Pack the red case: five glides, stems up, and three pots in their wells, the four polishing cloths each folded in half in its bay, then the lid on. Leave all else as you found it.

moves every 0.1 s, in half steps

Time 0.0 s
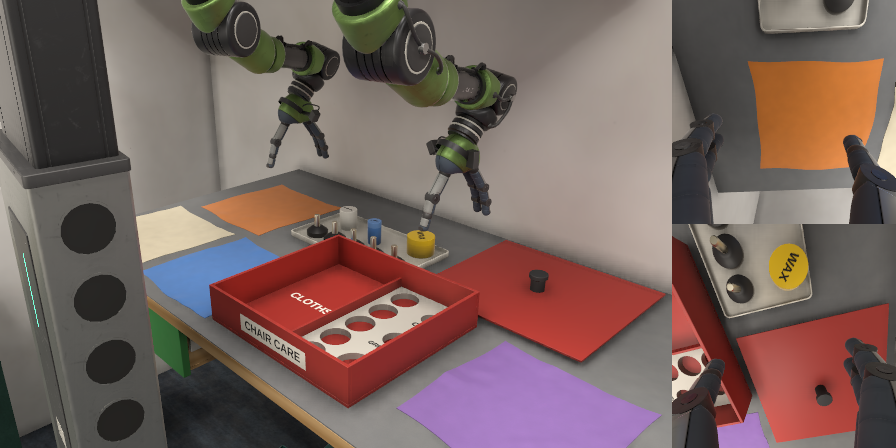C522 R554608534500600499581500558126t500425646i512574647m488574647e519524479 L473608632500600500419500442126t500575645i512426647m488426647e446527570

R499498496 L499498496
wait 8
L500496498t500499500i500501500m500501500
R502496500503498495500 L504494499503498495500t500491500i500509500m500509500
R508494501507496491500 L508492501507496491500t500488500i500512500m500512500
R514490502510494486500 L512490502510494486500t500489500i500511500m500511500
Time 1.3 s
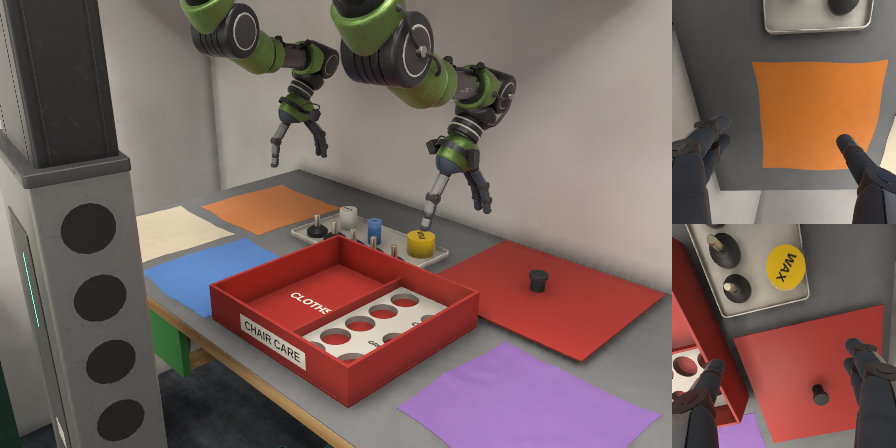C522 R555608534503600501580497559126t500425646i512574647m488574647e518525478 L474608632503600502419503441112t500565646i512436647m488436647e446527570

R519486505511492480500 L519488505511492480500t500489500i500511500m500511500
R526484508516488475500 L526484508514488476500t500489500i500511500m500511500
R530482510518486471500 L530482512518486471500t500489500i500511500m500511500
R534482509520482469500 L532480509520482469500t500489500i500511500m500511500
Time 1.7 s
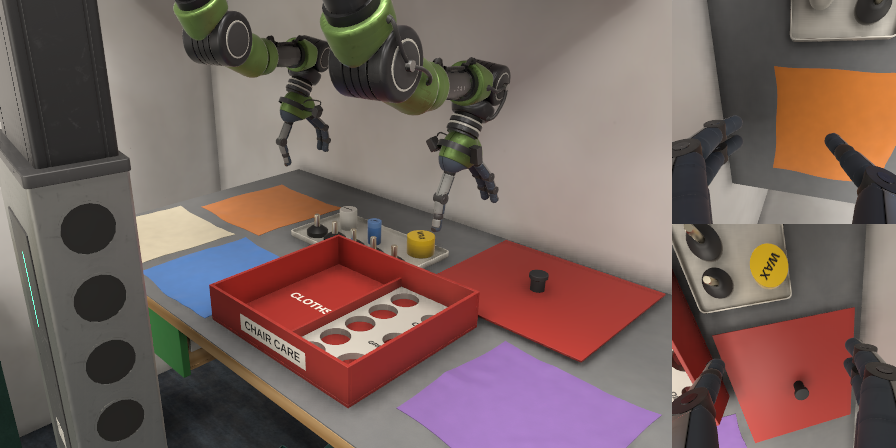C522 R559606536513599509576484563126t500425646i512574647m488574647e514529474 L478606634513599509424516437090t500554646i512447647m488447647e443531566

R533480505517480467500 L533480507517478467500t500489500i500511500m500511500
R527482492510474472500 L532484495512472472500t500489500i500511500m500511500
R521486481503466479500 L530486483503466479500t500489500i500511500m500511500
R516488471496460484500 L526490474496462484500t500489500i500512500m500512500
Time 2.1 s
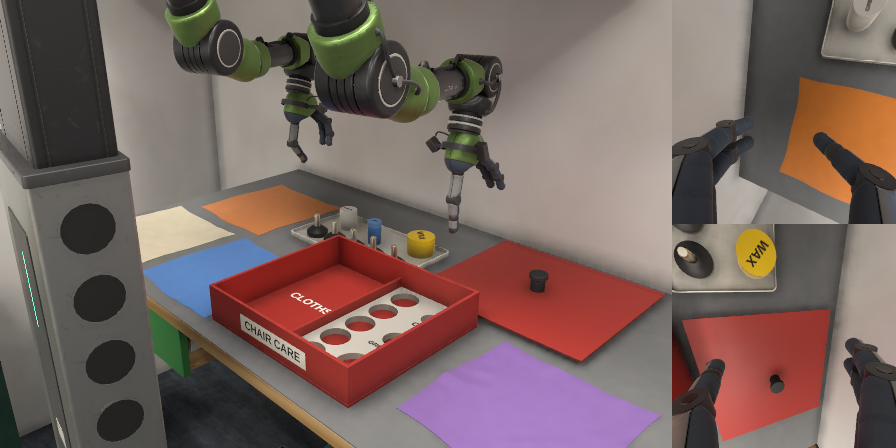C522 R564603535527594519561468573126t500425646i512574647m488574647e509533469 L484603634527594520439532427060t500539646i512462647m488462647e439534561

R513490464492458487500 L525492468490458487500t500488500i500512500m500512500
R510492460488456490500 L525492466488456490500t500492498i500506499m500506499
R508492458486456490500 L523492464486456490500t500497500i500503500m500503500
R508492458486456490500 L523492464486456490500t500493498i500506499m500506499
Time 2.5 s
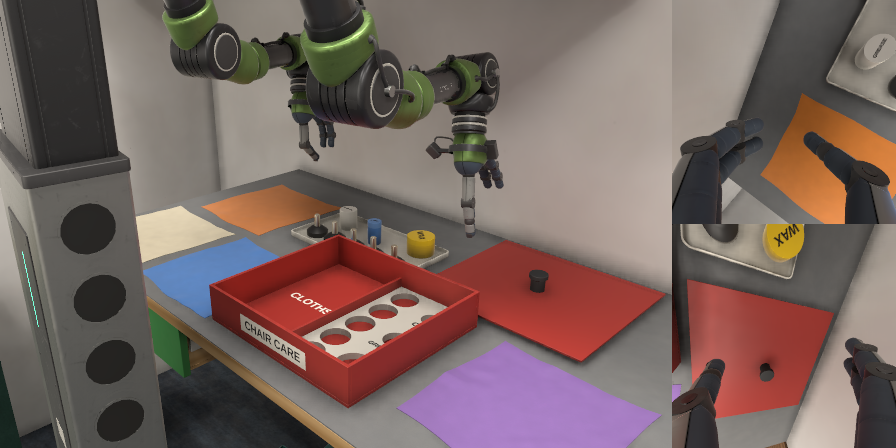C522 R566602530527594520540470587126t500425646i512574647m488574647e507536465 L488603629527594520460530413043t500530645i512470647m488470647e438535558

R506492459486456490500 L523492464486456490500t500483495i500513497m500513497
R508490458486456490500 L523492464486456490500t500496499i500504499m500504499
R506490459486454490500 L523494464486454490500t500505502i500497501m500497501
R508490456486454490500 L523494462486454490500
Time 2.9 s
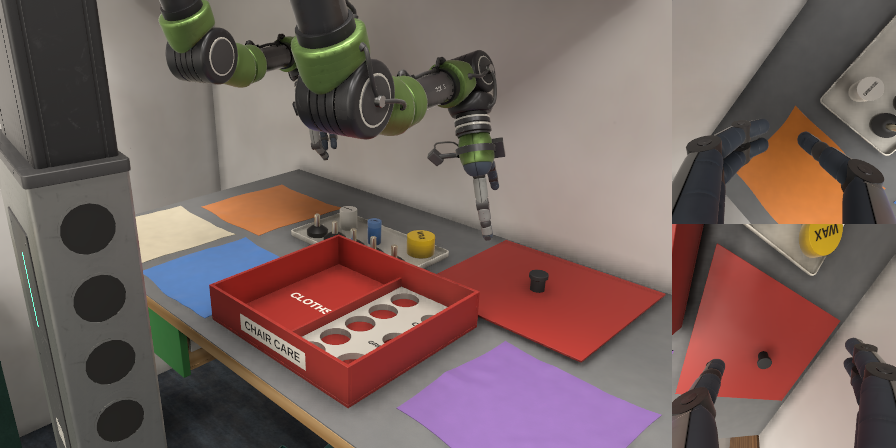C522 R567601524527594520518474595126t500425646i512574647m488574647e504538461 L492602625527594520482526405030t500523644i512476645m488476645e437537555

R505492455487456492500 L523494462487454492500
R505490451485456496500 L519494455485456496500
R501488443484456500500 L518496449486456500500
R499488438484456504500 L520496442484458504500
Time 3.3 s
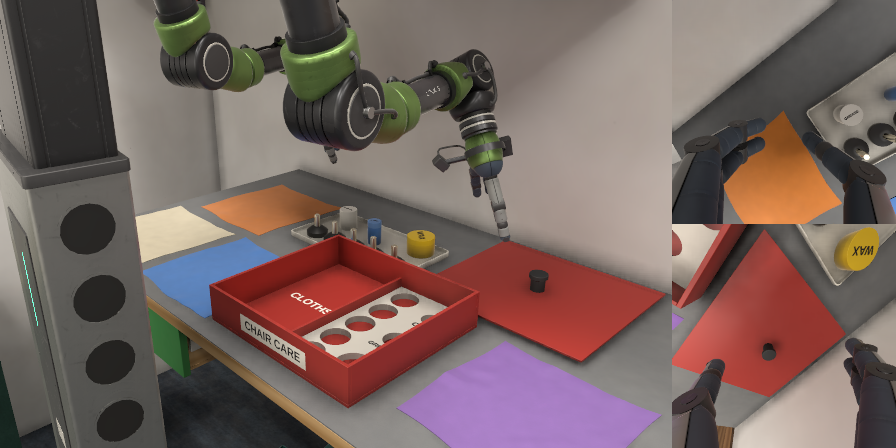C522 R568599516524595519490483598126t500425646i512574647m488574647e500540455 L495601617524595519510517402039t500529646i512472647m488472647e435539551

R496486434483458507500 L519498438483458509500
R494486432483458509500 L519496436483458509500
R494486432481458511500 L519498436483456511500
R491488430481458511500 L517498437483456511500
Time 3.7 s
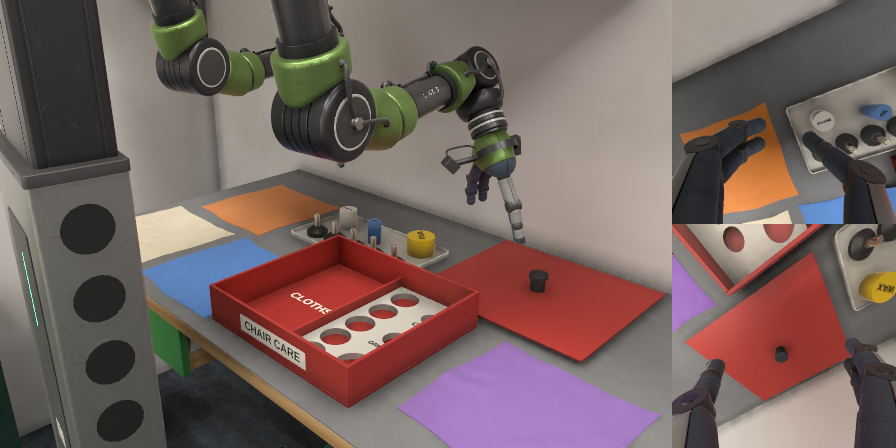C522 R567597505514598515468491594126t500425646i512574647m488574647e497542449 L498601607514598515532510406039t500529646i512472647m488472647e435540546

R491486430481456511500 L517498437481456511500
R492486432483458511500 L517498437481458509500
R494486436483460511500 L515498441483460509500
R493488442485464508500 L514498445485464508500
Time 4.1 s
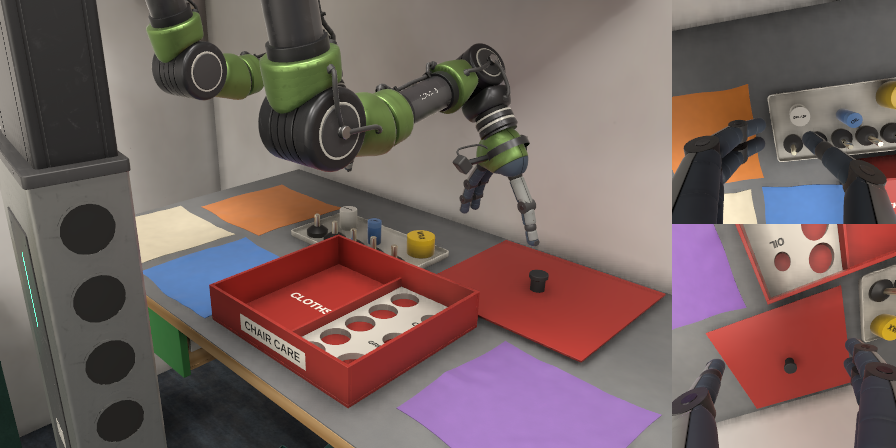C522 R566595495506600508447496585126t500425646i512574647m488574647e494543444 L501601598506600508553504415039t500529646i512472647m488472647e434541542

R494490450487468508500 L511498452487468508500
R496492458489474506500 L510498462489474506500
R497494468491480505500 L508498471493480505500
R496496474492484503500 L505500477494486503500
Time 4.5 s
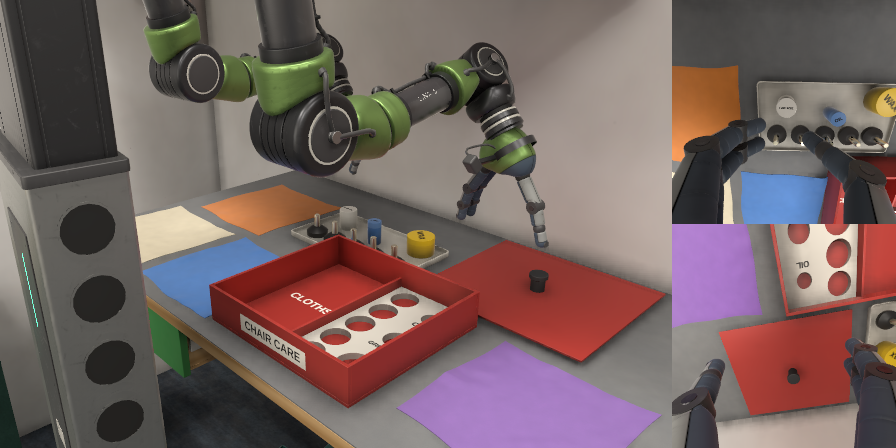C522 R565594488501600502436499577126t500425646i512574647m488574647e491544441 L503601592501600503564501423039t500529646i512472647m488472647e433542539

R497496482496488503500 L503500481496490503500
R498496484496490503500 L502500486496490503500
R496496486 L502498488496492503500
R496498488498494500500
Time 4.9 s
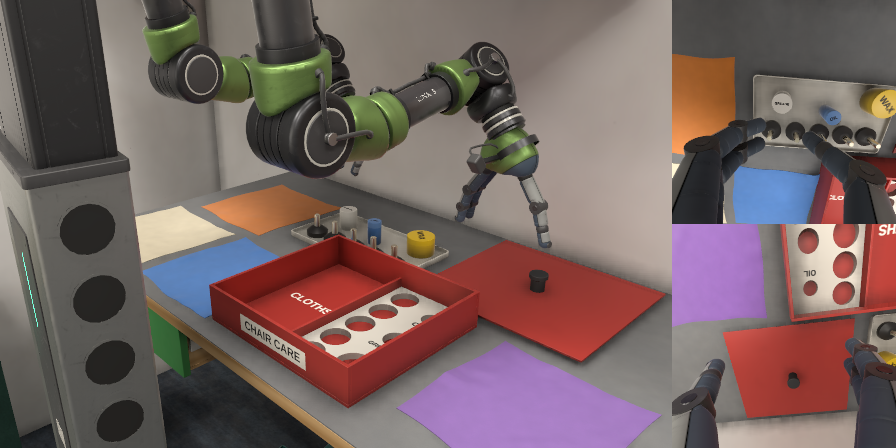C522 R565594486500600500432499573126t500425646i512574647m488574647e490544440 L503601589500600501568501427039t500529646i512472647m488472647e433542538

hold
hold
R500498498500500500500
hold
hold
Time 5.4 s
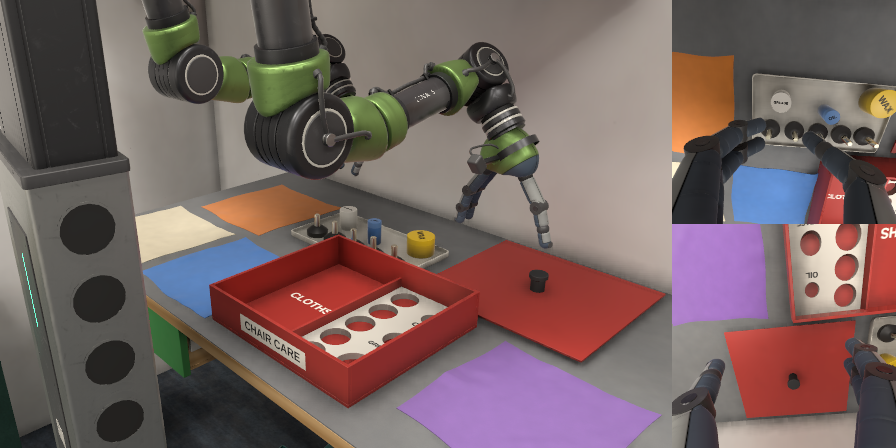C522 R565594486500600500431500572126t500425646i512574647m488574647e490544439 L503601589499600500569500427039t500529646i512472647m488472647e433542538

hold
hold
R498498498 L497498496
R495498497
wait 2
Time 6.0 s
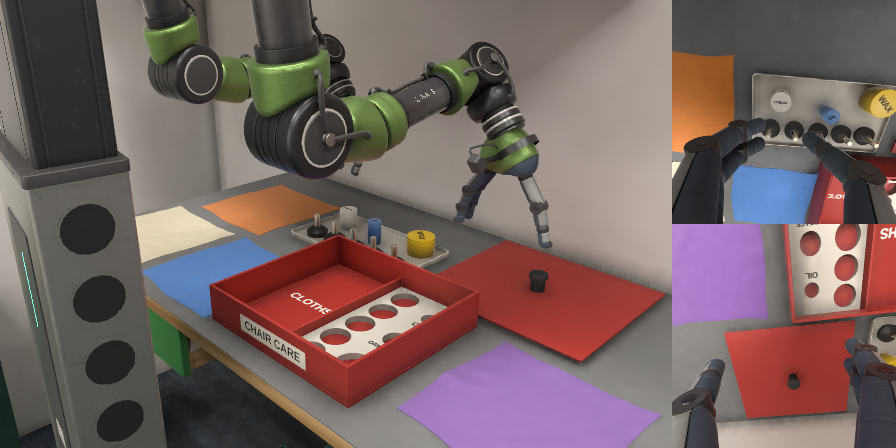C522 R565594485500600500431500573126t500425646i512574647m488574647e490544439 L503601589499600500569500427039t500529646i512472647m488472647e433542538

L498498498
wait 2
R498498486 L493502497t500495500i500505500m500505500
R495498470 L489506494
R494496450 L482512491500498500500t500495500i500505500m500505500
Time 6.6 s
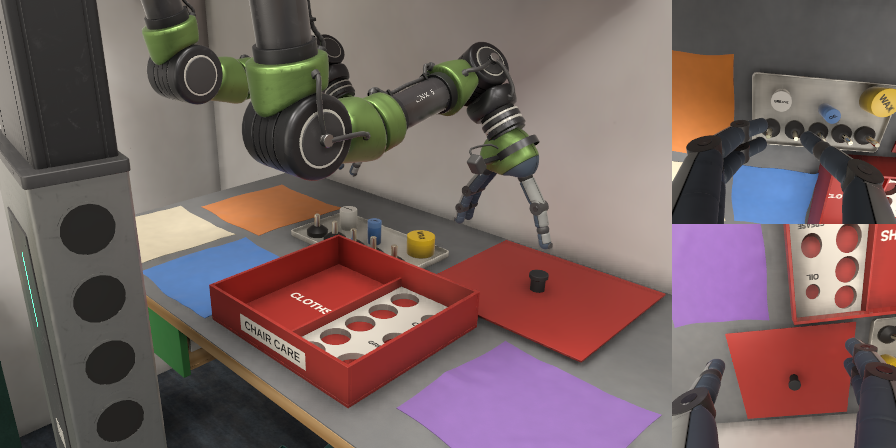C522 R565594485500600500431500573126t500425646i512574647m488574647e489544438 L503601589499600500569500427035t500527646i512474647m488474647e432542538

R492494432 L476518489t500496499i500503499m500503499
R491494414 L472524488t500488496i500509497m500509497
R489494401 L466528487t500496499i500503499m500503499
R488494393 L463530485t500491497i500507498m500507498
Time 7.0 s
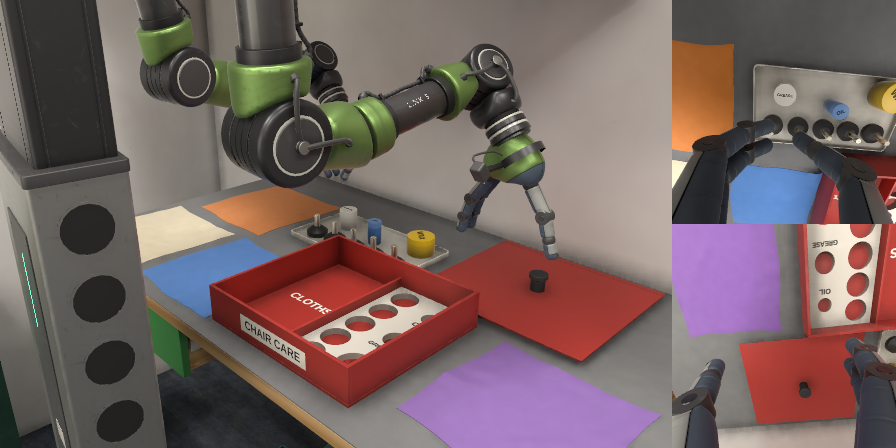C522 R564593472500600501431499573126t500425646i512574647m488574647e483544433 L499605587499600500569500428018t500517643i512482645m488482645e430543535

R487494389 L463530485t500505502i500497502m500497502
R487494389 L463532483
R489494386 L463532485500498500500
R487494389 L463532483t500503501
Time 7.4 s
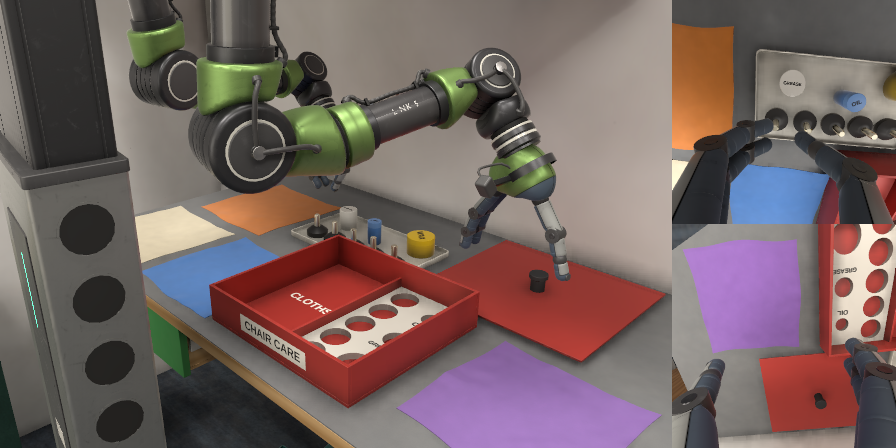C522 R562592454499600501431499572126t500425646i512574647m488574647e473544428 L493610585499600500569500428024t500521645i512480647m488480647e426544532

R487492389 L465532485
R481492390 L470534488
R478492394 L476536491
R475492405 L487534494
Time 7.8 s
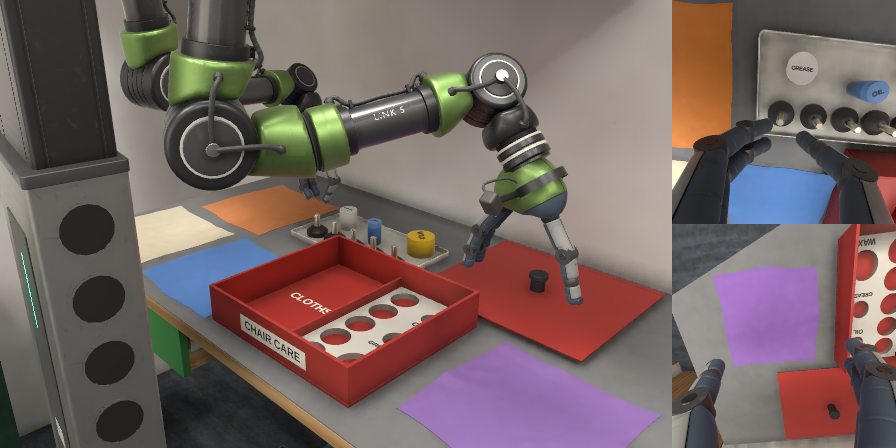C522 R560591437499600501431499573126t500425646i512574647m488574647e464542429 L488616583499600500570500428025t500522645i512479647m488479647e424544529

R476492419 L493532497
R478494437 L498526498
R483496452 L498520500
R486498462 L498514500
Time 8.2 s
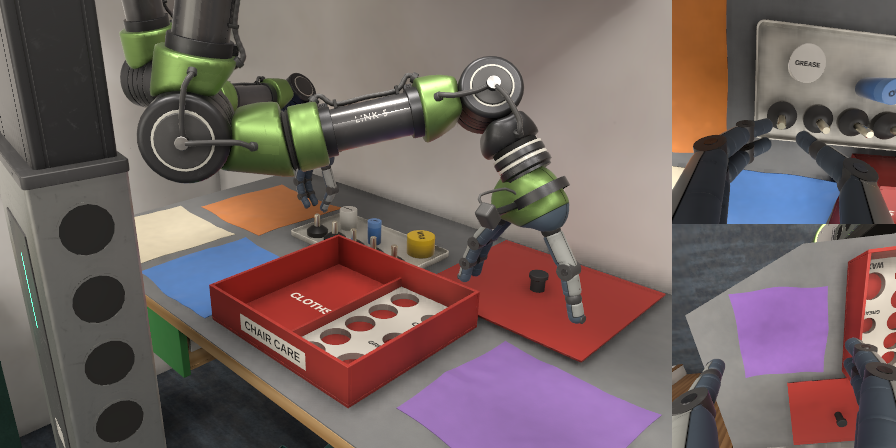C522 R557590426500600501431499573126t500425646i512574647m488574647e459541431 L487620583499600500570500428025t500522645i512479647m488479647e424544529

R490498471 L498510498
R493498479
R494498489
hold
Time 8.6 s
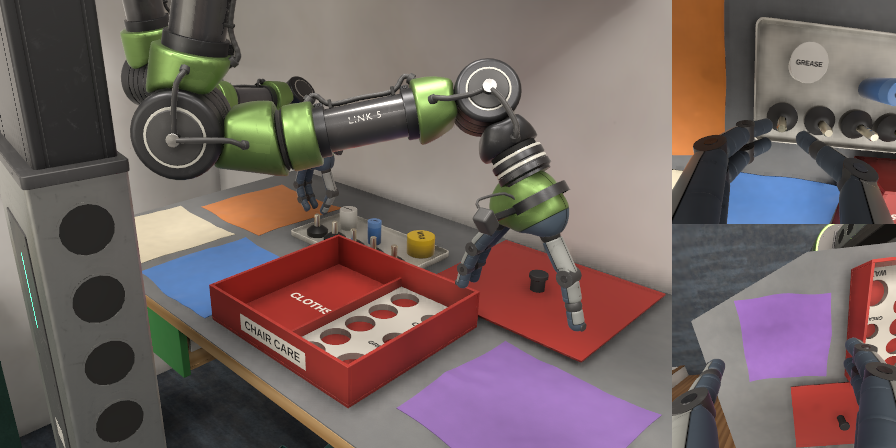C522 R555590422500600500431499573126t500425646i512574647m488574647e457541433 L487622583499600500570500428025t500522645i512479647m488479647e424544530

hold
hold
L500506500
L500514500
L500522500
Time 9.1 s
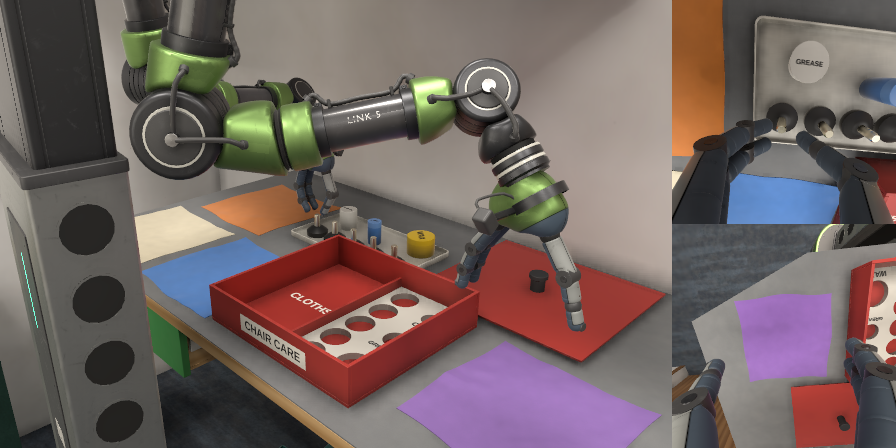C522 R555590422500600500431500573126t500425646i512574647m488574647e457541433 L487623583499600500570500428025t500522645i512479647m488479647e424544530

L500526500
L498524498
L498518498
L498514498
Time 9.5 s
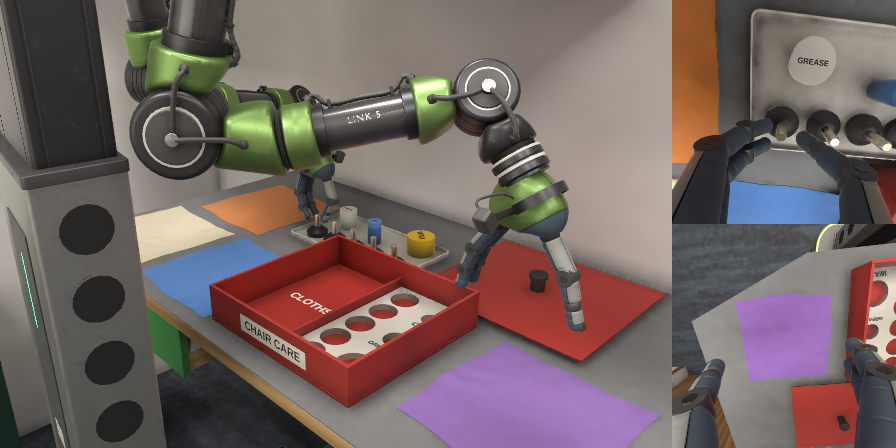C522 R555590422500600500431500573126t500425646i512574647m488574647e457541433 L488627583499600500570500428025t500522645i512479647m488479647e425544531

L500512500
hold
hold
hold
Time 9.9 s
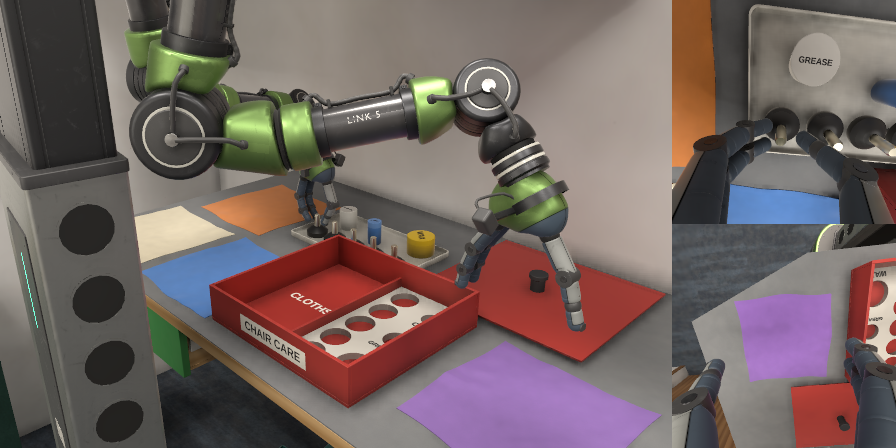C522 R555590422500600500431500573126t500425646i512574647m488574647e457541433 L488628583499600500570500428025t500522645i512479647m488479647e426544532

L498500498
hold
hold
Lt500495500i500505500m500505500
hold
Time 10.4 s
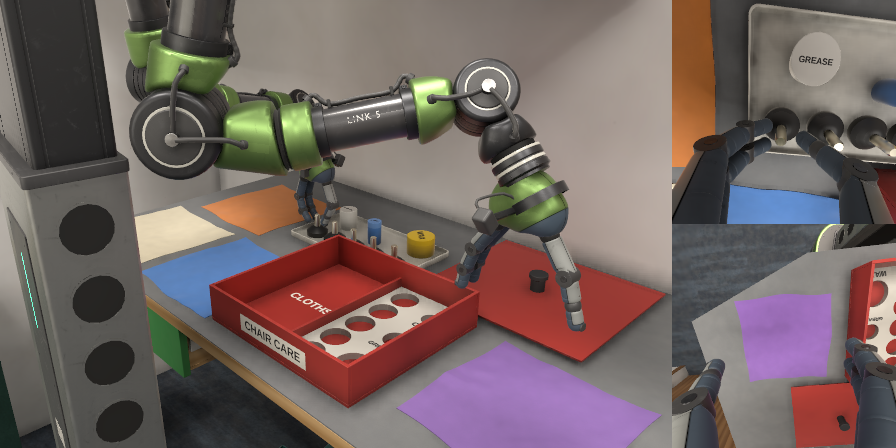C522 R555590422500600500431500573126t500425646i512574647m488574647e457541433 L488629583499600500570500428025t500522645i512479647m488479647e425544531

Lt500495500i500505500m500505500
Lt500495500i500506500m500506500
Lt500495500i500505500m500505500
Lt500495500i500506500m500506500
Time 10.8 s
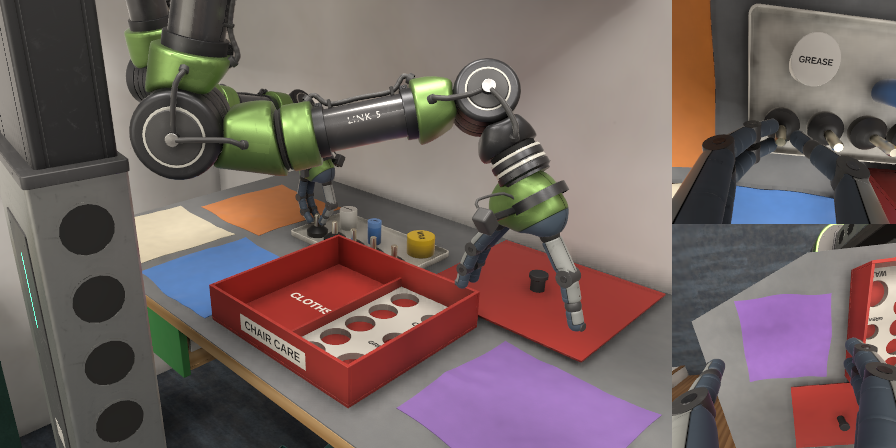C522 R555590422500600500431500573126t500425646i512574647m488574647e457541433 L488629583499600500570500428010t500514645i512487647m488487647e425544531

Lt500495500i500506500m500506500
Lt500495500i500506500m500506500
Lt500499500i500501500m500506500
Lt500497498i500503498m500502498
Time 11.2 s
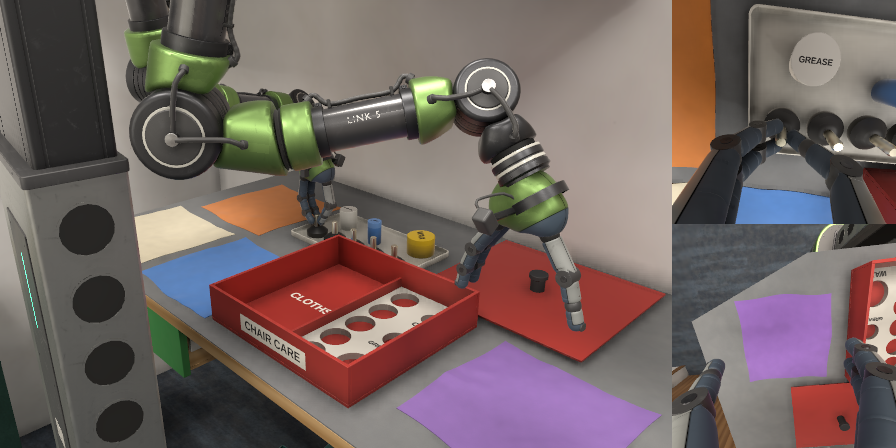C522 R555590422500600500431500573126t500425646i512574647m488574647e457541433 L488629583499600500570500428002t500511646i512490648m488492647e425544531

Lt500492496i500507497m500505497
Lt500490495i500508496m500506496
Lt500491496
hold
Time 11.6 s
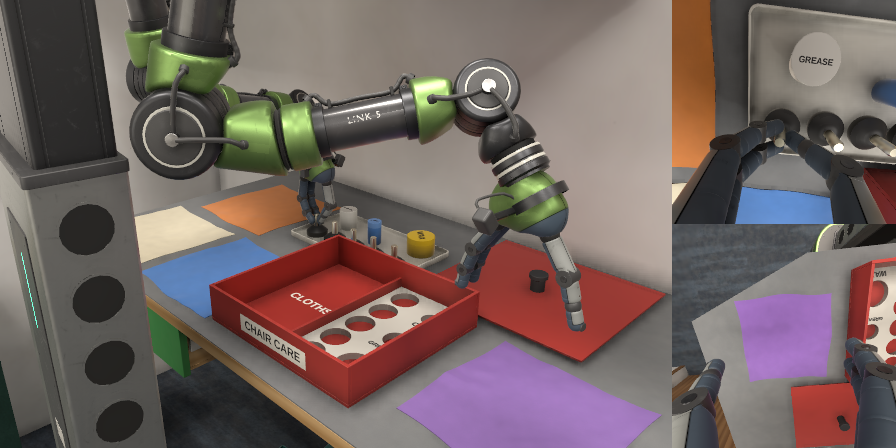C522 R555590422500600500431500573126t500425646i512574647m488574647e457541433 L488629583499600500570500428000t500509644i512491646m488494646e425544531

Lm500505498
Lt500493497
hold
hold
L500490500
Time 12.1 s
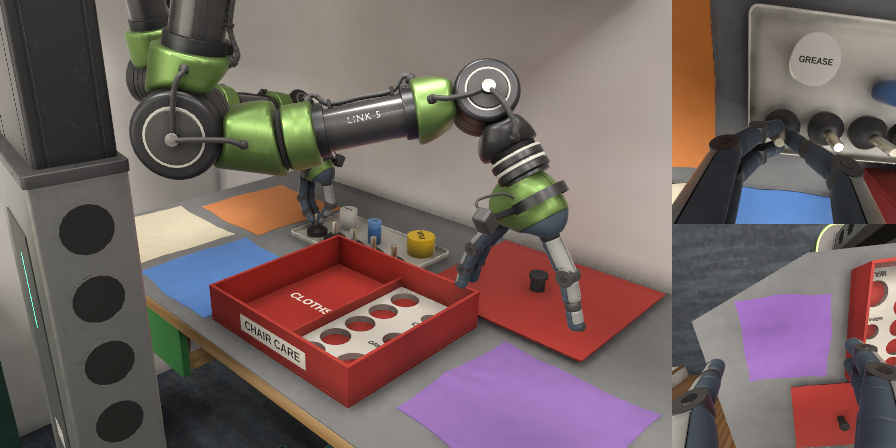C522 R555590422500600500431500573126t500425646i512574647m488574647e457541433 L488629583499600500570500428000t500509644i512491646m488494645e425544531

L500480498
L498466498
L497452494
L498438486
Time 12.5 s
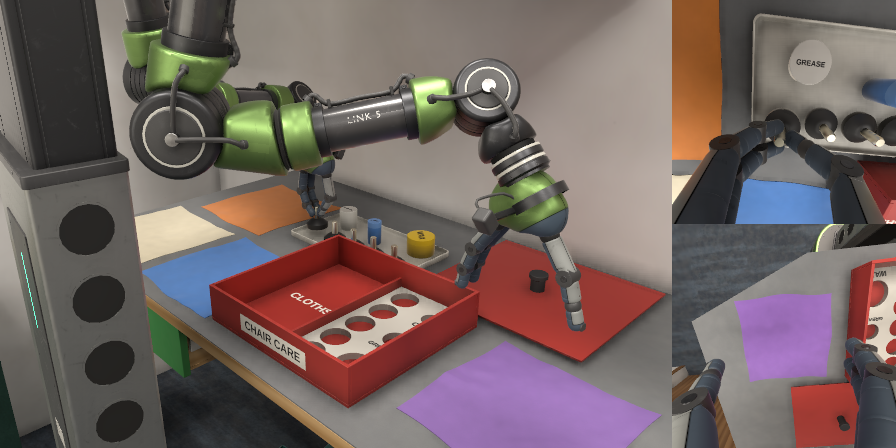C522 R555590422500600500431500573126t500425646i512574647m488574647e457541433 L488623583499600500570500428000t500509644i512491646m488494645e424544530

L500426472
L503422451
L503424429
L506440408t500492497i500508497m500505498
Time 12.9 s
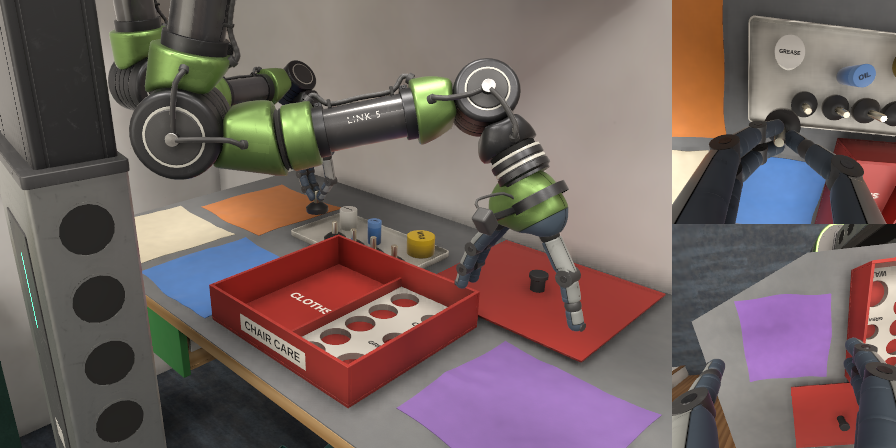C522 R555590422500600500431500573126t500425646i512574647m488574647e457541433 L488613576499600500570501428000t500509644i512491646m488494645e420544524

L510458393t500490496i500509497m500506498
L513476385t500489495i500510496m500507497
L514488379
L514494377
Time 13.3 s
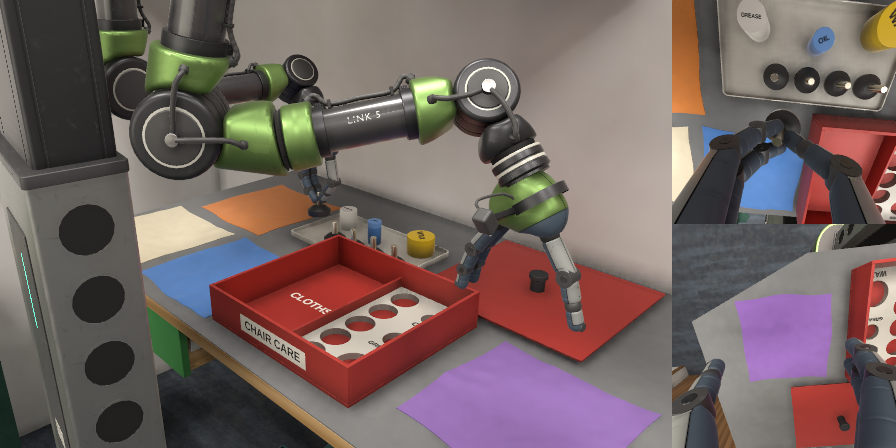C522 R555590422500600500431500573126t500425646i512574647m488574647e457541433 L491607556499600500570501428000t500507644i512491647m488496645e412544517

L514498377
L514498377
L514498377
L516500376
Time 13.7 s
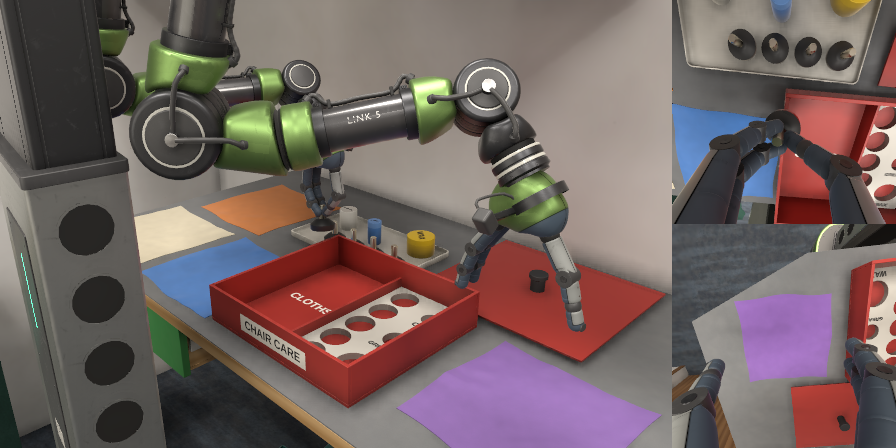C522 R555590422500600500431500573126t500425646i512574647m488574647e457541433 L493607537499600501570501428000t500507644i512491647m488497644e403543516

L516500376
L516500376
L516498376
L514498381
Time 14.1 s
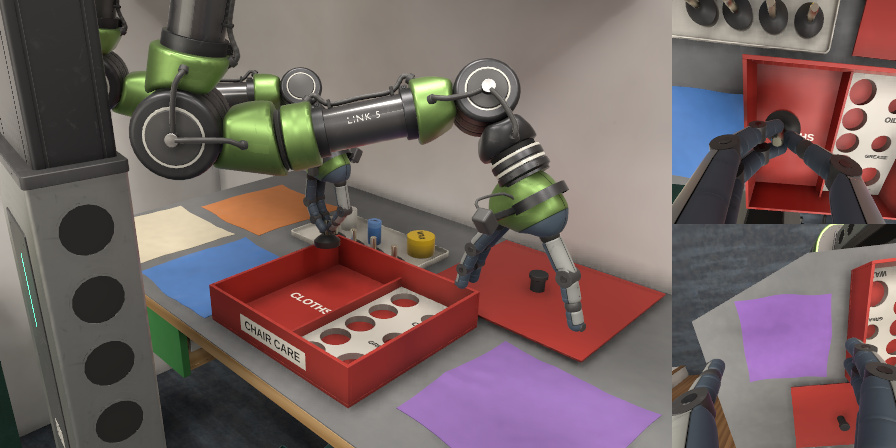C522 R555590422500600500431500573126t500425646i512574647m488574647e457541433 L496607517499600501570501428000t500507644i512491647m488497644e399542520

L513498389
L513500401
L511500415
L508500434
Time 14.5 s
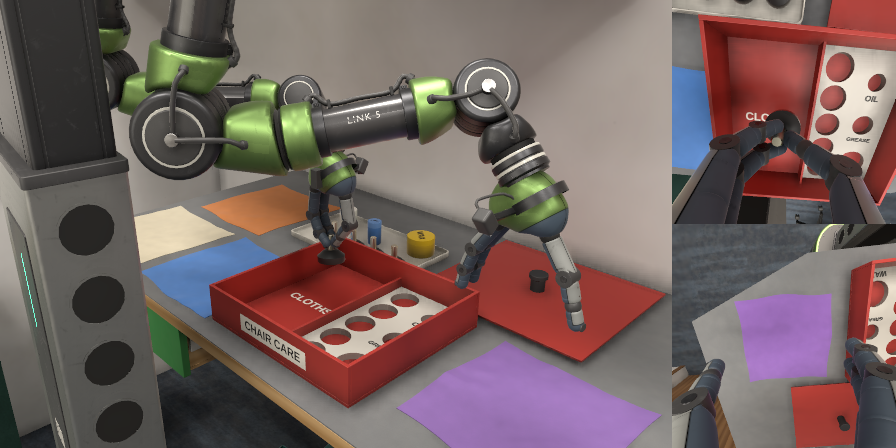C522 R555590422500600500431500573126t500425646i512574647m488574647e457541433 L498607502499600501570501428000t500507644i512491647m488497644e401543525

L505500451
L503498463
L502498471
L501498482
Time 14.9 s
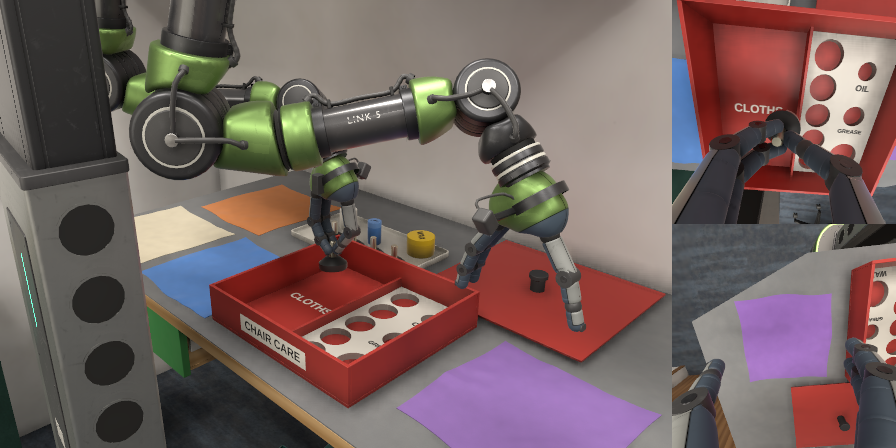C522 R555590422500600500431500573126t500425646i512574647m488574647e457541433 L499607496499600500570501428000t500507644i512491647m488497644e403543526

hold
hold
hold
hold
L498502490502500500500
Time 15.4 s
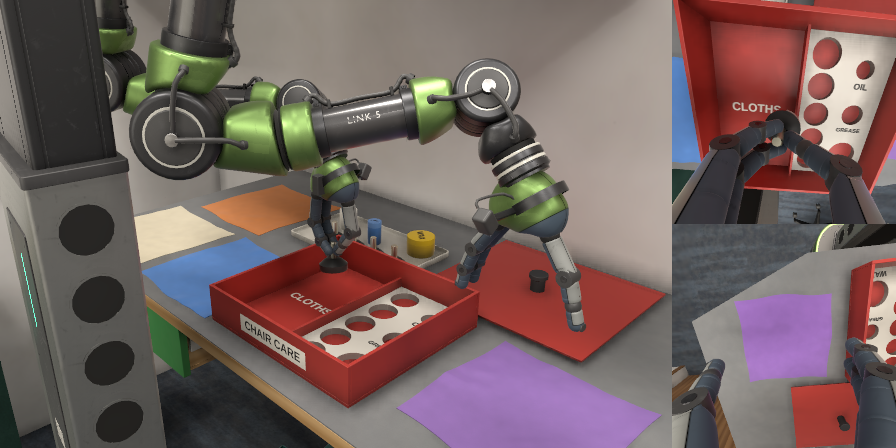C522 R555590422500600500431500573126t500425646i512574647m488574647e457541433 L499607495499600500570500428000t500507644i512491647m488497644e403543526

L501506480504502499500
L501512464506502501500
L502516449508504501500
L502522433512506502500
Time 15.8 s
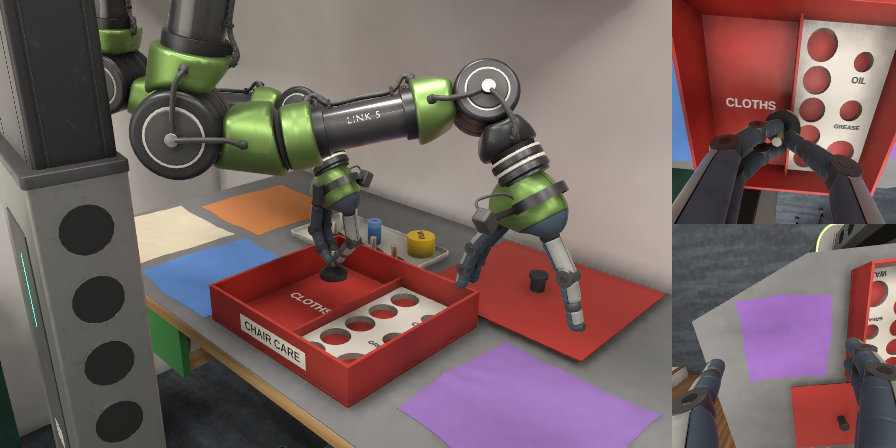C522 R555590422500600500431500573126t500425646i512574647m488574647e457541433 L500609489499600504569503427000t500507644i512491647m488497644e406543527

L502528419514506502500
L503530413514506502500
L503534413514506502500
L503538427510506500500
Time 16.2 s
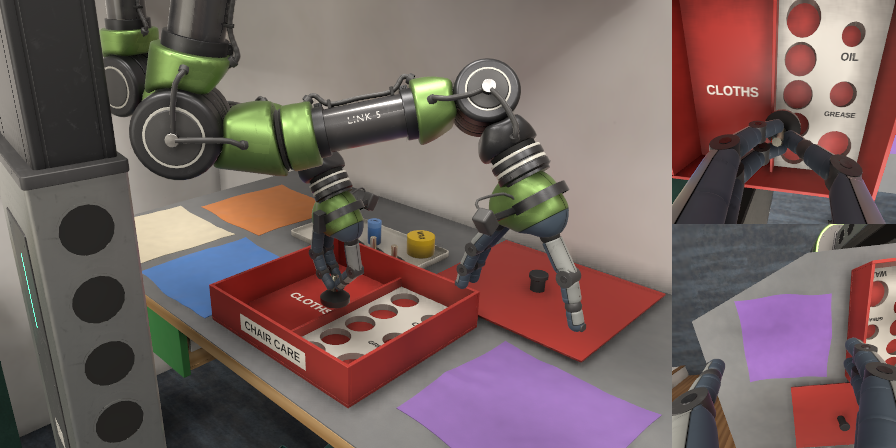C522 R555590421500600500431500573126t500425646i512574647m488574647e457541433 L500614476498599512566511426000t500507644i512491647m488497644e414544525

L502542445508504501500
L499542468
L498538484
L497530494
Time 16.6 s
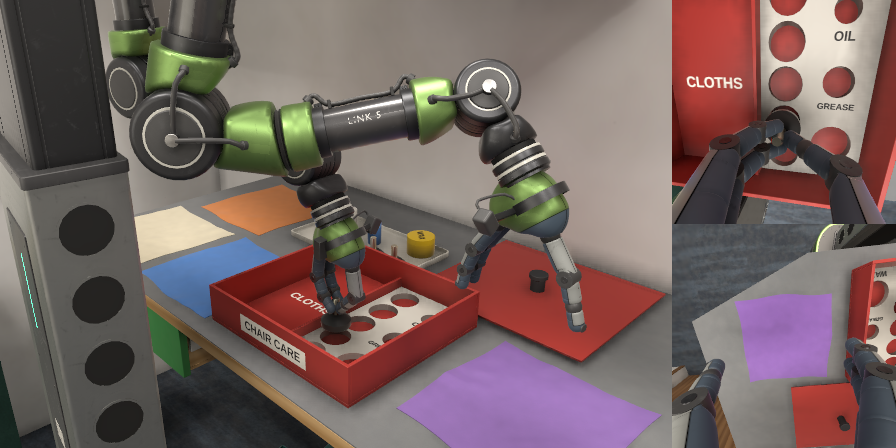C522 R555590421500600500431499573126t500425646i512574647m488574647e457541433 L501620471498599515565513425000t500507644i512491647m488497644e420544522

L498522498
L498516500
L498514500
L498510500
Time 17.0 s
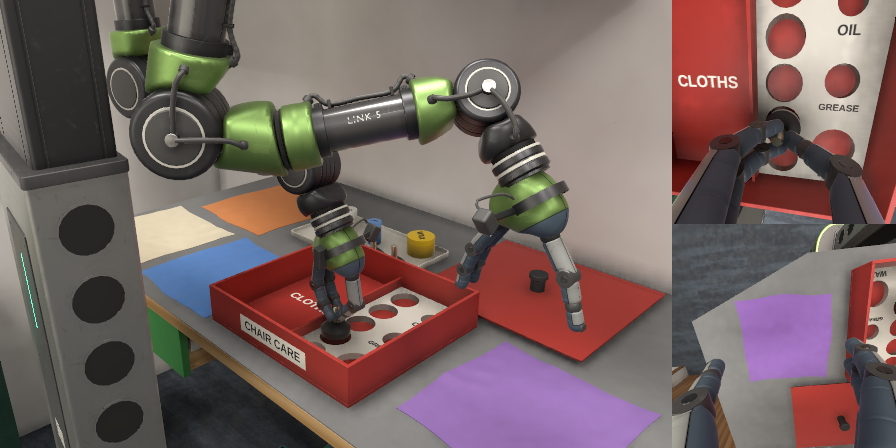C522 R555590421500600500431499573126t500425646i512574647m488574647e457541433 L500624471498599515565513425000t500507644i512491647m488497644e421544521

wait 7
L498500502
hold
hold
hold
hold
L498500502
hold
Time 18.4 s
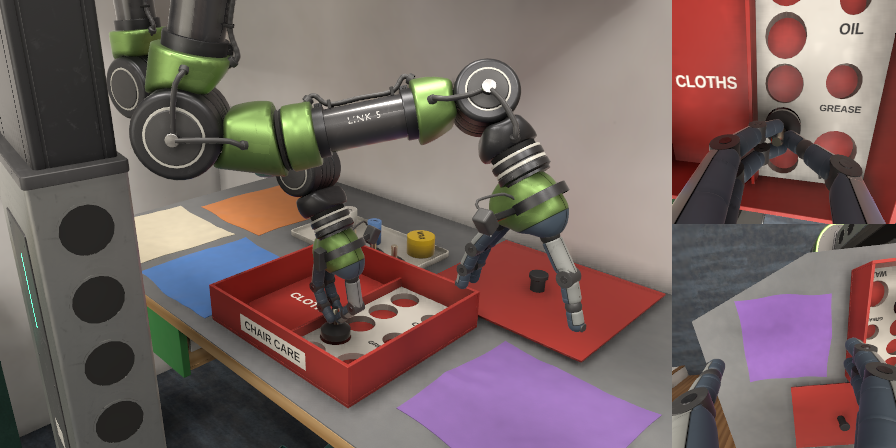C522 R555590421500600500431499573126t500425646i512574647m488574647e457541433 L500625471498599515565513425000t500507644i512491647m488497644e421544521

L499502504
L498506502
L498508502
L498510500
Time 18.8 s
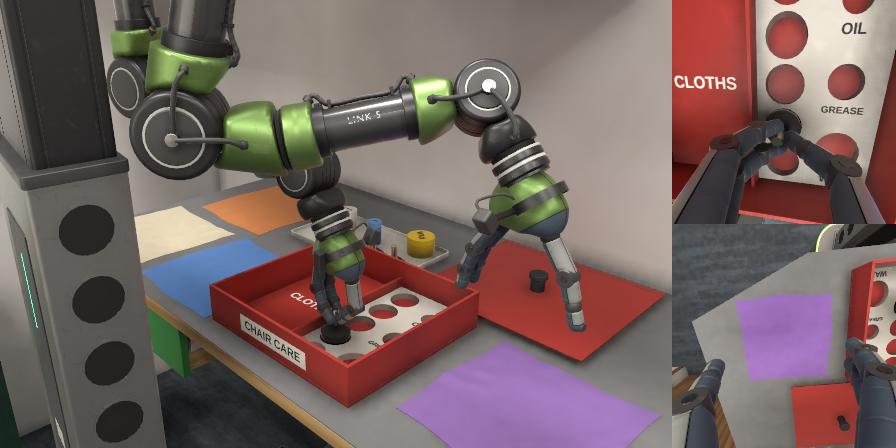C522 R555590421500600500431499573126t500425646i512574647m488574647e457541433 L501626471498599515565513425000t500507644i512491647m488497644e421544521

L498510500
L498510500
L498510500
L498510500
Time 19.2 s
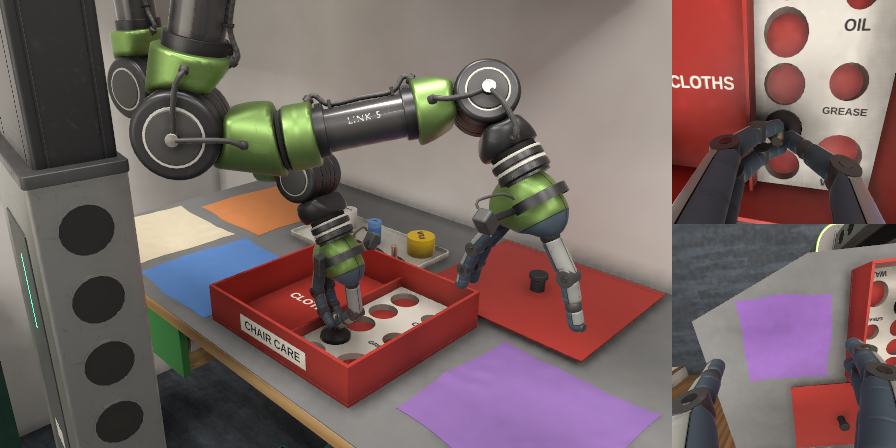C522 R555590421500600500431499573126t500425646i512574647m488574647e457541433 L500627471498599515565513425000t500507644i512491647m488497644e421544521

L498510500
hold
hold
hold
L498500500
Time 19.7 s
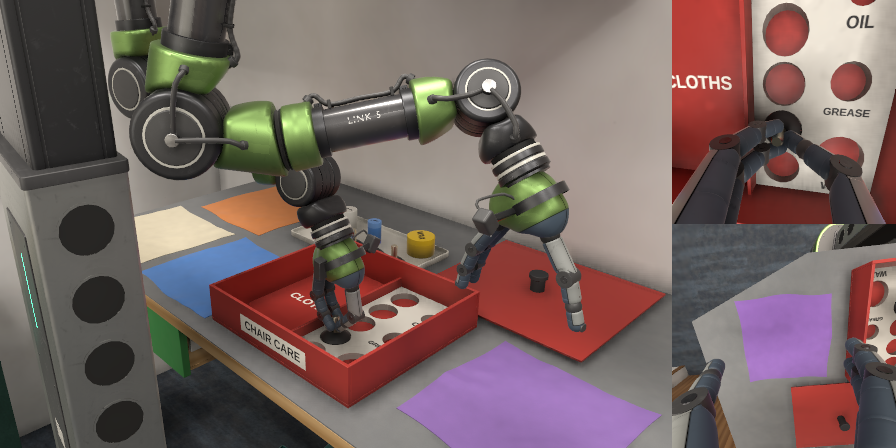C522 R555590421500600500431499573126t500425646i512574647m488574647e457541433 L500629471498599515565513425000t500507644i512491647m488497644e421544521

hold
hold
Lt500493497i500509496m500503499
Lt500501499i500501498m500495500
Lt500511501i500492499m500486502
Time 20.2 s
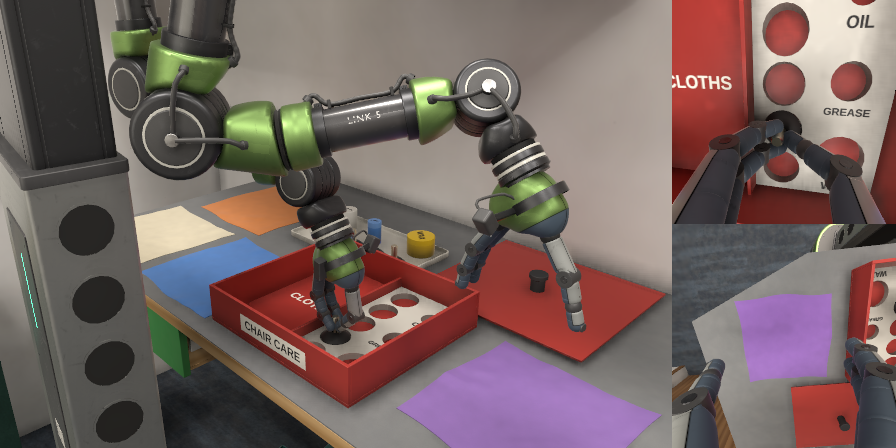C522 R555590421500600500431499573126t500425646i512574647m488574647e457541433 L500629471498599515565513425000t500507644i512490647m488496644e422544521

Lt500514502i500490500m500484502
Li500490500m500483503
Li500493500m500485502
Lm500490501
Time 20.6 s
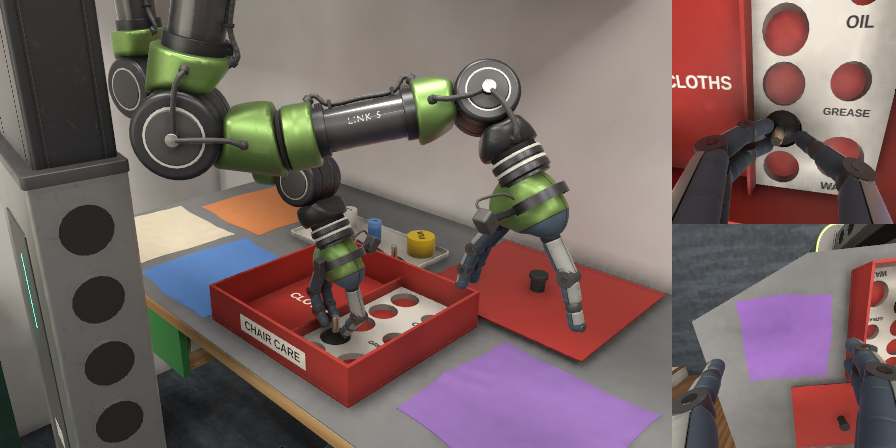C522 R555590421500600500431499573126t500425646i512574647m488574647e457541433 L500629471498599515565513425024t500520645i512480646m488480646e422544521

Li500499500m500499500
Li500501500m500503500
Li500502500
hold
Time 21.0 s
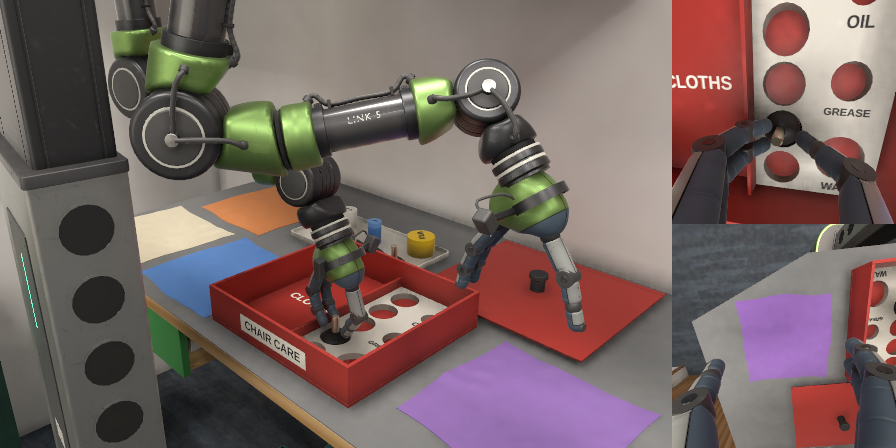C522 R555590421500600500431499573126t500425646i512574647m488574647e457541433 L500629471498599515565513425025t500521646i512479646m488479646e421544521

hold
L498490500
L498478500
L498460500
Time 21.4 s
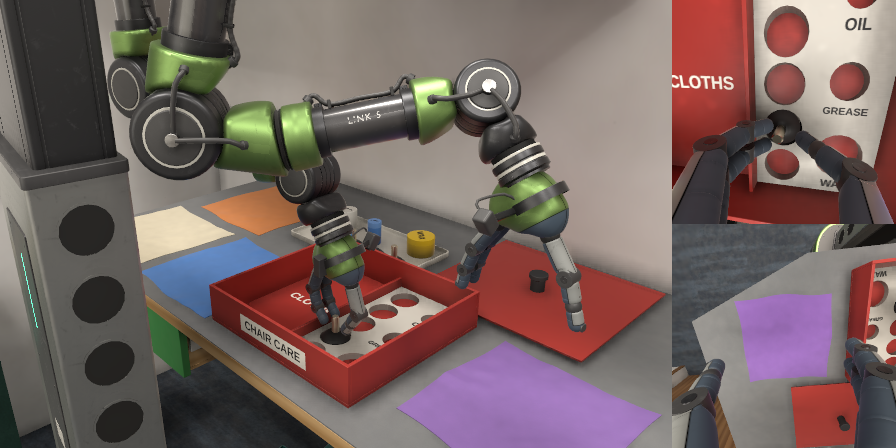C522 R555590421500600500431499573126t500425646i512574647m488574647e457541433 L500627471498599515565513425024t500521646i512480646m488480646e421544521

L498446502
L498432512
L498428529
L497436561
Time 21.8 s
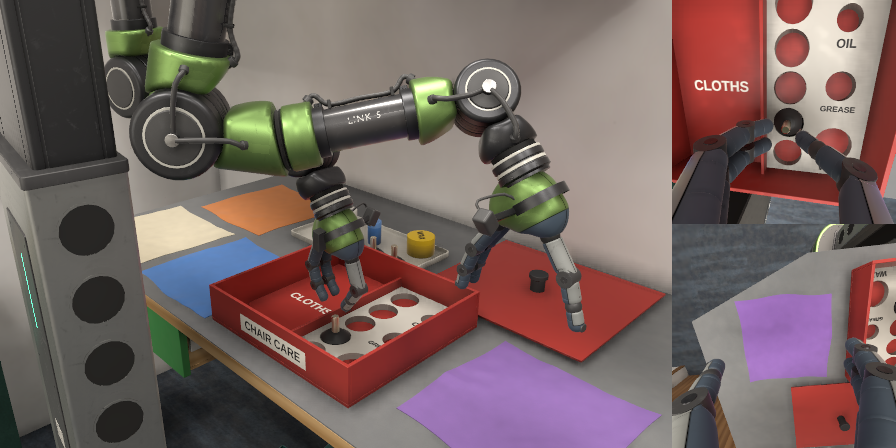C522 R555590421500600500431499573126t500425646i512574647m488574647e457541433 L500617474498599515565513425024t500521646i512480646m488480646e418544523

L496450592
L496468618498498500500
L495484630496498499500
L494494634494498499500
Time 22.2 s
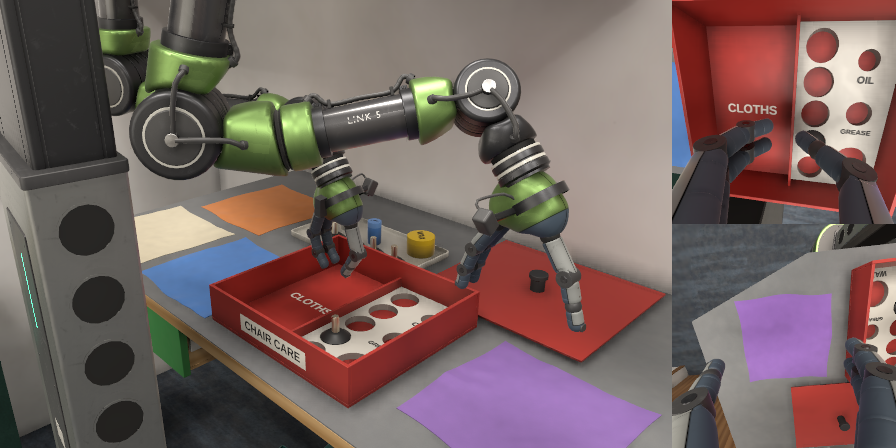C522 R555590422500600500431499573126t500425646i512574647m488574647e457541433 L500612492498599513566511425024t500521646i512480646m488480646e410544526

L492500637494498499500
L494500636494496499500
L494502636494496499500
L494502636494496499500
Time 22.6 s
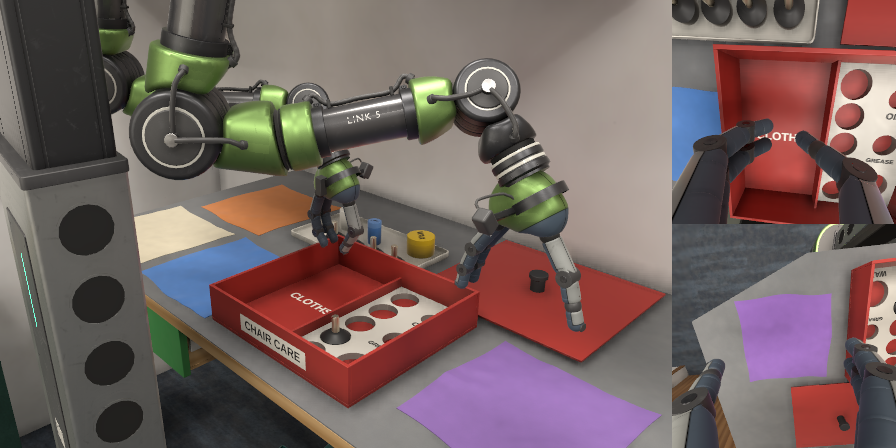C522 R555590422500600500431499573126t500425646i512574647m488574647e457541433 L499612514498600508567507426024t500521646i512480646m488480646e403543524

L494502636496498499500
L494502636496498499500
L495502638496498499500
L497502638496496499500
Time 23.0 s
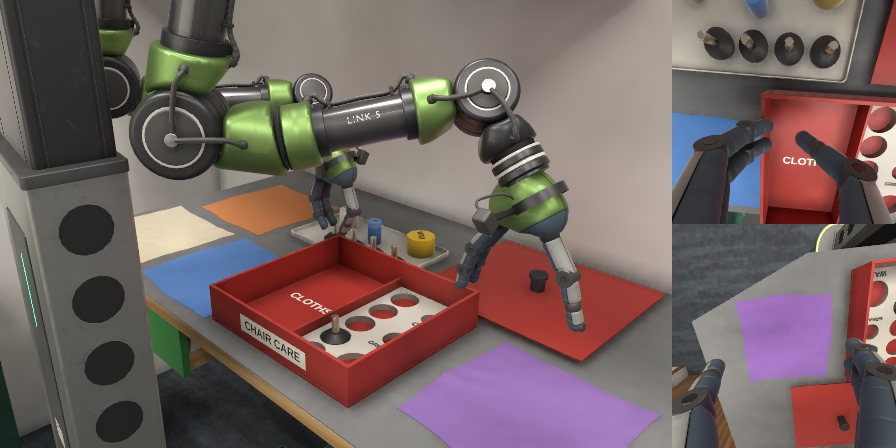C522 R555590422500600500431499573126t500425646i512574647m488574647e457541433 L499612536499600505568504427024t500521646i512480646m488480646e405543519

L495502638494496499500
L495502638
L494504636496498499500
L495514628496498499500
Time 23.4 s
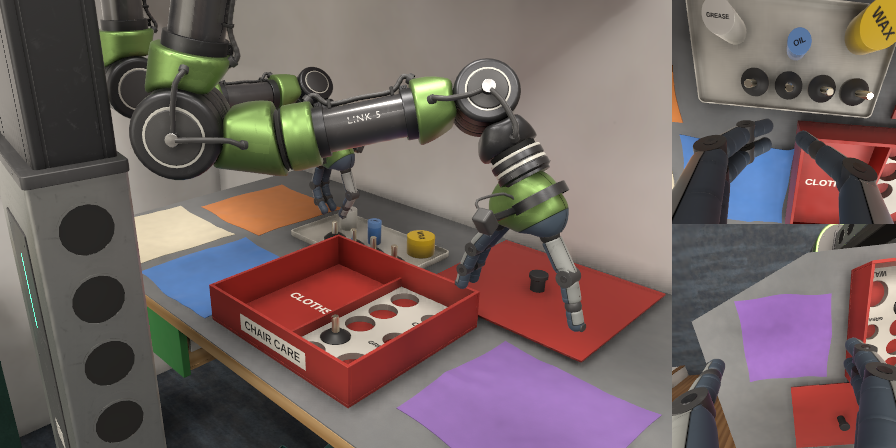C522 R555590422500600500431499573126t500425646i512574647m488574647e457541433 L498613557500600501569501428024t500521646i512480646m488480646e414544520

L495530616
L497546587
L497556559
L497556533
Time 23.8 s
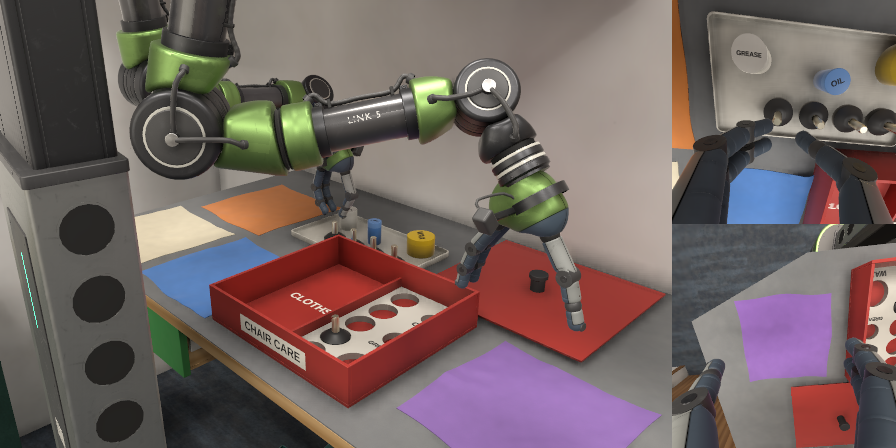C522 R555590422500600500431500573126t500425646i512574647m488574647e457541433 L498620571500600499570500428024t500521646i512480646m488480646e423544527

L498550514
L497540505
L498528500
L498520500
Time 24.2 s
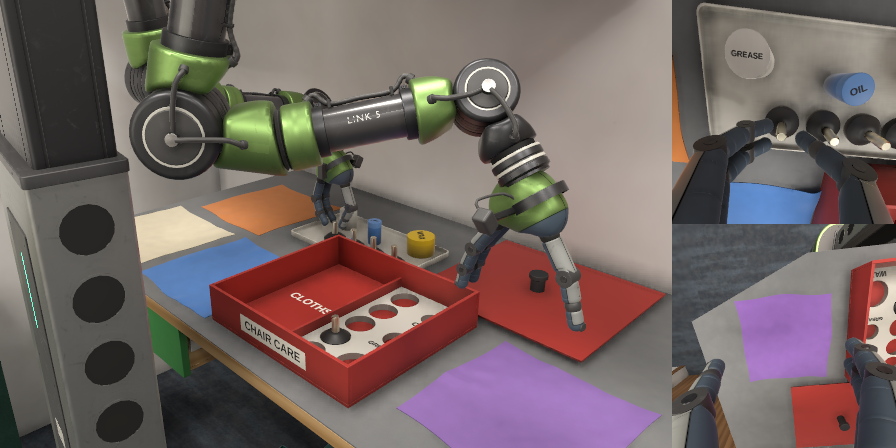C522 R555590422500600500431500573126t500425646i512574647m488574647e457541433 L498626572500600500570500428024t500521646i512480646m488480646e425544529

L500514500
L500510498
hold
L498502498
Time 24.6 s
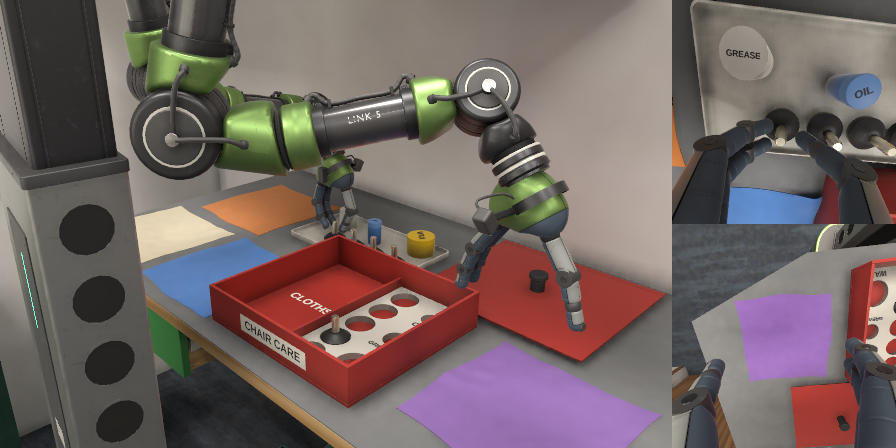C522 R555590422500600500431500573126t500425646i512574647m488574647e457541433 L498628572500600500570500428024t500521646i512480646m488480646e426544529

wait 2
Lt500495500i500504500m500505500
hold
Lt500495500i500504500m500505500
Lt500495500i500504500m500505500
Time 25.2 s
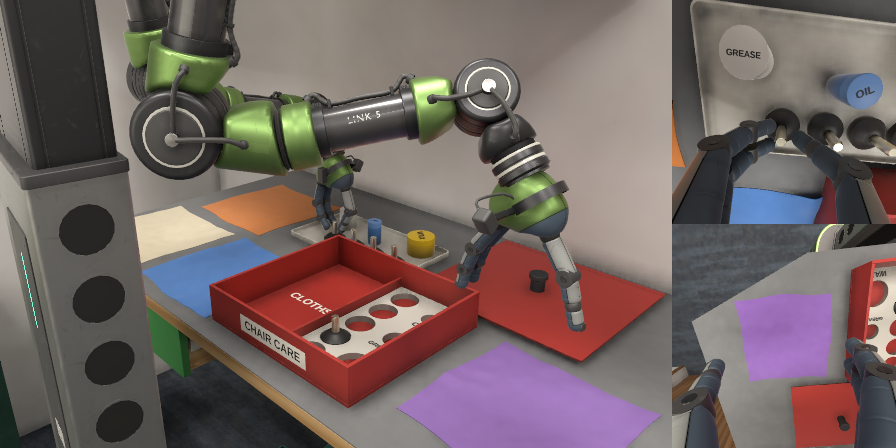C522 R555590422500600500431500573126t500425646i512574647m488574647e457541433 L498628572500600500570500428016t500517646i512483646m488484646e426544529

Lt500495500i500504500m500505500
Lt500495500i500504500m500505500
Lt500495500i500504500m500505500
Lt500495500i500504500m500505500
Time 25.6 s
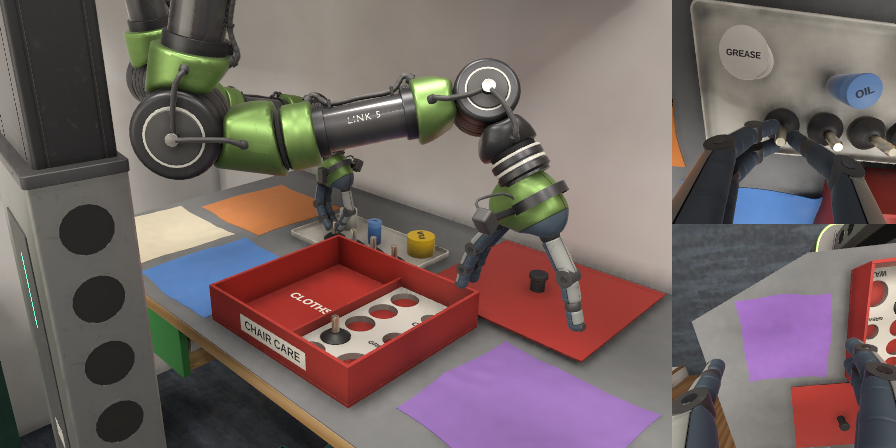C522 R555590422500600500431500573126t500425646i512574647m488574647e457541433 L498628572500600500570500428005t500511646i512488646m488489647e426544529

Lt500497500i500504500m500505500
Lt500500499i500499500m500506500
Lt500496498i500502499m500503499
Lt500493497i500504498m500504497
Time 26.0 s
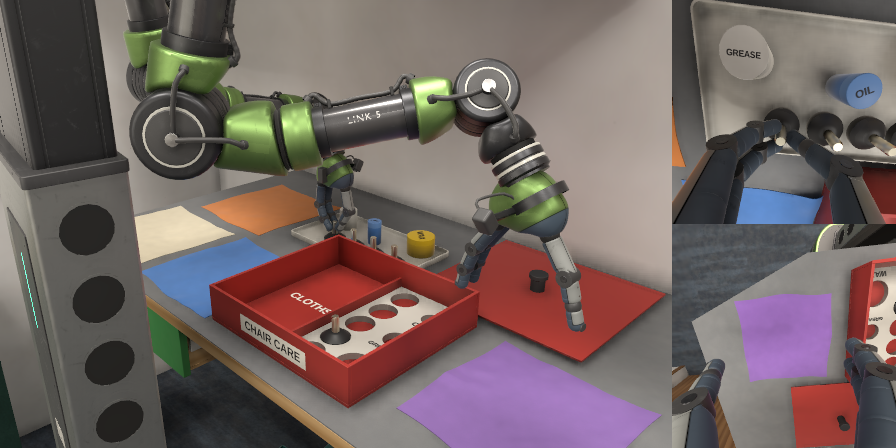C522 R555590422500600500431500573126t500425646i512574647m488574647e457541433 L498628572500600500570500428002t500510646i512489646m488493648e426544529

Lt500494498i500503499m500502498
hold
hold
L498488498
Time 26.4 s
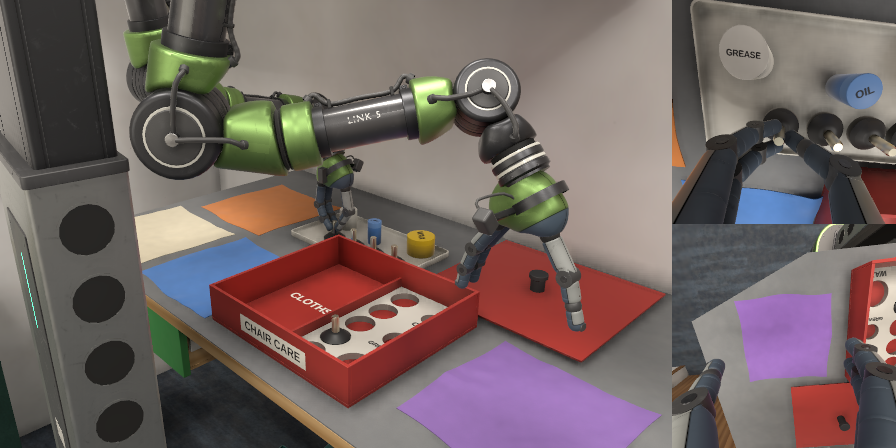C522 R555590422500600500431500573126t500425646i512574647m488574647e457541433 L498628572500600500570500428001t500508645i512489646m488492646e426544529

L498478498
L498460498
L500444498
L499428494
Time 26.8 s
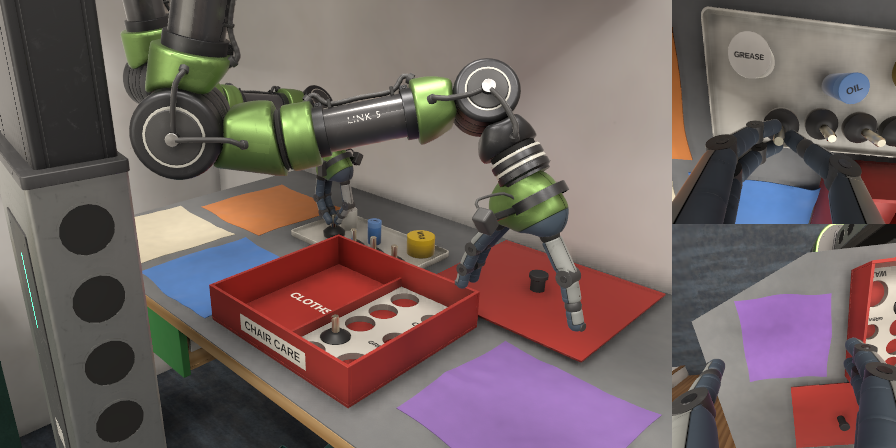C522 R555590422500600500431500573126t500425646i512574647m488574647e457541433 L498623572500600500570500428001t500508645i512489647m488492646e424544528

L498416484i500504499m500503499
L493418456t500495498
L491428429
L487450401498502500500
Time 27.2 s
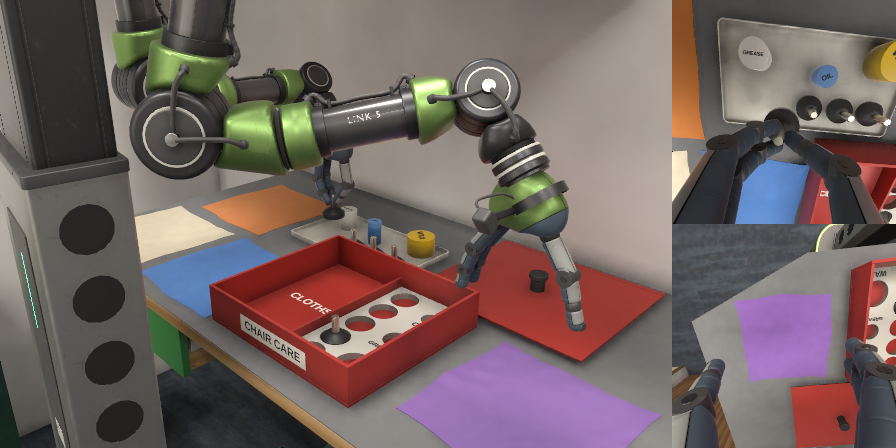C522 R555590422500600500431500573126t500425646i512574647m488574647e457541433 L497611567500600501570500428001t500508645i512489647m488492647e420544524

L487472385t500495498
L485488375498504500500
L485496373500504500500
L484500371500506500500
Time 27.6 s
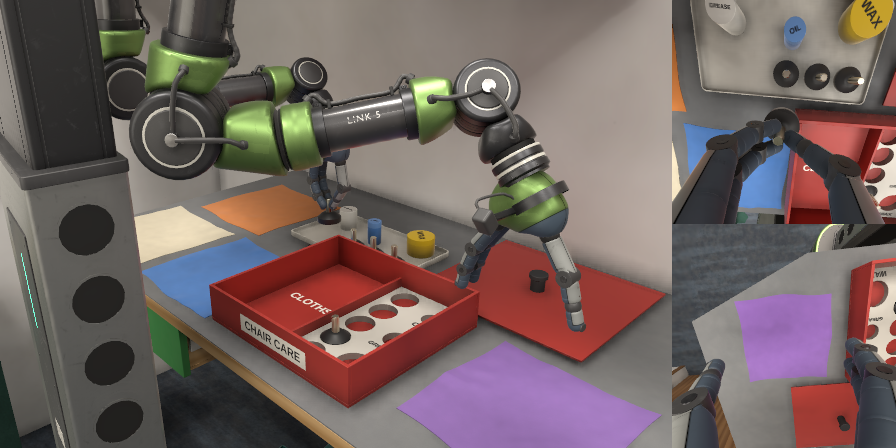C522 R555590422500600500431500573126t500425646i512574647m488574647e457541433 L495607548500600500569501427000t500508645i512488647m488492647e409544517

L484502371
L484502369498504498500
L484502369498504498500
L484502369498504498500
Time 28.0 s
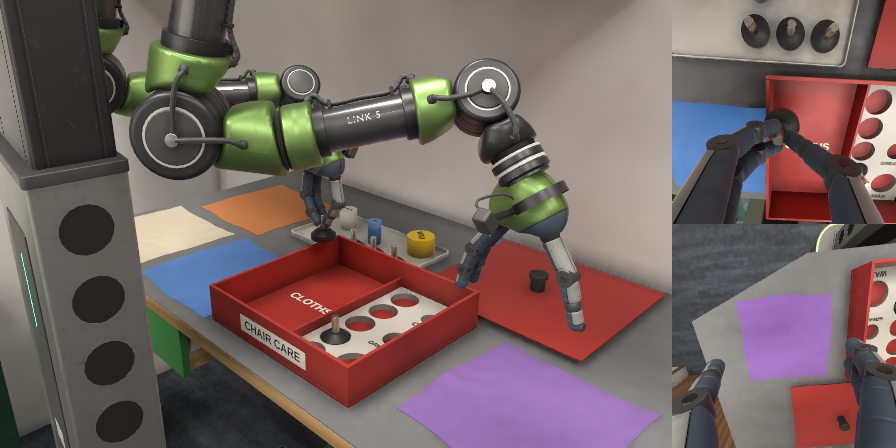C522 R555590422500600500431500573126t500425646i512574647m488574647e457541433 L493608527499600501567501425000t500508645i512488647m488492647e399542517

L484502369498506500500
L484502371
L484502369498504498500
L484502369498504498500
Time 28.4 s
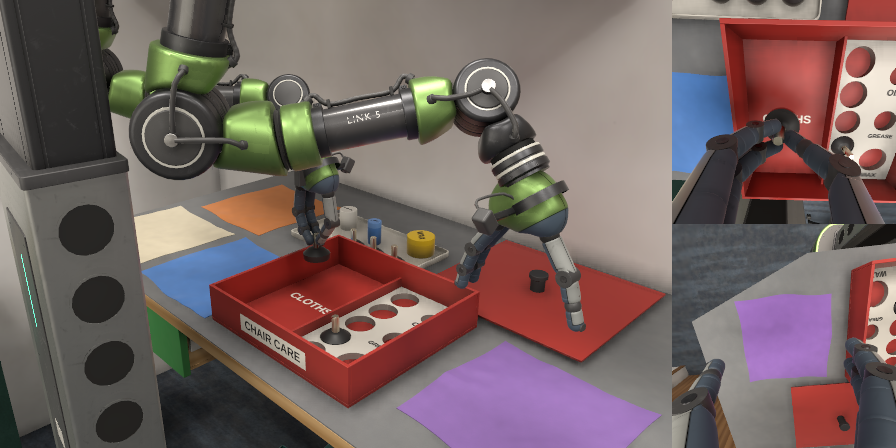C522 R555590422500600500431500573126t500425646i512574647m488574647e457541433 L491608509499600501565501424000t500508645i512488647m488492647e395541524

L484502369498506498500
L487502373
L488502378498504500500
L487502391498504500500
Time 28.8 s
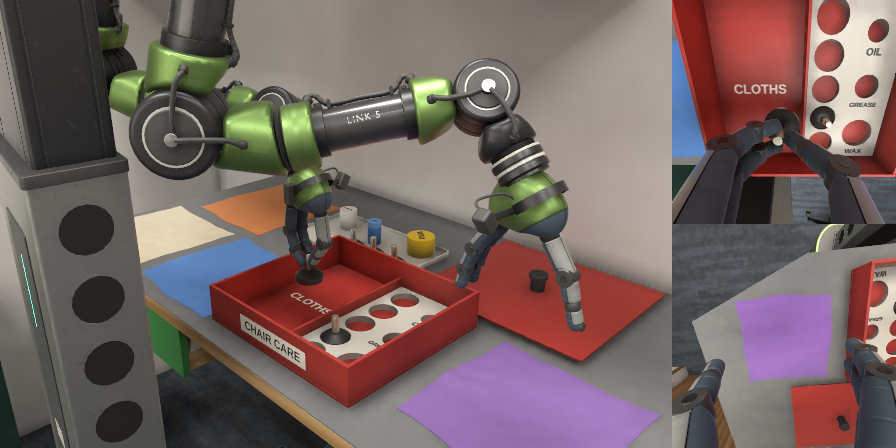C522 R555590422500600500431500573126t500425646i512574647m488574647e457541433 L489609486500600501563501422000t500508645i512488647m488492647e398542531

L490500404
L491500425
L493500440498502500500
L495500454
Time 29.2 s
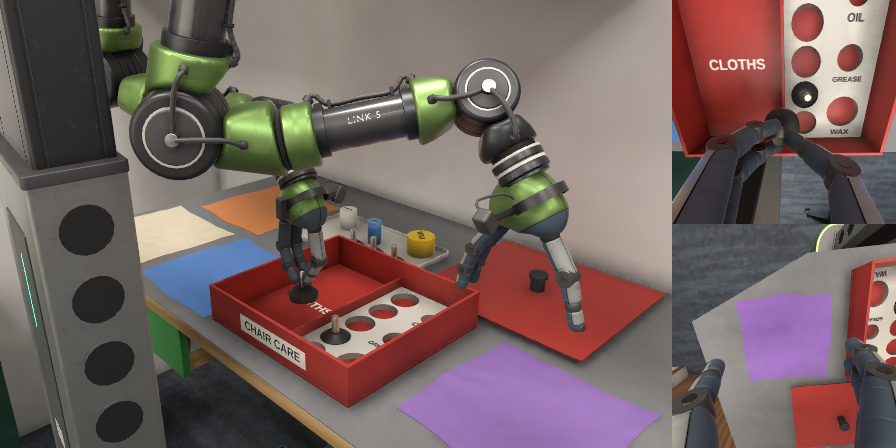C522 R555590421500600500431500573126t500425646i512574647m488574647e457541433 L488609473500600501562501421000t500508645i512488647m488492647e404543532

L494500462
hold
hold
L499498494
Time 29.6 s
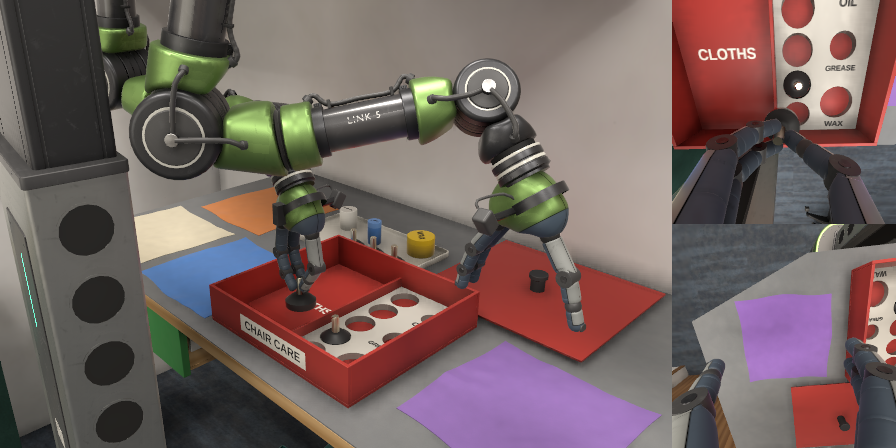C522 R555590421500600500431500573126t500425646i512574647m488574647e457541433 L487609468499600500561501421000t500508645i512488647m488492647e406543531

hold
hold
L498500500
hold
L501506494502500500500
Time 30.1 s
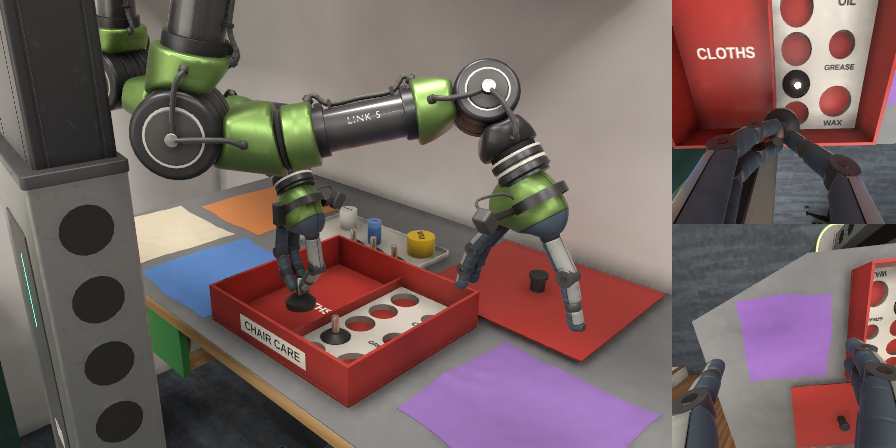C522 R555590421500600500431500573126t500425646i512574647m488574647e457541433 L487609468499600500561500421000t500508645i512488647m488492647e407543531

L504512487504502499500
L511524476508502501500
L513534468510502502500
L515544465510500502500
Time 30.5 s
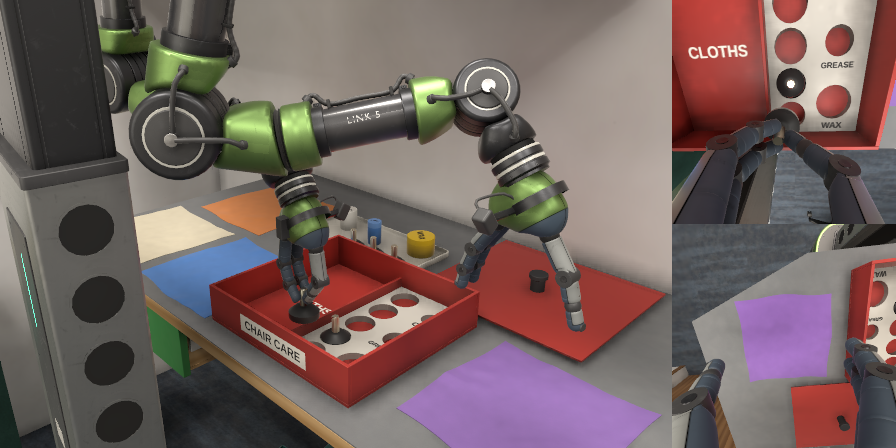C522 R555590422500600500431500573126t500425646i512574647m488574647e457541433 L488612465499600503561503421000t500508645i512488647m488492647e410544529

L514550472509500503500
L507548481
L502540490
L499530496
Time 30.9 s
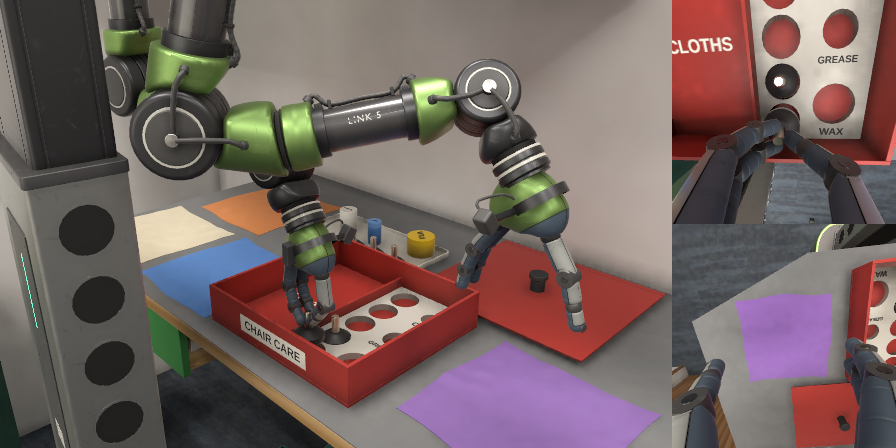C522 R555590421500600500431499573126t500425646i512574647m488574647e457541433 L490621461497600507561507421000t500508645i512488647m488492647e416544525

L500522500
L498516500
L498514500
hold
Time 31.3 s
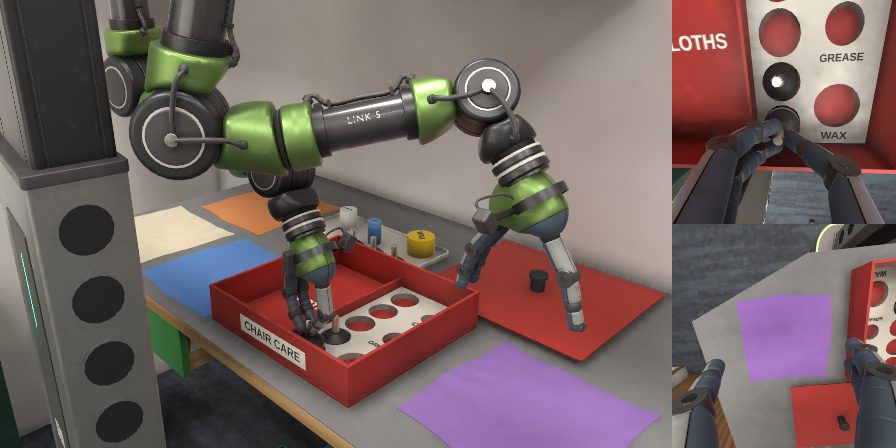C522 R555590421500600500431500573126t500425646i512574647m488574647e457541433 L490624461497600507561507421000t500508645i512488647m488492647e417544524

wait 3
L498500500
hold
L498502500
L500504500
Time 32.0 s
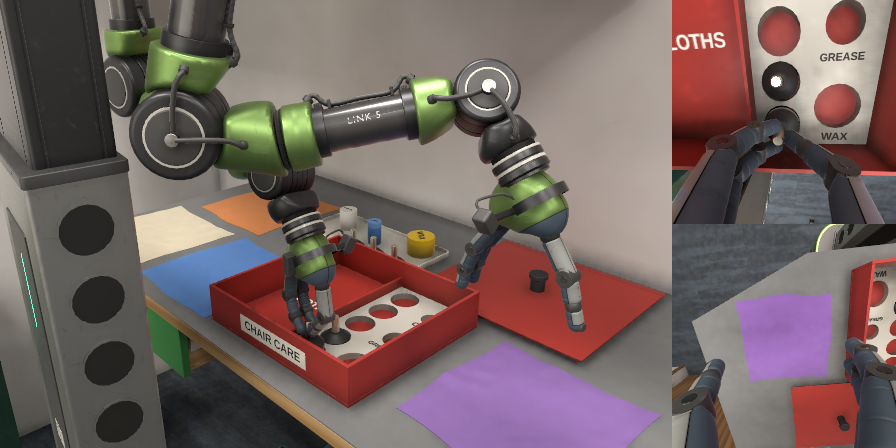C522 R555590421500600500431499573126t500425646i512574647m488574647e457541433 L490624461498600507561507421000t500508645i512488647m488492647e417544524

L500506500
L498508500
L498510500
L498510500
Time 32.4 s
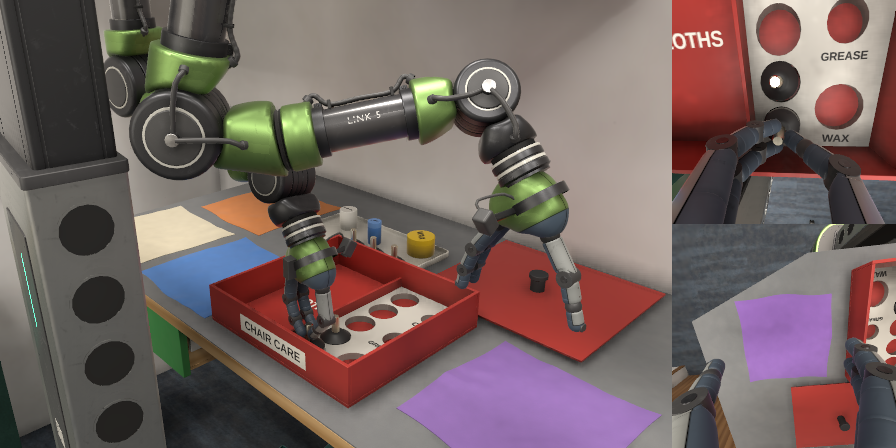C522 R555590421500600500431499573126t500425646i512574647m488574647e457541433 L490626461497600507561507421000t500508645i512488647m488492647e417544524

L498510500
L498510500
L498510500
L498510500
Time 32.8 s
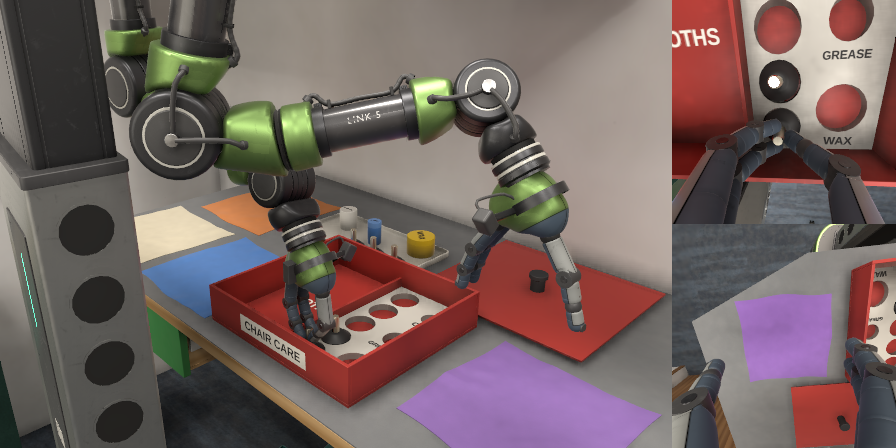C522 R555590421500600500431499573126t500425646i512574647m488574647e457541433 L490627461498600507561507421000t500508645i512488647m488492647e418544524

hold
hold
hold
hold
Lt500500499i500501499m500500499
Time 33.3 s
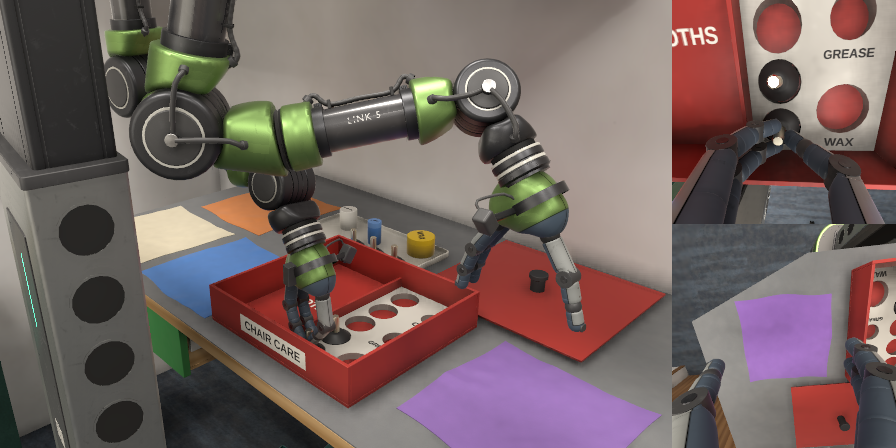C522 R555590421500600500431499573126t500425646i512574647m488574647e457541433 L490628461498600507561507421000t500508645i512488647m488492647e418544524

Lt500507500i500496499m500493500
Lt500512500i500492499m500488500
Lt500512500i500492500m500488500
L498500500i500493500m500490500
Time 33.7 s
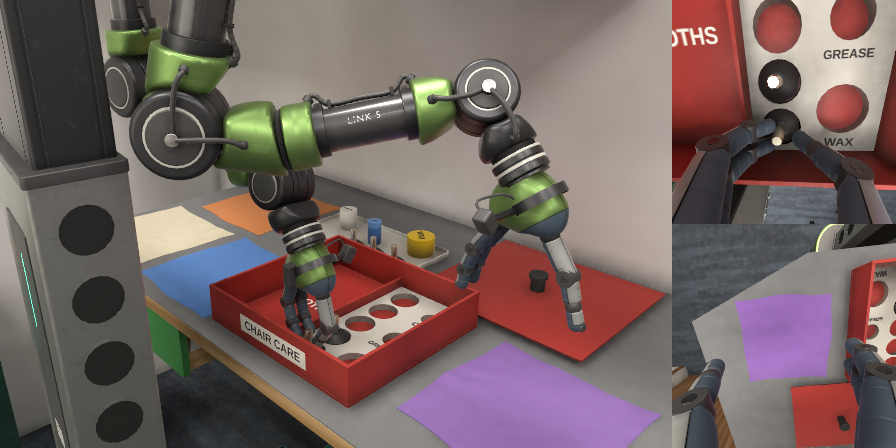C522 R555590421500600500431499573126t500425646i512574647m488574647e457541433 L490628461498600507561507421020t500519645i512481646m488482646e418544524

Lt500503500i500497500m500496500
Li500499500
Lm500501500
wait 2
L500490500
L500478500
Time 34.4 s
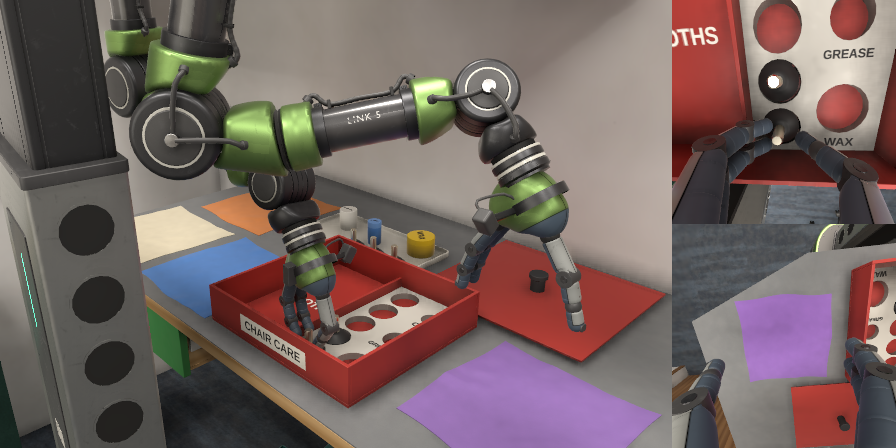C522 R555590421500600500431499573126t500425646i512574647m488574647e457541433 L490628461498600507561507421024t500521645i512479646m488480646e418544524

L500460500
L498446502
L500434514
L503430532
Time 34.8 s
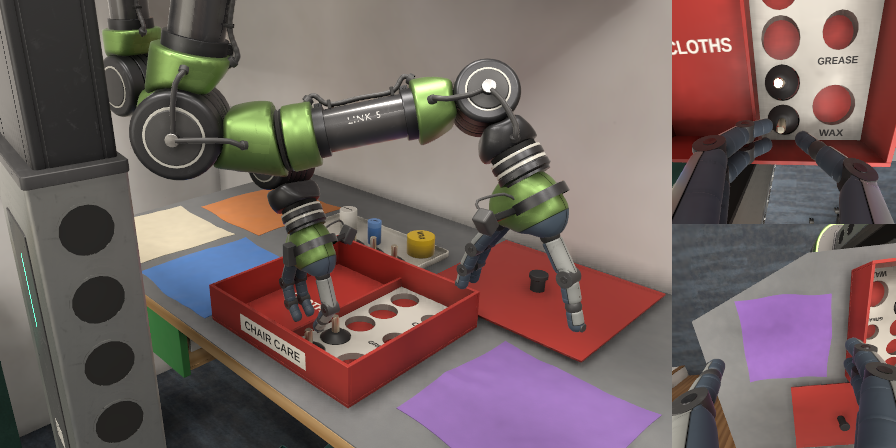C522 R555590421500600500431499573126t500425646i512574647m488574647e457541433 L491619462498600507561507421024t500521645i512479646m488480646e416544525

L510438563
L514452595500498500500
L518472619500496500500
L520486629498496500500
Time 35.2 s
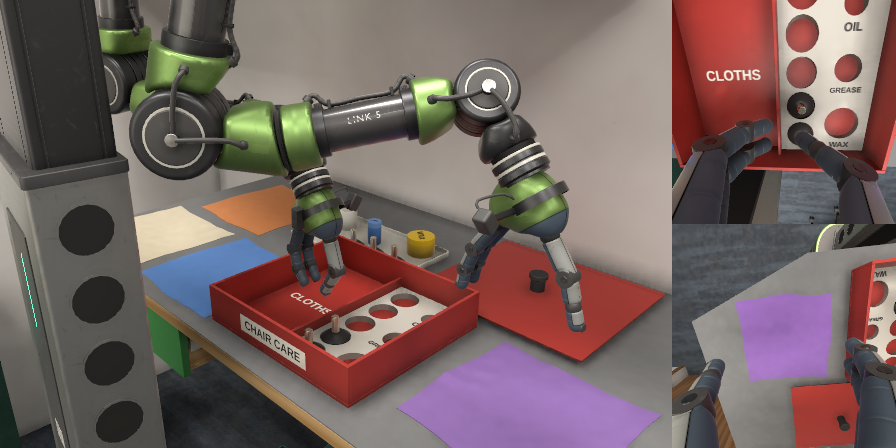C522 R555590421500600500431499573126t500425646i512574647m488574647e457541433 L493612477497600506562507421024t500521645i512479646m488480646e410544528

L520496632498494498500
L522500634498494498500
L520502634498494498500
L522502634
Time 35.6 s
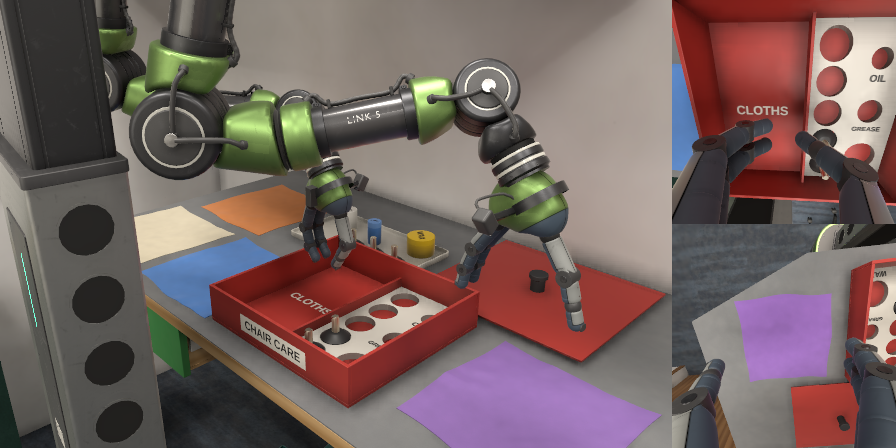C522 R555590422500600500431500573126t500425646i512574647m488574647e457541433 L497612498498600504564504423024t500521645i512479646m488480646e403543526

L522502634500494498500
L523502636500494498500
L523502636498494498500
L523500636498494498500
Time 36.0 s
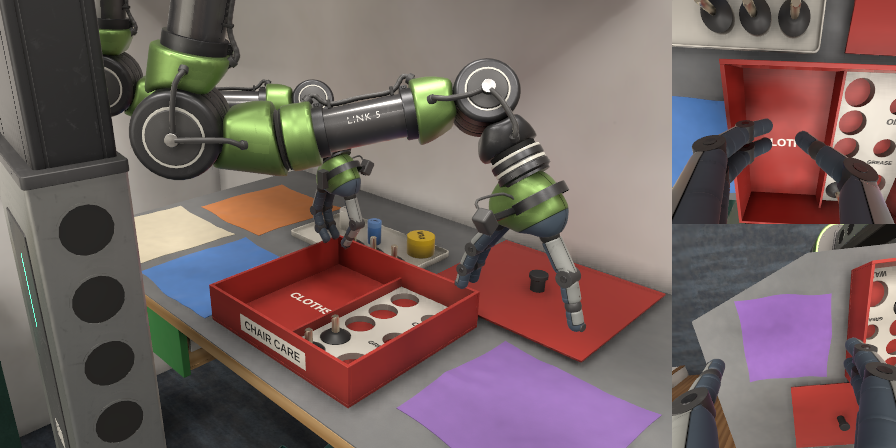C522 R555590422500600500431499573126t500425646i512574647m488574647e457541433 L501612520499600502566502425024t500521645i512479646m488480646e404543522

L523500636
L521502636500494498500
L523502636500494498500
L520504634
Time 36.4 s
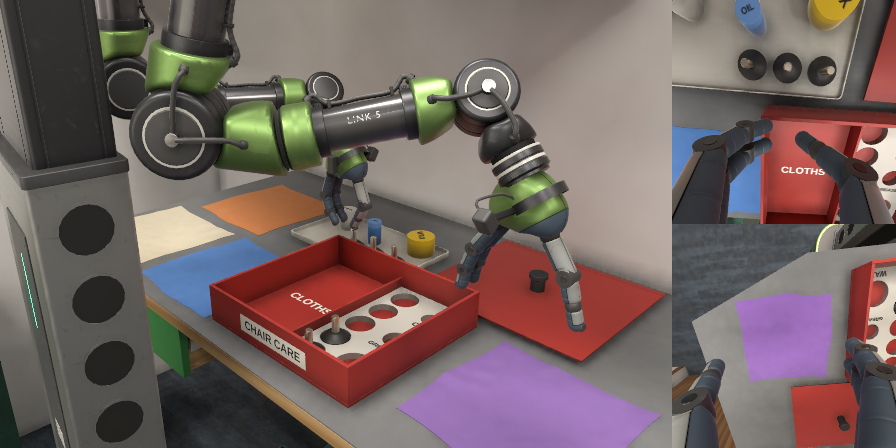C522 R555590422500600500431499573126t500425646i512574647m488574647e457541433 L504612542500600500569501427024t500521645i512479646m488480646e412544520

L519516627500496500500
L517530613
L513546587500498500500
L509556559
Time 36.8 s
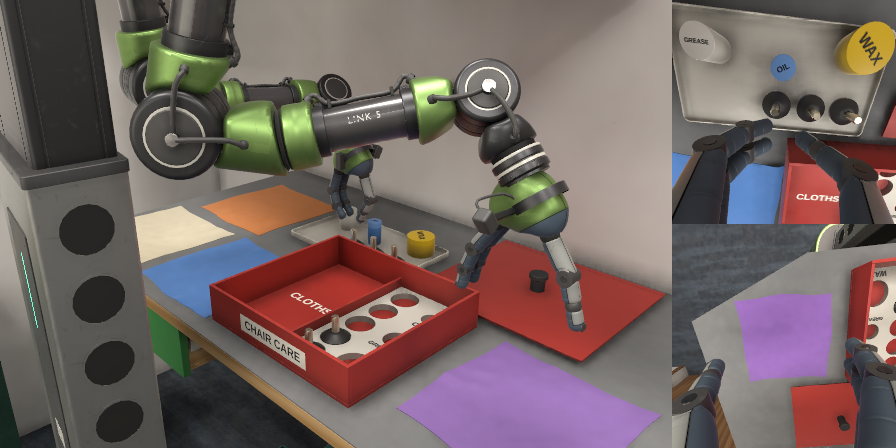C522 R555590422500600500431500573126t500425646i512574647m488574647e457541433 L507618559500600500570500428024t500521645i512479646m488480646e423544525

L503556534
L500552516
L499538506
L498528500
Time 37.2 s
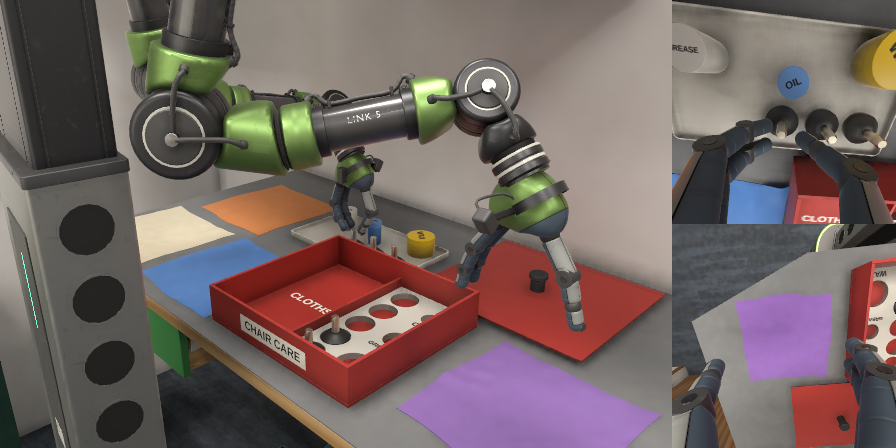C522 R555590422500600500431500573126t500425646i512574647m488574647e457541433 L508626562500600500570500428024t500521645i512479646m488480646e427544528

L498520498
L498516498
hold
hold
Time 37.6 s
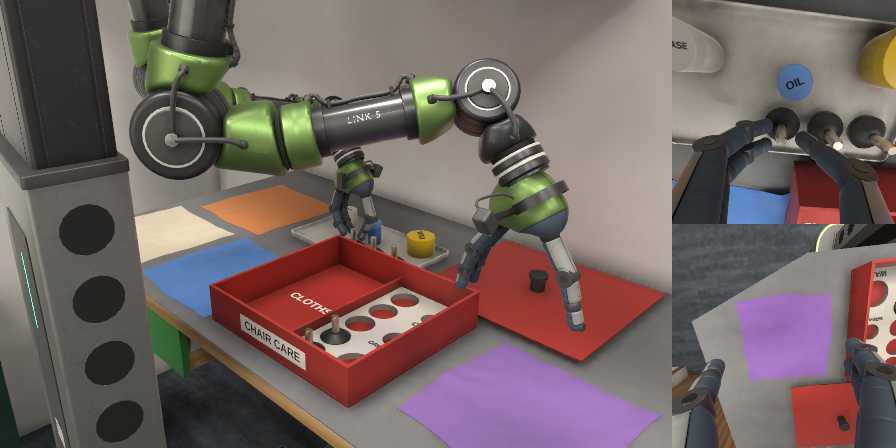C522 R555590422500600500431500573126t500425646i512574647m488574647e457541433 L508628562500600500570500428024t500521645i512479646m488480646e428544529

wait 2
Lt500496500i500504500m500504500
hold
Li500504500
Lt500496500i500504500m500504500
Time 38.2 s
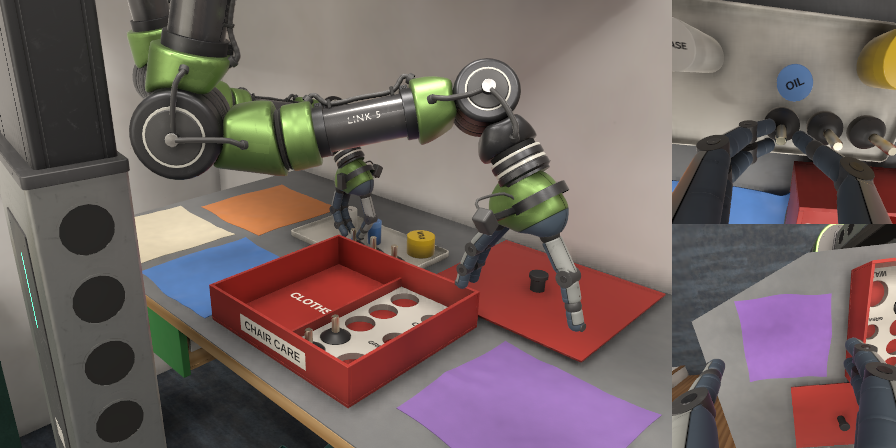C522 R555590422500600500431500573126t500425646i512574647m488574647e457541433 L508628562500600500570500428018t500518645i512482646m488483646e428544529

Li500504500m500504500
Lt500496500i500504500m500504500
Lt500496500i500504500m500504500
Li500504500m500504500
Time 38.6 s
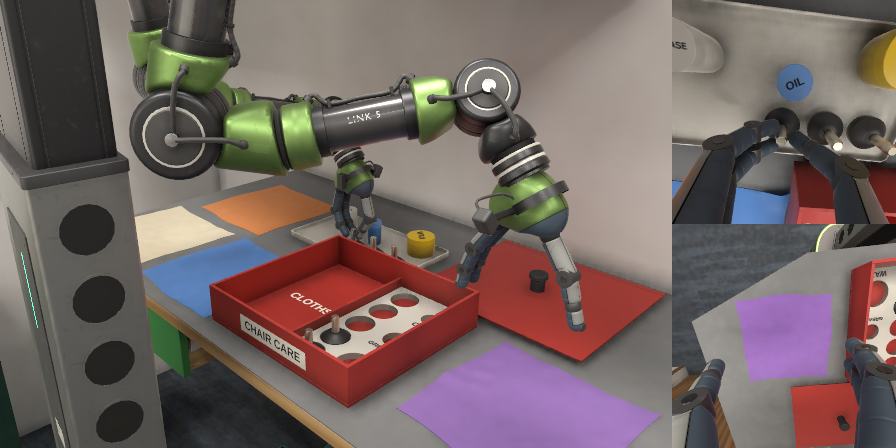C522 R555590422500600500431500573126t500425646i512574647m488574647e457541433 L508628562500600500570500428010t500514645i512487646m488487646e428544529

Lt500496500i500504500m500504500
Lt500496500i500504500m500504500
Lt500501500i500499500m500504500
Li500499500m500504500
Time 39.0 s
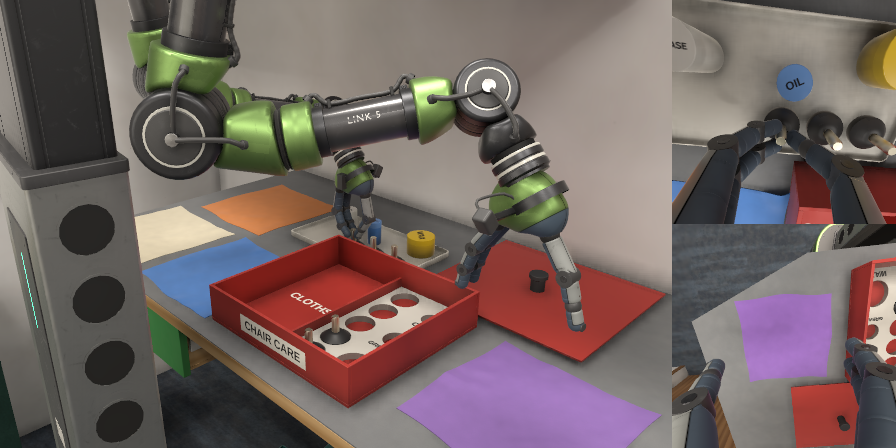C522 R555590422500600500431500573126t500425646i512574647m488574647e457541433 L508628562500600500570500428003t500511645i512489647m488491646e428544529

Lt500499500i500501500m500501500
Lt500494499i500504499m500502499
Lt500495499m500501499
hold
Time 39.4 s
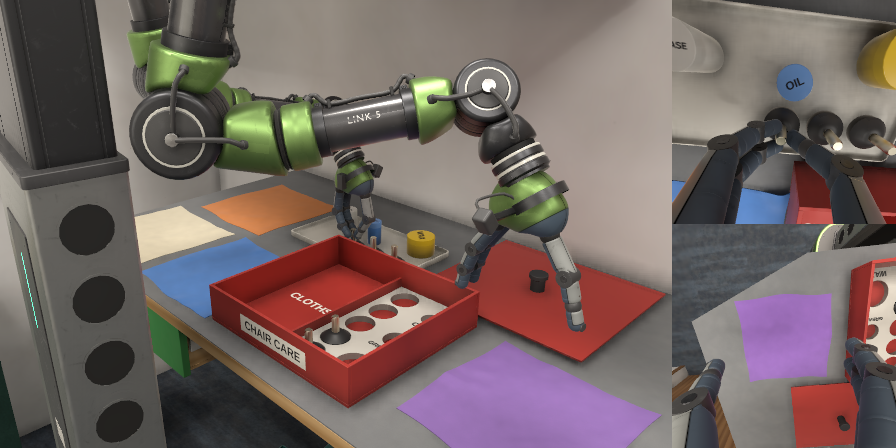C522 R555590422500600500431500573126t500425646i512574647m488574647e457541433 L508628562500600500570500428002t500510645i512489647m488493646e428544529

Li500504499m500502499
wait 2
L500490500t500496498
L500478500i500504498
L498460500
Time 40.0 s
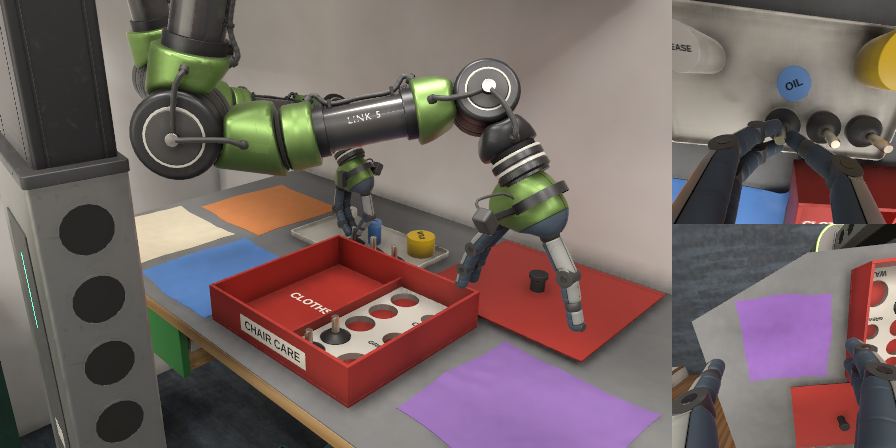C522 R555590422500600500431500573126t500425646i512574647m488574647e457541433 L508626562500600500570500428001t500510645i512490647m488493646e428544529

L498444498
L497428492
L497418482
L497418456
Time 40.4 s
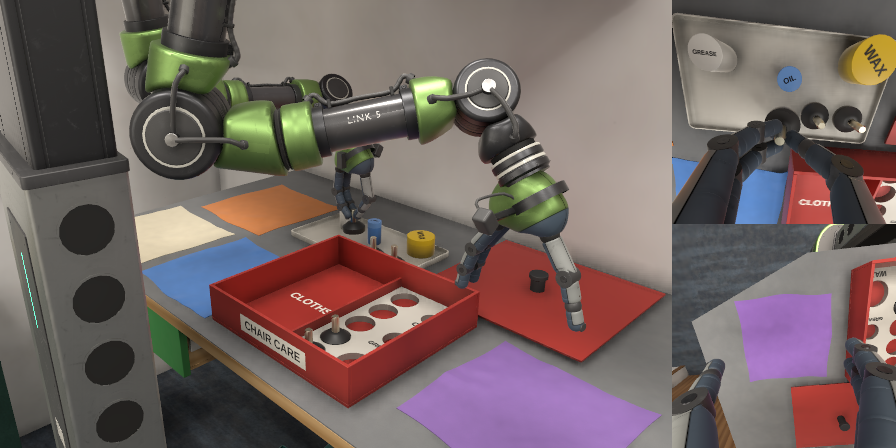C522 R555590422500600500431500573126t500425646i512574647m488574647e457541433 L508615561500600500570500428001t500510645i512490647m488493646e425544527

L497428428
L497452401t500496499m500503499
L497474385t500495498i500505498
L497490375
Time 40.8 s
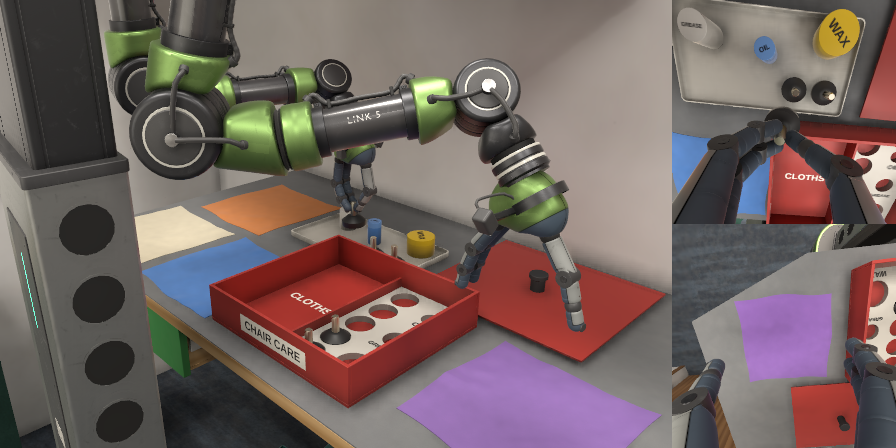C522 R555590422500600500431500573126t500425646i512574647m488574647e457541433 L508608545500600501570501428001t500509645i512490647m488493646e418544523

L497498371
L496500369
L496502369
L496502367
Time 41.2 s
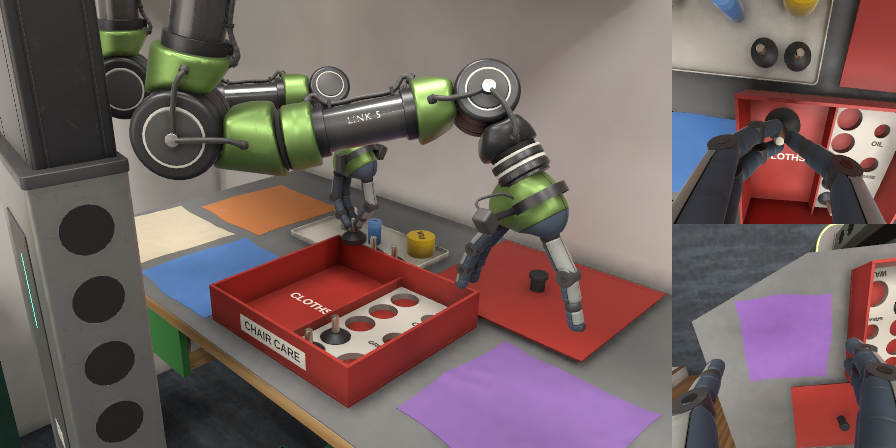C522 R555590422500600500431500573126t500425646i512574647m488574647e457541433 L508608525499600501570501428001t500509645i512490647m488493646e411544521

L496502369
L497502371
L498502377
L497502389
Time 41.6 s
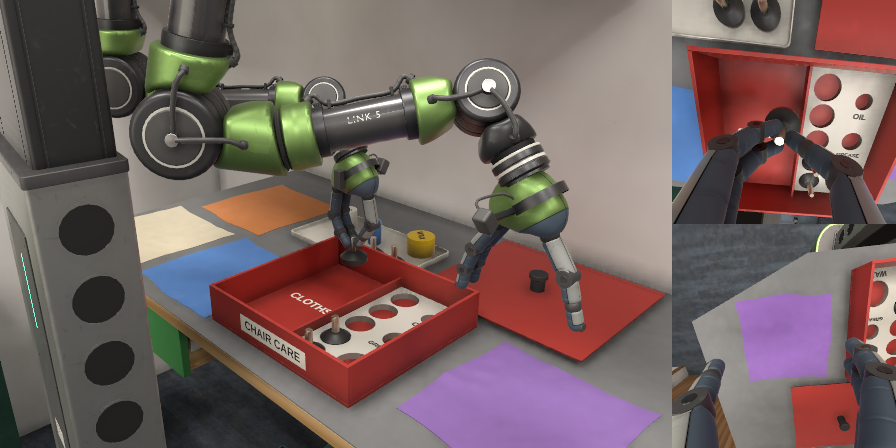C522 R555590422500600500431500573126t500425646i512574647m488574647e457541433 L507608504500600501570501428001t500509645i512490647m488493646e410544523

L497502403
L496502422
L497500438
L497500452
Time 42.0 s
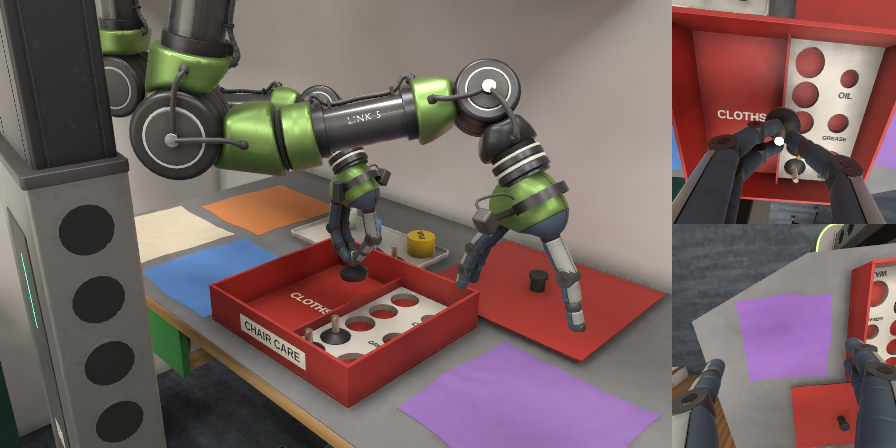C522 R555590422500600500431500573126t500425646i512574647m488574647e457541433 L507609492500600501570501428000t500509645i512490647m488493646e411544524

L498500462
L498500476
hold
hold
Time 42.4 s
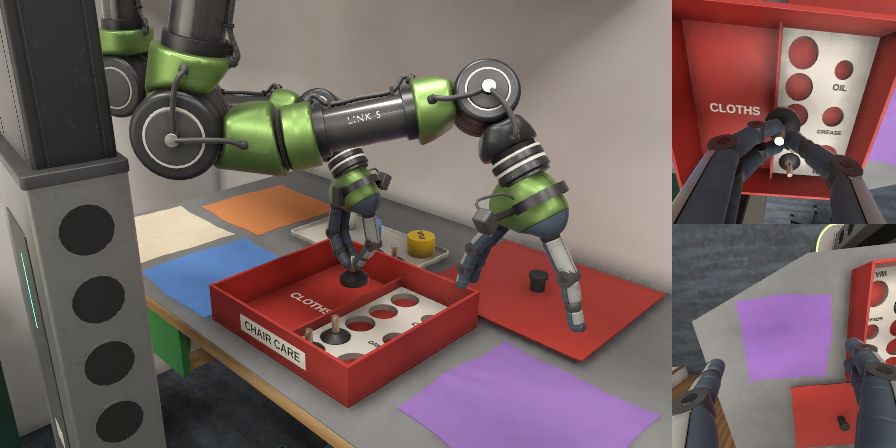C522 R555590421500600500431499573126t500425646i512574647m488574647e457541433 L507609488500600500570500428001t500509645i512490647m488493646e413544525

hold
hold
L501504494500500502500
L504512487
L511524476503500506500
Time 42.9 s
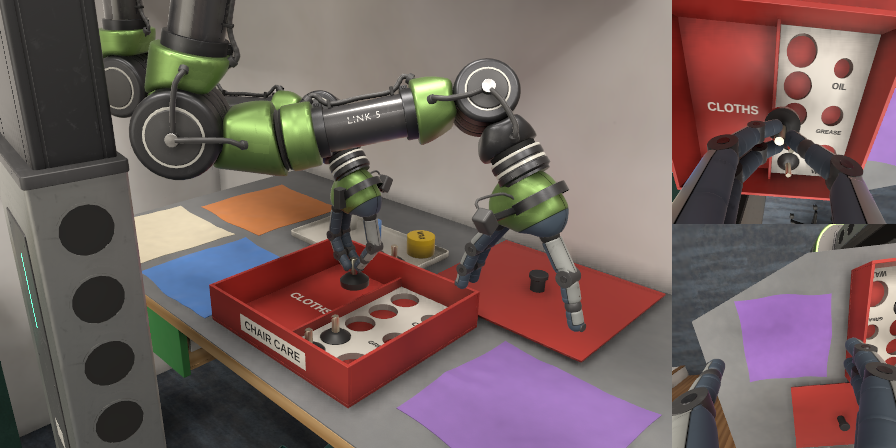C522 R555590422500600500431500573126t500425646i512574647m488574647e457541433 L508610487499600500570501428001t500509645i512490647m488493646e414544524

L513534468505500507500
L513544468507500507500
L512548472
L506546483
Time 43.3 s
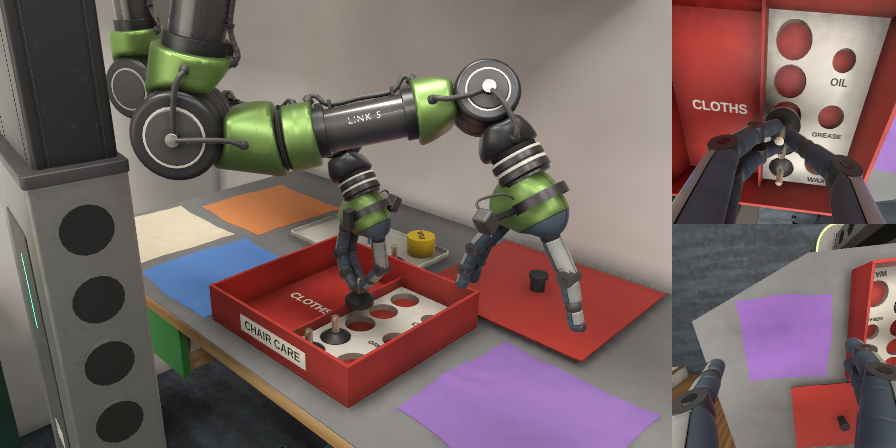C522 R555590421500600500431499573126t500425646i512574647m488574647e457541433 L510617482495600504570506429000t500509645i512490647m488493646e420544522

L501538492
L499528496500500500500
L498520498
L498516500
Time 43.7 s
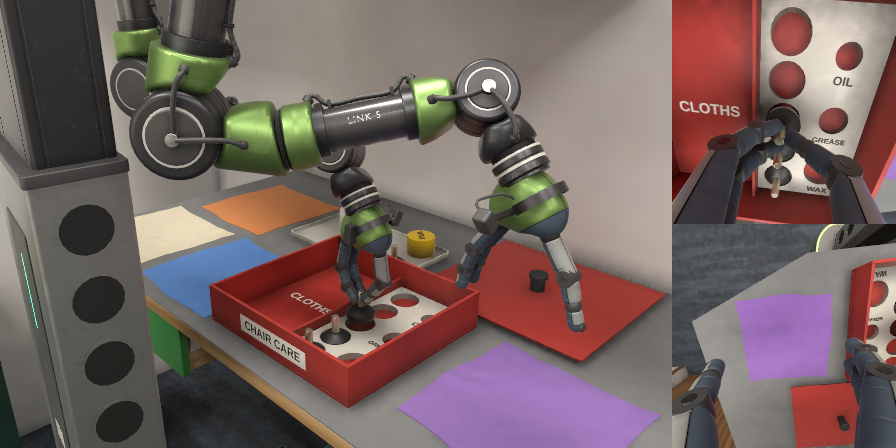C522 R555590422500600500431500573126t500425646i512574647m488574647e457541433 L510622481495600504570506429000t500509645i512490647m488493646e422544521

L498514500
L498510500
hold
hold
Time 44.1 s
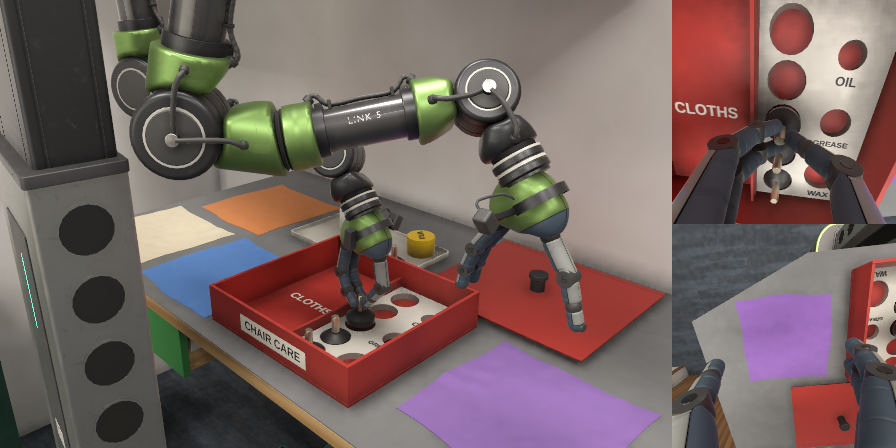C522 R555590421500600500431499573126t500425646i512574647m488574647e457541433 L510624481495600504570506429000t500509645i512490647m488493646e423544521

L498500500
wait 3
L498500500
hold
L498502500
L498506500
L498508500
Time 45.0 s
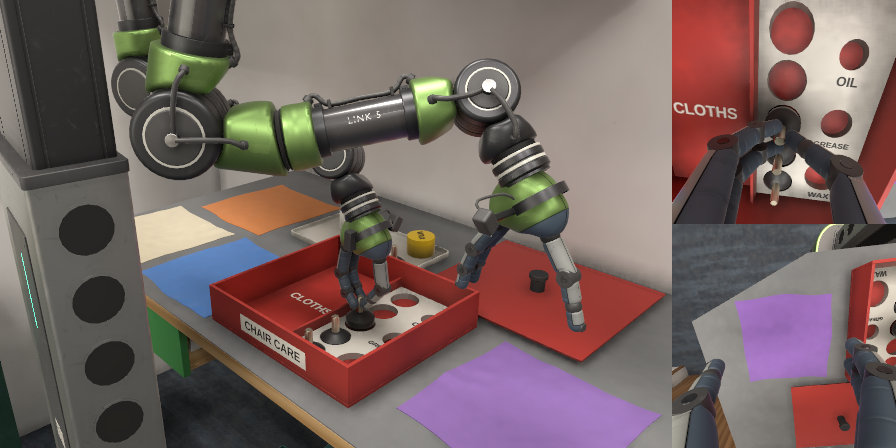C522 R555590421500600500431499573126t500425646i512574647m488574647e457541433 L510624481495600504570506429000t500509645i512490647m488493646e423544521

L498510500
L498510500
L498510500
L498510500
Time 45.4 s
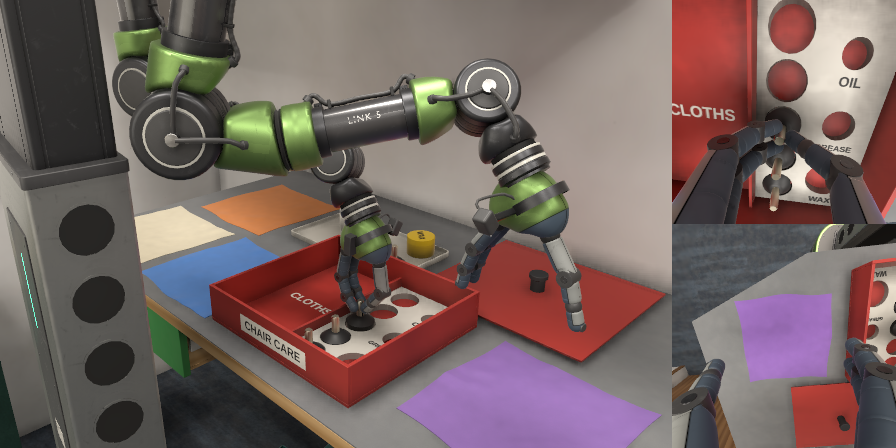C522 R555590421500600500431499573126t500425646i512574647m488574647e457541433 L510626481495600504570506429000t500509645i512490647m488493646e423544521

L498510500
L498510500
hold
hold
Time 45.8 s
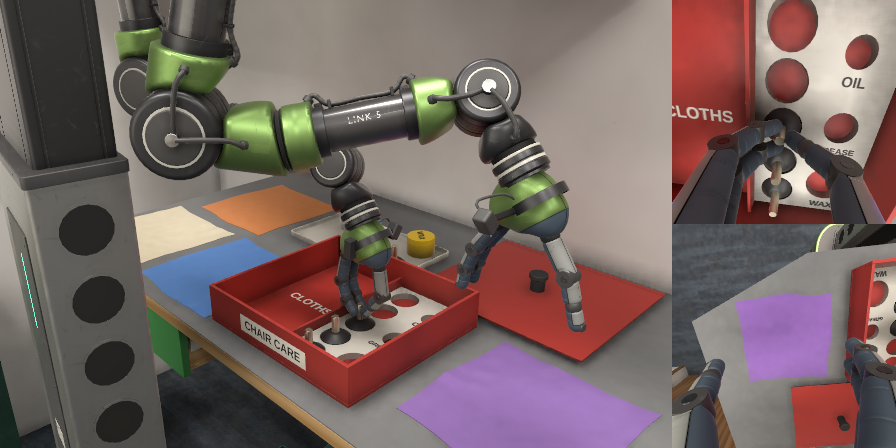C522 R555590421500600500431499573126t500425646i512574647m488574647e457541433 L510628481495600504570506429000t500509645i512490647m488493646e424544521

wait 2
L498500498t500497499i500504499m500501499
Lt500503500i500498500m500495500
Lt500510501i500492500m500489501
L498500500t500511501i500491500m500488501
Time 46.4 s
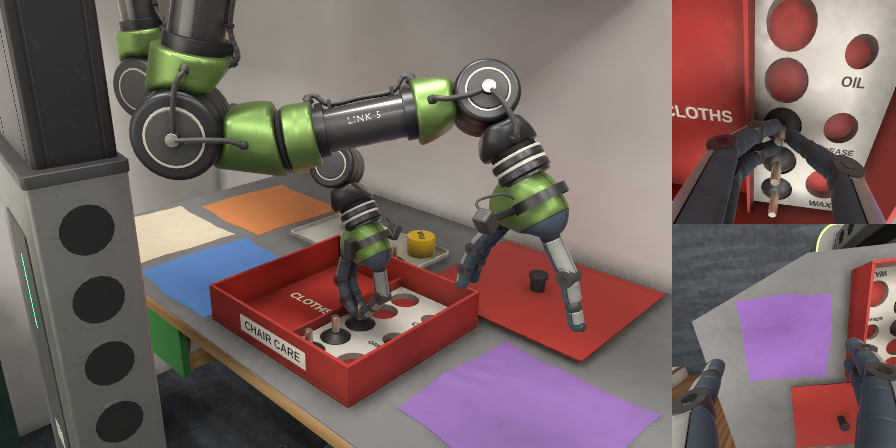C522 R555590421500600500431499573126t500425646i512574647m488574647e457541433 L510628481495600504570506429007t500512645i512487647m488489646e424544521

Lt500509501i500492500m500489501
Lm500495500
Lt500502500i500498500
hold
hold
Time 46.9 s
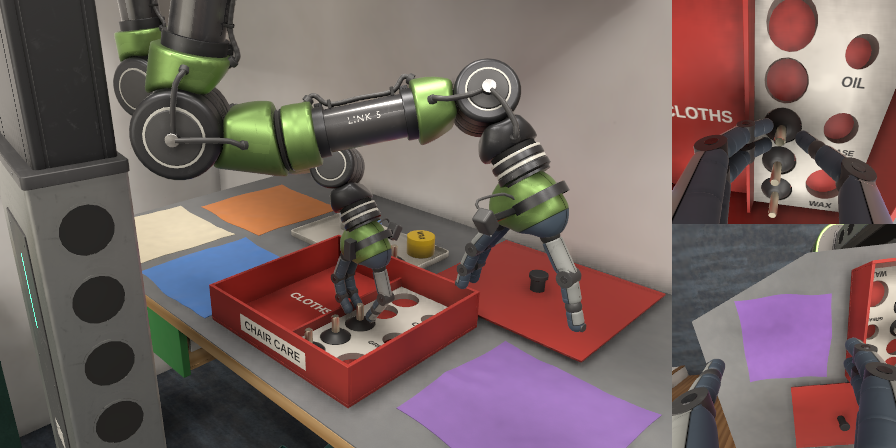C522 R555590421500600500431499573126t500425646i512574647m488574647e457541433 L510628481495600504570506429024t500521646i512480647m488480647e424544521

hold
L498490500
L498478500
L498460500
L498446502
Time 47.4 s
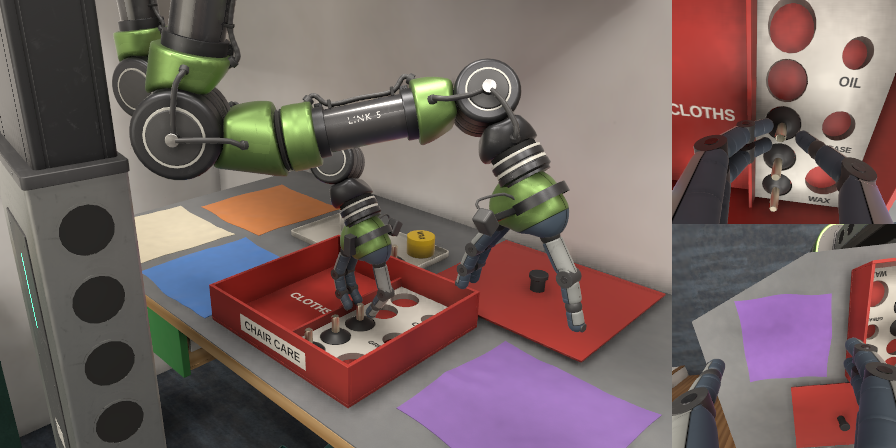C522 R555590421500600500431499573126t500425646i512574647m488574647e457541433 L510625481495600504570506429024t500521646i512480647m488480647e423544521

L500434514
L501430532
L506438566
L508452596
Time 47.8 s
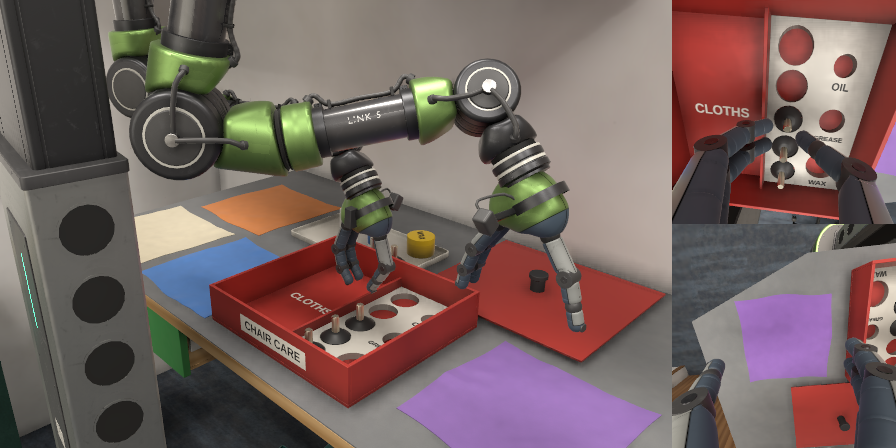C522 R555590421500600500431499573126t500425646i512574647m488574647e457541433 L511615486495600504570506429024t500521646i512480647m488480647e420544522

L510472618500500498500
L512488630498500498500
L512498634497500496500
L513500636
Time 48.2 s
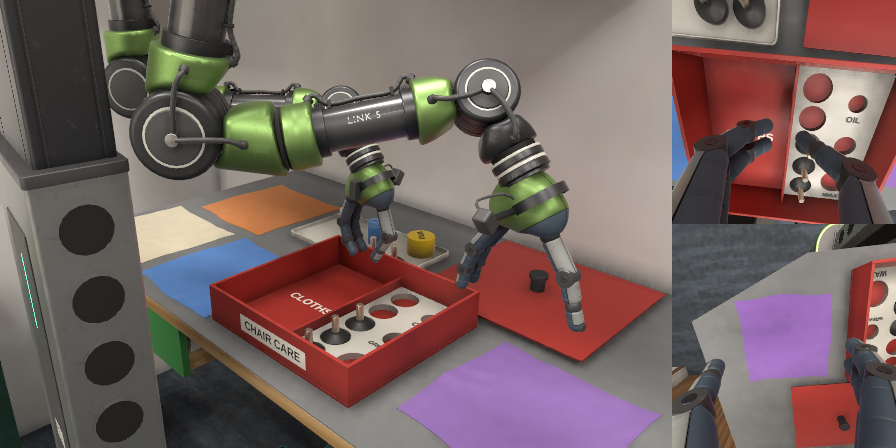C522 R555590422500600500431499573126t500425646i512574647m488574647e457541433 L513612505496600502570504429024t500521646i512480647m488480647e417544523

L513502636499500496500
L513502636499500496500
L513502636499500496500
L513504636499500496500
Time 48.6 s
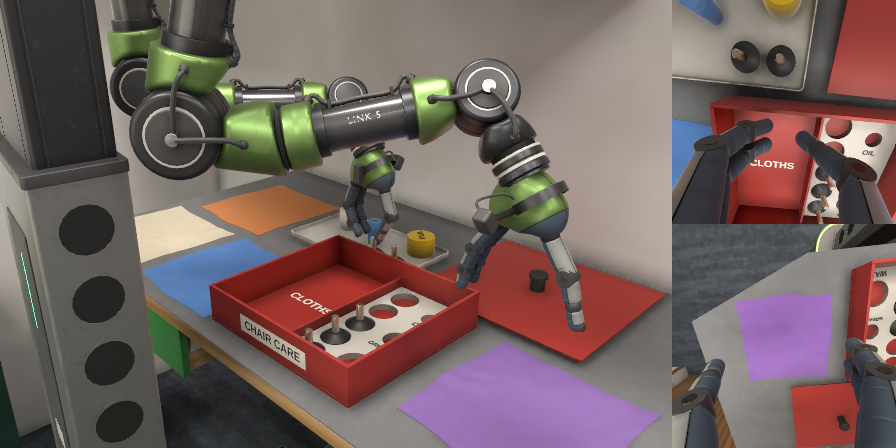C522 R555590422500600500431499573126t500425646i512574647m488574647e457541433 L515612527498600501570502428024t500521646i512480647m488480647e420544523

L512514630
L512528620500500498500
L508544594
L506556568
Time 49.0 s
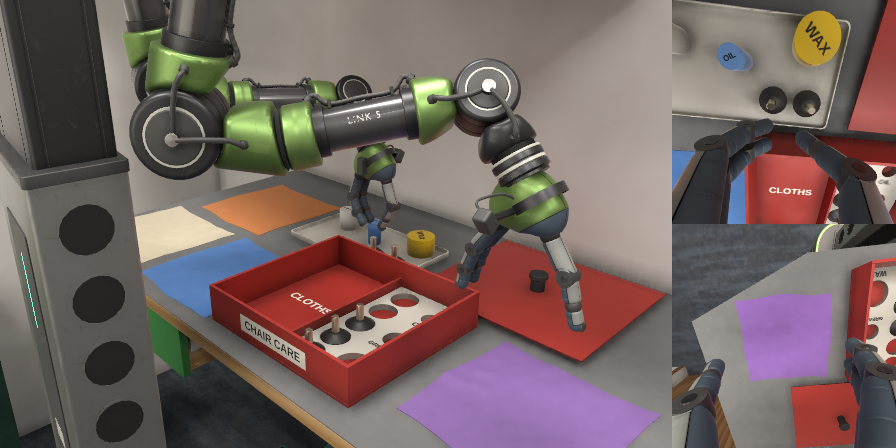C522 R555590422500600500431499573126t500425646i512574647m488574647e457541433 L517615545499600500570500428024t500521646i512480647m488480647e427544526

L502558538
L499554518
L499542506
L498530500
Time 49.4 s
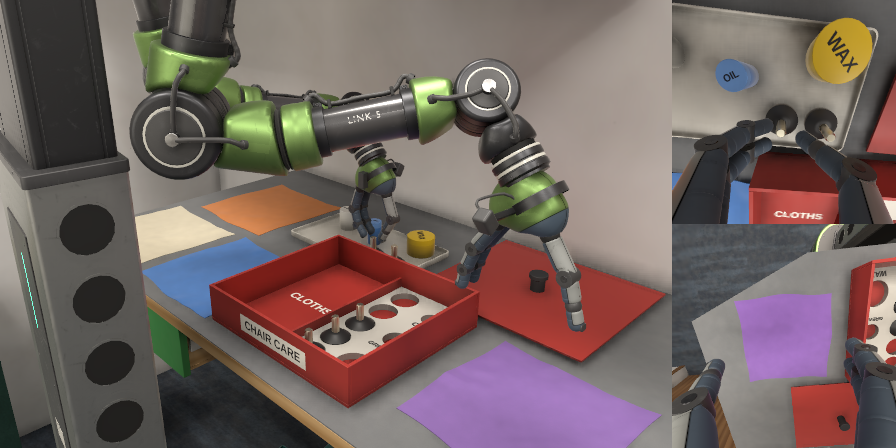C522 R555590422500600500431500573126t500425646i512574647m488574647e457541433 L518625551499600500570500428024t500521646i512480647m488480647e431543529

L498520500
L498516500
hold
hold
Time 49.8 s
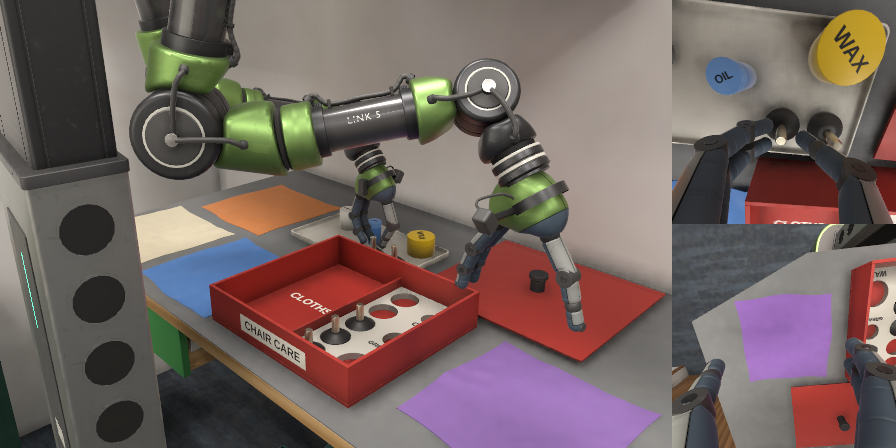C522 R555590422500600500431500573126t500425646i512574647m488574647e457541433 L518628551499600500570501428024t500521646i512480647m488480647e432543529

hold
L498500498
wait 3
Lt500495500i500504500m500505500
Lt500494500i500505500
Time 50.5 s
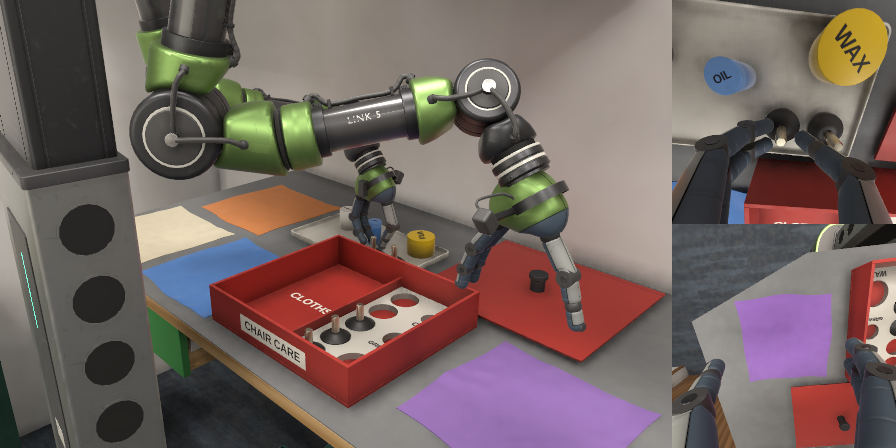C522 R555590422500600500431500573126t500425646i512574647m488574647e457541433 L518628551499600500570501428020t500519646i512481647m488482647e432543529

Lt500494500i500505500m500505500
Lt500494500i500505500m500506500
Lt500494500i500505500m500506500
Lt500494500i500505500m500506500
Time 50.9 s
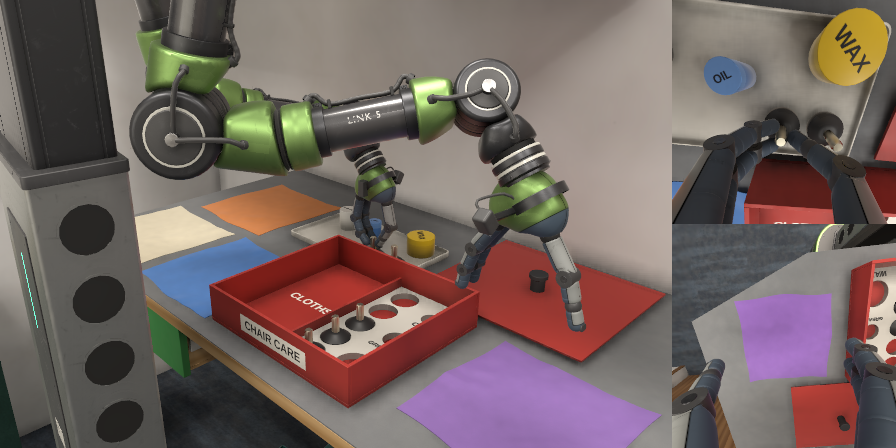C522 R555590422500600500431500573126t500425646i512574647m488574647e457541433 L518628551499600500570501428007t500512646i512487647m488488647e432543529

Lt500494500i500505500m500506500
Lt500494500i500505500m500506500
Lt500497499i500502499m500502499
Lt500495497i500503498m500504498
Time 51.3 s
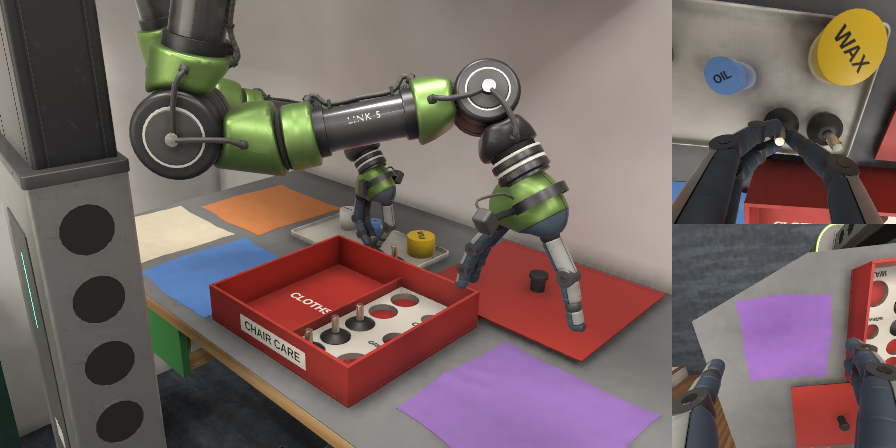C522 R555590422500600500431500573126t500425646i512574647m488574647e457541433 L518628551499600500570501428002t500509647i512489647m488491648e432543529

Lt500494496i500504497m500505497
Lt500493497i500506498m500506498
hold
Lm500505498
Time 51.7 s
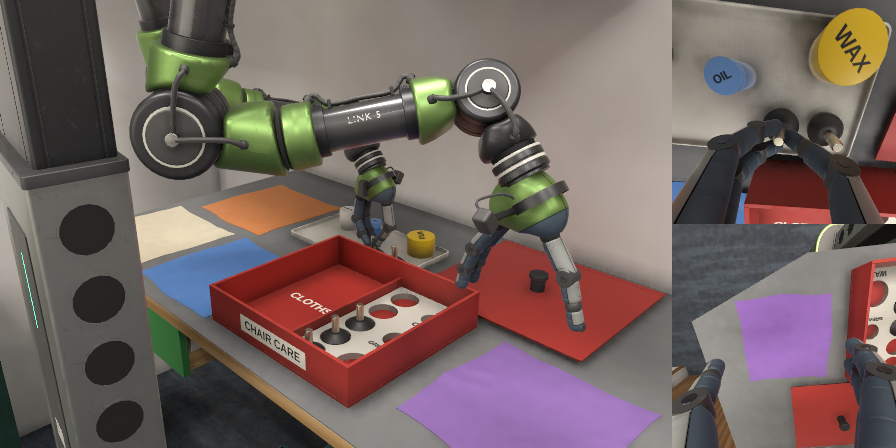C522 R555590422500600500431500573126t500425646i512574647m488574647e457541433 L518628551499600500570501428000t500508646i512490647m488492647e432543529

hold
hold
L498488498
L498478498
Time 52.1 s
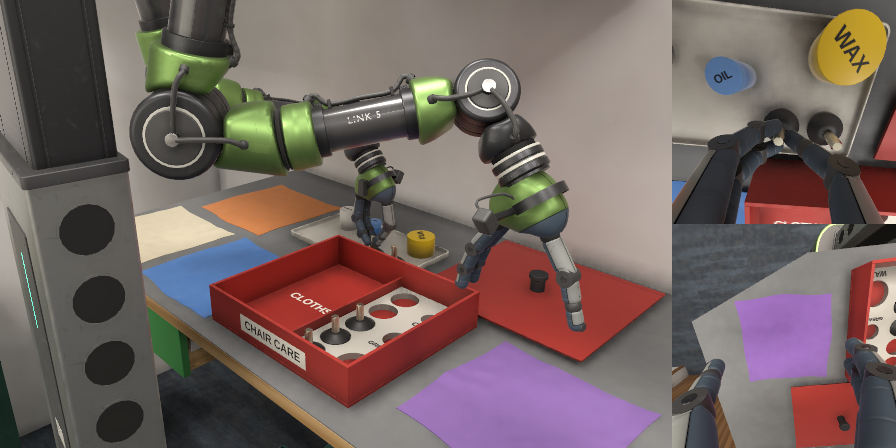C522 R555590422500600500431500573126t500425646i512574647m488574647e457541433 L518628551499600500570501428000t500508646i512490647m488493647e432543529

L498460498
L500444498
L499428494
L498416484
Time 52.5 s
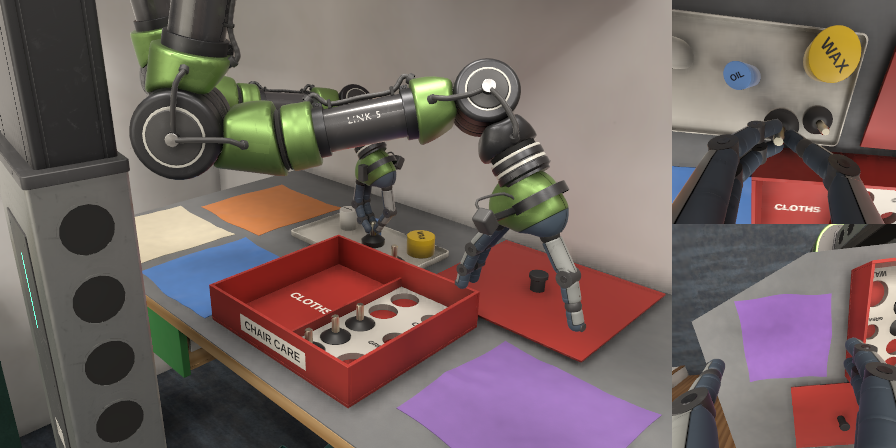C522 R555590422500600500431500573126t500425646i512574647m488574647e457541433 L518619551500600500570500428000t500508646i512490647m488493647e430544528

L498418458
L497428430
L497452401
L496474383
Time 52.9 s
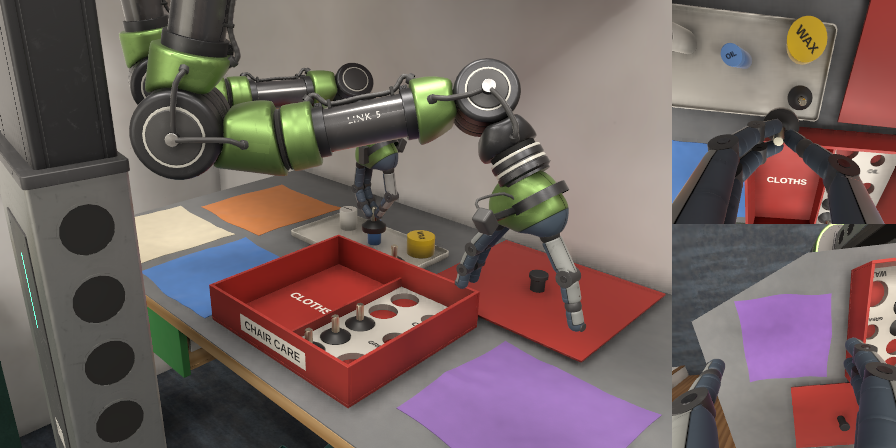C522 R555590422500600500431500573126t500425646i512574647m488574647e457541433 L518608540499600501570501429000t500508646i512490647m488493646e425544525

L495492373
L497500371
L495502371
L495502375
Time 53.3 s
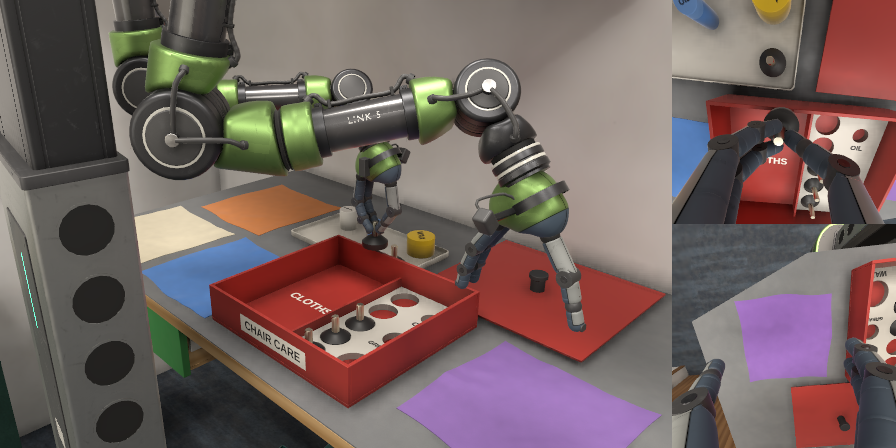C522 R555590422500600500431500573126t500425646i512574647m488574647e457541433 L518608522499600501570501428000t500508646i512490647m488493646e420544523

L495502387
L495502402
L496502420
L497502438
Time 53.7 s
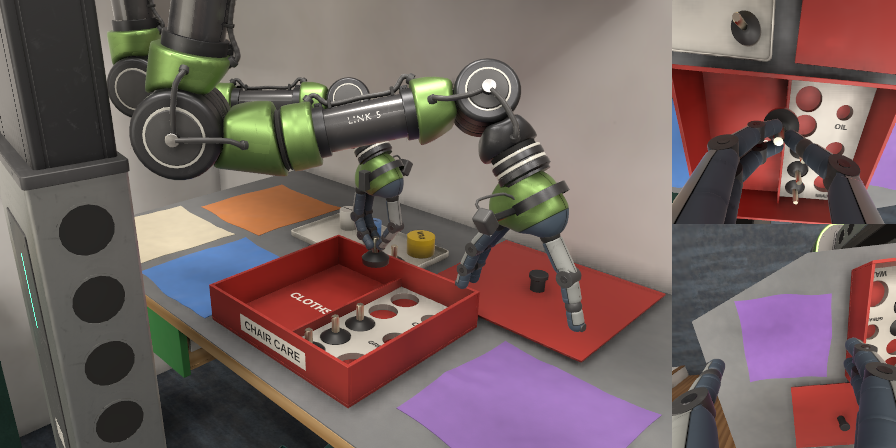C522 R555590422500600500431500573126t500425646i512574647m488574647e457541433 L517609504499600501570501429000t500508646i512490647m488493646e420544523

L499500452
L498500462
L498500474
hold
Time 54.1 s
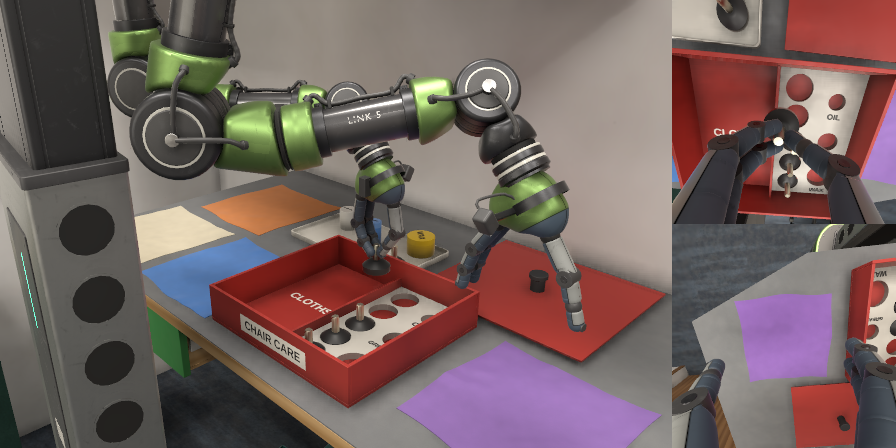C522 R555590422500600500431500573126t500425646i512574647m488574647e457541433 L517609498499600500570501429000t500508646i512490647m488493646e420544523

hold
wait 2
L501504494
L504512487502500500500
L511524476504500501500
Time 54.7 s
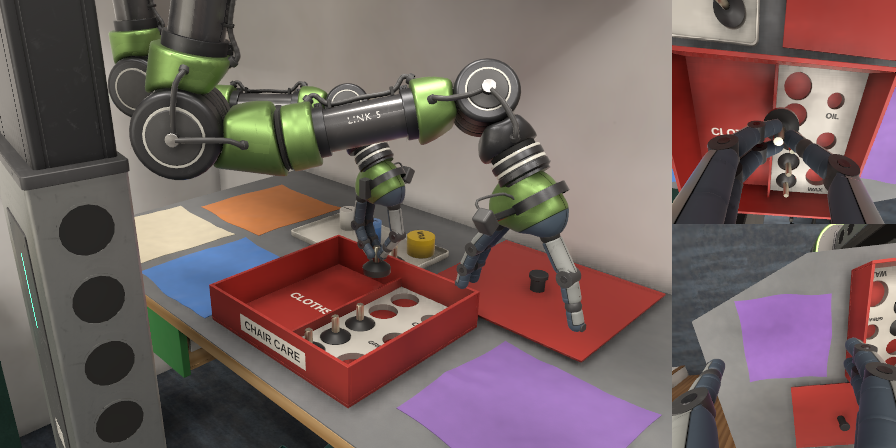C522 R555590422500600500431500573126t500425646i512574647m488574647e457541433 L518610497499600500570501428000t500508646i512490647m488493646e421544522

L513534468506500501500
L513542468
L510548472504500501500
L507546481
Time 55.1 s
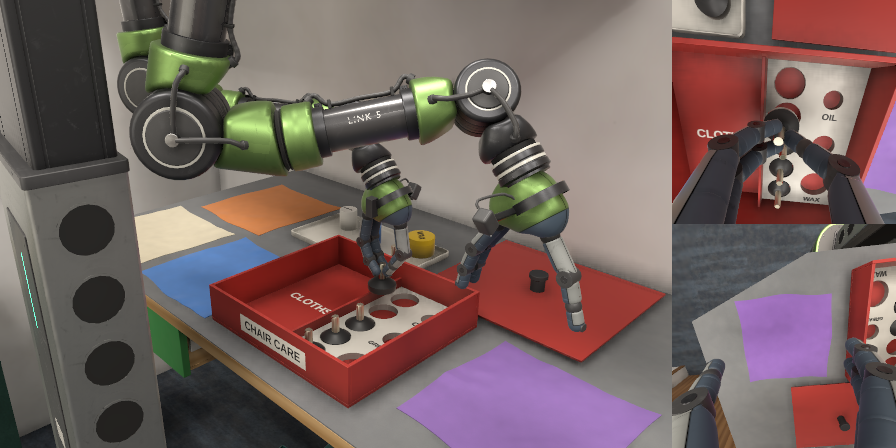C522 R555590421500600500431499573126t500425646i512574647m488574647e457541433 L520616492498600503570504429000t500508646i512490647m488493646e425544521

L502540490
L499530496
L498522498
L498516500
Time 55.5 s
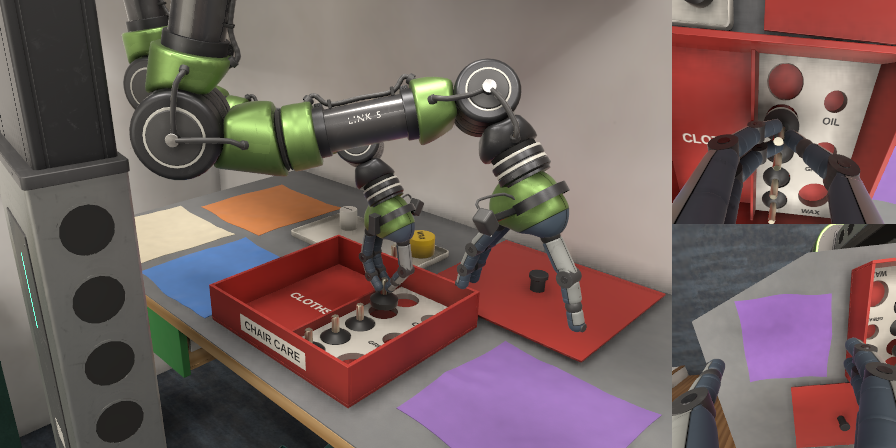C522 R555590421500600500431499573126t500425646i512574647m488574647e457541433 L521621491498600504570504429000t500508646i512490647m488493646e428544521

L498514500
L498508500
hold
hold
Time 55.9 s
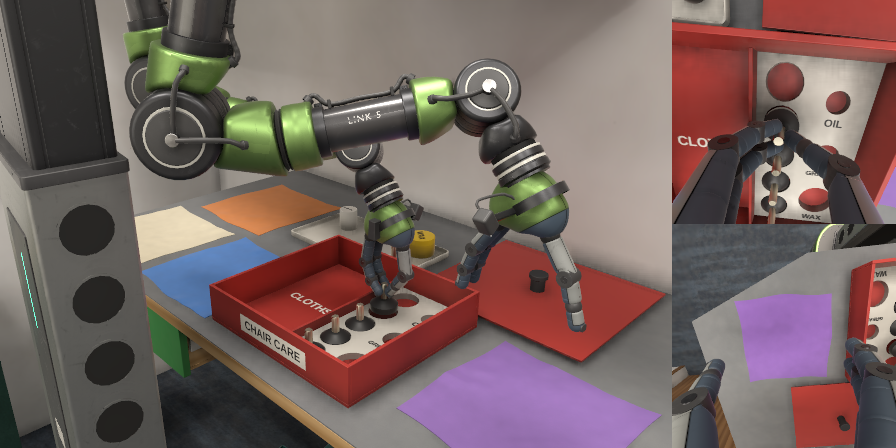C522 R555590421500600500431499573126t500425646i512574647m488574647e457541433 L521624491498600504570504429000t500508646i512490647m488493646e428544521

hold
L496500501
hold
L496502501
L498504500
L498506500
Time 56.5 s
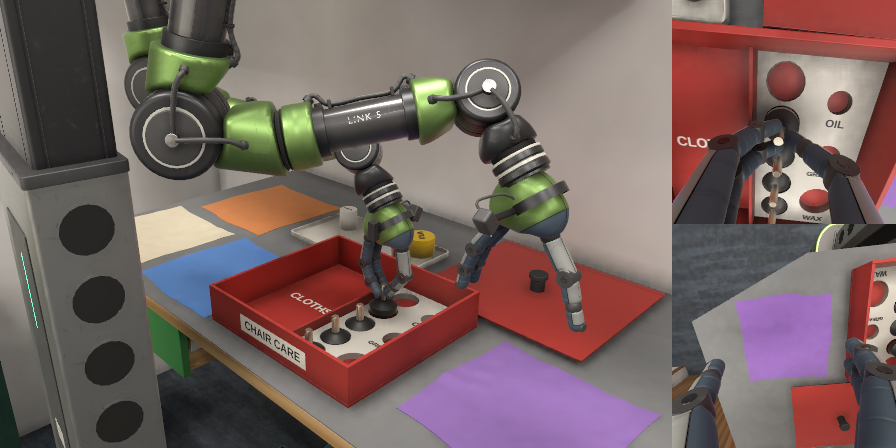C522 R555590421500600500431499573126t500425646i512574647m488574647e457541433 L520624491498600504570504429000t500508646i512490647m488493646e428544521

L498508500
L498508500
L498510500
L498510500
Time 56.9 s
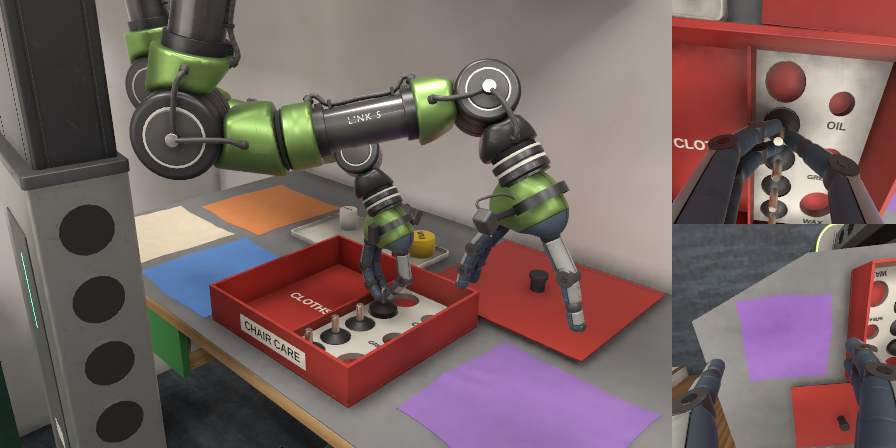C522 R555590421500600500431499573126t500425646i512574647m488574647e457541433 L520626491498600504570504429000t500508646i512490647m488493646e429544520

L498510500
L498510498
L498510498
hold
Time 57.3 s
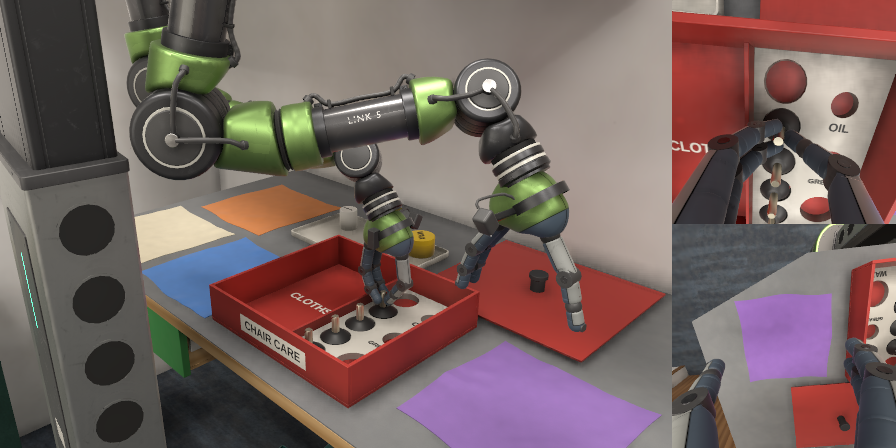C522 R555590422500600500431499573126t500425646i512574647m488574647e457541433 L520628491498600504570504429000t500508646i512490647m488493646e429544520

L498504500
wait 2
Li500505498
Lt500499498i500502498m500500499
Lt500507500i500495500m500493500
Lt500512500i500491500m500488500
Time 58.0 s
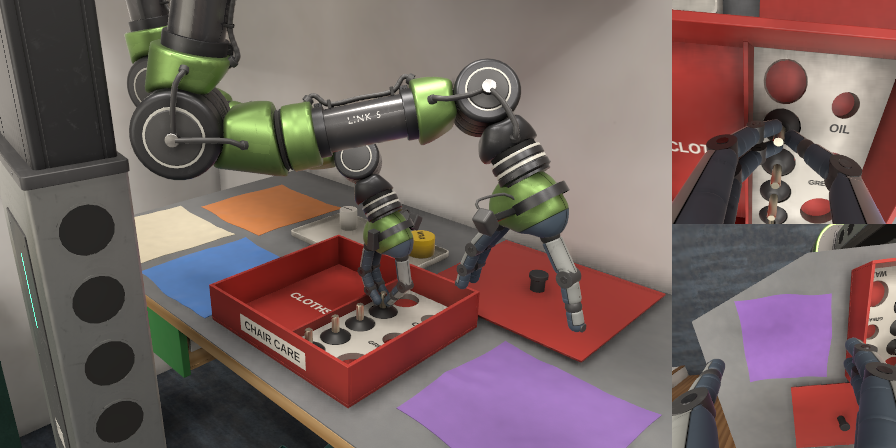C522 R555590421500600500431499573126t500425646i512574647m488574647e457541433 L520628491498600504570504429002t500509645i512489646m488492646e429544520

Lt500513500i500491500m500487500
Lt500508500i500492500m500489500
Li500497500m500496500
hold
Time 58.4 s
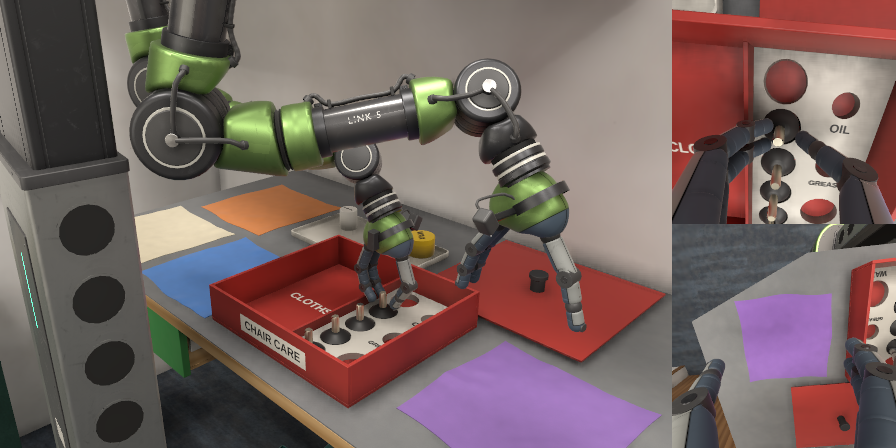C522 R555590422500600500431499573126t500425646i512574647m488574647e457541433 L520628491498600504570504429024t500521645i512480646m488479646e429544520

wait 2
L498490500
L498478500
L498460500
L498446502
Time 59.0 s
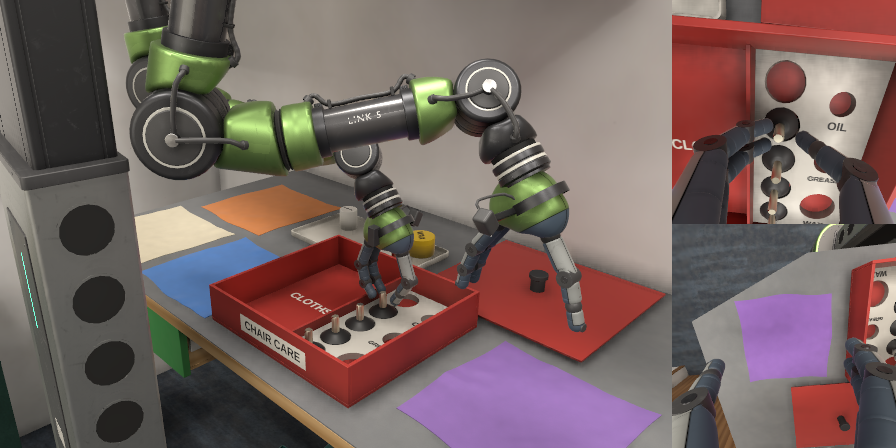C522 R555590422500600500431499573126t500425646i512574647m488574647e457541433 L520625491498600504570504429024t500521645i512480646m488479646e429544520

L500434512
L503430530
L508436564
L512452593
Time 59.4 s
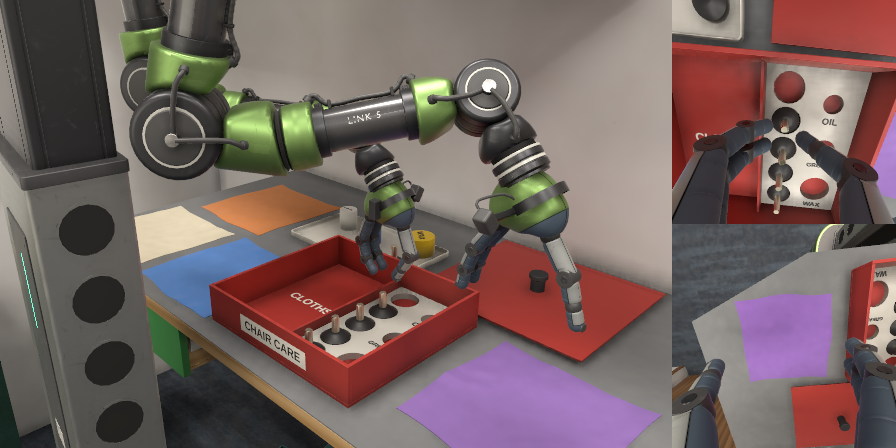C522 R555590421500600500431499573126t500425646i512574647m488574647e457541433 L521615495498600504570504429024t500521645i512480646m488479646e426544521

L516472617498500498500
L518488629
L518498635496500499500
L518504635496500499500
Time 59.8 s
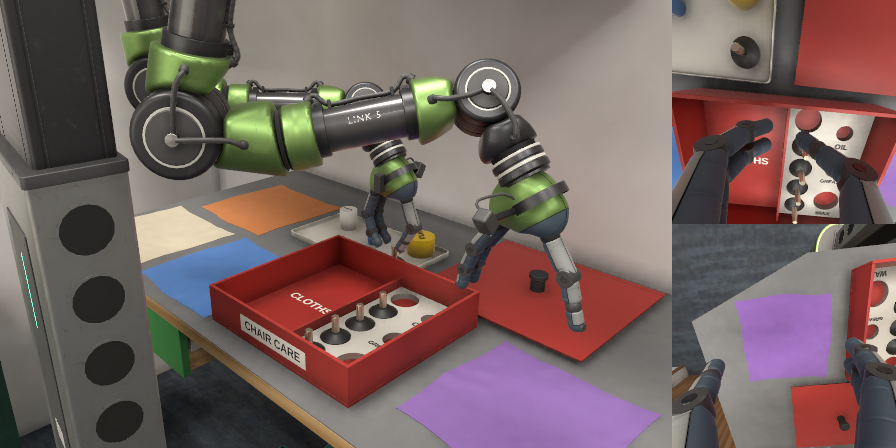C522 R555590422500600500431499573126t500425646i512574647m488574647e457541433 L524612515499600502570502429024t500521645i512480646m488479646e427544523

L518512631
L517522625498500498500
L514538603
L510552577
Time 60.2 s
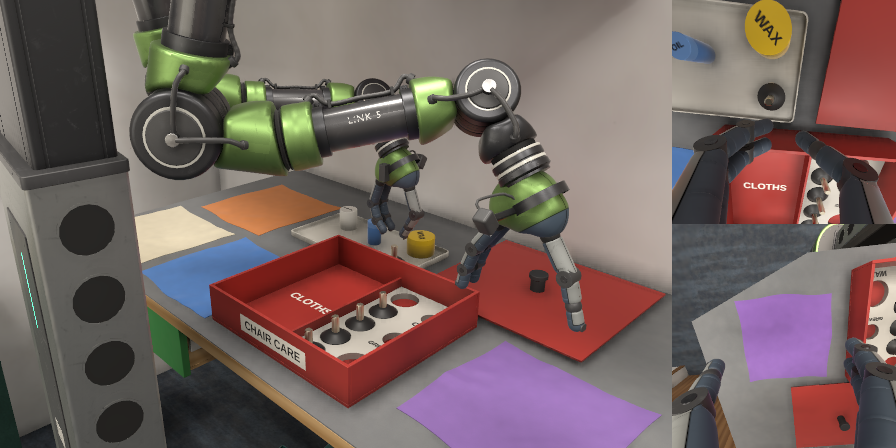C522 R555590422500600500431499573126t500425646i512574647m488574647e457541433 L527615535499600500570500429024t500521645i512480646m488479646e433543526

L505558548
L502558524
L500546510
L496536503
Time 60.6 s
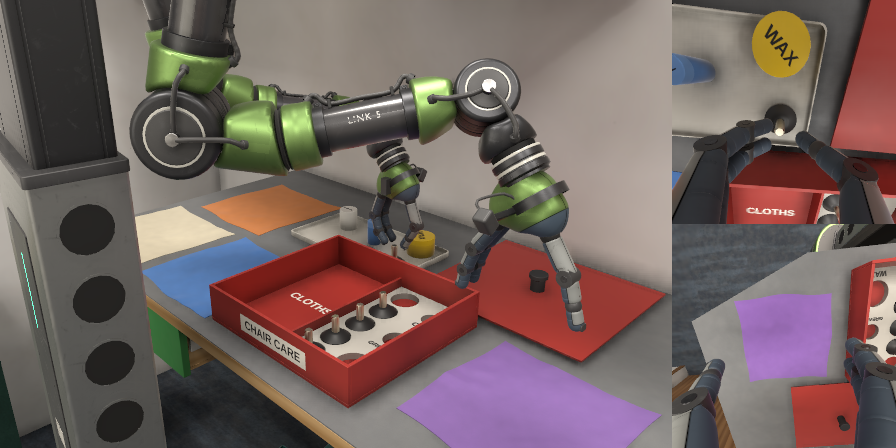C522 R555590422500600500431500573126t500425646i512574647m488574647e457541433 L528624541499600500570500428024t500521645i512480646m488479646e437542529

L498524500
L498518498
hold
L498506498
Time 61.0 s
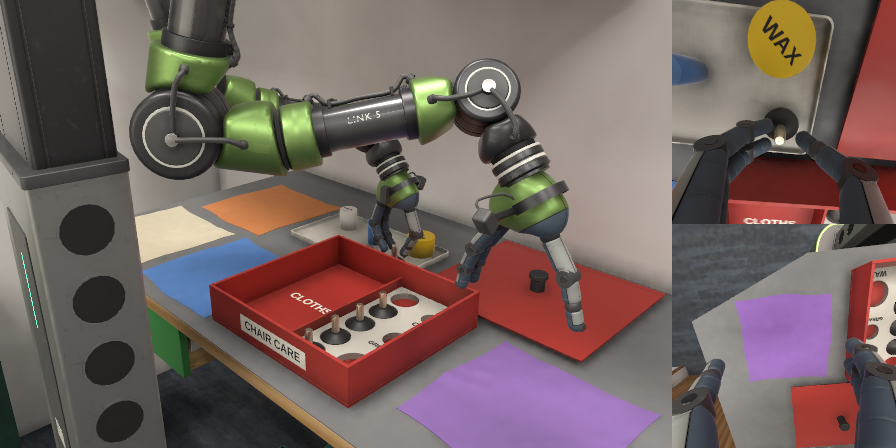C522 R555590422500600500431500573126t500425646i512574647m488574647e457541433 L528628541499600500570500429024t500521645i512480646m488479646e438542529

hold
hold
hold
L498498500t500496500i500504500m500503500
Li500505500m500504500
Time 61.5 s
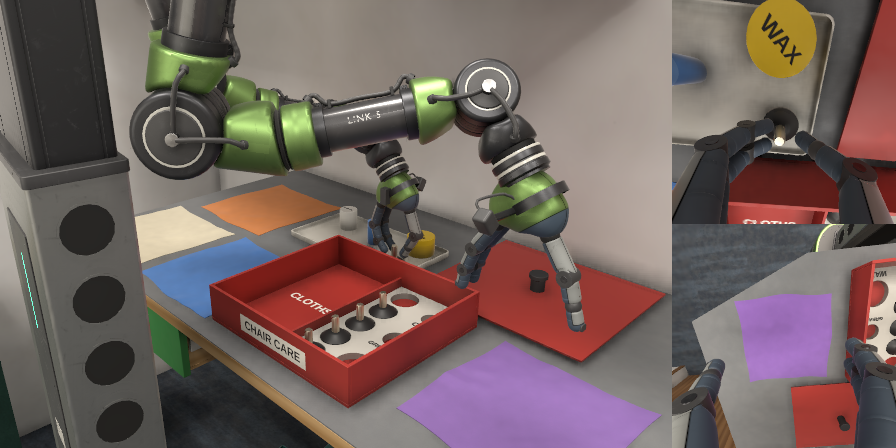C522 R555590422500600500431500573126t500425646i512574647m488574647e457541433 L528628541500600500570500429021t500520645i512481647m488481646e439542529

Lt500496500
Lt500496500i500505500m500504500
Lt500496500i500505500m500504500
Lt500496500i500505500
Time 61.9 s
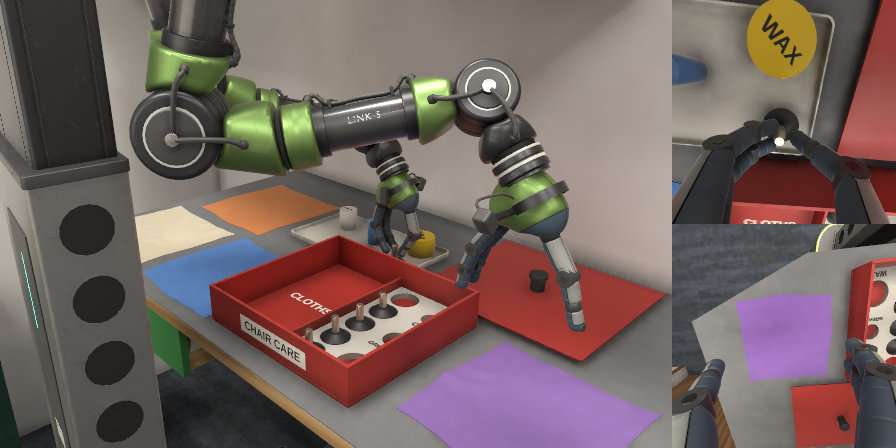C522 R555590422500600500431500573126t500425646i512574647m488574647e457541433 L528628541500600500570500429011t500515645i512487647m488485646e439542529

Lt500496500i500505500m500504500
Lt500496500i500505500m500504500
Lt500496500i500505500m500504500
Lt500496500i500505500m500504500
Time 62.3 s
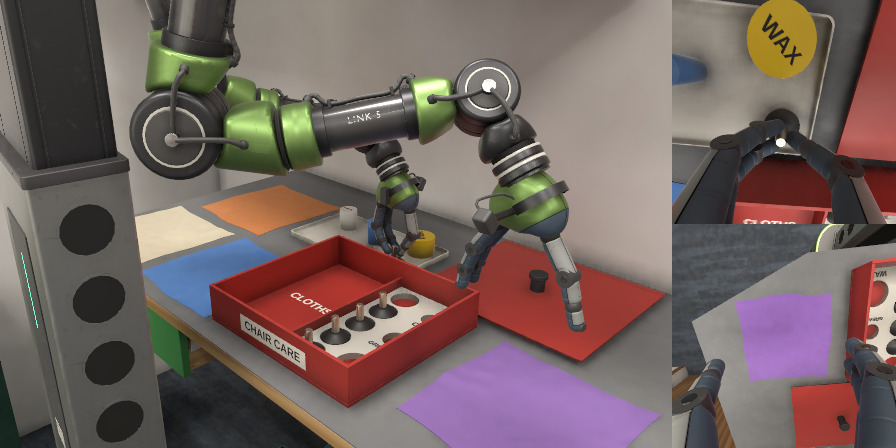C522 R555590422500600500431500573126t500425646i512574647m488574647e457541433 L528628541500600500570500429003t500511646i512492647m488489646e439542529

Lt500501500i500505500m500504500
Lt500498499i500502499m500501500
Lt500494497i500504497m500503498
Li500503498
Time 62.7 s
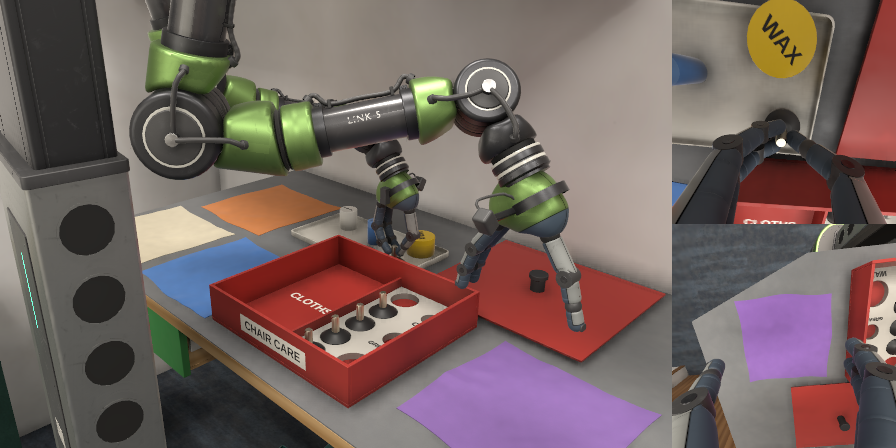C522 R555590422500600500431500573126t500425646i512574647m488574647e457541433 L528628541499600500570500429001t500510645i512494646m488490646e439542529

Li500504498m500503499
hold
Lm500504499
hold
Lt500496499m500503499
Lt500497499i500502499
hold
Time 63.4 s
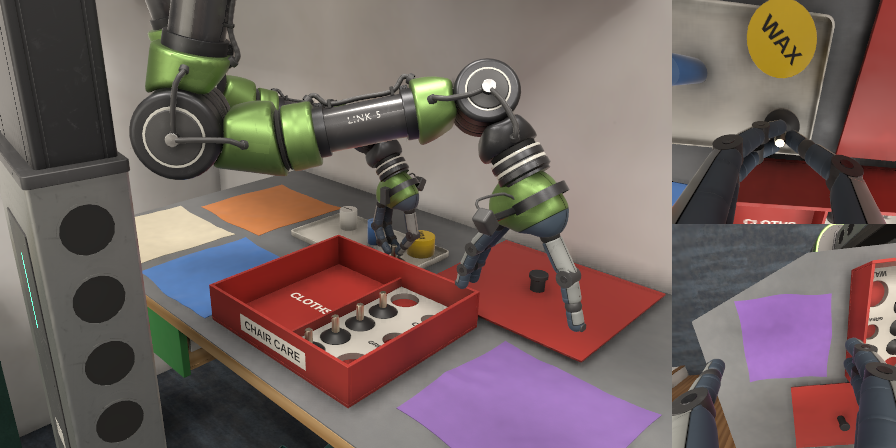C522 R555590422500600500431500573126t500425646i512574647m488574647e457541433 L528628541500600500570500429001t500510645i512494646m488490646e439542529

hold
L498490500
L498478500
L498460500
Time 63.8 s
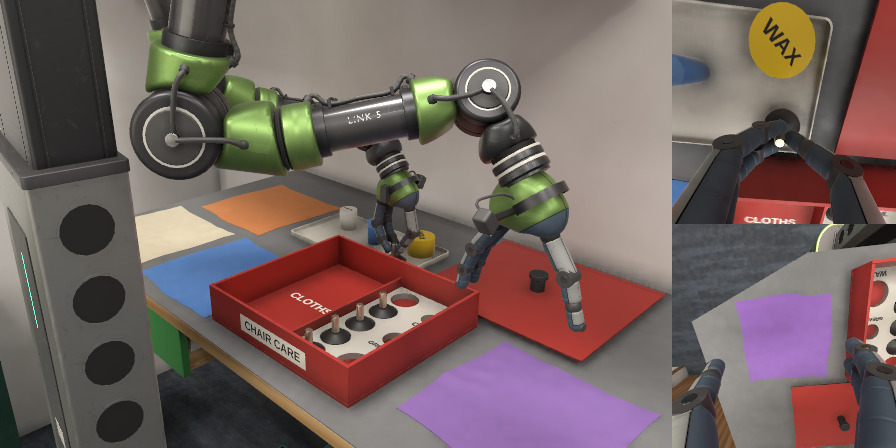C522 R555590422500600500431499573126t500425646i512574647m488574647e457541433 L528627541500600500570500428001t500510645i512494646m488490646e438542529

L498446498
L499428494
L496418484
L492420459
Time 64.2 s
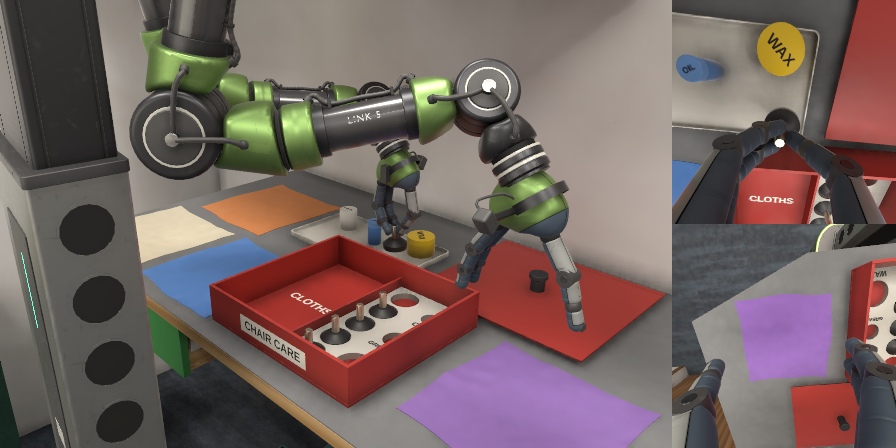C522 R555590422500600500431500573126t500425646i512574647m488574647e457541433 L528615539500600500570500429001t500510645i512494646m488490646e435543528

L488428433
L484452405t500496499i500503499
L483474389t500497499i500502499
L483492385
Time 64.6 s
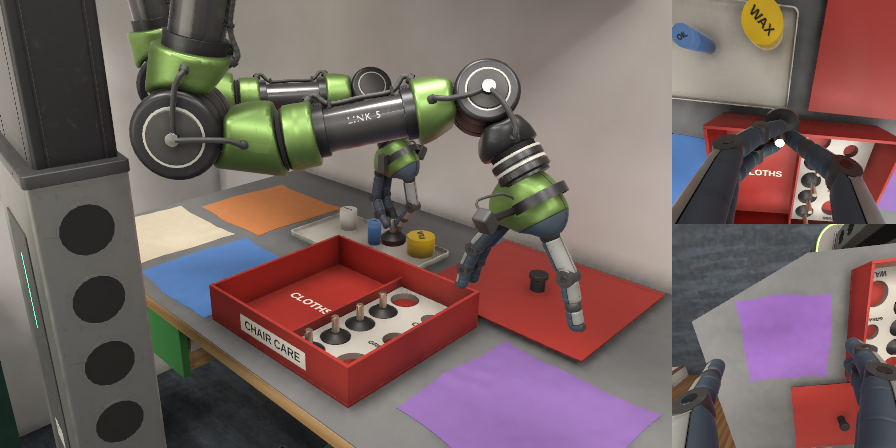C522 R555590422500600500431500573126t500425646i512574647m488574647e457541433 L526608525500600501570501429001t500510645i512494646m488490646e429544525

L483500391
L484502407
L486504423
L489502441
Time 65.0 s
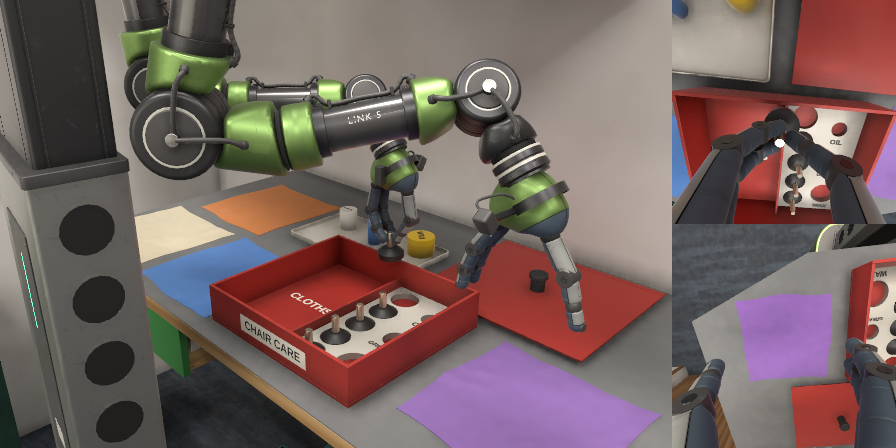C522 R555590422500600500431499573126t500425646i512574647m488574647e457541433 L524609512499600501570501429001t500510645i512494646m488490646e426544523

L491502455
L492500463
L493500469
L495500479
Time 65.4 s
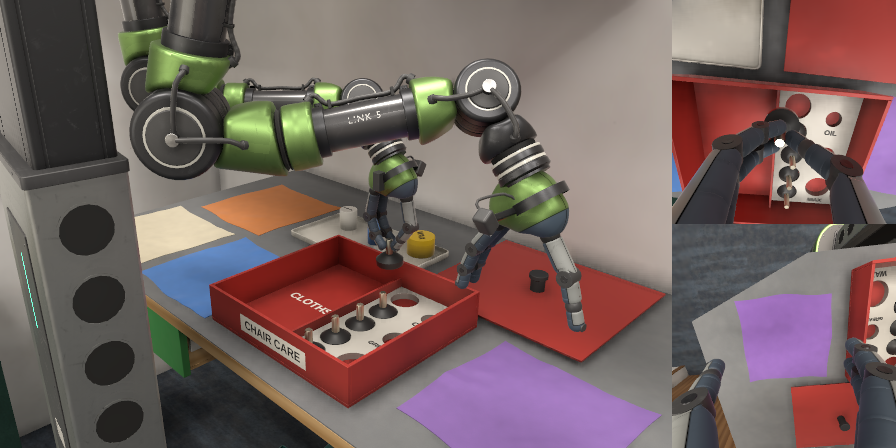C522 R555590422500600500431500573126t500425646i512574647m488574647e457541433 L523609504500600500570501429001t500510645i512494646m488490646e425544522

hold
hold
hold
hold
L506504497
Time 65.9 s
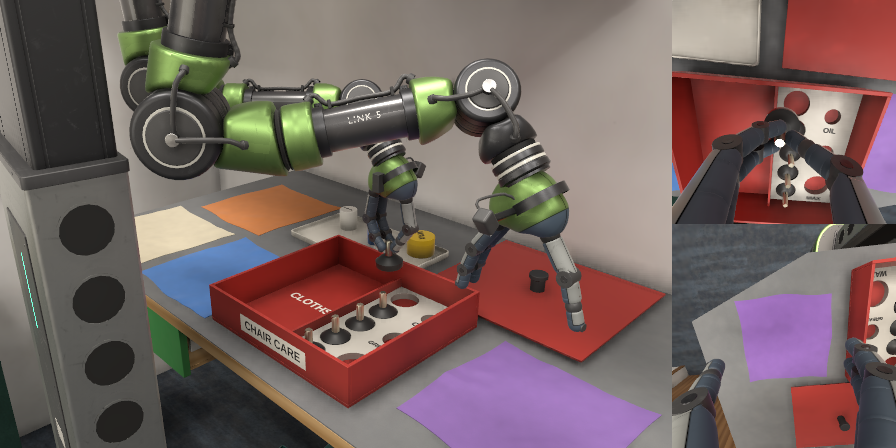C522 R555590422500600500431499573126t500425646i512574647m488574647e457541433 L523609503499600500570500429001t500510645i512494646m488490646e425544522

L514512496498500502500
L525522492499500504500
L533532491499500506500
L535542491499500506500
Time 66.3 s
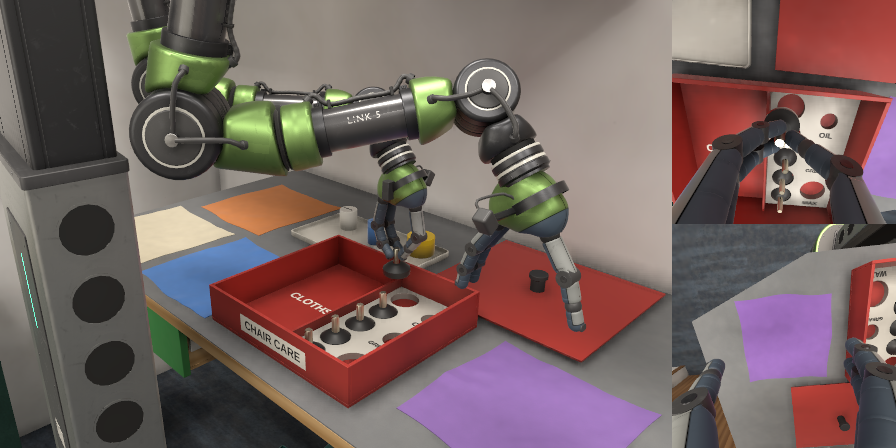C522 R555590422500600500431500573126t500425646i512574647m488574647e457541433 L527613502497600499570502429001t500510645i512494646m488490646e430544522

L529548492499500506500
L519546493t500496498i500503499
L510540497t500495498
L502530498m500504499
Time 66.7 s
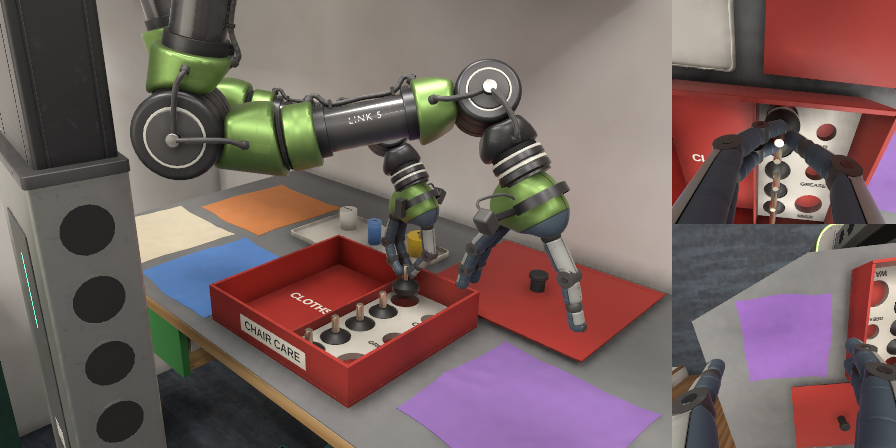C522 R555590421500600500431499573126t500425646i512574647m488574647e457541433 L531620501494600499570503429000t500509645i512494646m488489647e437542521

L498522500t500497499i500502499m500503499
L498516500
L498514500
hold
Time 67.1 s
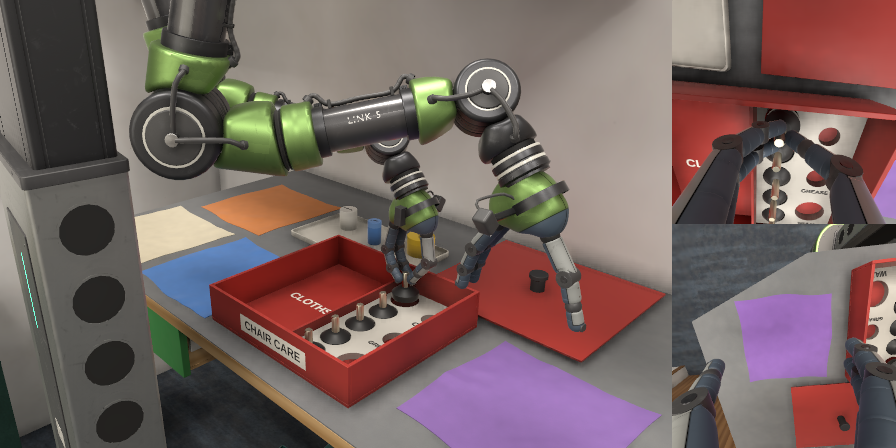C522 R555590422500600500431499573126t500425646i512574647m488574647e457541433 L530623501495600499570503429000t500509645i512494646m488489647e439542521

hold
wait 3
L498500502
hold
L498502502
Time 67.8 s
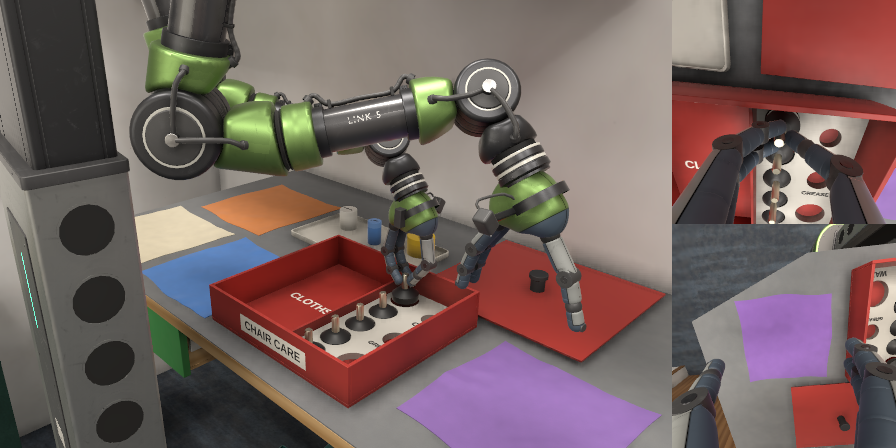C522 R555590422500600500431499573126t500425646i512574647m488574647e457541433 L530624501495600499570503429000t500509645i512494646m488489647e439542521

L496504501
L496508501
L496508501
L498510498
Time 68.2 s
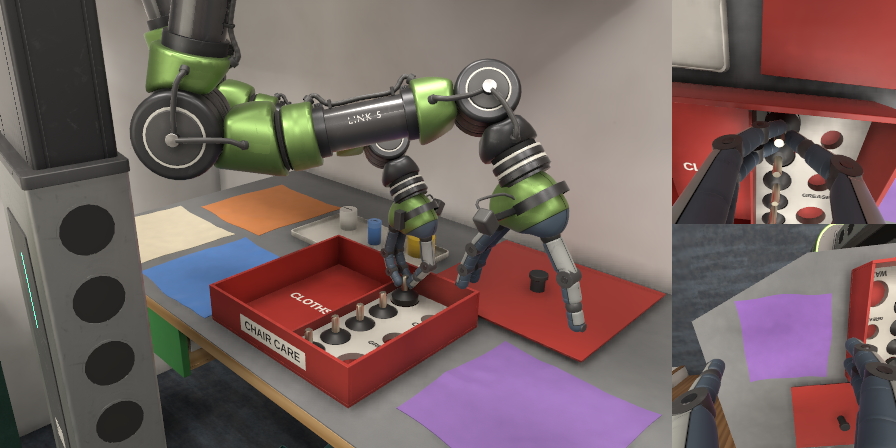C522 R555590422500600500431499573126t500425646i512574647m488574647e457541433 L530625502495600499570503429000t500509645i512494646m488489647e439542521

L498510498
L498510498
L498508500
L498508500
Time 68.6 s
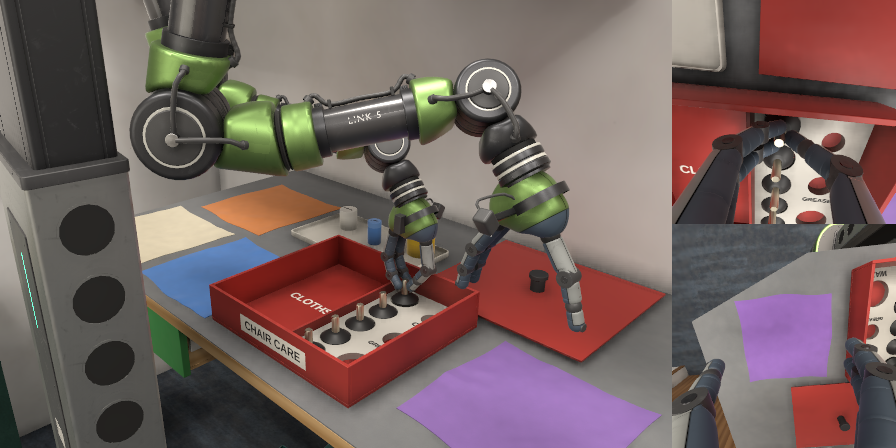C522 R555590422500600500431499573126t500425646i512574647m488574647e457541433 L530627501495600499570503429000t500509645i512494646m488489647e440542521

hold
hold
hold
L498500500
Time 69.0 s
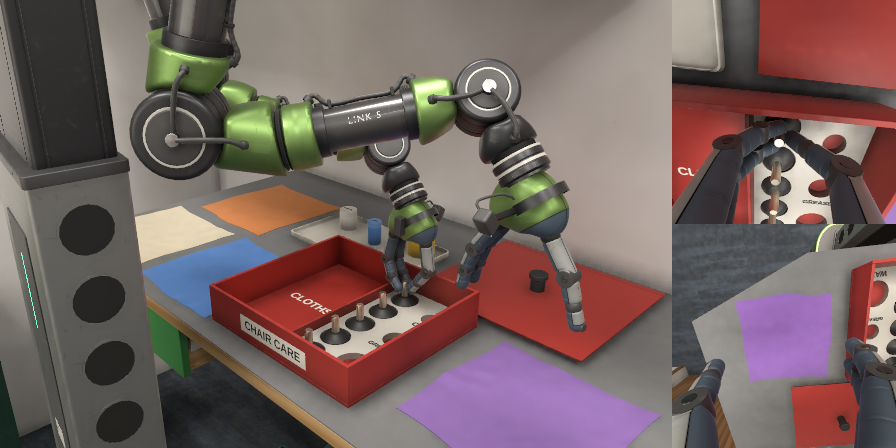C522 R555590421500600500431499573126t500425646i512574647m488574647e457541433 L530628501495600499570503429000t500509645i512494646m488489647e440542521

hold
hold
Lm500503499
Lt500501499i500498500m500500499
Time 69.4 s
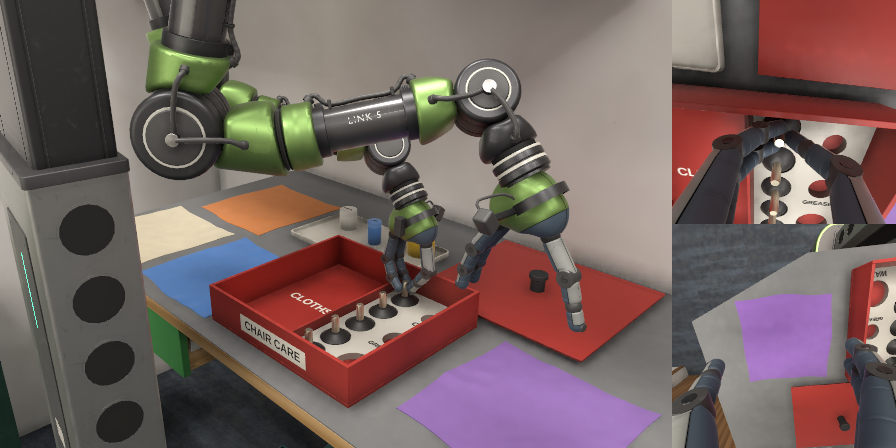C522 R555590422500600500431499573126t500425646i512574647m488574647e457541433 L530628501495600499570503429001t500509645i512494646m488489647e440542521

Lt500507501i500491501m500495500
Lt500511501i500487501m500491500
Li500487500m500491500
Lt500506500
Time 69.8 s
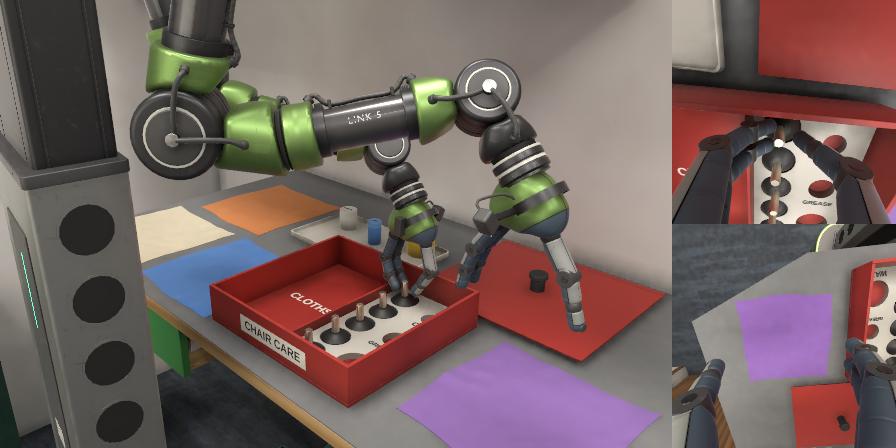C522 R555590422500600500431499573126t500425646i512574647m488574647e457541433 L530628502495600499570503429021t500519646i512482646m488481646e440542521

Li500496500m500498500
Li500499500
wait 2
L496490501
L496478501
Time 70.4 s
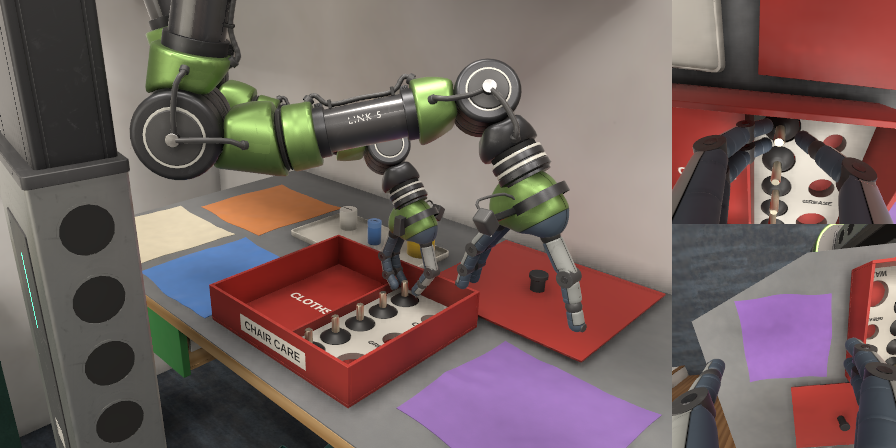C522 R555590422500600500431499573126t500425646i512574647m488574647e457541433 L530627502495600499570503428024t500521646i512480646m488480646e440542521

L498460500
L498446502t500505500i500496500m500496500
L502434512t500513500i500488500m500487500
L505432530t500520500i500480500m500479500
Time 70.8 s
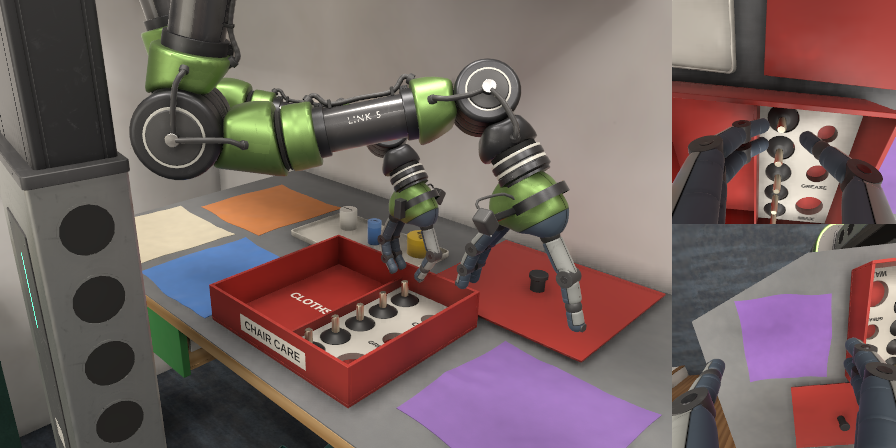C522 R555590421500600500431499573126t500425646i512574647m488574647e457541433 L531619503495600499570503429038t500529646i512473646m488473647e437542521

L511440561t500518500i500481500m500481500
L518452590t500512500
L523470612500500498500
L525484624501500496500
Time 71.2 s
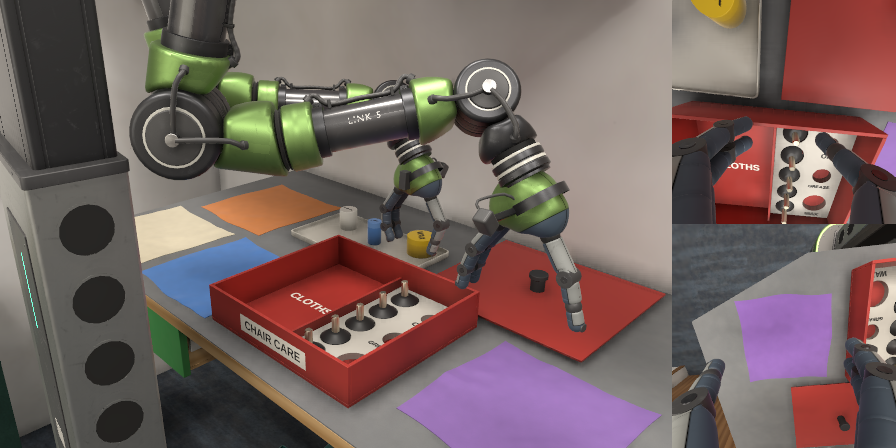C522 R555590421500600500431499573126t500425646i512574647m488574647e457541433 L534612516495600499570502429068t500544646i512458646m488458647e438542524

L525494628
L526498632503500495500
L524498630501500496500
L523500626501500496500
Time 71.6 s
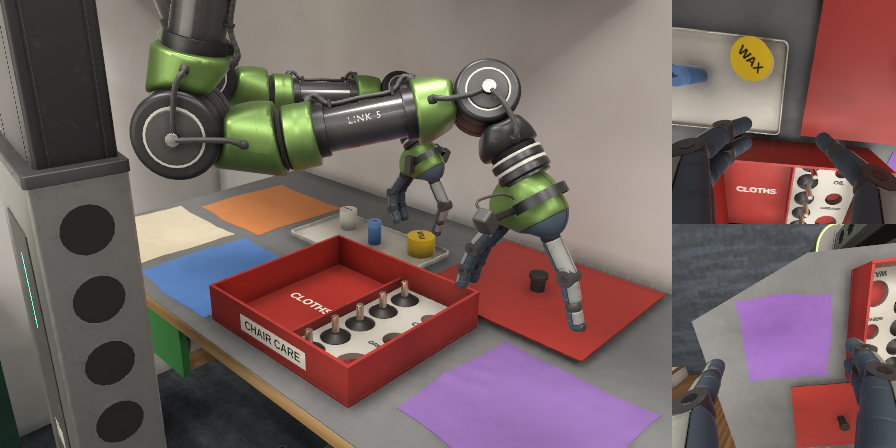C522 R555590422500600500431499573126t500425646i512574647m488574647e457541433 L538612537498600499570501429069t500544646i512457646m488458647e444541529

L521508610501500496500
L518516592
L513526571
L510532551
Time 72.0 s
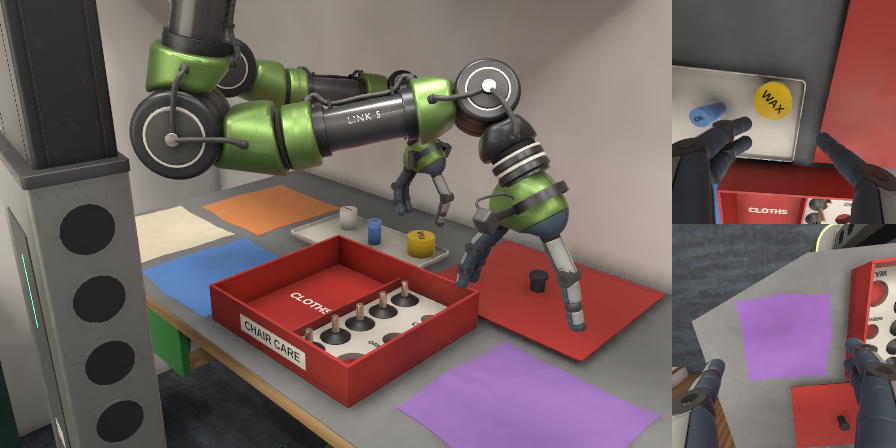C522 R555590422500600500431500573126t500425646i512574647m488574647e457541433 L541615552499600499570500429069t500544646i512457646m488458647e450538534

L505532536
L504528526
L501524520
L501520518
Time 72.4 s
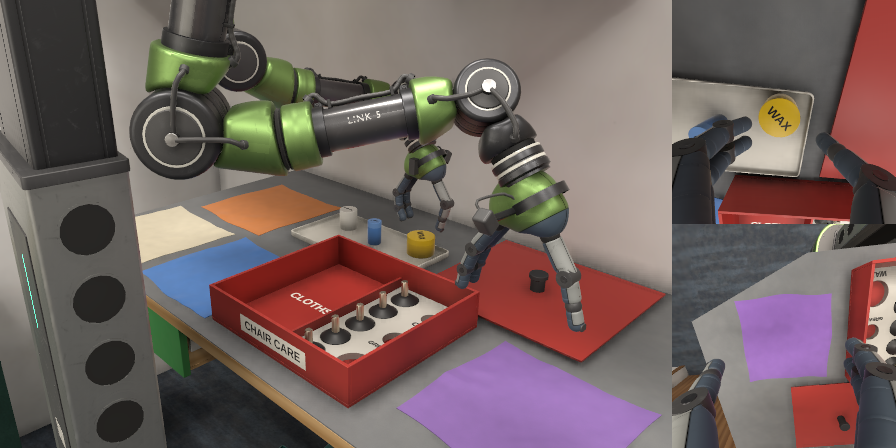C522 R555590422500600500431500573126t500425646i512574647m488574647e457541433 L542619556499600500570500429069t500544646i512457646m488458647e454536537

L500514512
L499508508
hold
L498500500
hold
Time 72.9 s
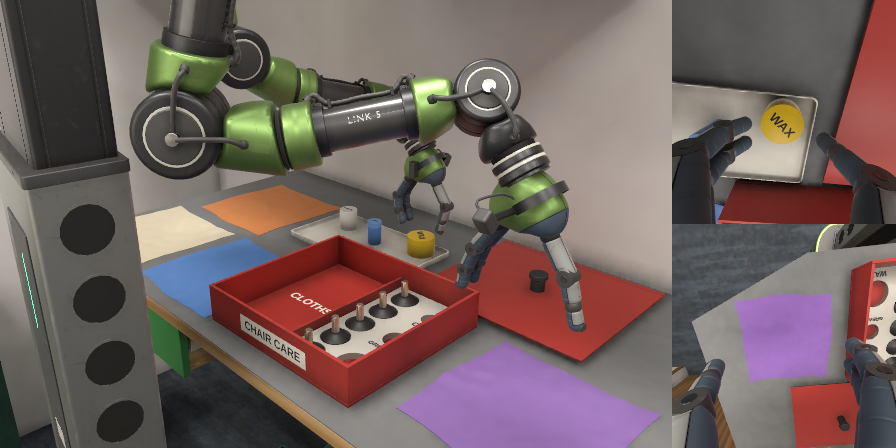C522 R555590422500600500431500573126t500425646i512574647m488574647e457541433 L542621558499600500570500429069t500544646i512457646m488458647e456535538

hold
hold
L498508500
L498518500
L498530500
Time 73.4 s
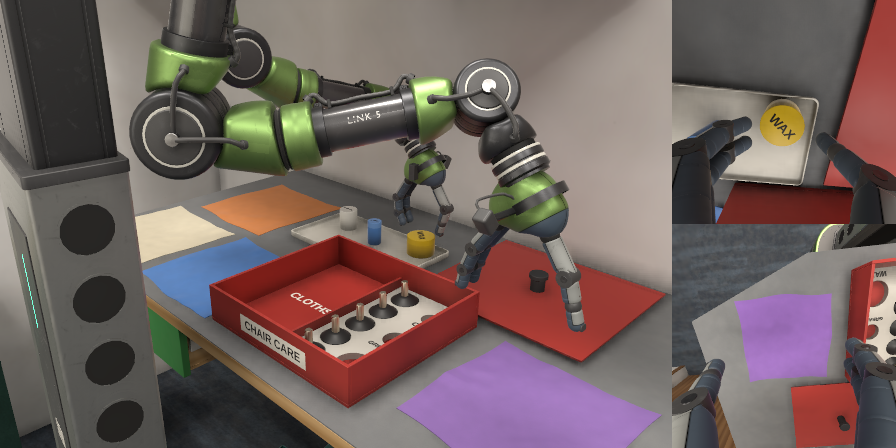C522 R555590422500600500431500573126t500425646i512574647m488574647e457541433 L542623558499600500570500428069t500544646i512457646m488458647e456535539

L498538500
L496538499
L496530499
L496524499
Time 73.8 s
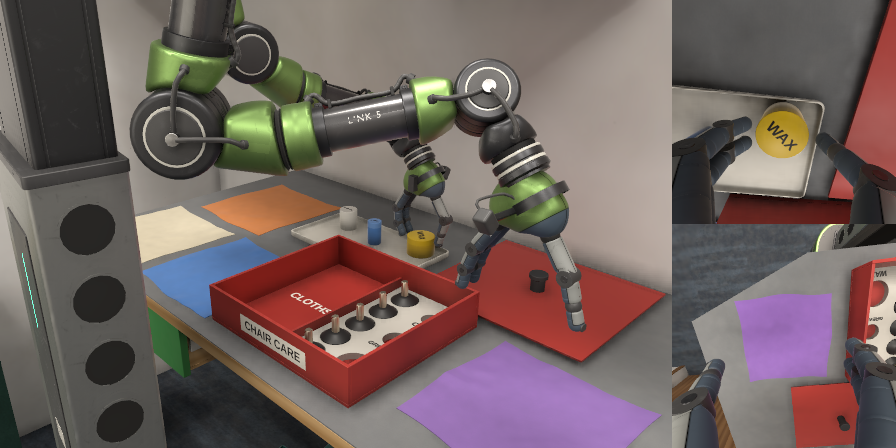C522 R555590422500600500431500573126t500425646i512574647m488574647e457541433 L542628558499600500570500429069t500544646i512457646m488458647e459534540

L498518500
hold
hold
hold
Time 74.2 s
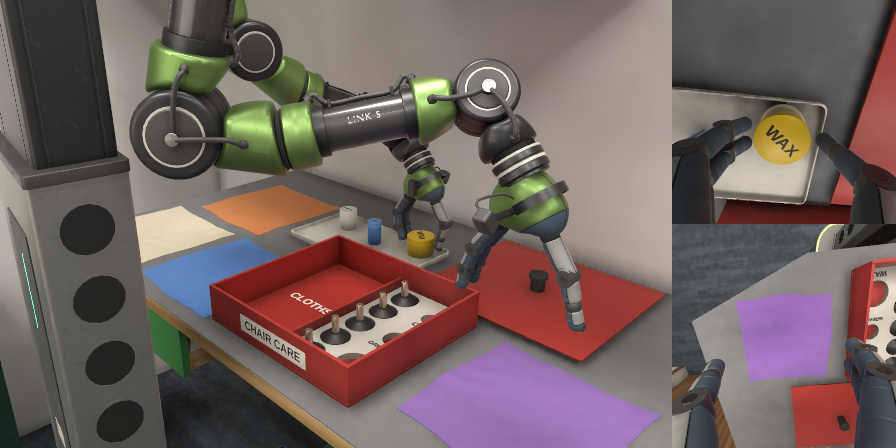C522 R555590422500600500431500573126t500425646i512574647m488574647e457541433 L542630558499600500570500429069t500544646i512457646m488458647e461533541

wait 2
Lt500495500i500505500m500505500
hold
Li500505500m500505500
Lt500495500i500505500m500505500
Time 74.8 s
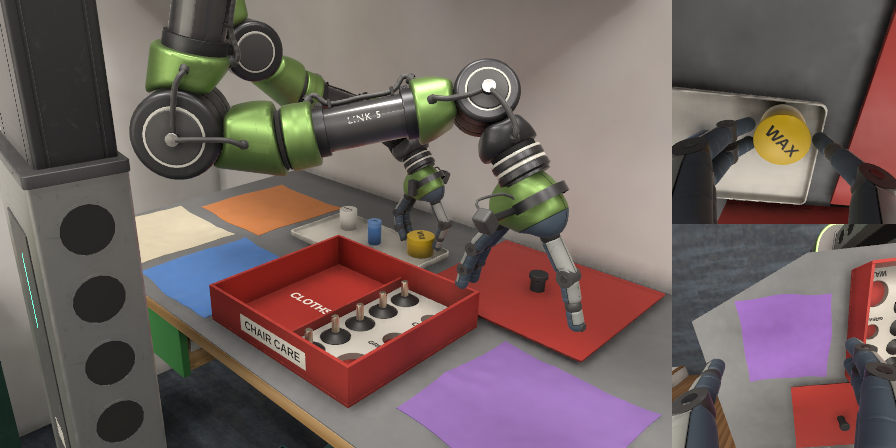C522 R555590422500600500431500573126t500425646i512574647m488574647e457541433 L542630558499600500570500429061t500540646i512462646m488462647e461533541

Lt500495500i500505500m500505500
Lt500495500i500505500m500505500
Lt500495500i500505500m500505500
Lt500499500i500501500m500501500
Lt500495499i500503500m500503500
Lt500491498i500506499m500506499
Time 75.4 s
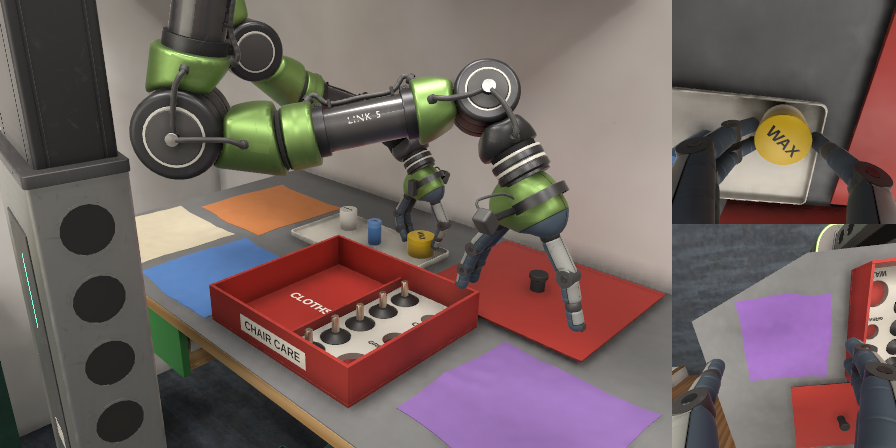C522 R555590422500600500431500573126t500425646i512574647m488574647e457541433 L542630558499600500570500429053t500535646i512465647m488466647e461533541

Lt500488497i500509498m500509498
hold
Lt500489498i500510499m500510499
hold
hold
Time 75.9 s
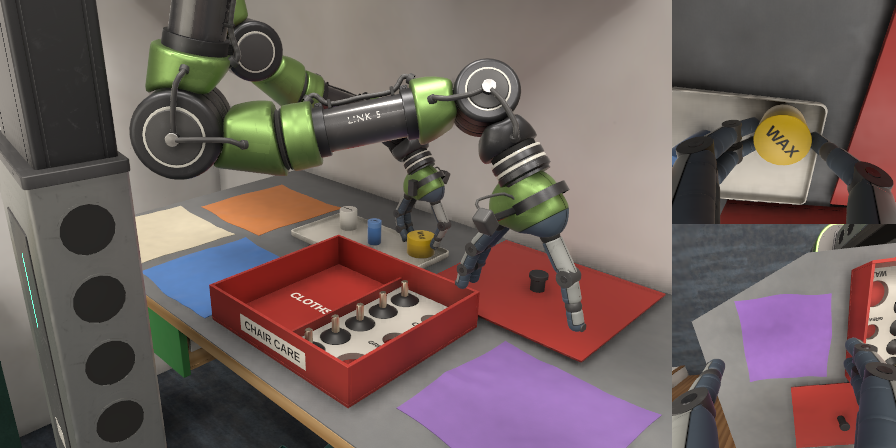C522 R555590422500600500431500573126t500425646i512574647m488574647e457541433 L542630558499600500570500429050t500534645i512466647m488466647e461533541

L498490498m500510498
L498478498
L498460498
L498442498
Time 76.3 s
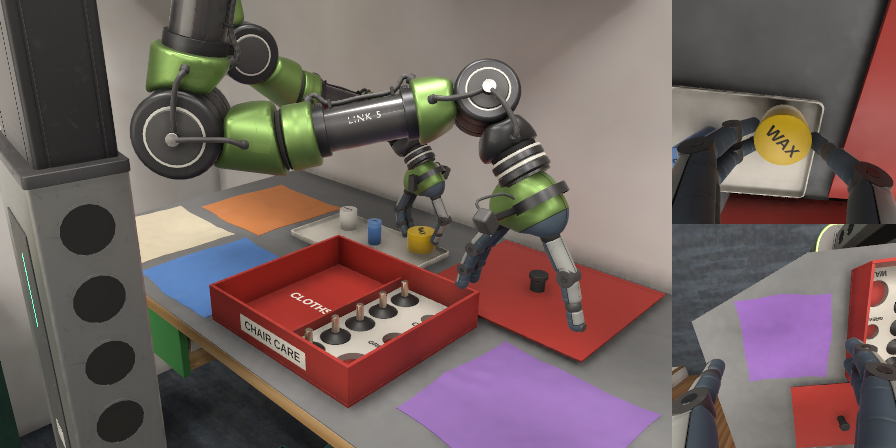C522 R555590422500600500431499573126t500425646i512574647m488574647e457541433 L542627558499600500570500429050t500534645i512466647m488467647e459534540

L495428493
L489418481
L479420455500502500500
L469428430500506500500
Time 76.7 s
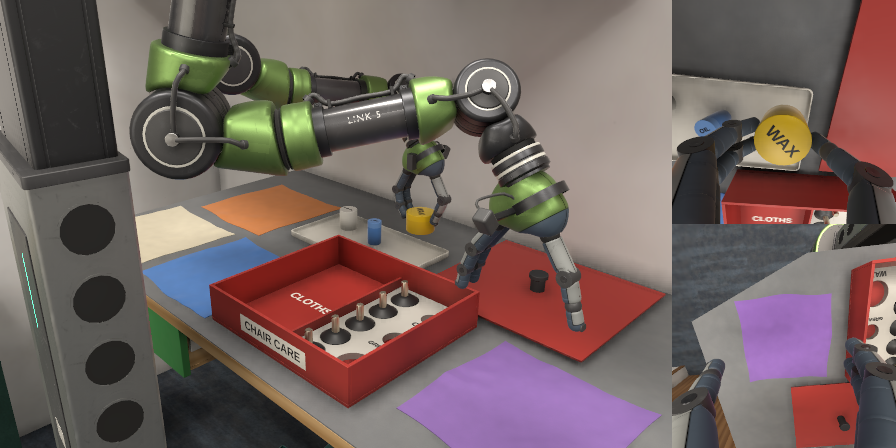C522 R555590422500600500431500573126t500425646i512574647m488574647e457541433 L541616555500600500570500428050t500534645i512466647m488467647e452537536

L459450405500514500500
L453470392500524500500
L450486384500530500500
L449494380500534500500
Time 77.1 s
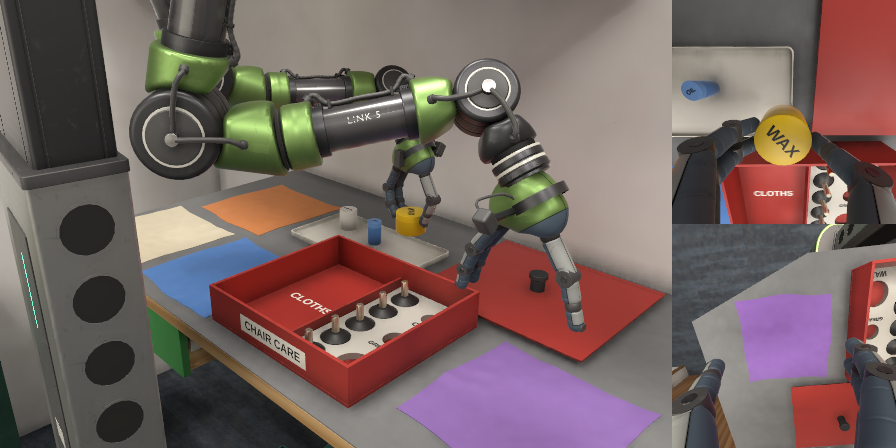C522 R555590421500600500431500573126t500425646i512574647m488574647e457541433 L534610537500600501560501420050t500534645i512466647m488467647e442541529

L449498378500534500500
L449500378498534500500
L449500378498534500500
L449500378498536500500
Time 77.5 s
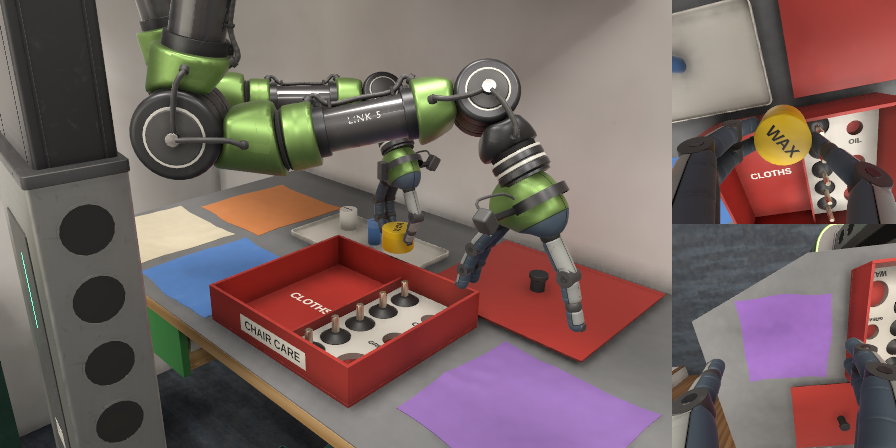C522 R555590422500600500431500573126t500425646i512574647m488574647e457541433 L526610517500600501544501410050t500534645i512466647m488467647e434543525

L449500378498536500500
L449500378498536500500
L447500379498534500500
L449500378500534500500
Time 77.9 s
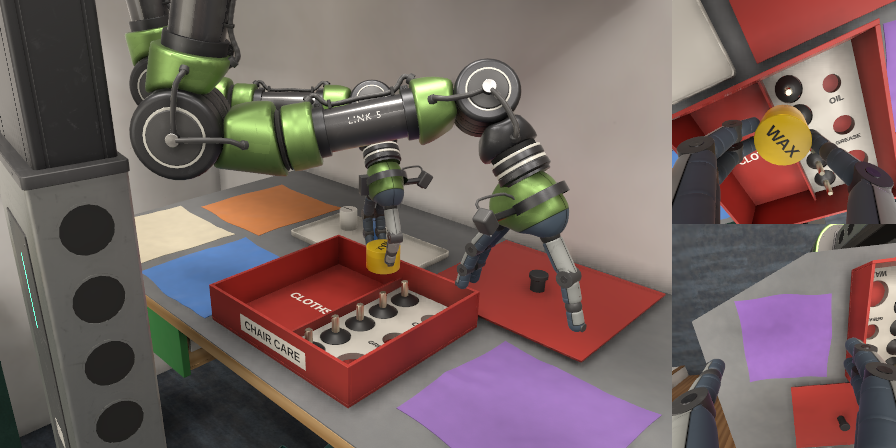C522 R555590422500600500431500573126t500425646i512574647m488574647e457541433 L518610498500600501525501403050t500534645i512466647m488467647e429544522

L447498379500534500500
L447500381498536500500
L450500382498534500500
L453500388498532500500
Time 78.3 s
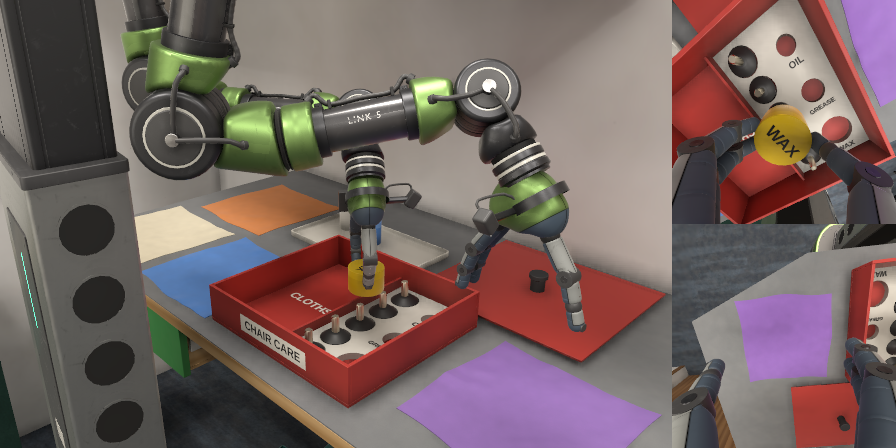C522 R555590421500600500431500573126t500425646i512574647m488574647e457541433 L512610481500600501509501400050t500534645i512466647m488467647e427544520

L456500399498530500500
L460500413498526500500
L469498430498520500500
L475498443498516500500
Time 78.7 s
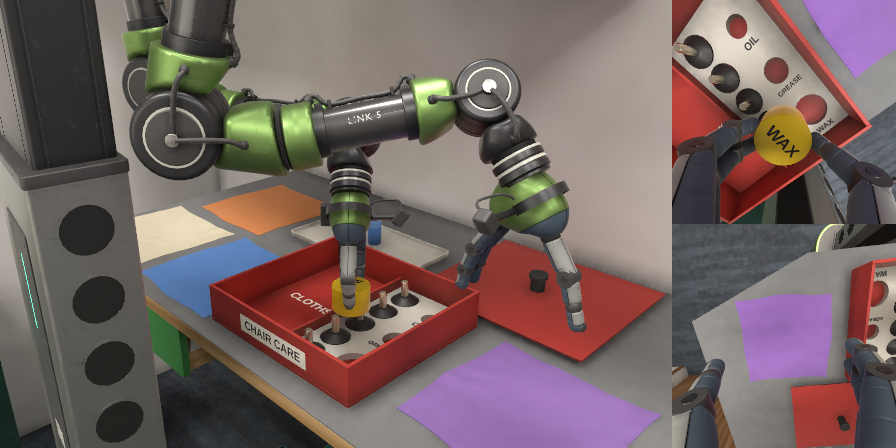C522 R555590421500600500431499573126t500425646i512574647m488574647e457541433 L505610465500600501493501400050t500534645i512466647m488467647e428544518

L481498456498512500500
L485498466500510500500
L488498477
hold
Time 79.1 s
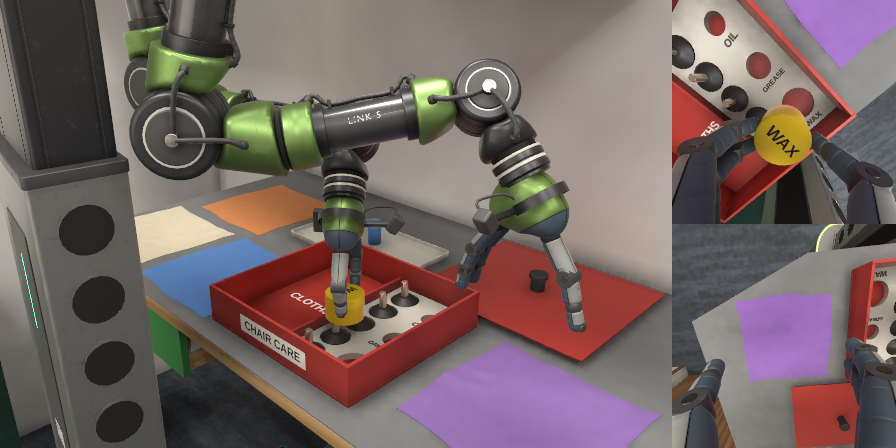C522 R555590421500600500431499573126t500425646i512574647m488574647e457541433 L503610459500600501487501401050t500534645i512466647m488467647e430544517

hold
hold
hold
L501504494498502500500
L506512487500504500500
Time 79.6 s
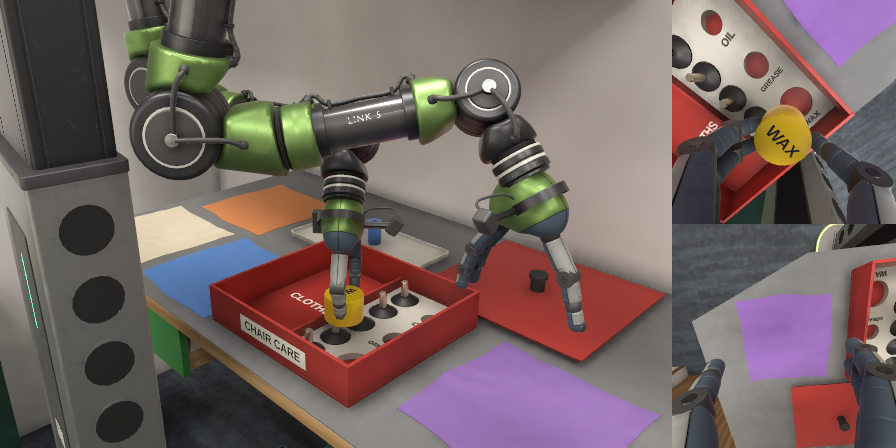C522 R555590421500600500431499573126t500425646i512574647m488574647e457541433 L503611459500600500487500401050t500534645i512466647m488467647e430544517

L513522476500506500500
L515532467502508498500
L514542470500508498500
L509552476
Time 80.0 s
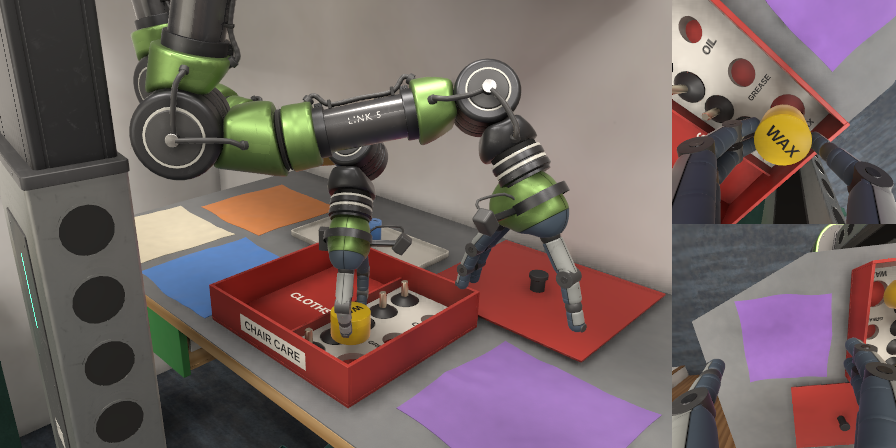C522 R555590421500600500431499573126t500425646i512574647m488574647e457541433 L505615455500600501483501401050t500534645i512466647m488467647e435543514

L504552487500504500500
L501546494
L500534498
L498524500
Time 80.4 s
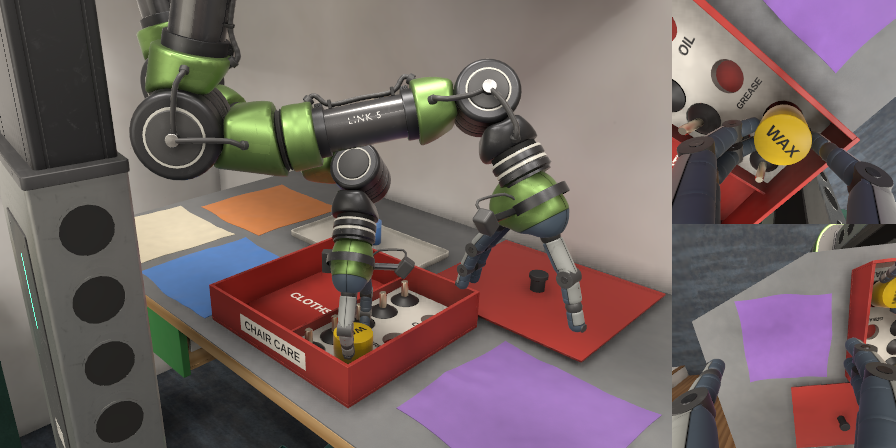C522 R555590421500600500431499573126t500425646i512574647m488574647e457541433 L506624453500600501482501402050t500534645i512466647m488467647e438542511

L498518500
L498514500
L498510500500500498500
hold
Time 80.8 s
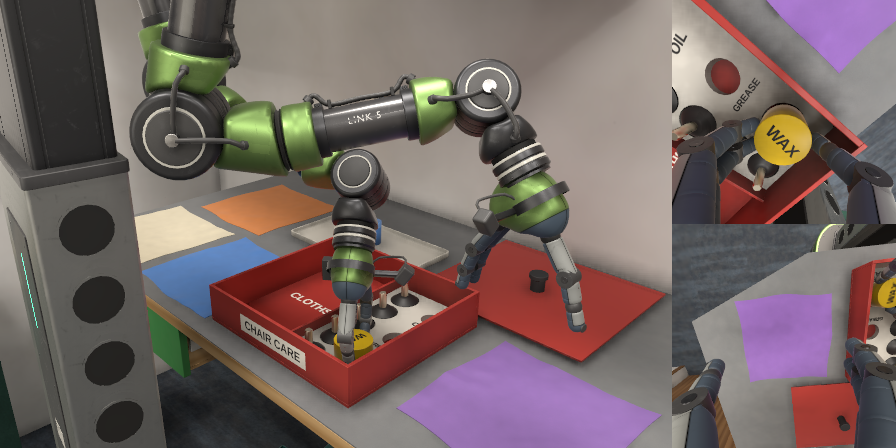C522 R555590421500600500431499573126t500425646i512574647m488574647e457541433 L506626453500600501482501402050t500534645i512466647m488467647e439541511

hold
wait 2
L496498503
hold
L498500502
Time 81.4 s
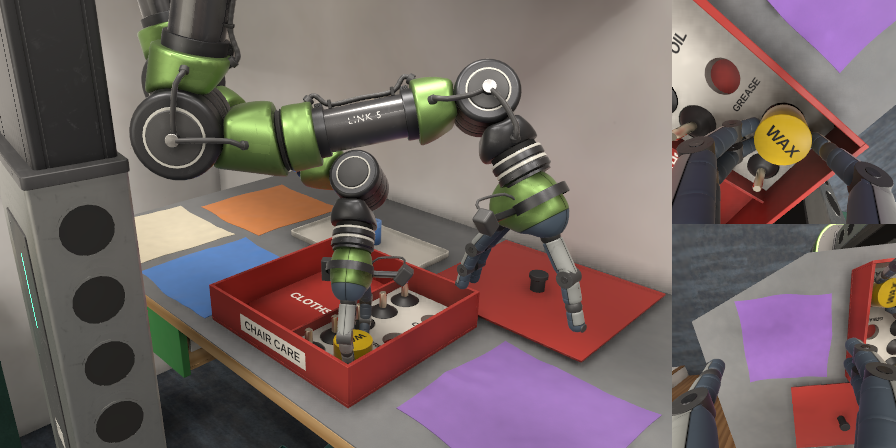C522 R555590421500600500431499573126t500425646i512574647m488574647e457541433 L506626453501600501482501402050t500534645i512466647m488467647e439541511

L498502502
L498506502
L498508500
L498508500
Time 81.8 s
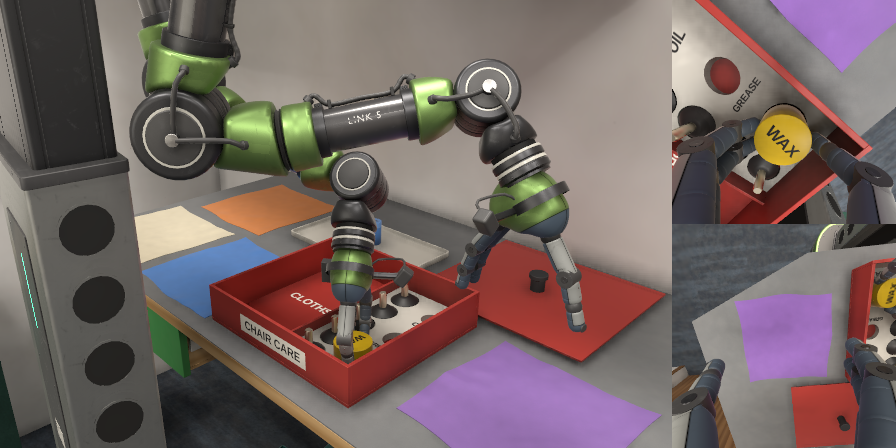C522 R555590421500600500431499573126t500425646i512574647m488574647e457541433 L506627453501600501482501402050t500534645i512466647m488467647e439541511

L498508500
L498510500
L498510500
L496510501
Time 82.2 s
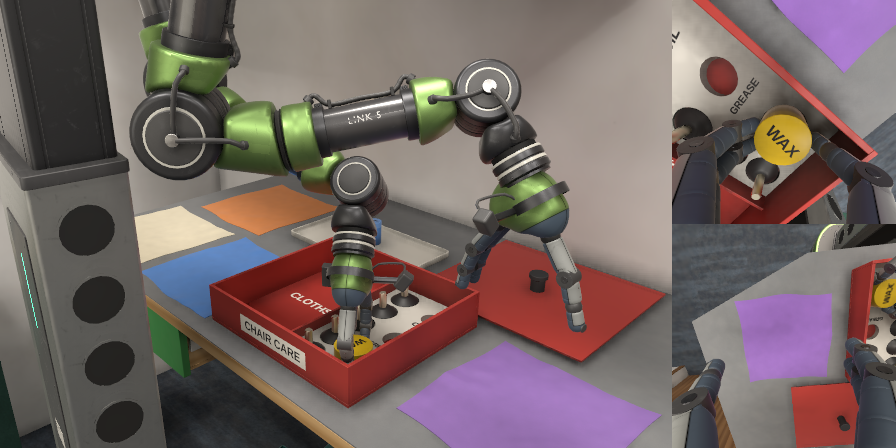C522 R555590421500600500431499573126t500425646i512574647m488574647e457541433 L506629453501600501482501402050t500534645i512466647m488467647e440541510

L496508501
L498506500
hold
hold
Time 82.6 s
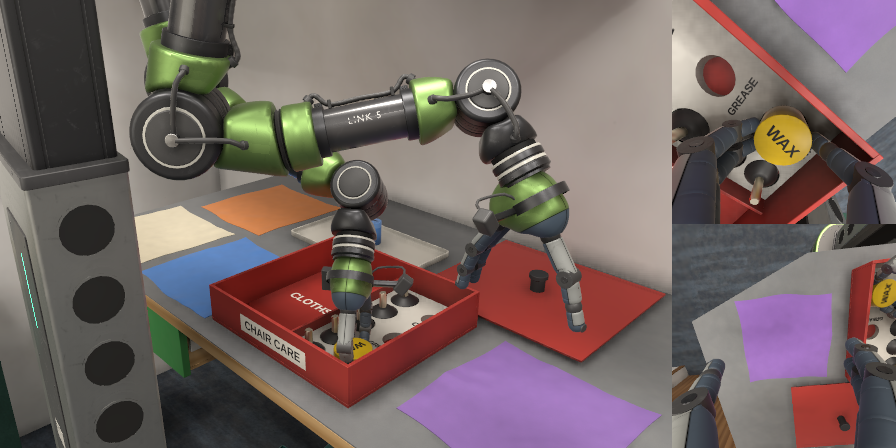C522 R555590421500600500431499573126t500425646i512574647m488574647e457541433 L506630453501600501482501402050t500534645i512466647m488467647e440541510

Li500510498
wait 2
Lt500495499i500505499m500505499
Lt500499500i500500501m500500501
Lt500501500i500498500m500498500
Lt500502500i500497500m500497500
Lt500504500i500496500m500496500
Lm500497500
Li500498500
hold
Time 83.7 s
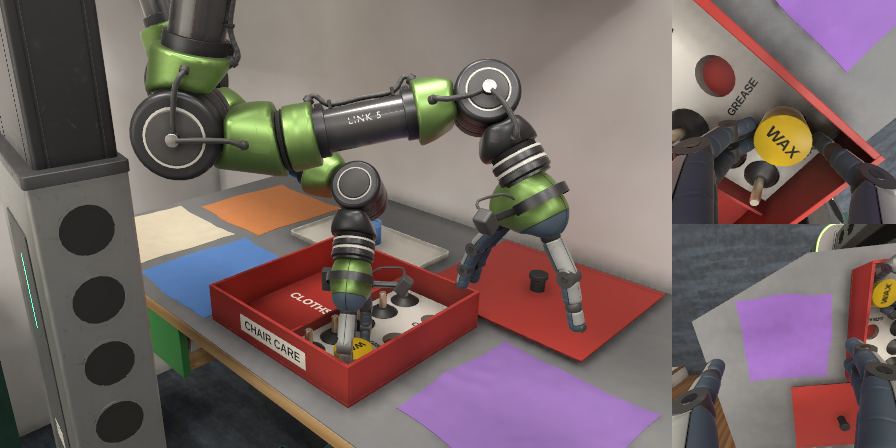C522 R555590421500600500431499573126t500425646i512574647m488574647e457541433 L506630453501600501482501402059t500539645i512462647m488462647e440541510

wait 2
L498490500
L498478500
L496460501
L496446503t500496500i500504499m500504499
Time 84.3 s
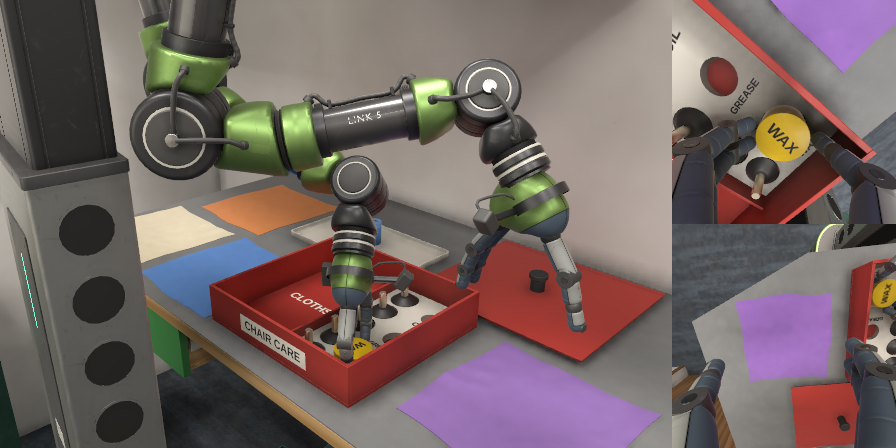C522 R555590421500600500431499573126t500425646i512574647m488574647e457541433 L506627453501600501482501402060t500539645i512461647m488462647e439541511

L497430509t500497500i500502500m500502500
L497422521t500493499i500505499m500505499
L498426553500496500500t500498500i500501500m500501500
L497440585500494500500t500495499i500505499m500505499
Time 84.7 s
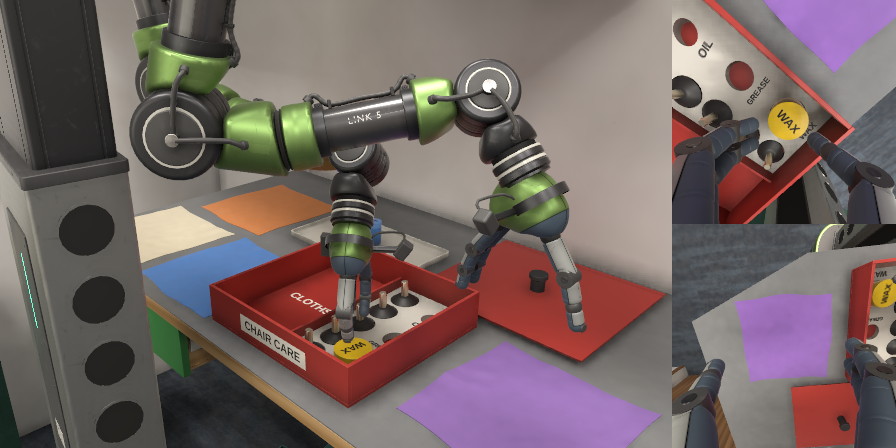C522 R555590421500600500431499573126t500425646i512574647m488574647e457541433 L506618455501600501482501402052t500534645i512465646m488465646e435543514

L497460614500486502500t500501500i500501500m500500501
L497478628500478502500
L496492634500472500500t500503501
L496498636502470500500
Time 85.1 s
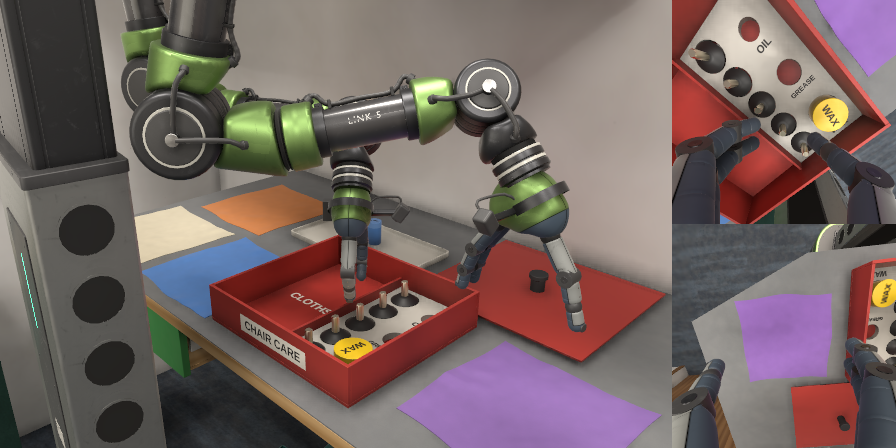C522 R555590422500600500431499573126t500425646i512574647m488574647e457541433 L506611475500600500492500400051t500534645i512467646m488466647e426544520

L496500636502470500500
L496500636502470500500
L497500638502470500500
L497500638502470500500
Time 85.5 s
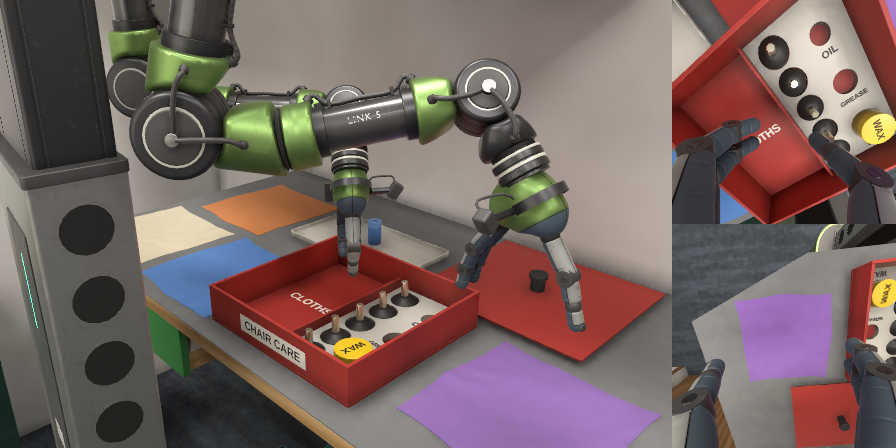C522 R555590422500600500431499573126t500425646i512574647m488574647e457541433 L506611497500600500508500400052t500536646i512466646m488466647e419544523

L497500638502470500500
L497500638502468500500
L497500638502468500500
L496502636502468500500
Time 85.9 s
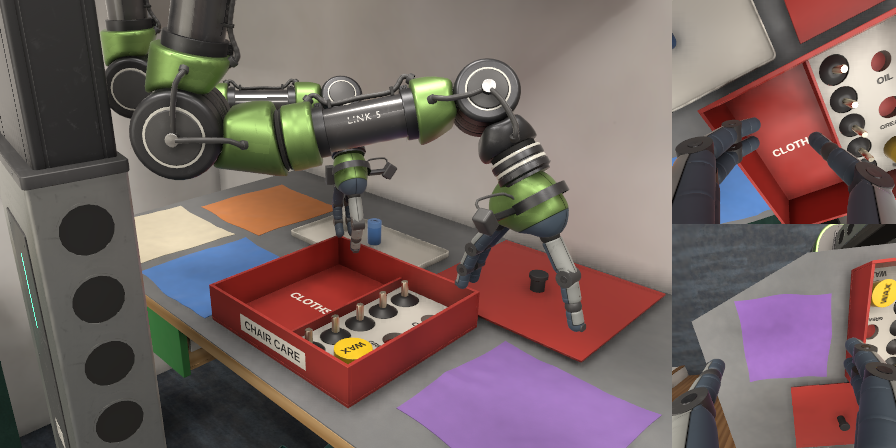C522 R555590422500600500431499573126t500425646i512574647m488574647e457541433 L506611516500600500523500403052t500536646i512466646m488466647e416544522

L496502636502470502500
L499502638502470502500
L499500638502470500500
L499500638500468500500
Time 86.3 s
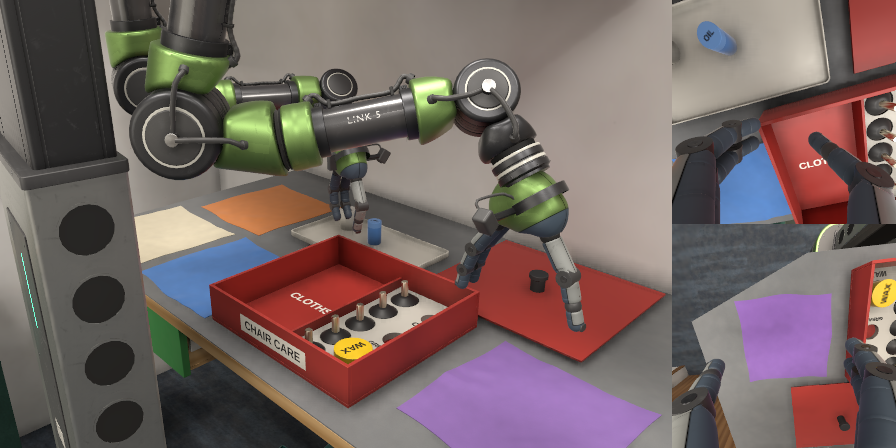C522 R555590422500600500431499573126t500425646i512574647m488574647e457541433 L505611538500600500539500408052t500536646i512466646m488466647e419544523

L499500638502468500500
L497500640502468502500
L497500638502470502500
L497500638502470500500
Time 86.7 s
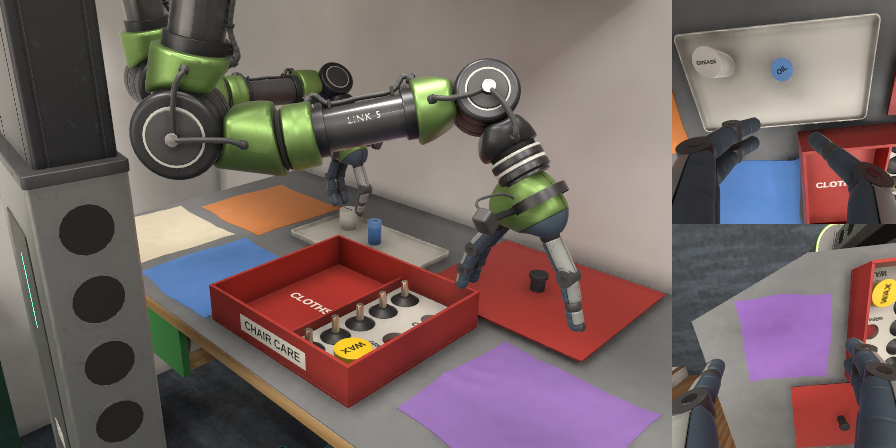C522 R555590422500600500431499573126t500425646i512574647m488574647e457541433 L505612563500600500556500417052t500536646i512466646m488466647e426544528

L497500630502472500500
L498504620502474500500
L497512600500480500500
L496522580
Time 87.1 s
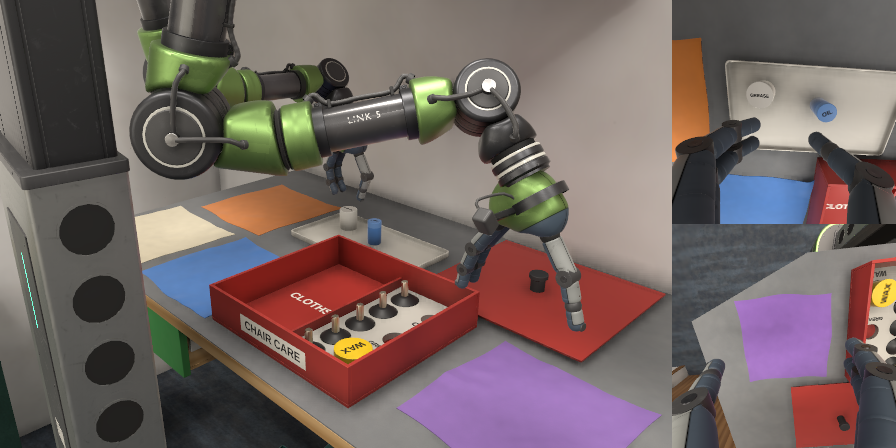C522 R555590422500600500431500573126t500425646i512574647m488574647e457541433 L505612582500600500568500426052t500536646i512466646m488466647e432542536

L497528559502494500500
L498528543
L499526531
L497522523
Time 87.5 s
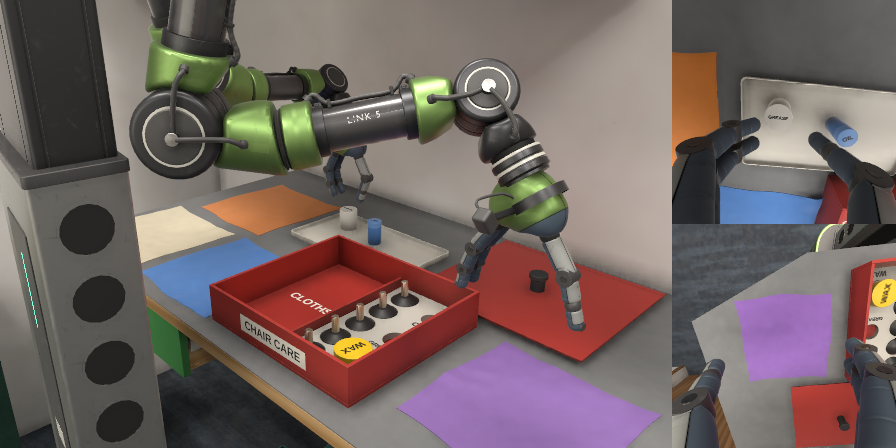C522 R555590422500600500431500573126t500425646i512574647m488574647e457541433 L505617590500600500570500428052t500536646i512466646m488466647e436541541

L498514514
hold
L498502502500500500500
hold
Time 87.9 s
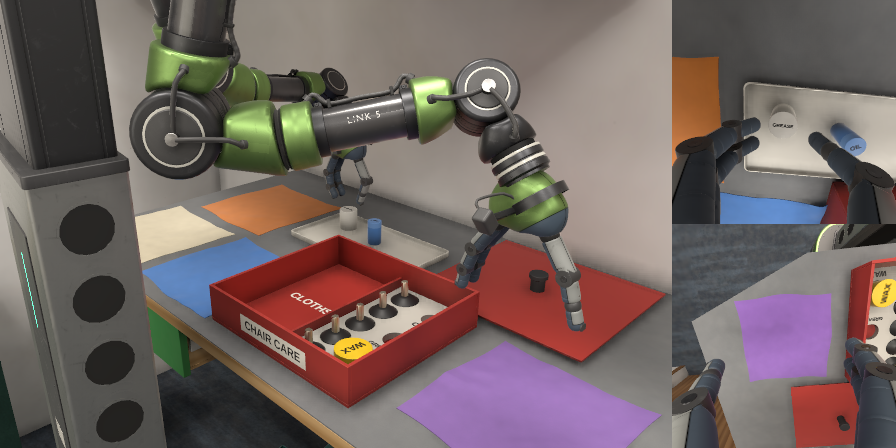C522 R555590422500600500431500573126t500425646i512574647m488574647e457541433 L505619593500600500570500428052t500536646i512466646m488466647e437540543

hold
hold
hold
hold
L499498496
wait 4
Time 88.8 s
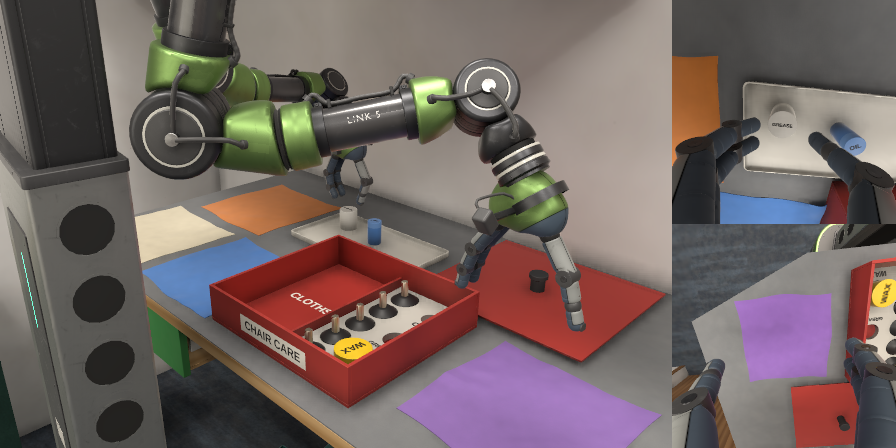C522 R555590422500600500431500573126t500425646i512574647m488574647e457541433 L505619592500600500570500428052t500536646i512466646m488466647e437540543

L498508500
L498518498
L498532498
L498540498
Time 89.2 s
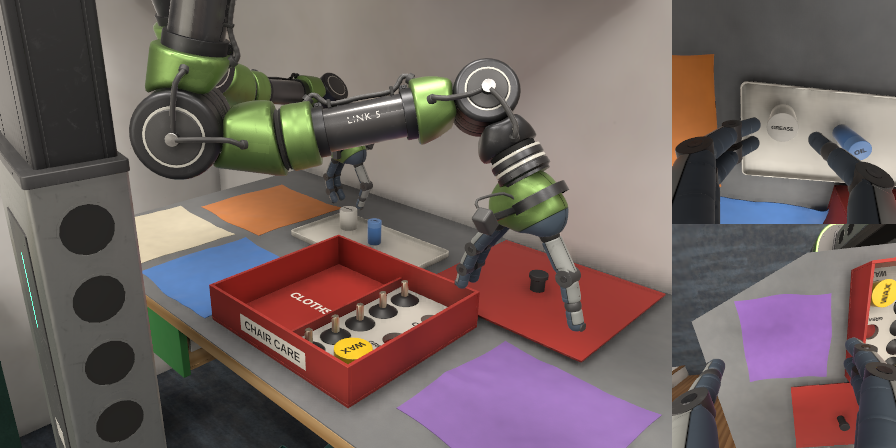C522 R555590422500600500431500573126t500425646i512574647m488574647e457541433 L505622592500600500570500428052t500536646i512466646m488466647e437540544

L498538498
L500532500
L500524500
L498518498
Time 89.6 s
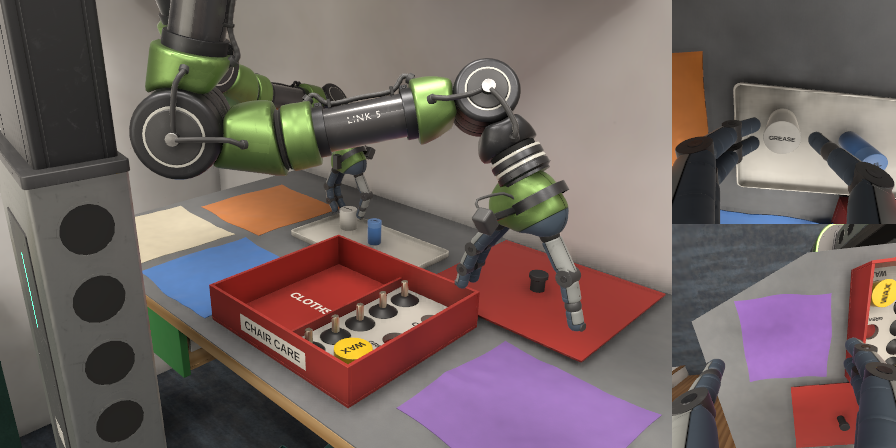C522 R555590422500600500431500573126t500425646i512574647m488574647e457541433 L505628592500600500570500428052t500536646i512466646m488466647e439539545

L498510498
hold
hold
hold
Lt500496500i500504501m500505500
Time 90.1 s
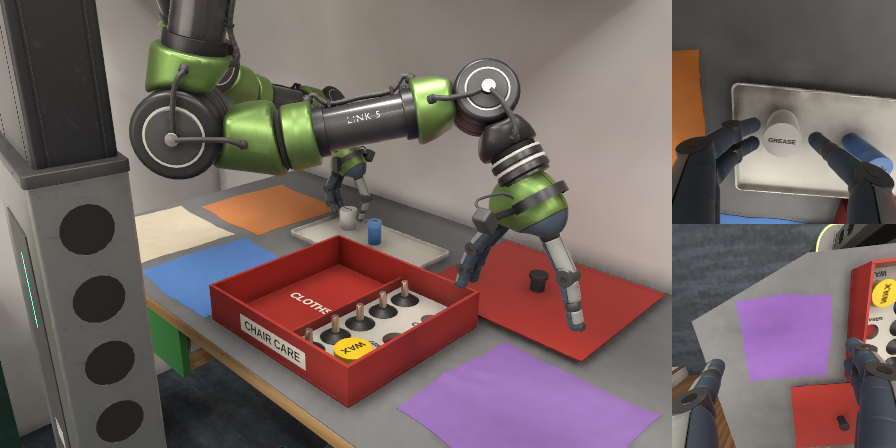C522 R555590422500600500431500573126t500425646i512574647m488574647e457541433 L505629592500600500570500428052t500536646i512466646m488466647e439539546

Lt500495500m500506500
Lt500495500i500505500m500506499
Lt500495500i500506500m500506500
Lt500495500i500506500m500506500
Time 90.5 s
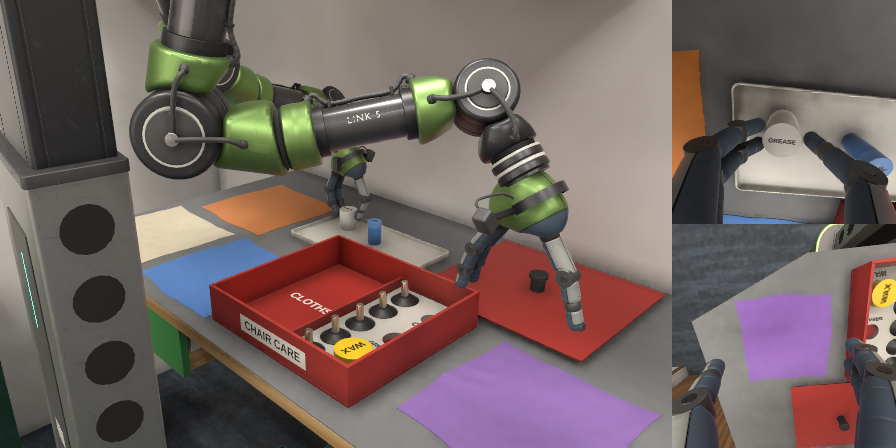C522 R555590422500600500431500573126t500425646i512574647m488574647e457541433 L505629592500600500570500428039t500529646i512472647m488473647e439539546

Lt500495500i500505500m500505500
Lt500495500i500506500m500506500
Lt500499500i500501500m500503500
Lt500496499i500504499m500504499
Lt500491497i500506498m500506498
Lt500488496i500509497m500509497
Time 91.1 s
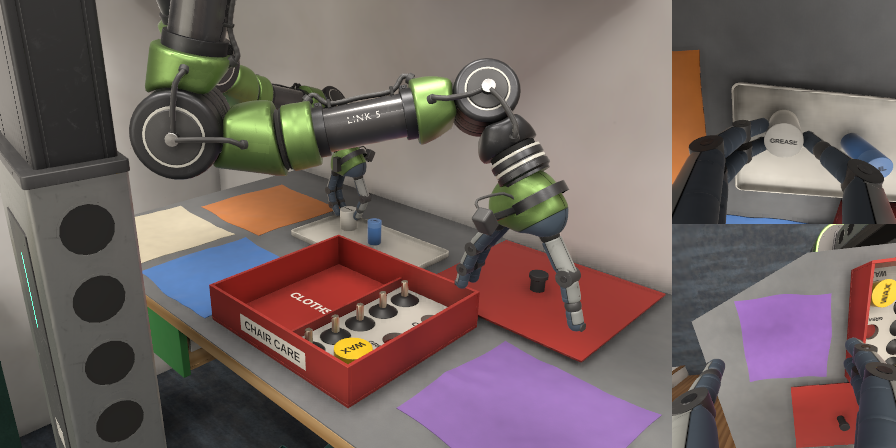C522 R555590422500600500431500573126t500425646i512574647m488574647e457541433 L505629592500600500570500428033t500527646i512476647m488477647e439539546

hold
Lt500489497i500510497m500509497
hold
hold
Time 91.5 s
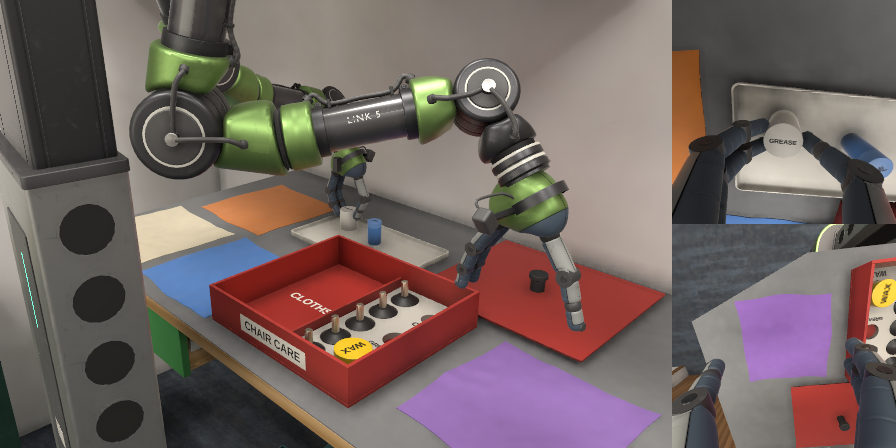C522 R555590422500600500431500573126t500425646i512574647m488574647e457541433 L505629592500600500570500428032t500525645i512476647m488477647e439539546

L498490498
L498478498
L498460498
L497446496
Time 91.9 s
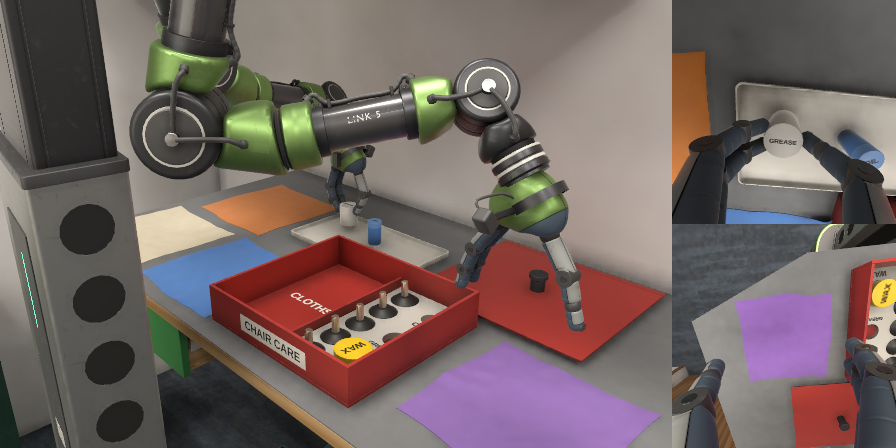C522 R555590422500600500431500573126t500425646i512574647m488574647e457541433 L505625592500600500570500428032t500525645i512476647m488477647e438540545

L501430492
L501420480
L505420455
L507428426500504500500
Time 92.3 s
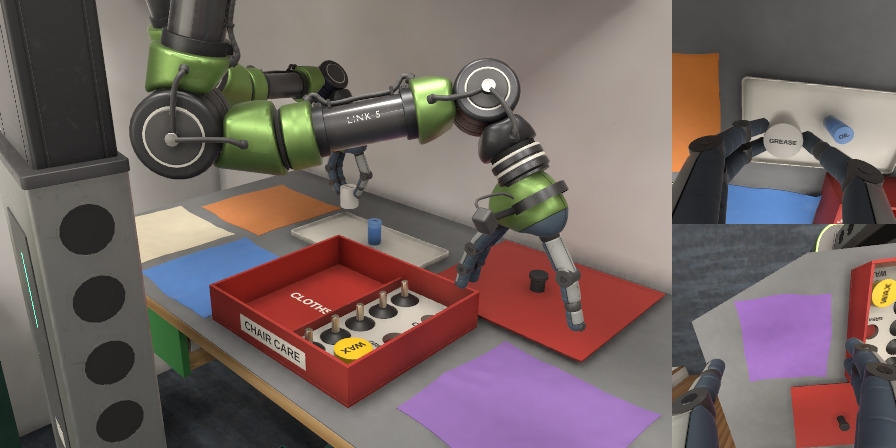C522 R555590422500600500431500573126t500425646i512574647m488574647e457541433 L505613588500600500570500428032t500525645i512476647m488477647e435541540

L509450400500510500500
L511470385500516500500
L512486377498522500500
L511494373498524500500
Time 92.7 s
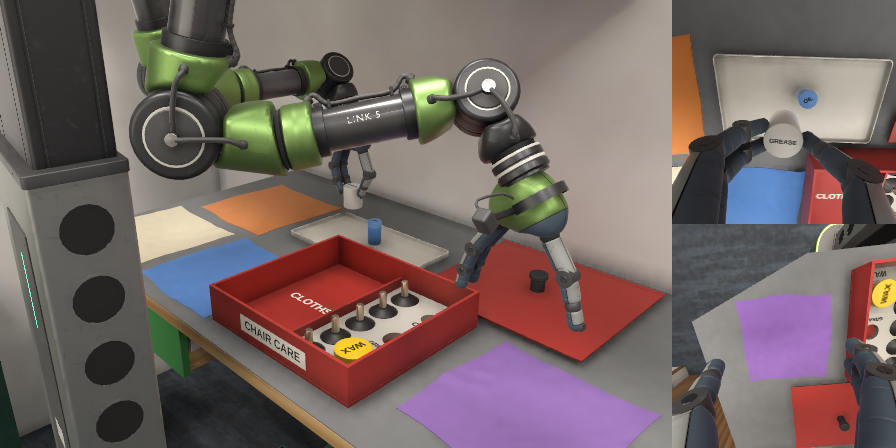C522 R555590422500600500431500573126t500425646i512574647m488574647e457541433 L507608570500600501563501422032t500525645i512476647m488477647e429543532

L513498371498526500500
L511500371500526500500
L513500371500526500500
L511500371498526500500
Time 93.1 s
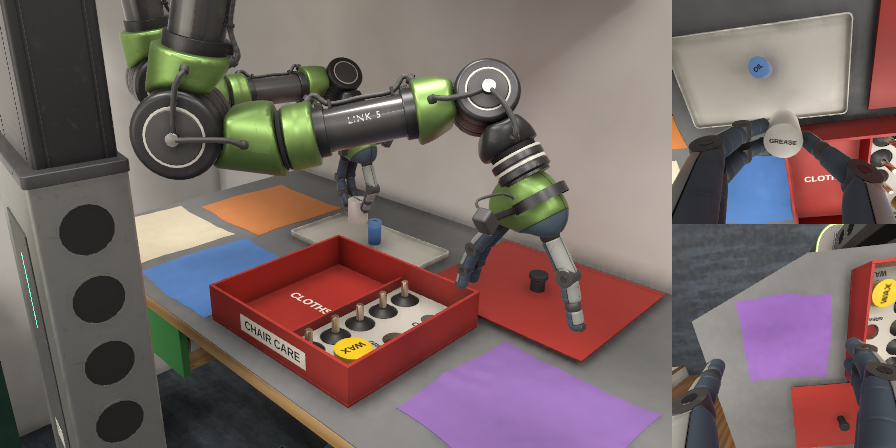C522 R555590422500600500431500573126t500425646i512574647m488574647e457541433 L510608550499600501551501414032t500525645i512476647m488477647e425544526

L511500371498526500500
L511500371498526498500
L513500373498526498500
L513498371498526498500
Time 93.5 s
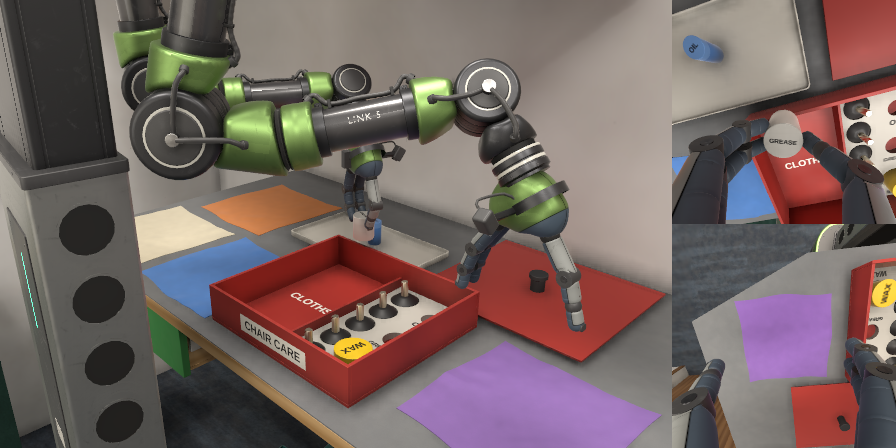C522 R555590422500600500431500573126t500425646i512574647m488574647e457541433 L512608529499600501538501408032t500525645i512476647m488477647e422544524

L511500371498526500500
L511500371498526500500
L511500371500524500500
L513498373500524498500
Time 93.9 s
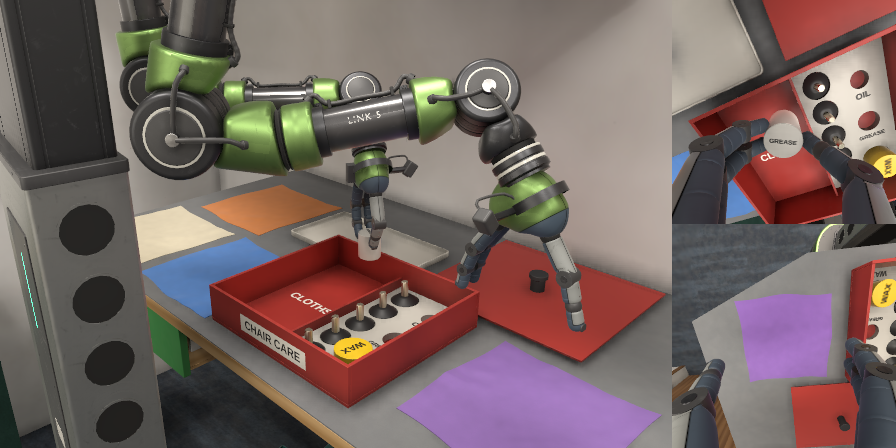C522 R555590422500600500431500573126t500425646i512574647m488574647e457541433 L514609509499600501525501403032t500525645i512476647m488477647e424544523

L513498373498524498500
L511500375498526498500
L511500385498524500500
L509500398498520500500
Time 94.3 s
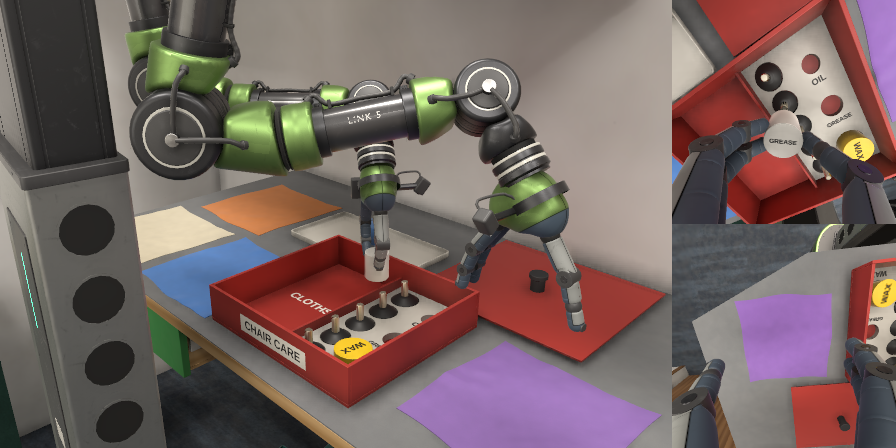C522 R555590422500600500431500573126t500425646i512574647m488574647e457541433 L516609489500600501512501401032t500525645i512476647m488477647e429544521

L507498416498516500500
L506498432498514500500
L502498449498510500500
L502498459498508498500
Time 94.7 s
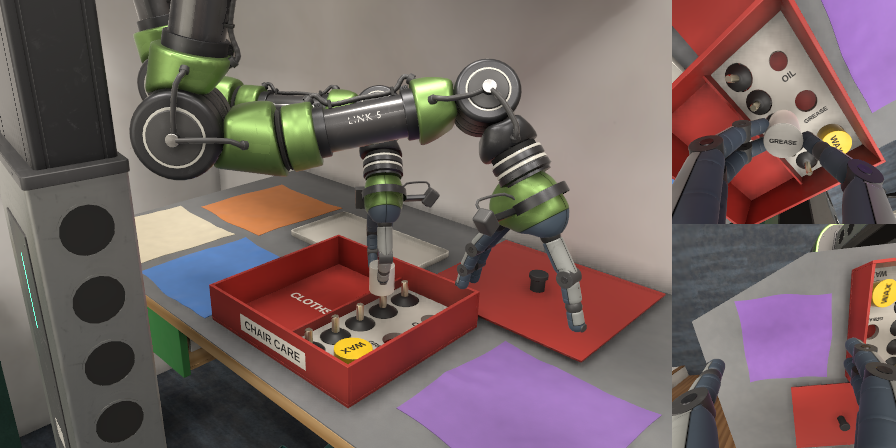C522 R555590421500600500431499573126t500425646i512574647m488574647e457541433 L518609479499600501504501400032t500525645i512476647m488477647e434543519

L501500465500506498500
L502498471500506498500
L501498480
hold
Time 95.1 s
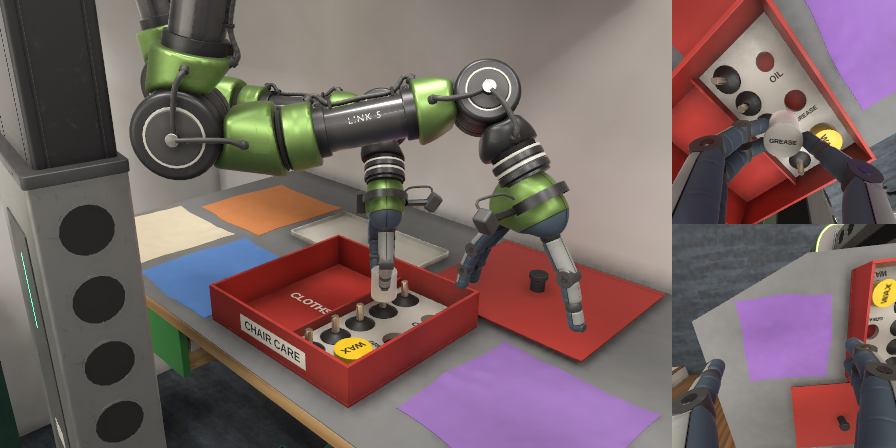C522 R555590421500600500431499573126t500425646i512574647m488574647e457541433 L518609475500600501501501400032t500525645i512476647m488477647e436543517

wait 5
L496498501
hold
hold
L502504498500504500500
L509512491500510500500
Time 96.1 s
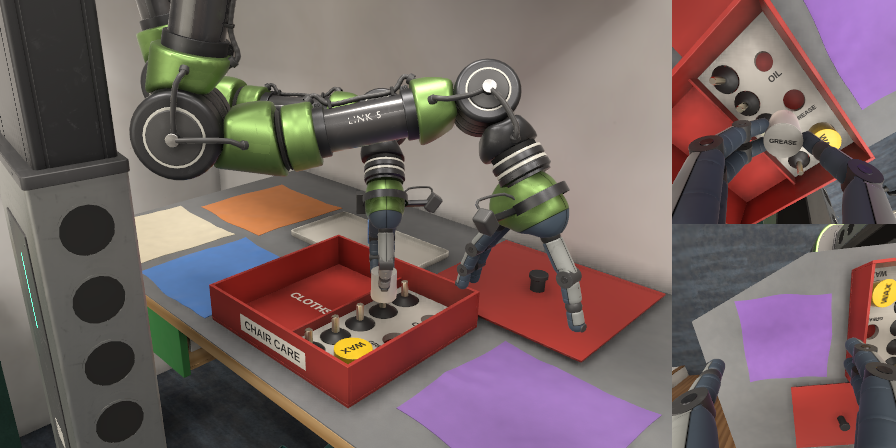C522 R555590421500600500431499573126t500425646i512574647m488574647e457541433 L518609474500600501501501400032t500525645i512476647m488477647e436543517

L518522483500516500500
L525532478500520500500
L521544481500516498500
L516552485500512498500
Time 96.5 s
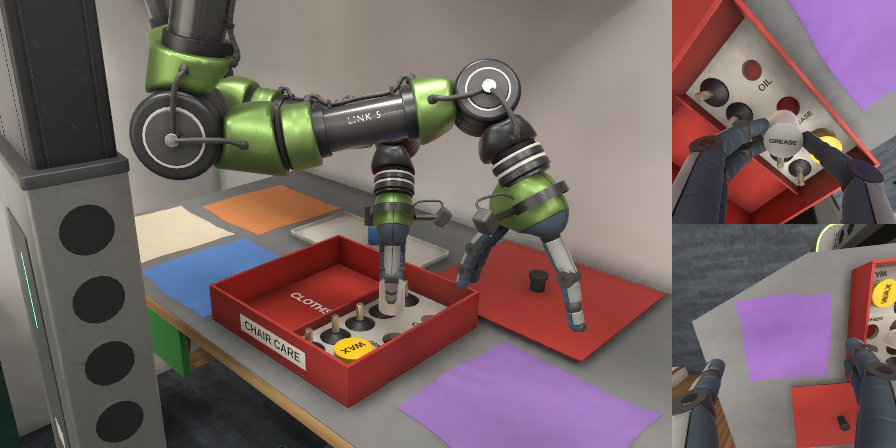C522 R555590421500600500431500573126t500425646i512574647m488574647e457541433 L521613472500600501493501400032t500525645i512476647m488477647e443541515

L507552491
L501542496
L498532498
L498522500
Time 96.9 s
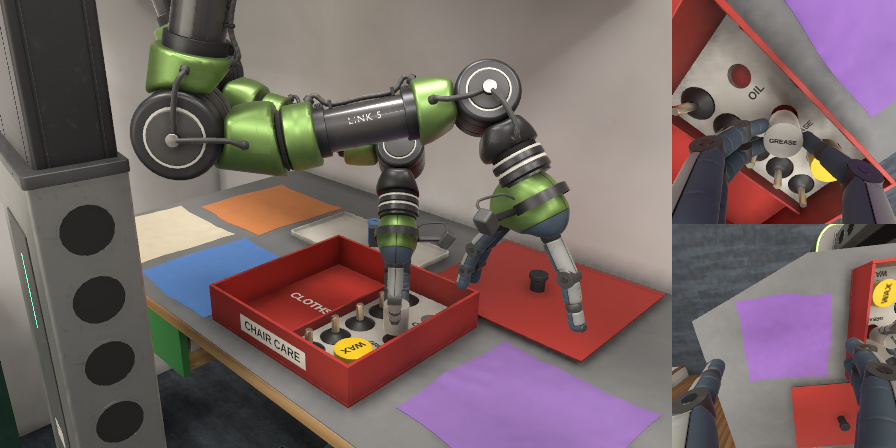C522 R555590421500600500431499573126t500425646i512574647m488574647e457541433 L523621470500600501489501401032t500525645i512476647m488477647e446540513

L498516500
L498514500
hold
hold
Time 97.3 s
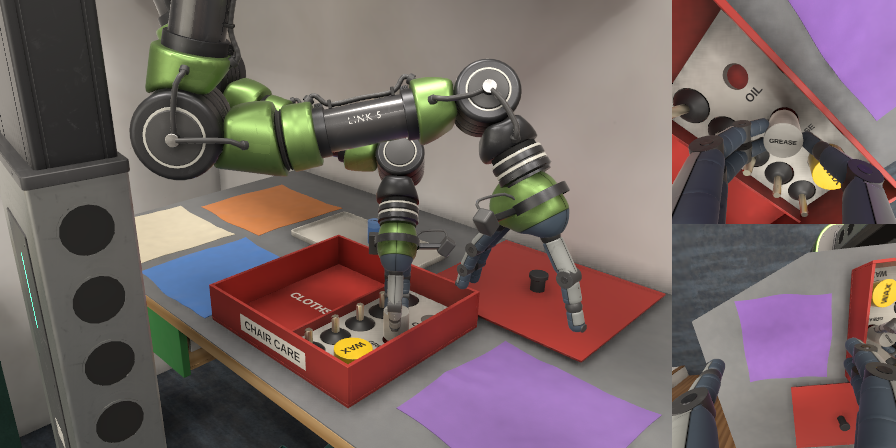C522 R555590421500600500431499573126t500425646i512574647m488574647e457541433 L523624470500600501489501401032t500525645i512476647m488477647e447539513

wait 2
L498500500
hold
L498502500
L498502500
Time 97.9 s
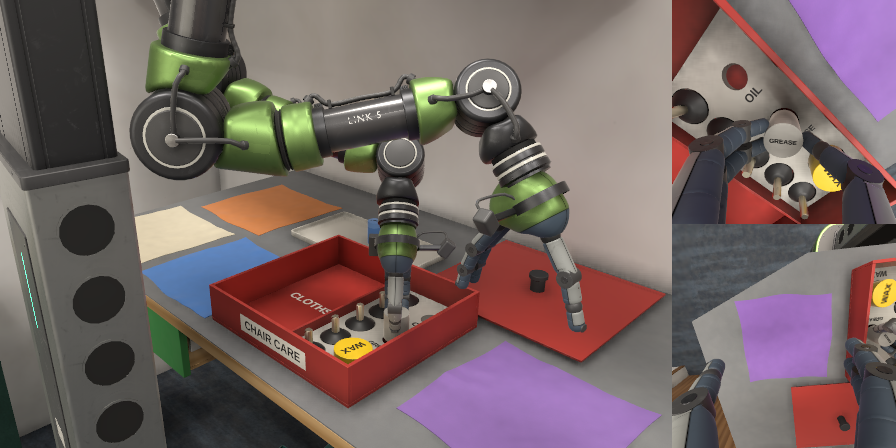C522 R555590421500600500431499573126t500425646i512574647m488574647e457541433 L523625470501600501489501401032t500525645i512476647m488477647e448539513

L498504500
L498506500
L498508500
L498510500
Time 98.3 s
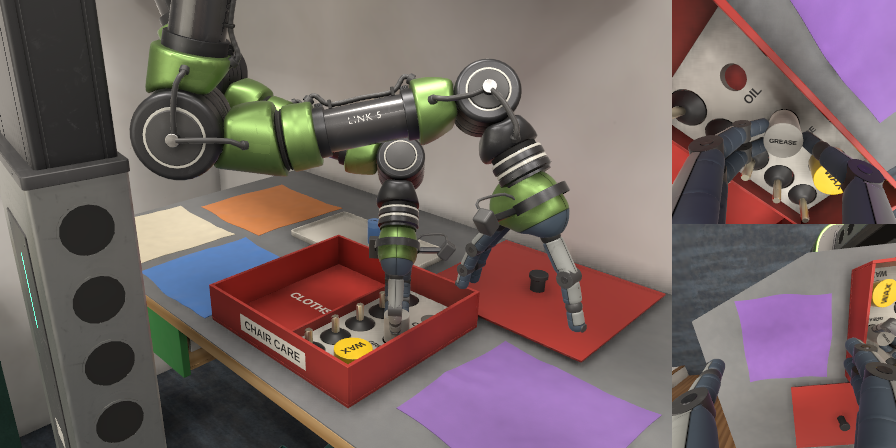C522 R555590421500600500431499573126t500425646i512574647m488574647e457541433 L523626470501600501489501401032t500525645i512476647m488477647e448539513

L498510500
L498510500
L498510500
L496508501
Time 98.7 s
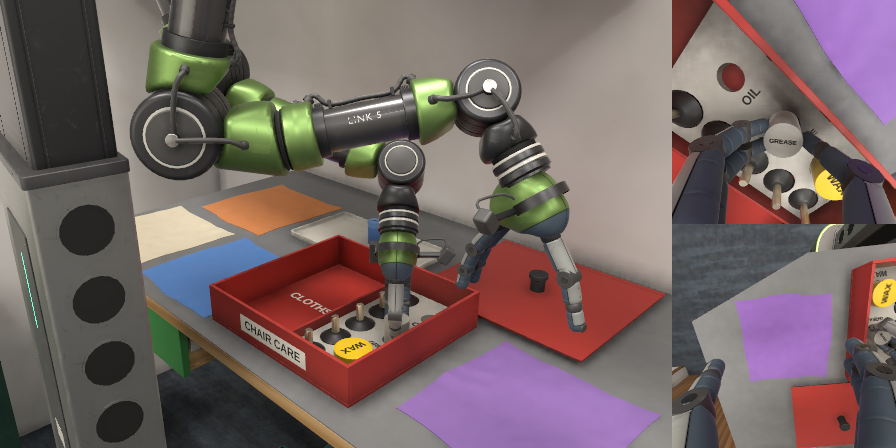C522 R555590421500600500431499573126t500425646i512574647m488574647e457541433 L523628470500600501489501401032t500525645i512476647m488477647e449539513

hold
L496502501
hold
hold
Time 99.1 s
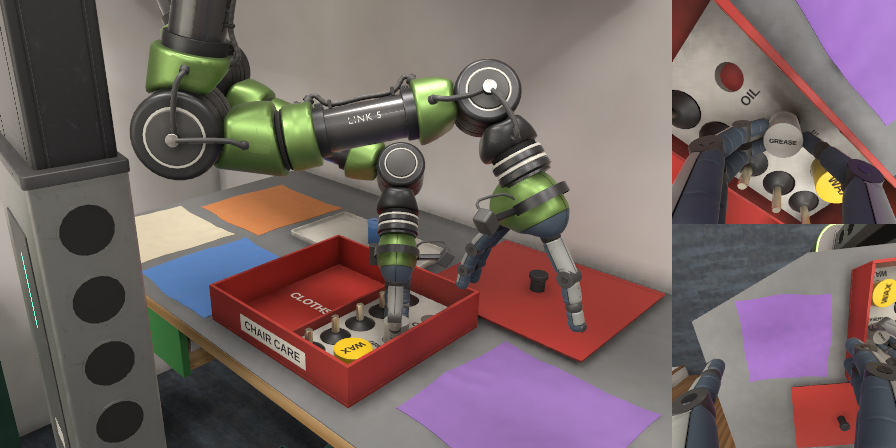C522 R555590421500600500431499573126t500425646i512574647m488574647e457541433 L523628470501600501489501401032t500525645i512476647m488477647e449539513

hold
Lt500495499i500505499m500505499
Lt500499500i500501500m500501500
Lt500501500i500498500m500498500
Lt500502500i500497500m500497500
Lt500504500i500496500m500496500
L498500500
Lt500502500m500496500
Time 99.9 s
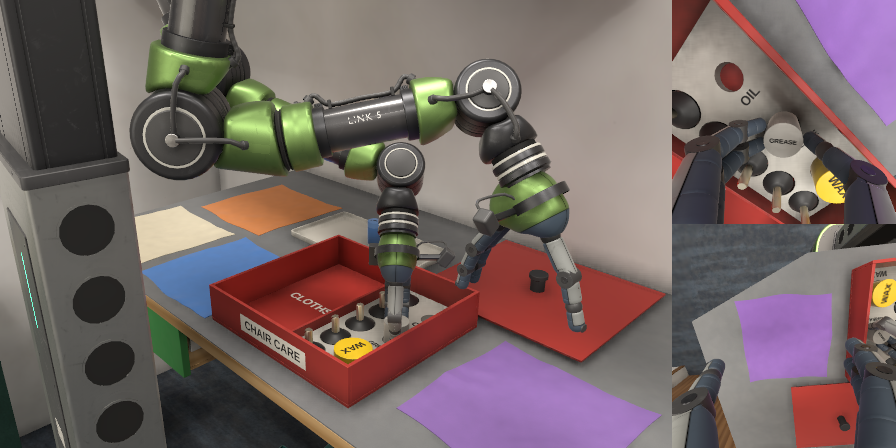C522 R555590421500600500431499573126t500425646i512574647m488574647e457541433 L523628470501600501489501401041t500530645i512472647m488473647e449539513

hold
Li500499500
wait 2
L496488501
L496478501
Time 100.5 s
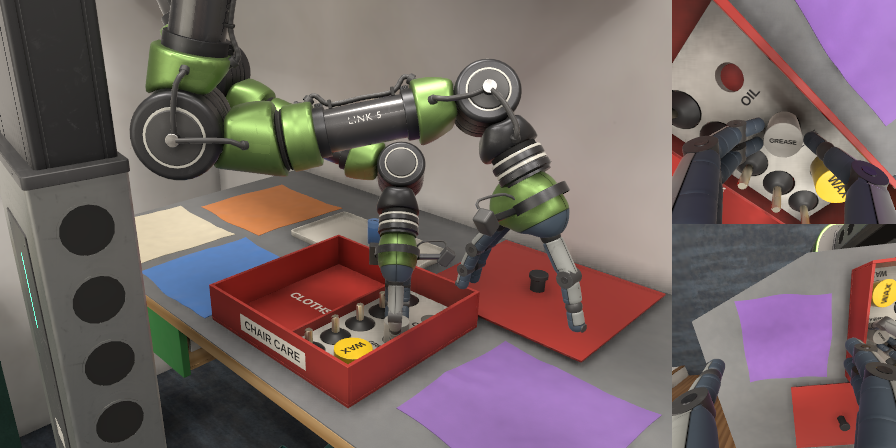C522 R555590421500600500431499573126t500425646i512574647m488574647e457541433 L523628470500600501489501401043t500530645i512471647m488470647e449539513

L496460501
L498446502m500501500
L498432512
L497428531
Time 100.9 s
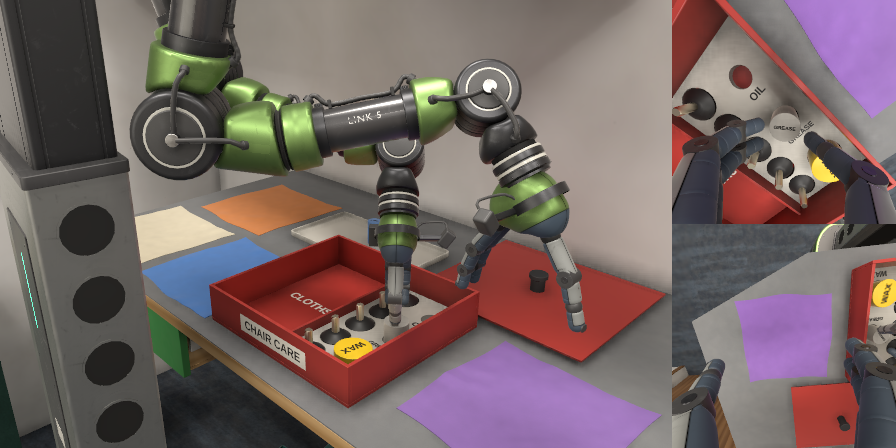C522 R555590421500600500431499573126t500425646i512574647m488574647e457541433 L523621470501600500489500401043t500530645i512471647m488471647e446540514

L495436563502496500500
L494450594502490500500
L492470619500482502500
L492484631500476502500
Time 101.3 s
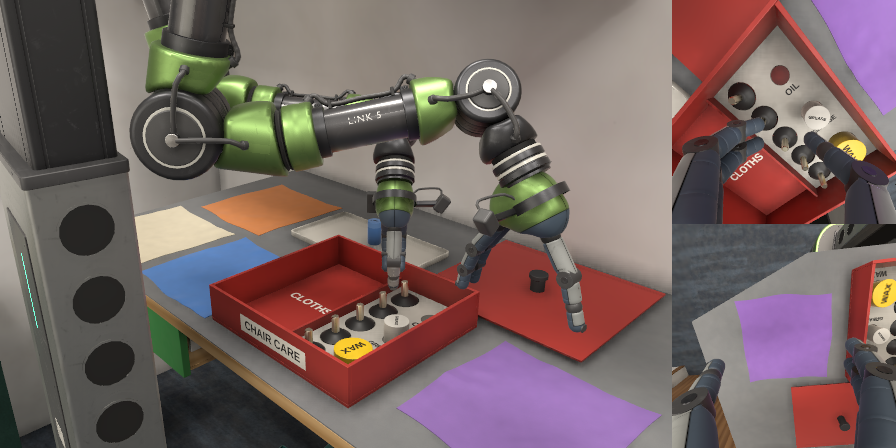C522 R555590421500600500431499573126t500425646i512574647m488574647e457541433 L523612486501600500495501400042t500530645i512471647m488471647e440542518

L492494635500470500500
L492498637500468500500
L490500637502468500500
L490500637502468500500
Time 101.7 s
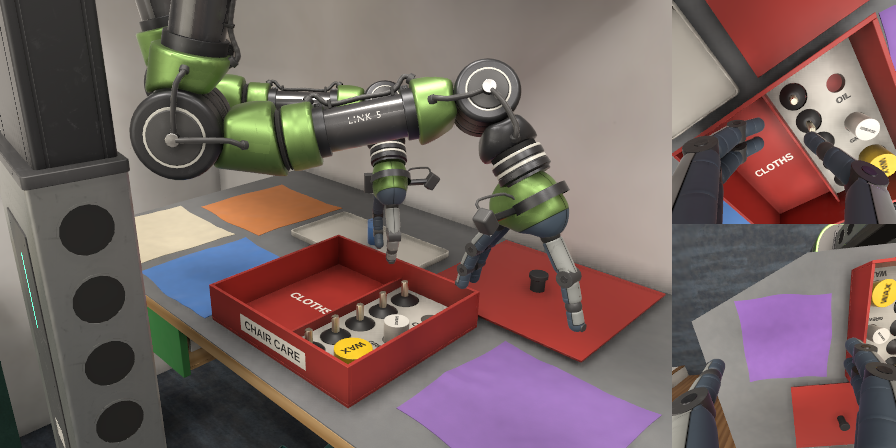C522 R555590422500600500431499573126t500425646i512574647m488574647e457541433 L522611507500600500512500401042t500530645i512471647m488471647e434543523

L490500637502468500500
L492500637502466500500
L492498637502466500500
L492498637500468502500
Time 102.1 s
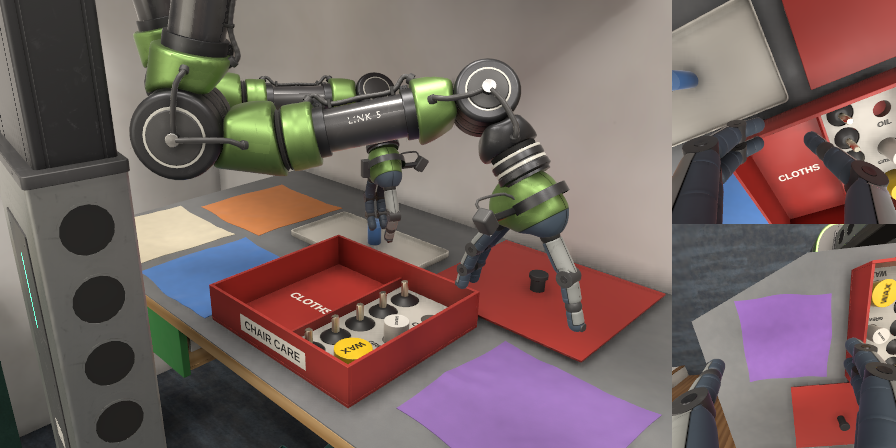C522 R555590422500600500431499573126t500425646i512574647m488574647e457541433 L521612529500600500530500405042t500530645i512471647m488471647e432543526

L492498637500468502500
L492500637502468502500
L492500633502468500500
L491502627502470500500
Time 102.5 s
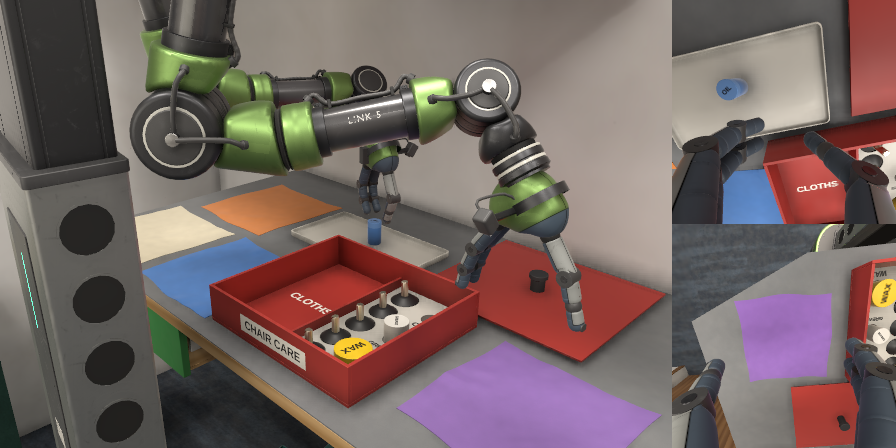C522 R555590422500600500431499573126t500425646i512574647m488574647e457541433 L520612551500600500546500411042t500530645i512471647m488471647e434543530

L493506612502476500500
L494514594502482500500
L495522572
L496524553
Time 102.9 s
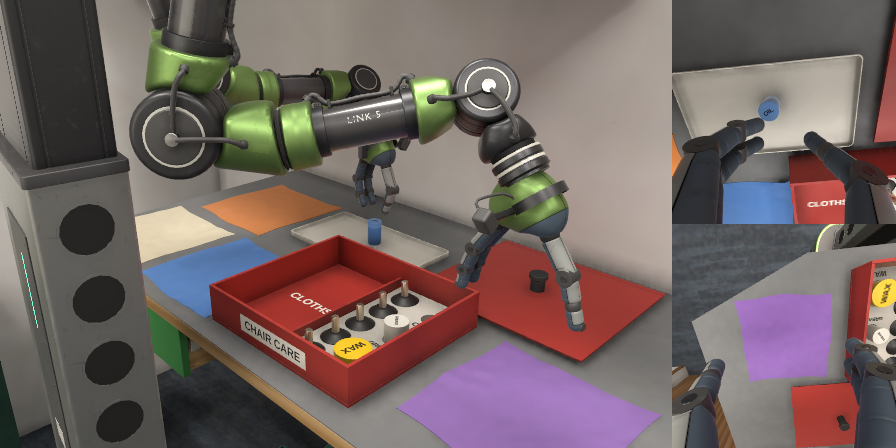C522 R555590422500600500431500573126t500425646i512574647m488574647e457541433 L519614566500600500555500416042t500530645i512471647m488471647e438542535

L496524539
L498520529
L497514519
hold
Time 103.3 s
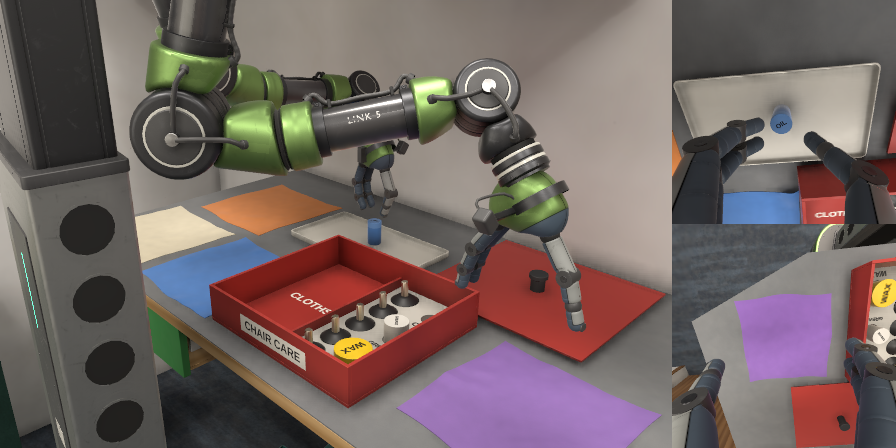C522 R555590422500600500431500573126t500425646i512574647m488574647e457541433 L519617571500600500555500416042t500530645i512471647m488471647e440541537

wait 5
L500498498
hold
hold
L500508498
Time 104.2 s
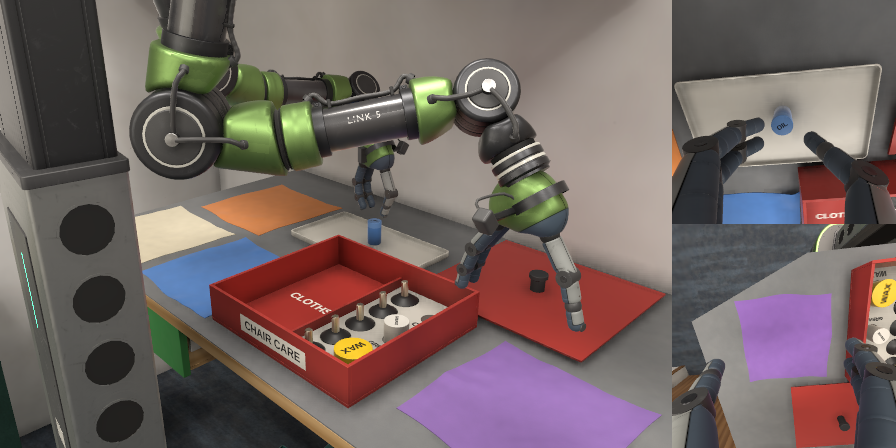C522 R555590422500600500431500573126t500425646i512574647m488574647e457541433 L519618571500600500555500416042t500530645i512471647m488471647e440541538

L500518498
L498532498
L498540498
L498538498
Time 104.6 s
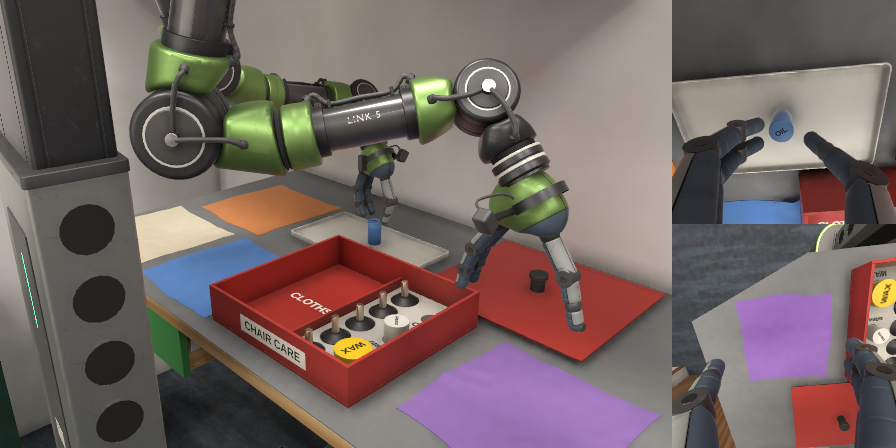C522 R555590422500600500431500573126t500425646i512574647m488574647e457541433 L519623571500600500555500416042t500530645i512471647m488471647e441540538

L498532498
L498522498500500500500
L498516500
L498510500
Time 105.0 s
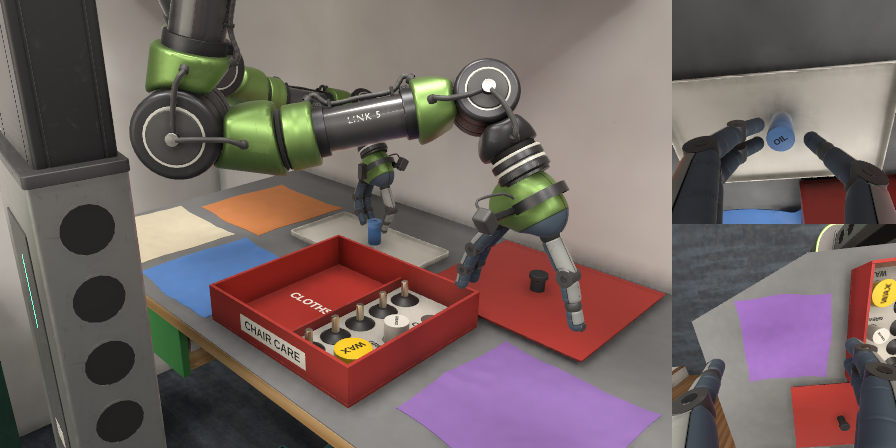C522 R555590422500600500431500573126t500425646i512574647m488574647e457541433 L519627571499600500555500416042t500530645i512471647m488471647e443540539

hold
L498502498
hold
hold
Lt500495500i500506500m500506500
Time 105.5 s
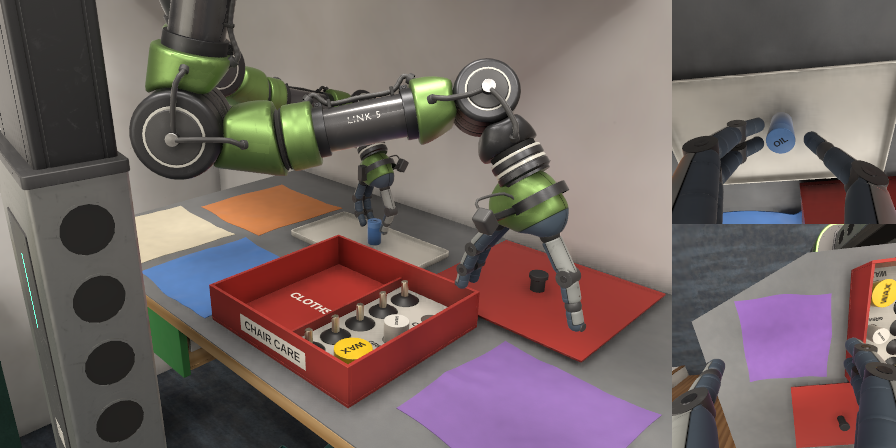C522 R555590422500600500431500573126t500425646i512574647m488574647e457541433 L519627571499600500555500416042t500530645i512471647m488471647e443540540

hold
Lt500495500i500506500m500506500
Lt500495500i500506500m500506500
Lt500495500i500506500m500506500
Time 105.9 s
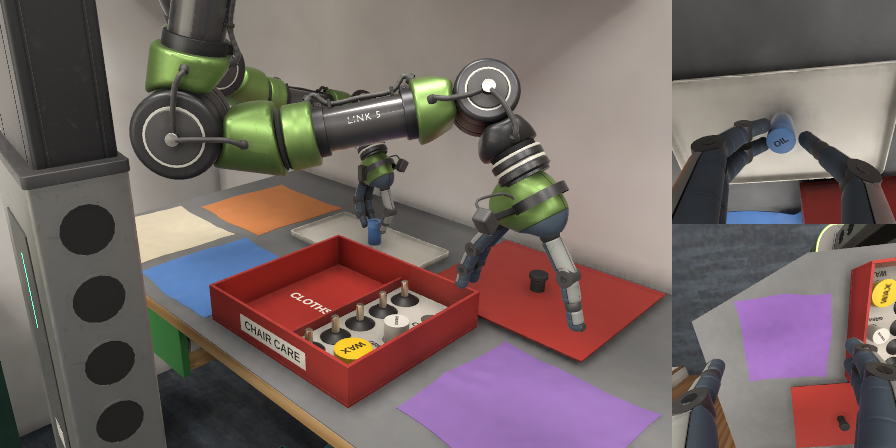C522 R555590422500600500431500573126t500425646i512574647m488574647e457541433 L519627570499600500555500416028t500524645i512478647m488479647e443540540

Lt500495500i500506500m500506500
Lt500495500i500506500m500506500
Lt500499499i500502499m500502499
Lt500496498i500504498m500504498
Lt500492497i500506497m500506497
Lt500490497
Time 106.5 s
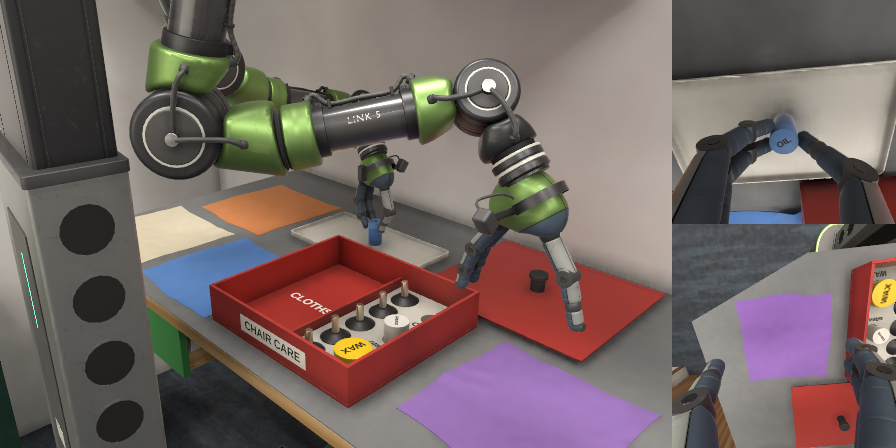C522 R555590422500600500431500573126t500425646i512574647m488574647e457541433 L519627570499600500555500416022t500521645i512482646m488482646e443540540

Li500506498
hold
Lt500492497m500506498
hold
hold
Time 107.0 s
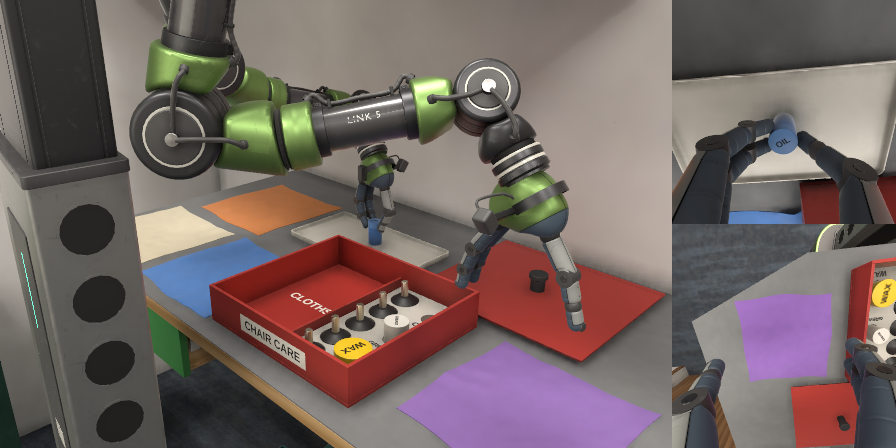C522 R555590422500600500431500573126t500425646i512574647m488574647e457541433 L519627570499600500555500416022t500521645i512481646m488482646e443540540

L498488500
L498478500
L498460500
L498444498
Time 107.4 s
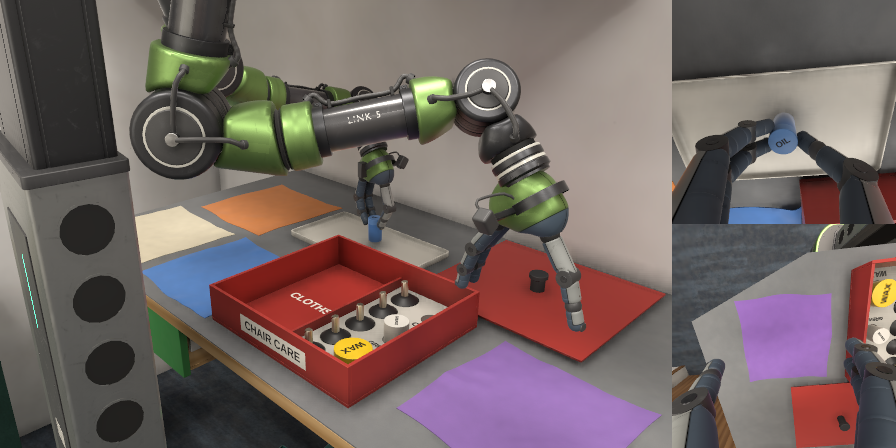C522 R555590422500600500431500573126t500425646i512574647m488574647e457541433 L519625571499600500555500416022t500521645i512481646m488482646e442540539

L500428490
L501420478
L505422451
L511430426500504500500
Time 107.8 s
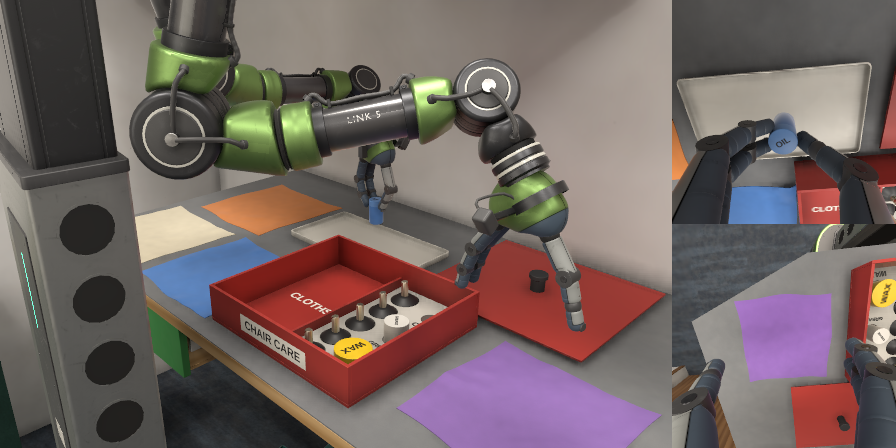C522 R555590422500600500431500573126t500425646i512574647m488574647e457541433 L519613568500600500555501416022t500520645i512481646m488482646e439541536

L513452401500510500500
L517470384500516500500
L517488374498518500500
L519494372498520500500
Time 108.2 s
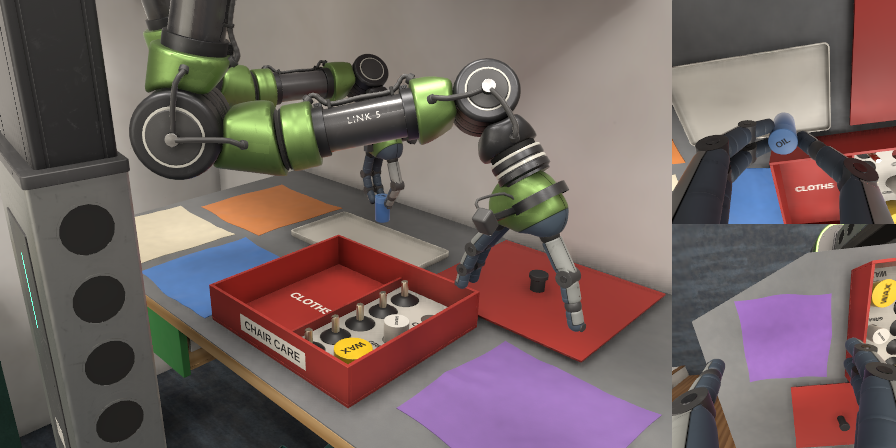C522 R555590422500600500431500573126t500425646i512574647m488574647e457541433 L522607551499600501549501413022t500520645i512481646m488482646e435543530

L517498370498522500500
L517500372500524500500
L519500372500524498500
L519500372498522498500
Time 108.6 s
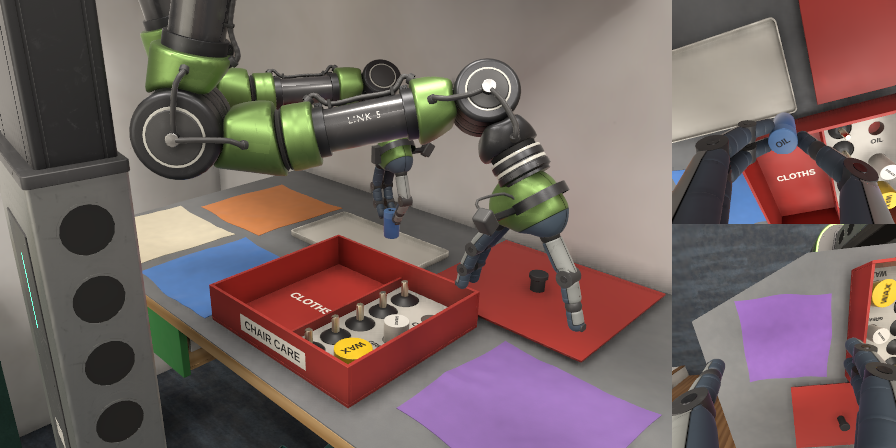C522 R555590422500600500431500573126t500425646i512574647m488574647e457541433 L525607530499600501538501407022t500520645i512481646m488482646e435543527

L519500370498522498500
L517500370498522500500
L515500374498522500500
L517500382498520500500
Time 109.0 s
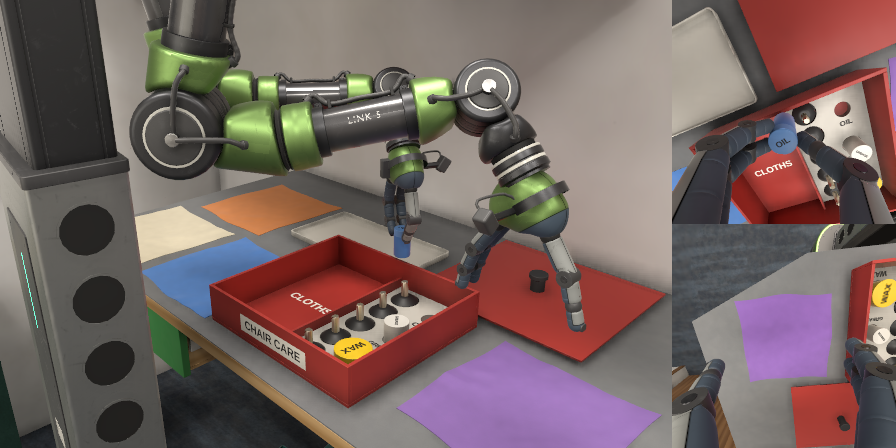C522 R555590422500600500431500573126t500425646i512574647m488574647e457541433 L529607510499600501526501404022t500520645i512481646m488482646e439542523

L515500397498518500500
L511498411500516498500
L508498430500512498500
L506498445500510498500
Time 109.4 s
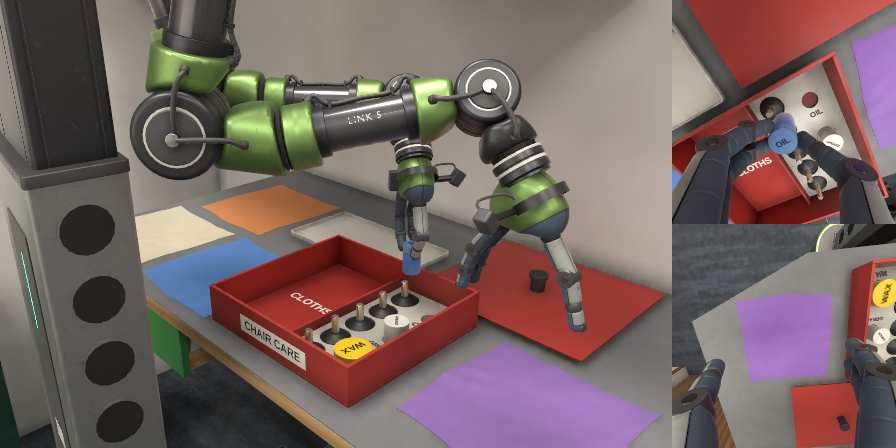C522 R555590421500600500431499573126t500425646i512574647m488574647e457541433 L531607495500600501517501402022t500520645i512481646m488482646e443541520

L504500457498508500500
L503500465498506500500
L503498477
hold
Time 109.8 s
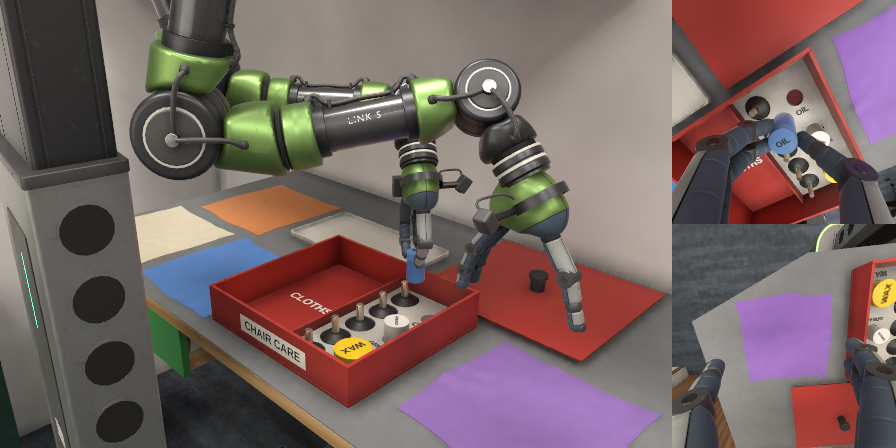C522 R555590421500600500431499573126t500425646i512574647m488574647e457541433 L532607488499600501514501401022t500520645i512481646m488482646e445540519

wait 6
L496498501
hold
hold
hold
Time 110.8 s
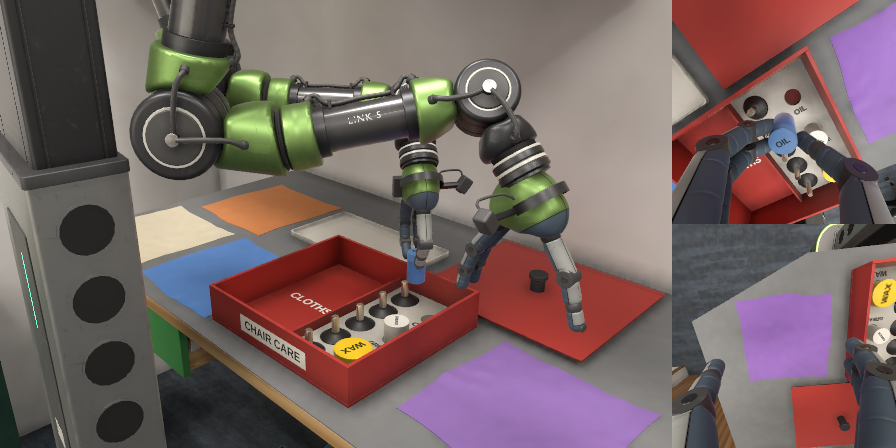C522 R555590421500600500431499573126t500425646i512574647m488574647e457541433 L532607488499600500513500401022t500520645i512481646m488482646e445540519

L504504497500502500500
L511512494502504500500
L525520488
L532530485504506497500
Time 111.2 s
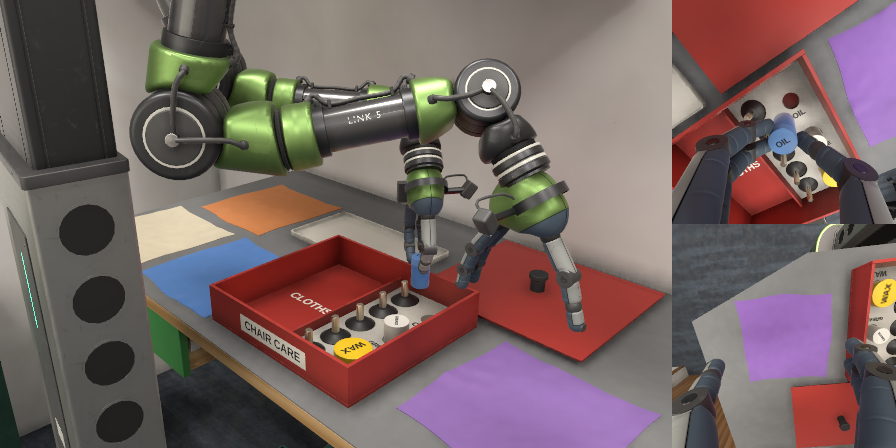C522 R555590422500600500431499573126t500425646i512574647m488574647e457541433 L535609487499600501512501401022t500520645i512481646m488482646e448540518

L530542487
L523552490502504498500
L511552494t500493498i500507498m500507498
L504546497
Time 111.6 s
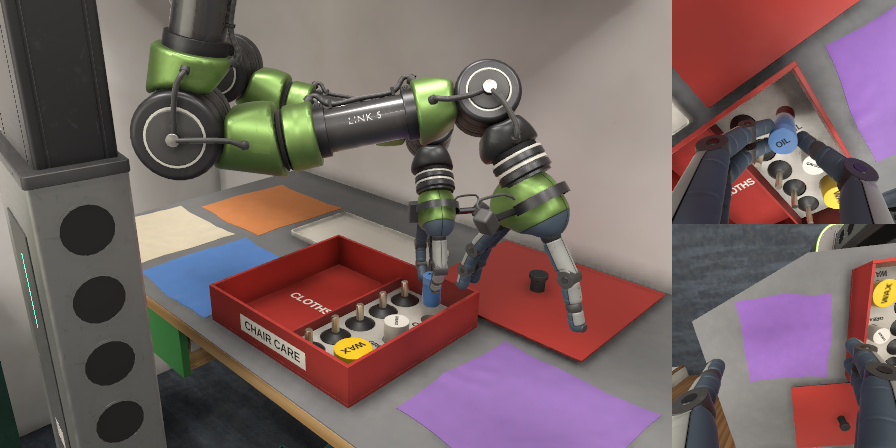C522 R555590421500600500431499573126t500425646i512574647m488574647e457541433 L539616485500600502510502400022t500520645i512481646m488482646e455537516

L498534500
L498524500
L498518500
L498514500
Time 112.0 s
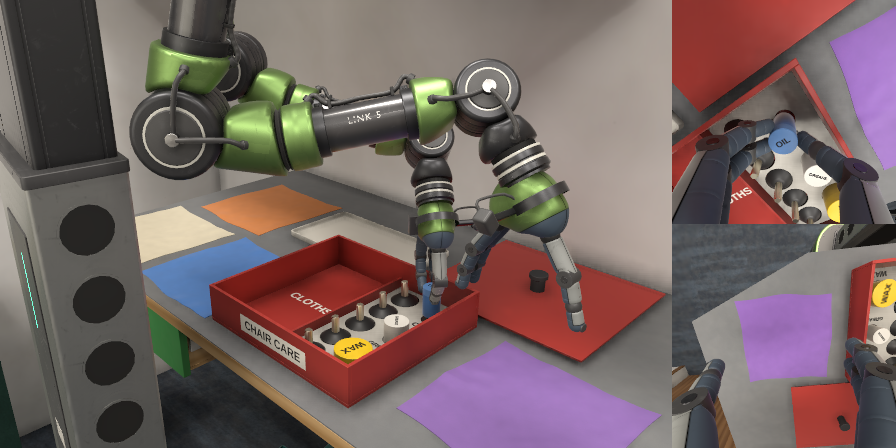C522 R555590421500600500431499573126t500425646i512574647m488574647e457541433 L539622485500600502510502400022t500521645i512481646m488482646e457536516

hold
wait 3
L498500498
hold
L498502498
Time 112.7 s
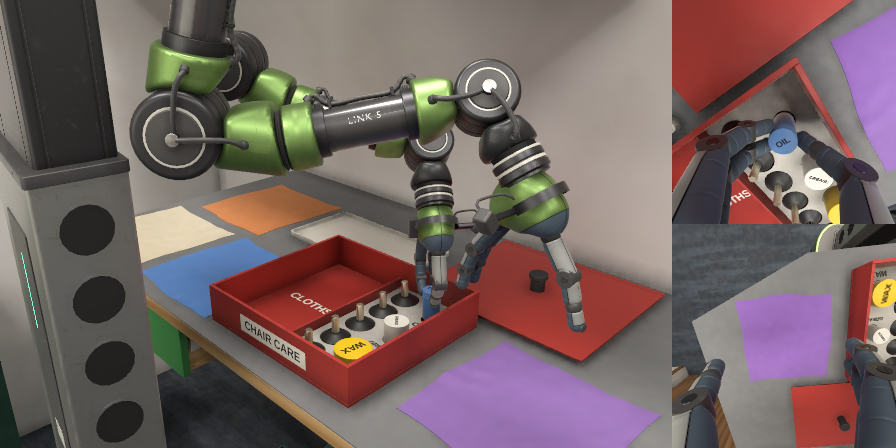C522 R555590421500600500431499573126t500425646i512574647m488574647e457541433 L539623485500600502510502400022t500521645i512481646m488482646e457536516

hold
L498504500
L498506500
L498508500
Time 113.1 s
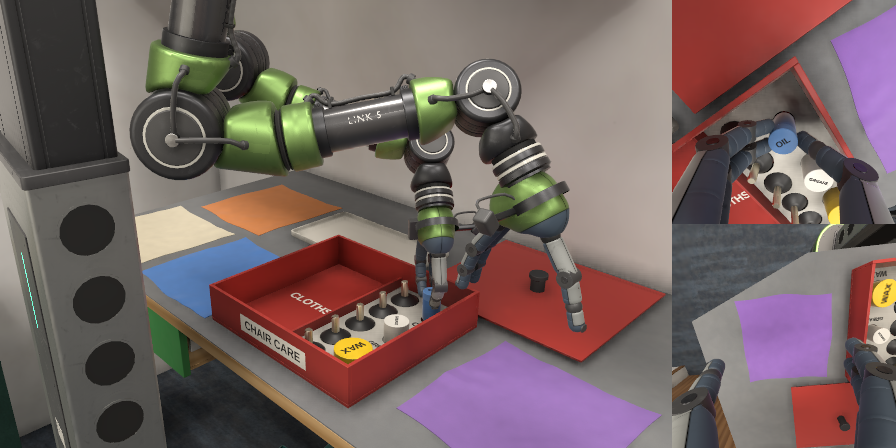C522 R555590421500600500431499573126t500425646i512574647m488574647e457541433 L539624485500600502510502400022t500521645i512481646m488482646e458536516

L498510500
L498510500
L498510500
L498510500
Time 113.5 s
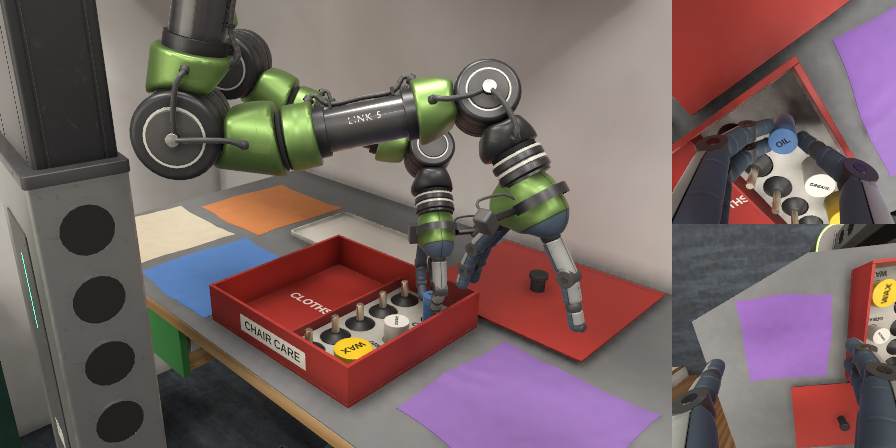C522 R555590421500600500431499573126t500425646i512574647m488574647e457541433 L539625485500600502510502400022t500521645i512481646m488482646e459535515

L496510501
hold
hold
hold
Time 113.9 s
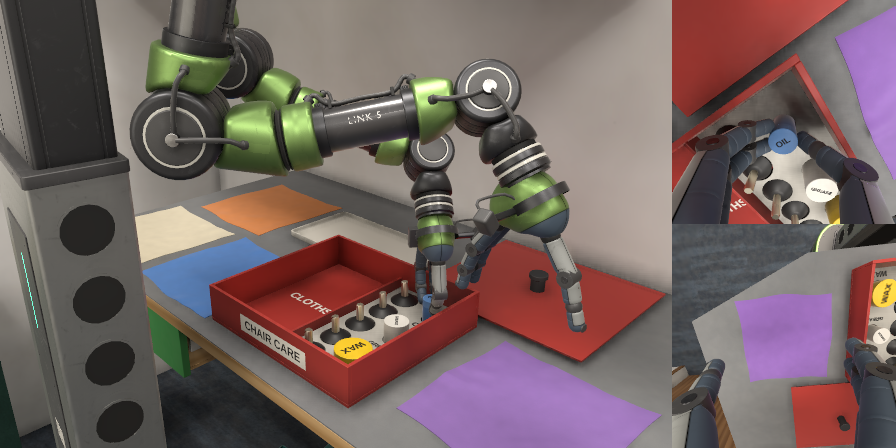C522 R555590421500600500431499573126t500425646i512574647m488574647e457541433 L539627485500600502510502400022t500521645i512481646m488482646e459535515

hold
Lt500497499i500504499m500503499
Lt500501500i500501500m500501500
Lt500501500i500498500m500498500
Lt500502500i500497500m500497500
Lt500502500i500497500m500497500
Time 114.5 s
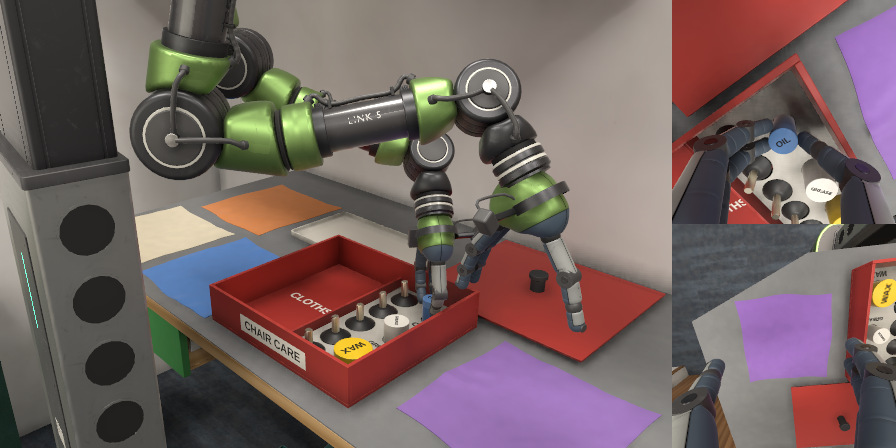C522 R555590421500600500431499573126t500425646i512574647m488574647e457541433 L539627485500600502510502400027t500523645i512479647m488479647e459535515

hold
Li500498500m500497500
Li500498500
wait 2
R493504497t500504500i500496500m500496500 L498490500m500499500
R491512495500502500500t500512500i500488500m500488500 L498478500t500501501
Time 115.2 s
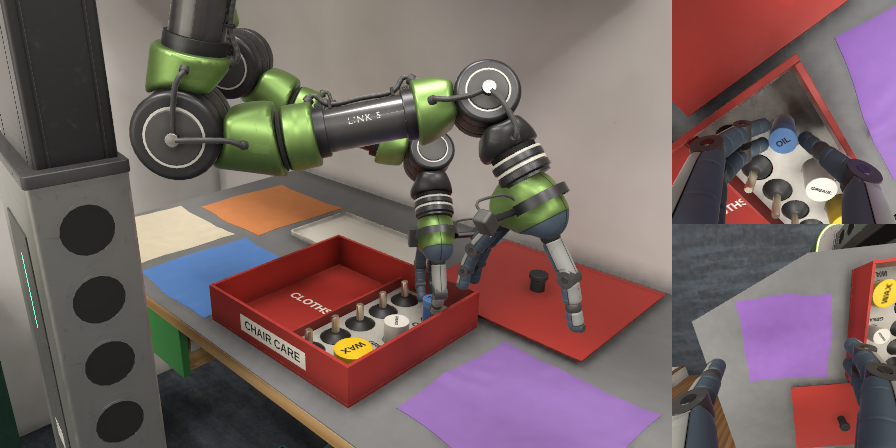C522 R555590421500600500431499573126t500428646i512571647m488571647e457541433 L539626485500600502510502400031t500524645i512476647m488476647e459535515

R486526490 L498462500
R482536487500504500500t500511499i500489499m500489499 L498448500t500505500i500495500m500496500
R477542483500506500500t500511499i500489499m500489499 L503438495500494500500t500506500i500494500m500494500
R477544483t500511500i500489500m500489500 L510436488500488500500
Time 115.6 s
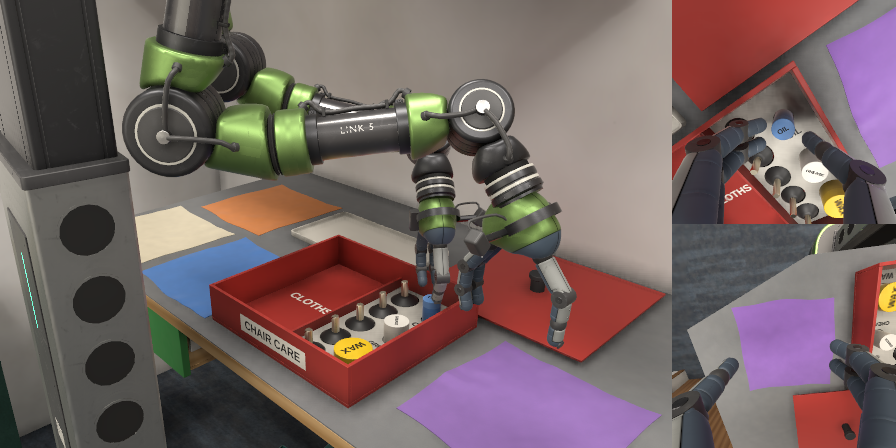C522 R553596419499600501433499574096t500443645i512555646m488555646e455540433 L539618485501600502511502401040t500529645i512472647m488472647e456536516

R480540485t500512500i500488500m500488500 L521444479500476500500
R482534487t500513500i500487500m500487500 L530454469500466500500
R484528488t500512500i500488500m500488500 L539462462498460500500
R486524490t500512500i500488500m500488500 L540468458498456500500
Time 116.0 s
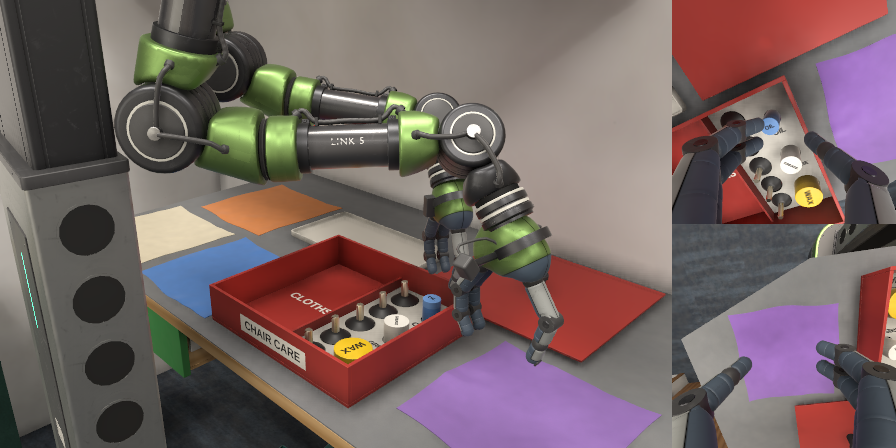C522 R550602417499600501433499575067t500458645i512541646m488541646e453539435 L544611480500600502529502404043t500531646i512470647m488470647e457536514

R486522490t500512500i500488500m500488500 L540470458498456500500
R487522492t500504500i500497500m500497500 L538472460498456498500
R487518492t500514497i500489498m500489498 L533474467498462498500
R489514494t500502500i500499500m500499500 L528478471498470498500
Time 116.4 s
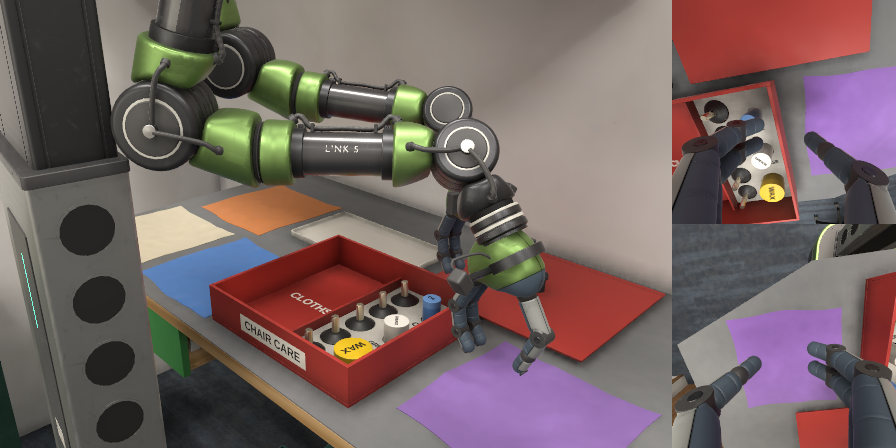C522 R549605415499600501433499575044t500470644i512531646m488531646e452539436 L551607474499600501550501413043t500531646i512470647m488470647e460534511

R491510495t500513497i500490498m500490498 L521482479498476498500
R493508497t500498501i500500501m500500501 L514488484500482500500
R494508499 L512490488500486500500
R494506499 L510490488500488500500
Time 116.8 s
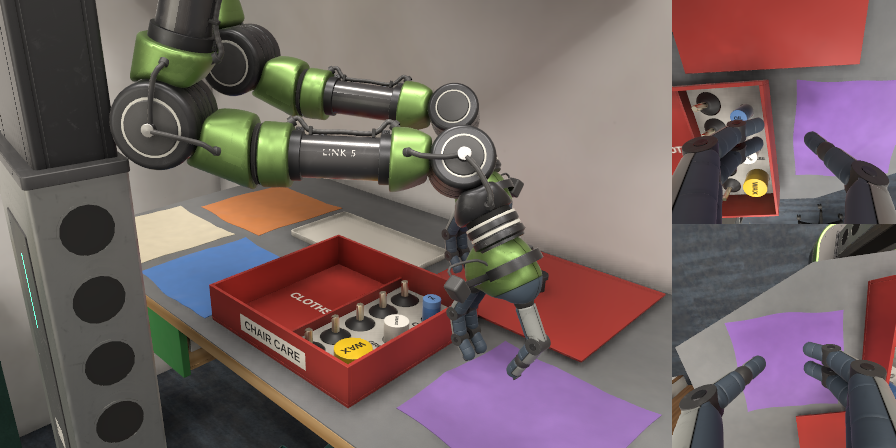C522 R548607415499600501433499575042t500470645i512529646m488529646e451539436 L554605471499600500558501419043t500531646i512470647m488470647e462533510

hold
R496500499
hold
hold
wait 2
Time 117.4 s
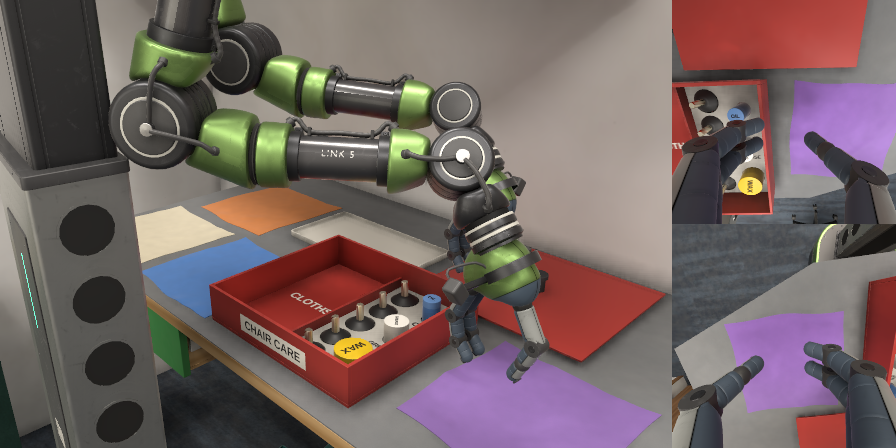C522 R548607415499600500433499575044t500469645i512530647m488530647e451539436 L554605470499600500561501420043t500531646i512470647m488470647e463532509

hold
R496498503
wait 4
L498498502
R498498502 L497498505500498500500 B500500499
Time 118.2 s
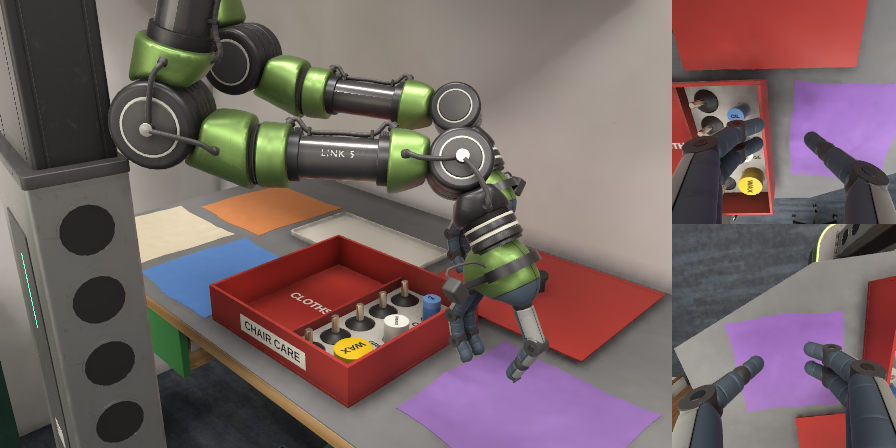C522 R548607415499600500433499575044t500469645i512530647m488530647e451539436 L554605470499600500561501420043t500531646i512470647m488470647e463532509

R499498506 L497498507 B500500498
R499498508 L495498509 B500499496
R500498512500498498500 L496498513500498498500 B500499495
R502498514500496498500 L496500515500496500500 B500499494
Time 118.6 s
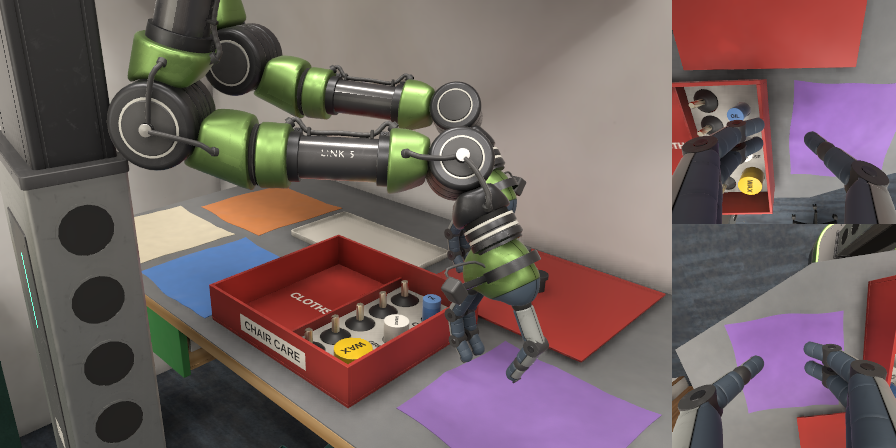C522 R548607415500600500434499575044t500469645i512530647m488530647e451539435 L555605470499600500561500420043t500531646i512470647m488470647e463533509

R503498518 L495500519500496500500 B500499493
R503498522500496500500 L495498521500496500500 B500499491
R504500524500494500500 L493498523500496500500 B500498490
R506500525500494500500 L494498527500494500500 B500498489
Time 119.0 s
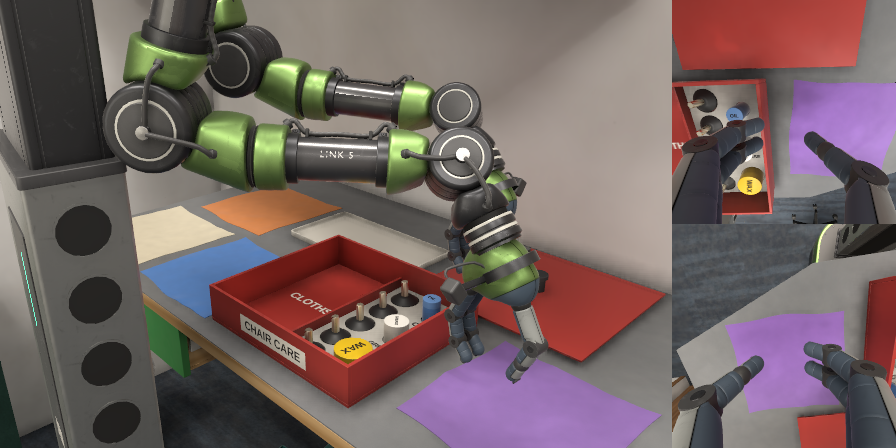C522 R547607414500600500434500575044t500469645i512530647m488530647e450539432 L555605469499600500560500420043t500531646i512470647m488470647e463533509

R506500527500494500500 L495500531500494500500 B500498488
R507498531500494500500 L493500533500492500500 B500498487
R507498535500492500500 L494498537500492498500 B500498486
R508498539500492500500 L492498540500492498500 B499498485
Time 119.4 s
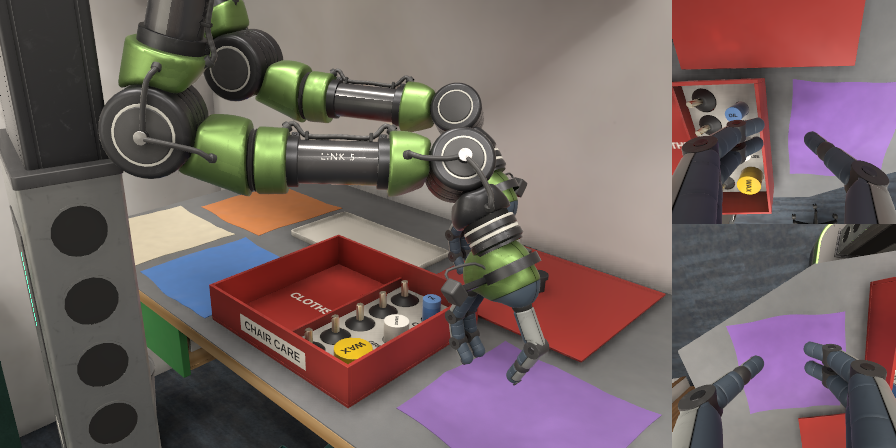C522 R547607414500600500434500576044t500469645i512530647m488530647e450539428 L555605469499600500560500420043t500531646i512470647m488470647e463535510

R508498541500492500500 L492498542500492500500 B499497484
R509498543500490500500 L490498544500492500500 B500497483
R511498543500490500500 L493498546502490500500 B500497482
R513500547502490500500 L493500550502490500500 B500497481
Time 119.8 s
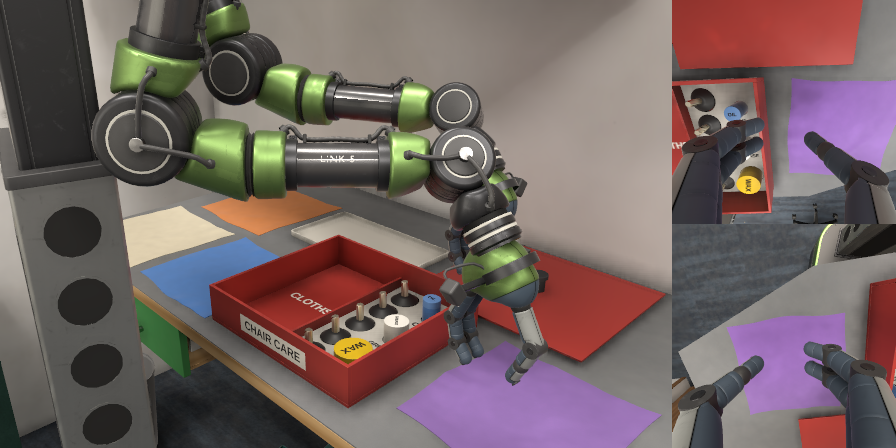C522 R547607413500600500435500576044t500469645i512530647m488530647e450540423 L555605469499600500560500420043t500531646i512470647m488470647e463537510

R511498549502490500500 L492500552500490500500 B500497481
R510498551502490500500 L490498552500490500500 B500497480
R510498553500488500500 L488498556500488500500 B499497479
R512498555500488500500 L488498556500488500500 B499497478
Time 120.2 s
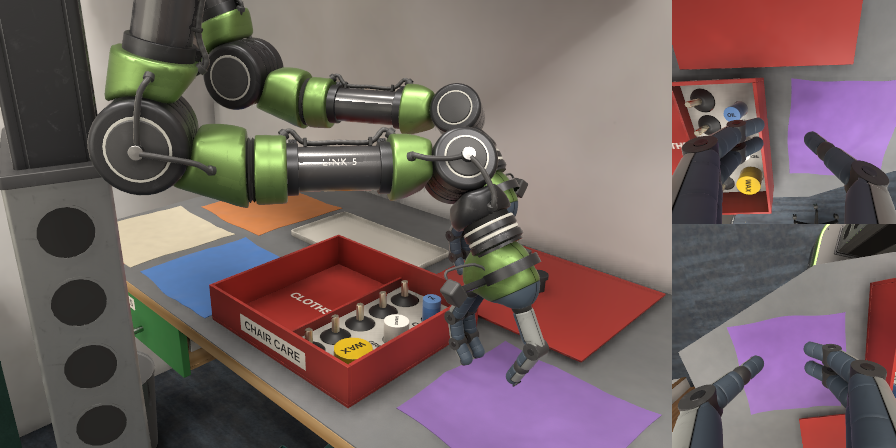C522 R547607413500600500435500576044t500469645i512530647m488530647e450540418 L555605468499600500560500420043t500531646i512470647m488470647e463538510

R513498557500488500500 L491498558500488500500 B500496478
R515498558500488500500 L489500560500488500500 B500496478
R515500558500488500500 L493500562500488500500 B500496477
R515500560502486500500 L489500562500488500500 B500496476
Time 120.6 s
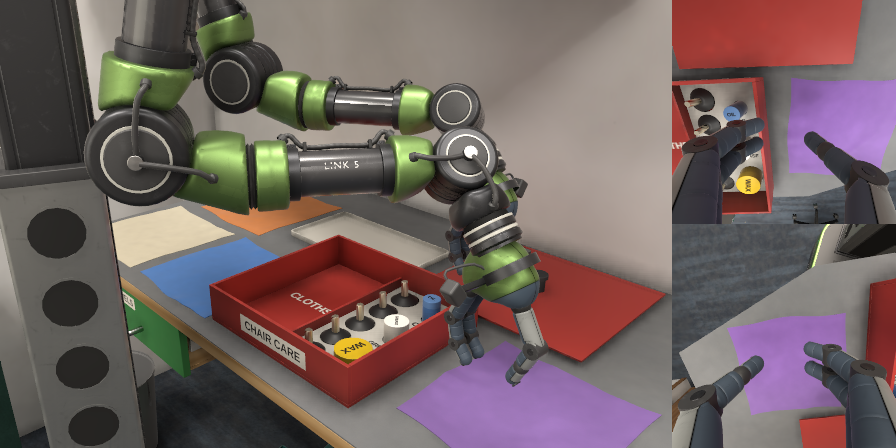C522 R547607413499600499435500576044t500469645i512530647m488530647e451541412 L555605468499600500560500420043t500531646i512470647m488470647e463540510

R513498561502486500500 L490498564502486500500 B500496476
R514498563502486500500 L488498565502486500500 B499496476
R514498563500488500500 L488498565502486500500 B499496476
R514498563500486500500 L490498564500486500500 B500496475
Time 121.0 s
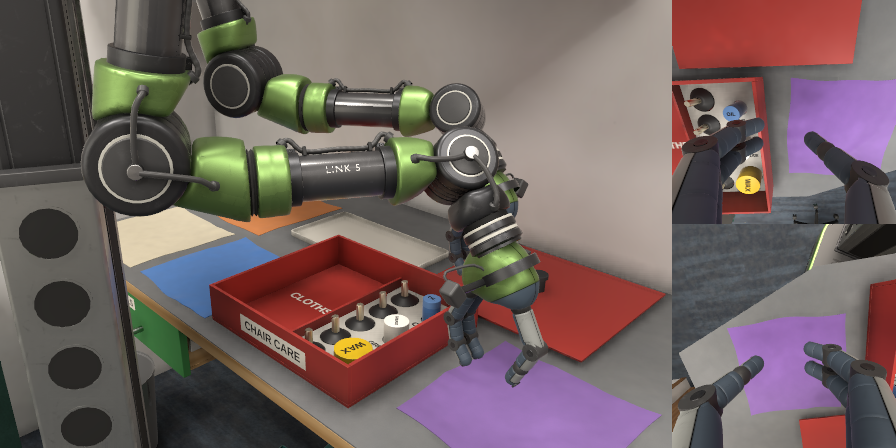C522 R547607413500600500435500576044t500469645i512530647m488530647e452542407 L555605468499600500560500420043t500531646i512470647m488470647e463541510

R516498562500486500500 L490500566500486500500 B500497475
R516498564500486500500 L492500568500486500500 B500496475
R518498564502486500500 L490500566500488500500 B500496475
R516498562502488500500 L490498566500488500500 B500496476
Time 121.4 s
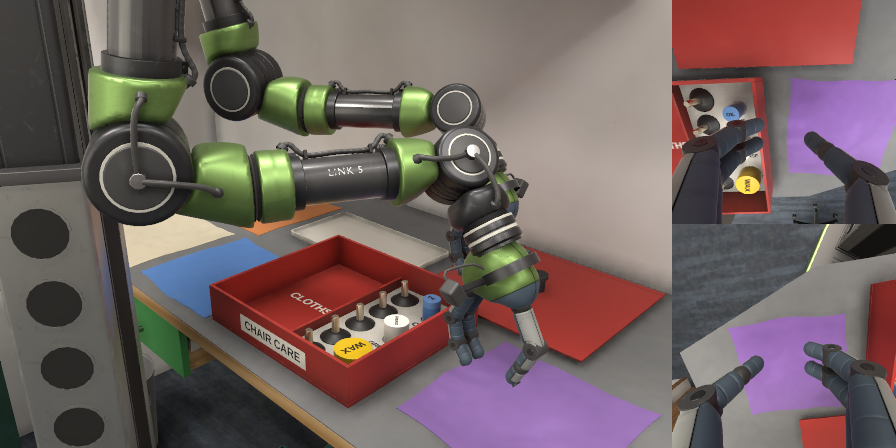C522 R547607413500600499435500576044t500469645i512530647m488530647e453543403 L555605468499600500560500420043t500531646i512470647m488470647e463543510

R514500563502488500500 L488498565500486500500 B499496476
R514498563500486500500 L488498565502486500500 B499496476
R514498563500486500500 L488498565502486500500 B500496476
R515498560500486500500 L490500564502488500500 B500496476
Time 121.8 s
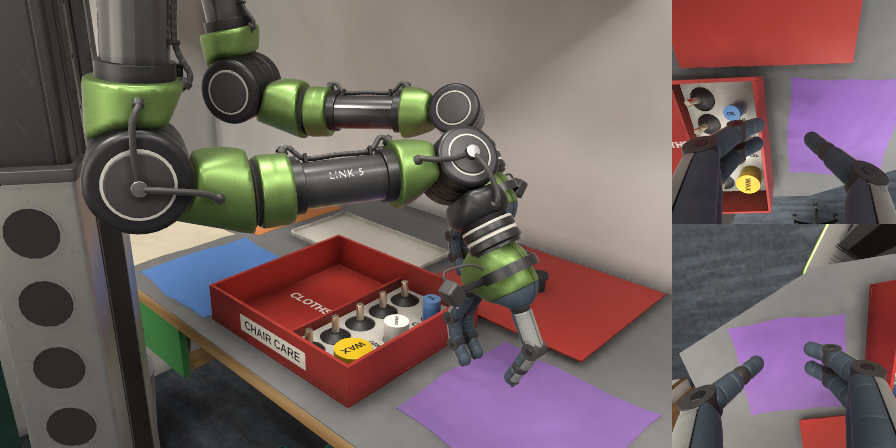C522 R547607413500600500435500576044t500469645i512530647m488530647e454544400 L554605468499600500560500420043t500531646i512470647m488470647e462543509

R517498560502488500500 L491500562500488500500 B500496476
R515500558502488500500 L491500562500488500500 B500497477
R515500558502488500500 L491498560500488500500 B500497478
R515498556500488500500 L491500558500488500500 B499497478
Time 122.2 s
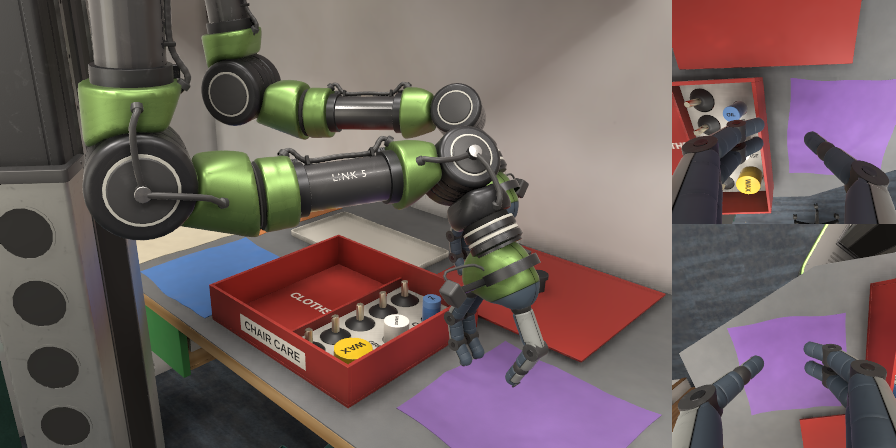C522 R547607413500600500435500576044t500469645i512530647m488530647e454544398 L555605468499600500559500420043t500531646i512470647m488470647e462544508

R512498555500488500500 L490498556500488500500 B499496479
R512498553500488500500 L490498554502488500500 B500496480
R512498551500488500500 L490498554502488500500 B500497480
R513500549502490500500 L494498552502490500500 B500497481
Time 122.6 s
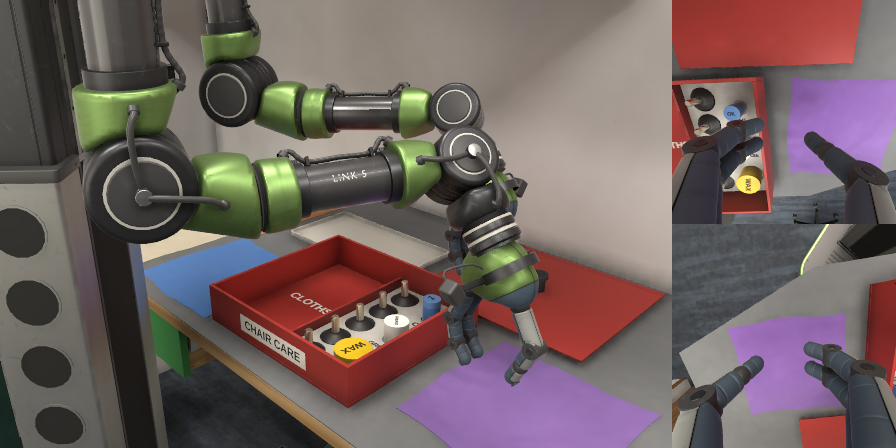C522 R547607413500600500435500576044t500469645i512530647m488530647e455544396 L555604468499600500560500420043t500531646i512470647m488470647e462544507

R513498549502490500500 L493500550500490500500 B500497482
R511498545502490500500 L493500548500490500500 B500497483
R509498543500490500500 L493498546500490500500 B499498484
R508498539500492500500 L492500542500492500500 B499498485
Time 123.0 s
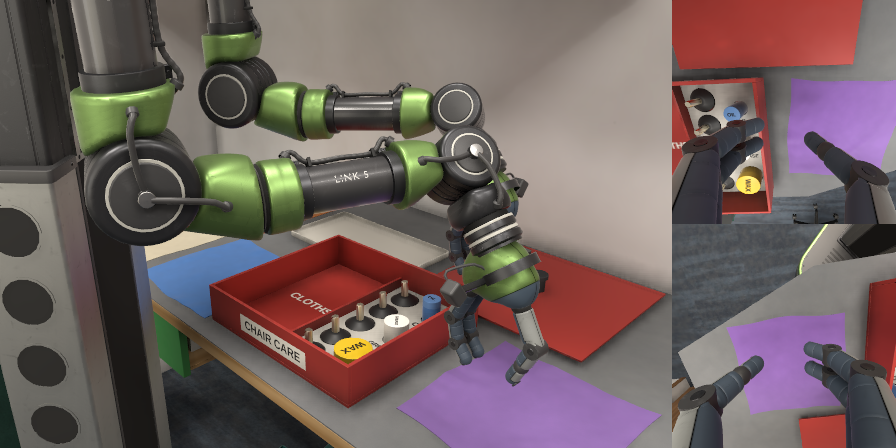C522 R547607413499600500435500576044t500469645i512530647m488530647e455544395 L555605468499600500560500420043t500531646i512470647m488470647e461544506

R508498537500492500500 L492500540500492500500 B500498485
R507500535500492500500 L493498535500492500500 B500498486
R509500531 L495498533 B500498488
R508500529500494500500 L495500531502494500500 B500498489
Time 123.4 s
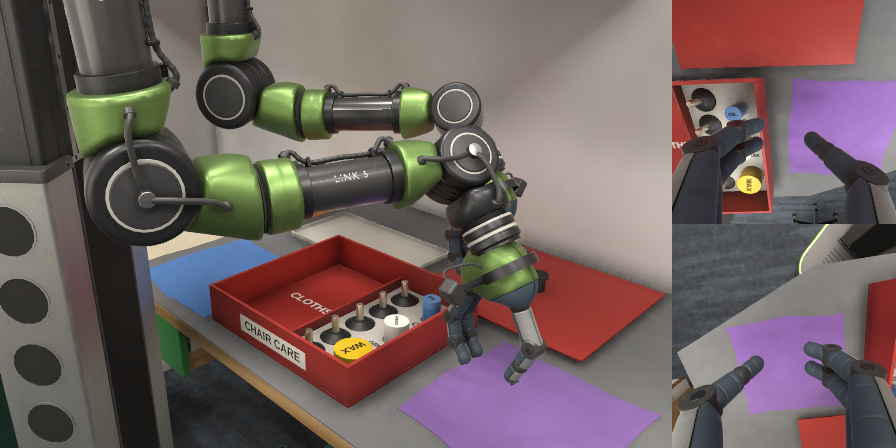C522 R547607414499600500435500576044t500469645i512530647m488530647e456544395 L554605469499600500560500420043t500531646i512470647m488470647e461544504

R506498527500494500500 L494500529502494500500 B500498490
R506498523 L496500525 B500498491
R503498520500496498500 L495498521500496498500 B500499493
R503498518502496498500 L496498517500496498500 B500499494
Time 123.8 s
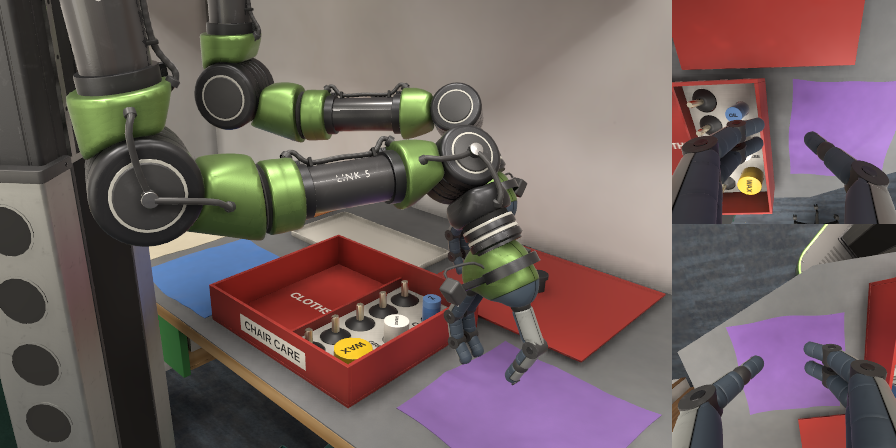C522 R547607414499600500435500576044t500469645i512530647m488530647e456544395 L554605469499600500560501420043t500531646i512470647m488470647e460544503

R502498516 L496498515500496500500 B500499495
R502498512500498500500 L498498512 B500499496
R501500508500498500500 L497500509 B500500497
L497500507
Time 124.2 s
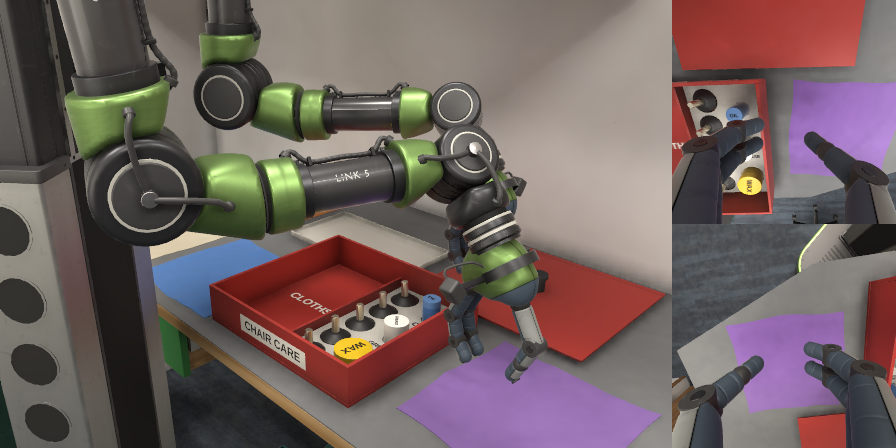C522 R547607414500600500434500576044t500469645i512530647m488530647e456544395 L555605469499600500560501420043t500531646i512470647m488470647e460544503

hold
hold
hold
R498498500
hold
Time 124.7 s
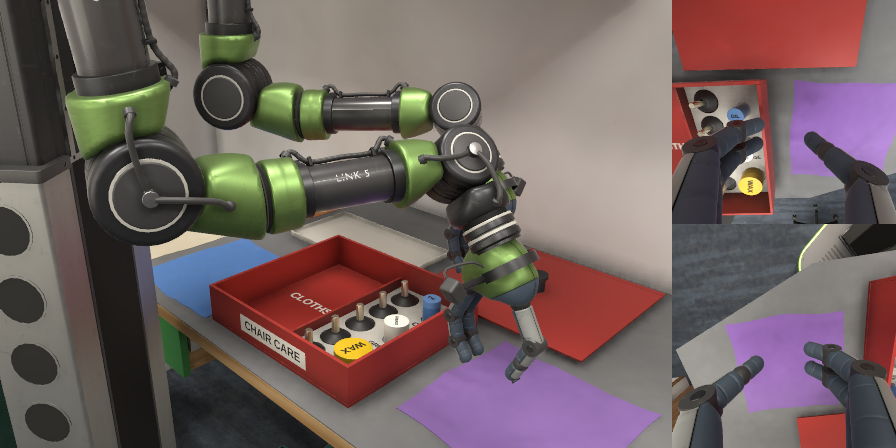C522 R547607415500600500434500575044t500469645i512530647m488530647e456544395 L554605470499600500560501420043t500531646i512470647m488470647e460544503

hold
R498504500 L507504493
R498508500 L516508485500498500500
R498516500 L528514473
R498522500 L539520464500496498500
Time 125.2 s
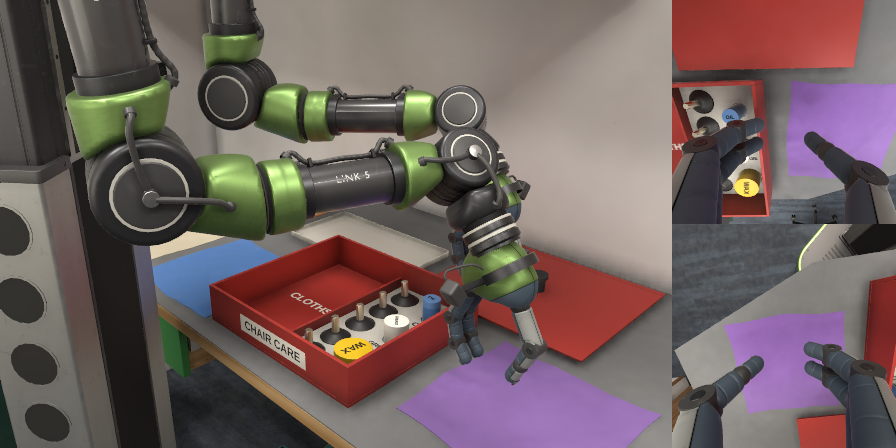C522 R547608415500600500434500575044t500469645i512530647m488530647e456544395 L557606468499600500561501421043t500531646i512470647m488470647e463544502

R500530500 L552528454500496498500
R500534502 L560534444500494498500
R500536502 L568536439
R498536502 L569536437500494498500
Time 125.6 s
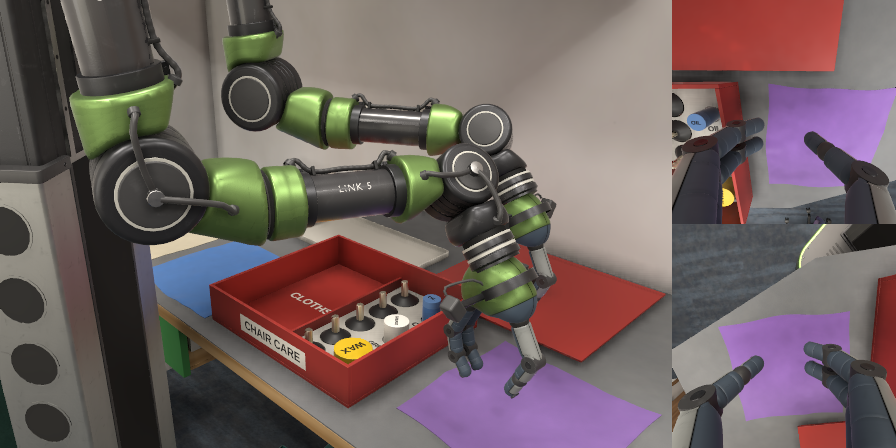C522 R548614415500600500434500575044t500469645i512530647m488530647e457544395 L566611460499600500563501422043t500531646i512470647m488470647e473544499

R498538502 L569536437500494498500
R498540502 L568538439500494498500
R498544502 L562544444500494498500
R500548502500498500500 L551552452
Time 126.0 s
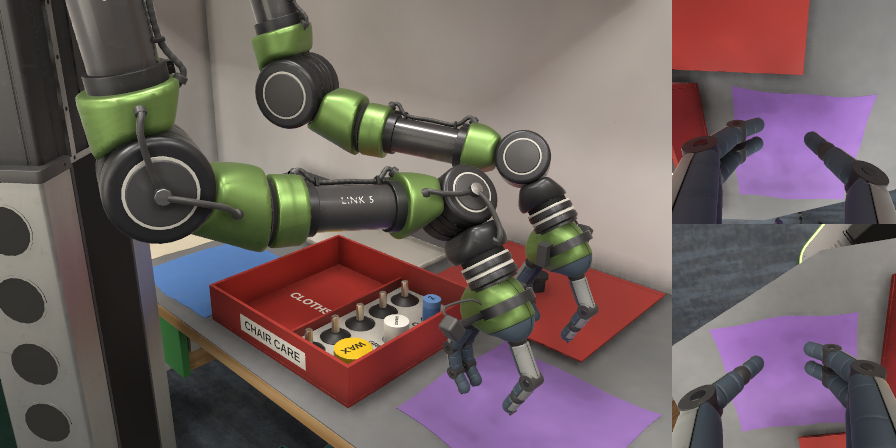C522 R548620415500600500434500575044t500469645i512530647m488530647e459544396 L577618450500600501565501424043t500531646i512470647m488470647e487541493

R498554500 L535560466
R498556500 L519566481498498498500
R498552500 L507560493
R498544500 L502550498
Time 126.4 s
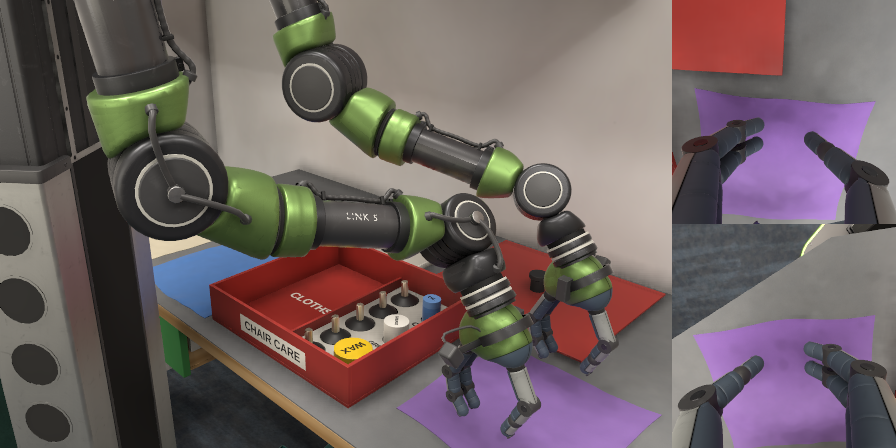C522 R548629415499600500434500575044t500469645i512530647m488530647e461544397 L582628446500600500566500425043t500531646i512470647m488470647e496538489

R498532500 L500538500
R498524500 L498528500
R498518500 L498522500
R498514500 L498516500
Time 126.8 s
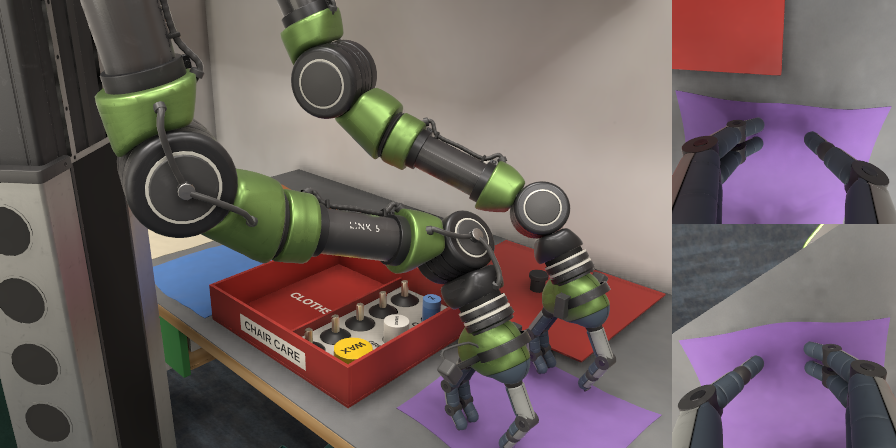C522 R548634415500600500434500575044t500469645i512530647m488530647e463543398 L582634446500600500566500425043t500531646i512470647m488470647e500536488

R498508500 L498510500
R498504500
hold
hold
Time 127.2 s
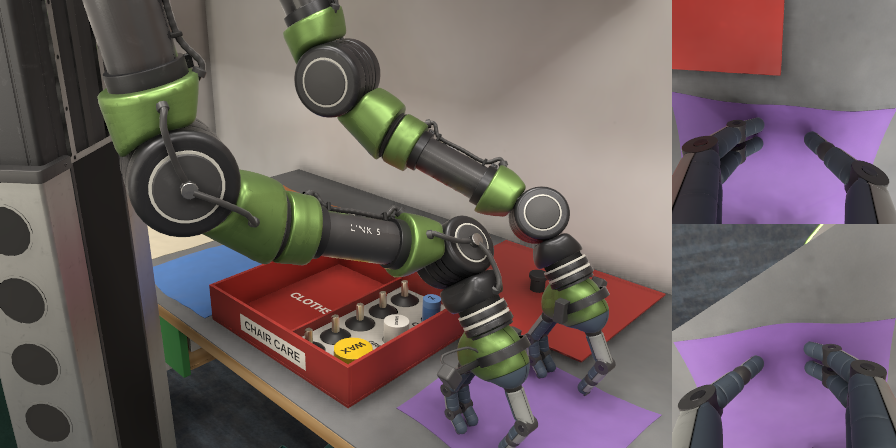C522 R548635415500600500434500575044t500469645i512530647m488530647e464543398 L582635446500600500566500425043t500531646i512470647m488470647e501536487

hold
hold
hold
R498500498 L498498498
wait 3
R498502500 L498502500
R498504500 L498506502
R500506502500500498500 L498508502
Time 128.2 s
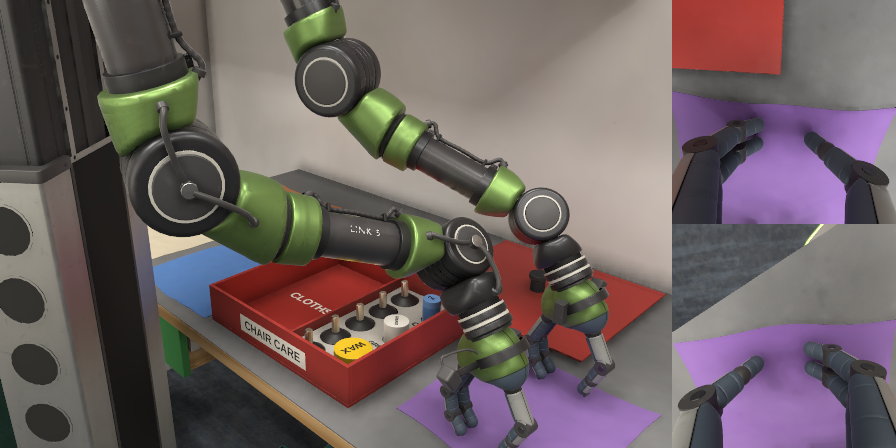C522 R548636415500600500434500575044t500469645i512530647m488530647e464543398 L582636446500600500566500425043t500531646i512470647m488470647e501536487

R498506502 L498506502
R498506500 L498504500
R498504500 L498506500
L498506500500500500500
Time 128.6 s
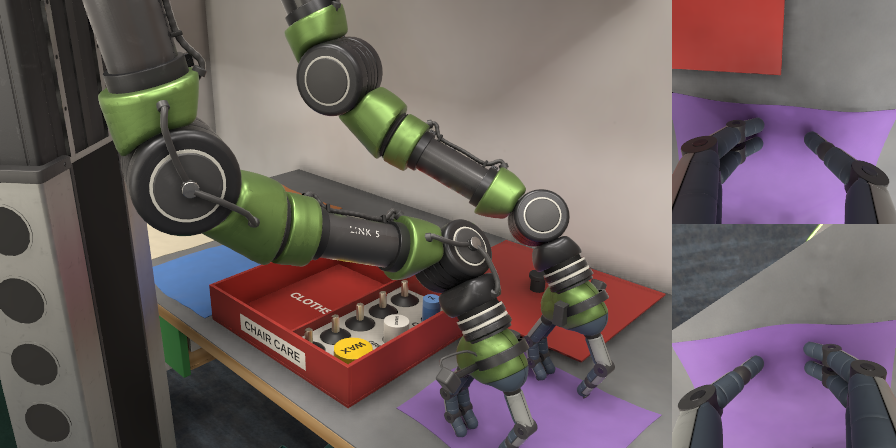C522 R548636415501600500434500575043t500469645i512529646m488529646e464543398 L582636446500600500566500425043t500531646i512470646m488470646e502535487

hold
hold
hold
Rt500503500i500498500m500497500 Lt500496500i500503500m500503500
Rt500511497i500491498m500491498 L498504502500500500500t500488497i500509498m500509498
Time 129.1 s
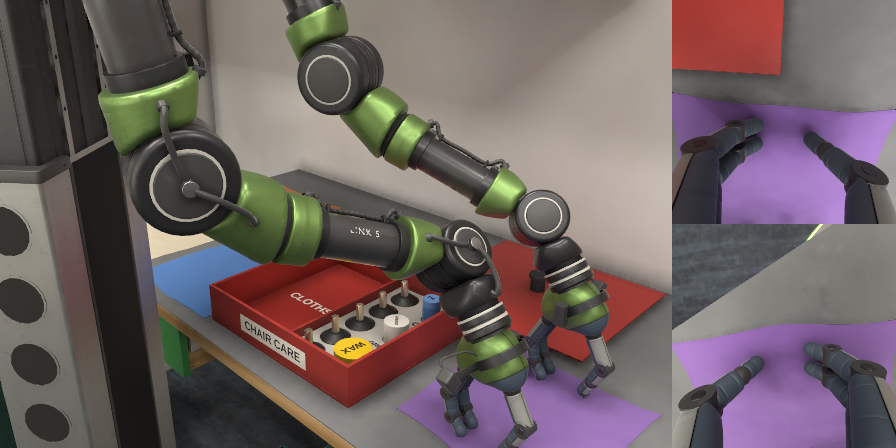C522 R548636415500600500434500575042t500471645i512529646m488529646e464543398 L582636446500600500567500425042t500529645i512470646m488470646e502535487

Rt500519495i500485497m500485497 Lt500481494i500515497m500515497
Rt500517495i500485497m500485497 Lt500482494i500515496m500515496
Rt500492503i500506502m500506502 Lt500492498i500509499m500509499
Ri500511503m500512503 Lt500500502m500503501
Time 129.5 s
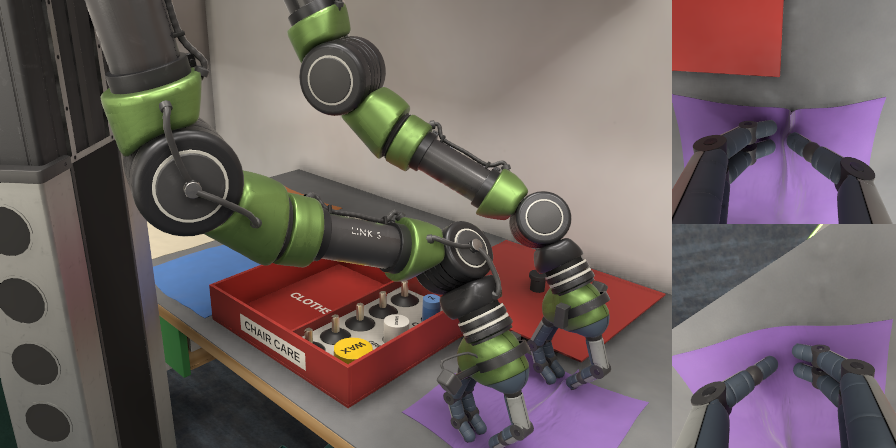C522 R548637415500600500434500575022t500481643i512519645m488519645e464543398 L583637446500600500567500425010t500512640i512484643m488484644e502535486

Rt500486504 Lt500504504i500499502m500499502
Rt500493501i500509501m500510501 Lt500505503i500498502m500498502
Rt500495501i500508501m500508501 L496500501t500503502
R500498500t500496500 L498498500i500499501
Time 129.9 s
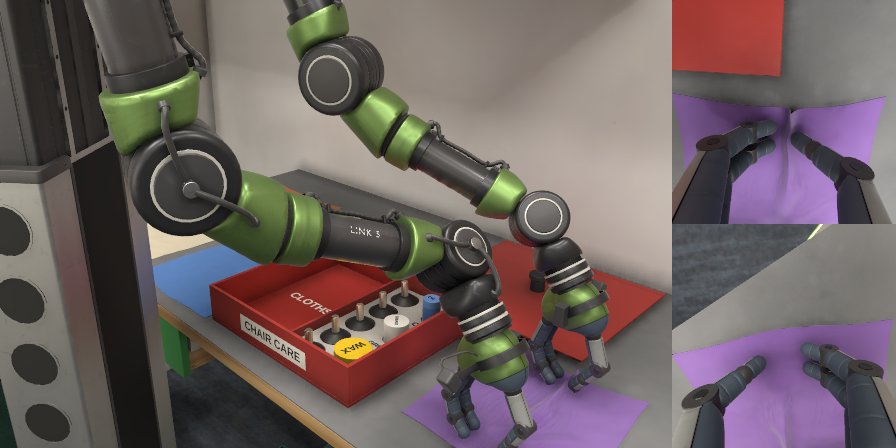C522 R548636415501600500434501575039t500472645i512527646m488528646e464543398 L582637446500600500567500425015t500516644i512484645m488484645e502535487

Ri500507501 Lt500501501m500499501
Ri500505501 L498500500t500500501
R498500500t500500501i500503501 Li500500501
Rt500501500
Rt500499500i500503500m500503500
R498504500
R498506500t500501500i500501500m500500499
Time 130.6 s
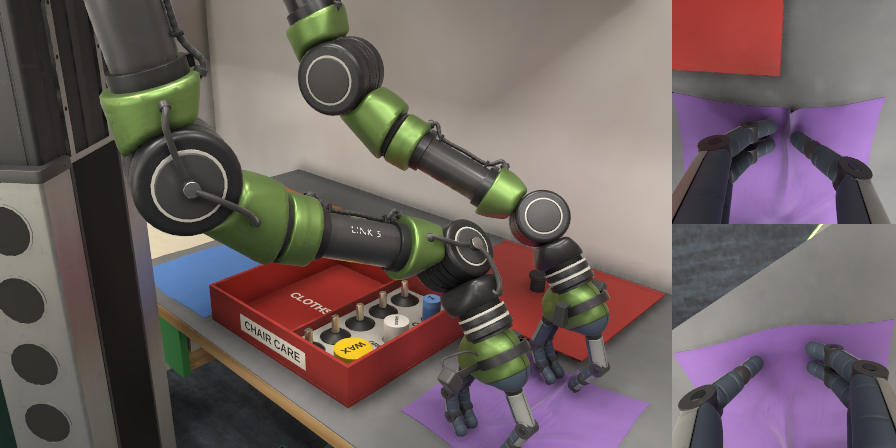C522 R548636415500600500434500575047t500468646i512532646m488532647e464543398 L582636446500600500567500425014t500516644i512484646m488484646e502535487

Rt500508498i500494499m500494499 Lt500501501
Rt500516496i500488498m500488498 Li500499501
Rt500523493i500482496m500482496
Rt500517494i500484496
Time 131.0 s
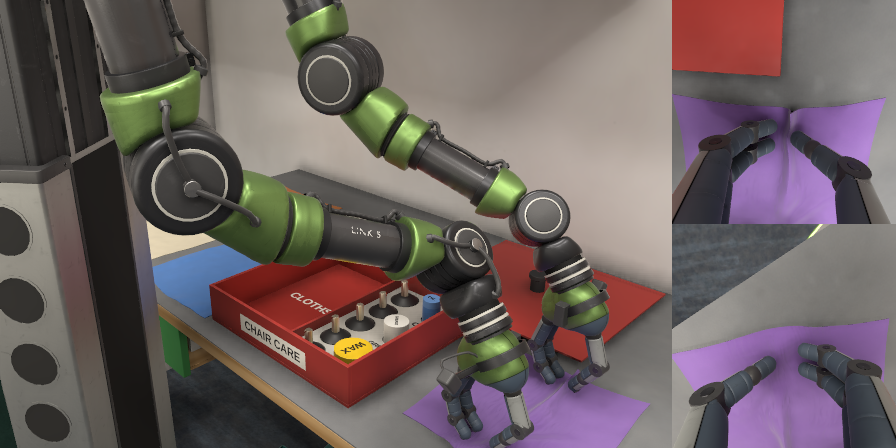C522 R548637415500600500434500575016t500487641i512520644m488519644e465543398 L582636446500600500567500425014t500516645i512484646m488484646e502535487

Rt500507499i500491499m500492499
Rt500486505i500506503m500506503
Rt500485506i500508504m500508504
Rt500486504i500512503m500511503
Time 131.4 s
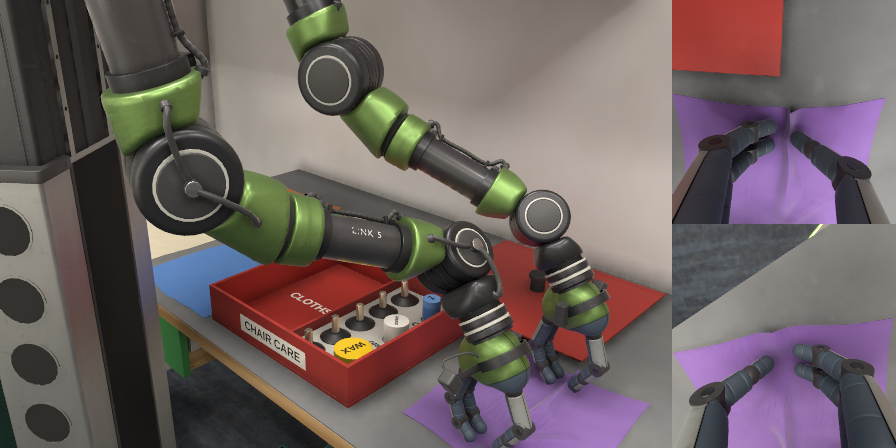C522 R548637415501600500434501575022t500479644i512518645m488519645e465543398 L582636446500600500567500425014t500515645i512484646m488484646e502535487

Rt500492502i500511502m500510502
Rt500493502i500511502m500510502
Rt500497501i500506502m500505501
Rt500503499i500498500m500498500
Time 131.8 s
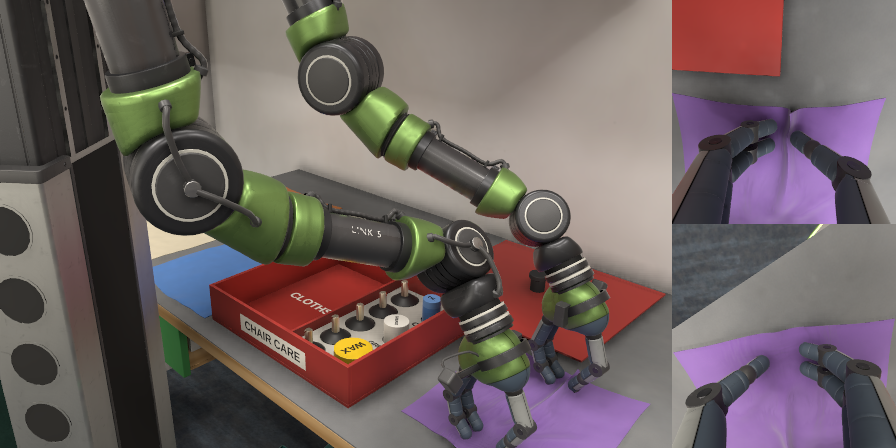C522 R548636415501600500434501575032t500476645i512524646m488524646e465543398 L582636446500600500567500425014t500515645i512484646m488484646e502535487

Rt500510497i500491498m500491498
Rt500516494i500487496m500487496
Rt500515495i500487497m500487497
Rt500512496i500488497m500489497
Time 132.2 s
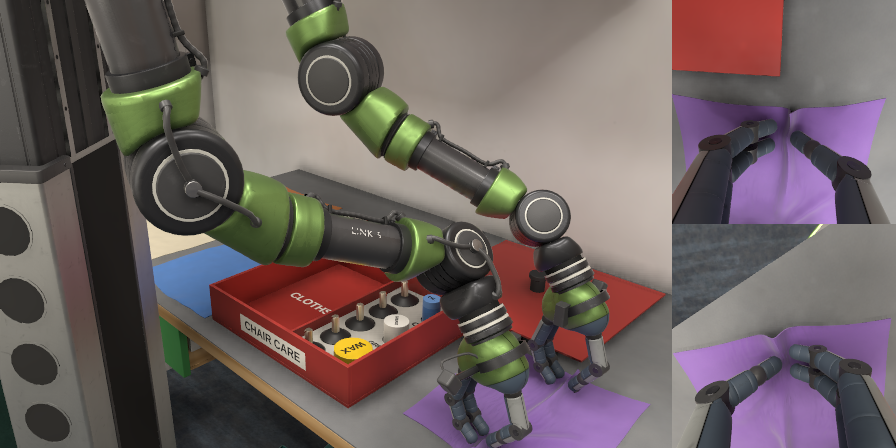C522 R548637415500600500434500575004t500491640i512512643m488512643e465543398 L582636446500600500567500425014t500515645i512484646m488484646e502535487

Rt500505499i500494499m500494499
Rt500501501i500497500m500497500
R498500500t500497503i500500502m500501502
Rt500495503i500502502m500503502
Rt500495503i500503502m500504502
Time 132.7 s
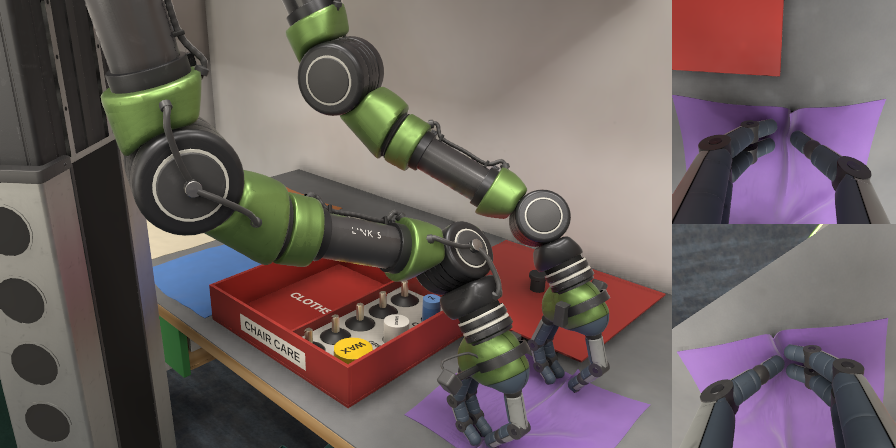C522 R548637415500600500434501575002t500491642i512509644m488509644e465543398 L582636446500600500567500425014t500515645i512484646m488484646e502535487

Rt500496503m500503502
Rt500496502i500504502m500503502
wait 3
Rt500499501i500502501 L498504500t500501500i500501500m500501500
Rt500505498i500497499m500497499 L498506500t500495498i500504499m500504499
R498504500t500513495i500491497m500491497 Lt500487495i500510497m500511497
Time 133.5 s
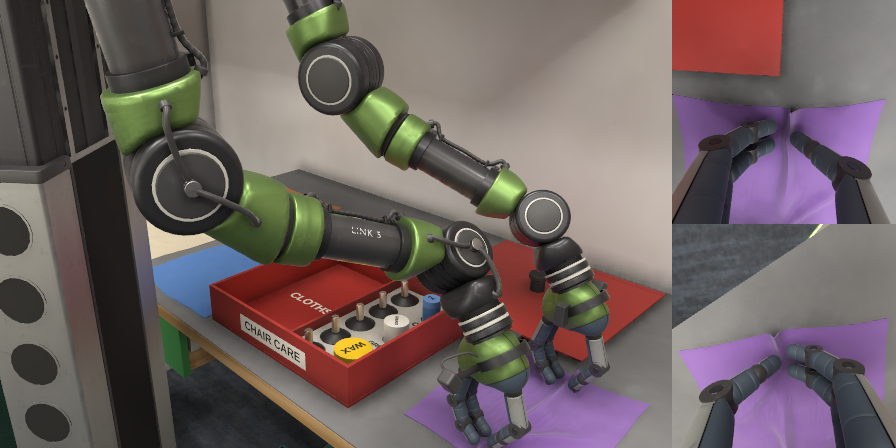C522 R548637415501600500434501575005t500489644i512511645m488510645e465543398 L582636446500600500567500425013t500515644i512484646m488484646e502535487

Rt500521489i500484493m500484493 L498506500t500479489i500517493m500517493
Ri500485494 L498506500t500481490i500518493m500517493
Rt500514493 Lt500487493m500512495
Rt500512494i500489496m500490496 Lt500491496i500510497m500509497
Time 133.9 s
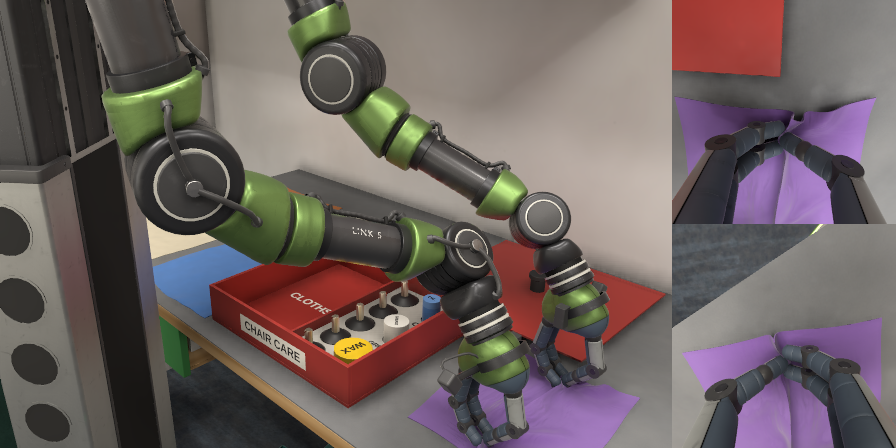C522 R548637415501600500434501575000t500496641i512507644m488506644e465543399 L582637446500600500567500425000t500504640i512492643m488493643e503535486

Rt500514493i500487495m500488495 Lt500488494i500512496m500511496
Rt500515492i500486494m500487494 Lt500487493i500513495m500512495
Lt500486493
Rt500516491i500486493m500487493
Lm500512495
Li500514494
Lt500486492m500513494
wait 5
R498498498 L498498500
R498492498 L498494500
R498484500 L498486500
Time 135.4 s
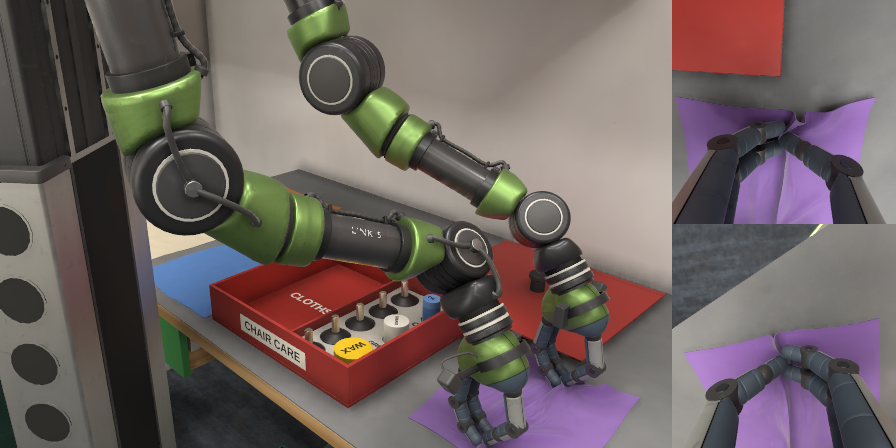C522 R548637415500600500434500575000t500496641i512506644m488505644e465543398 L582637446500600500567500425000t500504641i512493644m488493644e502535486

R498478500 L498480500t500485492
R496472501m500487494 L498470500
R496466501 L498464500
R498460500 L498460500m500513494
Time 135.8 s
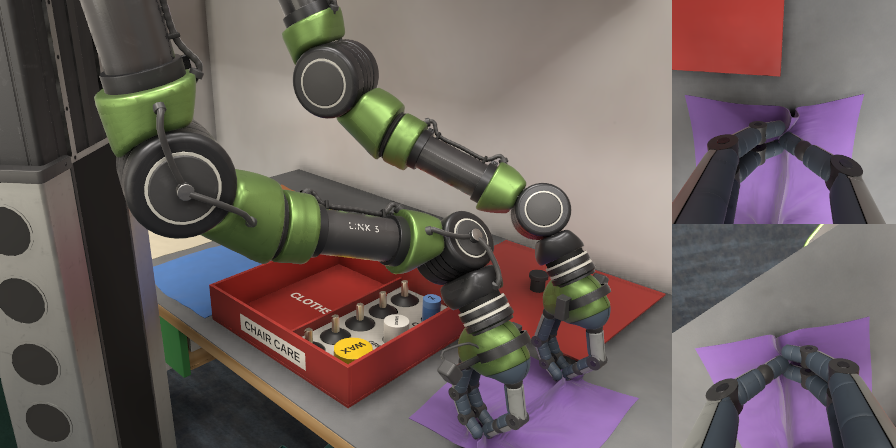C522 R548633415500600500434500575000t500496641i512506644m488505644e462543398 L582633446500600500567500425000t500504641i512493644m488493644e499537488

R500458500 L498458500
R498456500 L500456500i500514494
R498458500 L498456500
R498468500 L498466500
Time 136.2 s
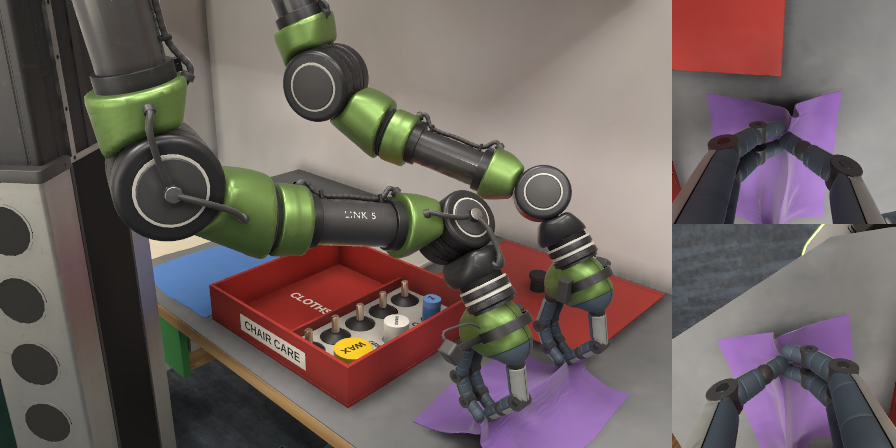C522 R548626415501600500434501575000t500496641i512506644m488505644e460544397 L582626446500600500567500425000t500504641i512493644m488493644e496538489

R498480500 Lm500514494
hold
Li500514493
Lt500484491i500515493
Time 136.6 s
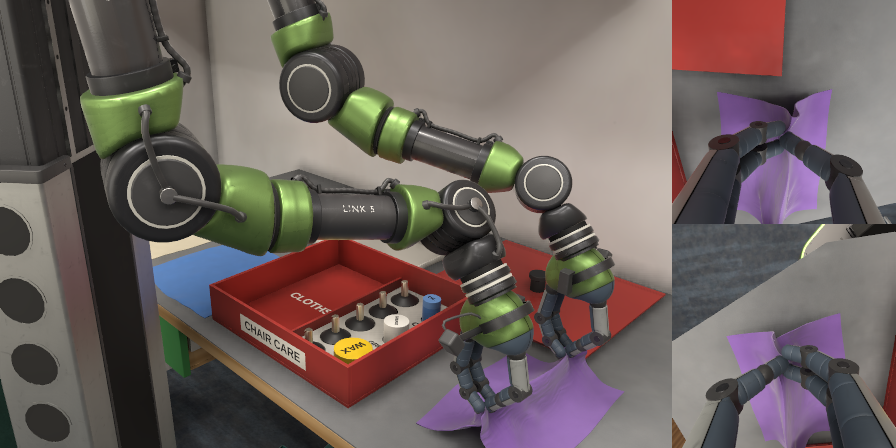C522 R548624415500600500434500575000t500496641i512506644m488505644e460544396 L582624446500600500567500425000t500504641i512493644m488494644e495539490

hold
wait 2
R498484500 L498484500m500514493
R498470500 L498468500
R498452500 L498452500
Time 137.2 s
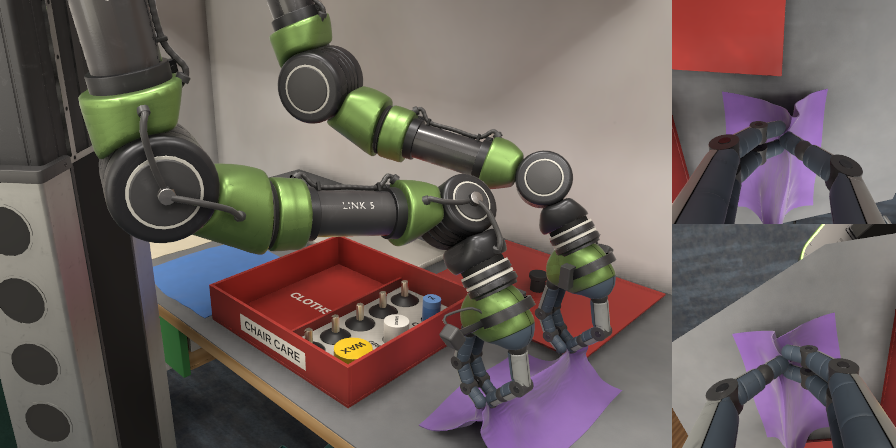C522 R548621415501600500434501575000t500496641i512506644m488505644e459544396 L582621446500600500567500425000t500504641i512493644m488494644e494539490

R498440498 L498440500
R498428500m500486493 L498428500
R498420500 L498420500
R498412500 L498412500
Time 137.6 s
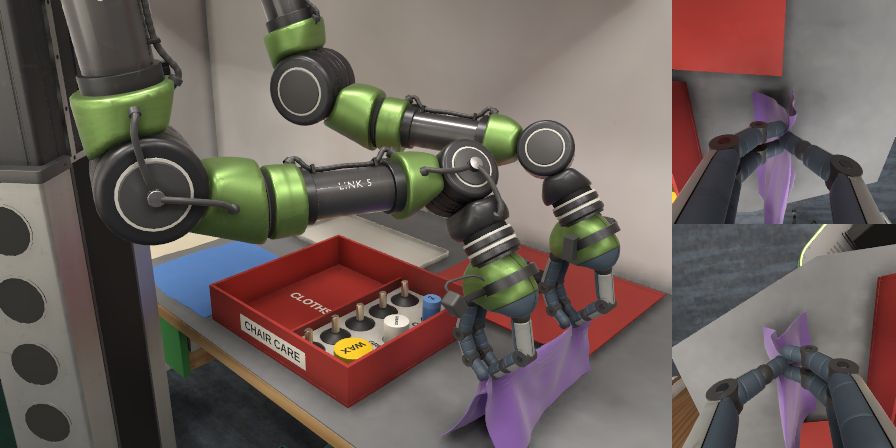C522 R548610415501600500434501575000t500496641i512506644m488505644e457544395 L582610446500600500567500425000t500504641i512493644m488494644e491540491

R498410500 L498408500
R498408500 L498408500
R498412500 L498412500
R496420501 L498420500
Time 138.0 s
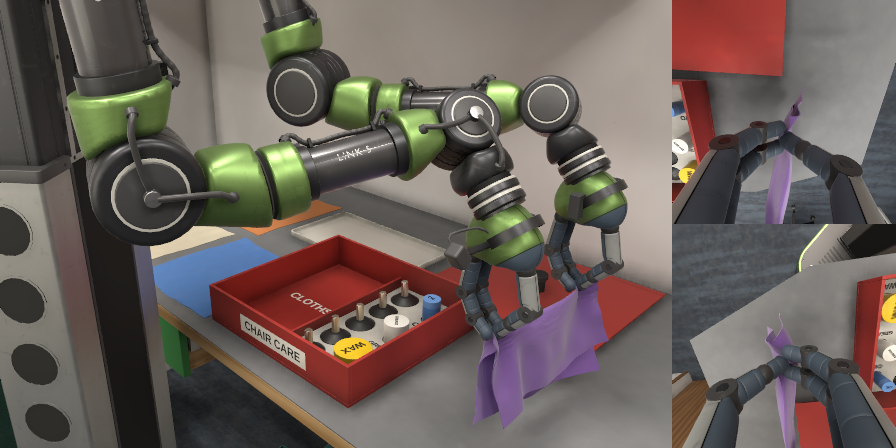C522 R548597415501600500434501575000t500496641i512506644m488505644e456544395 L582598446500600500567500425000t500504641i512493644m488494644e490540492

R496432501 L498432500
R498448500 L498448500
R498462500 L498462500
L498476500
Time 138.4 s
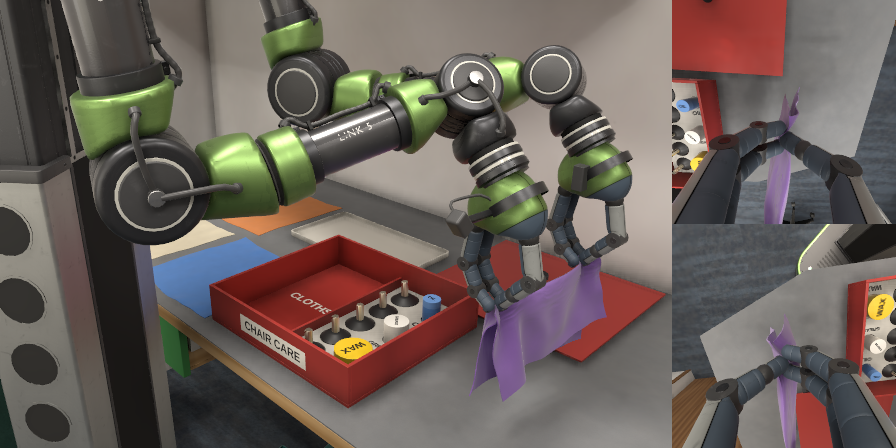C522 R548588415501600500434501575000t500496641i512506644m488505644e457544395 L582588446500600500567500425000t500504641i512493644m488494644e490540491

R498488498
hold
hold
R498498500
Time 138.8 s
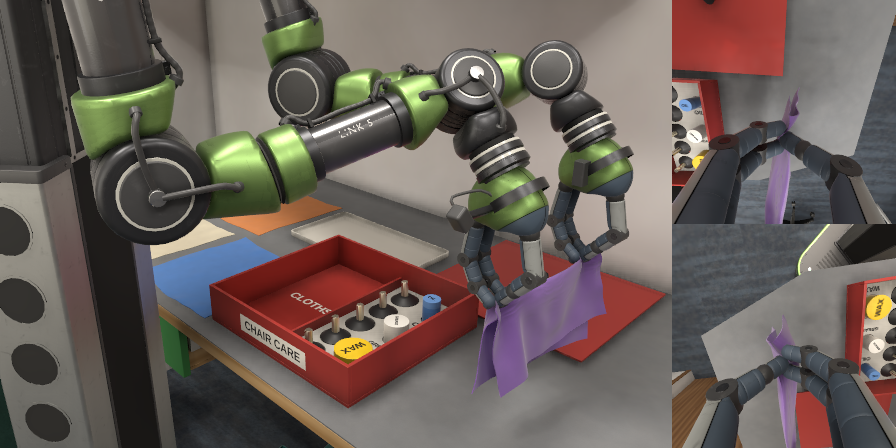C522 R548587415500600500434500575000t500496641i512506644m488505644e457544395 L582587446500600500567500425000t500504641i512493644m488494644e491540491

hold
hold
hold
hold
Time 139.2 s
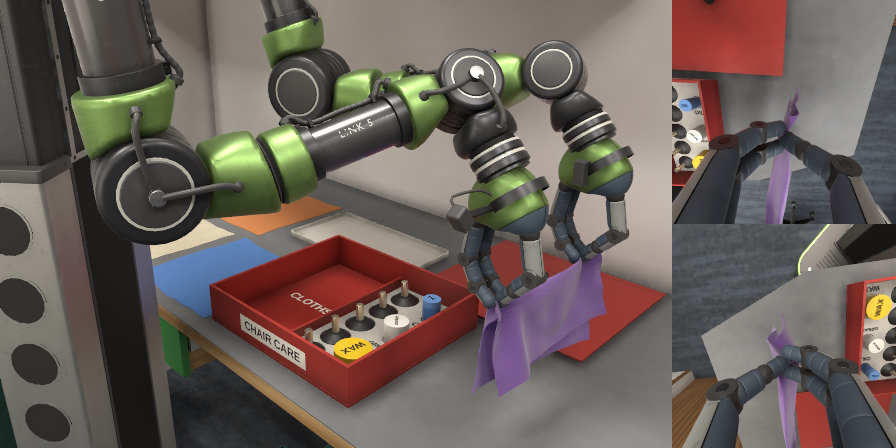C522 R548587415500600500434500575000t500496641i512506644m488505644e457544395 L582587446500600500567500425000t500504641i512493644m488494644e491540491

hold
hold
hold
hold
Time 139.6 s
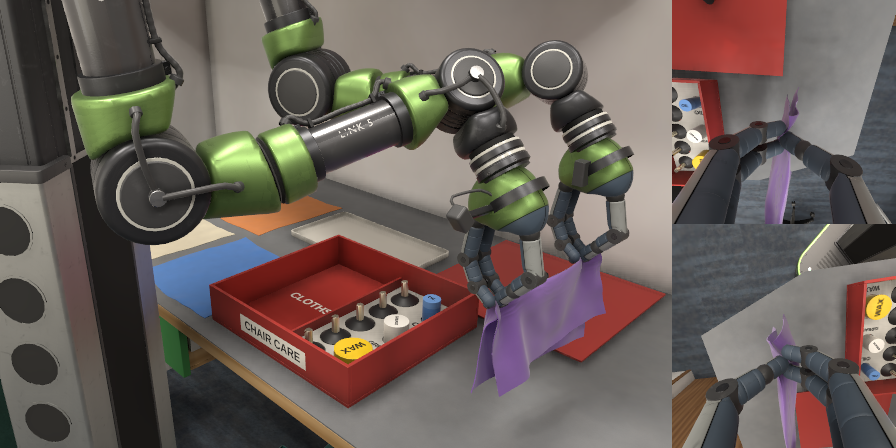C522 R548587415500600500434500575000t500496641i512506644m488505644e457544395 L582587446500600500567500425000t500504641i512493644m488494644e491540491

hold
hold
hold
hold
B498501500
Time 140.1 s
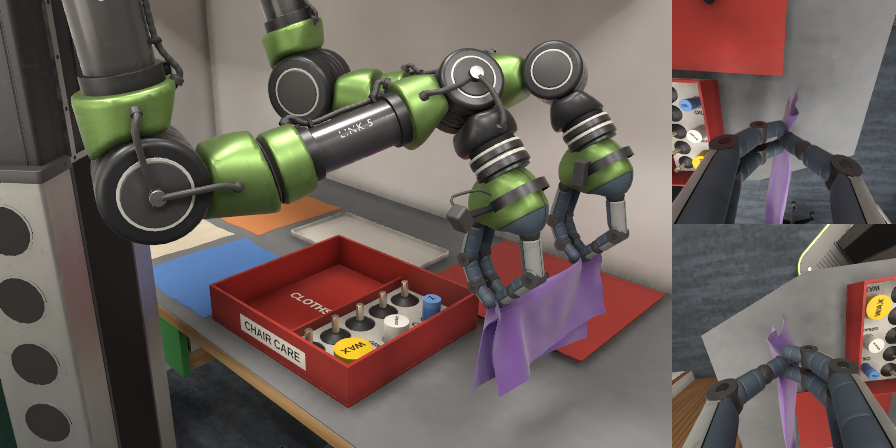C522 R548587415500600500434500575000t500496641i512506644m488505644e457544395 L582587446500600500567500425000t500504641i512493644m488494644e491540491

B491506501
B480513502
B468520502
B459526503
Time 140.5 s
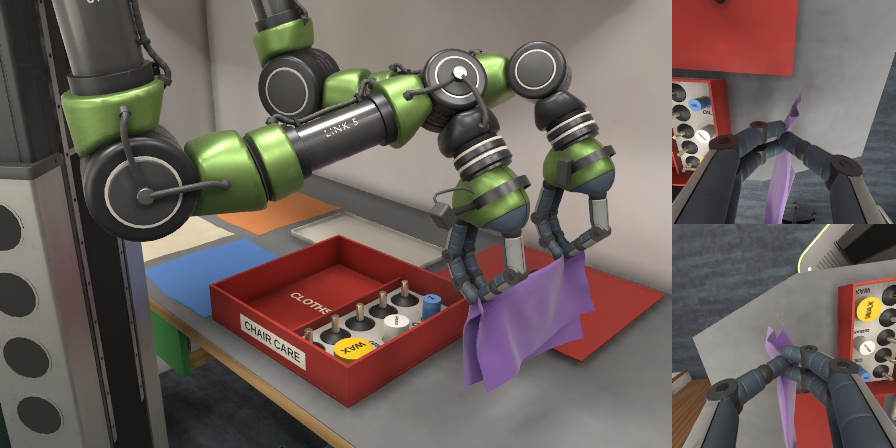C522 R544587419500600500433500575000t500496641i512506644m488505644e450544401 L578588450500600501567501426000t500504641i512493644m488494644e483540498

B452530503
B449532504
B449531504
B453529503
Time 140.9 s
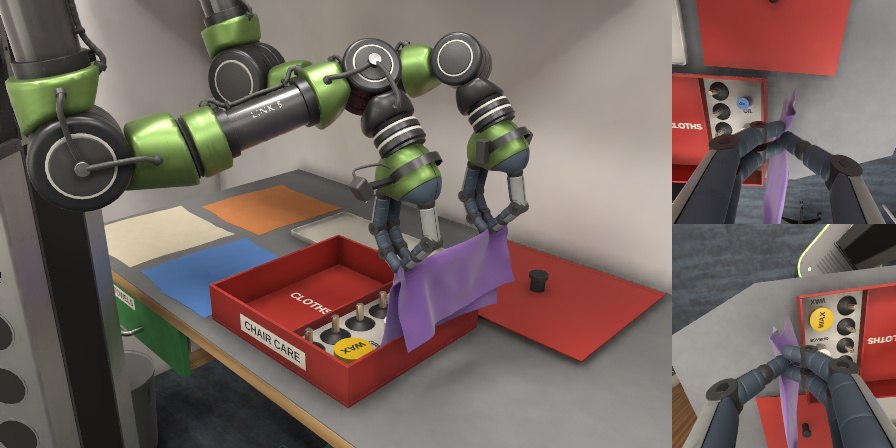C522 R521586440501600500432501574000t500496641i512506644m488505644e431544418 L554586471500600500568500426000t500504641i512493644m488494644e463540514

B459525503
B468520503
B479513502
B491506500
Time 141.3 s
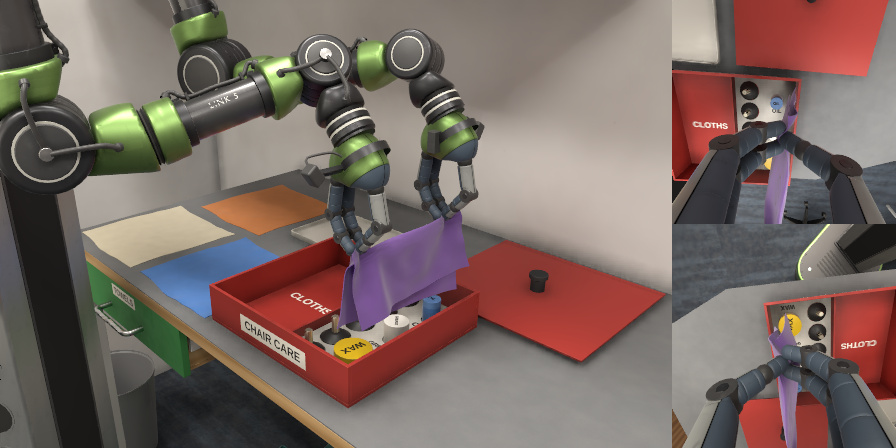C522 R508586451501600499432501573000t500496641i512506644m488505644e418544429 L541586483500600500568500427000t500504641i512493644m488494644e449540525

hold
hold
hold
hold
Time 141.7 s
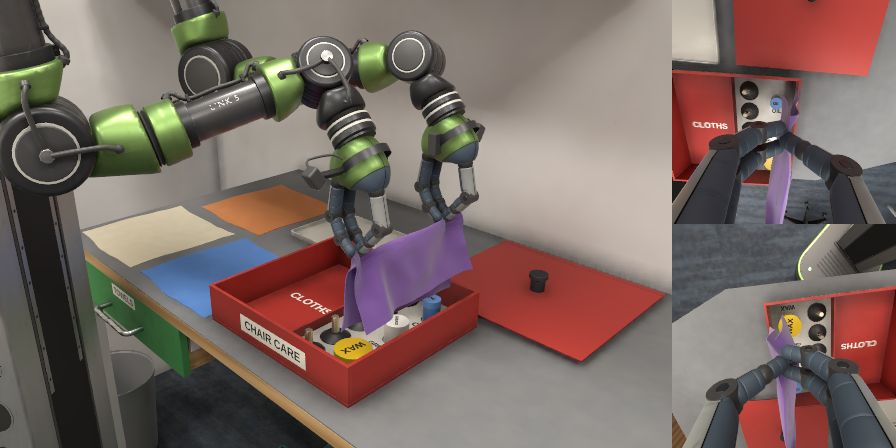C522 R509587450500600500432500573000t500496641i512506644m488505644e418544429 L542587482500600500568500427000t500504641i512493644m488494644e449540525

hold
hold
hold
hold
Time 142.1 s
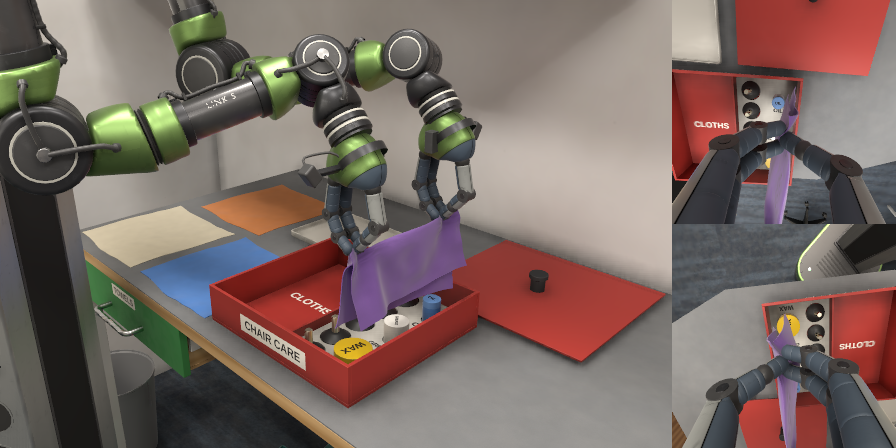C522 R508586451501600500432501573000t500496641i512506644m488505644e418544429 L541587482500600500568500427000t500504641i512493644m488494644e449540526

hold
hold
hold
hold
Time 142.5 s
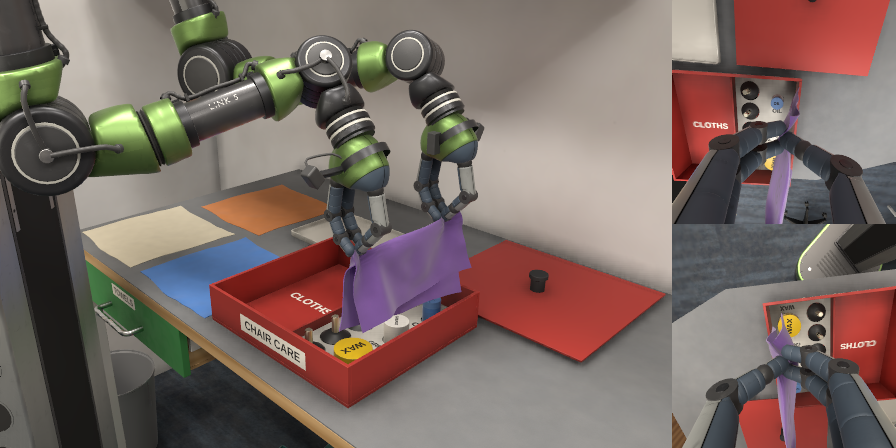C522 R508587451500600500432500573000t500496641i512506644m488505644e418544429 L542587482500600500568500427000t500504641i512493644m488494644e449540525

hold
L496498501
hold
hold
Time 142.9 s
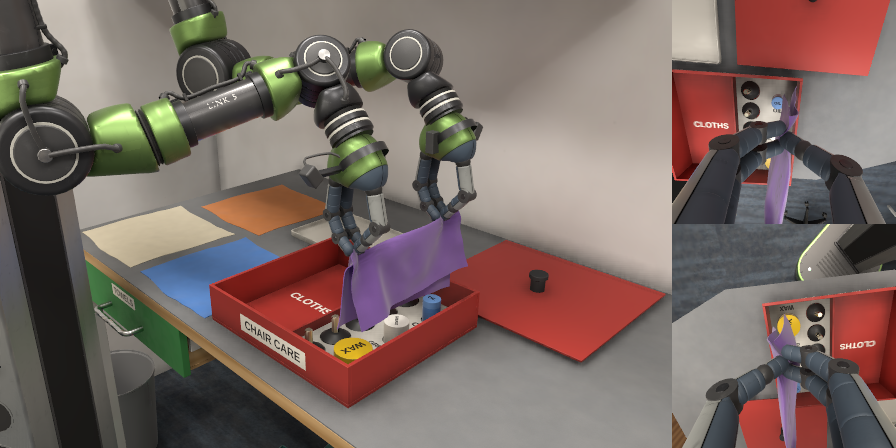C522 R508587451500600500432501573000t500496641i512506644m488505644e418544429 L541587482500600500568500427000t500504641i512493644m488494644e449540526

hold
hold
hold
hold
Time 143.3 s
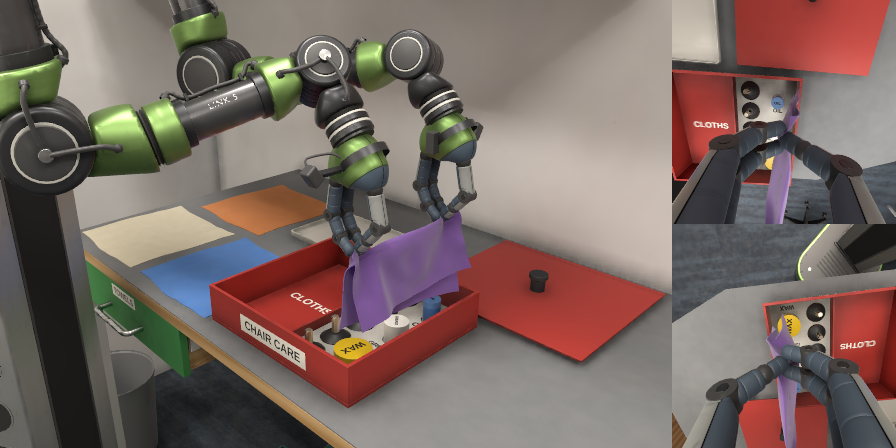C522 R508587451500600500432500573000t500496641i512506644m488505644e418544429 L541587482500600500568500427000t500504641i512493644m488494644e449540526

hold
hold
hold
hold
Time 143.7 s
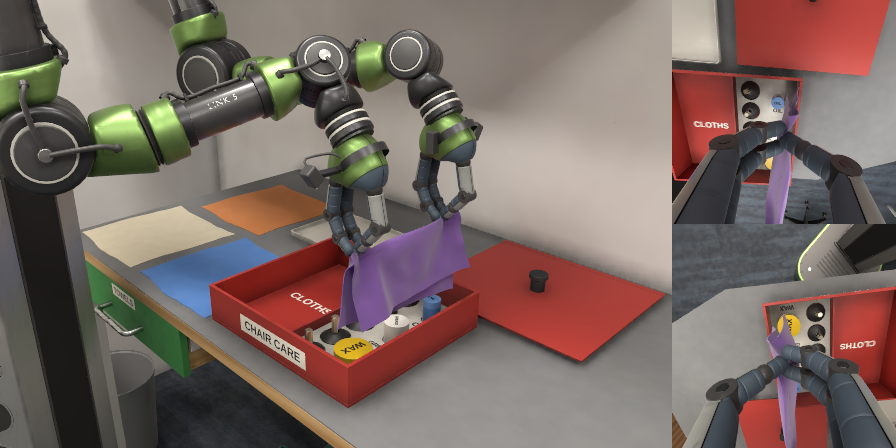C522 R508587451500600500432500573000t500496641i512506644m488505644e418544429 L541587482500600500568500427000t500504641i512493644m488494644e449540526

hold
hold
hold
hold
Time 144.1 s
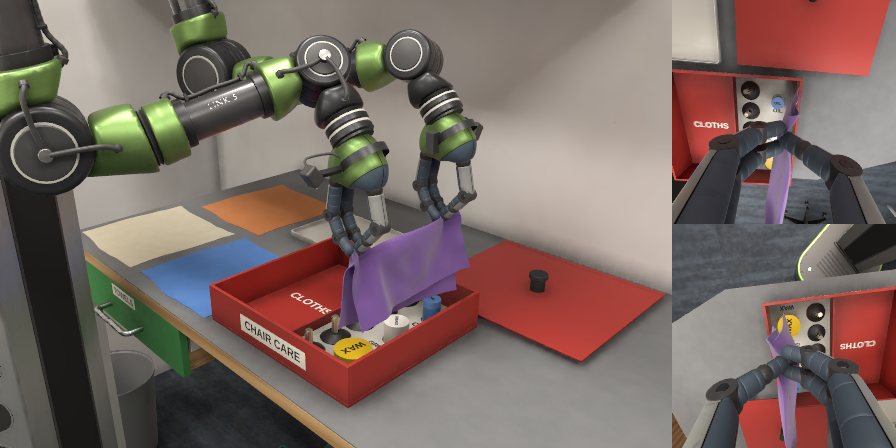C522 R508587451500600500432500573000t500496641i512506644m488505644e418544429 L541587482500600500568500427000t500504641i512493644m488494644e449540526

hold
hold
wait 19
R491498505 L491498507
R482498513502500498500 L484498515
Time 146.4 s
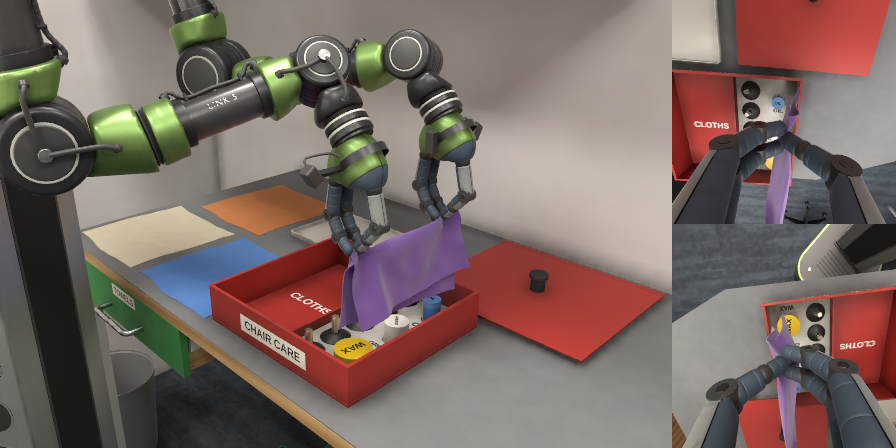C522 R508587451500600500432500573000t500496641i512506644m488505644e418544429 L541587483500600500568500427000t500504641i512493644m488494644e449540526

R473498522 L473498522
R466498529504498497500 L464498530500498500500
R457498537505498495500 L457496537
R450498542505498495500 L450496544
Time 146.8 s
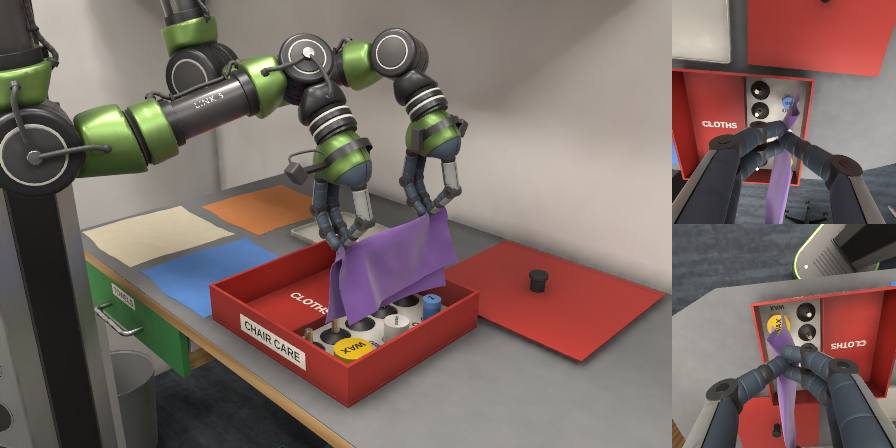C522 R502586456503600502431501573000t500496641i512506644m488505644e414544428 L536587487500600500569500427000t500504641i512493644m488494644e443542528

R443498549507498495500 L443496553500498500500
R437498554507498495500 L436498558
R436498556507498495500 L432498561
R432498559507498493500 L431498563500498500500
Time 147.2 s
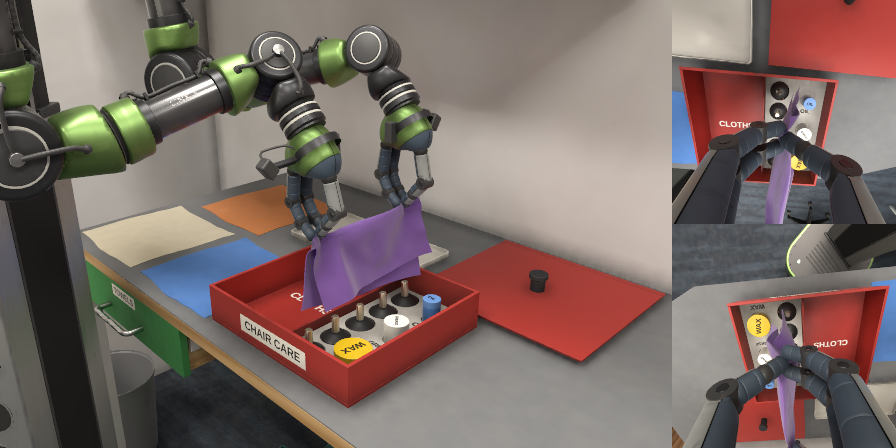C522 R493586465506600505431500572000t500496641i512506644m488505644e409544425 L526586497500600500569500428000t500504641i512493644m488494644e433544532

R432500561507498493500 L433498563
R433502563509498493500 L433500565
R433502563509498495500 L433502565
R433504563509500495500 L433504565
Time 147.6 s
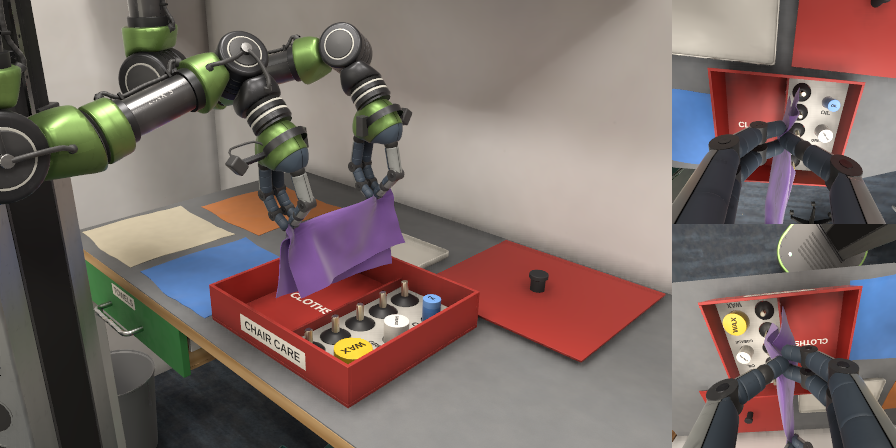C522 R483587475510599509430500571000t500496641i512506644m488505644e406544421 L515587507500600499570499428000t500504641i512493644m488494644e421544536

R435506563507500495500 L435506564
R435512563507500495500 L437512562
R436522560 L438520560
R440530558504500497500i500486493 L440530558
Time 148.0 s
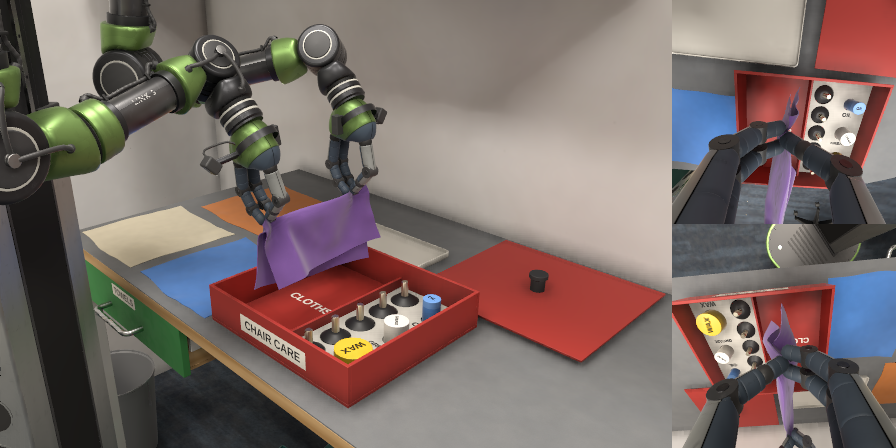C522 R473589485513598513430500572000t500496641i512506644m488505644e406544419 L506589517500600499570499428000t500504641i512493644m488494644e409543537

R445538553 L445536553
R451540548 L449540548
R456540543 L456540543
R461536536 L461538536
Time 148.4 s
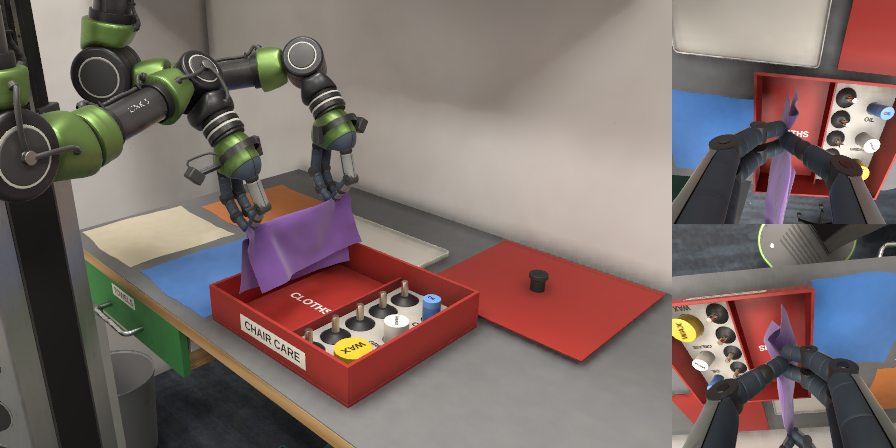C522 R465595493514598513430500572000t500496641i512506644m488505644e408544420 L498595525500600500570499428000t500504641i512493644m488494644e400542535

R468530529 L468532531
R473524524 L475524524
R480520517 L481518519
R484516515 L484514515
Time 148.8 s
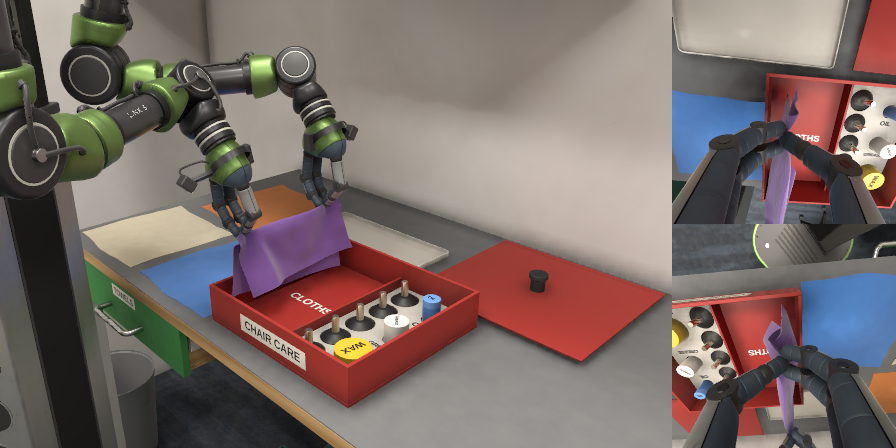C522 R461599497514598513430500572000t500496641i512506644m488505644e409544422 L494599529500600500570500428000t500504641i512493644m488494644e396540533

R488512512 L487512510
R487510510 L487510510
R491506507
hold
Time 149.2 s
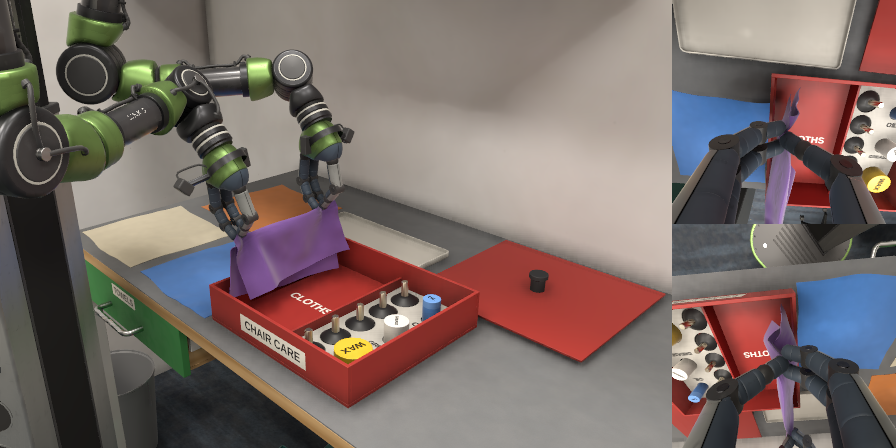C522 R459601498514598513430500572000t500496641i512506644m488505644e410544423 L492601530500600500570500428000t500504641i512493644m488494644e395540532

hold
L498500500
hold
hold
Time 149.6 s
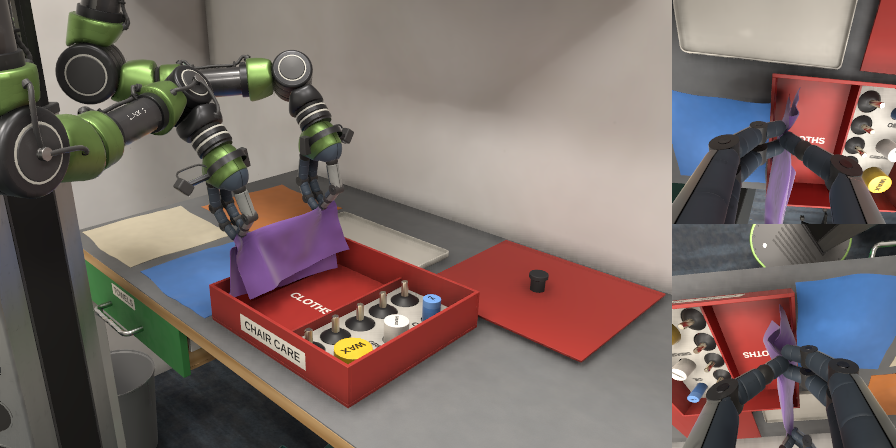C522 R459601498513598513430500572000t500496641i512506644m488505644e410544423 L492601530500600500570500428000t500504641i512493644m488494644e394540532

hold
hold
hold
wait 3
R501506496 L501506496
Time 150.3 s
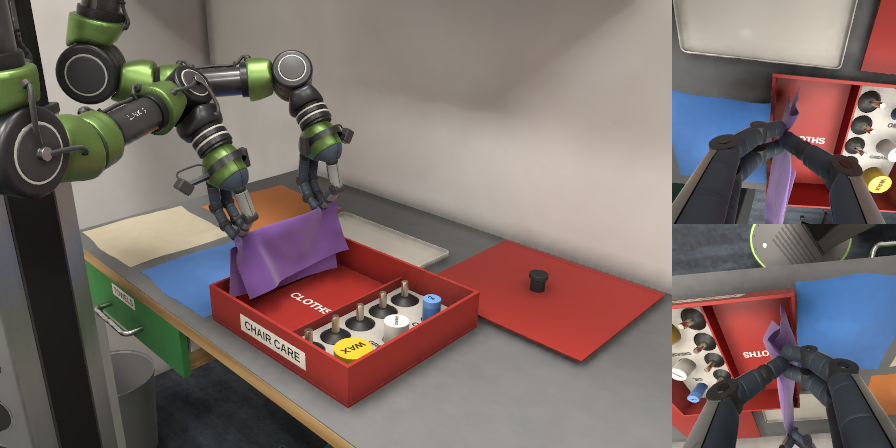C522 R459601498513598513430500572000t500496641i512506644m488505644e410544423 L492601531500600500570500428000t500504641i512493644m488494644e395540532

R503514493498500502500 L503514493
R508522489 L508522489
R514528486497500505500 L514528484
R521534479495500505500 L521532479
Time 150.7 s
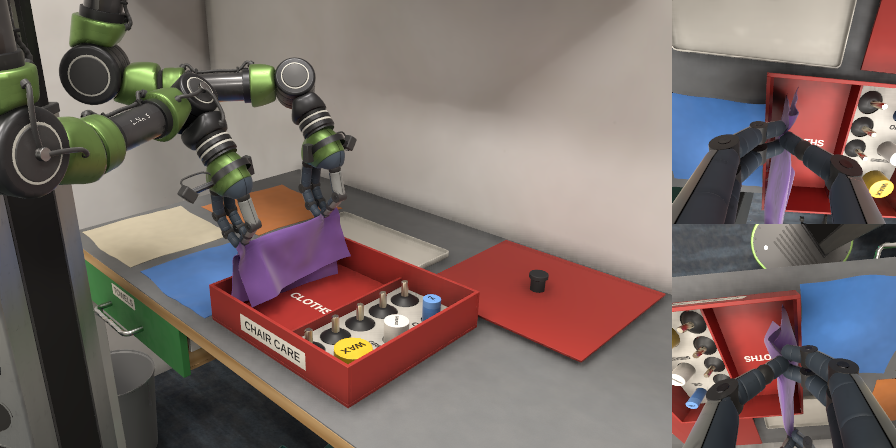C522 R461605497512599512430500572000t500496641i512506644m488505644e410544423 L494605529500600500570500428000t500504641i512493644m488494644e396540533

R526536474493500505500 L526536472
R530540469493500507500 L530538469
R531540467493500507500 L529540467
R531540465493500507500 L531540465
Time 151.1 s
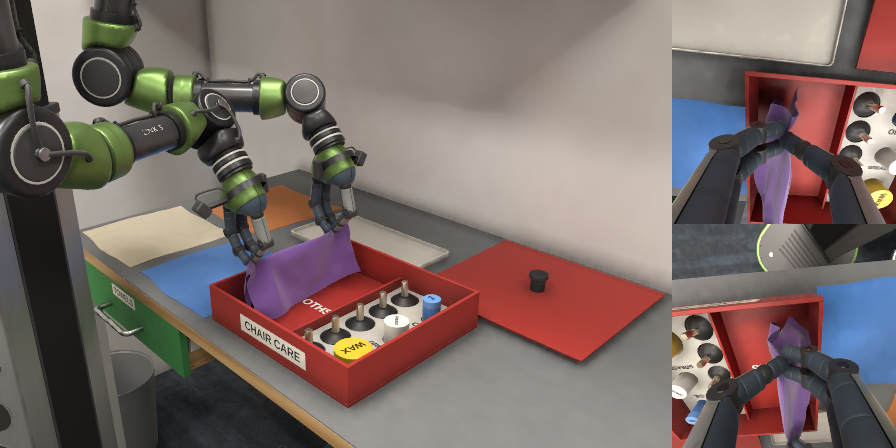C522 R466611492508599508430500572000t500496641i512506644m488505644e410544424 L499611524500600500570500428000t500504641i512493644m488494644e400542535

R531540467493500507500 L529540465
R531540467493500507500 L531540467
R529542467493500505500 L529540467
R529542467493500505500 L529542467
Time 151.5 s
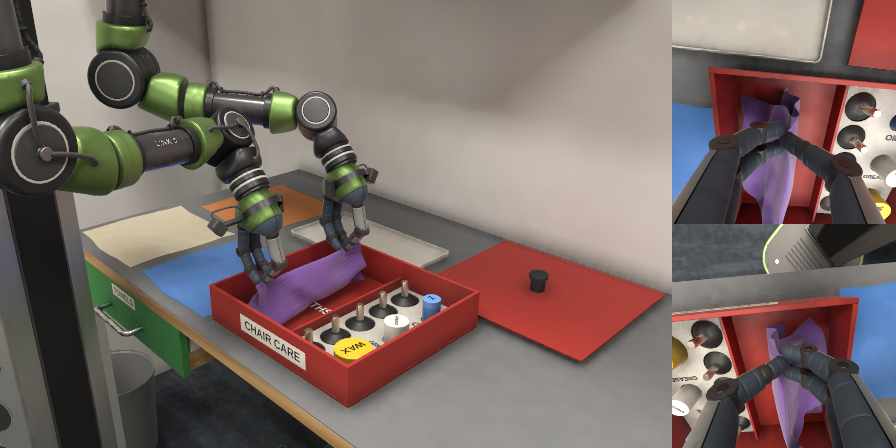C522 R471618487504600504430500572000t500496641i512506644m488505644e411544426 L504618519500600500570500428000t500504641i512493644m488494644e407543536

R529542467493500505500 L529542467
R529542467495500505500 L529542467
R530542469495500505500 L528542469
R526540472 L524540472
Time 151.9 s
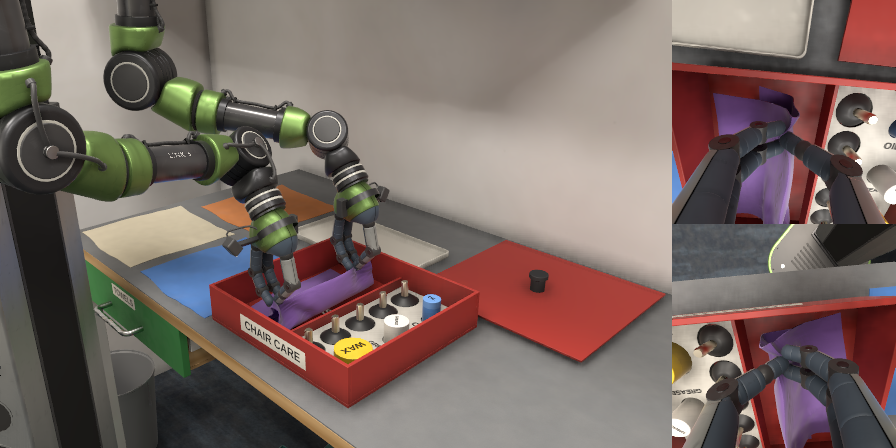C522 R476625482500600501430500572000t500496641i512506644m488505644e413544428 L509625514500600500570500428000t500504641i512493644m488494644e414544537

R521536477 L521536477
R515530481 L515530480
R512524484 L512522484
R508520487 L508518489
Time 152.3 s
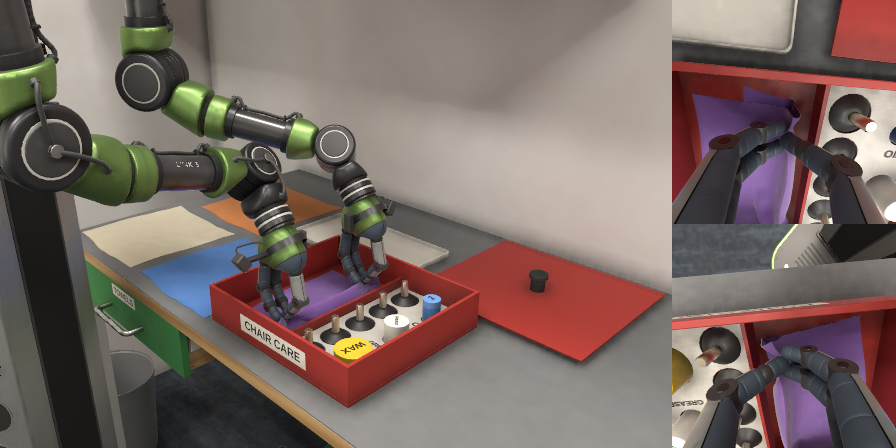C522 R479630479500600500430500572000t500496641i512506644m488505644e414544429 L512630511500600500570500428000t500504641i512493644m488494644e419544536

R507516491 L507514491
R503510493 L505510493
hold
hold
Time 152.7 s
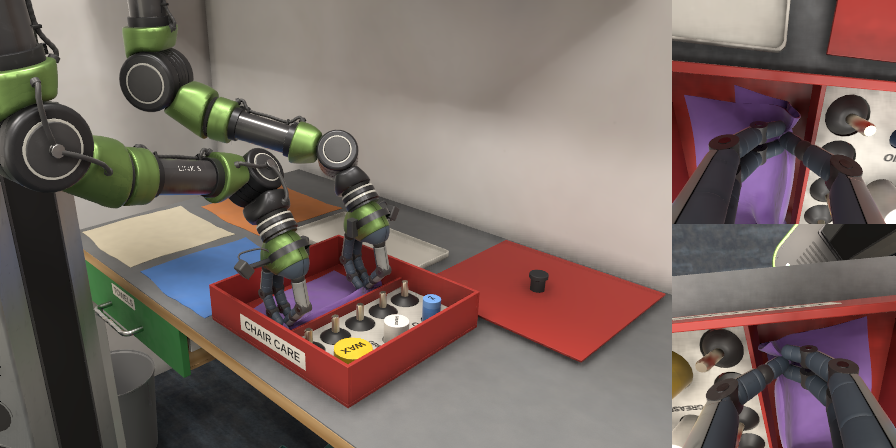C522 R480632478500600500430500572000t500496641i512506644m488505644e414544430 L513631510500600500570500428000t500504641i512493644m488494644e421544536

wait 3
Rt500513493i500488495m500489495 Lt500486493i500512494m500512494
Rt500502499i500497499m500498499 Lt500497499i500504498m500503498
Rt500490504i500507502m500508502 Lt500509503i500493501m500493501
Rt500486504i500511502m500512502 Lt500514504i500490502m500489502
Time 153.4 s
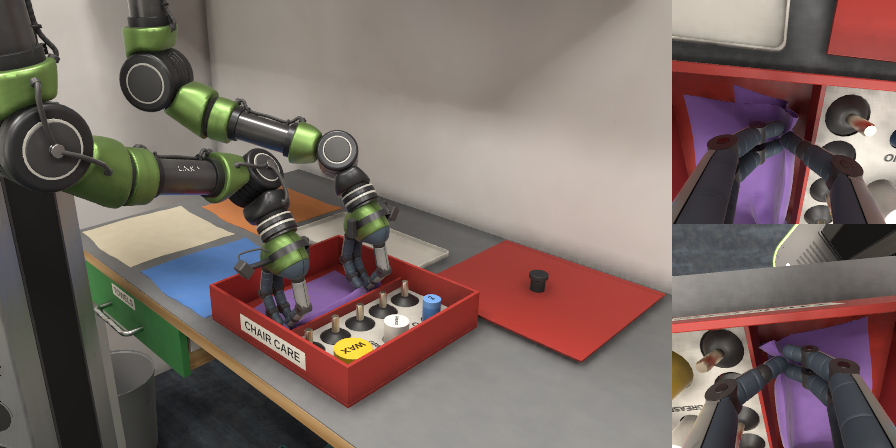C522 R480632478500600500430500572000t500492643i512509645m488508645e414544430 L513632510500600500570500428000t500508642i512491645m488491645e421544536

Rt500485504i500512502m500512502 Lt500515504i500489502m500489502
Rt500492502i500507501m500507501 Lt500508503i500494502m500493502
Ri500502500 Lt500506502i500498501m500498501
Rt500496501
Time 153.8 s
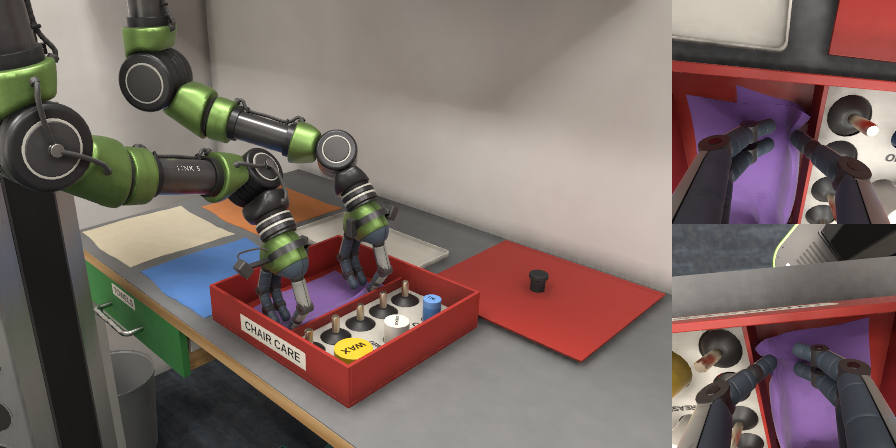C522 R480631478500600500430500572017t500484645i512517646m488517646e414544430 L512631510500600500570500428016t500516645i512483647m488483647e421544536

Lt500505501
hold
Rt500496501 Lt500506501
Rt500495501
hold
Lt500506502
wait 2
R500494498t500496501 L500494498
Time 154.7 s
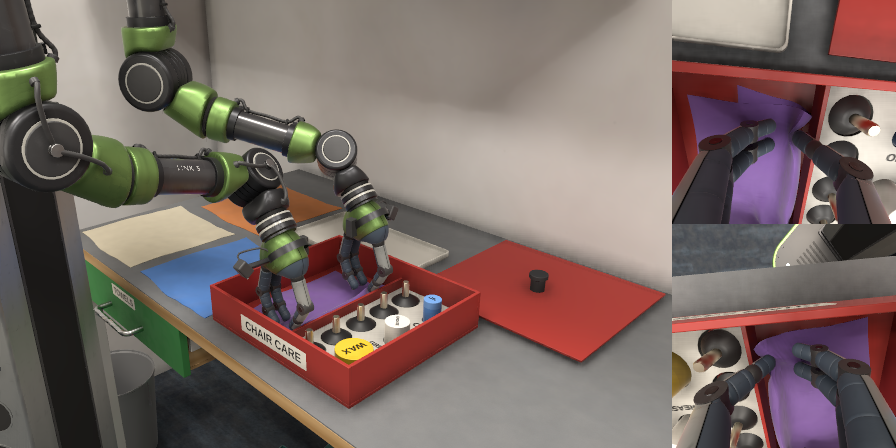C522 R480631478500600500430500572018t500482645i512517646m488517646e414544430 L512631510500600500570500428018t500518645i512483647m488483647e421544536

R500488500 L500488498
R496482501 L498480500t500505501
R494476503t500497501 L494474503
R489470508t500500501 L491470505
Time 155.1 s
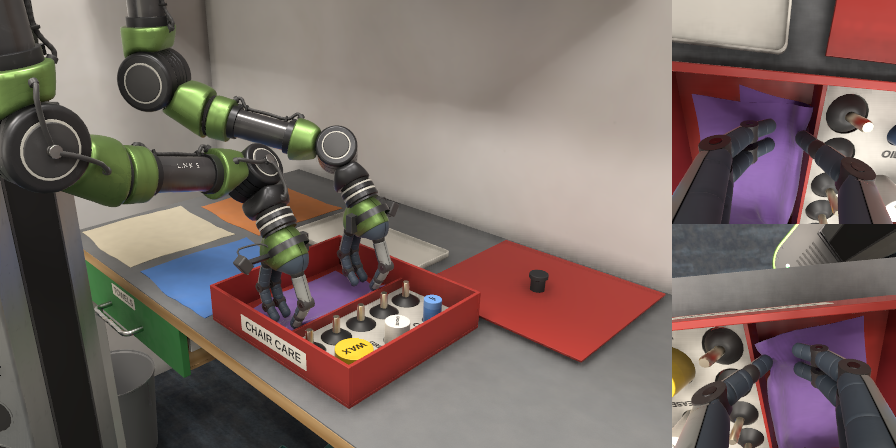C522 R480629478500600500430500572022t500479646i512517646m488517646e414544429 L512629510500600500570500428022t500522646i512483647m488483647e419544536

R488466512t500503499 L487466510t500498500
R484466513t500503499 L486464512t500496499
R484468513 L486466512t500496499
R485472510t500501500 L486472512
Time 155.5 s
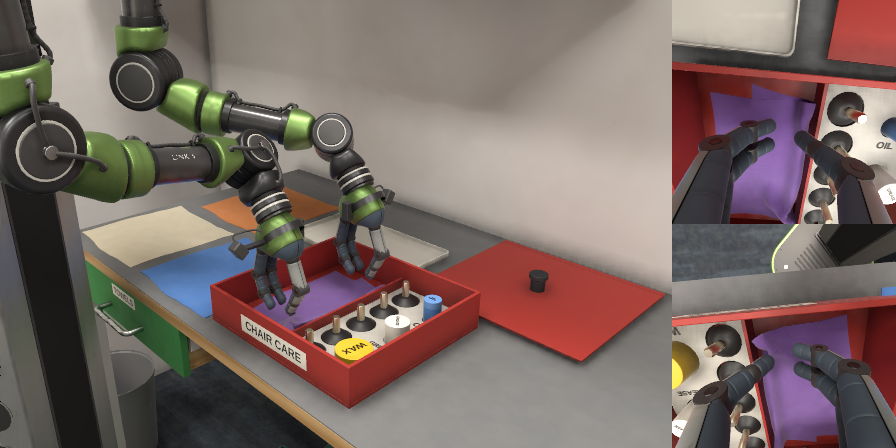C522 R478624480500600500430500572020t500481645i512517646m488517646e413544428 L510624512500600500570500428019t500519646i512483647m488483647e416544536

R489478510 L489478510
hold
R494492503 L494492503
hold
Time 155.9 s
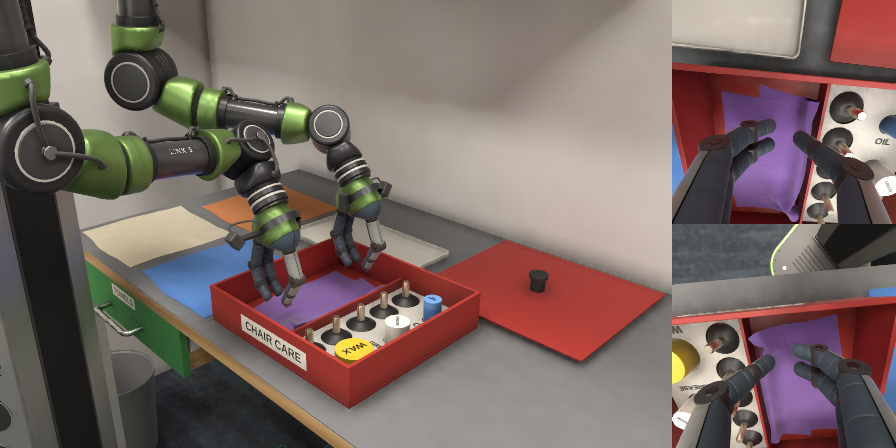C522 R476621481500600500430500572019t500482646i512517646m488517646e412544428 L509621513500600500570500428018t500519646i512483647m488483647e414544537

hold
hold
R499506504t500496500i500504500m500504500 L494504503t500503500i500496500m500496500
R497512509 L491512505
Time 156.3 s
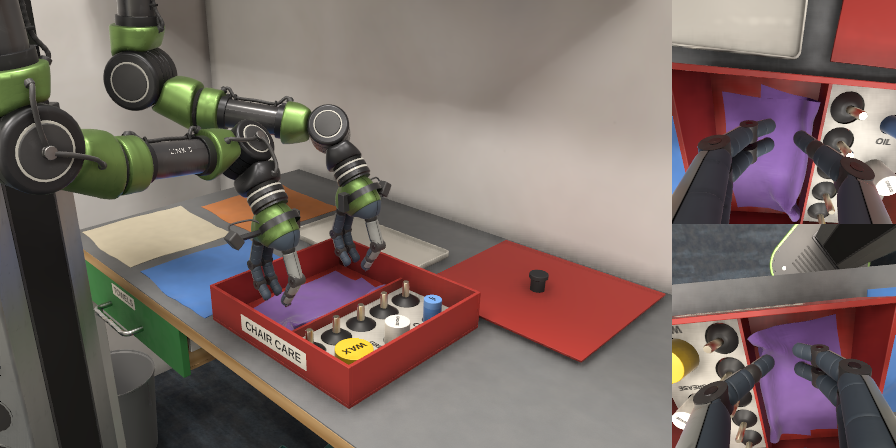C522 R476622481500600500430500572022t500480646i512519646m488519646e412544428 L509621514500600500570500428021t500520646i512481647m488482647e414544537

R498524516t500497500m500503500 L483524511t500503500
R497534523 L478532513
R497540523 L478540513
R497544519 L481544511
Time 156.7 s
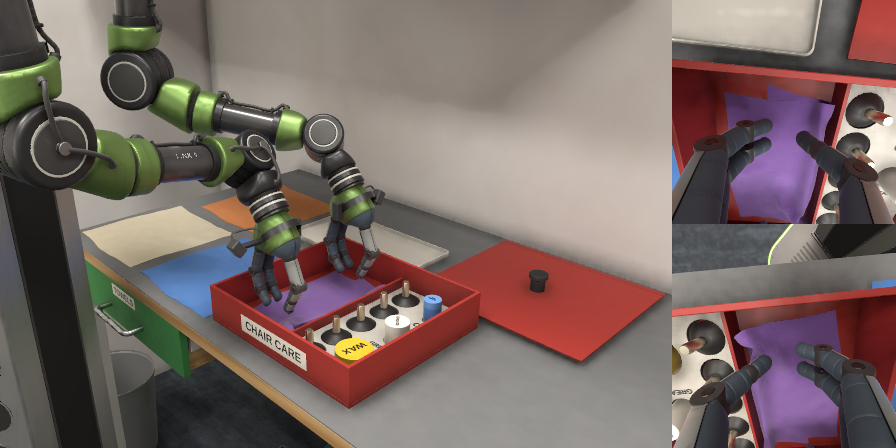C522 R476627485500600500430500572026t500478646i512521646m488521646e415544431 L506627516500600500570500428026t500522646i512479647m488479647e412544537

R496538511 L487540506
R497530505 L492532503
R498522500 L496522501
R498518498 L498518500
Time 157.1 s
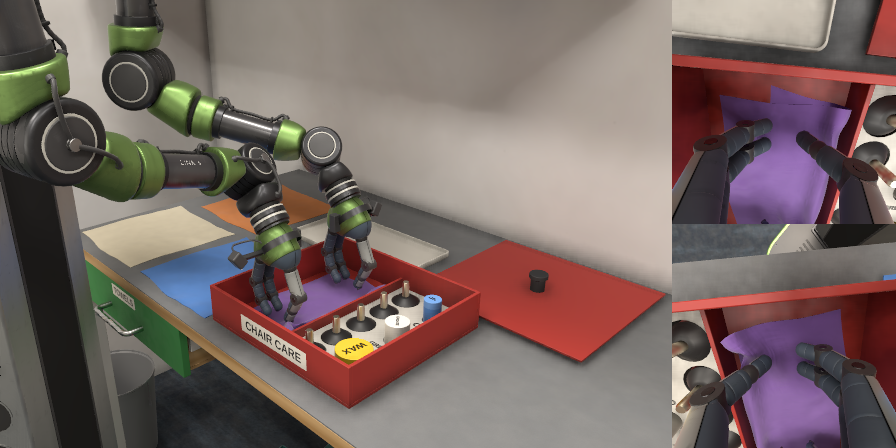C522 R476632486500600500430500572026t500478646i512521646m488521646e417544434 L505632516500600500570500428026t500522646i512479647m488479647e413544536

R498512498 L498510498
hold
hold
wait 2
R498502500 L498502500
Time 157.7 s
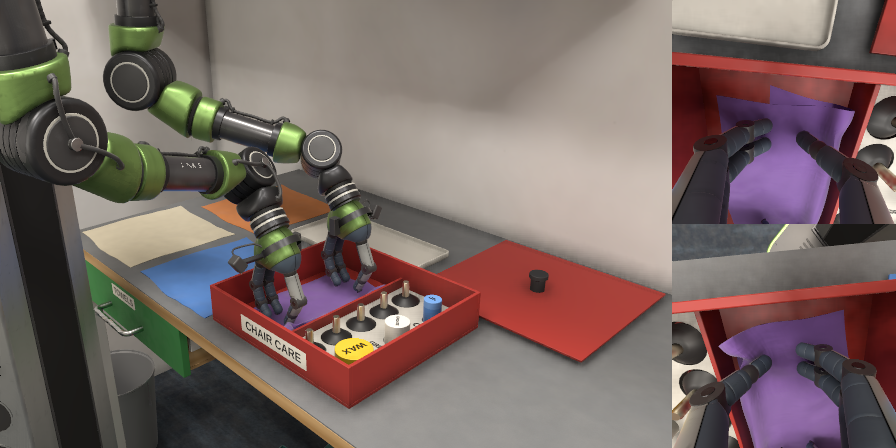C522 R476633486500600500430500572026t500478646i512521646m488521646e417544434 L505633516500600500570500428026t500522646i512479647m488479647e413544536

R498506500 L498506500
R498508500 L498506500
L498506498
hold
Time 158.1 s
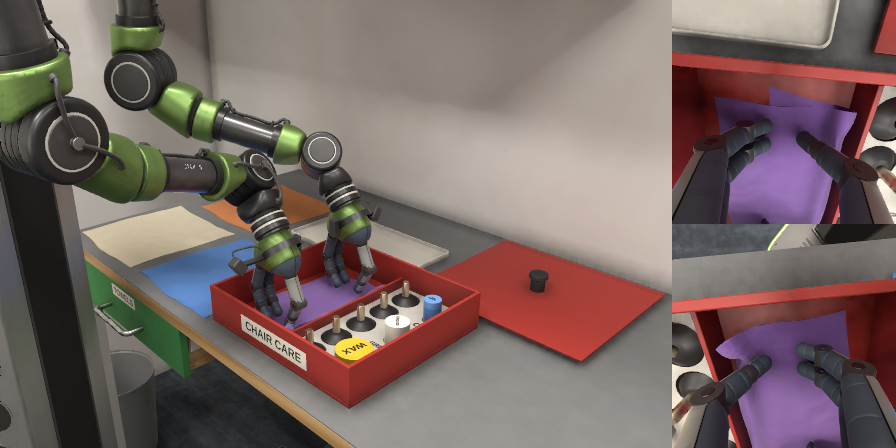C522 R476634486500600500430500572026t500478646i512521646m488521646e417544435 L505634516500600500570500428026t500522646i512479647m488479647e414544536

L498502498
R498500498
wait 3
R498500500 L496500501
R494502503 L494502503
R493502507 L493502505
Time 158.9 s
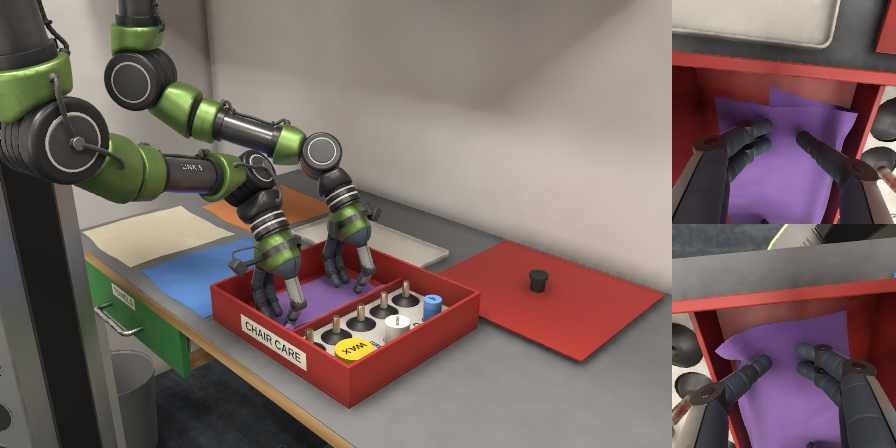C522 R476635486500600500430500572026t500478646i512521646m488521646e417544435 L505634516500600500570500428025t500522646i512479647m488479647e414544536

R489502510 L489502508i500499500
R486500512 L487502510m500499500
R482500515 L484502513
R480500517 L484500515
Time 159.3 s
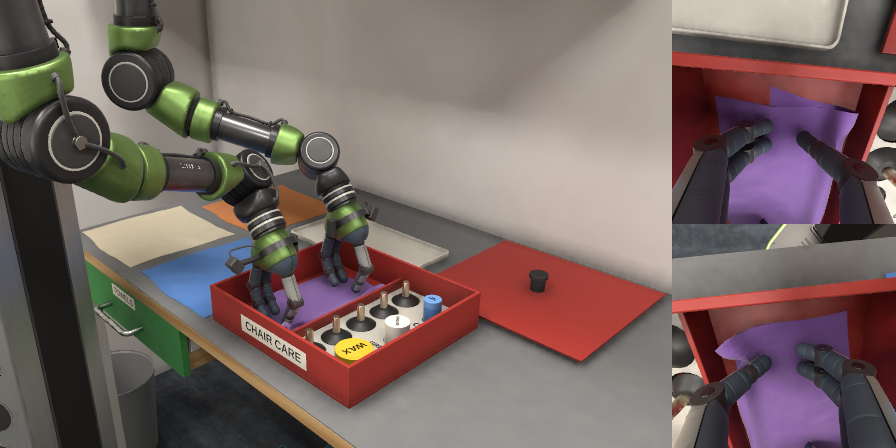C522 R475635487500600500430500572026t500478646i512521646m488521646e417544435 L504634517500600500570500428025t500522646i512480646m488480646e412544536

R480500517 L482500515
R482500517 L484500513
R484502515m500501501 L486502512m500499500
R487502510 L489502510i500498500
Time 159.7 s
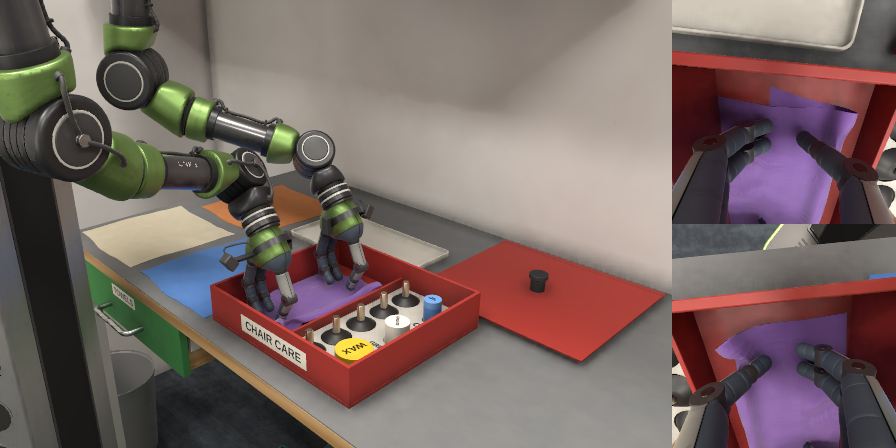C522 R472635490500600500430500572026t500478646i512521646m488521646e417544436 L501634520500600500570500428026t500522646i512480646m488479646e410544536

R489500508 L491500507m500498500
hold
hold
Lm500499501
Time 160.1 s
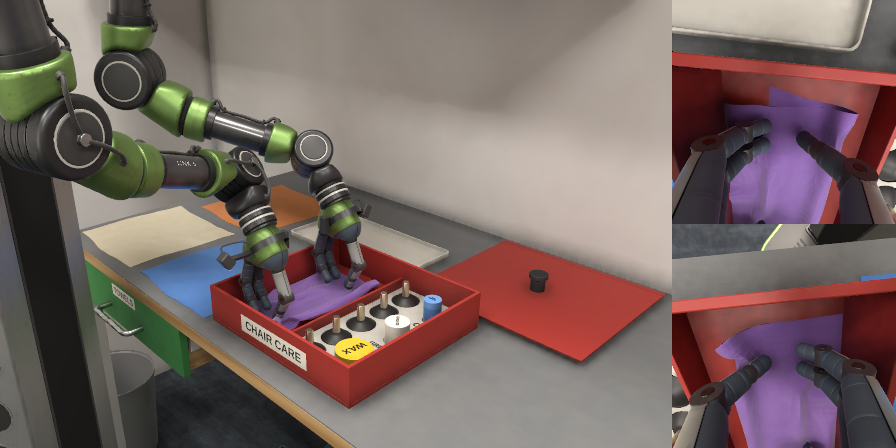C522 R470635492500600500430500572026t500478646i512521646m488520647e417543437 L501634521500600500570500428026t500522646i512478647m488478647e409543536

Li500499501
Lm500500501
Rm500502500 Li500500501
Lt500500499
R498502500 L494502503
R496502503 L493502505
R494500503 L491502505t500500501
R495500505 L491500505t500500501
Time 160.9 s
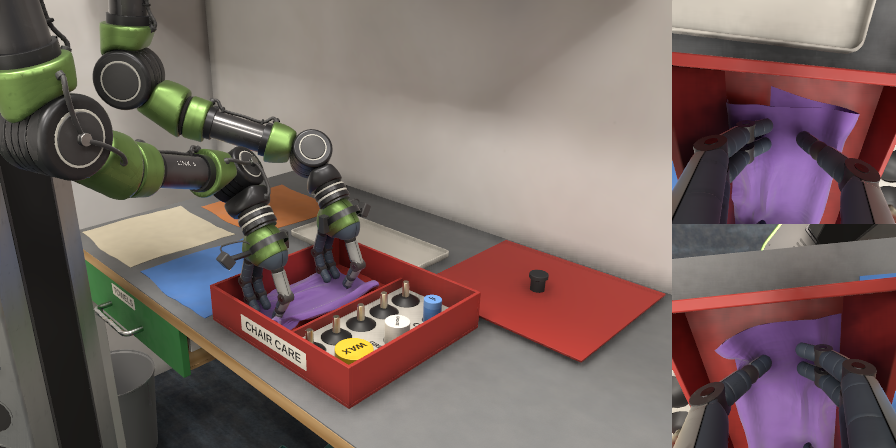C522 R470635492500600500430500572026t500478646i512521646m488521646e417543437 L500634521500600500570500428025t500522645i512480647m488479647e409543536

R494496503 L493496505m500499500
R496488501t500502500i500498501m500499501 L494488503i500501500m500501500
R500478498t500509497i500495498m500494498 L500478500t500494498i500505499m500506499
R503470493t500517493i500487496m500486495 L503470493t500487495i500511496m500511496
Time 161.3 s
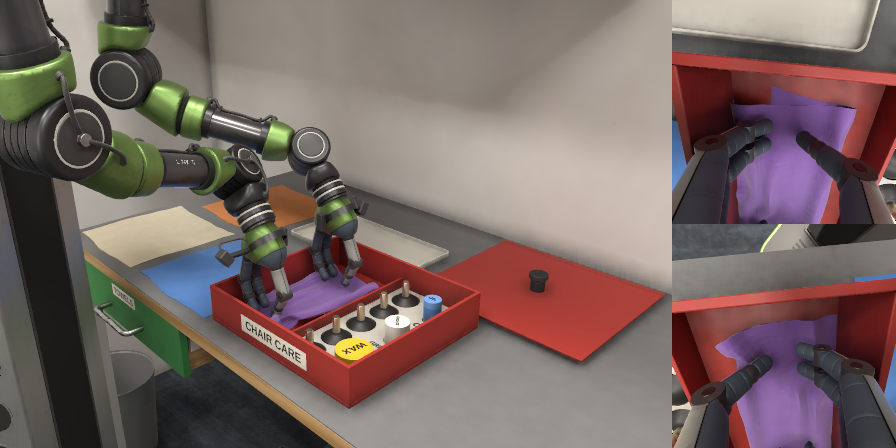C522 R470633492500600500430500572023t500480645i512519646m488520647e417544436 L499633522500600500570500428023t500521645i512481647m488480647e408543536

R512466484t500525488i500481492m500480492 L512466484t500479491i500517494m500517494
R520468475t500497503i500501502m500501502 L520466475t500501501i500500501m500501500
R531474467t500495504i500503502m500503502 L531474467t500498500i500503500m500503500
R537484462t500486507i500509504m500509504 L538482460t500510506i500492504m500492504
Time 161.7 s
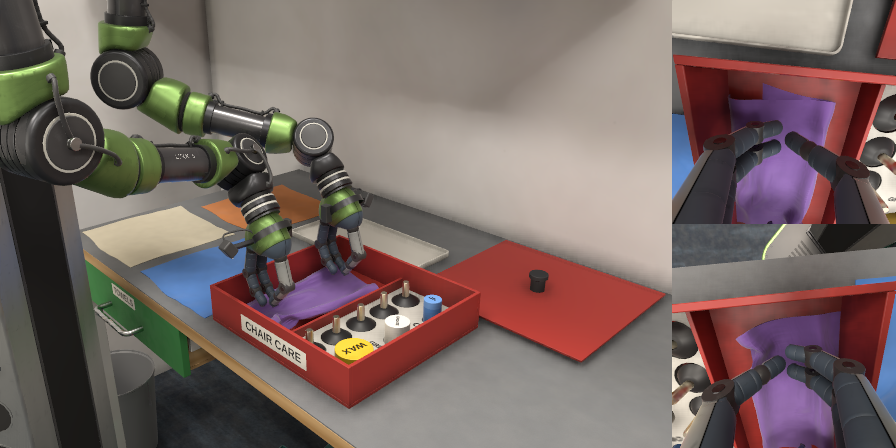C522 R472629490500600500430500572000t500493641i512510644m488510644e416544433 L501629520500600500570500428002t500510642i512490644m488490644e409543536

R536494460i500504502 L536494460t500506503i500495502
R533500465 L533500465
R524504472 L524502472
R515504481 L515504481
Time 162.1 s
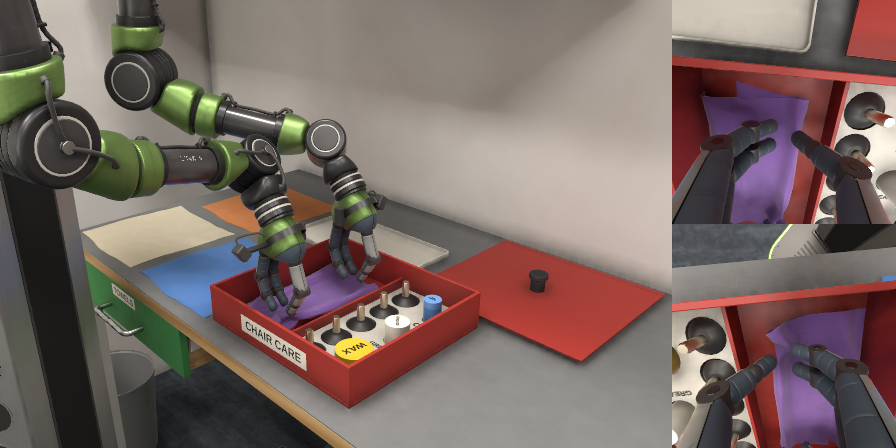C522 R479628483500600500430500572016t500483645i512516647m488516646e416544432 L508628513500600500570500428015t500517645i512485647m488485647e414544537

L506502489500500500500
L501502496
hold
hold
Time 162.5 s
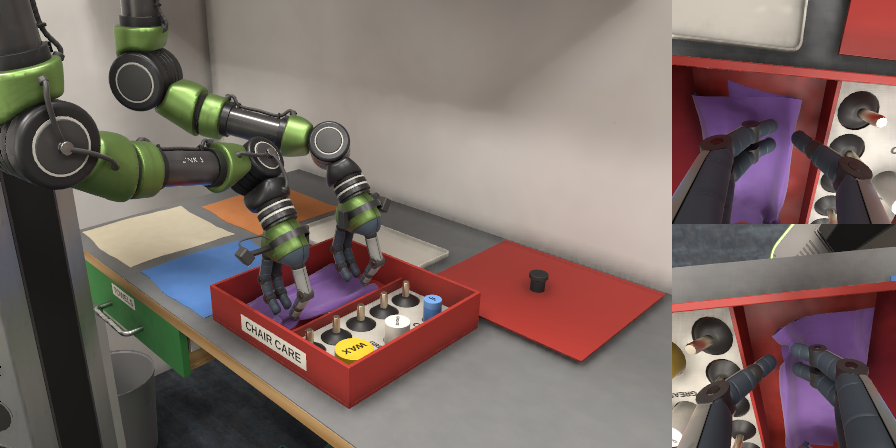C522 R480628482500600500430500572016t500483645i512516647m488516646e416544432 L509628512500600500570500428015t500517645i512484647m488484647e416544536

R498506498 L502504498
R498512500 L504510497
R496520501 L506518497
R496522501 L506522497
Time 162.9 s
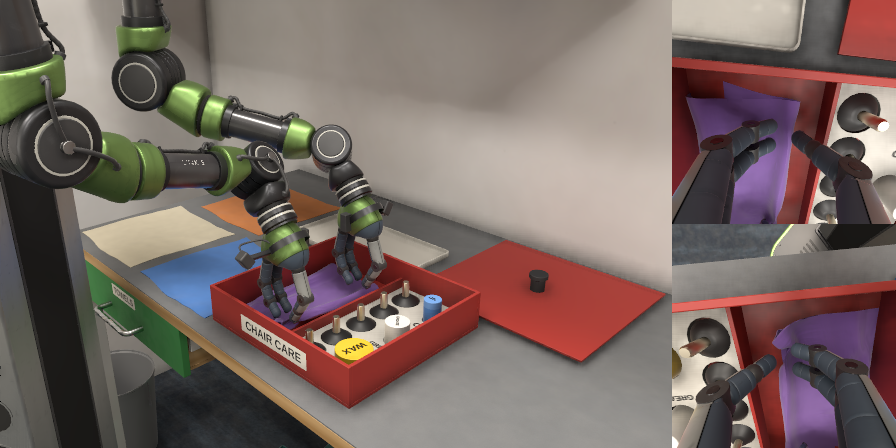C522 R479630482500600500430500572016t500483645i512516647m488516646e416544432 L510630512500600500570500428015t500517645i512484647m488484647e417544536

R496524501498498500500 L504524497
R498522500 L502522498
R498520498 L500518498
R498514498500500500500 L498514498
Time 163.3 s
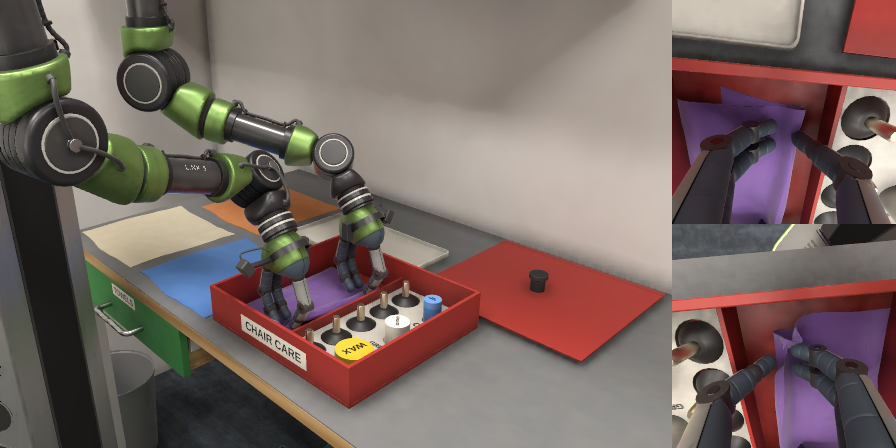C522 R479634482500600499430500571016t500483645i512516647m488516646e417544434 L510634512500600500570500428015t500517645i512484647m488484647e419544536

hold
R498504500 L498504498
hold
hold
hold
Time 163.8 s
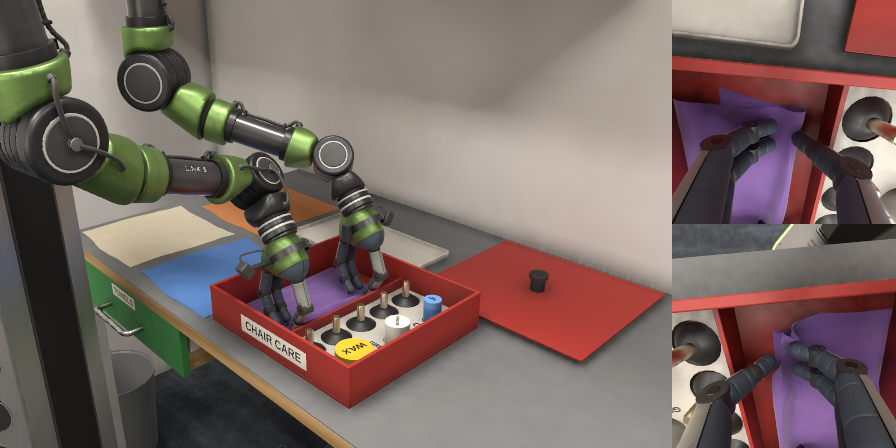C522 R479635482500600500430500571016t500483645i512515646m488516646e418544434 L510634511500600500570500428015t500517645i512484647m488484647e420544536

Rt500502499i500499500m500499500 Lt500497499i500503499m500503499
Rt500509497i500495499m500495499 Lt500490496i500508497m500509497
Rt500503499i500499500m500499500 Lt500483493i500513495m500514495
Rt500509497i500494498m500494498 Lt500484493i500513495m500513495
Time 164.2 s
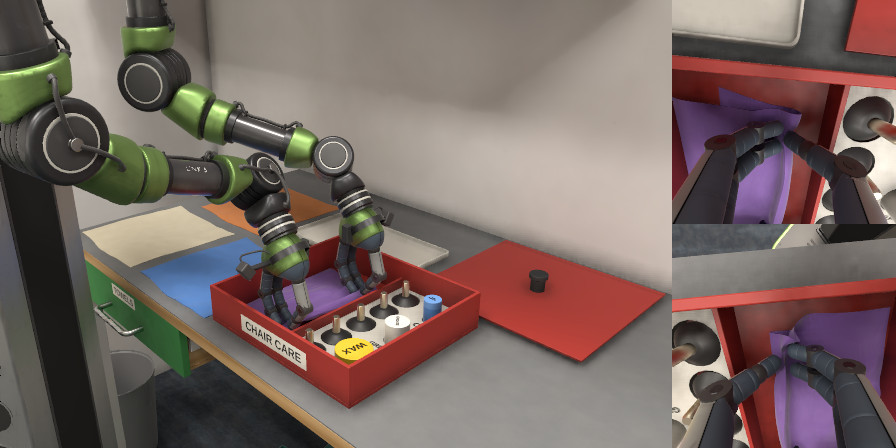C522 R479635483500600500430500571008t500488644i512513645m488513646e418544434 L510635511500600500570500428000t500506641i512493643m488493644e420544536

Rt500514494i500489496m500489496 Lt500491496i500508497m500508497
Rt500512494 Lt500498500i500503500m500503499
Rt500512494i500489496m500489496 Lt500496499i500504500m500505499
Rt500507497i500494498m500492497 Lt500495498i500505499
Rt500508497i500494498m500491497 L498500500t500492497i500507498m500507498
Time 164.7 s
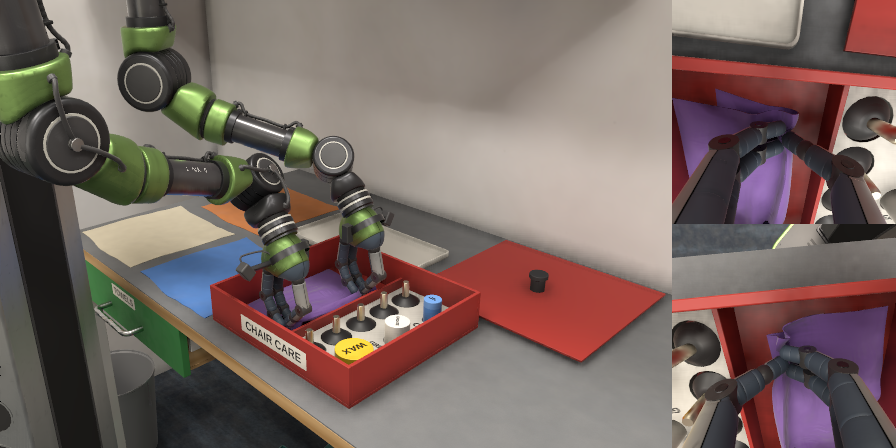C522 R479635482500600499430500571000t500496641i512504643m488508644e418544434 L510635511500600500570500428000t500506642i512493644m488493644e420544536

Rt500510495i500493497m500489496 Lt500488495i500510496m500510496
Rt500511495i500492497 Lt500487494m500511495
Rm500488495 Lt500487493i500511495
R498502498 L498502500t500487493m500512495
Rt500512494i500492496
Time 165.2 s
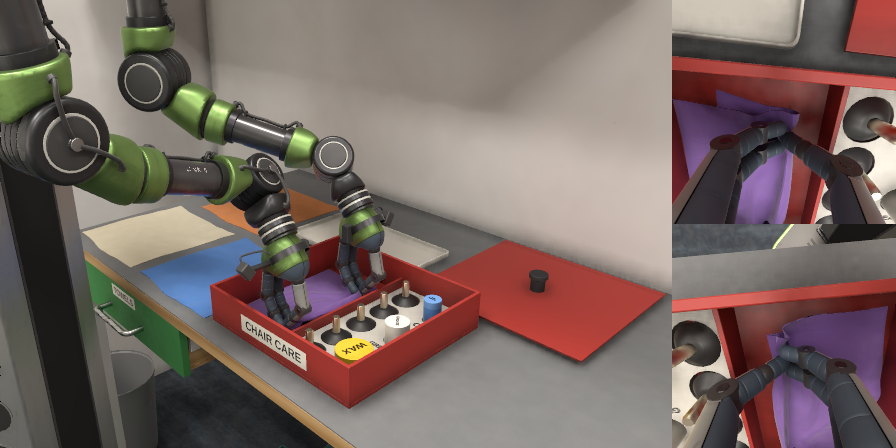C522 R479635482500600499430500571000t500496641i512504643m488508645e418544434 L510635512500600500570500428000t500505642i512494644m488495645e420544536

hold
Rm500487495
hold
hold
Ri500491496
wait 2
R498496500 L498498498
R498492500 L498492498
R498486500m500487494 L498486500
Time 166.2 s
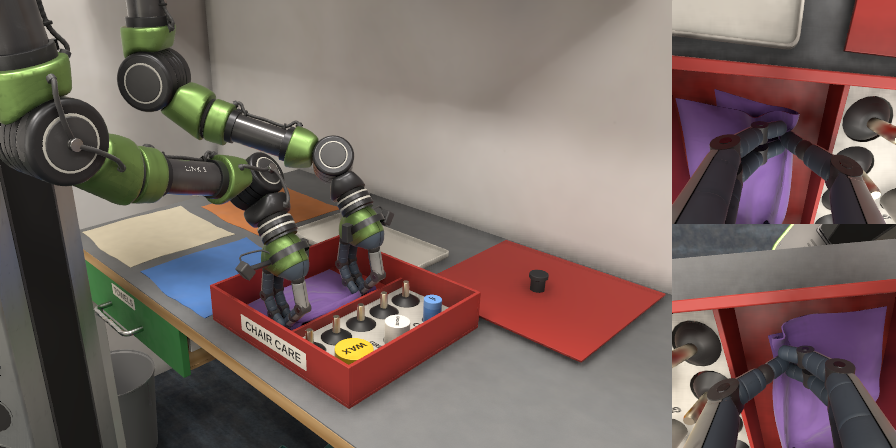C522 R479634482500600499430500571000t500497641i512503643m488508645e417544434 L510634511500600500570500428000t500505642i512494644m488495645e420544536

R498480500 L498478500i500511495
R496472503 L496472503
R494466503t500512494 L494466503
R492462503 L492462503
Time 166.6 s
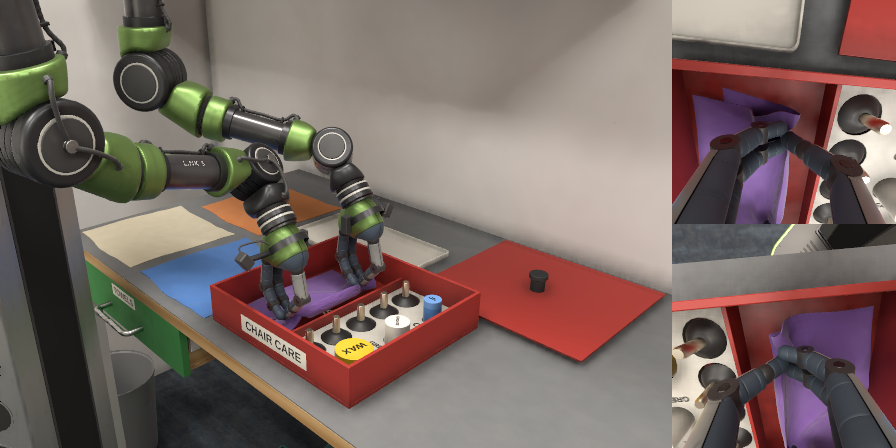C522 R479631483500600499430500571000t500497641i512503643m488508645e416544433 L510631512500600500570500428000t500505642i512494644m488495645e418544536

R492460503 L494458503
R494458503 L495458505
R494460503 L495460505
R494472503 L494472503
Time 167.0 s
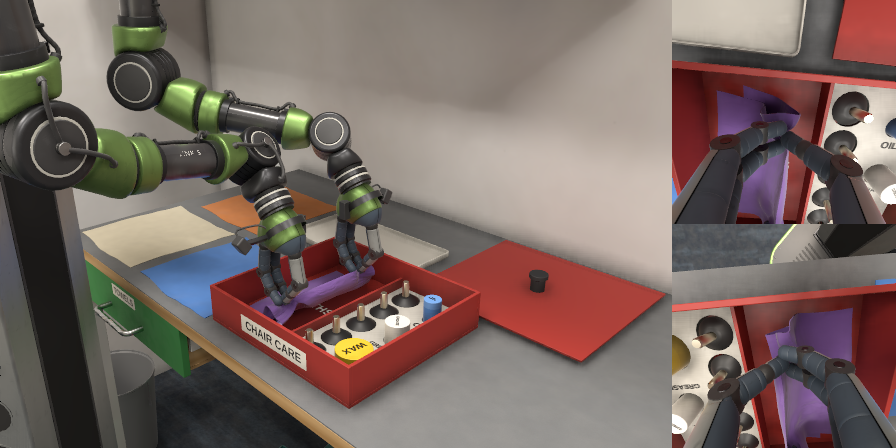C522 R478624484500600500430500571000t500497642i512503643m488508645e415544431 L509624513500600500570500428000t500505642i512494644m488495645e415544537

hold
hold
hold
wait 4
R498490498 L500488500
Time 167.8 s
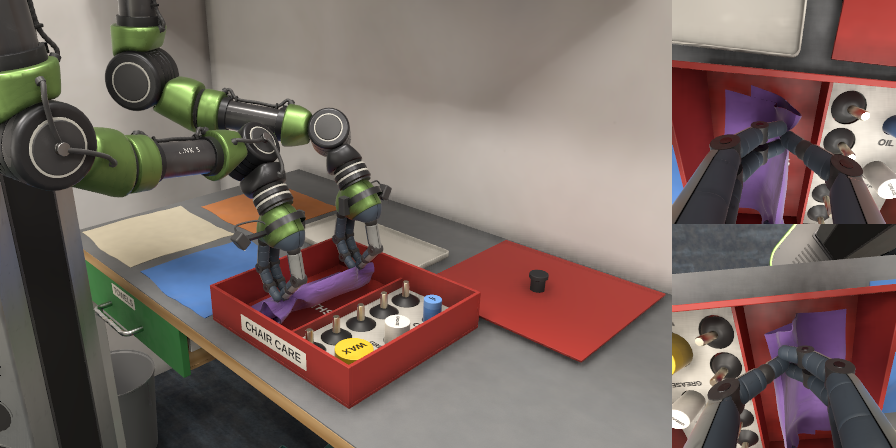C522 R478623484500600499430500571000t500497642i512503643m488508645e415544431 L509623513500600500570500428000t500505642i512494644m488495645e414544537

R500478498 L500478500
R500464498 L500464500
R498452498 L498454498
R500442498 L500442498
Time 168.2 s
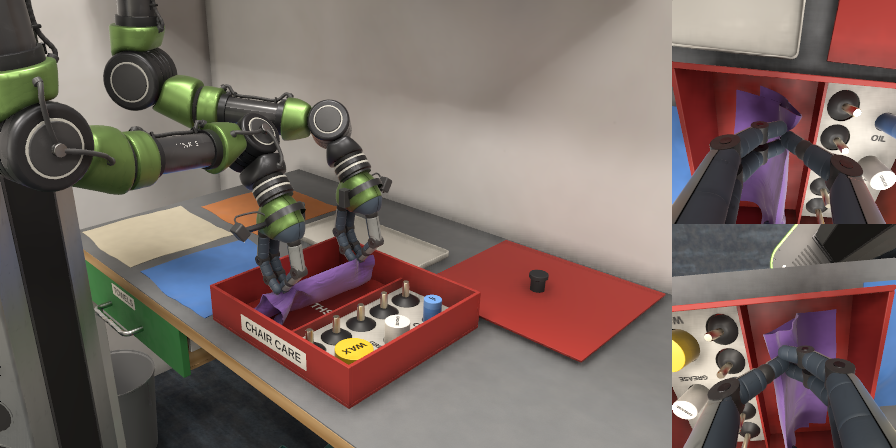C522 R478618484500600500430500571000t500497642i512503643m488508645e414544430 L509618513500600500570500428000t500505642i512494644m488495645e413544537

R501432496 L501432496
R503428493 L503426493
R505426491 L505426493
R506434489 L507432491
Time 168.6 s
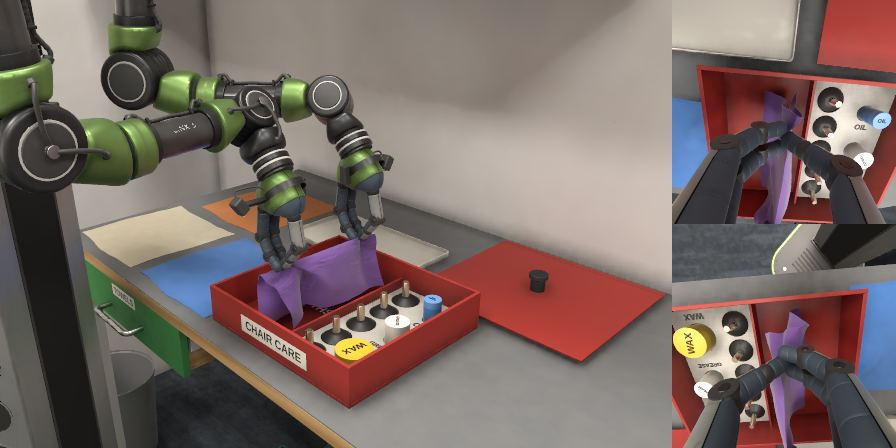C522 R479607483500600500430500571000t500497642i512503643m488508645e413544428 L510607512500600500570500428000t500505642i512494644m488495645e412544537

R508442489 L508442489
R508456489 L508454489
R506468489 L508468489
R505480491 L505480491
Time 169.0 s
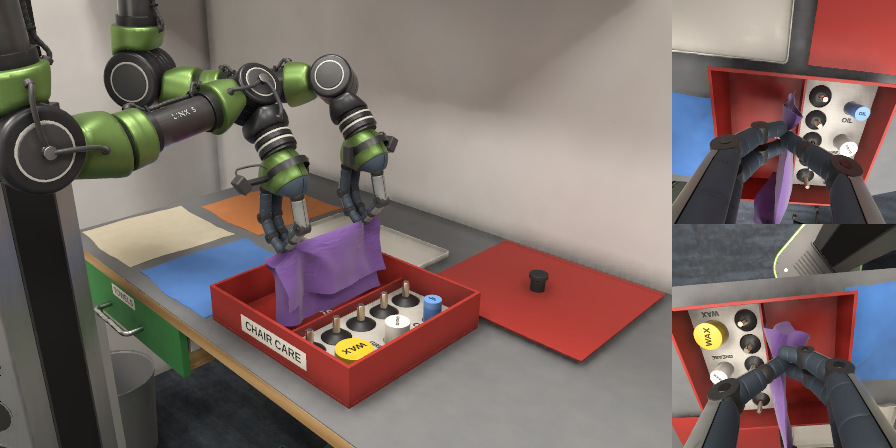C522 R480600482500600500430500571000t500497642i512503643m488508645e413544428 L511600511500600500570500428000t500505642i512494644m488495645e414544537

hold
hold
hold
hold
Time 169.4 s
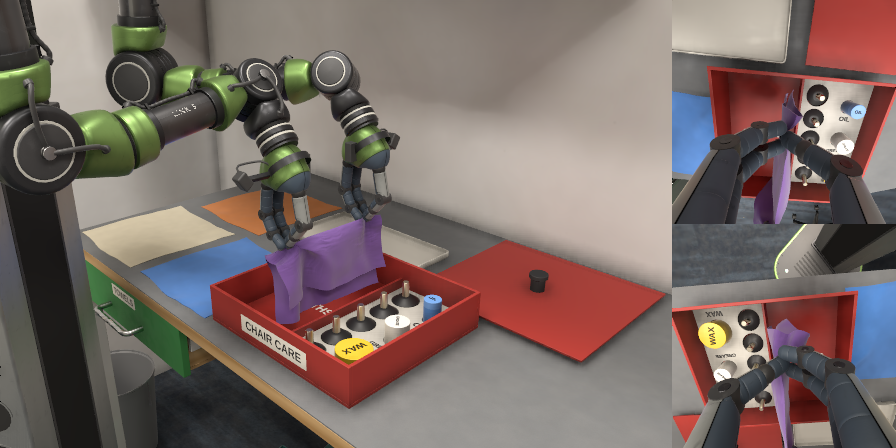C522 R481598481500600500430500571000t500497642i512503643m488508645e413544428 L512598510500600500570500428000t500505642i512494644m488495645e415544537

hold
hold
hold
hold
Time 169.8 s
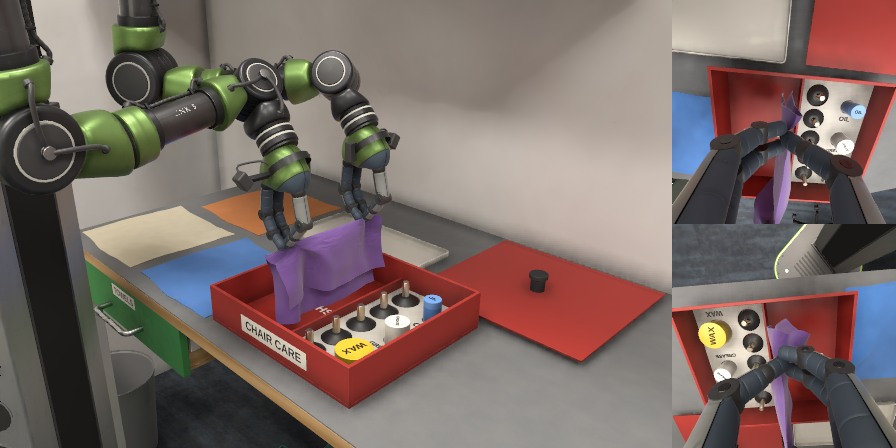C522 R481598481500600499430500571000t500497642i512503643m488508645e413544428 L512598510500600500570500428000t500505642i512494644m488495645e415544537

hold
hold
hold
hold
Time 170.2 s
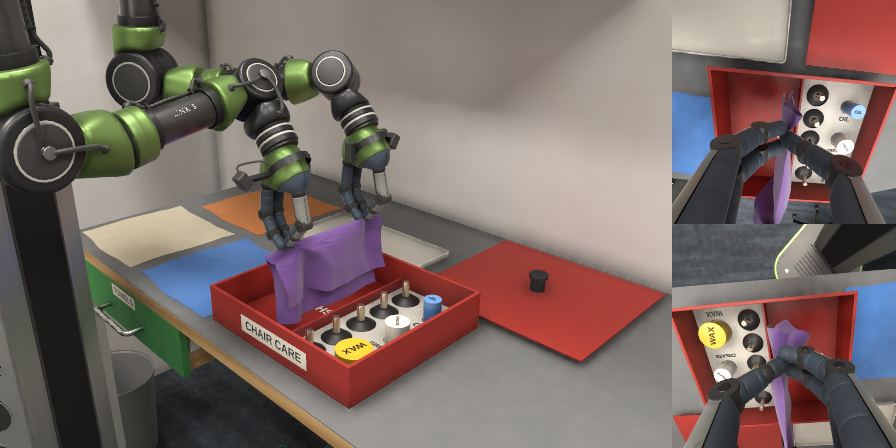C522 R481598481500600499430500571000t500497642i512503643m488508645e413544428 L512598510500600500570500428000t500505642i512494644m488495645e415544537

hold
R501502496 L501500496
R505504491 L505504493
R510508486 L508506489
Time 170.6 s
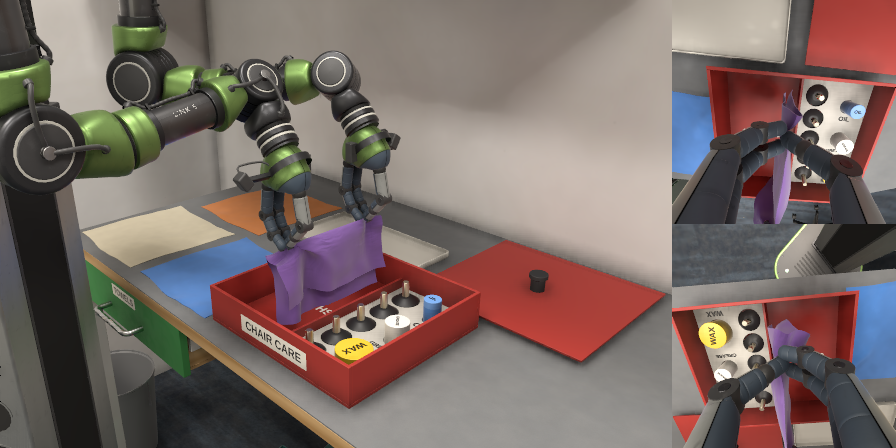C522 R481598480500600499430500571000t500497642i512503643m488508645e413544428 L512598509500600500570500428000t500505642i512494644m488495645e415544537

R513510482 L512510486
R513510480 L514510484
R513510482 L514510484
R512508484 L510508484
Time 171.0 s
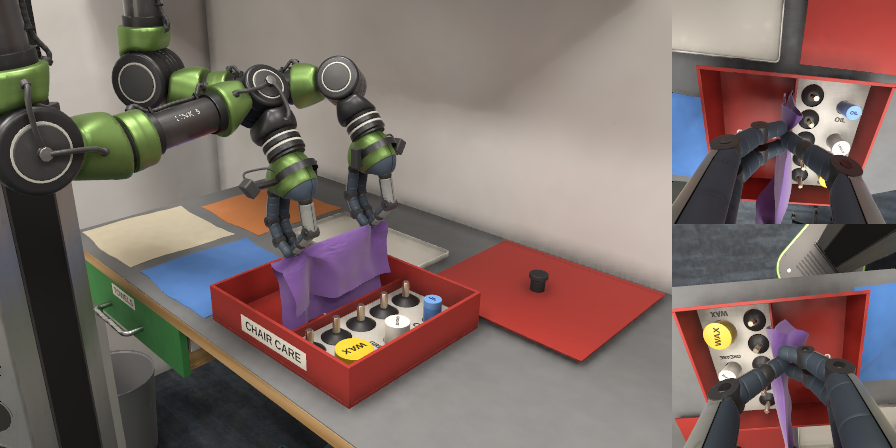C522 R484600478500600500430500571000t500497642i512503643m488508645e413544428 L515600507500600500570500428000t500505642i512494644m488495645e418544536

R510506486 L506506487
R508506489 L506504489
R507504491 L505504491
hold
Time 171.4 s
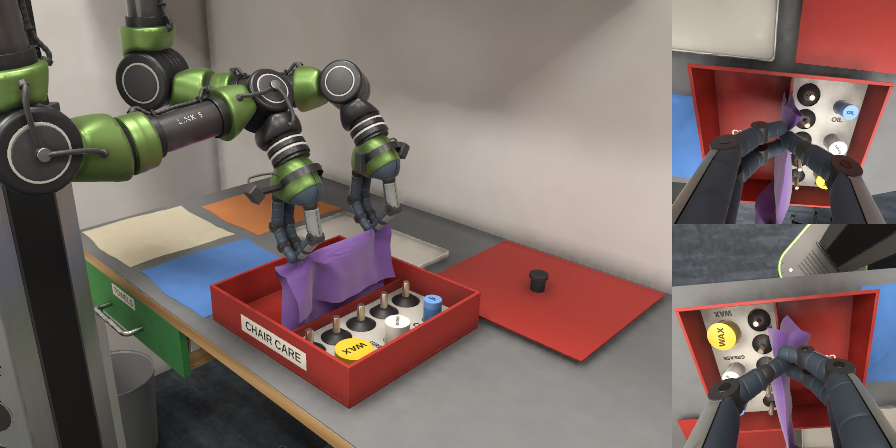C522 R486601476500600500430500571000t500497642i512503643m488508645e413544427 L516601505500600500570500428000t500505642i512494644m488495645e419544536

R501500496
hold
L500498500
hold
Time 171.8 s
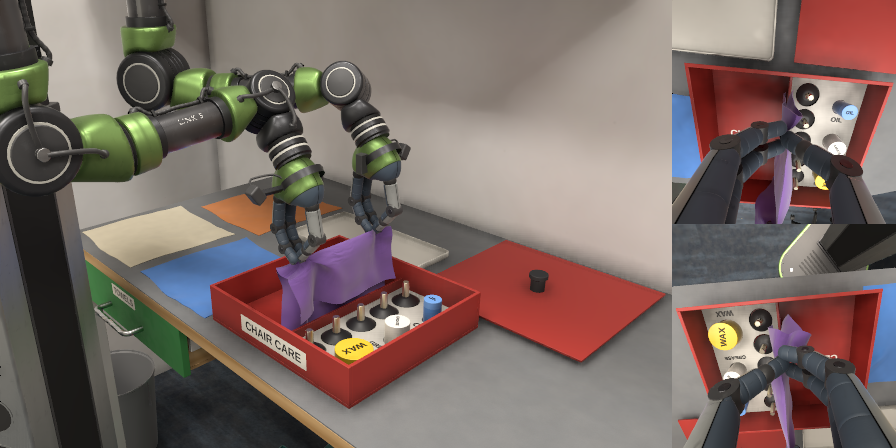C522 R486601475500600499430500571000t500497642i512503643m488508645e412544427 L516601505500600500570500428000t500505642i512494644m488495645e420544536

hold
hold
hold
hold
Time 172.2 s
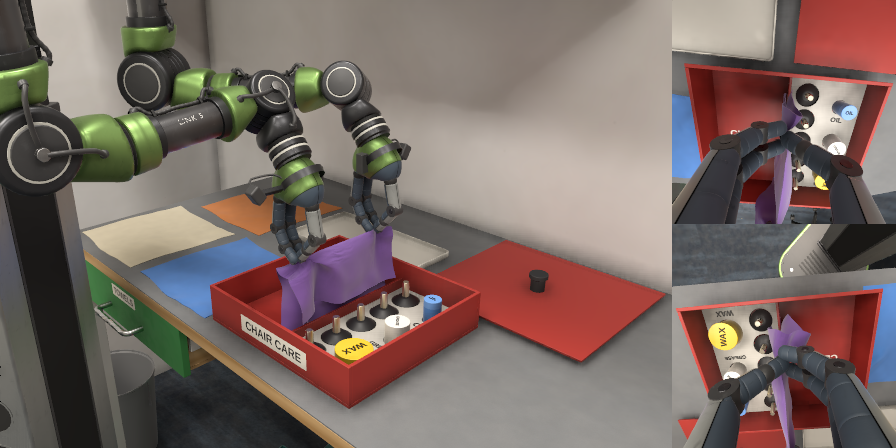C522 R486601475500600499430500571000t500497642i512503643m488508645e412544427 L516601505500600500570500428000t500505642i512494644m488495645e420544536

R496506501 L496506501
R492514503 L494512503
R489520508 L489520508
R485524510 L487524510
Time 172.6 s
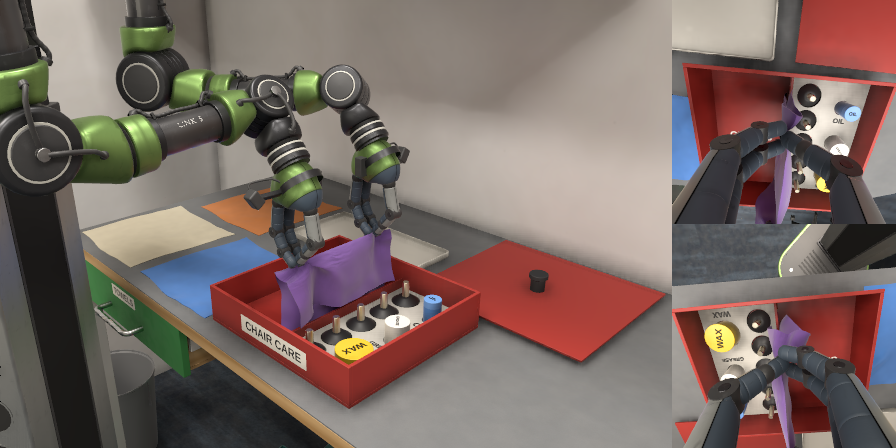C522 R485604476500600499430500571000t500497642i512503643m488508645e412544427 L516604506500600500570500428000t500505642i512494644m488495645e419544536

R484524515 L484526515
R482524515 L482526515
R484522515 L482522515
R484522513 L484520513
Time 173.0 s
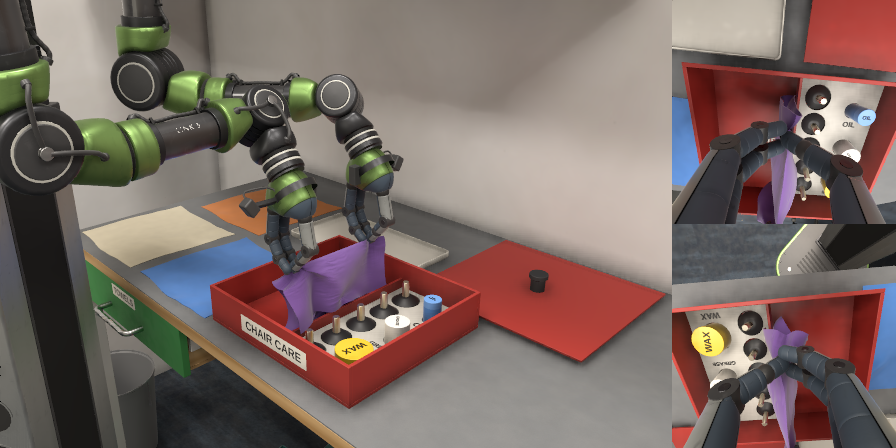C522 R483608478500600499430500571000t500497642i512503643m488508645e413544428 L513608508500600500570500428000t500505642i512494644m488495645e417544537

R486520512 L486518512
R488516512 L488516512
R491512507
L495506505
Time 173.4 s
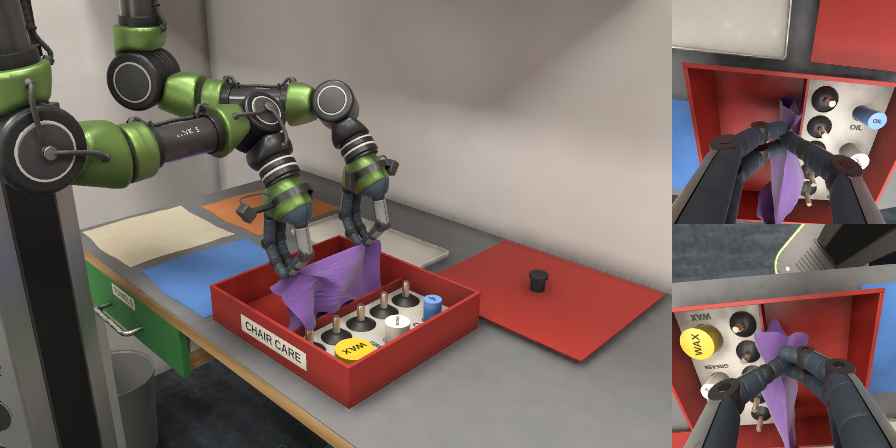C522 R481610480500600499430500571000t500497642i512503643m488508645e413544428 L512610510500600500570500428000t500505642i512494644m488495645e415544537

L496502501
hold
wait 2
R494502503 L494504503
R489508508 L491508507
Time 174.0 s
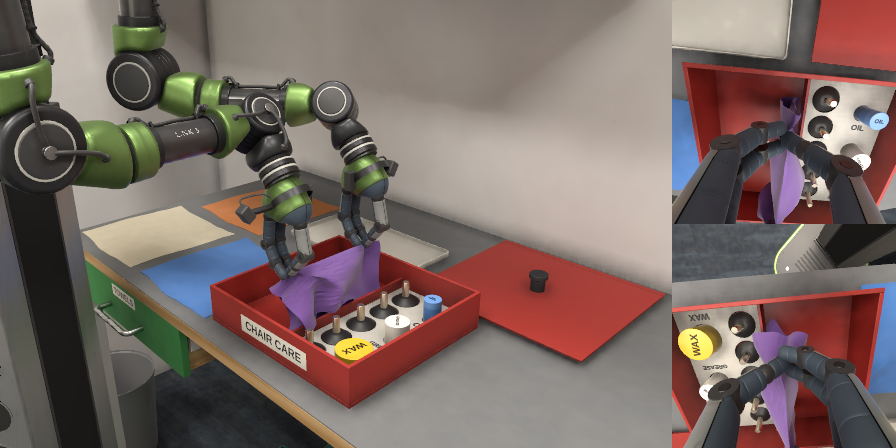C522 R481611480500600499430500571000t500497642i512503643m488508645e413544428 L512610510500600500570500428000t500505642i512494644m488495645e415544537

R486514512 L486514512
R482518515 L482518517
R479522519 L479522519
R475526522 L475526524
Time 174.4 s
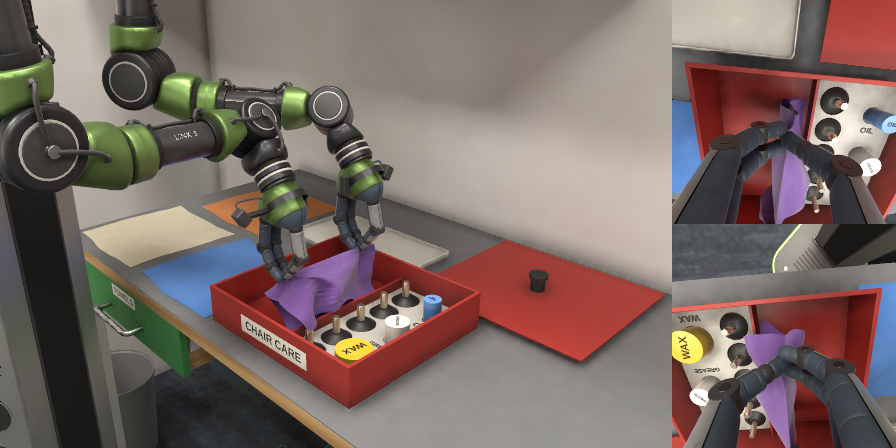C522 R479613483500600499430500571000t500497642i512503643m488508645e413544429 L509613512500600500570500428000t500505642i512494644m488495645e413544537

R473528524 L473528524
R473530524 L471530525
R473530524 L473532524
R473532524 L475534524
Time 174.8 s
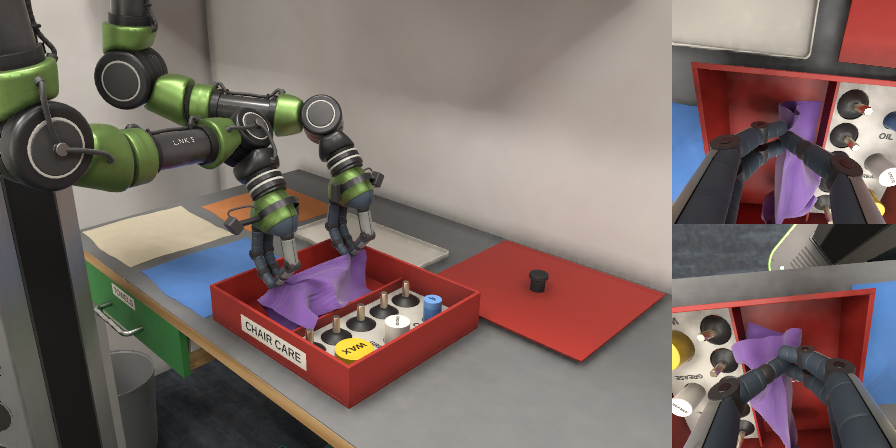C522 R475618486500600499430500571000t500497642i512503643m488508645e414544430 L505618516500600500570500428000t500505642i512494644m488495645e409543537

R475534524 L475534522
R477534520 L477534522
R480532517 L479532519
R482528515 L482526517
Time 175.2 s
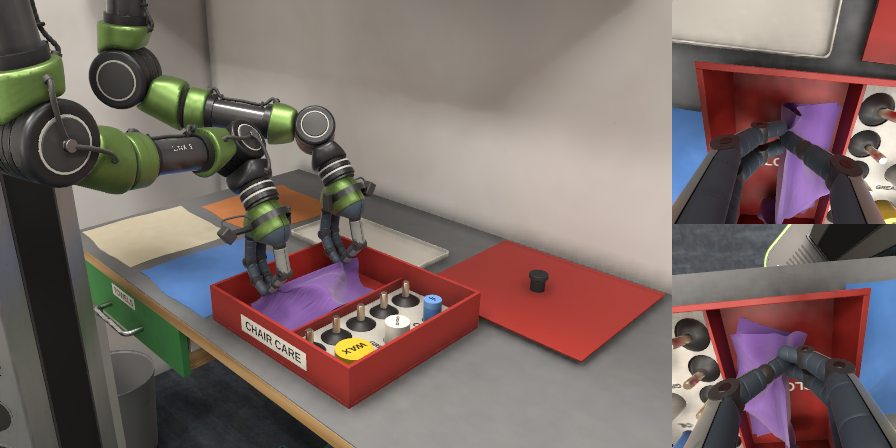C522 R471624490500600499430500571000t500497642i512503643m488508645e415544433 L502624520500600500570500428000t500505642i512494644m488495645e407543536

R486522512 L486522512
R487518510 L487518510
R489514508 L489514508
R491514507 L491512507
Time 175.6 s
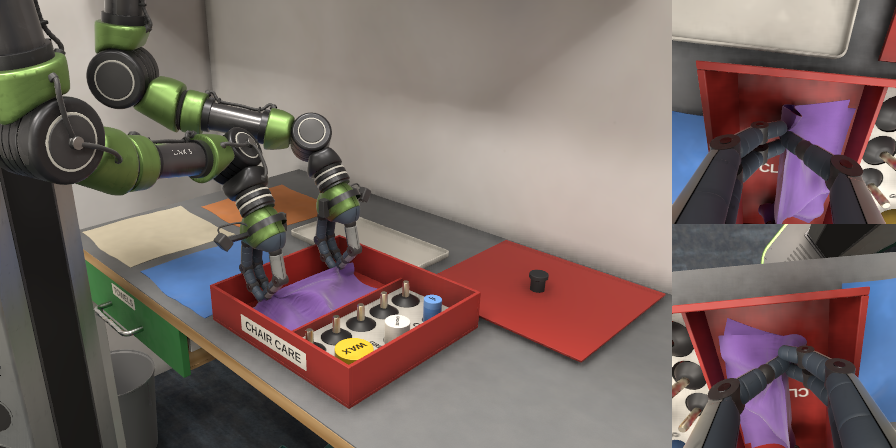C522 R470627492500600499430500571000t500497642i512503643m488508645e416544434 L500627522500600500570500428000t500505642i512494644m488495645e406543536

R493508505 L493508505
hold
hold
hold
hold
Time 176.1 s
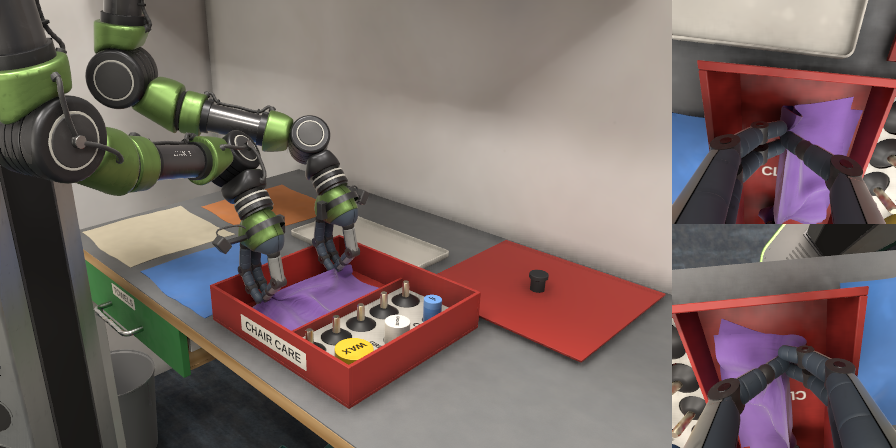C522 R469628493500600499430500571000t500497642i512503643m488508645e416544435 L499628523500600500570500428000t500505642i512494644m488495645e406543536

R498504500 L498504498
R498508500 L500508498
R498510500 L500510498
R498512498 L500510498
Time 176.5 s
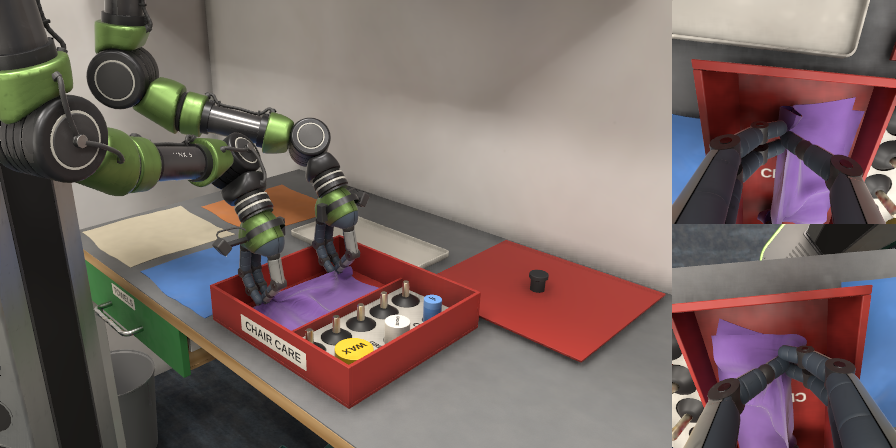C522 R469630493500600499430500571000t500497642i512503643m488508645e416544436 L499630522500600500570500428000t500505642i512494644m488495645e406543536

R498512498 L498510498
R498510498 L498510500
R498508498 L500508500
R498508498 L500508500
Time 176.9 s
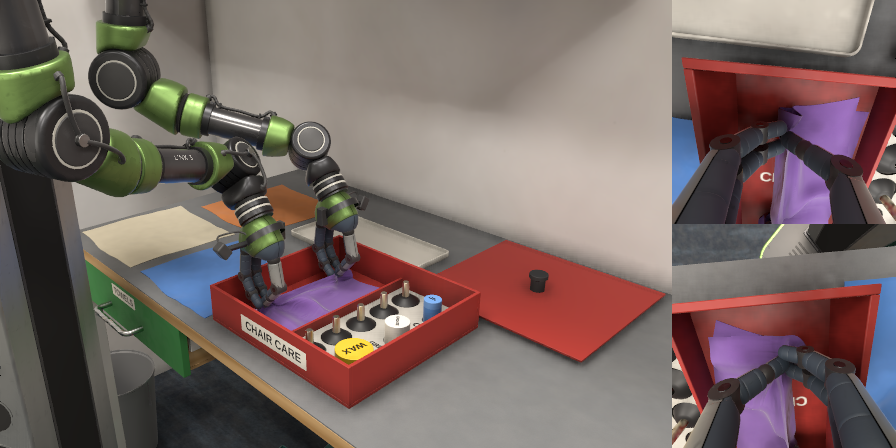C522 R469631493500600499430500571000t500497642i512503643m488508645e417544436 L499631522500600500570500428000t500505642i512494644m488495645e407543536

hold
hold
L498500498
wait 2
Rt500510495i500493497m500489495 Lt500489494i500509496m500509495
Rt500501499i500501500m500496498 Lt500498499i500502499m500501499
Rt500490503i500510503m500505501 Lt500508502i500493501m500492501
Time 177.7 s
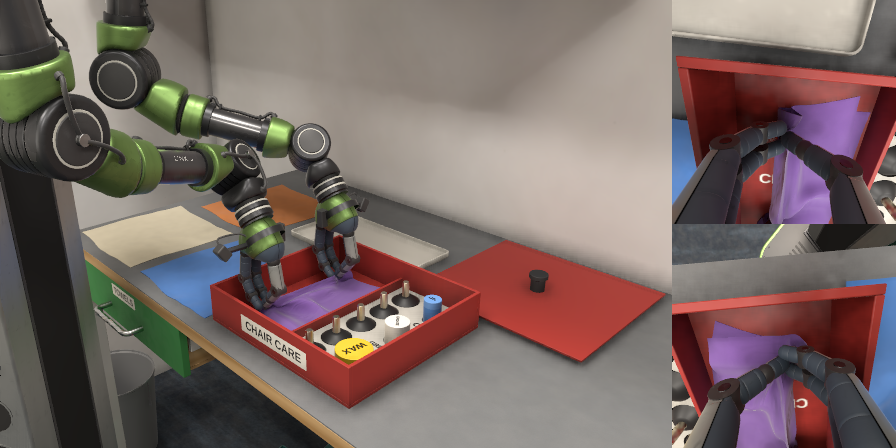C522 R469632493500600499430500571000t500497642i512503644m488508645e417544436 L499632522500600500570500428000t500506642i512494644m488495645e407543536

Rt500486504i500513503m500508501 Lt500511503i500490502m500489502
Rt500485504m500509501 Lt500512504i500489503m500489502
Rt500492502m500505501 Lt500507502i500494501m500494501
Rt500498500 Lt500502501
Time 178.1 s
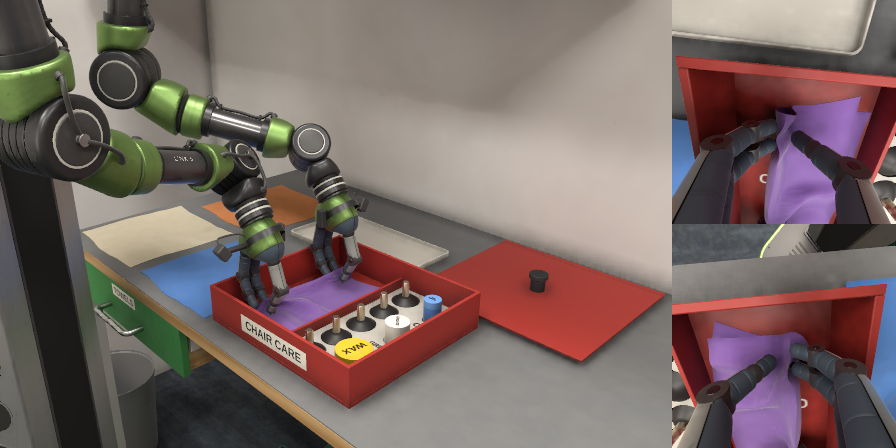C522 R469632493500600499430500571016t500482646i512515647m488516646e417544436 L499632522500600500570500428016t500517646i512484647m488484647e407543536

hold
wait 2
R496496503 L496496503m500501500
R495492505 L494490503
R493484507 L491484505
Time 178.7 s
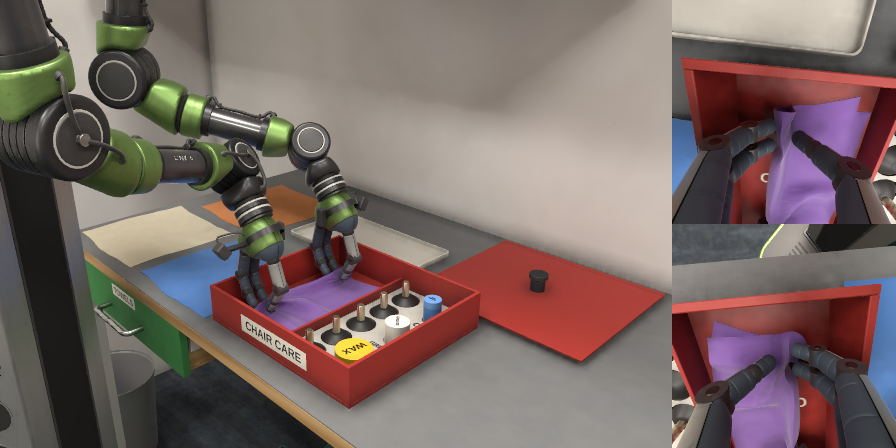C522 R468631493500600499430500571016t500483645i512516647m488516647e417544436 L499631523500600500570500428016t500517646i512484646m488484647e407543536

R491478507 L489478508
R489472506 L489472508
R489466506 L489466508
R493458505 L493458505
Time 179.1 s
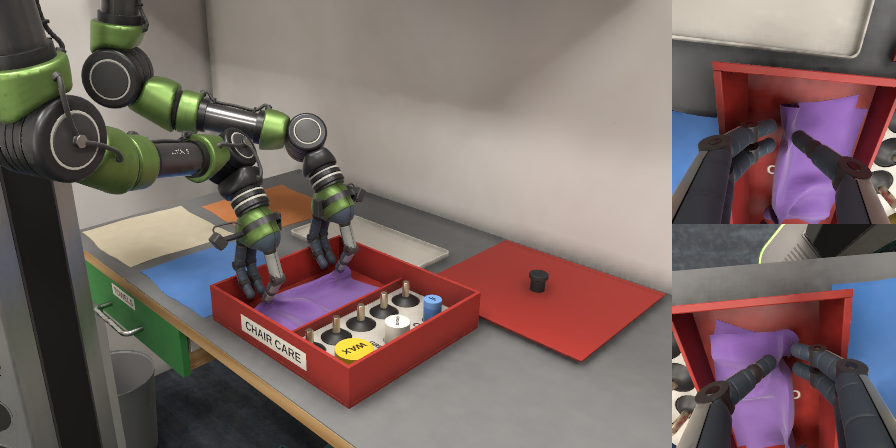C522 R467627494500600499430500571016t500483645i512516647m488516647e416544435 L498627524500600500570500428016t500517646i512484646m488484646e404543535

R498452500 L498452500
R503446495 L503446493
R510446486 L510446486
R515452481 L515450481
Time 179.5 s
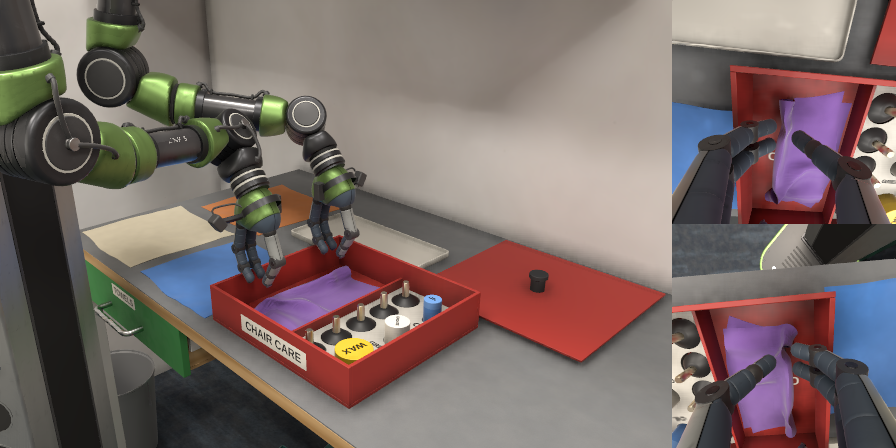C522 R468619494500600500430500571016t500483645i512516647m488516647e415544433 L498619523500600500570500428016t500517646i512484646m488484646e402542535

R517460479 L517460481
R514474484 L514474484
R507486491 L507486491
hold
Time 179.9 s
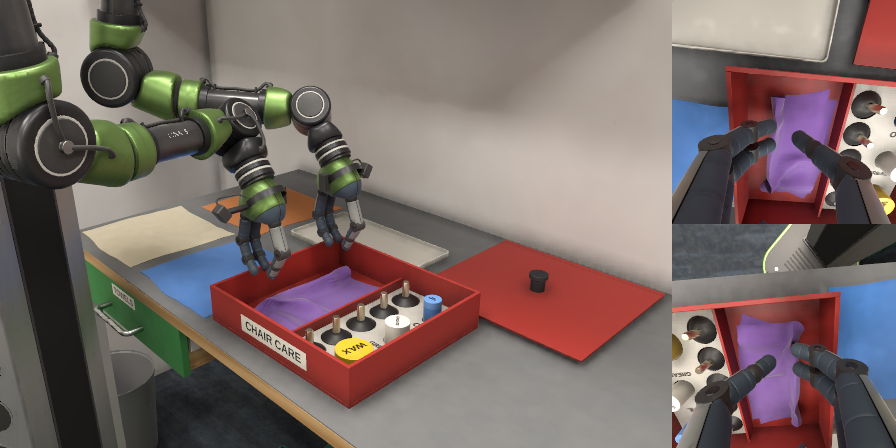C522 R470615491500600500430500571016t500483645i512516647m488516647e414544431 L501615521500600500570500428016t500517646i512484646m488484646e404542536

hold
hold
R501506496 L501506496
R505516491 L507516493
R510526486 L512526488
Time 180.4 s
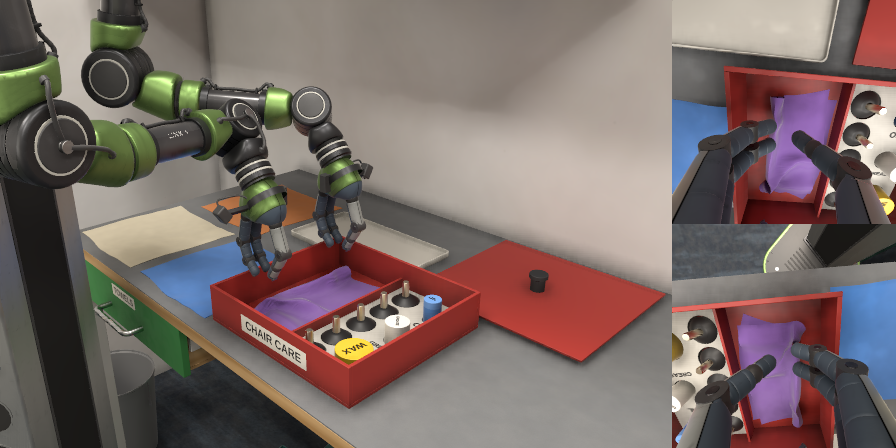C522 R471615491500600499430500571016t500483645i512516647m488516647e414544431 L501616521500600500570500428016t500517646i512484646m488484646e404543536

R514532484 L516532487
R516536483 L518536485
R516538483 L518538485
R516540483502502500500 L516538485
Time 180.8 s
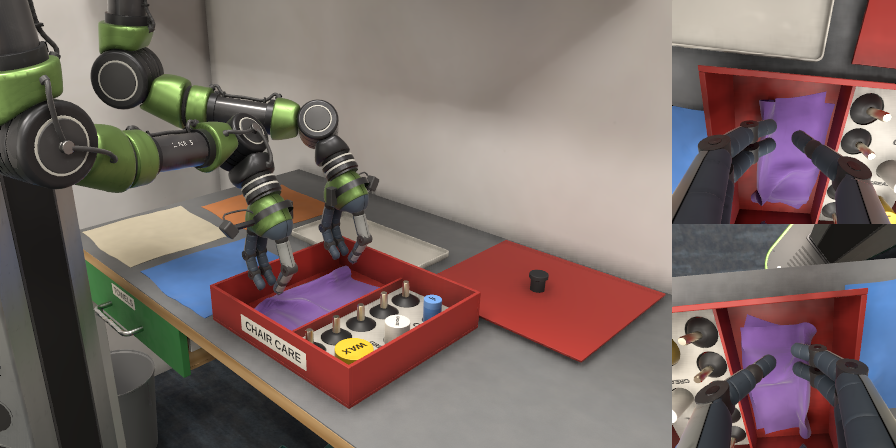C522 R473621488499600499430500571016t500483645i512516647m488516647e415544432 L504621519500600500570500428016t500517646i512484646m488484646e409543536

R512542486 L514540488500498498500
R505542491 L505542493
R498542500 L498542500
R487538510 L487538510
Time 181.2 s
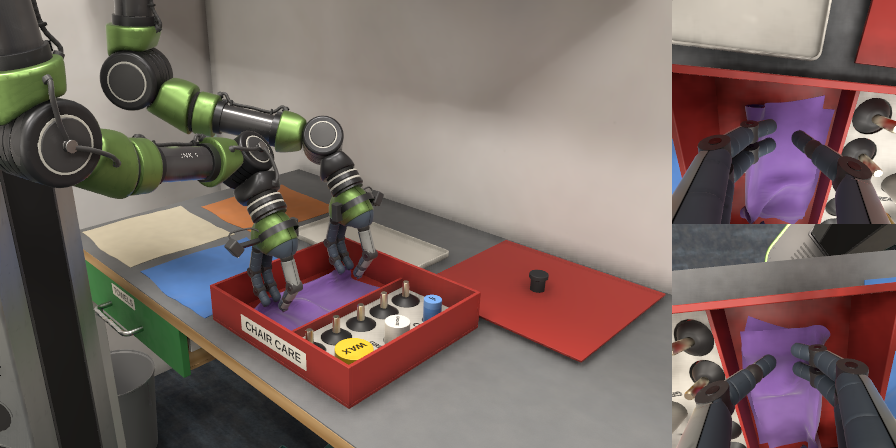C522 R475628487499600500430499572016t500483645i512516647m488516647e416544433 L506628517500600500570500429016t500517646i512484646m488484646e412544536

R480532517 L479530519
R475524522 L477522522
R477516522 L475516522
R481510519 L480510517
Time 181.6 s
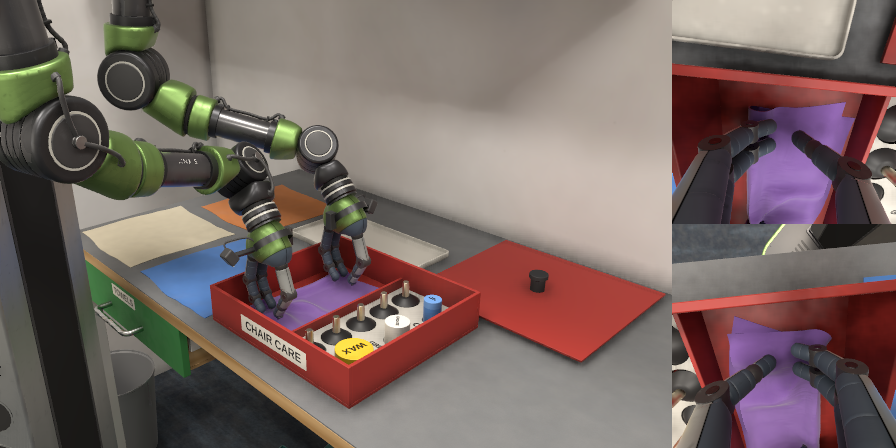C522 R472632490500600500430500572016t500483645i512516647m488516647e417544435 L503632521500600500570500429016t500517646i512484646m488484646e410544536

R484506515 L484506515
R485504510 L488504512
R487504508 L487504510
R491502505
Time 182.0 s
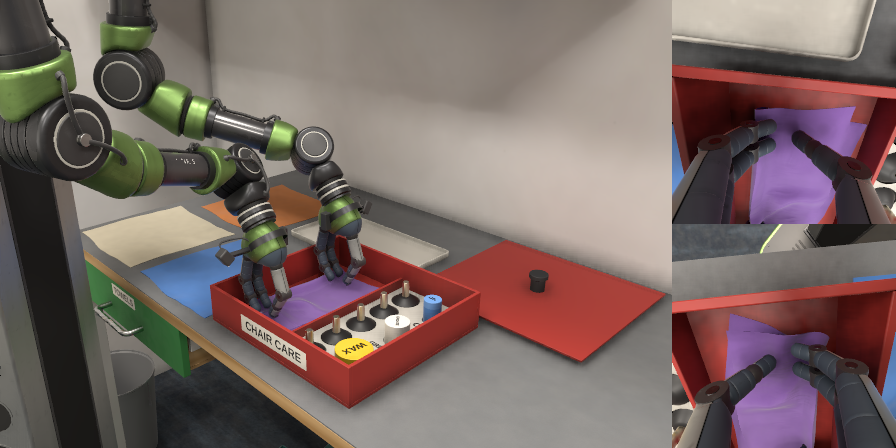C522 R470633492500600500430500572016t500483645i512516647m488516647e417544437 L501633523500600500570500429016t500517646i512484646m488484646e409543535

L492500503
hold
hold
hold
hold
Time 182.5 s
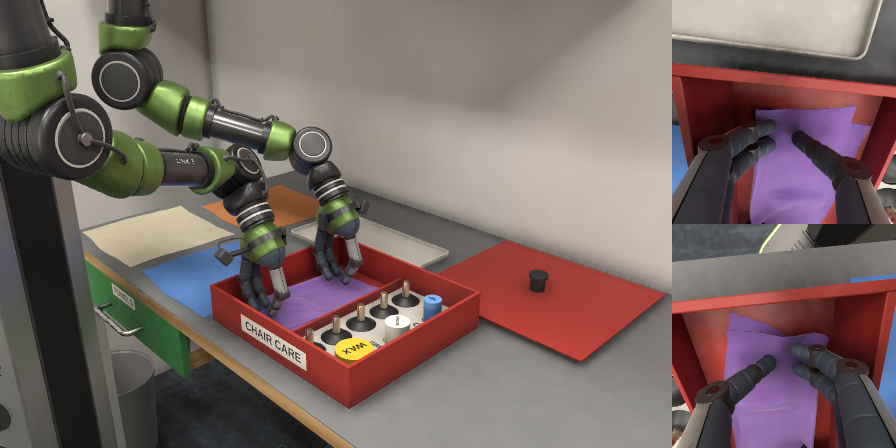C522 R469634493500600500430500572016t500483645i512516647m488516647e417543437 L500634523500600500570500429016t500517646i512484646m488484646e408543535

R498490498 L500488498
R500476498t500495500i500505500m500504500 L502476498t500504500i500496501m500495500
R501460496t500491500i500509500m500509500 L501458496t500509500i500491501m500491500
R503446493 L503444493i500492500
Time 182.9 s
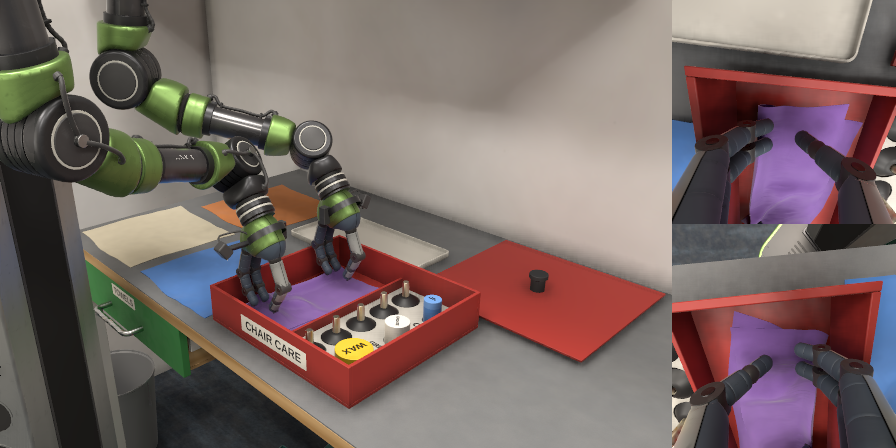C522 R469630493500600500430500572027t500477645i512521647m488521647e417544436 L500630523500600500570500429026t500523646i512479647m488479647e407543535

R503432493 L503430493m500494500
R501422494 L503422493
R501424496 L501426496i500499500
R499434496 L500434498
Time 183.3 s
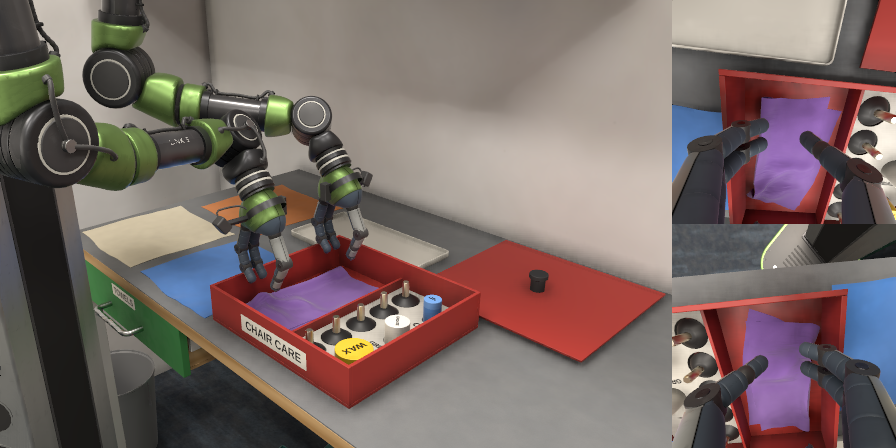C522 R470618492500600500430499572034t500474645i512525647m488525647e415544432 L501618522501600500570500429034t500526646i512475646m488475647e405543536

R500446498 L498446498
R498456498 L498456498
R498462498 L498462500
R498466498 L498466500
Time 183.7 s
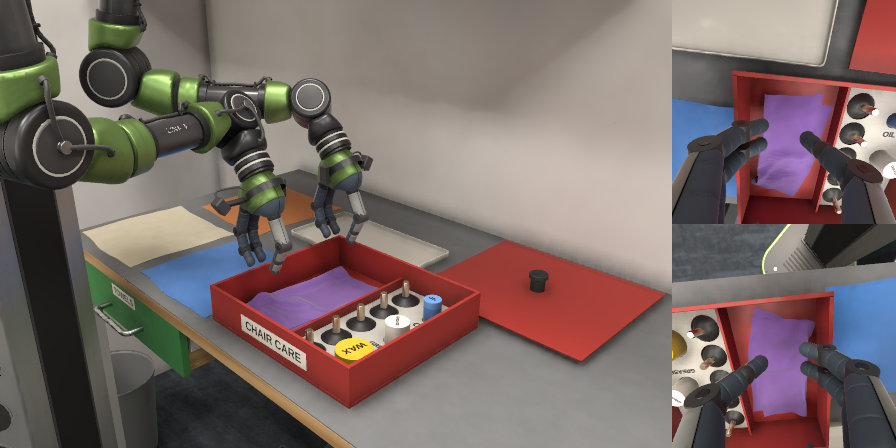C522 R470612492500600500430499572034t500474645i512525647m488525647e414544431 L501612522501600500570499429034t500526646i512475646m488475647e403542536

R498476498 L498474500
R498486500
hold
hold
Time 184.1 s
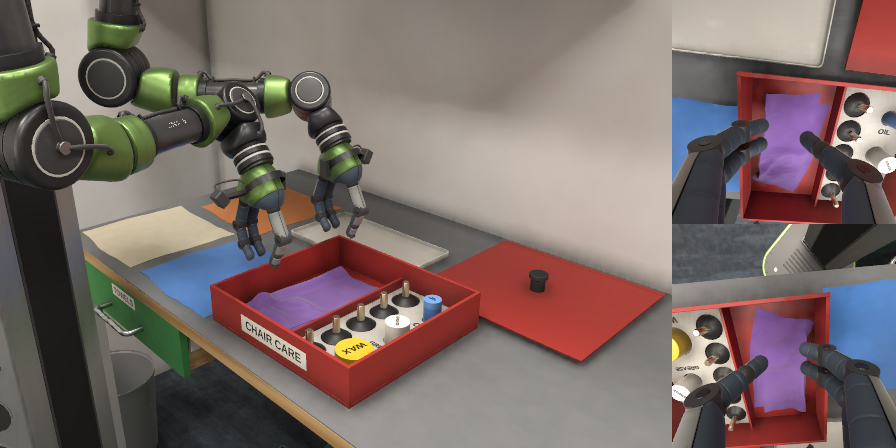C522 R470609492500600500430500572034t500474645i512525647m488525647e414544431 L501609522500600500570500429034t500526646i512475646m488475647e403542536

hold
B500500501
B499496507
B499490519
B498483533
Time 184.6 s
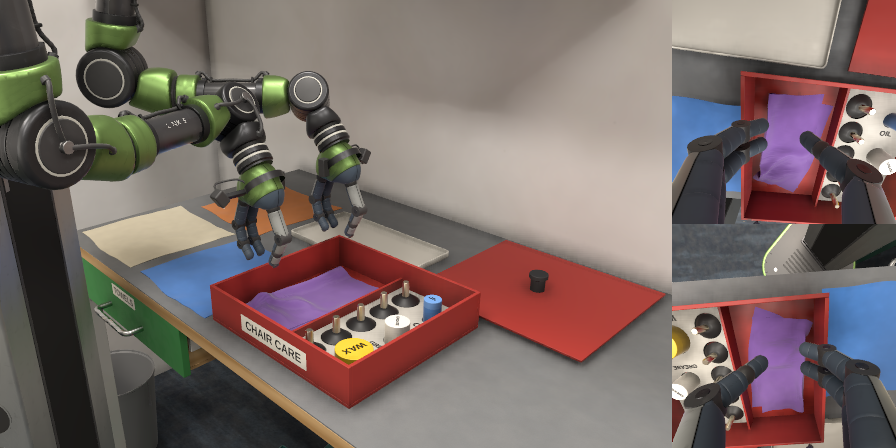C522 R470609492499600500429500571034t500474645i512525647m488525647e415544429 L500609523500600500572500430034t500526646i512475646m488475647e401542534

B497477545
B497472555
B497467563
B497464569
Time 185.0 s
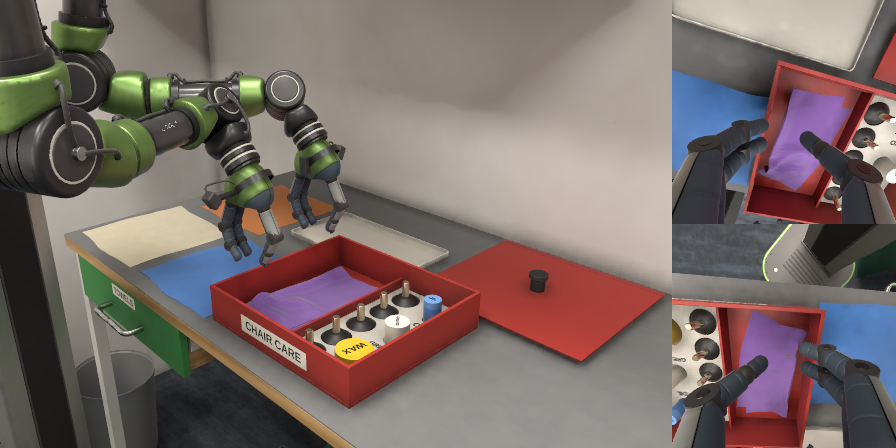C522 R465609492500600500420500560034t500474645i512525647m488525647e421544421 L491609527500600500581500441034t500526646i512475646m488475647e390542522

B497462573
B497462574
B497463572
B497466567
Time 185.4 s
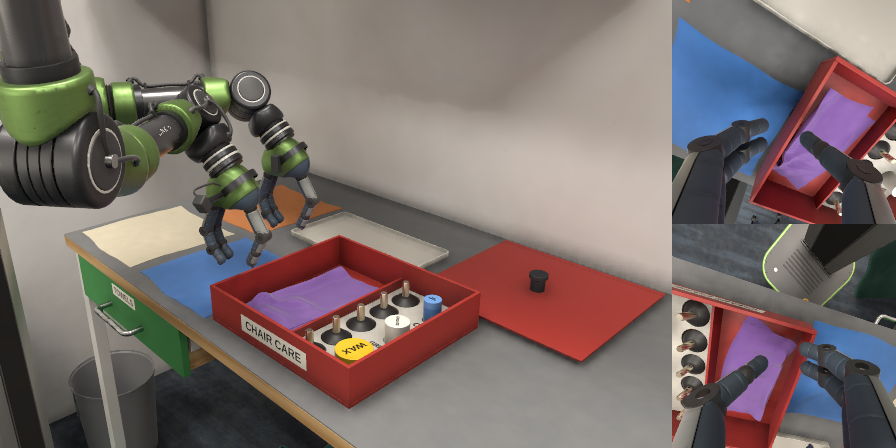C522 R458609490500600500407500538034t500474645i512525647m488525647e432544412 L475609530500600500593500463034t500526646i512475646m488475647e380542503

B497470560
R500500500 L500500500 B498474551
B498480539
B498487526
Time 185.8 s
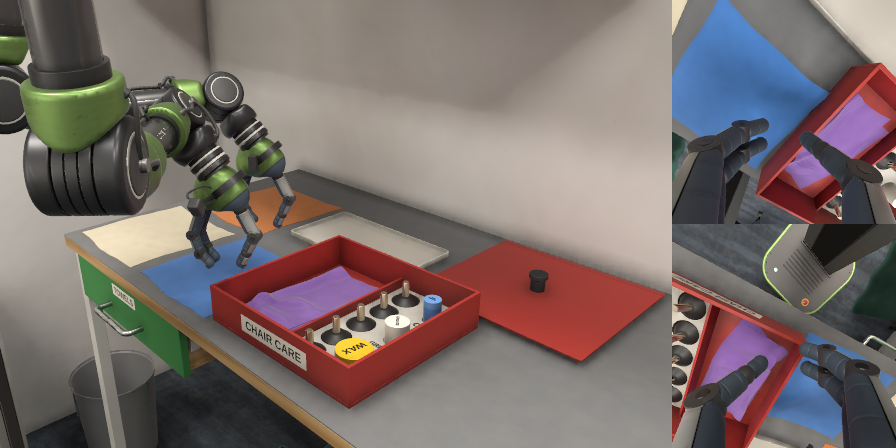C522 R455609488500600500403500523034t500474645i512525647m488525647e440544407 L465608530500600500598500478034t500526646i512475646m488475647e375542489

B499494513
hold
hold
hold
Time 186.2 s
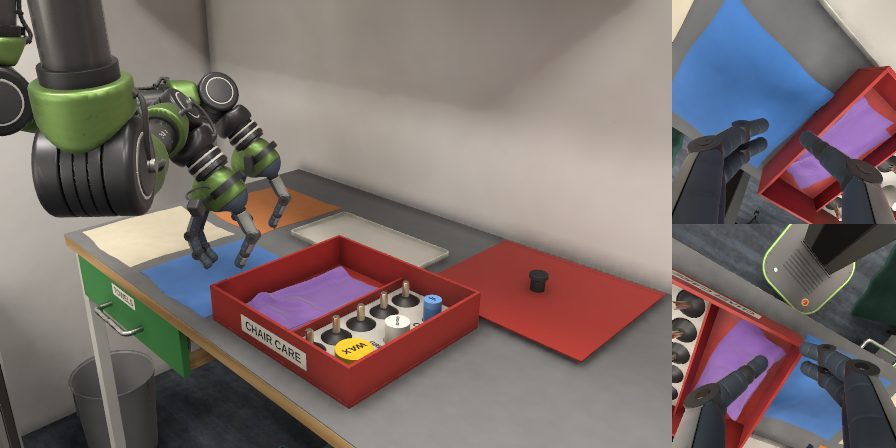C522 R454609488500600500402500521034t500474645i512525647m488525647e442544406 L463609531500600500598500480034t500526646i512475646m488475647e374542487

hold
hold
hold
B496496502
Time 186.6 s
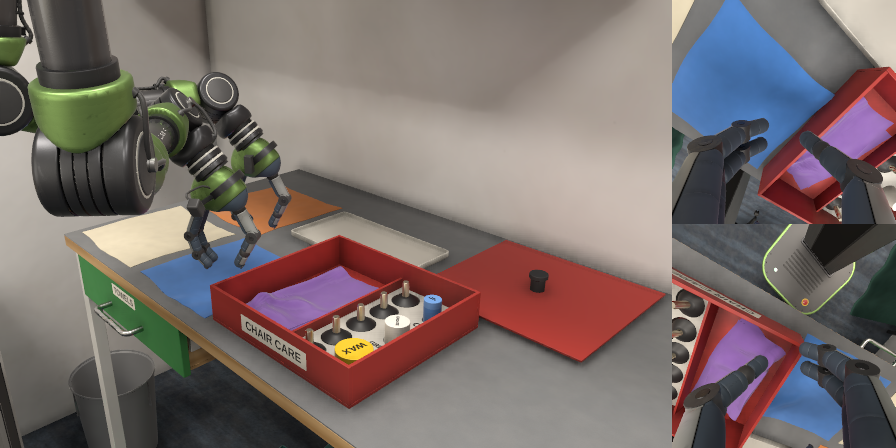C522 R454609488500600500402500521034t500474645i512525647m488525647e442544406 L463609531500600500598500480034t500526646i512475646m488475647e374542487

B487489506
B480484508
B482485507
B491492504
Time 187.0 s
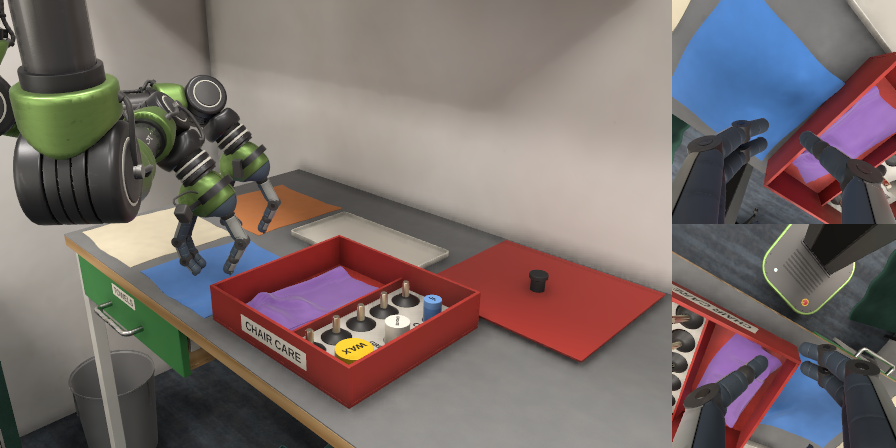C522 R450609481500600500402500519034t500474645i512525647m488525647e439544399 L458609524500600500598500482034t500526646i512475646m488475647e369542478

hold
hold
hold
hold
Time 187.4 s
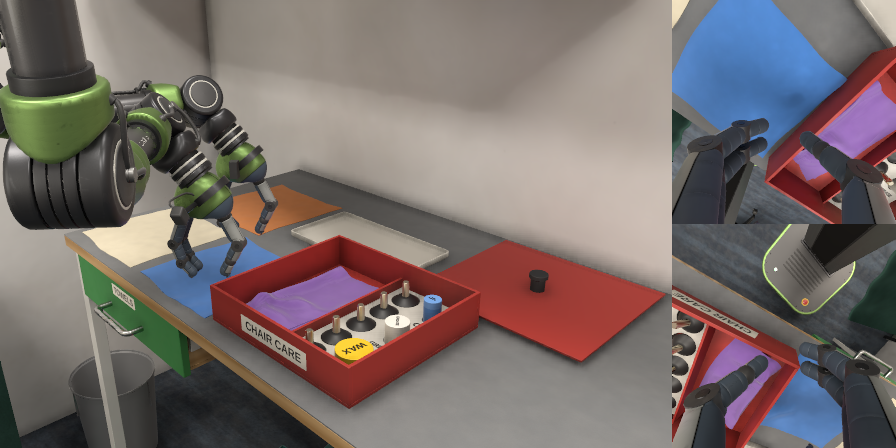C522 R450609481499600500402499519034t500474645i512525647m488525647e439544399 L458609524500600500598500483034t500526646i512475646m488475647e370542478

hold
hold
hold
hold
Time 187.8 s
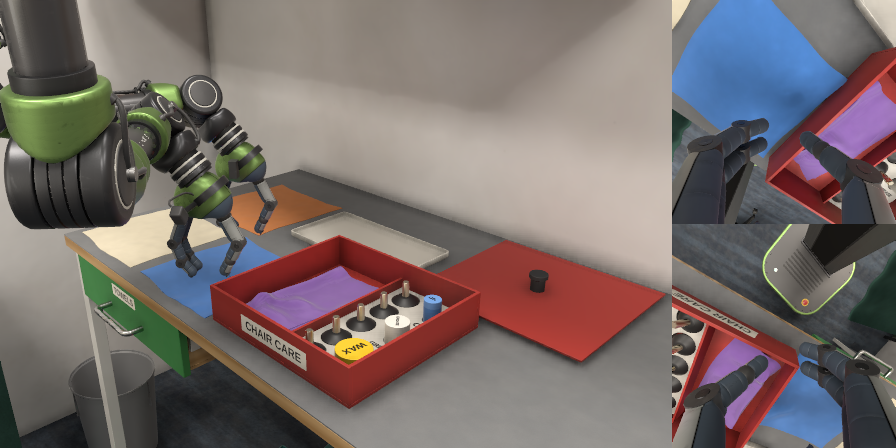C522 R449609480500600500402500519034t500474645i512525647m488525647e439544398 L457608523501600500598500482034t500526646i512475646m488475647e369542478

hold
hold
hold
hold
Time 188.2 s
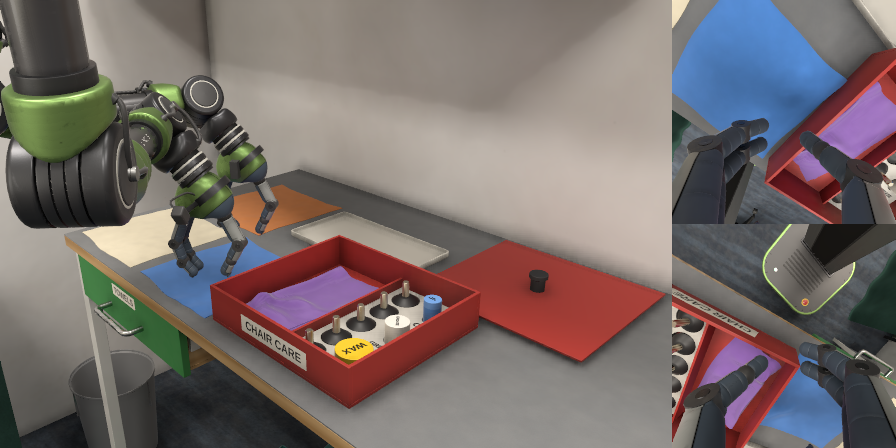C522 R450609481499600500402500519034t500474645i512525647m488525647e439544398 L458609524500600500598500483034t500526646i512475646m488475647e370542478

hold
R500500502500496500500 L494498503500496500500
R503500508500490500500 L487500510500492500500
R505502519500484500500 L481502521500484500500
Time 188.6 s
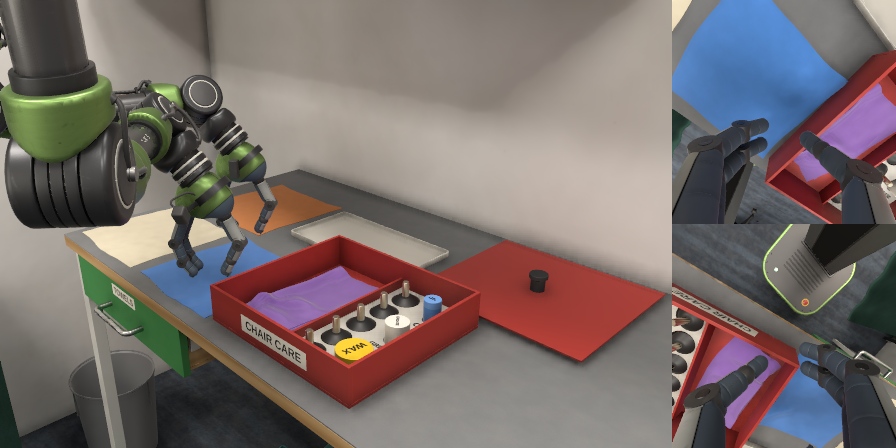C522 R450609481500600500402500518034t500474645i512525647m488525647e439544399 L457609524500600500599500483034t500526646i512475646m488475647e370542478

R506504525502478500500 L474504530500478500500
R509504535502472498500 L466504540500472500500
R510506541502464498500 L459506547502466500500
R514506551502458500500 L451506552502460502500
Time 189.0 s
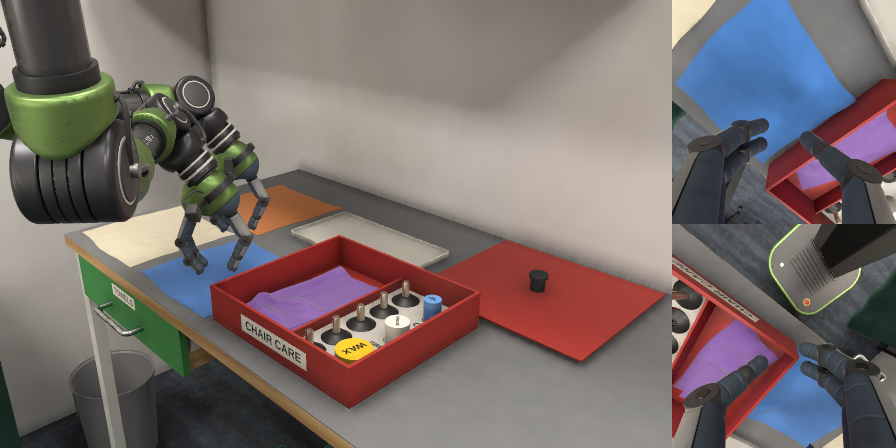C522 R451610486500600500400500503034t500474645i512525647m488525647e439544401 L452610530501600500600499498034t500526646i512475646m488475647e369542475

R515506556502456500500 L446508555502456502500
R517506560500454500500 L444508555500454500500
R516506564502452500500 L444508555500452500500
R516508568502452500500 L443508553500452500500
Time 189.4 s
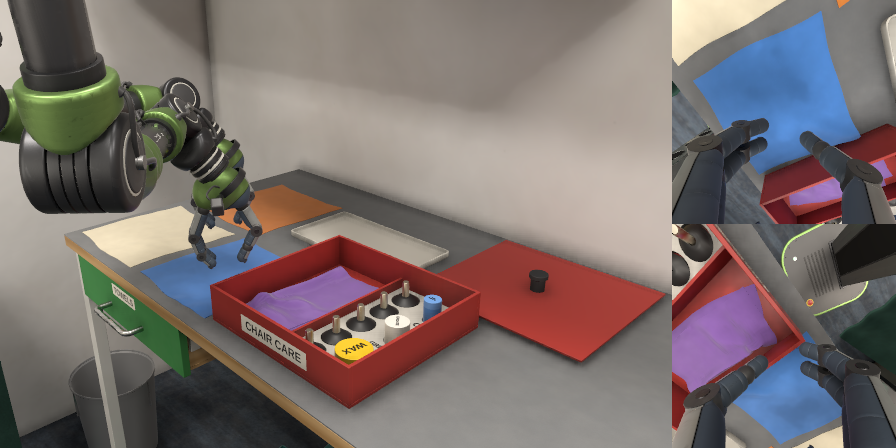C522 R454611495500600500402500481034t500474645i512525647m488525647e439543407 L445611538500600500598500520034t500526646i512475646m488475647e370541471

R515508571502452500500 L443506551502452502500
R515508573502452498500 L444506547502452502500
R515506575502452500500 L446506545502454502500
R513506571502456500500 L449508540502456502500
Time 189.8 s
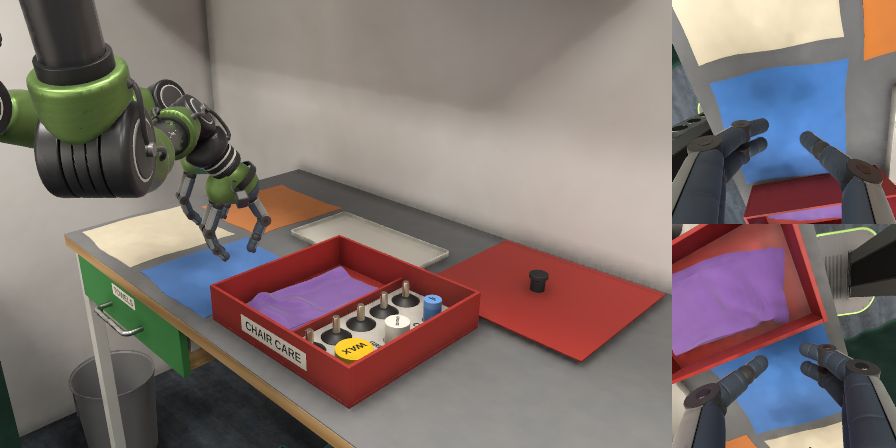C522 R456613508500600500412500452034t500474645i512525647m488525647e440542415 L435612547500600500588500548034t500526646i512475646m488475647e372541469

R512506565502460500500 L455508535502460502500
R508512553502468500500 L463514526500468500500
R506518540502476500500 L472518518500476500500
R504520524502484500500 L481520511500484500500
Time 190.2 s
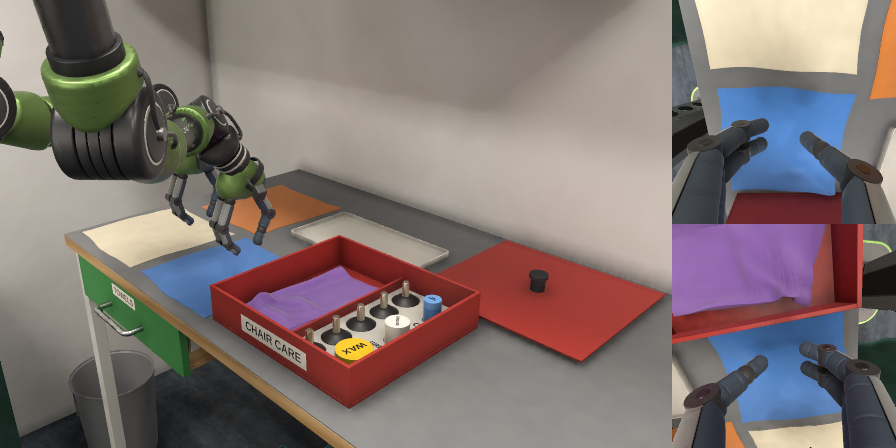C522 R458615518500600500423500436034t500474645i512525647m488525647e441540422 L429614553500600500577500564034t500526646i512475646m488475647e374541468

R502522512 L489522506
R501522504 L494524501
R500524500 L498524500502498500500
R500518498 L500518498
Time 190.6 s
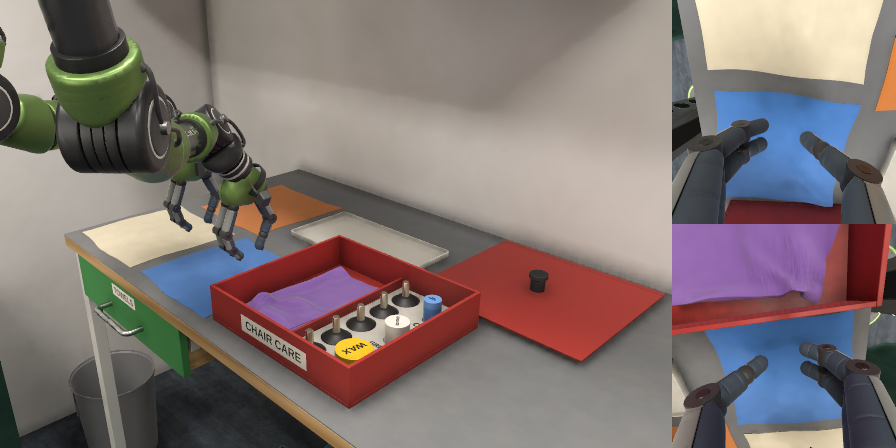C522 R458618519500600500426500433034t500474645i512525647m488525647e441539425 L427619554500600500574500567034t500526646i512475646m488475647e375541468

hold
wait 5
L499498496
hold
hold
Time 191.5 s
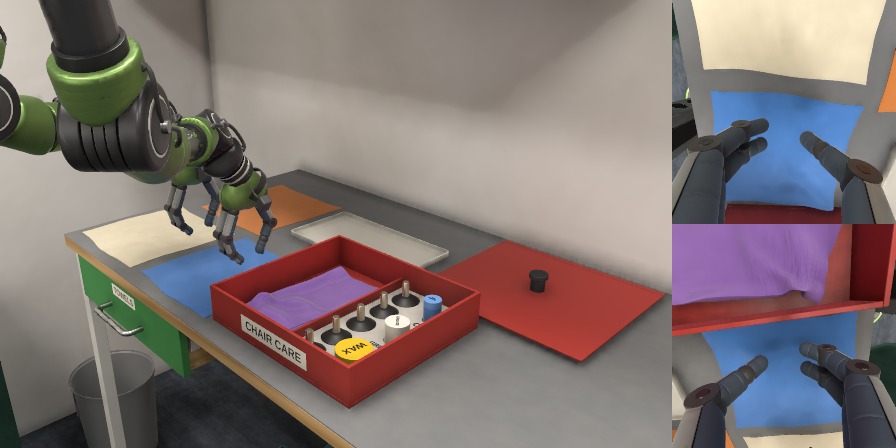C522 R458620519500600500425500433034t500474645i512525647m488525647e441539425 L428620554500600500574500567034t500526646i512475646m488475647e374541468

R499508496 L497508496
R499520496 L497518496
R497536496500498500500 L497536496
R497550496 L498548498
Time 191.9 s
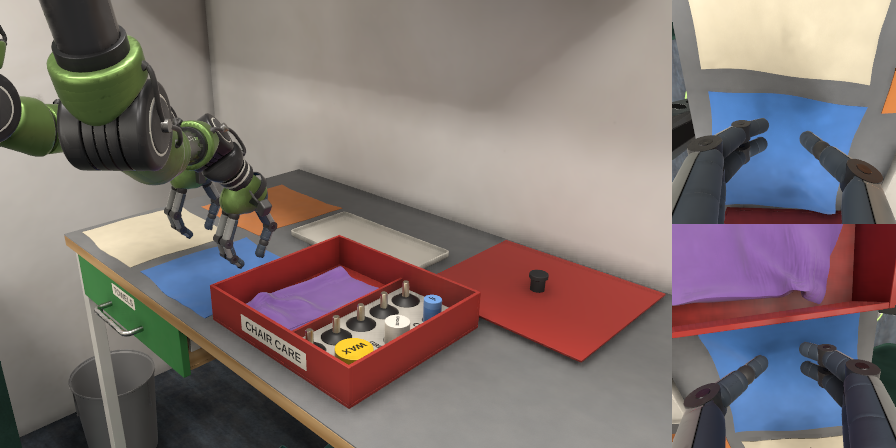C522 R458623519500600500426500433034t500474645i512525647m488525647e441538426 L428622553500600500574500567034t500526646i512475646m488475647e375541469

R497554496 L497556496
R497554496 L497554496
R497542496 L497544496
R497532496500500500500 L497530496
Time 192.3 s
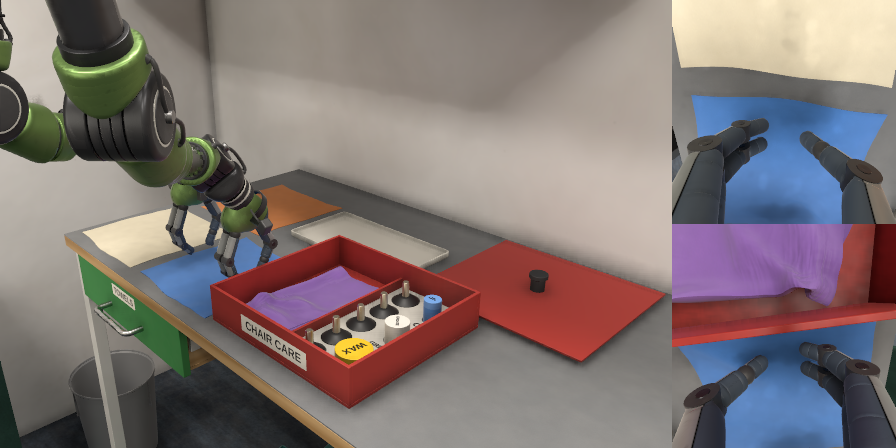C522 R458631519500600500426500433034t500474645i512525647m488525647e441537430 L427631553500600500574500567034t500526646i512475646m488475647e376542471

R498522498 L497522496
R499518496 L499518496
R500516498 L500514498
R500512498 L500512498500500502500
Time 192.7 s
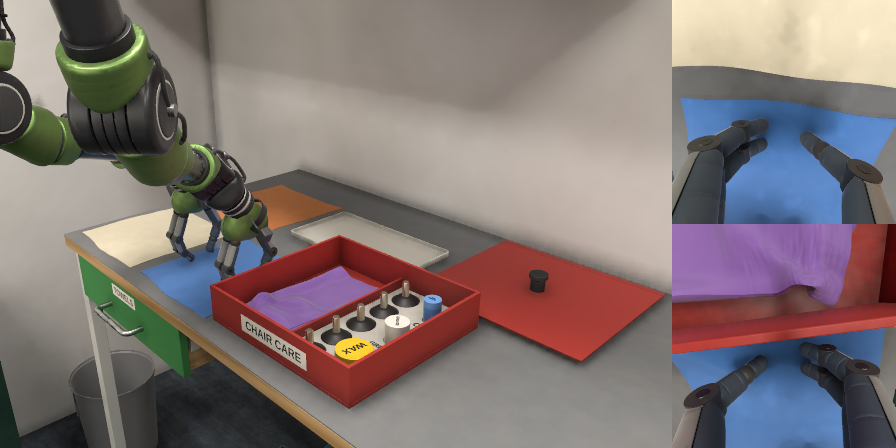C522 R458635519500600500426500433034t500474645i512525647m488525647e441536432 L427635553500600500574500567034t500526646i512475646m488475647e377542472

R500510498 L500510498
R499508496 L500508498
R500506498
R500504498 L500504498
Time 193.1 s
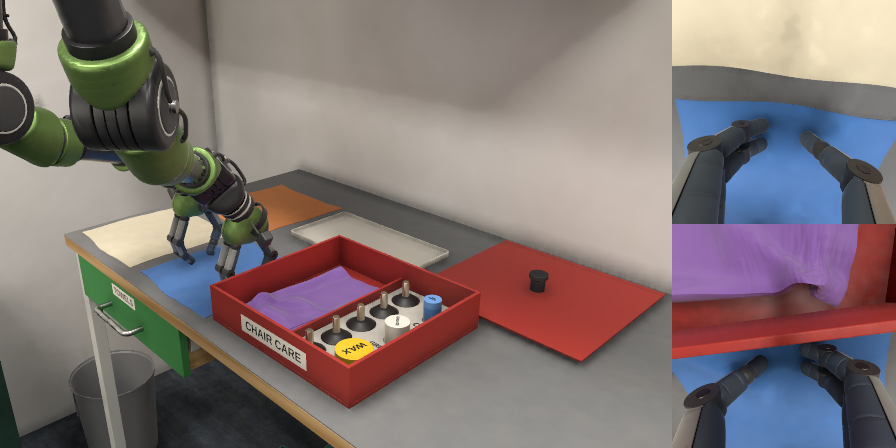C522 R458636519500600500426500433034t500474645i512525647m488525647e441535434 L427636553499600500574500567034t500526646i512475646m488475647e377542473

hold
hold
hold
Rt500502500i500498500m500498500
Rt500507499i500494499m500494499 Lt500492498i500505499m500506499
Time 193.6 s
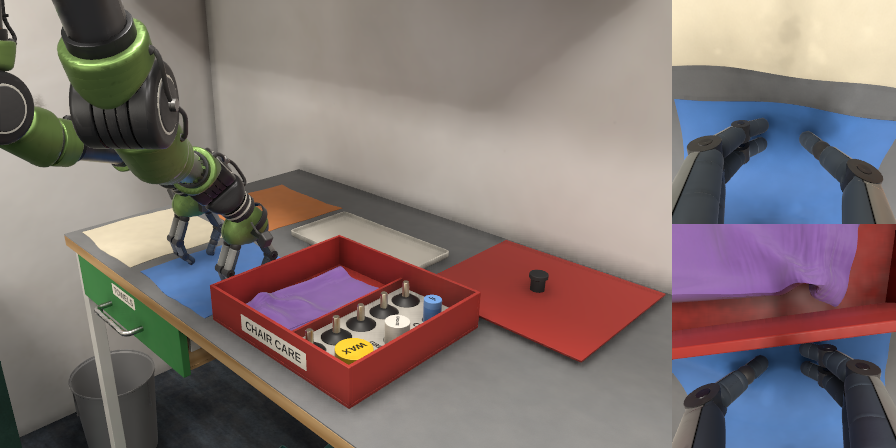C522 R458636519500600500426500433033t500475645i512525646m488525647e441535434 L427636553500600500574500567034t500526645i512475646m488475646e377543473

Rt500515495i500488497m500488497 Lt500485495i500511497m500511497
Rt500521492i500483495m500483495 Lt500479492i500516495m500516495
Rt500495502i500502501m500503501 Lt500486495i500512497m500512497
Ri500508503 Lt500512504i500493502m500494502
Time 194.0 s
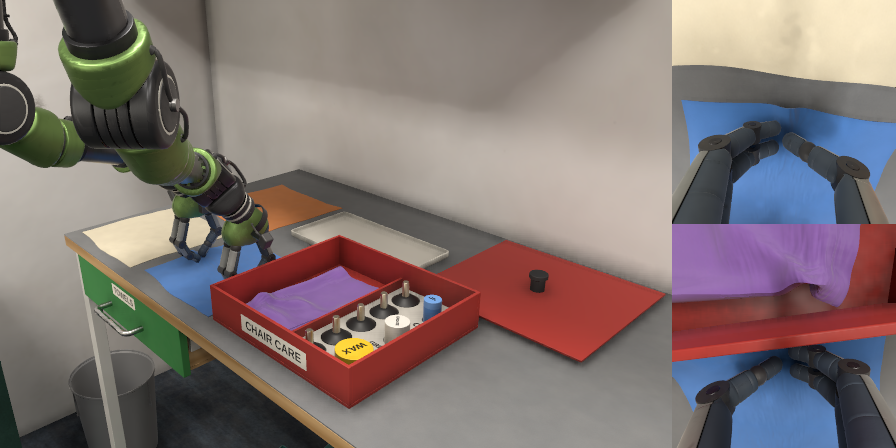C522 R458637519500600500426500433013t500485643i512515644m488515644e441535434 L427637553499600500574500567001t500507639i512489643m488488643e377543473

Rm500510503 Li500489504m500489504
Ri500508502m500507502
Rt500495501m500505501 Lt500508502i500493502m500493502
Rt500495501i500506501 L497502496t500505502i500494502m500495502
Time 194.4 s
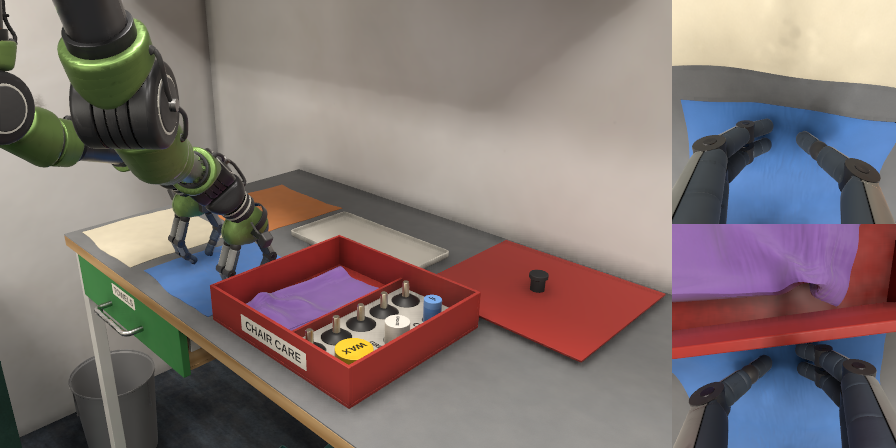C522 R458636519500600500426500433027t500478645i512521646m488522646e441535434 L427636553500600500574500567026t500522645i512480646m488479646e377543473

Rt500495501i500506502m500505501 Lt500505502i500494502m500495502
Rt500495501 Lm500495501
R500500498t500494501i500506502 L500500498i500494501m500495501
Lt500505501i500494501m500495501
R500500498t500497500
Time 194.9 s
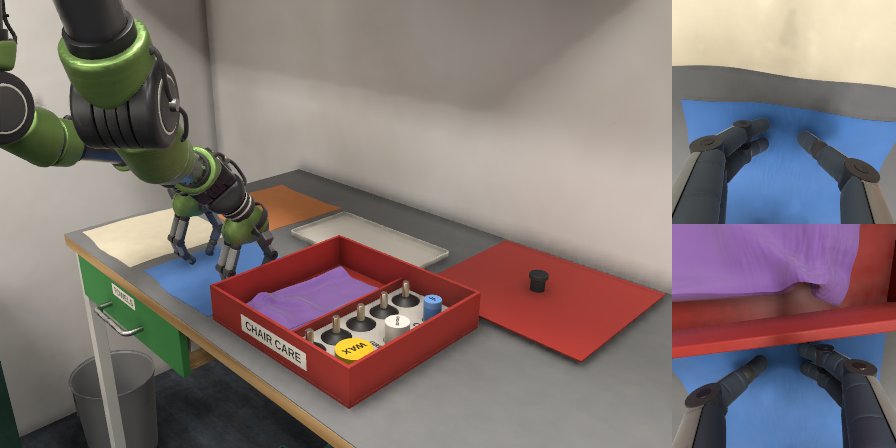C522 R458636519500600500426500433033t500473646i512523647m488524647e441535434 L427636553499600500574500567030t500523646i512476647m488476647e377543473

Rt500501500
Rt500502500i500505501m500501501
Rt500502500 Lt500504500
R497504496
R497506496i500502501m500499500 L498504498t500501500i500501500m500501500
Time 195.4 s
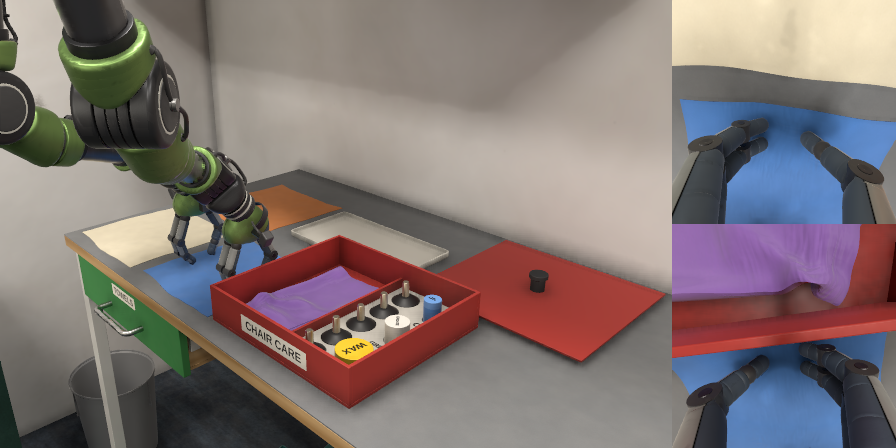C522 R458636519500600500426500433033t500475646i512524647m488525647e441535434 L428636554499600500574500567035t500527646i512475647m488475647e377543473

Rt500506498i500496499m500495498 L498506498t500492498i500505498m500505498
Rt500511496i500491497m500491497 Lt500483495i500511497m500512497
Rt500513496i500489497m500489497 Lt500477492i500517495m500517495
Ri500491498
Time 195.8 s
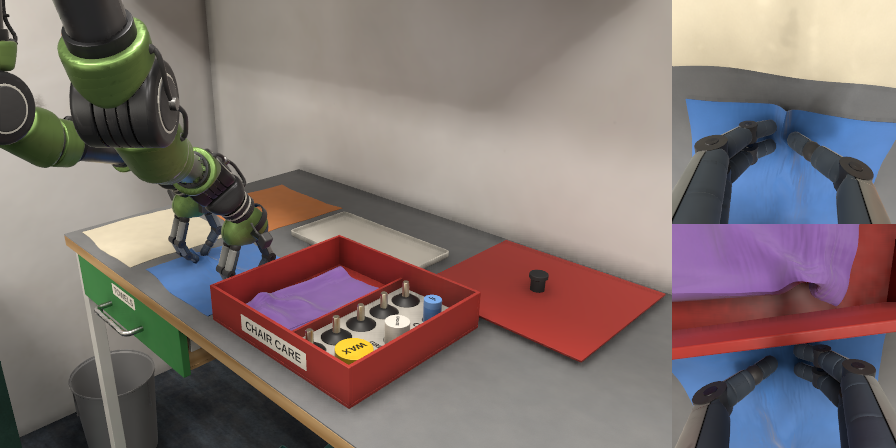C522 R458637519500600500426500433013t500486642i512517644m488516644e441534435 L427637553499600500574500567004t500509640i512487643m488488643e377543474

Rt500492503i500503502m500504502 Lt500493498i500508498m500507498
Ri500507503 Lt500502503i500501501m500501501
Rt500493503i500505503m500505502 L499498496t500504504i500499502m500498502
Ri500505503m500504502 Lt500507504i500496503m500495503
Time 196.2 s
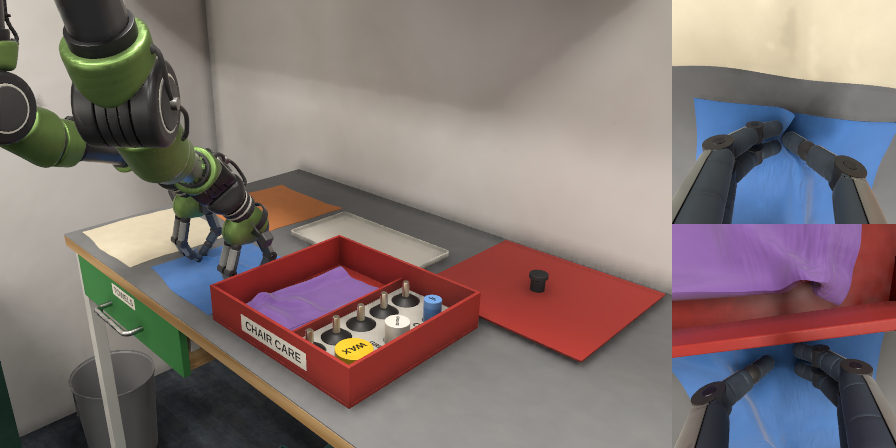C522 R458637520500600500426500433020t500481645i512518645m488518646e441534435 L427637554499600500574500567000t500508641i512490643m488491643e377543474

Lt500511504i500492503m500492503
Rt500498501 Lt500511503i500491503m500491503
Ri500506502 Lt500510502i500491502m500491502
Rt500497501m500504501 Lt500509502i500491502m500491502
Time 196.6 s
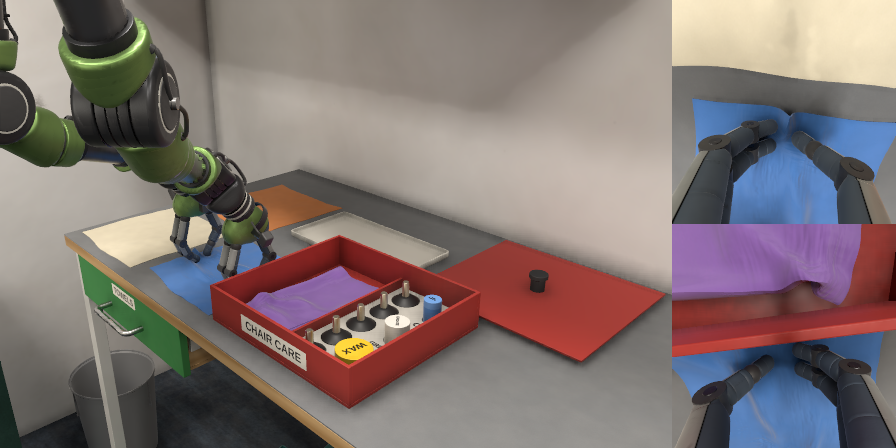C522 R458636520500600500426500433020t500481645i512517646m488518646e441534435 L427636554499600500574500567017t500518645i512484646m488484646e377543474

Ri500507502 Lt500508502i500492502m500492502
Li500493502m500493502
Rt500502499i500500501m500499500 Lt500499500i500499500m500499500
R499506494t500510497i500493498m500493498 Lt500490497i500507498m500507498
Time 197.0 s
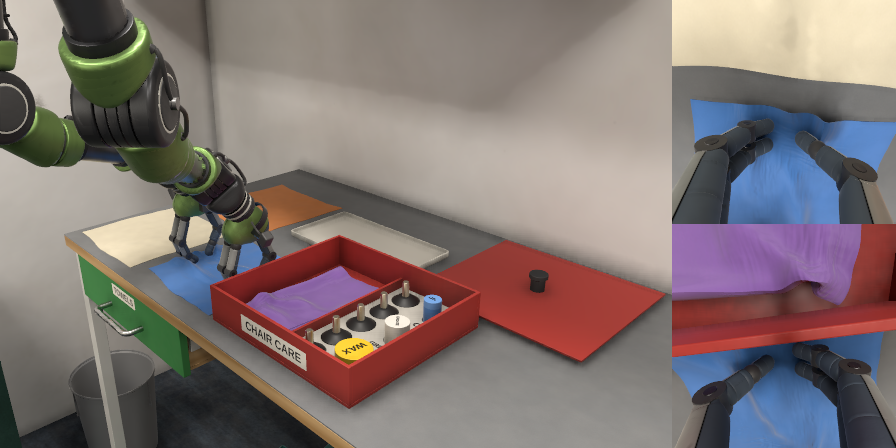C522 R458636520500600500426500433020t500481645i512517646m488518646e441534435 L427636554499600500574500567022t500520645i512481646m488482646e377543474

Rt500517493i500487496m500487496 Lt500482493i500514496m500514496
Rt500518492i500486495m500485495 Lt500481492i500515495m500515495
Rt500493503i500504502m500504502 Li500512496m500512496
Ri500511504 L502500500t500497500i500505499m500504499
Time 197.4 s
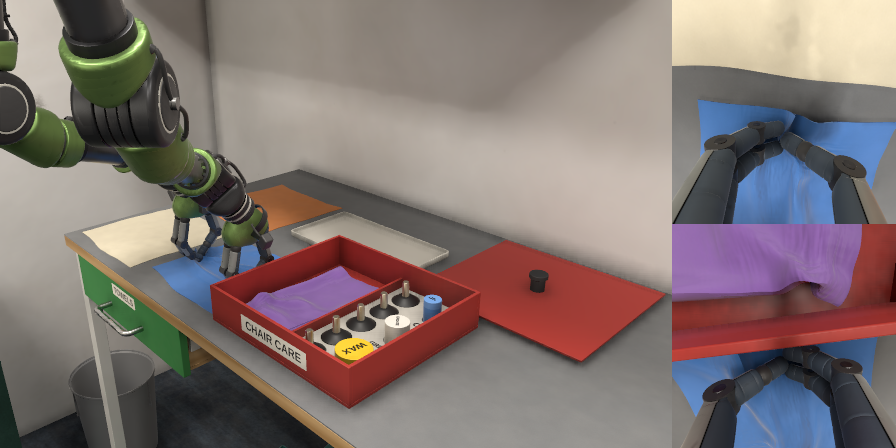C522 R458637519500600500426500433000t500491642i512509644m488509644e441534435 L427637553499600500574500567000t500505639i512492643m488493643e377543474

Lt500502502i500501501m500500501
Rt500492503i500510504m500508503 Lt500504503i500499502m500498502
R497504494t500493502i500509503m500507502 Lt500504503
Rt500493502i500509503m500507502 Lt500504503i500498502m500498502
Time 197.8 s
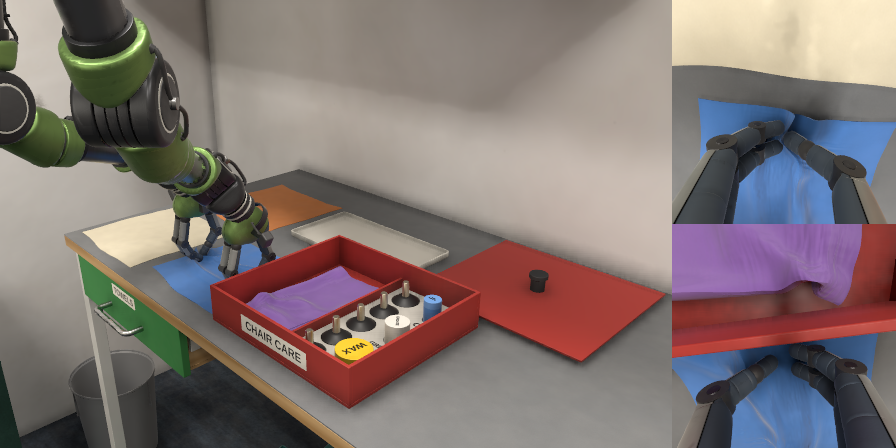C522 R458637520500600500426500433013t500484645i512514646m488515646e441534435 L427637554499600500574500567000t500509643i512492644m488492644e377543474

Rt500494502i500509503 Lt500503502m500497502
R500500498500500500500t500494502i500510503m500506502 L500500498
Rt500494502 Lm500498501
Ri500510503 Lt500501501m500499501
Ri500508502
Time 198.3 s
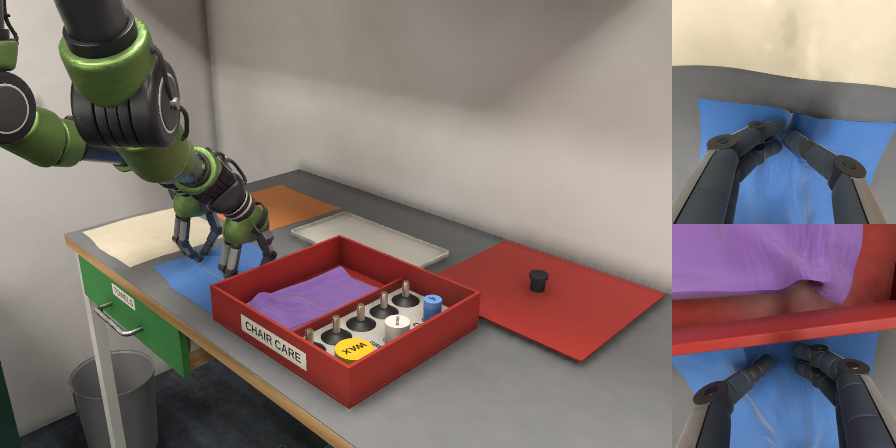C522 R458636520500600500426500433022t500479646i512518647m488519647e441534435 L428637554499600500574500567001t500510644i512491645m488492645e377543474

hold
Rt500495500i500511501m500506500
Rt500488500i500518501m500513500 L498500498t500504501i500496501m500495501
R497500496t500488499i500519500m500514499 Lt500512501i500488501m500488501
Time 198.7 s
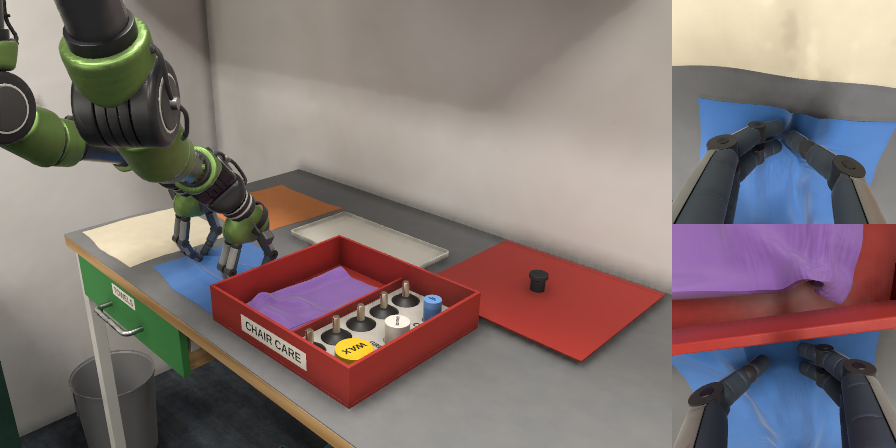C522 R458636520500600500426500433036t500473646i512525647m488526647e442534435 L428636554499600500574500567003t500511644i512490645m488490645e377543474

R497498496t500489500i500517500m500512500 L500498498t500517501i500483501m500482501
R497496496t500496500m500505500 L499496496t500517501i500483501m500483501
R499492496t500506498i500497499m500496499 L499492496t500514501i500486501m500486501
R499488496t500516496i500484498m500487498 L499490496t500510501i500490501m500490501
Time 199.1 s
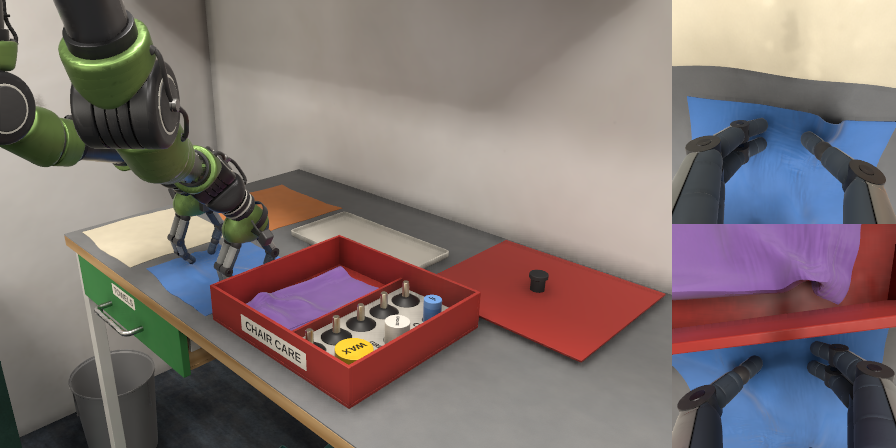C522 R458636520500600500426500433046t500470645i512534647m488531646e441535434 L428636554499600500574500567039t500529645i512472646m488473646e377543473

R502486498t500523493i500477496m500481496 L500486498t500504500i500496500m500496500
R502484500t500520494i500481496m500483496 L502482500t500499500i500501500m500501500
R504480501t500491503i500504501m500504501 L505480503t500497500i500503500m500503500
R507478503i500510503m500510503 L507478505t500497500
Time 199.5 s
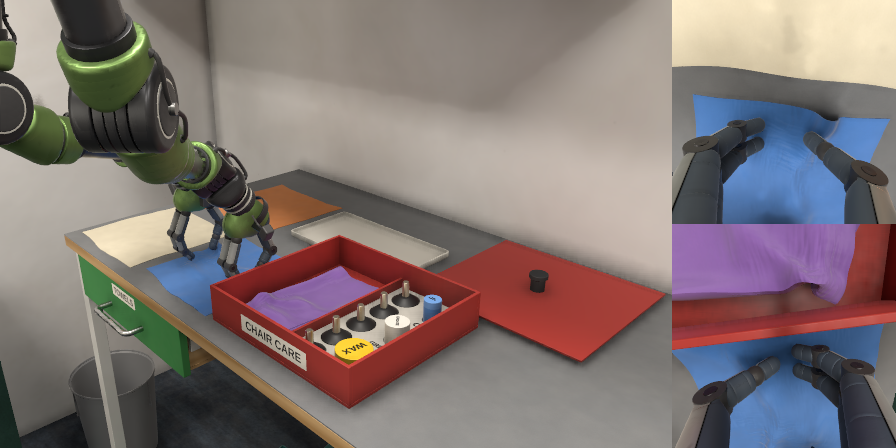C522 R459633520500600500426500433020t500482643i512520645m488519645e441535433 L428633554499600500574500567040t500529645i512472647m488472647e377542473

R509478507 L507478507
R509480507 L509478509
R509482507 L509480507
R507484507 L509484505
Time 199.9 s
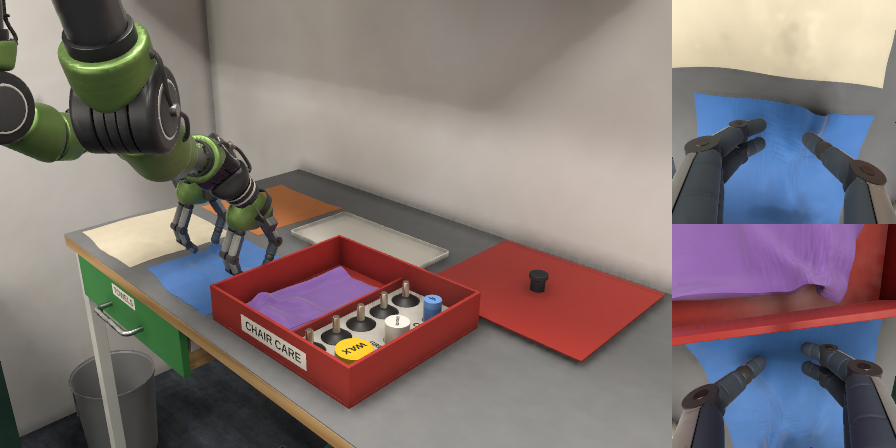C522 R460630521500600500426500433038t500472645i512527647m488526647e442536432 L429630555499600500574500567038t500528645i512473647m488473647e377543473

R505488503
R502492502
L500496500
hold
hold
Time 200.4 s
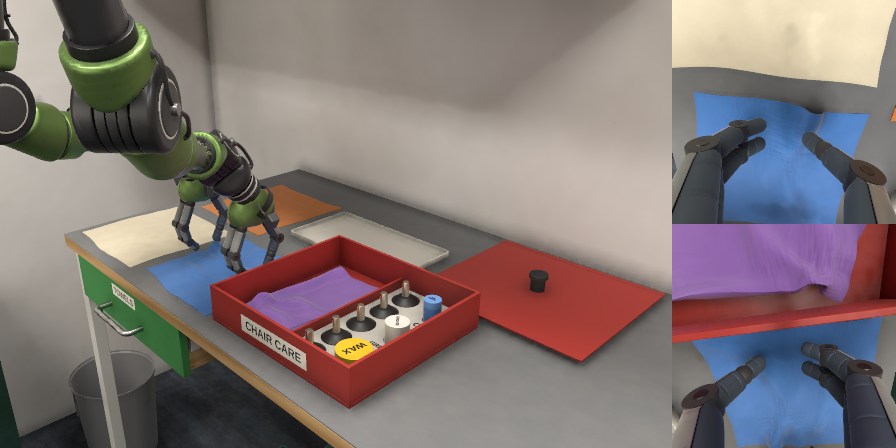C522 R461629522500600500426500433038t500472645i512527647m488526647e442535433 L430629556499600500574500567038t500528645i512473647m488473647e377543474

L500498498
hold
R499506496 L502506498
R497514494498500502500 L504512499498500500500
R497522492 L504520499
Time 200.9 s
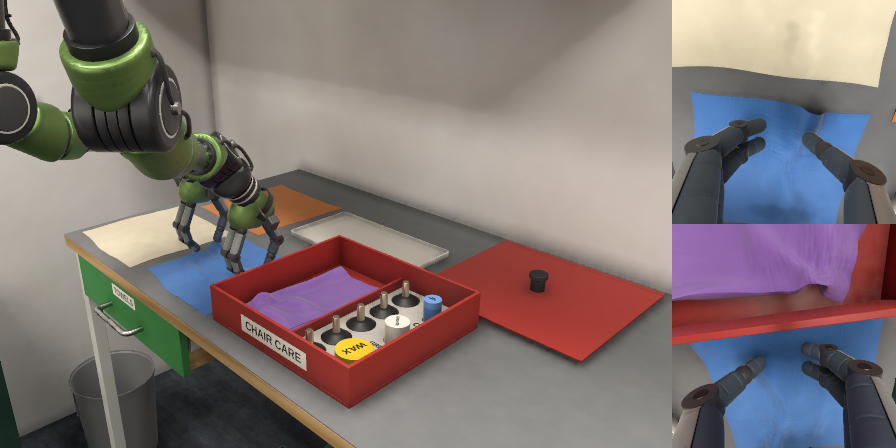C522 R461630522499600500426499433038t500472645i512527647m488526647e442535433 L430630556499600500574501567038t500528645i512473647m488473647e377543474

R497524492 L502524500
R497524494 L502524498
R499520496 L500520498
R498518498 L500516498500500502500
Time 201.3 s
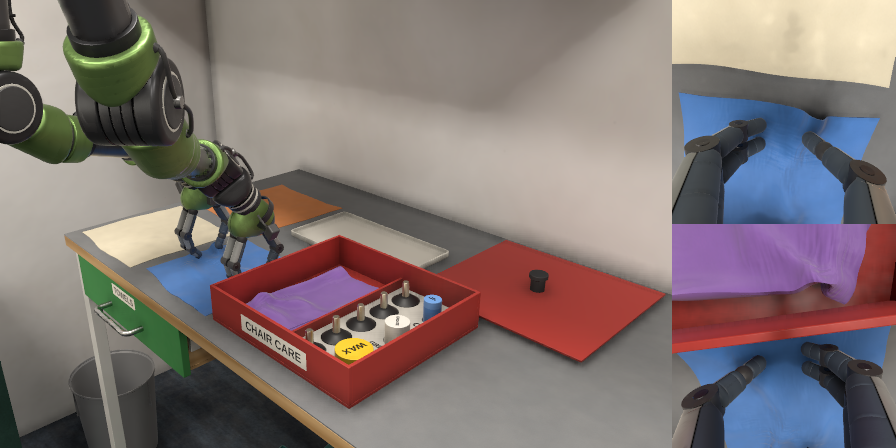C522 R460634521499600499426499433038t500472645i512527647m488526647e442534436 L431634556499600499574501567038t500528645i512473647m488473647e378543476

R499514496 L500514498
R500512498 L500512498
R500510498 L500510498
hold
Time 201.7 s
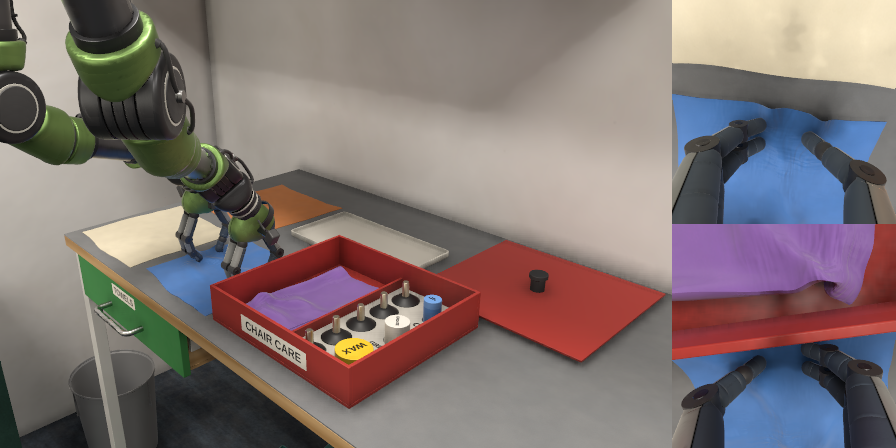C522 R460636521499600499426499433038t500472645i512527647m488526647e443533438 L431636557498600499574502567038t500528645i512473647m488473647e379543478

R500504498 L497506496
hold
hold
hold
Rt500503500i500497500m500497500 Lt500498501i500504500m500504500
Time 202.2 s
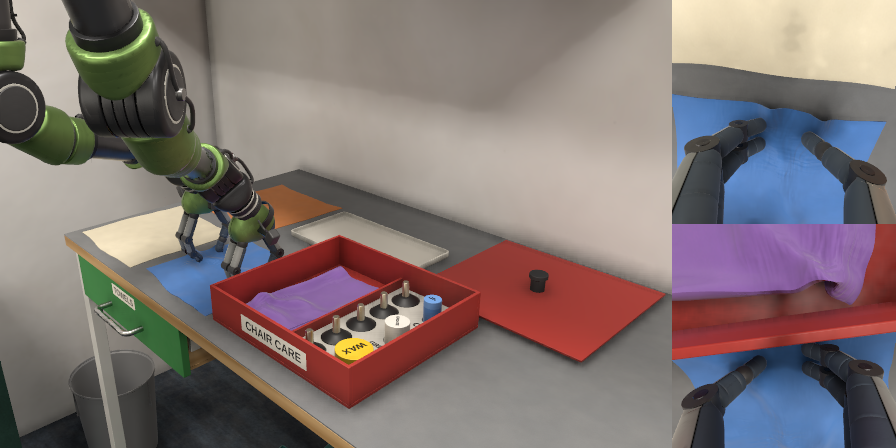C522 R460636521499600499426499433038t500472645i512527646m488527647e443532439 L431636557499600500574501567038t500528645i512473647m488473647e379543478

Rt500504500i500495500m500495500 Lt500496501i500505500m500505500
R499504496t500504500 Li500505500m500505500
Rt500504500m500495500 Lt500495500i500505500m500505500
Rt500504500i500495500m500495500 Lt500500499i500505500m500505500
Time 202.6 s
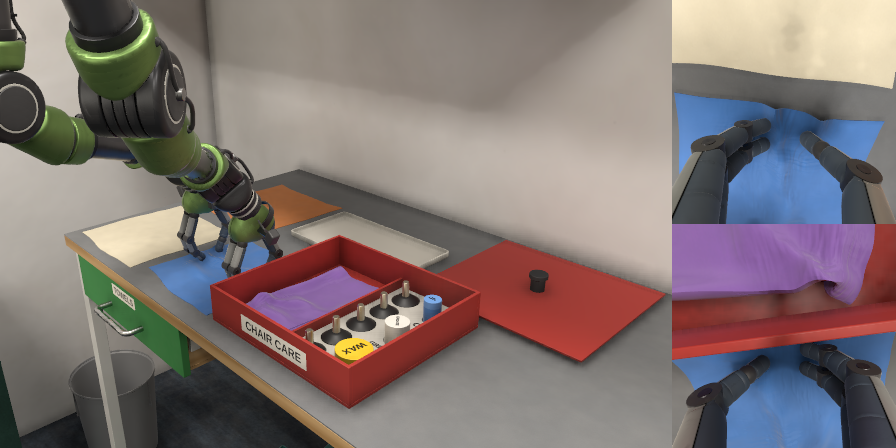C522 R460636521499600499426498433031t500476645i512525647m488523647e443532439 L431636557499600500574501567030t500526646i512478647m488479647e379543478

Rt500504500m500495500 Li500505500m500505500
Rt500504500i500495500m500494500 Li500505500m500505500
Rt500504500i500495500m500494500 Lt500501500i500505500m500505500
Rt500504500i500495500m500494499 Li500505500m500505500
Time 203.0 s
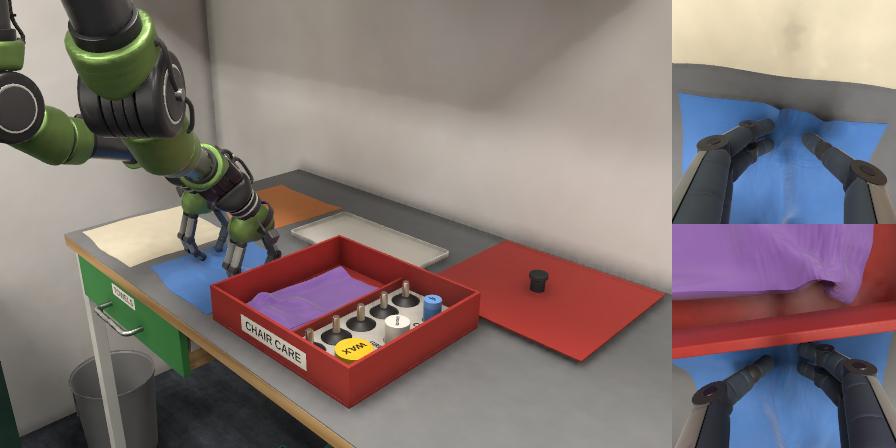C522 R460636521498600499426498433024t500481645i512522647m488521647e443532439 L431636556499600500574501567029t500528645i512482647m488483647e379543478

Rt500504500i500495500m500499499 Lt500501501i500506500m500506500
Rt500505500i500494500 Li500506500m500506500
Rt500505500i500499500m500501500 Li500506500m500506500
Rt500505500 Lt500501500i500506499m500506499
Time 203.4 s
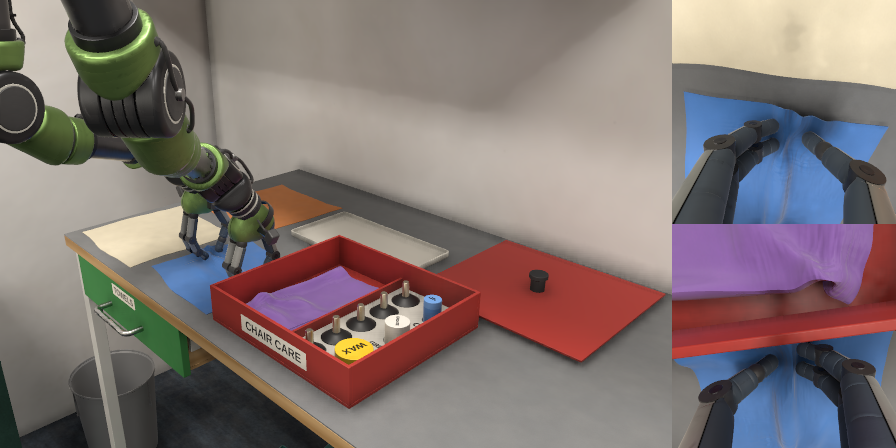C522 R460636521499600499426498433019t500486646i512522647m488520646e443532439 L431636556499600500574501567023t500528645i512487647m488489647e379543478

Rt500505500 Li500507499m500506499
Rt500505500 Lm500506500
Rt500506500i500499500 Li500505500m500505500
Rt500506500 Li500505500m500505500
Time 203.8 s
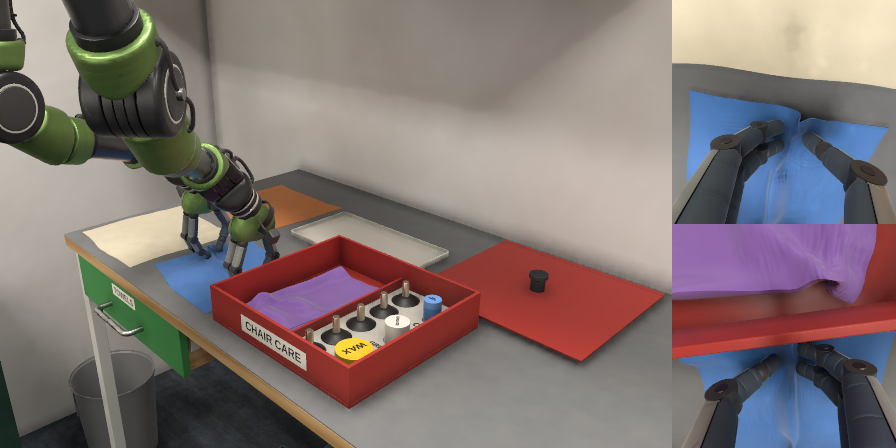C522 R461636522499600500426499433015t500489646i512523647m488520647e443532439 L431636556499600499574501567018t500528645i512492647m488494647e379543477

Rt500507499 Li500505500m500500499
Rt500507499 L500506498i500506500m500499500
Rt500507499 Li500506500
Rt500505498i500496499m500497499 Lt500494499i500505497m500506498
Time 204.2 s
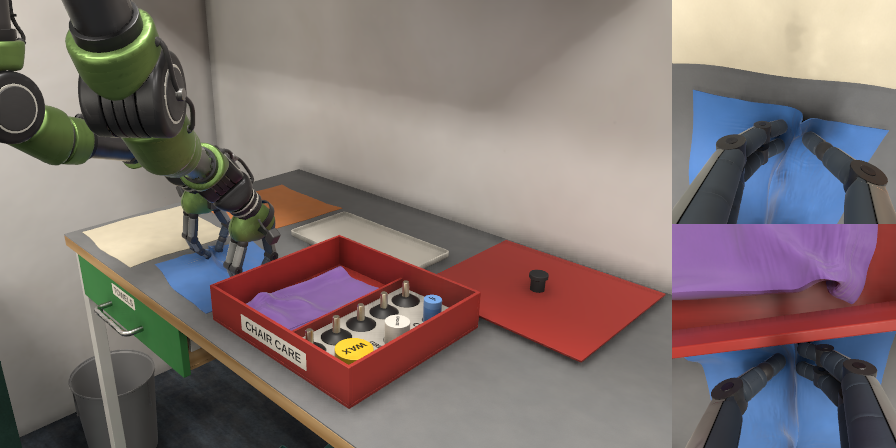C522 R461636522499600500426499433011t500493647i512523647m488520647e443532439 L431636556498600500574502567017t500529645i512495647m488494647e379543477

Rt500512493i500490497m500491497 Lt500485496i500511494m500512495
Rt500519489i500484495m500485495 Lt500478493i500515492m500517492
Rt500520488i500484495m500485495
Lt500485495i500510495m500511495
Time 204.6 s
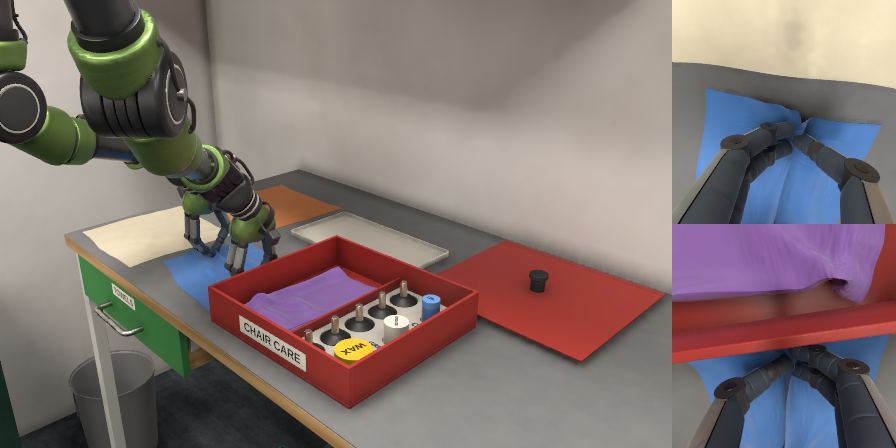C522 R461637522499600500426499433000t500500643i512514644m488514645e443532439 L431637557498600499574502567000t500518642i512503643m488503643e379543478

Rt500515491 Li500510495m500511495
Lm500511495
R499502496 Li500510495
Lt500486495m500511494
hold
Li500511495m500512494
L498504498
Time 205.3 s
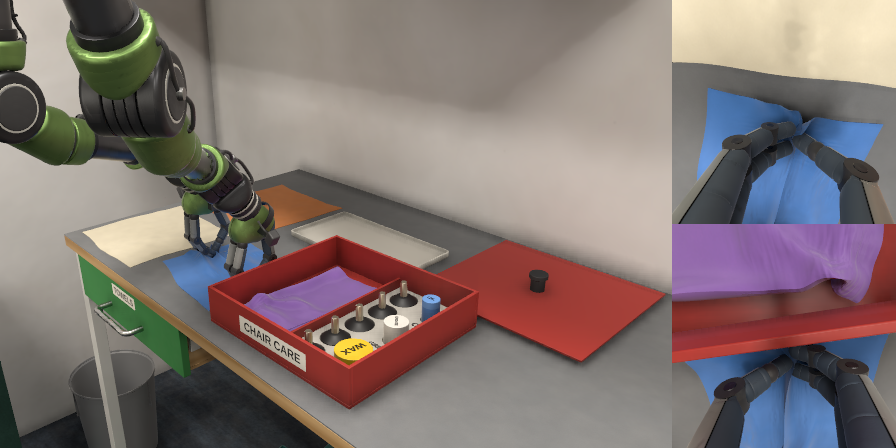C522 R460637522499600499426499433000t500500643i512513645m488514645e443532439 L431637556499600499574502567000t500518643i512504644m488504644e379543478

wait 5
R499504496
hold
L498506498
hold
hold
hold
hold
R499498496 L498500498
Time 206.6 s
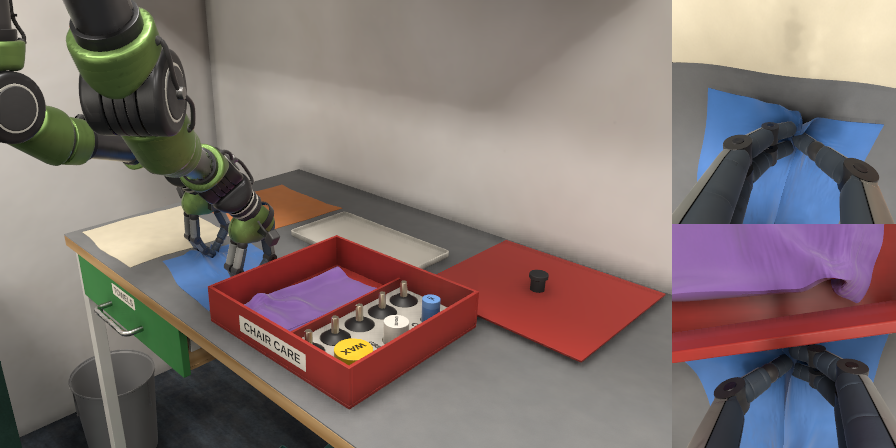C522 R460637522499600500426499433000t500500643i512514645m488514645e443532439 L431637556499600499574501567000t500518643i512504644m488504644e379543478

R499494496 L498494498
R499484496 L498486498t500485494
R499476496 L498476498i500511494
R499464496t500515491m500488496 L498464498t500485494
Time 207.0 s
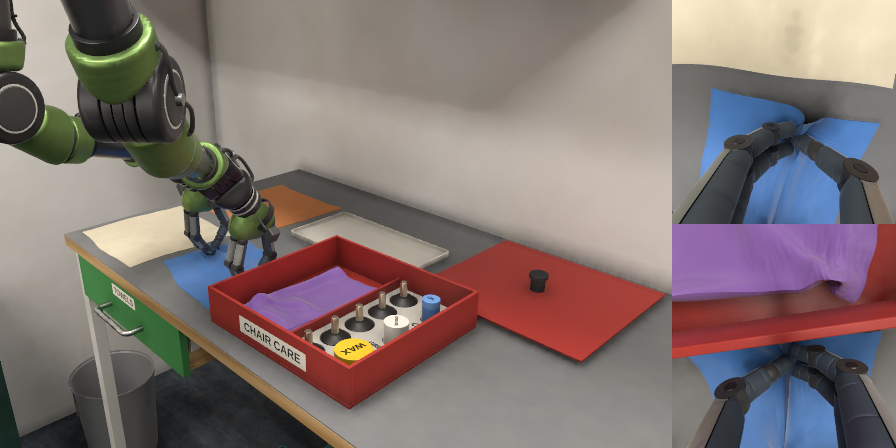C522 R460635522499600499426499433000t500501643i512513644m488513645e443533437 L431635556498600499574502567000t500518643i512504644m488505644e379543477

R499454496 L497454496
R499446494 L500444498
R499436496 L500436498
R499428496 L500428498
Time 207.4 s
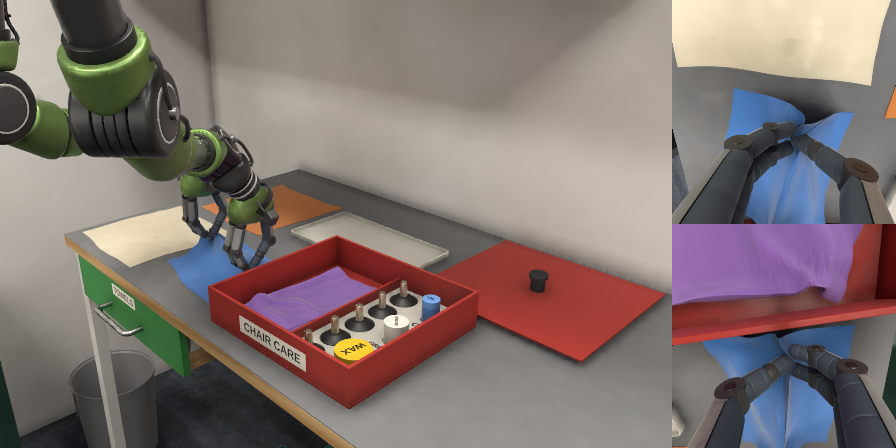C522 R461626521499600500426499433000t500500643i512513644m488513645e442536431 L431626556498600499574502567000t500518643i512504644m488505644e377543474

R500418498 L498420498
R497410496i500490496 L498410498
R497402496t500516491 L498402498
R497398496 L498398498
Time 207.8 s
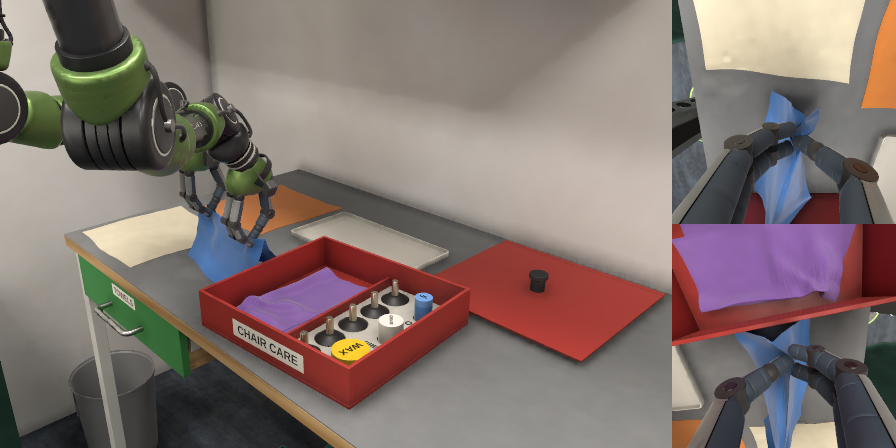C522 R461612522499600500426499433000t500500643i512513644m488513645e442538426 L431612556498600499574502567000t500518643i512504644m488505644e375542471

R497396496 L500396498
R497400496m500488495 L500402498
R499406496 L500408498
R500418498i500490496 L500420498
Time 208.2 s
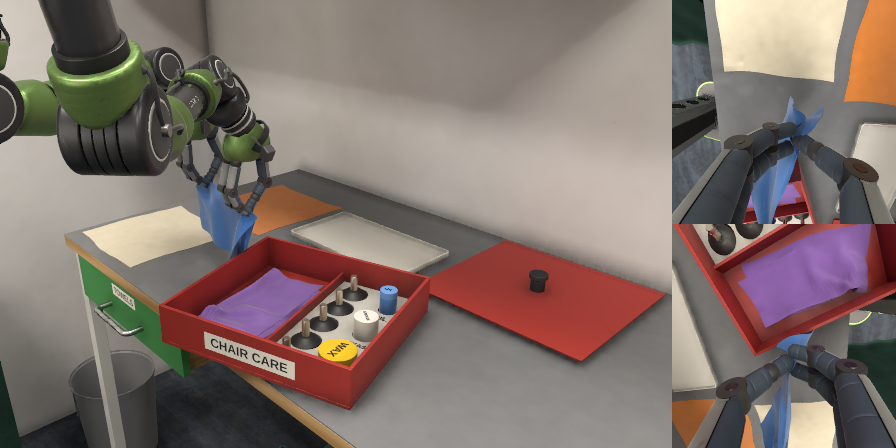C522 R460597521499600500426499433000t500501643i512513645m488513645e442539423 L431596556498600499574502567000t500518643i512504644m488505644e375542470

R499430496 L498434498
R502446498 L497448496
R502458498 L500462498
L500476498
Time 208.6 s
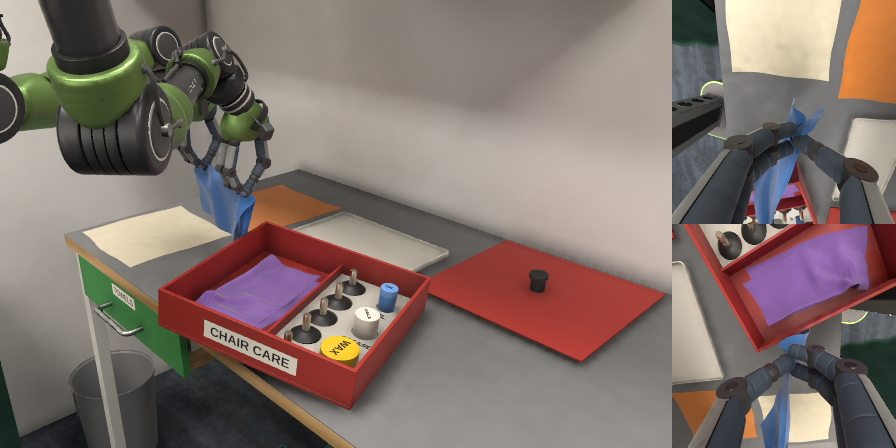C522 R460589521499600500426499433000t500501643i512513645m488513645e442539424 L431588556498600499574502567000t500518643i512504644m488505644e375542471

R500484498
hold
hold
hold
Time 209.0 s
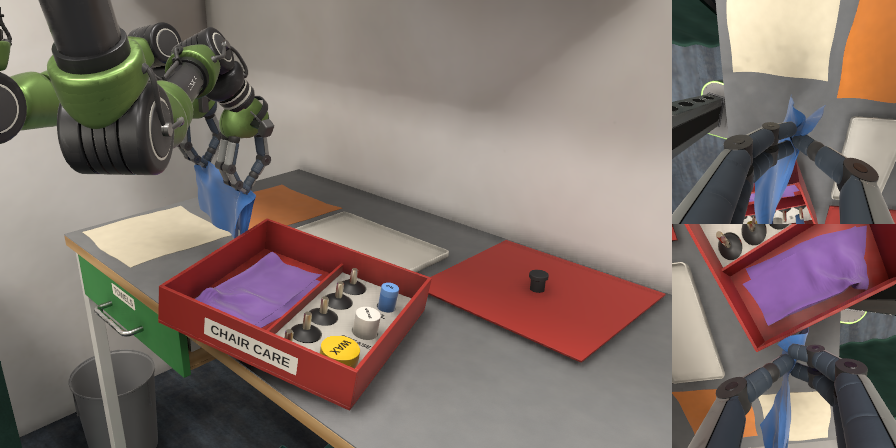C522 R460588521499600499426499433000t500501643i512513645m488513645e442539424 L431588556498600499574502567000t500518643i512504644m488505644e375542471

hold
hold
hold
hold
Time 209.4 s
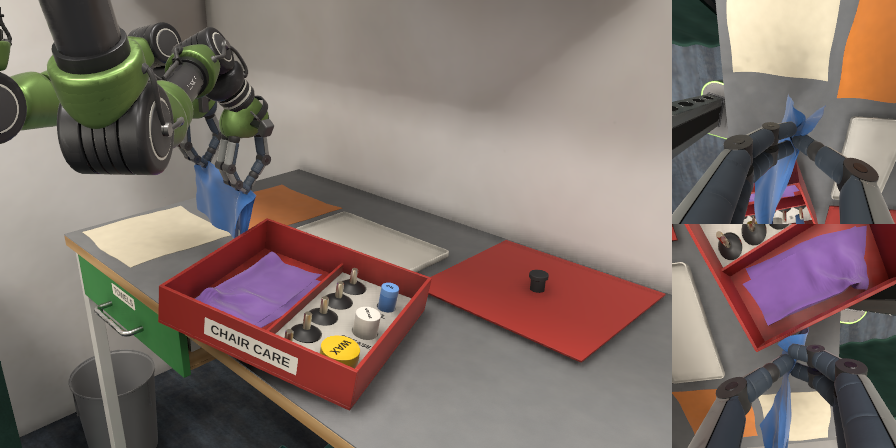C522 R460588521499600499426499433000t500501643i512513645m488513645e442539424 L431588556498600499574502567000t500518643i512504644m488505644e375542471

hold
hold
hold
hold
hold
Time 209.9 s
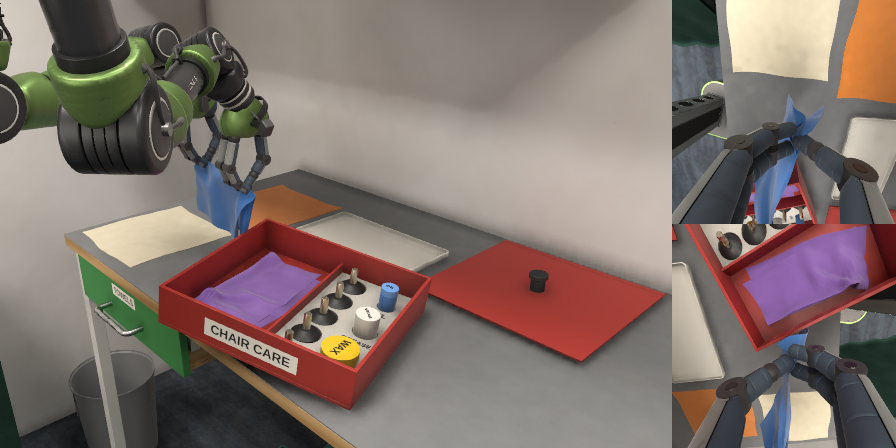C522 R460588521499600499426499433000t500501643i512513645m488513645e442539424 L431588556498600499574502567000t500518643i512504644m488505644e375542471

hold
hold
hold
R499500496 L497502496
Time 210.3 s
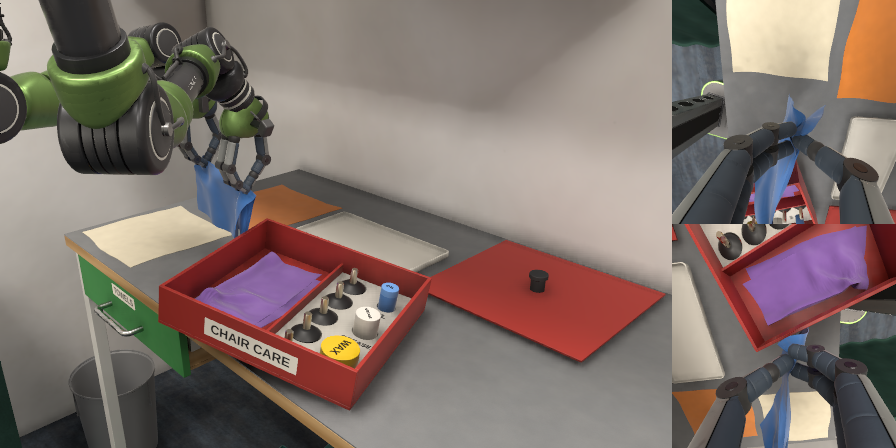C522 R460588521499600499426499433000t500501643i512513645m488513645e442539424 L431588556498600499574502567000t500518643i512504644m488505644e375542471

R500504498 L497506496
R502510498 L498512498
R502514498 L500516498
R502518498 L500522498
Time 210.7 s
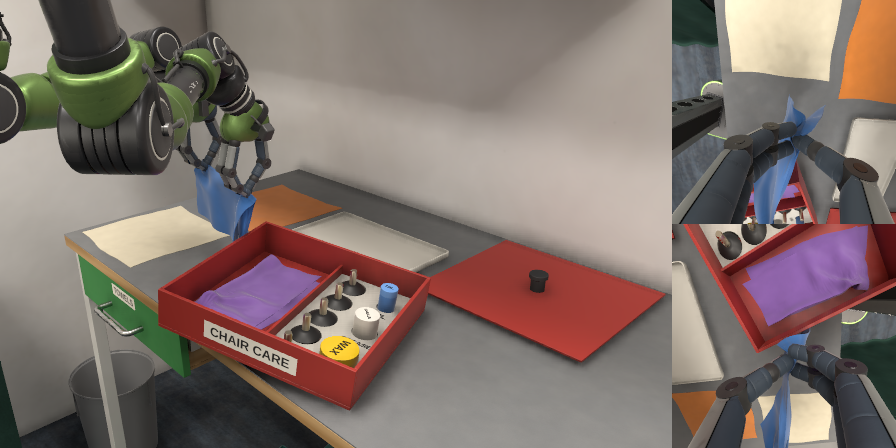C522 R460590521499600499426499433000t500501643i512513645m488513645e442539424 L431590556498600499574502567000t500518643i512504644m488505644e375542471

R499522496 L500524498
R499526496 L500528498
R502528498 L500528498
R506524499 L504524499
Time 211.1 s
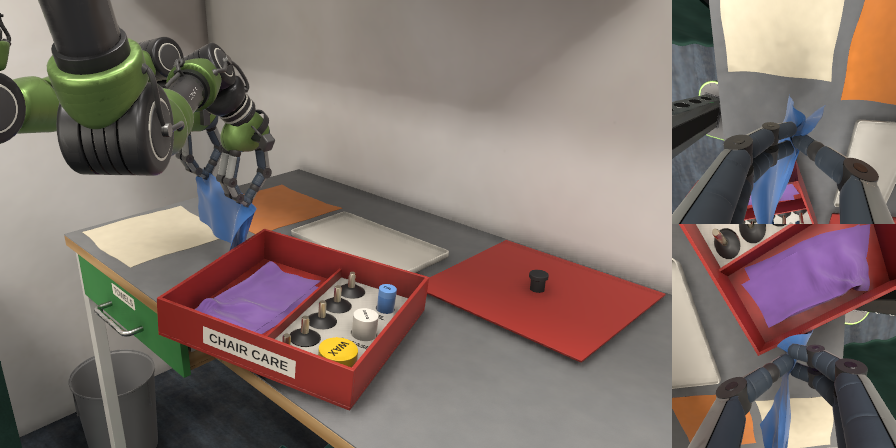C522 R460594521499600499426498433000t500501643i512513645m488513645e442539424 L431594557498600499574502567000t500518643i512504644m488505644e375542471

R512518502 L510520502
R519510505 L517512506
R526506508 L524508509
R530502510t500514492i500492497m500486495 L528502510
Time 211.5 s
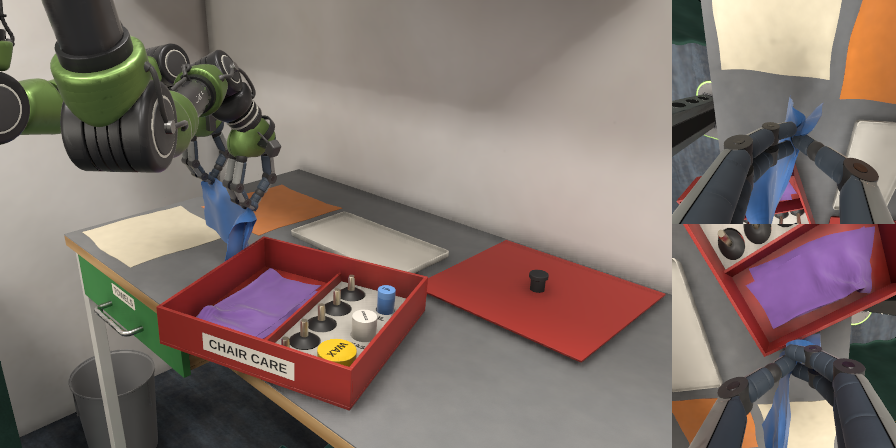C522 R463597523499600499426499433000t500503642i512510644m488514645e442539425 L434597558498600499574502567000t500518643i512504644m488505644e376542473

R532500509 L530500512
R532498509 L530500512
R534496511t500514491m500485494 L530498510
R534496509i500491497 L530498510
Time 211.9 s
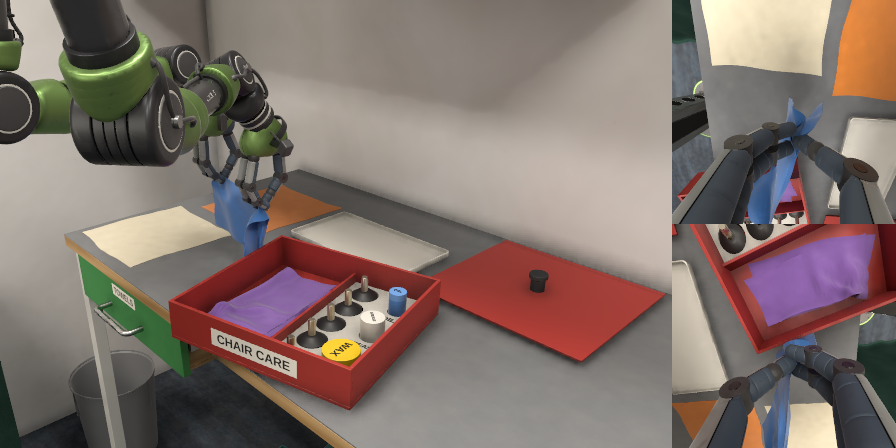C522 R468598525499600499426499433000t500504642i512510644m488514646e444538427 L439597560498600499574502567000t500518643i512504644m488505644e377543477

R534496509 L530498510
R533496507 L530498510
R533496507i500491496m500484494 L529498508
R533496507 L531496507
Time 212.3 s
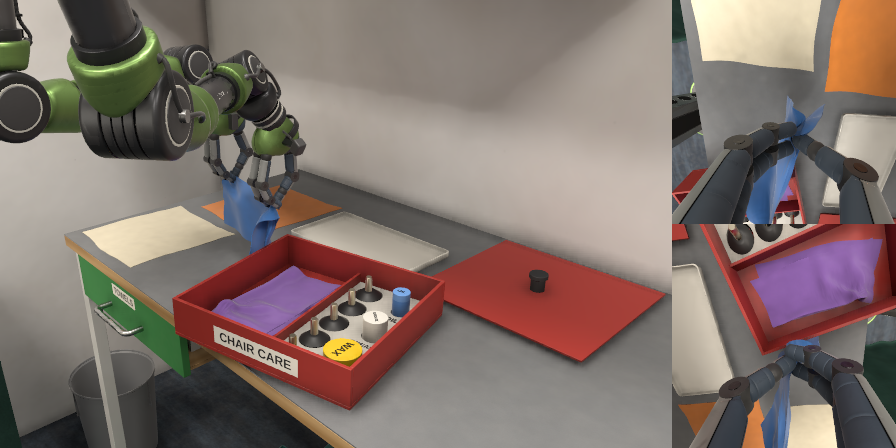C522 R473598527499600499426498433000t500504642i512509644m488514646e446537430 L444597562498600499574502567000t500518643i512504644m488505644e379544481

R533496507 L531498507
R533496507 L531496507
R533496507 L531498507
R533496505 L529498506
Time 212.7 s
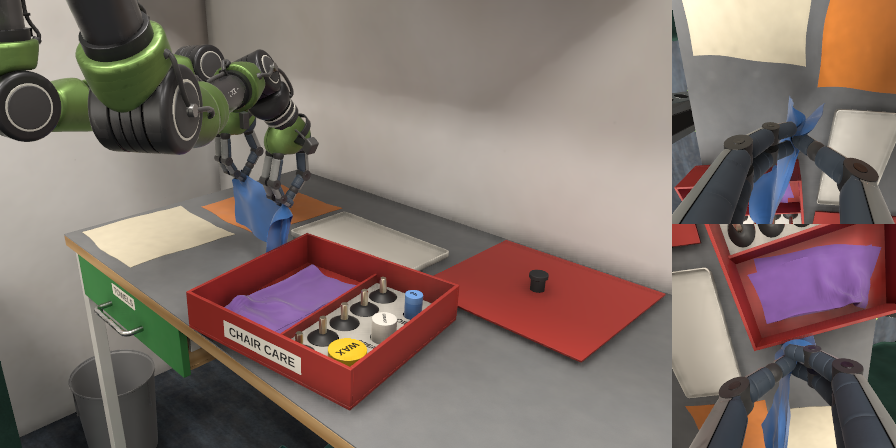C522 R478598528499600499426498433000t500504642i512509644m488514646e448535432 L449597563498600499574502567000t500518643i512504644m488505644e382544484

R531496503 L529496506
R527496502 L525498504
R523496503 L521498503
R520496501 L516496502
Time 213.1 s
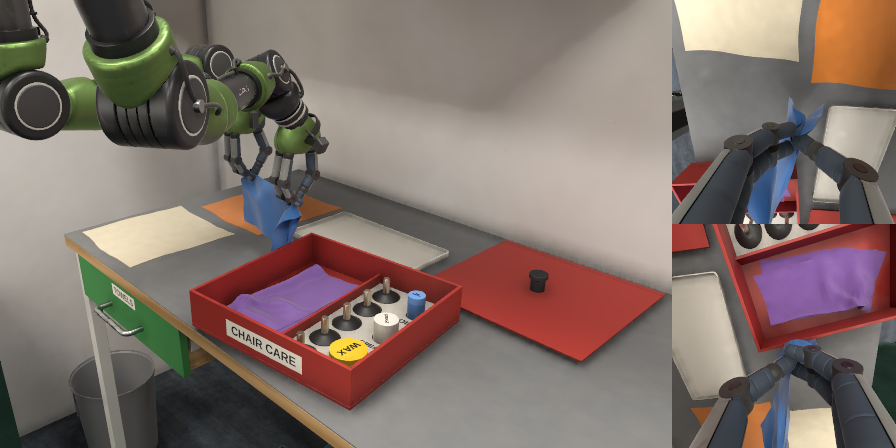C522 R482598529499600499426498433000t500504642i512509644m488514646e449534434 L453597564498600499574502567000t500518643i512504644m488505644e384544487

R518494501 L512496502
R516494500 L510498500
R512496498 L508498501500500498500
R508496497
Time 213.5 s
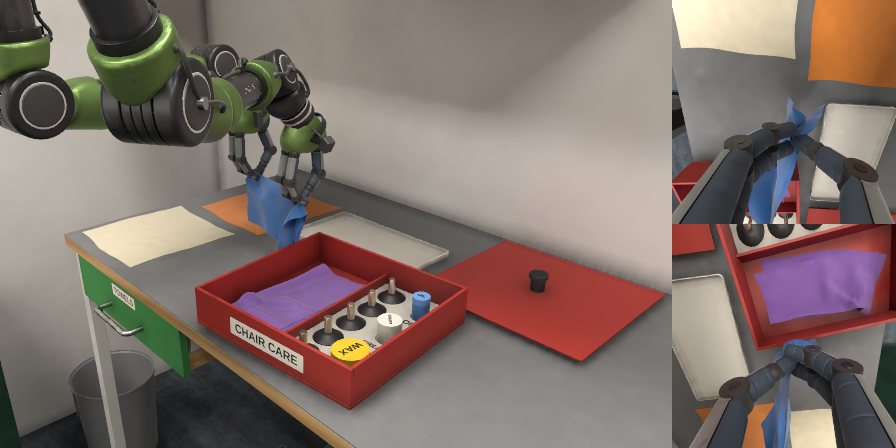C522 R485598530499600499426499433000t500504642i512509644m488514646e450534435 L455597565499600499574502567000t500518643i512504644m488505644e385544489

L502498500
hold
hold
hold
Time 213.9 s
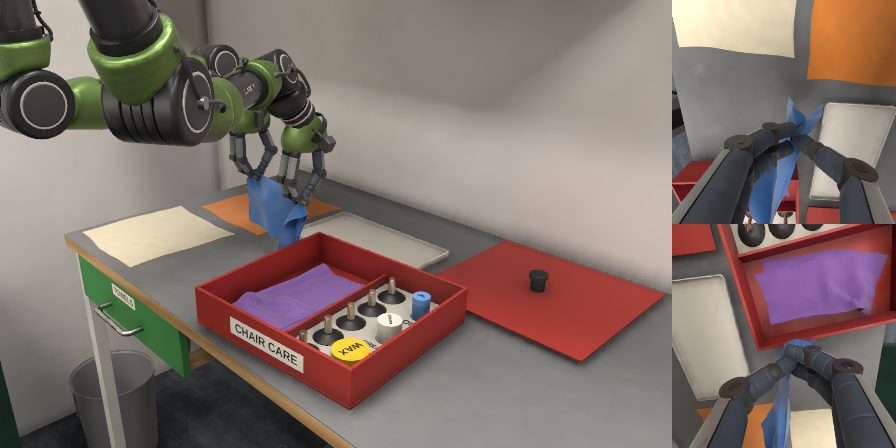C522 R485597530499600499426499433000t500504642i512509644m488514646e450534435 L455597565499600499575502567000t500518643i512504644m488505644e386544489

hold
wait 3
R506498497 L502496498500502500500
R510498498 L507496495
R516498500 L511498494500506502500
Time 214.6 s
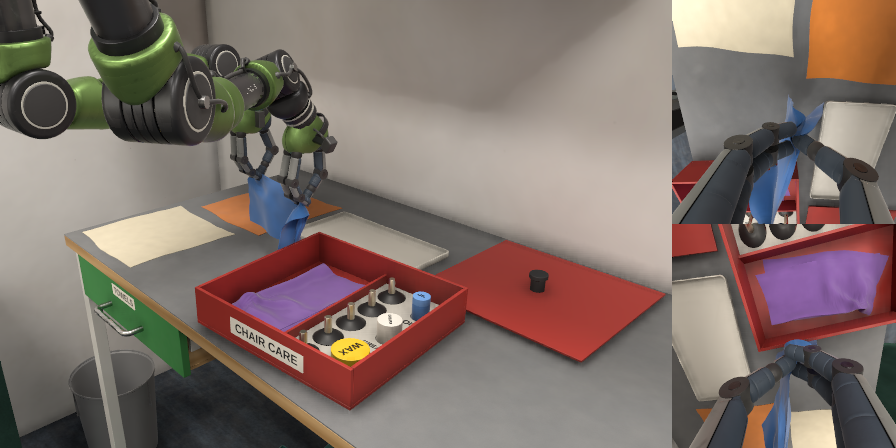C522 R486598530499600499426499433000t500504642i512509644m488514646e451533435 L456597565499600499575502566000t500518643i512504644m488505644e386544489

R520496499 L513498494502508502500
R524496500 L515498494502510500500
R526496500 L517498493500510500500
R524496500 L517500493500512500500
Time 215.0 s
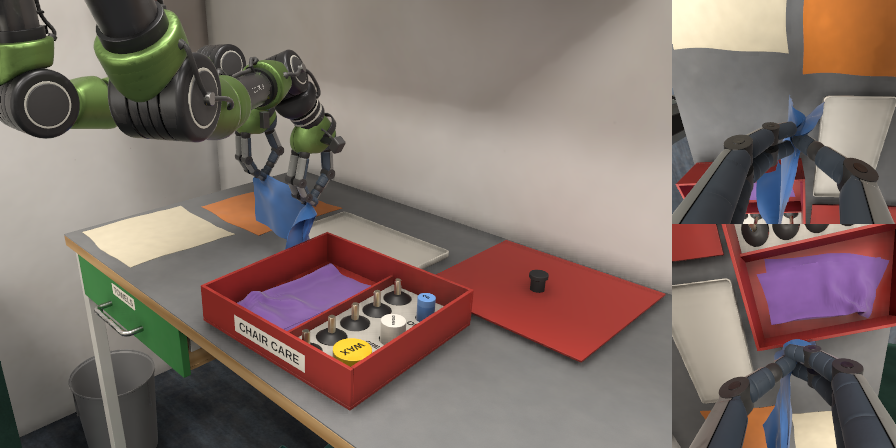C522 R489598531499600499426498433000t500504642i512509644m488514646e452533436 L459597564498600499579502562000t500518643i512504644m488505644e387544490

R524496500 L517500493500512500500
R522496501 L516500496500512500500
R522494501 L516498496500510498500
R518498501 L511502494500508500500
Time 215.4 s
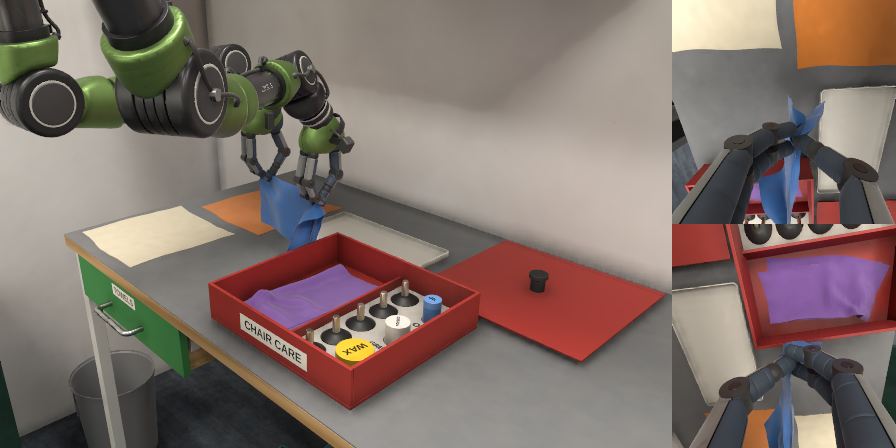C522 R493598531499600499426498433000t500504642i512509644m488514647e454532438 L462598564498600499582502557000t500518643i512504644m488505644e388544492

R514500502 L505506493500506500500
R506506501500500500500 L499510494
R500512502 L495512493
R498514500 L493514493
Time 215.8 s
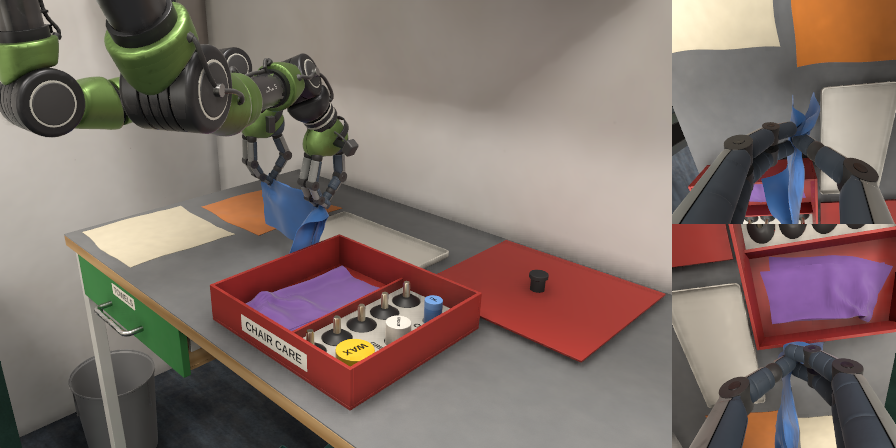C522 R494600532499600499426498433000t500504642i512509644m488514647e455531439 L462600563498600499584502555000t500518643i512504644m488505644e388544492

R496514503 L493512493
R496510501 L493510495
R496510501 L493508495
R498510498 L493508497
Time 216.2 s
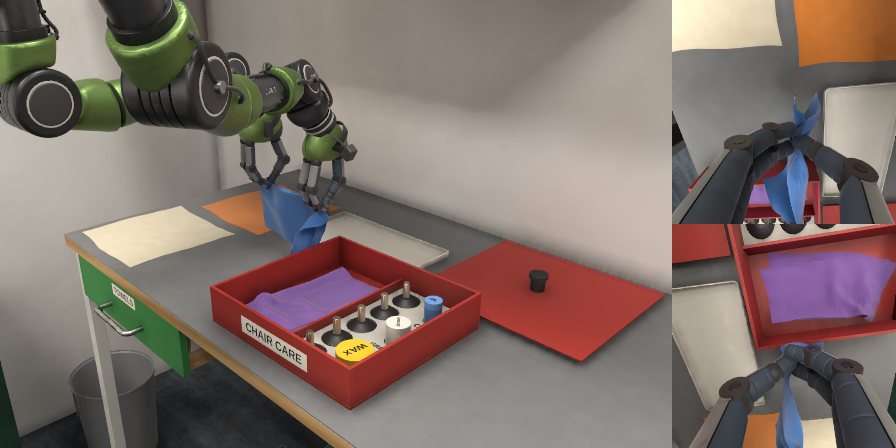C522 R494602532499600499426498433000t500504642i512509644m488514646e455530440 L461602563498600499583502555000t500518643i512504644m488505644e387544491

R498508500 L493508497
hold
R498502498
hold
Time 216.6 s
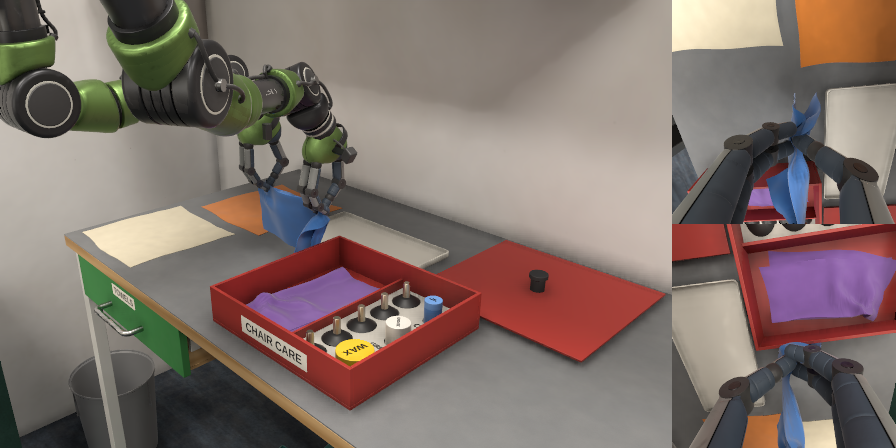C522 R494603533499600499426498433000t500504642i512509644m488514646e455530441 L460603563498600499583502555000t500518643i512504644m488505644e387544491

hold
Rt500514491
hold
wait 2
R497498496 L497498496 B501500500
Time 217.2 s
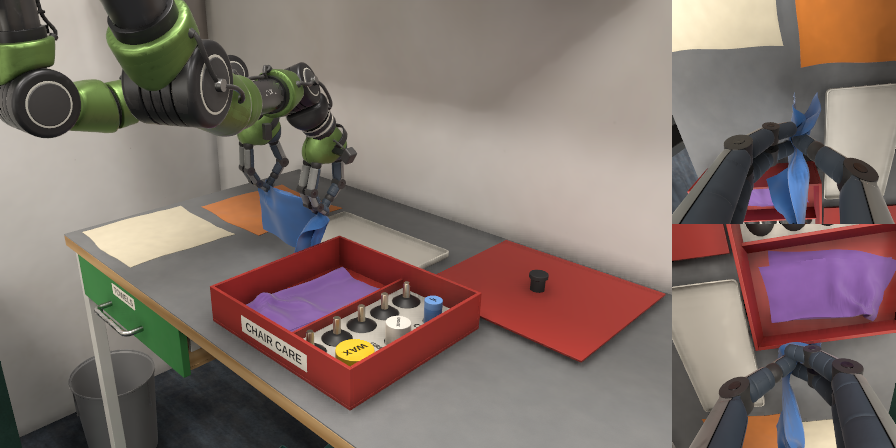C522 R494603533499600499426498433000t500504642i512509644m488514646e455530441 L460603563498600499583502555000t500518643i512504644m488505644e387544491

R493498493 L493498493 B503501499
R489498492 L488498490 B505501499
R484500490 L484500488 B506502498
R480498489 L480500487 B508502498
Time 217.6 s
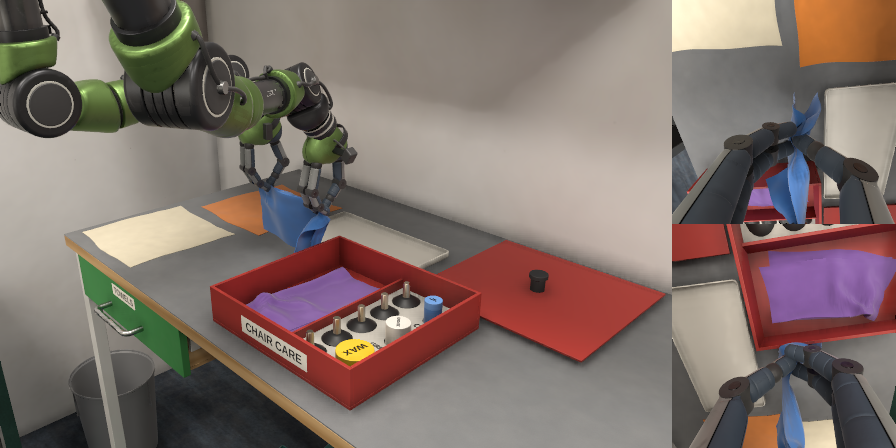C522 R494604533499600499426498433000t500504642i512509644m488514646e456530441 L461603563498600499584502555000t500518643i512504644m488505644e388544491

R476498486500498500500 L473498484 B510502497
R473498482 L471498480500498500500 B511503497
R470500478 L466498477 B512504496
R464498479500498500500 L462498477500498500500 B514503496
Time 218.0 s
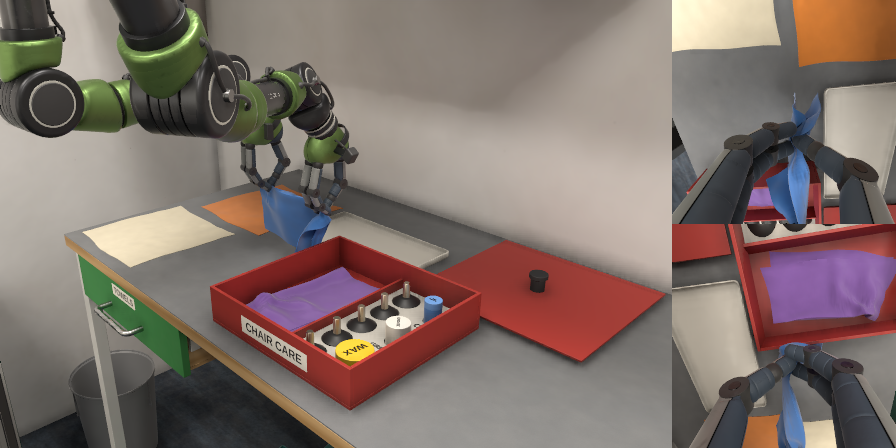C522 R495603533499600499426498433000t500504642i512509644m488514646e457533440 L461603563498600499584502554000t500518643i512504644m488505644e388544491

R462498479 L460498476500498500500 B515503496
R462498477500498500500 L460498474500498500500 B515504496
R460498476500498500500 L457498472500498500500 B515504496
R458498476500496500500 L456498474500498500500 B515504496
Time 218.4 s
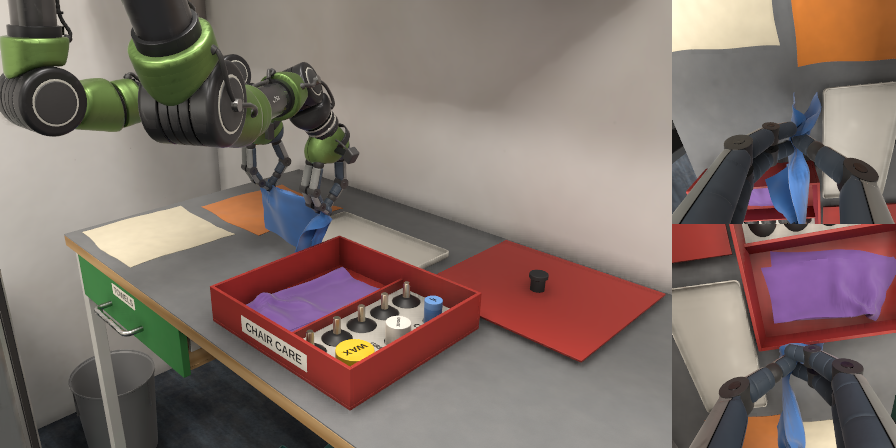C522 R495603534499600499426498433000t500504642i512509644m488514646e459535440 L461603564498600499584502554000t500518643i512504644m488505644e390544490

R458498474 L455498472500496500500 B515504495
R460498474 L458498474 B515504495
R460498476500498500500 L458498474 B515503496
R462498479 L460498476 B514503497
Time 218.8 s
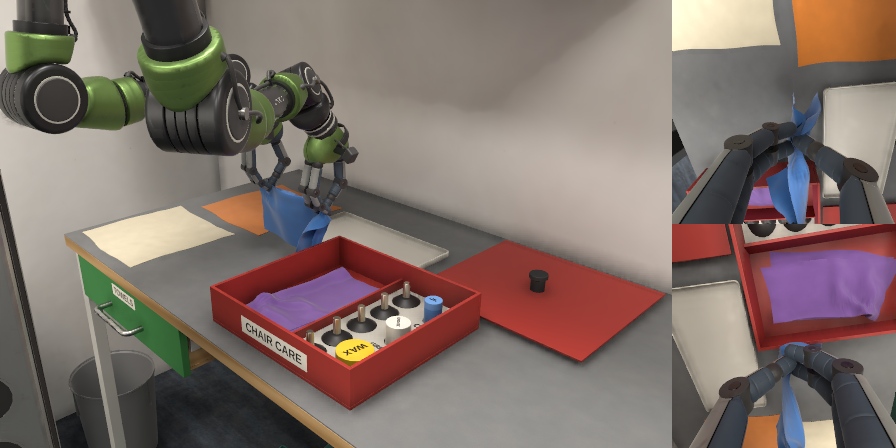C522 R495603533499600499426499433000t500504642i512509644m488514646e461538439 L461603564499600499584502554000t500518643i512504644m488505644e391542489

R466498479500498500500 L464498475500498500500 B513503497
R469498480 L466498477 B511503496
R469498482500498500500 L469498480 B510503497
R473498484 L473500482 B508502498
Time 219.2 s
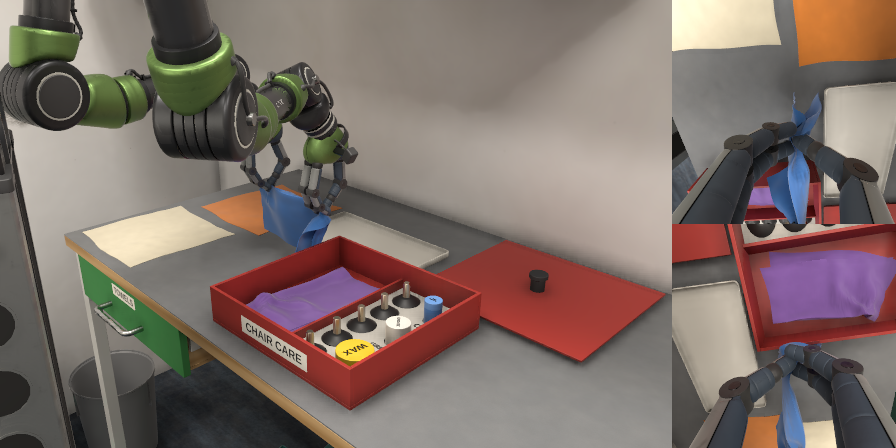C522 R494603533499600499426499433000t500504642i512509644m488514646e463539438 L461603563499600499584502554000t500518643i512504644m488505644e392541487

R478498487 L478498485502498500500 B507502498
R484498488 L482500489 B505501498
R489500492 L489498492 B503501499
hold
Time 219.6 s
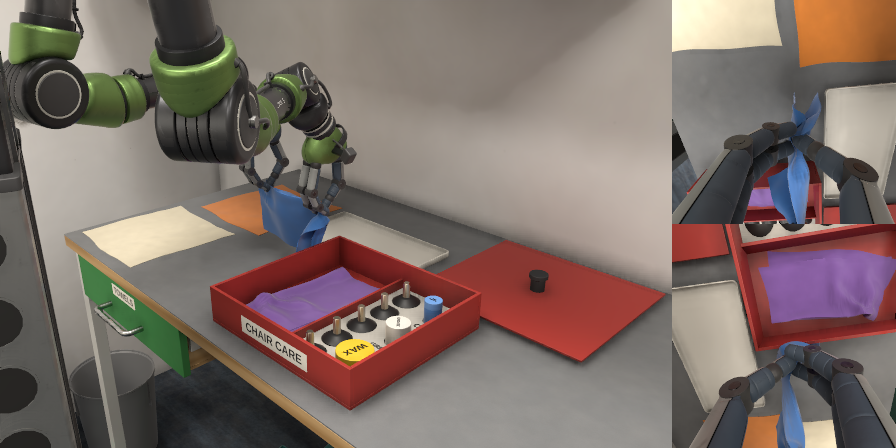C522 R494603533499600499426498433000t500504642i512509644m488514646e464540437 L460603563499600499584501555000t500518643i512504644m488505644e392540486

L495498495
R497498496
hold
hold
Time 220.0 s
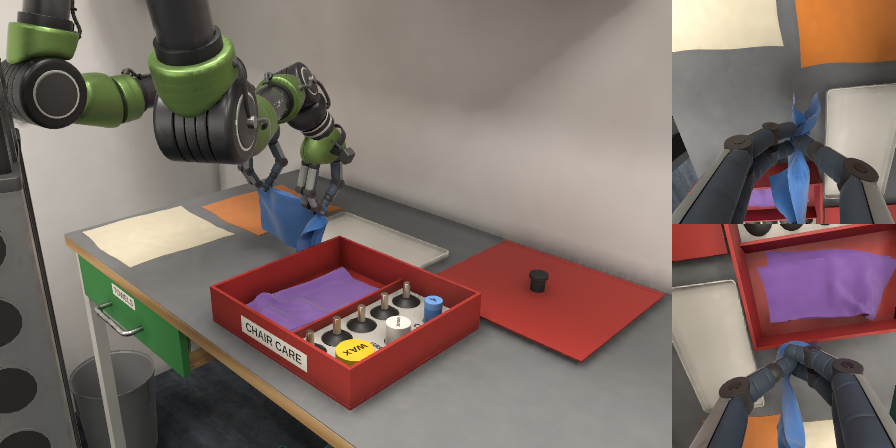C522 R493603533499600499426498433000t500504642i512509644m488514646e464540437 L460603563499600499584501555000t500518643i512504644m488505644e392540486

hold
R494498503 L492500501
R487500508 L484500502500498500500
R480502513 L473500506
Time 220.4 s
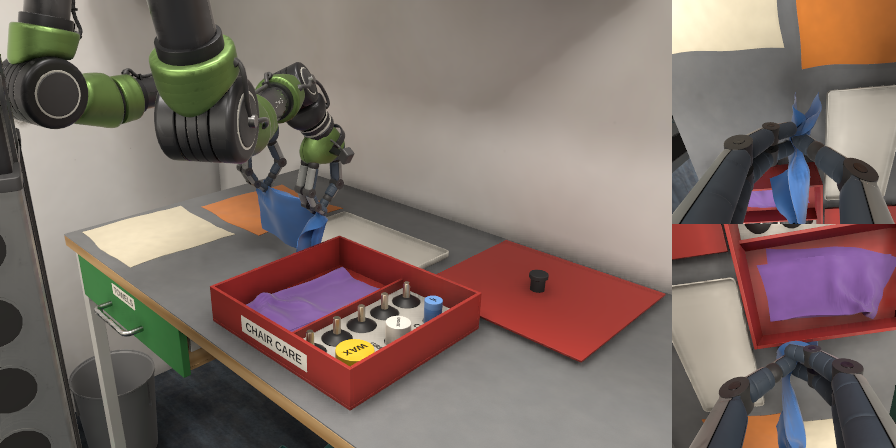C522 R492604534499600499425498433000t500504642i512509644m488514646e464540438 L459603563499600499584502555000t500518643i512504644m488505644e392540486

R474506518 L465502509500496500500
R467510525 L458504515500496500500
R462514528 L452510517500496500500
R458518531 L454522519
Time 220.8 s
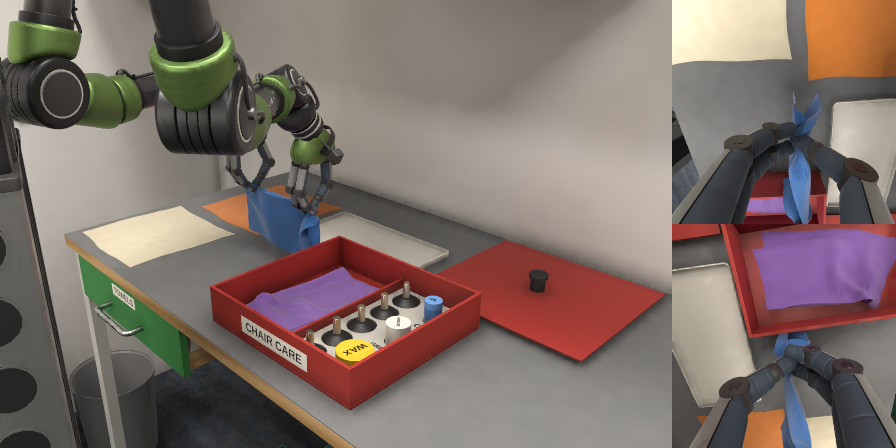C522 R487605538499600499425498433000t500504642i512509644m488514646e463539441 L452604566499600499582502557000t500518643i512504644m488505644e394539483

R456524529500498500500 L459534520
R456528527 L463546520500498502500
R455530525 L467550519
R459532522 L472552516
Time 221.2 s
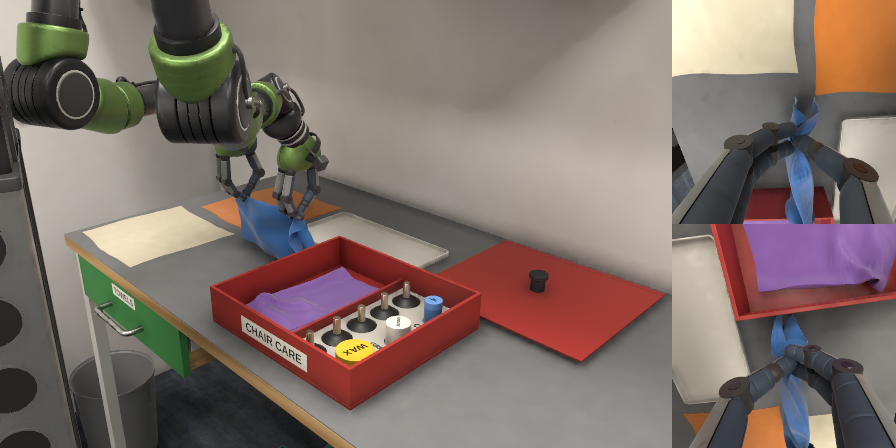C522 R481610542499600498426498433000t500504642i512509644m488514646e461537446 L447610569498600499582502557000t500518643i512504644m488505644e398540482

R465532520 L476550514
R472532514 L481546509502500500500
R477528512 L485538506
R481522507 L488530504
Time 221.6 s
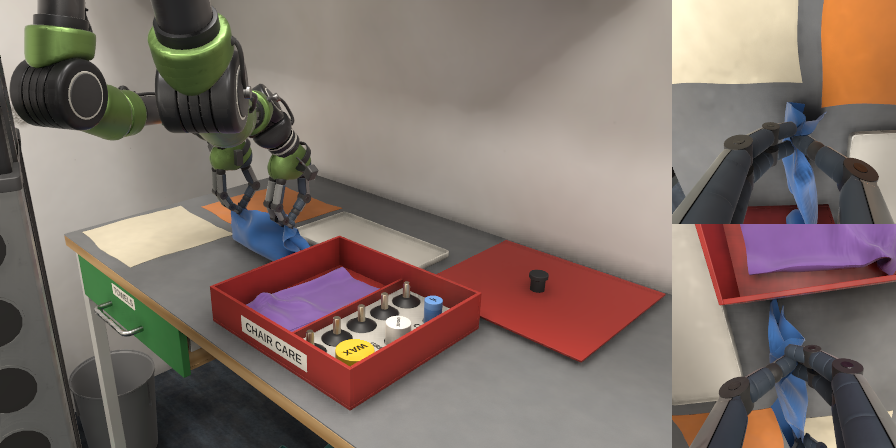C522 R476615545499600498426498433000t500504642i512509644m488514646e460534451 L444619571498600499582502557000t500518643i512504644m488505644e400540483

R487516506 L492522503
R490512503 L494518503
R492510503 L494514503
R490506503 L492510501
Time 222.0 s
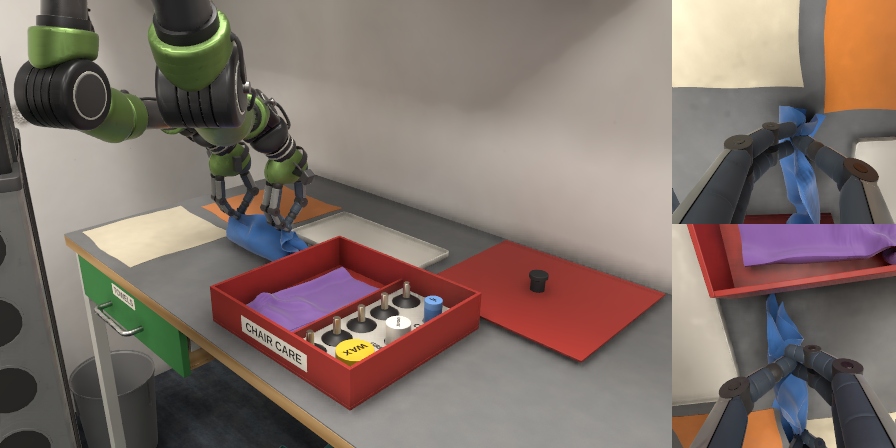C522 R475618546499600499426498433000t500504642i512509644m488514646e459533453 L443622572498600499582502557000t500518643i512504644m488505644e401541484

R490504503 L490504503
R491500505 L490500503
R491498505 L491500505
R489498506 L491500505
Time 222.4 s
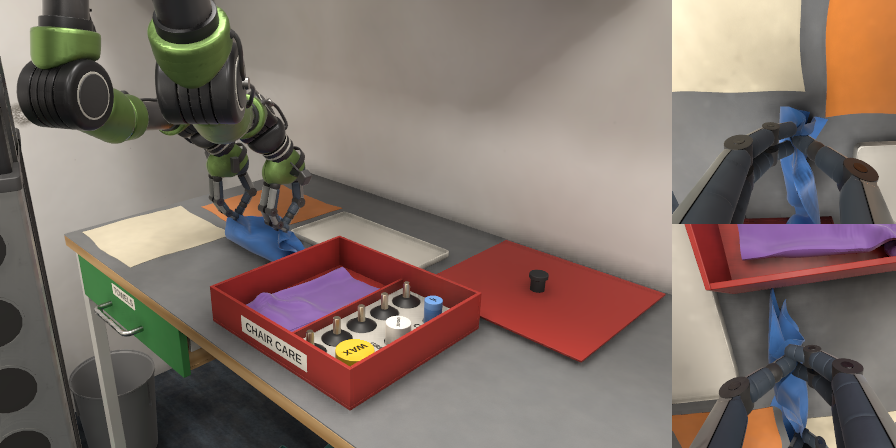C522 R473618547499600499426498433000t500504642i512509644m488514646e459532455 L441622573498600499582502557000t500518643i512504644m488505644e402541485

R489498506 L489498506
R489498506 L489498506
R489498506 L489498506
R491498505 L489498508
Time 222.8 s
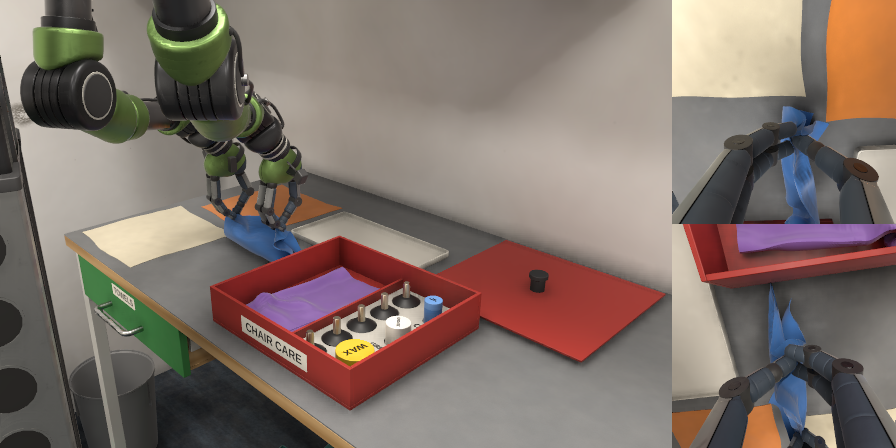C522 R472618549499600499426498433000t500504642i512509644m488514646e458532456 L440623574498600499582502557000t500518643i512504644m488505644e403541485

R491498505 L491498507
L492498503
L496498501
hold
R498500498
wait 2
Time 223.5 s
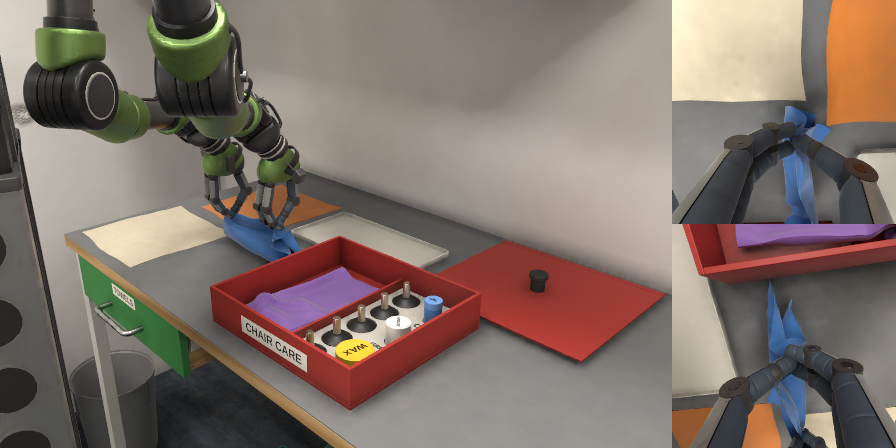C522 R471618550499600499426498433000t500504642i512509644m488514646e458531458 L439622575498600499582502557000t500518643i512505644m488505644e404541485

R496498501 L496500501
R494500501 L492500503
R492500503 L491500505
R492502503 L489500506
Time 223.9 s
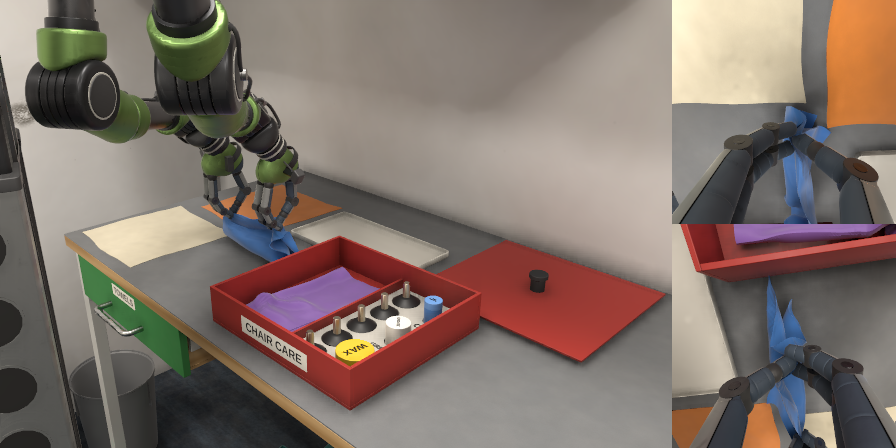C522 R470618550499600499426498433000t500504642i512509644m488514646e458530459 L438623576498600499582502557000t500518643i512505644m488505644e404541486

R492500503 L489502506
R492502503 L489502506
R492502503 L489502506
R490502503 L489502506
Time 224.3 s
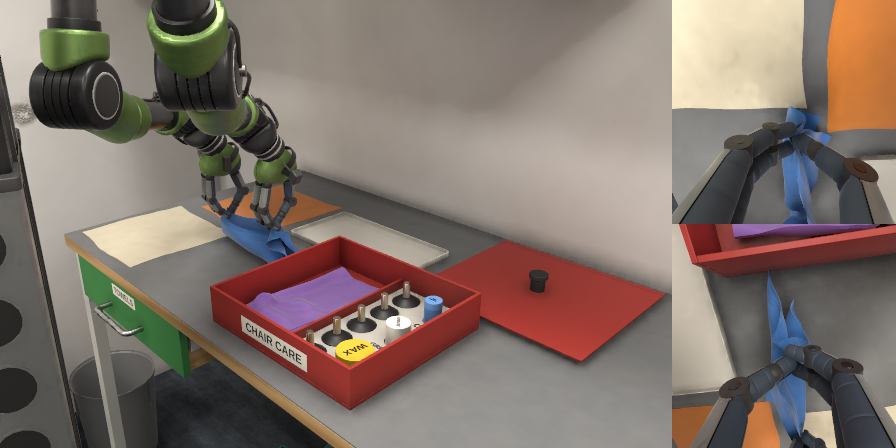C522 R469619551499600499426498433000t500504642i512509644m488514646e457529460 L436623577498600499582502557000t500518643i512504644m488505644e405542487

R490500503 L489502506
R490500503 L489502506
R493500505 L489500508
R493500505 L489500508
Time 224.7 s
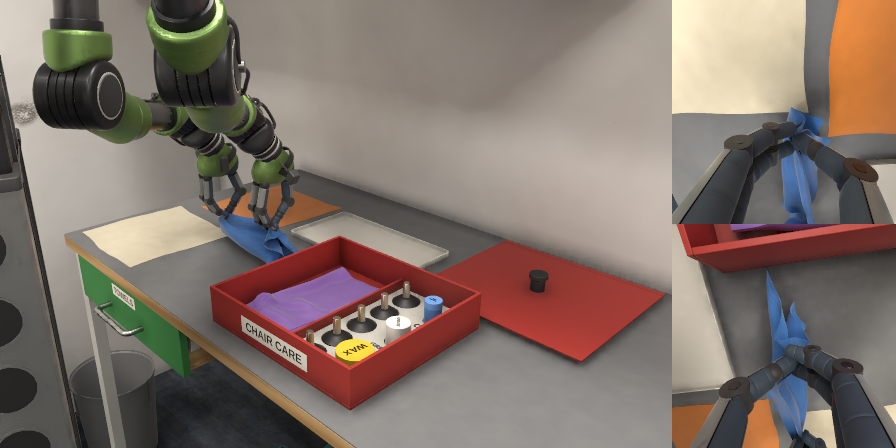C522 R468619552499600499426498433000t500504642i512509644m488513646e457528462 L435624578498600499582502557000t500518643i512504644m488505644e406542487

hold
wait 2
Lt500485494
hold
hold
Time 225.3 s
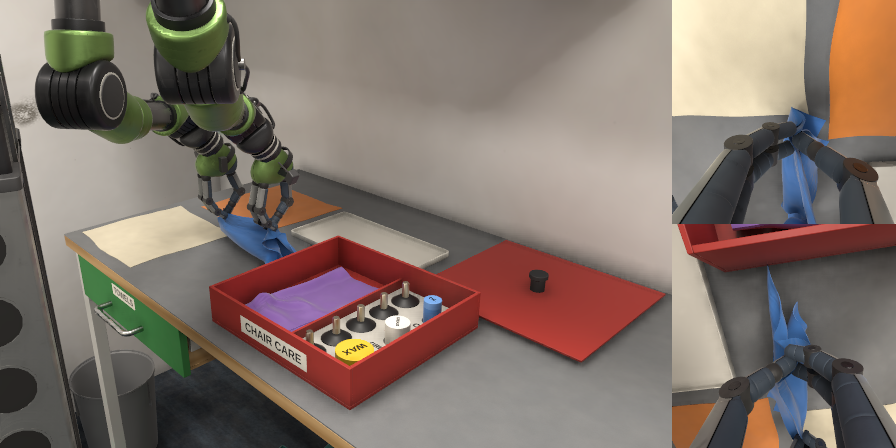C522 R467619552499600499426498433000t500504642i512509644m488513646e457528463 L434624579498600499582502557000t500518643i512504644m488505644e406542488

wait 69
Rt500517489i500488495m500482492 Lt500482492i500514492m500513492
Rt500521484i500484492m500478489 L500498498t500477489i500518489m500517489
Rt500522484m500477489 Lt500476488
L502498498
Rm500477489
L502498498
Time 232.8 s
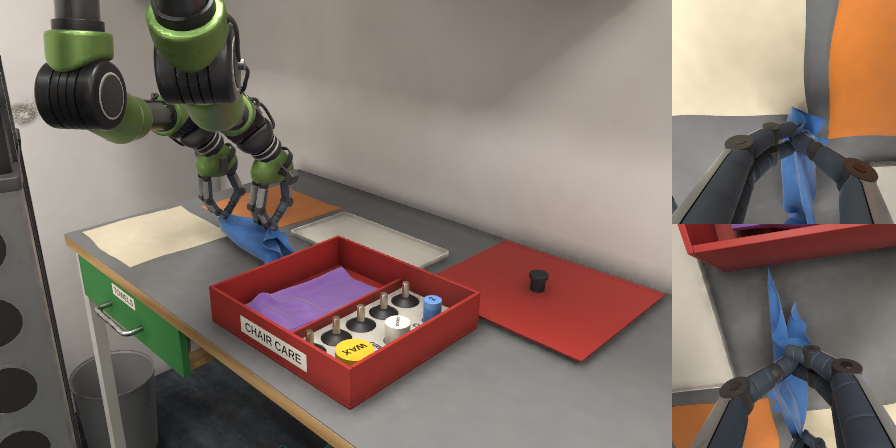C522 R467619552499600499426498433000t500505642i512508644m488513646e457528463 L435624579498600499582502557000t500517643i512505644m488506644e406542488

R505496493 L500498498
R515490490 L498498498
R526488484502500500500 L497498496
R535488480501500496500 L497498492500498500500
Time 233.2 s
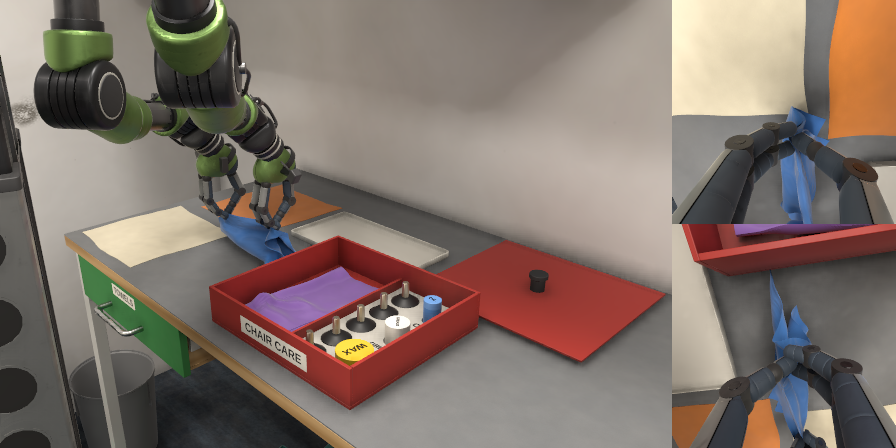C522 R469619552499600499426499433000t500505642i512508644m488513646e457529460 L435624579498600499582502557000t500517643i512505644m488506644e406542488

R543494477502498488500 L494500487500494500500
R549502474505494479500 L487502480500492500500
R553510474506492473500 L482504476502490500500
R556516469506492471500 L478506475502488500500
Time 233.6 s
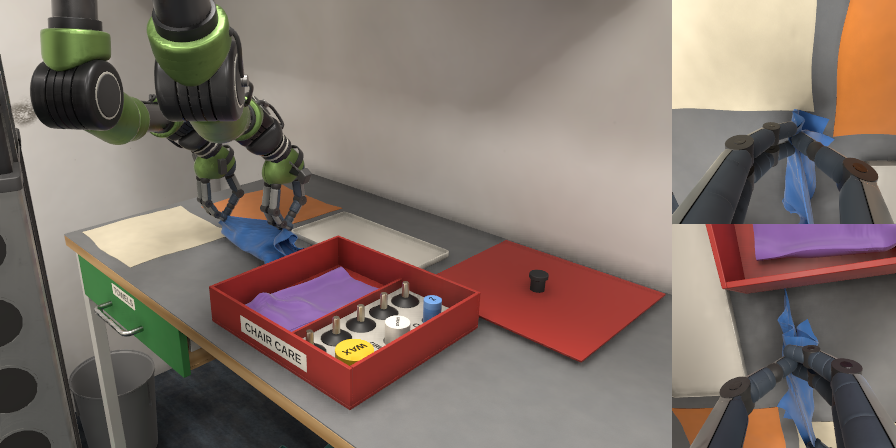C522 R476618549507600502428506431000t500505641i512508644m488514647e458532456 L434625576499600498580502560000t500517643i512505644m488506643e406541485

R554526470504494473500 L472508474502488502500
R550536468501496478500m500475488 L469510472
R540544472 L469510472
R533546475t500518487 L470508476i500517489
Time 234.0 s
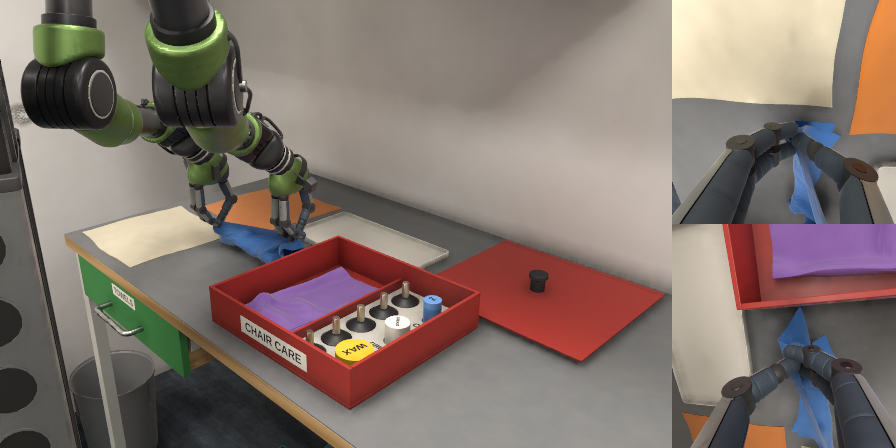C522 R481622547517598505431516429000t500508640i512508643m488519648e458533454 L432626570500600498578502563000t500517642i512506644m488508643e406540480

R529540475m500470486 L473506484
R523534478t500515488 L478504487
R517522481 L483500493
R511526482t500514489m500481491 L490502489
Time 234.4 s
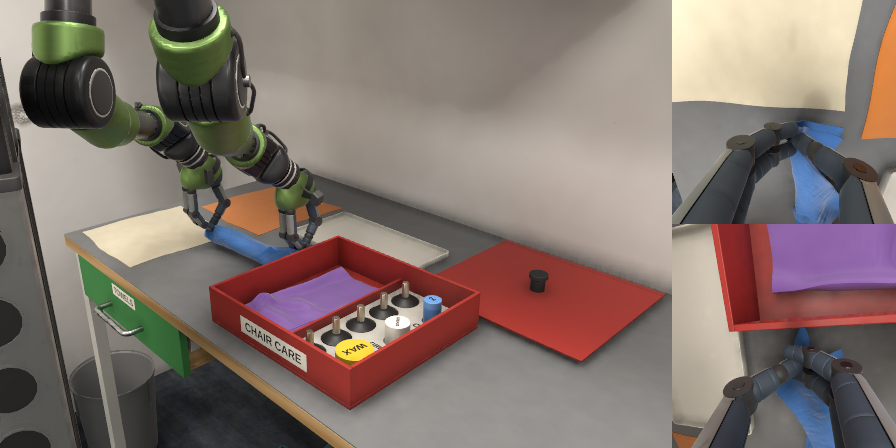C522 R485629544520598503431516429000t500511638i512508643m488508644e459532456 L428627568499600499577502564000t500517642i512506644m488507643e407539477

R507508493 L497500490500498500500
R505506493
Rt500511490 L497498496
R501500496 L498498498
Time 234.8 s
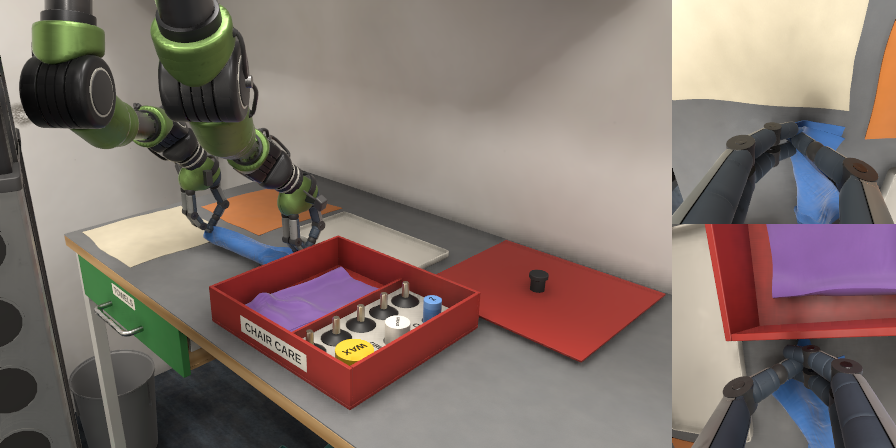C522 R486630543520598503432517429000t500510638i512507643m488508644e460532456 L428628567499600499577502564000t500517642i512506644m488507643e407539477

hold
Rt500507494i500490496m500487494
Rt500502498i500495499m500493497
Rt500497501i500500501m500498499
Rt500494503i500503502m500501500
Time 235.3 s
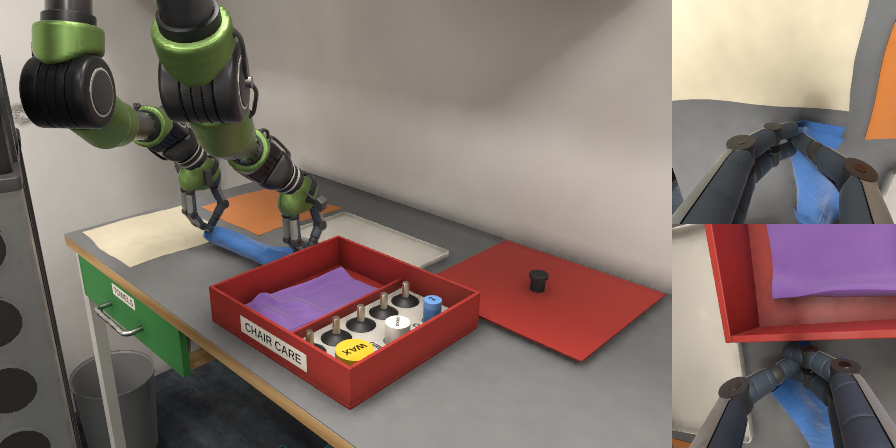C522 R486630543520598503432517429000t500507638i512507644m488507645e460532456 L428627567499600499577502564000t500517642i512506644m488507643e407539477

Rt500490504i500505502m500503501 L494498501
R499498496t500482505i500508503m500506502 L488500504
R501498496t500477505i500510503m500508502 L483502507
Rt500480505m500507502 L481502507
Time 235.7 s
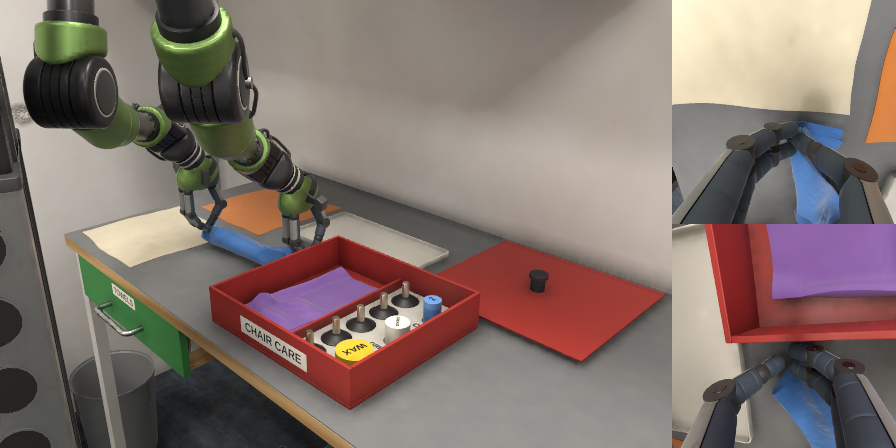C522 R487630543520598503432517429009t500488643i512514646m488514646e460532455 L426628568499600499577502564000t500517642i512506644m488507643e408539477

R501498496t500490502i500504501 L479502509
R501498494 L479500509
Rt500500501i500500501 L479500509
Ri500499500m500500499 L479500509
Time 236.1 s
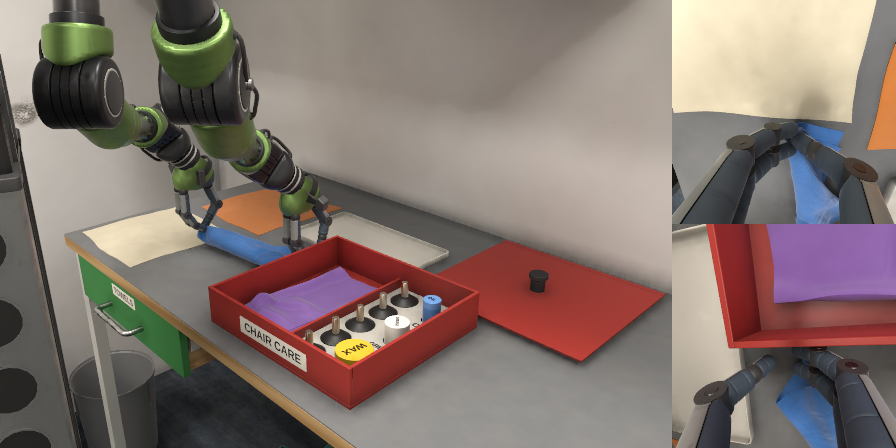C522 R487630542520598503432517429017t500483645i512517647m488516647e460533455 L423628569499600499577502564000t500517642i512506644m488507643e410539478

L481502509
Rm500499500 L481502507
R500500498t500501500i500497499m500499500 L483500509
L483500509
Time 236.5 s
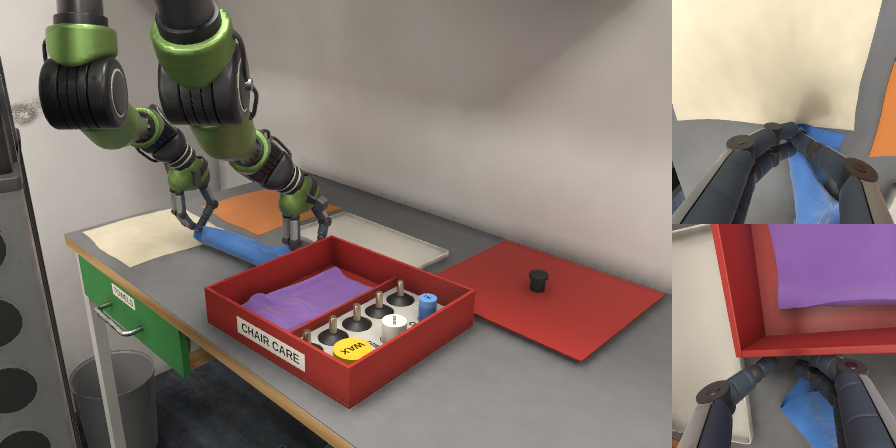C522 R487630542520598503431517429016t500484645i512517647m488515647e460533455 L421629570499600498577502564000t500517642i512506644m488507643e411540480

Ri500497499 L483500509
L483500507
Ri500496499 L485498506
L487498508
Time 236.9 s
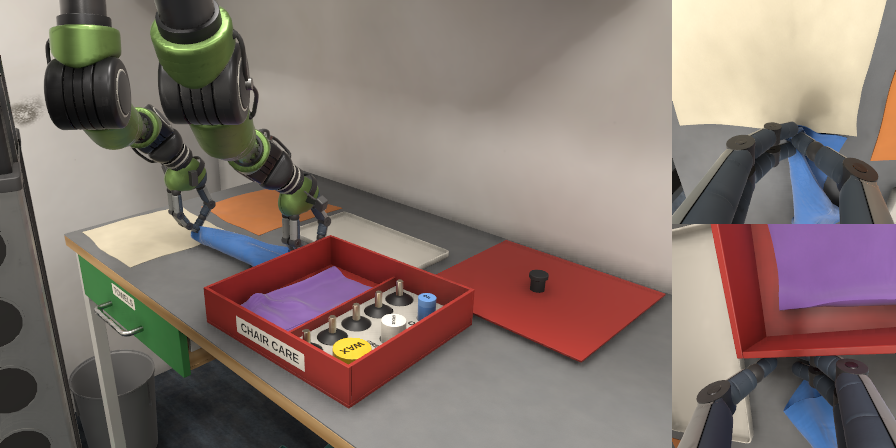C522 R487630543520598504431517429015t500484645i512517647m488515647e460532455 L419629571499600498577502564000t500517642i512506644m488508643e412540481

Ri500496498 L489498508
Ri500495498
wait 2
Ri500494498
hold
R503498495 L491496505
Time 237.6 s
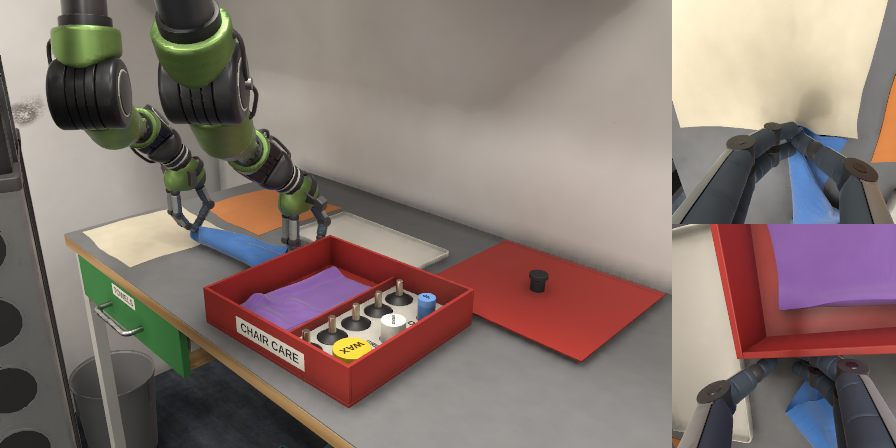C522 R486630543520598504431517429015t500484645i512517647m488515647e460532455 L419629571499600498577502564000t500517642i512506644m488508643e412540481

R505498495 L489496508
Ri500493498 L485496510
R507498493 L485496510
L483496511
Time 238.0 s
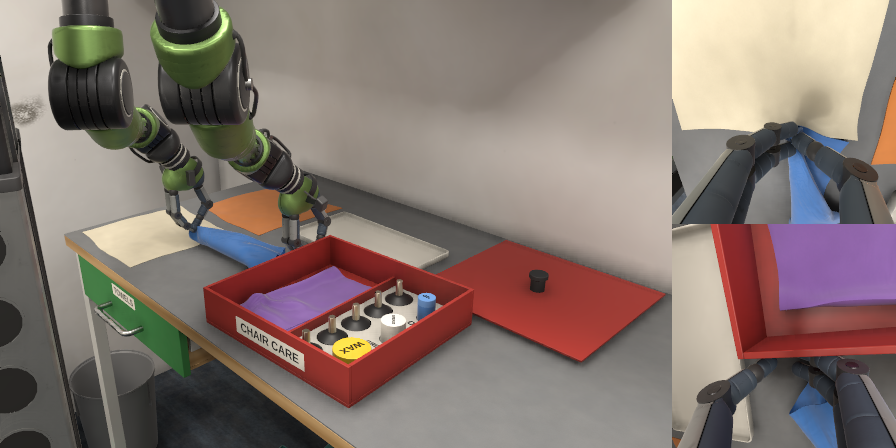C522 R487630543520598504431517430015t500484645i512517647m488515647e460533455 L418629572499600498577502564000t500517642i512506644m488508643e413541482

R507500491i500492498 L482496513
L482496513
R509500491i500491498 L482496513
L482496513
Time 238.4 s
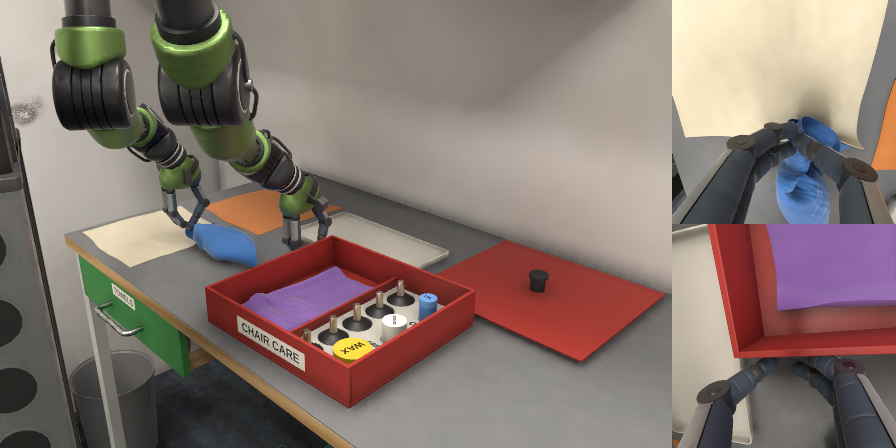C522 R487630542520598504431517429013t500484645i512512646m488515647e460533454 L415629574499600499577502564000t500517642i512506644m488507643e413541484

R505498493i500494498 L488498504
L492498501
R503498495i500497499
Ri500499499 L496498501
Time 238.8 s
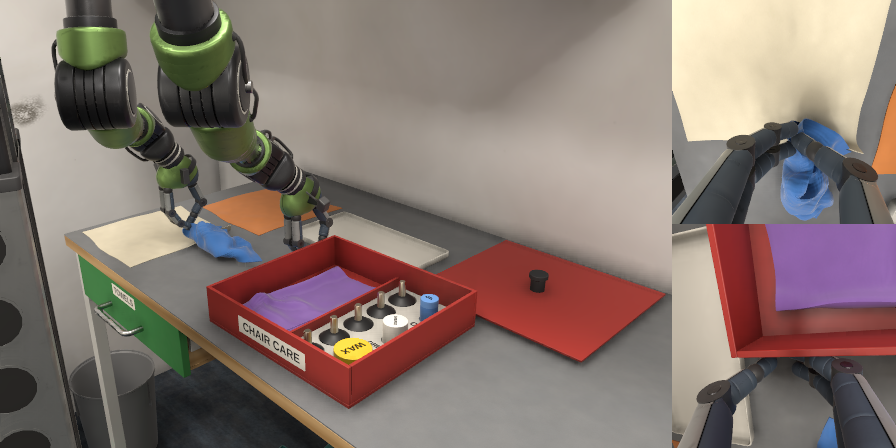C522 R488630542520598504431517429012t500484645i512511646m488515647e460533454 L414629575499600499576502564000t500517642i512506644m488507643e414541484

Ri500500499
Ri500501500 L498498498
Ri500501500
Ri500502500
Ri500502500
Ri500503501
Ri500503501
Ri500504501
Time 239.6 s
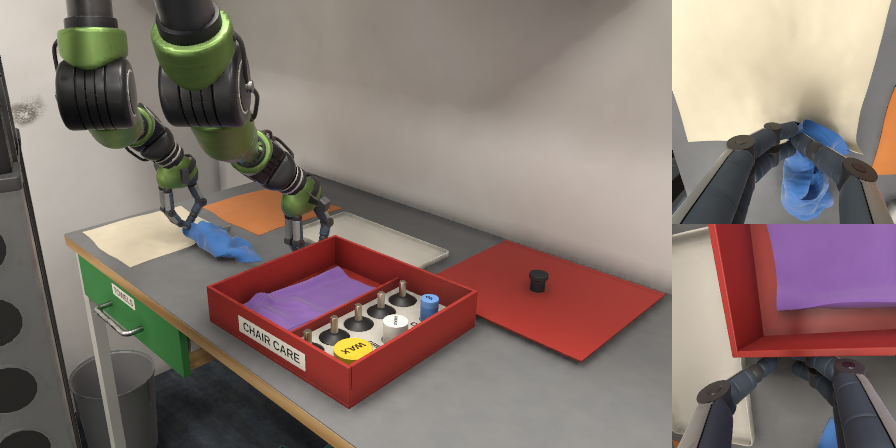C522 R488630542520598504431517429013t500484645i512513646m488515647e460533454 L414629575499600499576502564000t500517642i512506644m488507643e414541485

Ri500504501
hold
Rt500499500i500505501m500501500
R497494494t500491500i500515501m500509500 L502492498t500479490i500515490m500513491
R497490496t500488500i500520501m500512500 L508482499500502500500t500481492i500513492m500512493
R495482497i500521500 L516468500502506500500t500482492m500511493
R494474499i500516500 L522454499502508498500t500483493i500512493m500510494
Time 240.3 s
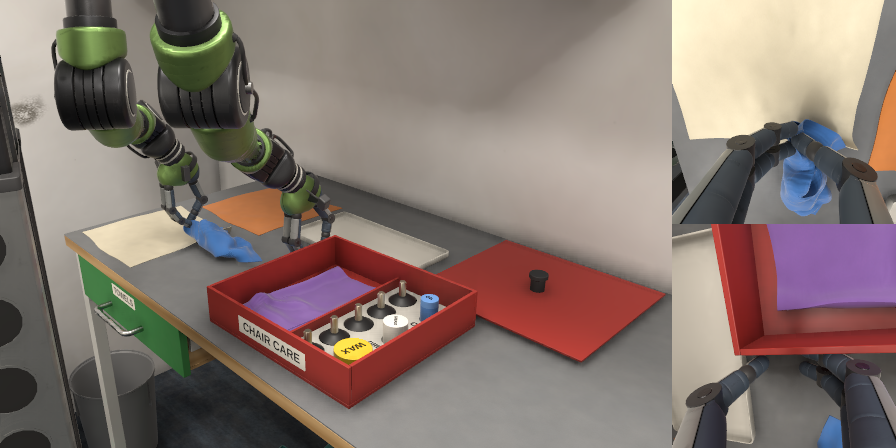C522 R488629542520598504431517429036t500474645i512528647m488525647e460534453 L415627575499600499577502564000t500517642i512506644m488507643e413541484

R494466501 L530442499502510498500t500484494i500511493
R492460501500502502500i500504500 L538430498502514498500t500485494
R495456497501504506500i500496500 L546420499502516498500m500509494
R498456488500508512500i500492500 L554414496500518498500i500511493
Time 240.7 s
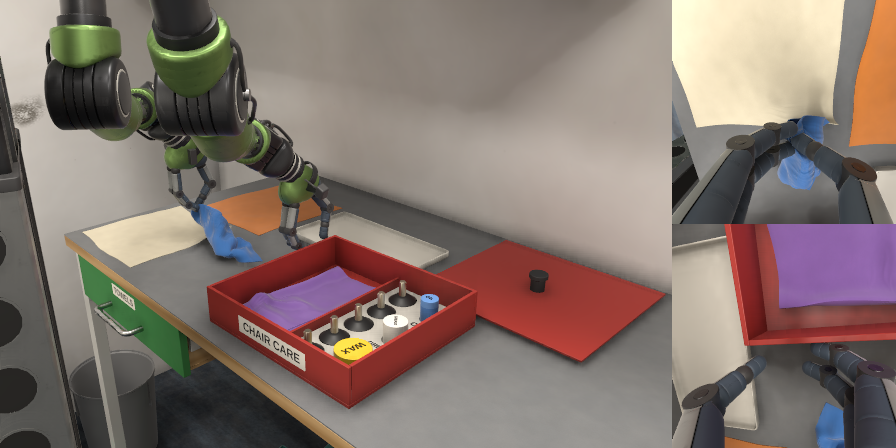C522 R487623542519598504431516430043t500472645i512536646m488527647e460535449 L421617575499600500581500558000t500516643i512505644m488507643e412540481

R503458479498512516500i500491500 L560412493500518498500
R504458475499514518500 L563412490500520498500
R506460473499516518500 L565412490500520498500
R508460472499516520500 L565410490500520500500m500509495
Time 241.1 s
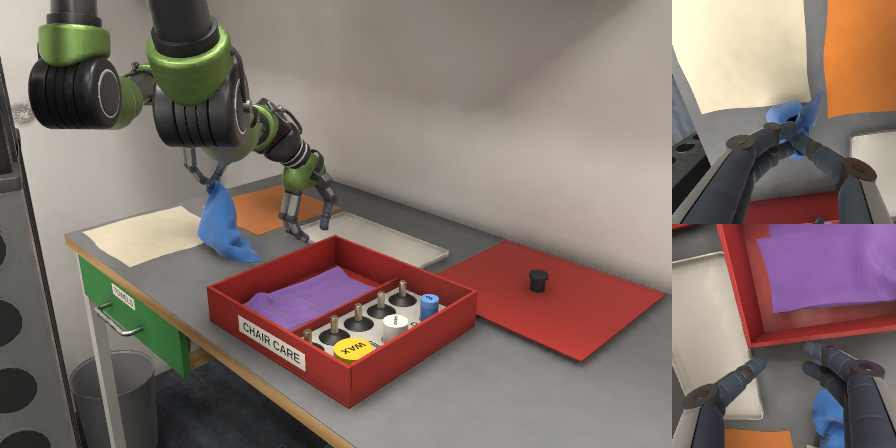C522 R487617539510599502425509435039t500472645i512528646m488527647e461537444 L430603575500600500587500549000t500516643i512505644m488506643e407540480

R508462471499516518500 L565410488500520500500
R507466469498516516500 L561410487500520500500i500510494
R507468465498514510500 L558408485500520498500
R506474459499512506500 L554408482500520498500
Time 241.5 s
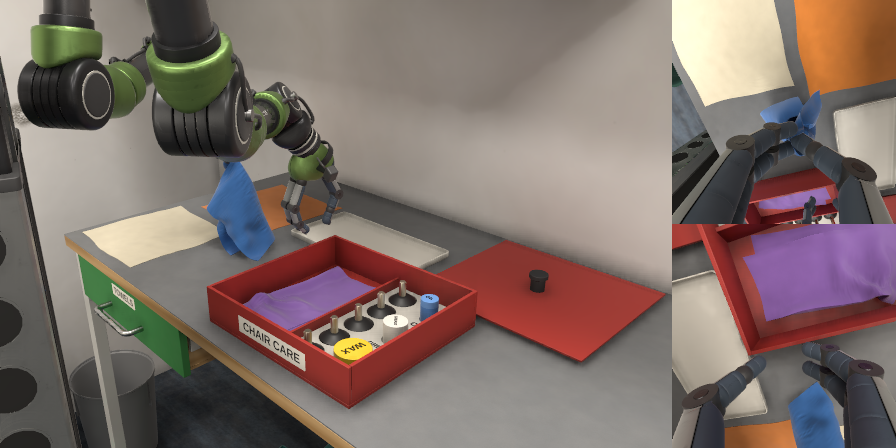C522 R488611535501600501419501442039t500472645i512527646m488527647e462539440 L441589573499600501592500539000t500516643i512505644m488506643e403540482

R506476457498510502500 L548412481500520498500
R504480459500510502500 L541422480498518498500
R503482465500508500500 L534434483498514500500
R501488469500506500500 L528446486498512500500
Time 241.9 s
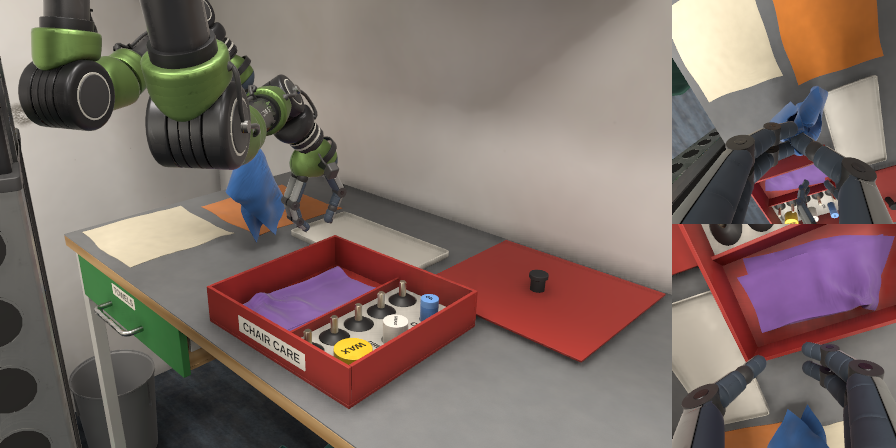C522 R489608528500600501416500446039t500472645i512527646m488527647e462541434 L448576571500600500595500530000t500516643i512505644m488506644e402541487

R503490477500504500500 L521456489500510500500
R501492482 L515466492500508498500
R502492486500502500500 L513472492500506498500
R500494486500502500500 L511476492
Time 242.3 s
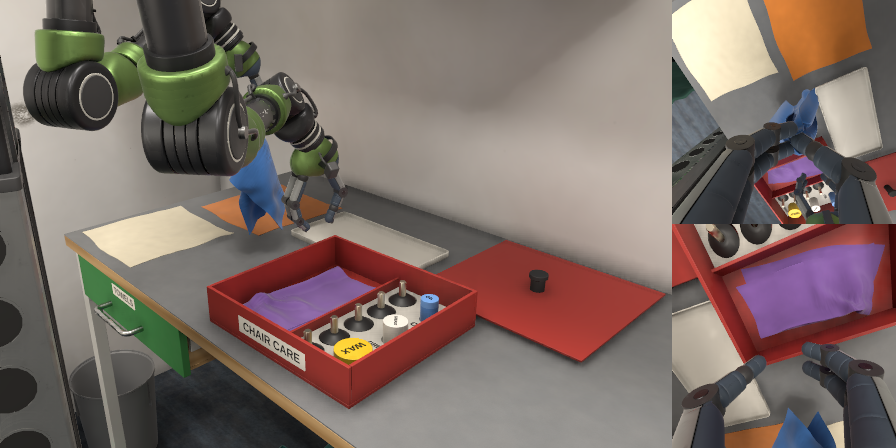C522 R490607525500600500415500448039t500472645i512527646m488527647e461542431 L451570569500600500597500525000t500516643i512505644m488506644e402542490

R500496490 L509482493500504500500
R499496492500502500500 L503488495
hold
R499498496
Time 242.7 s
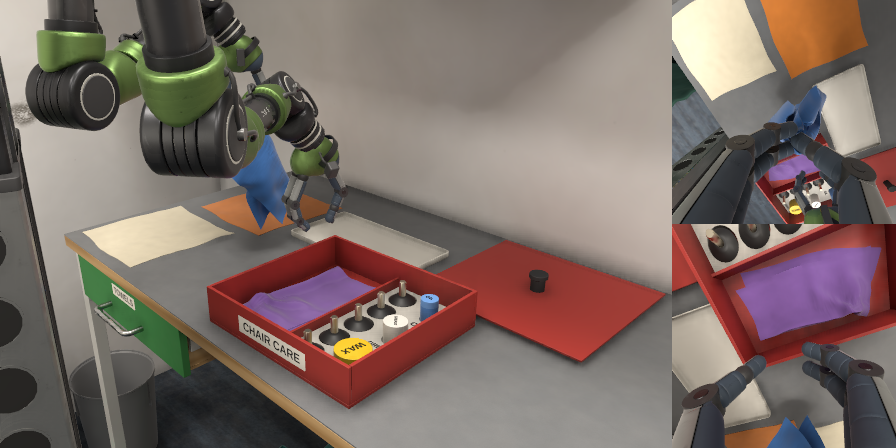C522 R490606524500600500414500449039t500472645i512527646m488527647e461542430 L452568569500600500597500523000t500516643i512505644m488506644e402542491

hold
hold
L499498496
hold
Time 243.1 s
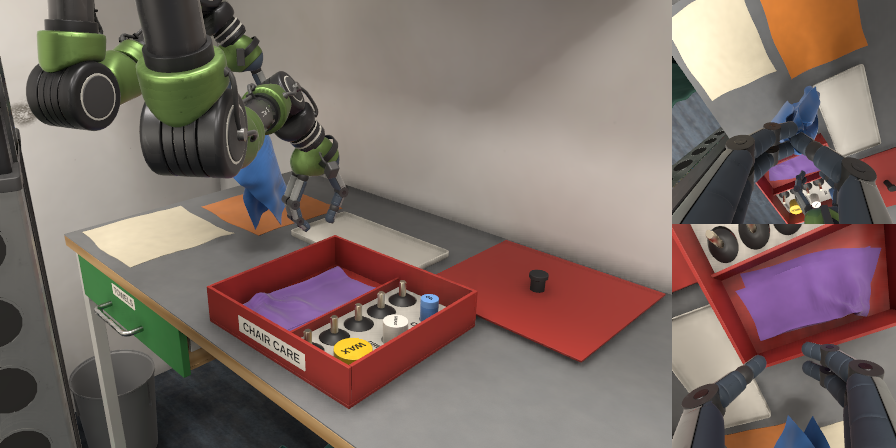C522 R490606524500600500414500449039t500472645i512527646m488527647e461542430 L452568569500600500597500523000t500516643i512505644m488506644e402542491

hold
hold
hold
hold
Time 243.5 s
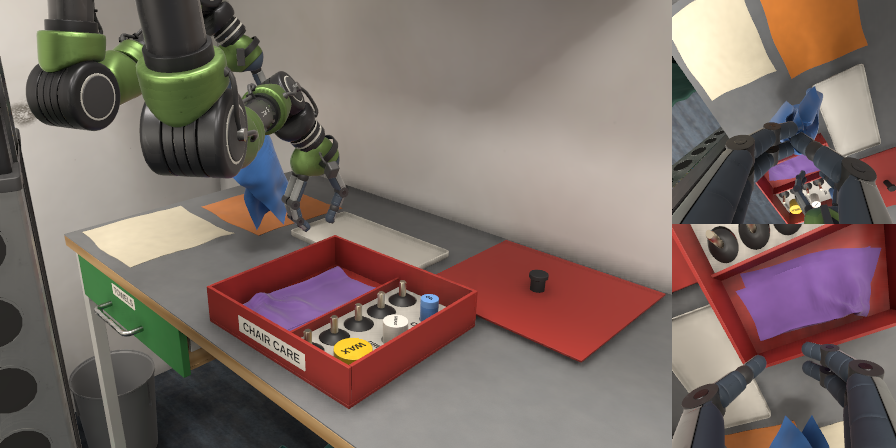C522 R490606524500600500414500449039t500472645i512527646m488527647e461542430 L452568569500600500597500523000t500516643i512505644m488506644e402542491

hold
hold
hold
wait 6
L501502492500506500500
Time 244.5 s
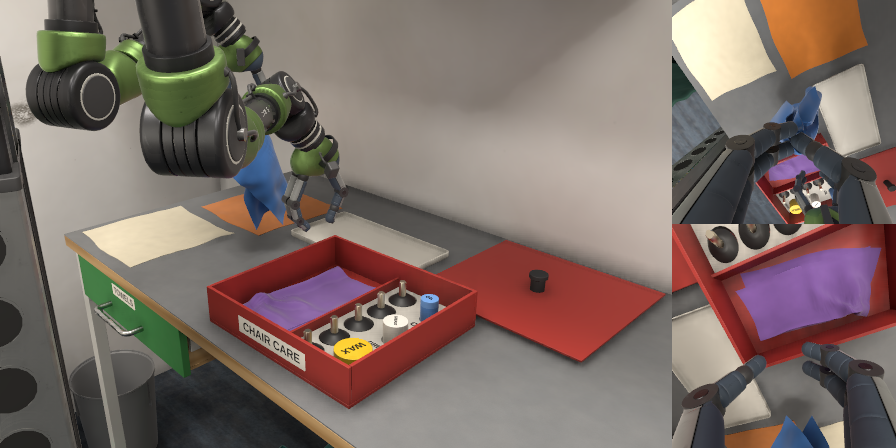C522 R490606524500600500414500449039t500472645i512527646m488527647e461542430 L452568569500600500597500523000t500516643i512505644m488506644e402542491

L502504486500514500500
L505508477500522500500
L506512471500530500500
L507516465500536500500
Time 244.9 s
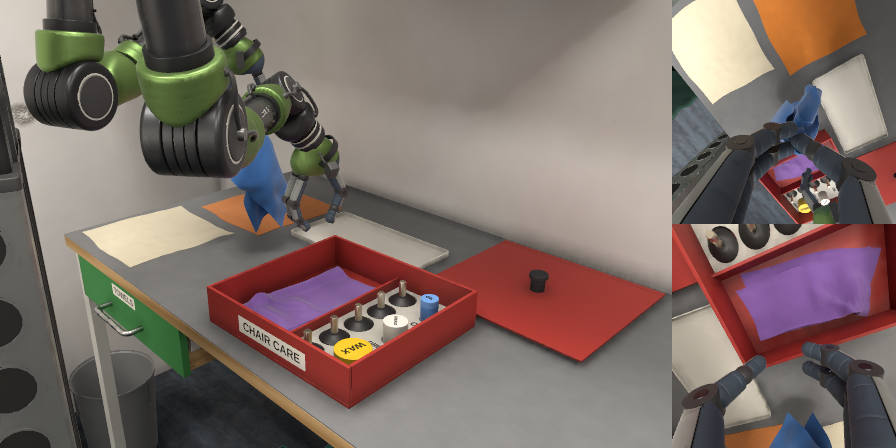C522 R490606524500600500414500449039t500472645i512527646m488527647e461542430 L453569566500600500599500514000t500516643i512505644m488506644e401542490

L510518460500542498500
L510520458500546498500
L511520456500548498500
L509522454500546500500
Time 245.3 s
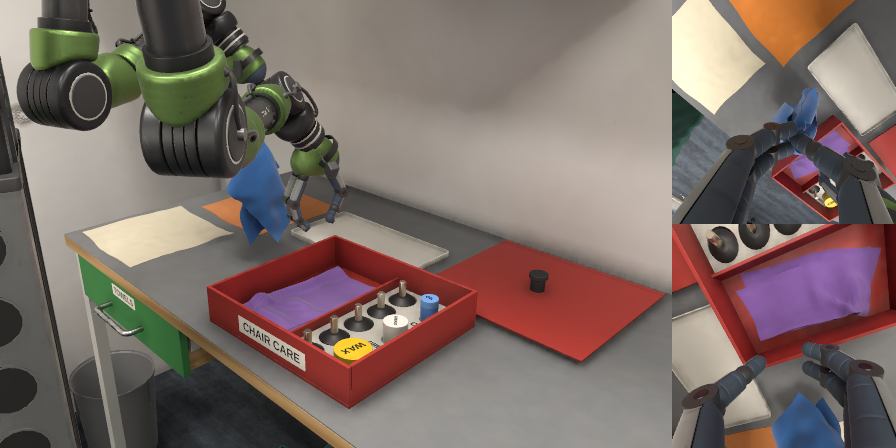C522 R490606524500600500414500449039t500472645i512527646m488527647e461542430 L455573560500600500599500489000t500516643i512505644m488506644e400542488

L507526450500546500500
L502532447500542500500
L498538446500538500500
L494544450500532500500
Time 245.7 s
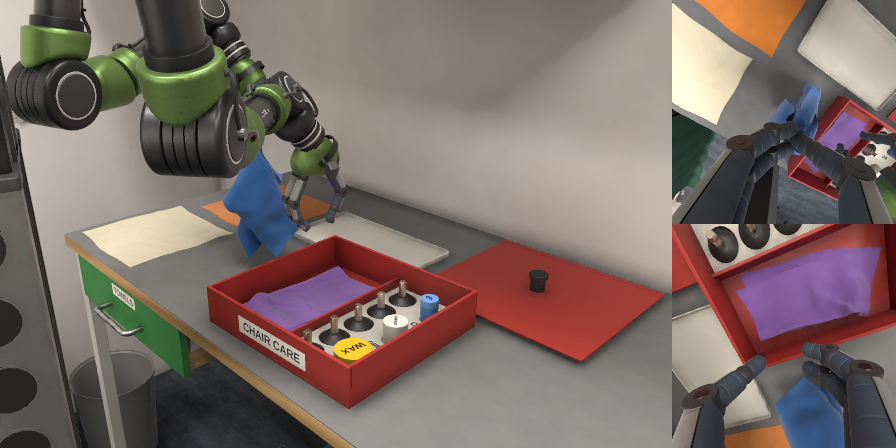C522 R490606524500600500414500449039t500472645i512527646m488527647e461542430 L456578553500600500594500466000t500516643i512505644m488505644e397541486

R498498498 L492550463498524498500m500510494
R494498503500498500500 L488552486498508498500
R491496507500496500500 L483554509500494500500
R486496512500492500500 L478552528500482500500
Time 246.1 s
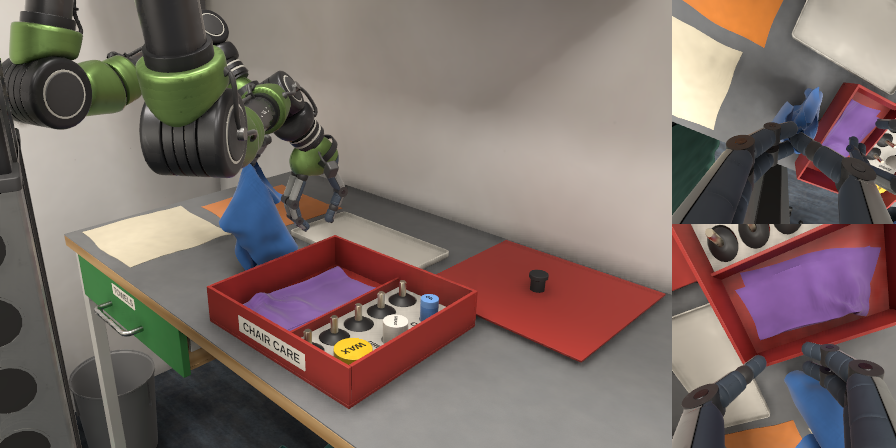C522 R490606525500600500414500448039t500472645i512527646m488527647e461542431 L454586549500600500591500459000t500516643i512505644m488505644e395540483

R482494517500490500500 L473550538500476500500
R481494519500490500500 L470548543500470500500
R479492519500488500500 L468546545502468500500
R477492522500488500500 L466544544502464500500
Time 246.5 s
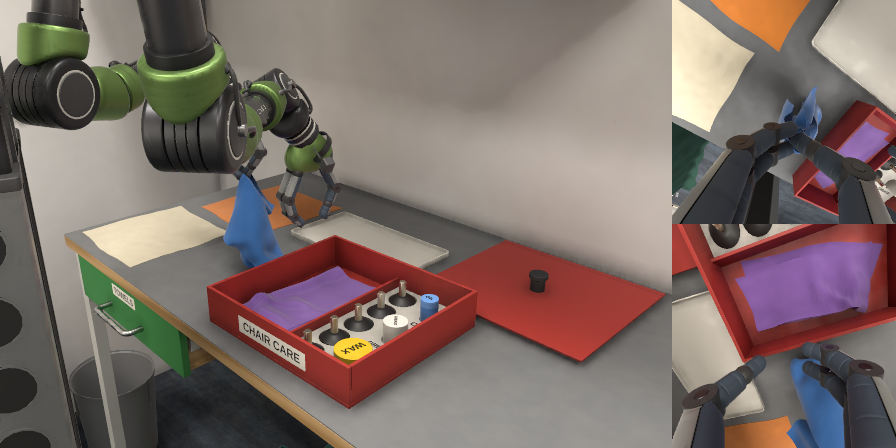C522 R487605528500600500417500444039t500472645i512527646m488527647e461541433 L450594556500600499596499473000t500516643i512505644m488505644e398540482

R471492525500488500500 L464542544502460500500
R468492527500486500500 L462540542500456500500
R466492529502486500500 L462538542500454502500
R466494531502486500500 L462536542500454502500
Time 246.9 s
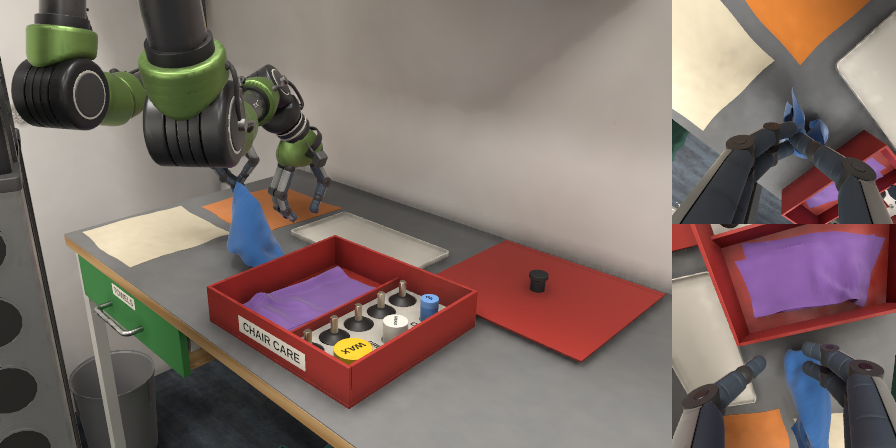C522 R483604532500600500421500438039t500472645i512527646m488527647e460540436 L445600562501600499600499492000t500516643i512505644m488506644e402540482

R466496529500488500500 L464534540502454502500
R468496527500490500500 L469528533502456500500
R471496523500492500500 L473522524502460500500
R476498516500494500500 L480516517502468500500
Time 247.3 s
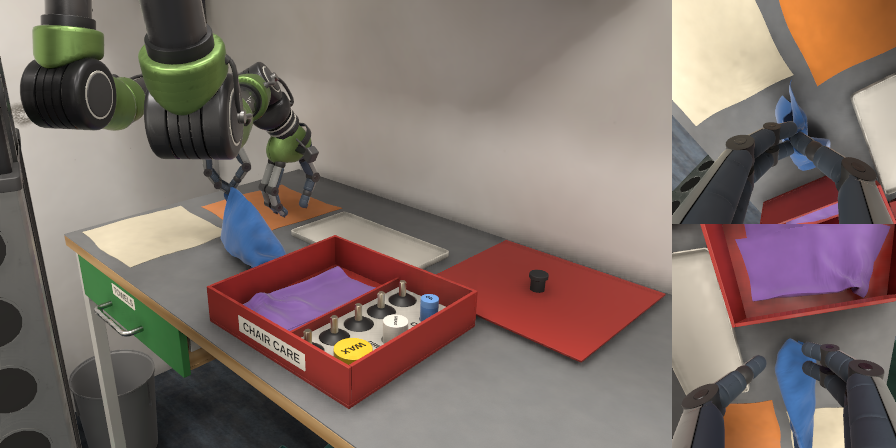C522 R477604537500600500426500433039t500472645i512527646m488527647e460539440 L439606569500600499598500520000t500516643i512505644m488506644e405540482

R482496513 L483512511502474500500
R485498510502496500500 L487508508502480502500
R489498508 L489508506500484502500
L492504503500488502500
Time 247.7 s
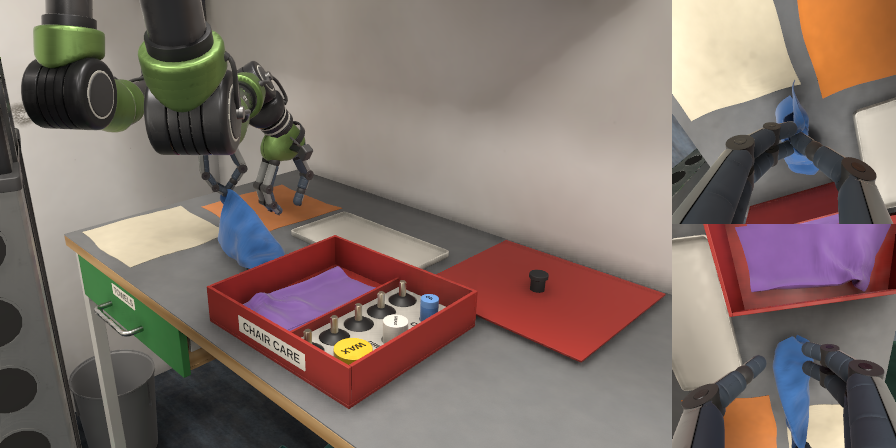C522 R475604540500600500427500431039t500472645i512527646m488527647e459539441 L437608571500600500595500532000t500516643i512505644m488506644e405540482

R494498501 L496502501
hold
hold
hold
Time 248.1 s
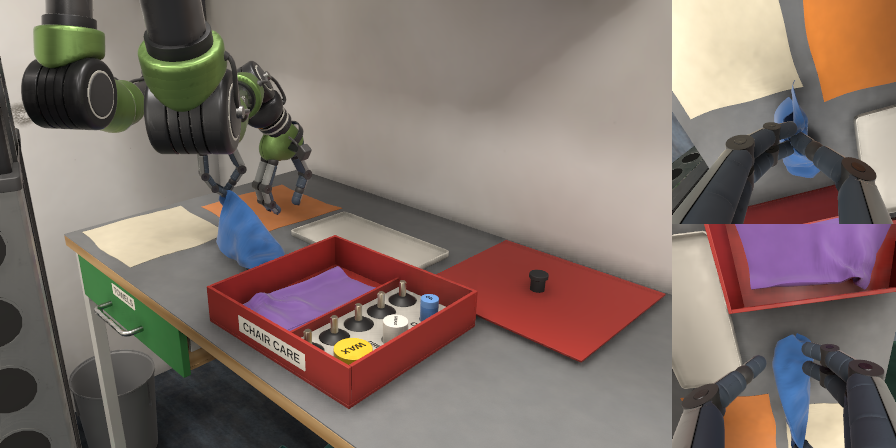C522 R474604540500600500427500431039t500472645i512527646m488527647e459539442 L437609572500600500594500535000t500516643i512505644m488506644e405540481

hold
hold
hold
hold
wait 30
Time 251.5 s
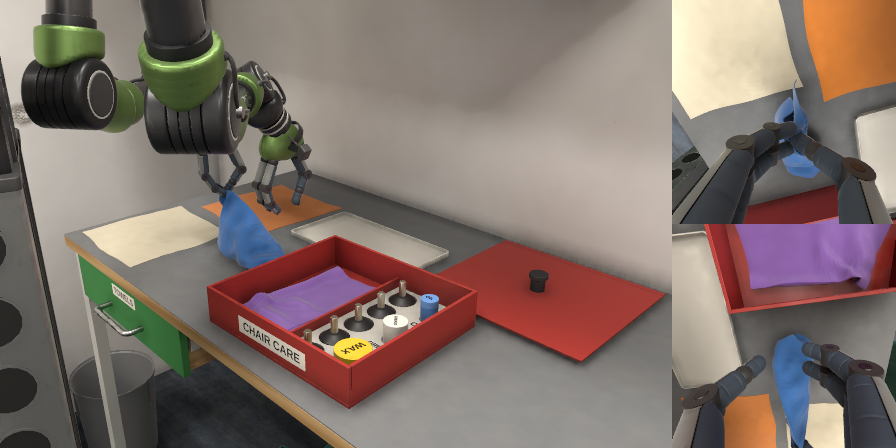C522 R474604540500600500427500431039t500472645i512527646m488527647e459539442 L437609572500600500594500535000t500516643i512505644m488506644e405540481

hold
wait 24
R500500498
R495510497
R491522495
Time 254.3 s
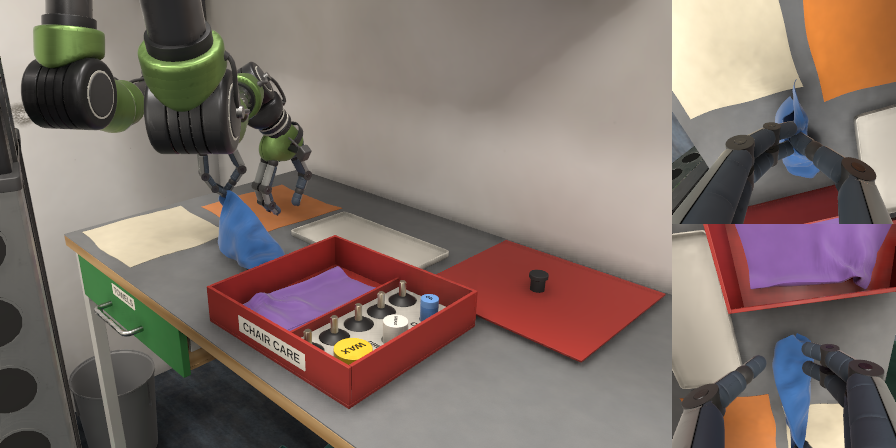C522 R474604540500600501427501431039t500472645i512527646m488527647e459538442 L437609572500600500594500535000t500516643i512505644m488505644e405540481

R485540494498500500500
R481554495
R477570493
R473580494500500502500
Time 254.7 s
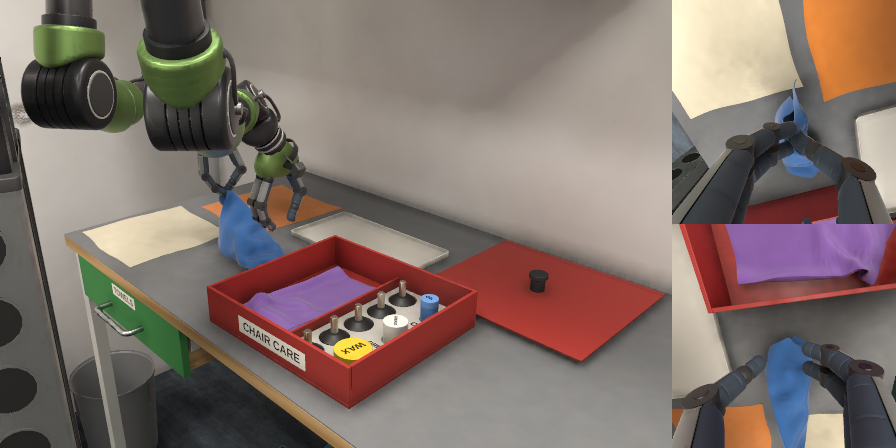C522 R471614539500600499427500431039t500472645i512527646m488527647e458538443 L437609572500600500594500535000t500516643i512505644m488505644e405540481

R471588492
R471588492500500502500
R474578492
R481566493
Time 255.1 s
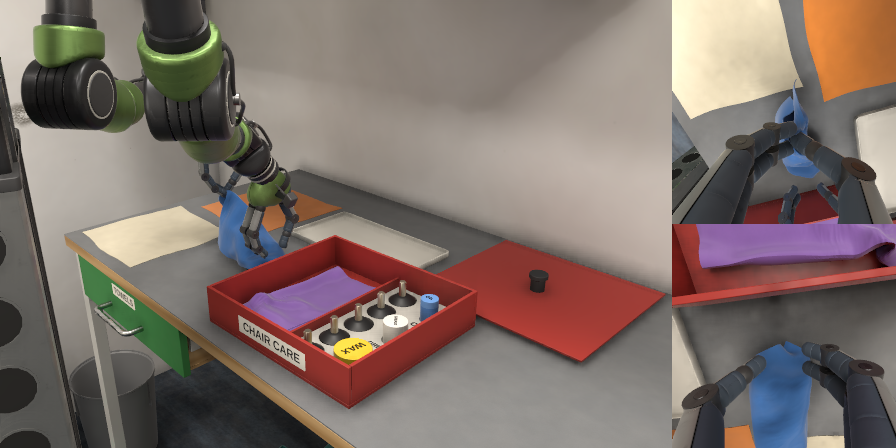C522 R467627539499600499427499431039t500472645i512527646m488527647e457536448 L437609572500600500594500535000t500516643i512505644m488505644e405540481

R487548494
R491534495
R495524497
R498520498
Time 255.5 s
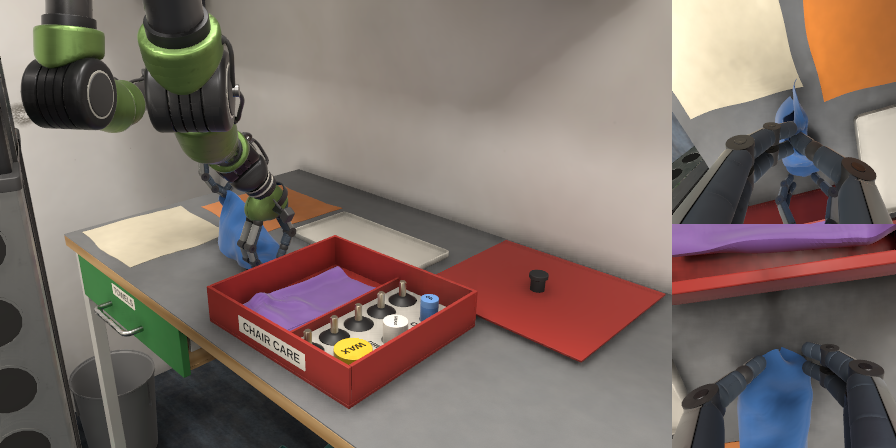C522 R465633538499600499428499431039t500472645i512527646m488527647e456534452 L437609572500600500594500535000t500516643i512505644m488505644e405540481

R500516498
R499516496
R500512498
R500510498
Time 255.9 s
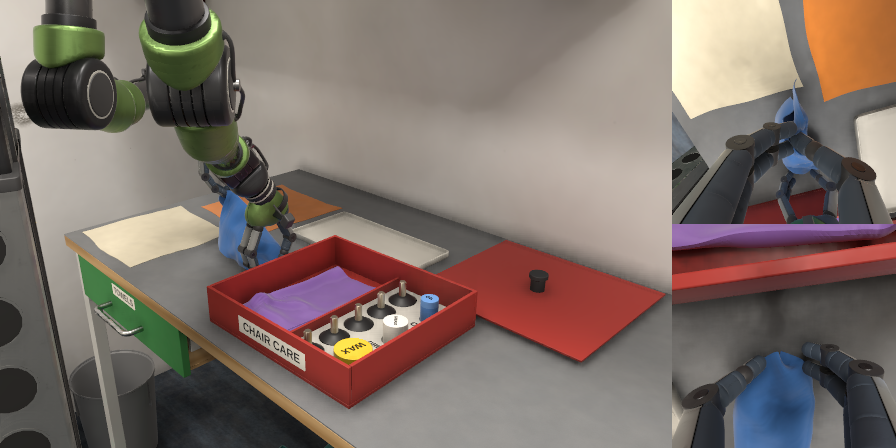C522 R465636538499600499427499431039t500472645i512527646m488527647e456533454 L437609572500600500594500535000t500516643i512505644m488505644e405540481

hold
hold
R499502496
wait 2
Rt500503500i500496500m500495500
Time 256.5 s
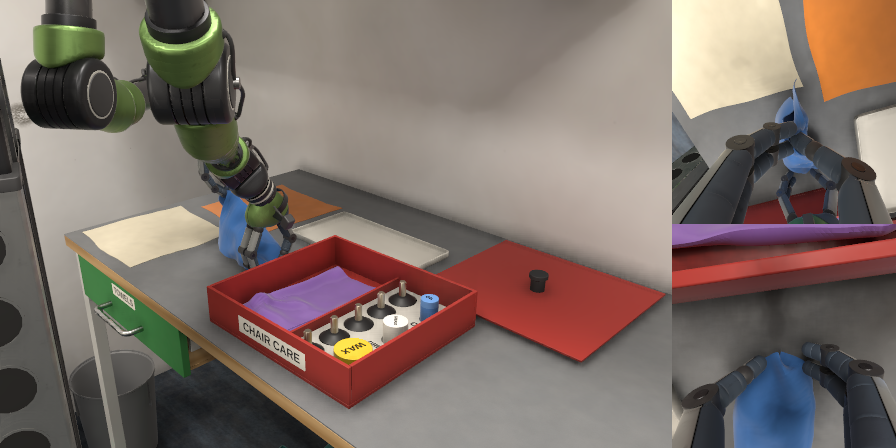C522 R465636539499600500427499431038t500472645i512527646m488527647e456532455 L437609572500600500594500535000t500516643i512505644m488505644e405540481

Rt500504500i500495500
Rm500495500
Rt500504500i500495500m500495500
Rt500504500i500495500m500495500
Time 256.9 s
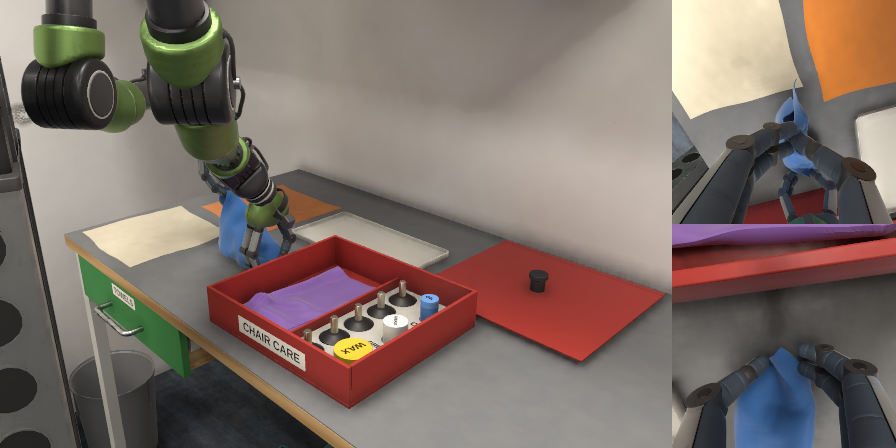C522 R466636539499600500427499431029t500475645i512522646m488521647e456532455 L437609572500600500594500535000t500516643i512505644m488505644e405540481

Rt500504500m500495500
Rt500504500i500495500m500495500
Rt500505500i500495500m500495500
Rm500494500
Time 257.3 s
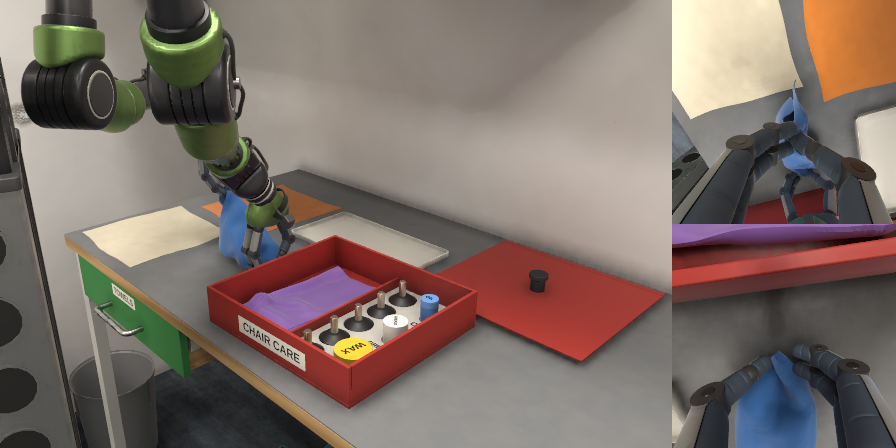C522 R466636539499600500427499431020t500479645i512516646m488515647e456532455 L437609572500600500594500535000t500516643i512505644m488505644e405540481

Rt500505500i500495500m500494500
Rt500505500i500495500m500494500
Rt500505500i500495500m500494500
R497504494t500505500i500495500m500494500
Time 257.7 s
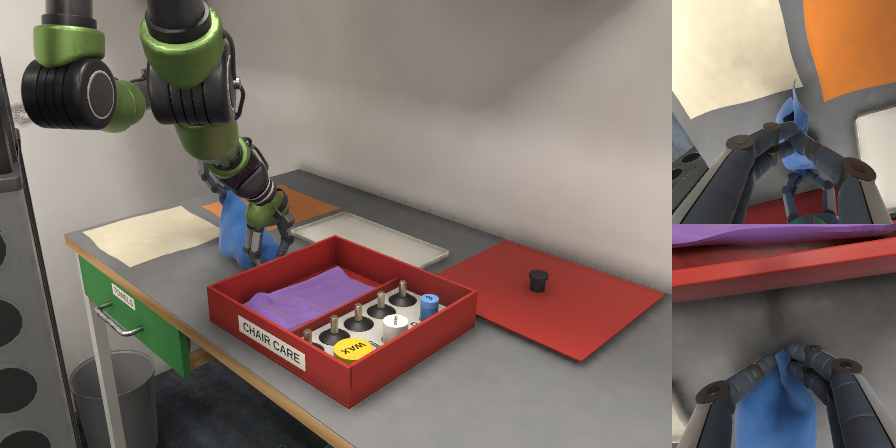C522 R466636539499600500427499431010t500483646i512511647m488509647e456532455 L437609572500600500594500535000t500516643i512505644m488505644e405540481

Rt500505500i500495500m500494500
Rt500505500i500495500m500494499
Rt500501500i500495500m500494499
Ri500494500
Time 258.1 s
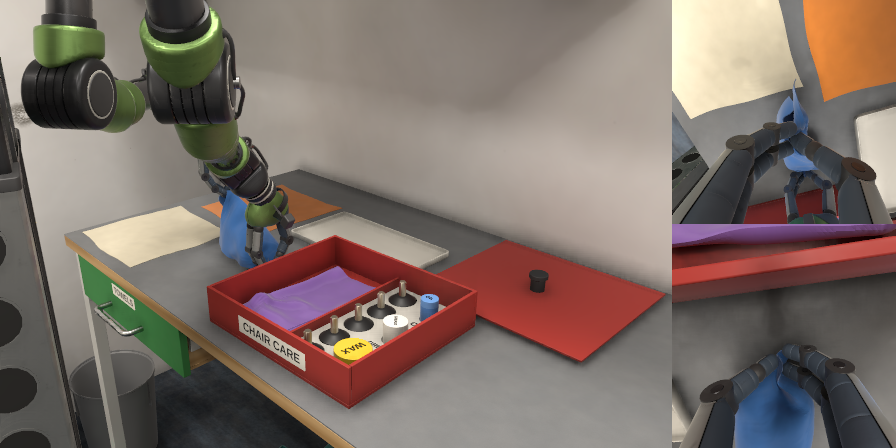C522 R465636539499600500427499431003t500485646i512506647m488503647e456532455 L437609572500600500594500535000t500516643i512505644m488505644e405540481

Ri500494500
R499504494t500502499i500498499m500498499
Rt500511496i500493496m500493496
Rt500519492i500487493m500487493
Rt500523489i500484491m500484491
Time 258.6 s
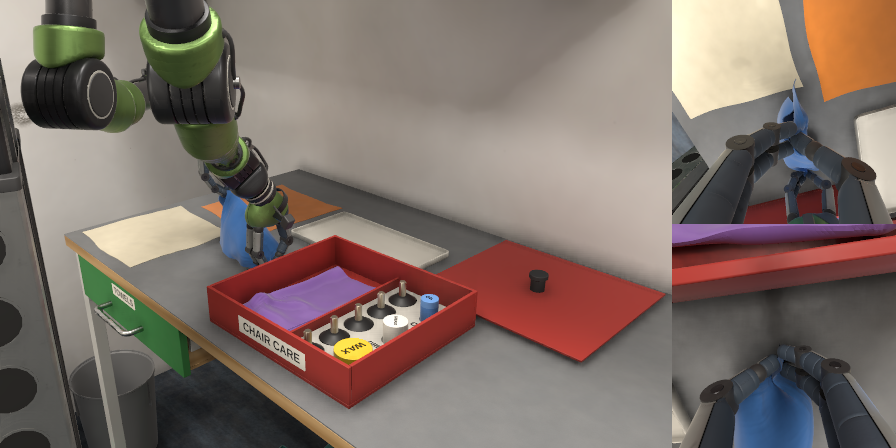C522 R465636539499600500427499431000t500488645i512501645m488501646e456532455 L437609572500600500594500535000t500516643i512505644m488505644e405540481

Ri500487493
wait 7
R499504494
hold
hold
hold
hold
R499504494498500500500
hold
hold
hold
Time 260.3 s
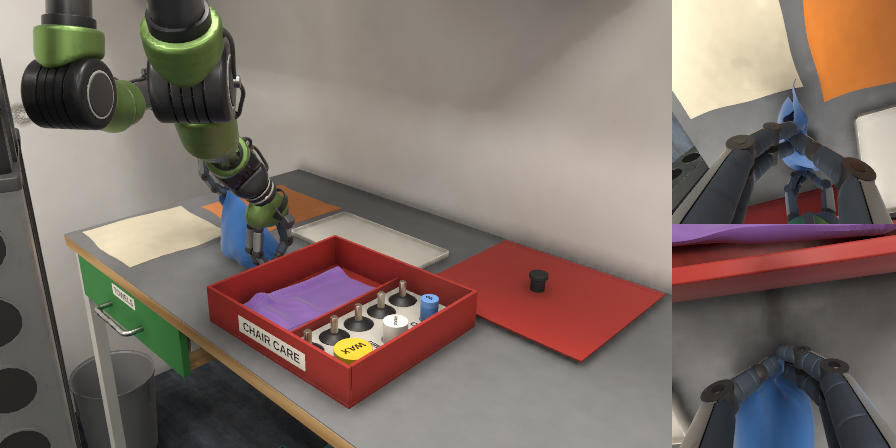C522 R465636539499600499428499431000t500489644i512500645m488501646e456532456 L437609572500600500594500535000t500516643i512505644m488505644e405540481

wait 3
R499498494
R499490494
R501478496
R504468497
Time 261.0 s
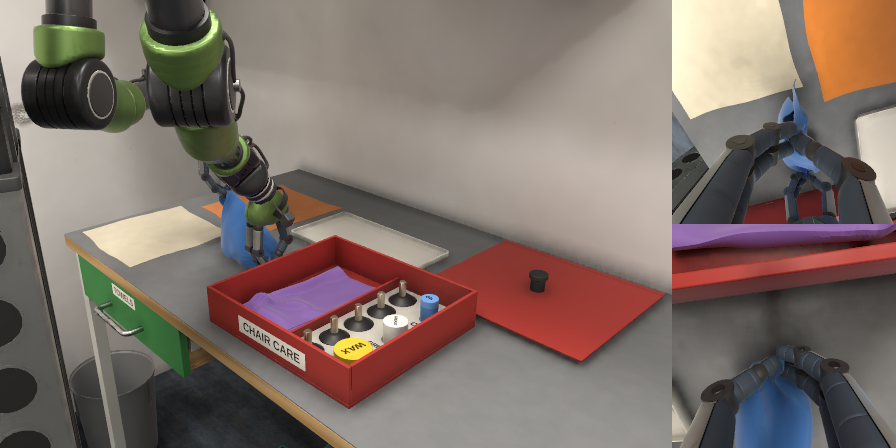C522 R465635538499600499428498431000t500489644i512500645m488501646e456533454 L437609572500600500594500535000t500516643i512505644m488505644e405540481

R506454501
R510446502
R513440504
R515438504
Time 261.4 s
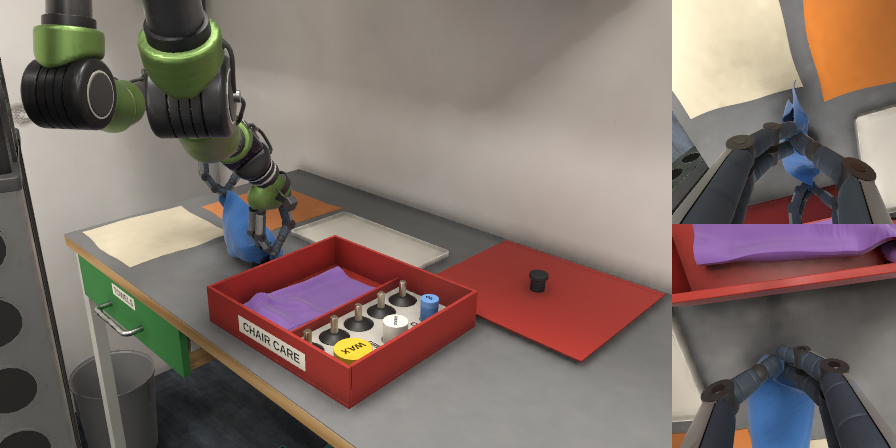C522 R467628539499600499428499431000t500489644i512500645m488501646e457535449 L437608572500600500594500535000t500516643i512505644m488505644e405540481

R515444504
R513454504
R508470501
hold
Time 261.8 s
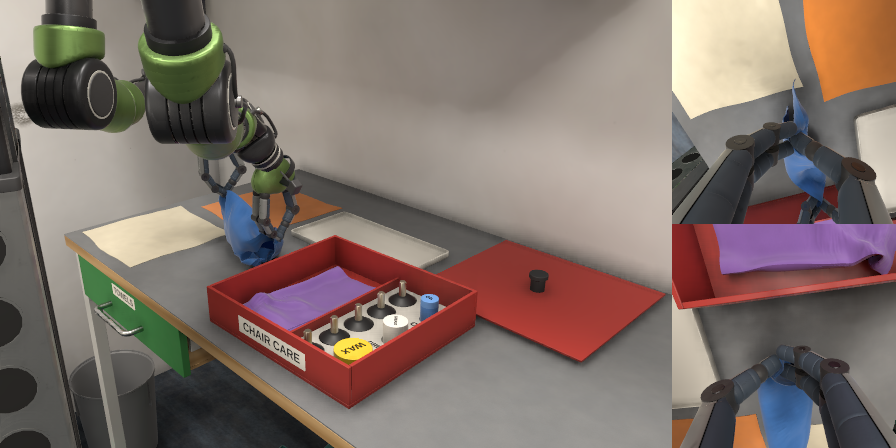C522 R469620540499600499427498431000t500489644i512500645m488501646e458537447 L437609572500600500594500535000t500516643i512505644m488505644e405540481

hold
R500496498
hold
hold
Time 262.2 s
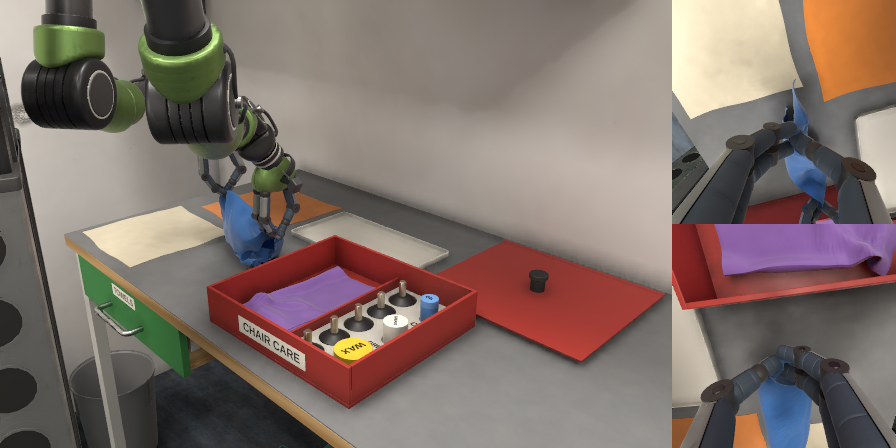C522 R469619540499600499427498431000t500489644i512500645m488501646e458537446 L437609572500600500594500535000t500516643i512505644m488505644e405540481

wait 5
R500498498
R502490498
R506480499 L501498496
R510468500 L503496495500498500500
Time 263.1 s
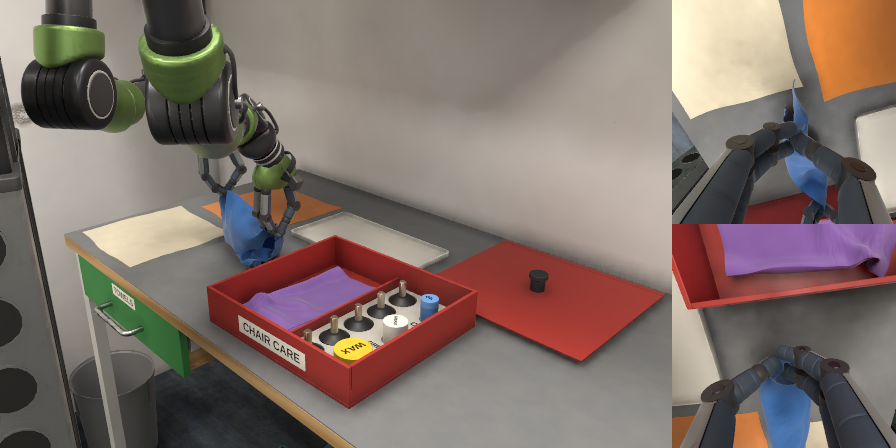C522 R470618540499600499427498431000t500489644i512500645m488501646e458537446 L437609572500600500594500535000t500516643i512505644m488505644e405540481

R513456504502500500500 L505494495
R517444506 L507494495500496500500
R521434507 L507494495502496498500
R524426509 L509494495502494498500
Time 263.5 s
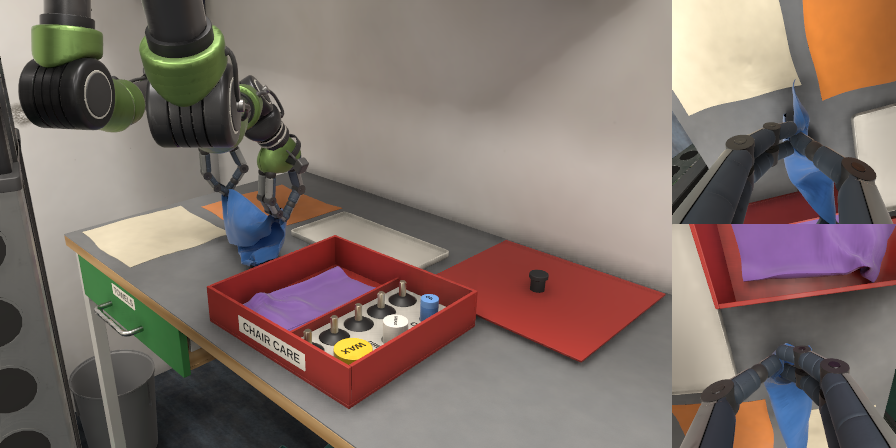C522 R473609542499600500428499431000t500489644i512500645m488501646e459537445 L438608571500600500593500537000t500516643i512505644m488505644e404540481

R526422508502500498500 L509494495
R524418509 L509492495500496500500
R523418507 L507492495500496500500
R521420505 L507492495
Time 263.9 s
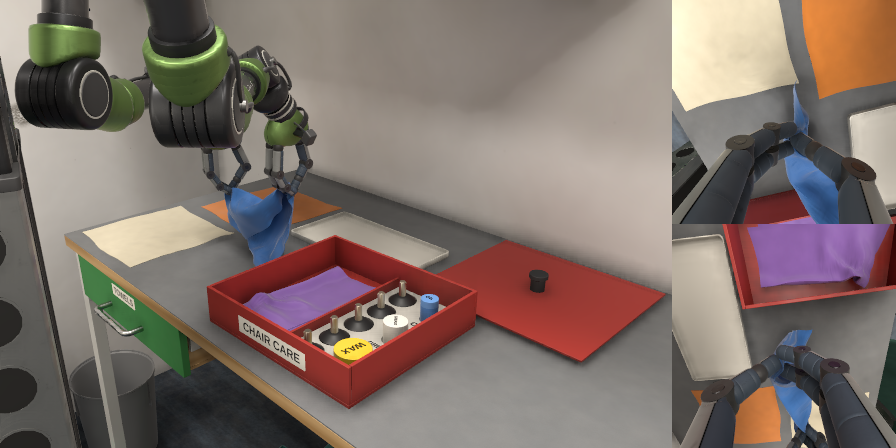C522 R477596543500600500427500431000t500489644i512500645m488501646e460537445 L440607571500600500592500539000t500516643i512505644m488506644e403540481

R517426504 L505492495
R512434502 L505492495
R509444503
R506454501 L501494496
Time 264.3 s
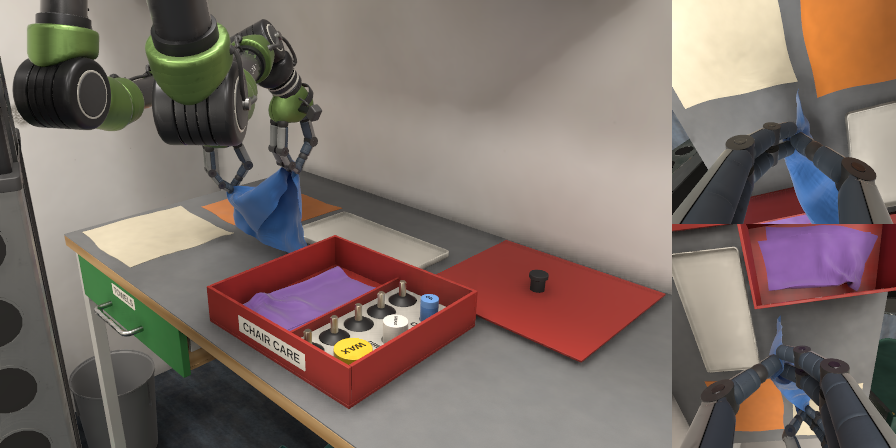C522 R479586544500600500427500431000t500489644i512500645m488501646e460537446 L441606571500600500592500540000t500516643i512505644m488506644e403540481

R506464501
R504470499 L501494496
R504474499
hold
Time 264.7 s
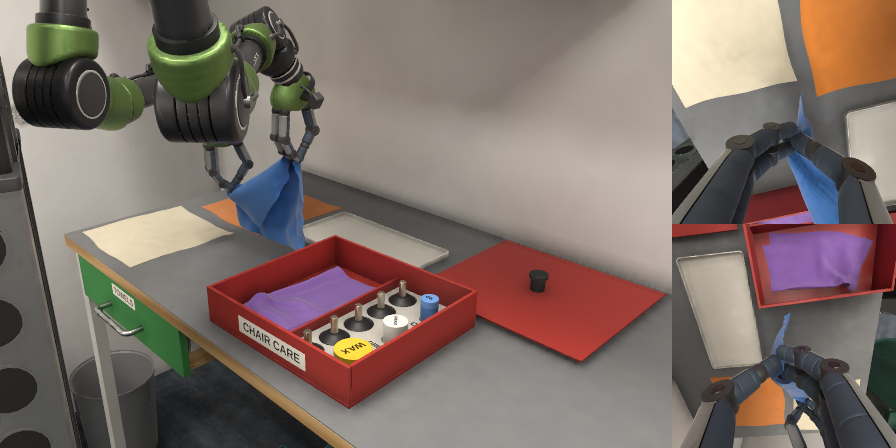C522 R480581545500600500428500431000t500489644i512500645m488501646e461536447 L441606571500600500592500540000t500516643i512505644m488505644e403540480

L499498496
R499496496
hold
hold
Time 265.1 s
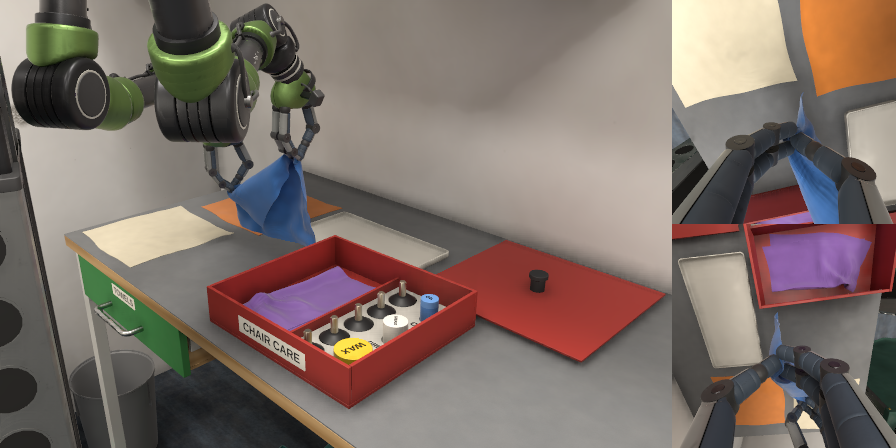C522 R480581545500600500427500431000t500489644i512500645m488501646e461536447 L441606570500600500592500540000t500516643i512505644m488505644e402540480

hold
hold
hold
hold
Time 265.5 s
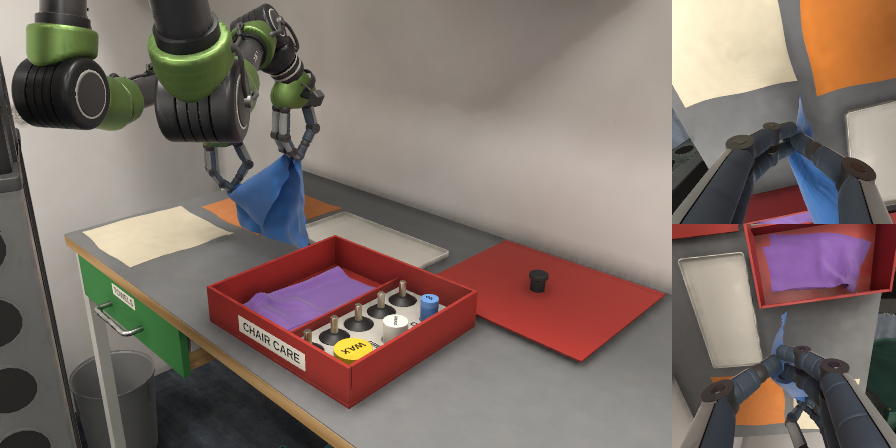C522 R480581545500600500427500431000t500489644i512500645m488501646e461536447 L441606570500600500592500540000t500516643i512505644m488505644e403540480

hold
hold
hold
hold
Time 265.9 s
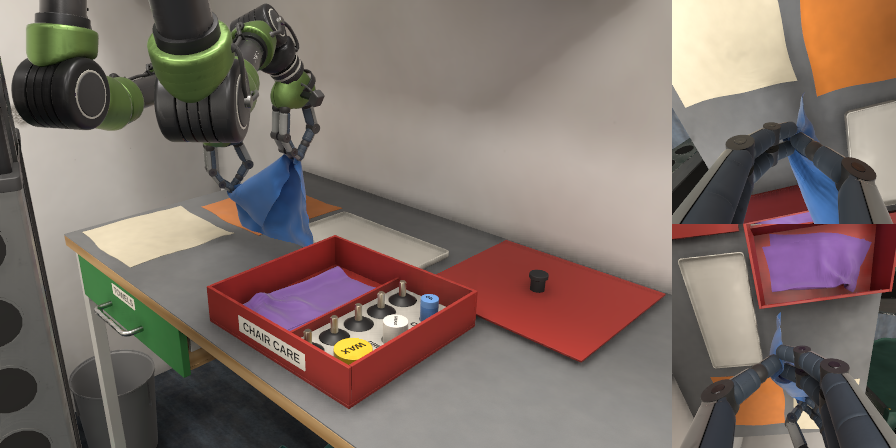C522 R480581545500600500427500431000t500489644i512500645m488501646e461536447 L441606570500600500592500540000t500516643i512505644m488505644e402540480

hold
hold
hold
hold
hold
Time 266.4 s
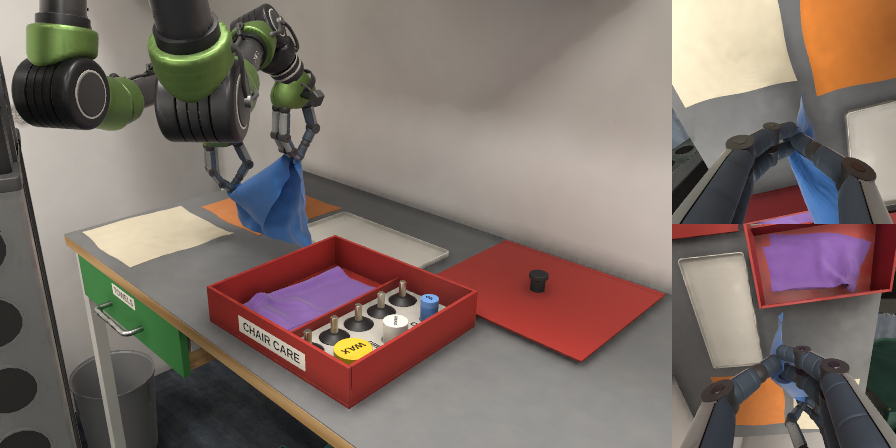C522 R480581545500600500427500431000t500489644i512500645m488501646e461536447 L441606570500600500592500540000t500516643i512505644m488505644e402540480

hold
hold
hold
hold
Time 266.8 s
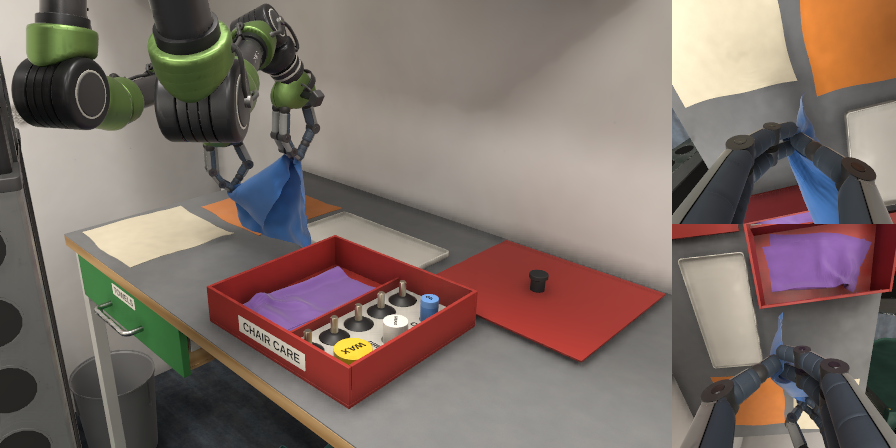C522 R480581545500600500427500431000t500489644i512500645m488501646e461536447 L441606570500600500592500540000t500516643i512505644m488505644e402540480

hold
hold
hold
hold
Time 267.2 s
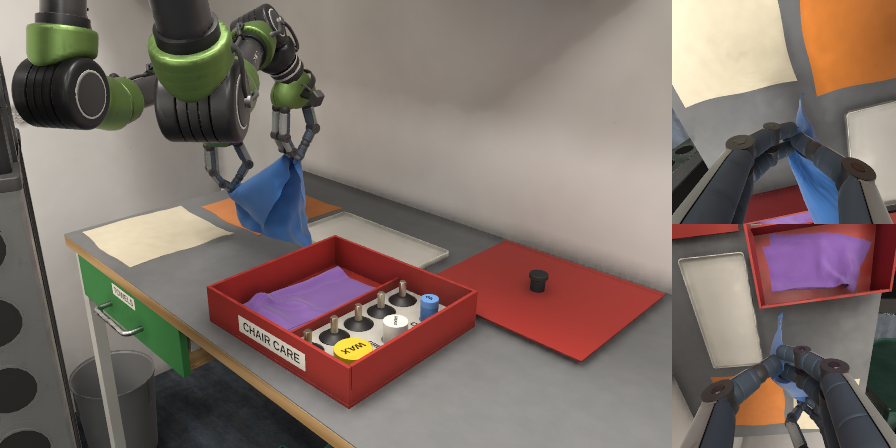C522 R480581545500600500427500431000t500489644i512500645m488501646e461536447 L441606570500600500592500540000t500516643i512505644m488505644e402540480

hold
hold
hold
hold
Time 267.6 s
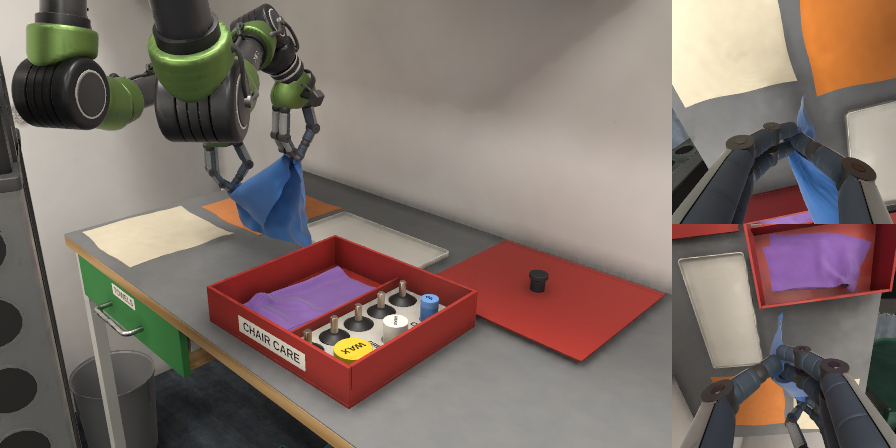C522 R480581545500600500427500431000t500489644i512500645m488501646e461536447 L441606570500600500592500540000t500516643i512505644m488505644e403540480

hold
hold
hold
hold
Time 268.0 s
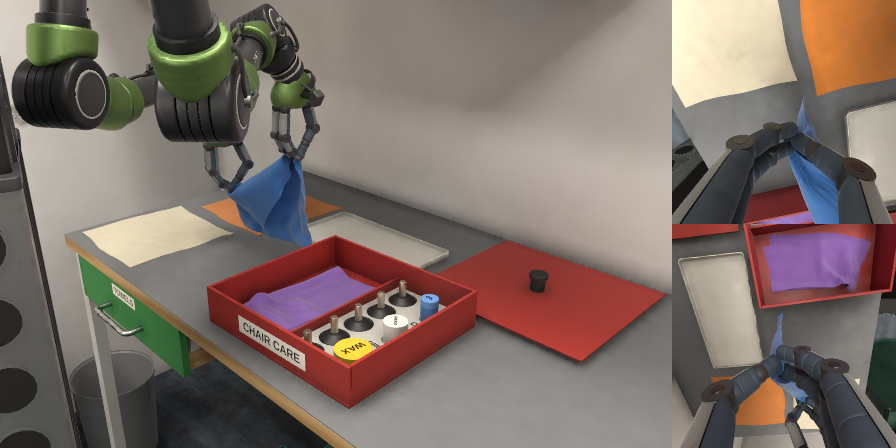C522 R480581545500600500427500431000t500489644i512500645m488501646e461536447 L441606570500600500592500540000t500516643i512505644m488505644e402540480

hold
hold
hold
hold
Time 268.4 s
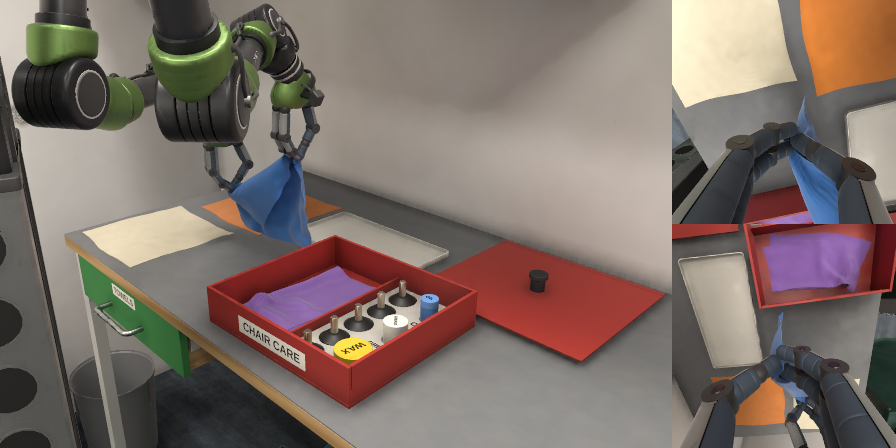C522 R480581545500600500427500431000t500489644i512500645m488501646e461536447 L441606570500600500592500540000t500516642i512505644m488505644e402540480

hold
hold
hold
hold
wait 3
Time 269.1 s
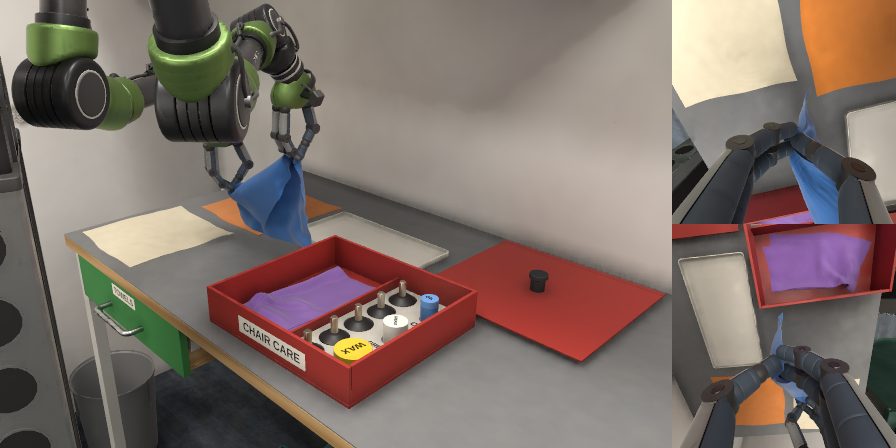C522 R480581545500600500427500431000t500489644i512500645m488501646e461536447 L441606570500600500592500540000t500516643i512505644m488505644e402540480

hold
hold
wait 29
R498506498 L498502498
R494516501 L498506498
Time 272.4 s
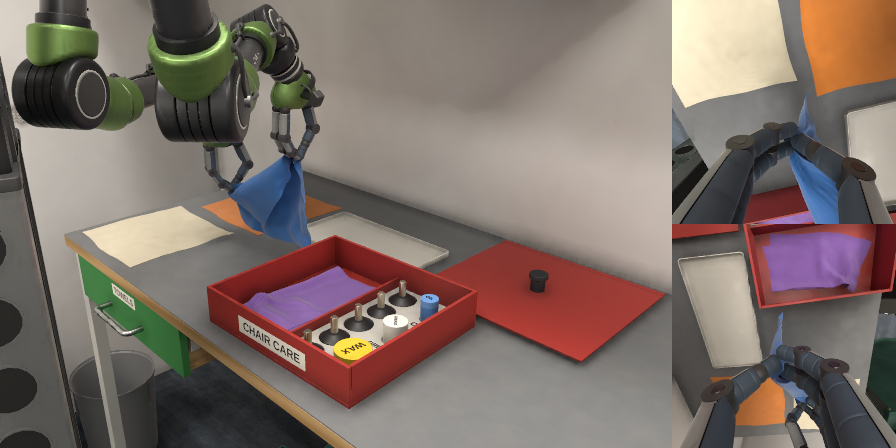C522 R480581545500600500427500431000t500489644i512500645m488501646e461536447 L441606571500600500592500540000t500516643i512505644m488505644e403540480

R488528500 L496510499
R481538497 L494512499
R474548490 L492514499
R467556481 L490514498
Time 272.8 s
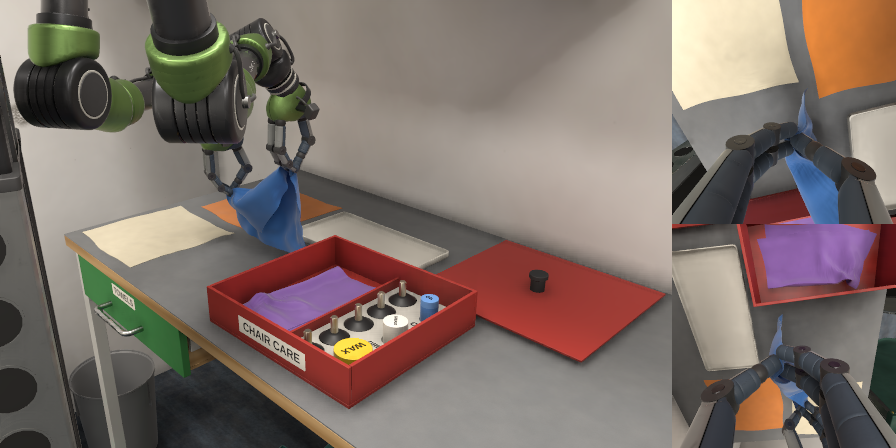C522 R477588545500600500427500431000t500489644i512500645m488501646e460536447 L440608571500600500592500540000t500516643i512505644m488505644e403540481

R462560473 L490514498
R459560470 L489516496
R459560468 L489516496
R458562466 L489516496
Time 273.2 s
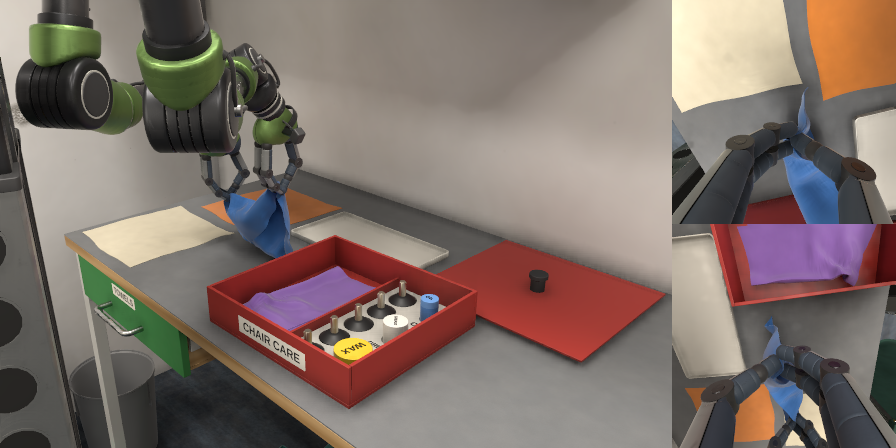C522 R471598540500600500428500431000t500489644i512500645m488501646e458538442 L438611571500600500592500540000t500516643i512505644m488505644e404540480

R460560466 L490514498
R458560466 L489514496
R458558464 L489514496
R454556463 L489514494
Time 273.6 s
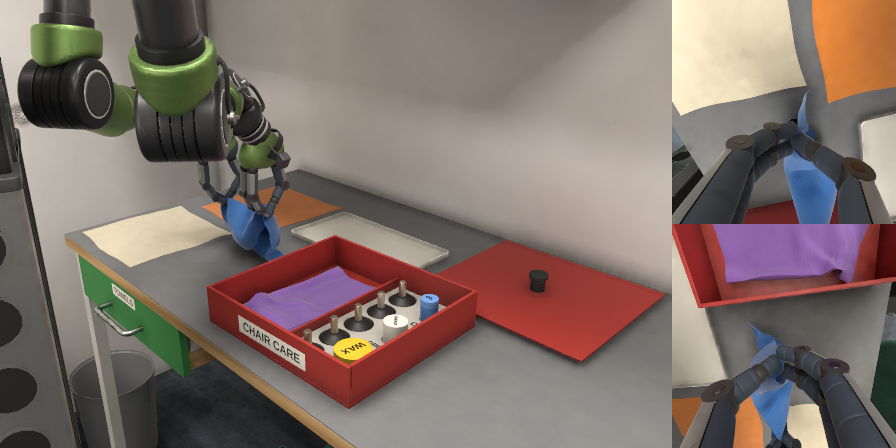C522 R464607535500600500427500431000t500489644i512500645m488501646e457540438 L437613570500600500592500540000t500516643i512505644m488505644e404540480

R454554461 L489514494
R454554463 L487514494
R454554463 L487514494
R454554463 L487512496
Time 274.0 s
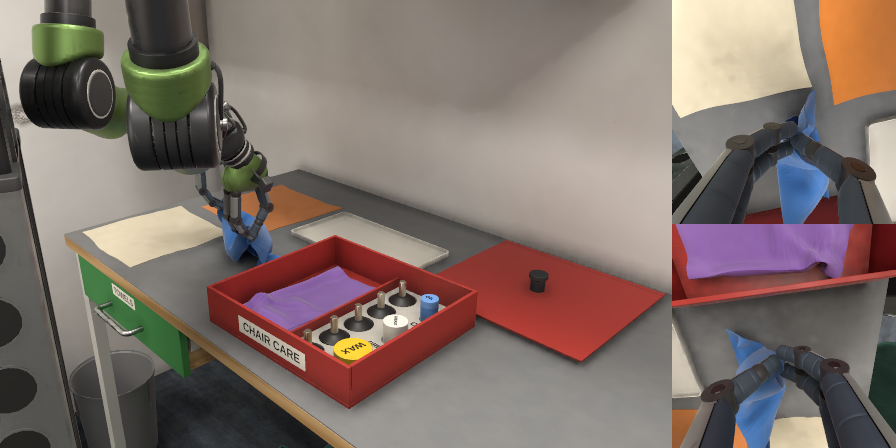C522 R457616529500600500427500431000t500489644i512500645m488501646e455541434 L435616570500600500592500540000t500516643i512505644m488505644e405540480

R452552461 L489512496
R451550459 L489512496
R449546457 L489512494
R447542457 L489512494
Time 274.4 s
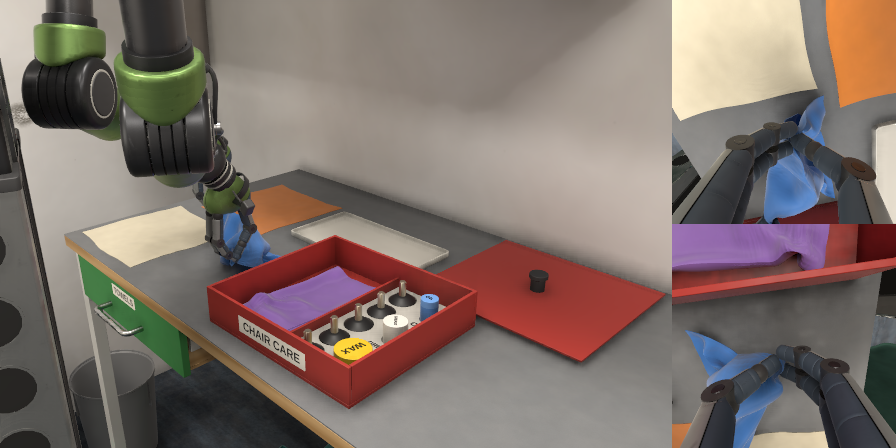C522 R449624523500600500427500431000t500489644i512500645m488501646e454542431 L433618569500600500592500540000t500516643i512505644m488505644e406540480

R447538457 L489512494
R451536459 L491510495
R456532464 L491508495
R463526469 L493508497
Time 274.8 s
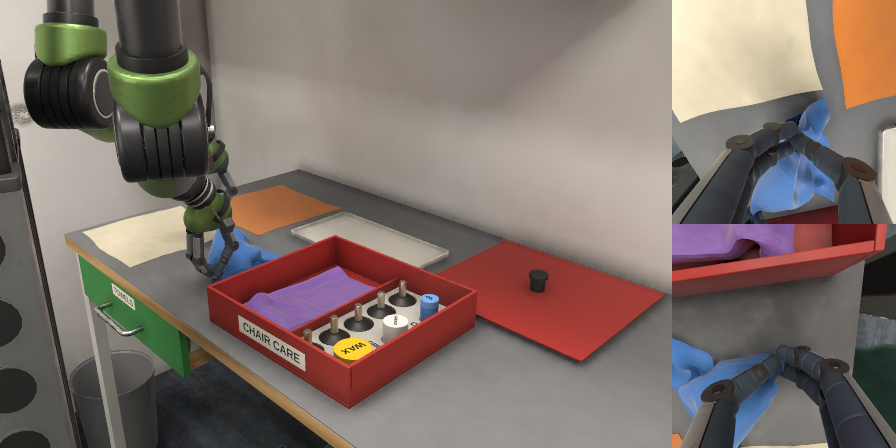C522 R441630517500600500427500431000t500489644i512500645m488501646e452542429 L432620569501600500592500540000t500516643i512505644m488505644e407540479

R470520476 L495506497
R477516479 L495504497
R481514483 L495502497
R483512484 L495502497
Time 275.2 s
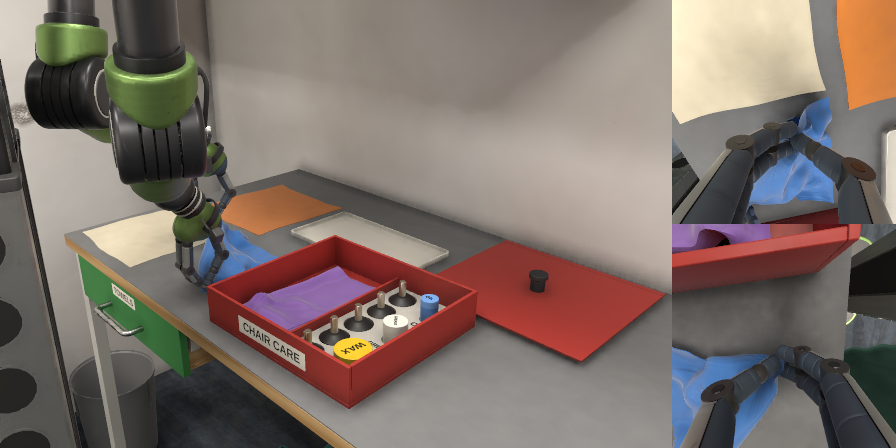C522 R438633515500600500427500431000t500489644i512500645m488501646e451542428 L431621569500600500592500540000t500516643i512505644m488505644e407540479

R488508490
L500500498
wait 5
L500498500
hold
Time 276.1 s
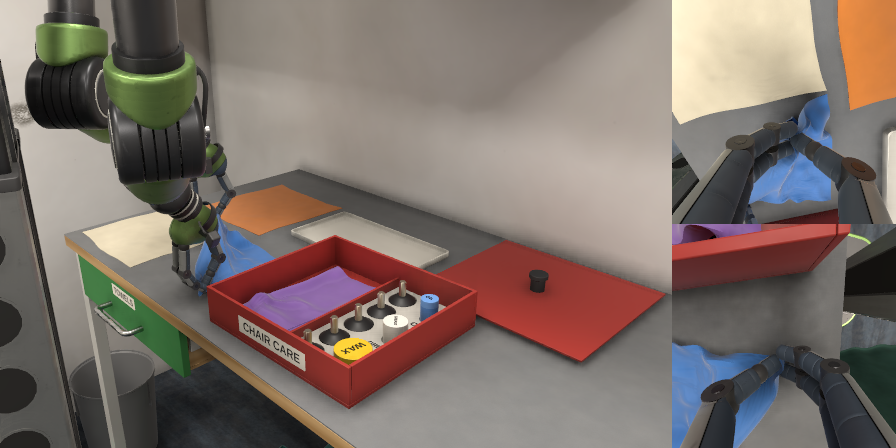C522 R436634514500600500428500431000t500489644i512500645m488501646e451542428 L431621569500600500592500540000t500516643i512505644m488505644e407540479

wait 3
Rt500516492i500491495m500488494
Rt500503497i500505499m500503498
Rt500489501i500521502m500520501
Rt500483502i500524502m500523501
Rt500482502i500523502m500524501
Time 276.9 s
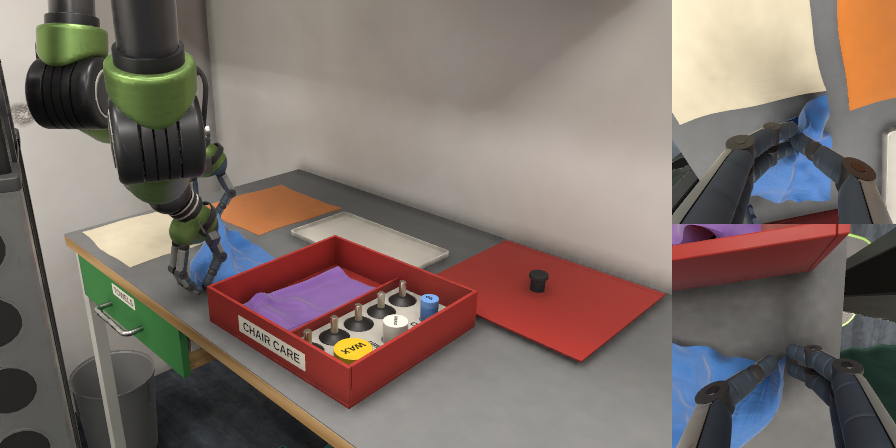C522 R436634514500600500428500431017t500481645i512515646m488515646e451542428 L431621569500600500592500540000t500516643i512505644m488505644e407540479

Rt500490501i500512501m500513501
Rt500497500i500505500
Rm500501500 L500500498
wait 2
R500498498
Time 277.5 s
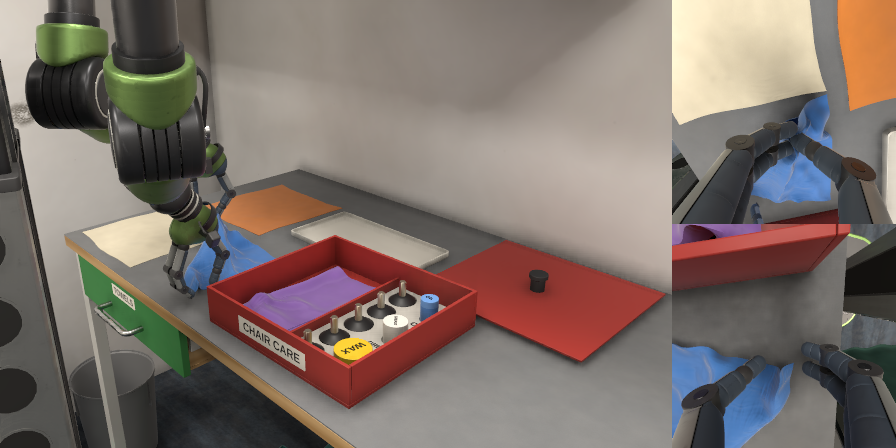C522 R436634514500600500428500431039t500472645i512527647m488527646e451542428 L431621569500600500592500540000t500516643i512505644m488505644e407540479

R500494498
R500492498
R500488498
R502484498
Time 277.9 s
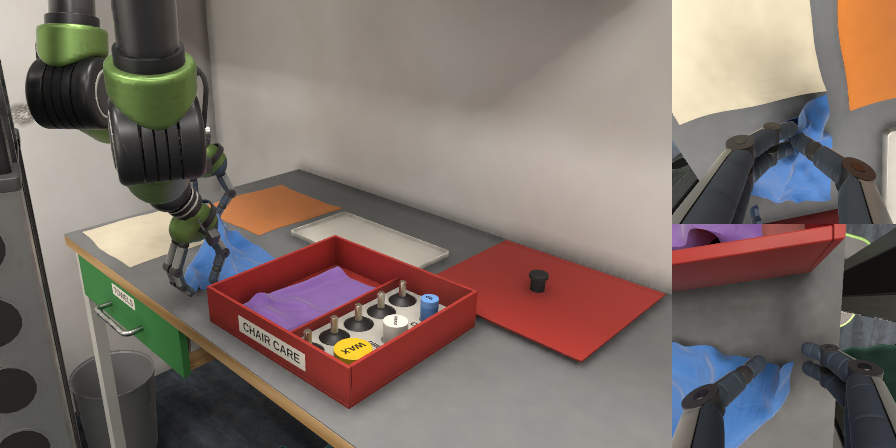C522 R436633514500600500428500431039t500472645i512527647m488527646e451542427 L431621569500600500592500540000t500516643i512505644m488505644e407540479

R504476497
R506468499
R510462500
R517456506
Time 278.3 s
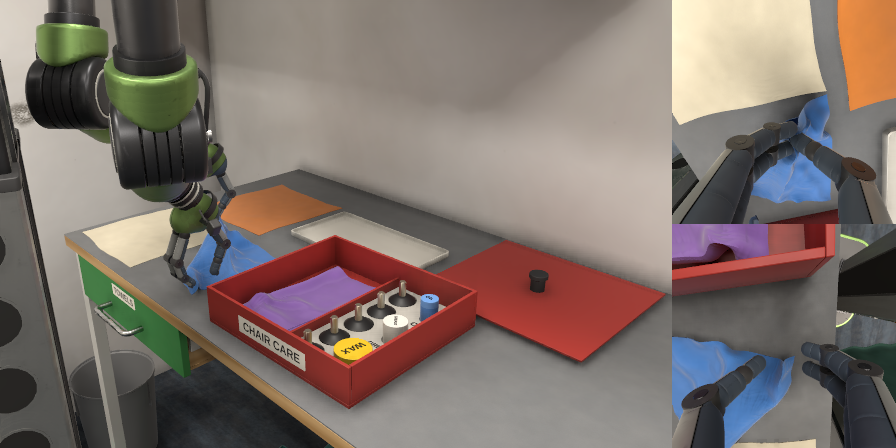C522 R438628514500600500428500431039t500472645i512527647m488527646e452543425 L431621569500600500592500540000t500516643i512505644m488505644e407540479

R528456514
R540460526500502500500
R552468537
R555476540500504500500
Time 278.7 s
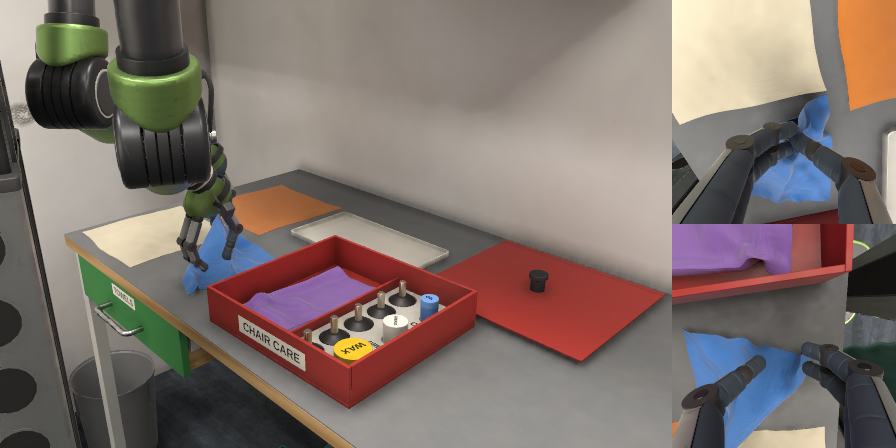C522 R444622518500600500427500432039t500472645i512527647m488527646e453543425 L431621569500600500592500540000t500516643i512505644m488505644e407540479

R555480540
R548486535500504500500
R541488530
R532490523
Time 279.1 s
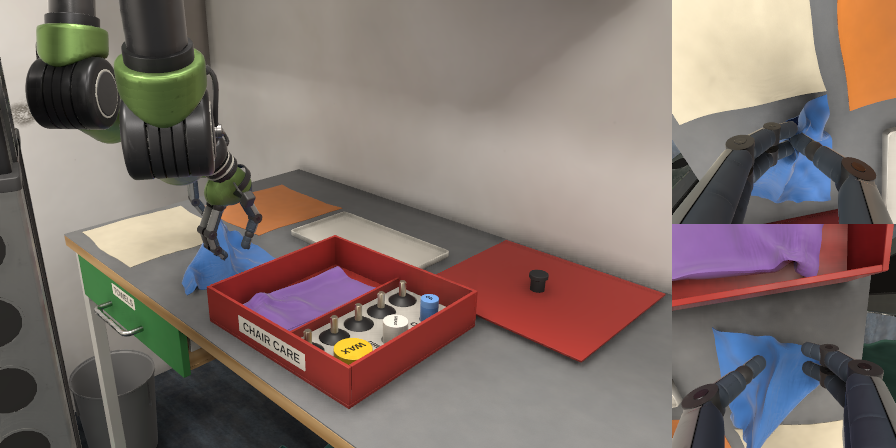C522 R452619524499600500426499433039t500472645i512527647m488527646e454542430 L431621569500600500592500540000t500516643i512505644m488505644e407540479

R525492518 L500498498
R518494513
hold
hold
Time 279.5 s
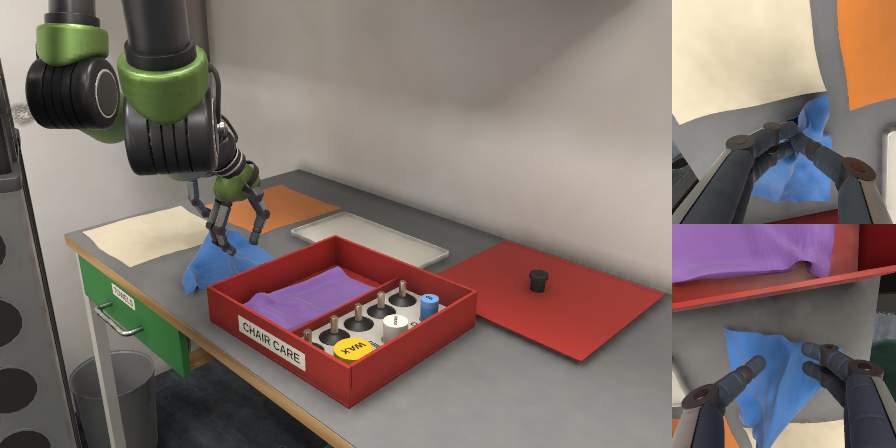C522 R454619526499600500426500433039t500472645i512527647m488527646e454541432 L431621569500600500592500540000t500516643i512505644m488505644e407540479

hold
hold
R494508501500506500500
R489518506500514500500
R480534513500522500500
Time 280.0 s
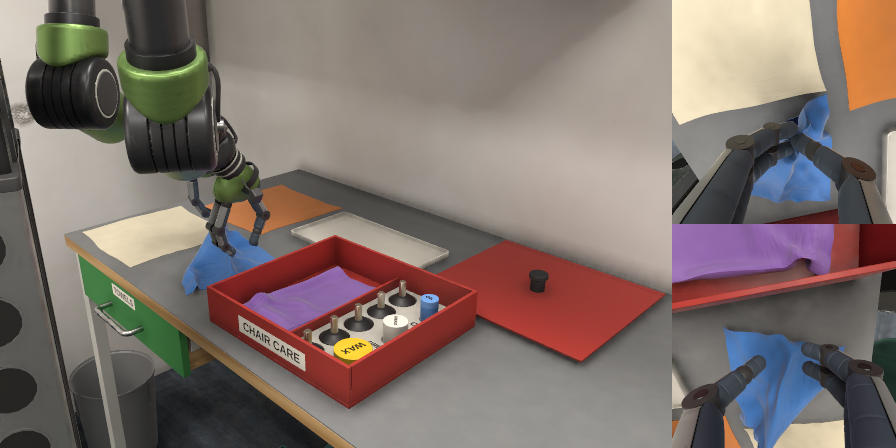C522 R454620527499600500424500435039t500472645i512527647m488527646e454541433 L431621569500600500592500540000t500516643i512505644m488505644e407540479

R471546521500528500500
R467554525498532502500
R467556523498532502500
R476548518500526502500
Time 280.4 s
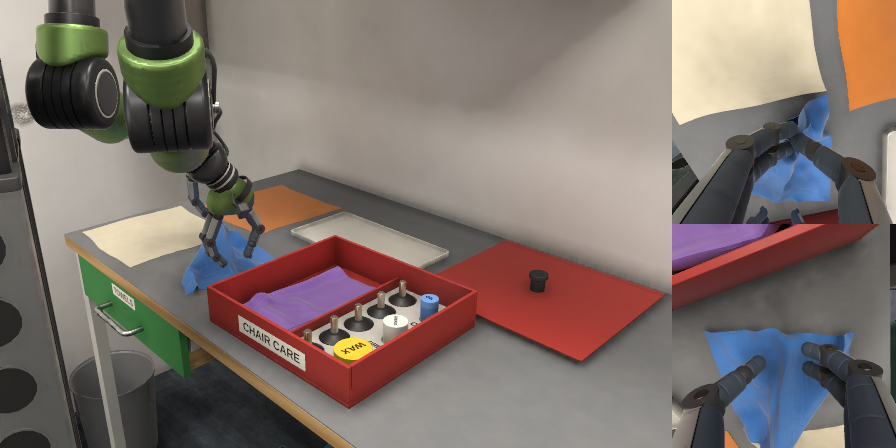C522 R449628531499600499414498448039t500472645i512527647m488527646e451537444 L431621569500600500592500540000t500516643i512505644m488505644e407540479

R483540509500518500500
R492530503
R496524499
R498518498
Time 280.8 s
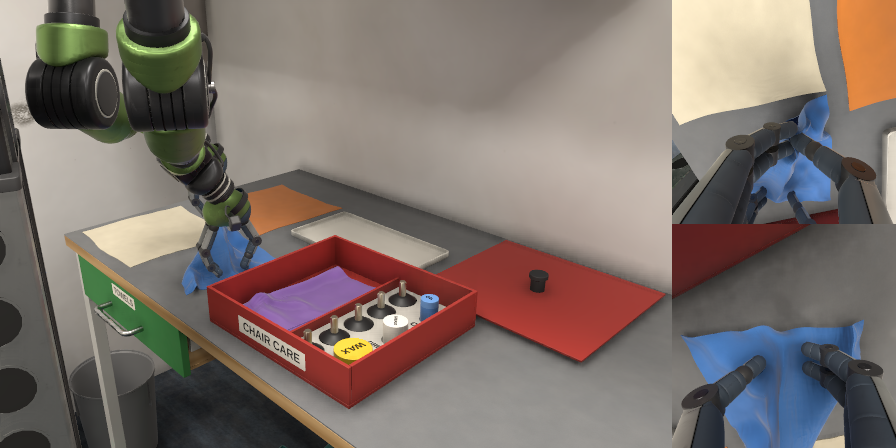C522 R447634532499600499411498455039t500472645i512527647m488527646e448533452 L431621569500600500592500540000t500516643i512505644m488505644e407540479

R500516498
R500512498
R500510498
R500506498
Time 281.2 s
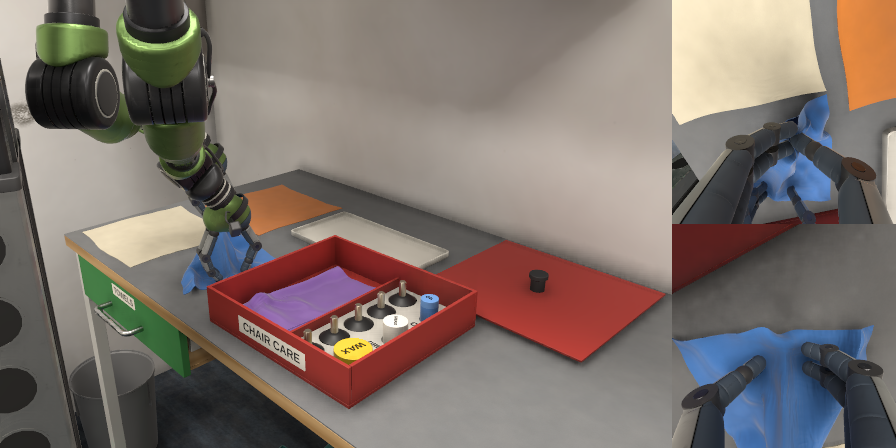C522 R447636532499600499411498455038t500472645i512527647m488527646e448532455 L431621569500600500592500540000t500516643i512505644m488505644e407540479

R500504498
hold
hold
hold
Rt500503500i500496500m500496500
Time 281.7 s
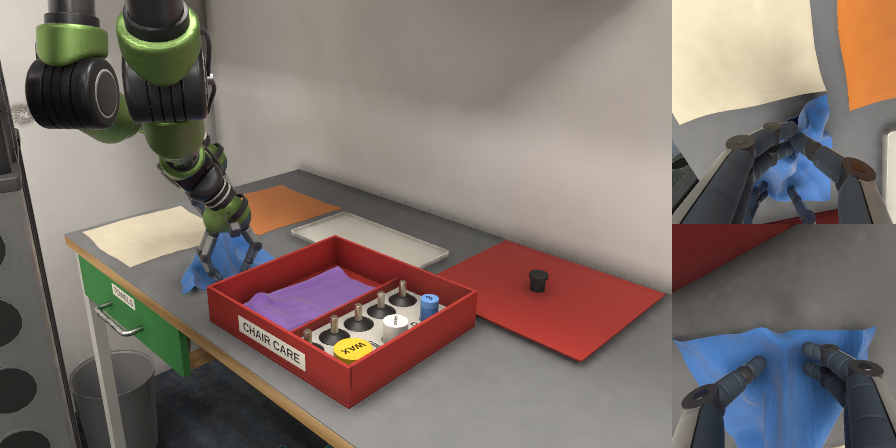C522 R447636532499600500410499455038t500472645i512527647m488527646e448532455 L431621569500600500592500540000t500516643i512505644m488505644e407540479

Rt500504500i500495500m500495500
hold
Rt500504500i500495500m500495500
Rt500504500i500495500m500495500
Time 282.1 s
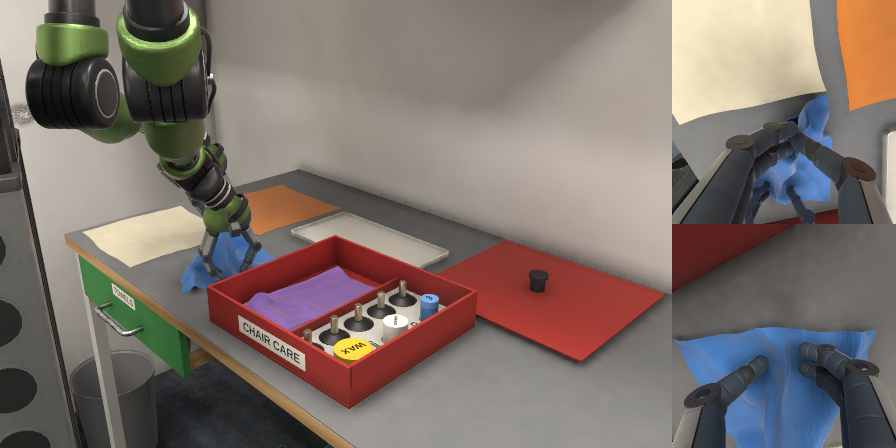C522 R447636532499600500410499455032t500474645i512524647m488522646e448531455 L431621569500600500592500540000t500516643i512505644m488505644e407540479

Rt500504500i500495500m500495500
Rt500504500i500495500m500495500
Rt500505500i500495500m500495500
R499504494i500495500m500495500
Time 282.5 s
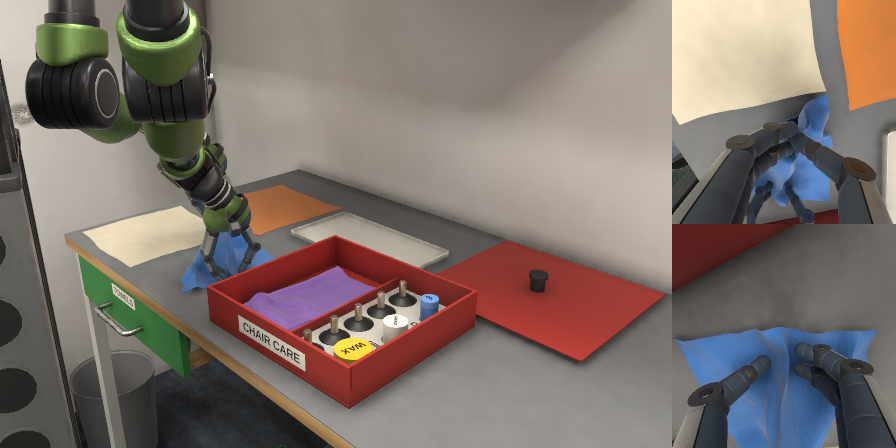C522 R447636533499600500411499455024t500477645i512520647m488516646e448531455 L431621569500600500592500540000t500516643i512505644m488505644e407540479

Rt500505500i500494500m500495500
Rt500505500i500494500m500495500
Rt500505500i500494500m500495500
Rt500505500i500494500m500495500
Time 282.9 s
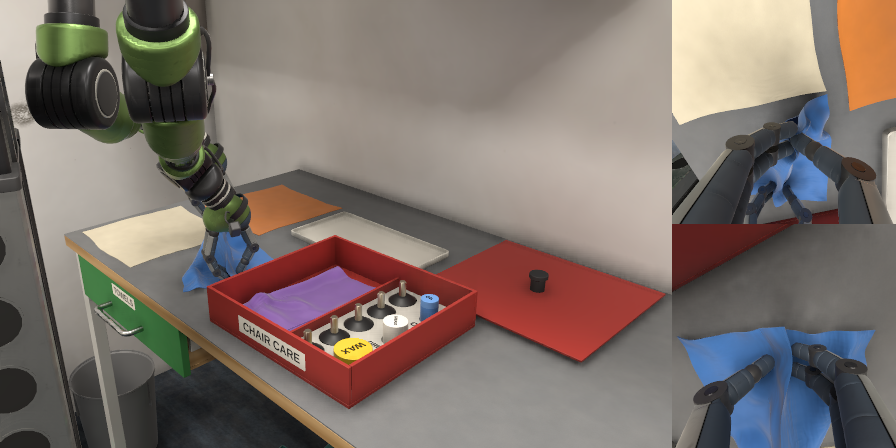C522 R447636532499600500411499455015t500482646i512516647m488511647e448532455 L431621569500600500592500540000t500516643i512505644m488505644e407540479

Rt500505500i500494500m500495500
Rt500505500i500499499m500495500
Rt500505500m500495500
Rt500506500m500494500
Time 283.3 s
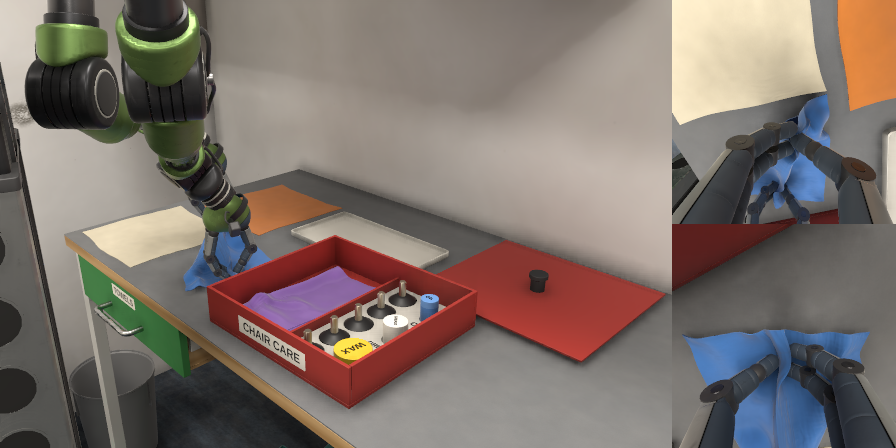C522 R447636532499600499411499455006t500486646i512513647m488506647e448532455 L431621569500600500592500540000t500516643i512505644m488505644e407540479

Rt500501500m500496500
Rt500508496i500493498m500492496
Rt500516492i500486495m500486493
Rt500521489i500482493m500482491
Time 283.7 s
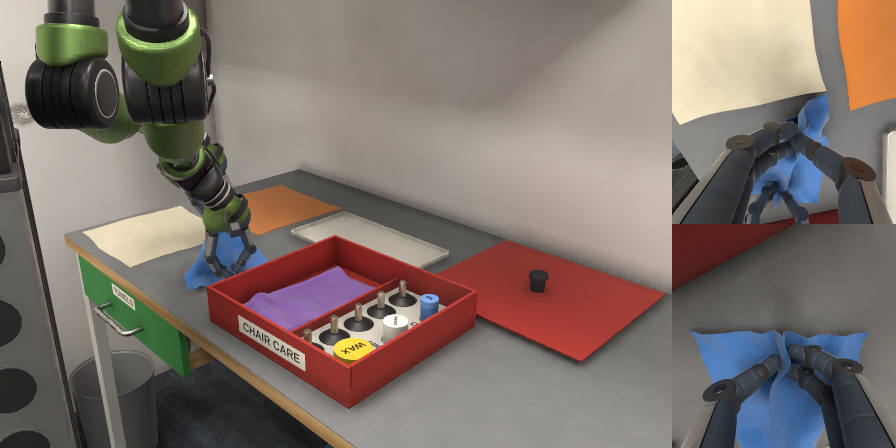C522 R447636532499600500411499455000t500490645i512509645m488504646e448532455 L431621569500600500592500540000t500516643i512505644m488505644e407540479

hold
Ri500491496
R501504496i500491496
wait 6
R501506496
hold
hold
hold
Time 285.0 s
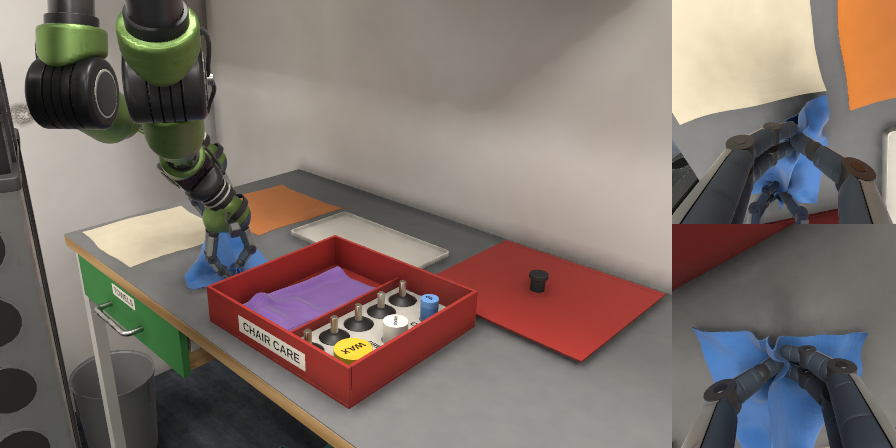C522 R447636532498600500411498455000t500491644i512505644m488504646e448532455 L431621569500600500592500540000t500516643i512505644m488505644e407540479

Rm500483492
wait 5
R501498496 L502498500
R503490495 L502496500
R503476495500500498500 L502494502
R505462495502500498500 L504490501
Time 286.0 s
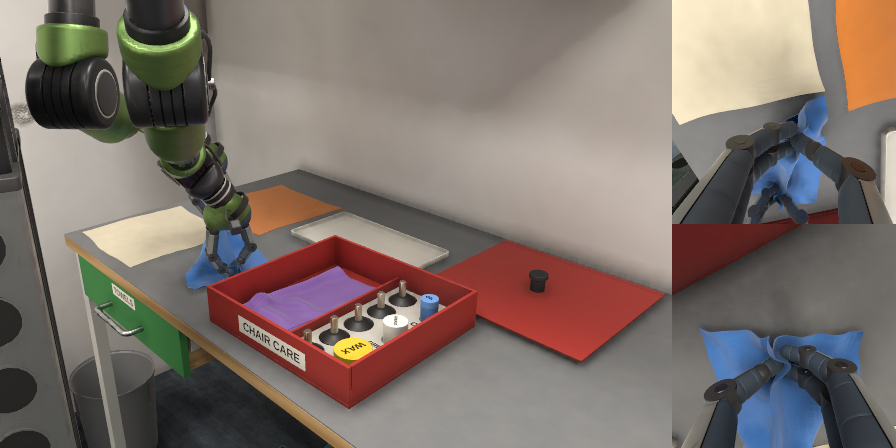C522 R447635532499600499411499455000t500492644i512505644m488503646e448533453 L431621569500600500592500540000t500516643i512505644m488505644e407540479

R507448495 L507484503
R511436492502502498500 L509476503
R515424492 L511468506
R519416491502504500500 L516460510
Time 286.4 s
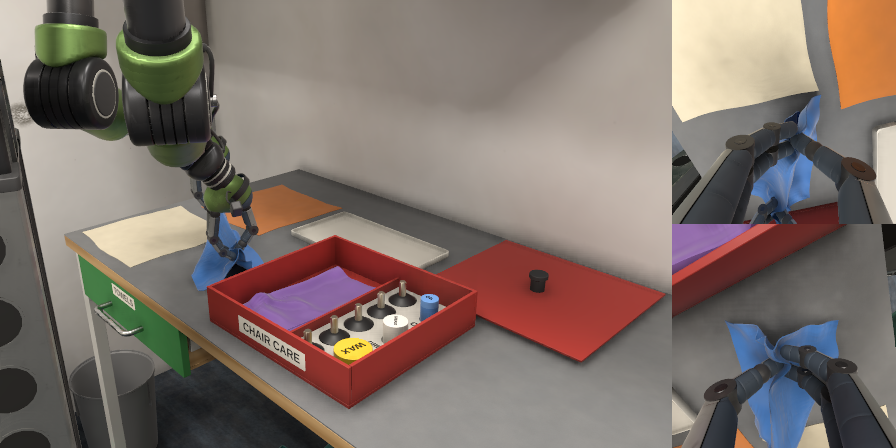C522 R449624532500600501410500456000t500492644i512505644m488503646e450536446 L433617570500600500592500540000t500516643i512505644m488505644e407540480

R523410492504506501500 L520450511
R527408492507506503500 L524442511500502500500
R529408494509508505500 L528434508500504500500
R529408494511508504500 L531430507500504500500
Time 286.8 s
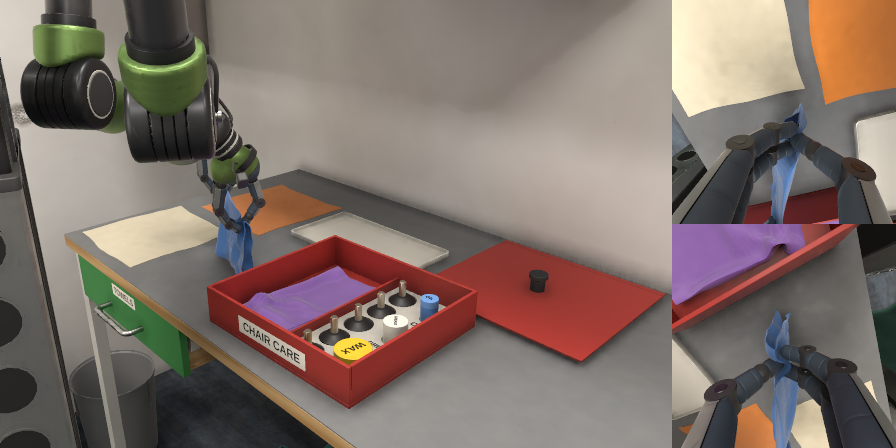C522 R453612531498600504409500459000t500492644i512505644m488503646e453540438 L436609572500600500592500539000t500516643i512505644m488505644e405540481

R529412494511510504500 L533428505500506500500
R527416490511512504500 L533430503500508500500
R524426486511512504500 L534434497500510500500
R520436483511512504500 L533440493500510500500
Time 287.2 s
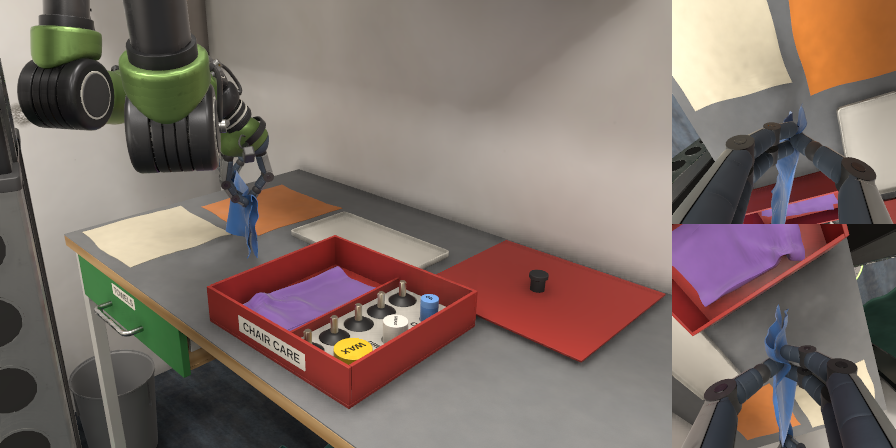C522 R458597530496599511406500465000t500492644i512505644m488504647e455541433 L442597572500600500594500534000t500516643i512505644m488505644e403541483

R515450481509512503500 L529450492500510500500
R511460480506510501500 L525458490500510500500
R508468485504508501500 L521466493500508500500
R506474485504508501500 L517474493500506500500
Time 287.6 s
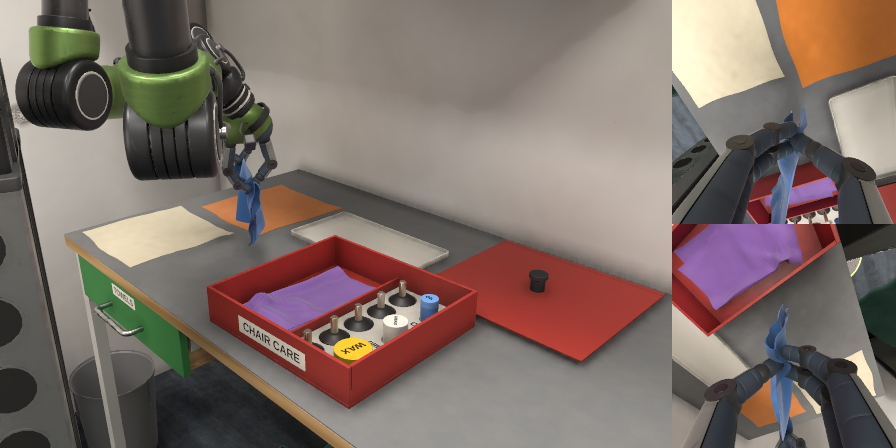C522 R460590528495599515405500470000t500492644i512505644m488504647e456542429 L446590571500600500596500530000t500516643i512505644m488505644e402541484

R506476489504506501500 L513478494500506500500
R504480489504506501500 L511480494
R505484491 L508484497500504500500
hold
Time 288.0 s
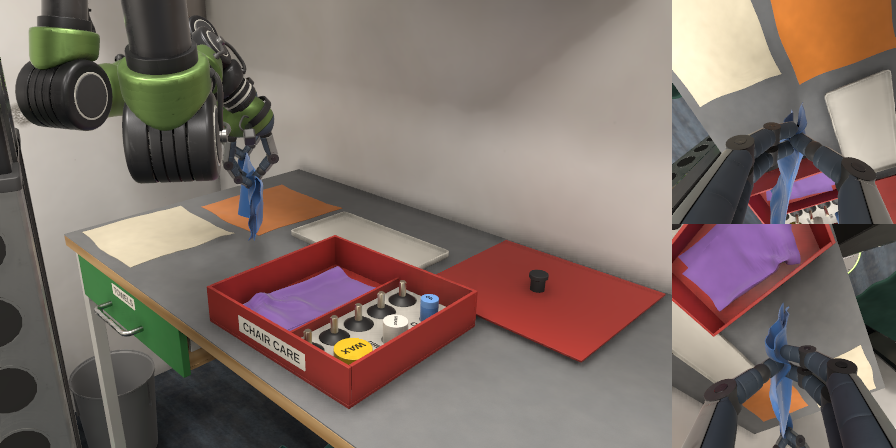C522 R460587527495598517404500473000t500492644i512505644m488504647e456542428 L448588570500600500596500527000t500516643i512505644m488505644e401541485

hold
hold
hold
hold
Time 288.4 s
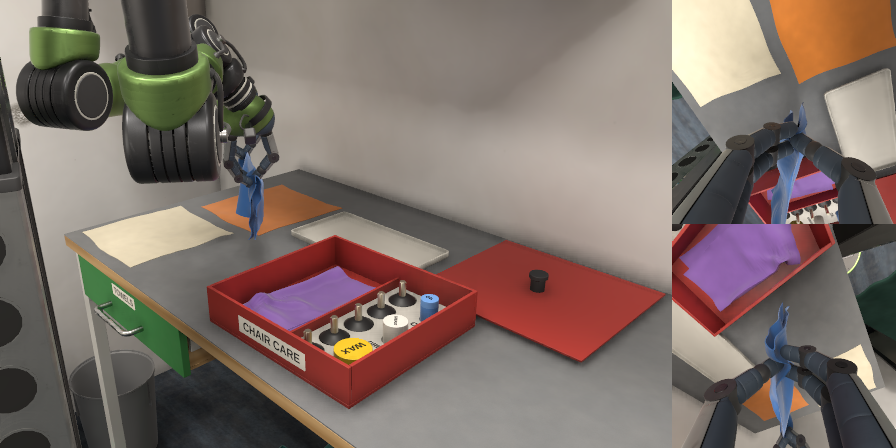C522 R461587527495598517404500473000t500492644i512505644m488504647e456543427 L448587570500600499596500527000t500516643i512505644m488505644e401541486

hold
hold
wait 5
R500500490500504500500 L505500493502502500500
R501500482502508500500 L514500486502508500500
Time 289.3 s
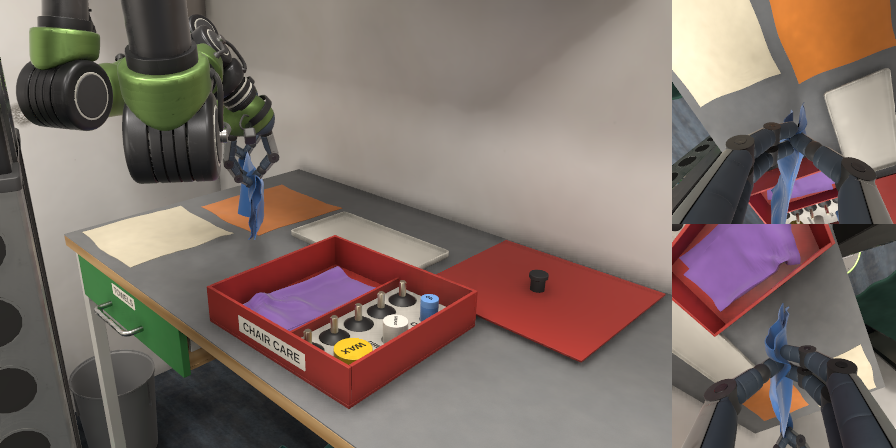C522 R461587527495598517404500473000t500492644i512505644m488504647e456543427 L448587570500600499596500526000t500516643i512505644m488505644e401541486

R503500469502514500500 L525500478502512500500
R504500459504518499500 L532500469500518500500
R506500448506522501500 L540500459500522500500
R507500442506526501500 L549500452500526498500
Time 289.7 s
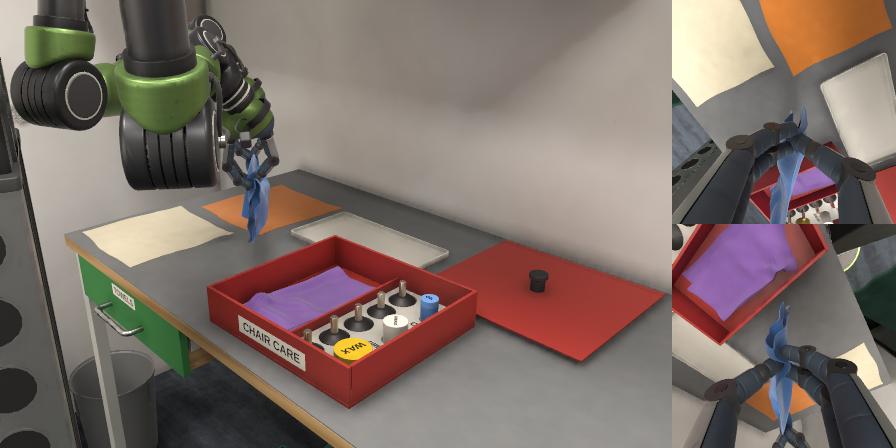C522 R461587522497598519402500482000t500492644i512505644m488504647e456543423 L453587566500600500598500518000t500516643i512505644m488505644e399541486

R510500434508530501500 L556500443500530498500
R509502428506532501500 L559500436500532498500
R509502426506532499500m500483491 L559502432500532500500
R510502430506530499500 L557502433500530500500
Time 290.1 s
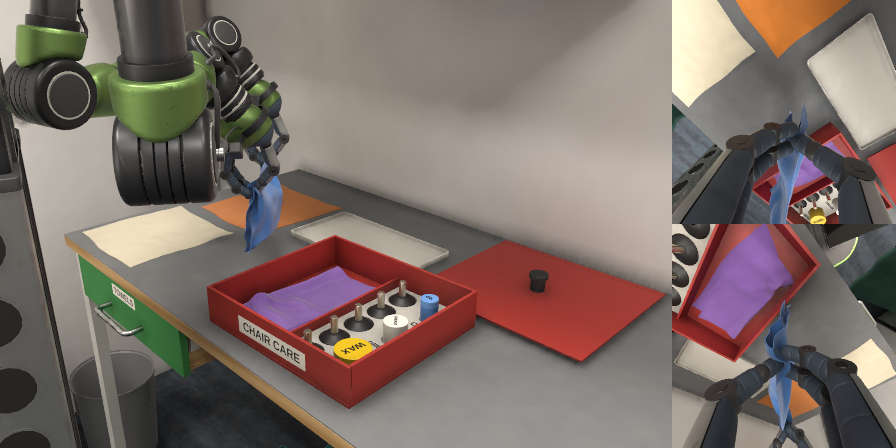C522 R463587511500597524400500499000t500492644i512505644m488504647e457544413 L463588557500600500600500501000t500516642i512506644m488505644e395541487

R510502436504526499500 L552502440500526500500
R512502444504522499500 L546504446500520498500
R513504453502516500500 L538504456500516498500
R513502464500512500500 L531504463
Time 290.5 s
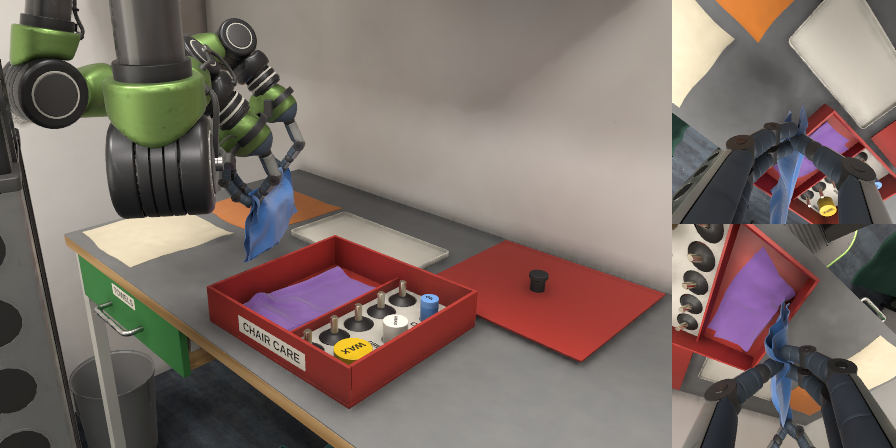C522 R465588502503596526401500511000t500492644i512505644m488504647e459544405 L470588548500600500599500489000t500515642i512506644m488504644e391541490

R512502470 L524502472500508498500
R510502474500506500500 L521502477
R509502478500504500500 L517502481500504500500
R507502481500504500500 L516502483500504500500
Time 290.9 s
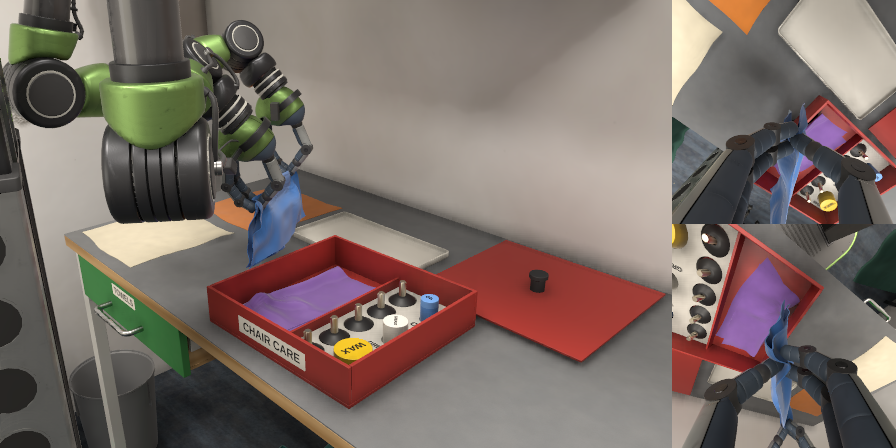C522 R467588498504597526401500515000t500492644i512505644m488504647e459544402 L474588544500600500599500485000t500515642i512506644m488504644e390541492

L510502488
R503500491
hold
hold
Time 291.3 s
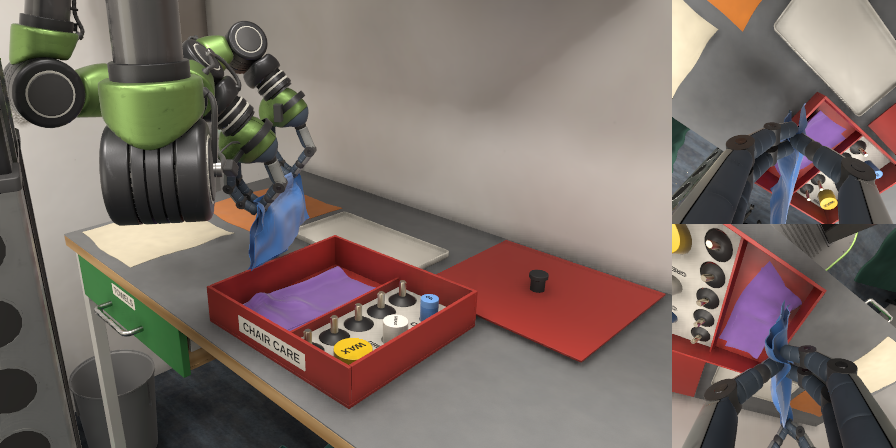C522 R468588497505597526401500517000t500492644i512505644m488504647e459544400 L475589542500600500599500483000t500515642i512506644m488504644e390541493

hold
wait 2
B500500499
B499503493
B497509480
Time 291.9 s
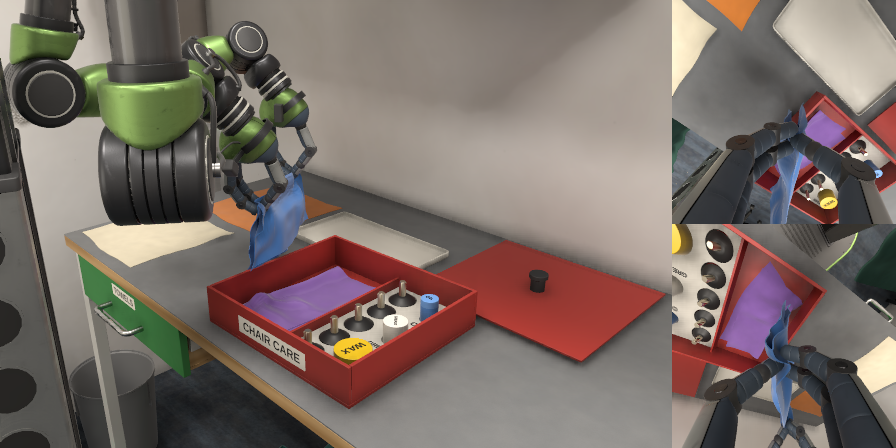C522 R468588496505597526402500517000t500492644i512505644m488504647e458544400 L476589541500600499598500483000t500515642i512506644m488504644e390541493

B494516466
B492522454
B491527443
B490531435
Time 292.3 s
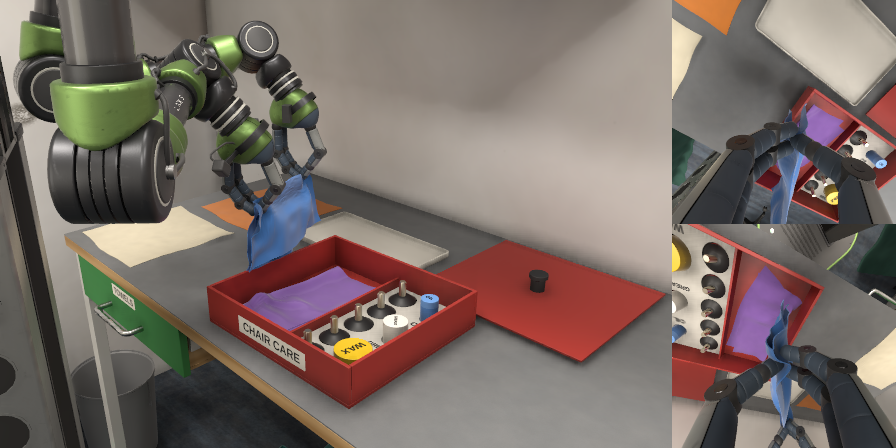C522 R467588496508597525405500530000t500492644i512505644m488504647e445544402 L481588539500600500595500470000t500515642i512506644m488504644e389541503

Lt500487495 B489533430
B489534427
B490534427
B490532430
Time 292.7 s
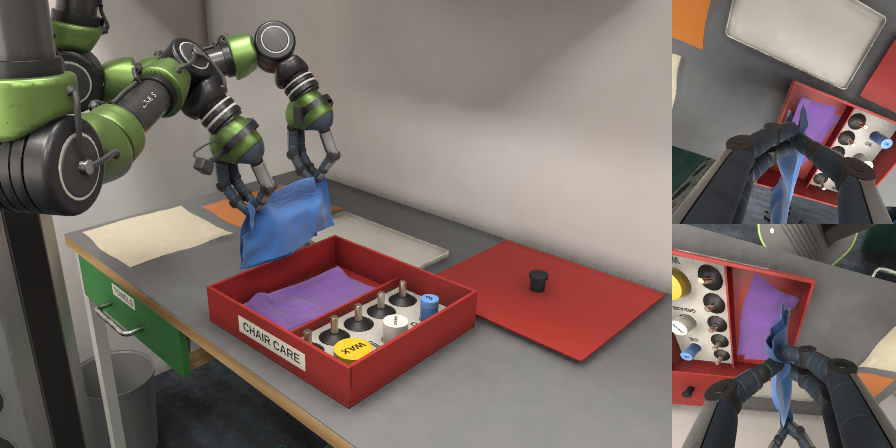C522 R466588495513597522414500550000t500492644i512505644m488504647e424544408 L488589535500600500586500450000t500515642i512506644m488504644e391541520

B491529437
B492525446
B493520457
B495514470
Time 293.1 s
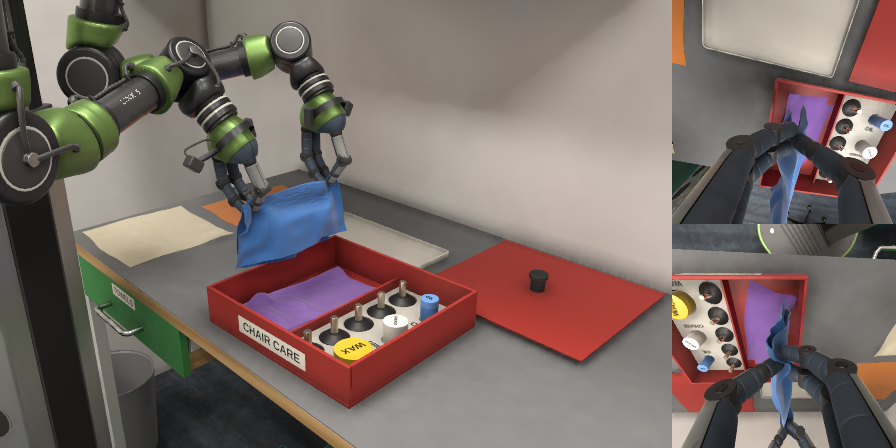C522 R465588496517597520423500564000t500492644i512505644m488504647e409544416 L494589531500600499577500436000t500515642i512506644m488504644e396541532

B497508484
hold
hold
hold
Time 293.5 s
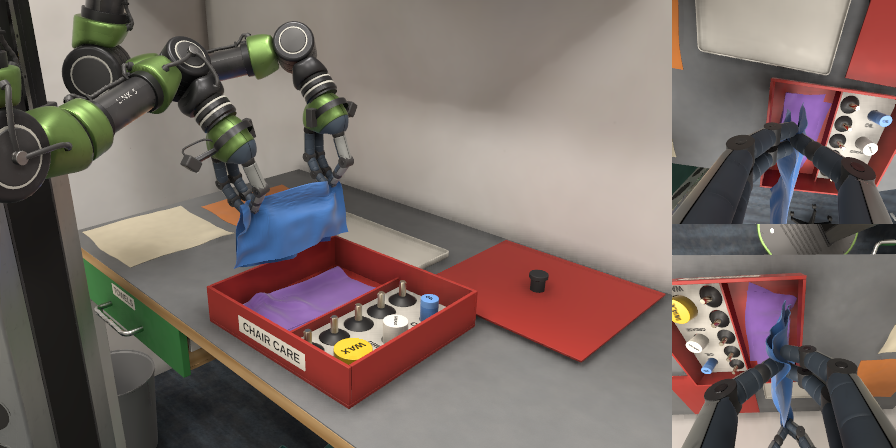C522 R465588495518597519425500566000t500492644i512505644m488504647e406544418 L495589530500600500575500434000t500515642i512506644m488504644e396541534

hold
hold
hold
L498500500
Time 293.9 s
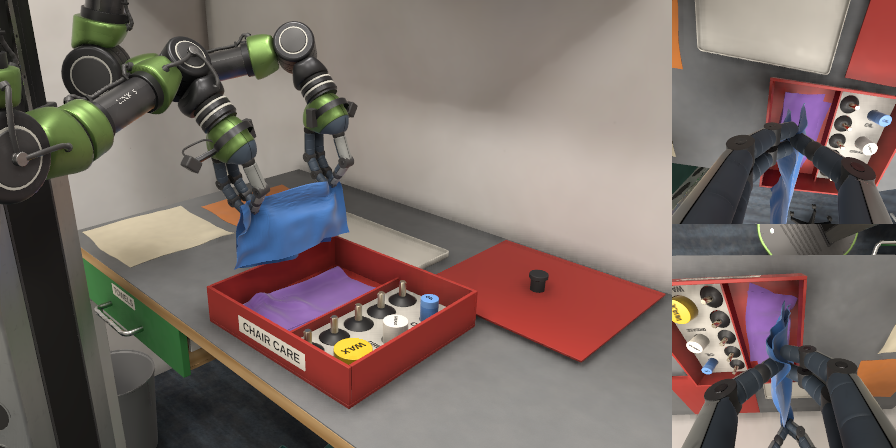C522 R465588495517597519425500566000t500492644i512505644m488504647e406544418 L495589530500600500575500434000t500515642i512506644m488504644e396541534

hold
hold
hold
hold
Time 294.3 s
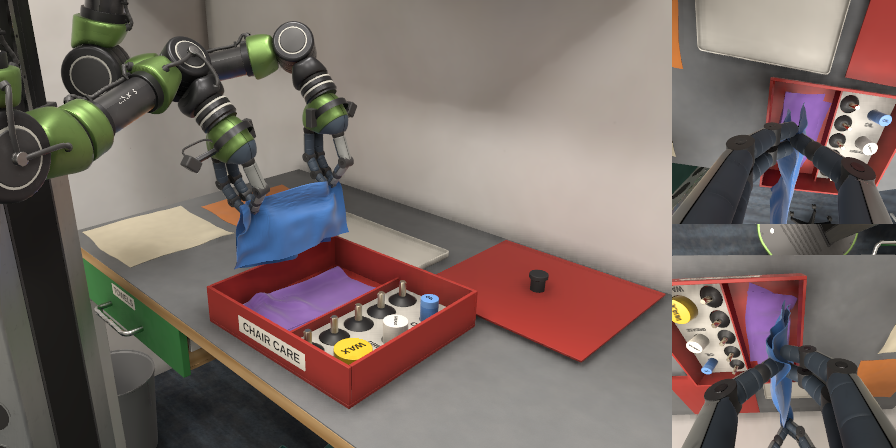C522 R465588495517597519425500566000t500492644i512505644m488504647e406544418 L495589529500600500575500434000t500515642i512506644m488504644e396541534

hold
R500508500 L500508502
R500520502500502500500 L500520502500502500500
R500532502498502502500 L501532504
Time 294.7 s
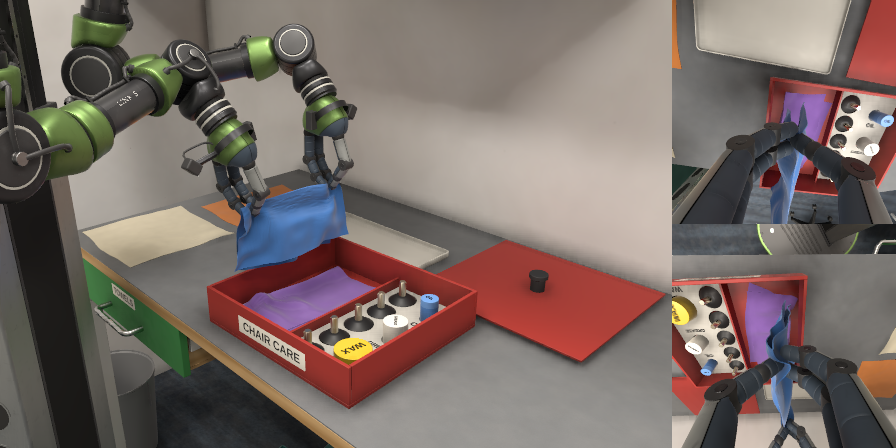C522 R465590495518597519425500567000t500492644i512505644m488504647e406544418 L495590530499600500575500433000t500515642i512506644m488504644e396541534

R501542504498502502500 L501540504
R499548504498502502500 L499548506500502498500
R497554507498502502500 L495554509
R493556509496500503500 L490556512
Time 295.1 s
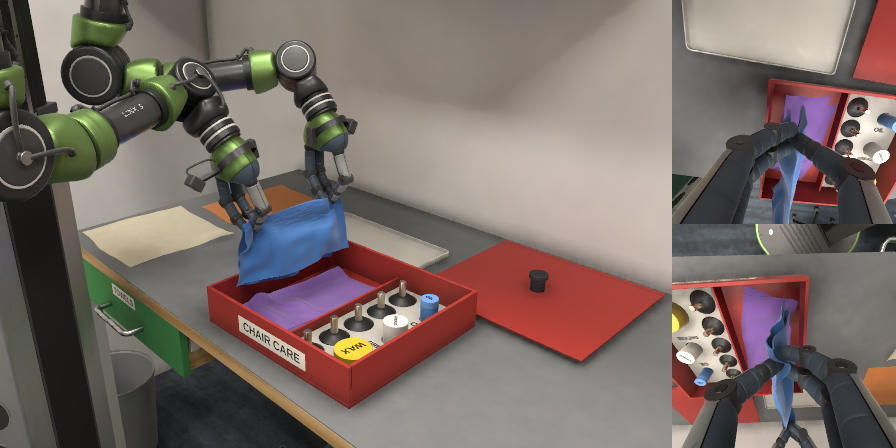C522 R465598496516597518426500568000t500492644i512505644m488504647e407544419 L495598530500600499574500432000t500515642i512506644m488504644e396541533

R490556512495500505500 L484556515
R490554512495498505500 L486554514
R493554507495498505500 L491554509502498500500
R502552498495500505500 L502552498
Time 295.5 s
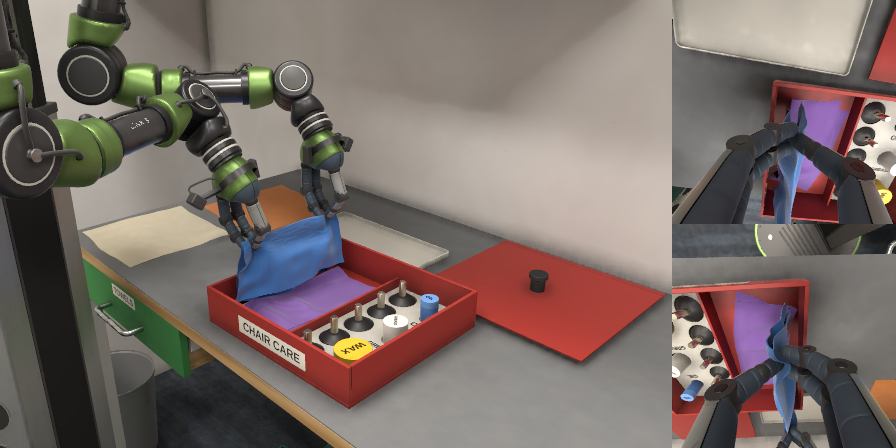C522 R464607497514598515426500567000t500492644i512505644m488504647e408544422 L493607532500600500574500433000t500515642i512506644m488504644e395540532

R511550490495500505500 L512548486502500500500
R519544481497502505500 L525542476
R524540474495502505500 L530538469500502500500
R528536471495502505500 L533536465
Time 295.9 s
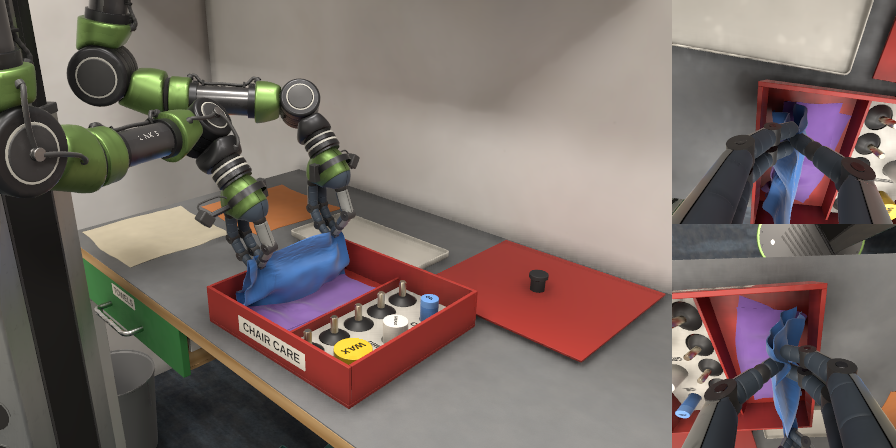C522 R467614494511599512427500568000t500492644i512505644m488504647e409544424 L496614529500600500574500432000t500515642i512506644m488504644e398541534

R530534469495502505500 L537534464500502498500
R532534469495502507500 L537534464500502498500
R532536469493502507500 L537532464
R530536471493502507500 L535532462500504500500
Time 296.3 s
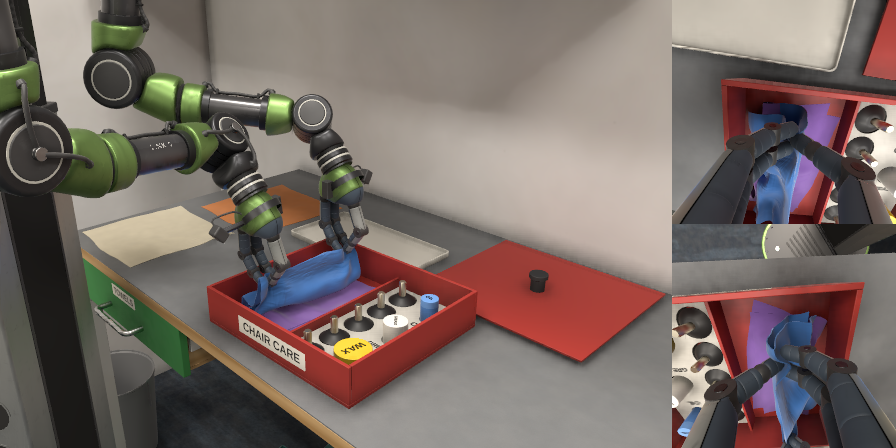C522 R472619489508599509427500569000t500492644i512505644m488504647e410544426 L502620523500600500573500432000t500515642i512506644m488504644e405543536

R530536471493502505500 L535532462
R530536469493502505500 L535534464
R530534469491502507500 L533534465500502498500
R526532474493502507500 L532530469
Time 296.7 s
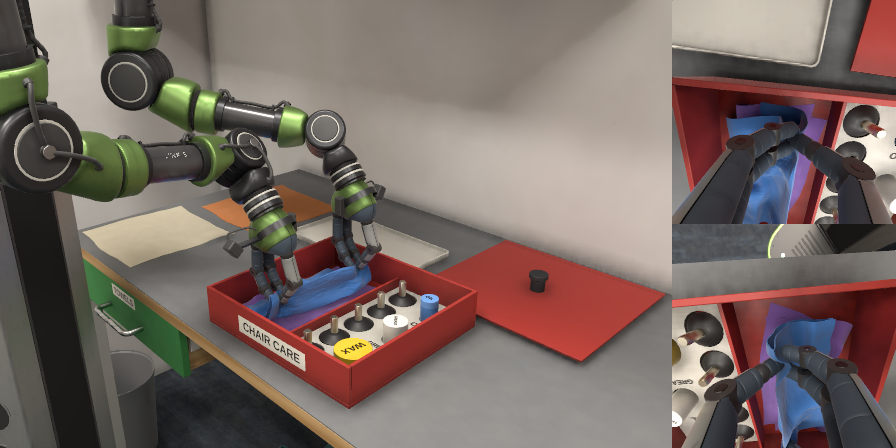C522 R476625485505600505428500570000t500492644i512505644m488504647e411544428 L507625518500600500572501431000t500515642i512506644m488504644e412544537

R523528476493502507500 L526526472
R517524481495500505500 L521522477
R516518485494500503500 L517518481
R512514488496500503500 L514514486
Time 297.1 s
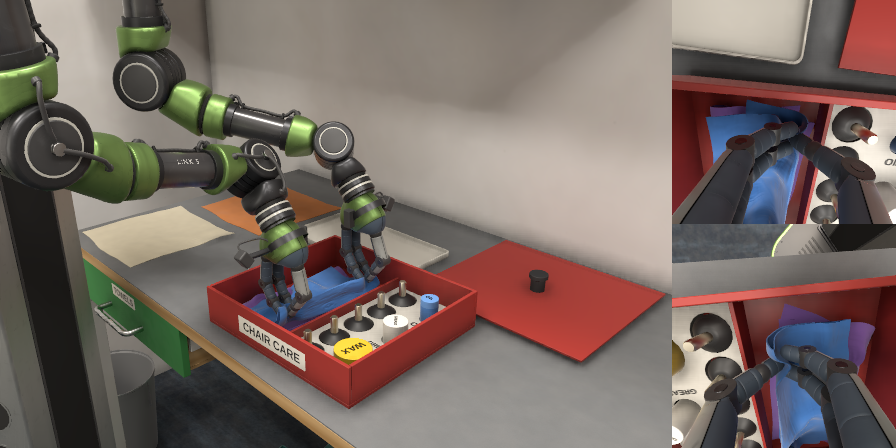C522 R480629482501600501429500570000t500492644i512505644m488504647e414544431 L511629514500600500572500430000t500515642i512506644m488504644e417544536

R510512488496500503500 L512512486498502500500
hold
R503504495
hold
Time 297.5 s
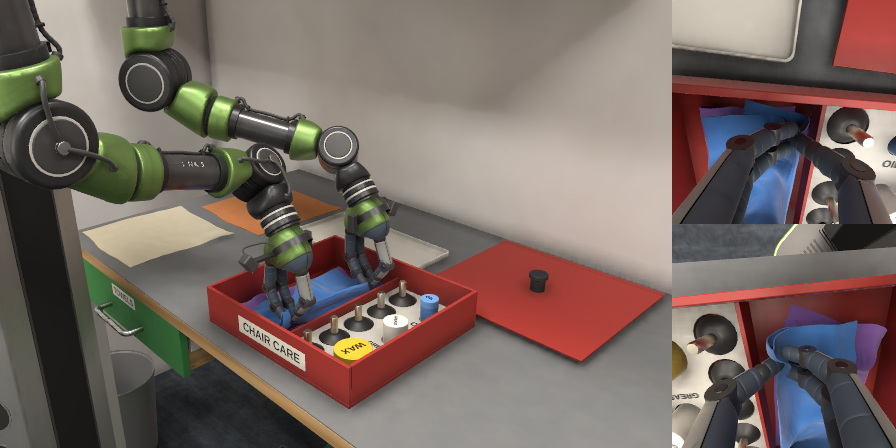C522 R481630481500600500429500570000t500492644i512505644m488504647e415544432 L513631513500600500571500429000t500515642i512506644m488504644e420544536

hold
hold
R498490500 L498488500
R498480500502500498500 L496478503
R496468501504500497500 L495466505500498500500
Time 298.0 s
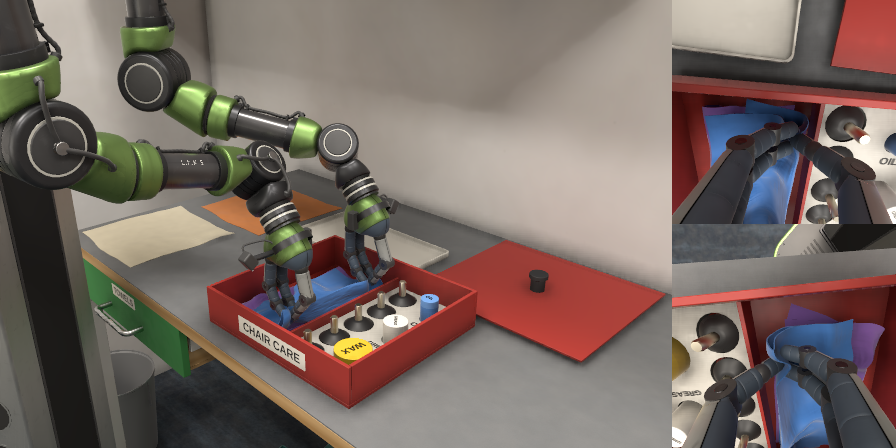C522 R481629481501600501429500570000t500492644i512505644m488504647e415544432 L513629513500600499571500429000t500515642i512506644m488504644e420544536

R496458501503498495500 L493458505
R494450499505498495500 L493448505
R496444499505498495500 L493442505502498500500
R499440496505498495500 L494438503502496500500
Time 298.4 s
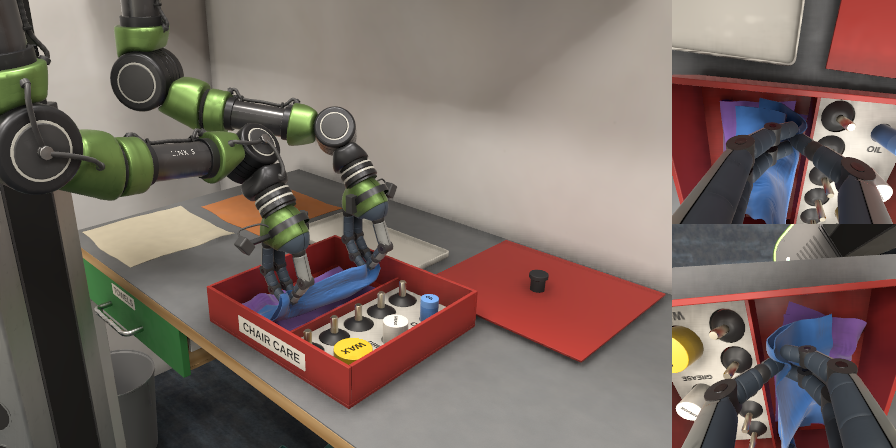C522 R481621481503600503428500569000t500492644i512505644m488504647e412544428 L512621514500600500572500430000t500515642i512506644m488504644e416544537

R503440493505496495500 L494438503
R507440491505496495500 L498438500500494500500
R508440489505496495500 L498438500
R508440487505496495500 L498438500500494500500
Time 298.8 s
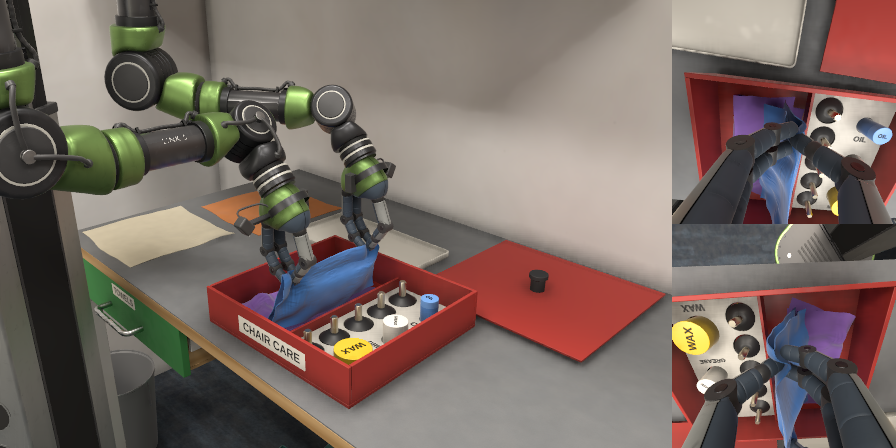C522 R482611480506600507427500568000t500492644i512505644m488504647e409544425 L512611514500600500573500432000t500515642i512506644m488504644e414544537

R508440487503494495500 L498440500500494500500
R508448485503494495500 L498446500500494500500
R508460487 L498458500
R507490491502496498500 L498488500500496500500
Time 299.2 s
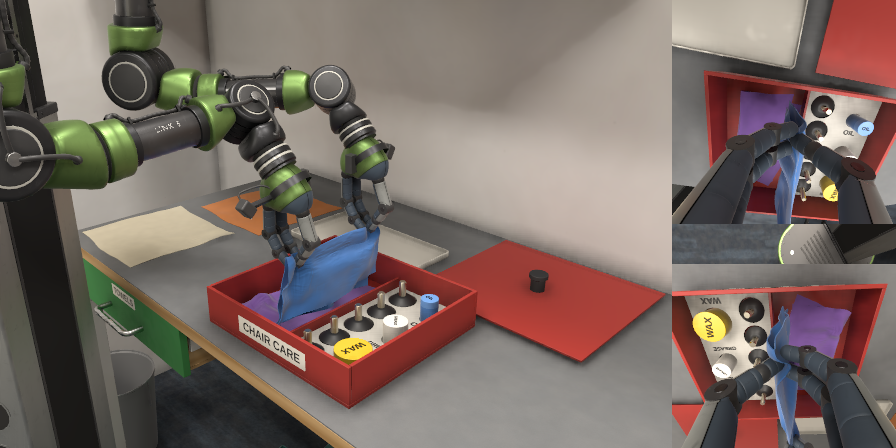C522 R484604478507599509425500566000t500492644i512505644m488504647e407544423 L512604514500600500575500434000t500515642i512506644m488504644e413544537

R501520496498498500500 L498518500
R494542503 L494540503500500500500
R487550510498502502500 L493550507
R478550517498504502500 L488550512500504500500
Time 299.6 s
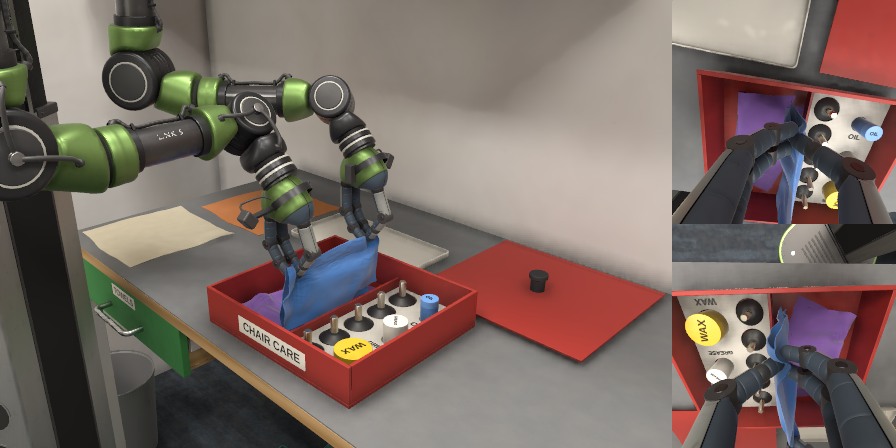C522 R483609478507599508424500565000t500492644i512505644m488504647e407544423 L511610514500600500575500434000t500515642i512506644m488504644e413544537

R473548524 L482548515
R468546529498506500500 L480544517500504500500
R466544531498506502500 L479542521500504500500
R464544532496506503500 L477540524500504500500
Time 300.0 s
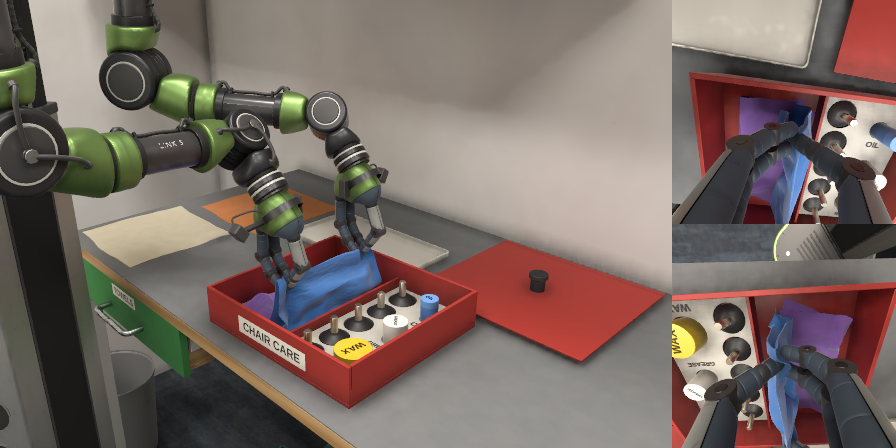C522 R479617483506600506426500568000t500492644i512505644m488504647e409544425 L508617517500600499574500433000t500515642i512506644m488504644e411544537

R464542532497504505500 L475540524502504500500
R465542534497504505500 L473540524502504498500
R464540532495504505500 L473540524500504498500
R468538529495504505500 L475536522
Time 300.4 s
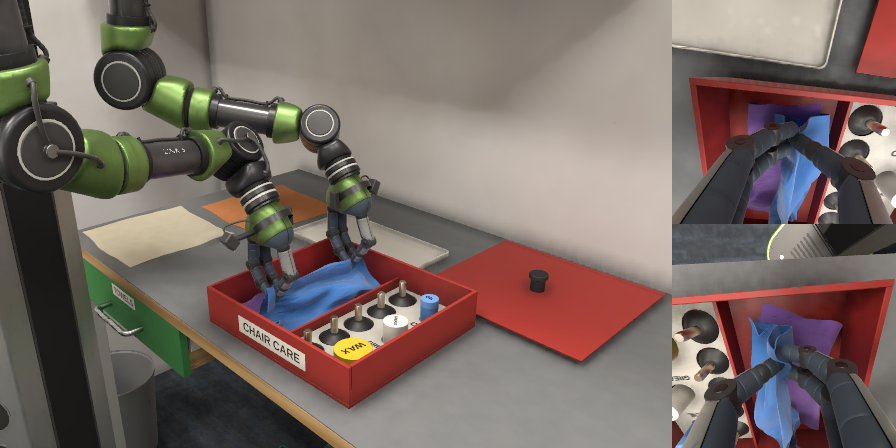C522 R474623488504600504428500569000t500492644i512505644m488504647e412544429 L504624521500600500572500431000t500515642i512506644m488504644e409544537

R472534527495502505500 L479532519500502500500
R477528520495502505500 L482528517
R480522515497502505500 L484522513502502500500
R484518513497502505500 L487518510
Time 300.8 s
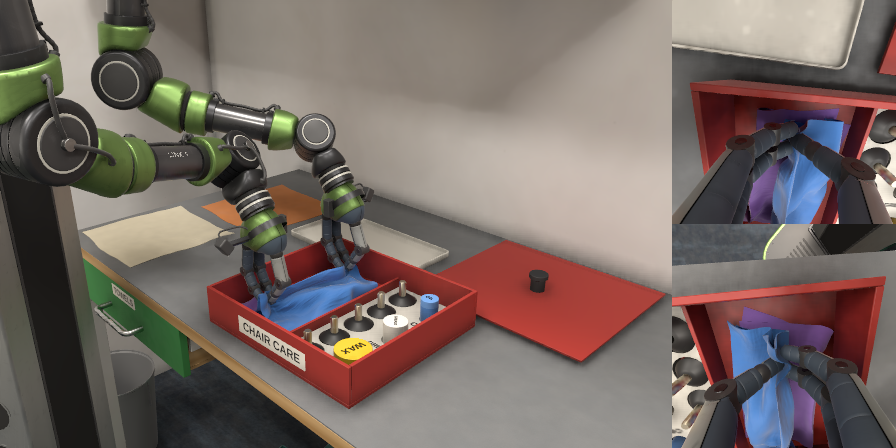C522 R470628491502600501429501570000t500492644i512505644m488504647e414544433 L502628524500600500572500430000t500515642i512506644m488504644e408543536

R485514510 L489514508500502500500
R489510508 L493510505
hold
hold
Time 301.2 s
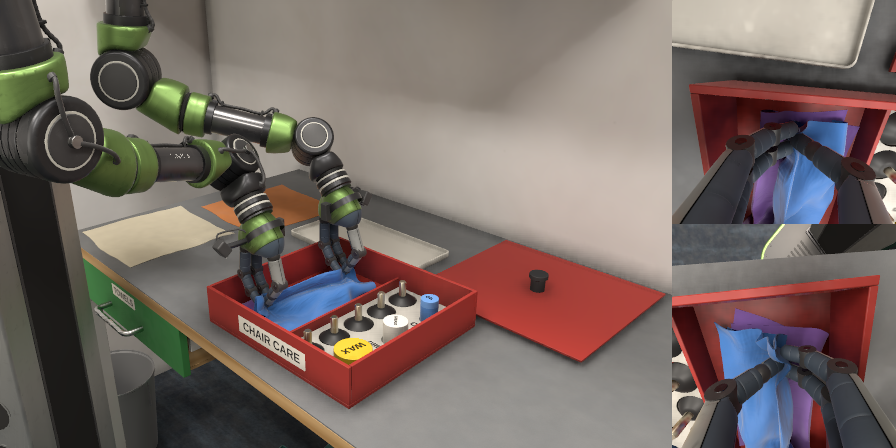C522 R469630493501600500429500570000t500492644i512505644m488504647e415544435 L501630525500600500571500430000t500515642i512506644m488504644e408543536

L498500500
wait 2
R494496501 L493494505
R491492505500498500500 L487490510500498500500
R489486508 L484486515
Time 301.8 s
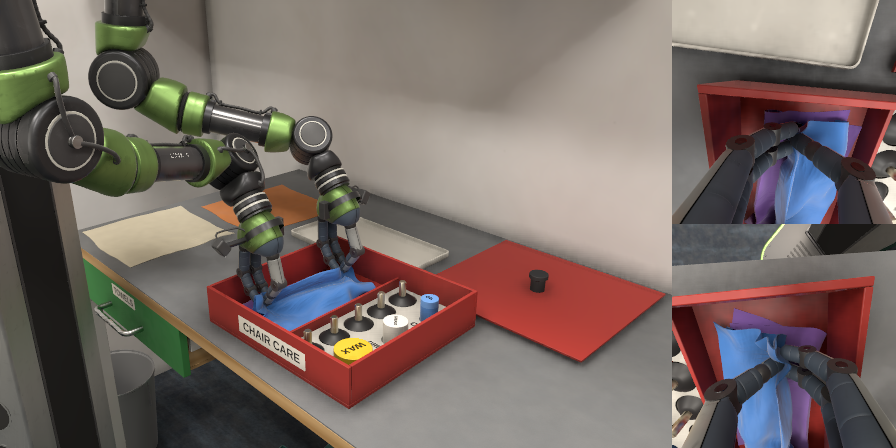C522 R468629493500600500428500570000t500492644i512505644m488504647e415544435 L500629526500600500571500430000t500515642i512506644m488504644e407543536

R487482510 L482482517500496500500
R487480510500498500500 L482480517
R489482508500496500500 L482480517502496500500
R491482505 L484482513
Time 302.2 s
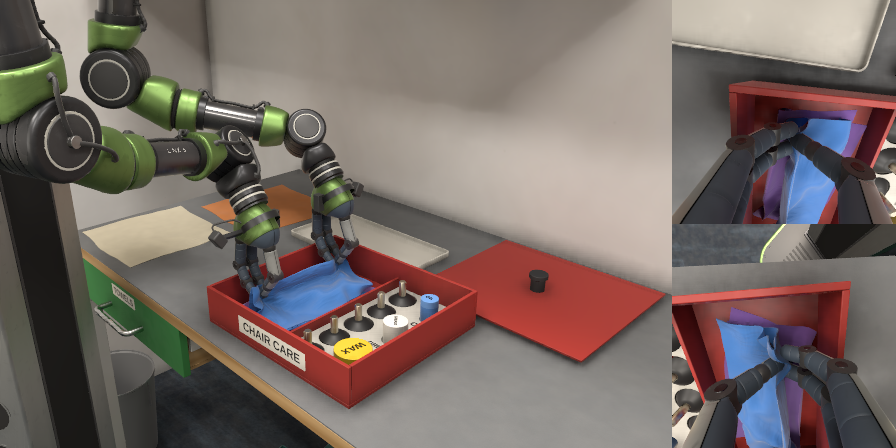C522 R467626495500600500427500569000t500492644i512505644m488504647e415544435 L497626528500600500572500431000t500515642i512506644m488504644e403543535

R494482503t500517491m500484491 L489482510
R496484499t500511494i500496498m500490494 L493484505500498500500t500490497i500502497m500504497
R498486498502500498500t500500499i500504501m500503498 L498486500t500497500i500489501m500490500
R499488496t500492502i500510503m500511500 L500488498t500502503i500483502m500482502
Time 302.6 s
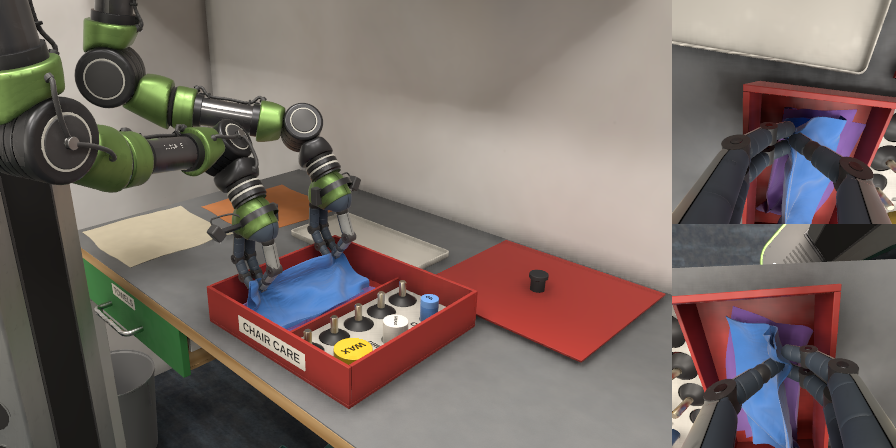C522 R466624495501600501427500568000t500492643i512507644m488506646e414544434 L496624529500600500573500432000t500513643i512500644m488499645e401542534

Rt500490503i500511503m500512501 L502490498t500504503i500480503m500481502
R500492498t500491502i500509502m500511501 Lt500504503i500485502
Rt500496501i500504501m500505501 L500494498i500492501m500494501
Rt500499500i500501500m500501500 Li500498500
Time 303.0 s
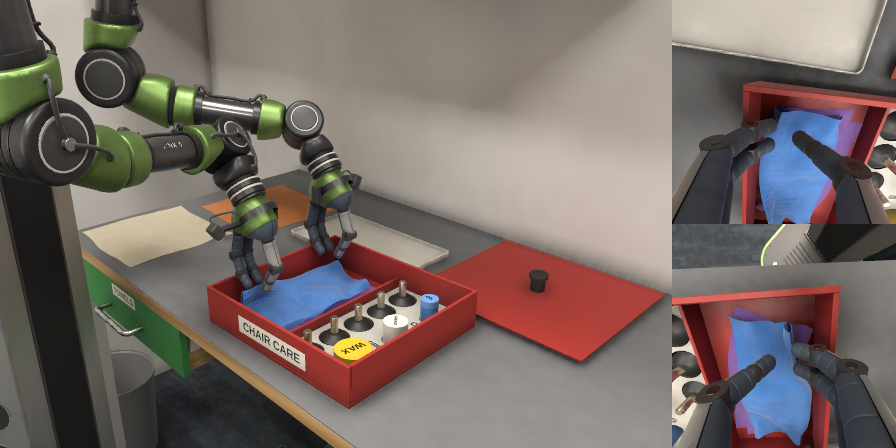C522 R467623495501600501427500568017t500482646i512516647m488517647e414544433 L497623529500600500573500432017t500518646i512484647m488483647e401542534

hold
Lm500501500
hold
Lt500499499
hold
R498498500
R500490498502500500500 L500490498
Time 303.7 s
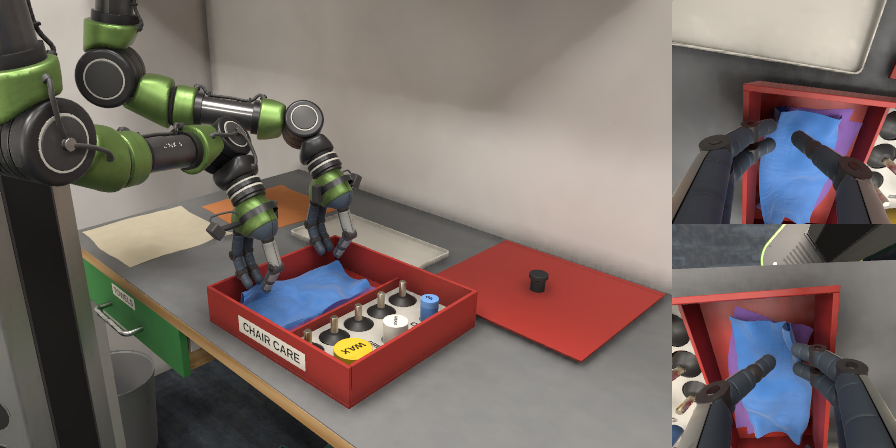C522 R467623495501600501427500568017t500482646i512516647m488516647e414544433 L497623529500600500573500432016t500517645i512484647m488484647e401542534

R501480496504500497500 L501482496
R503470493 L505470491500502500500
R505464491505502495500 L508464489
R504464489505502495500 L512462486
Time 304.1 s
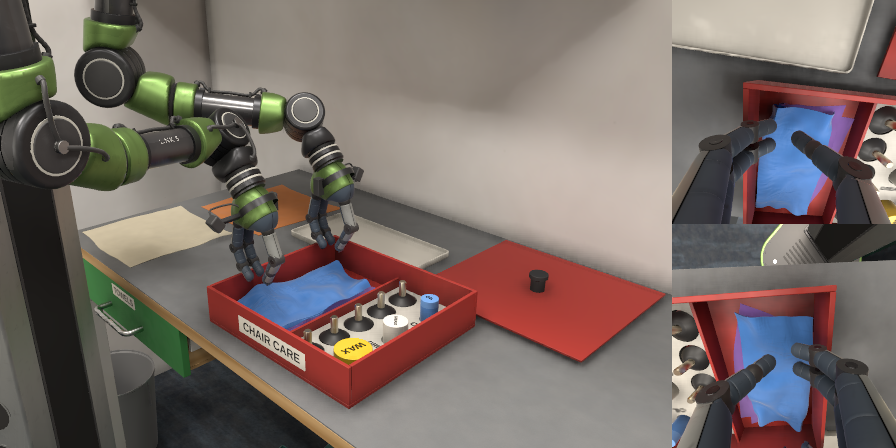C522 R467618494503600503427500569017t500482646i512516647m488516647e413544431 L498618528500600500573500431015t500517645i512484647m488484647e401542535

R506466487505502495500 L512464486500502500500
R506472489 L510470486
R507478491504502497500 L508476489
R505480493 L509480491
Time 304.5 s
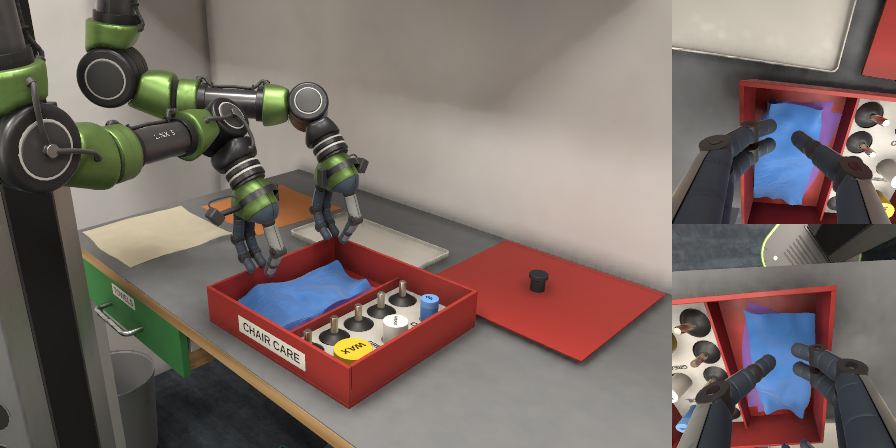C522 R469614493505600506428500569017t500482646i512516647m488516647e411544428 L500614526500600500572500431015t500517645i512484647m488484647e402542535

R505482493502500498500 L507482491
R503486495502500498500
L501494496
hold
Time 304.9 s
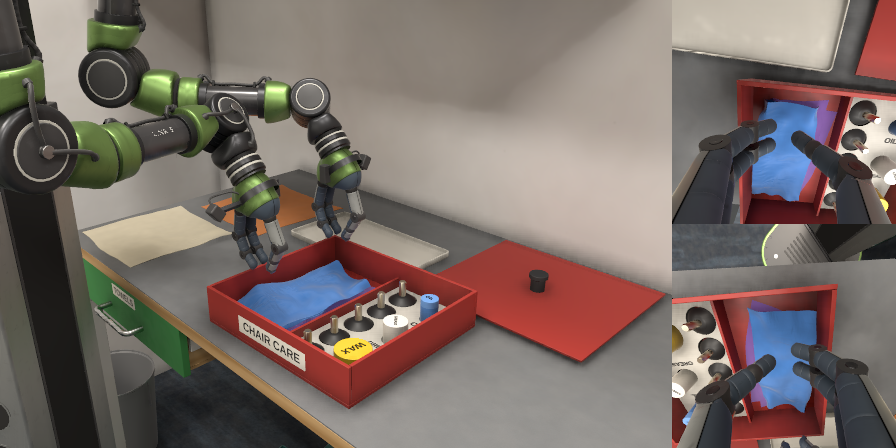C522 R470612492506600506428500569017t500482646i512516647m488516647e410544427 L501612525500600500572500431015t500517645i512484647m488484647e403542536

hold
hold
B500500502
B500500509
B500500518
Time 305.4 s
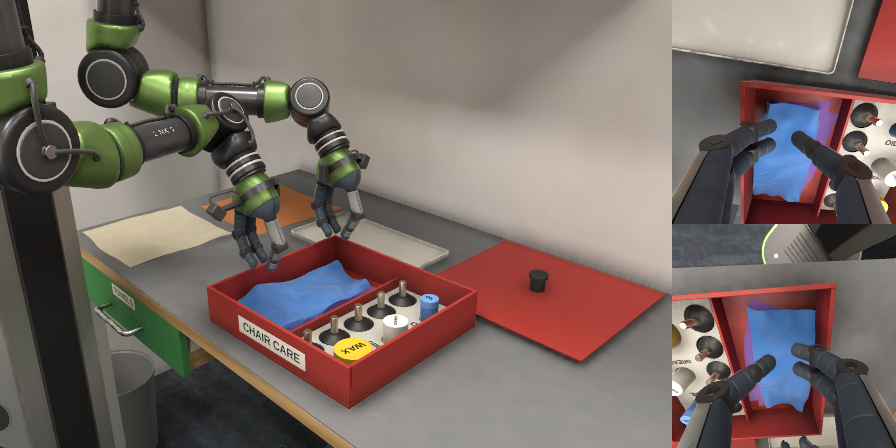C522 R469612493506600507427500568017t500482646i512516647m488516647e411544427 L500612527500600500573500432015t500517645i512484647m488484647e402542536

B499500528
B499500537
B499500546
B498501553
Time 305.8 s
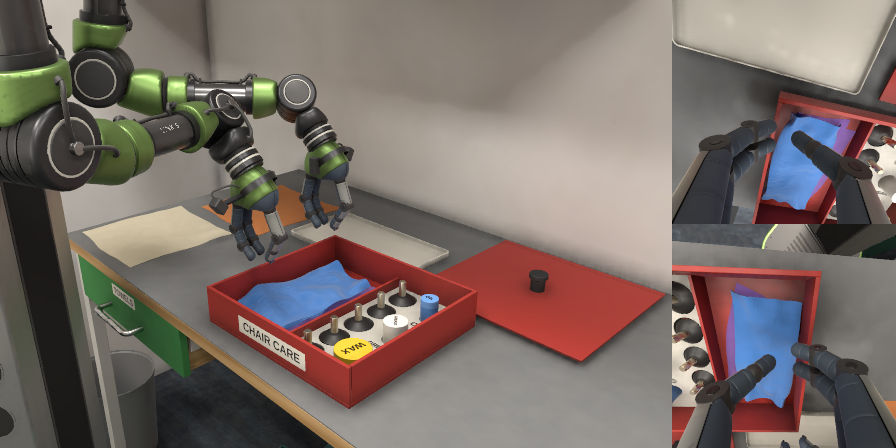C522 R467612502505600507419500559017t500482646i512516647m488516647e417544429 L493612539500600500581500442015t500517645i512484647m488484647e396542536

B498501560
B498500566
B498500572
R498500498 B498501576
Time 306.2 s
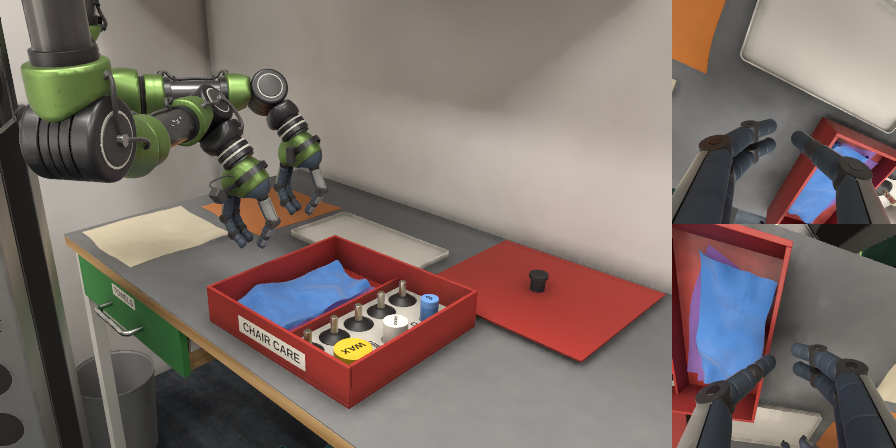C522 R461612517503600508409500541017t500482646i512516647m488516647e426544435 L479612559500600500591500460015t500517645i512484647m488484647e385542535

B498501578
B498500579
B498500580
B498501580
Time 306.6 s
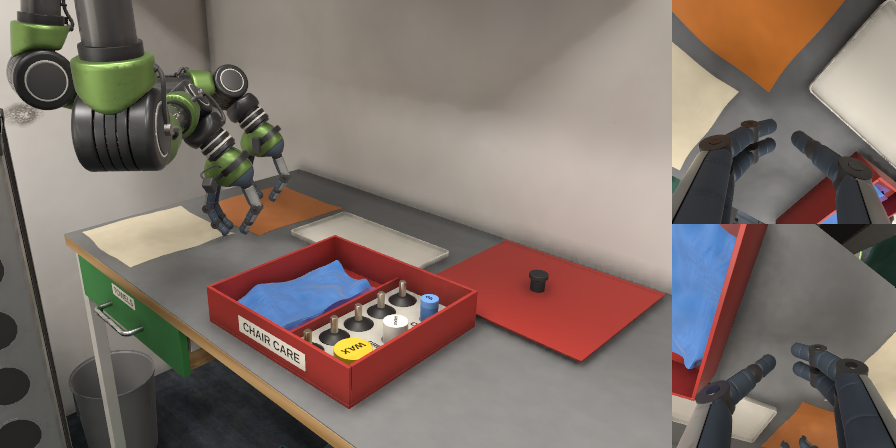C522 R451612530502600508402500520017t500482646i512516647m488516647e436544444 L460612575500600500598500480015t500517645i512484647m488484647e372542531

B498501577
B498500574
B498500570
B498501564
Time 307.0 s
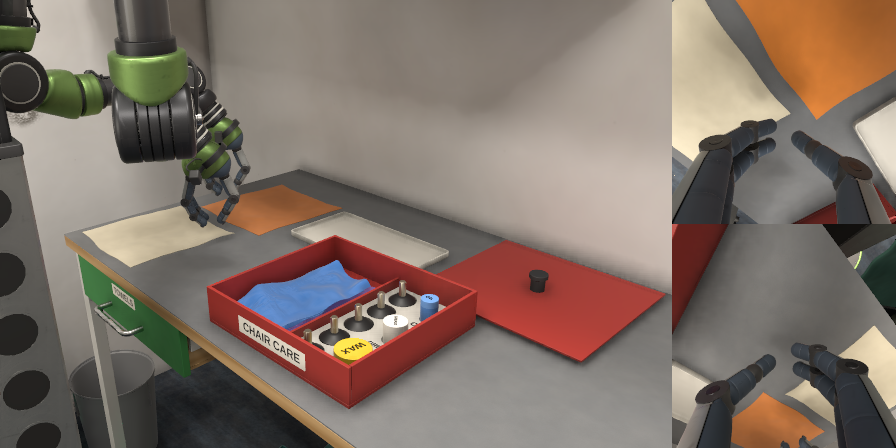C522 R437612543499600509400500495017t500482646i512516647m488516647e443544454 L434612588500600500600500505015t500517645i512484647m488484647e361542525

B498501557
L500498498 B498500550
B499500543
B499500534
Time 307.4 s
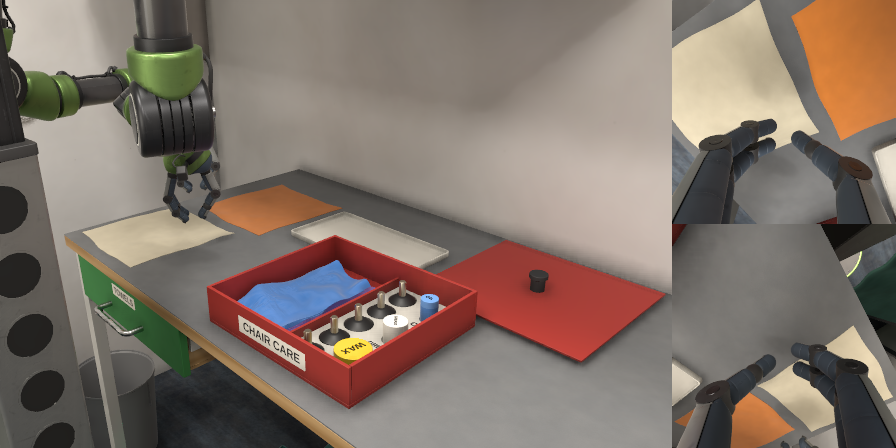C522 R427612548498600508402500481017t500482646i512516647m488516647e446544462 L418612593500600500598500519015t500517645i512484647m488484647e354542519

B499500524
B500500515
hold
hold
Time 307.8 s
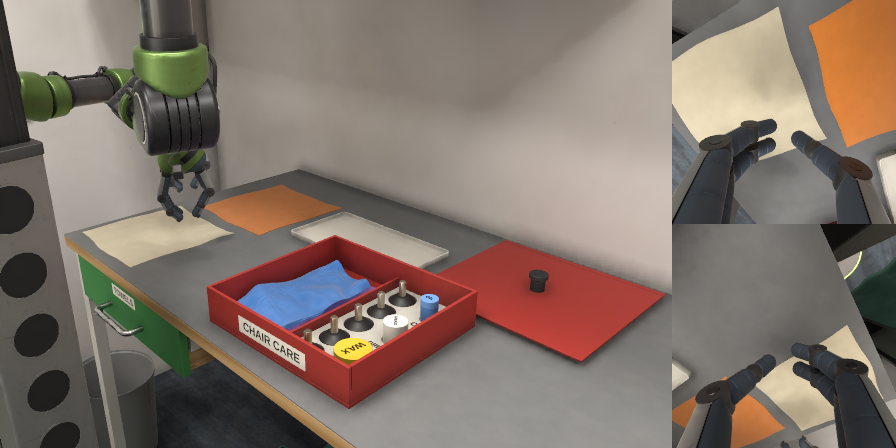C522 R424612549498600508403500477017t500482646i512516647m488516647e447544465 L414612594500600500597500523015t500517645i512484647m488484647e352542517

R500500500i500501500 L498500498t500502500i500499500m500499500 B500500500
R494500503500496500500t500491500i500509500m500509500 L488500502500496500500t500510500i500491500m500490500
R487500510500492500500t500489500i500511500m500511500 L476500504500492500500t500511500i500489500m500489500
R480500517500486498500t500491500 L461500510500486500500i500491500
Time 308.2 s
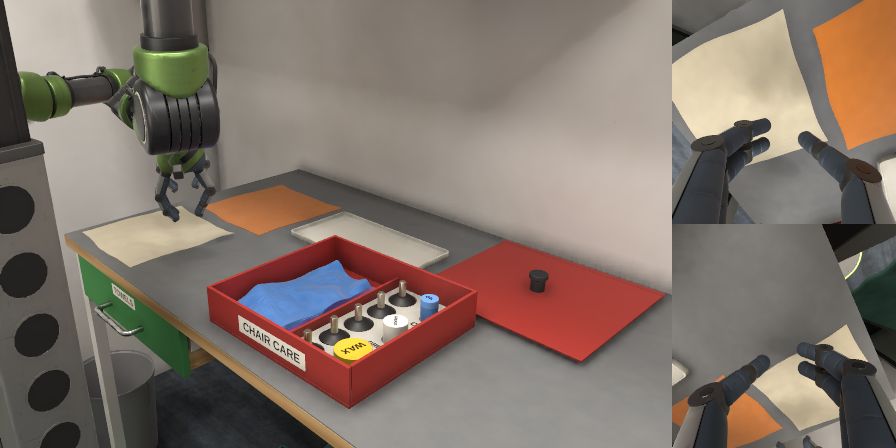C522 R424612551498600508403500475033t500474646i512524647m488524647e447544465 L412612594500600499597500526032t500526645i512476647m488476647e352542516

R474502526498482498500m500505500 L448502514500482500500
R467504533498476498500 L430502521500476500500
R460504541498470498500 L419504524500470500500
R454504545498466498500 L407504528502466502500
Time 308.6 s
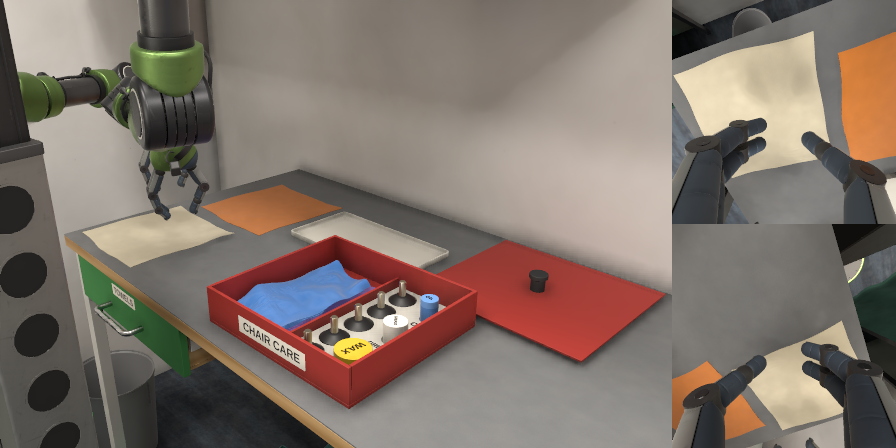C522 R419613555498600507407500464038t500472646i512527647m488527647e444544470 L402613597501600499593500536037t500528645i512473647m488473647e353542513

R453504550498464498500 L403506527502464502500
R457506551498466498500 L407508526502466502500
R465510548496466499500 L417510525500468502500
R474514542496470499500 L432514520500470502500
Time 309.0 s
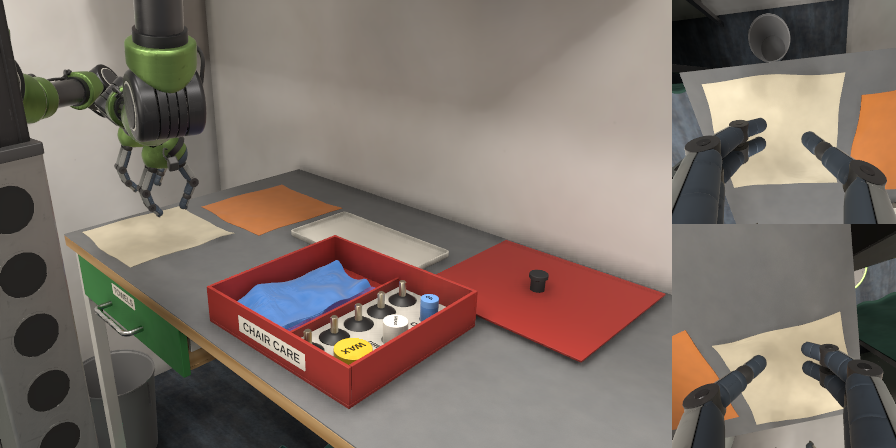C522 R412614564498600503417500445038t500472646i512527647m488527647e440543478 L386614602501600500584500555038t500528645i512473647m488473647e357541509

R483514537495474497500 L448514516500474502500
R488512530495480497500 L463514512500480502500
R493510523497486496500 L475510508500484502500
R496508517498488498500 L481508505500488502500
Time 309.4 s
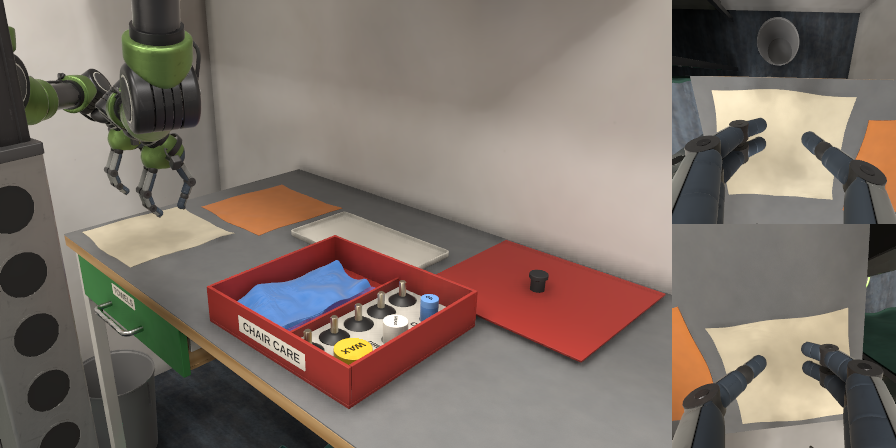C522 R410617569500600501423500436038t500472646i512527647m488527647e437542483 L380617604500600499577500564038t500528645i512473647m488473647e360541509

R498508514498490498500 L484508504502490500500
hold
L494502501
R500500500 L498500498500498500500
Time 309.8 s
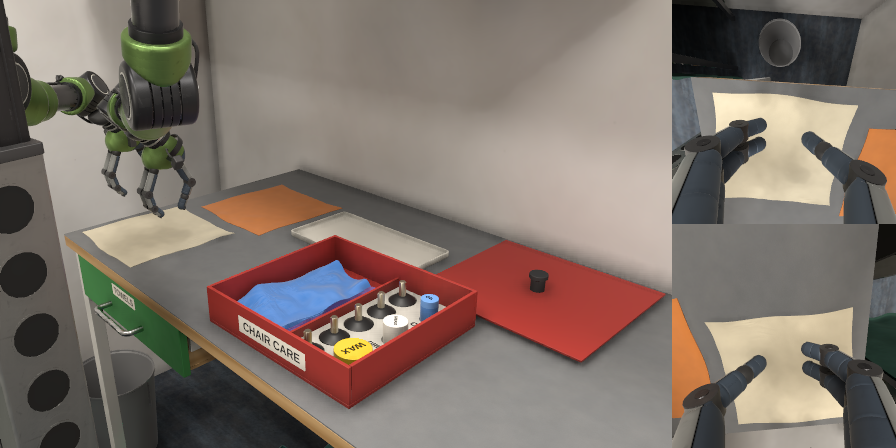C522 R409617571500600500425500433038t500472646i512527647m488527647e436541485 L379618605500600500574500567038t500528645i512473647m488473647e360541510

hold
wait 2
R499508496 L499506496
R501518496 L499516494500500502500
R501534496 L499532492
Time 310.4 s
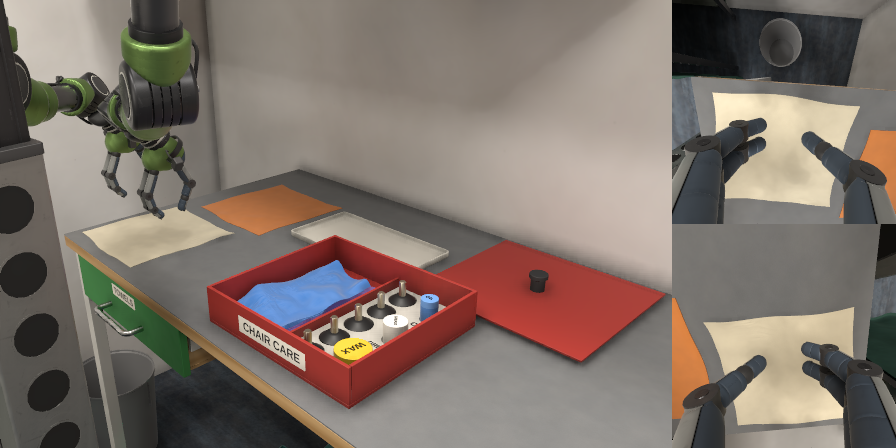C522 R409618571500600500426500433038t500472646i512527647m488527647e436541486 L378618605500600500574500567038t500528645i512473647m488473647e360541510

R503548495500498502500 L499548492
R503560493 L497560490498500502500
R505564491 L496564488
R503558493500500502500 L497556490
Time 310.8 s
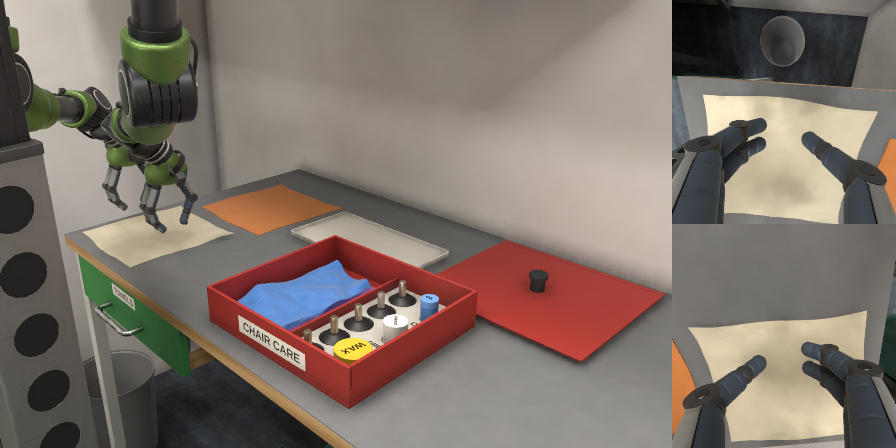C522 R410627570499600500426499433038t500472646i512527647m488527647e435540488 L378627604499600499574501567038t500528645i512473647m488473647e360542512

R503546493 L499544492
R501534496 L499532496
R499524496 L499524496
R500518498 L499520496
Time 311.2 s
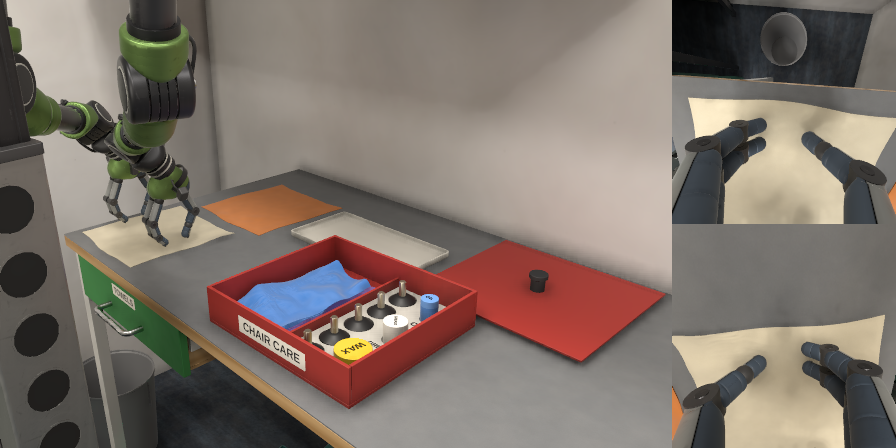C522 R410634570499600499426499433038t500472646i512527647m488527647e434540490 L378633603499600499574502567038t500528645i512473647m488473647e360542513

R500516498 L499516496
R500512498 L501512496
R500510498 L502508498
L500506498
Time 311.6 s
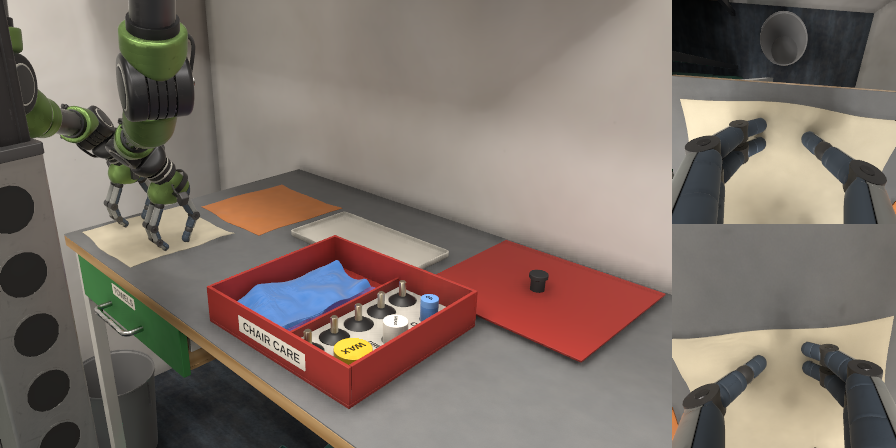C522 R410636570499600500426499433038t500472646i512527647m488527647e433539491 L378636603499600499574502567037t500528645i512473647m488473647e360542514

L500504498
L500504498t500501501
R502506498
Rt500504500i500496500m500495500 Lt500497501i500504500m500504500
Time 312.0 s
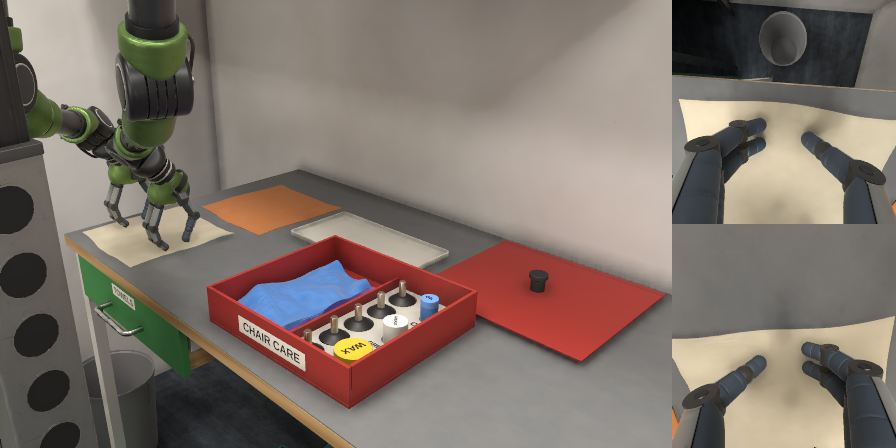C522 R410636570499600500426499433038t500472645i512527647m488527647e433539492 L378636603499600499574501567037t500527645i512473647m488473647e361542514

Rt500505500i500495500 Lt500496500i500505500m500505500
Rm500494500 Lt500495500i500505500m500505500
R499506496t500500499i500495500m500494500 Lt500495500i500505500m500505500
Rt500499500i500494500m500494500 Lt500499500i500505500m500505500
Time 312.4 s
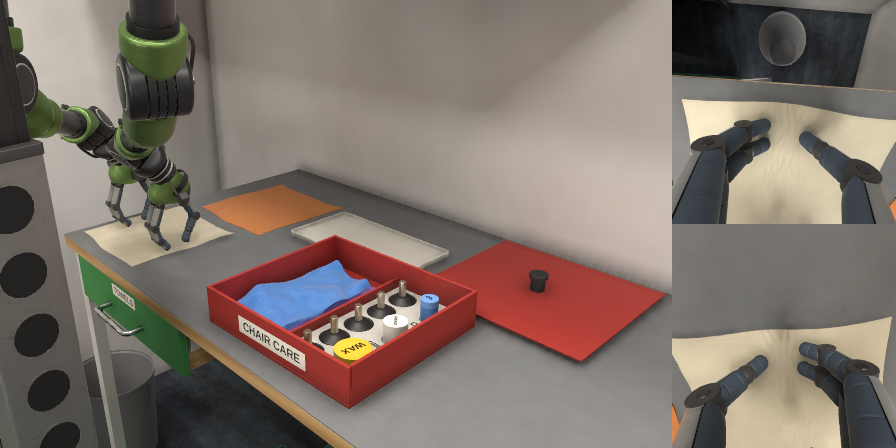C522 R410636570499600500426499433032t500474645i512524647m488521647e433539492 L378636604499600500574501567029t500525646i512478647m488479647e361542514

Rm500494500 Lt500501500i500505500m500505500
Ri500495500m500494500 Li500505500m500505500
Ri500494500m500494500 L499506496498500502500i500505500m500505500
Ri500494500m500494500 Li500505500m500505500
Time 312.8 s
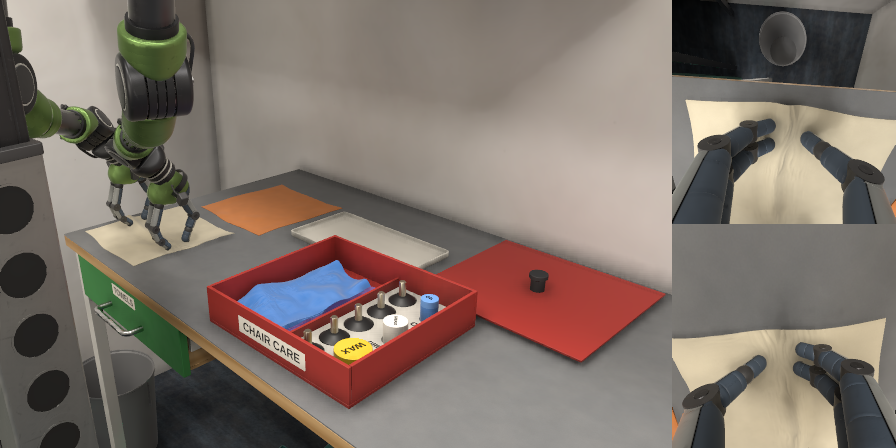C522 R410636570499600500426499433029t500472646i512520647m488516647e433539492 L378636603499600500574501567026t500527645i512483647m488484647e361542514

Ri500494500m500493500 L500506498i500505500m500506500
Ri500494499m500493499 Li500506500m500506500
Ri500494499m500498499 Li500506500m500506500
Ri500494500 Li500506500m500506500
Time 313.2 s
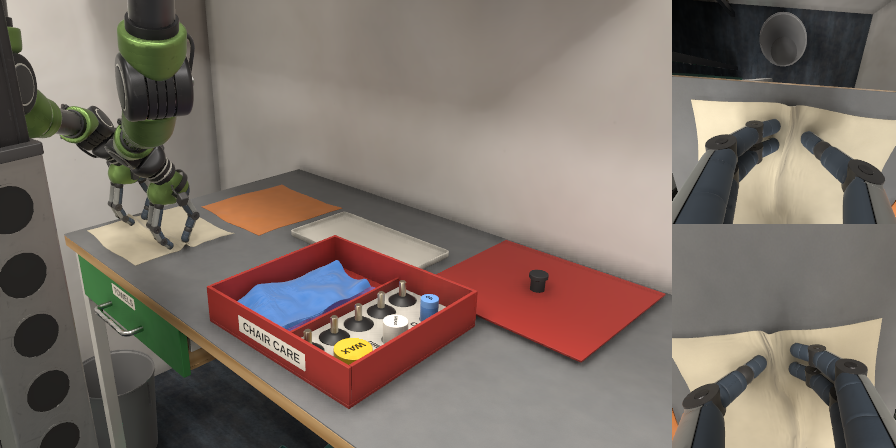C522 R410636570499600500426499433024t500473645i512515647m488512647e433539492 L378636603499600499574501567021t500527646i512488647m488489647e360542514

Ri500495500 Li500506499m500506499
R502506498498500500500i500495500 Li500506499m500507499
Rt500504499i500496499m500496499 Li500506500m500506500
Rt500513496i500491496m500490496 Li500505500m500505500
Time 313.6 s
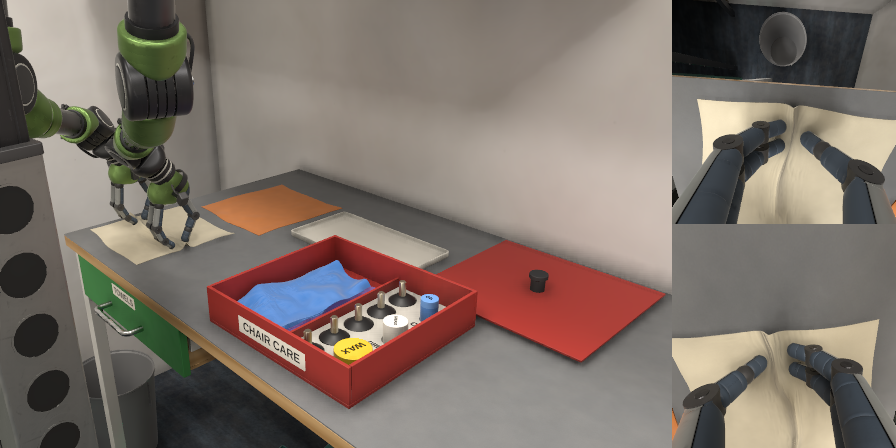C522 R410636570499600500426499433021t500474645i512512647m488511646e433539492 L378636603499600499574501567015t500527645i512494647m488495647e360543515

Rt500521493i500486494m500485494 Li500505500m500505500
Rt500520493i500486494m500486494 Lt500497500i500503499m500503499
Rt500513495i500489496m500489496 Lt500488497i500509496m500508496
Rt500510497i500491497m500490497 Lt500480493i500514493m500513493
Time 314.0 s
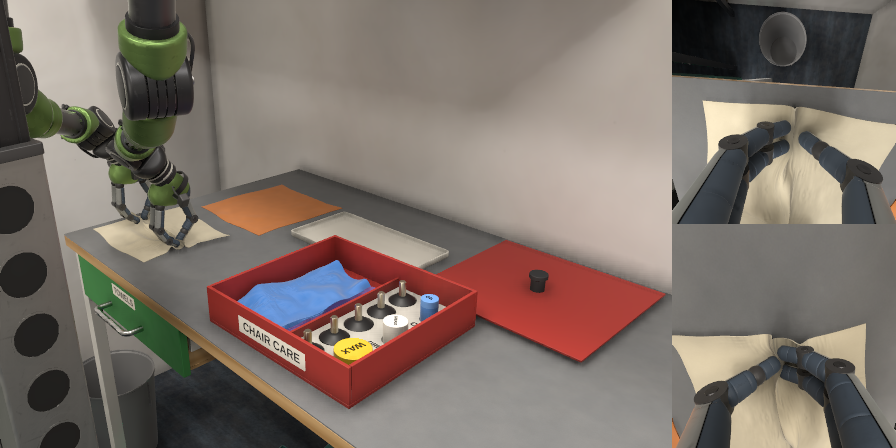C522 R410637570499600499426498433000t500488641i512502643m488501643e433539492 L378636604499600499574501567003t500522644i512501645m488501645e360543514

Lt500479492i500514492m500514492
Rt500511496m500490496 Lt500484494i500511494m500512494
Rt500512495i500490496m500489495
hold
hold
Rt500513495m500489495 Li500510495
Ri500490495
hold
Rt500514494m500488494
hold
L500502498
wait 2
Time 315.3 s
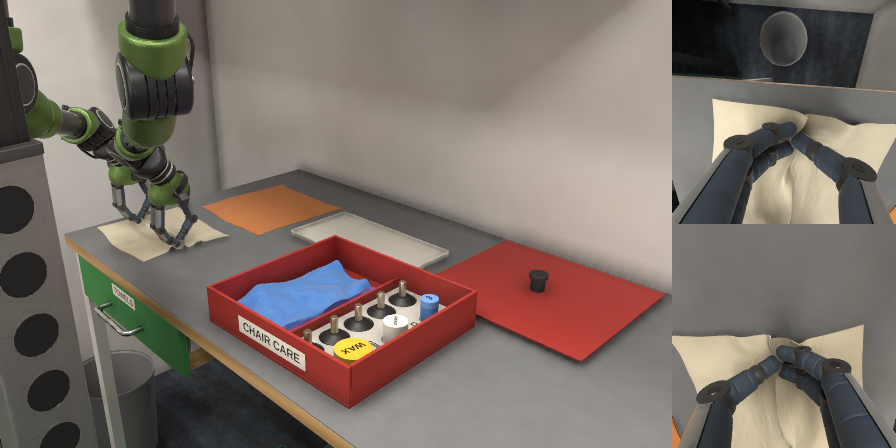C522 R410637570499600499426498433000t500488642i512500644m488500644e433539492 L378637603499600499574502567000t500517643i512505643m488504644e360543515

hold
R502502498
hold
L500504498
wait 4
R499498496 L500498498
R499490496 L500492498
R500482498 L500482498
R500472498i500489495 L500474498m500511494
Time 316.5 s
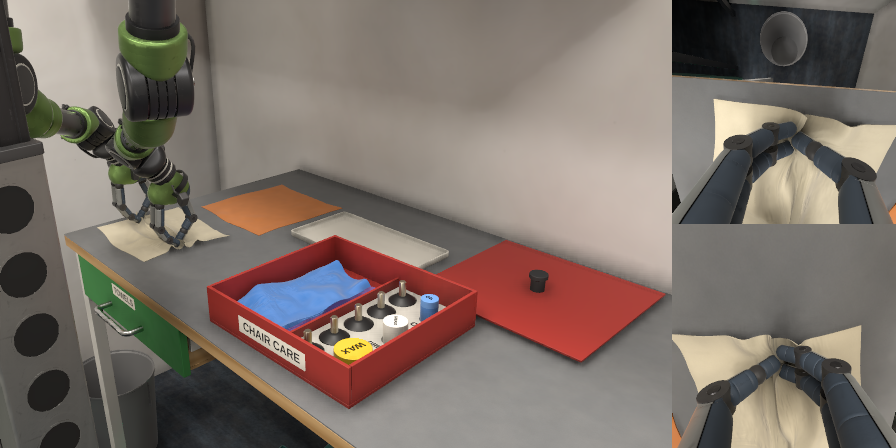C522 R410636570499600499426498433000t500488642i512501644m488500644e433539491 L378636603498600499574502567000t500516643i512504644m488504644e360543514

R502462498 L499464496t500485494
R502456498 L499456496
R502448498 L499448496
R500446498 L500444498
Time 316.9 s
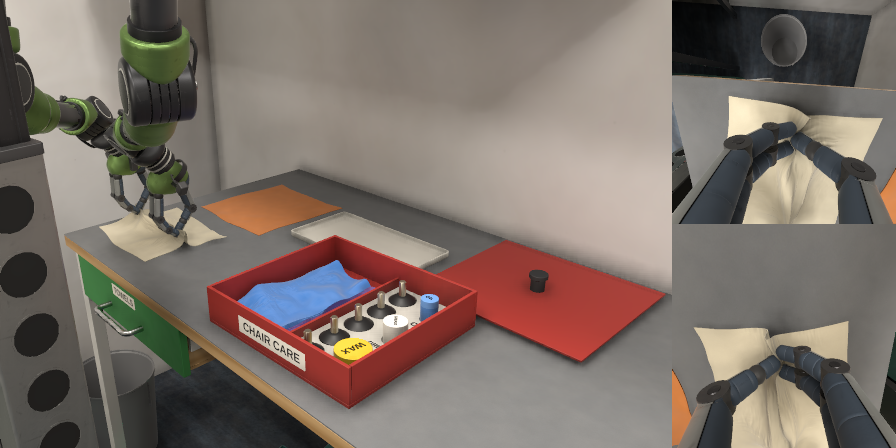C522 R410630570499600499426498433000t500488643i512500644m488500644e435540488 L378630603498600499574502567000t500516643i512504644m488505644e360542512

R500458498 L502456498i500511494
hold
hold
L500496498
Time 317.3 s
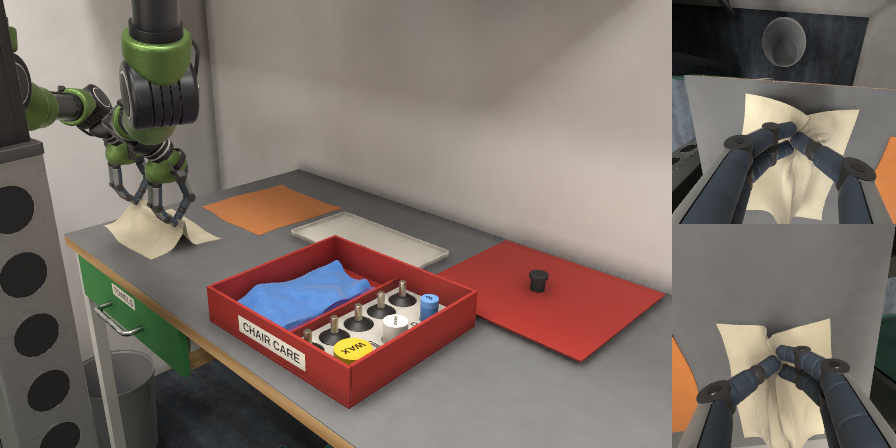C522 R410625570499600499426498433000t500488643i512500644m488500644e436541486 L378624603498600499574502567000t500516643i512504644m488505644e360541510

hold
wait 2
R501486496502500502500 L500486498
R501470496502498502500 L500472498
R501454496505498503500 L500454498502498498500
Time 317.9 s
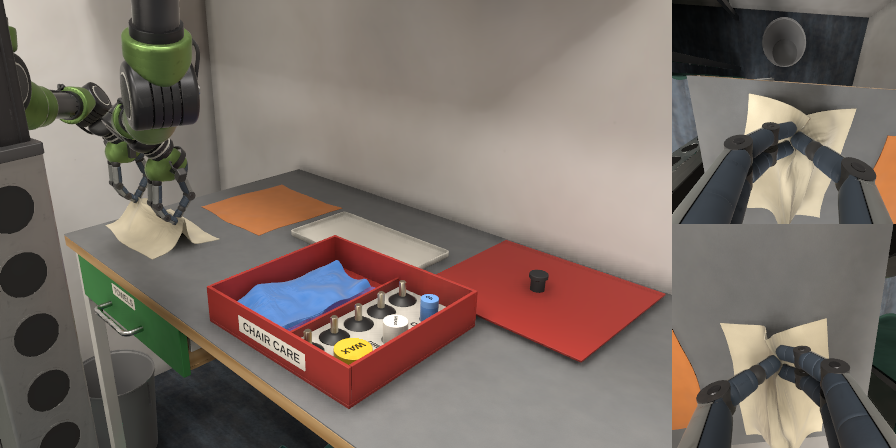C522 R410623570498600500426498433000t500488643i512500644m488500644e436541485 L378623603498600499574502567000t500516643i512504644m488505644e360541509

R501442496507496503500 L502442498502496498500
R501430496507496503500 L503428495502496498500
R501420494509498505500 L505418495
R506412485511504506500 L513412492500504498500
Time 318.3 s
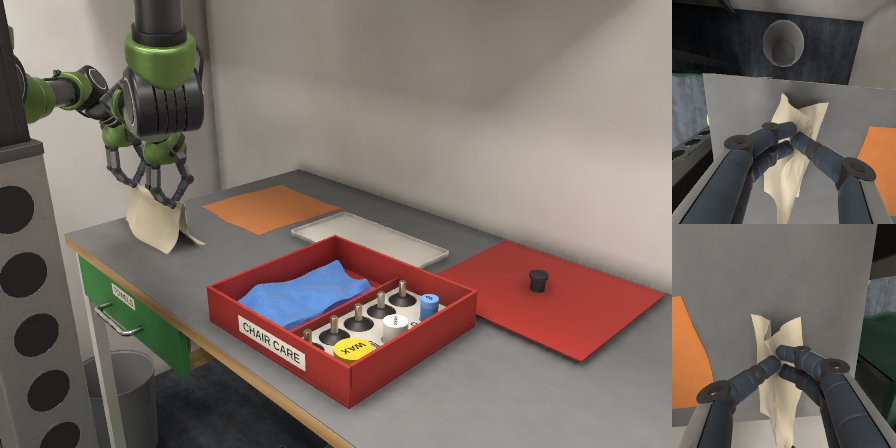C522 R410613570496600503427499431000t500488643i512500644m488500644e439542480 L378613603500600500573501568000t500516643i512505644m488505644e360541506

R509408476511510508500 L525408490500510498500
R513408466512518510500 L534408487500516500500
R516412457514522510500 L544410483500522500500
R518420449514528510500 L555420477500528500500
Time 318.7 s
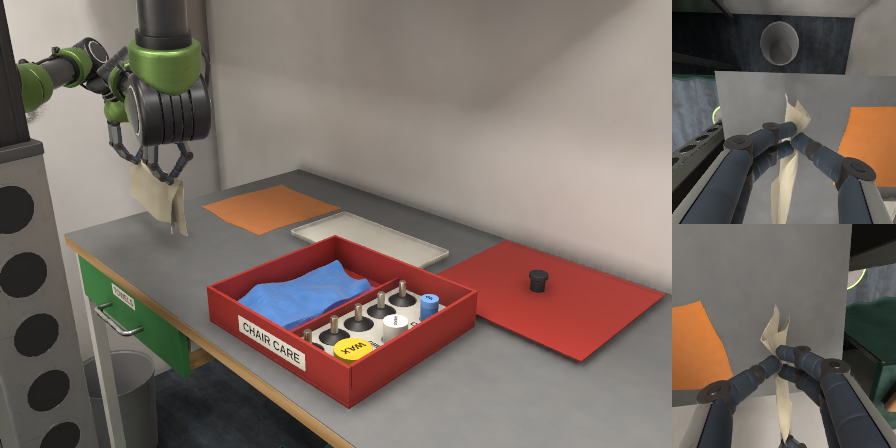C522 R412598566492599511422500437000t500488643i512500644m488500644e443544472 L383598602500600500578500563000t500516643i512505644m488505644e358540505

R522432442511534508500 L567432474500534500500
R523446440509538507500 L572446471500538500500
R523460440509538505500 L576460470500538500500
R520474444507536505500 L572472471500536498500
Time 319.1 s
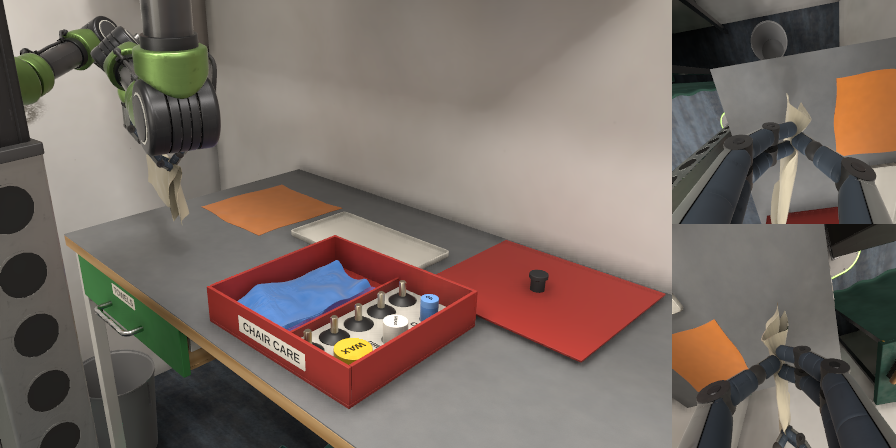C522 R415589558490598518413500451000t500488643i512500644m488500644e447544464 L392589598499600500587500549000t500516643i512505644m488505644e354540507

R519484451507534503500 L567482472500532498500
R514490459504528501500 L555490477500528498500
R513496466502524502500 L545494479498524498500
R510498474502518500500 L536496482498518498500
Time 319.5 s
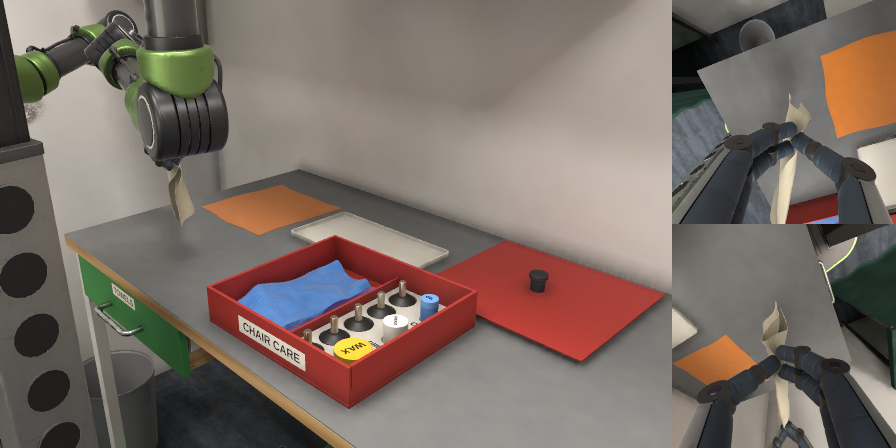C522 R418586550492597523405500469000t500488643i512500644m488499644e450544459 L403587594500600500595500531000t500516643i512505644m488505644e351541510

R509498478502514500500 L530496485500514500500
R505498481502512500500 L526498488500512500500
R504498483500510500500 L523498488500510500500
R502498488500508500500 L515498492500508498500
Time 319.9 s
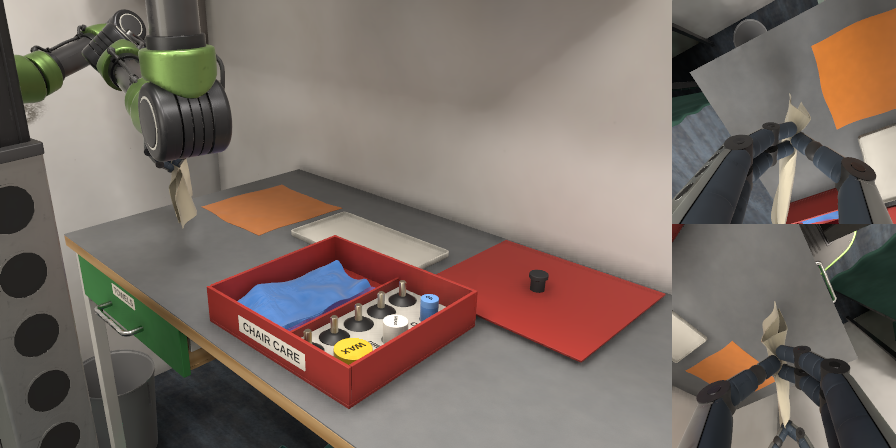C522 R419586547494597525403500475000t500488643i512500644m488499644e452544457 L407586592500600500597500525000t500516643i512505644m488505644e350541512

hold
hold
hold
R500500498
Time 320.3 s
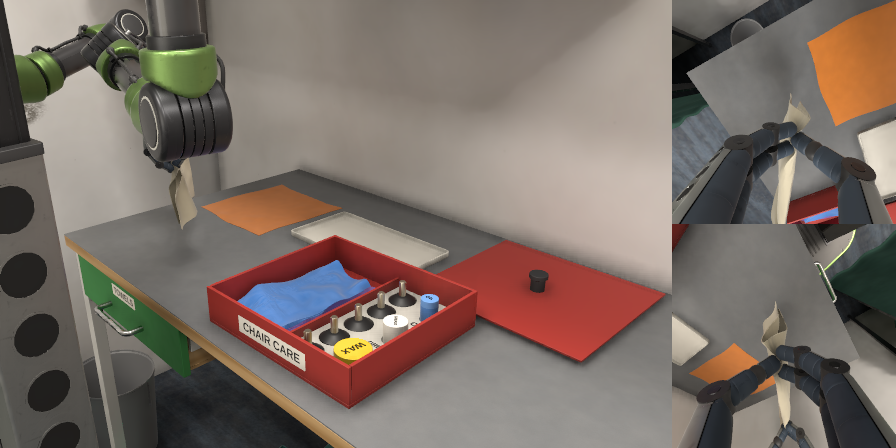C522 R419586546495597525402500478000t500488643i512500644m488499644e452544457 L409586591500600500597500522000t500516643i512505644m488505644e350541513

hold
hold
hold
hold
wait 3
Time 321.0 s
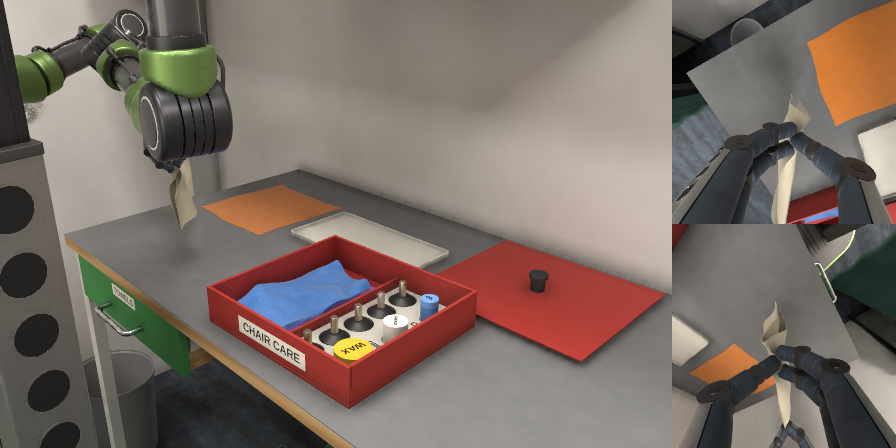C522 R419586546495597525402500478000t500488643i512500644m488499644e452544457 L409586591500600500597500522000t500516643i512505644m488505644e350541513

B500500498
B500500491
R500500498 B501500482
B501500473
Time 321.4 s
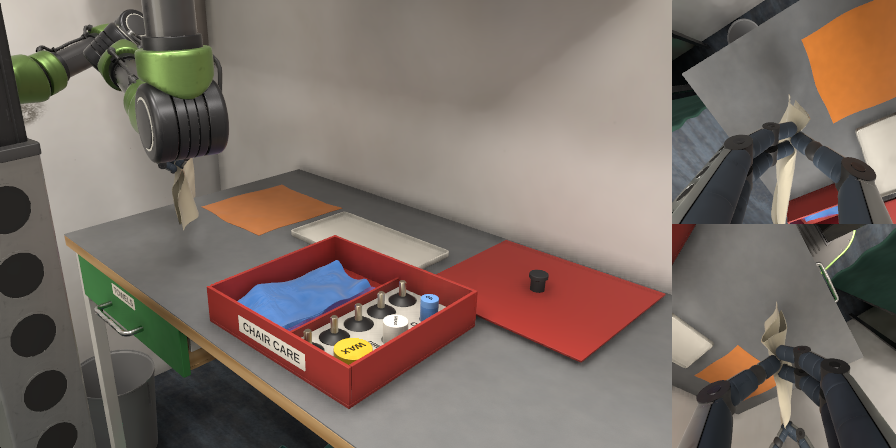C522 R422586546496597525402500482000t500488643i512500644m488499644e451544456 L413586591501600500598499519000t500516643i512505644m488505644e351541514

B501499464
B501499455
B501499447
B501499441
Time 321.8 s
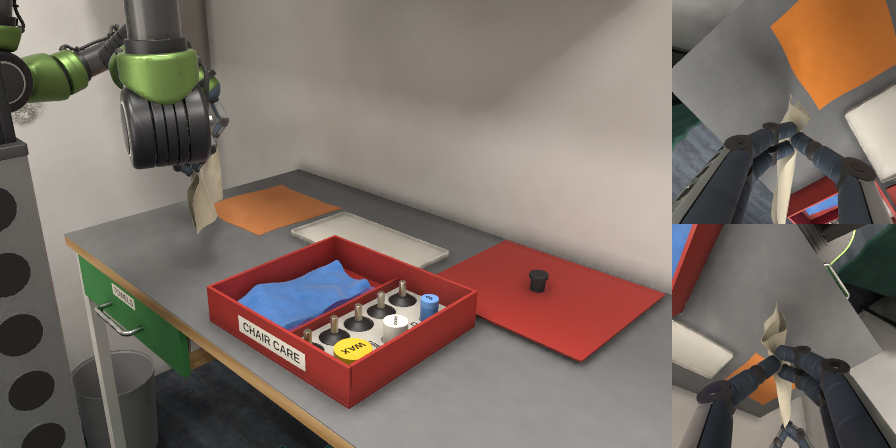C522 R431586541499597525400500496000t500488643i512500644m488499644e448544448 L429586587500600500600500504000t500516643i512505644m488505644e356541519

B502499435
B502499429
B502499425
B502499422
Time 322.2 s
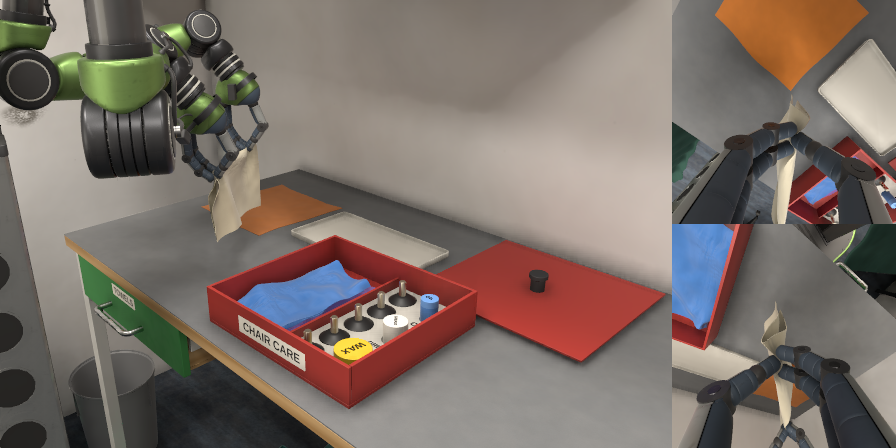C522 R444586531505597525402500518000t500488643i512500644m488499644e440544438 L452586577500600500598500482000t500516643i512505644m488505644e366541526

B502499420
B502499420
R498500498502500500500 B502499420
B502499422
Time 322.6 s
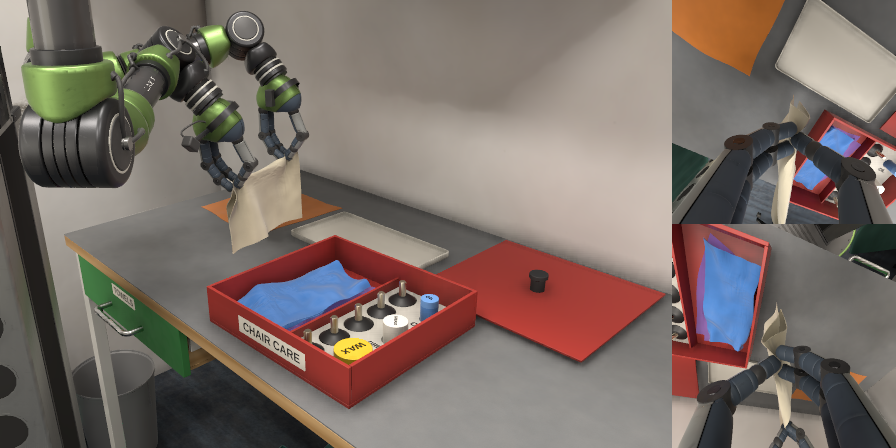C522 R455586518511597523409500541000t500488643i512500644m488499644e429544428 L474586560500600500591500459000t500516643i512505644m488505644e378541532

B502499425
B502499429
B502499433
Rm500488494 B501499439
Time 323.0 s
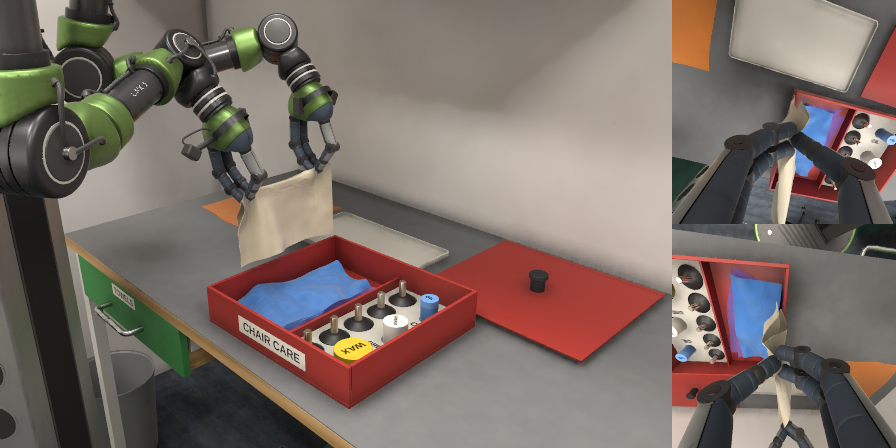C522 R462586504516597521420500560000t500488642i512500644m488499644e416544421 L489586541500600500580500441000t500516643i512505644m488505644e390541534

B501499446
R498498498i500489494 B501499453
Rt500514494 B501500462
B501500471
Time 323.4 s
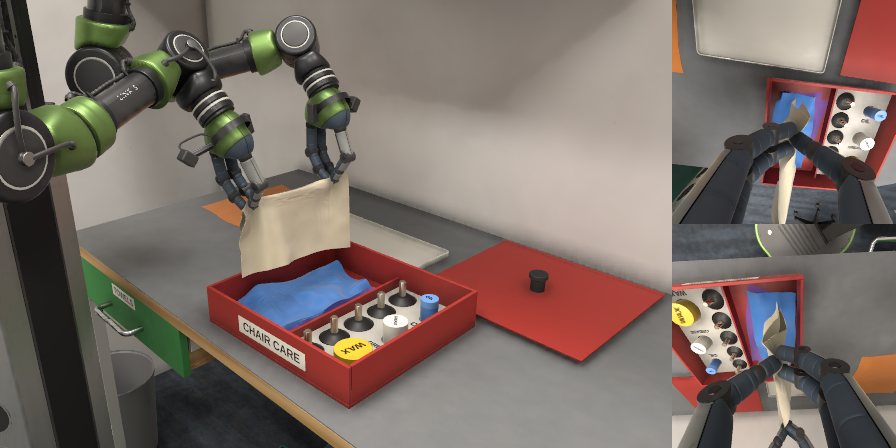C522 R464586494518597519428500570000t500488643i512500644m488499644e408544418 L496586528500600500572500430000t500516643i512505644m488505644e398541534

B501500480
B500500489
hold
hold
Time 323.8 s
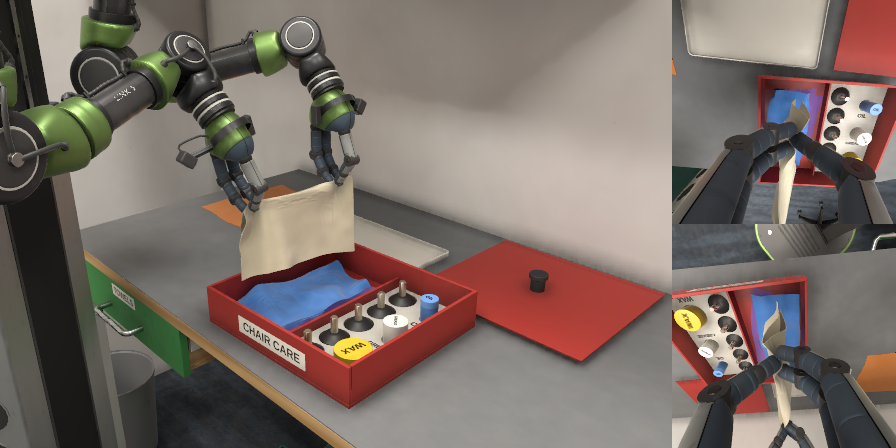C522 R465586492519597518430500572000t500488643i512500644m488499645e405544418 L498586525500600500570500428000t500516643i512505644m488505644e400541534

hold
hold
hold
hold
hold
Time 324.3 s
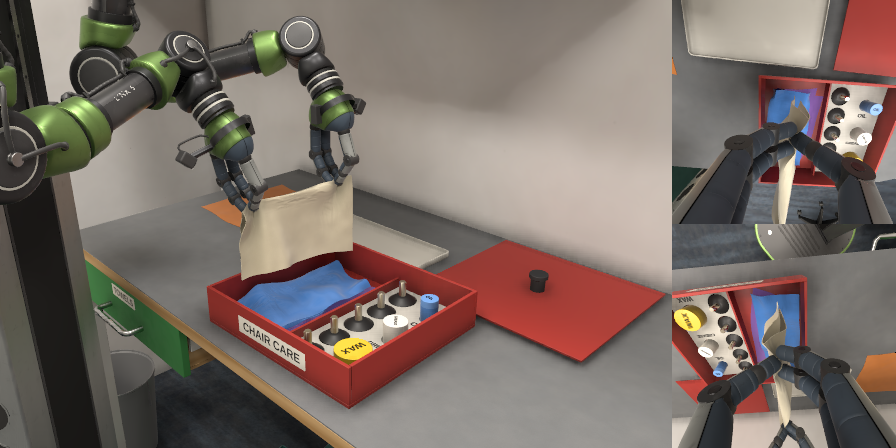C522 R465586493519597518430500572000t500488643i512500644m488499645e405544418 L498586525500600500570500428000t500516643i512505644m488505644e400541534

hold
hold
hold
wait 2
R496506501500498500500 L495506505500498500500
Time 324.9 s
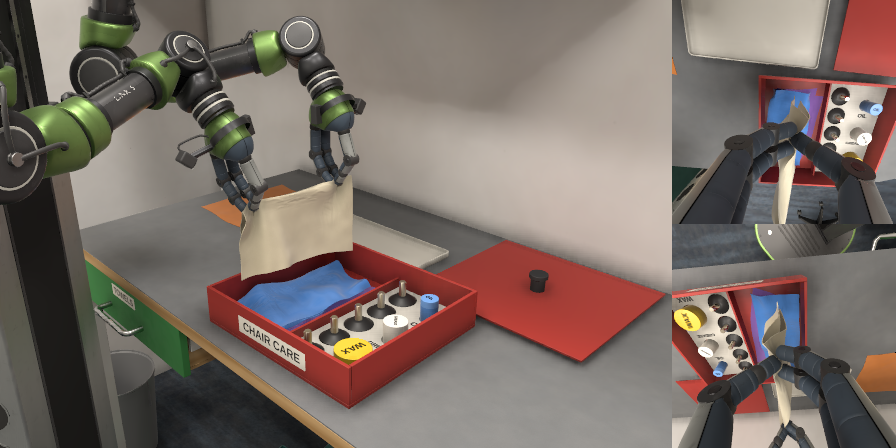C522 R465586493519597518430500572000t500488643i512500644m488499645e405544418 L498586525500600500570500428000t500516643i512505644m488505644e400541534

R494512503 L489512510
R493522507498496502500 L482522517500496500500
R491528509498494502500 L479528521500494500500
R490534512498492502500 L477536524502492500500
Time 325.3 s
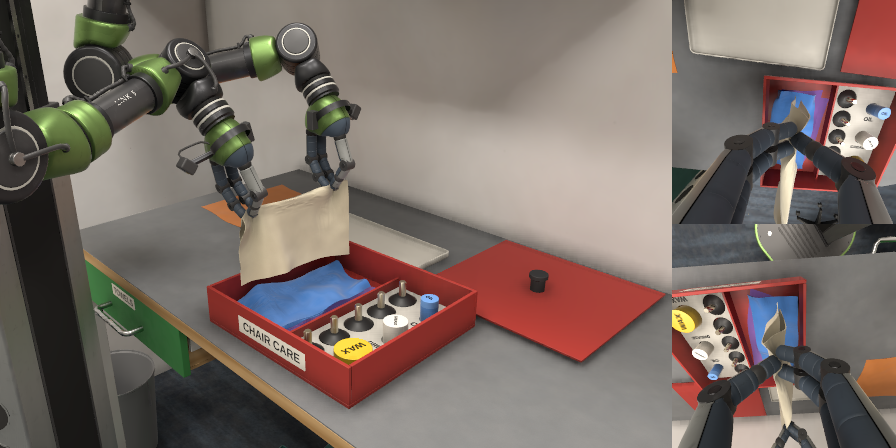C522 R464590494517597518429500570000t500488643i512500644m488499645e405544418 L495590528500600499572500430000t500516643i512505644m488505644e398541533

R490540512498492502500 L475540524502492500500
R491546507498494502500 L479546519
R496550503496496503500 L486550514500496500500
R503548495496498503500 L498550500
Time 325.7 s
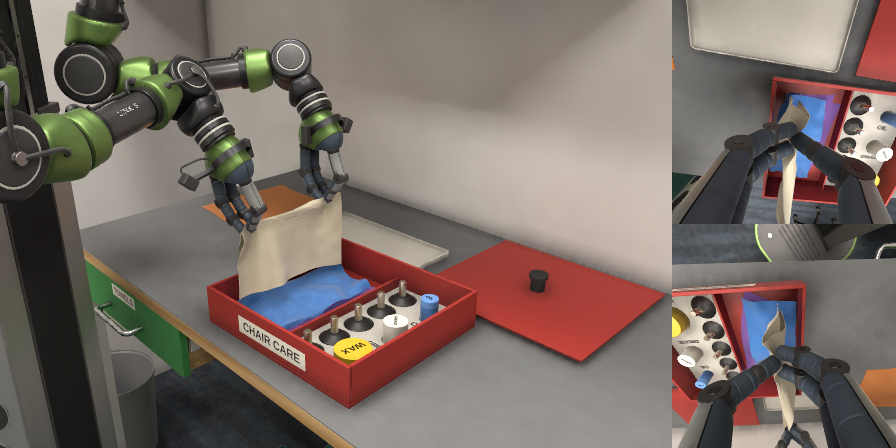C522 R463597495515597517426500568000t500488643i512500644m488499645e406544419 L492597531500600500574500432000t500516643i512505644m488505644e394540531

R512546488497500505500 L510546488
R517542481495500505500 L521542479502500498500
R523540476495502505500 L528540471502502498500
R524538474495502505500 L530540469
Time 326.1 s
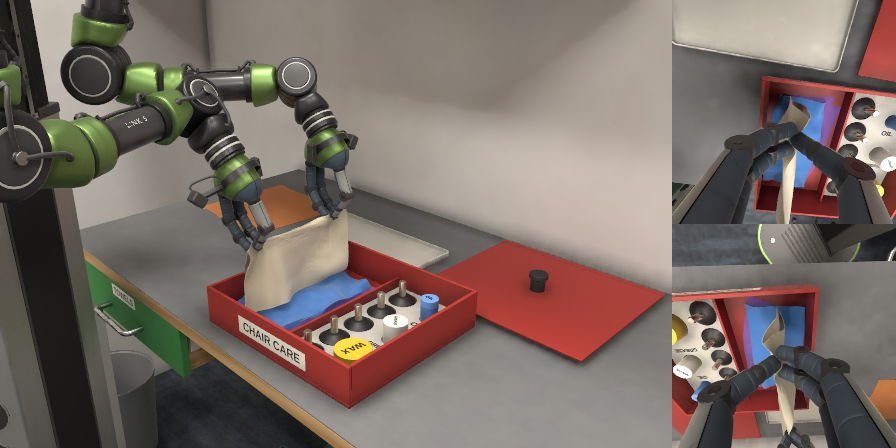C522 R465604493513598514426500568000t500488643i512500644m488499645e406544420 L495604528500600500574500432000t500516643i512505644m488505644e396540533

R526538472495502505500 L531538467500502500500
R526540472493502505500 L529538467
R526540472493502505500 L529538467
R526540472495502505500 L530540469500502500500
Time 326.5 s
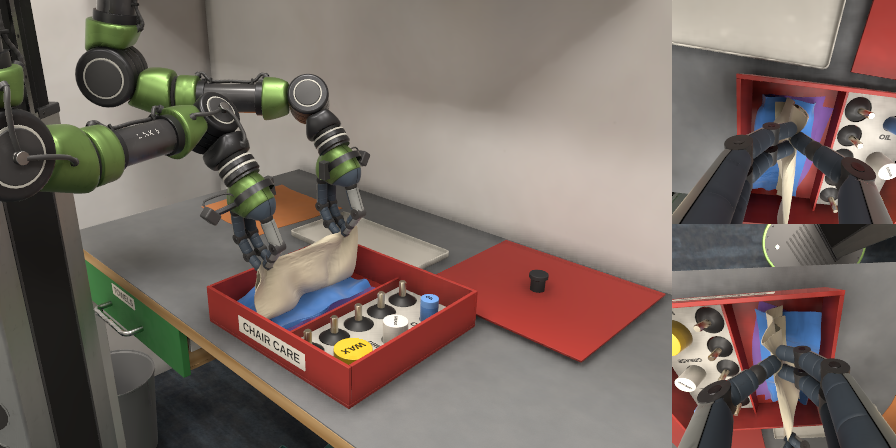C522 R470611488510599510427500569000t500488643i512500644m488499645e406544421 L501611522500600500573501432000t500516643i512505644m488505644e402542535

R526542474495502505500 L530542469
R526542474495502505500 L528544471500502498500
R525544476493502505500 L526544472
R521544477493500505500 L522544474
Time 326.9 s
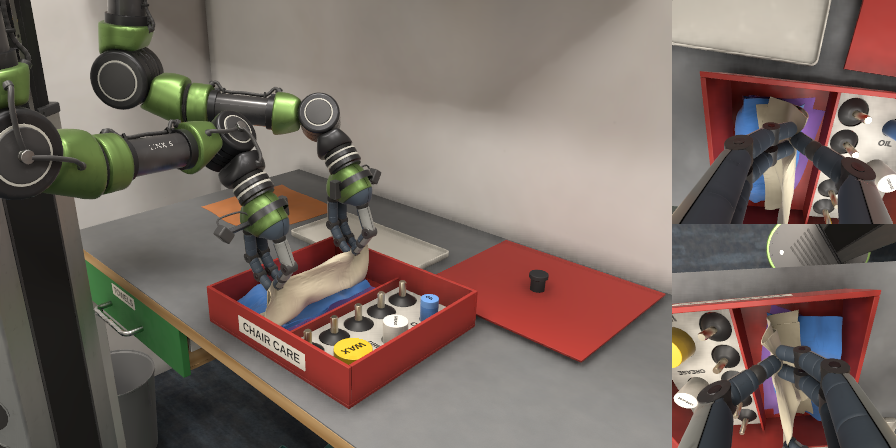C522 R475618484507600507428500569000t500488643i512500644m488499645e408544424 L506618518500600501572500431000t500516643i512505644m488505644e408543536

R519542479493500505500 L521540477
R515536481495500505500 L517536479
R514530484495500505500 L514530484
R510524486 L510524486
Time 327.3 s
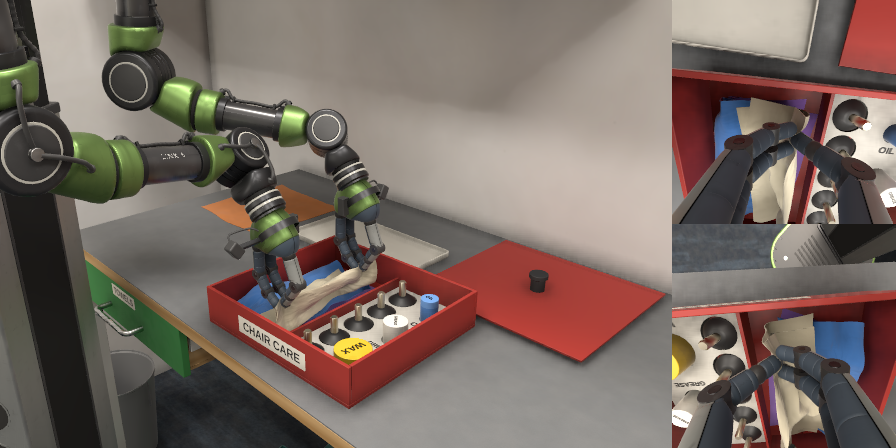C522 R477624481503600504428500569000t500488643i512500644m488499645e410544427 L509624515500600500572500431000t500516643i512505644m488505644e413544536

R509520491496500503500 L509520491
R507518493496502503500 L507518491
R505516493496502503500 L507516491500502500500
R503510495496500503500
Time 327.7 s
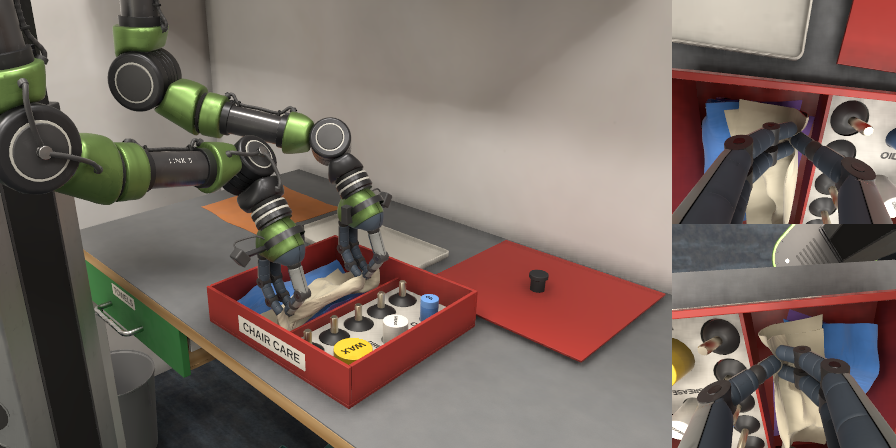C522 R479627480502600502428500570000t500488643i512500644m488499645e411544428 L510627513500600501572500431000t500516643i512505644m488505644e416544536

R499506496
hold
R498500498
hold
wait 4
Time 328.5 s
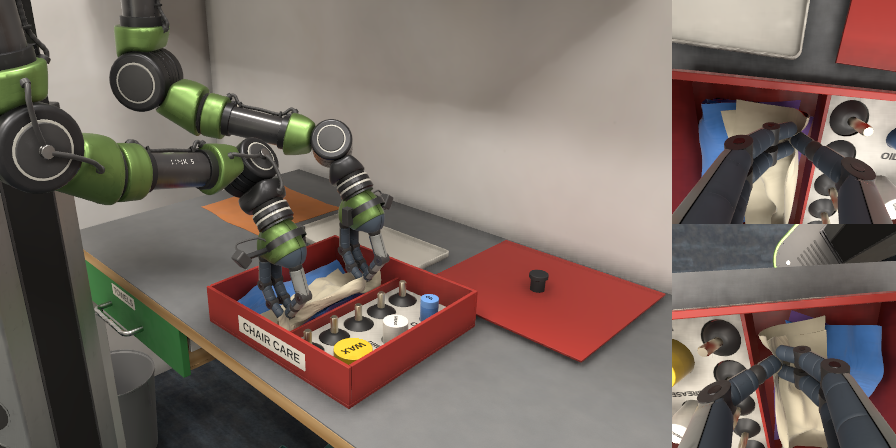C522 R479627479501600501428500569000t500488643i512500644m488499645e412544429 L511627513500600500572500430000t500516643i512505644m488505644e416544536

hold
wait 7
R494490503502500498500 L494490503
R491482505 L491482505
R485470510503500495500 L487470510
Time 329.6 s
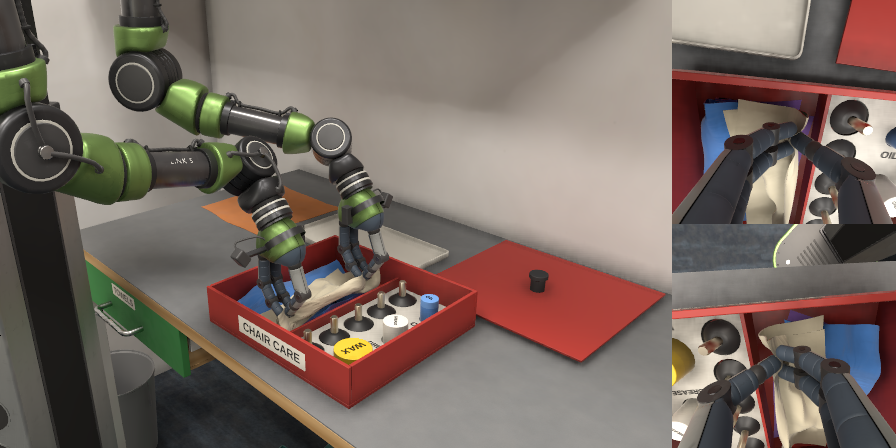C522 R479626480502600502428500569000t500488643i512500644m488499645e411544428 L510626513500600500572500430000t500516643i512505644m488505644e416544536

R482462515505502495500 L484462515
R478454517507502495500 L478454517
R475448520509502493500 L477448522
R471446525509500493500 L473446524
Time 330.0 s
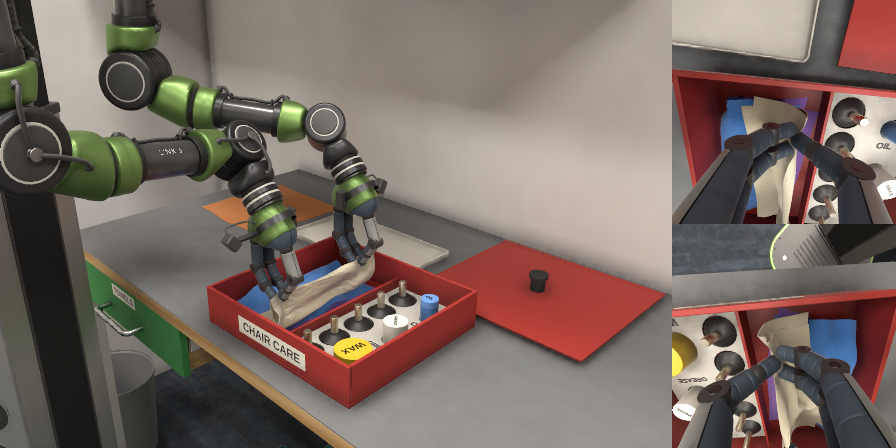C522 R476620483505600505428500570000t500488643i512500644m488499645e409544426 L507620516500600500572500430000t500516643i512505644m488505644e411544536

R468446527509500493500 L472446527
R466446529509500493500 L468446529
R466446529509500493500 L468446529
R464448530507500493500 L466446529
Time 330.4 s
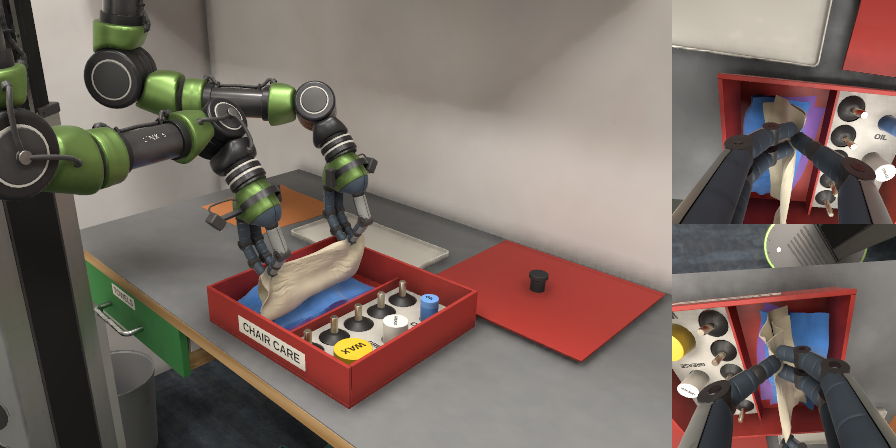C522 R471611487509599510428500570000t500488643i512500644m488499645e407544422 L503611520500600500572500430000t500516643i512505644m488505644e405543535

R464448532507500493500 L468448531500502500500
R462452532507502493500 L466450531
R461454534507502493500 L465454534
R459458537507500495500 L461458536
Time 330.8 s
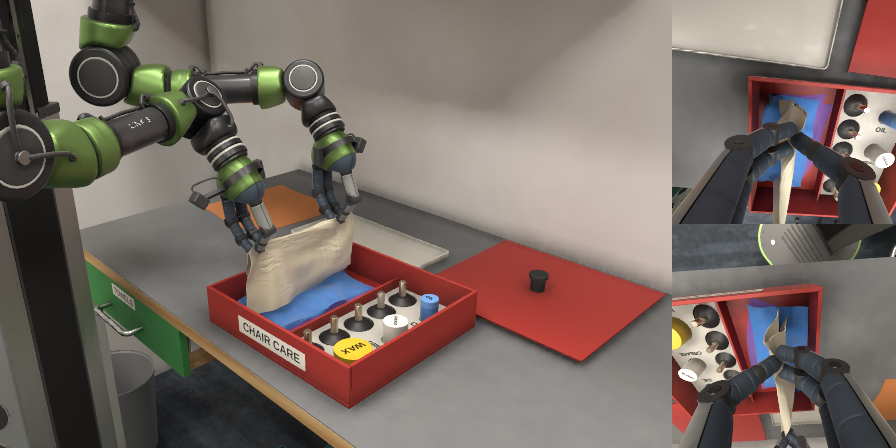C522 R466604492513598513429500570000t500488643i512500644m488499645e406544421 L498604525501600500571500430000t500516643i512505644m488505644e399541534

R459462537507500495500 L463462536
R463478534505502495500 L466478531
R468498529 L475496522500502500500
R479522519502504500500 L489522508500504502500
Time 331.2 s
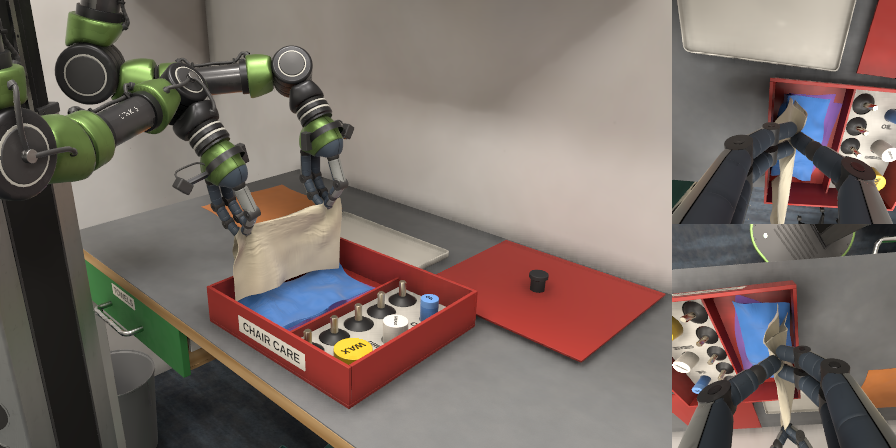C522 R460599498517597516429500571000t500488643i512500644m488499645e407544421 L492599531501600500571499430000t500516643i512505644m488505644e394540530

R493540505498504502500 L503540495500506500500
R509548491497504505500 L518548483
R523548478495502507500 L526550474500502500500
R532548469493500507500 L530548469
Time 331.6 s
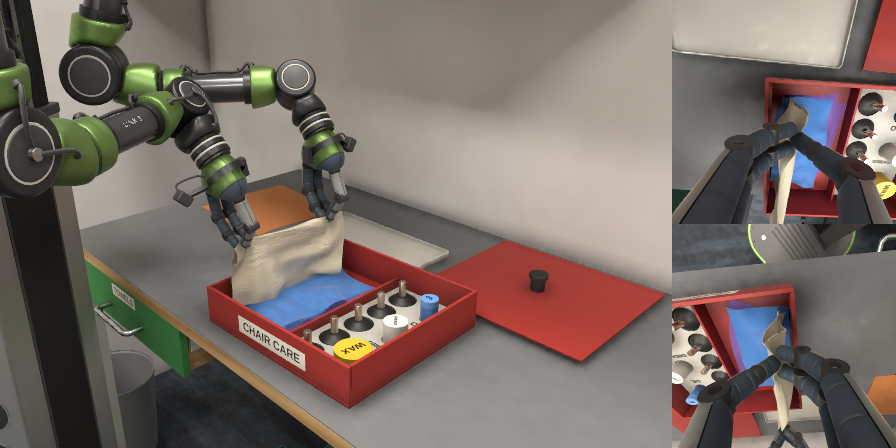C522 R459605498516598515431500572000t500488643i512500644m488499645e408544423 L493605530500600500569500428000t500516643i512505644m488505644e397540532

R535546464493500507500 L533546465
R535544462493500507500 L533544465
R535542462493498507500 L533542465
R537542462493498507500 L533542465500498500500
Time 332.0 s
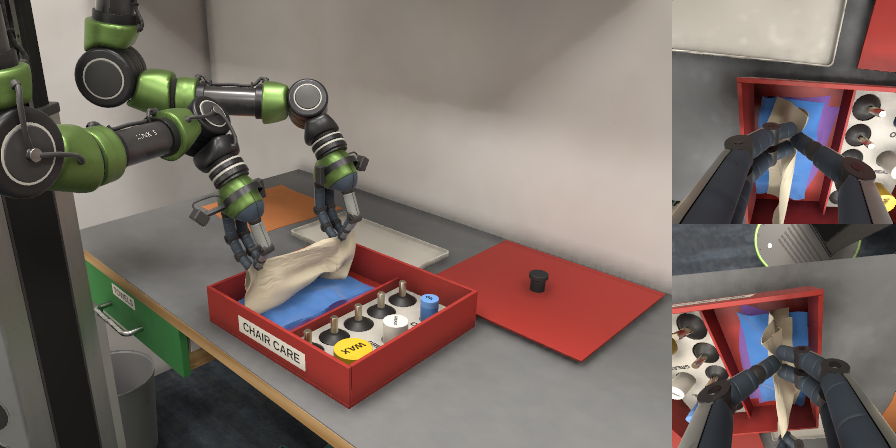C522 R466613492511599511430500572000t500488643i512500644m488499645e408544424 L500613524500600500569500428000t500516643i512505644m488505644e403542534

R537544462493498507500 L533542465
R537544462493498507500 L531542467
R535542464493498507500 L529542467500498498500
R533538467493498505500 L528540469
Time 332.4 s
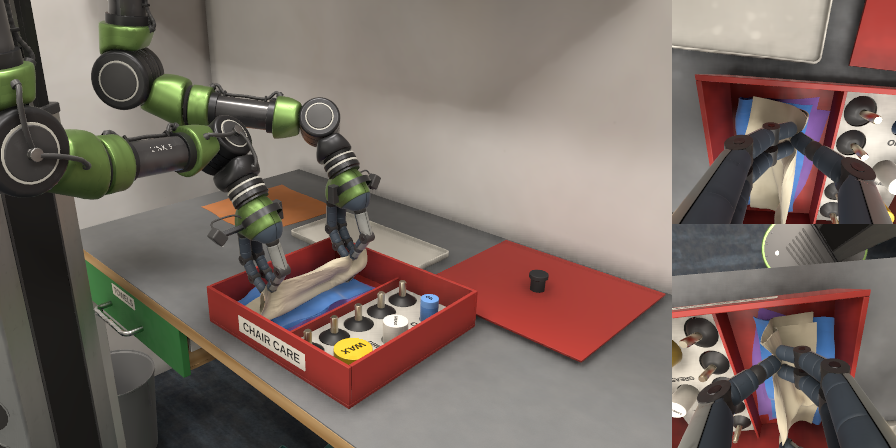C522 R472620486506600507430499571000t500488643i512500644m488499645e409544426 L505620518500600500570500429000t500516643i512505644m488505644e409543536

R528534469493498505500 L524536474500498498500
R522530474493500505500 L519528479
R519524479495500505500 L515524481500498500500
R516520483495500505500 L512518486
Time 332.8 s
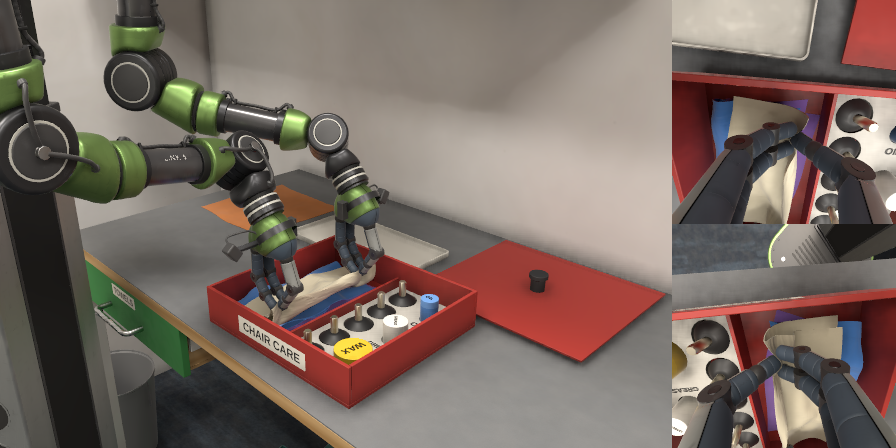C522 R476626482503600503429500571000t500488643i512500644m488499645e411544428 L509626515500600500571500429000t500516643i512505644m488505644e414544536

R512516486 L510514488
hold
R503504495498500500500 L501504496
hold
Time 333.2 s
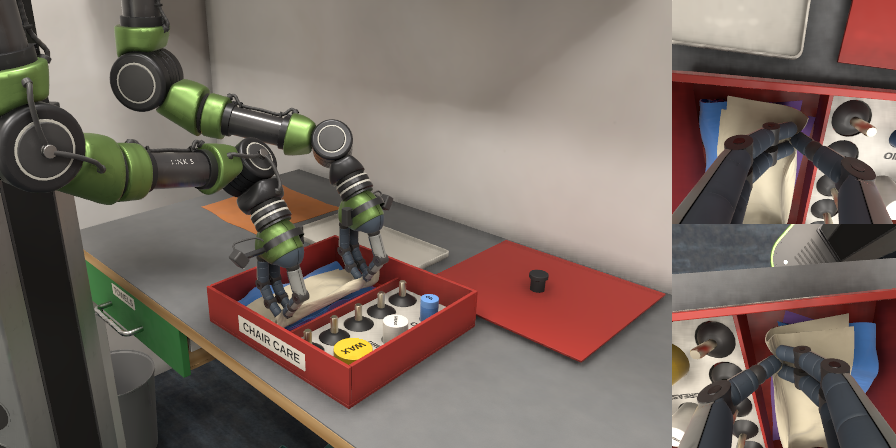C522 R478628480501600502429499570000t500488643i512500644m488499645e412544429 L510628513500600500571500430000t500516643i512505644m488505644e417544536

hold
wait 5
L498498498
R499496496t500512495i500492496m500491495 L499496496t500487495i500507496m500508496
R501494496t500505499i500502499m500502499 L503494495t500493499i500495500m500496500
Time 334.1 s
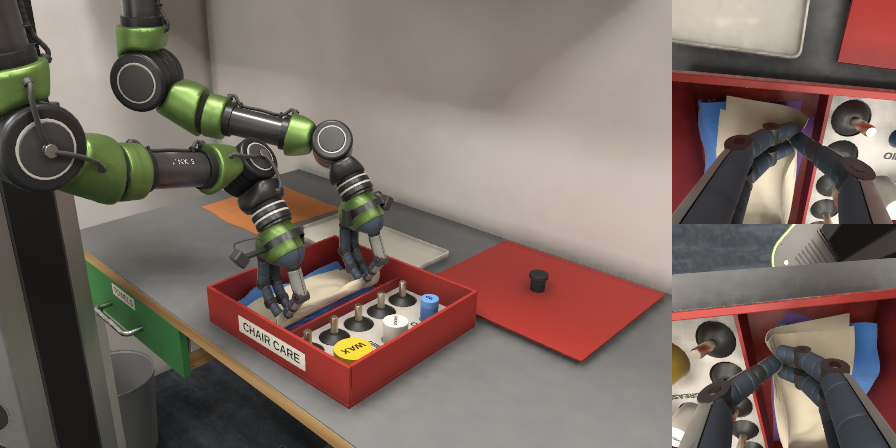C522 R478628480501600501429500570000t500488643i512500644m488499645e412544430 L510628513500600500571500430000t500516643i512505644m488504644e417544536

R503490493t500497502i500512502m500513502 L503490495t500499502i500483503m500483503
R503488493t500495503i500515502m500516502 L503488495t500502503i500481503m500481503
R501488496t500493503i500514502m500515502 L501486496i500482502m500482502
R502486498t500496501i500507501m500508501 L501486496t500503501i500491501m500491501
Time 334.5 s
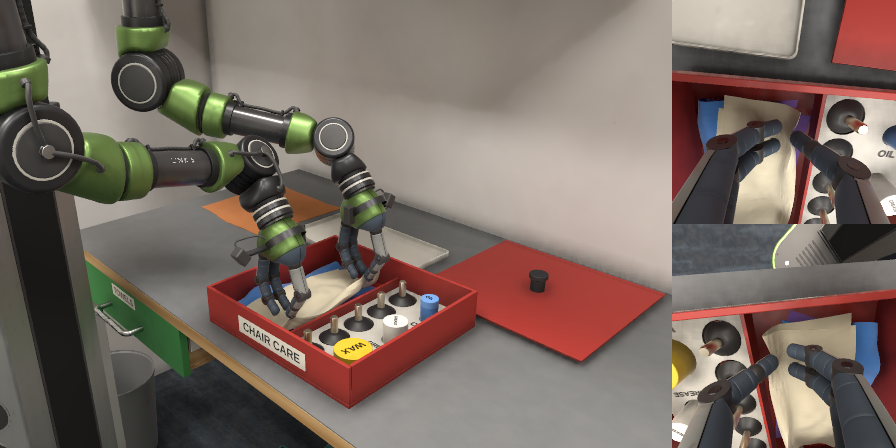C522 R479626479501600501429500571012t500484645i512514646m488513646e412544429 L511626512500600500571500430012t500516645i512487646m488487647e417544536

R500484498502500498500m500503500 L499484496i500497500m500497500
R498480498 L498480498
R496472501503500495500 L496472501
R493464505505500495500 L493464505
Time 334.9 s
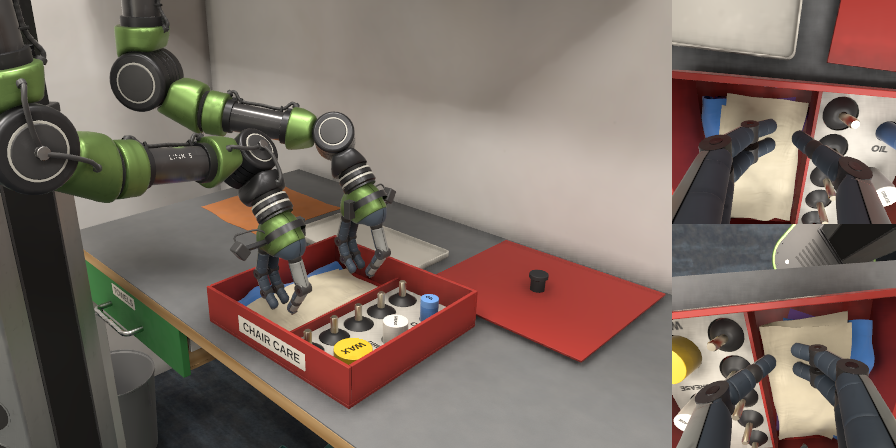C522 R479623479502600502429500570017t500483645i512516647m488516647e411544428 L511623512500600500571500430016t500517645i512484647m488484647e416544536

R485456510505500495500 L488454512
R480450515505500495500 L480450517
R475450520 L475450520
R473456522503500495500 L475456522
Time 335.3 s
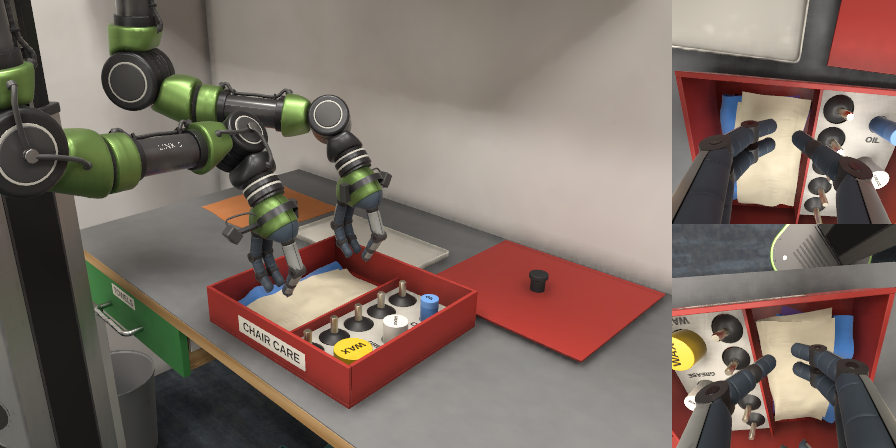C522 R477616482505600505429500570017t500483645i512516647m488516647e408544425 L509616514500600500571500430016t500517645i512484647m488484647e412544536

R477466520 L475466522
R480478517 L480476517
R487486510 L487486510
R493494505
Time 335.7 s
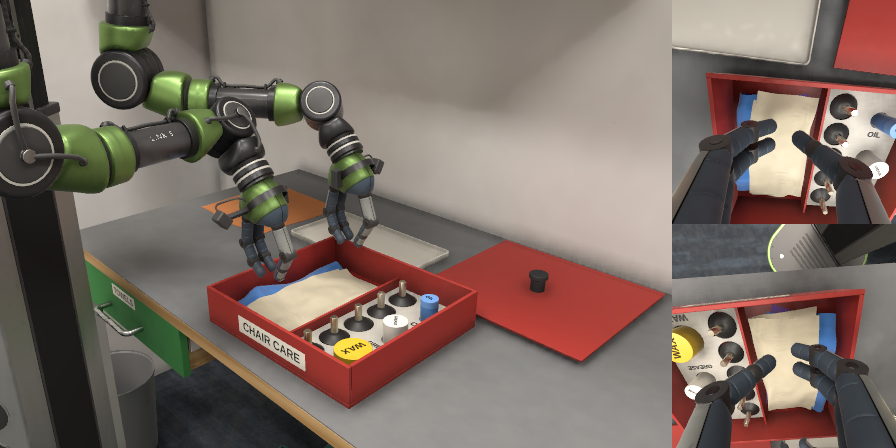C522 R474612485506600506429500570017t500483645i512516647m488516647e408544424 L506612517500600500571500430016t500517645i512484647m488484647e408543536

hold
L498498500
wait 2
B500500502
B502501509
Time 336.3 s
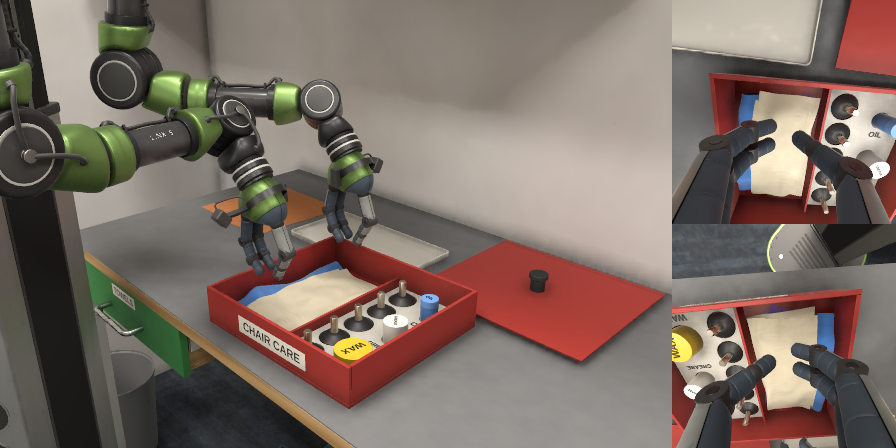C522 R473612485506600506429500570017t500483645i512516647m488516647e408544424 L506611518500600500571500430016t500517645i512484647m488484647e408543536

B504503519
B506504530
B508505540
B510507549
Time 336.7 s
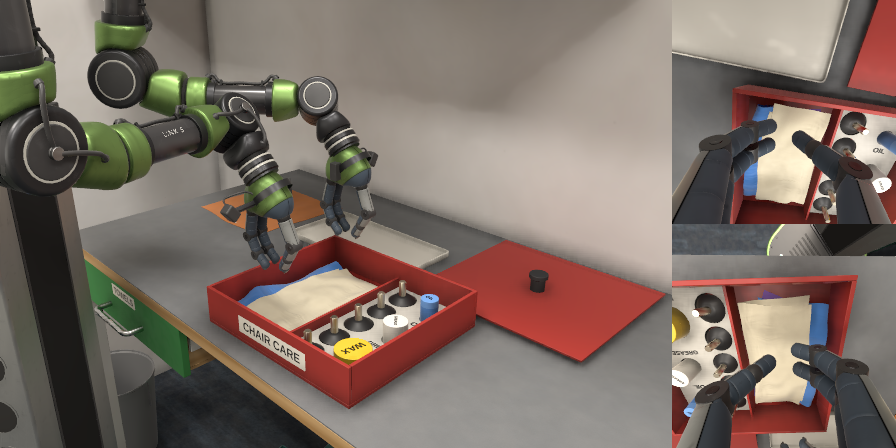C522 R475611493506600507423500564017t500483645i512516647m488516647e416544427 L505611528500600500577500436016t500517645i512484647m488484647e406543538

B511508556
B512509563
B513510569
B514510574
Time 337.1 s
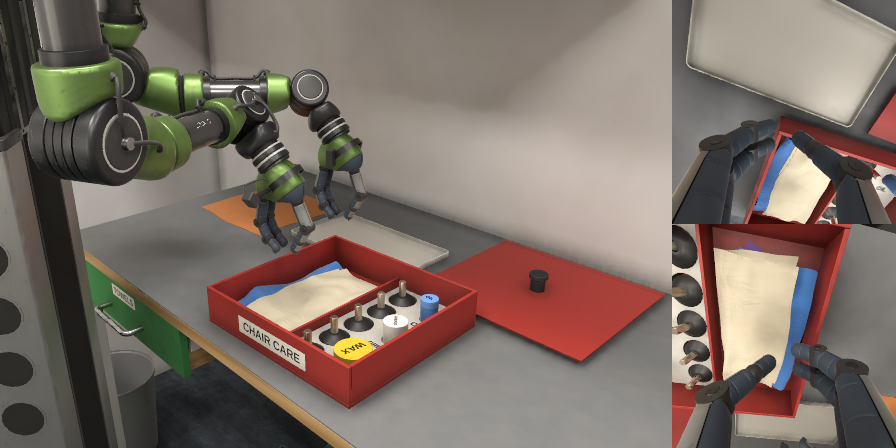C522 R478612511504600508412500548017t500483645i512516647m488516647e431544435 L500611551500600500588500452016t500517645i512484647m488484647e401543542

B515511577
B516511579
B515511579
B515511578
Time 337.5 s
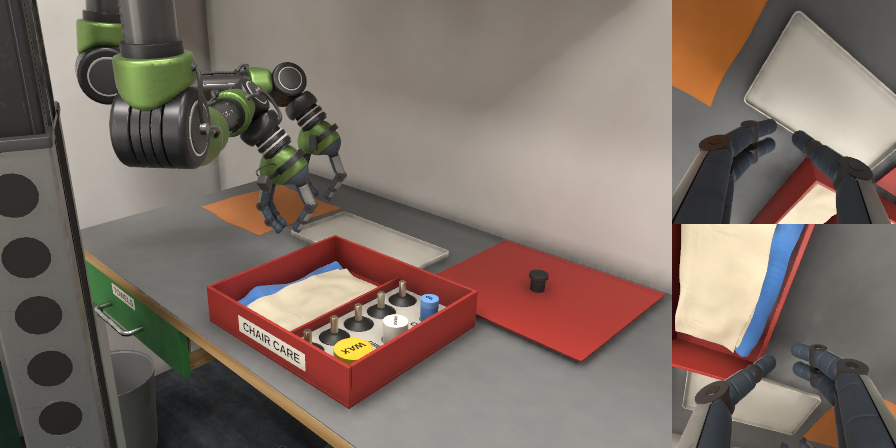C522 R476612534502600508404500526017t500483645i512516647m488516647e449544449 L488612578500600500597500474016t500517645i512484647m488484647e394543546

B515511576
B514510573
B513510568
B512509561
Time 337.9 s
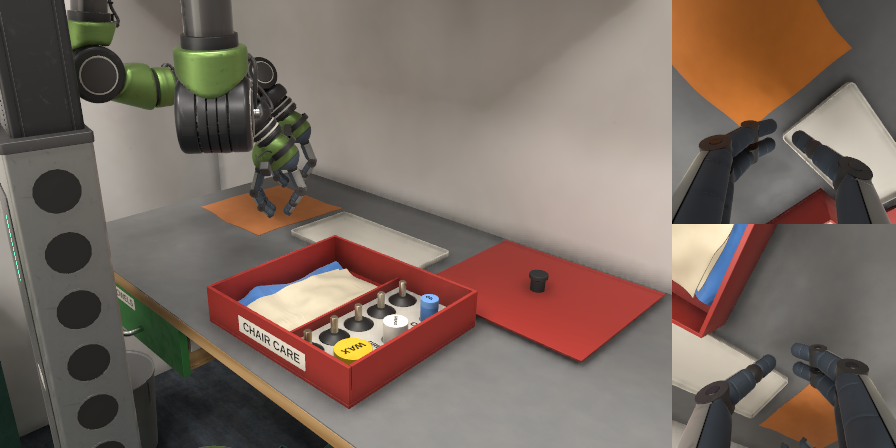C522 R469612554501600508400500504017t500483645i512516647m488516647e462544465 L471611600500600500600500496016t500517645i512484647m488484647e386543548

B510508554
B509506546
B507505537
B505503527
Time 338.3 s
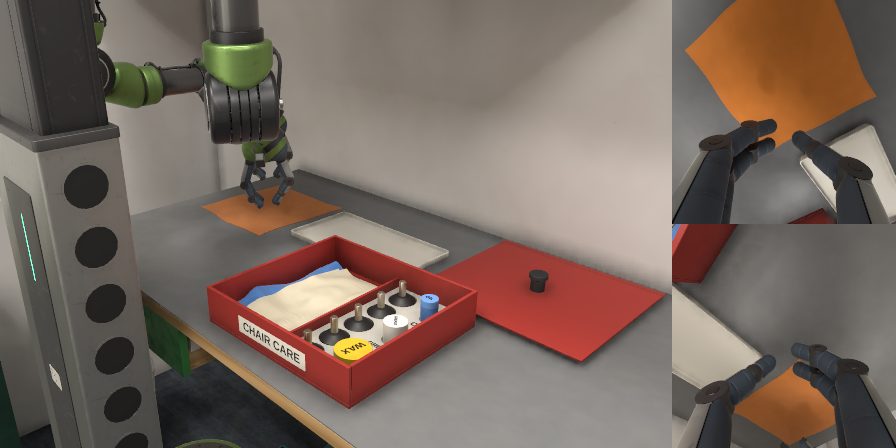C522 R462612567499600508401500490017t500483645i512516647m488516647e468544477 L457612612500600500599500510016t500517645i512484647m488484647e381543548

B503502517
hold
hold
hold
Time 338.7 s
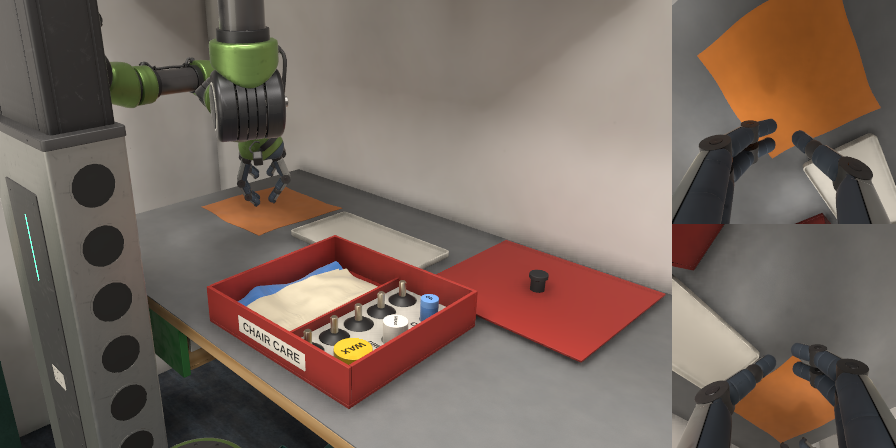C522 R460612569499600508401500487017t500483645i512516647m488516647e469544480 L454611614500600500599500513016t500517645i512484647m488484647e380543548

hold
hold
hold
R502500510500496500500t500495500i500505500m500504500 L495500507500496500500t500504500i500496500m500496500
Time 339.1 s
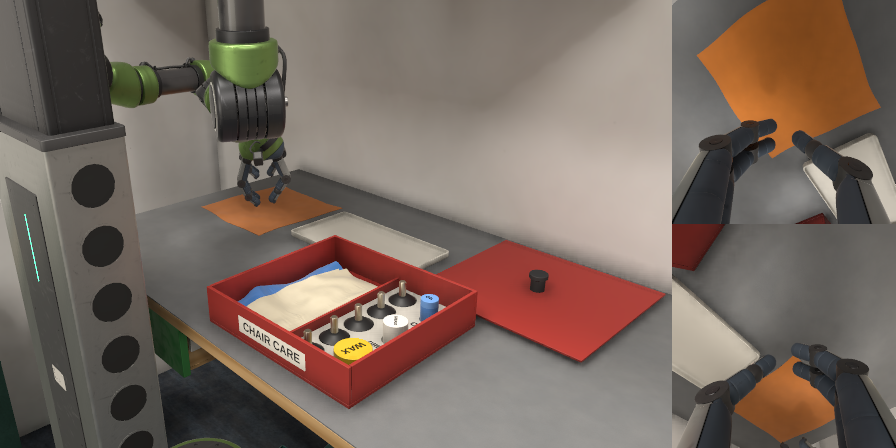C522 R461612569499600509401500487017t500483645i512516647m488516647e469544480 L454611614500600500599500513016t500517645i512484647m488484647e380543548

R505500521500490500500t500489500i500511500m500511500 L490500516500490500500t500511500i500489500m500489500
R510502537498482500500 L484502529500482500500
R514502551498476498500 L480502539500476500500
R518504566498470498500 L472504553500470500500
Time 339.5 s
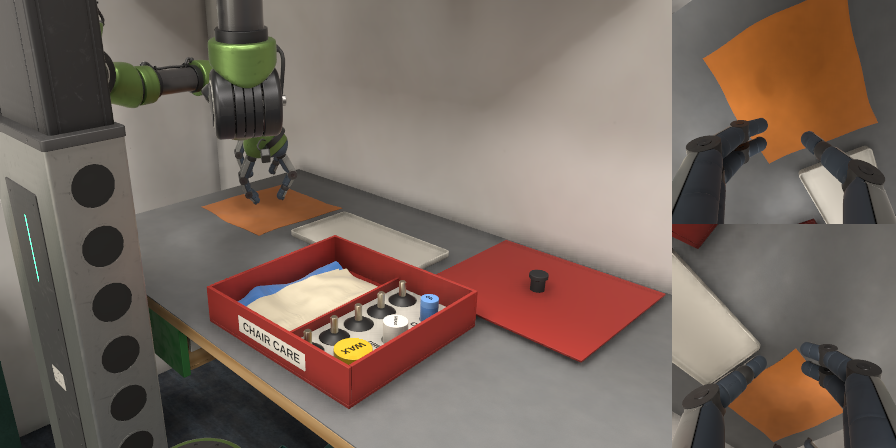C522 R462612575498600507403500477037t500472645i512526647m488527647e468544483 L452612619500600500597500523037t500528646i512474647m488474647e381543548

R521504582498466498500 L467506564500466500500
R524506593498460498500 L462508572502460500500
R525508601496458499500 L461508577502456500500
R525512601495458497500 L461512575502456500500
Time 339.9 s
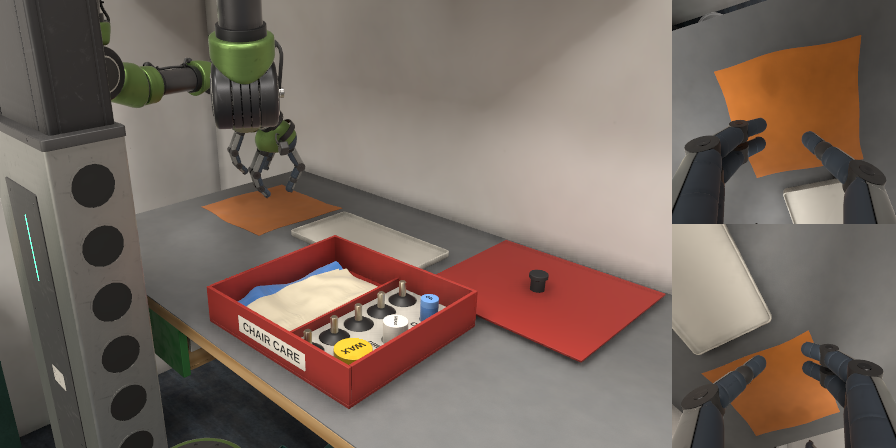C522 R466613590497600504410499457039t500472645i512527647m488527647e466543494 L446613631500600500590500544038t500528646i512473647m488473647e385544550

R523514598495460497500 L464516568500460502500
R519514586497464496500 L468516557500464502500
R515512575497468496500 L475514548500470502500
R513510559499476496500 L479512538502476500500
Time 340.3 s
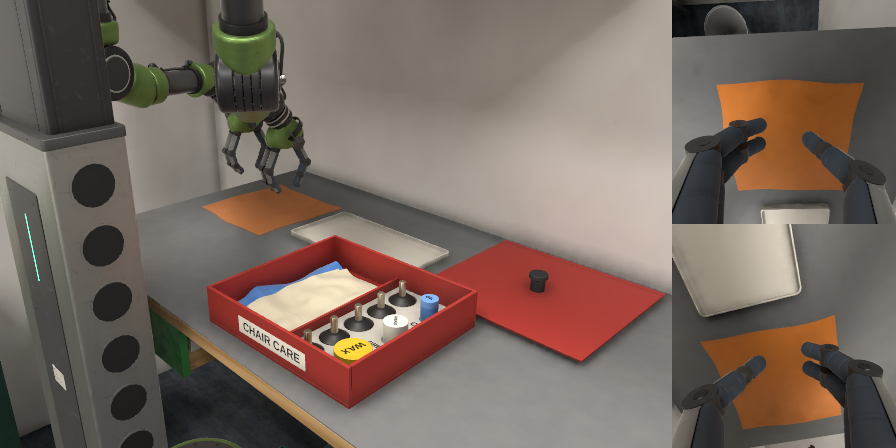C522 R469616604499600501420500440039t500472645i512527647m488527647e465540508 L441616641500600499580500560038t500528646i512473647m488473647e388544554

R509508545500480498500 L484508529502482500500
R507506533500486498500 L487506520502486500500
R506504525500488498500 L490504516502488500500
R504502516
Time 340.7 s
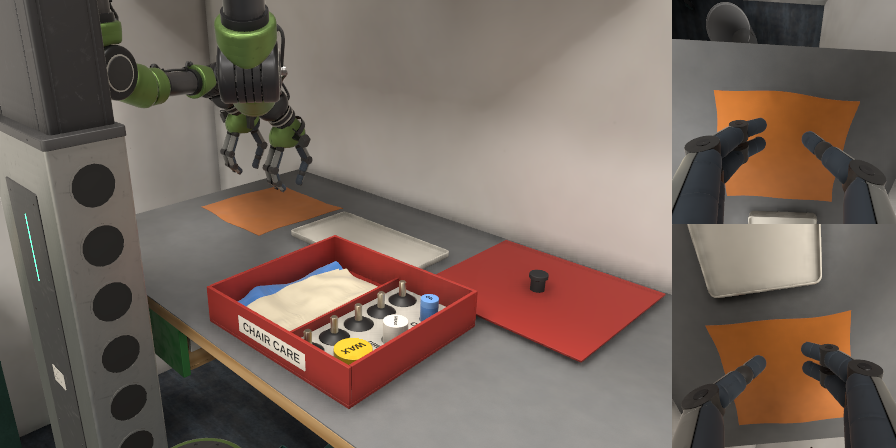C522 R470617609500600500425500434039t500472645i512527647m488527647e465538515 L439617644500600500575500566038t500528646i512473647m488473647e389544556

R503500508500496500500 L497500505
hold
hold
hold
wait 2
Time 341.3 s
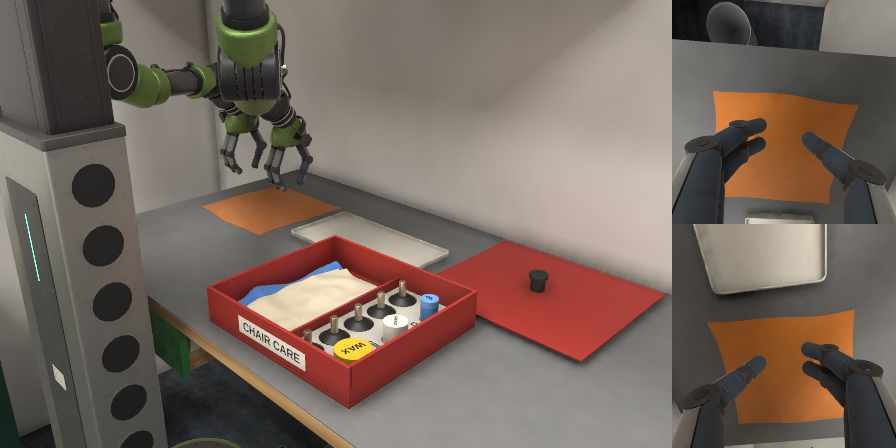C522 R470617611500600500426500433039t500472645i512527647m488527647e465538516 L439618645500600500574500567038t500528646i512473647m488473647e389544557

R499508496 L500506498500500502500
R499518496 L499518496
R497534494 L499534494498500502500
R497548494498500500500 L499548492
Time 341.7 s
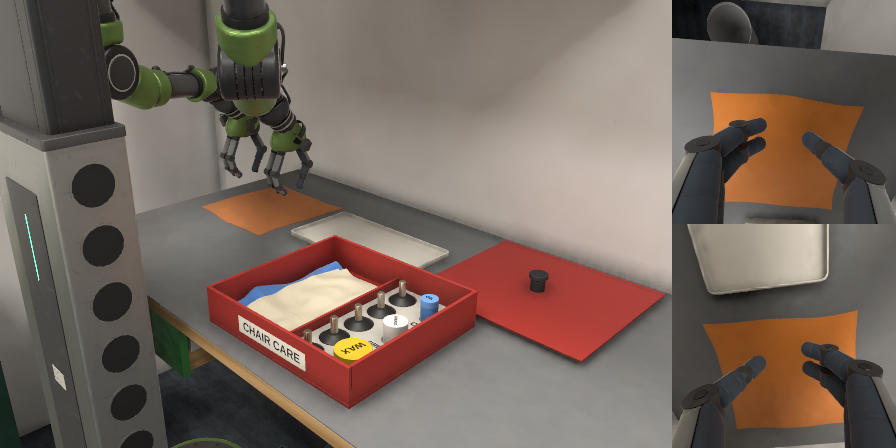C522 R470621610500600500426500433039t500472645i512527647m488527647e465537517 L439621645499600500574501567038t500528646i512473647m488473647e389544557

R497560492 L497558492498500502500
R497564494498500502500 L497564492
R499558494 L497556492
R499546494 L499546494
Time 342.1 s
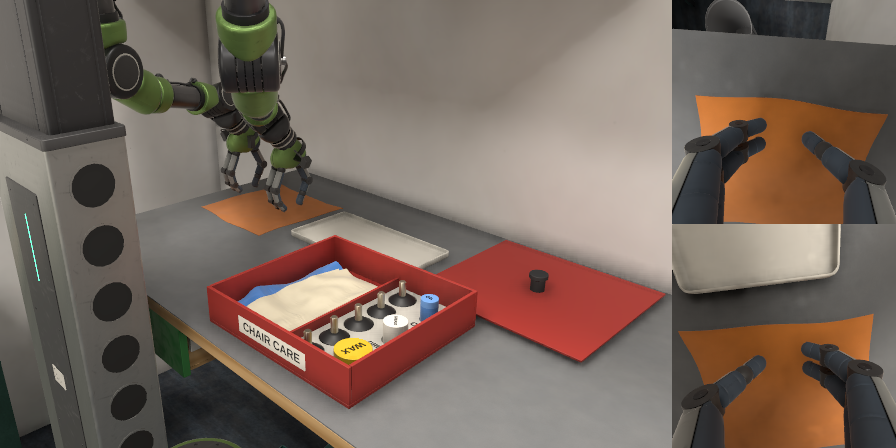C522 R470631610499600499426498433039t500472645i512527647m488527647e464535522 L438631644498600499574502567038t500528646i512473647m488473647e390544560

R499534494 L499534496
R499524496 L499524496
R499518496 L499518496
R500514498 L499514496
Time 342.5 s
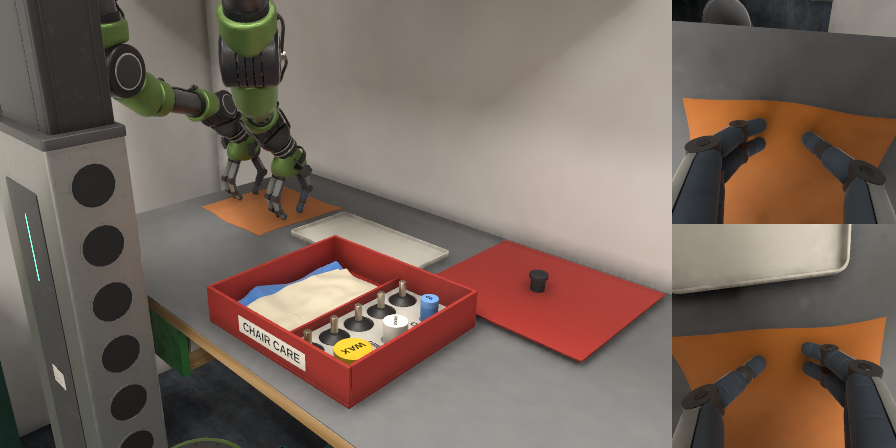C522 R470635610499600499426498433039t500472645i512527647m488527647e464533525 L438635644498600499574502567038t500528646i512473647m488473647e391544561

R500512498 L500512498
R500510498 L500510498
hold
hold
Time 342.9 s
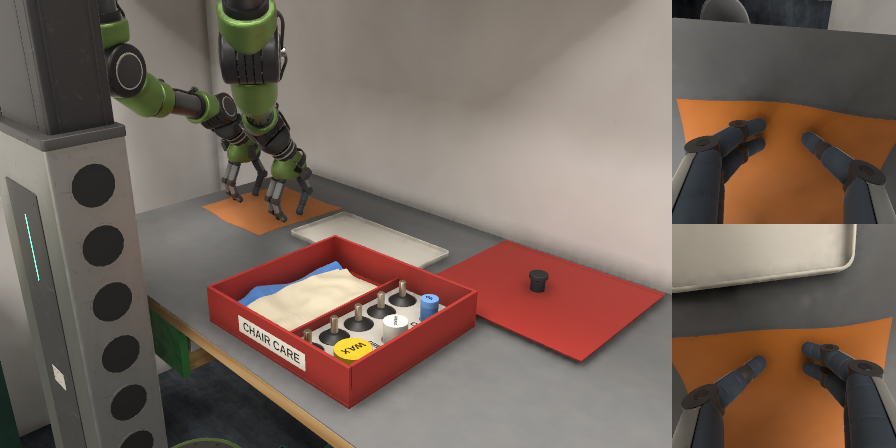C522 R470636610499600499426499433038t500472645i512527647m488527647e464532527 L438636644499600499574501567038t500528645i512473647m488473647e391544562

R499504496
hold
Rt500500501
Rt500503501i500496500m500496500 Lt500497501i500504500m500505500
Rt500504500i500495500m500495500 L500506498t500496500i500505500
R499506496t500505500 Lt500495500m500505500
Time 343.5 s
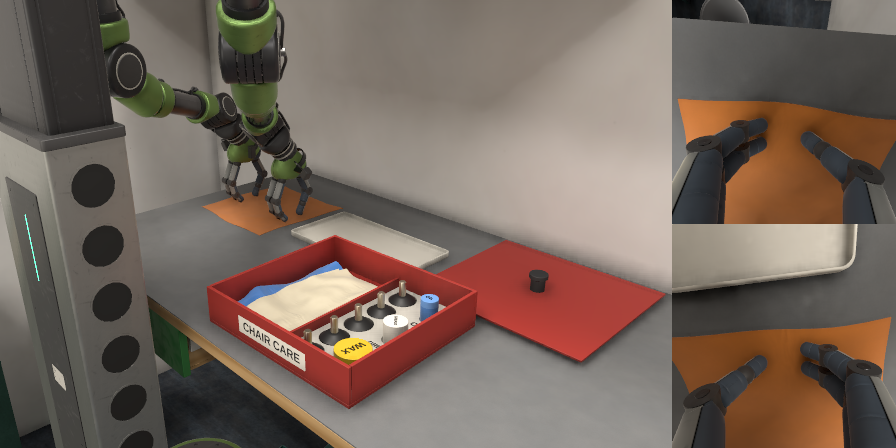C522 R470636610499600499426499433035t500473646i512525647m488525647e464532527 L439636644499600500574501567034t500526646i512475647m488475647e392544562

Rt500505500i500495500m500495500 L497506496498500502500t500495500i500505500m500506500
Rt500501500i500495500m500495500 Lt500495500i500505500
Rt500499500i500495500m500495500 Lt500501500i500505500m500506500
Ri500495500m500495500 Lt500501500i500505500m500506500
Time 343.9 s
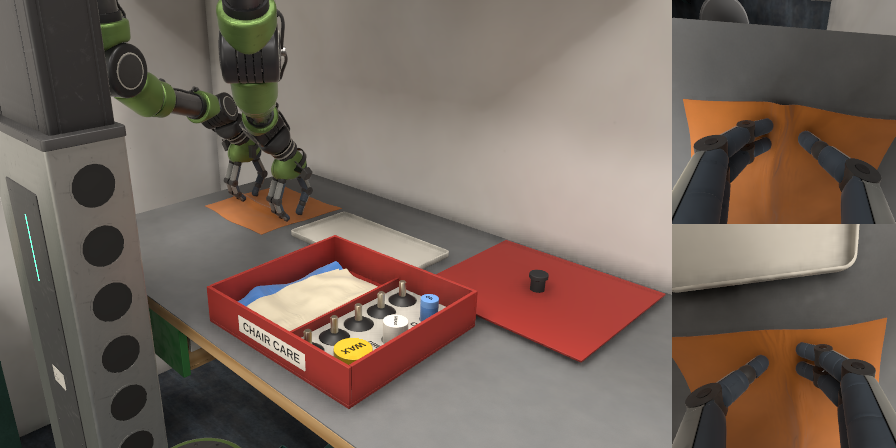C522 R470636610499600500426499433029t500475646i512521647m488520647e464532527 L439636644499600500574501567027t500524646i512480647m488479647e392544562

Ri500495500m500495500 Li500505500m500506500
Ri500495500m500495500 Li500505500m500506500
Ri500494500m500495500 Li500505500m500507499
Rm500495500 Li500505500m500507499
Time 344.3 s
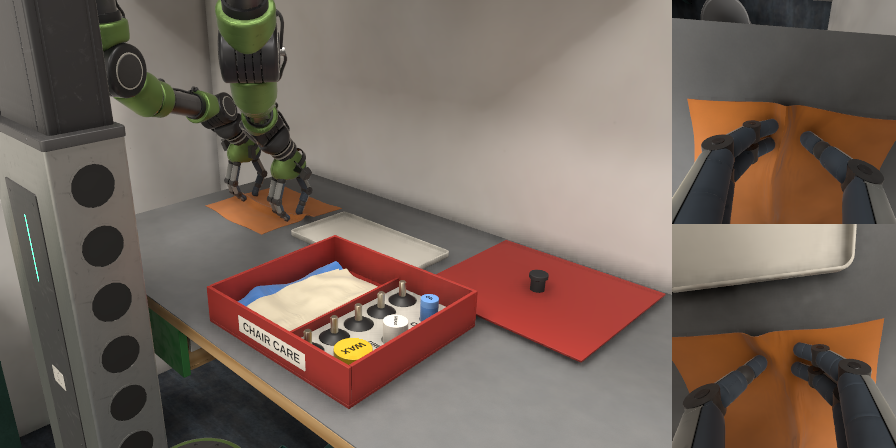C522 R470636610499600499426499433026t500473645i512518647m488514647e464532527 L439636644499600499574501567024t500526646i512486647m488484647e392544562

Ri500499500m500495500 Li500505500m500506499
Rm500495500 Li500505500m500505500
Rm500495500 Li500505500m500505500
Rm500494500 Li500505500m500505500
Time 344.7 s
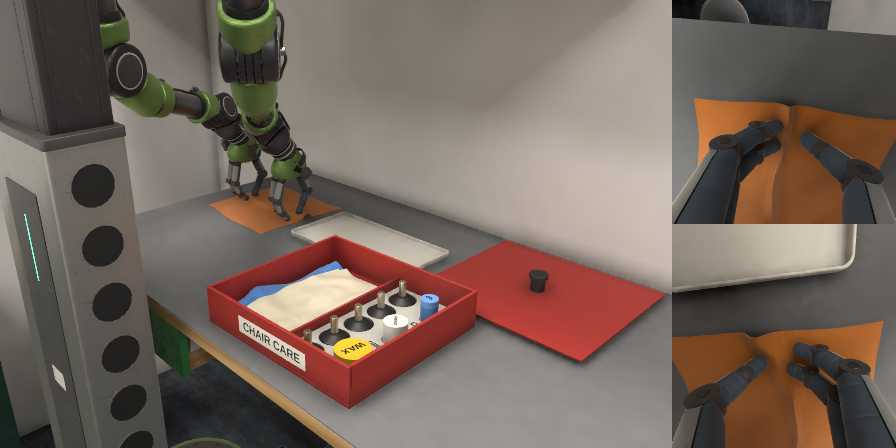C522 R470636610499600499426499433024t500473645i512518647m488509647e464532527 L439636644499600499574501567018t500526645i512491647m488491647e392544562

Rm500494500 Li500505500m500505500
Rm500494500 Li500505500m500505500
Rt500505499i500496499m500496498 Li500505500m500505500
Rt500514496i500490496m500490495 Li500502500m500503500
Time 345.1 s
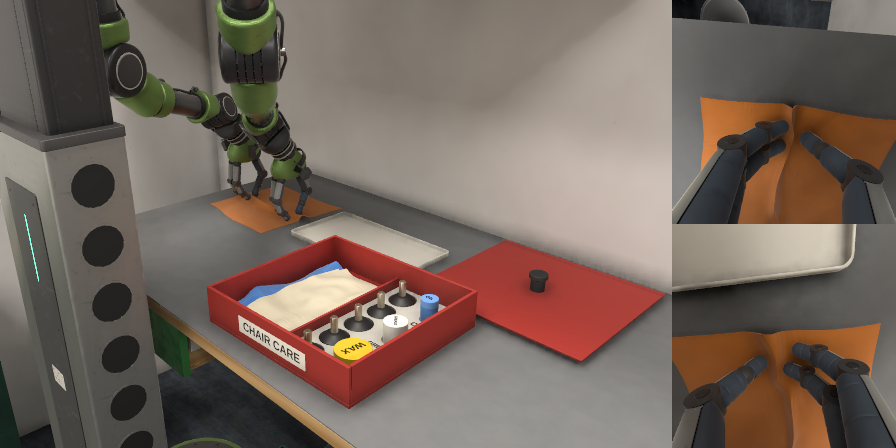C522 R470636610499600499426499433022t500473646i512517647m488506647e464532527 L439636644499600500574501567013t500526645i512497647m488495647e392544562

R501506496t500521493i500484494m500485492 Lt500491497i500505497m500506497
Rt500520493i500485494m500486493 Lt500483494i500510494m500511494
Ri500489496m500489495 Lt500478492i500514492m500515492
Rt500512495m500488495 Lm500511494
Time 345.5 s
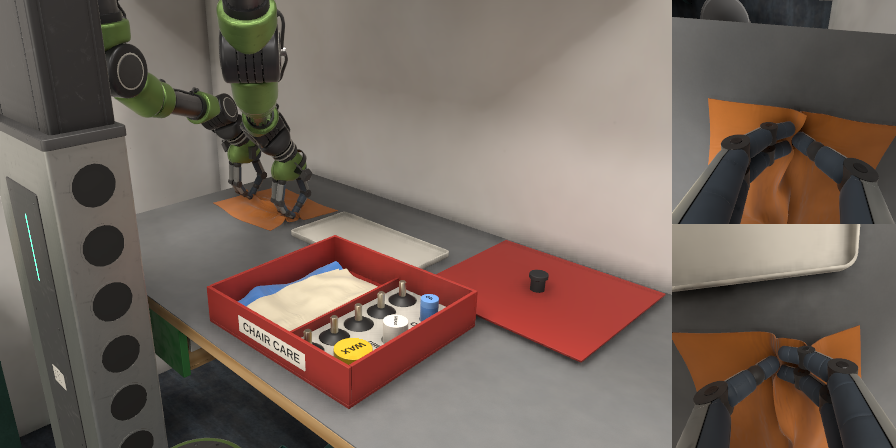C522 R470637610499600499426498433000t500487642i512502641m488498644e464532527 L439637644499600499574502567000t500516642i512503643m488502644e392544562

Ri500495499 Li500510495
Rt500512495 Lm500510495
Rt500513495i500495498m500488494
Ri500495498m500487494 Lt500487495i500510495
hold
Ri500494498
Rt500514494 L500502498
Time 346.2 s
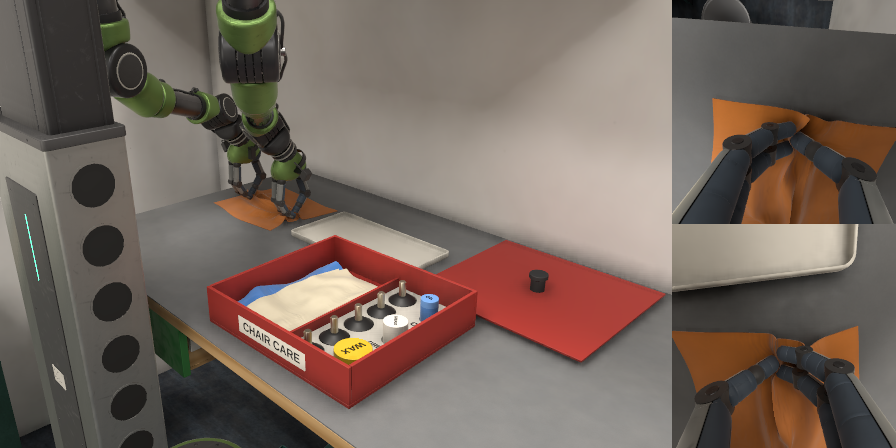C522 R470637610499600499426498433000t500486643i512501643m488497644e464532527 L438637644498600499574502567000t500516642i512504643m488504644e392544562

R501502496
Li500510495
Ri500494497
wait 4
R501504496
L499504496
hold
hold
hold
R501496496 L500498498
R501490496 L500490498
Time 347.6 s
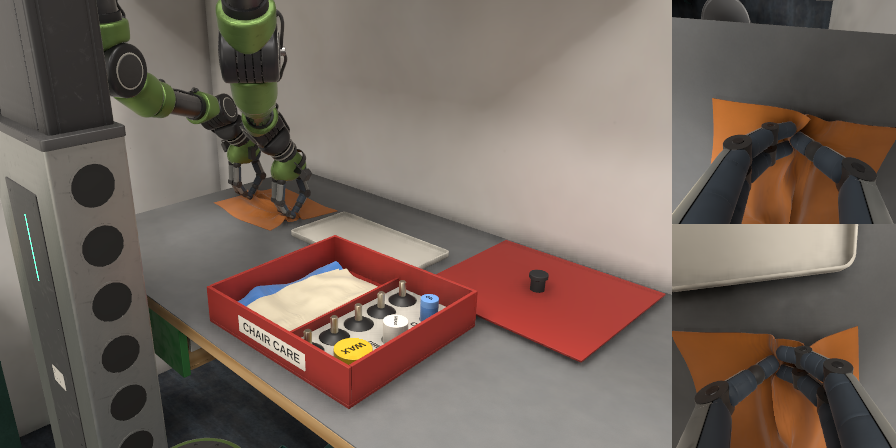C522 R470637610499600499426498432000t500486643i512500643m488498644e464532527 L438637644498600499574502567000t500516642i512504643m488504644e392544562

R501480496 L500482498
R500472498 L500472498t500486495
R499462496 L499462496
R499454496 L499454496i500511494m500511494
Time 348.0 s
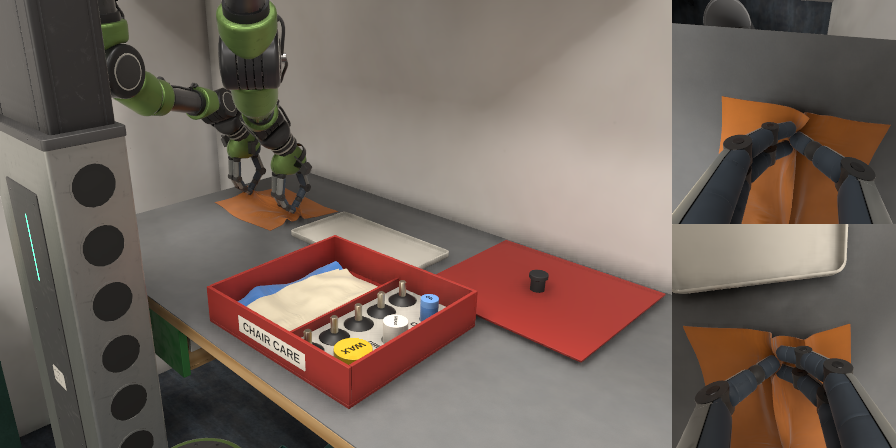C522 R470633610499600499426498433000t500487643i512501643m488498645e464534523 L438633644498600499574502567000t500515643i512504644m488503644e391544561

R499448496t500514494 L499448496t500486494
R500444498 L500446498
R500458498 L500458498i500512494
hold
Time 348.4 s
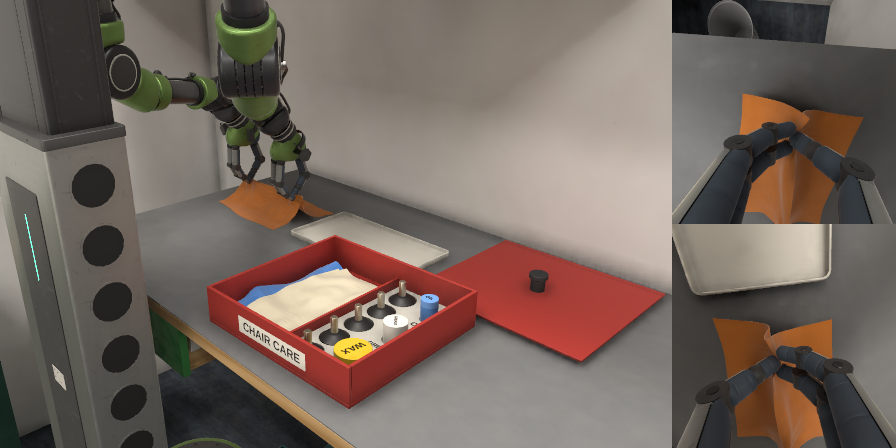C522 R470625610499600499426499433000t500487643i512501643m488498645e465537518 L438625644498600499574502567000t500515643i512504644m488503644e390544558

hold
hold
Lm500512494
hold
hold
Lt500485494
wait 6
R499486496502500502500 L500484498
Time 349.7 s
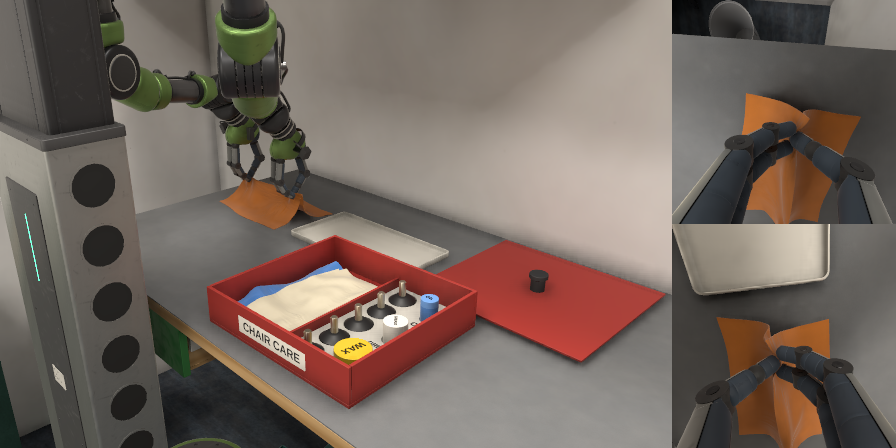C522 R470624610499600499426498433000t500487643i512501643m488498645e465537518 L438625644498600499574502567000t500515643i512504644m488504644e390544558

R499470494 L499470496
R499454492505500503500 L499452492502500498500
R498440490507500503500 L498440488
R498430484509500505500 L498428488502500498500
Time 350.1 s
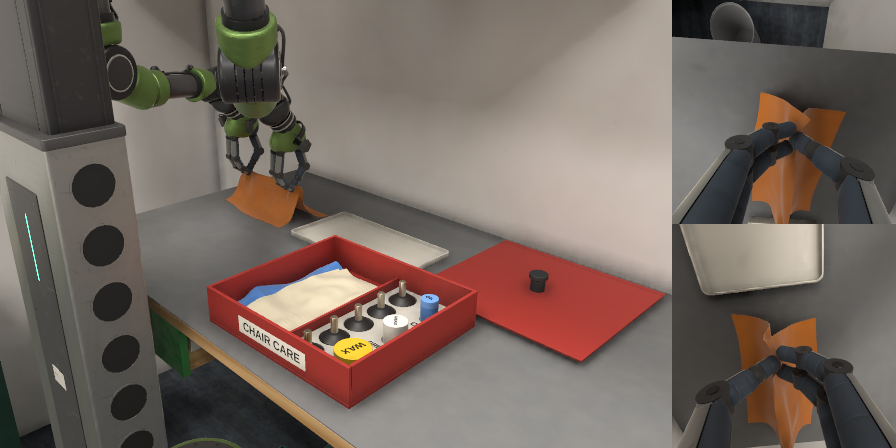C522 R469619609497600501426499433000t500487643i512501643m488498645e465538514 L438619643499600499574501567000t500515643i512504644m488504644e388544555

R495420481509502505500 L498420486502502498500
R490416471511508506500 L499416478502506498500
R484414458511512508500 L500414472500512500500
R478416447511518508500 L501414465500518500500
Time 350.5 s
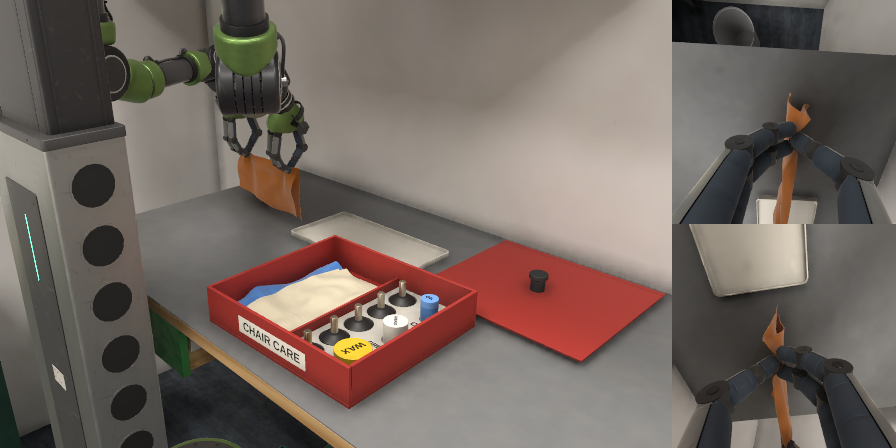C522 R468606606494600507424500435000t500487643i512501643m488498645e466541504 L438606641500600500576500565000t500515643i512504644m488504644e386544551

R475418439511522508500 L502418461500522500500
R469426432511526508500 L502426457500526500500
R466436424509528509500t500514494 L503436451500528500500
R461448419509530507500 L504446445498532500500
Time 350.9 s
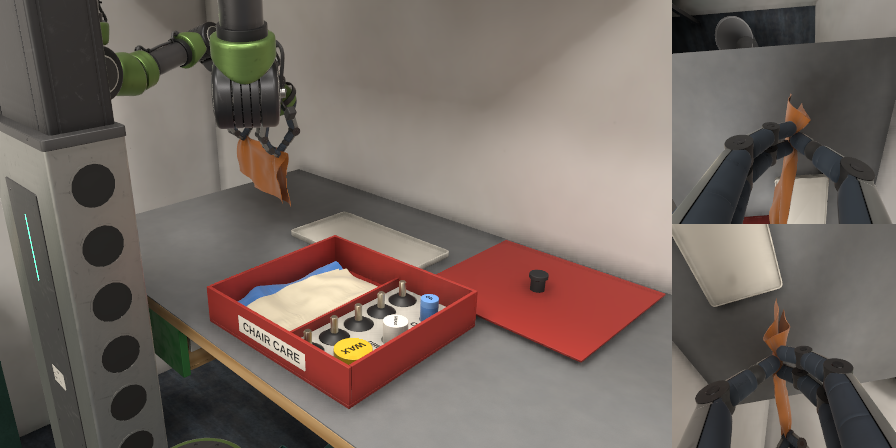C522 R463594596491599515416501446000t500487643i512501643m488498645e466544493 L438594634500600501584500555000t500515643i512504644m488504644e384543547

R457456414507534505500 L505456441498534500500
R454466412507536505500 L505464439498536500500
R452472412507536503500 L507472438500536500500
R453482418507536503500 L507480438500536500500
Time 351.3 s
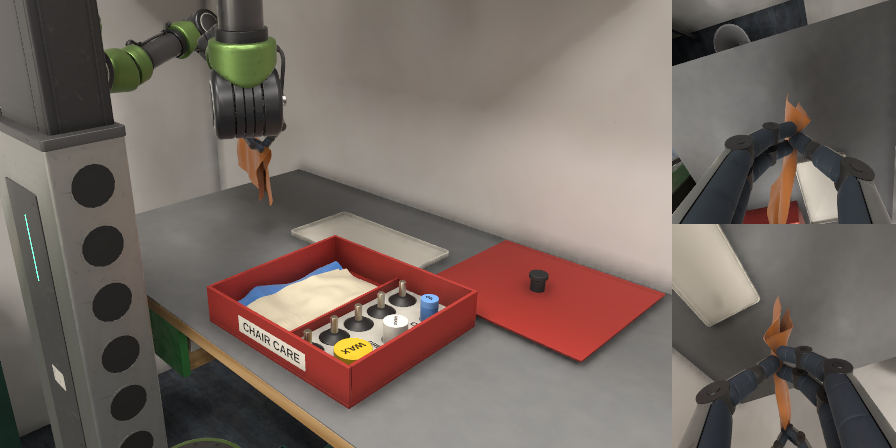C522 R456587582492598521407500463000t500487643i512501643m488498645e468544482 L439587625500600500593500538000t500515643i512504644m488504644e381543543

R456488426504534501500 L507486442500534500500
R462492437502530502500 L506492448500530500500
R468494446502526502500 L508494458500526500500
R476496459502520502500 L505496467498520500500
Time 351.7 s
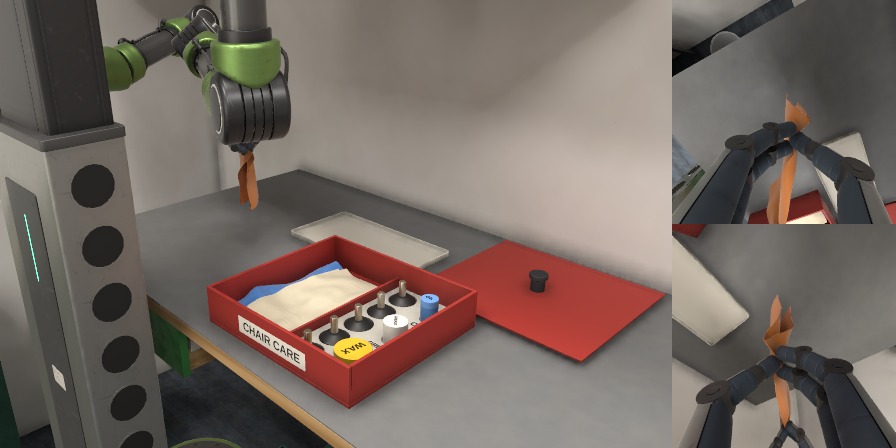C522 R450586572495597524402501479000t500487643i512501643m488498645e470544477 L440586617500600501598500521000t500515643i512504644m488504645e378542540

R481498468502516502500 L504496473498516500500
R484498474500512502500t500514494 L503498477498512498500
R484498476500510500500 L503498481500510498500
Ri500493497 L502498488500508498500
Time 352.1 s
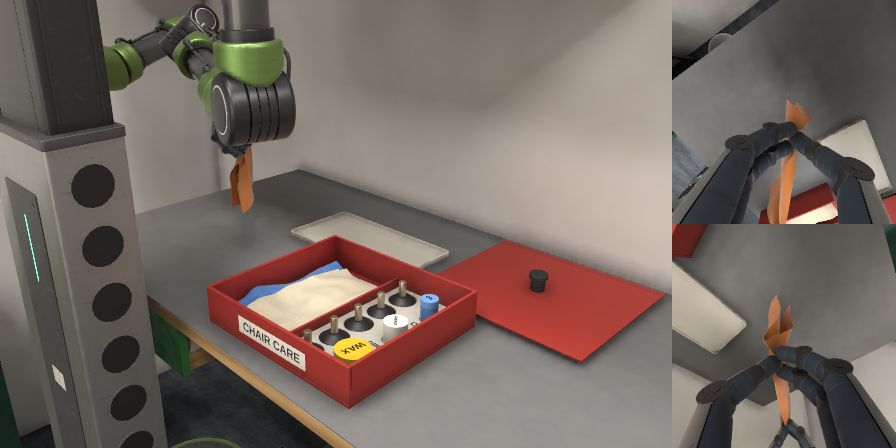C522 R447585567497597526401500487000t500487643i512501643m488498645e471544475 L441586613500600500599500513000t500515643i512504644m488504645e377541539

R495500491500504500500m500486493 L501498492
L499498496500502500500
hold
Rt500515493
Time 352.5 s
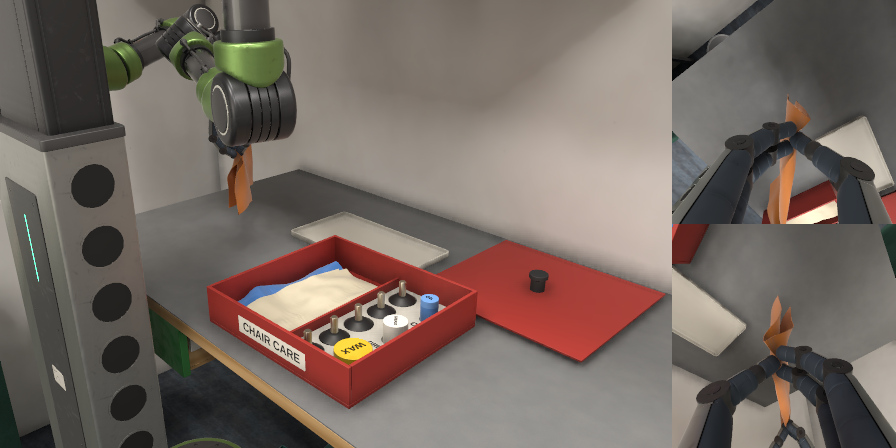C522 R447585566497597526401500489000t500487643i512501643m488497645e472544475 L441585612500600500599500511000t500515643i512504644m488504645e377541539

hold
hold
hold
hold
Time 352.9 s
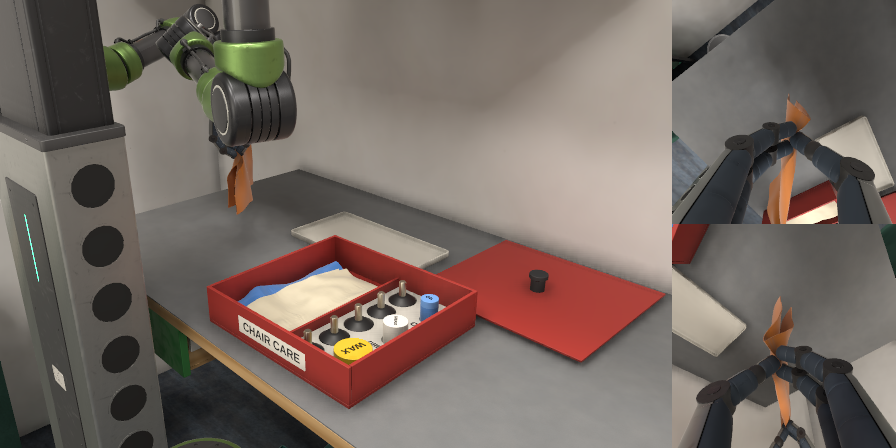C522 R447585566497597526401500489000t500487643i512501643m488497645e472544475 L441585612500600500599500511000t500515643i512504644m488504645e377541539

hold
hold
hold
hold
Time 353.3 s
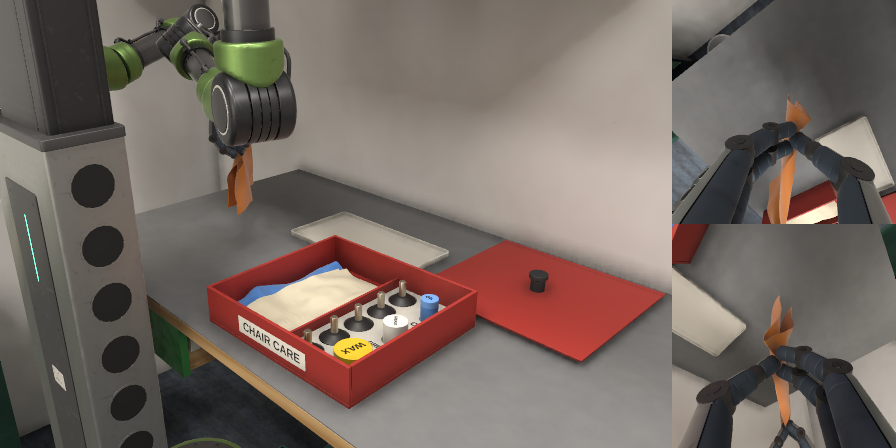C522 R447585566497597526401500489000t500487643i512501643m488497645e471544475 L441585612500600500599500511000t500515643i512504644m488504645e377541539

hold
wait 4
B499499496
B497498487
R499498496 B495497476
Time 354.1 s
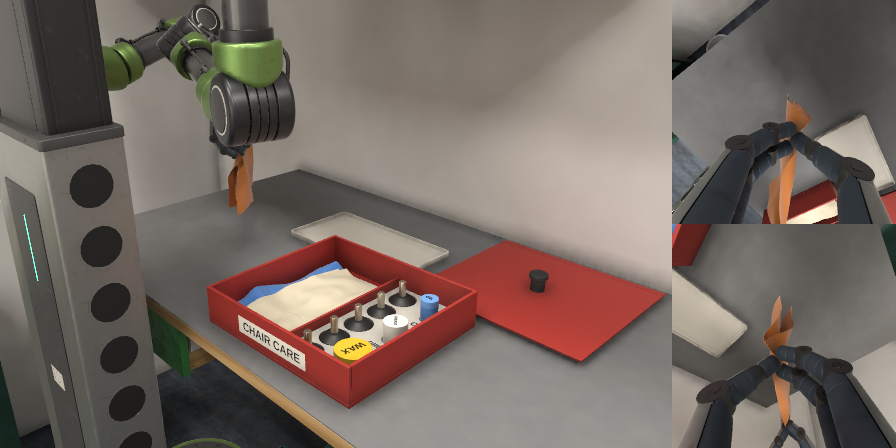C522 R448585565498597526400500491000t500487643i512501643m488497645e471544473 L443585611500600500600500510000t500515643i512504644m488504645e377541539

B493496466
B491495457
B489493448
B487492439
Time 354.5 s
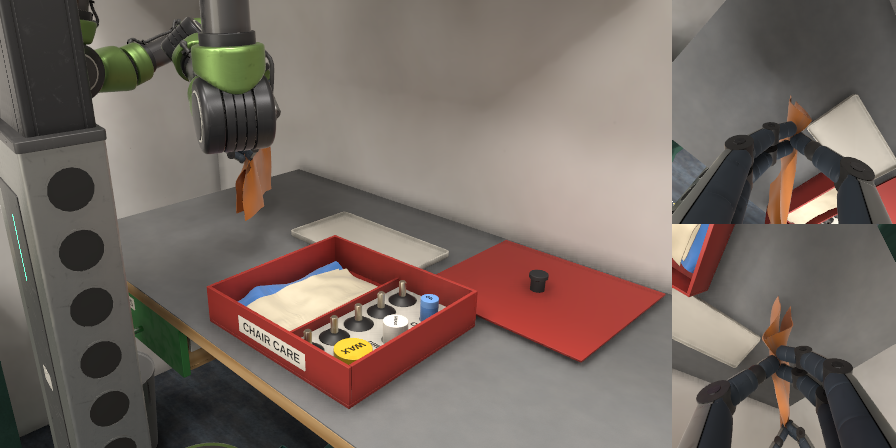C522 R454585556501597526400500503000t500487643i512501643m488497645e465544462 L455585603500600500600500497000t500515643i512504644m488504645e380541539

B486492433
B485492428
B484491424
B484491422
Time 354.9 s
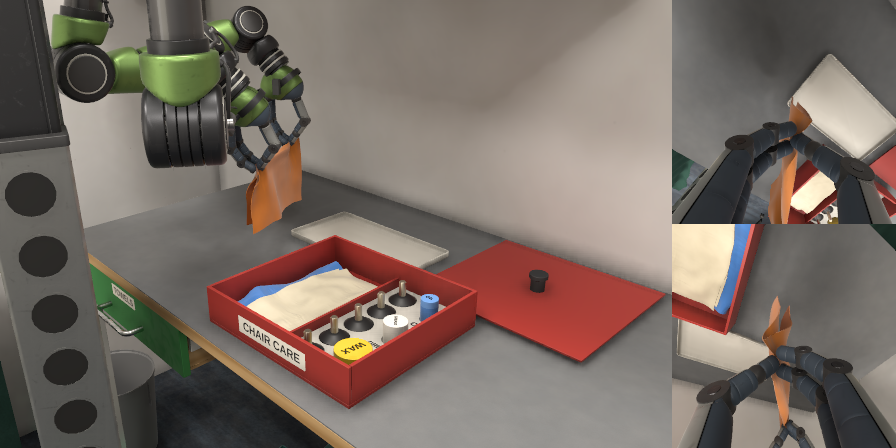C522 R461585539506597525403500525000t500487643i512501643m488497645e452544445 L473585584500600500597500475000t500515643i512504644m488504645e386541539

B484491421
B483491422
B484491425
B485491429
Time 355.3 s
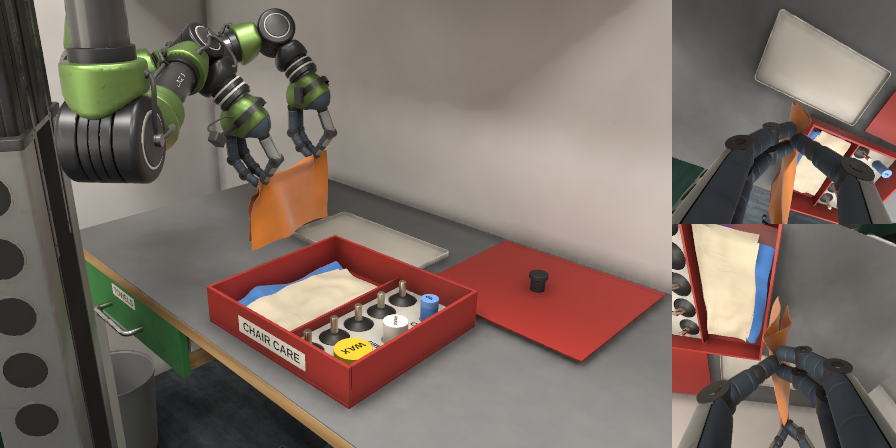C522 R465585520512597523412500547000t500488643i512501643m488497645e434544431 L487585561500600500588500453000t500515643i512504644m488504645e392541537

B486492433
B487493440
B489494448
B491494457
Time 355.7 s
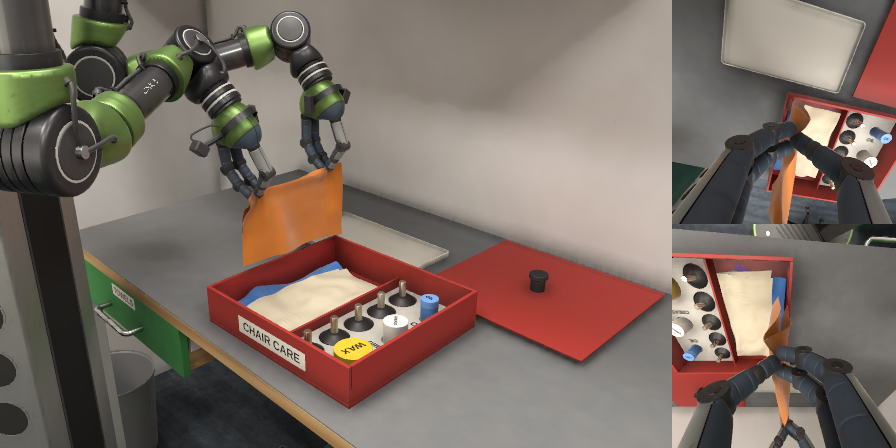C522 R465585504516597520422500562000t500488643i512501643m488497645e418544422 L493585540500600500578500438000t500515643i512505644m488504645e396541534

B494495467
L500500500 B496497477
B498499488
hold
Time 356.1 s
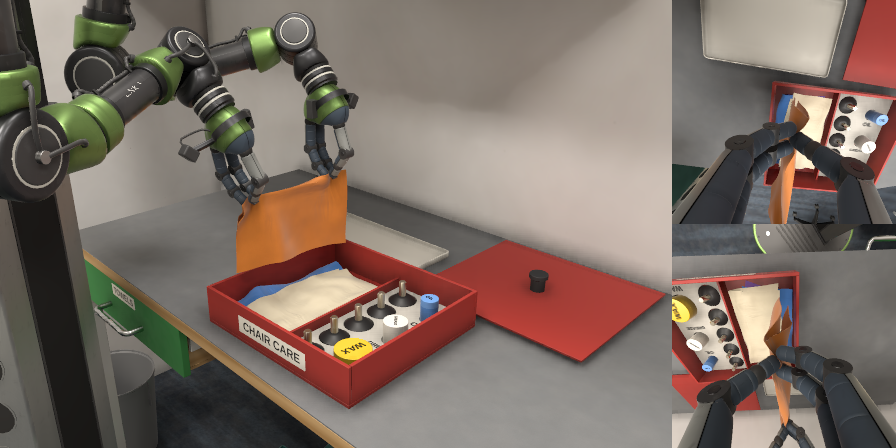C522 R464585498518597519427500568000t500488643i512501643m488497645e411544420 L495585532500600500573500432000t500515643i512505644m488504645e398541533

hold
hold
hold
hold
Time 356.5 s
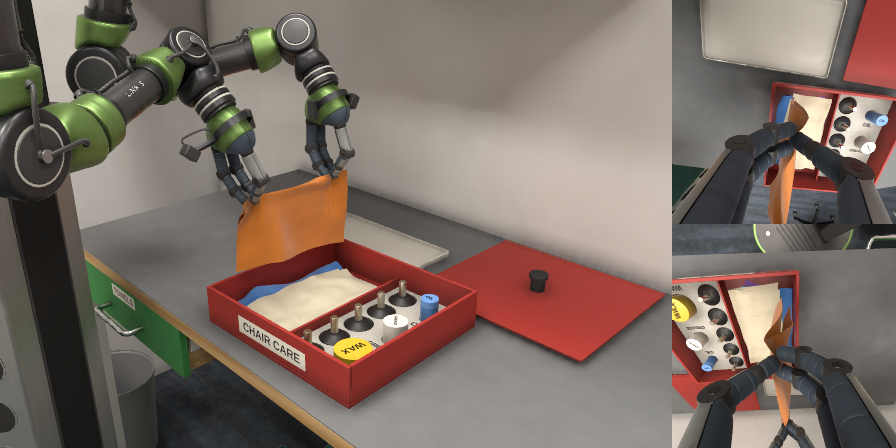C522 R464585498518597519427500568000t500488643i512501643m488497645e411544420 L496585532500600500573500432000t500515643i512505644m488504645e398541533

hold
hold
hold
hold
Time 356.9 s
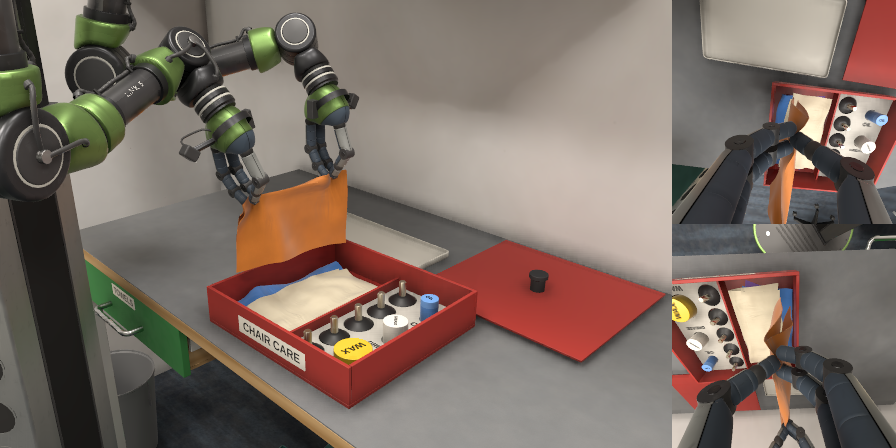C522 R464585498518597519427500568000t500488643i512501643m488497645e411544420 L495585532500600500573500432000t500515643i512505644m488504645e398541533

hold
hold
hold
hold
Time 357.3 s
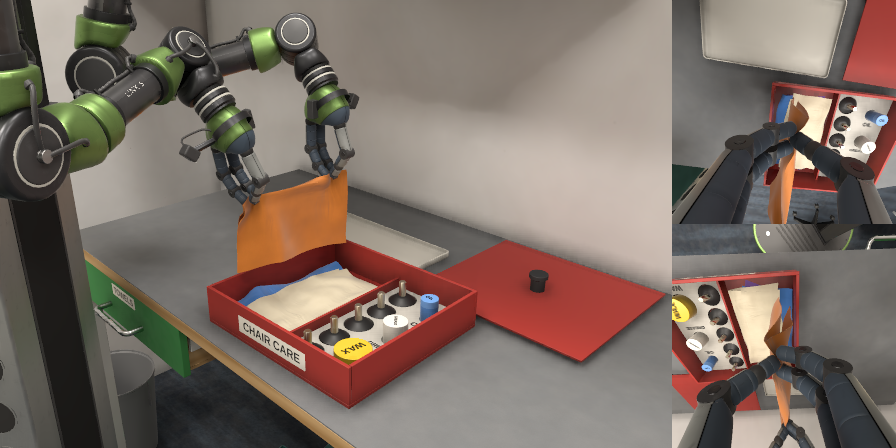C522 R464585498518597519427500568000t500488643i512501643m488497645e411544420 L495585532500600500573500432000t500515643i512505644m488504645e398541533

R498500498 L498500498
R496508499 L494508499
R491518497 L490516498
R485528494498502500500 L485528496500502500500
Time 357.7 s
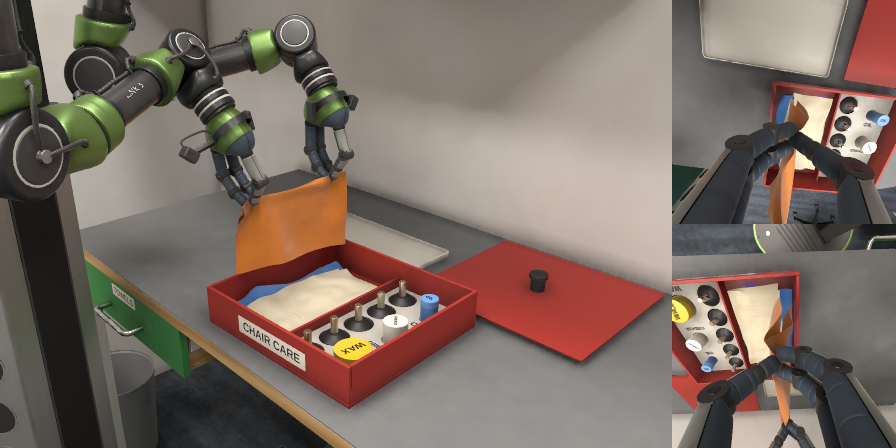C522 R464586498518597519427500568000t500488643i512501643m488497645e411544419 L495586532500600500573500432000t500515643i512505644m488504645e397541533

R483538493498502502500 L481536495
R483546494 L481546495
R485552496 L483552496
R488556500498502502500 L491556497
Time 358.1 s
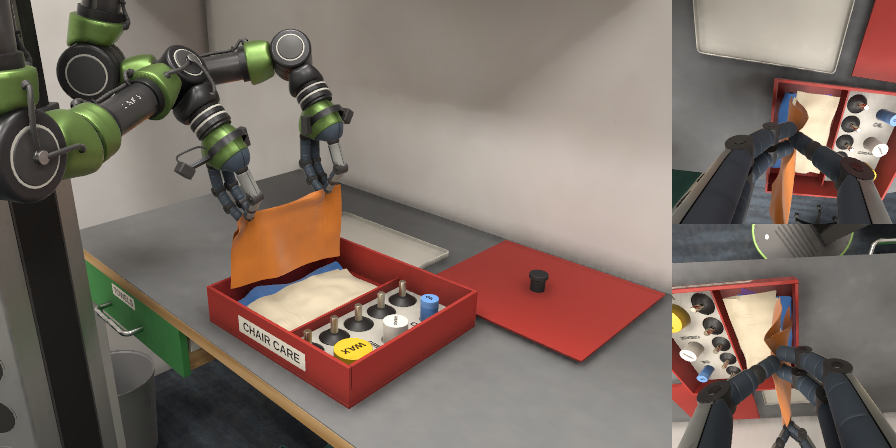C522 R461593497517597518427500569000t500488643i512501643m488497645e411544418 L492593531500600500573500431000t500515643i512505644m488504645e394540533

R494558499 L497558496500502500500
R501556496496502503500 L507556491502504500500
R509552491497504505500 L516552483
R514548484495504505500 L521548477500504498500
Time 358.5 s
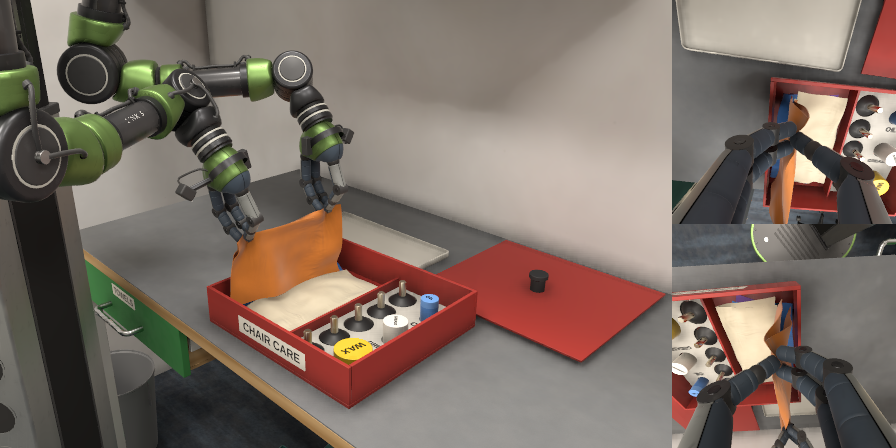C522 R461602497516597516428500570000t500488643i512501643m488497645e411544419 L493602530500600500572500430000t500515643i512505644m488504645e395540534

R519546479495502507500 L526544472
R524544474493502507500 L530542469500502498500
R528542473493502507500 L532542469500502500500
R530540471493502505500 L531540467
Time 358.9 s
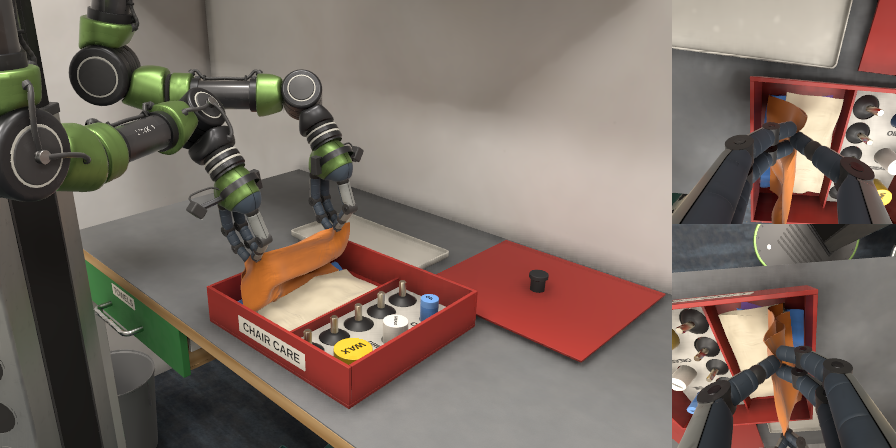C522 R465610493512599512429500571000t500488643i512501643m488497645e411544420 L498610526500600500571500429000t500515643i512505644m488504645e400542536

R530540471493502505500 L531540467
R529540467493500505500 L531540467
R529540467493500507500 L529540467
R529540467493500507500 L530540469
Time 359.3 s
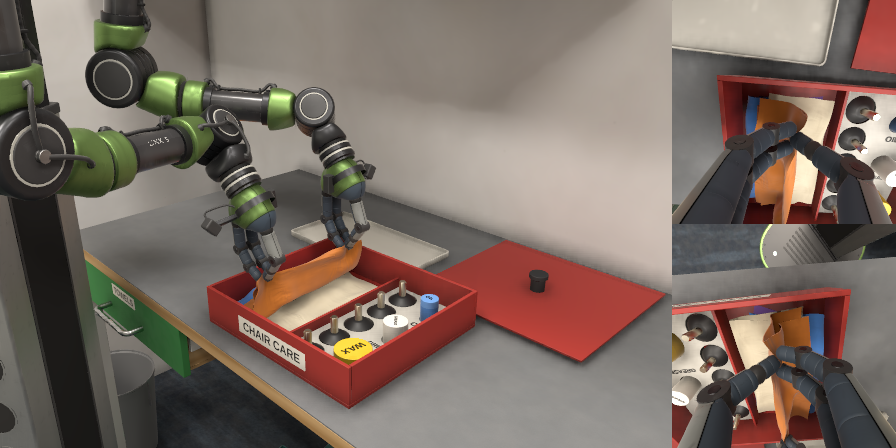C522 R469615489509599509430500571000t500488643i512501643m488497645e411544422 L502615521500600500571501429000t500515643i512505644m488504645e406543537

R530540469493500507500 L528538469
R528536471493500505500 L526536472
R524532474493498505500 L523532476
R521526479495498505500 L517526481500498498500
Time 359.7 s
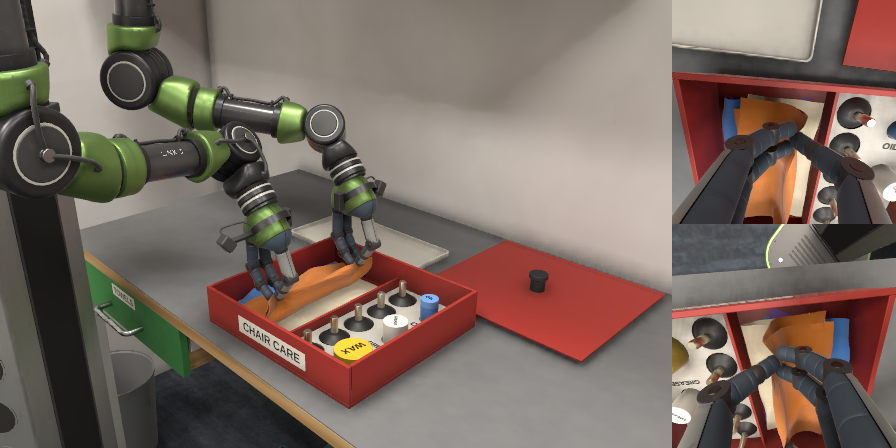C522 R475622484505600505429500571000t500488643i512501643m488497645e413544425 L507622516500600500571500429000t500515643i512504644m488504645e412544537

R515522481495500505500 L514520484
R512516486495500505500 L510516486
R510514488 L508514489
R507510491
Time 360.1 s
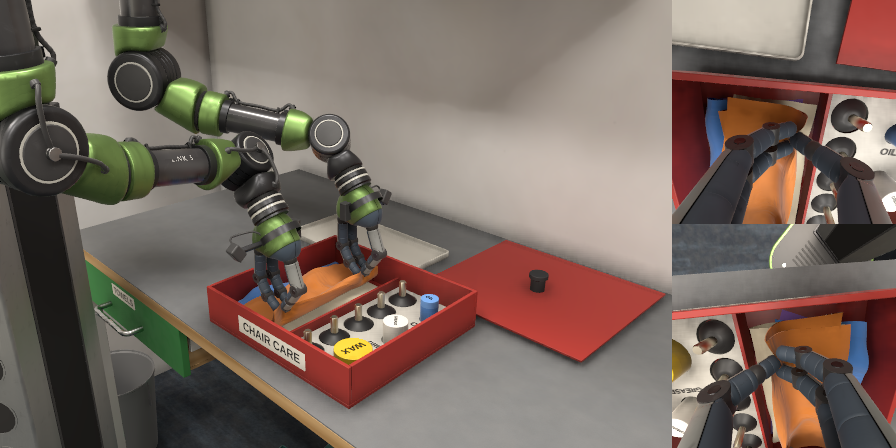C522 R477626481502600502429500570000t500488643i512501643m488497645e414544427 L510626514500600500571500430000t500515643i512504644m488504645e415544537

L503504495
hold
hold
hold
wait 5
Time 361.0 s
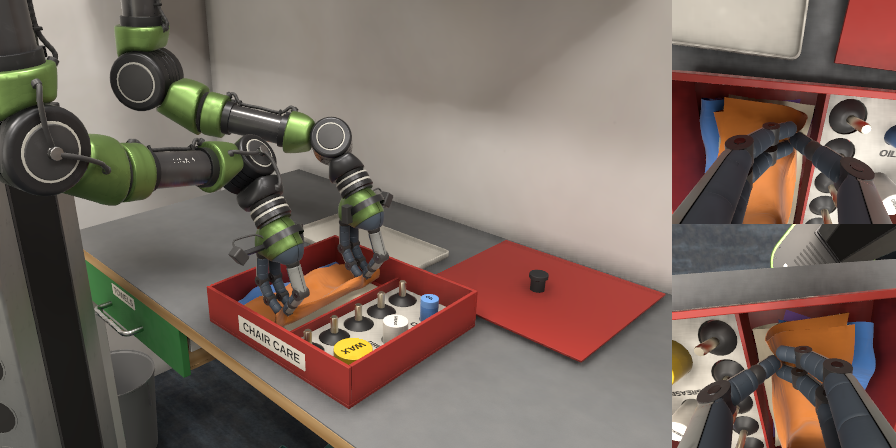C522 R478627480501600502429500570000t500488643i512501643m488497645e414544427 L510626513500600500571500430000t500515643i512504644m488504645e416544537

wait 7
R499496496 L500496498
R501492496t500511496i500497498m500493495 L501492496t500488496i500505496m500506496
R503490493t500503500i500507502m500506499 L503490493t500496500i500491500m500492500
R503488493t500496502i500514503m500516501 L503488493t500501502i500483502m500482502
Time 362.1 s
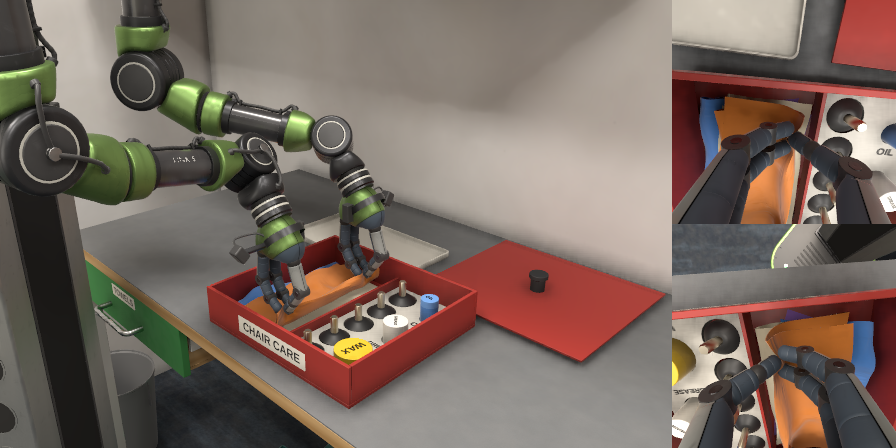C522 R478626480501600502429500570000t500489643i512504644m488501645e414544427 L511626513500600500571500430000t500513643i512500644m488500645e416544537

R501486494t500494503i500514503m500517501 L503486495t500504503i500481502m500481502
R501486496m500515501 L502486498i500485502
R500484498t500497501m500507501 L500484498i500493501m500494501
R498482500502500498500 L498482498t500501500
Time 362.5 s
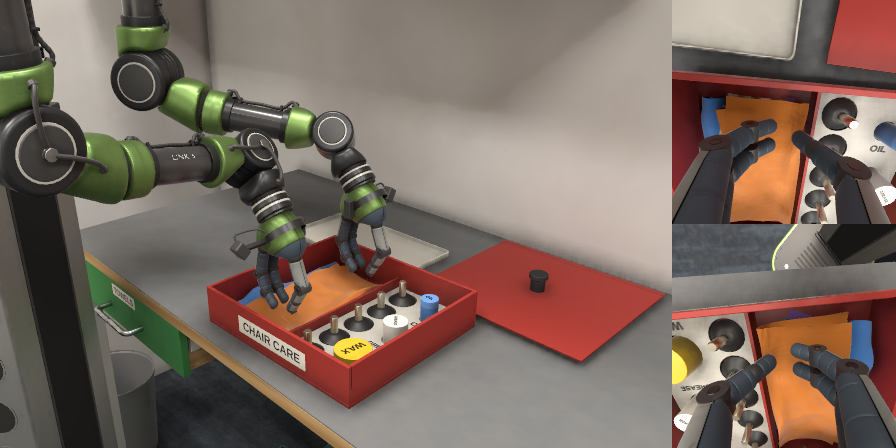C522 R479624479501600502429500570016t500483646i512516646m488516646e414544426 L511624512500600500571500430016t500517646i512484646m488484647e416544537

R496472503503500495500 L496472501
R492464503505500495500m500499500 L494462503
R491454505505500495500 L491454507
R487448508505500495500 L487448510
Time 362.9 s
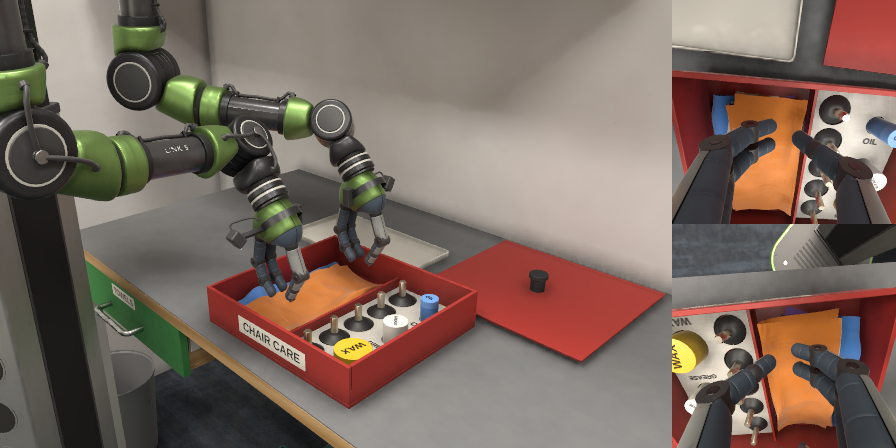C522 R478618480504600504429500570017t500483645i512516646m488516647e412544424 L511618513501600500571500430016t500517646i512484647m488484647e415544537

R485448510503500495500 L486448512
R486452512503500495500 L486452512
R485462510 L487460510
R489470508 L489470508
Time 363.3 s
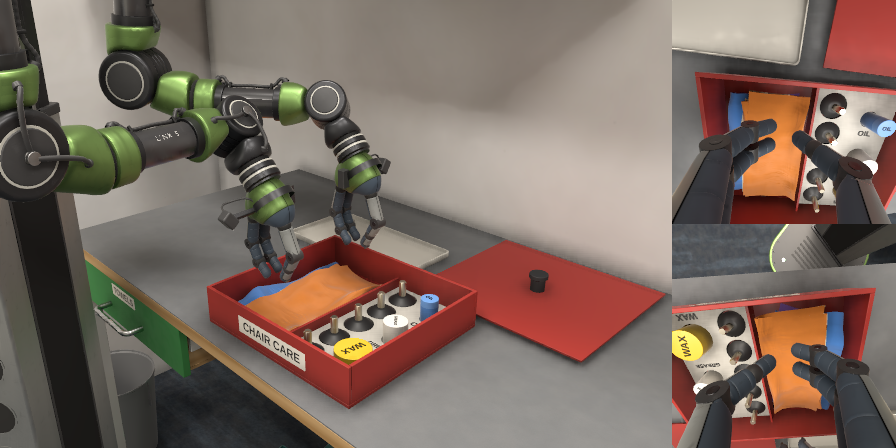C522 R476610482506600506429500570017t500483645i512516646m488516647e410544422 L509610515501600500571500430016t500517646i512484647m488484647e411544538

R493482505 L491480505
L494490503
hold
R498498500
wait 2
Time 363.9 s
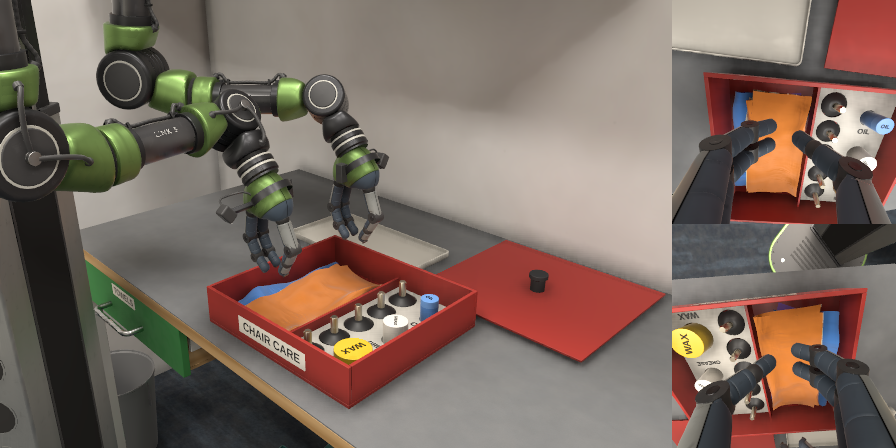C522 R476609482506600506429500570017t500483645i512516646m488516647e410544421 L508609515500600500571500430016t500517646i512484647m488484647e410544538

B501500503
B503499510
B505497522
B508495533
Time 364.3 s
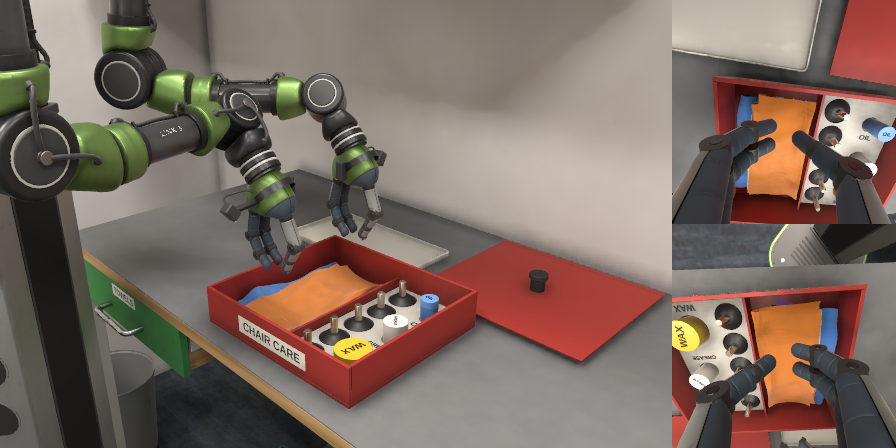C522 R477609485506600506426500567017t500483645i512516646m488516647e413544421 L508609520500600500574500433016t500517646i512484647m488484647e409544537

B511494544
B514493553
B515493562
B517492568
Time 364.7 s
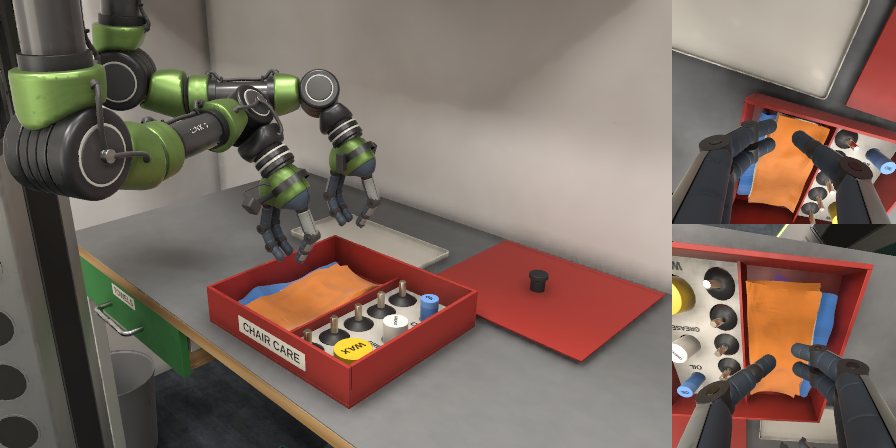C522 R482609495505600507415500553017t500483645i512516646m488516647e428544421 L506609534500600500585500447016t500517646i512484647m488484647e406544535

B518491573
B519491576
B519491577
B519491576
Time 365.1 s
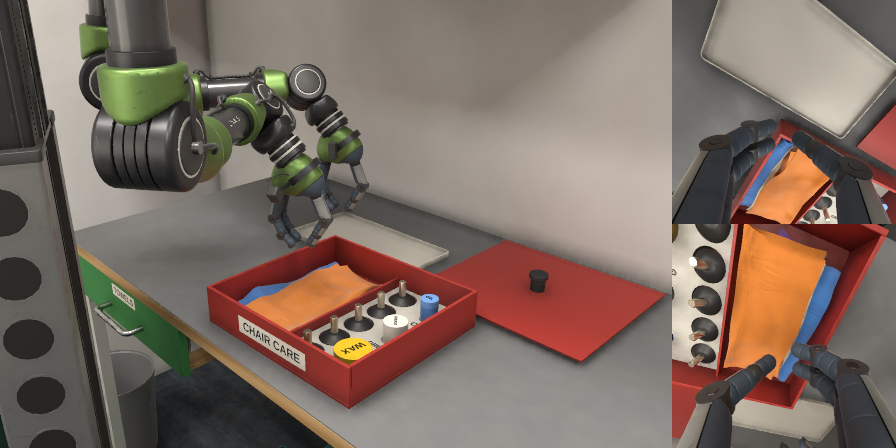C522 R485609510503600508405500533017t500483645i512516646m488516647e450544426 L500609553500600500595500468016t500517646i512484647m488484647e402544532

B519491574
B518492571
B516493565
B514493557
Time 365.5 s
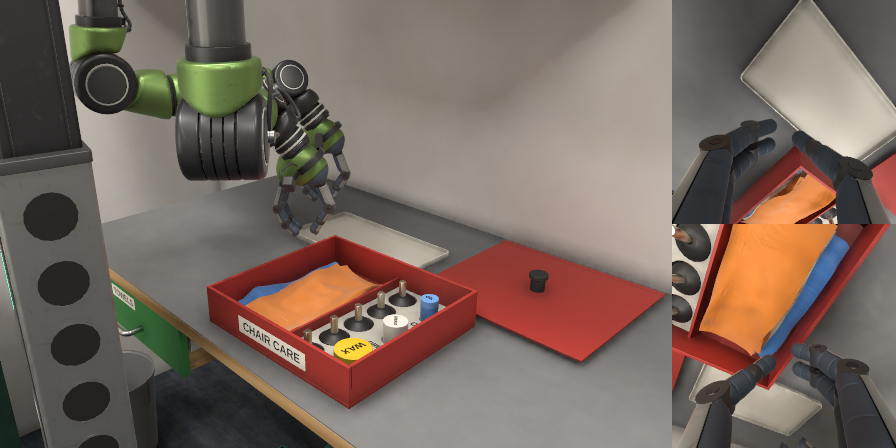C522 R485609524501600508401500512017t500483645i512516646m488516647e468544434 L490609569500600500599500488016t500517646i512484647m488484647e399544528

B512494548
B509495538
B507497527
B504498515
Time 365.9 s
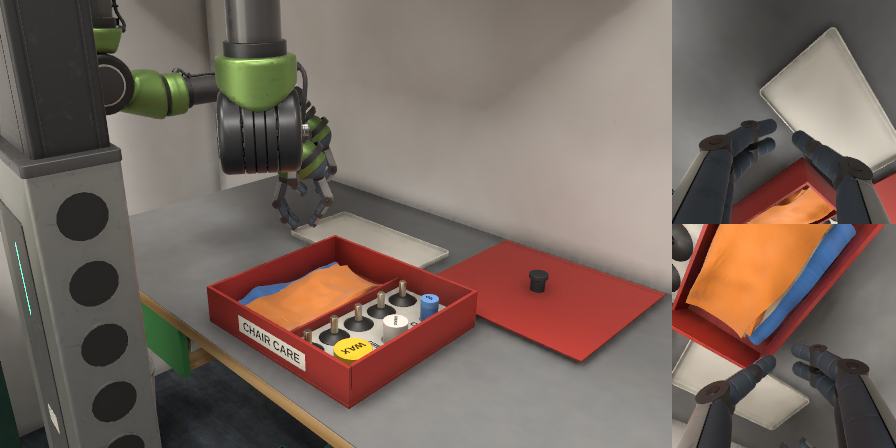C522 R484609530500600509400500502017t500483645i512516646m488516647e478544441 L484609576500600500600500498016t500517646i512484647m488484647e398544525

hold
hold
R512498496t500497500i500502500m500503500 B500500500
R527498494t500489500i500511500m500511500
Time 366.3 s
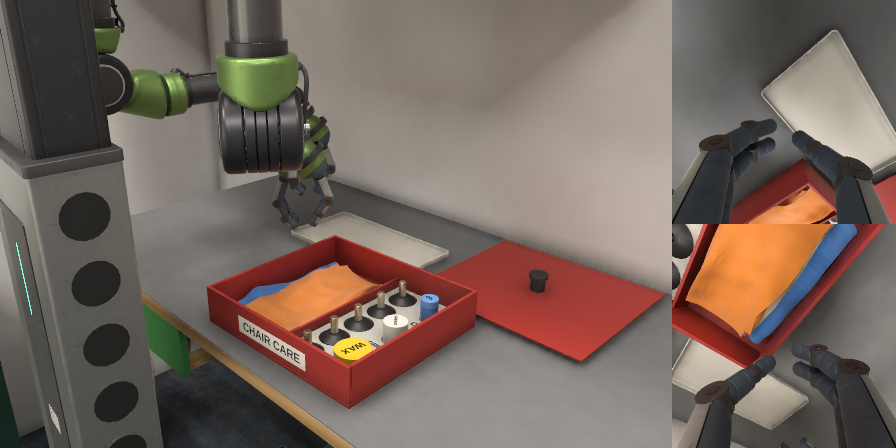C522 R484609530500600509400500501019t500481645i512517646m488517647e479544441 L484609577500600500600500499016t500517646i512484647m488484647e398544525

R549500492498502500500t500481500i500519500m500519500
R567500490i500517500m500517500
R585500487498502500500
R601498485498502498500
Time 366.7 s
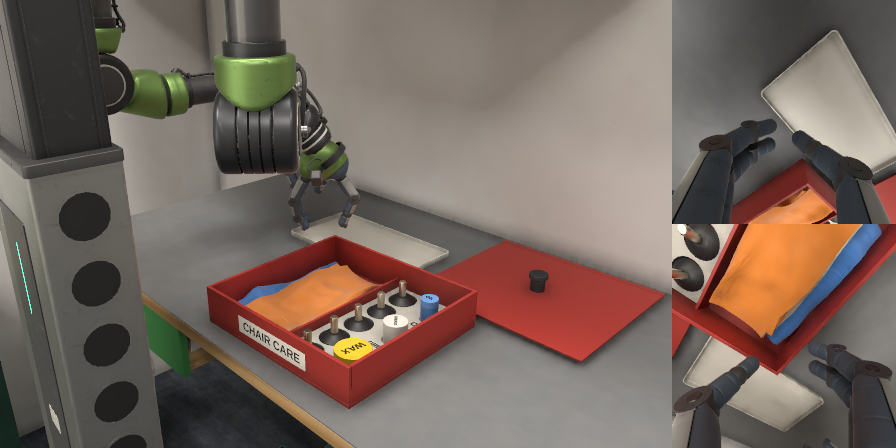C522 R493609529500600507400499502053t500464646i512534647m488534647e478544440 L484609577500600500600500499016t500517646i512484647m488484647e398544525

R613498483496504499500
R620498480496504499500
R624498479496504499500
R629498480496504499500
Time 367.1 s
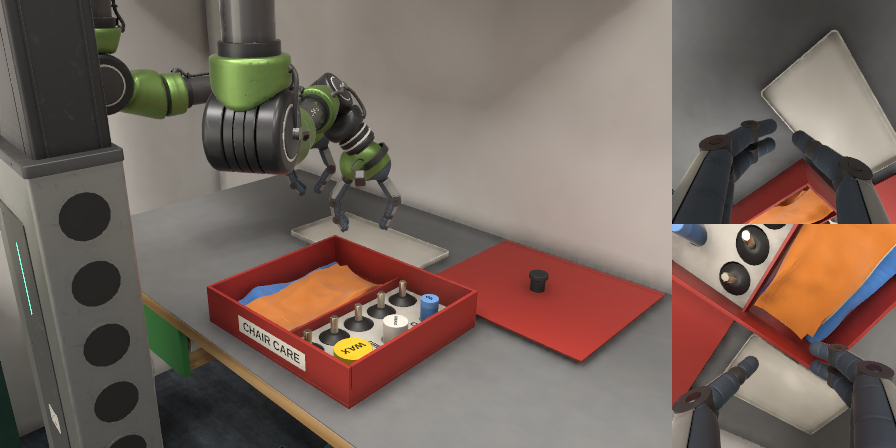C522 R514609526499600505400499504056t500463645i512536646m488536647e476544441 L484609577500600500600500499016t500517646i512484647m488484647e398544525

R631498480
R631498480496502499500
R628498479495502497500
R628498479495504497500
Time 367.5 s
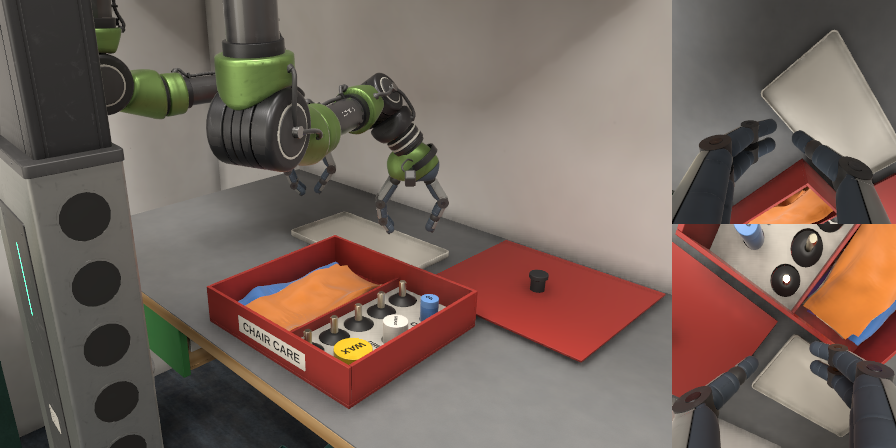C522 R533609524499600503400499506056t500463645i512536646m488536647e477544446 L484609577500600500600500499016t500517646i512484647m488484647e398544525

R628500479495504497500
R628504479496504499500
R628510479
R626516479
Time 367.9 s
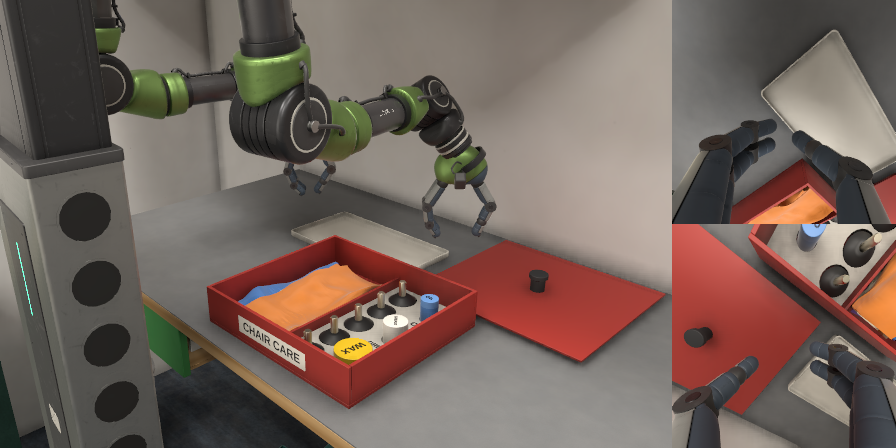C522 R556610520499600501400499508056t500463645i512536646m488536647e483544454 L484609577500600500600500499016t500517646i512484647m488484647e398544525

R626522477
R622526477
R616528476
R604526478500500498500
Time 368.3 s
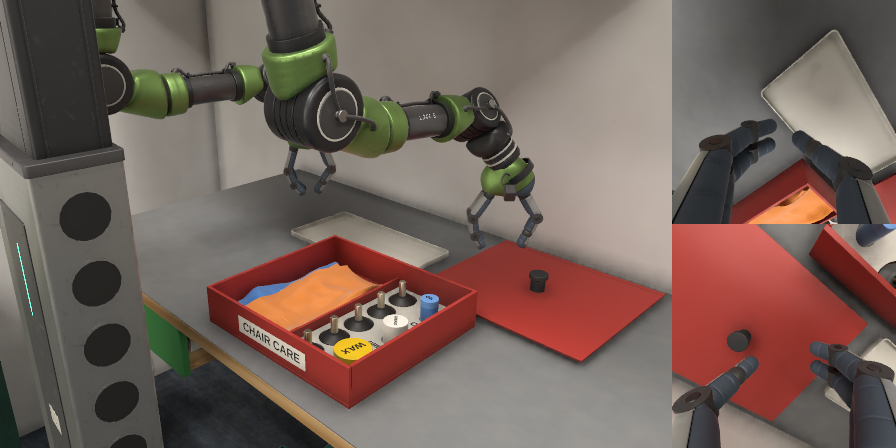C522 R575614517499600500400499508056t500463645i512536646m488536647e493542461 L484609577500600500600500499016t500517646i512484647m488484647e398544525

R590522480
R575518485
R555514488
R539510490
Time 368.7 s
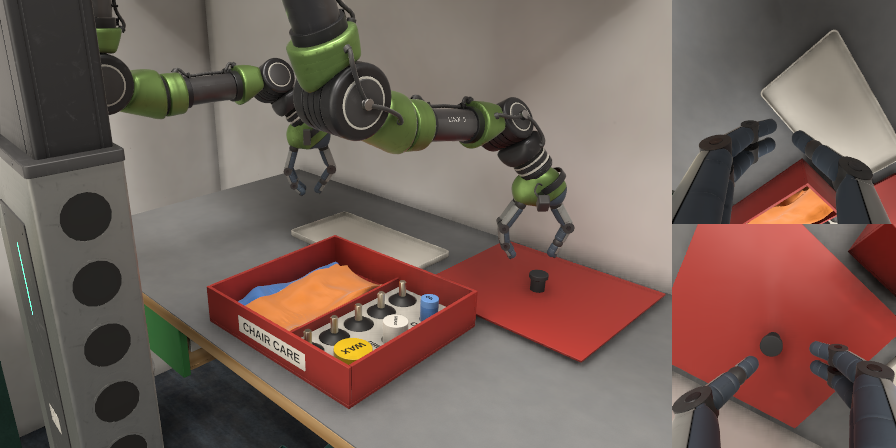C522 R586617515499600500400499508056t500463645i512536646m488536647e502539466 L484609577500600500600500499016t500517646i512484647m488484647e398544525

R529506494
R523504494
R516502496
hold
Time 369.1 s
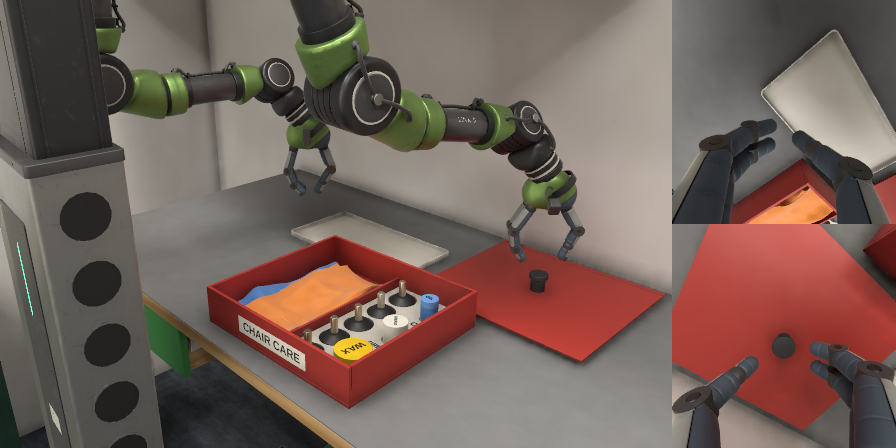C522 R591619514500600500400500508056t500463645i512536646m488536647e506538467 L484609577500600500600500499016t500517646i512484647m488484647e398544525

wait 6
R498498500
hold
hold
R498508500
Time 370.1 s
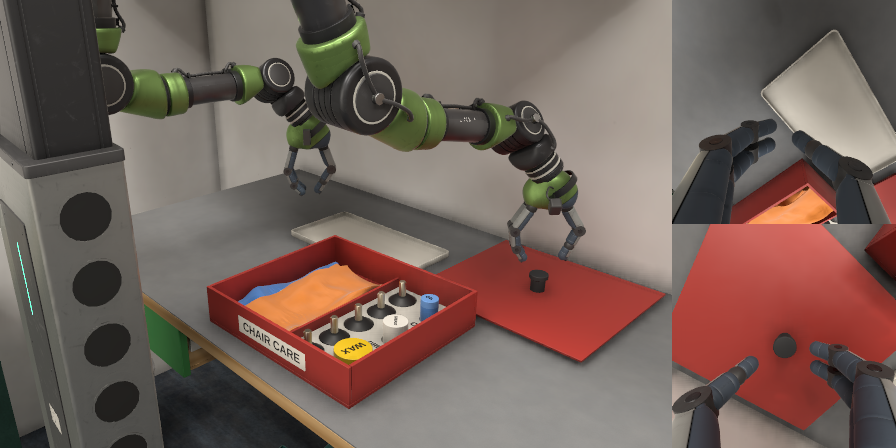C522 R591619514500600500400500508056t500463645i512536646m488536647e506538467 L484609577500600500600500499016t500517646i512484647m488484647e398544525

R498518500
R500532500
R500542502
R500548502
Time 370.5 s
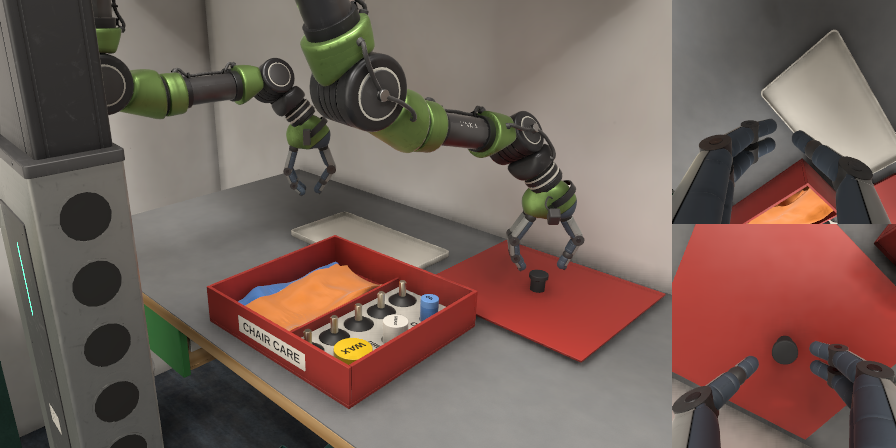C522 R591624514500600500400500508056t500463645i512536646m488536647e508537468 L484609577500600500600500499016t500517646i512484647m488484647e398544525

R500548502
R498542500
R498532498
R498524498
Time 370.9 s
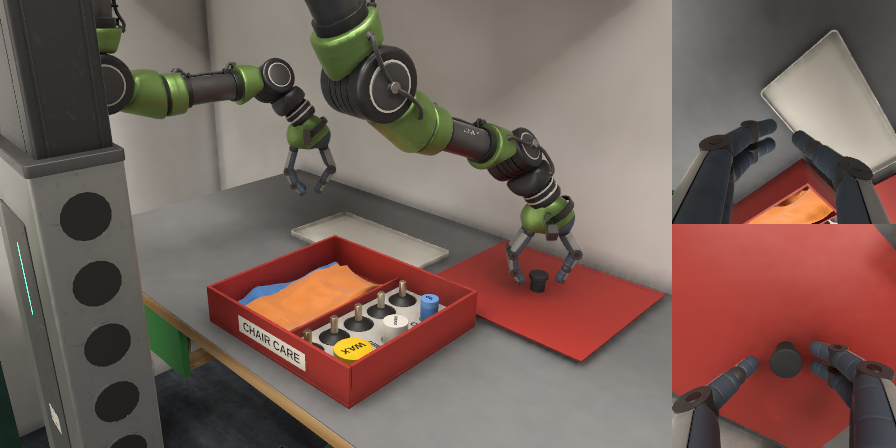C522 R591631515500600500400500508056t500463645i512536646m488536647e511535471 L484609577500600500600500499016t500517646i512484647m488484647e398544525

R498518498
hold
hold
hold
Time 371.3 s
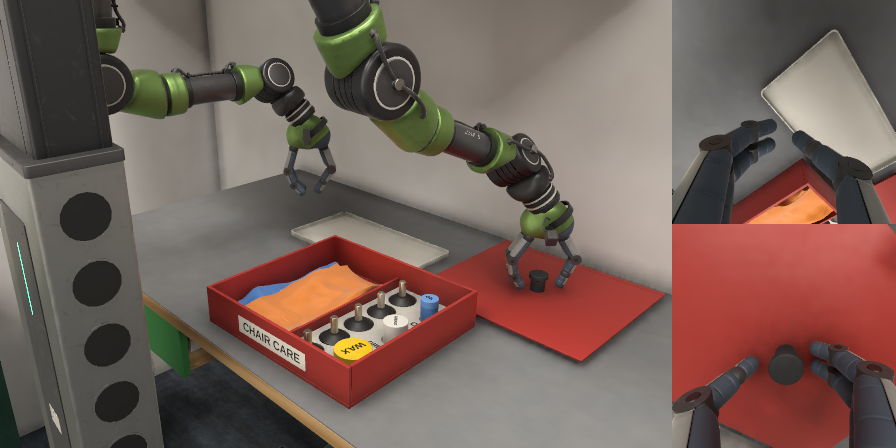C522 R591633515500600500400500508056t500463645i512536646m488536647e513534472 L484609577500600500600500499016t500517646i512484647m488484647e398544525

R498500498
Rt500504500i500496500m500496500
Rt500505500i500495500m500495500
Rt500505500i500495500m500495500
Rt500505500i500495500m500495500
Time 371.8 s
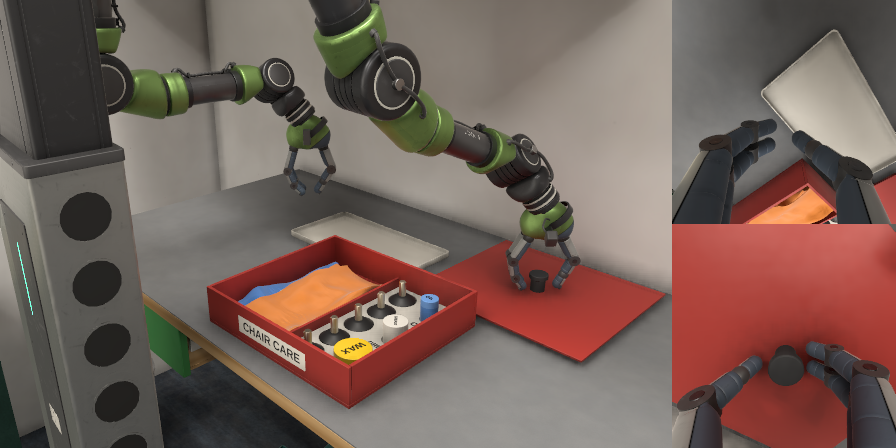C522 R591633514500600500400500508047t500468646i512531647m488532647e513534472 L484609577500600500600500499016t500517646i512484647m488484647e398544525

Rt500505500i500495500m500495500
Rt500505500i500495500m500495500
Rt500505500i500495500m500494500
Rt500505500i500495500m500494500
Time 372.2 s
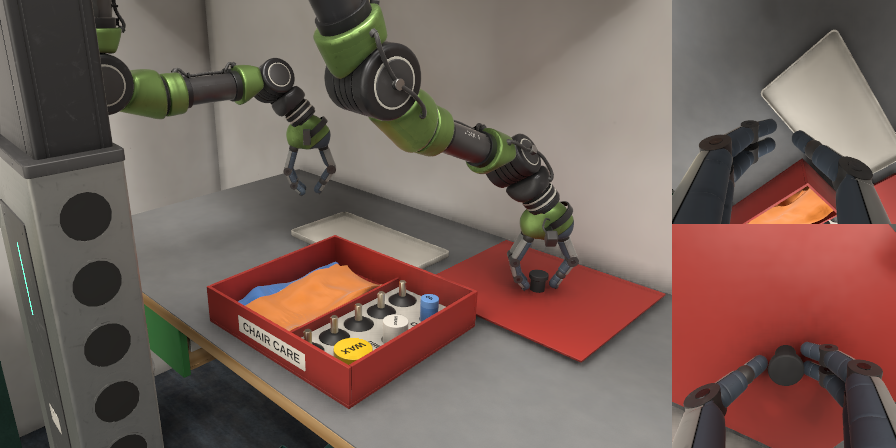C522 R591633514500600500400500508035t500474646i512526647m488525647e513534472 L484609577500600500600500499016t500517646i512484647m488484647e398544525

Rt500505500i500495500m500494500
Rt500505500i500495500m500494500
Rt500505500i500495500m500494500
Rt500505500i500495500m500494500
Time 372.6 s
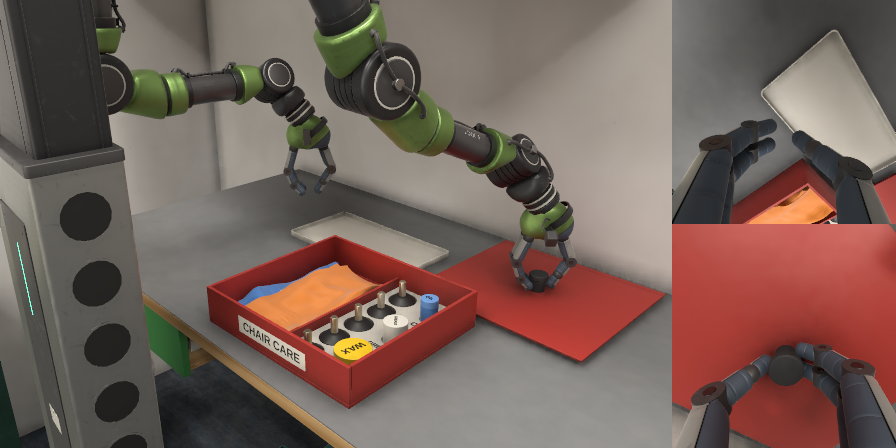C522 R591633514500600500400500508022t500480646i512520647m488519647e513534472 L484609577500600500600500499016t500517646i512484647m488484647e398544525

Rt500505500i500495500m500494500
Rt500503500i500495500m500499500
Rt500506498i500496499m500495498
Rt500517492i500488495m500486494
Rt500525487i500481492m500479491
Ri500482492
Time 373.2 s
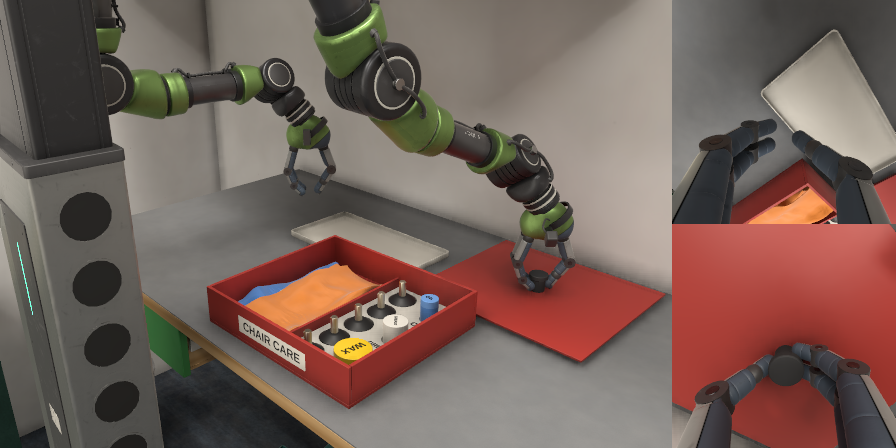C522 R591633514500600500400500508016t500483645i512517646m488516646e513534472 L484609577500600500600500499016t500517646i512484647m488484647e398544525

Ri500481492
Rt500524488m500479491
Ri500480492
hold
Rt500525487i500480491m500478490
Rt500526487i500479491
Rt500526486
Ri500478490m500477490
hold
R500494498
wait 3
R498492500
R498488500
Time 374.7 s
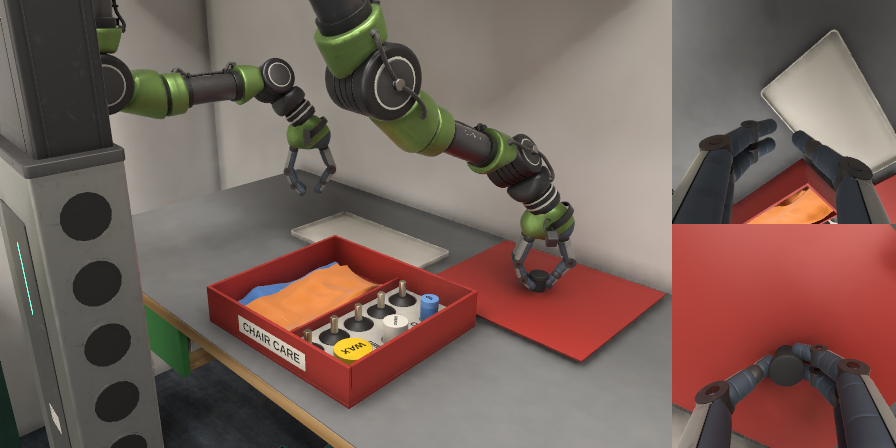C522 R591633514500600500400499508015t500484644i512517646m488516646e513534472 L484609577500600500600500499016t500517646i512484647m488484647e398544525

R498484500
R498480500
R498474500
R498466500
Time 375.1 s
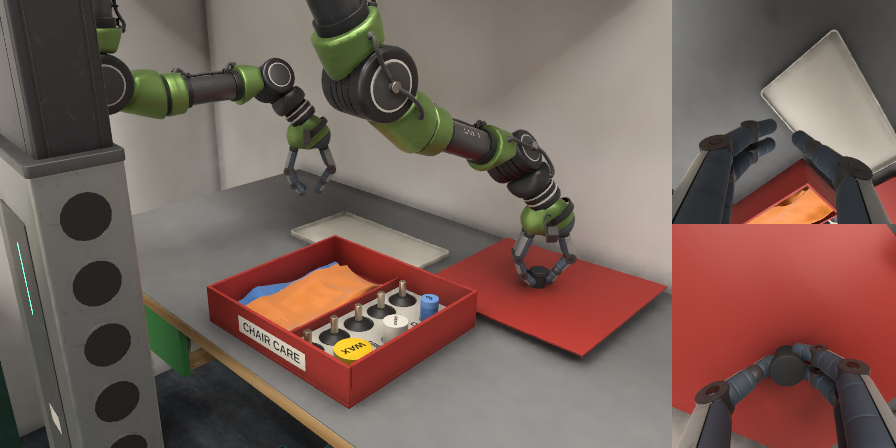C522 R591631515500600500400500508015t500484644i512517646m488516646e511535471 L484609577500600500600500499016t500517646i512484647m488484647e398544525

R498460498
R498454498
R498448498
R500444498
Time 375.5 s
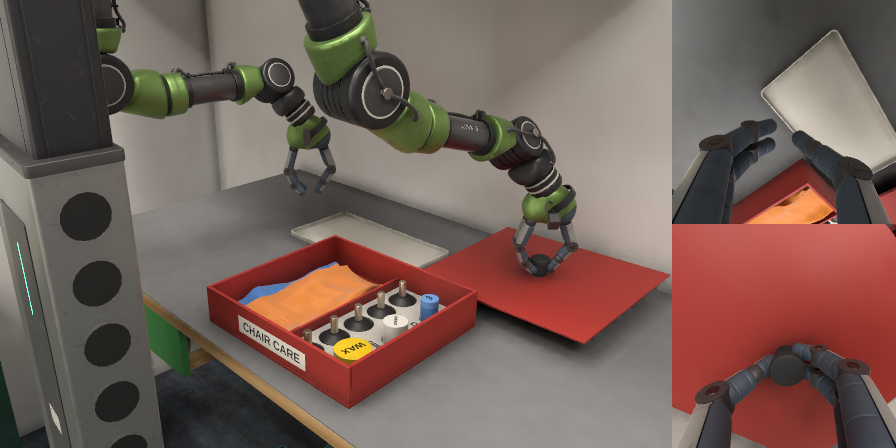C522 R591624514500600500400500508015t500484644i512517646m488516646e508537469 L484609577500600500600500499016t500517646i512484647m488484647e398544525

R498442498
R500442500
R498446500
R498452498
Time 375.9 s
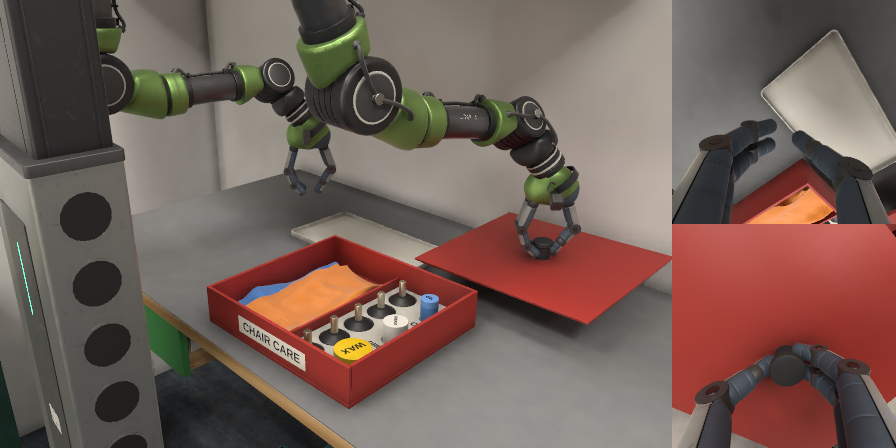C522 R592616514500600500400500508015t500484644i512517646m488516646e506538467 L484609577500600500600500499016t500517646i512484647m488484647e398544525

R498460498
R498468500
R498478500
hold
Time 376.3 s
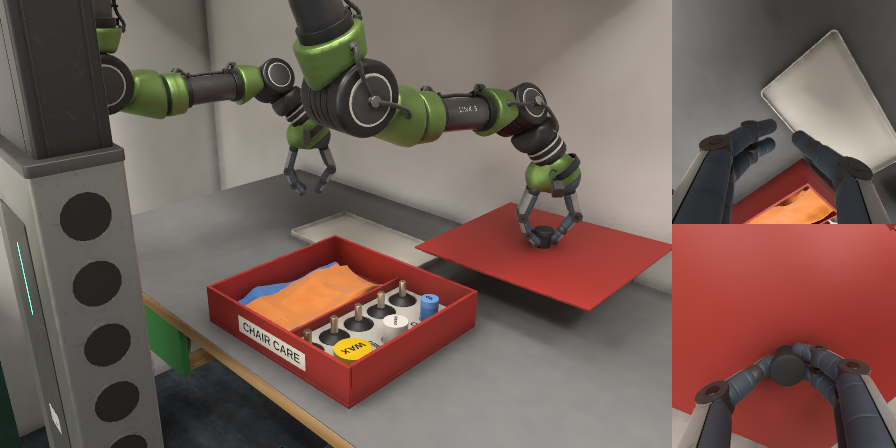C522 R591611514500600500400500508015t500484644i512517646m488516646e505538466 L484609577500600500600500499016t500517646i512484647m488484647e398544525

hold
R498494498
hold
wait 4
R498498500
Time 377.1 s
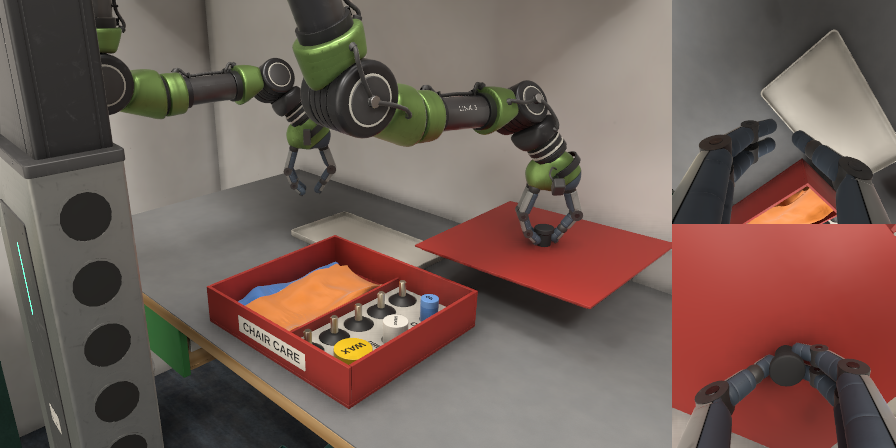C522 R591610514500600500400500508015t500484644i512517646m488516646e505538466 L484609577500600500600500499016t500517646i512484647m488484647e398544525

hold
hold
hold
R491494495
R483494494
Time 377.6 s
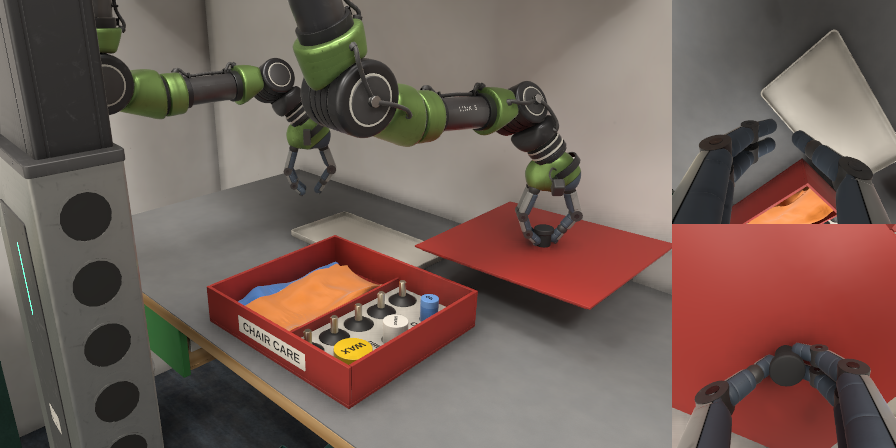C522 R591611514500600500400500508015t500484644i512517646m488516646e505538466 L484609577500600500600500499016t500517646i512484647m488484647e398544525

R470496490
R460496488
R449496485t500525487i500477489
R441496483500498502500
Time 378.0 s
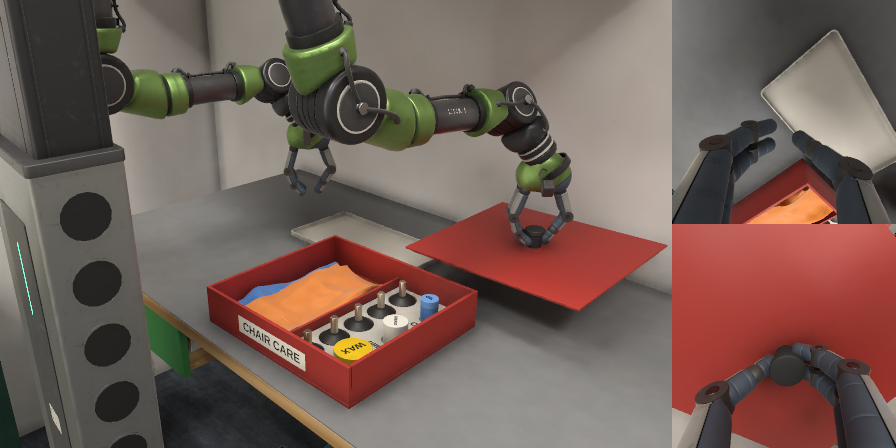C522 R586611513500600500400500508015t500484644i512517646m488516646e500540463 L484609577500600500600500499016t500517646i512484647m488484647e398544525

R430496480
R419496476
R411496475500498502500
R407494474
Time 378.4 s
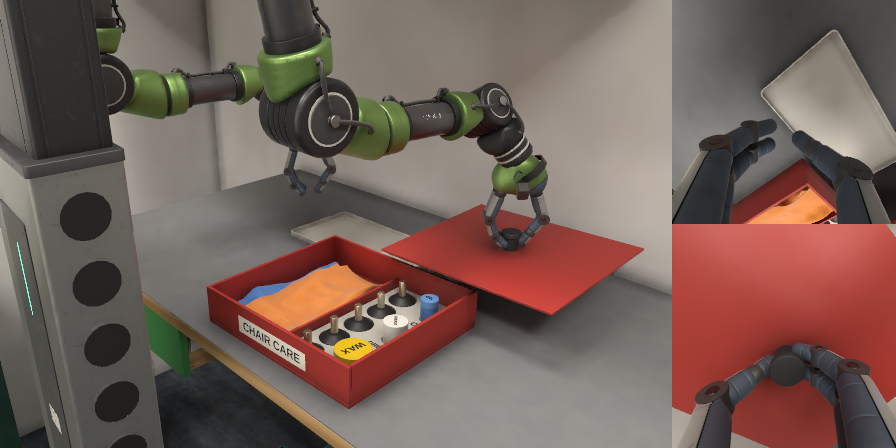C522 R574610510499600500400499507015t500484644i512517646m488516646e490543457 L484609577500600500600500499016t500517646i512484647m488484647e398544525

R405494472500498502500
R403494472500498502500
R402496470501498504500
R402496470
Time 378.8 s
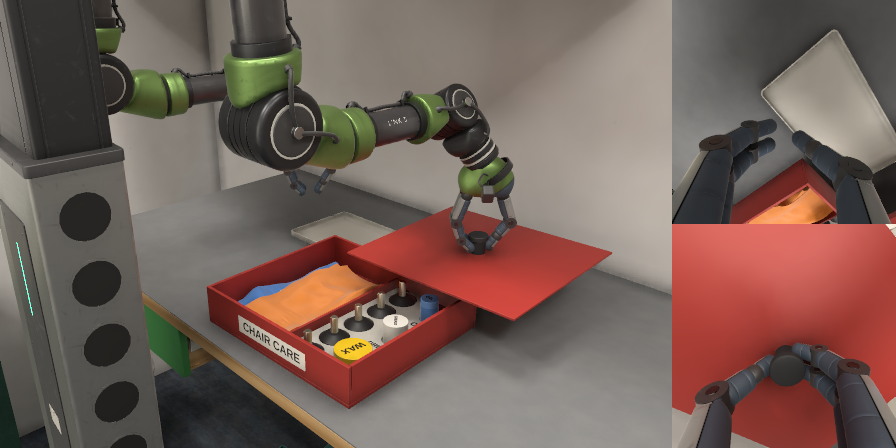C522 R561610506498600501400498506015t500484644i512517646m488516646e479544448 L484609577500600500600500499016t500517646i512484647m488484647e398544525

R402496470
R403496472500498502500
R403498472
R403498472
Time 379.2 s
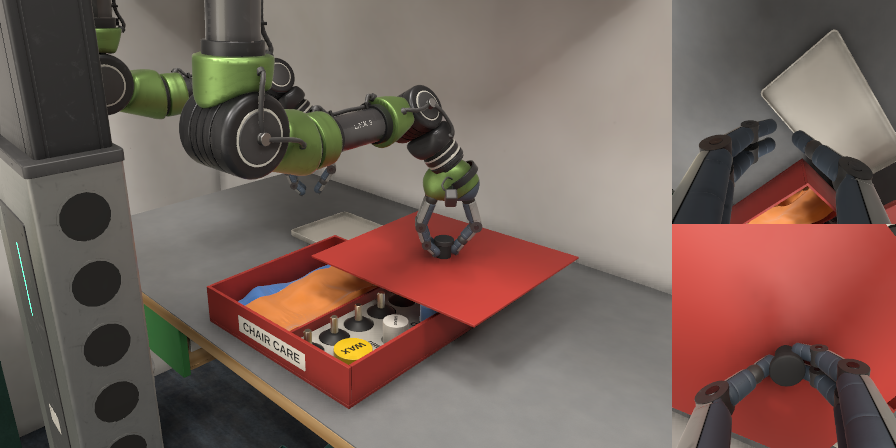C522 R546610501497600501400497505015t500484644i512517646m488516646e470544438 L484609577500600500600500499016t500517646i512484647m488484647e398544525

R402498470
R402498470
R405498472
R405498472
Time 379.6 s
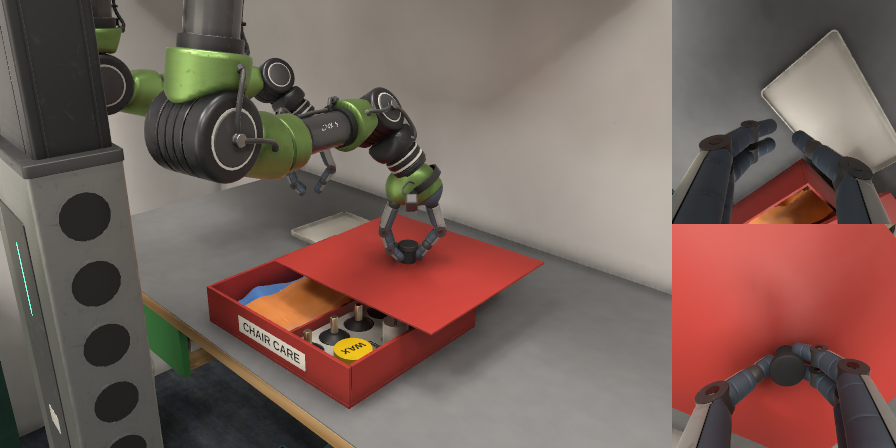C522 R530610497497600501400497505015t500484644i512517646m488516646e464541427 L484609577500600500600500499016t500517646i512484647m488484647e398544525

R405498472
R405498472
R411498473
R419498476
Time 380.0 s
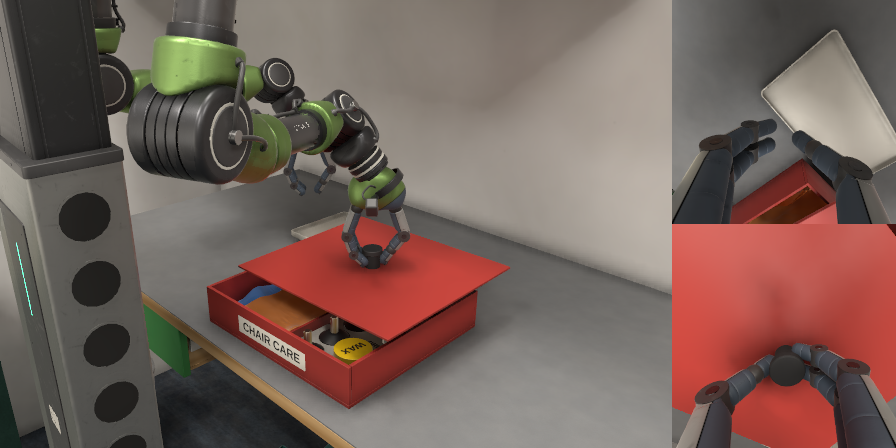C522 R514610492498600501400497504015t500484644i512517646m488516646e464538415 L484609577500600500600500499016t500517646i512484647m488484647e398544525

R432500478
R443500482
R457502486
R468506491
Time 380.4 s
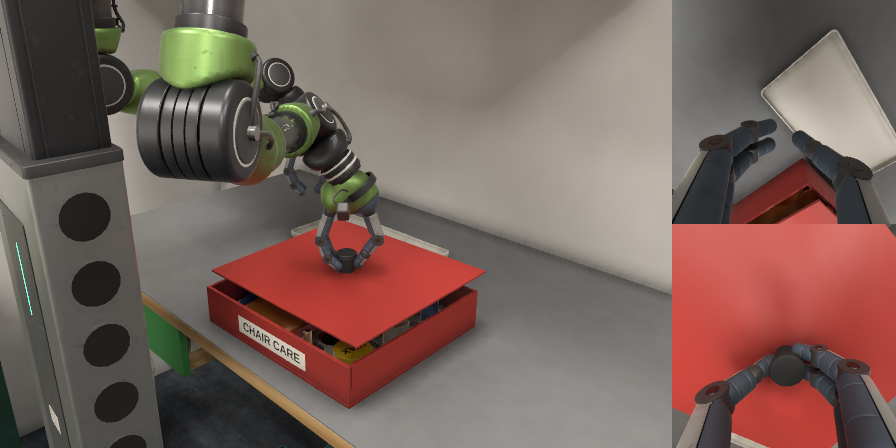C522 R504611489497600501400497504015t500484644i512517646m488516646e469535408 L484609576500600500600500499016t500517646i512484647m488484647e398544525

R481508495
R490508498
R494508499t500525488m500476489
R496508501
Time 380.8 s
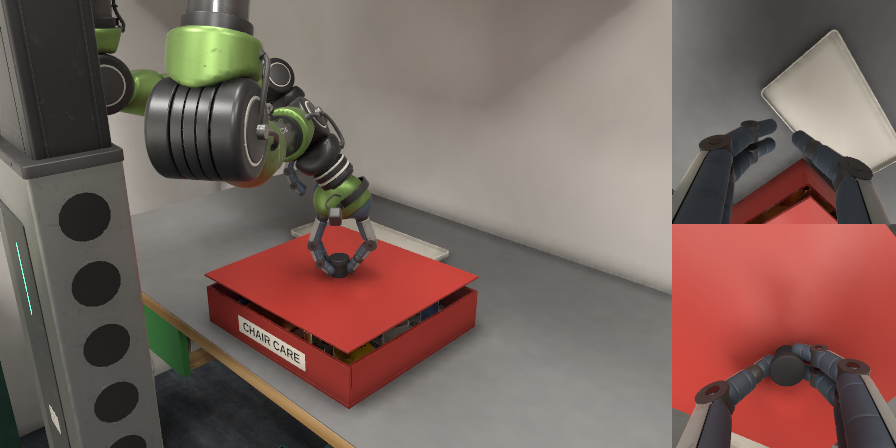C522 R502612489497600501400497504015t500484644i512517646m488516646e470535407 L484609577500600500600500499016t500517646i512484647m488484647e398544525

hold
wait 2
R500498498
hold
hold
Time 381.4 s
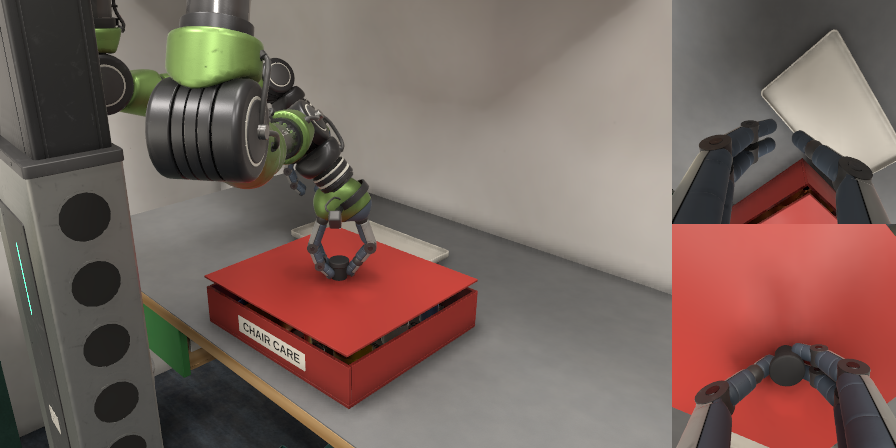C522 R502614489497600501400497504015t500484644i512517646m488516646e471535407 L484609577500600500600500499016t500517646i512484647m488484647e398544525

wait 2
R500498500
R500500500
R502502502
R502504502
R500506500
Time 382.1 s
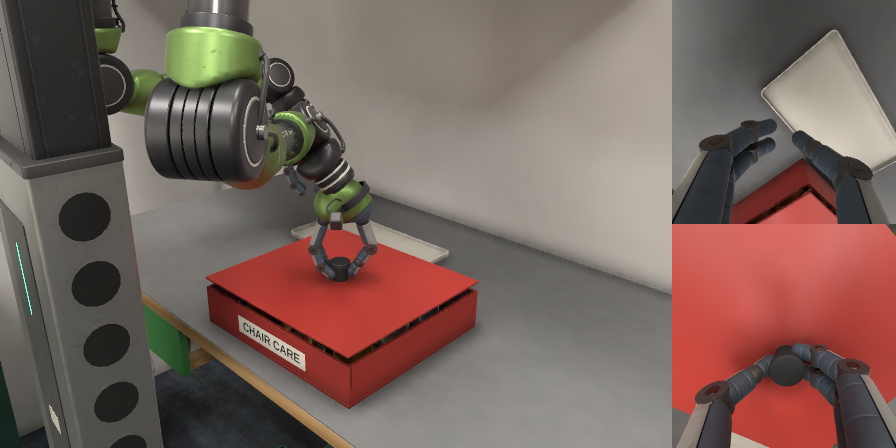C522 R502614489497600501400497505015t500484644i512517646m488516646e470535408 L484609577500600500600500499016t500517646i512484647m488484647e398544525

R500506500
R498506500
R498506500
R498506498
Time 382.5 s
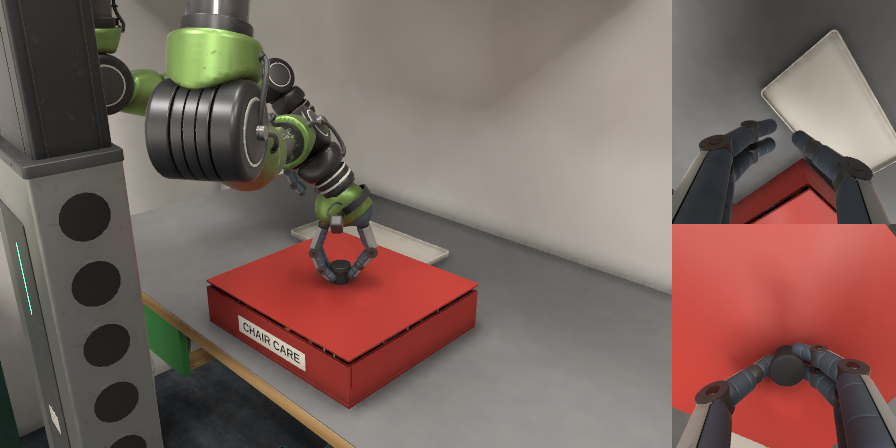C522 R502616489497600501400497505015t500484644i512517646m488516646e470536408 L484609577500600500600500499016t500517646i512484647m488484647e398544525

R498504498
R500504498
R500502500
R500502500
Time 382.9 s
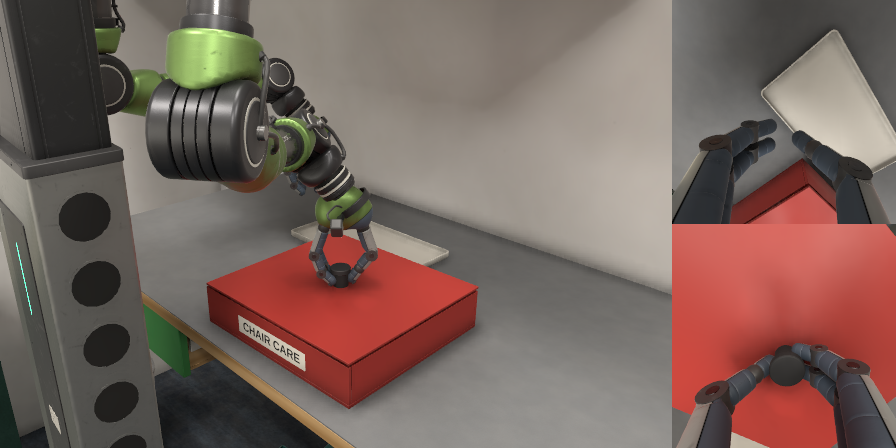C522 R502617489497600501400497505015t500484644i512517646m488516646e470536408 L484609577500600500600500499016t500517646i512484647m488484647e398544525

R498502500
hold
R498500498
R498500498
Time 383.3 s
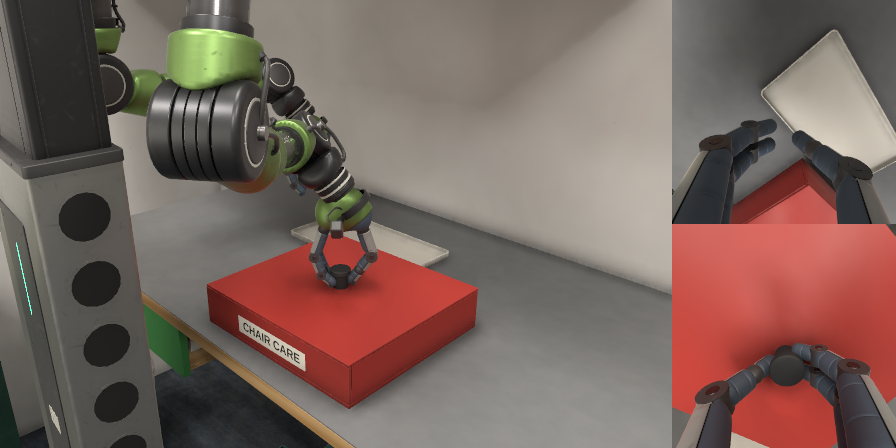C522 R502618489497600501400497504015t500484644i512517646m488516646e470536409 L484609577500600500600500499016t500517646i512484647m488484647e398544525

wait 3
R498500500
R500502500
R500504500
R498506500t500524489i500476489
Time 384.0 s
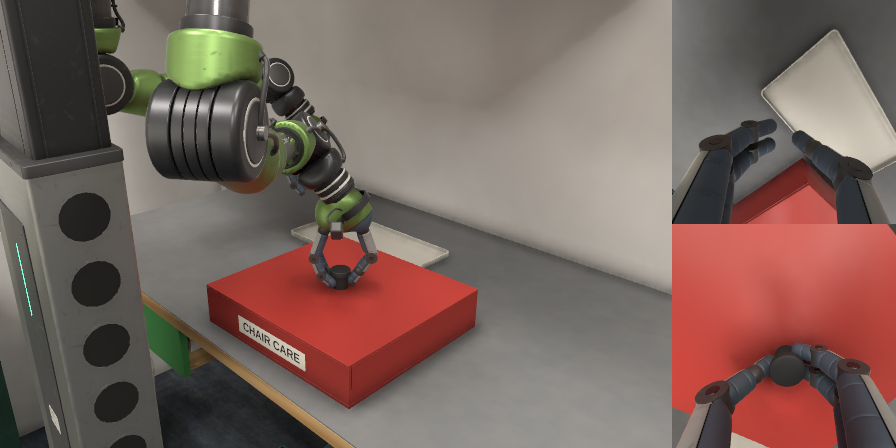C522 R502618489497600501400497505015t500484644i512517646m488516646e470536409 L484609576500600500600500499016t500517646i512484647m488484647e398544525

R498508500
R500510500
R500512500
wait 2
R500512500
R500512500498500502500
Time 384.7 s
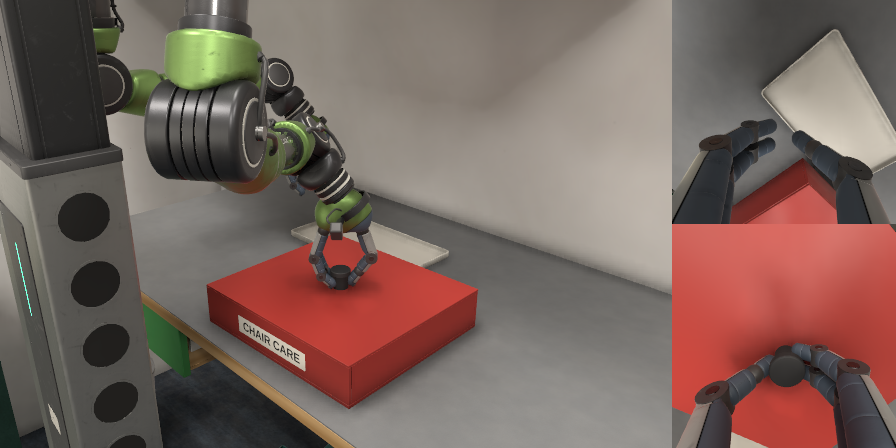C522 R502618489497600501400497504015t500484644i512517646m488515646e470536409 L484609576500600500600500499016t500517646i512484647m488484647e398544525

hold
hold
R498512500500500500500
hold
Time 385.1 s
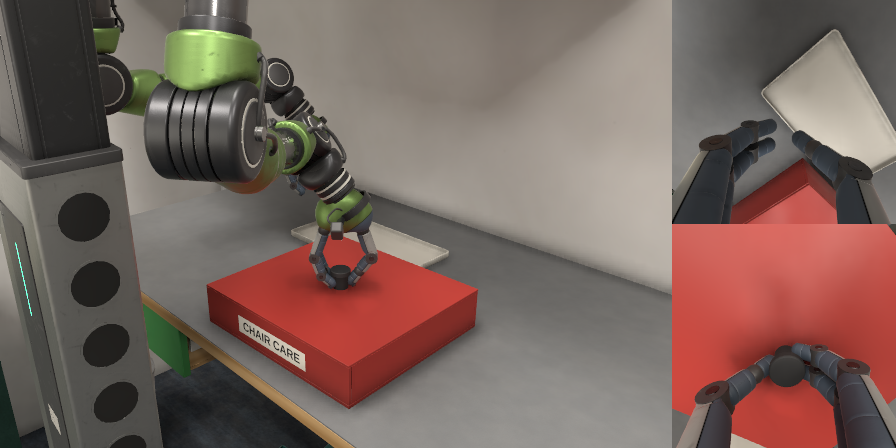C522 R502618489497600501400497505015t500484644i512517646m488515646e470536409 L484609576500600500600500499016t500517646i512484647m488484647e398544525

hold
Rt500527486i500479491m500478490
hold
R500510500
R498506500
R498502500
R498498500
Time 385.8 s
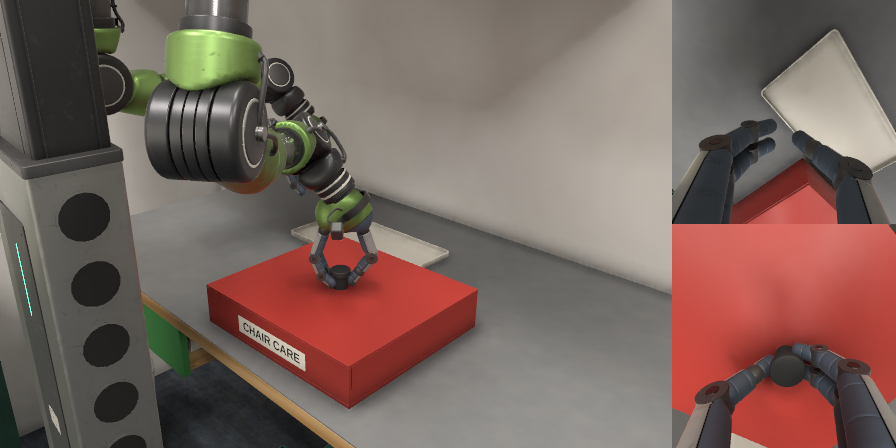C522 R502618489497600501400497505015t500484644i512517646m488516646e470536409 L484609576500600500600500499016t500517646i512484647m488484647e398544525

R498496500
R498494500
R498492500
hold
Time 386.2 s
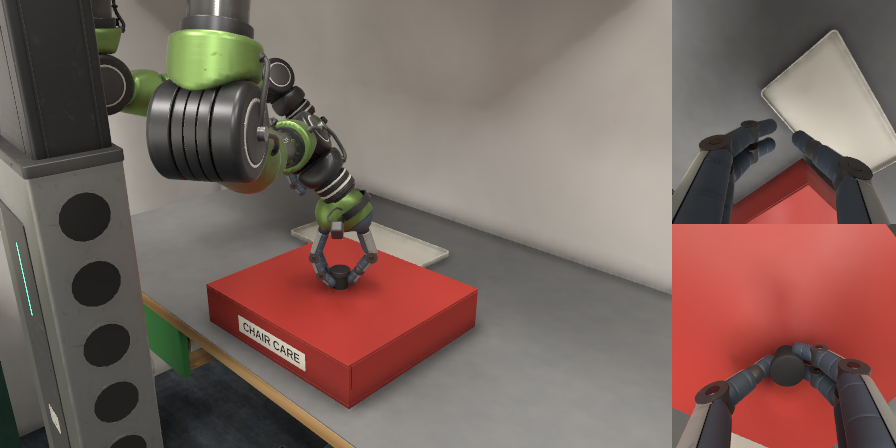C522 R502618489496600501400496504015t500484644i512517646m488516646e470536409 L484609577500600500600500499016t500517646i512484647m488484647e398544525

hold
R500494498
hold
hold
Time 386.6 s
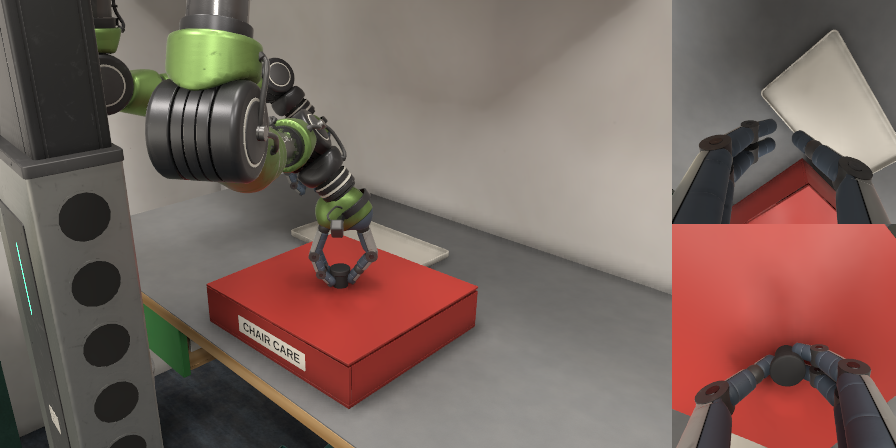C522 R502617489497600501400496504015t500484644i512517646m488516646e470536409 L484609577500600500600500499016t500517646i512484647m488484647e398544525

hold
R498494500
R498490500
R498488500
R498488500
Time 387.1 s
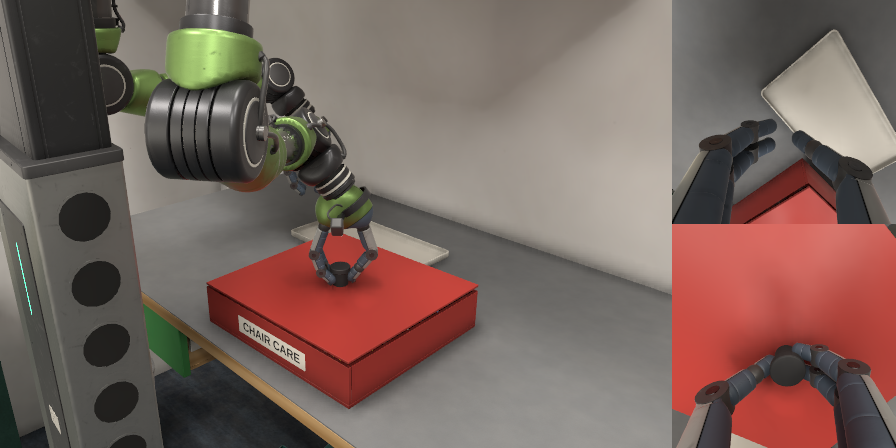C522 R502616489497600501400497504015t500484644i512517646m488516646e470536408 L484609577500600500600500499016t500517646i512484647m488484647e398544525

hold
R500496498
R500502498
R500506498
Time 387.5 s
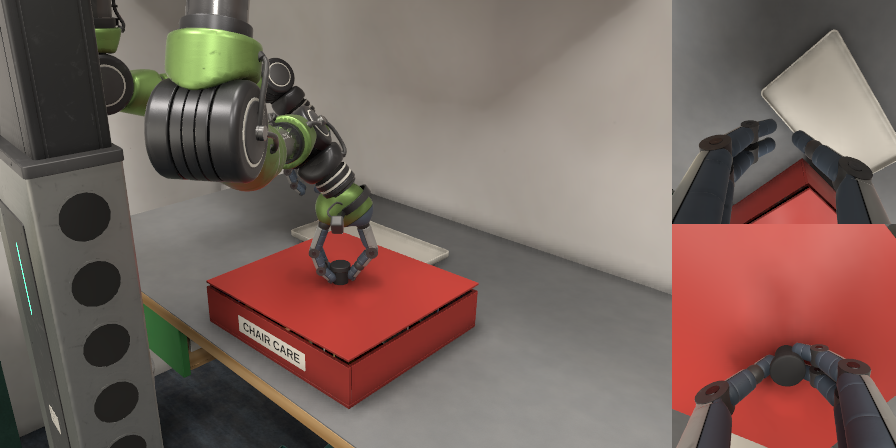C522 R502616489497600501400496504015t500484644i512517646m488516646e470536408 L484609577500600500600500499016t500517646i512484647m488484647e398544525

R498508500
R498508500
R498508500
R498508500
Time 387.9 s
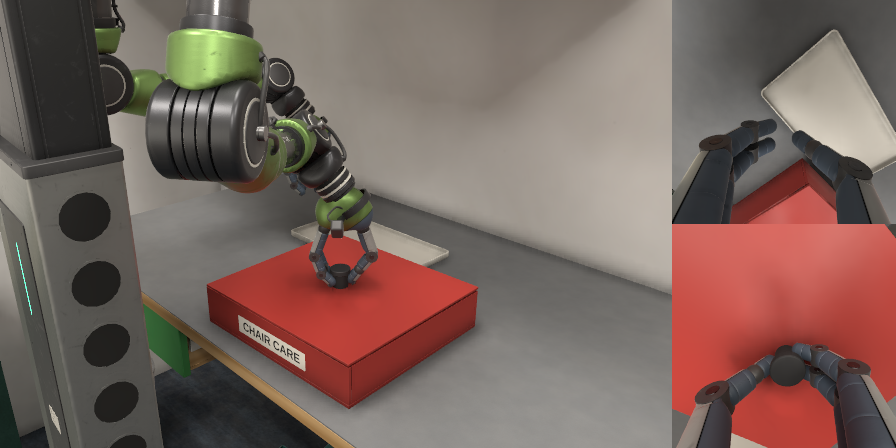C522 R502617489497600500400497505015t500484644i512517646m488516646e470536409 L484609577500600500600500499016t500517646i512484647m488484647e398544525

R498510500
R498510500
R500514498
R500516498t500525487i500477490m500477489
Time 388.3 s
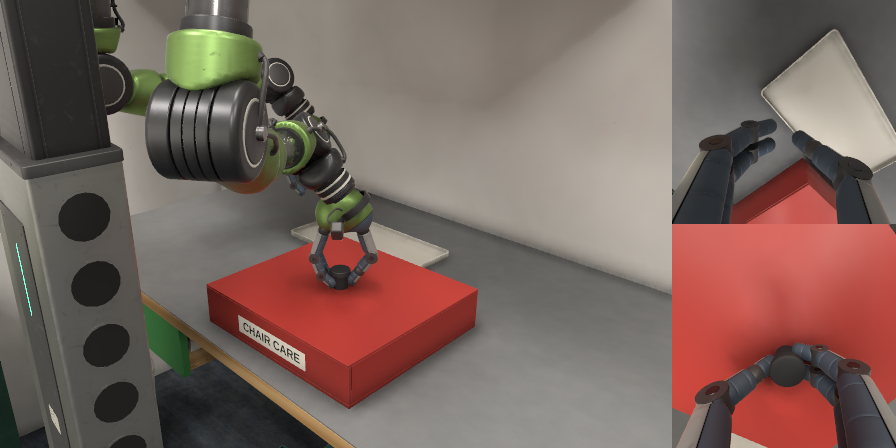C522 R502618489497600501400497504015t500485644i512517646m488516646e470536409 L484609576500600500600500499016t500517646i512484647m488484647e398543525

R500518498
R498520498t500526486i500478491m500477490
hold
R500520498
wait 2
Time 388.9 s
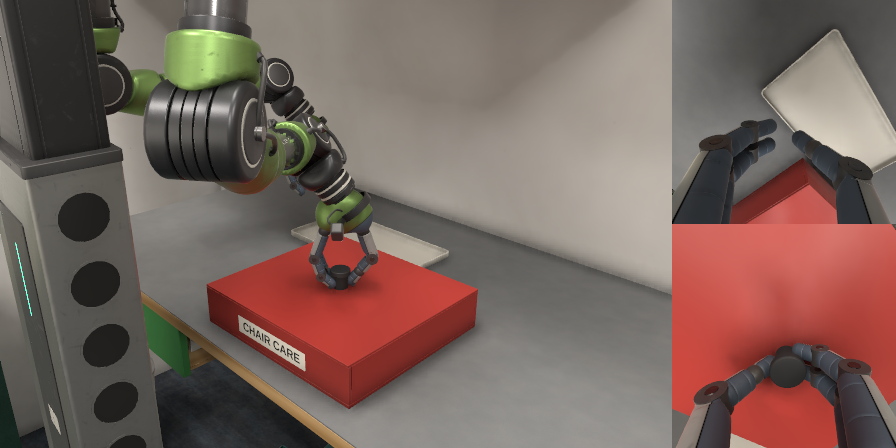C522 R502618489497600501400497504015t500485643i512517646m488516646e470536409 L484609576500600500600500499016t500517646i512484647m488484647e398544525

R498514498
R498508498
R500502498
R500500498t500520491i500483494m500483493
Rt500507497i500494498m500494498
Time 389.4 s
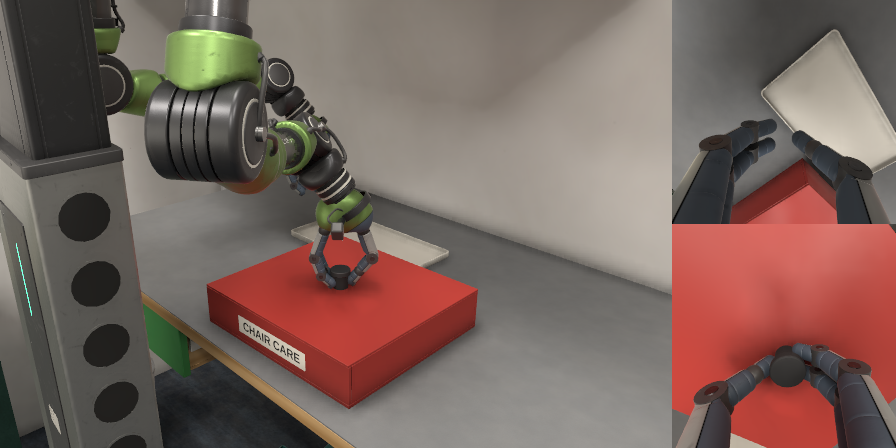C522 R502618489496600501400496505015t500485643i512517646m488516646e470536409 L484609576500600500600500499016t500517646i512484647m488484647e398544525

Rt500499500i500501500m500501500
Rt500498500i500502500m500501500
Rt500497500i500503500m500502500
Rt500496500i500503500m500503500
Rt500485501i500513500m500515500
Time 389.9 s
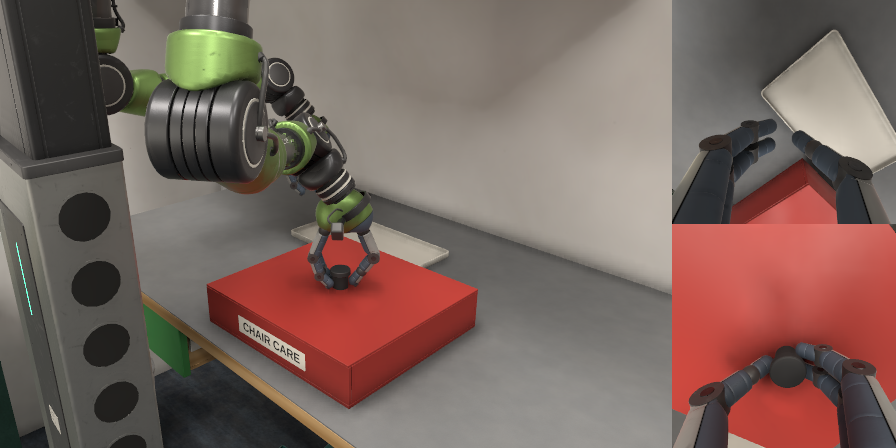C522 R502618489496600501400496504025t500479644i512522646m488520646e470536409 L484609577500600500600500499016t500517646i512484647m488484647e398544525

R498500500t500481501i500517500m500523499
Rt500484501m500517500
Ri500508500m500508500
Rt500495501
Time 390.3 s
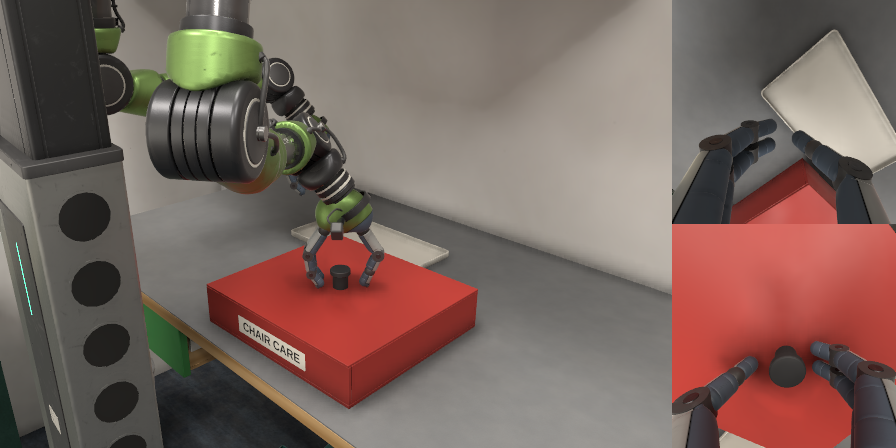C522 R502618489497600501400497505058t500463645i512537646m488538646e470536409 L484609577500600500600500499016t500517646i512484647m488484647e398544525

hold
hold
Rt500498500
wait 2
R500492498 L496494499t500508500i500492500m500492500
R500480498 L491486497t500517500i500484500m500483500
R500464498t500500501 L485478494t500520500i500480500m500479500
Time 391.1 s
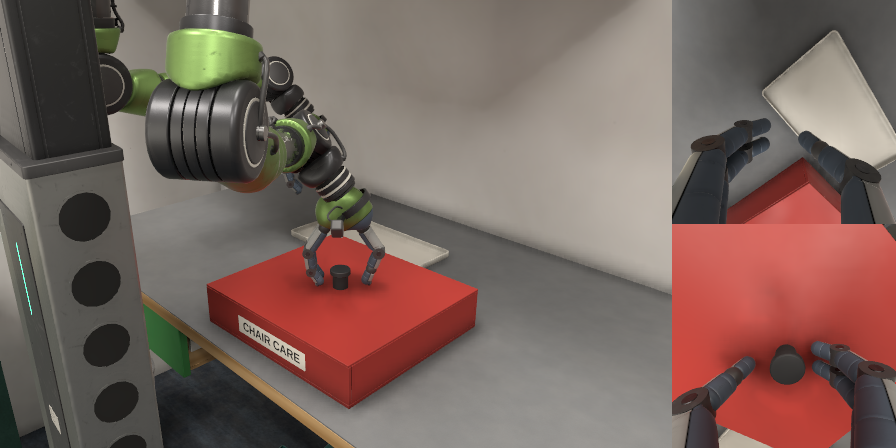C522 R502617489497600501400497504061t500460645i512537646m488538647e470536409 L483607576500600500600500499037t500528646i512474647m488474647e397544525

R498452498t500501500 L479470493
R497438494 L470460490i500491500
R498428490500502498500 L462454490
R498424486 L458450488
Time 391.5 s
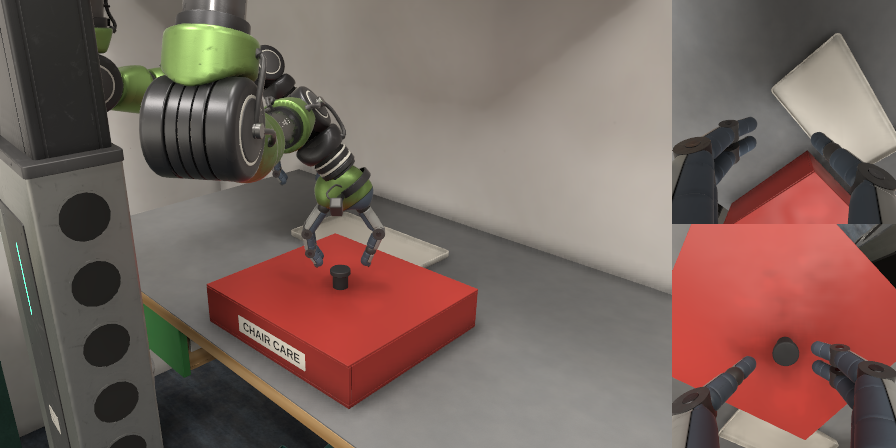C522 R502607488497600501400497505060t500461645i512537646m488538647e470535406 L479601575500600500600500499059t500538646i512462647m488462647e394543522

R499424482499504496500 L455452487
R499432480 L458456488
R500442484499504496500 L462462488
R498456486 L471470492
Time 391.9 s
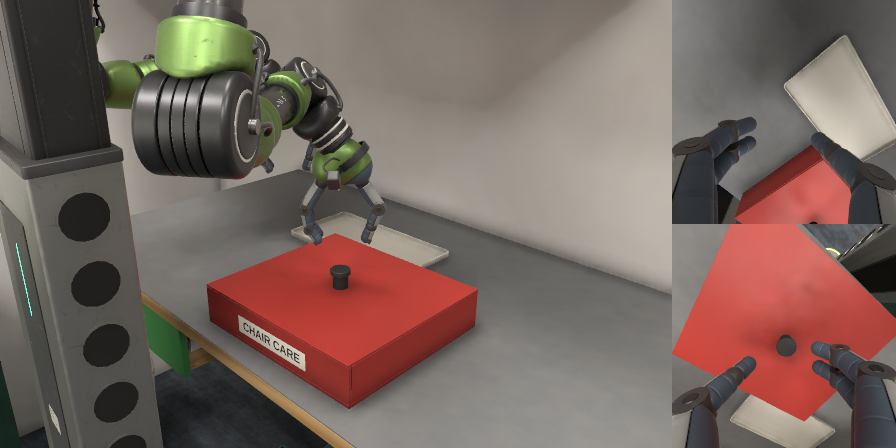C522 R502596485499600501400499507060t500461645i512537646m488538647e469533402 L472594573501600501600499499059t500539646i512462647m488462647e390541517

R498466490 L477478493
R499472492 L483482496
R499476494500502498500 L485486496
R499482496 L488490498
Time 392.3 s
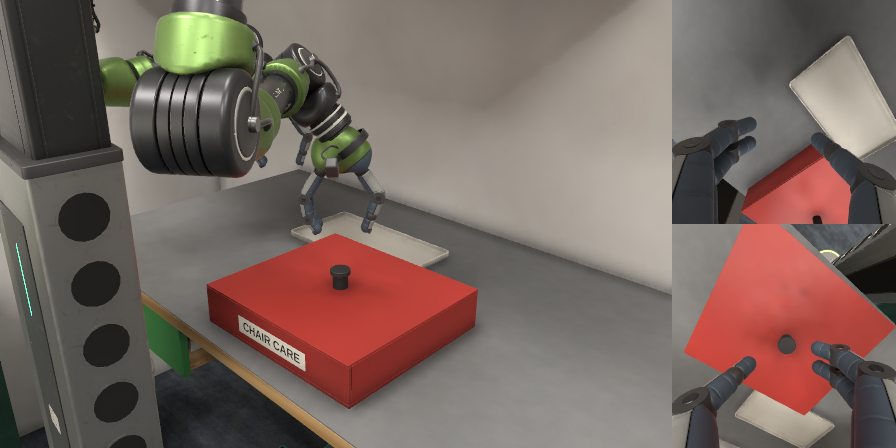C522 R502592484500600501400500508060t500461645i512537646m488538647e470532401 L470592572500600500600500499059t500539646i512462647m488462647e388541515

hold
hold
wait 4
R500502500
hold
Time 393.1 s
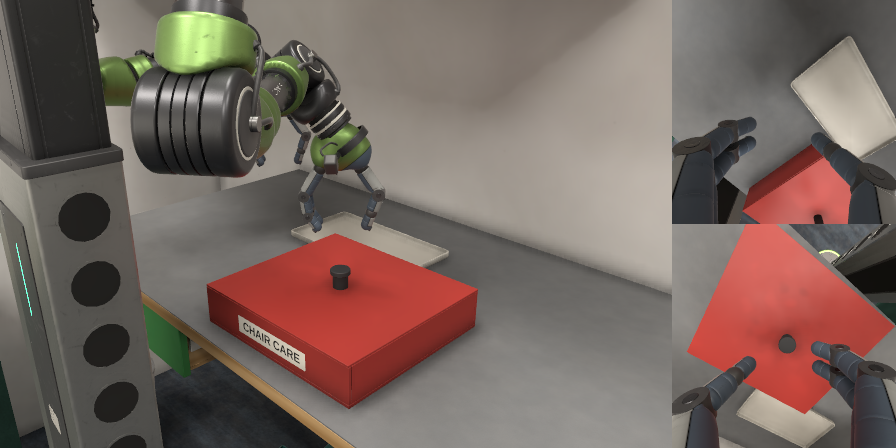C522 R502591484500600500400500508060t500461645i512537646m488538647e470532400 L469591572500600500600500499059t500539646i512462647m488462647e388541514

hold
hold
hold
hold
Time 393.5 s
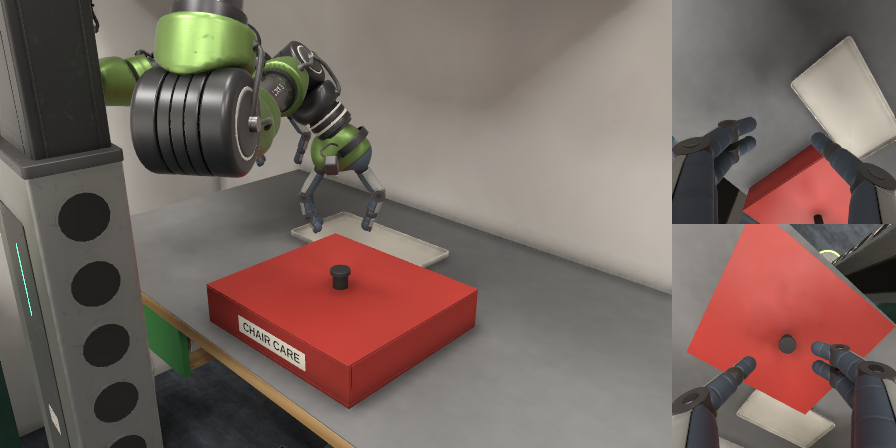C522 R502591484500600500400500508060t500461645i512537646m488538647e470532400 L469591572500600500600500499059t500539646i512462647m488462647e388541514

hold
hold
hold
hold
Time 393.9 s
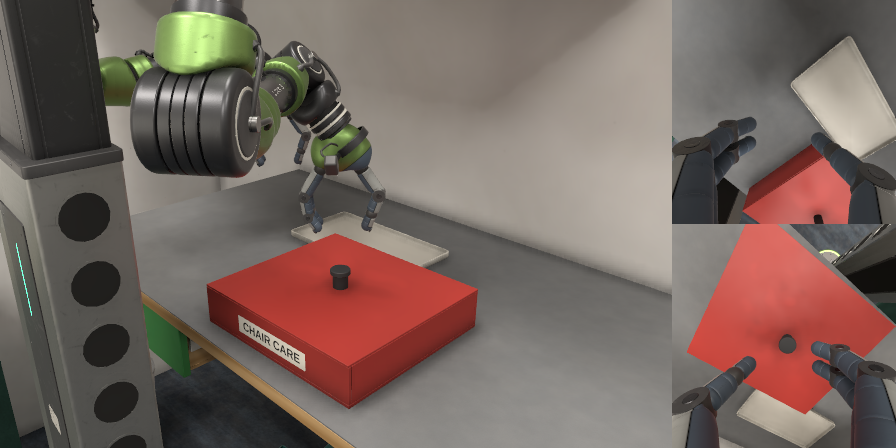C522 R502591484500600500400500508060t500461645i512537646m488538647e470532400 L469591572500600500600500499059t500539646i512462647m488462647e388541514

done
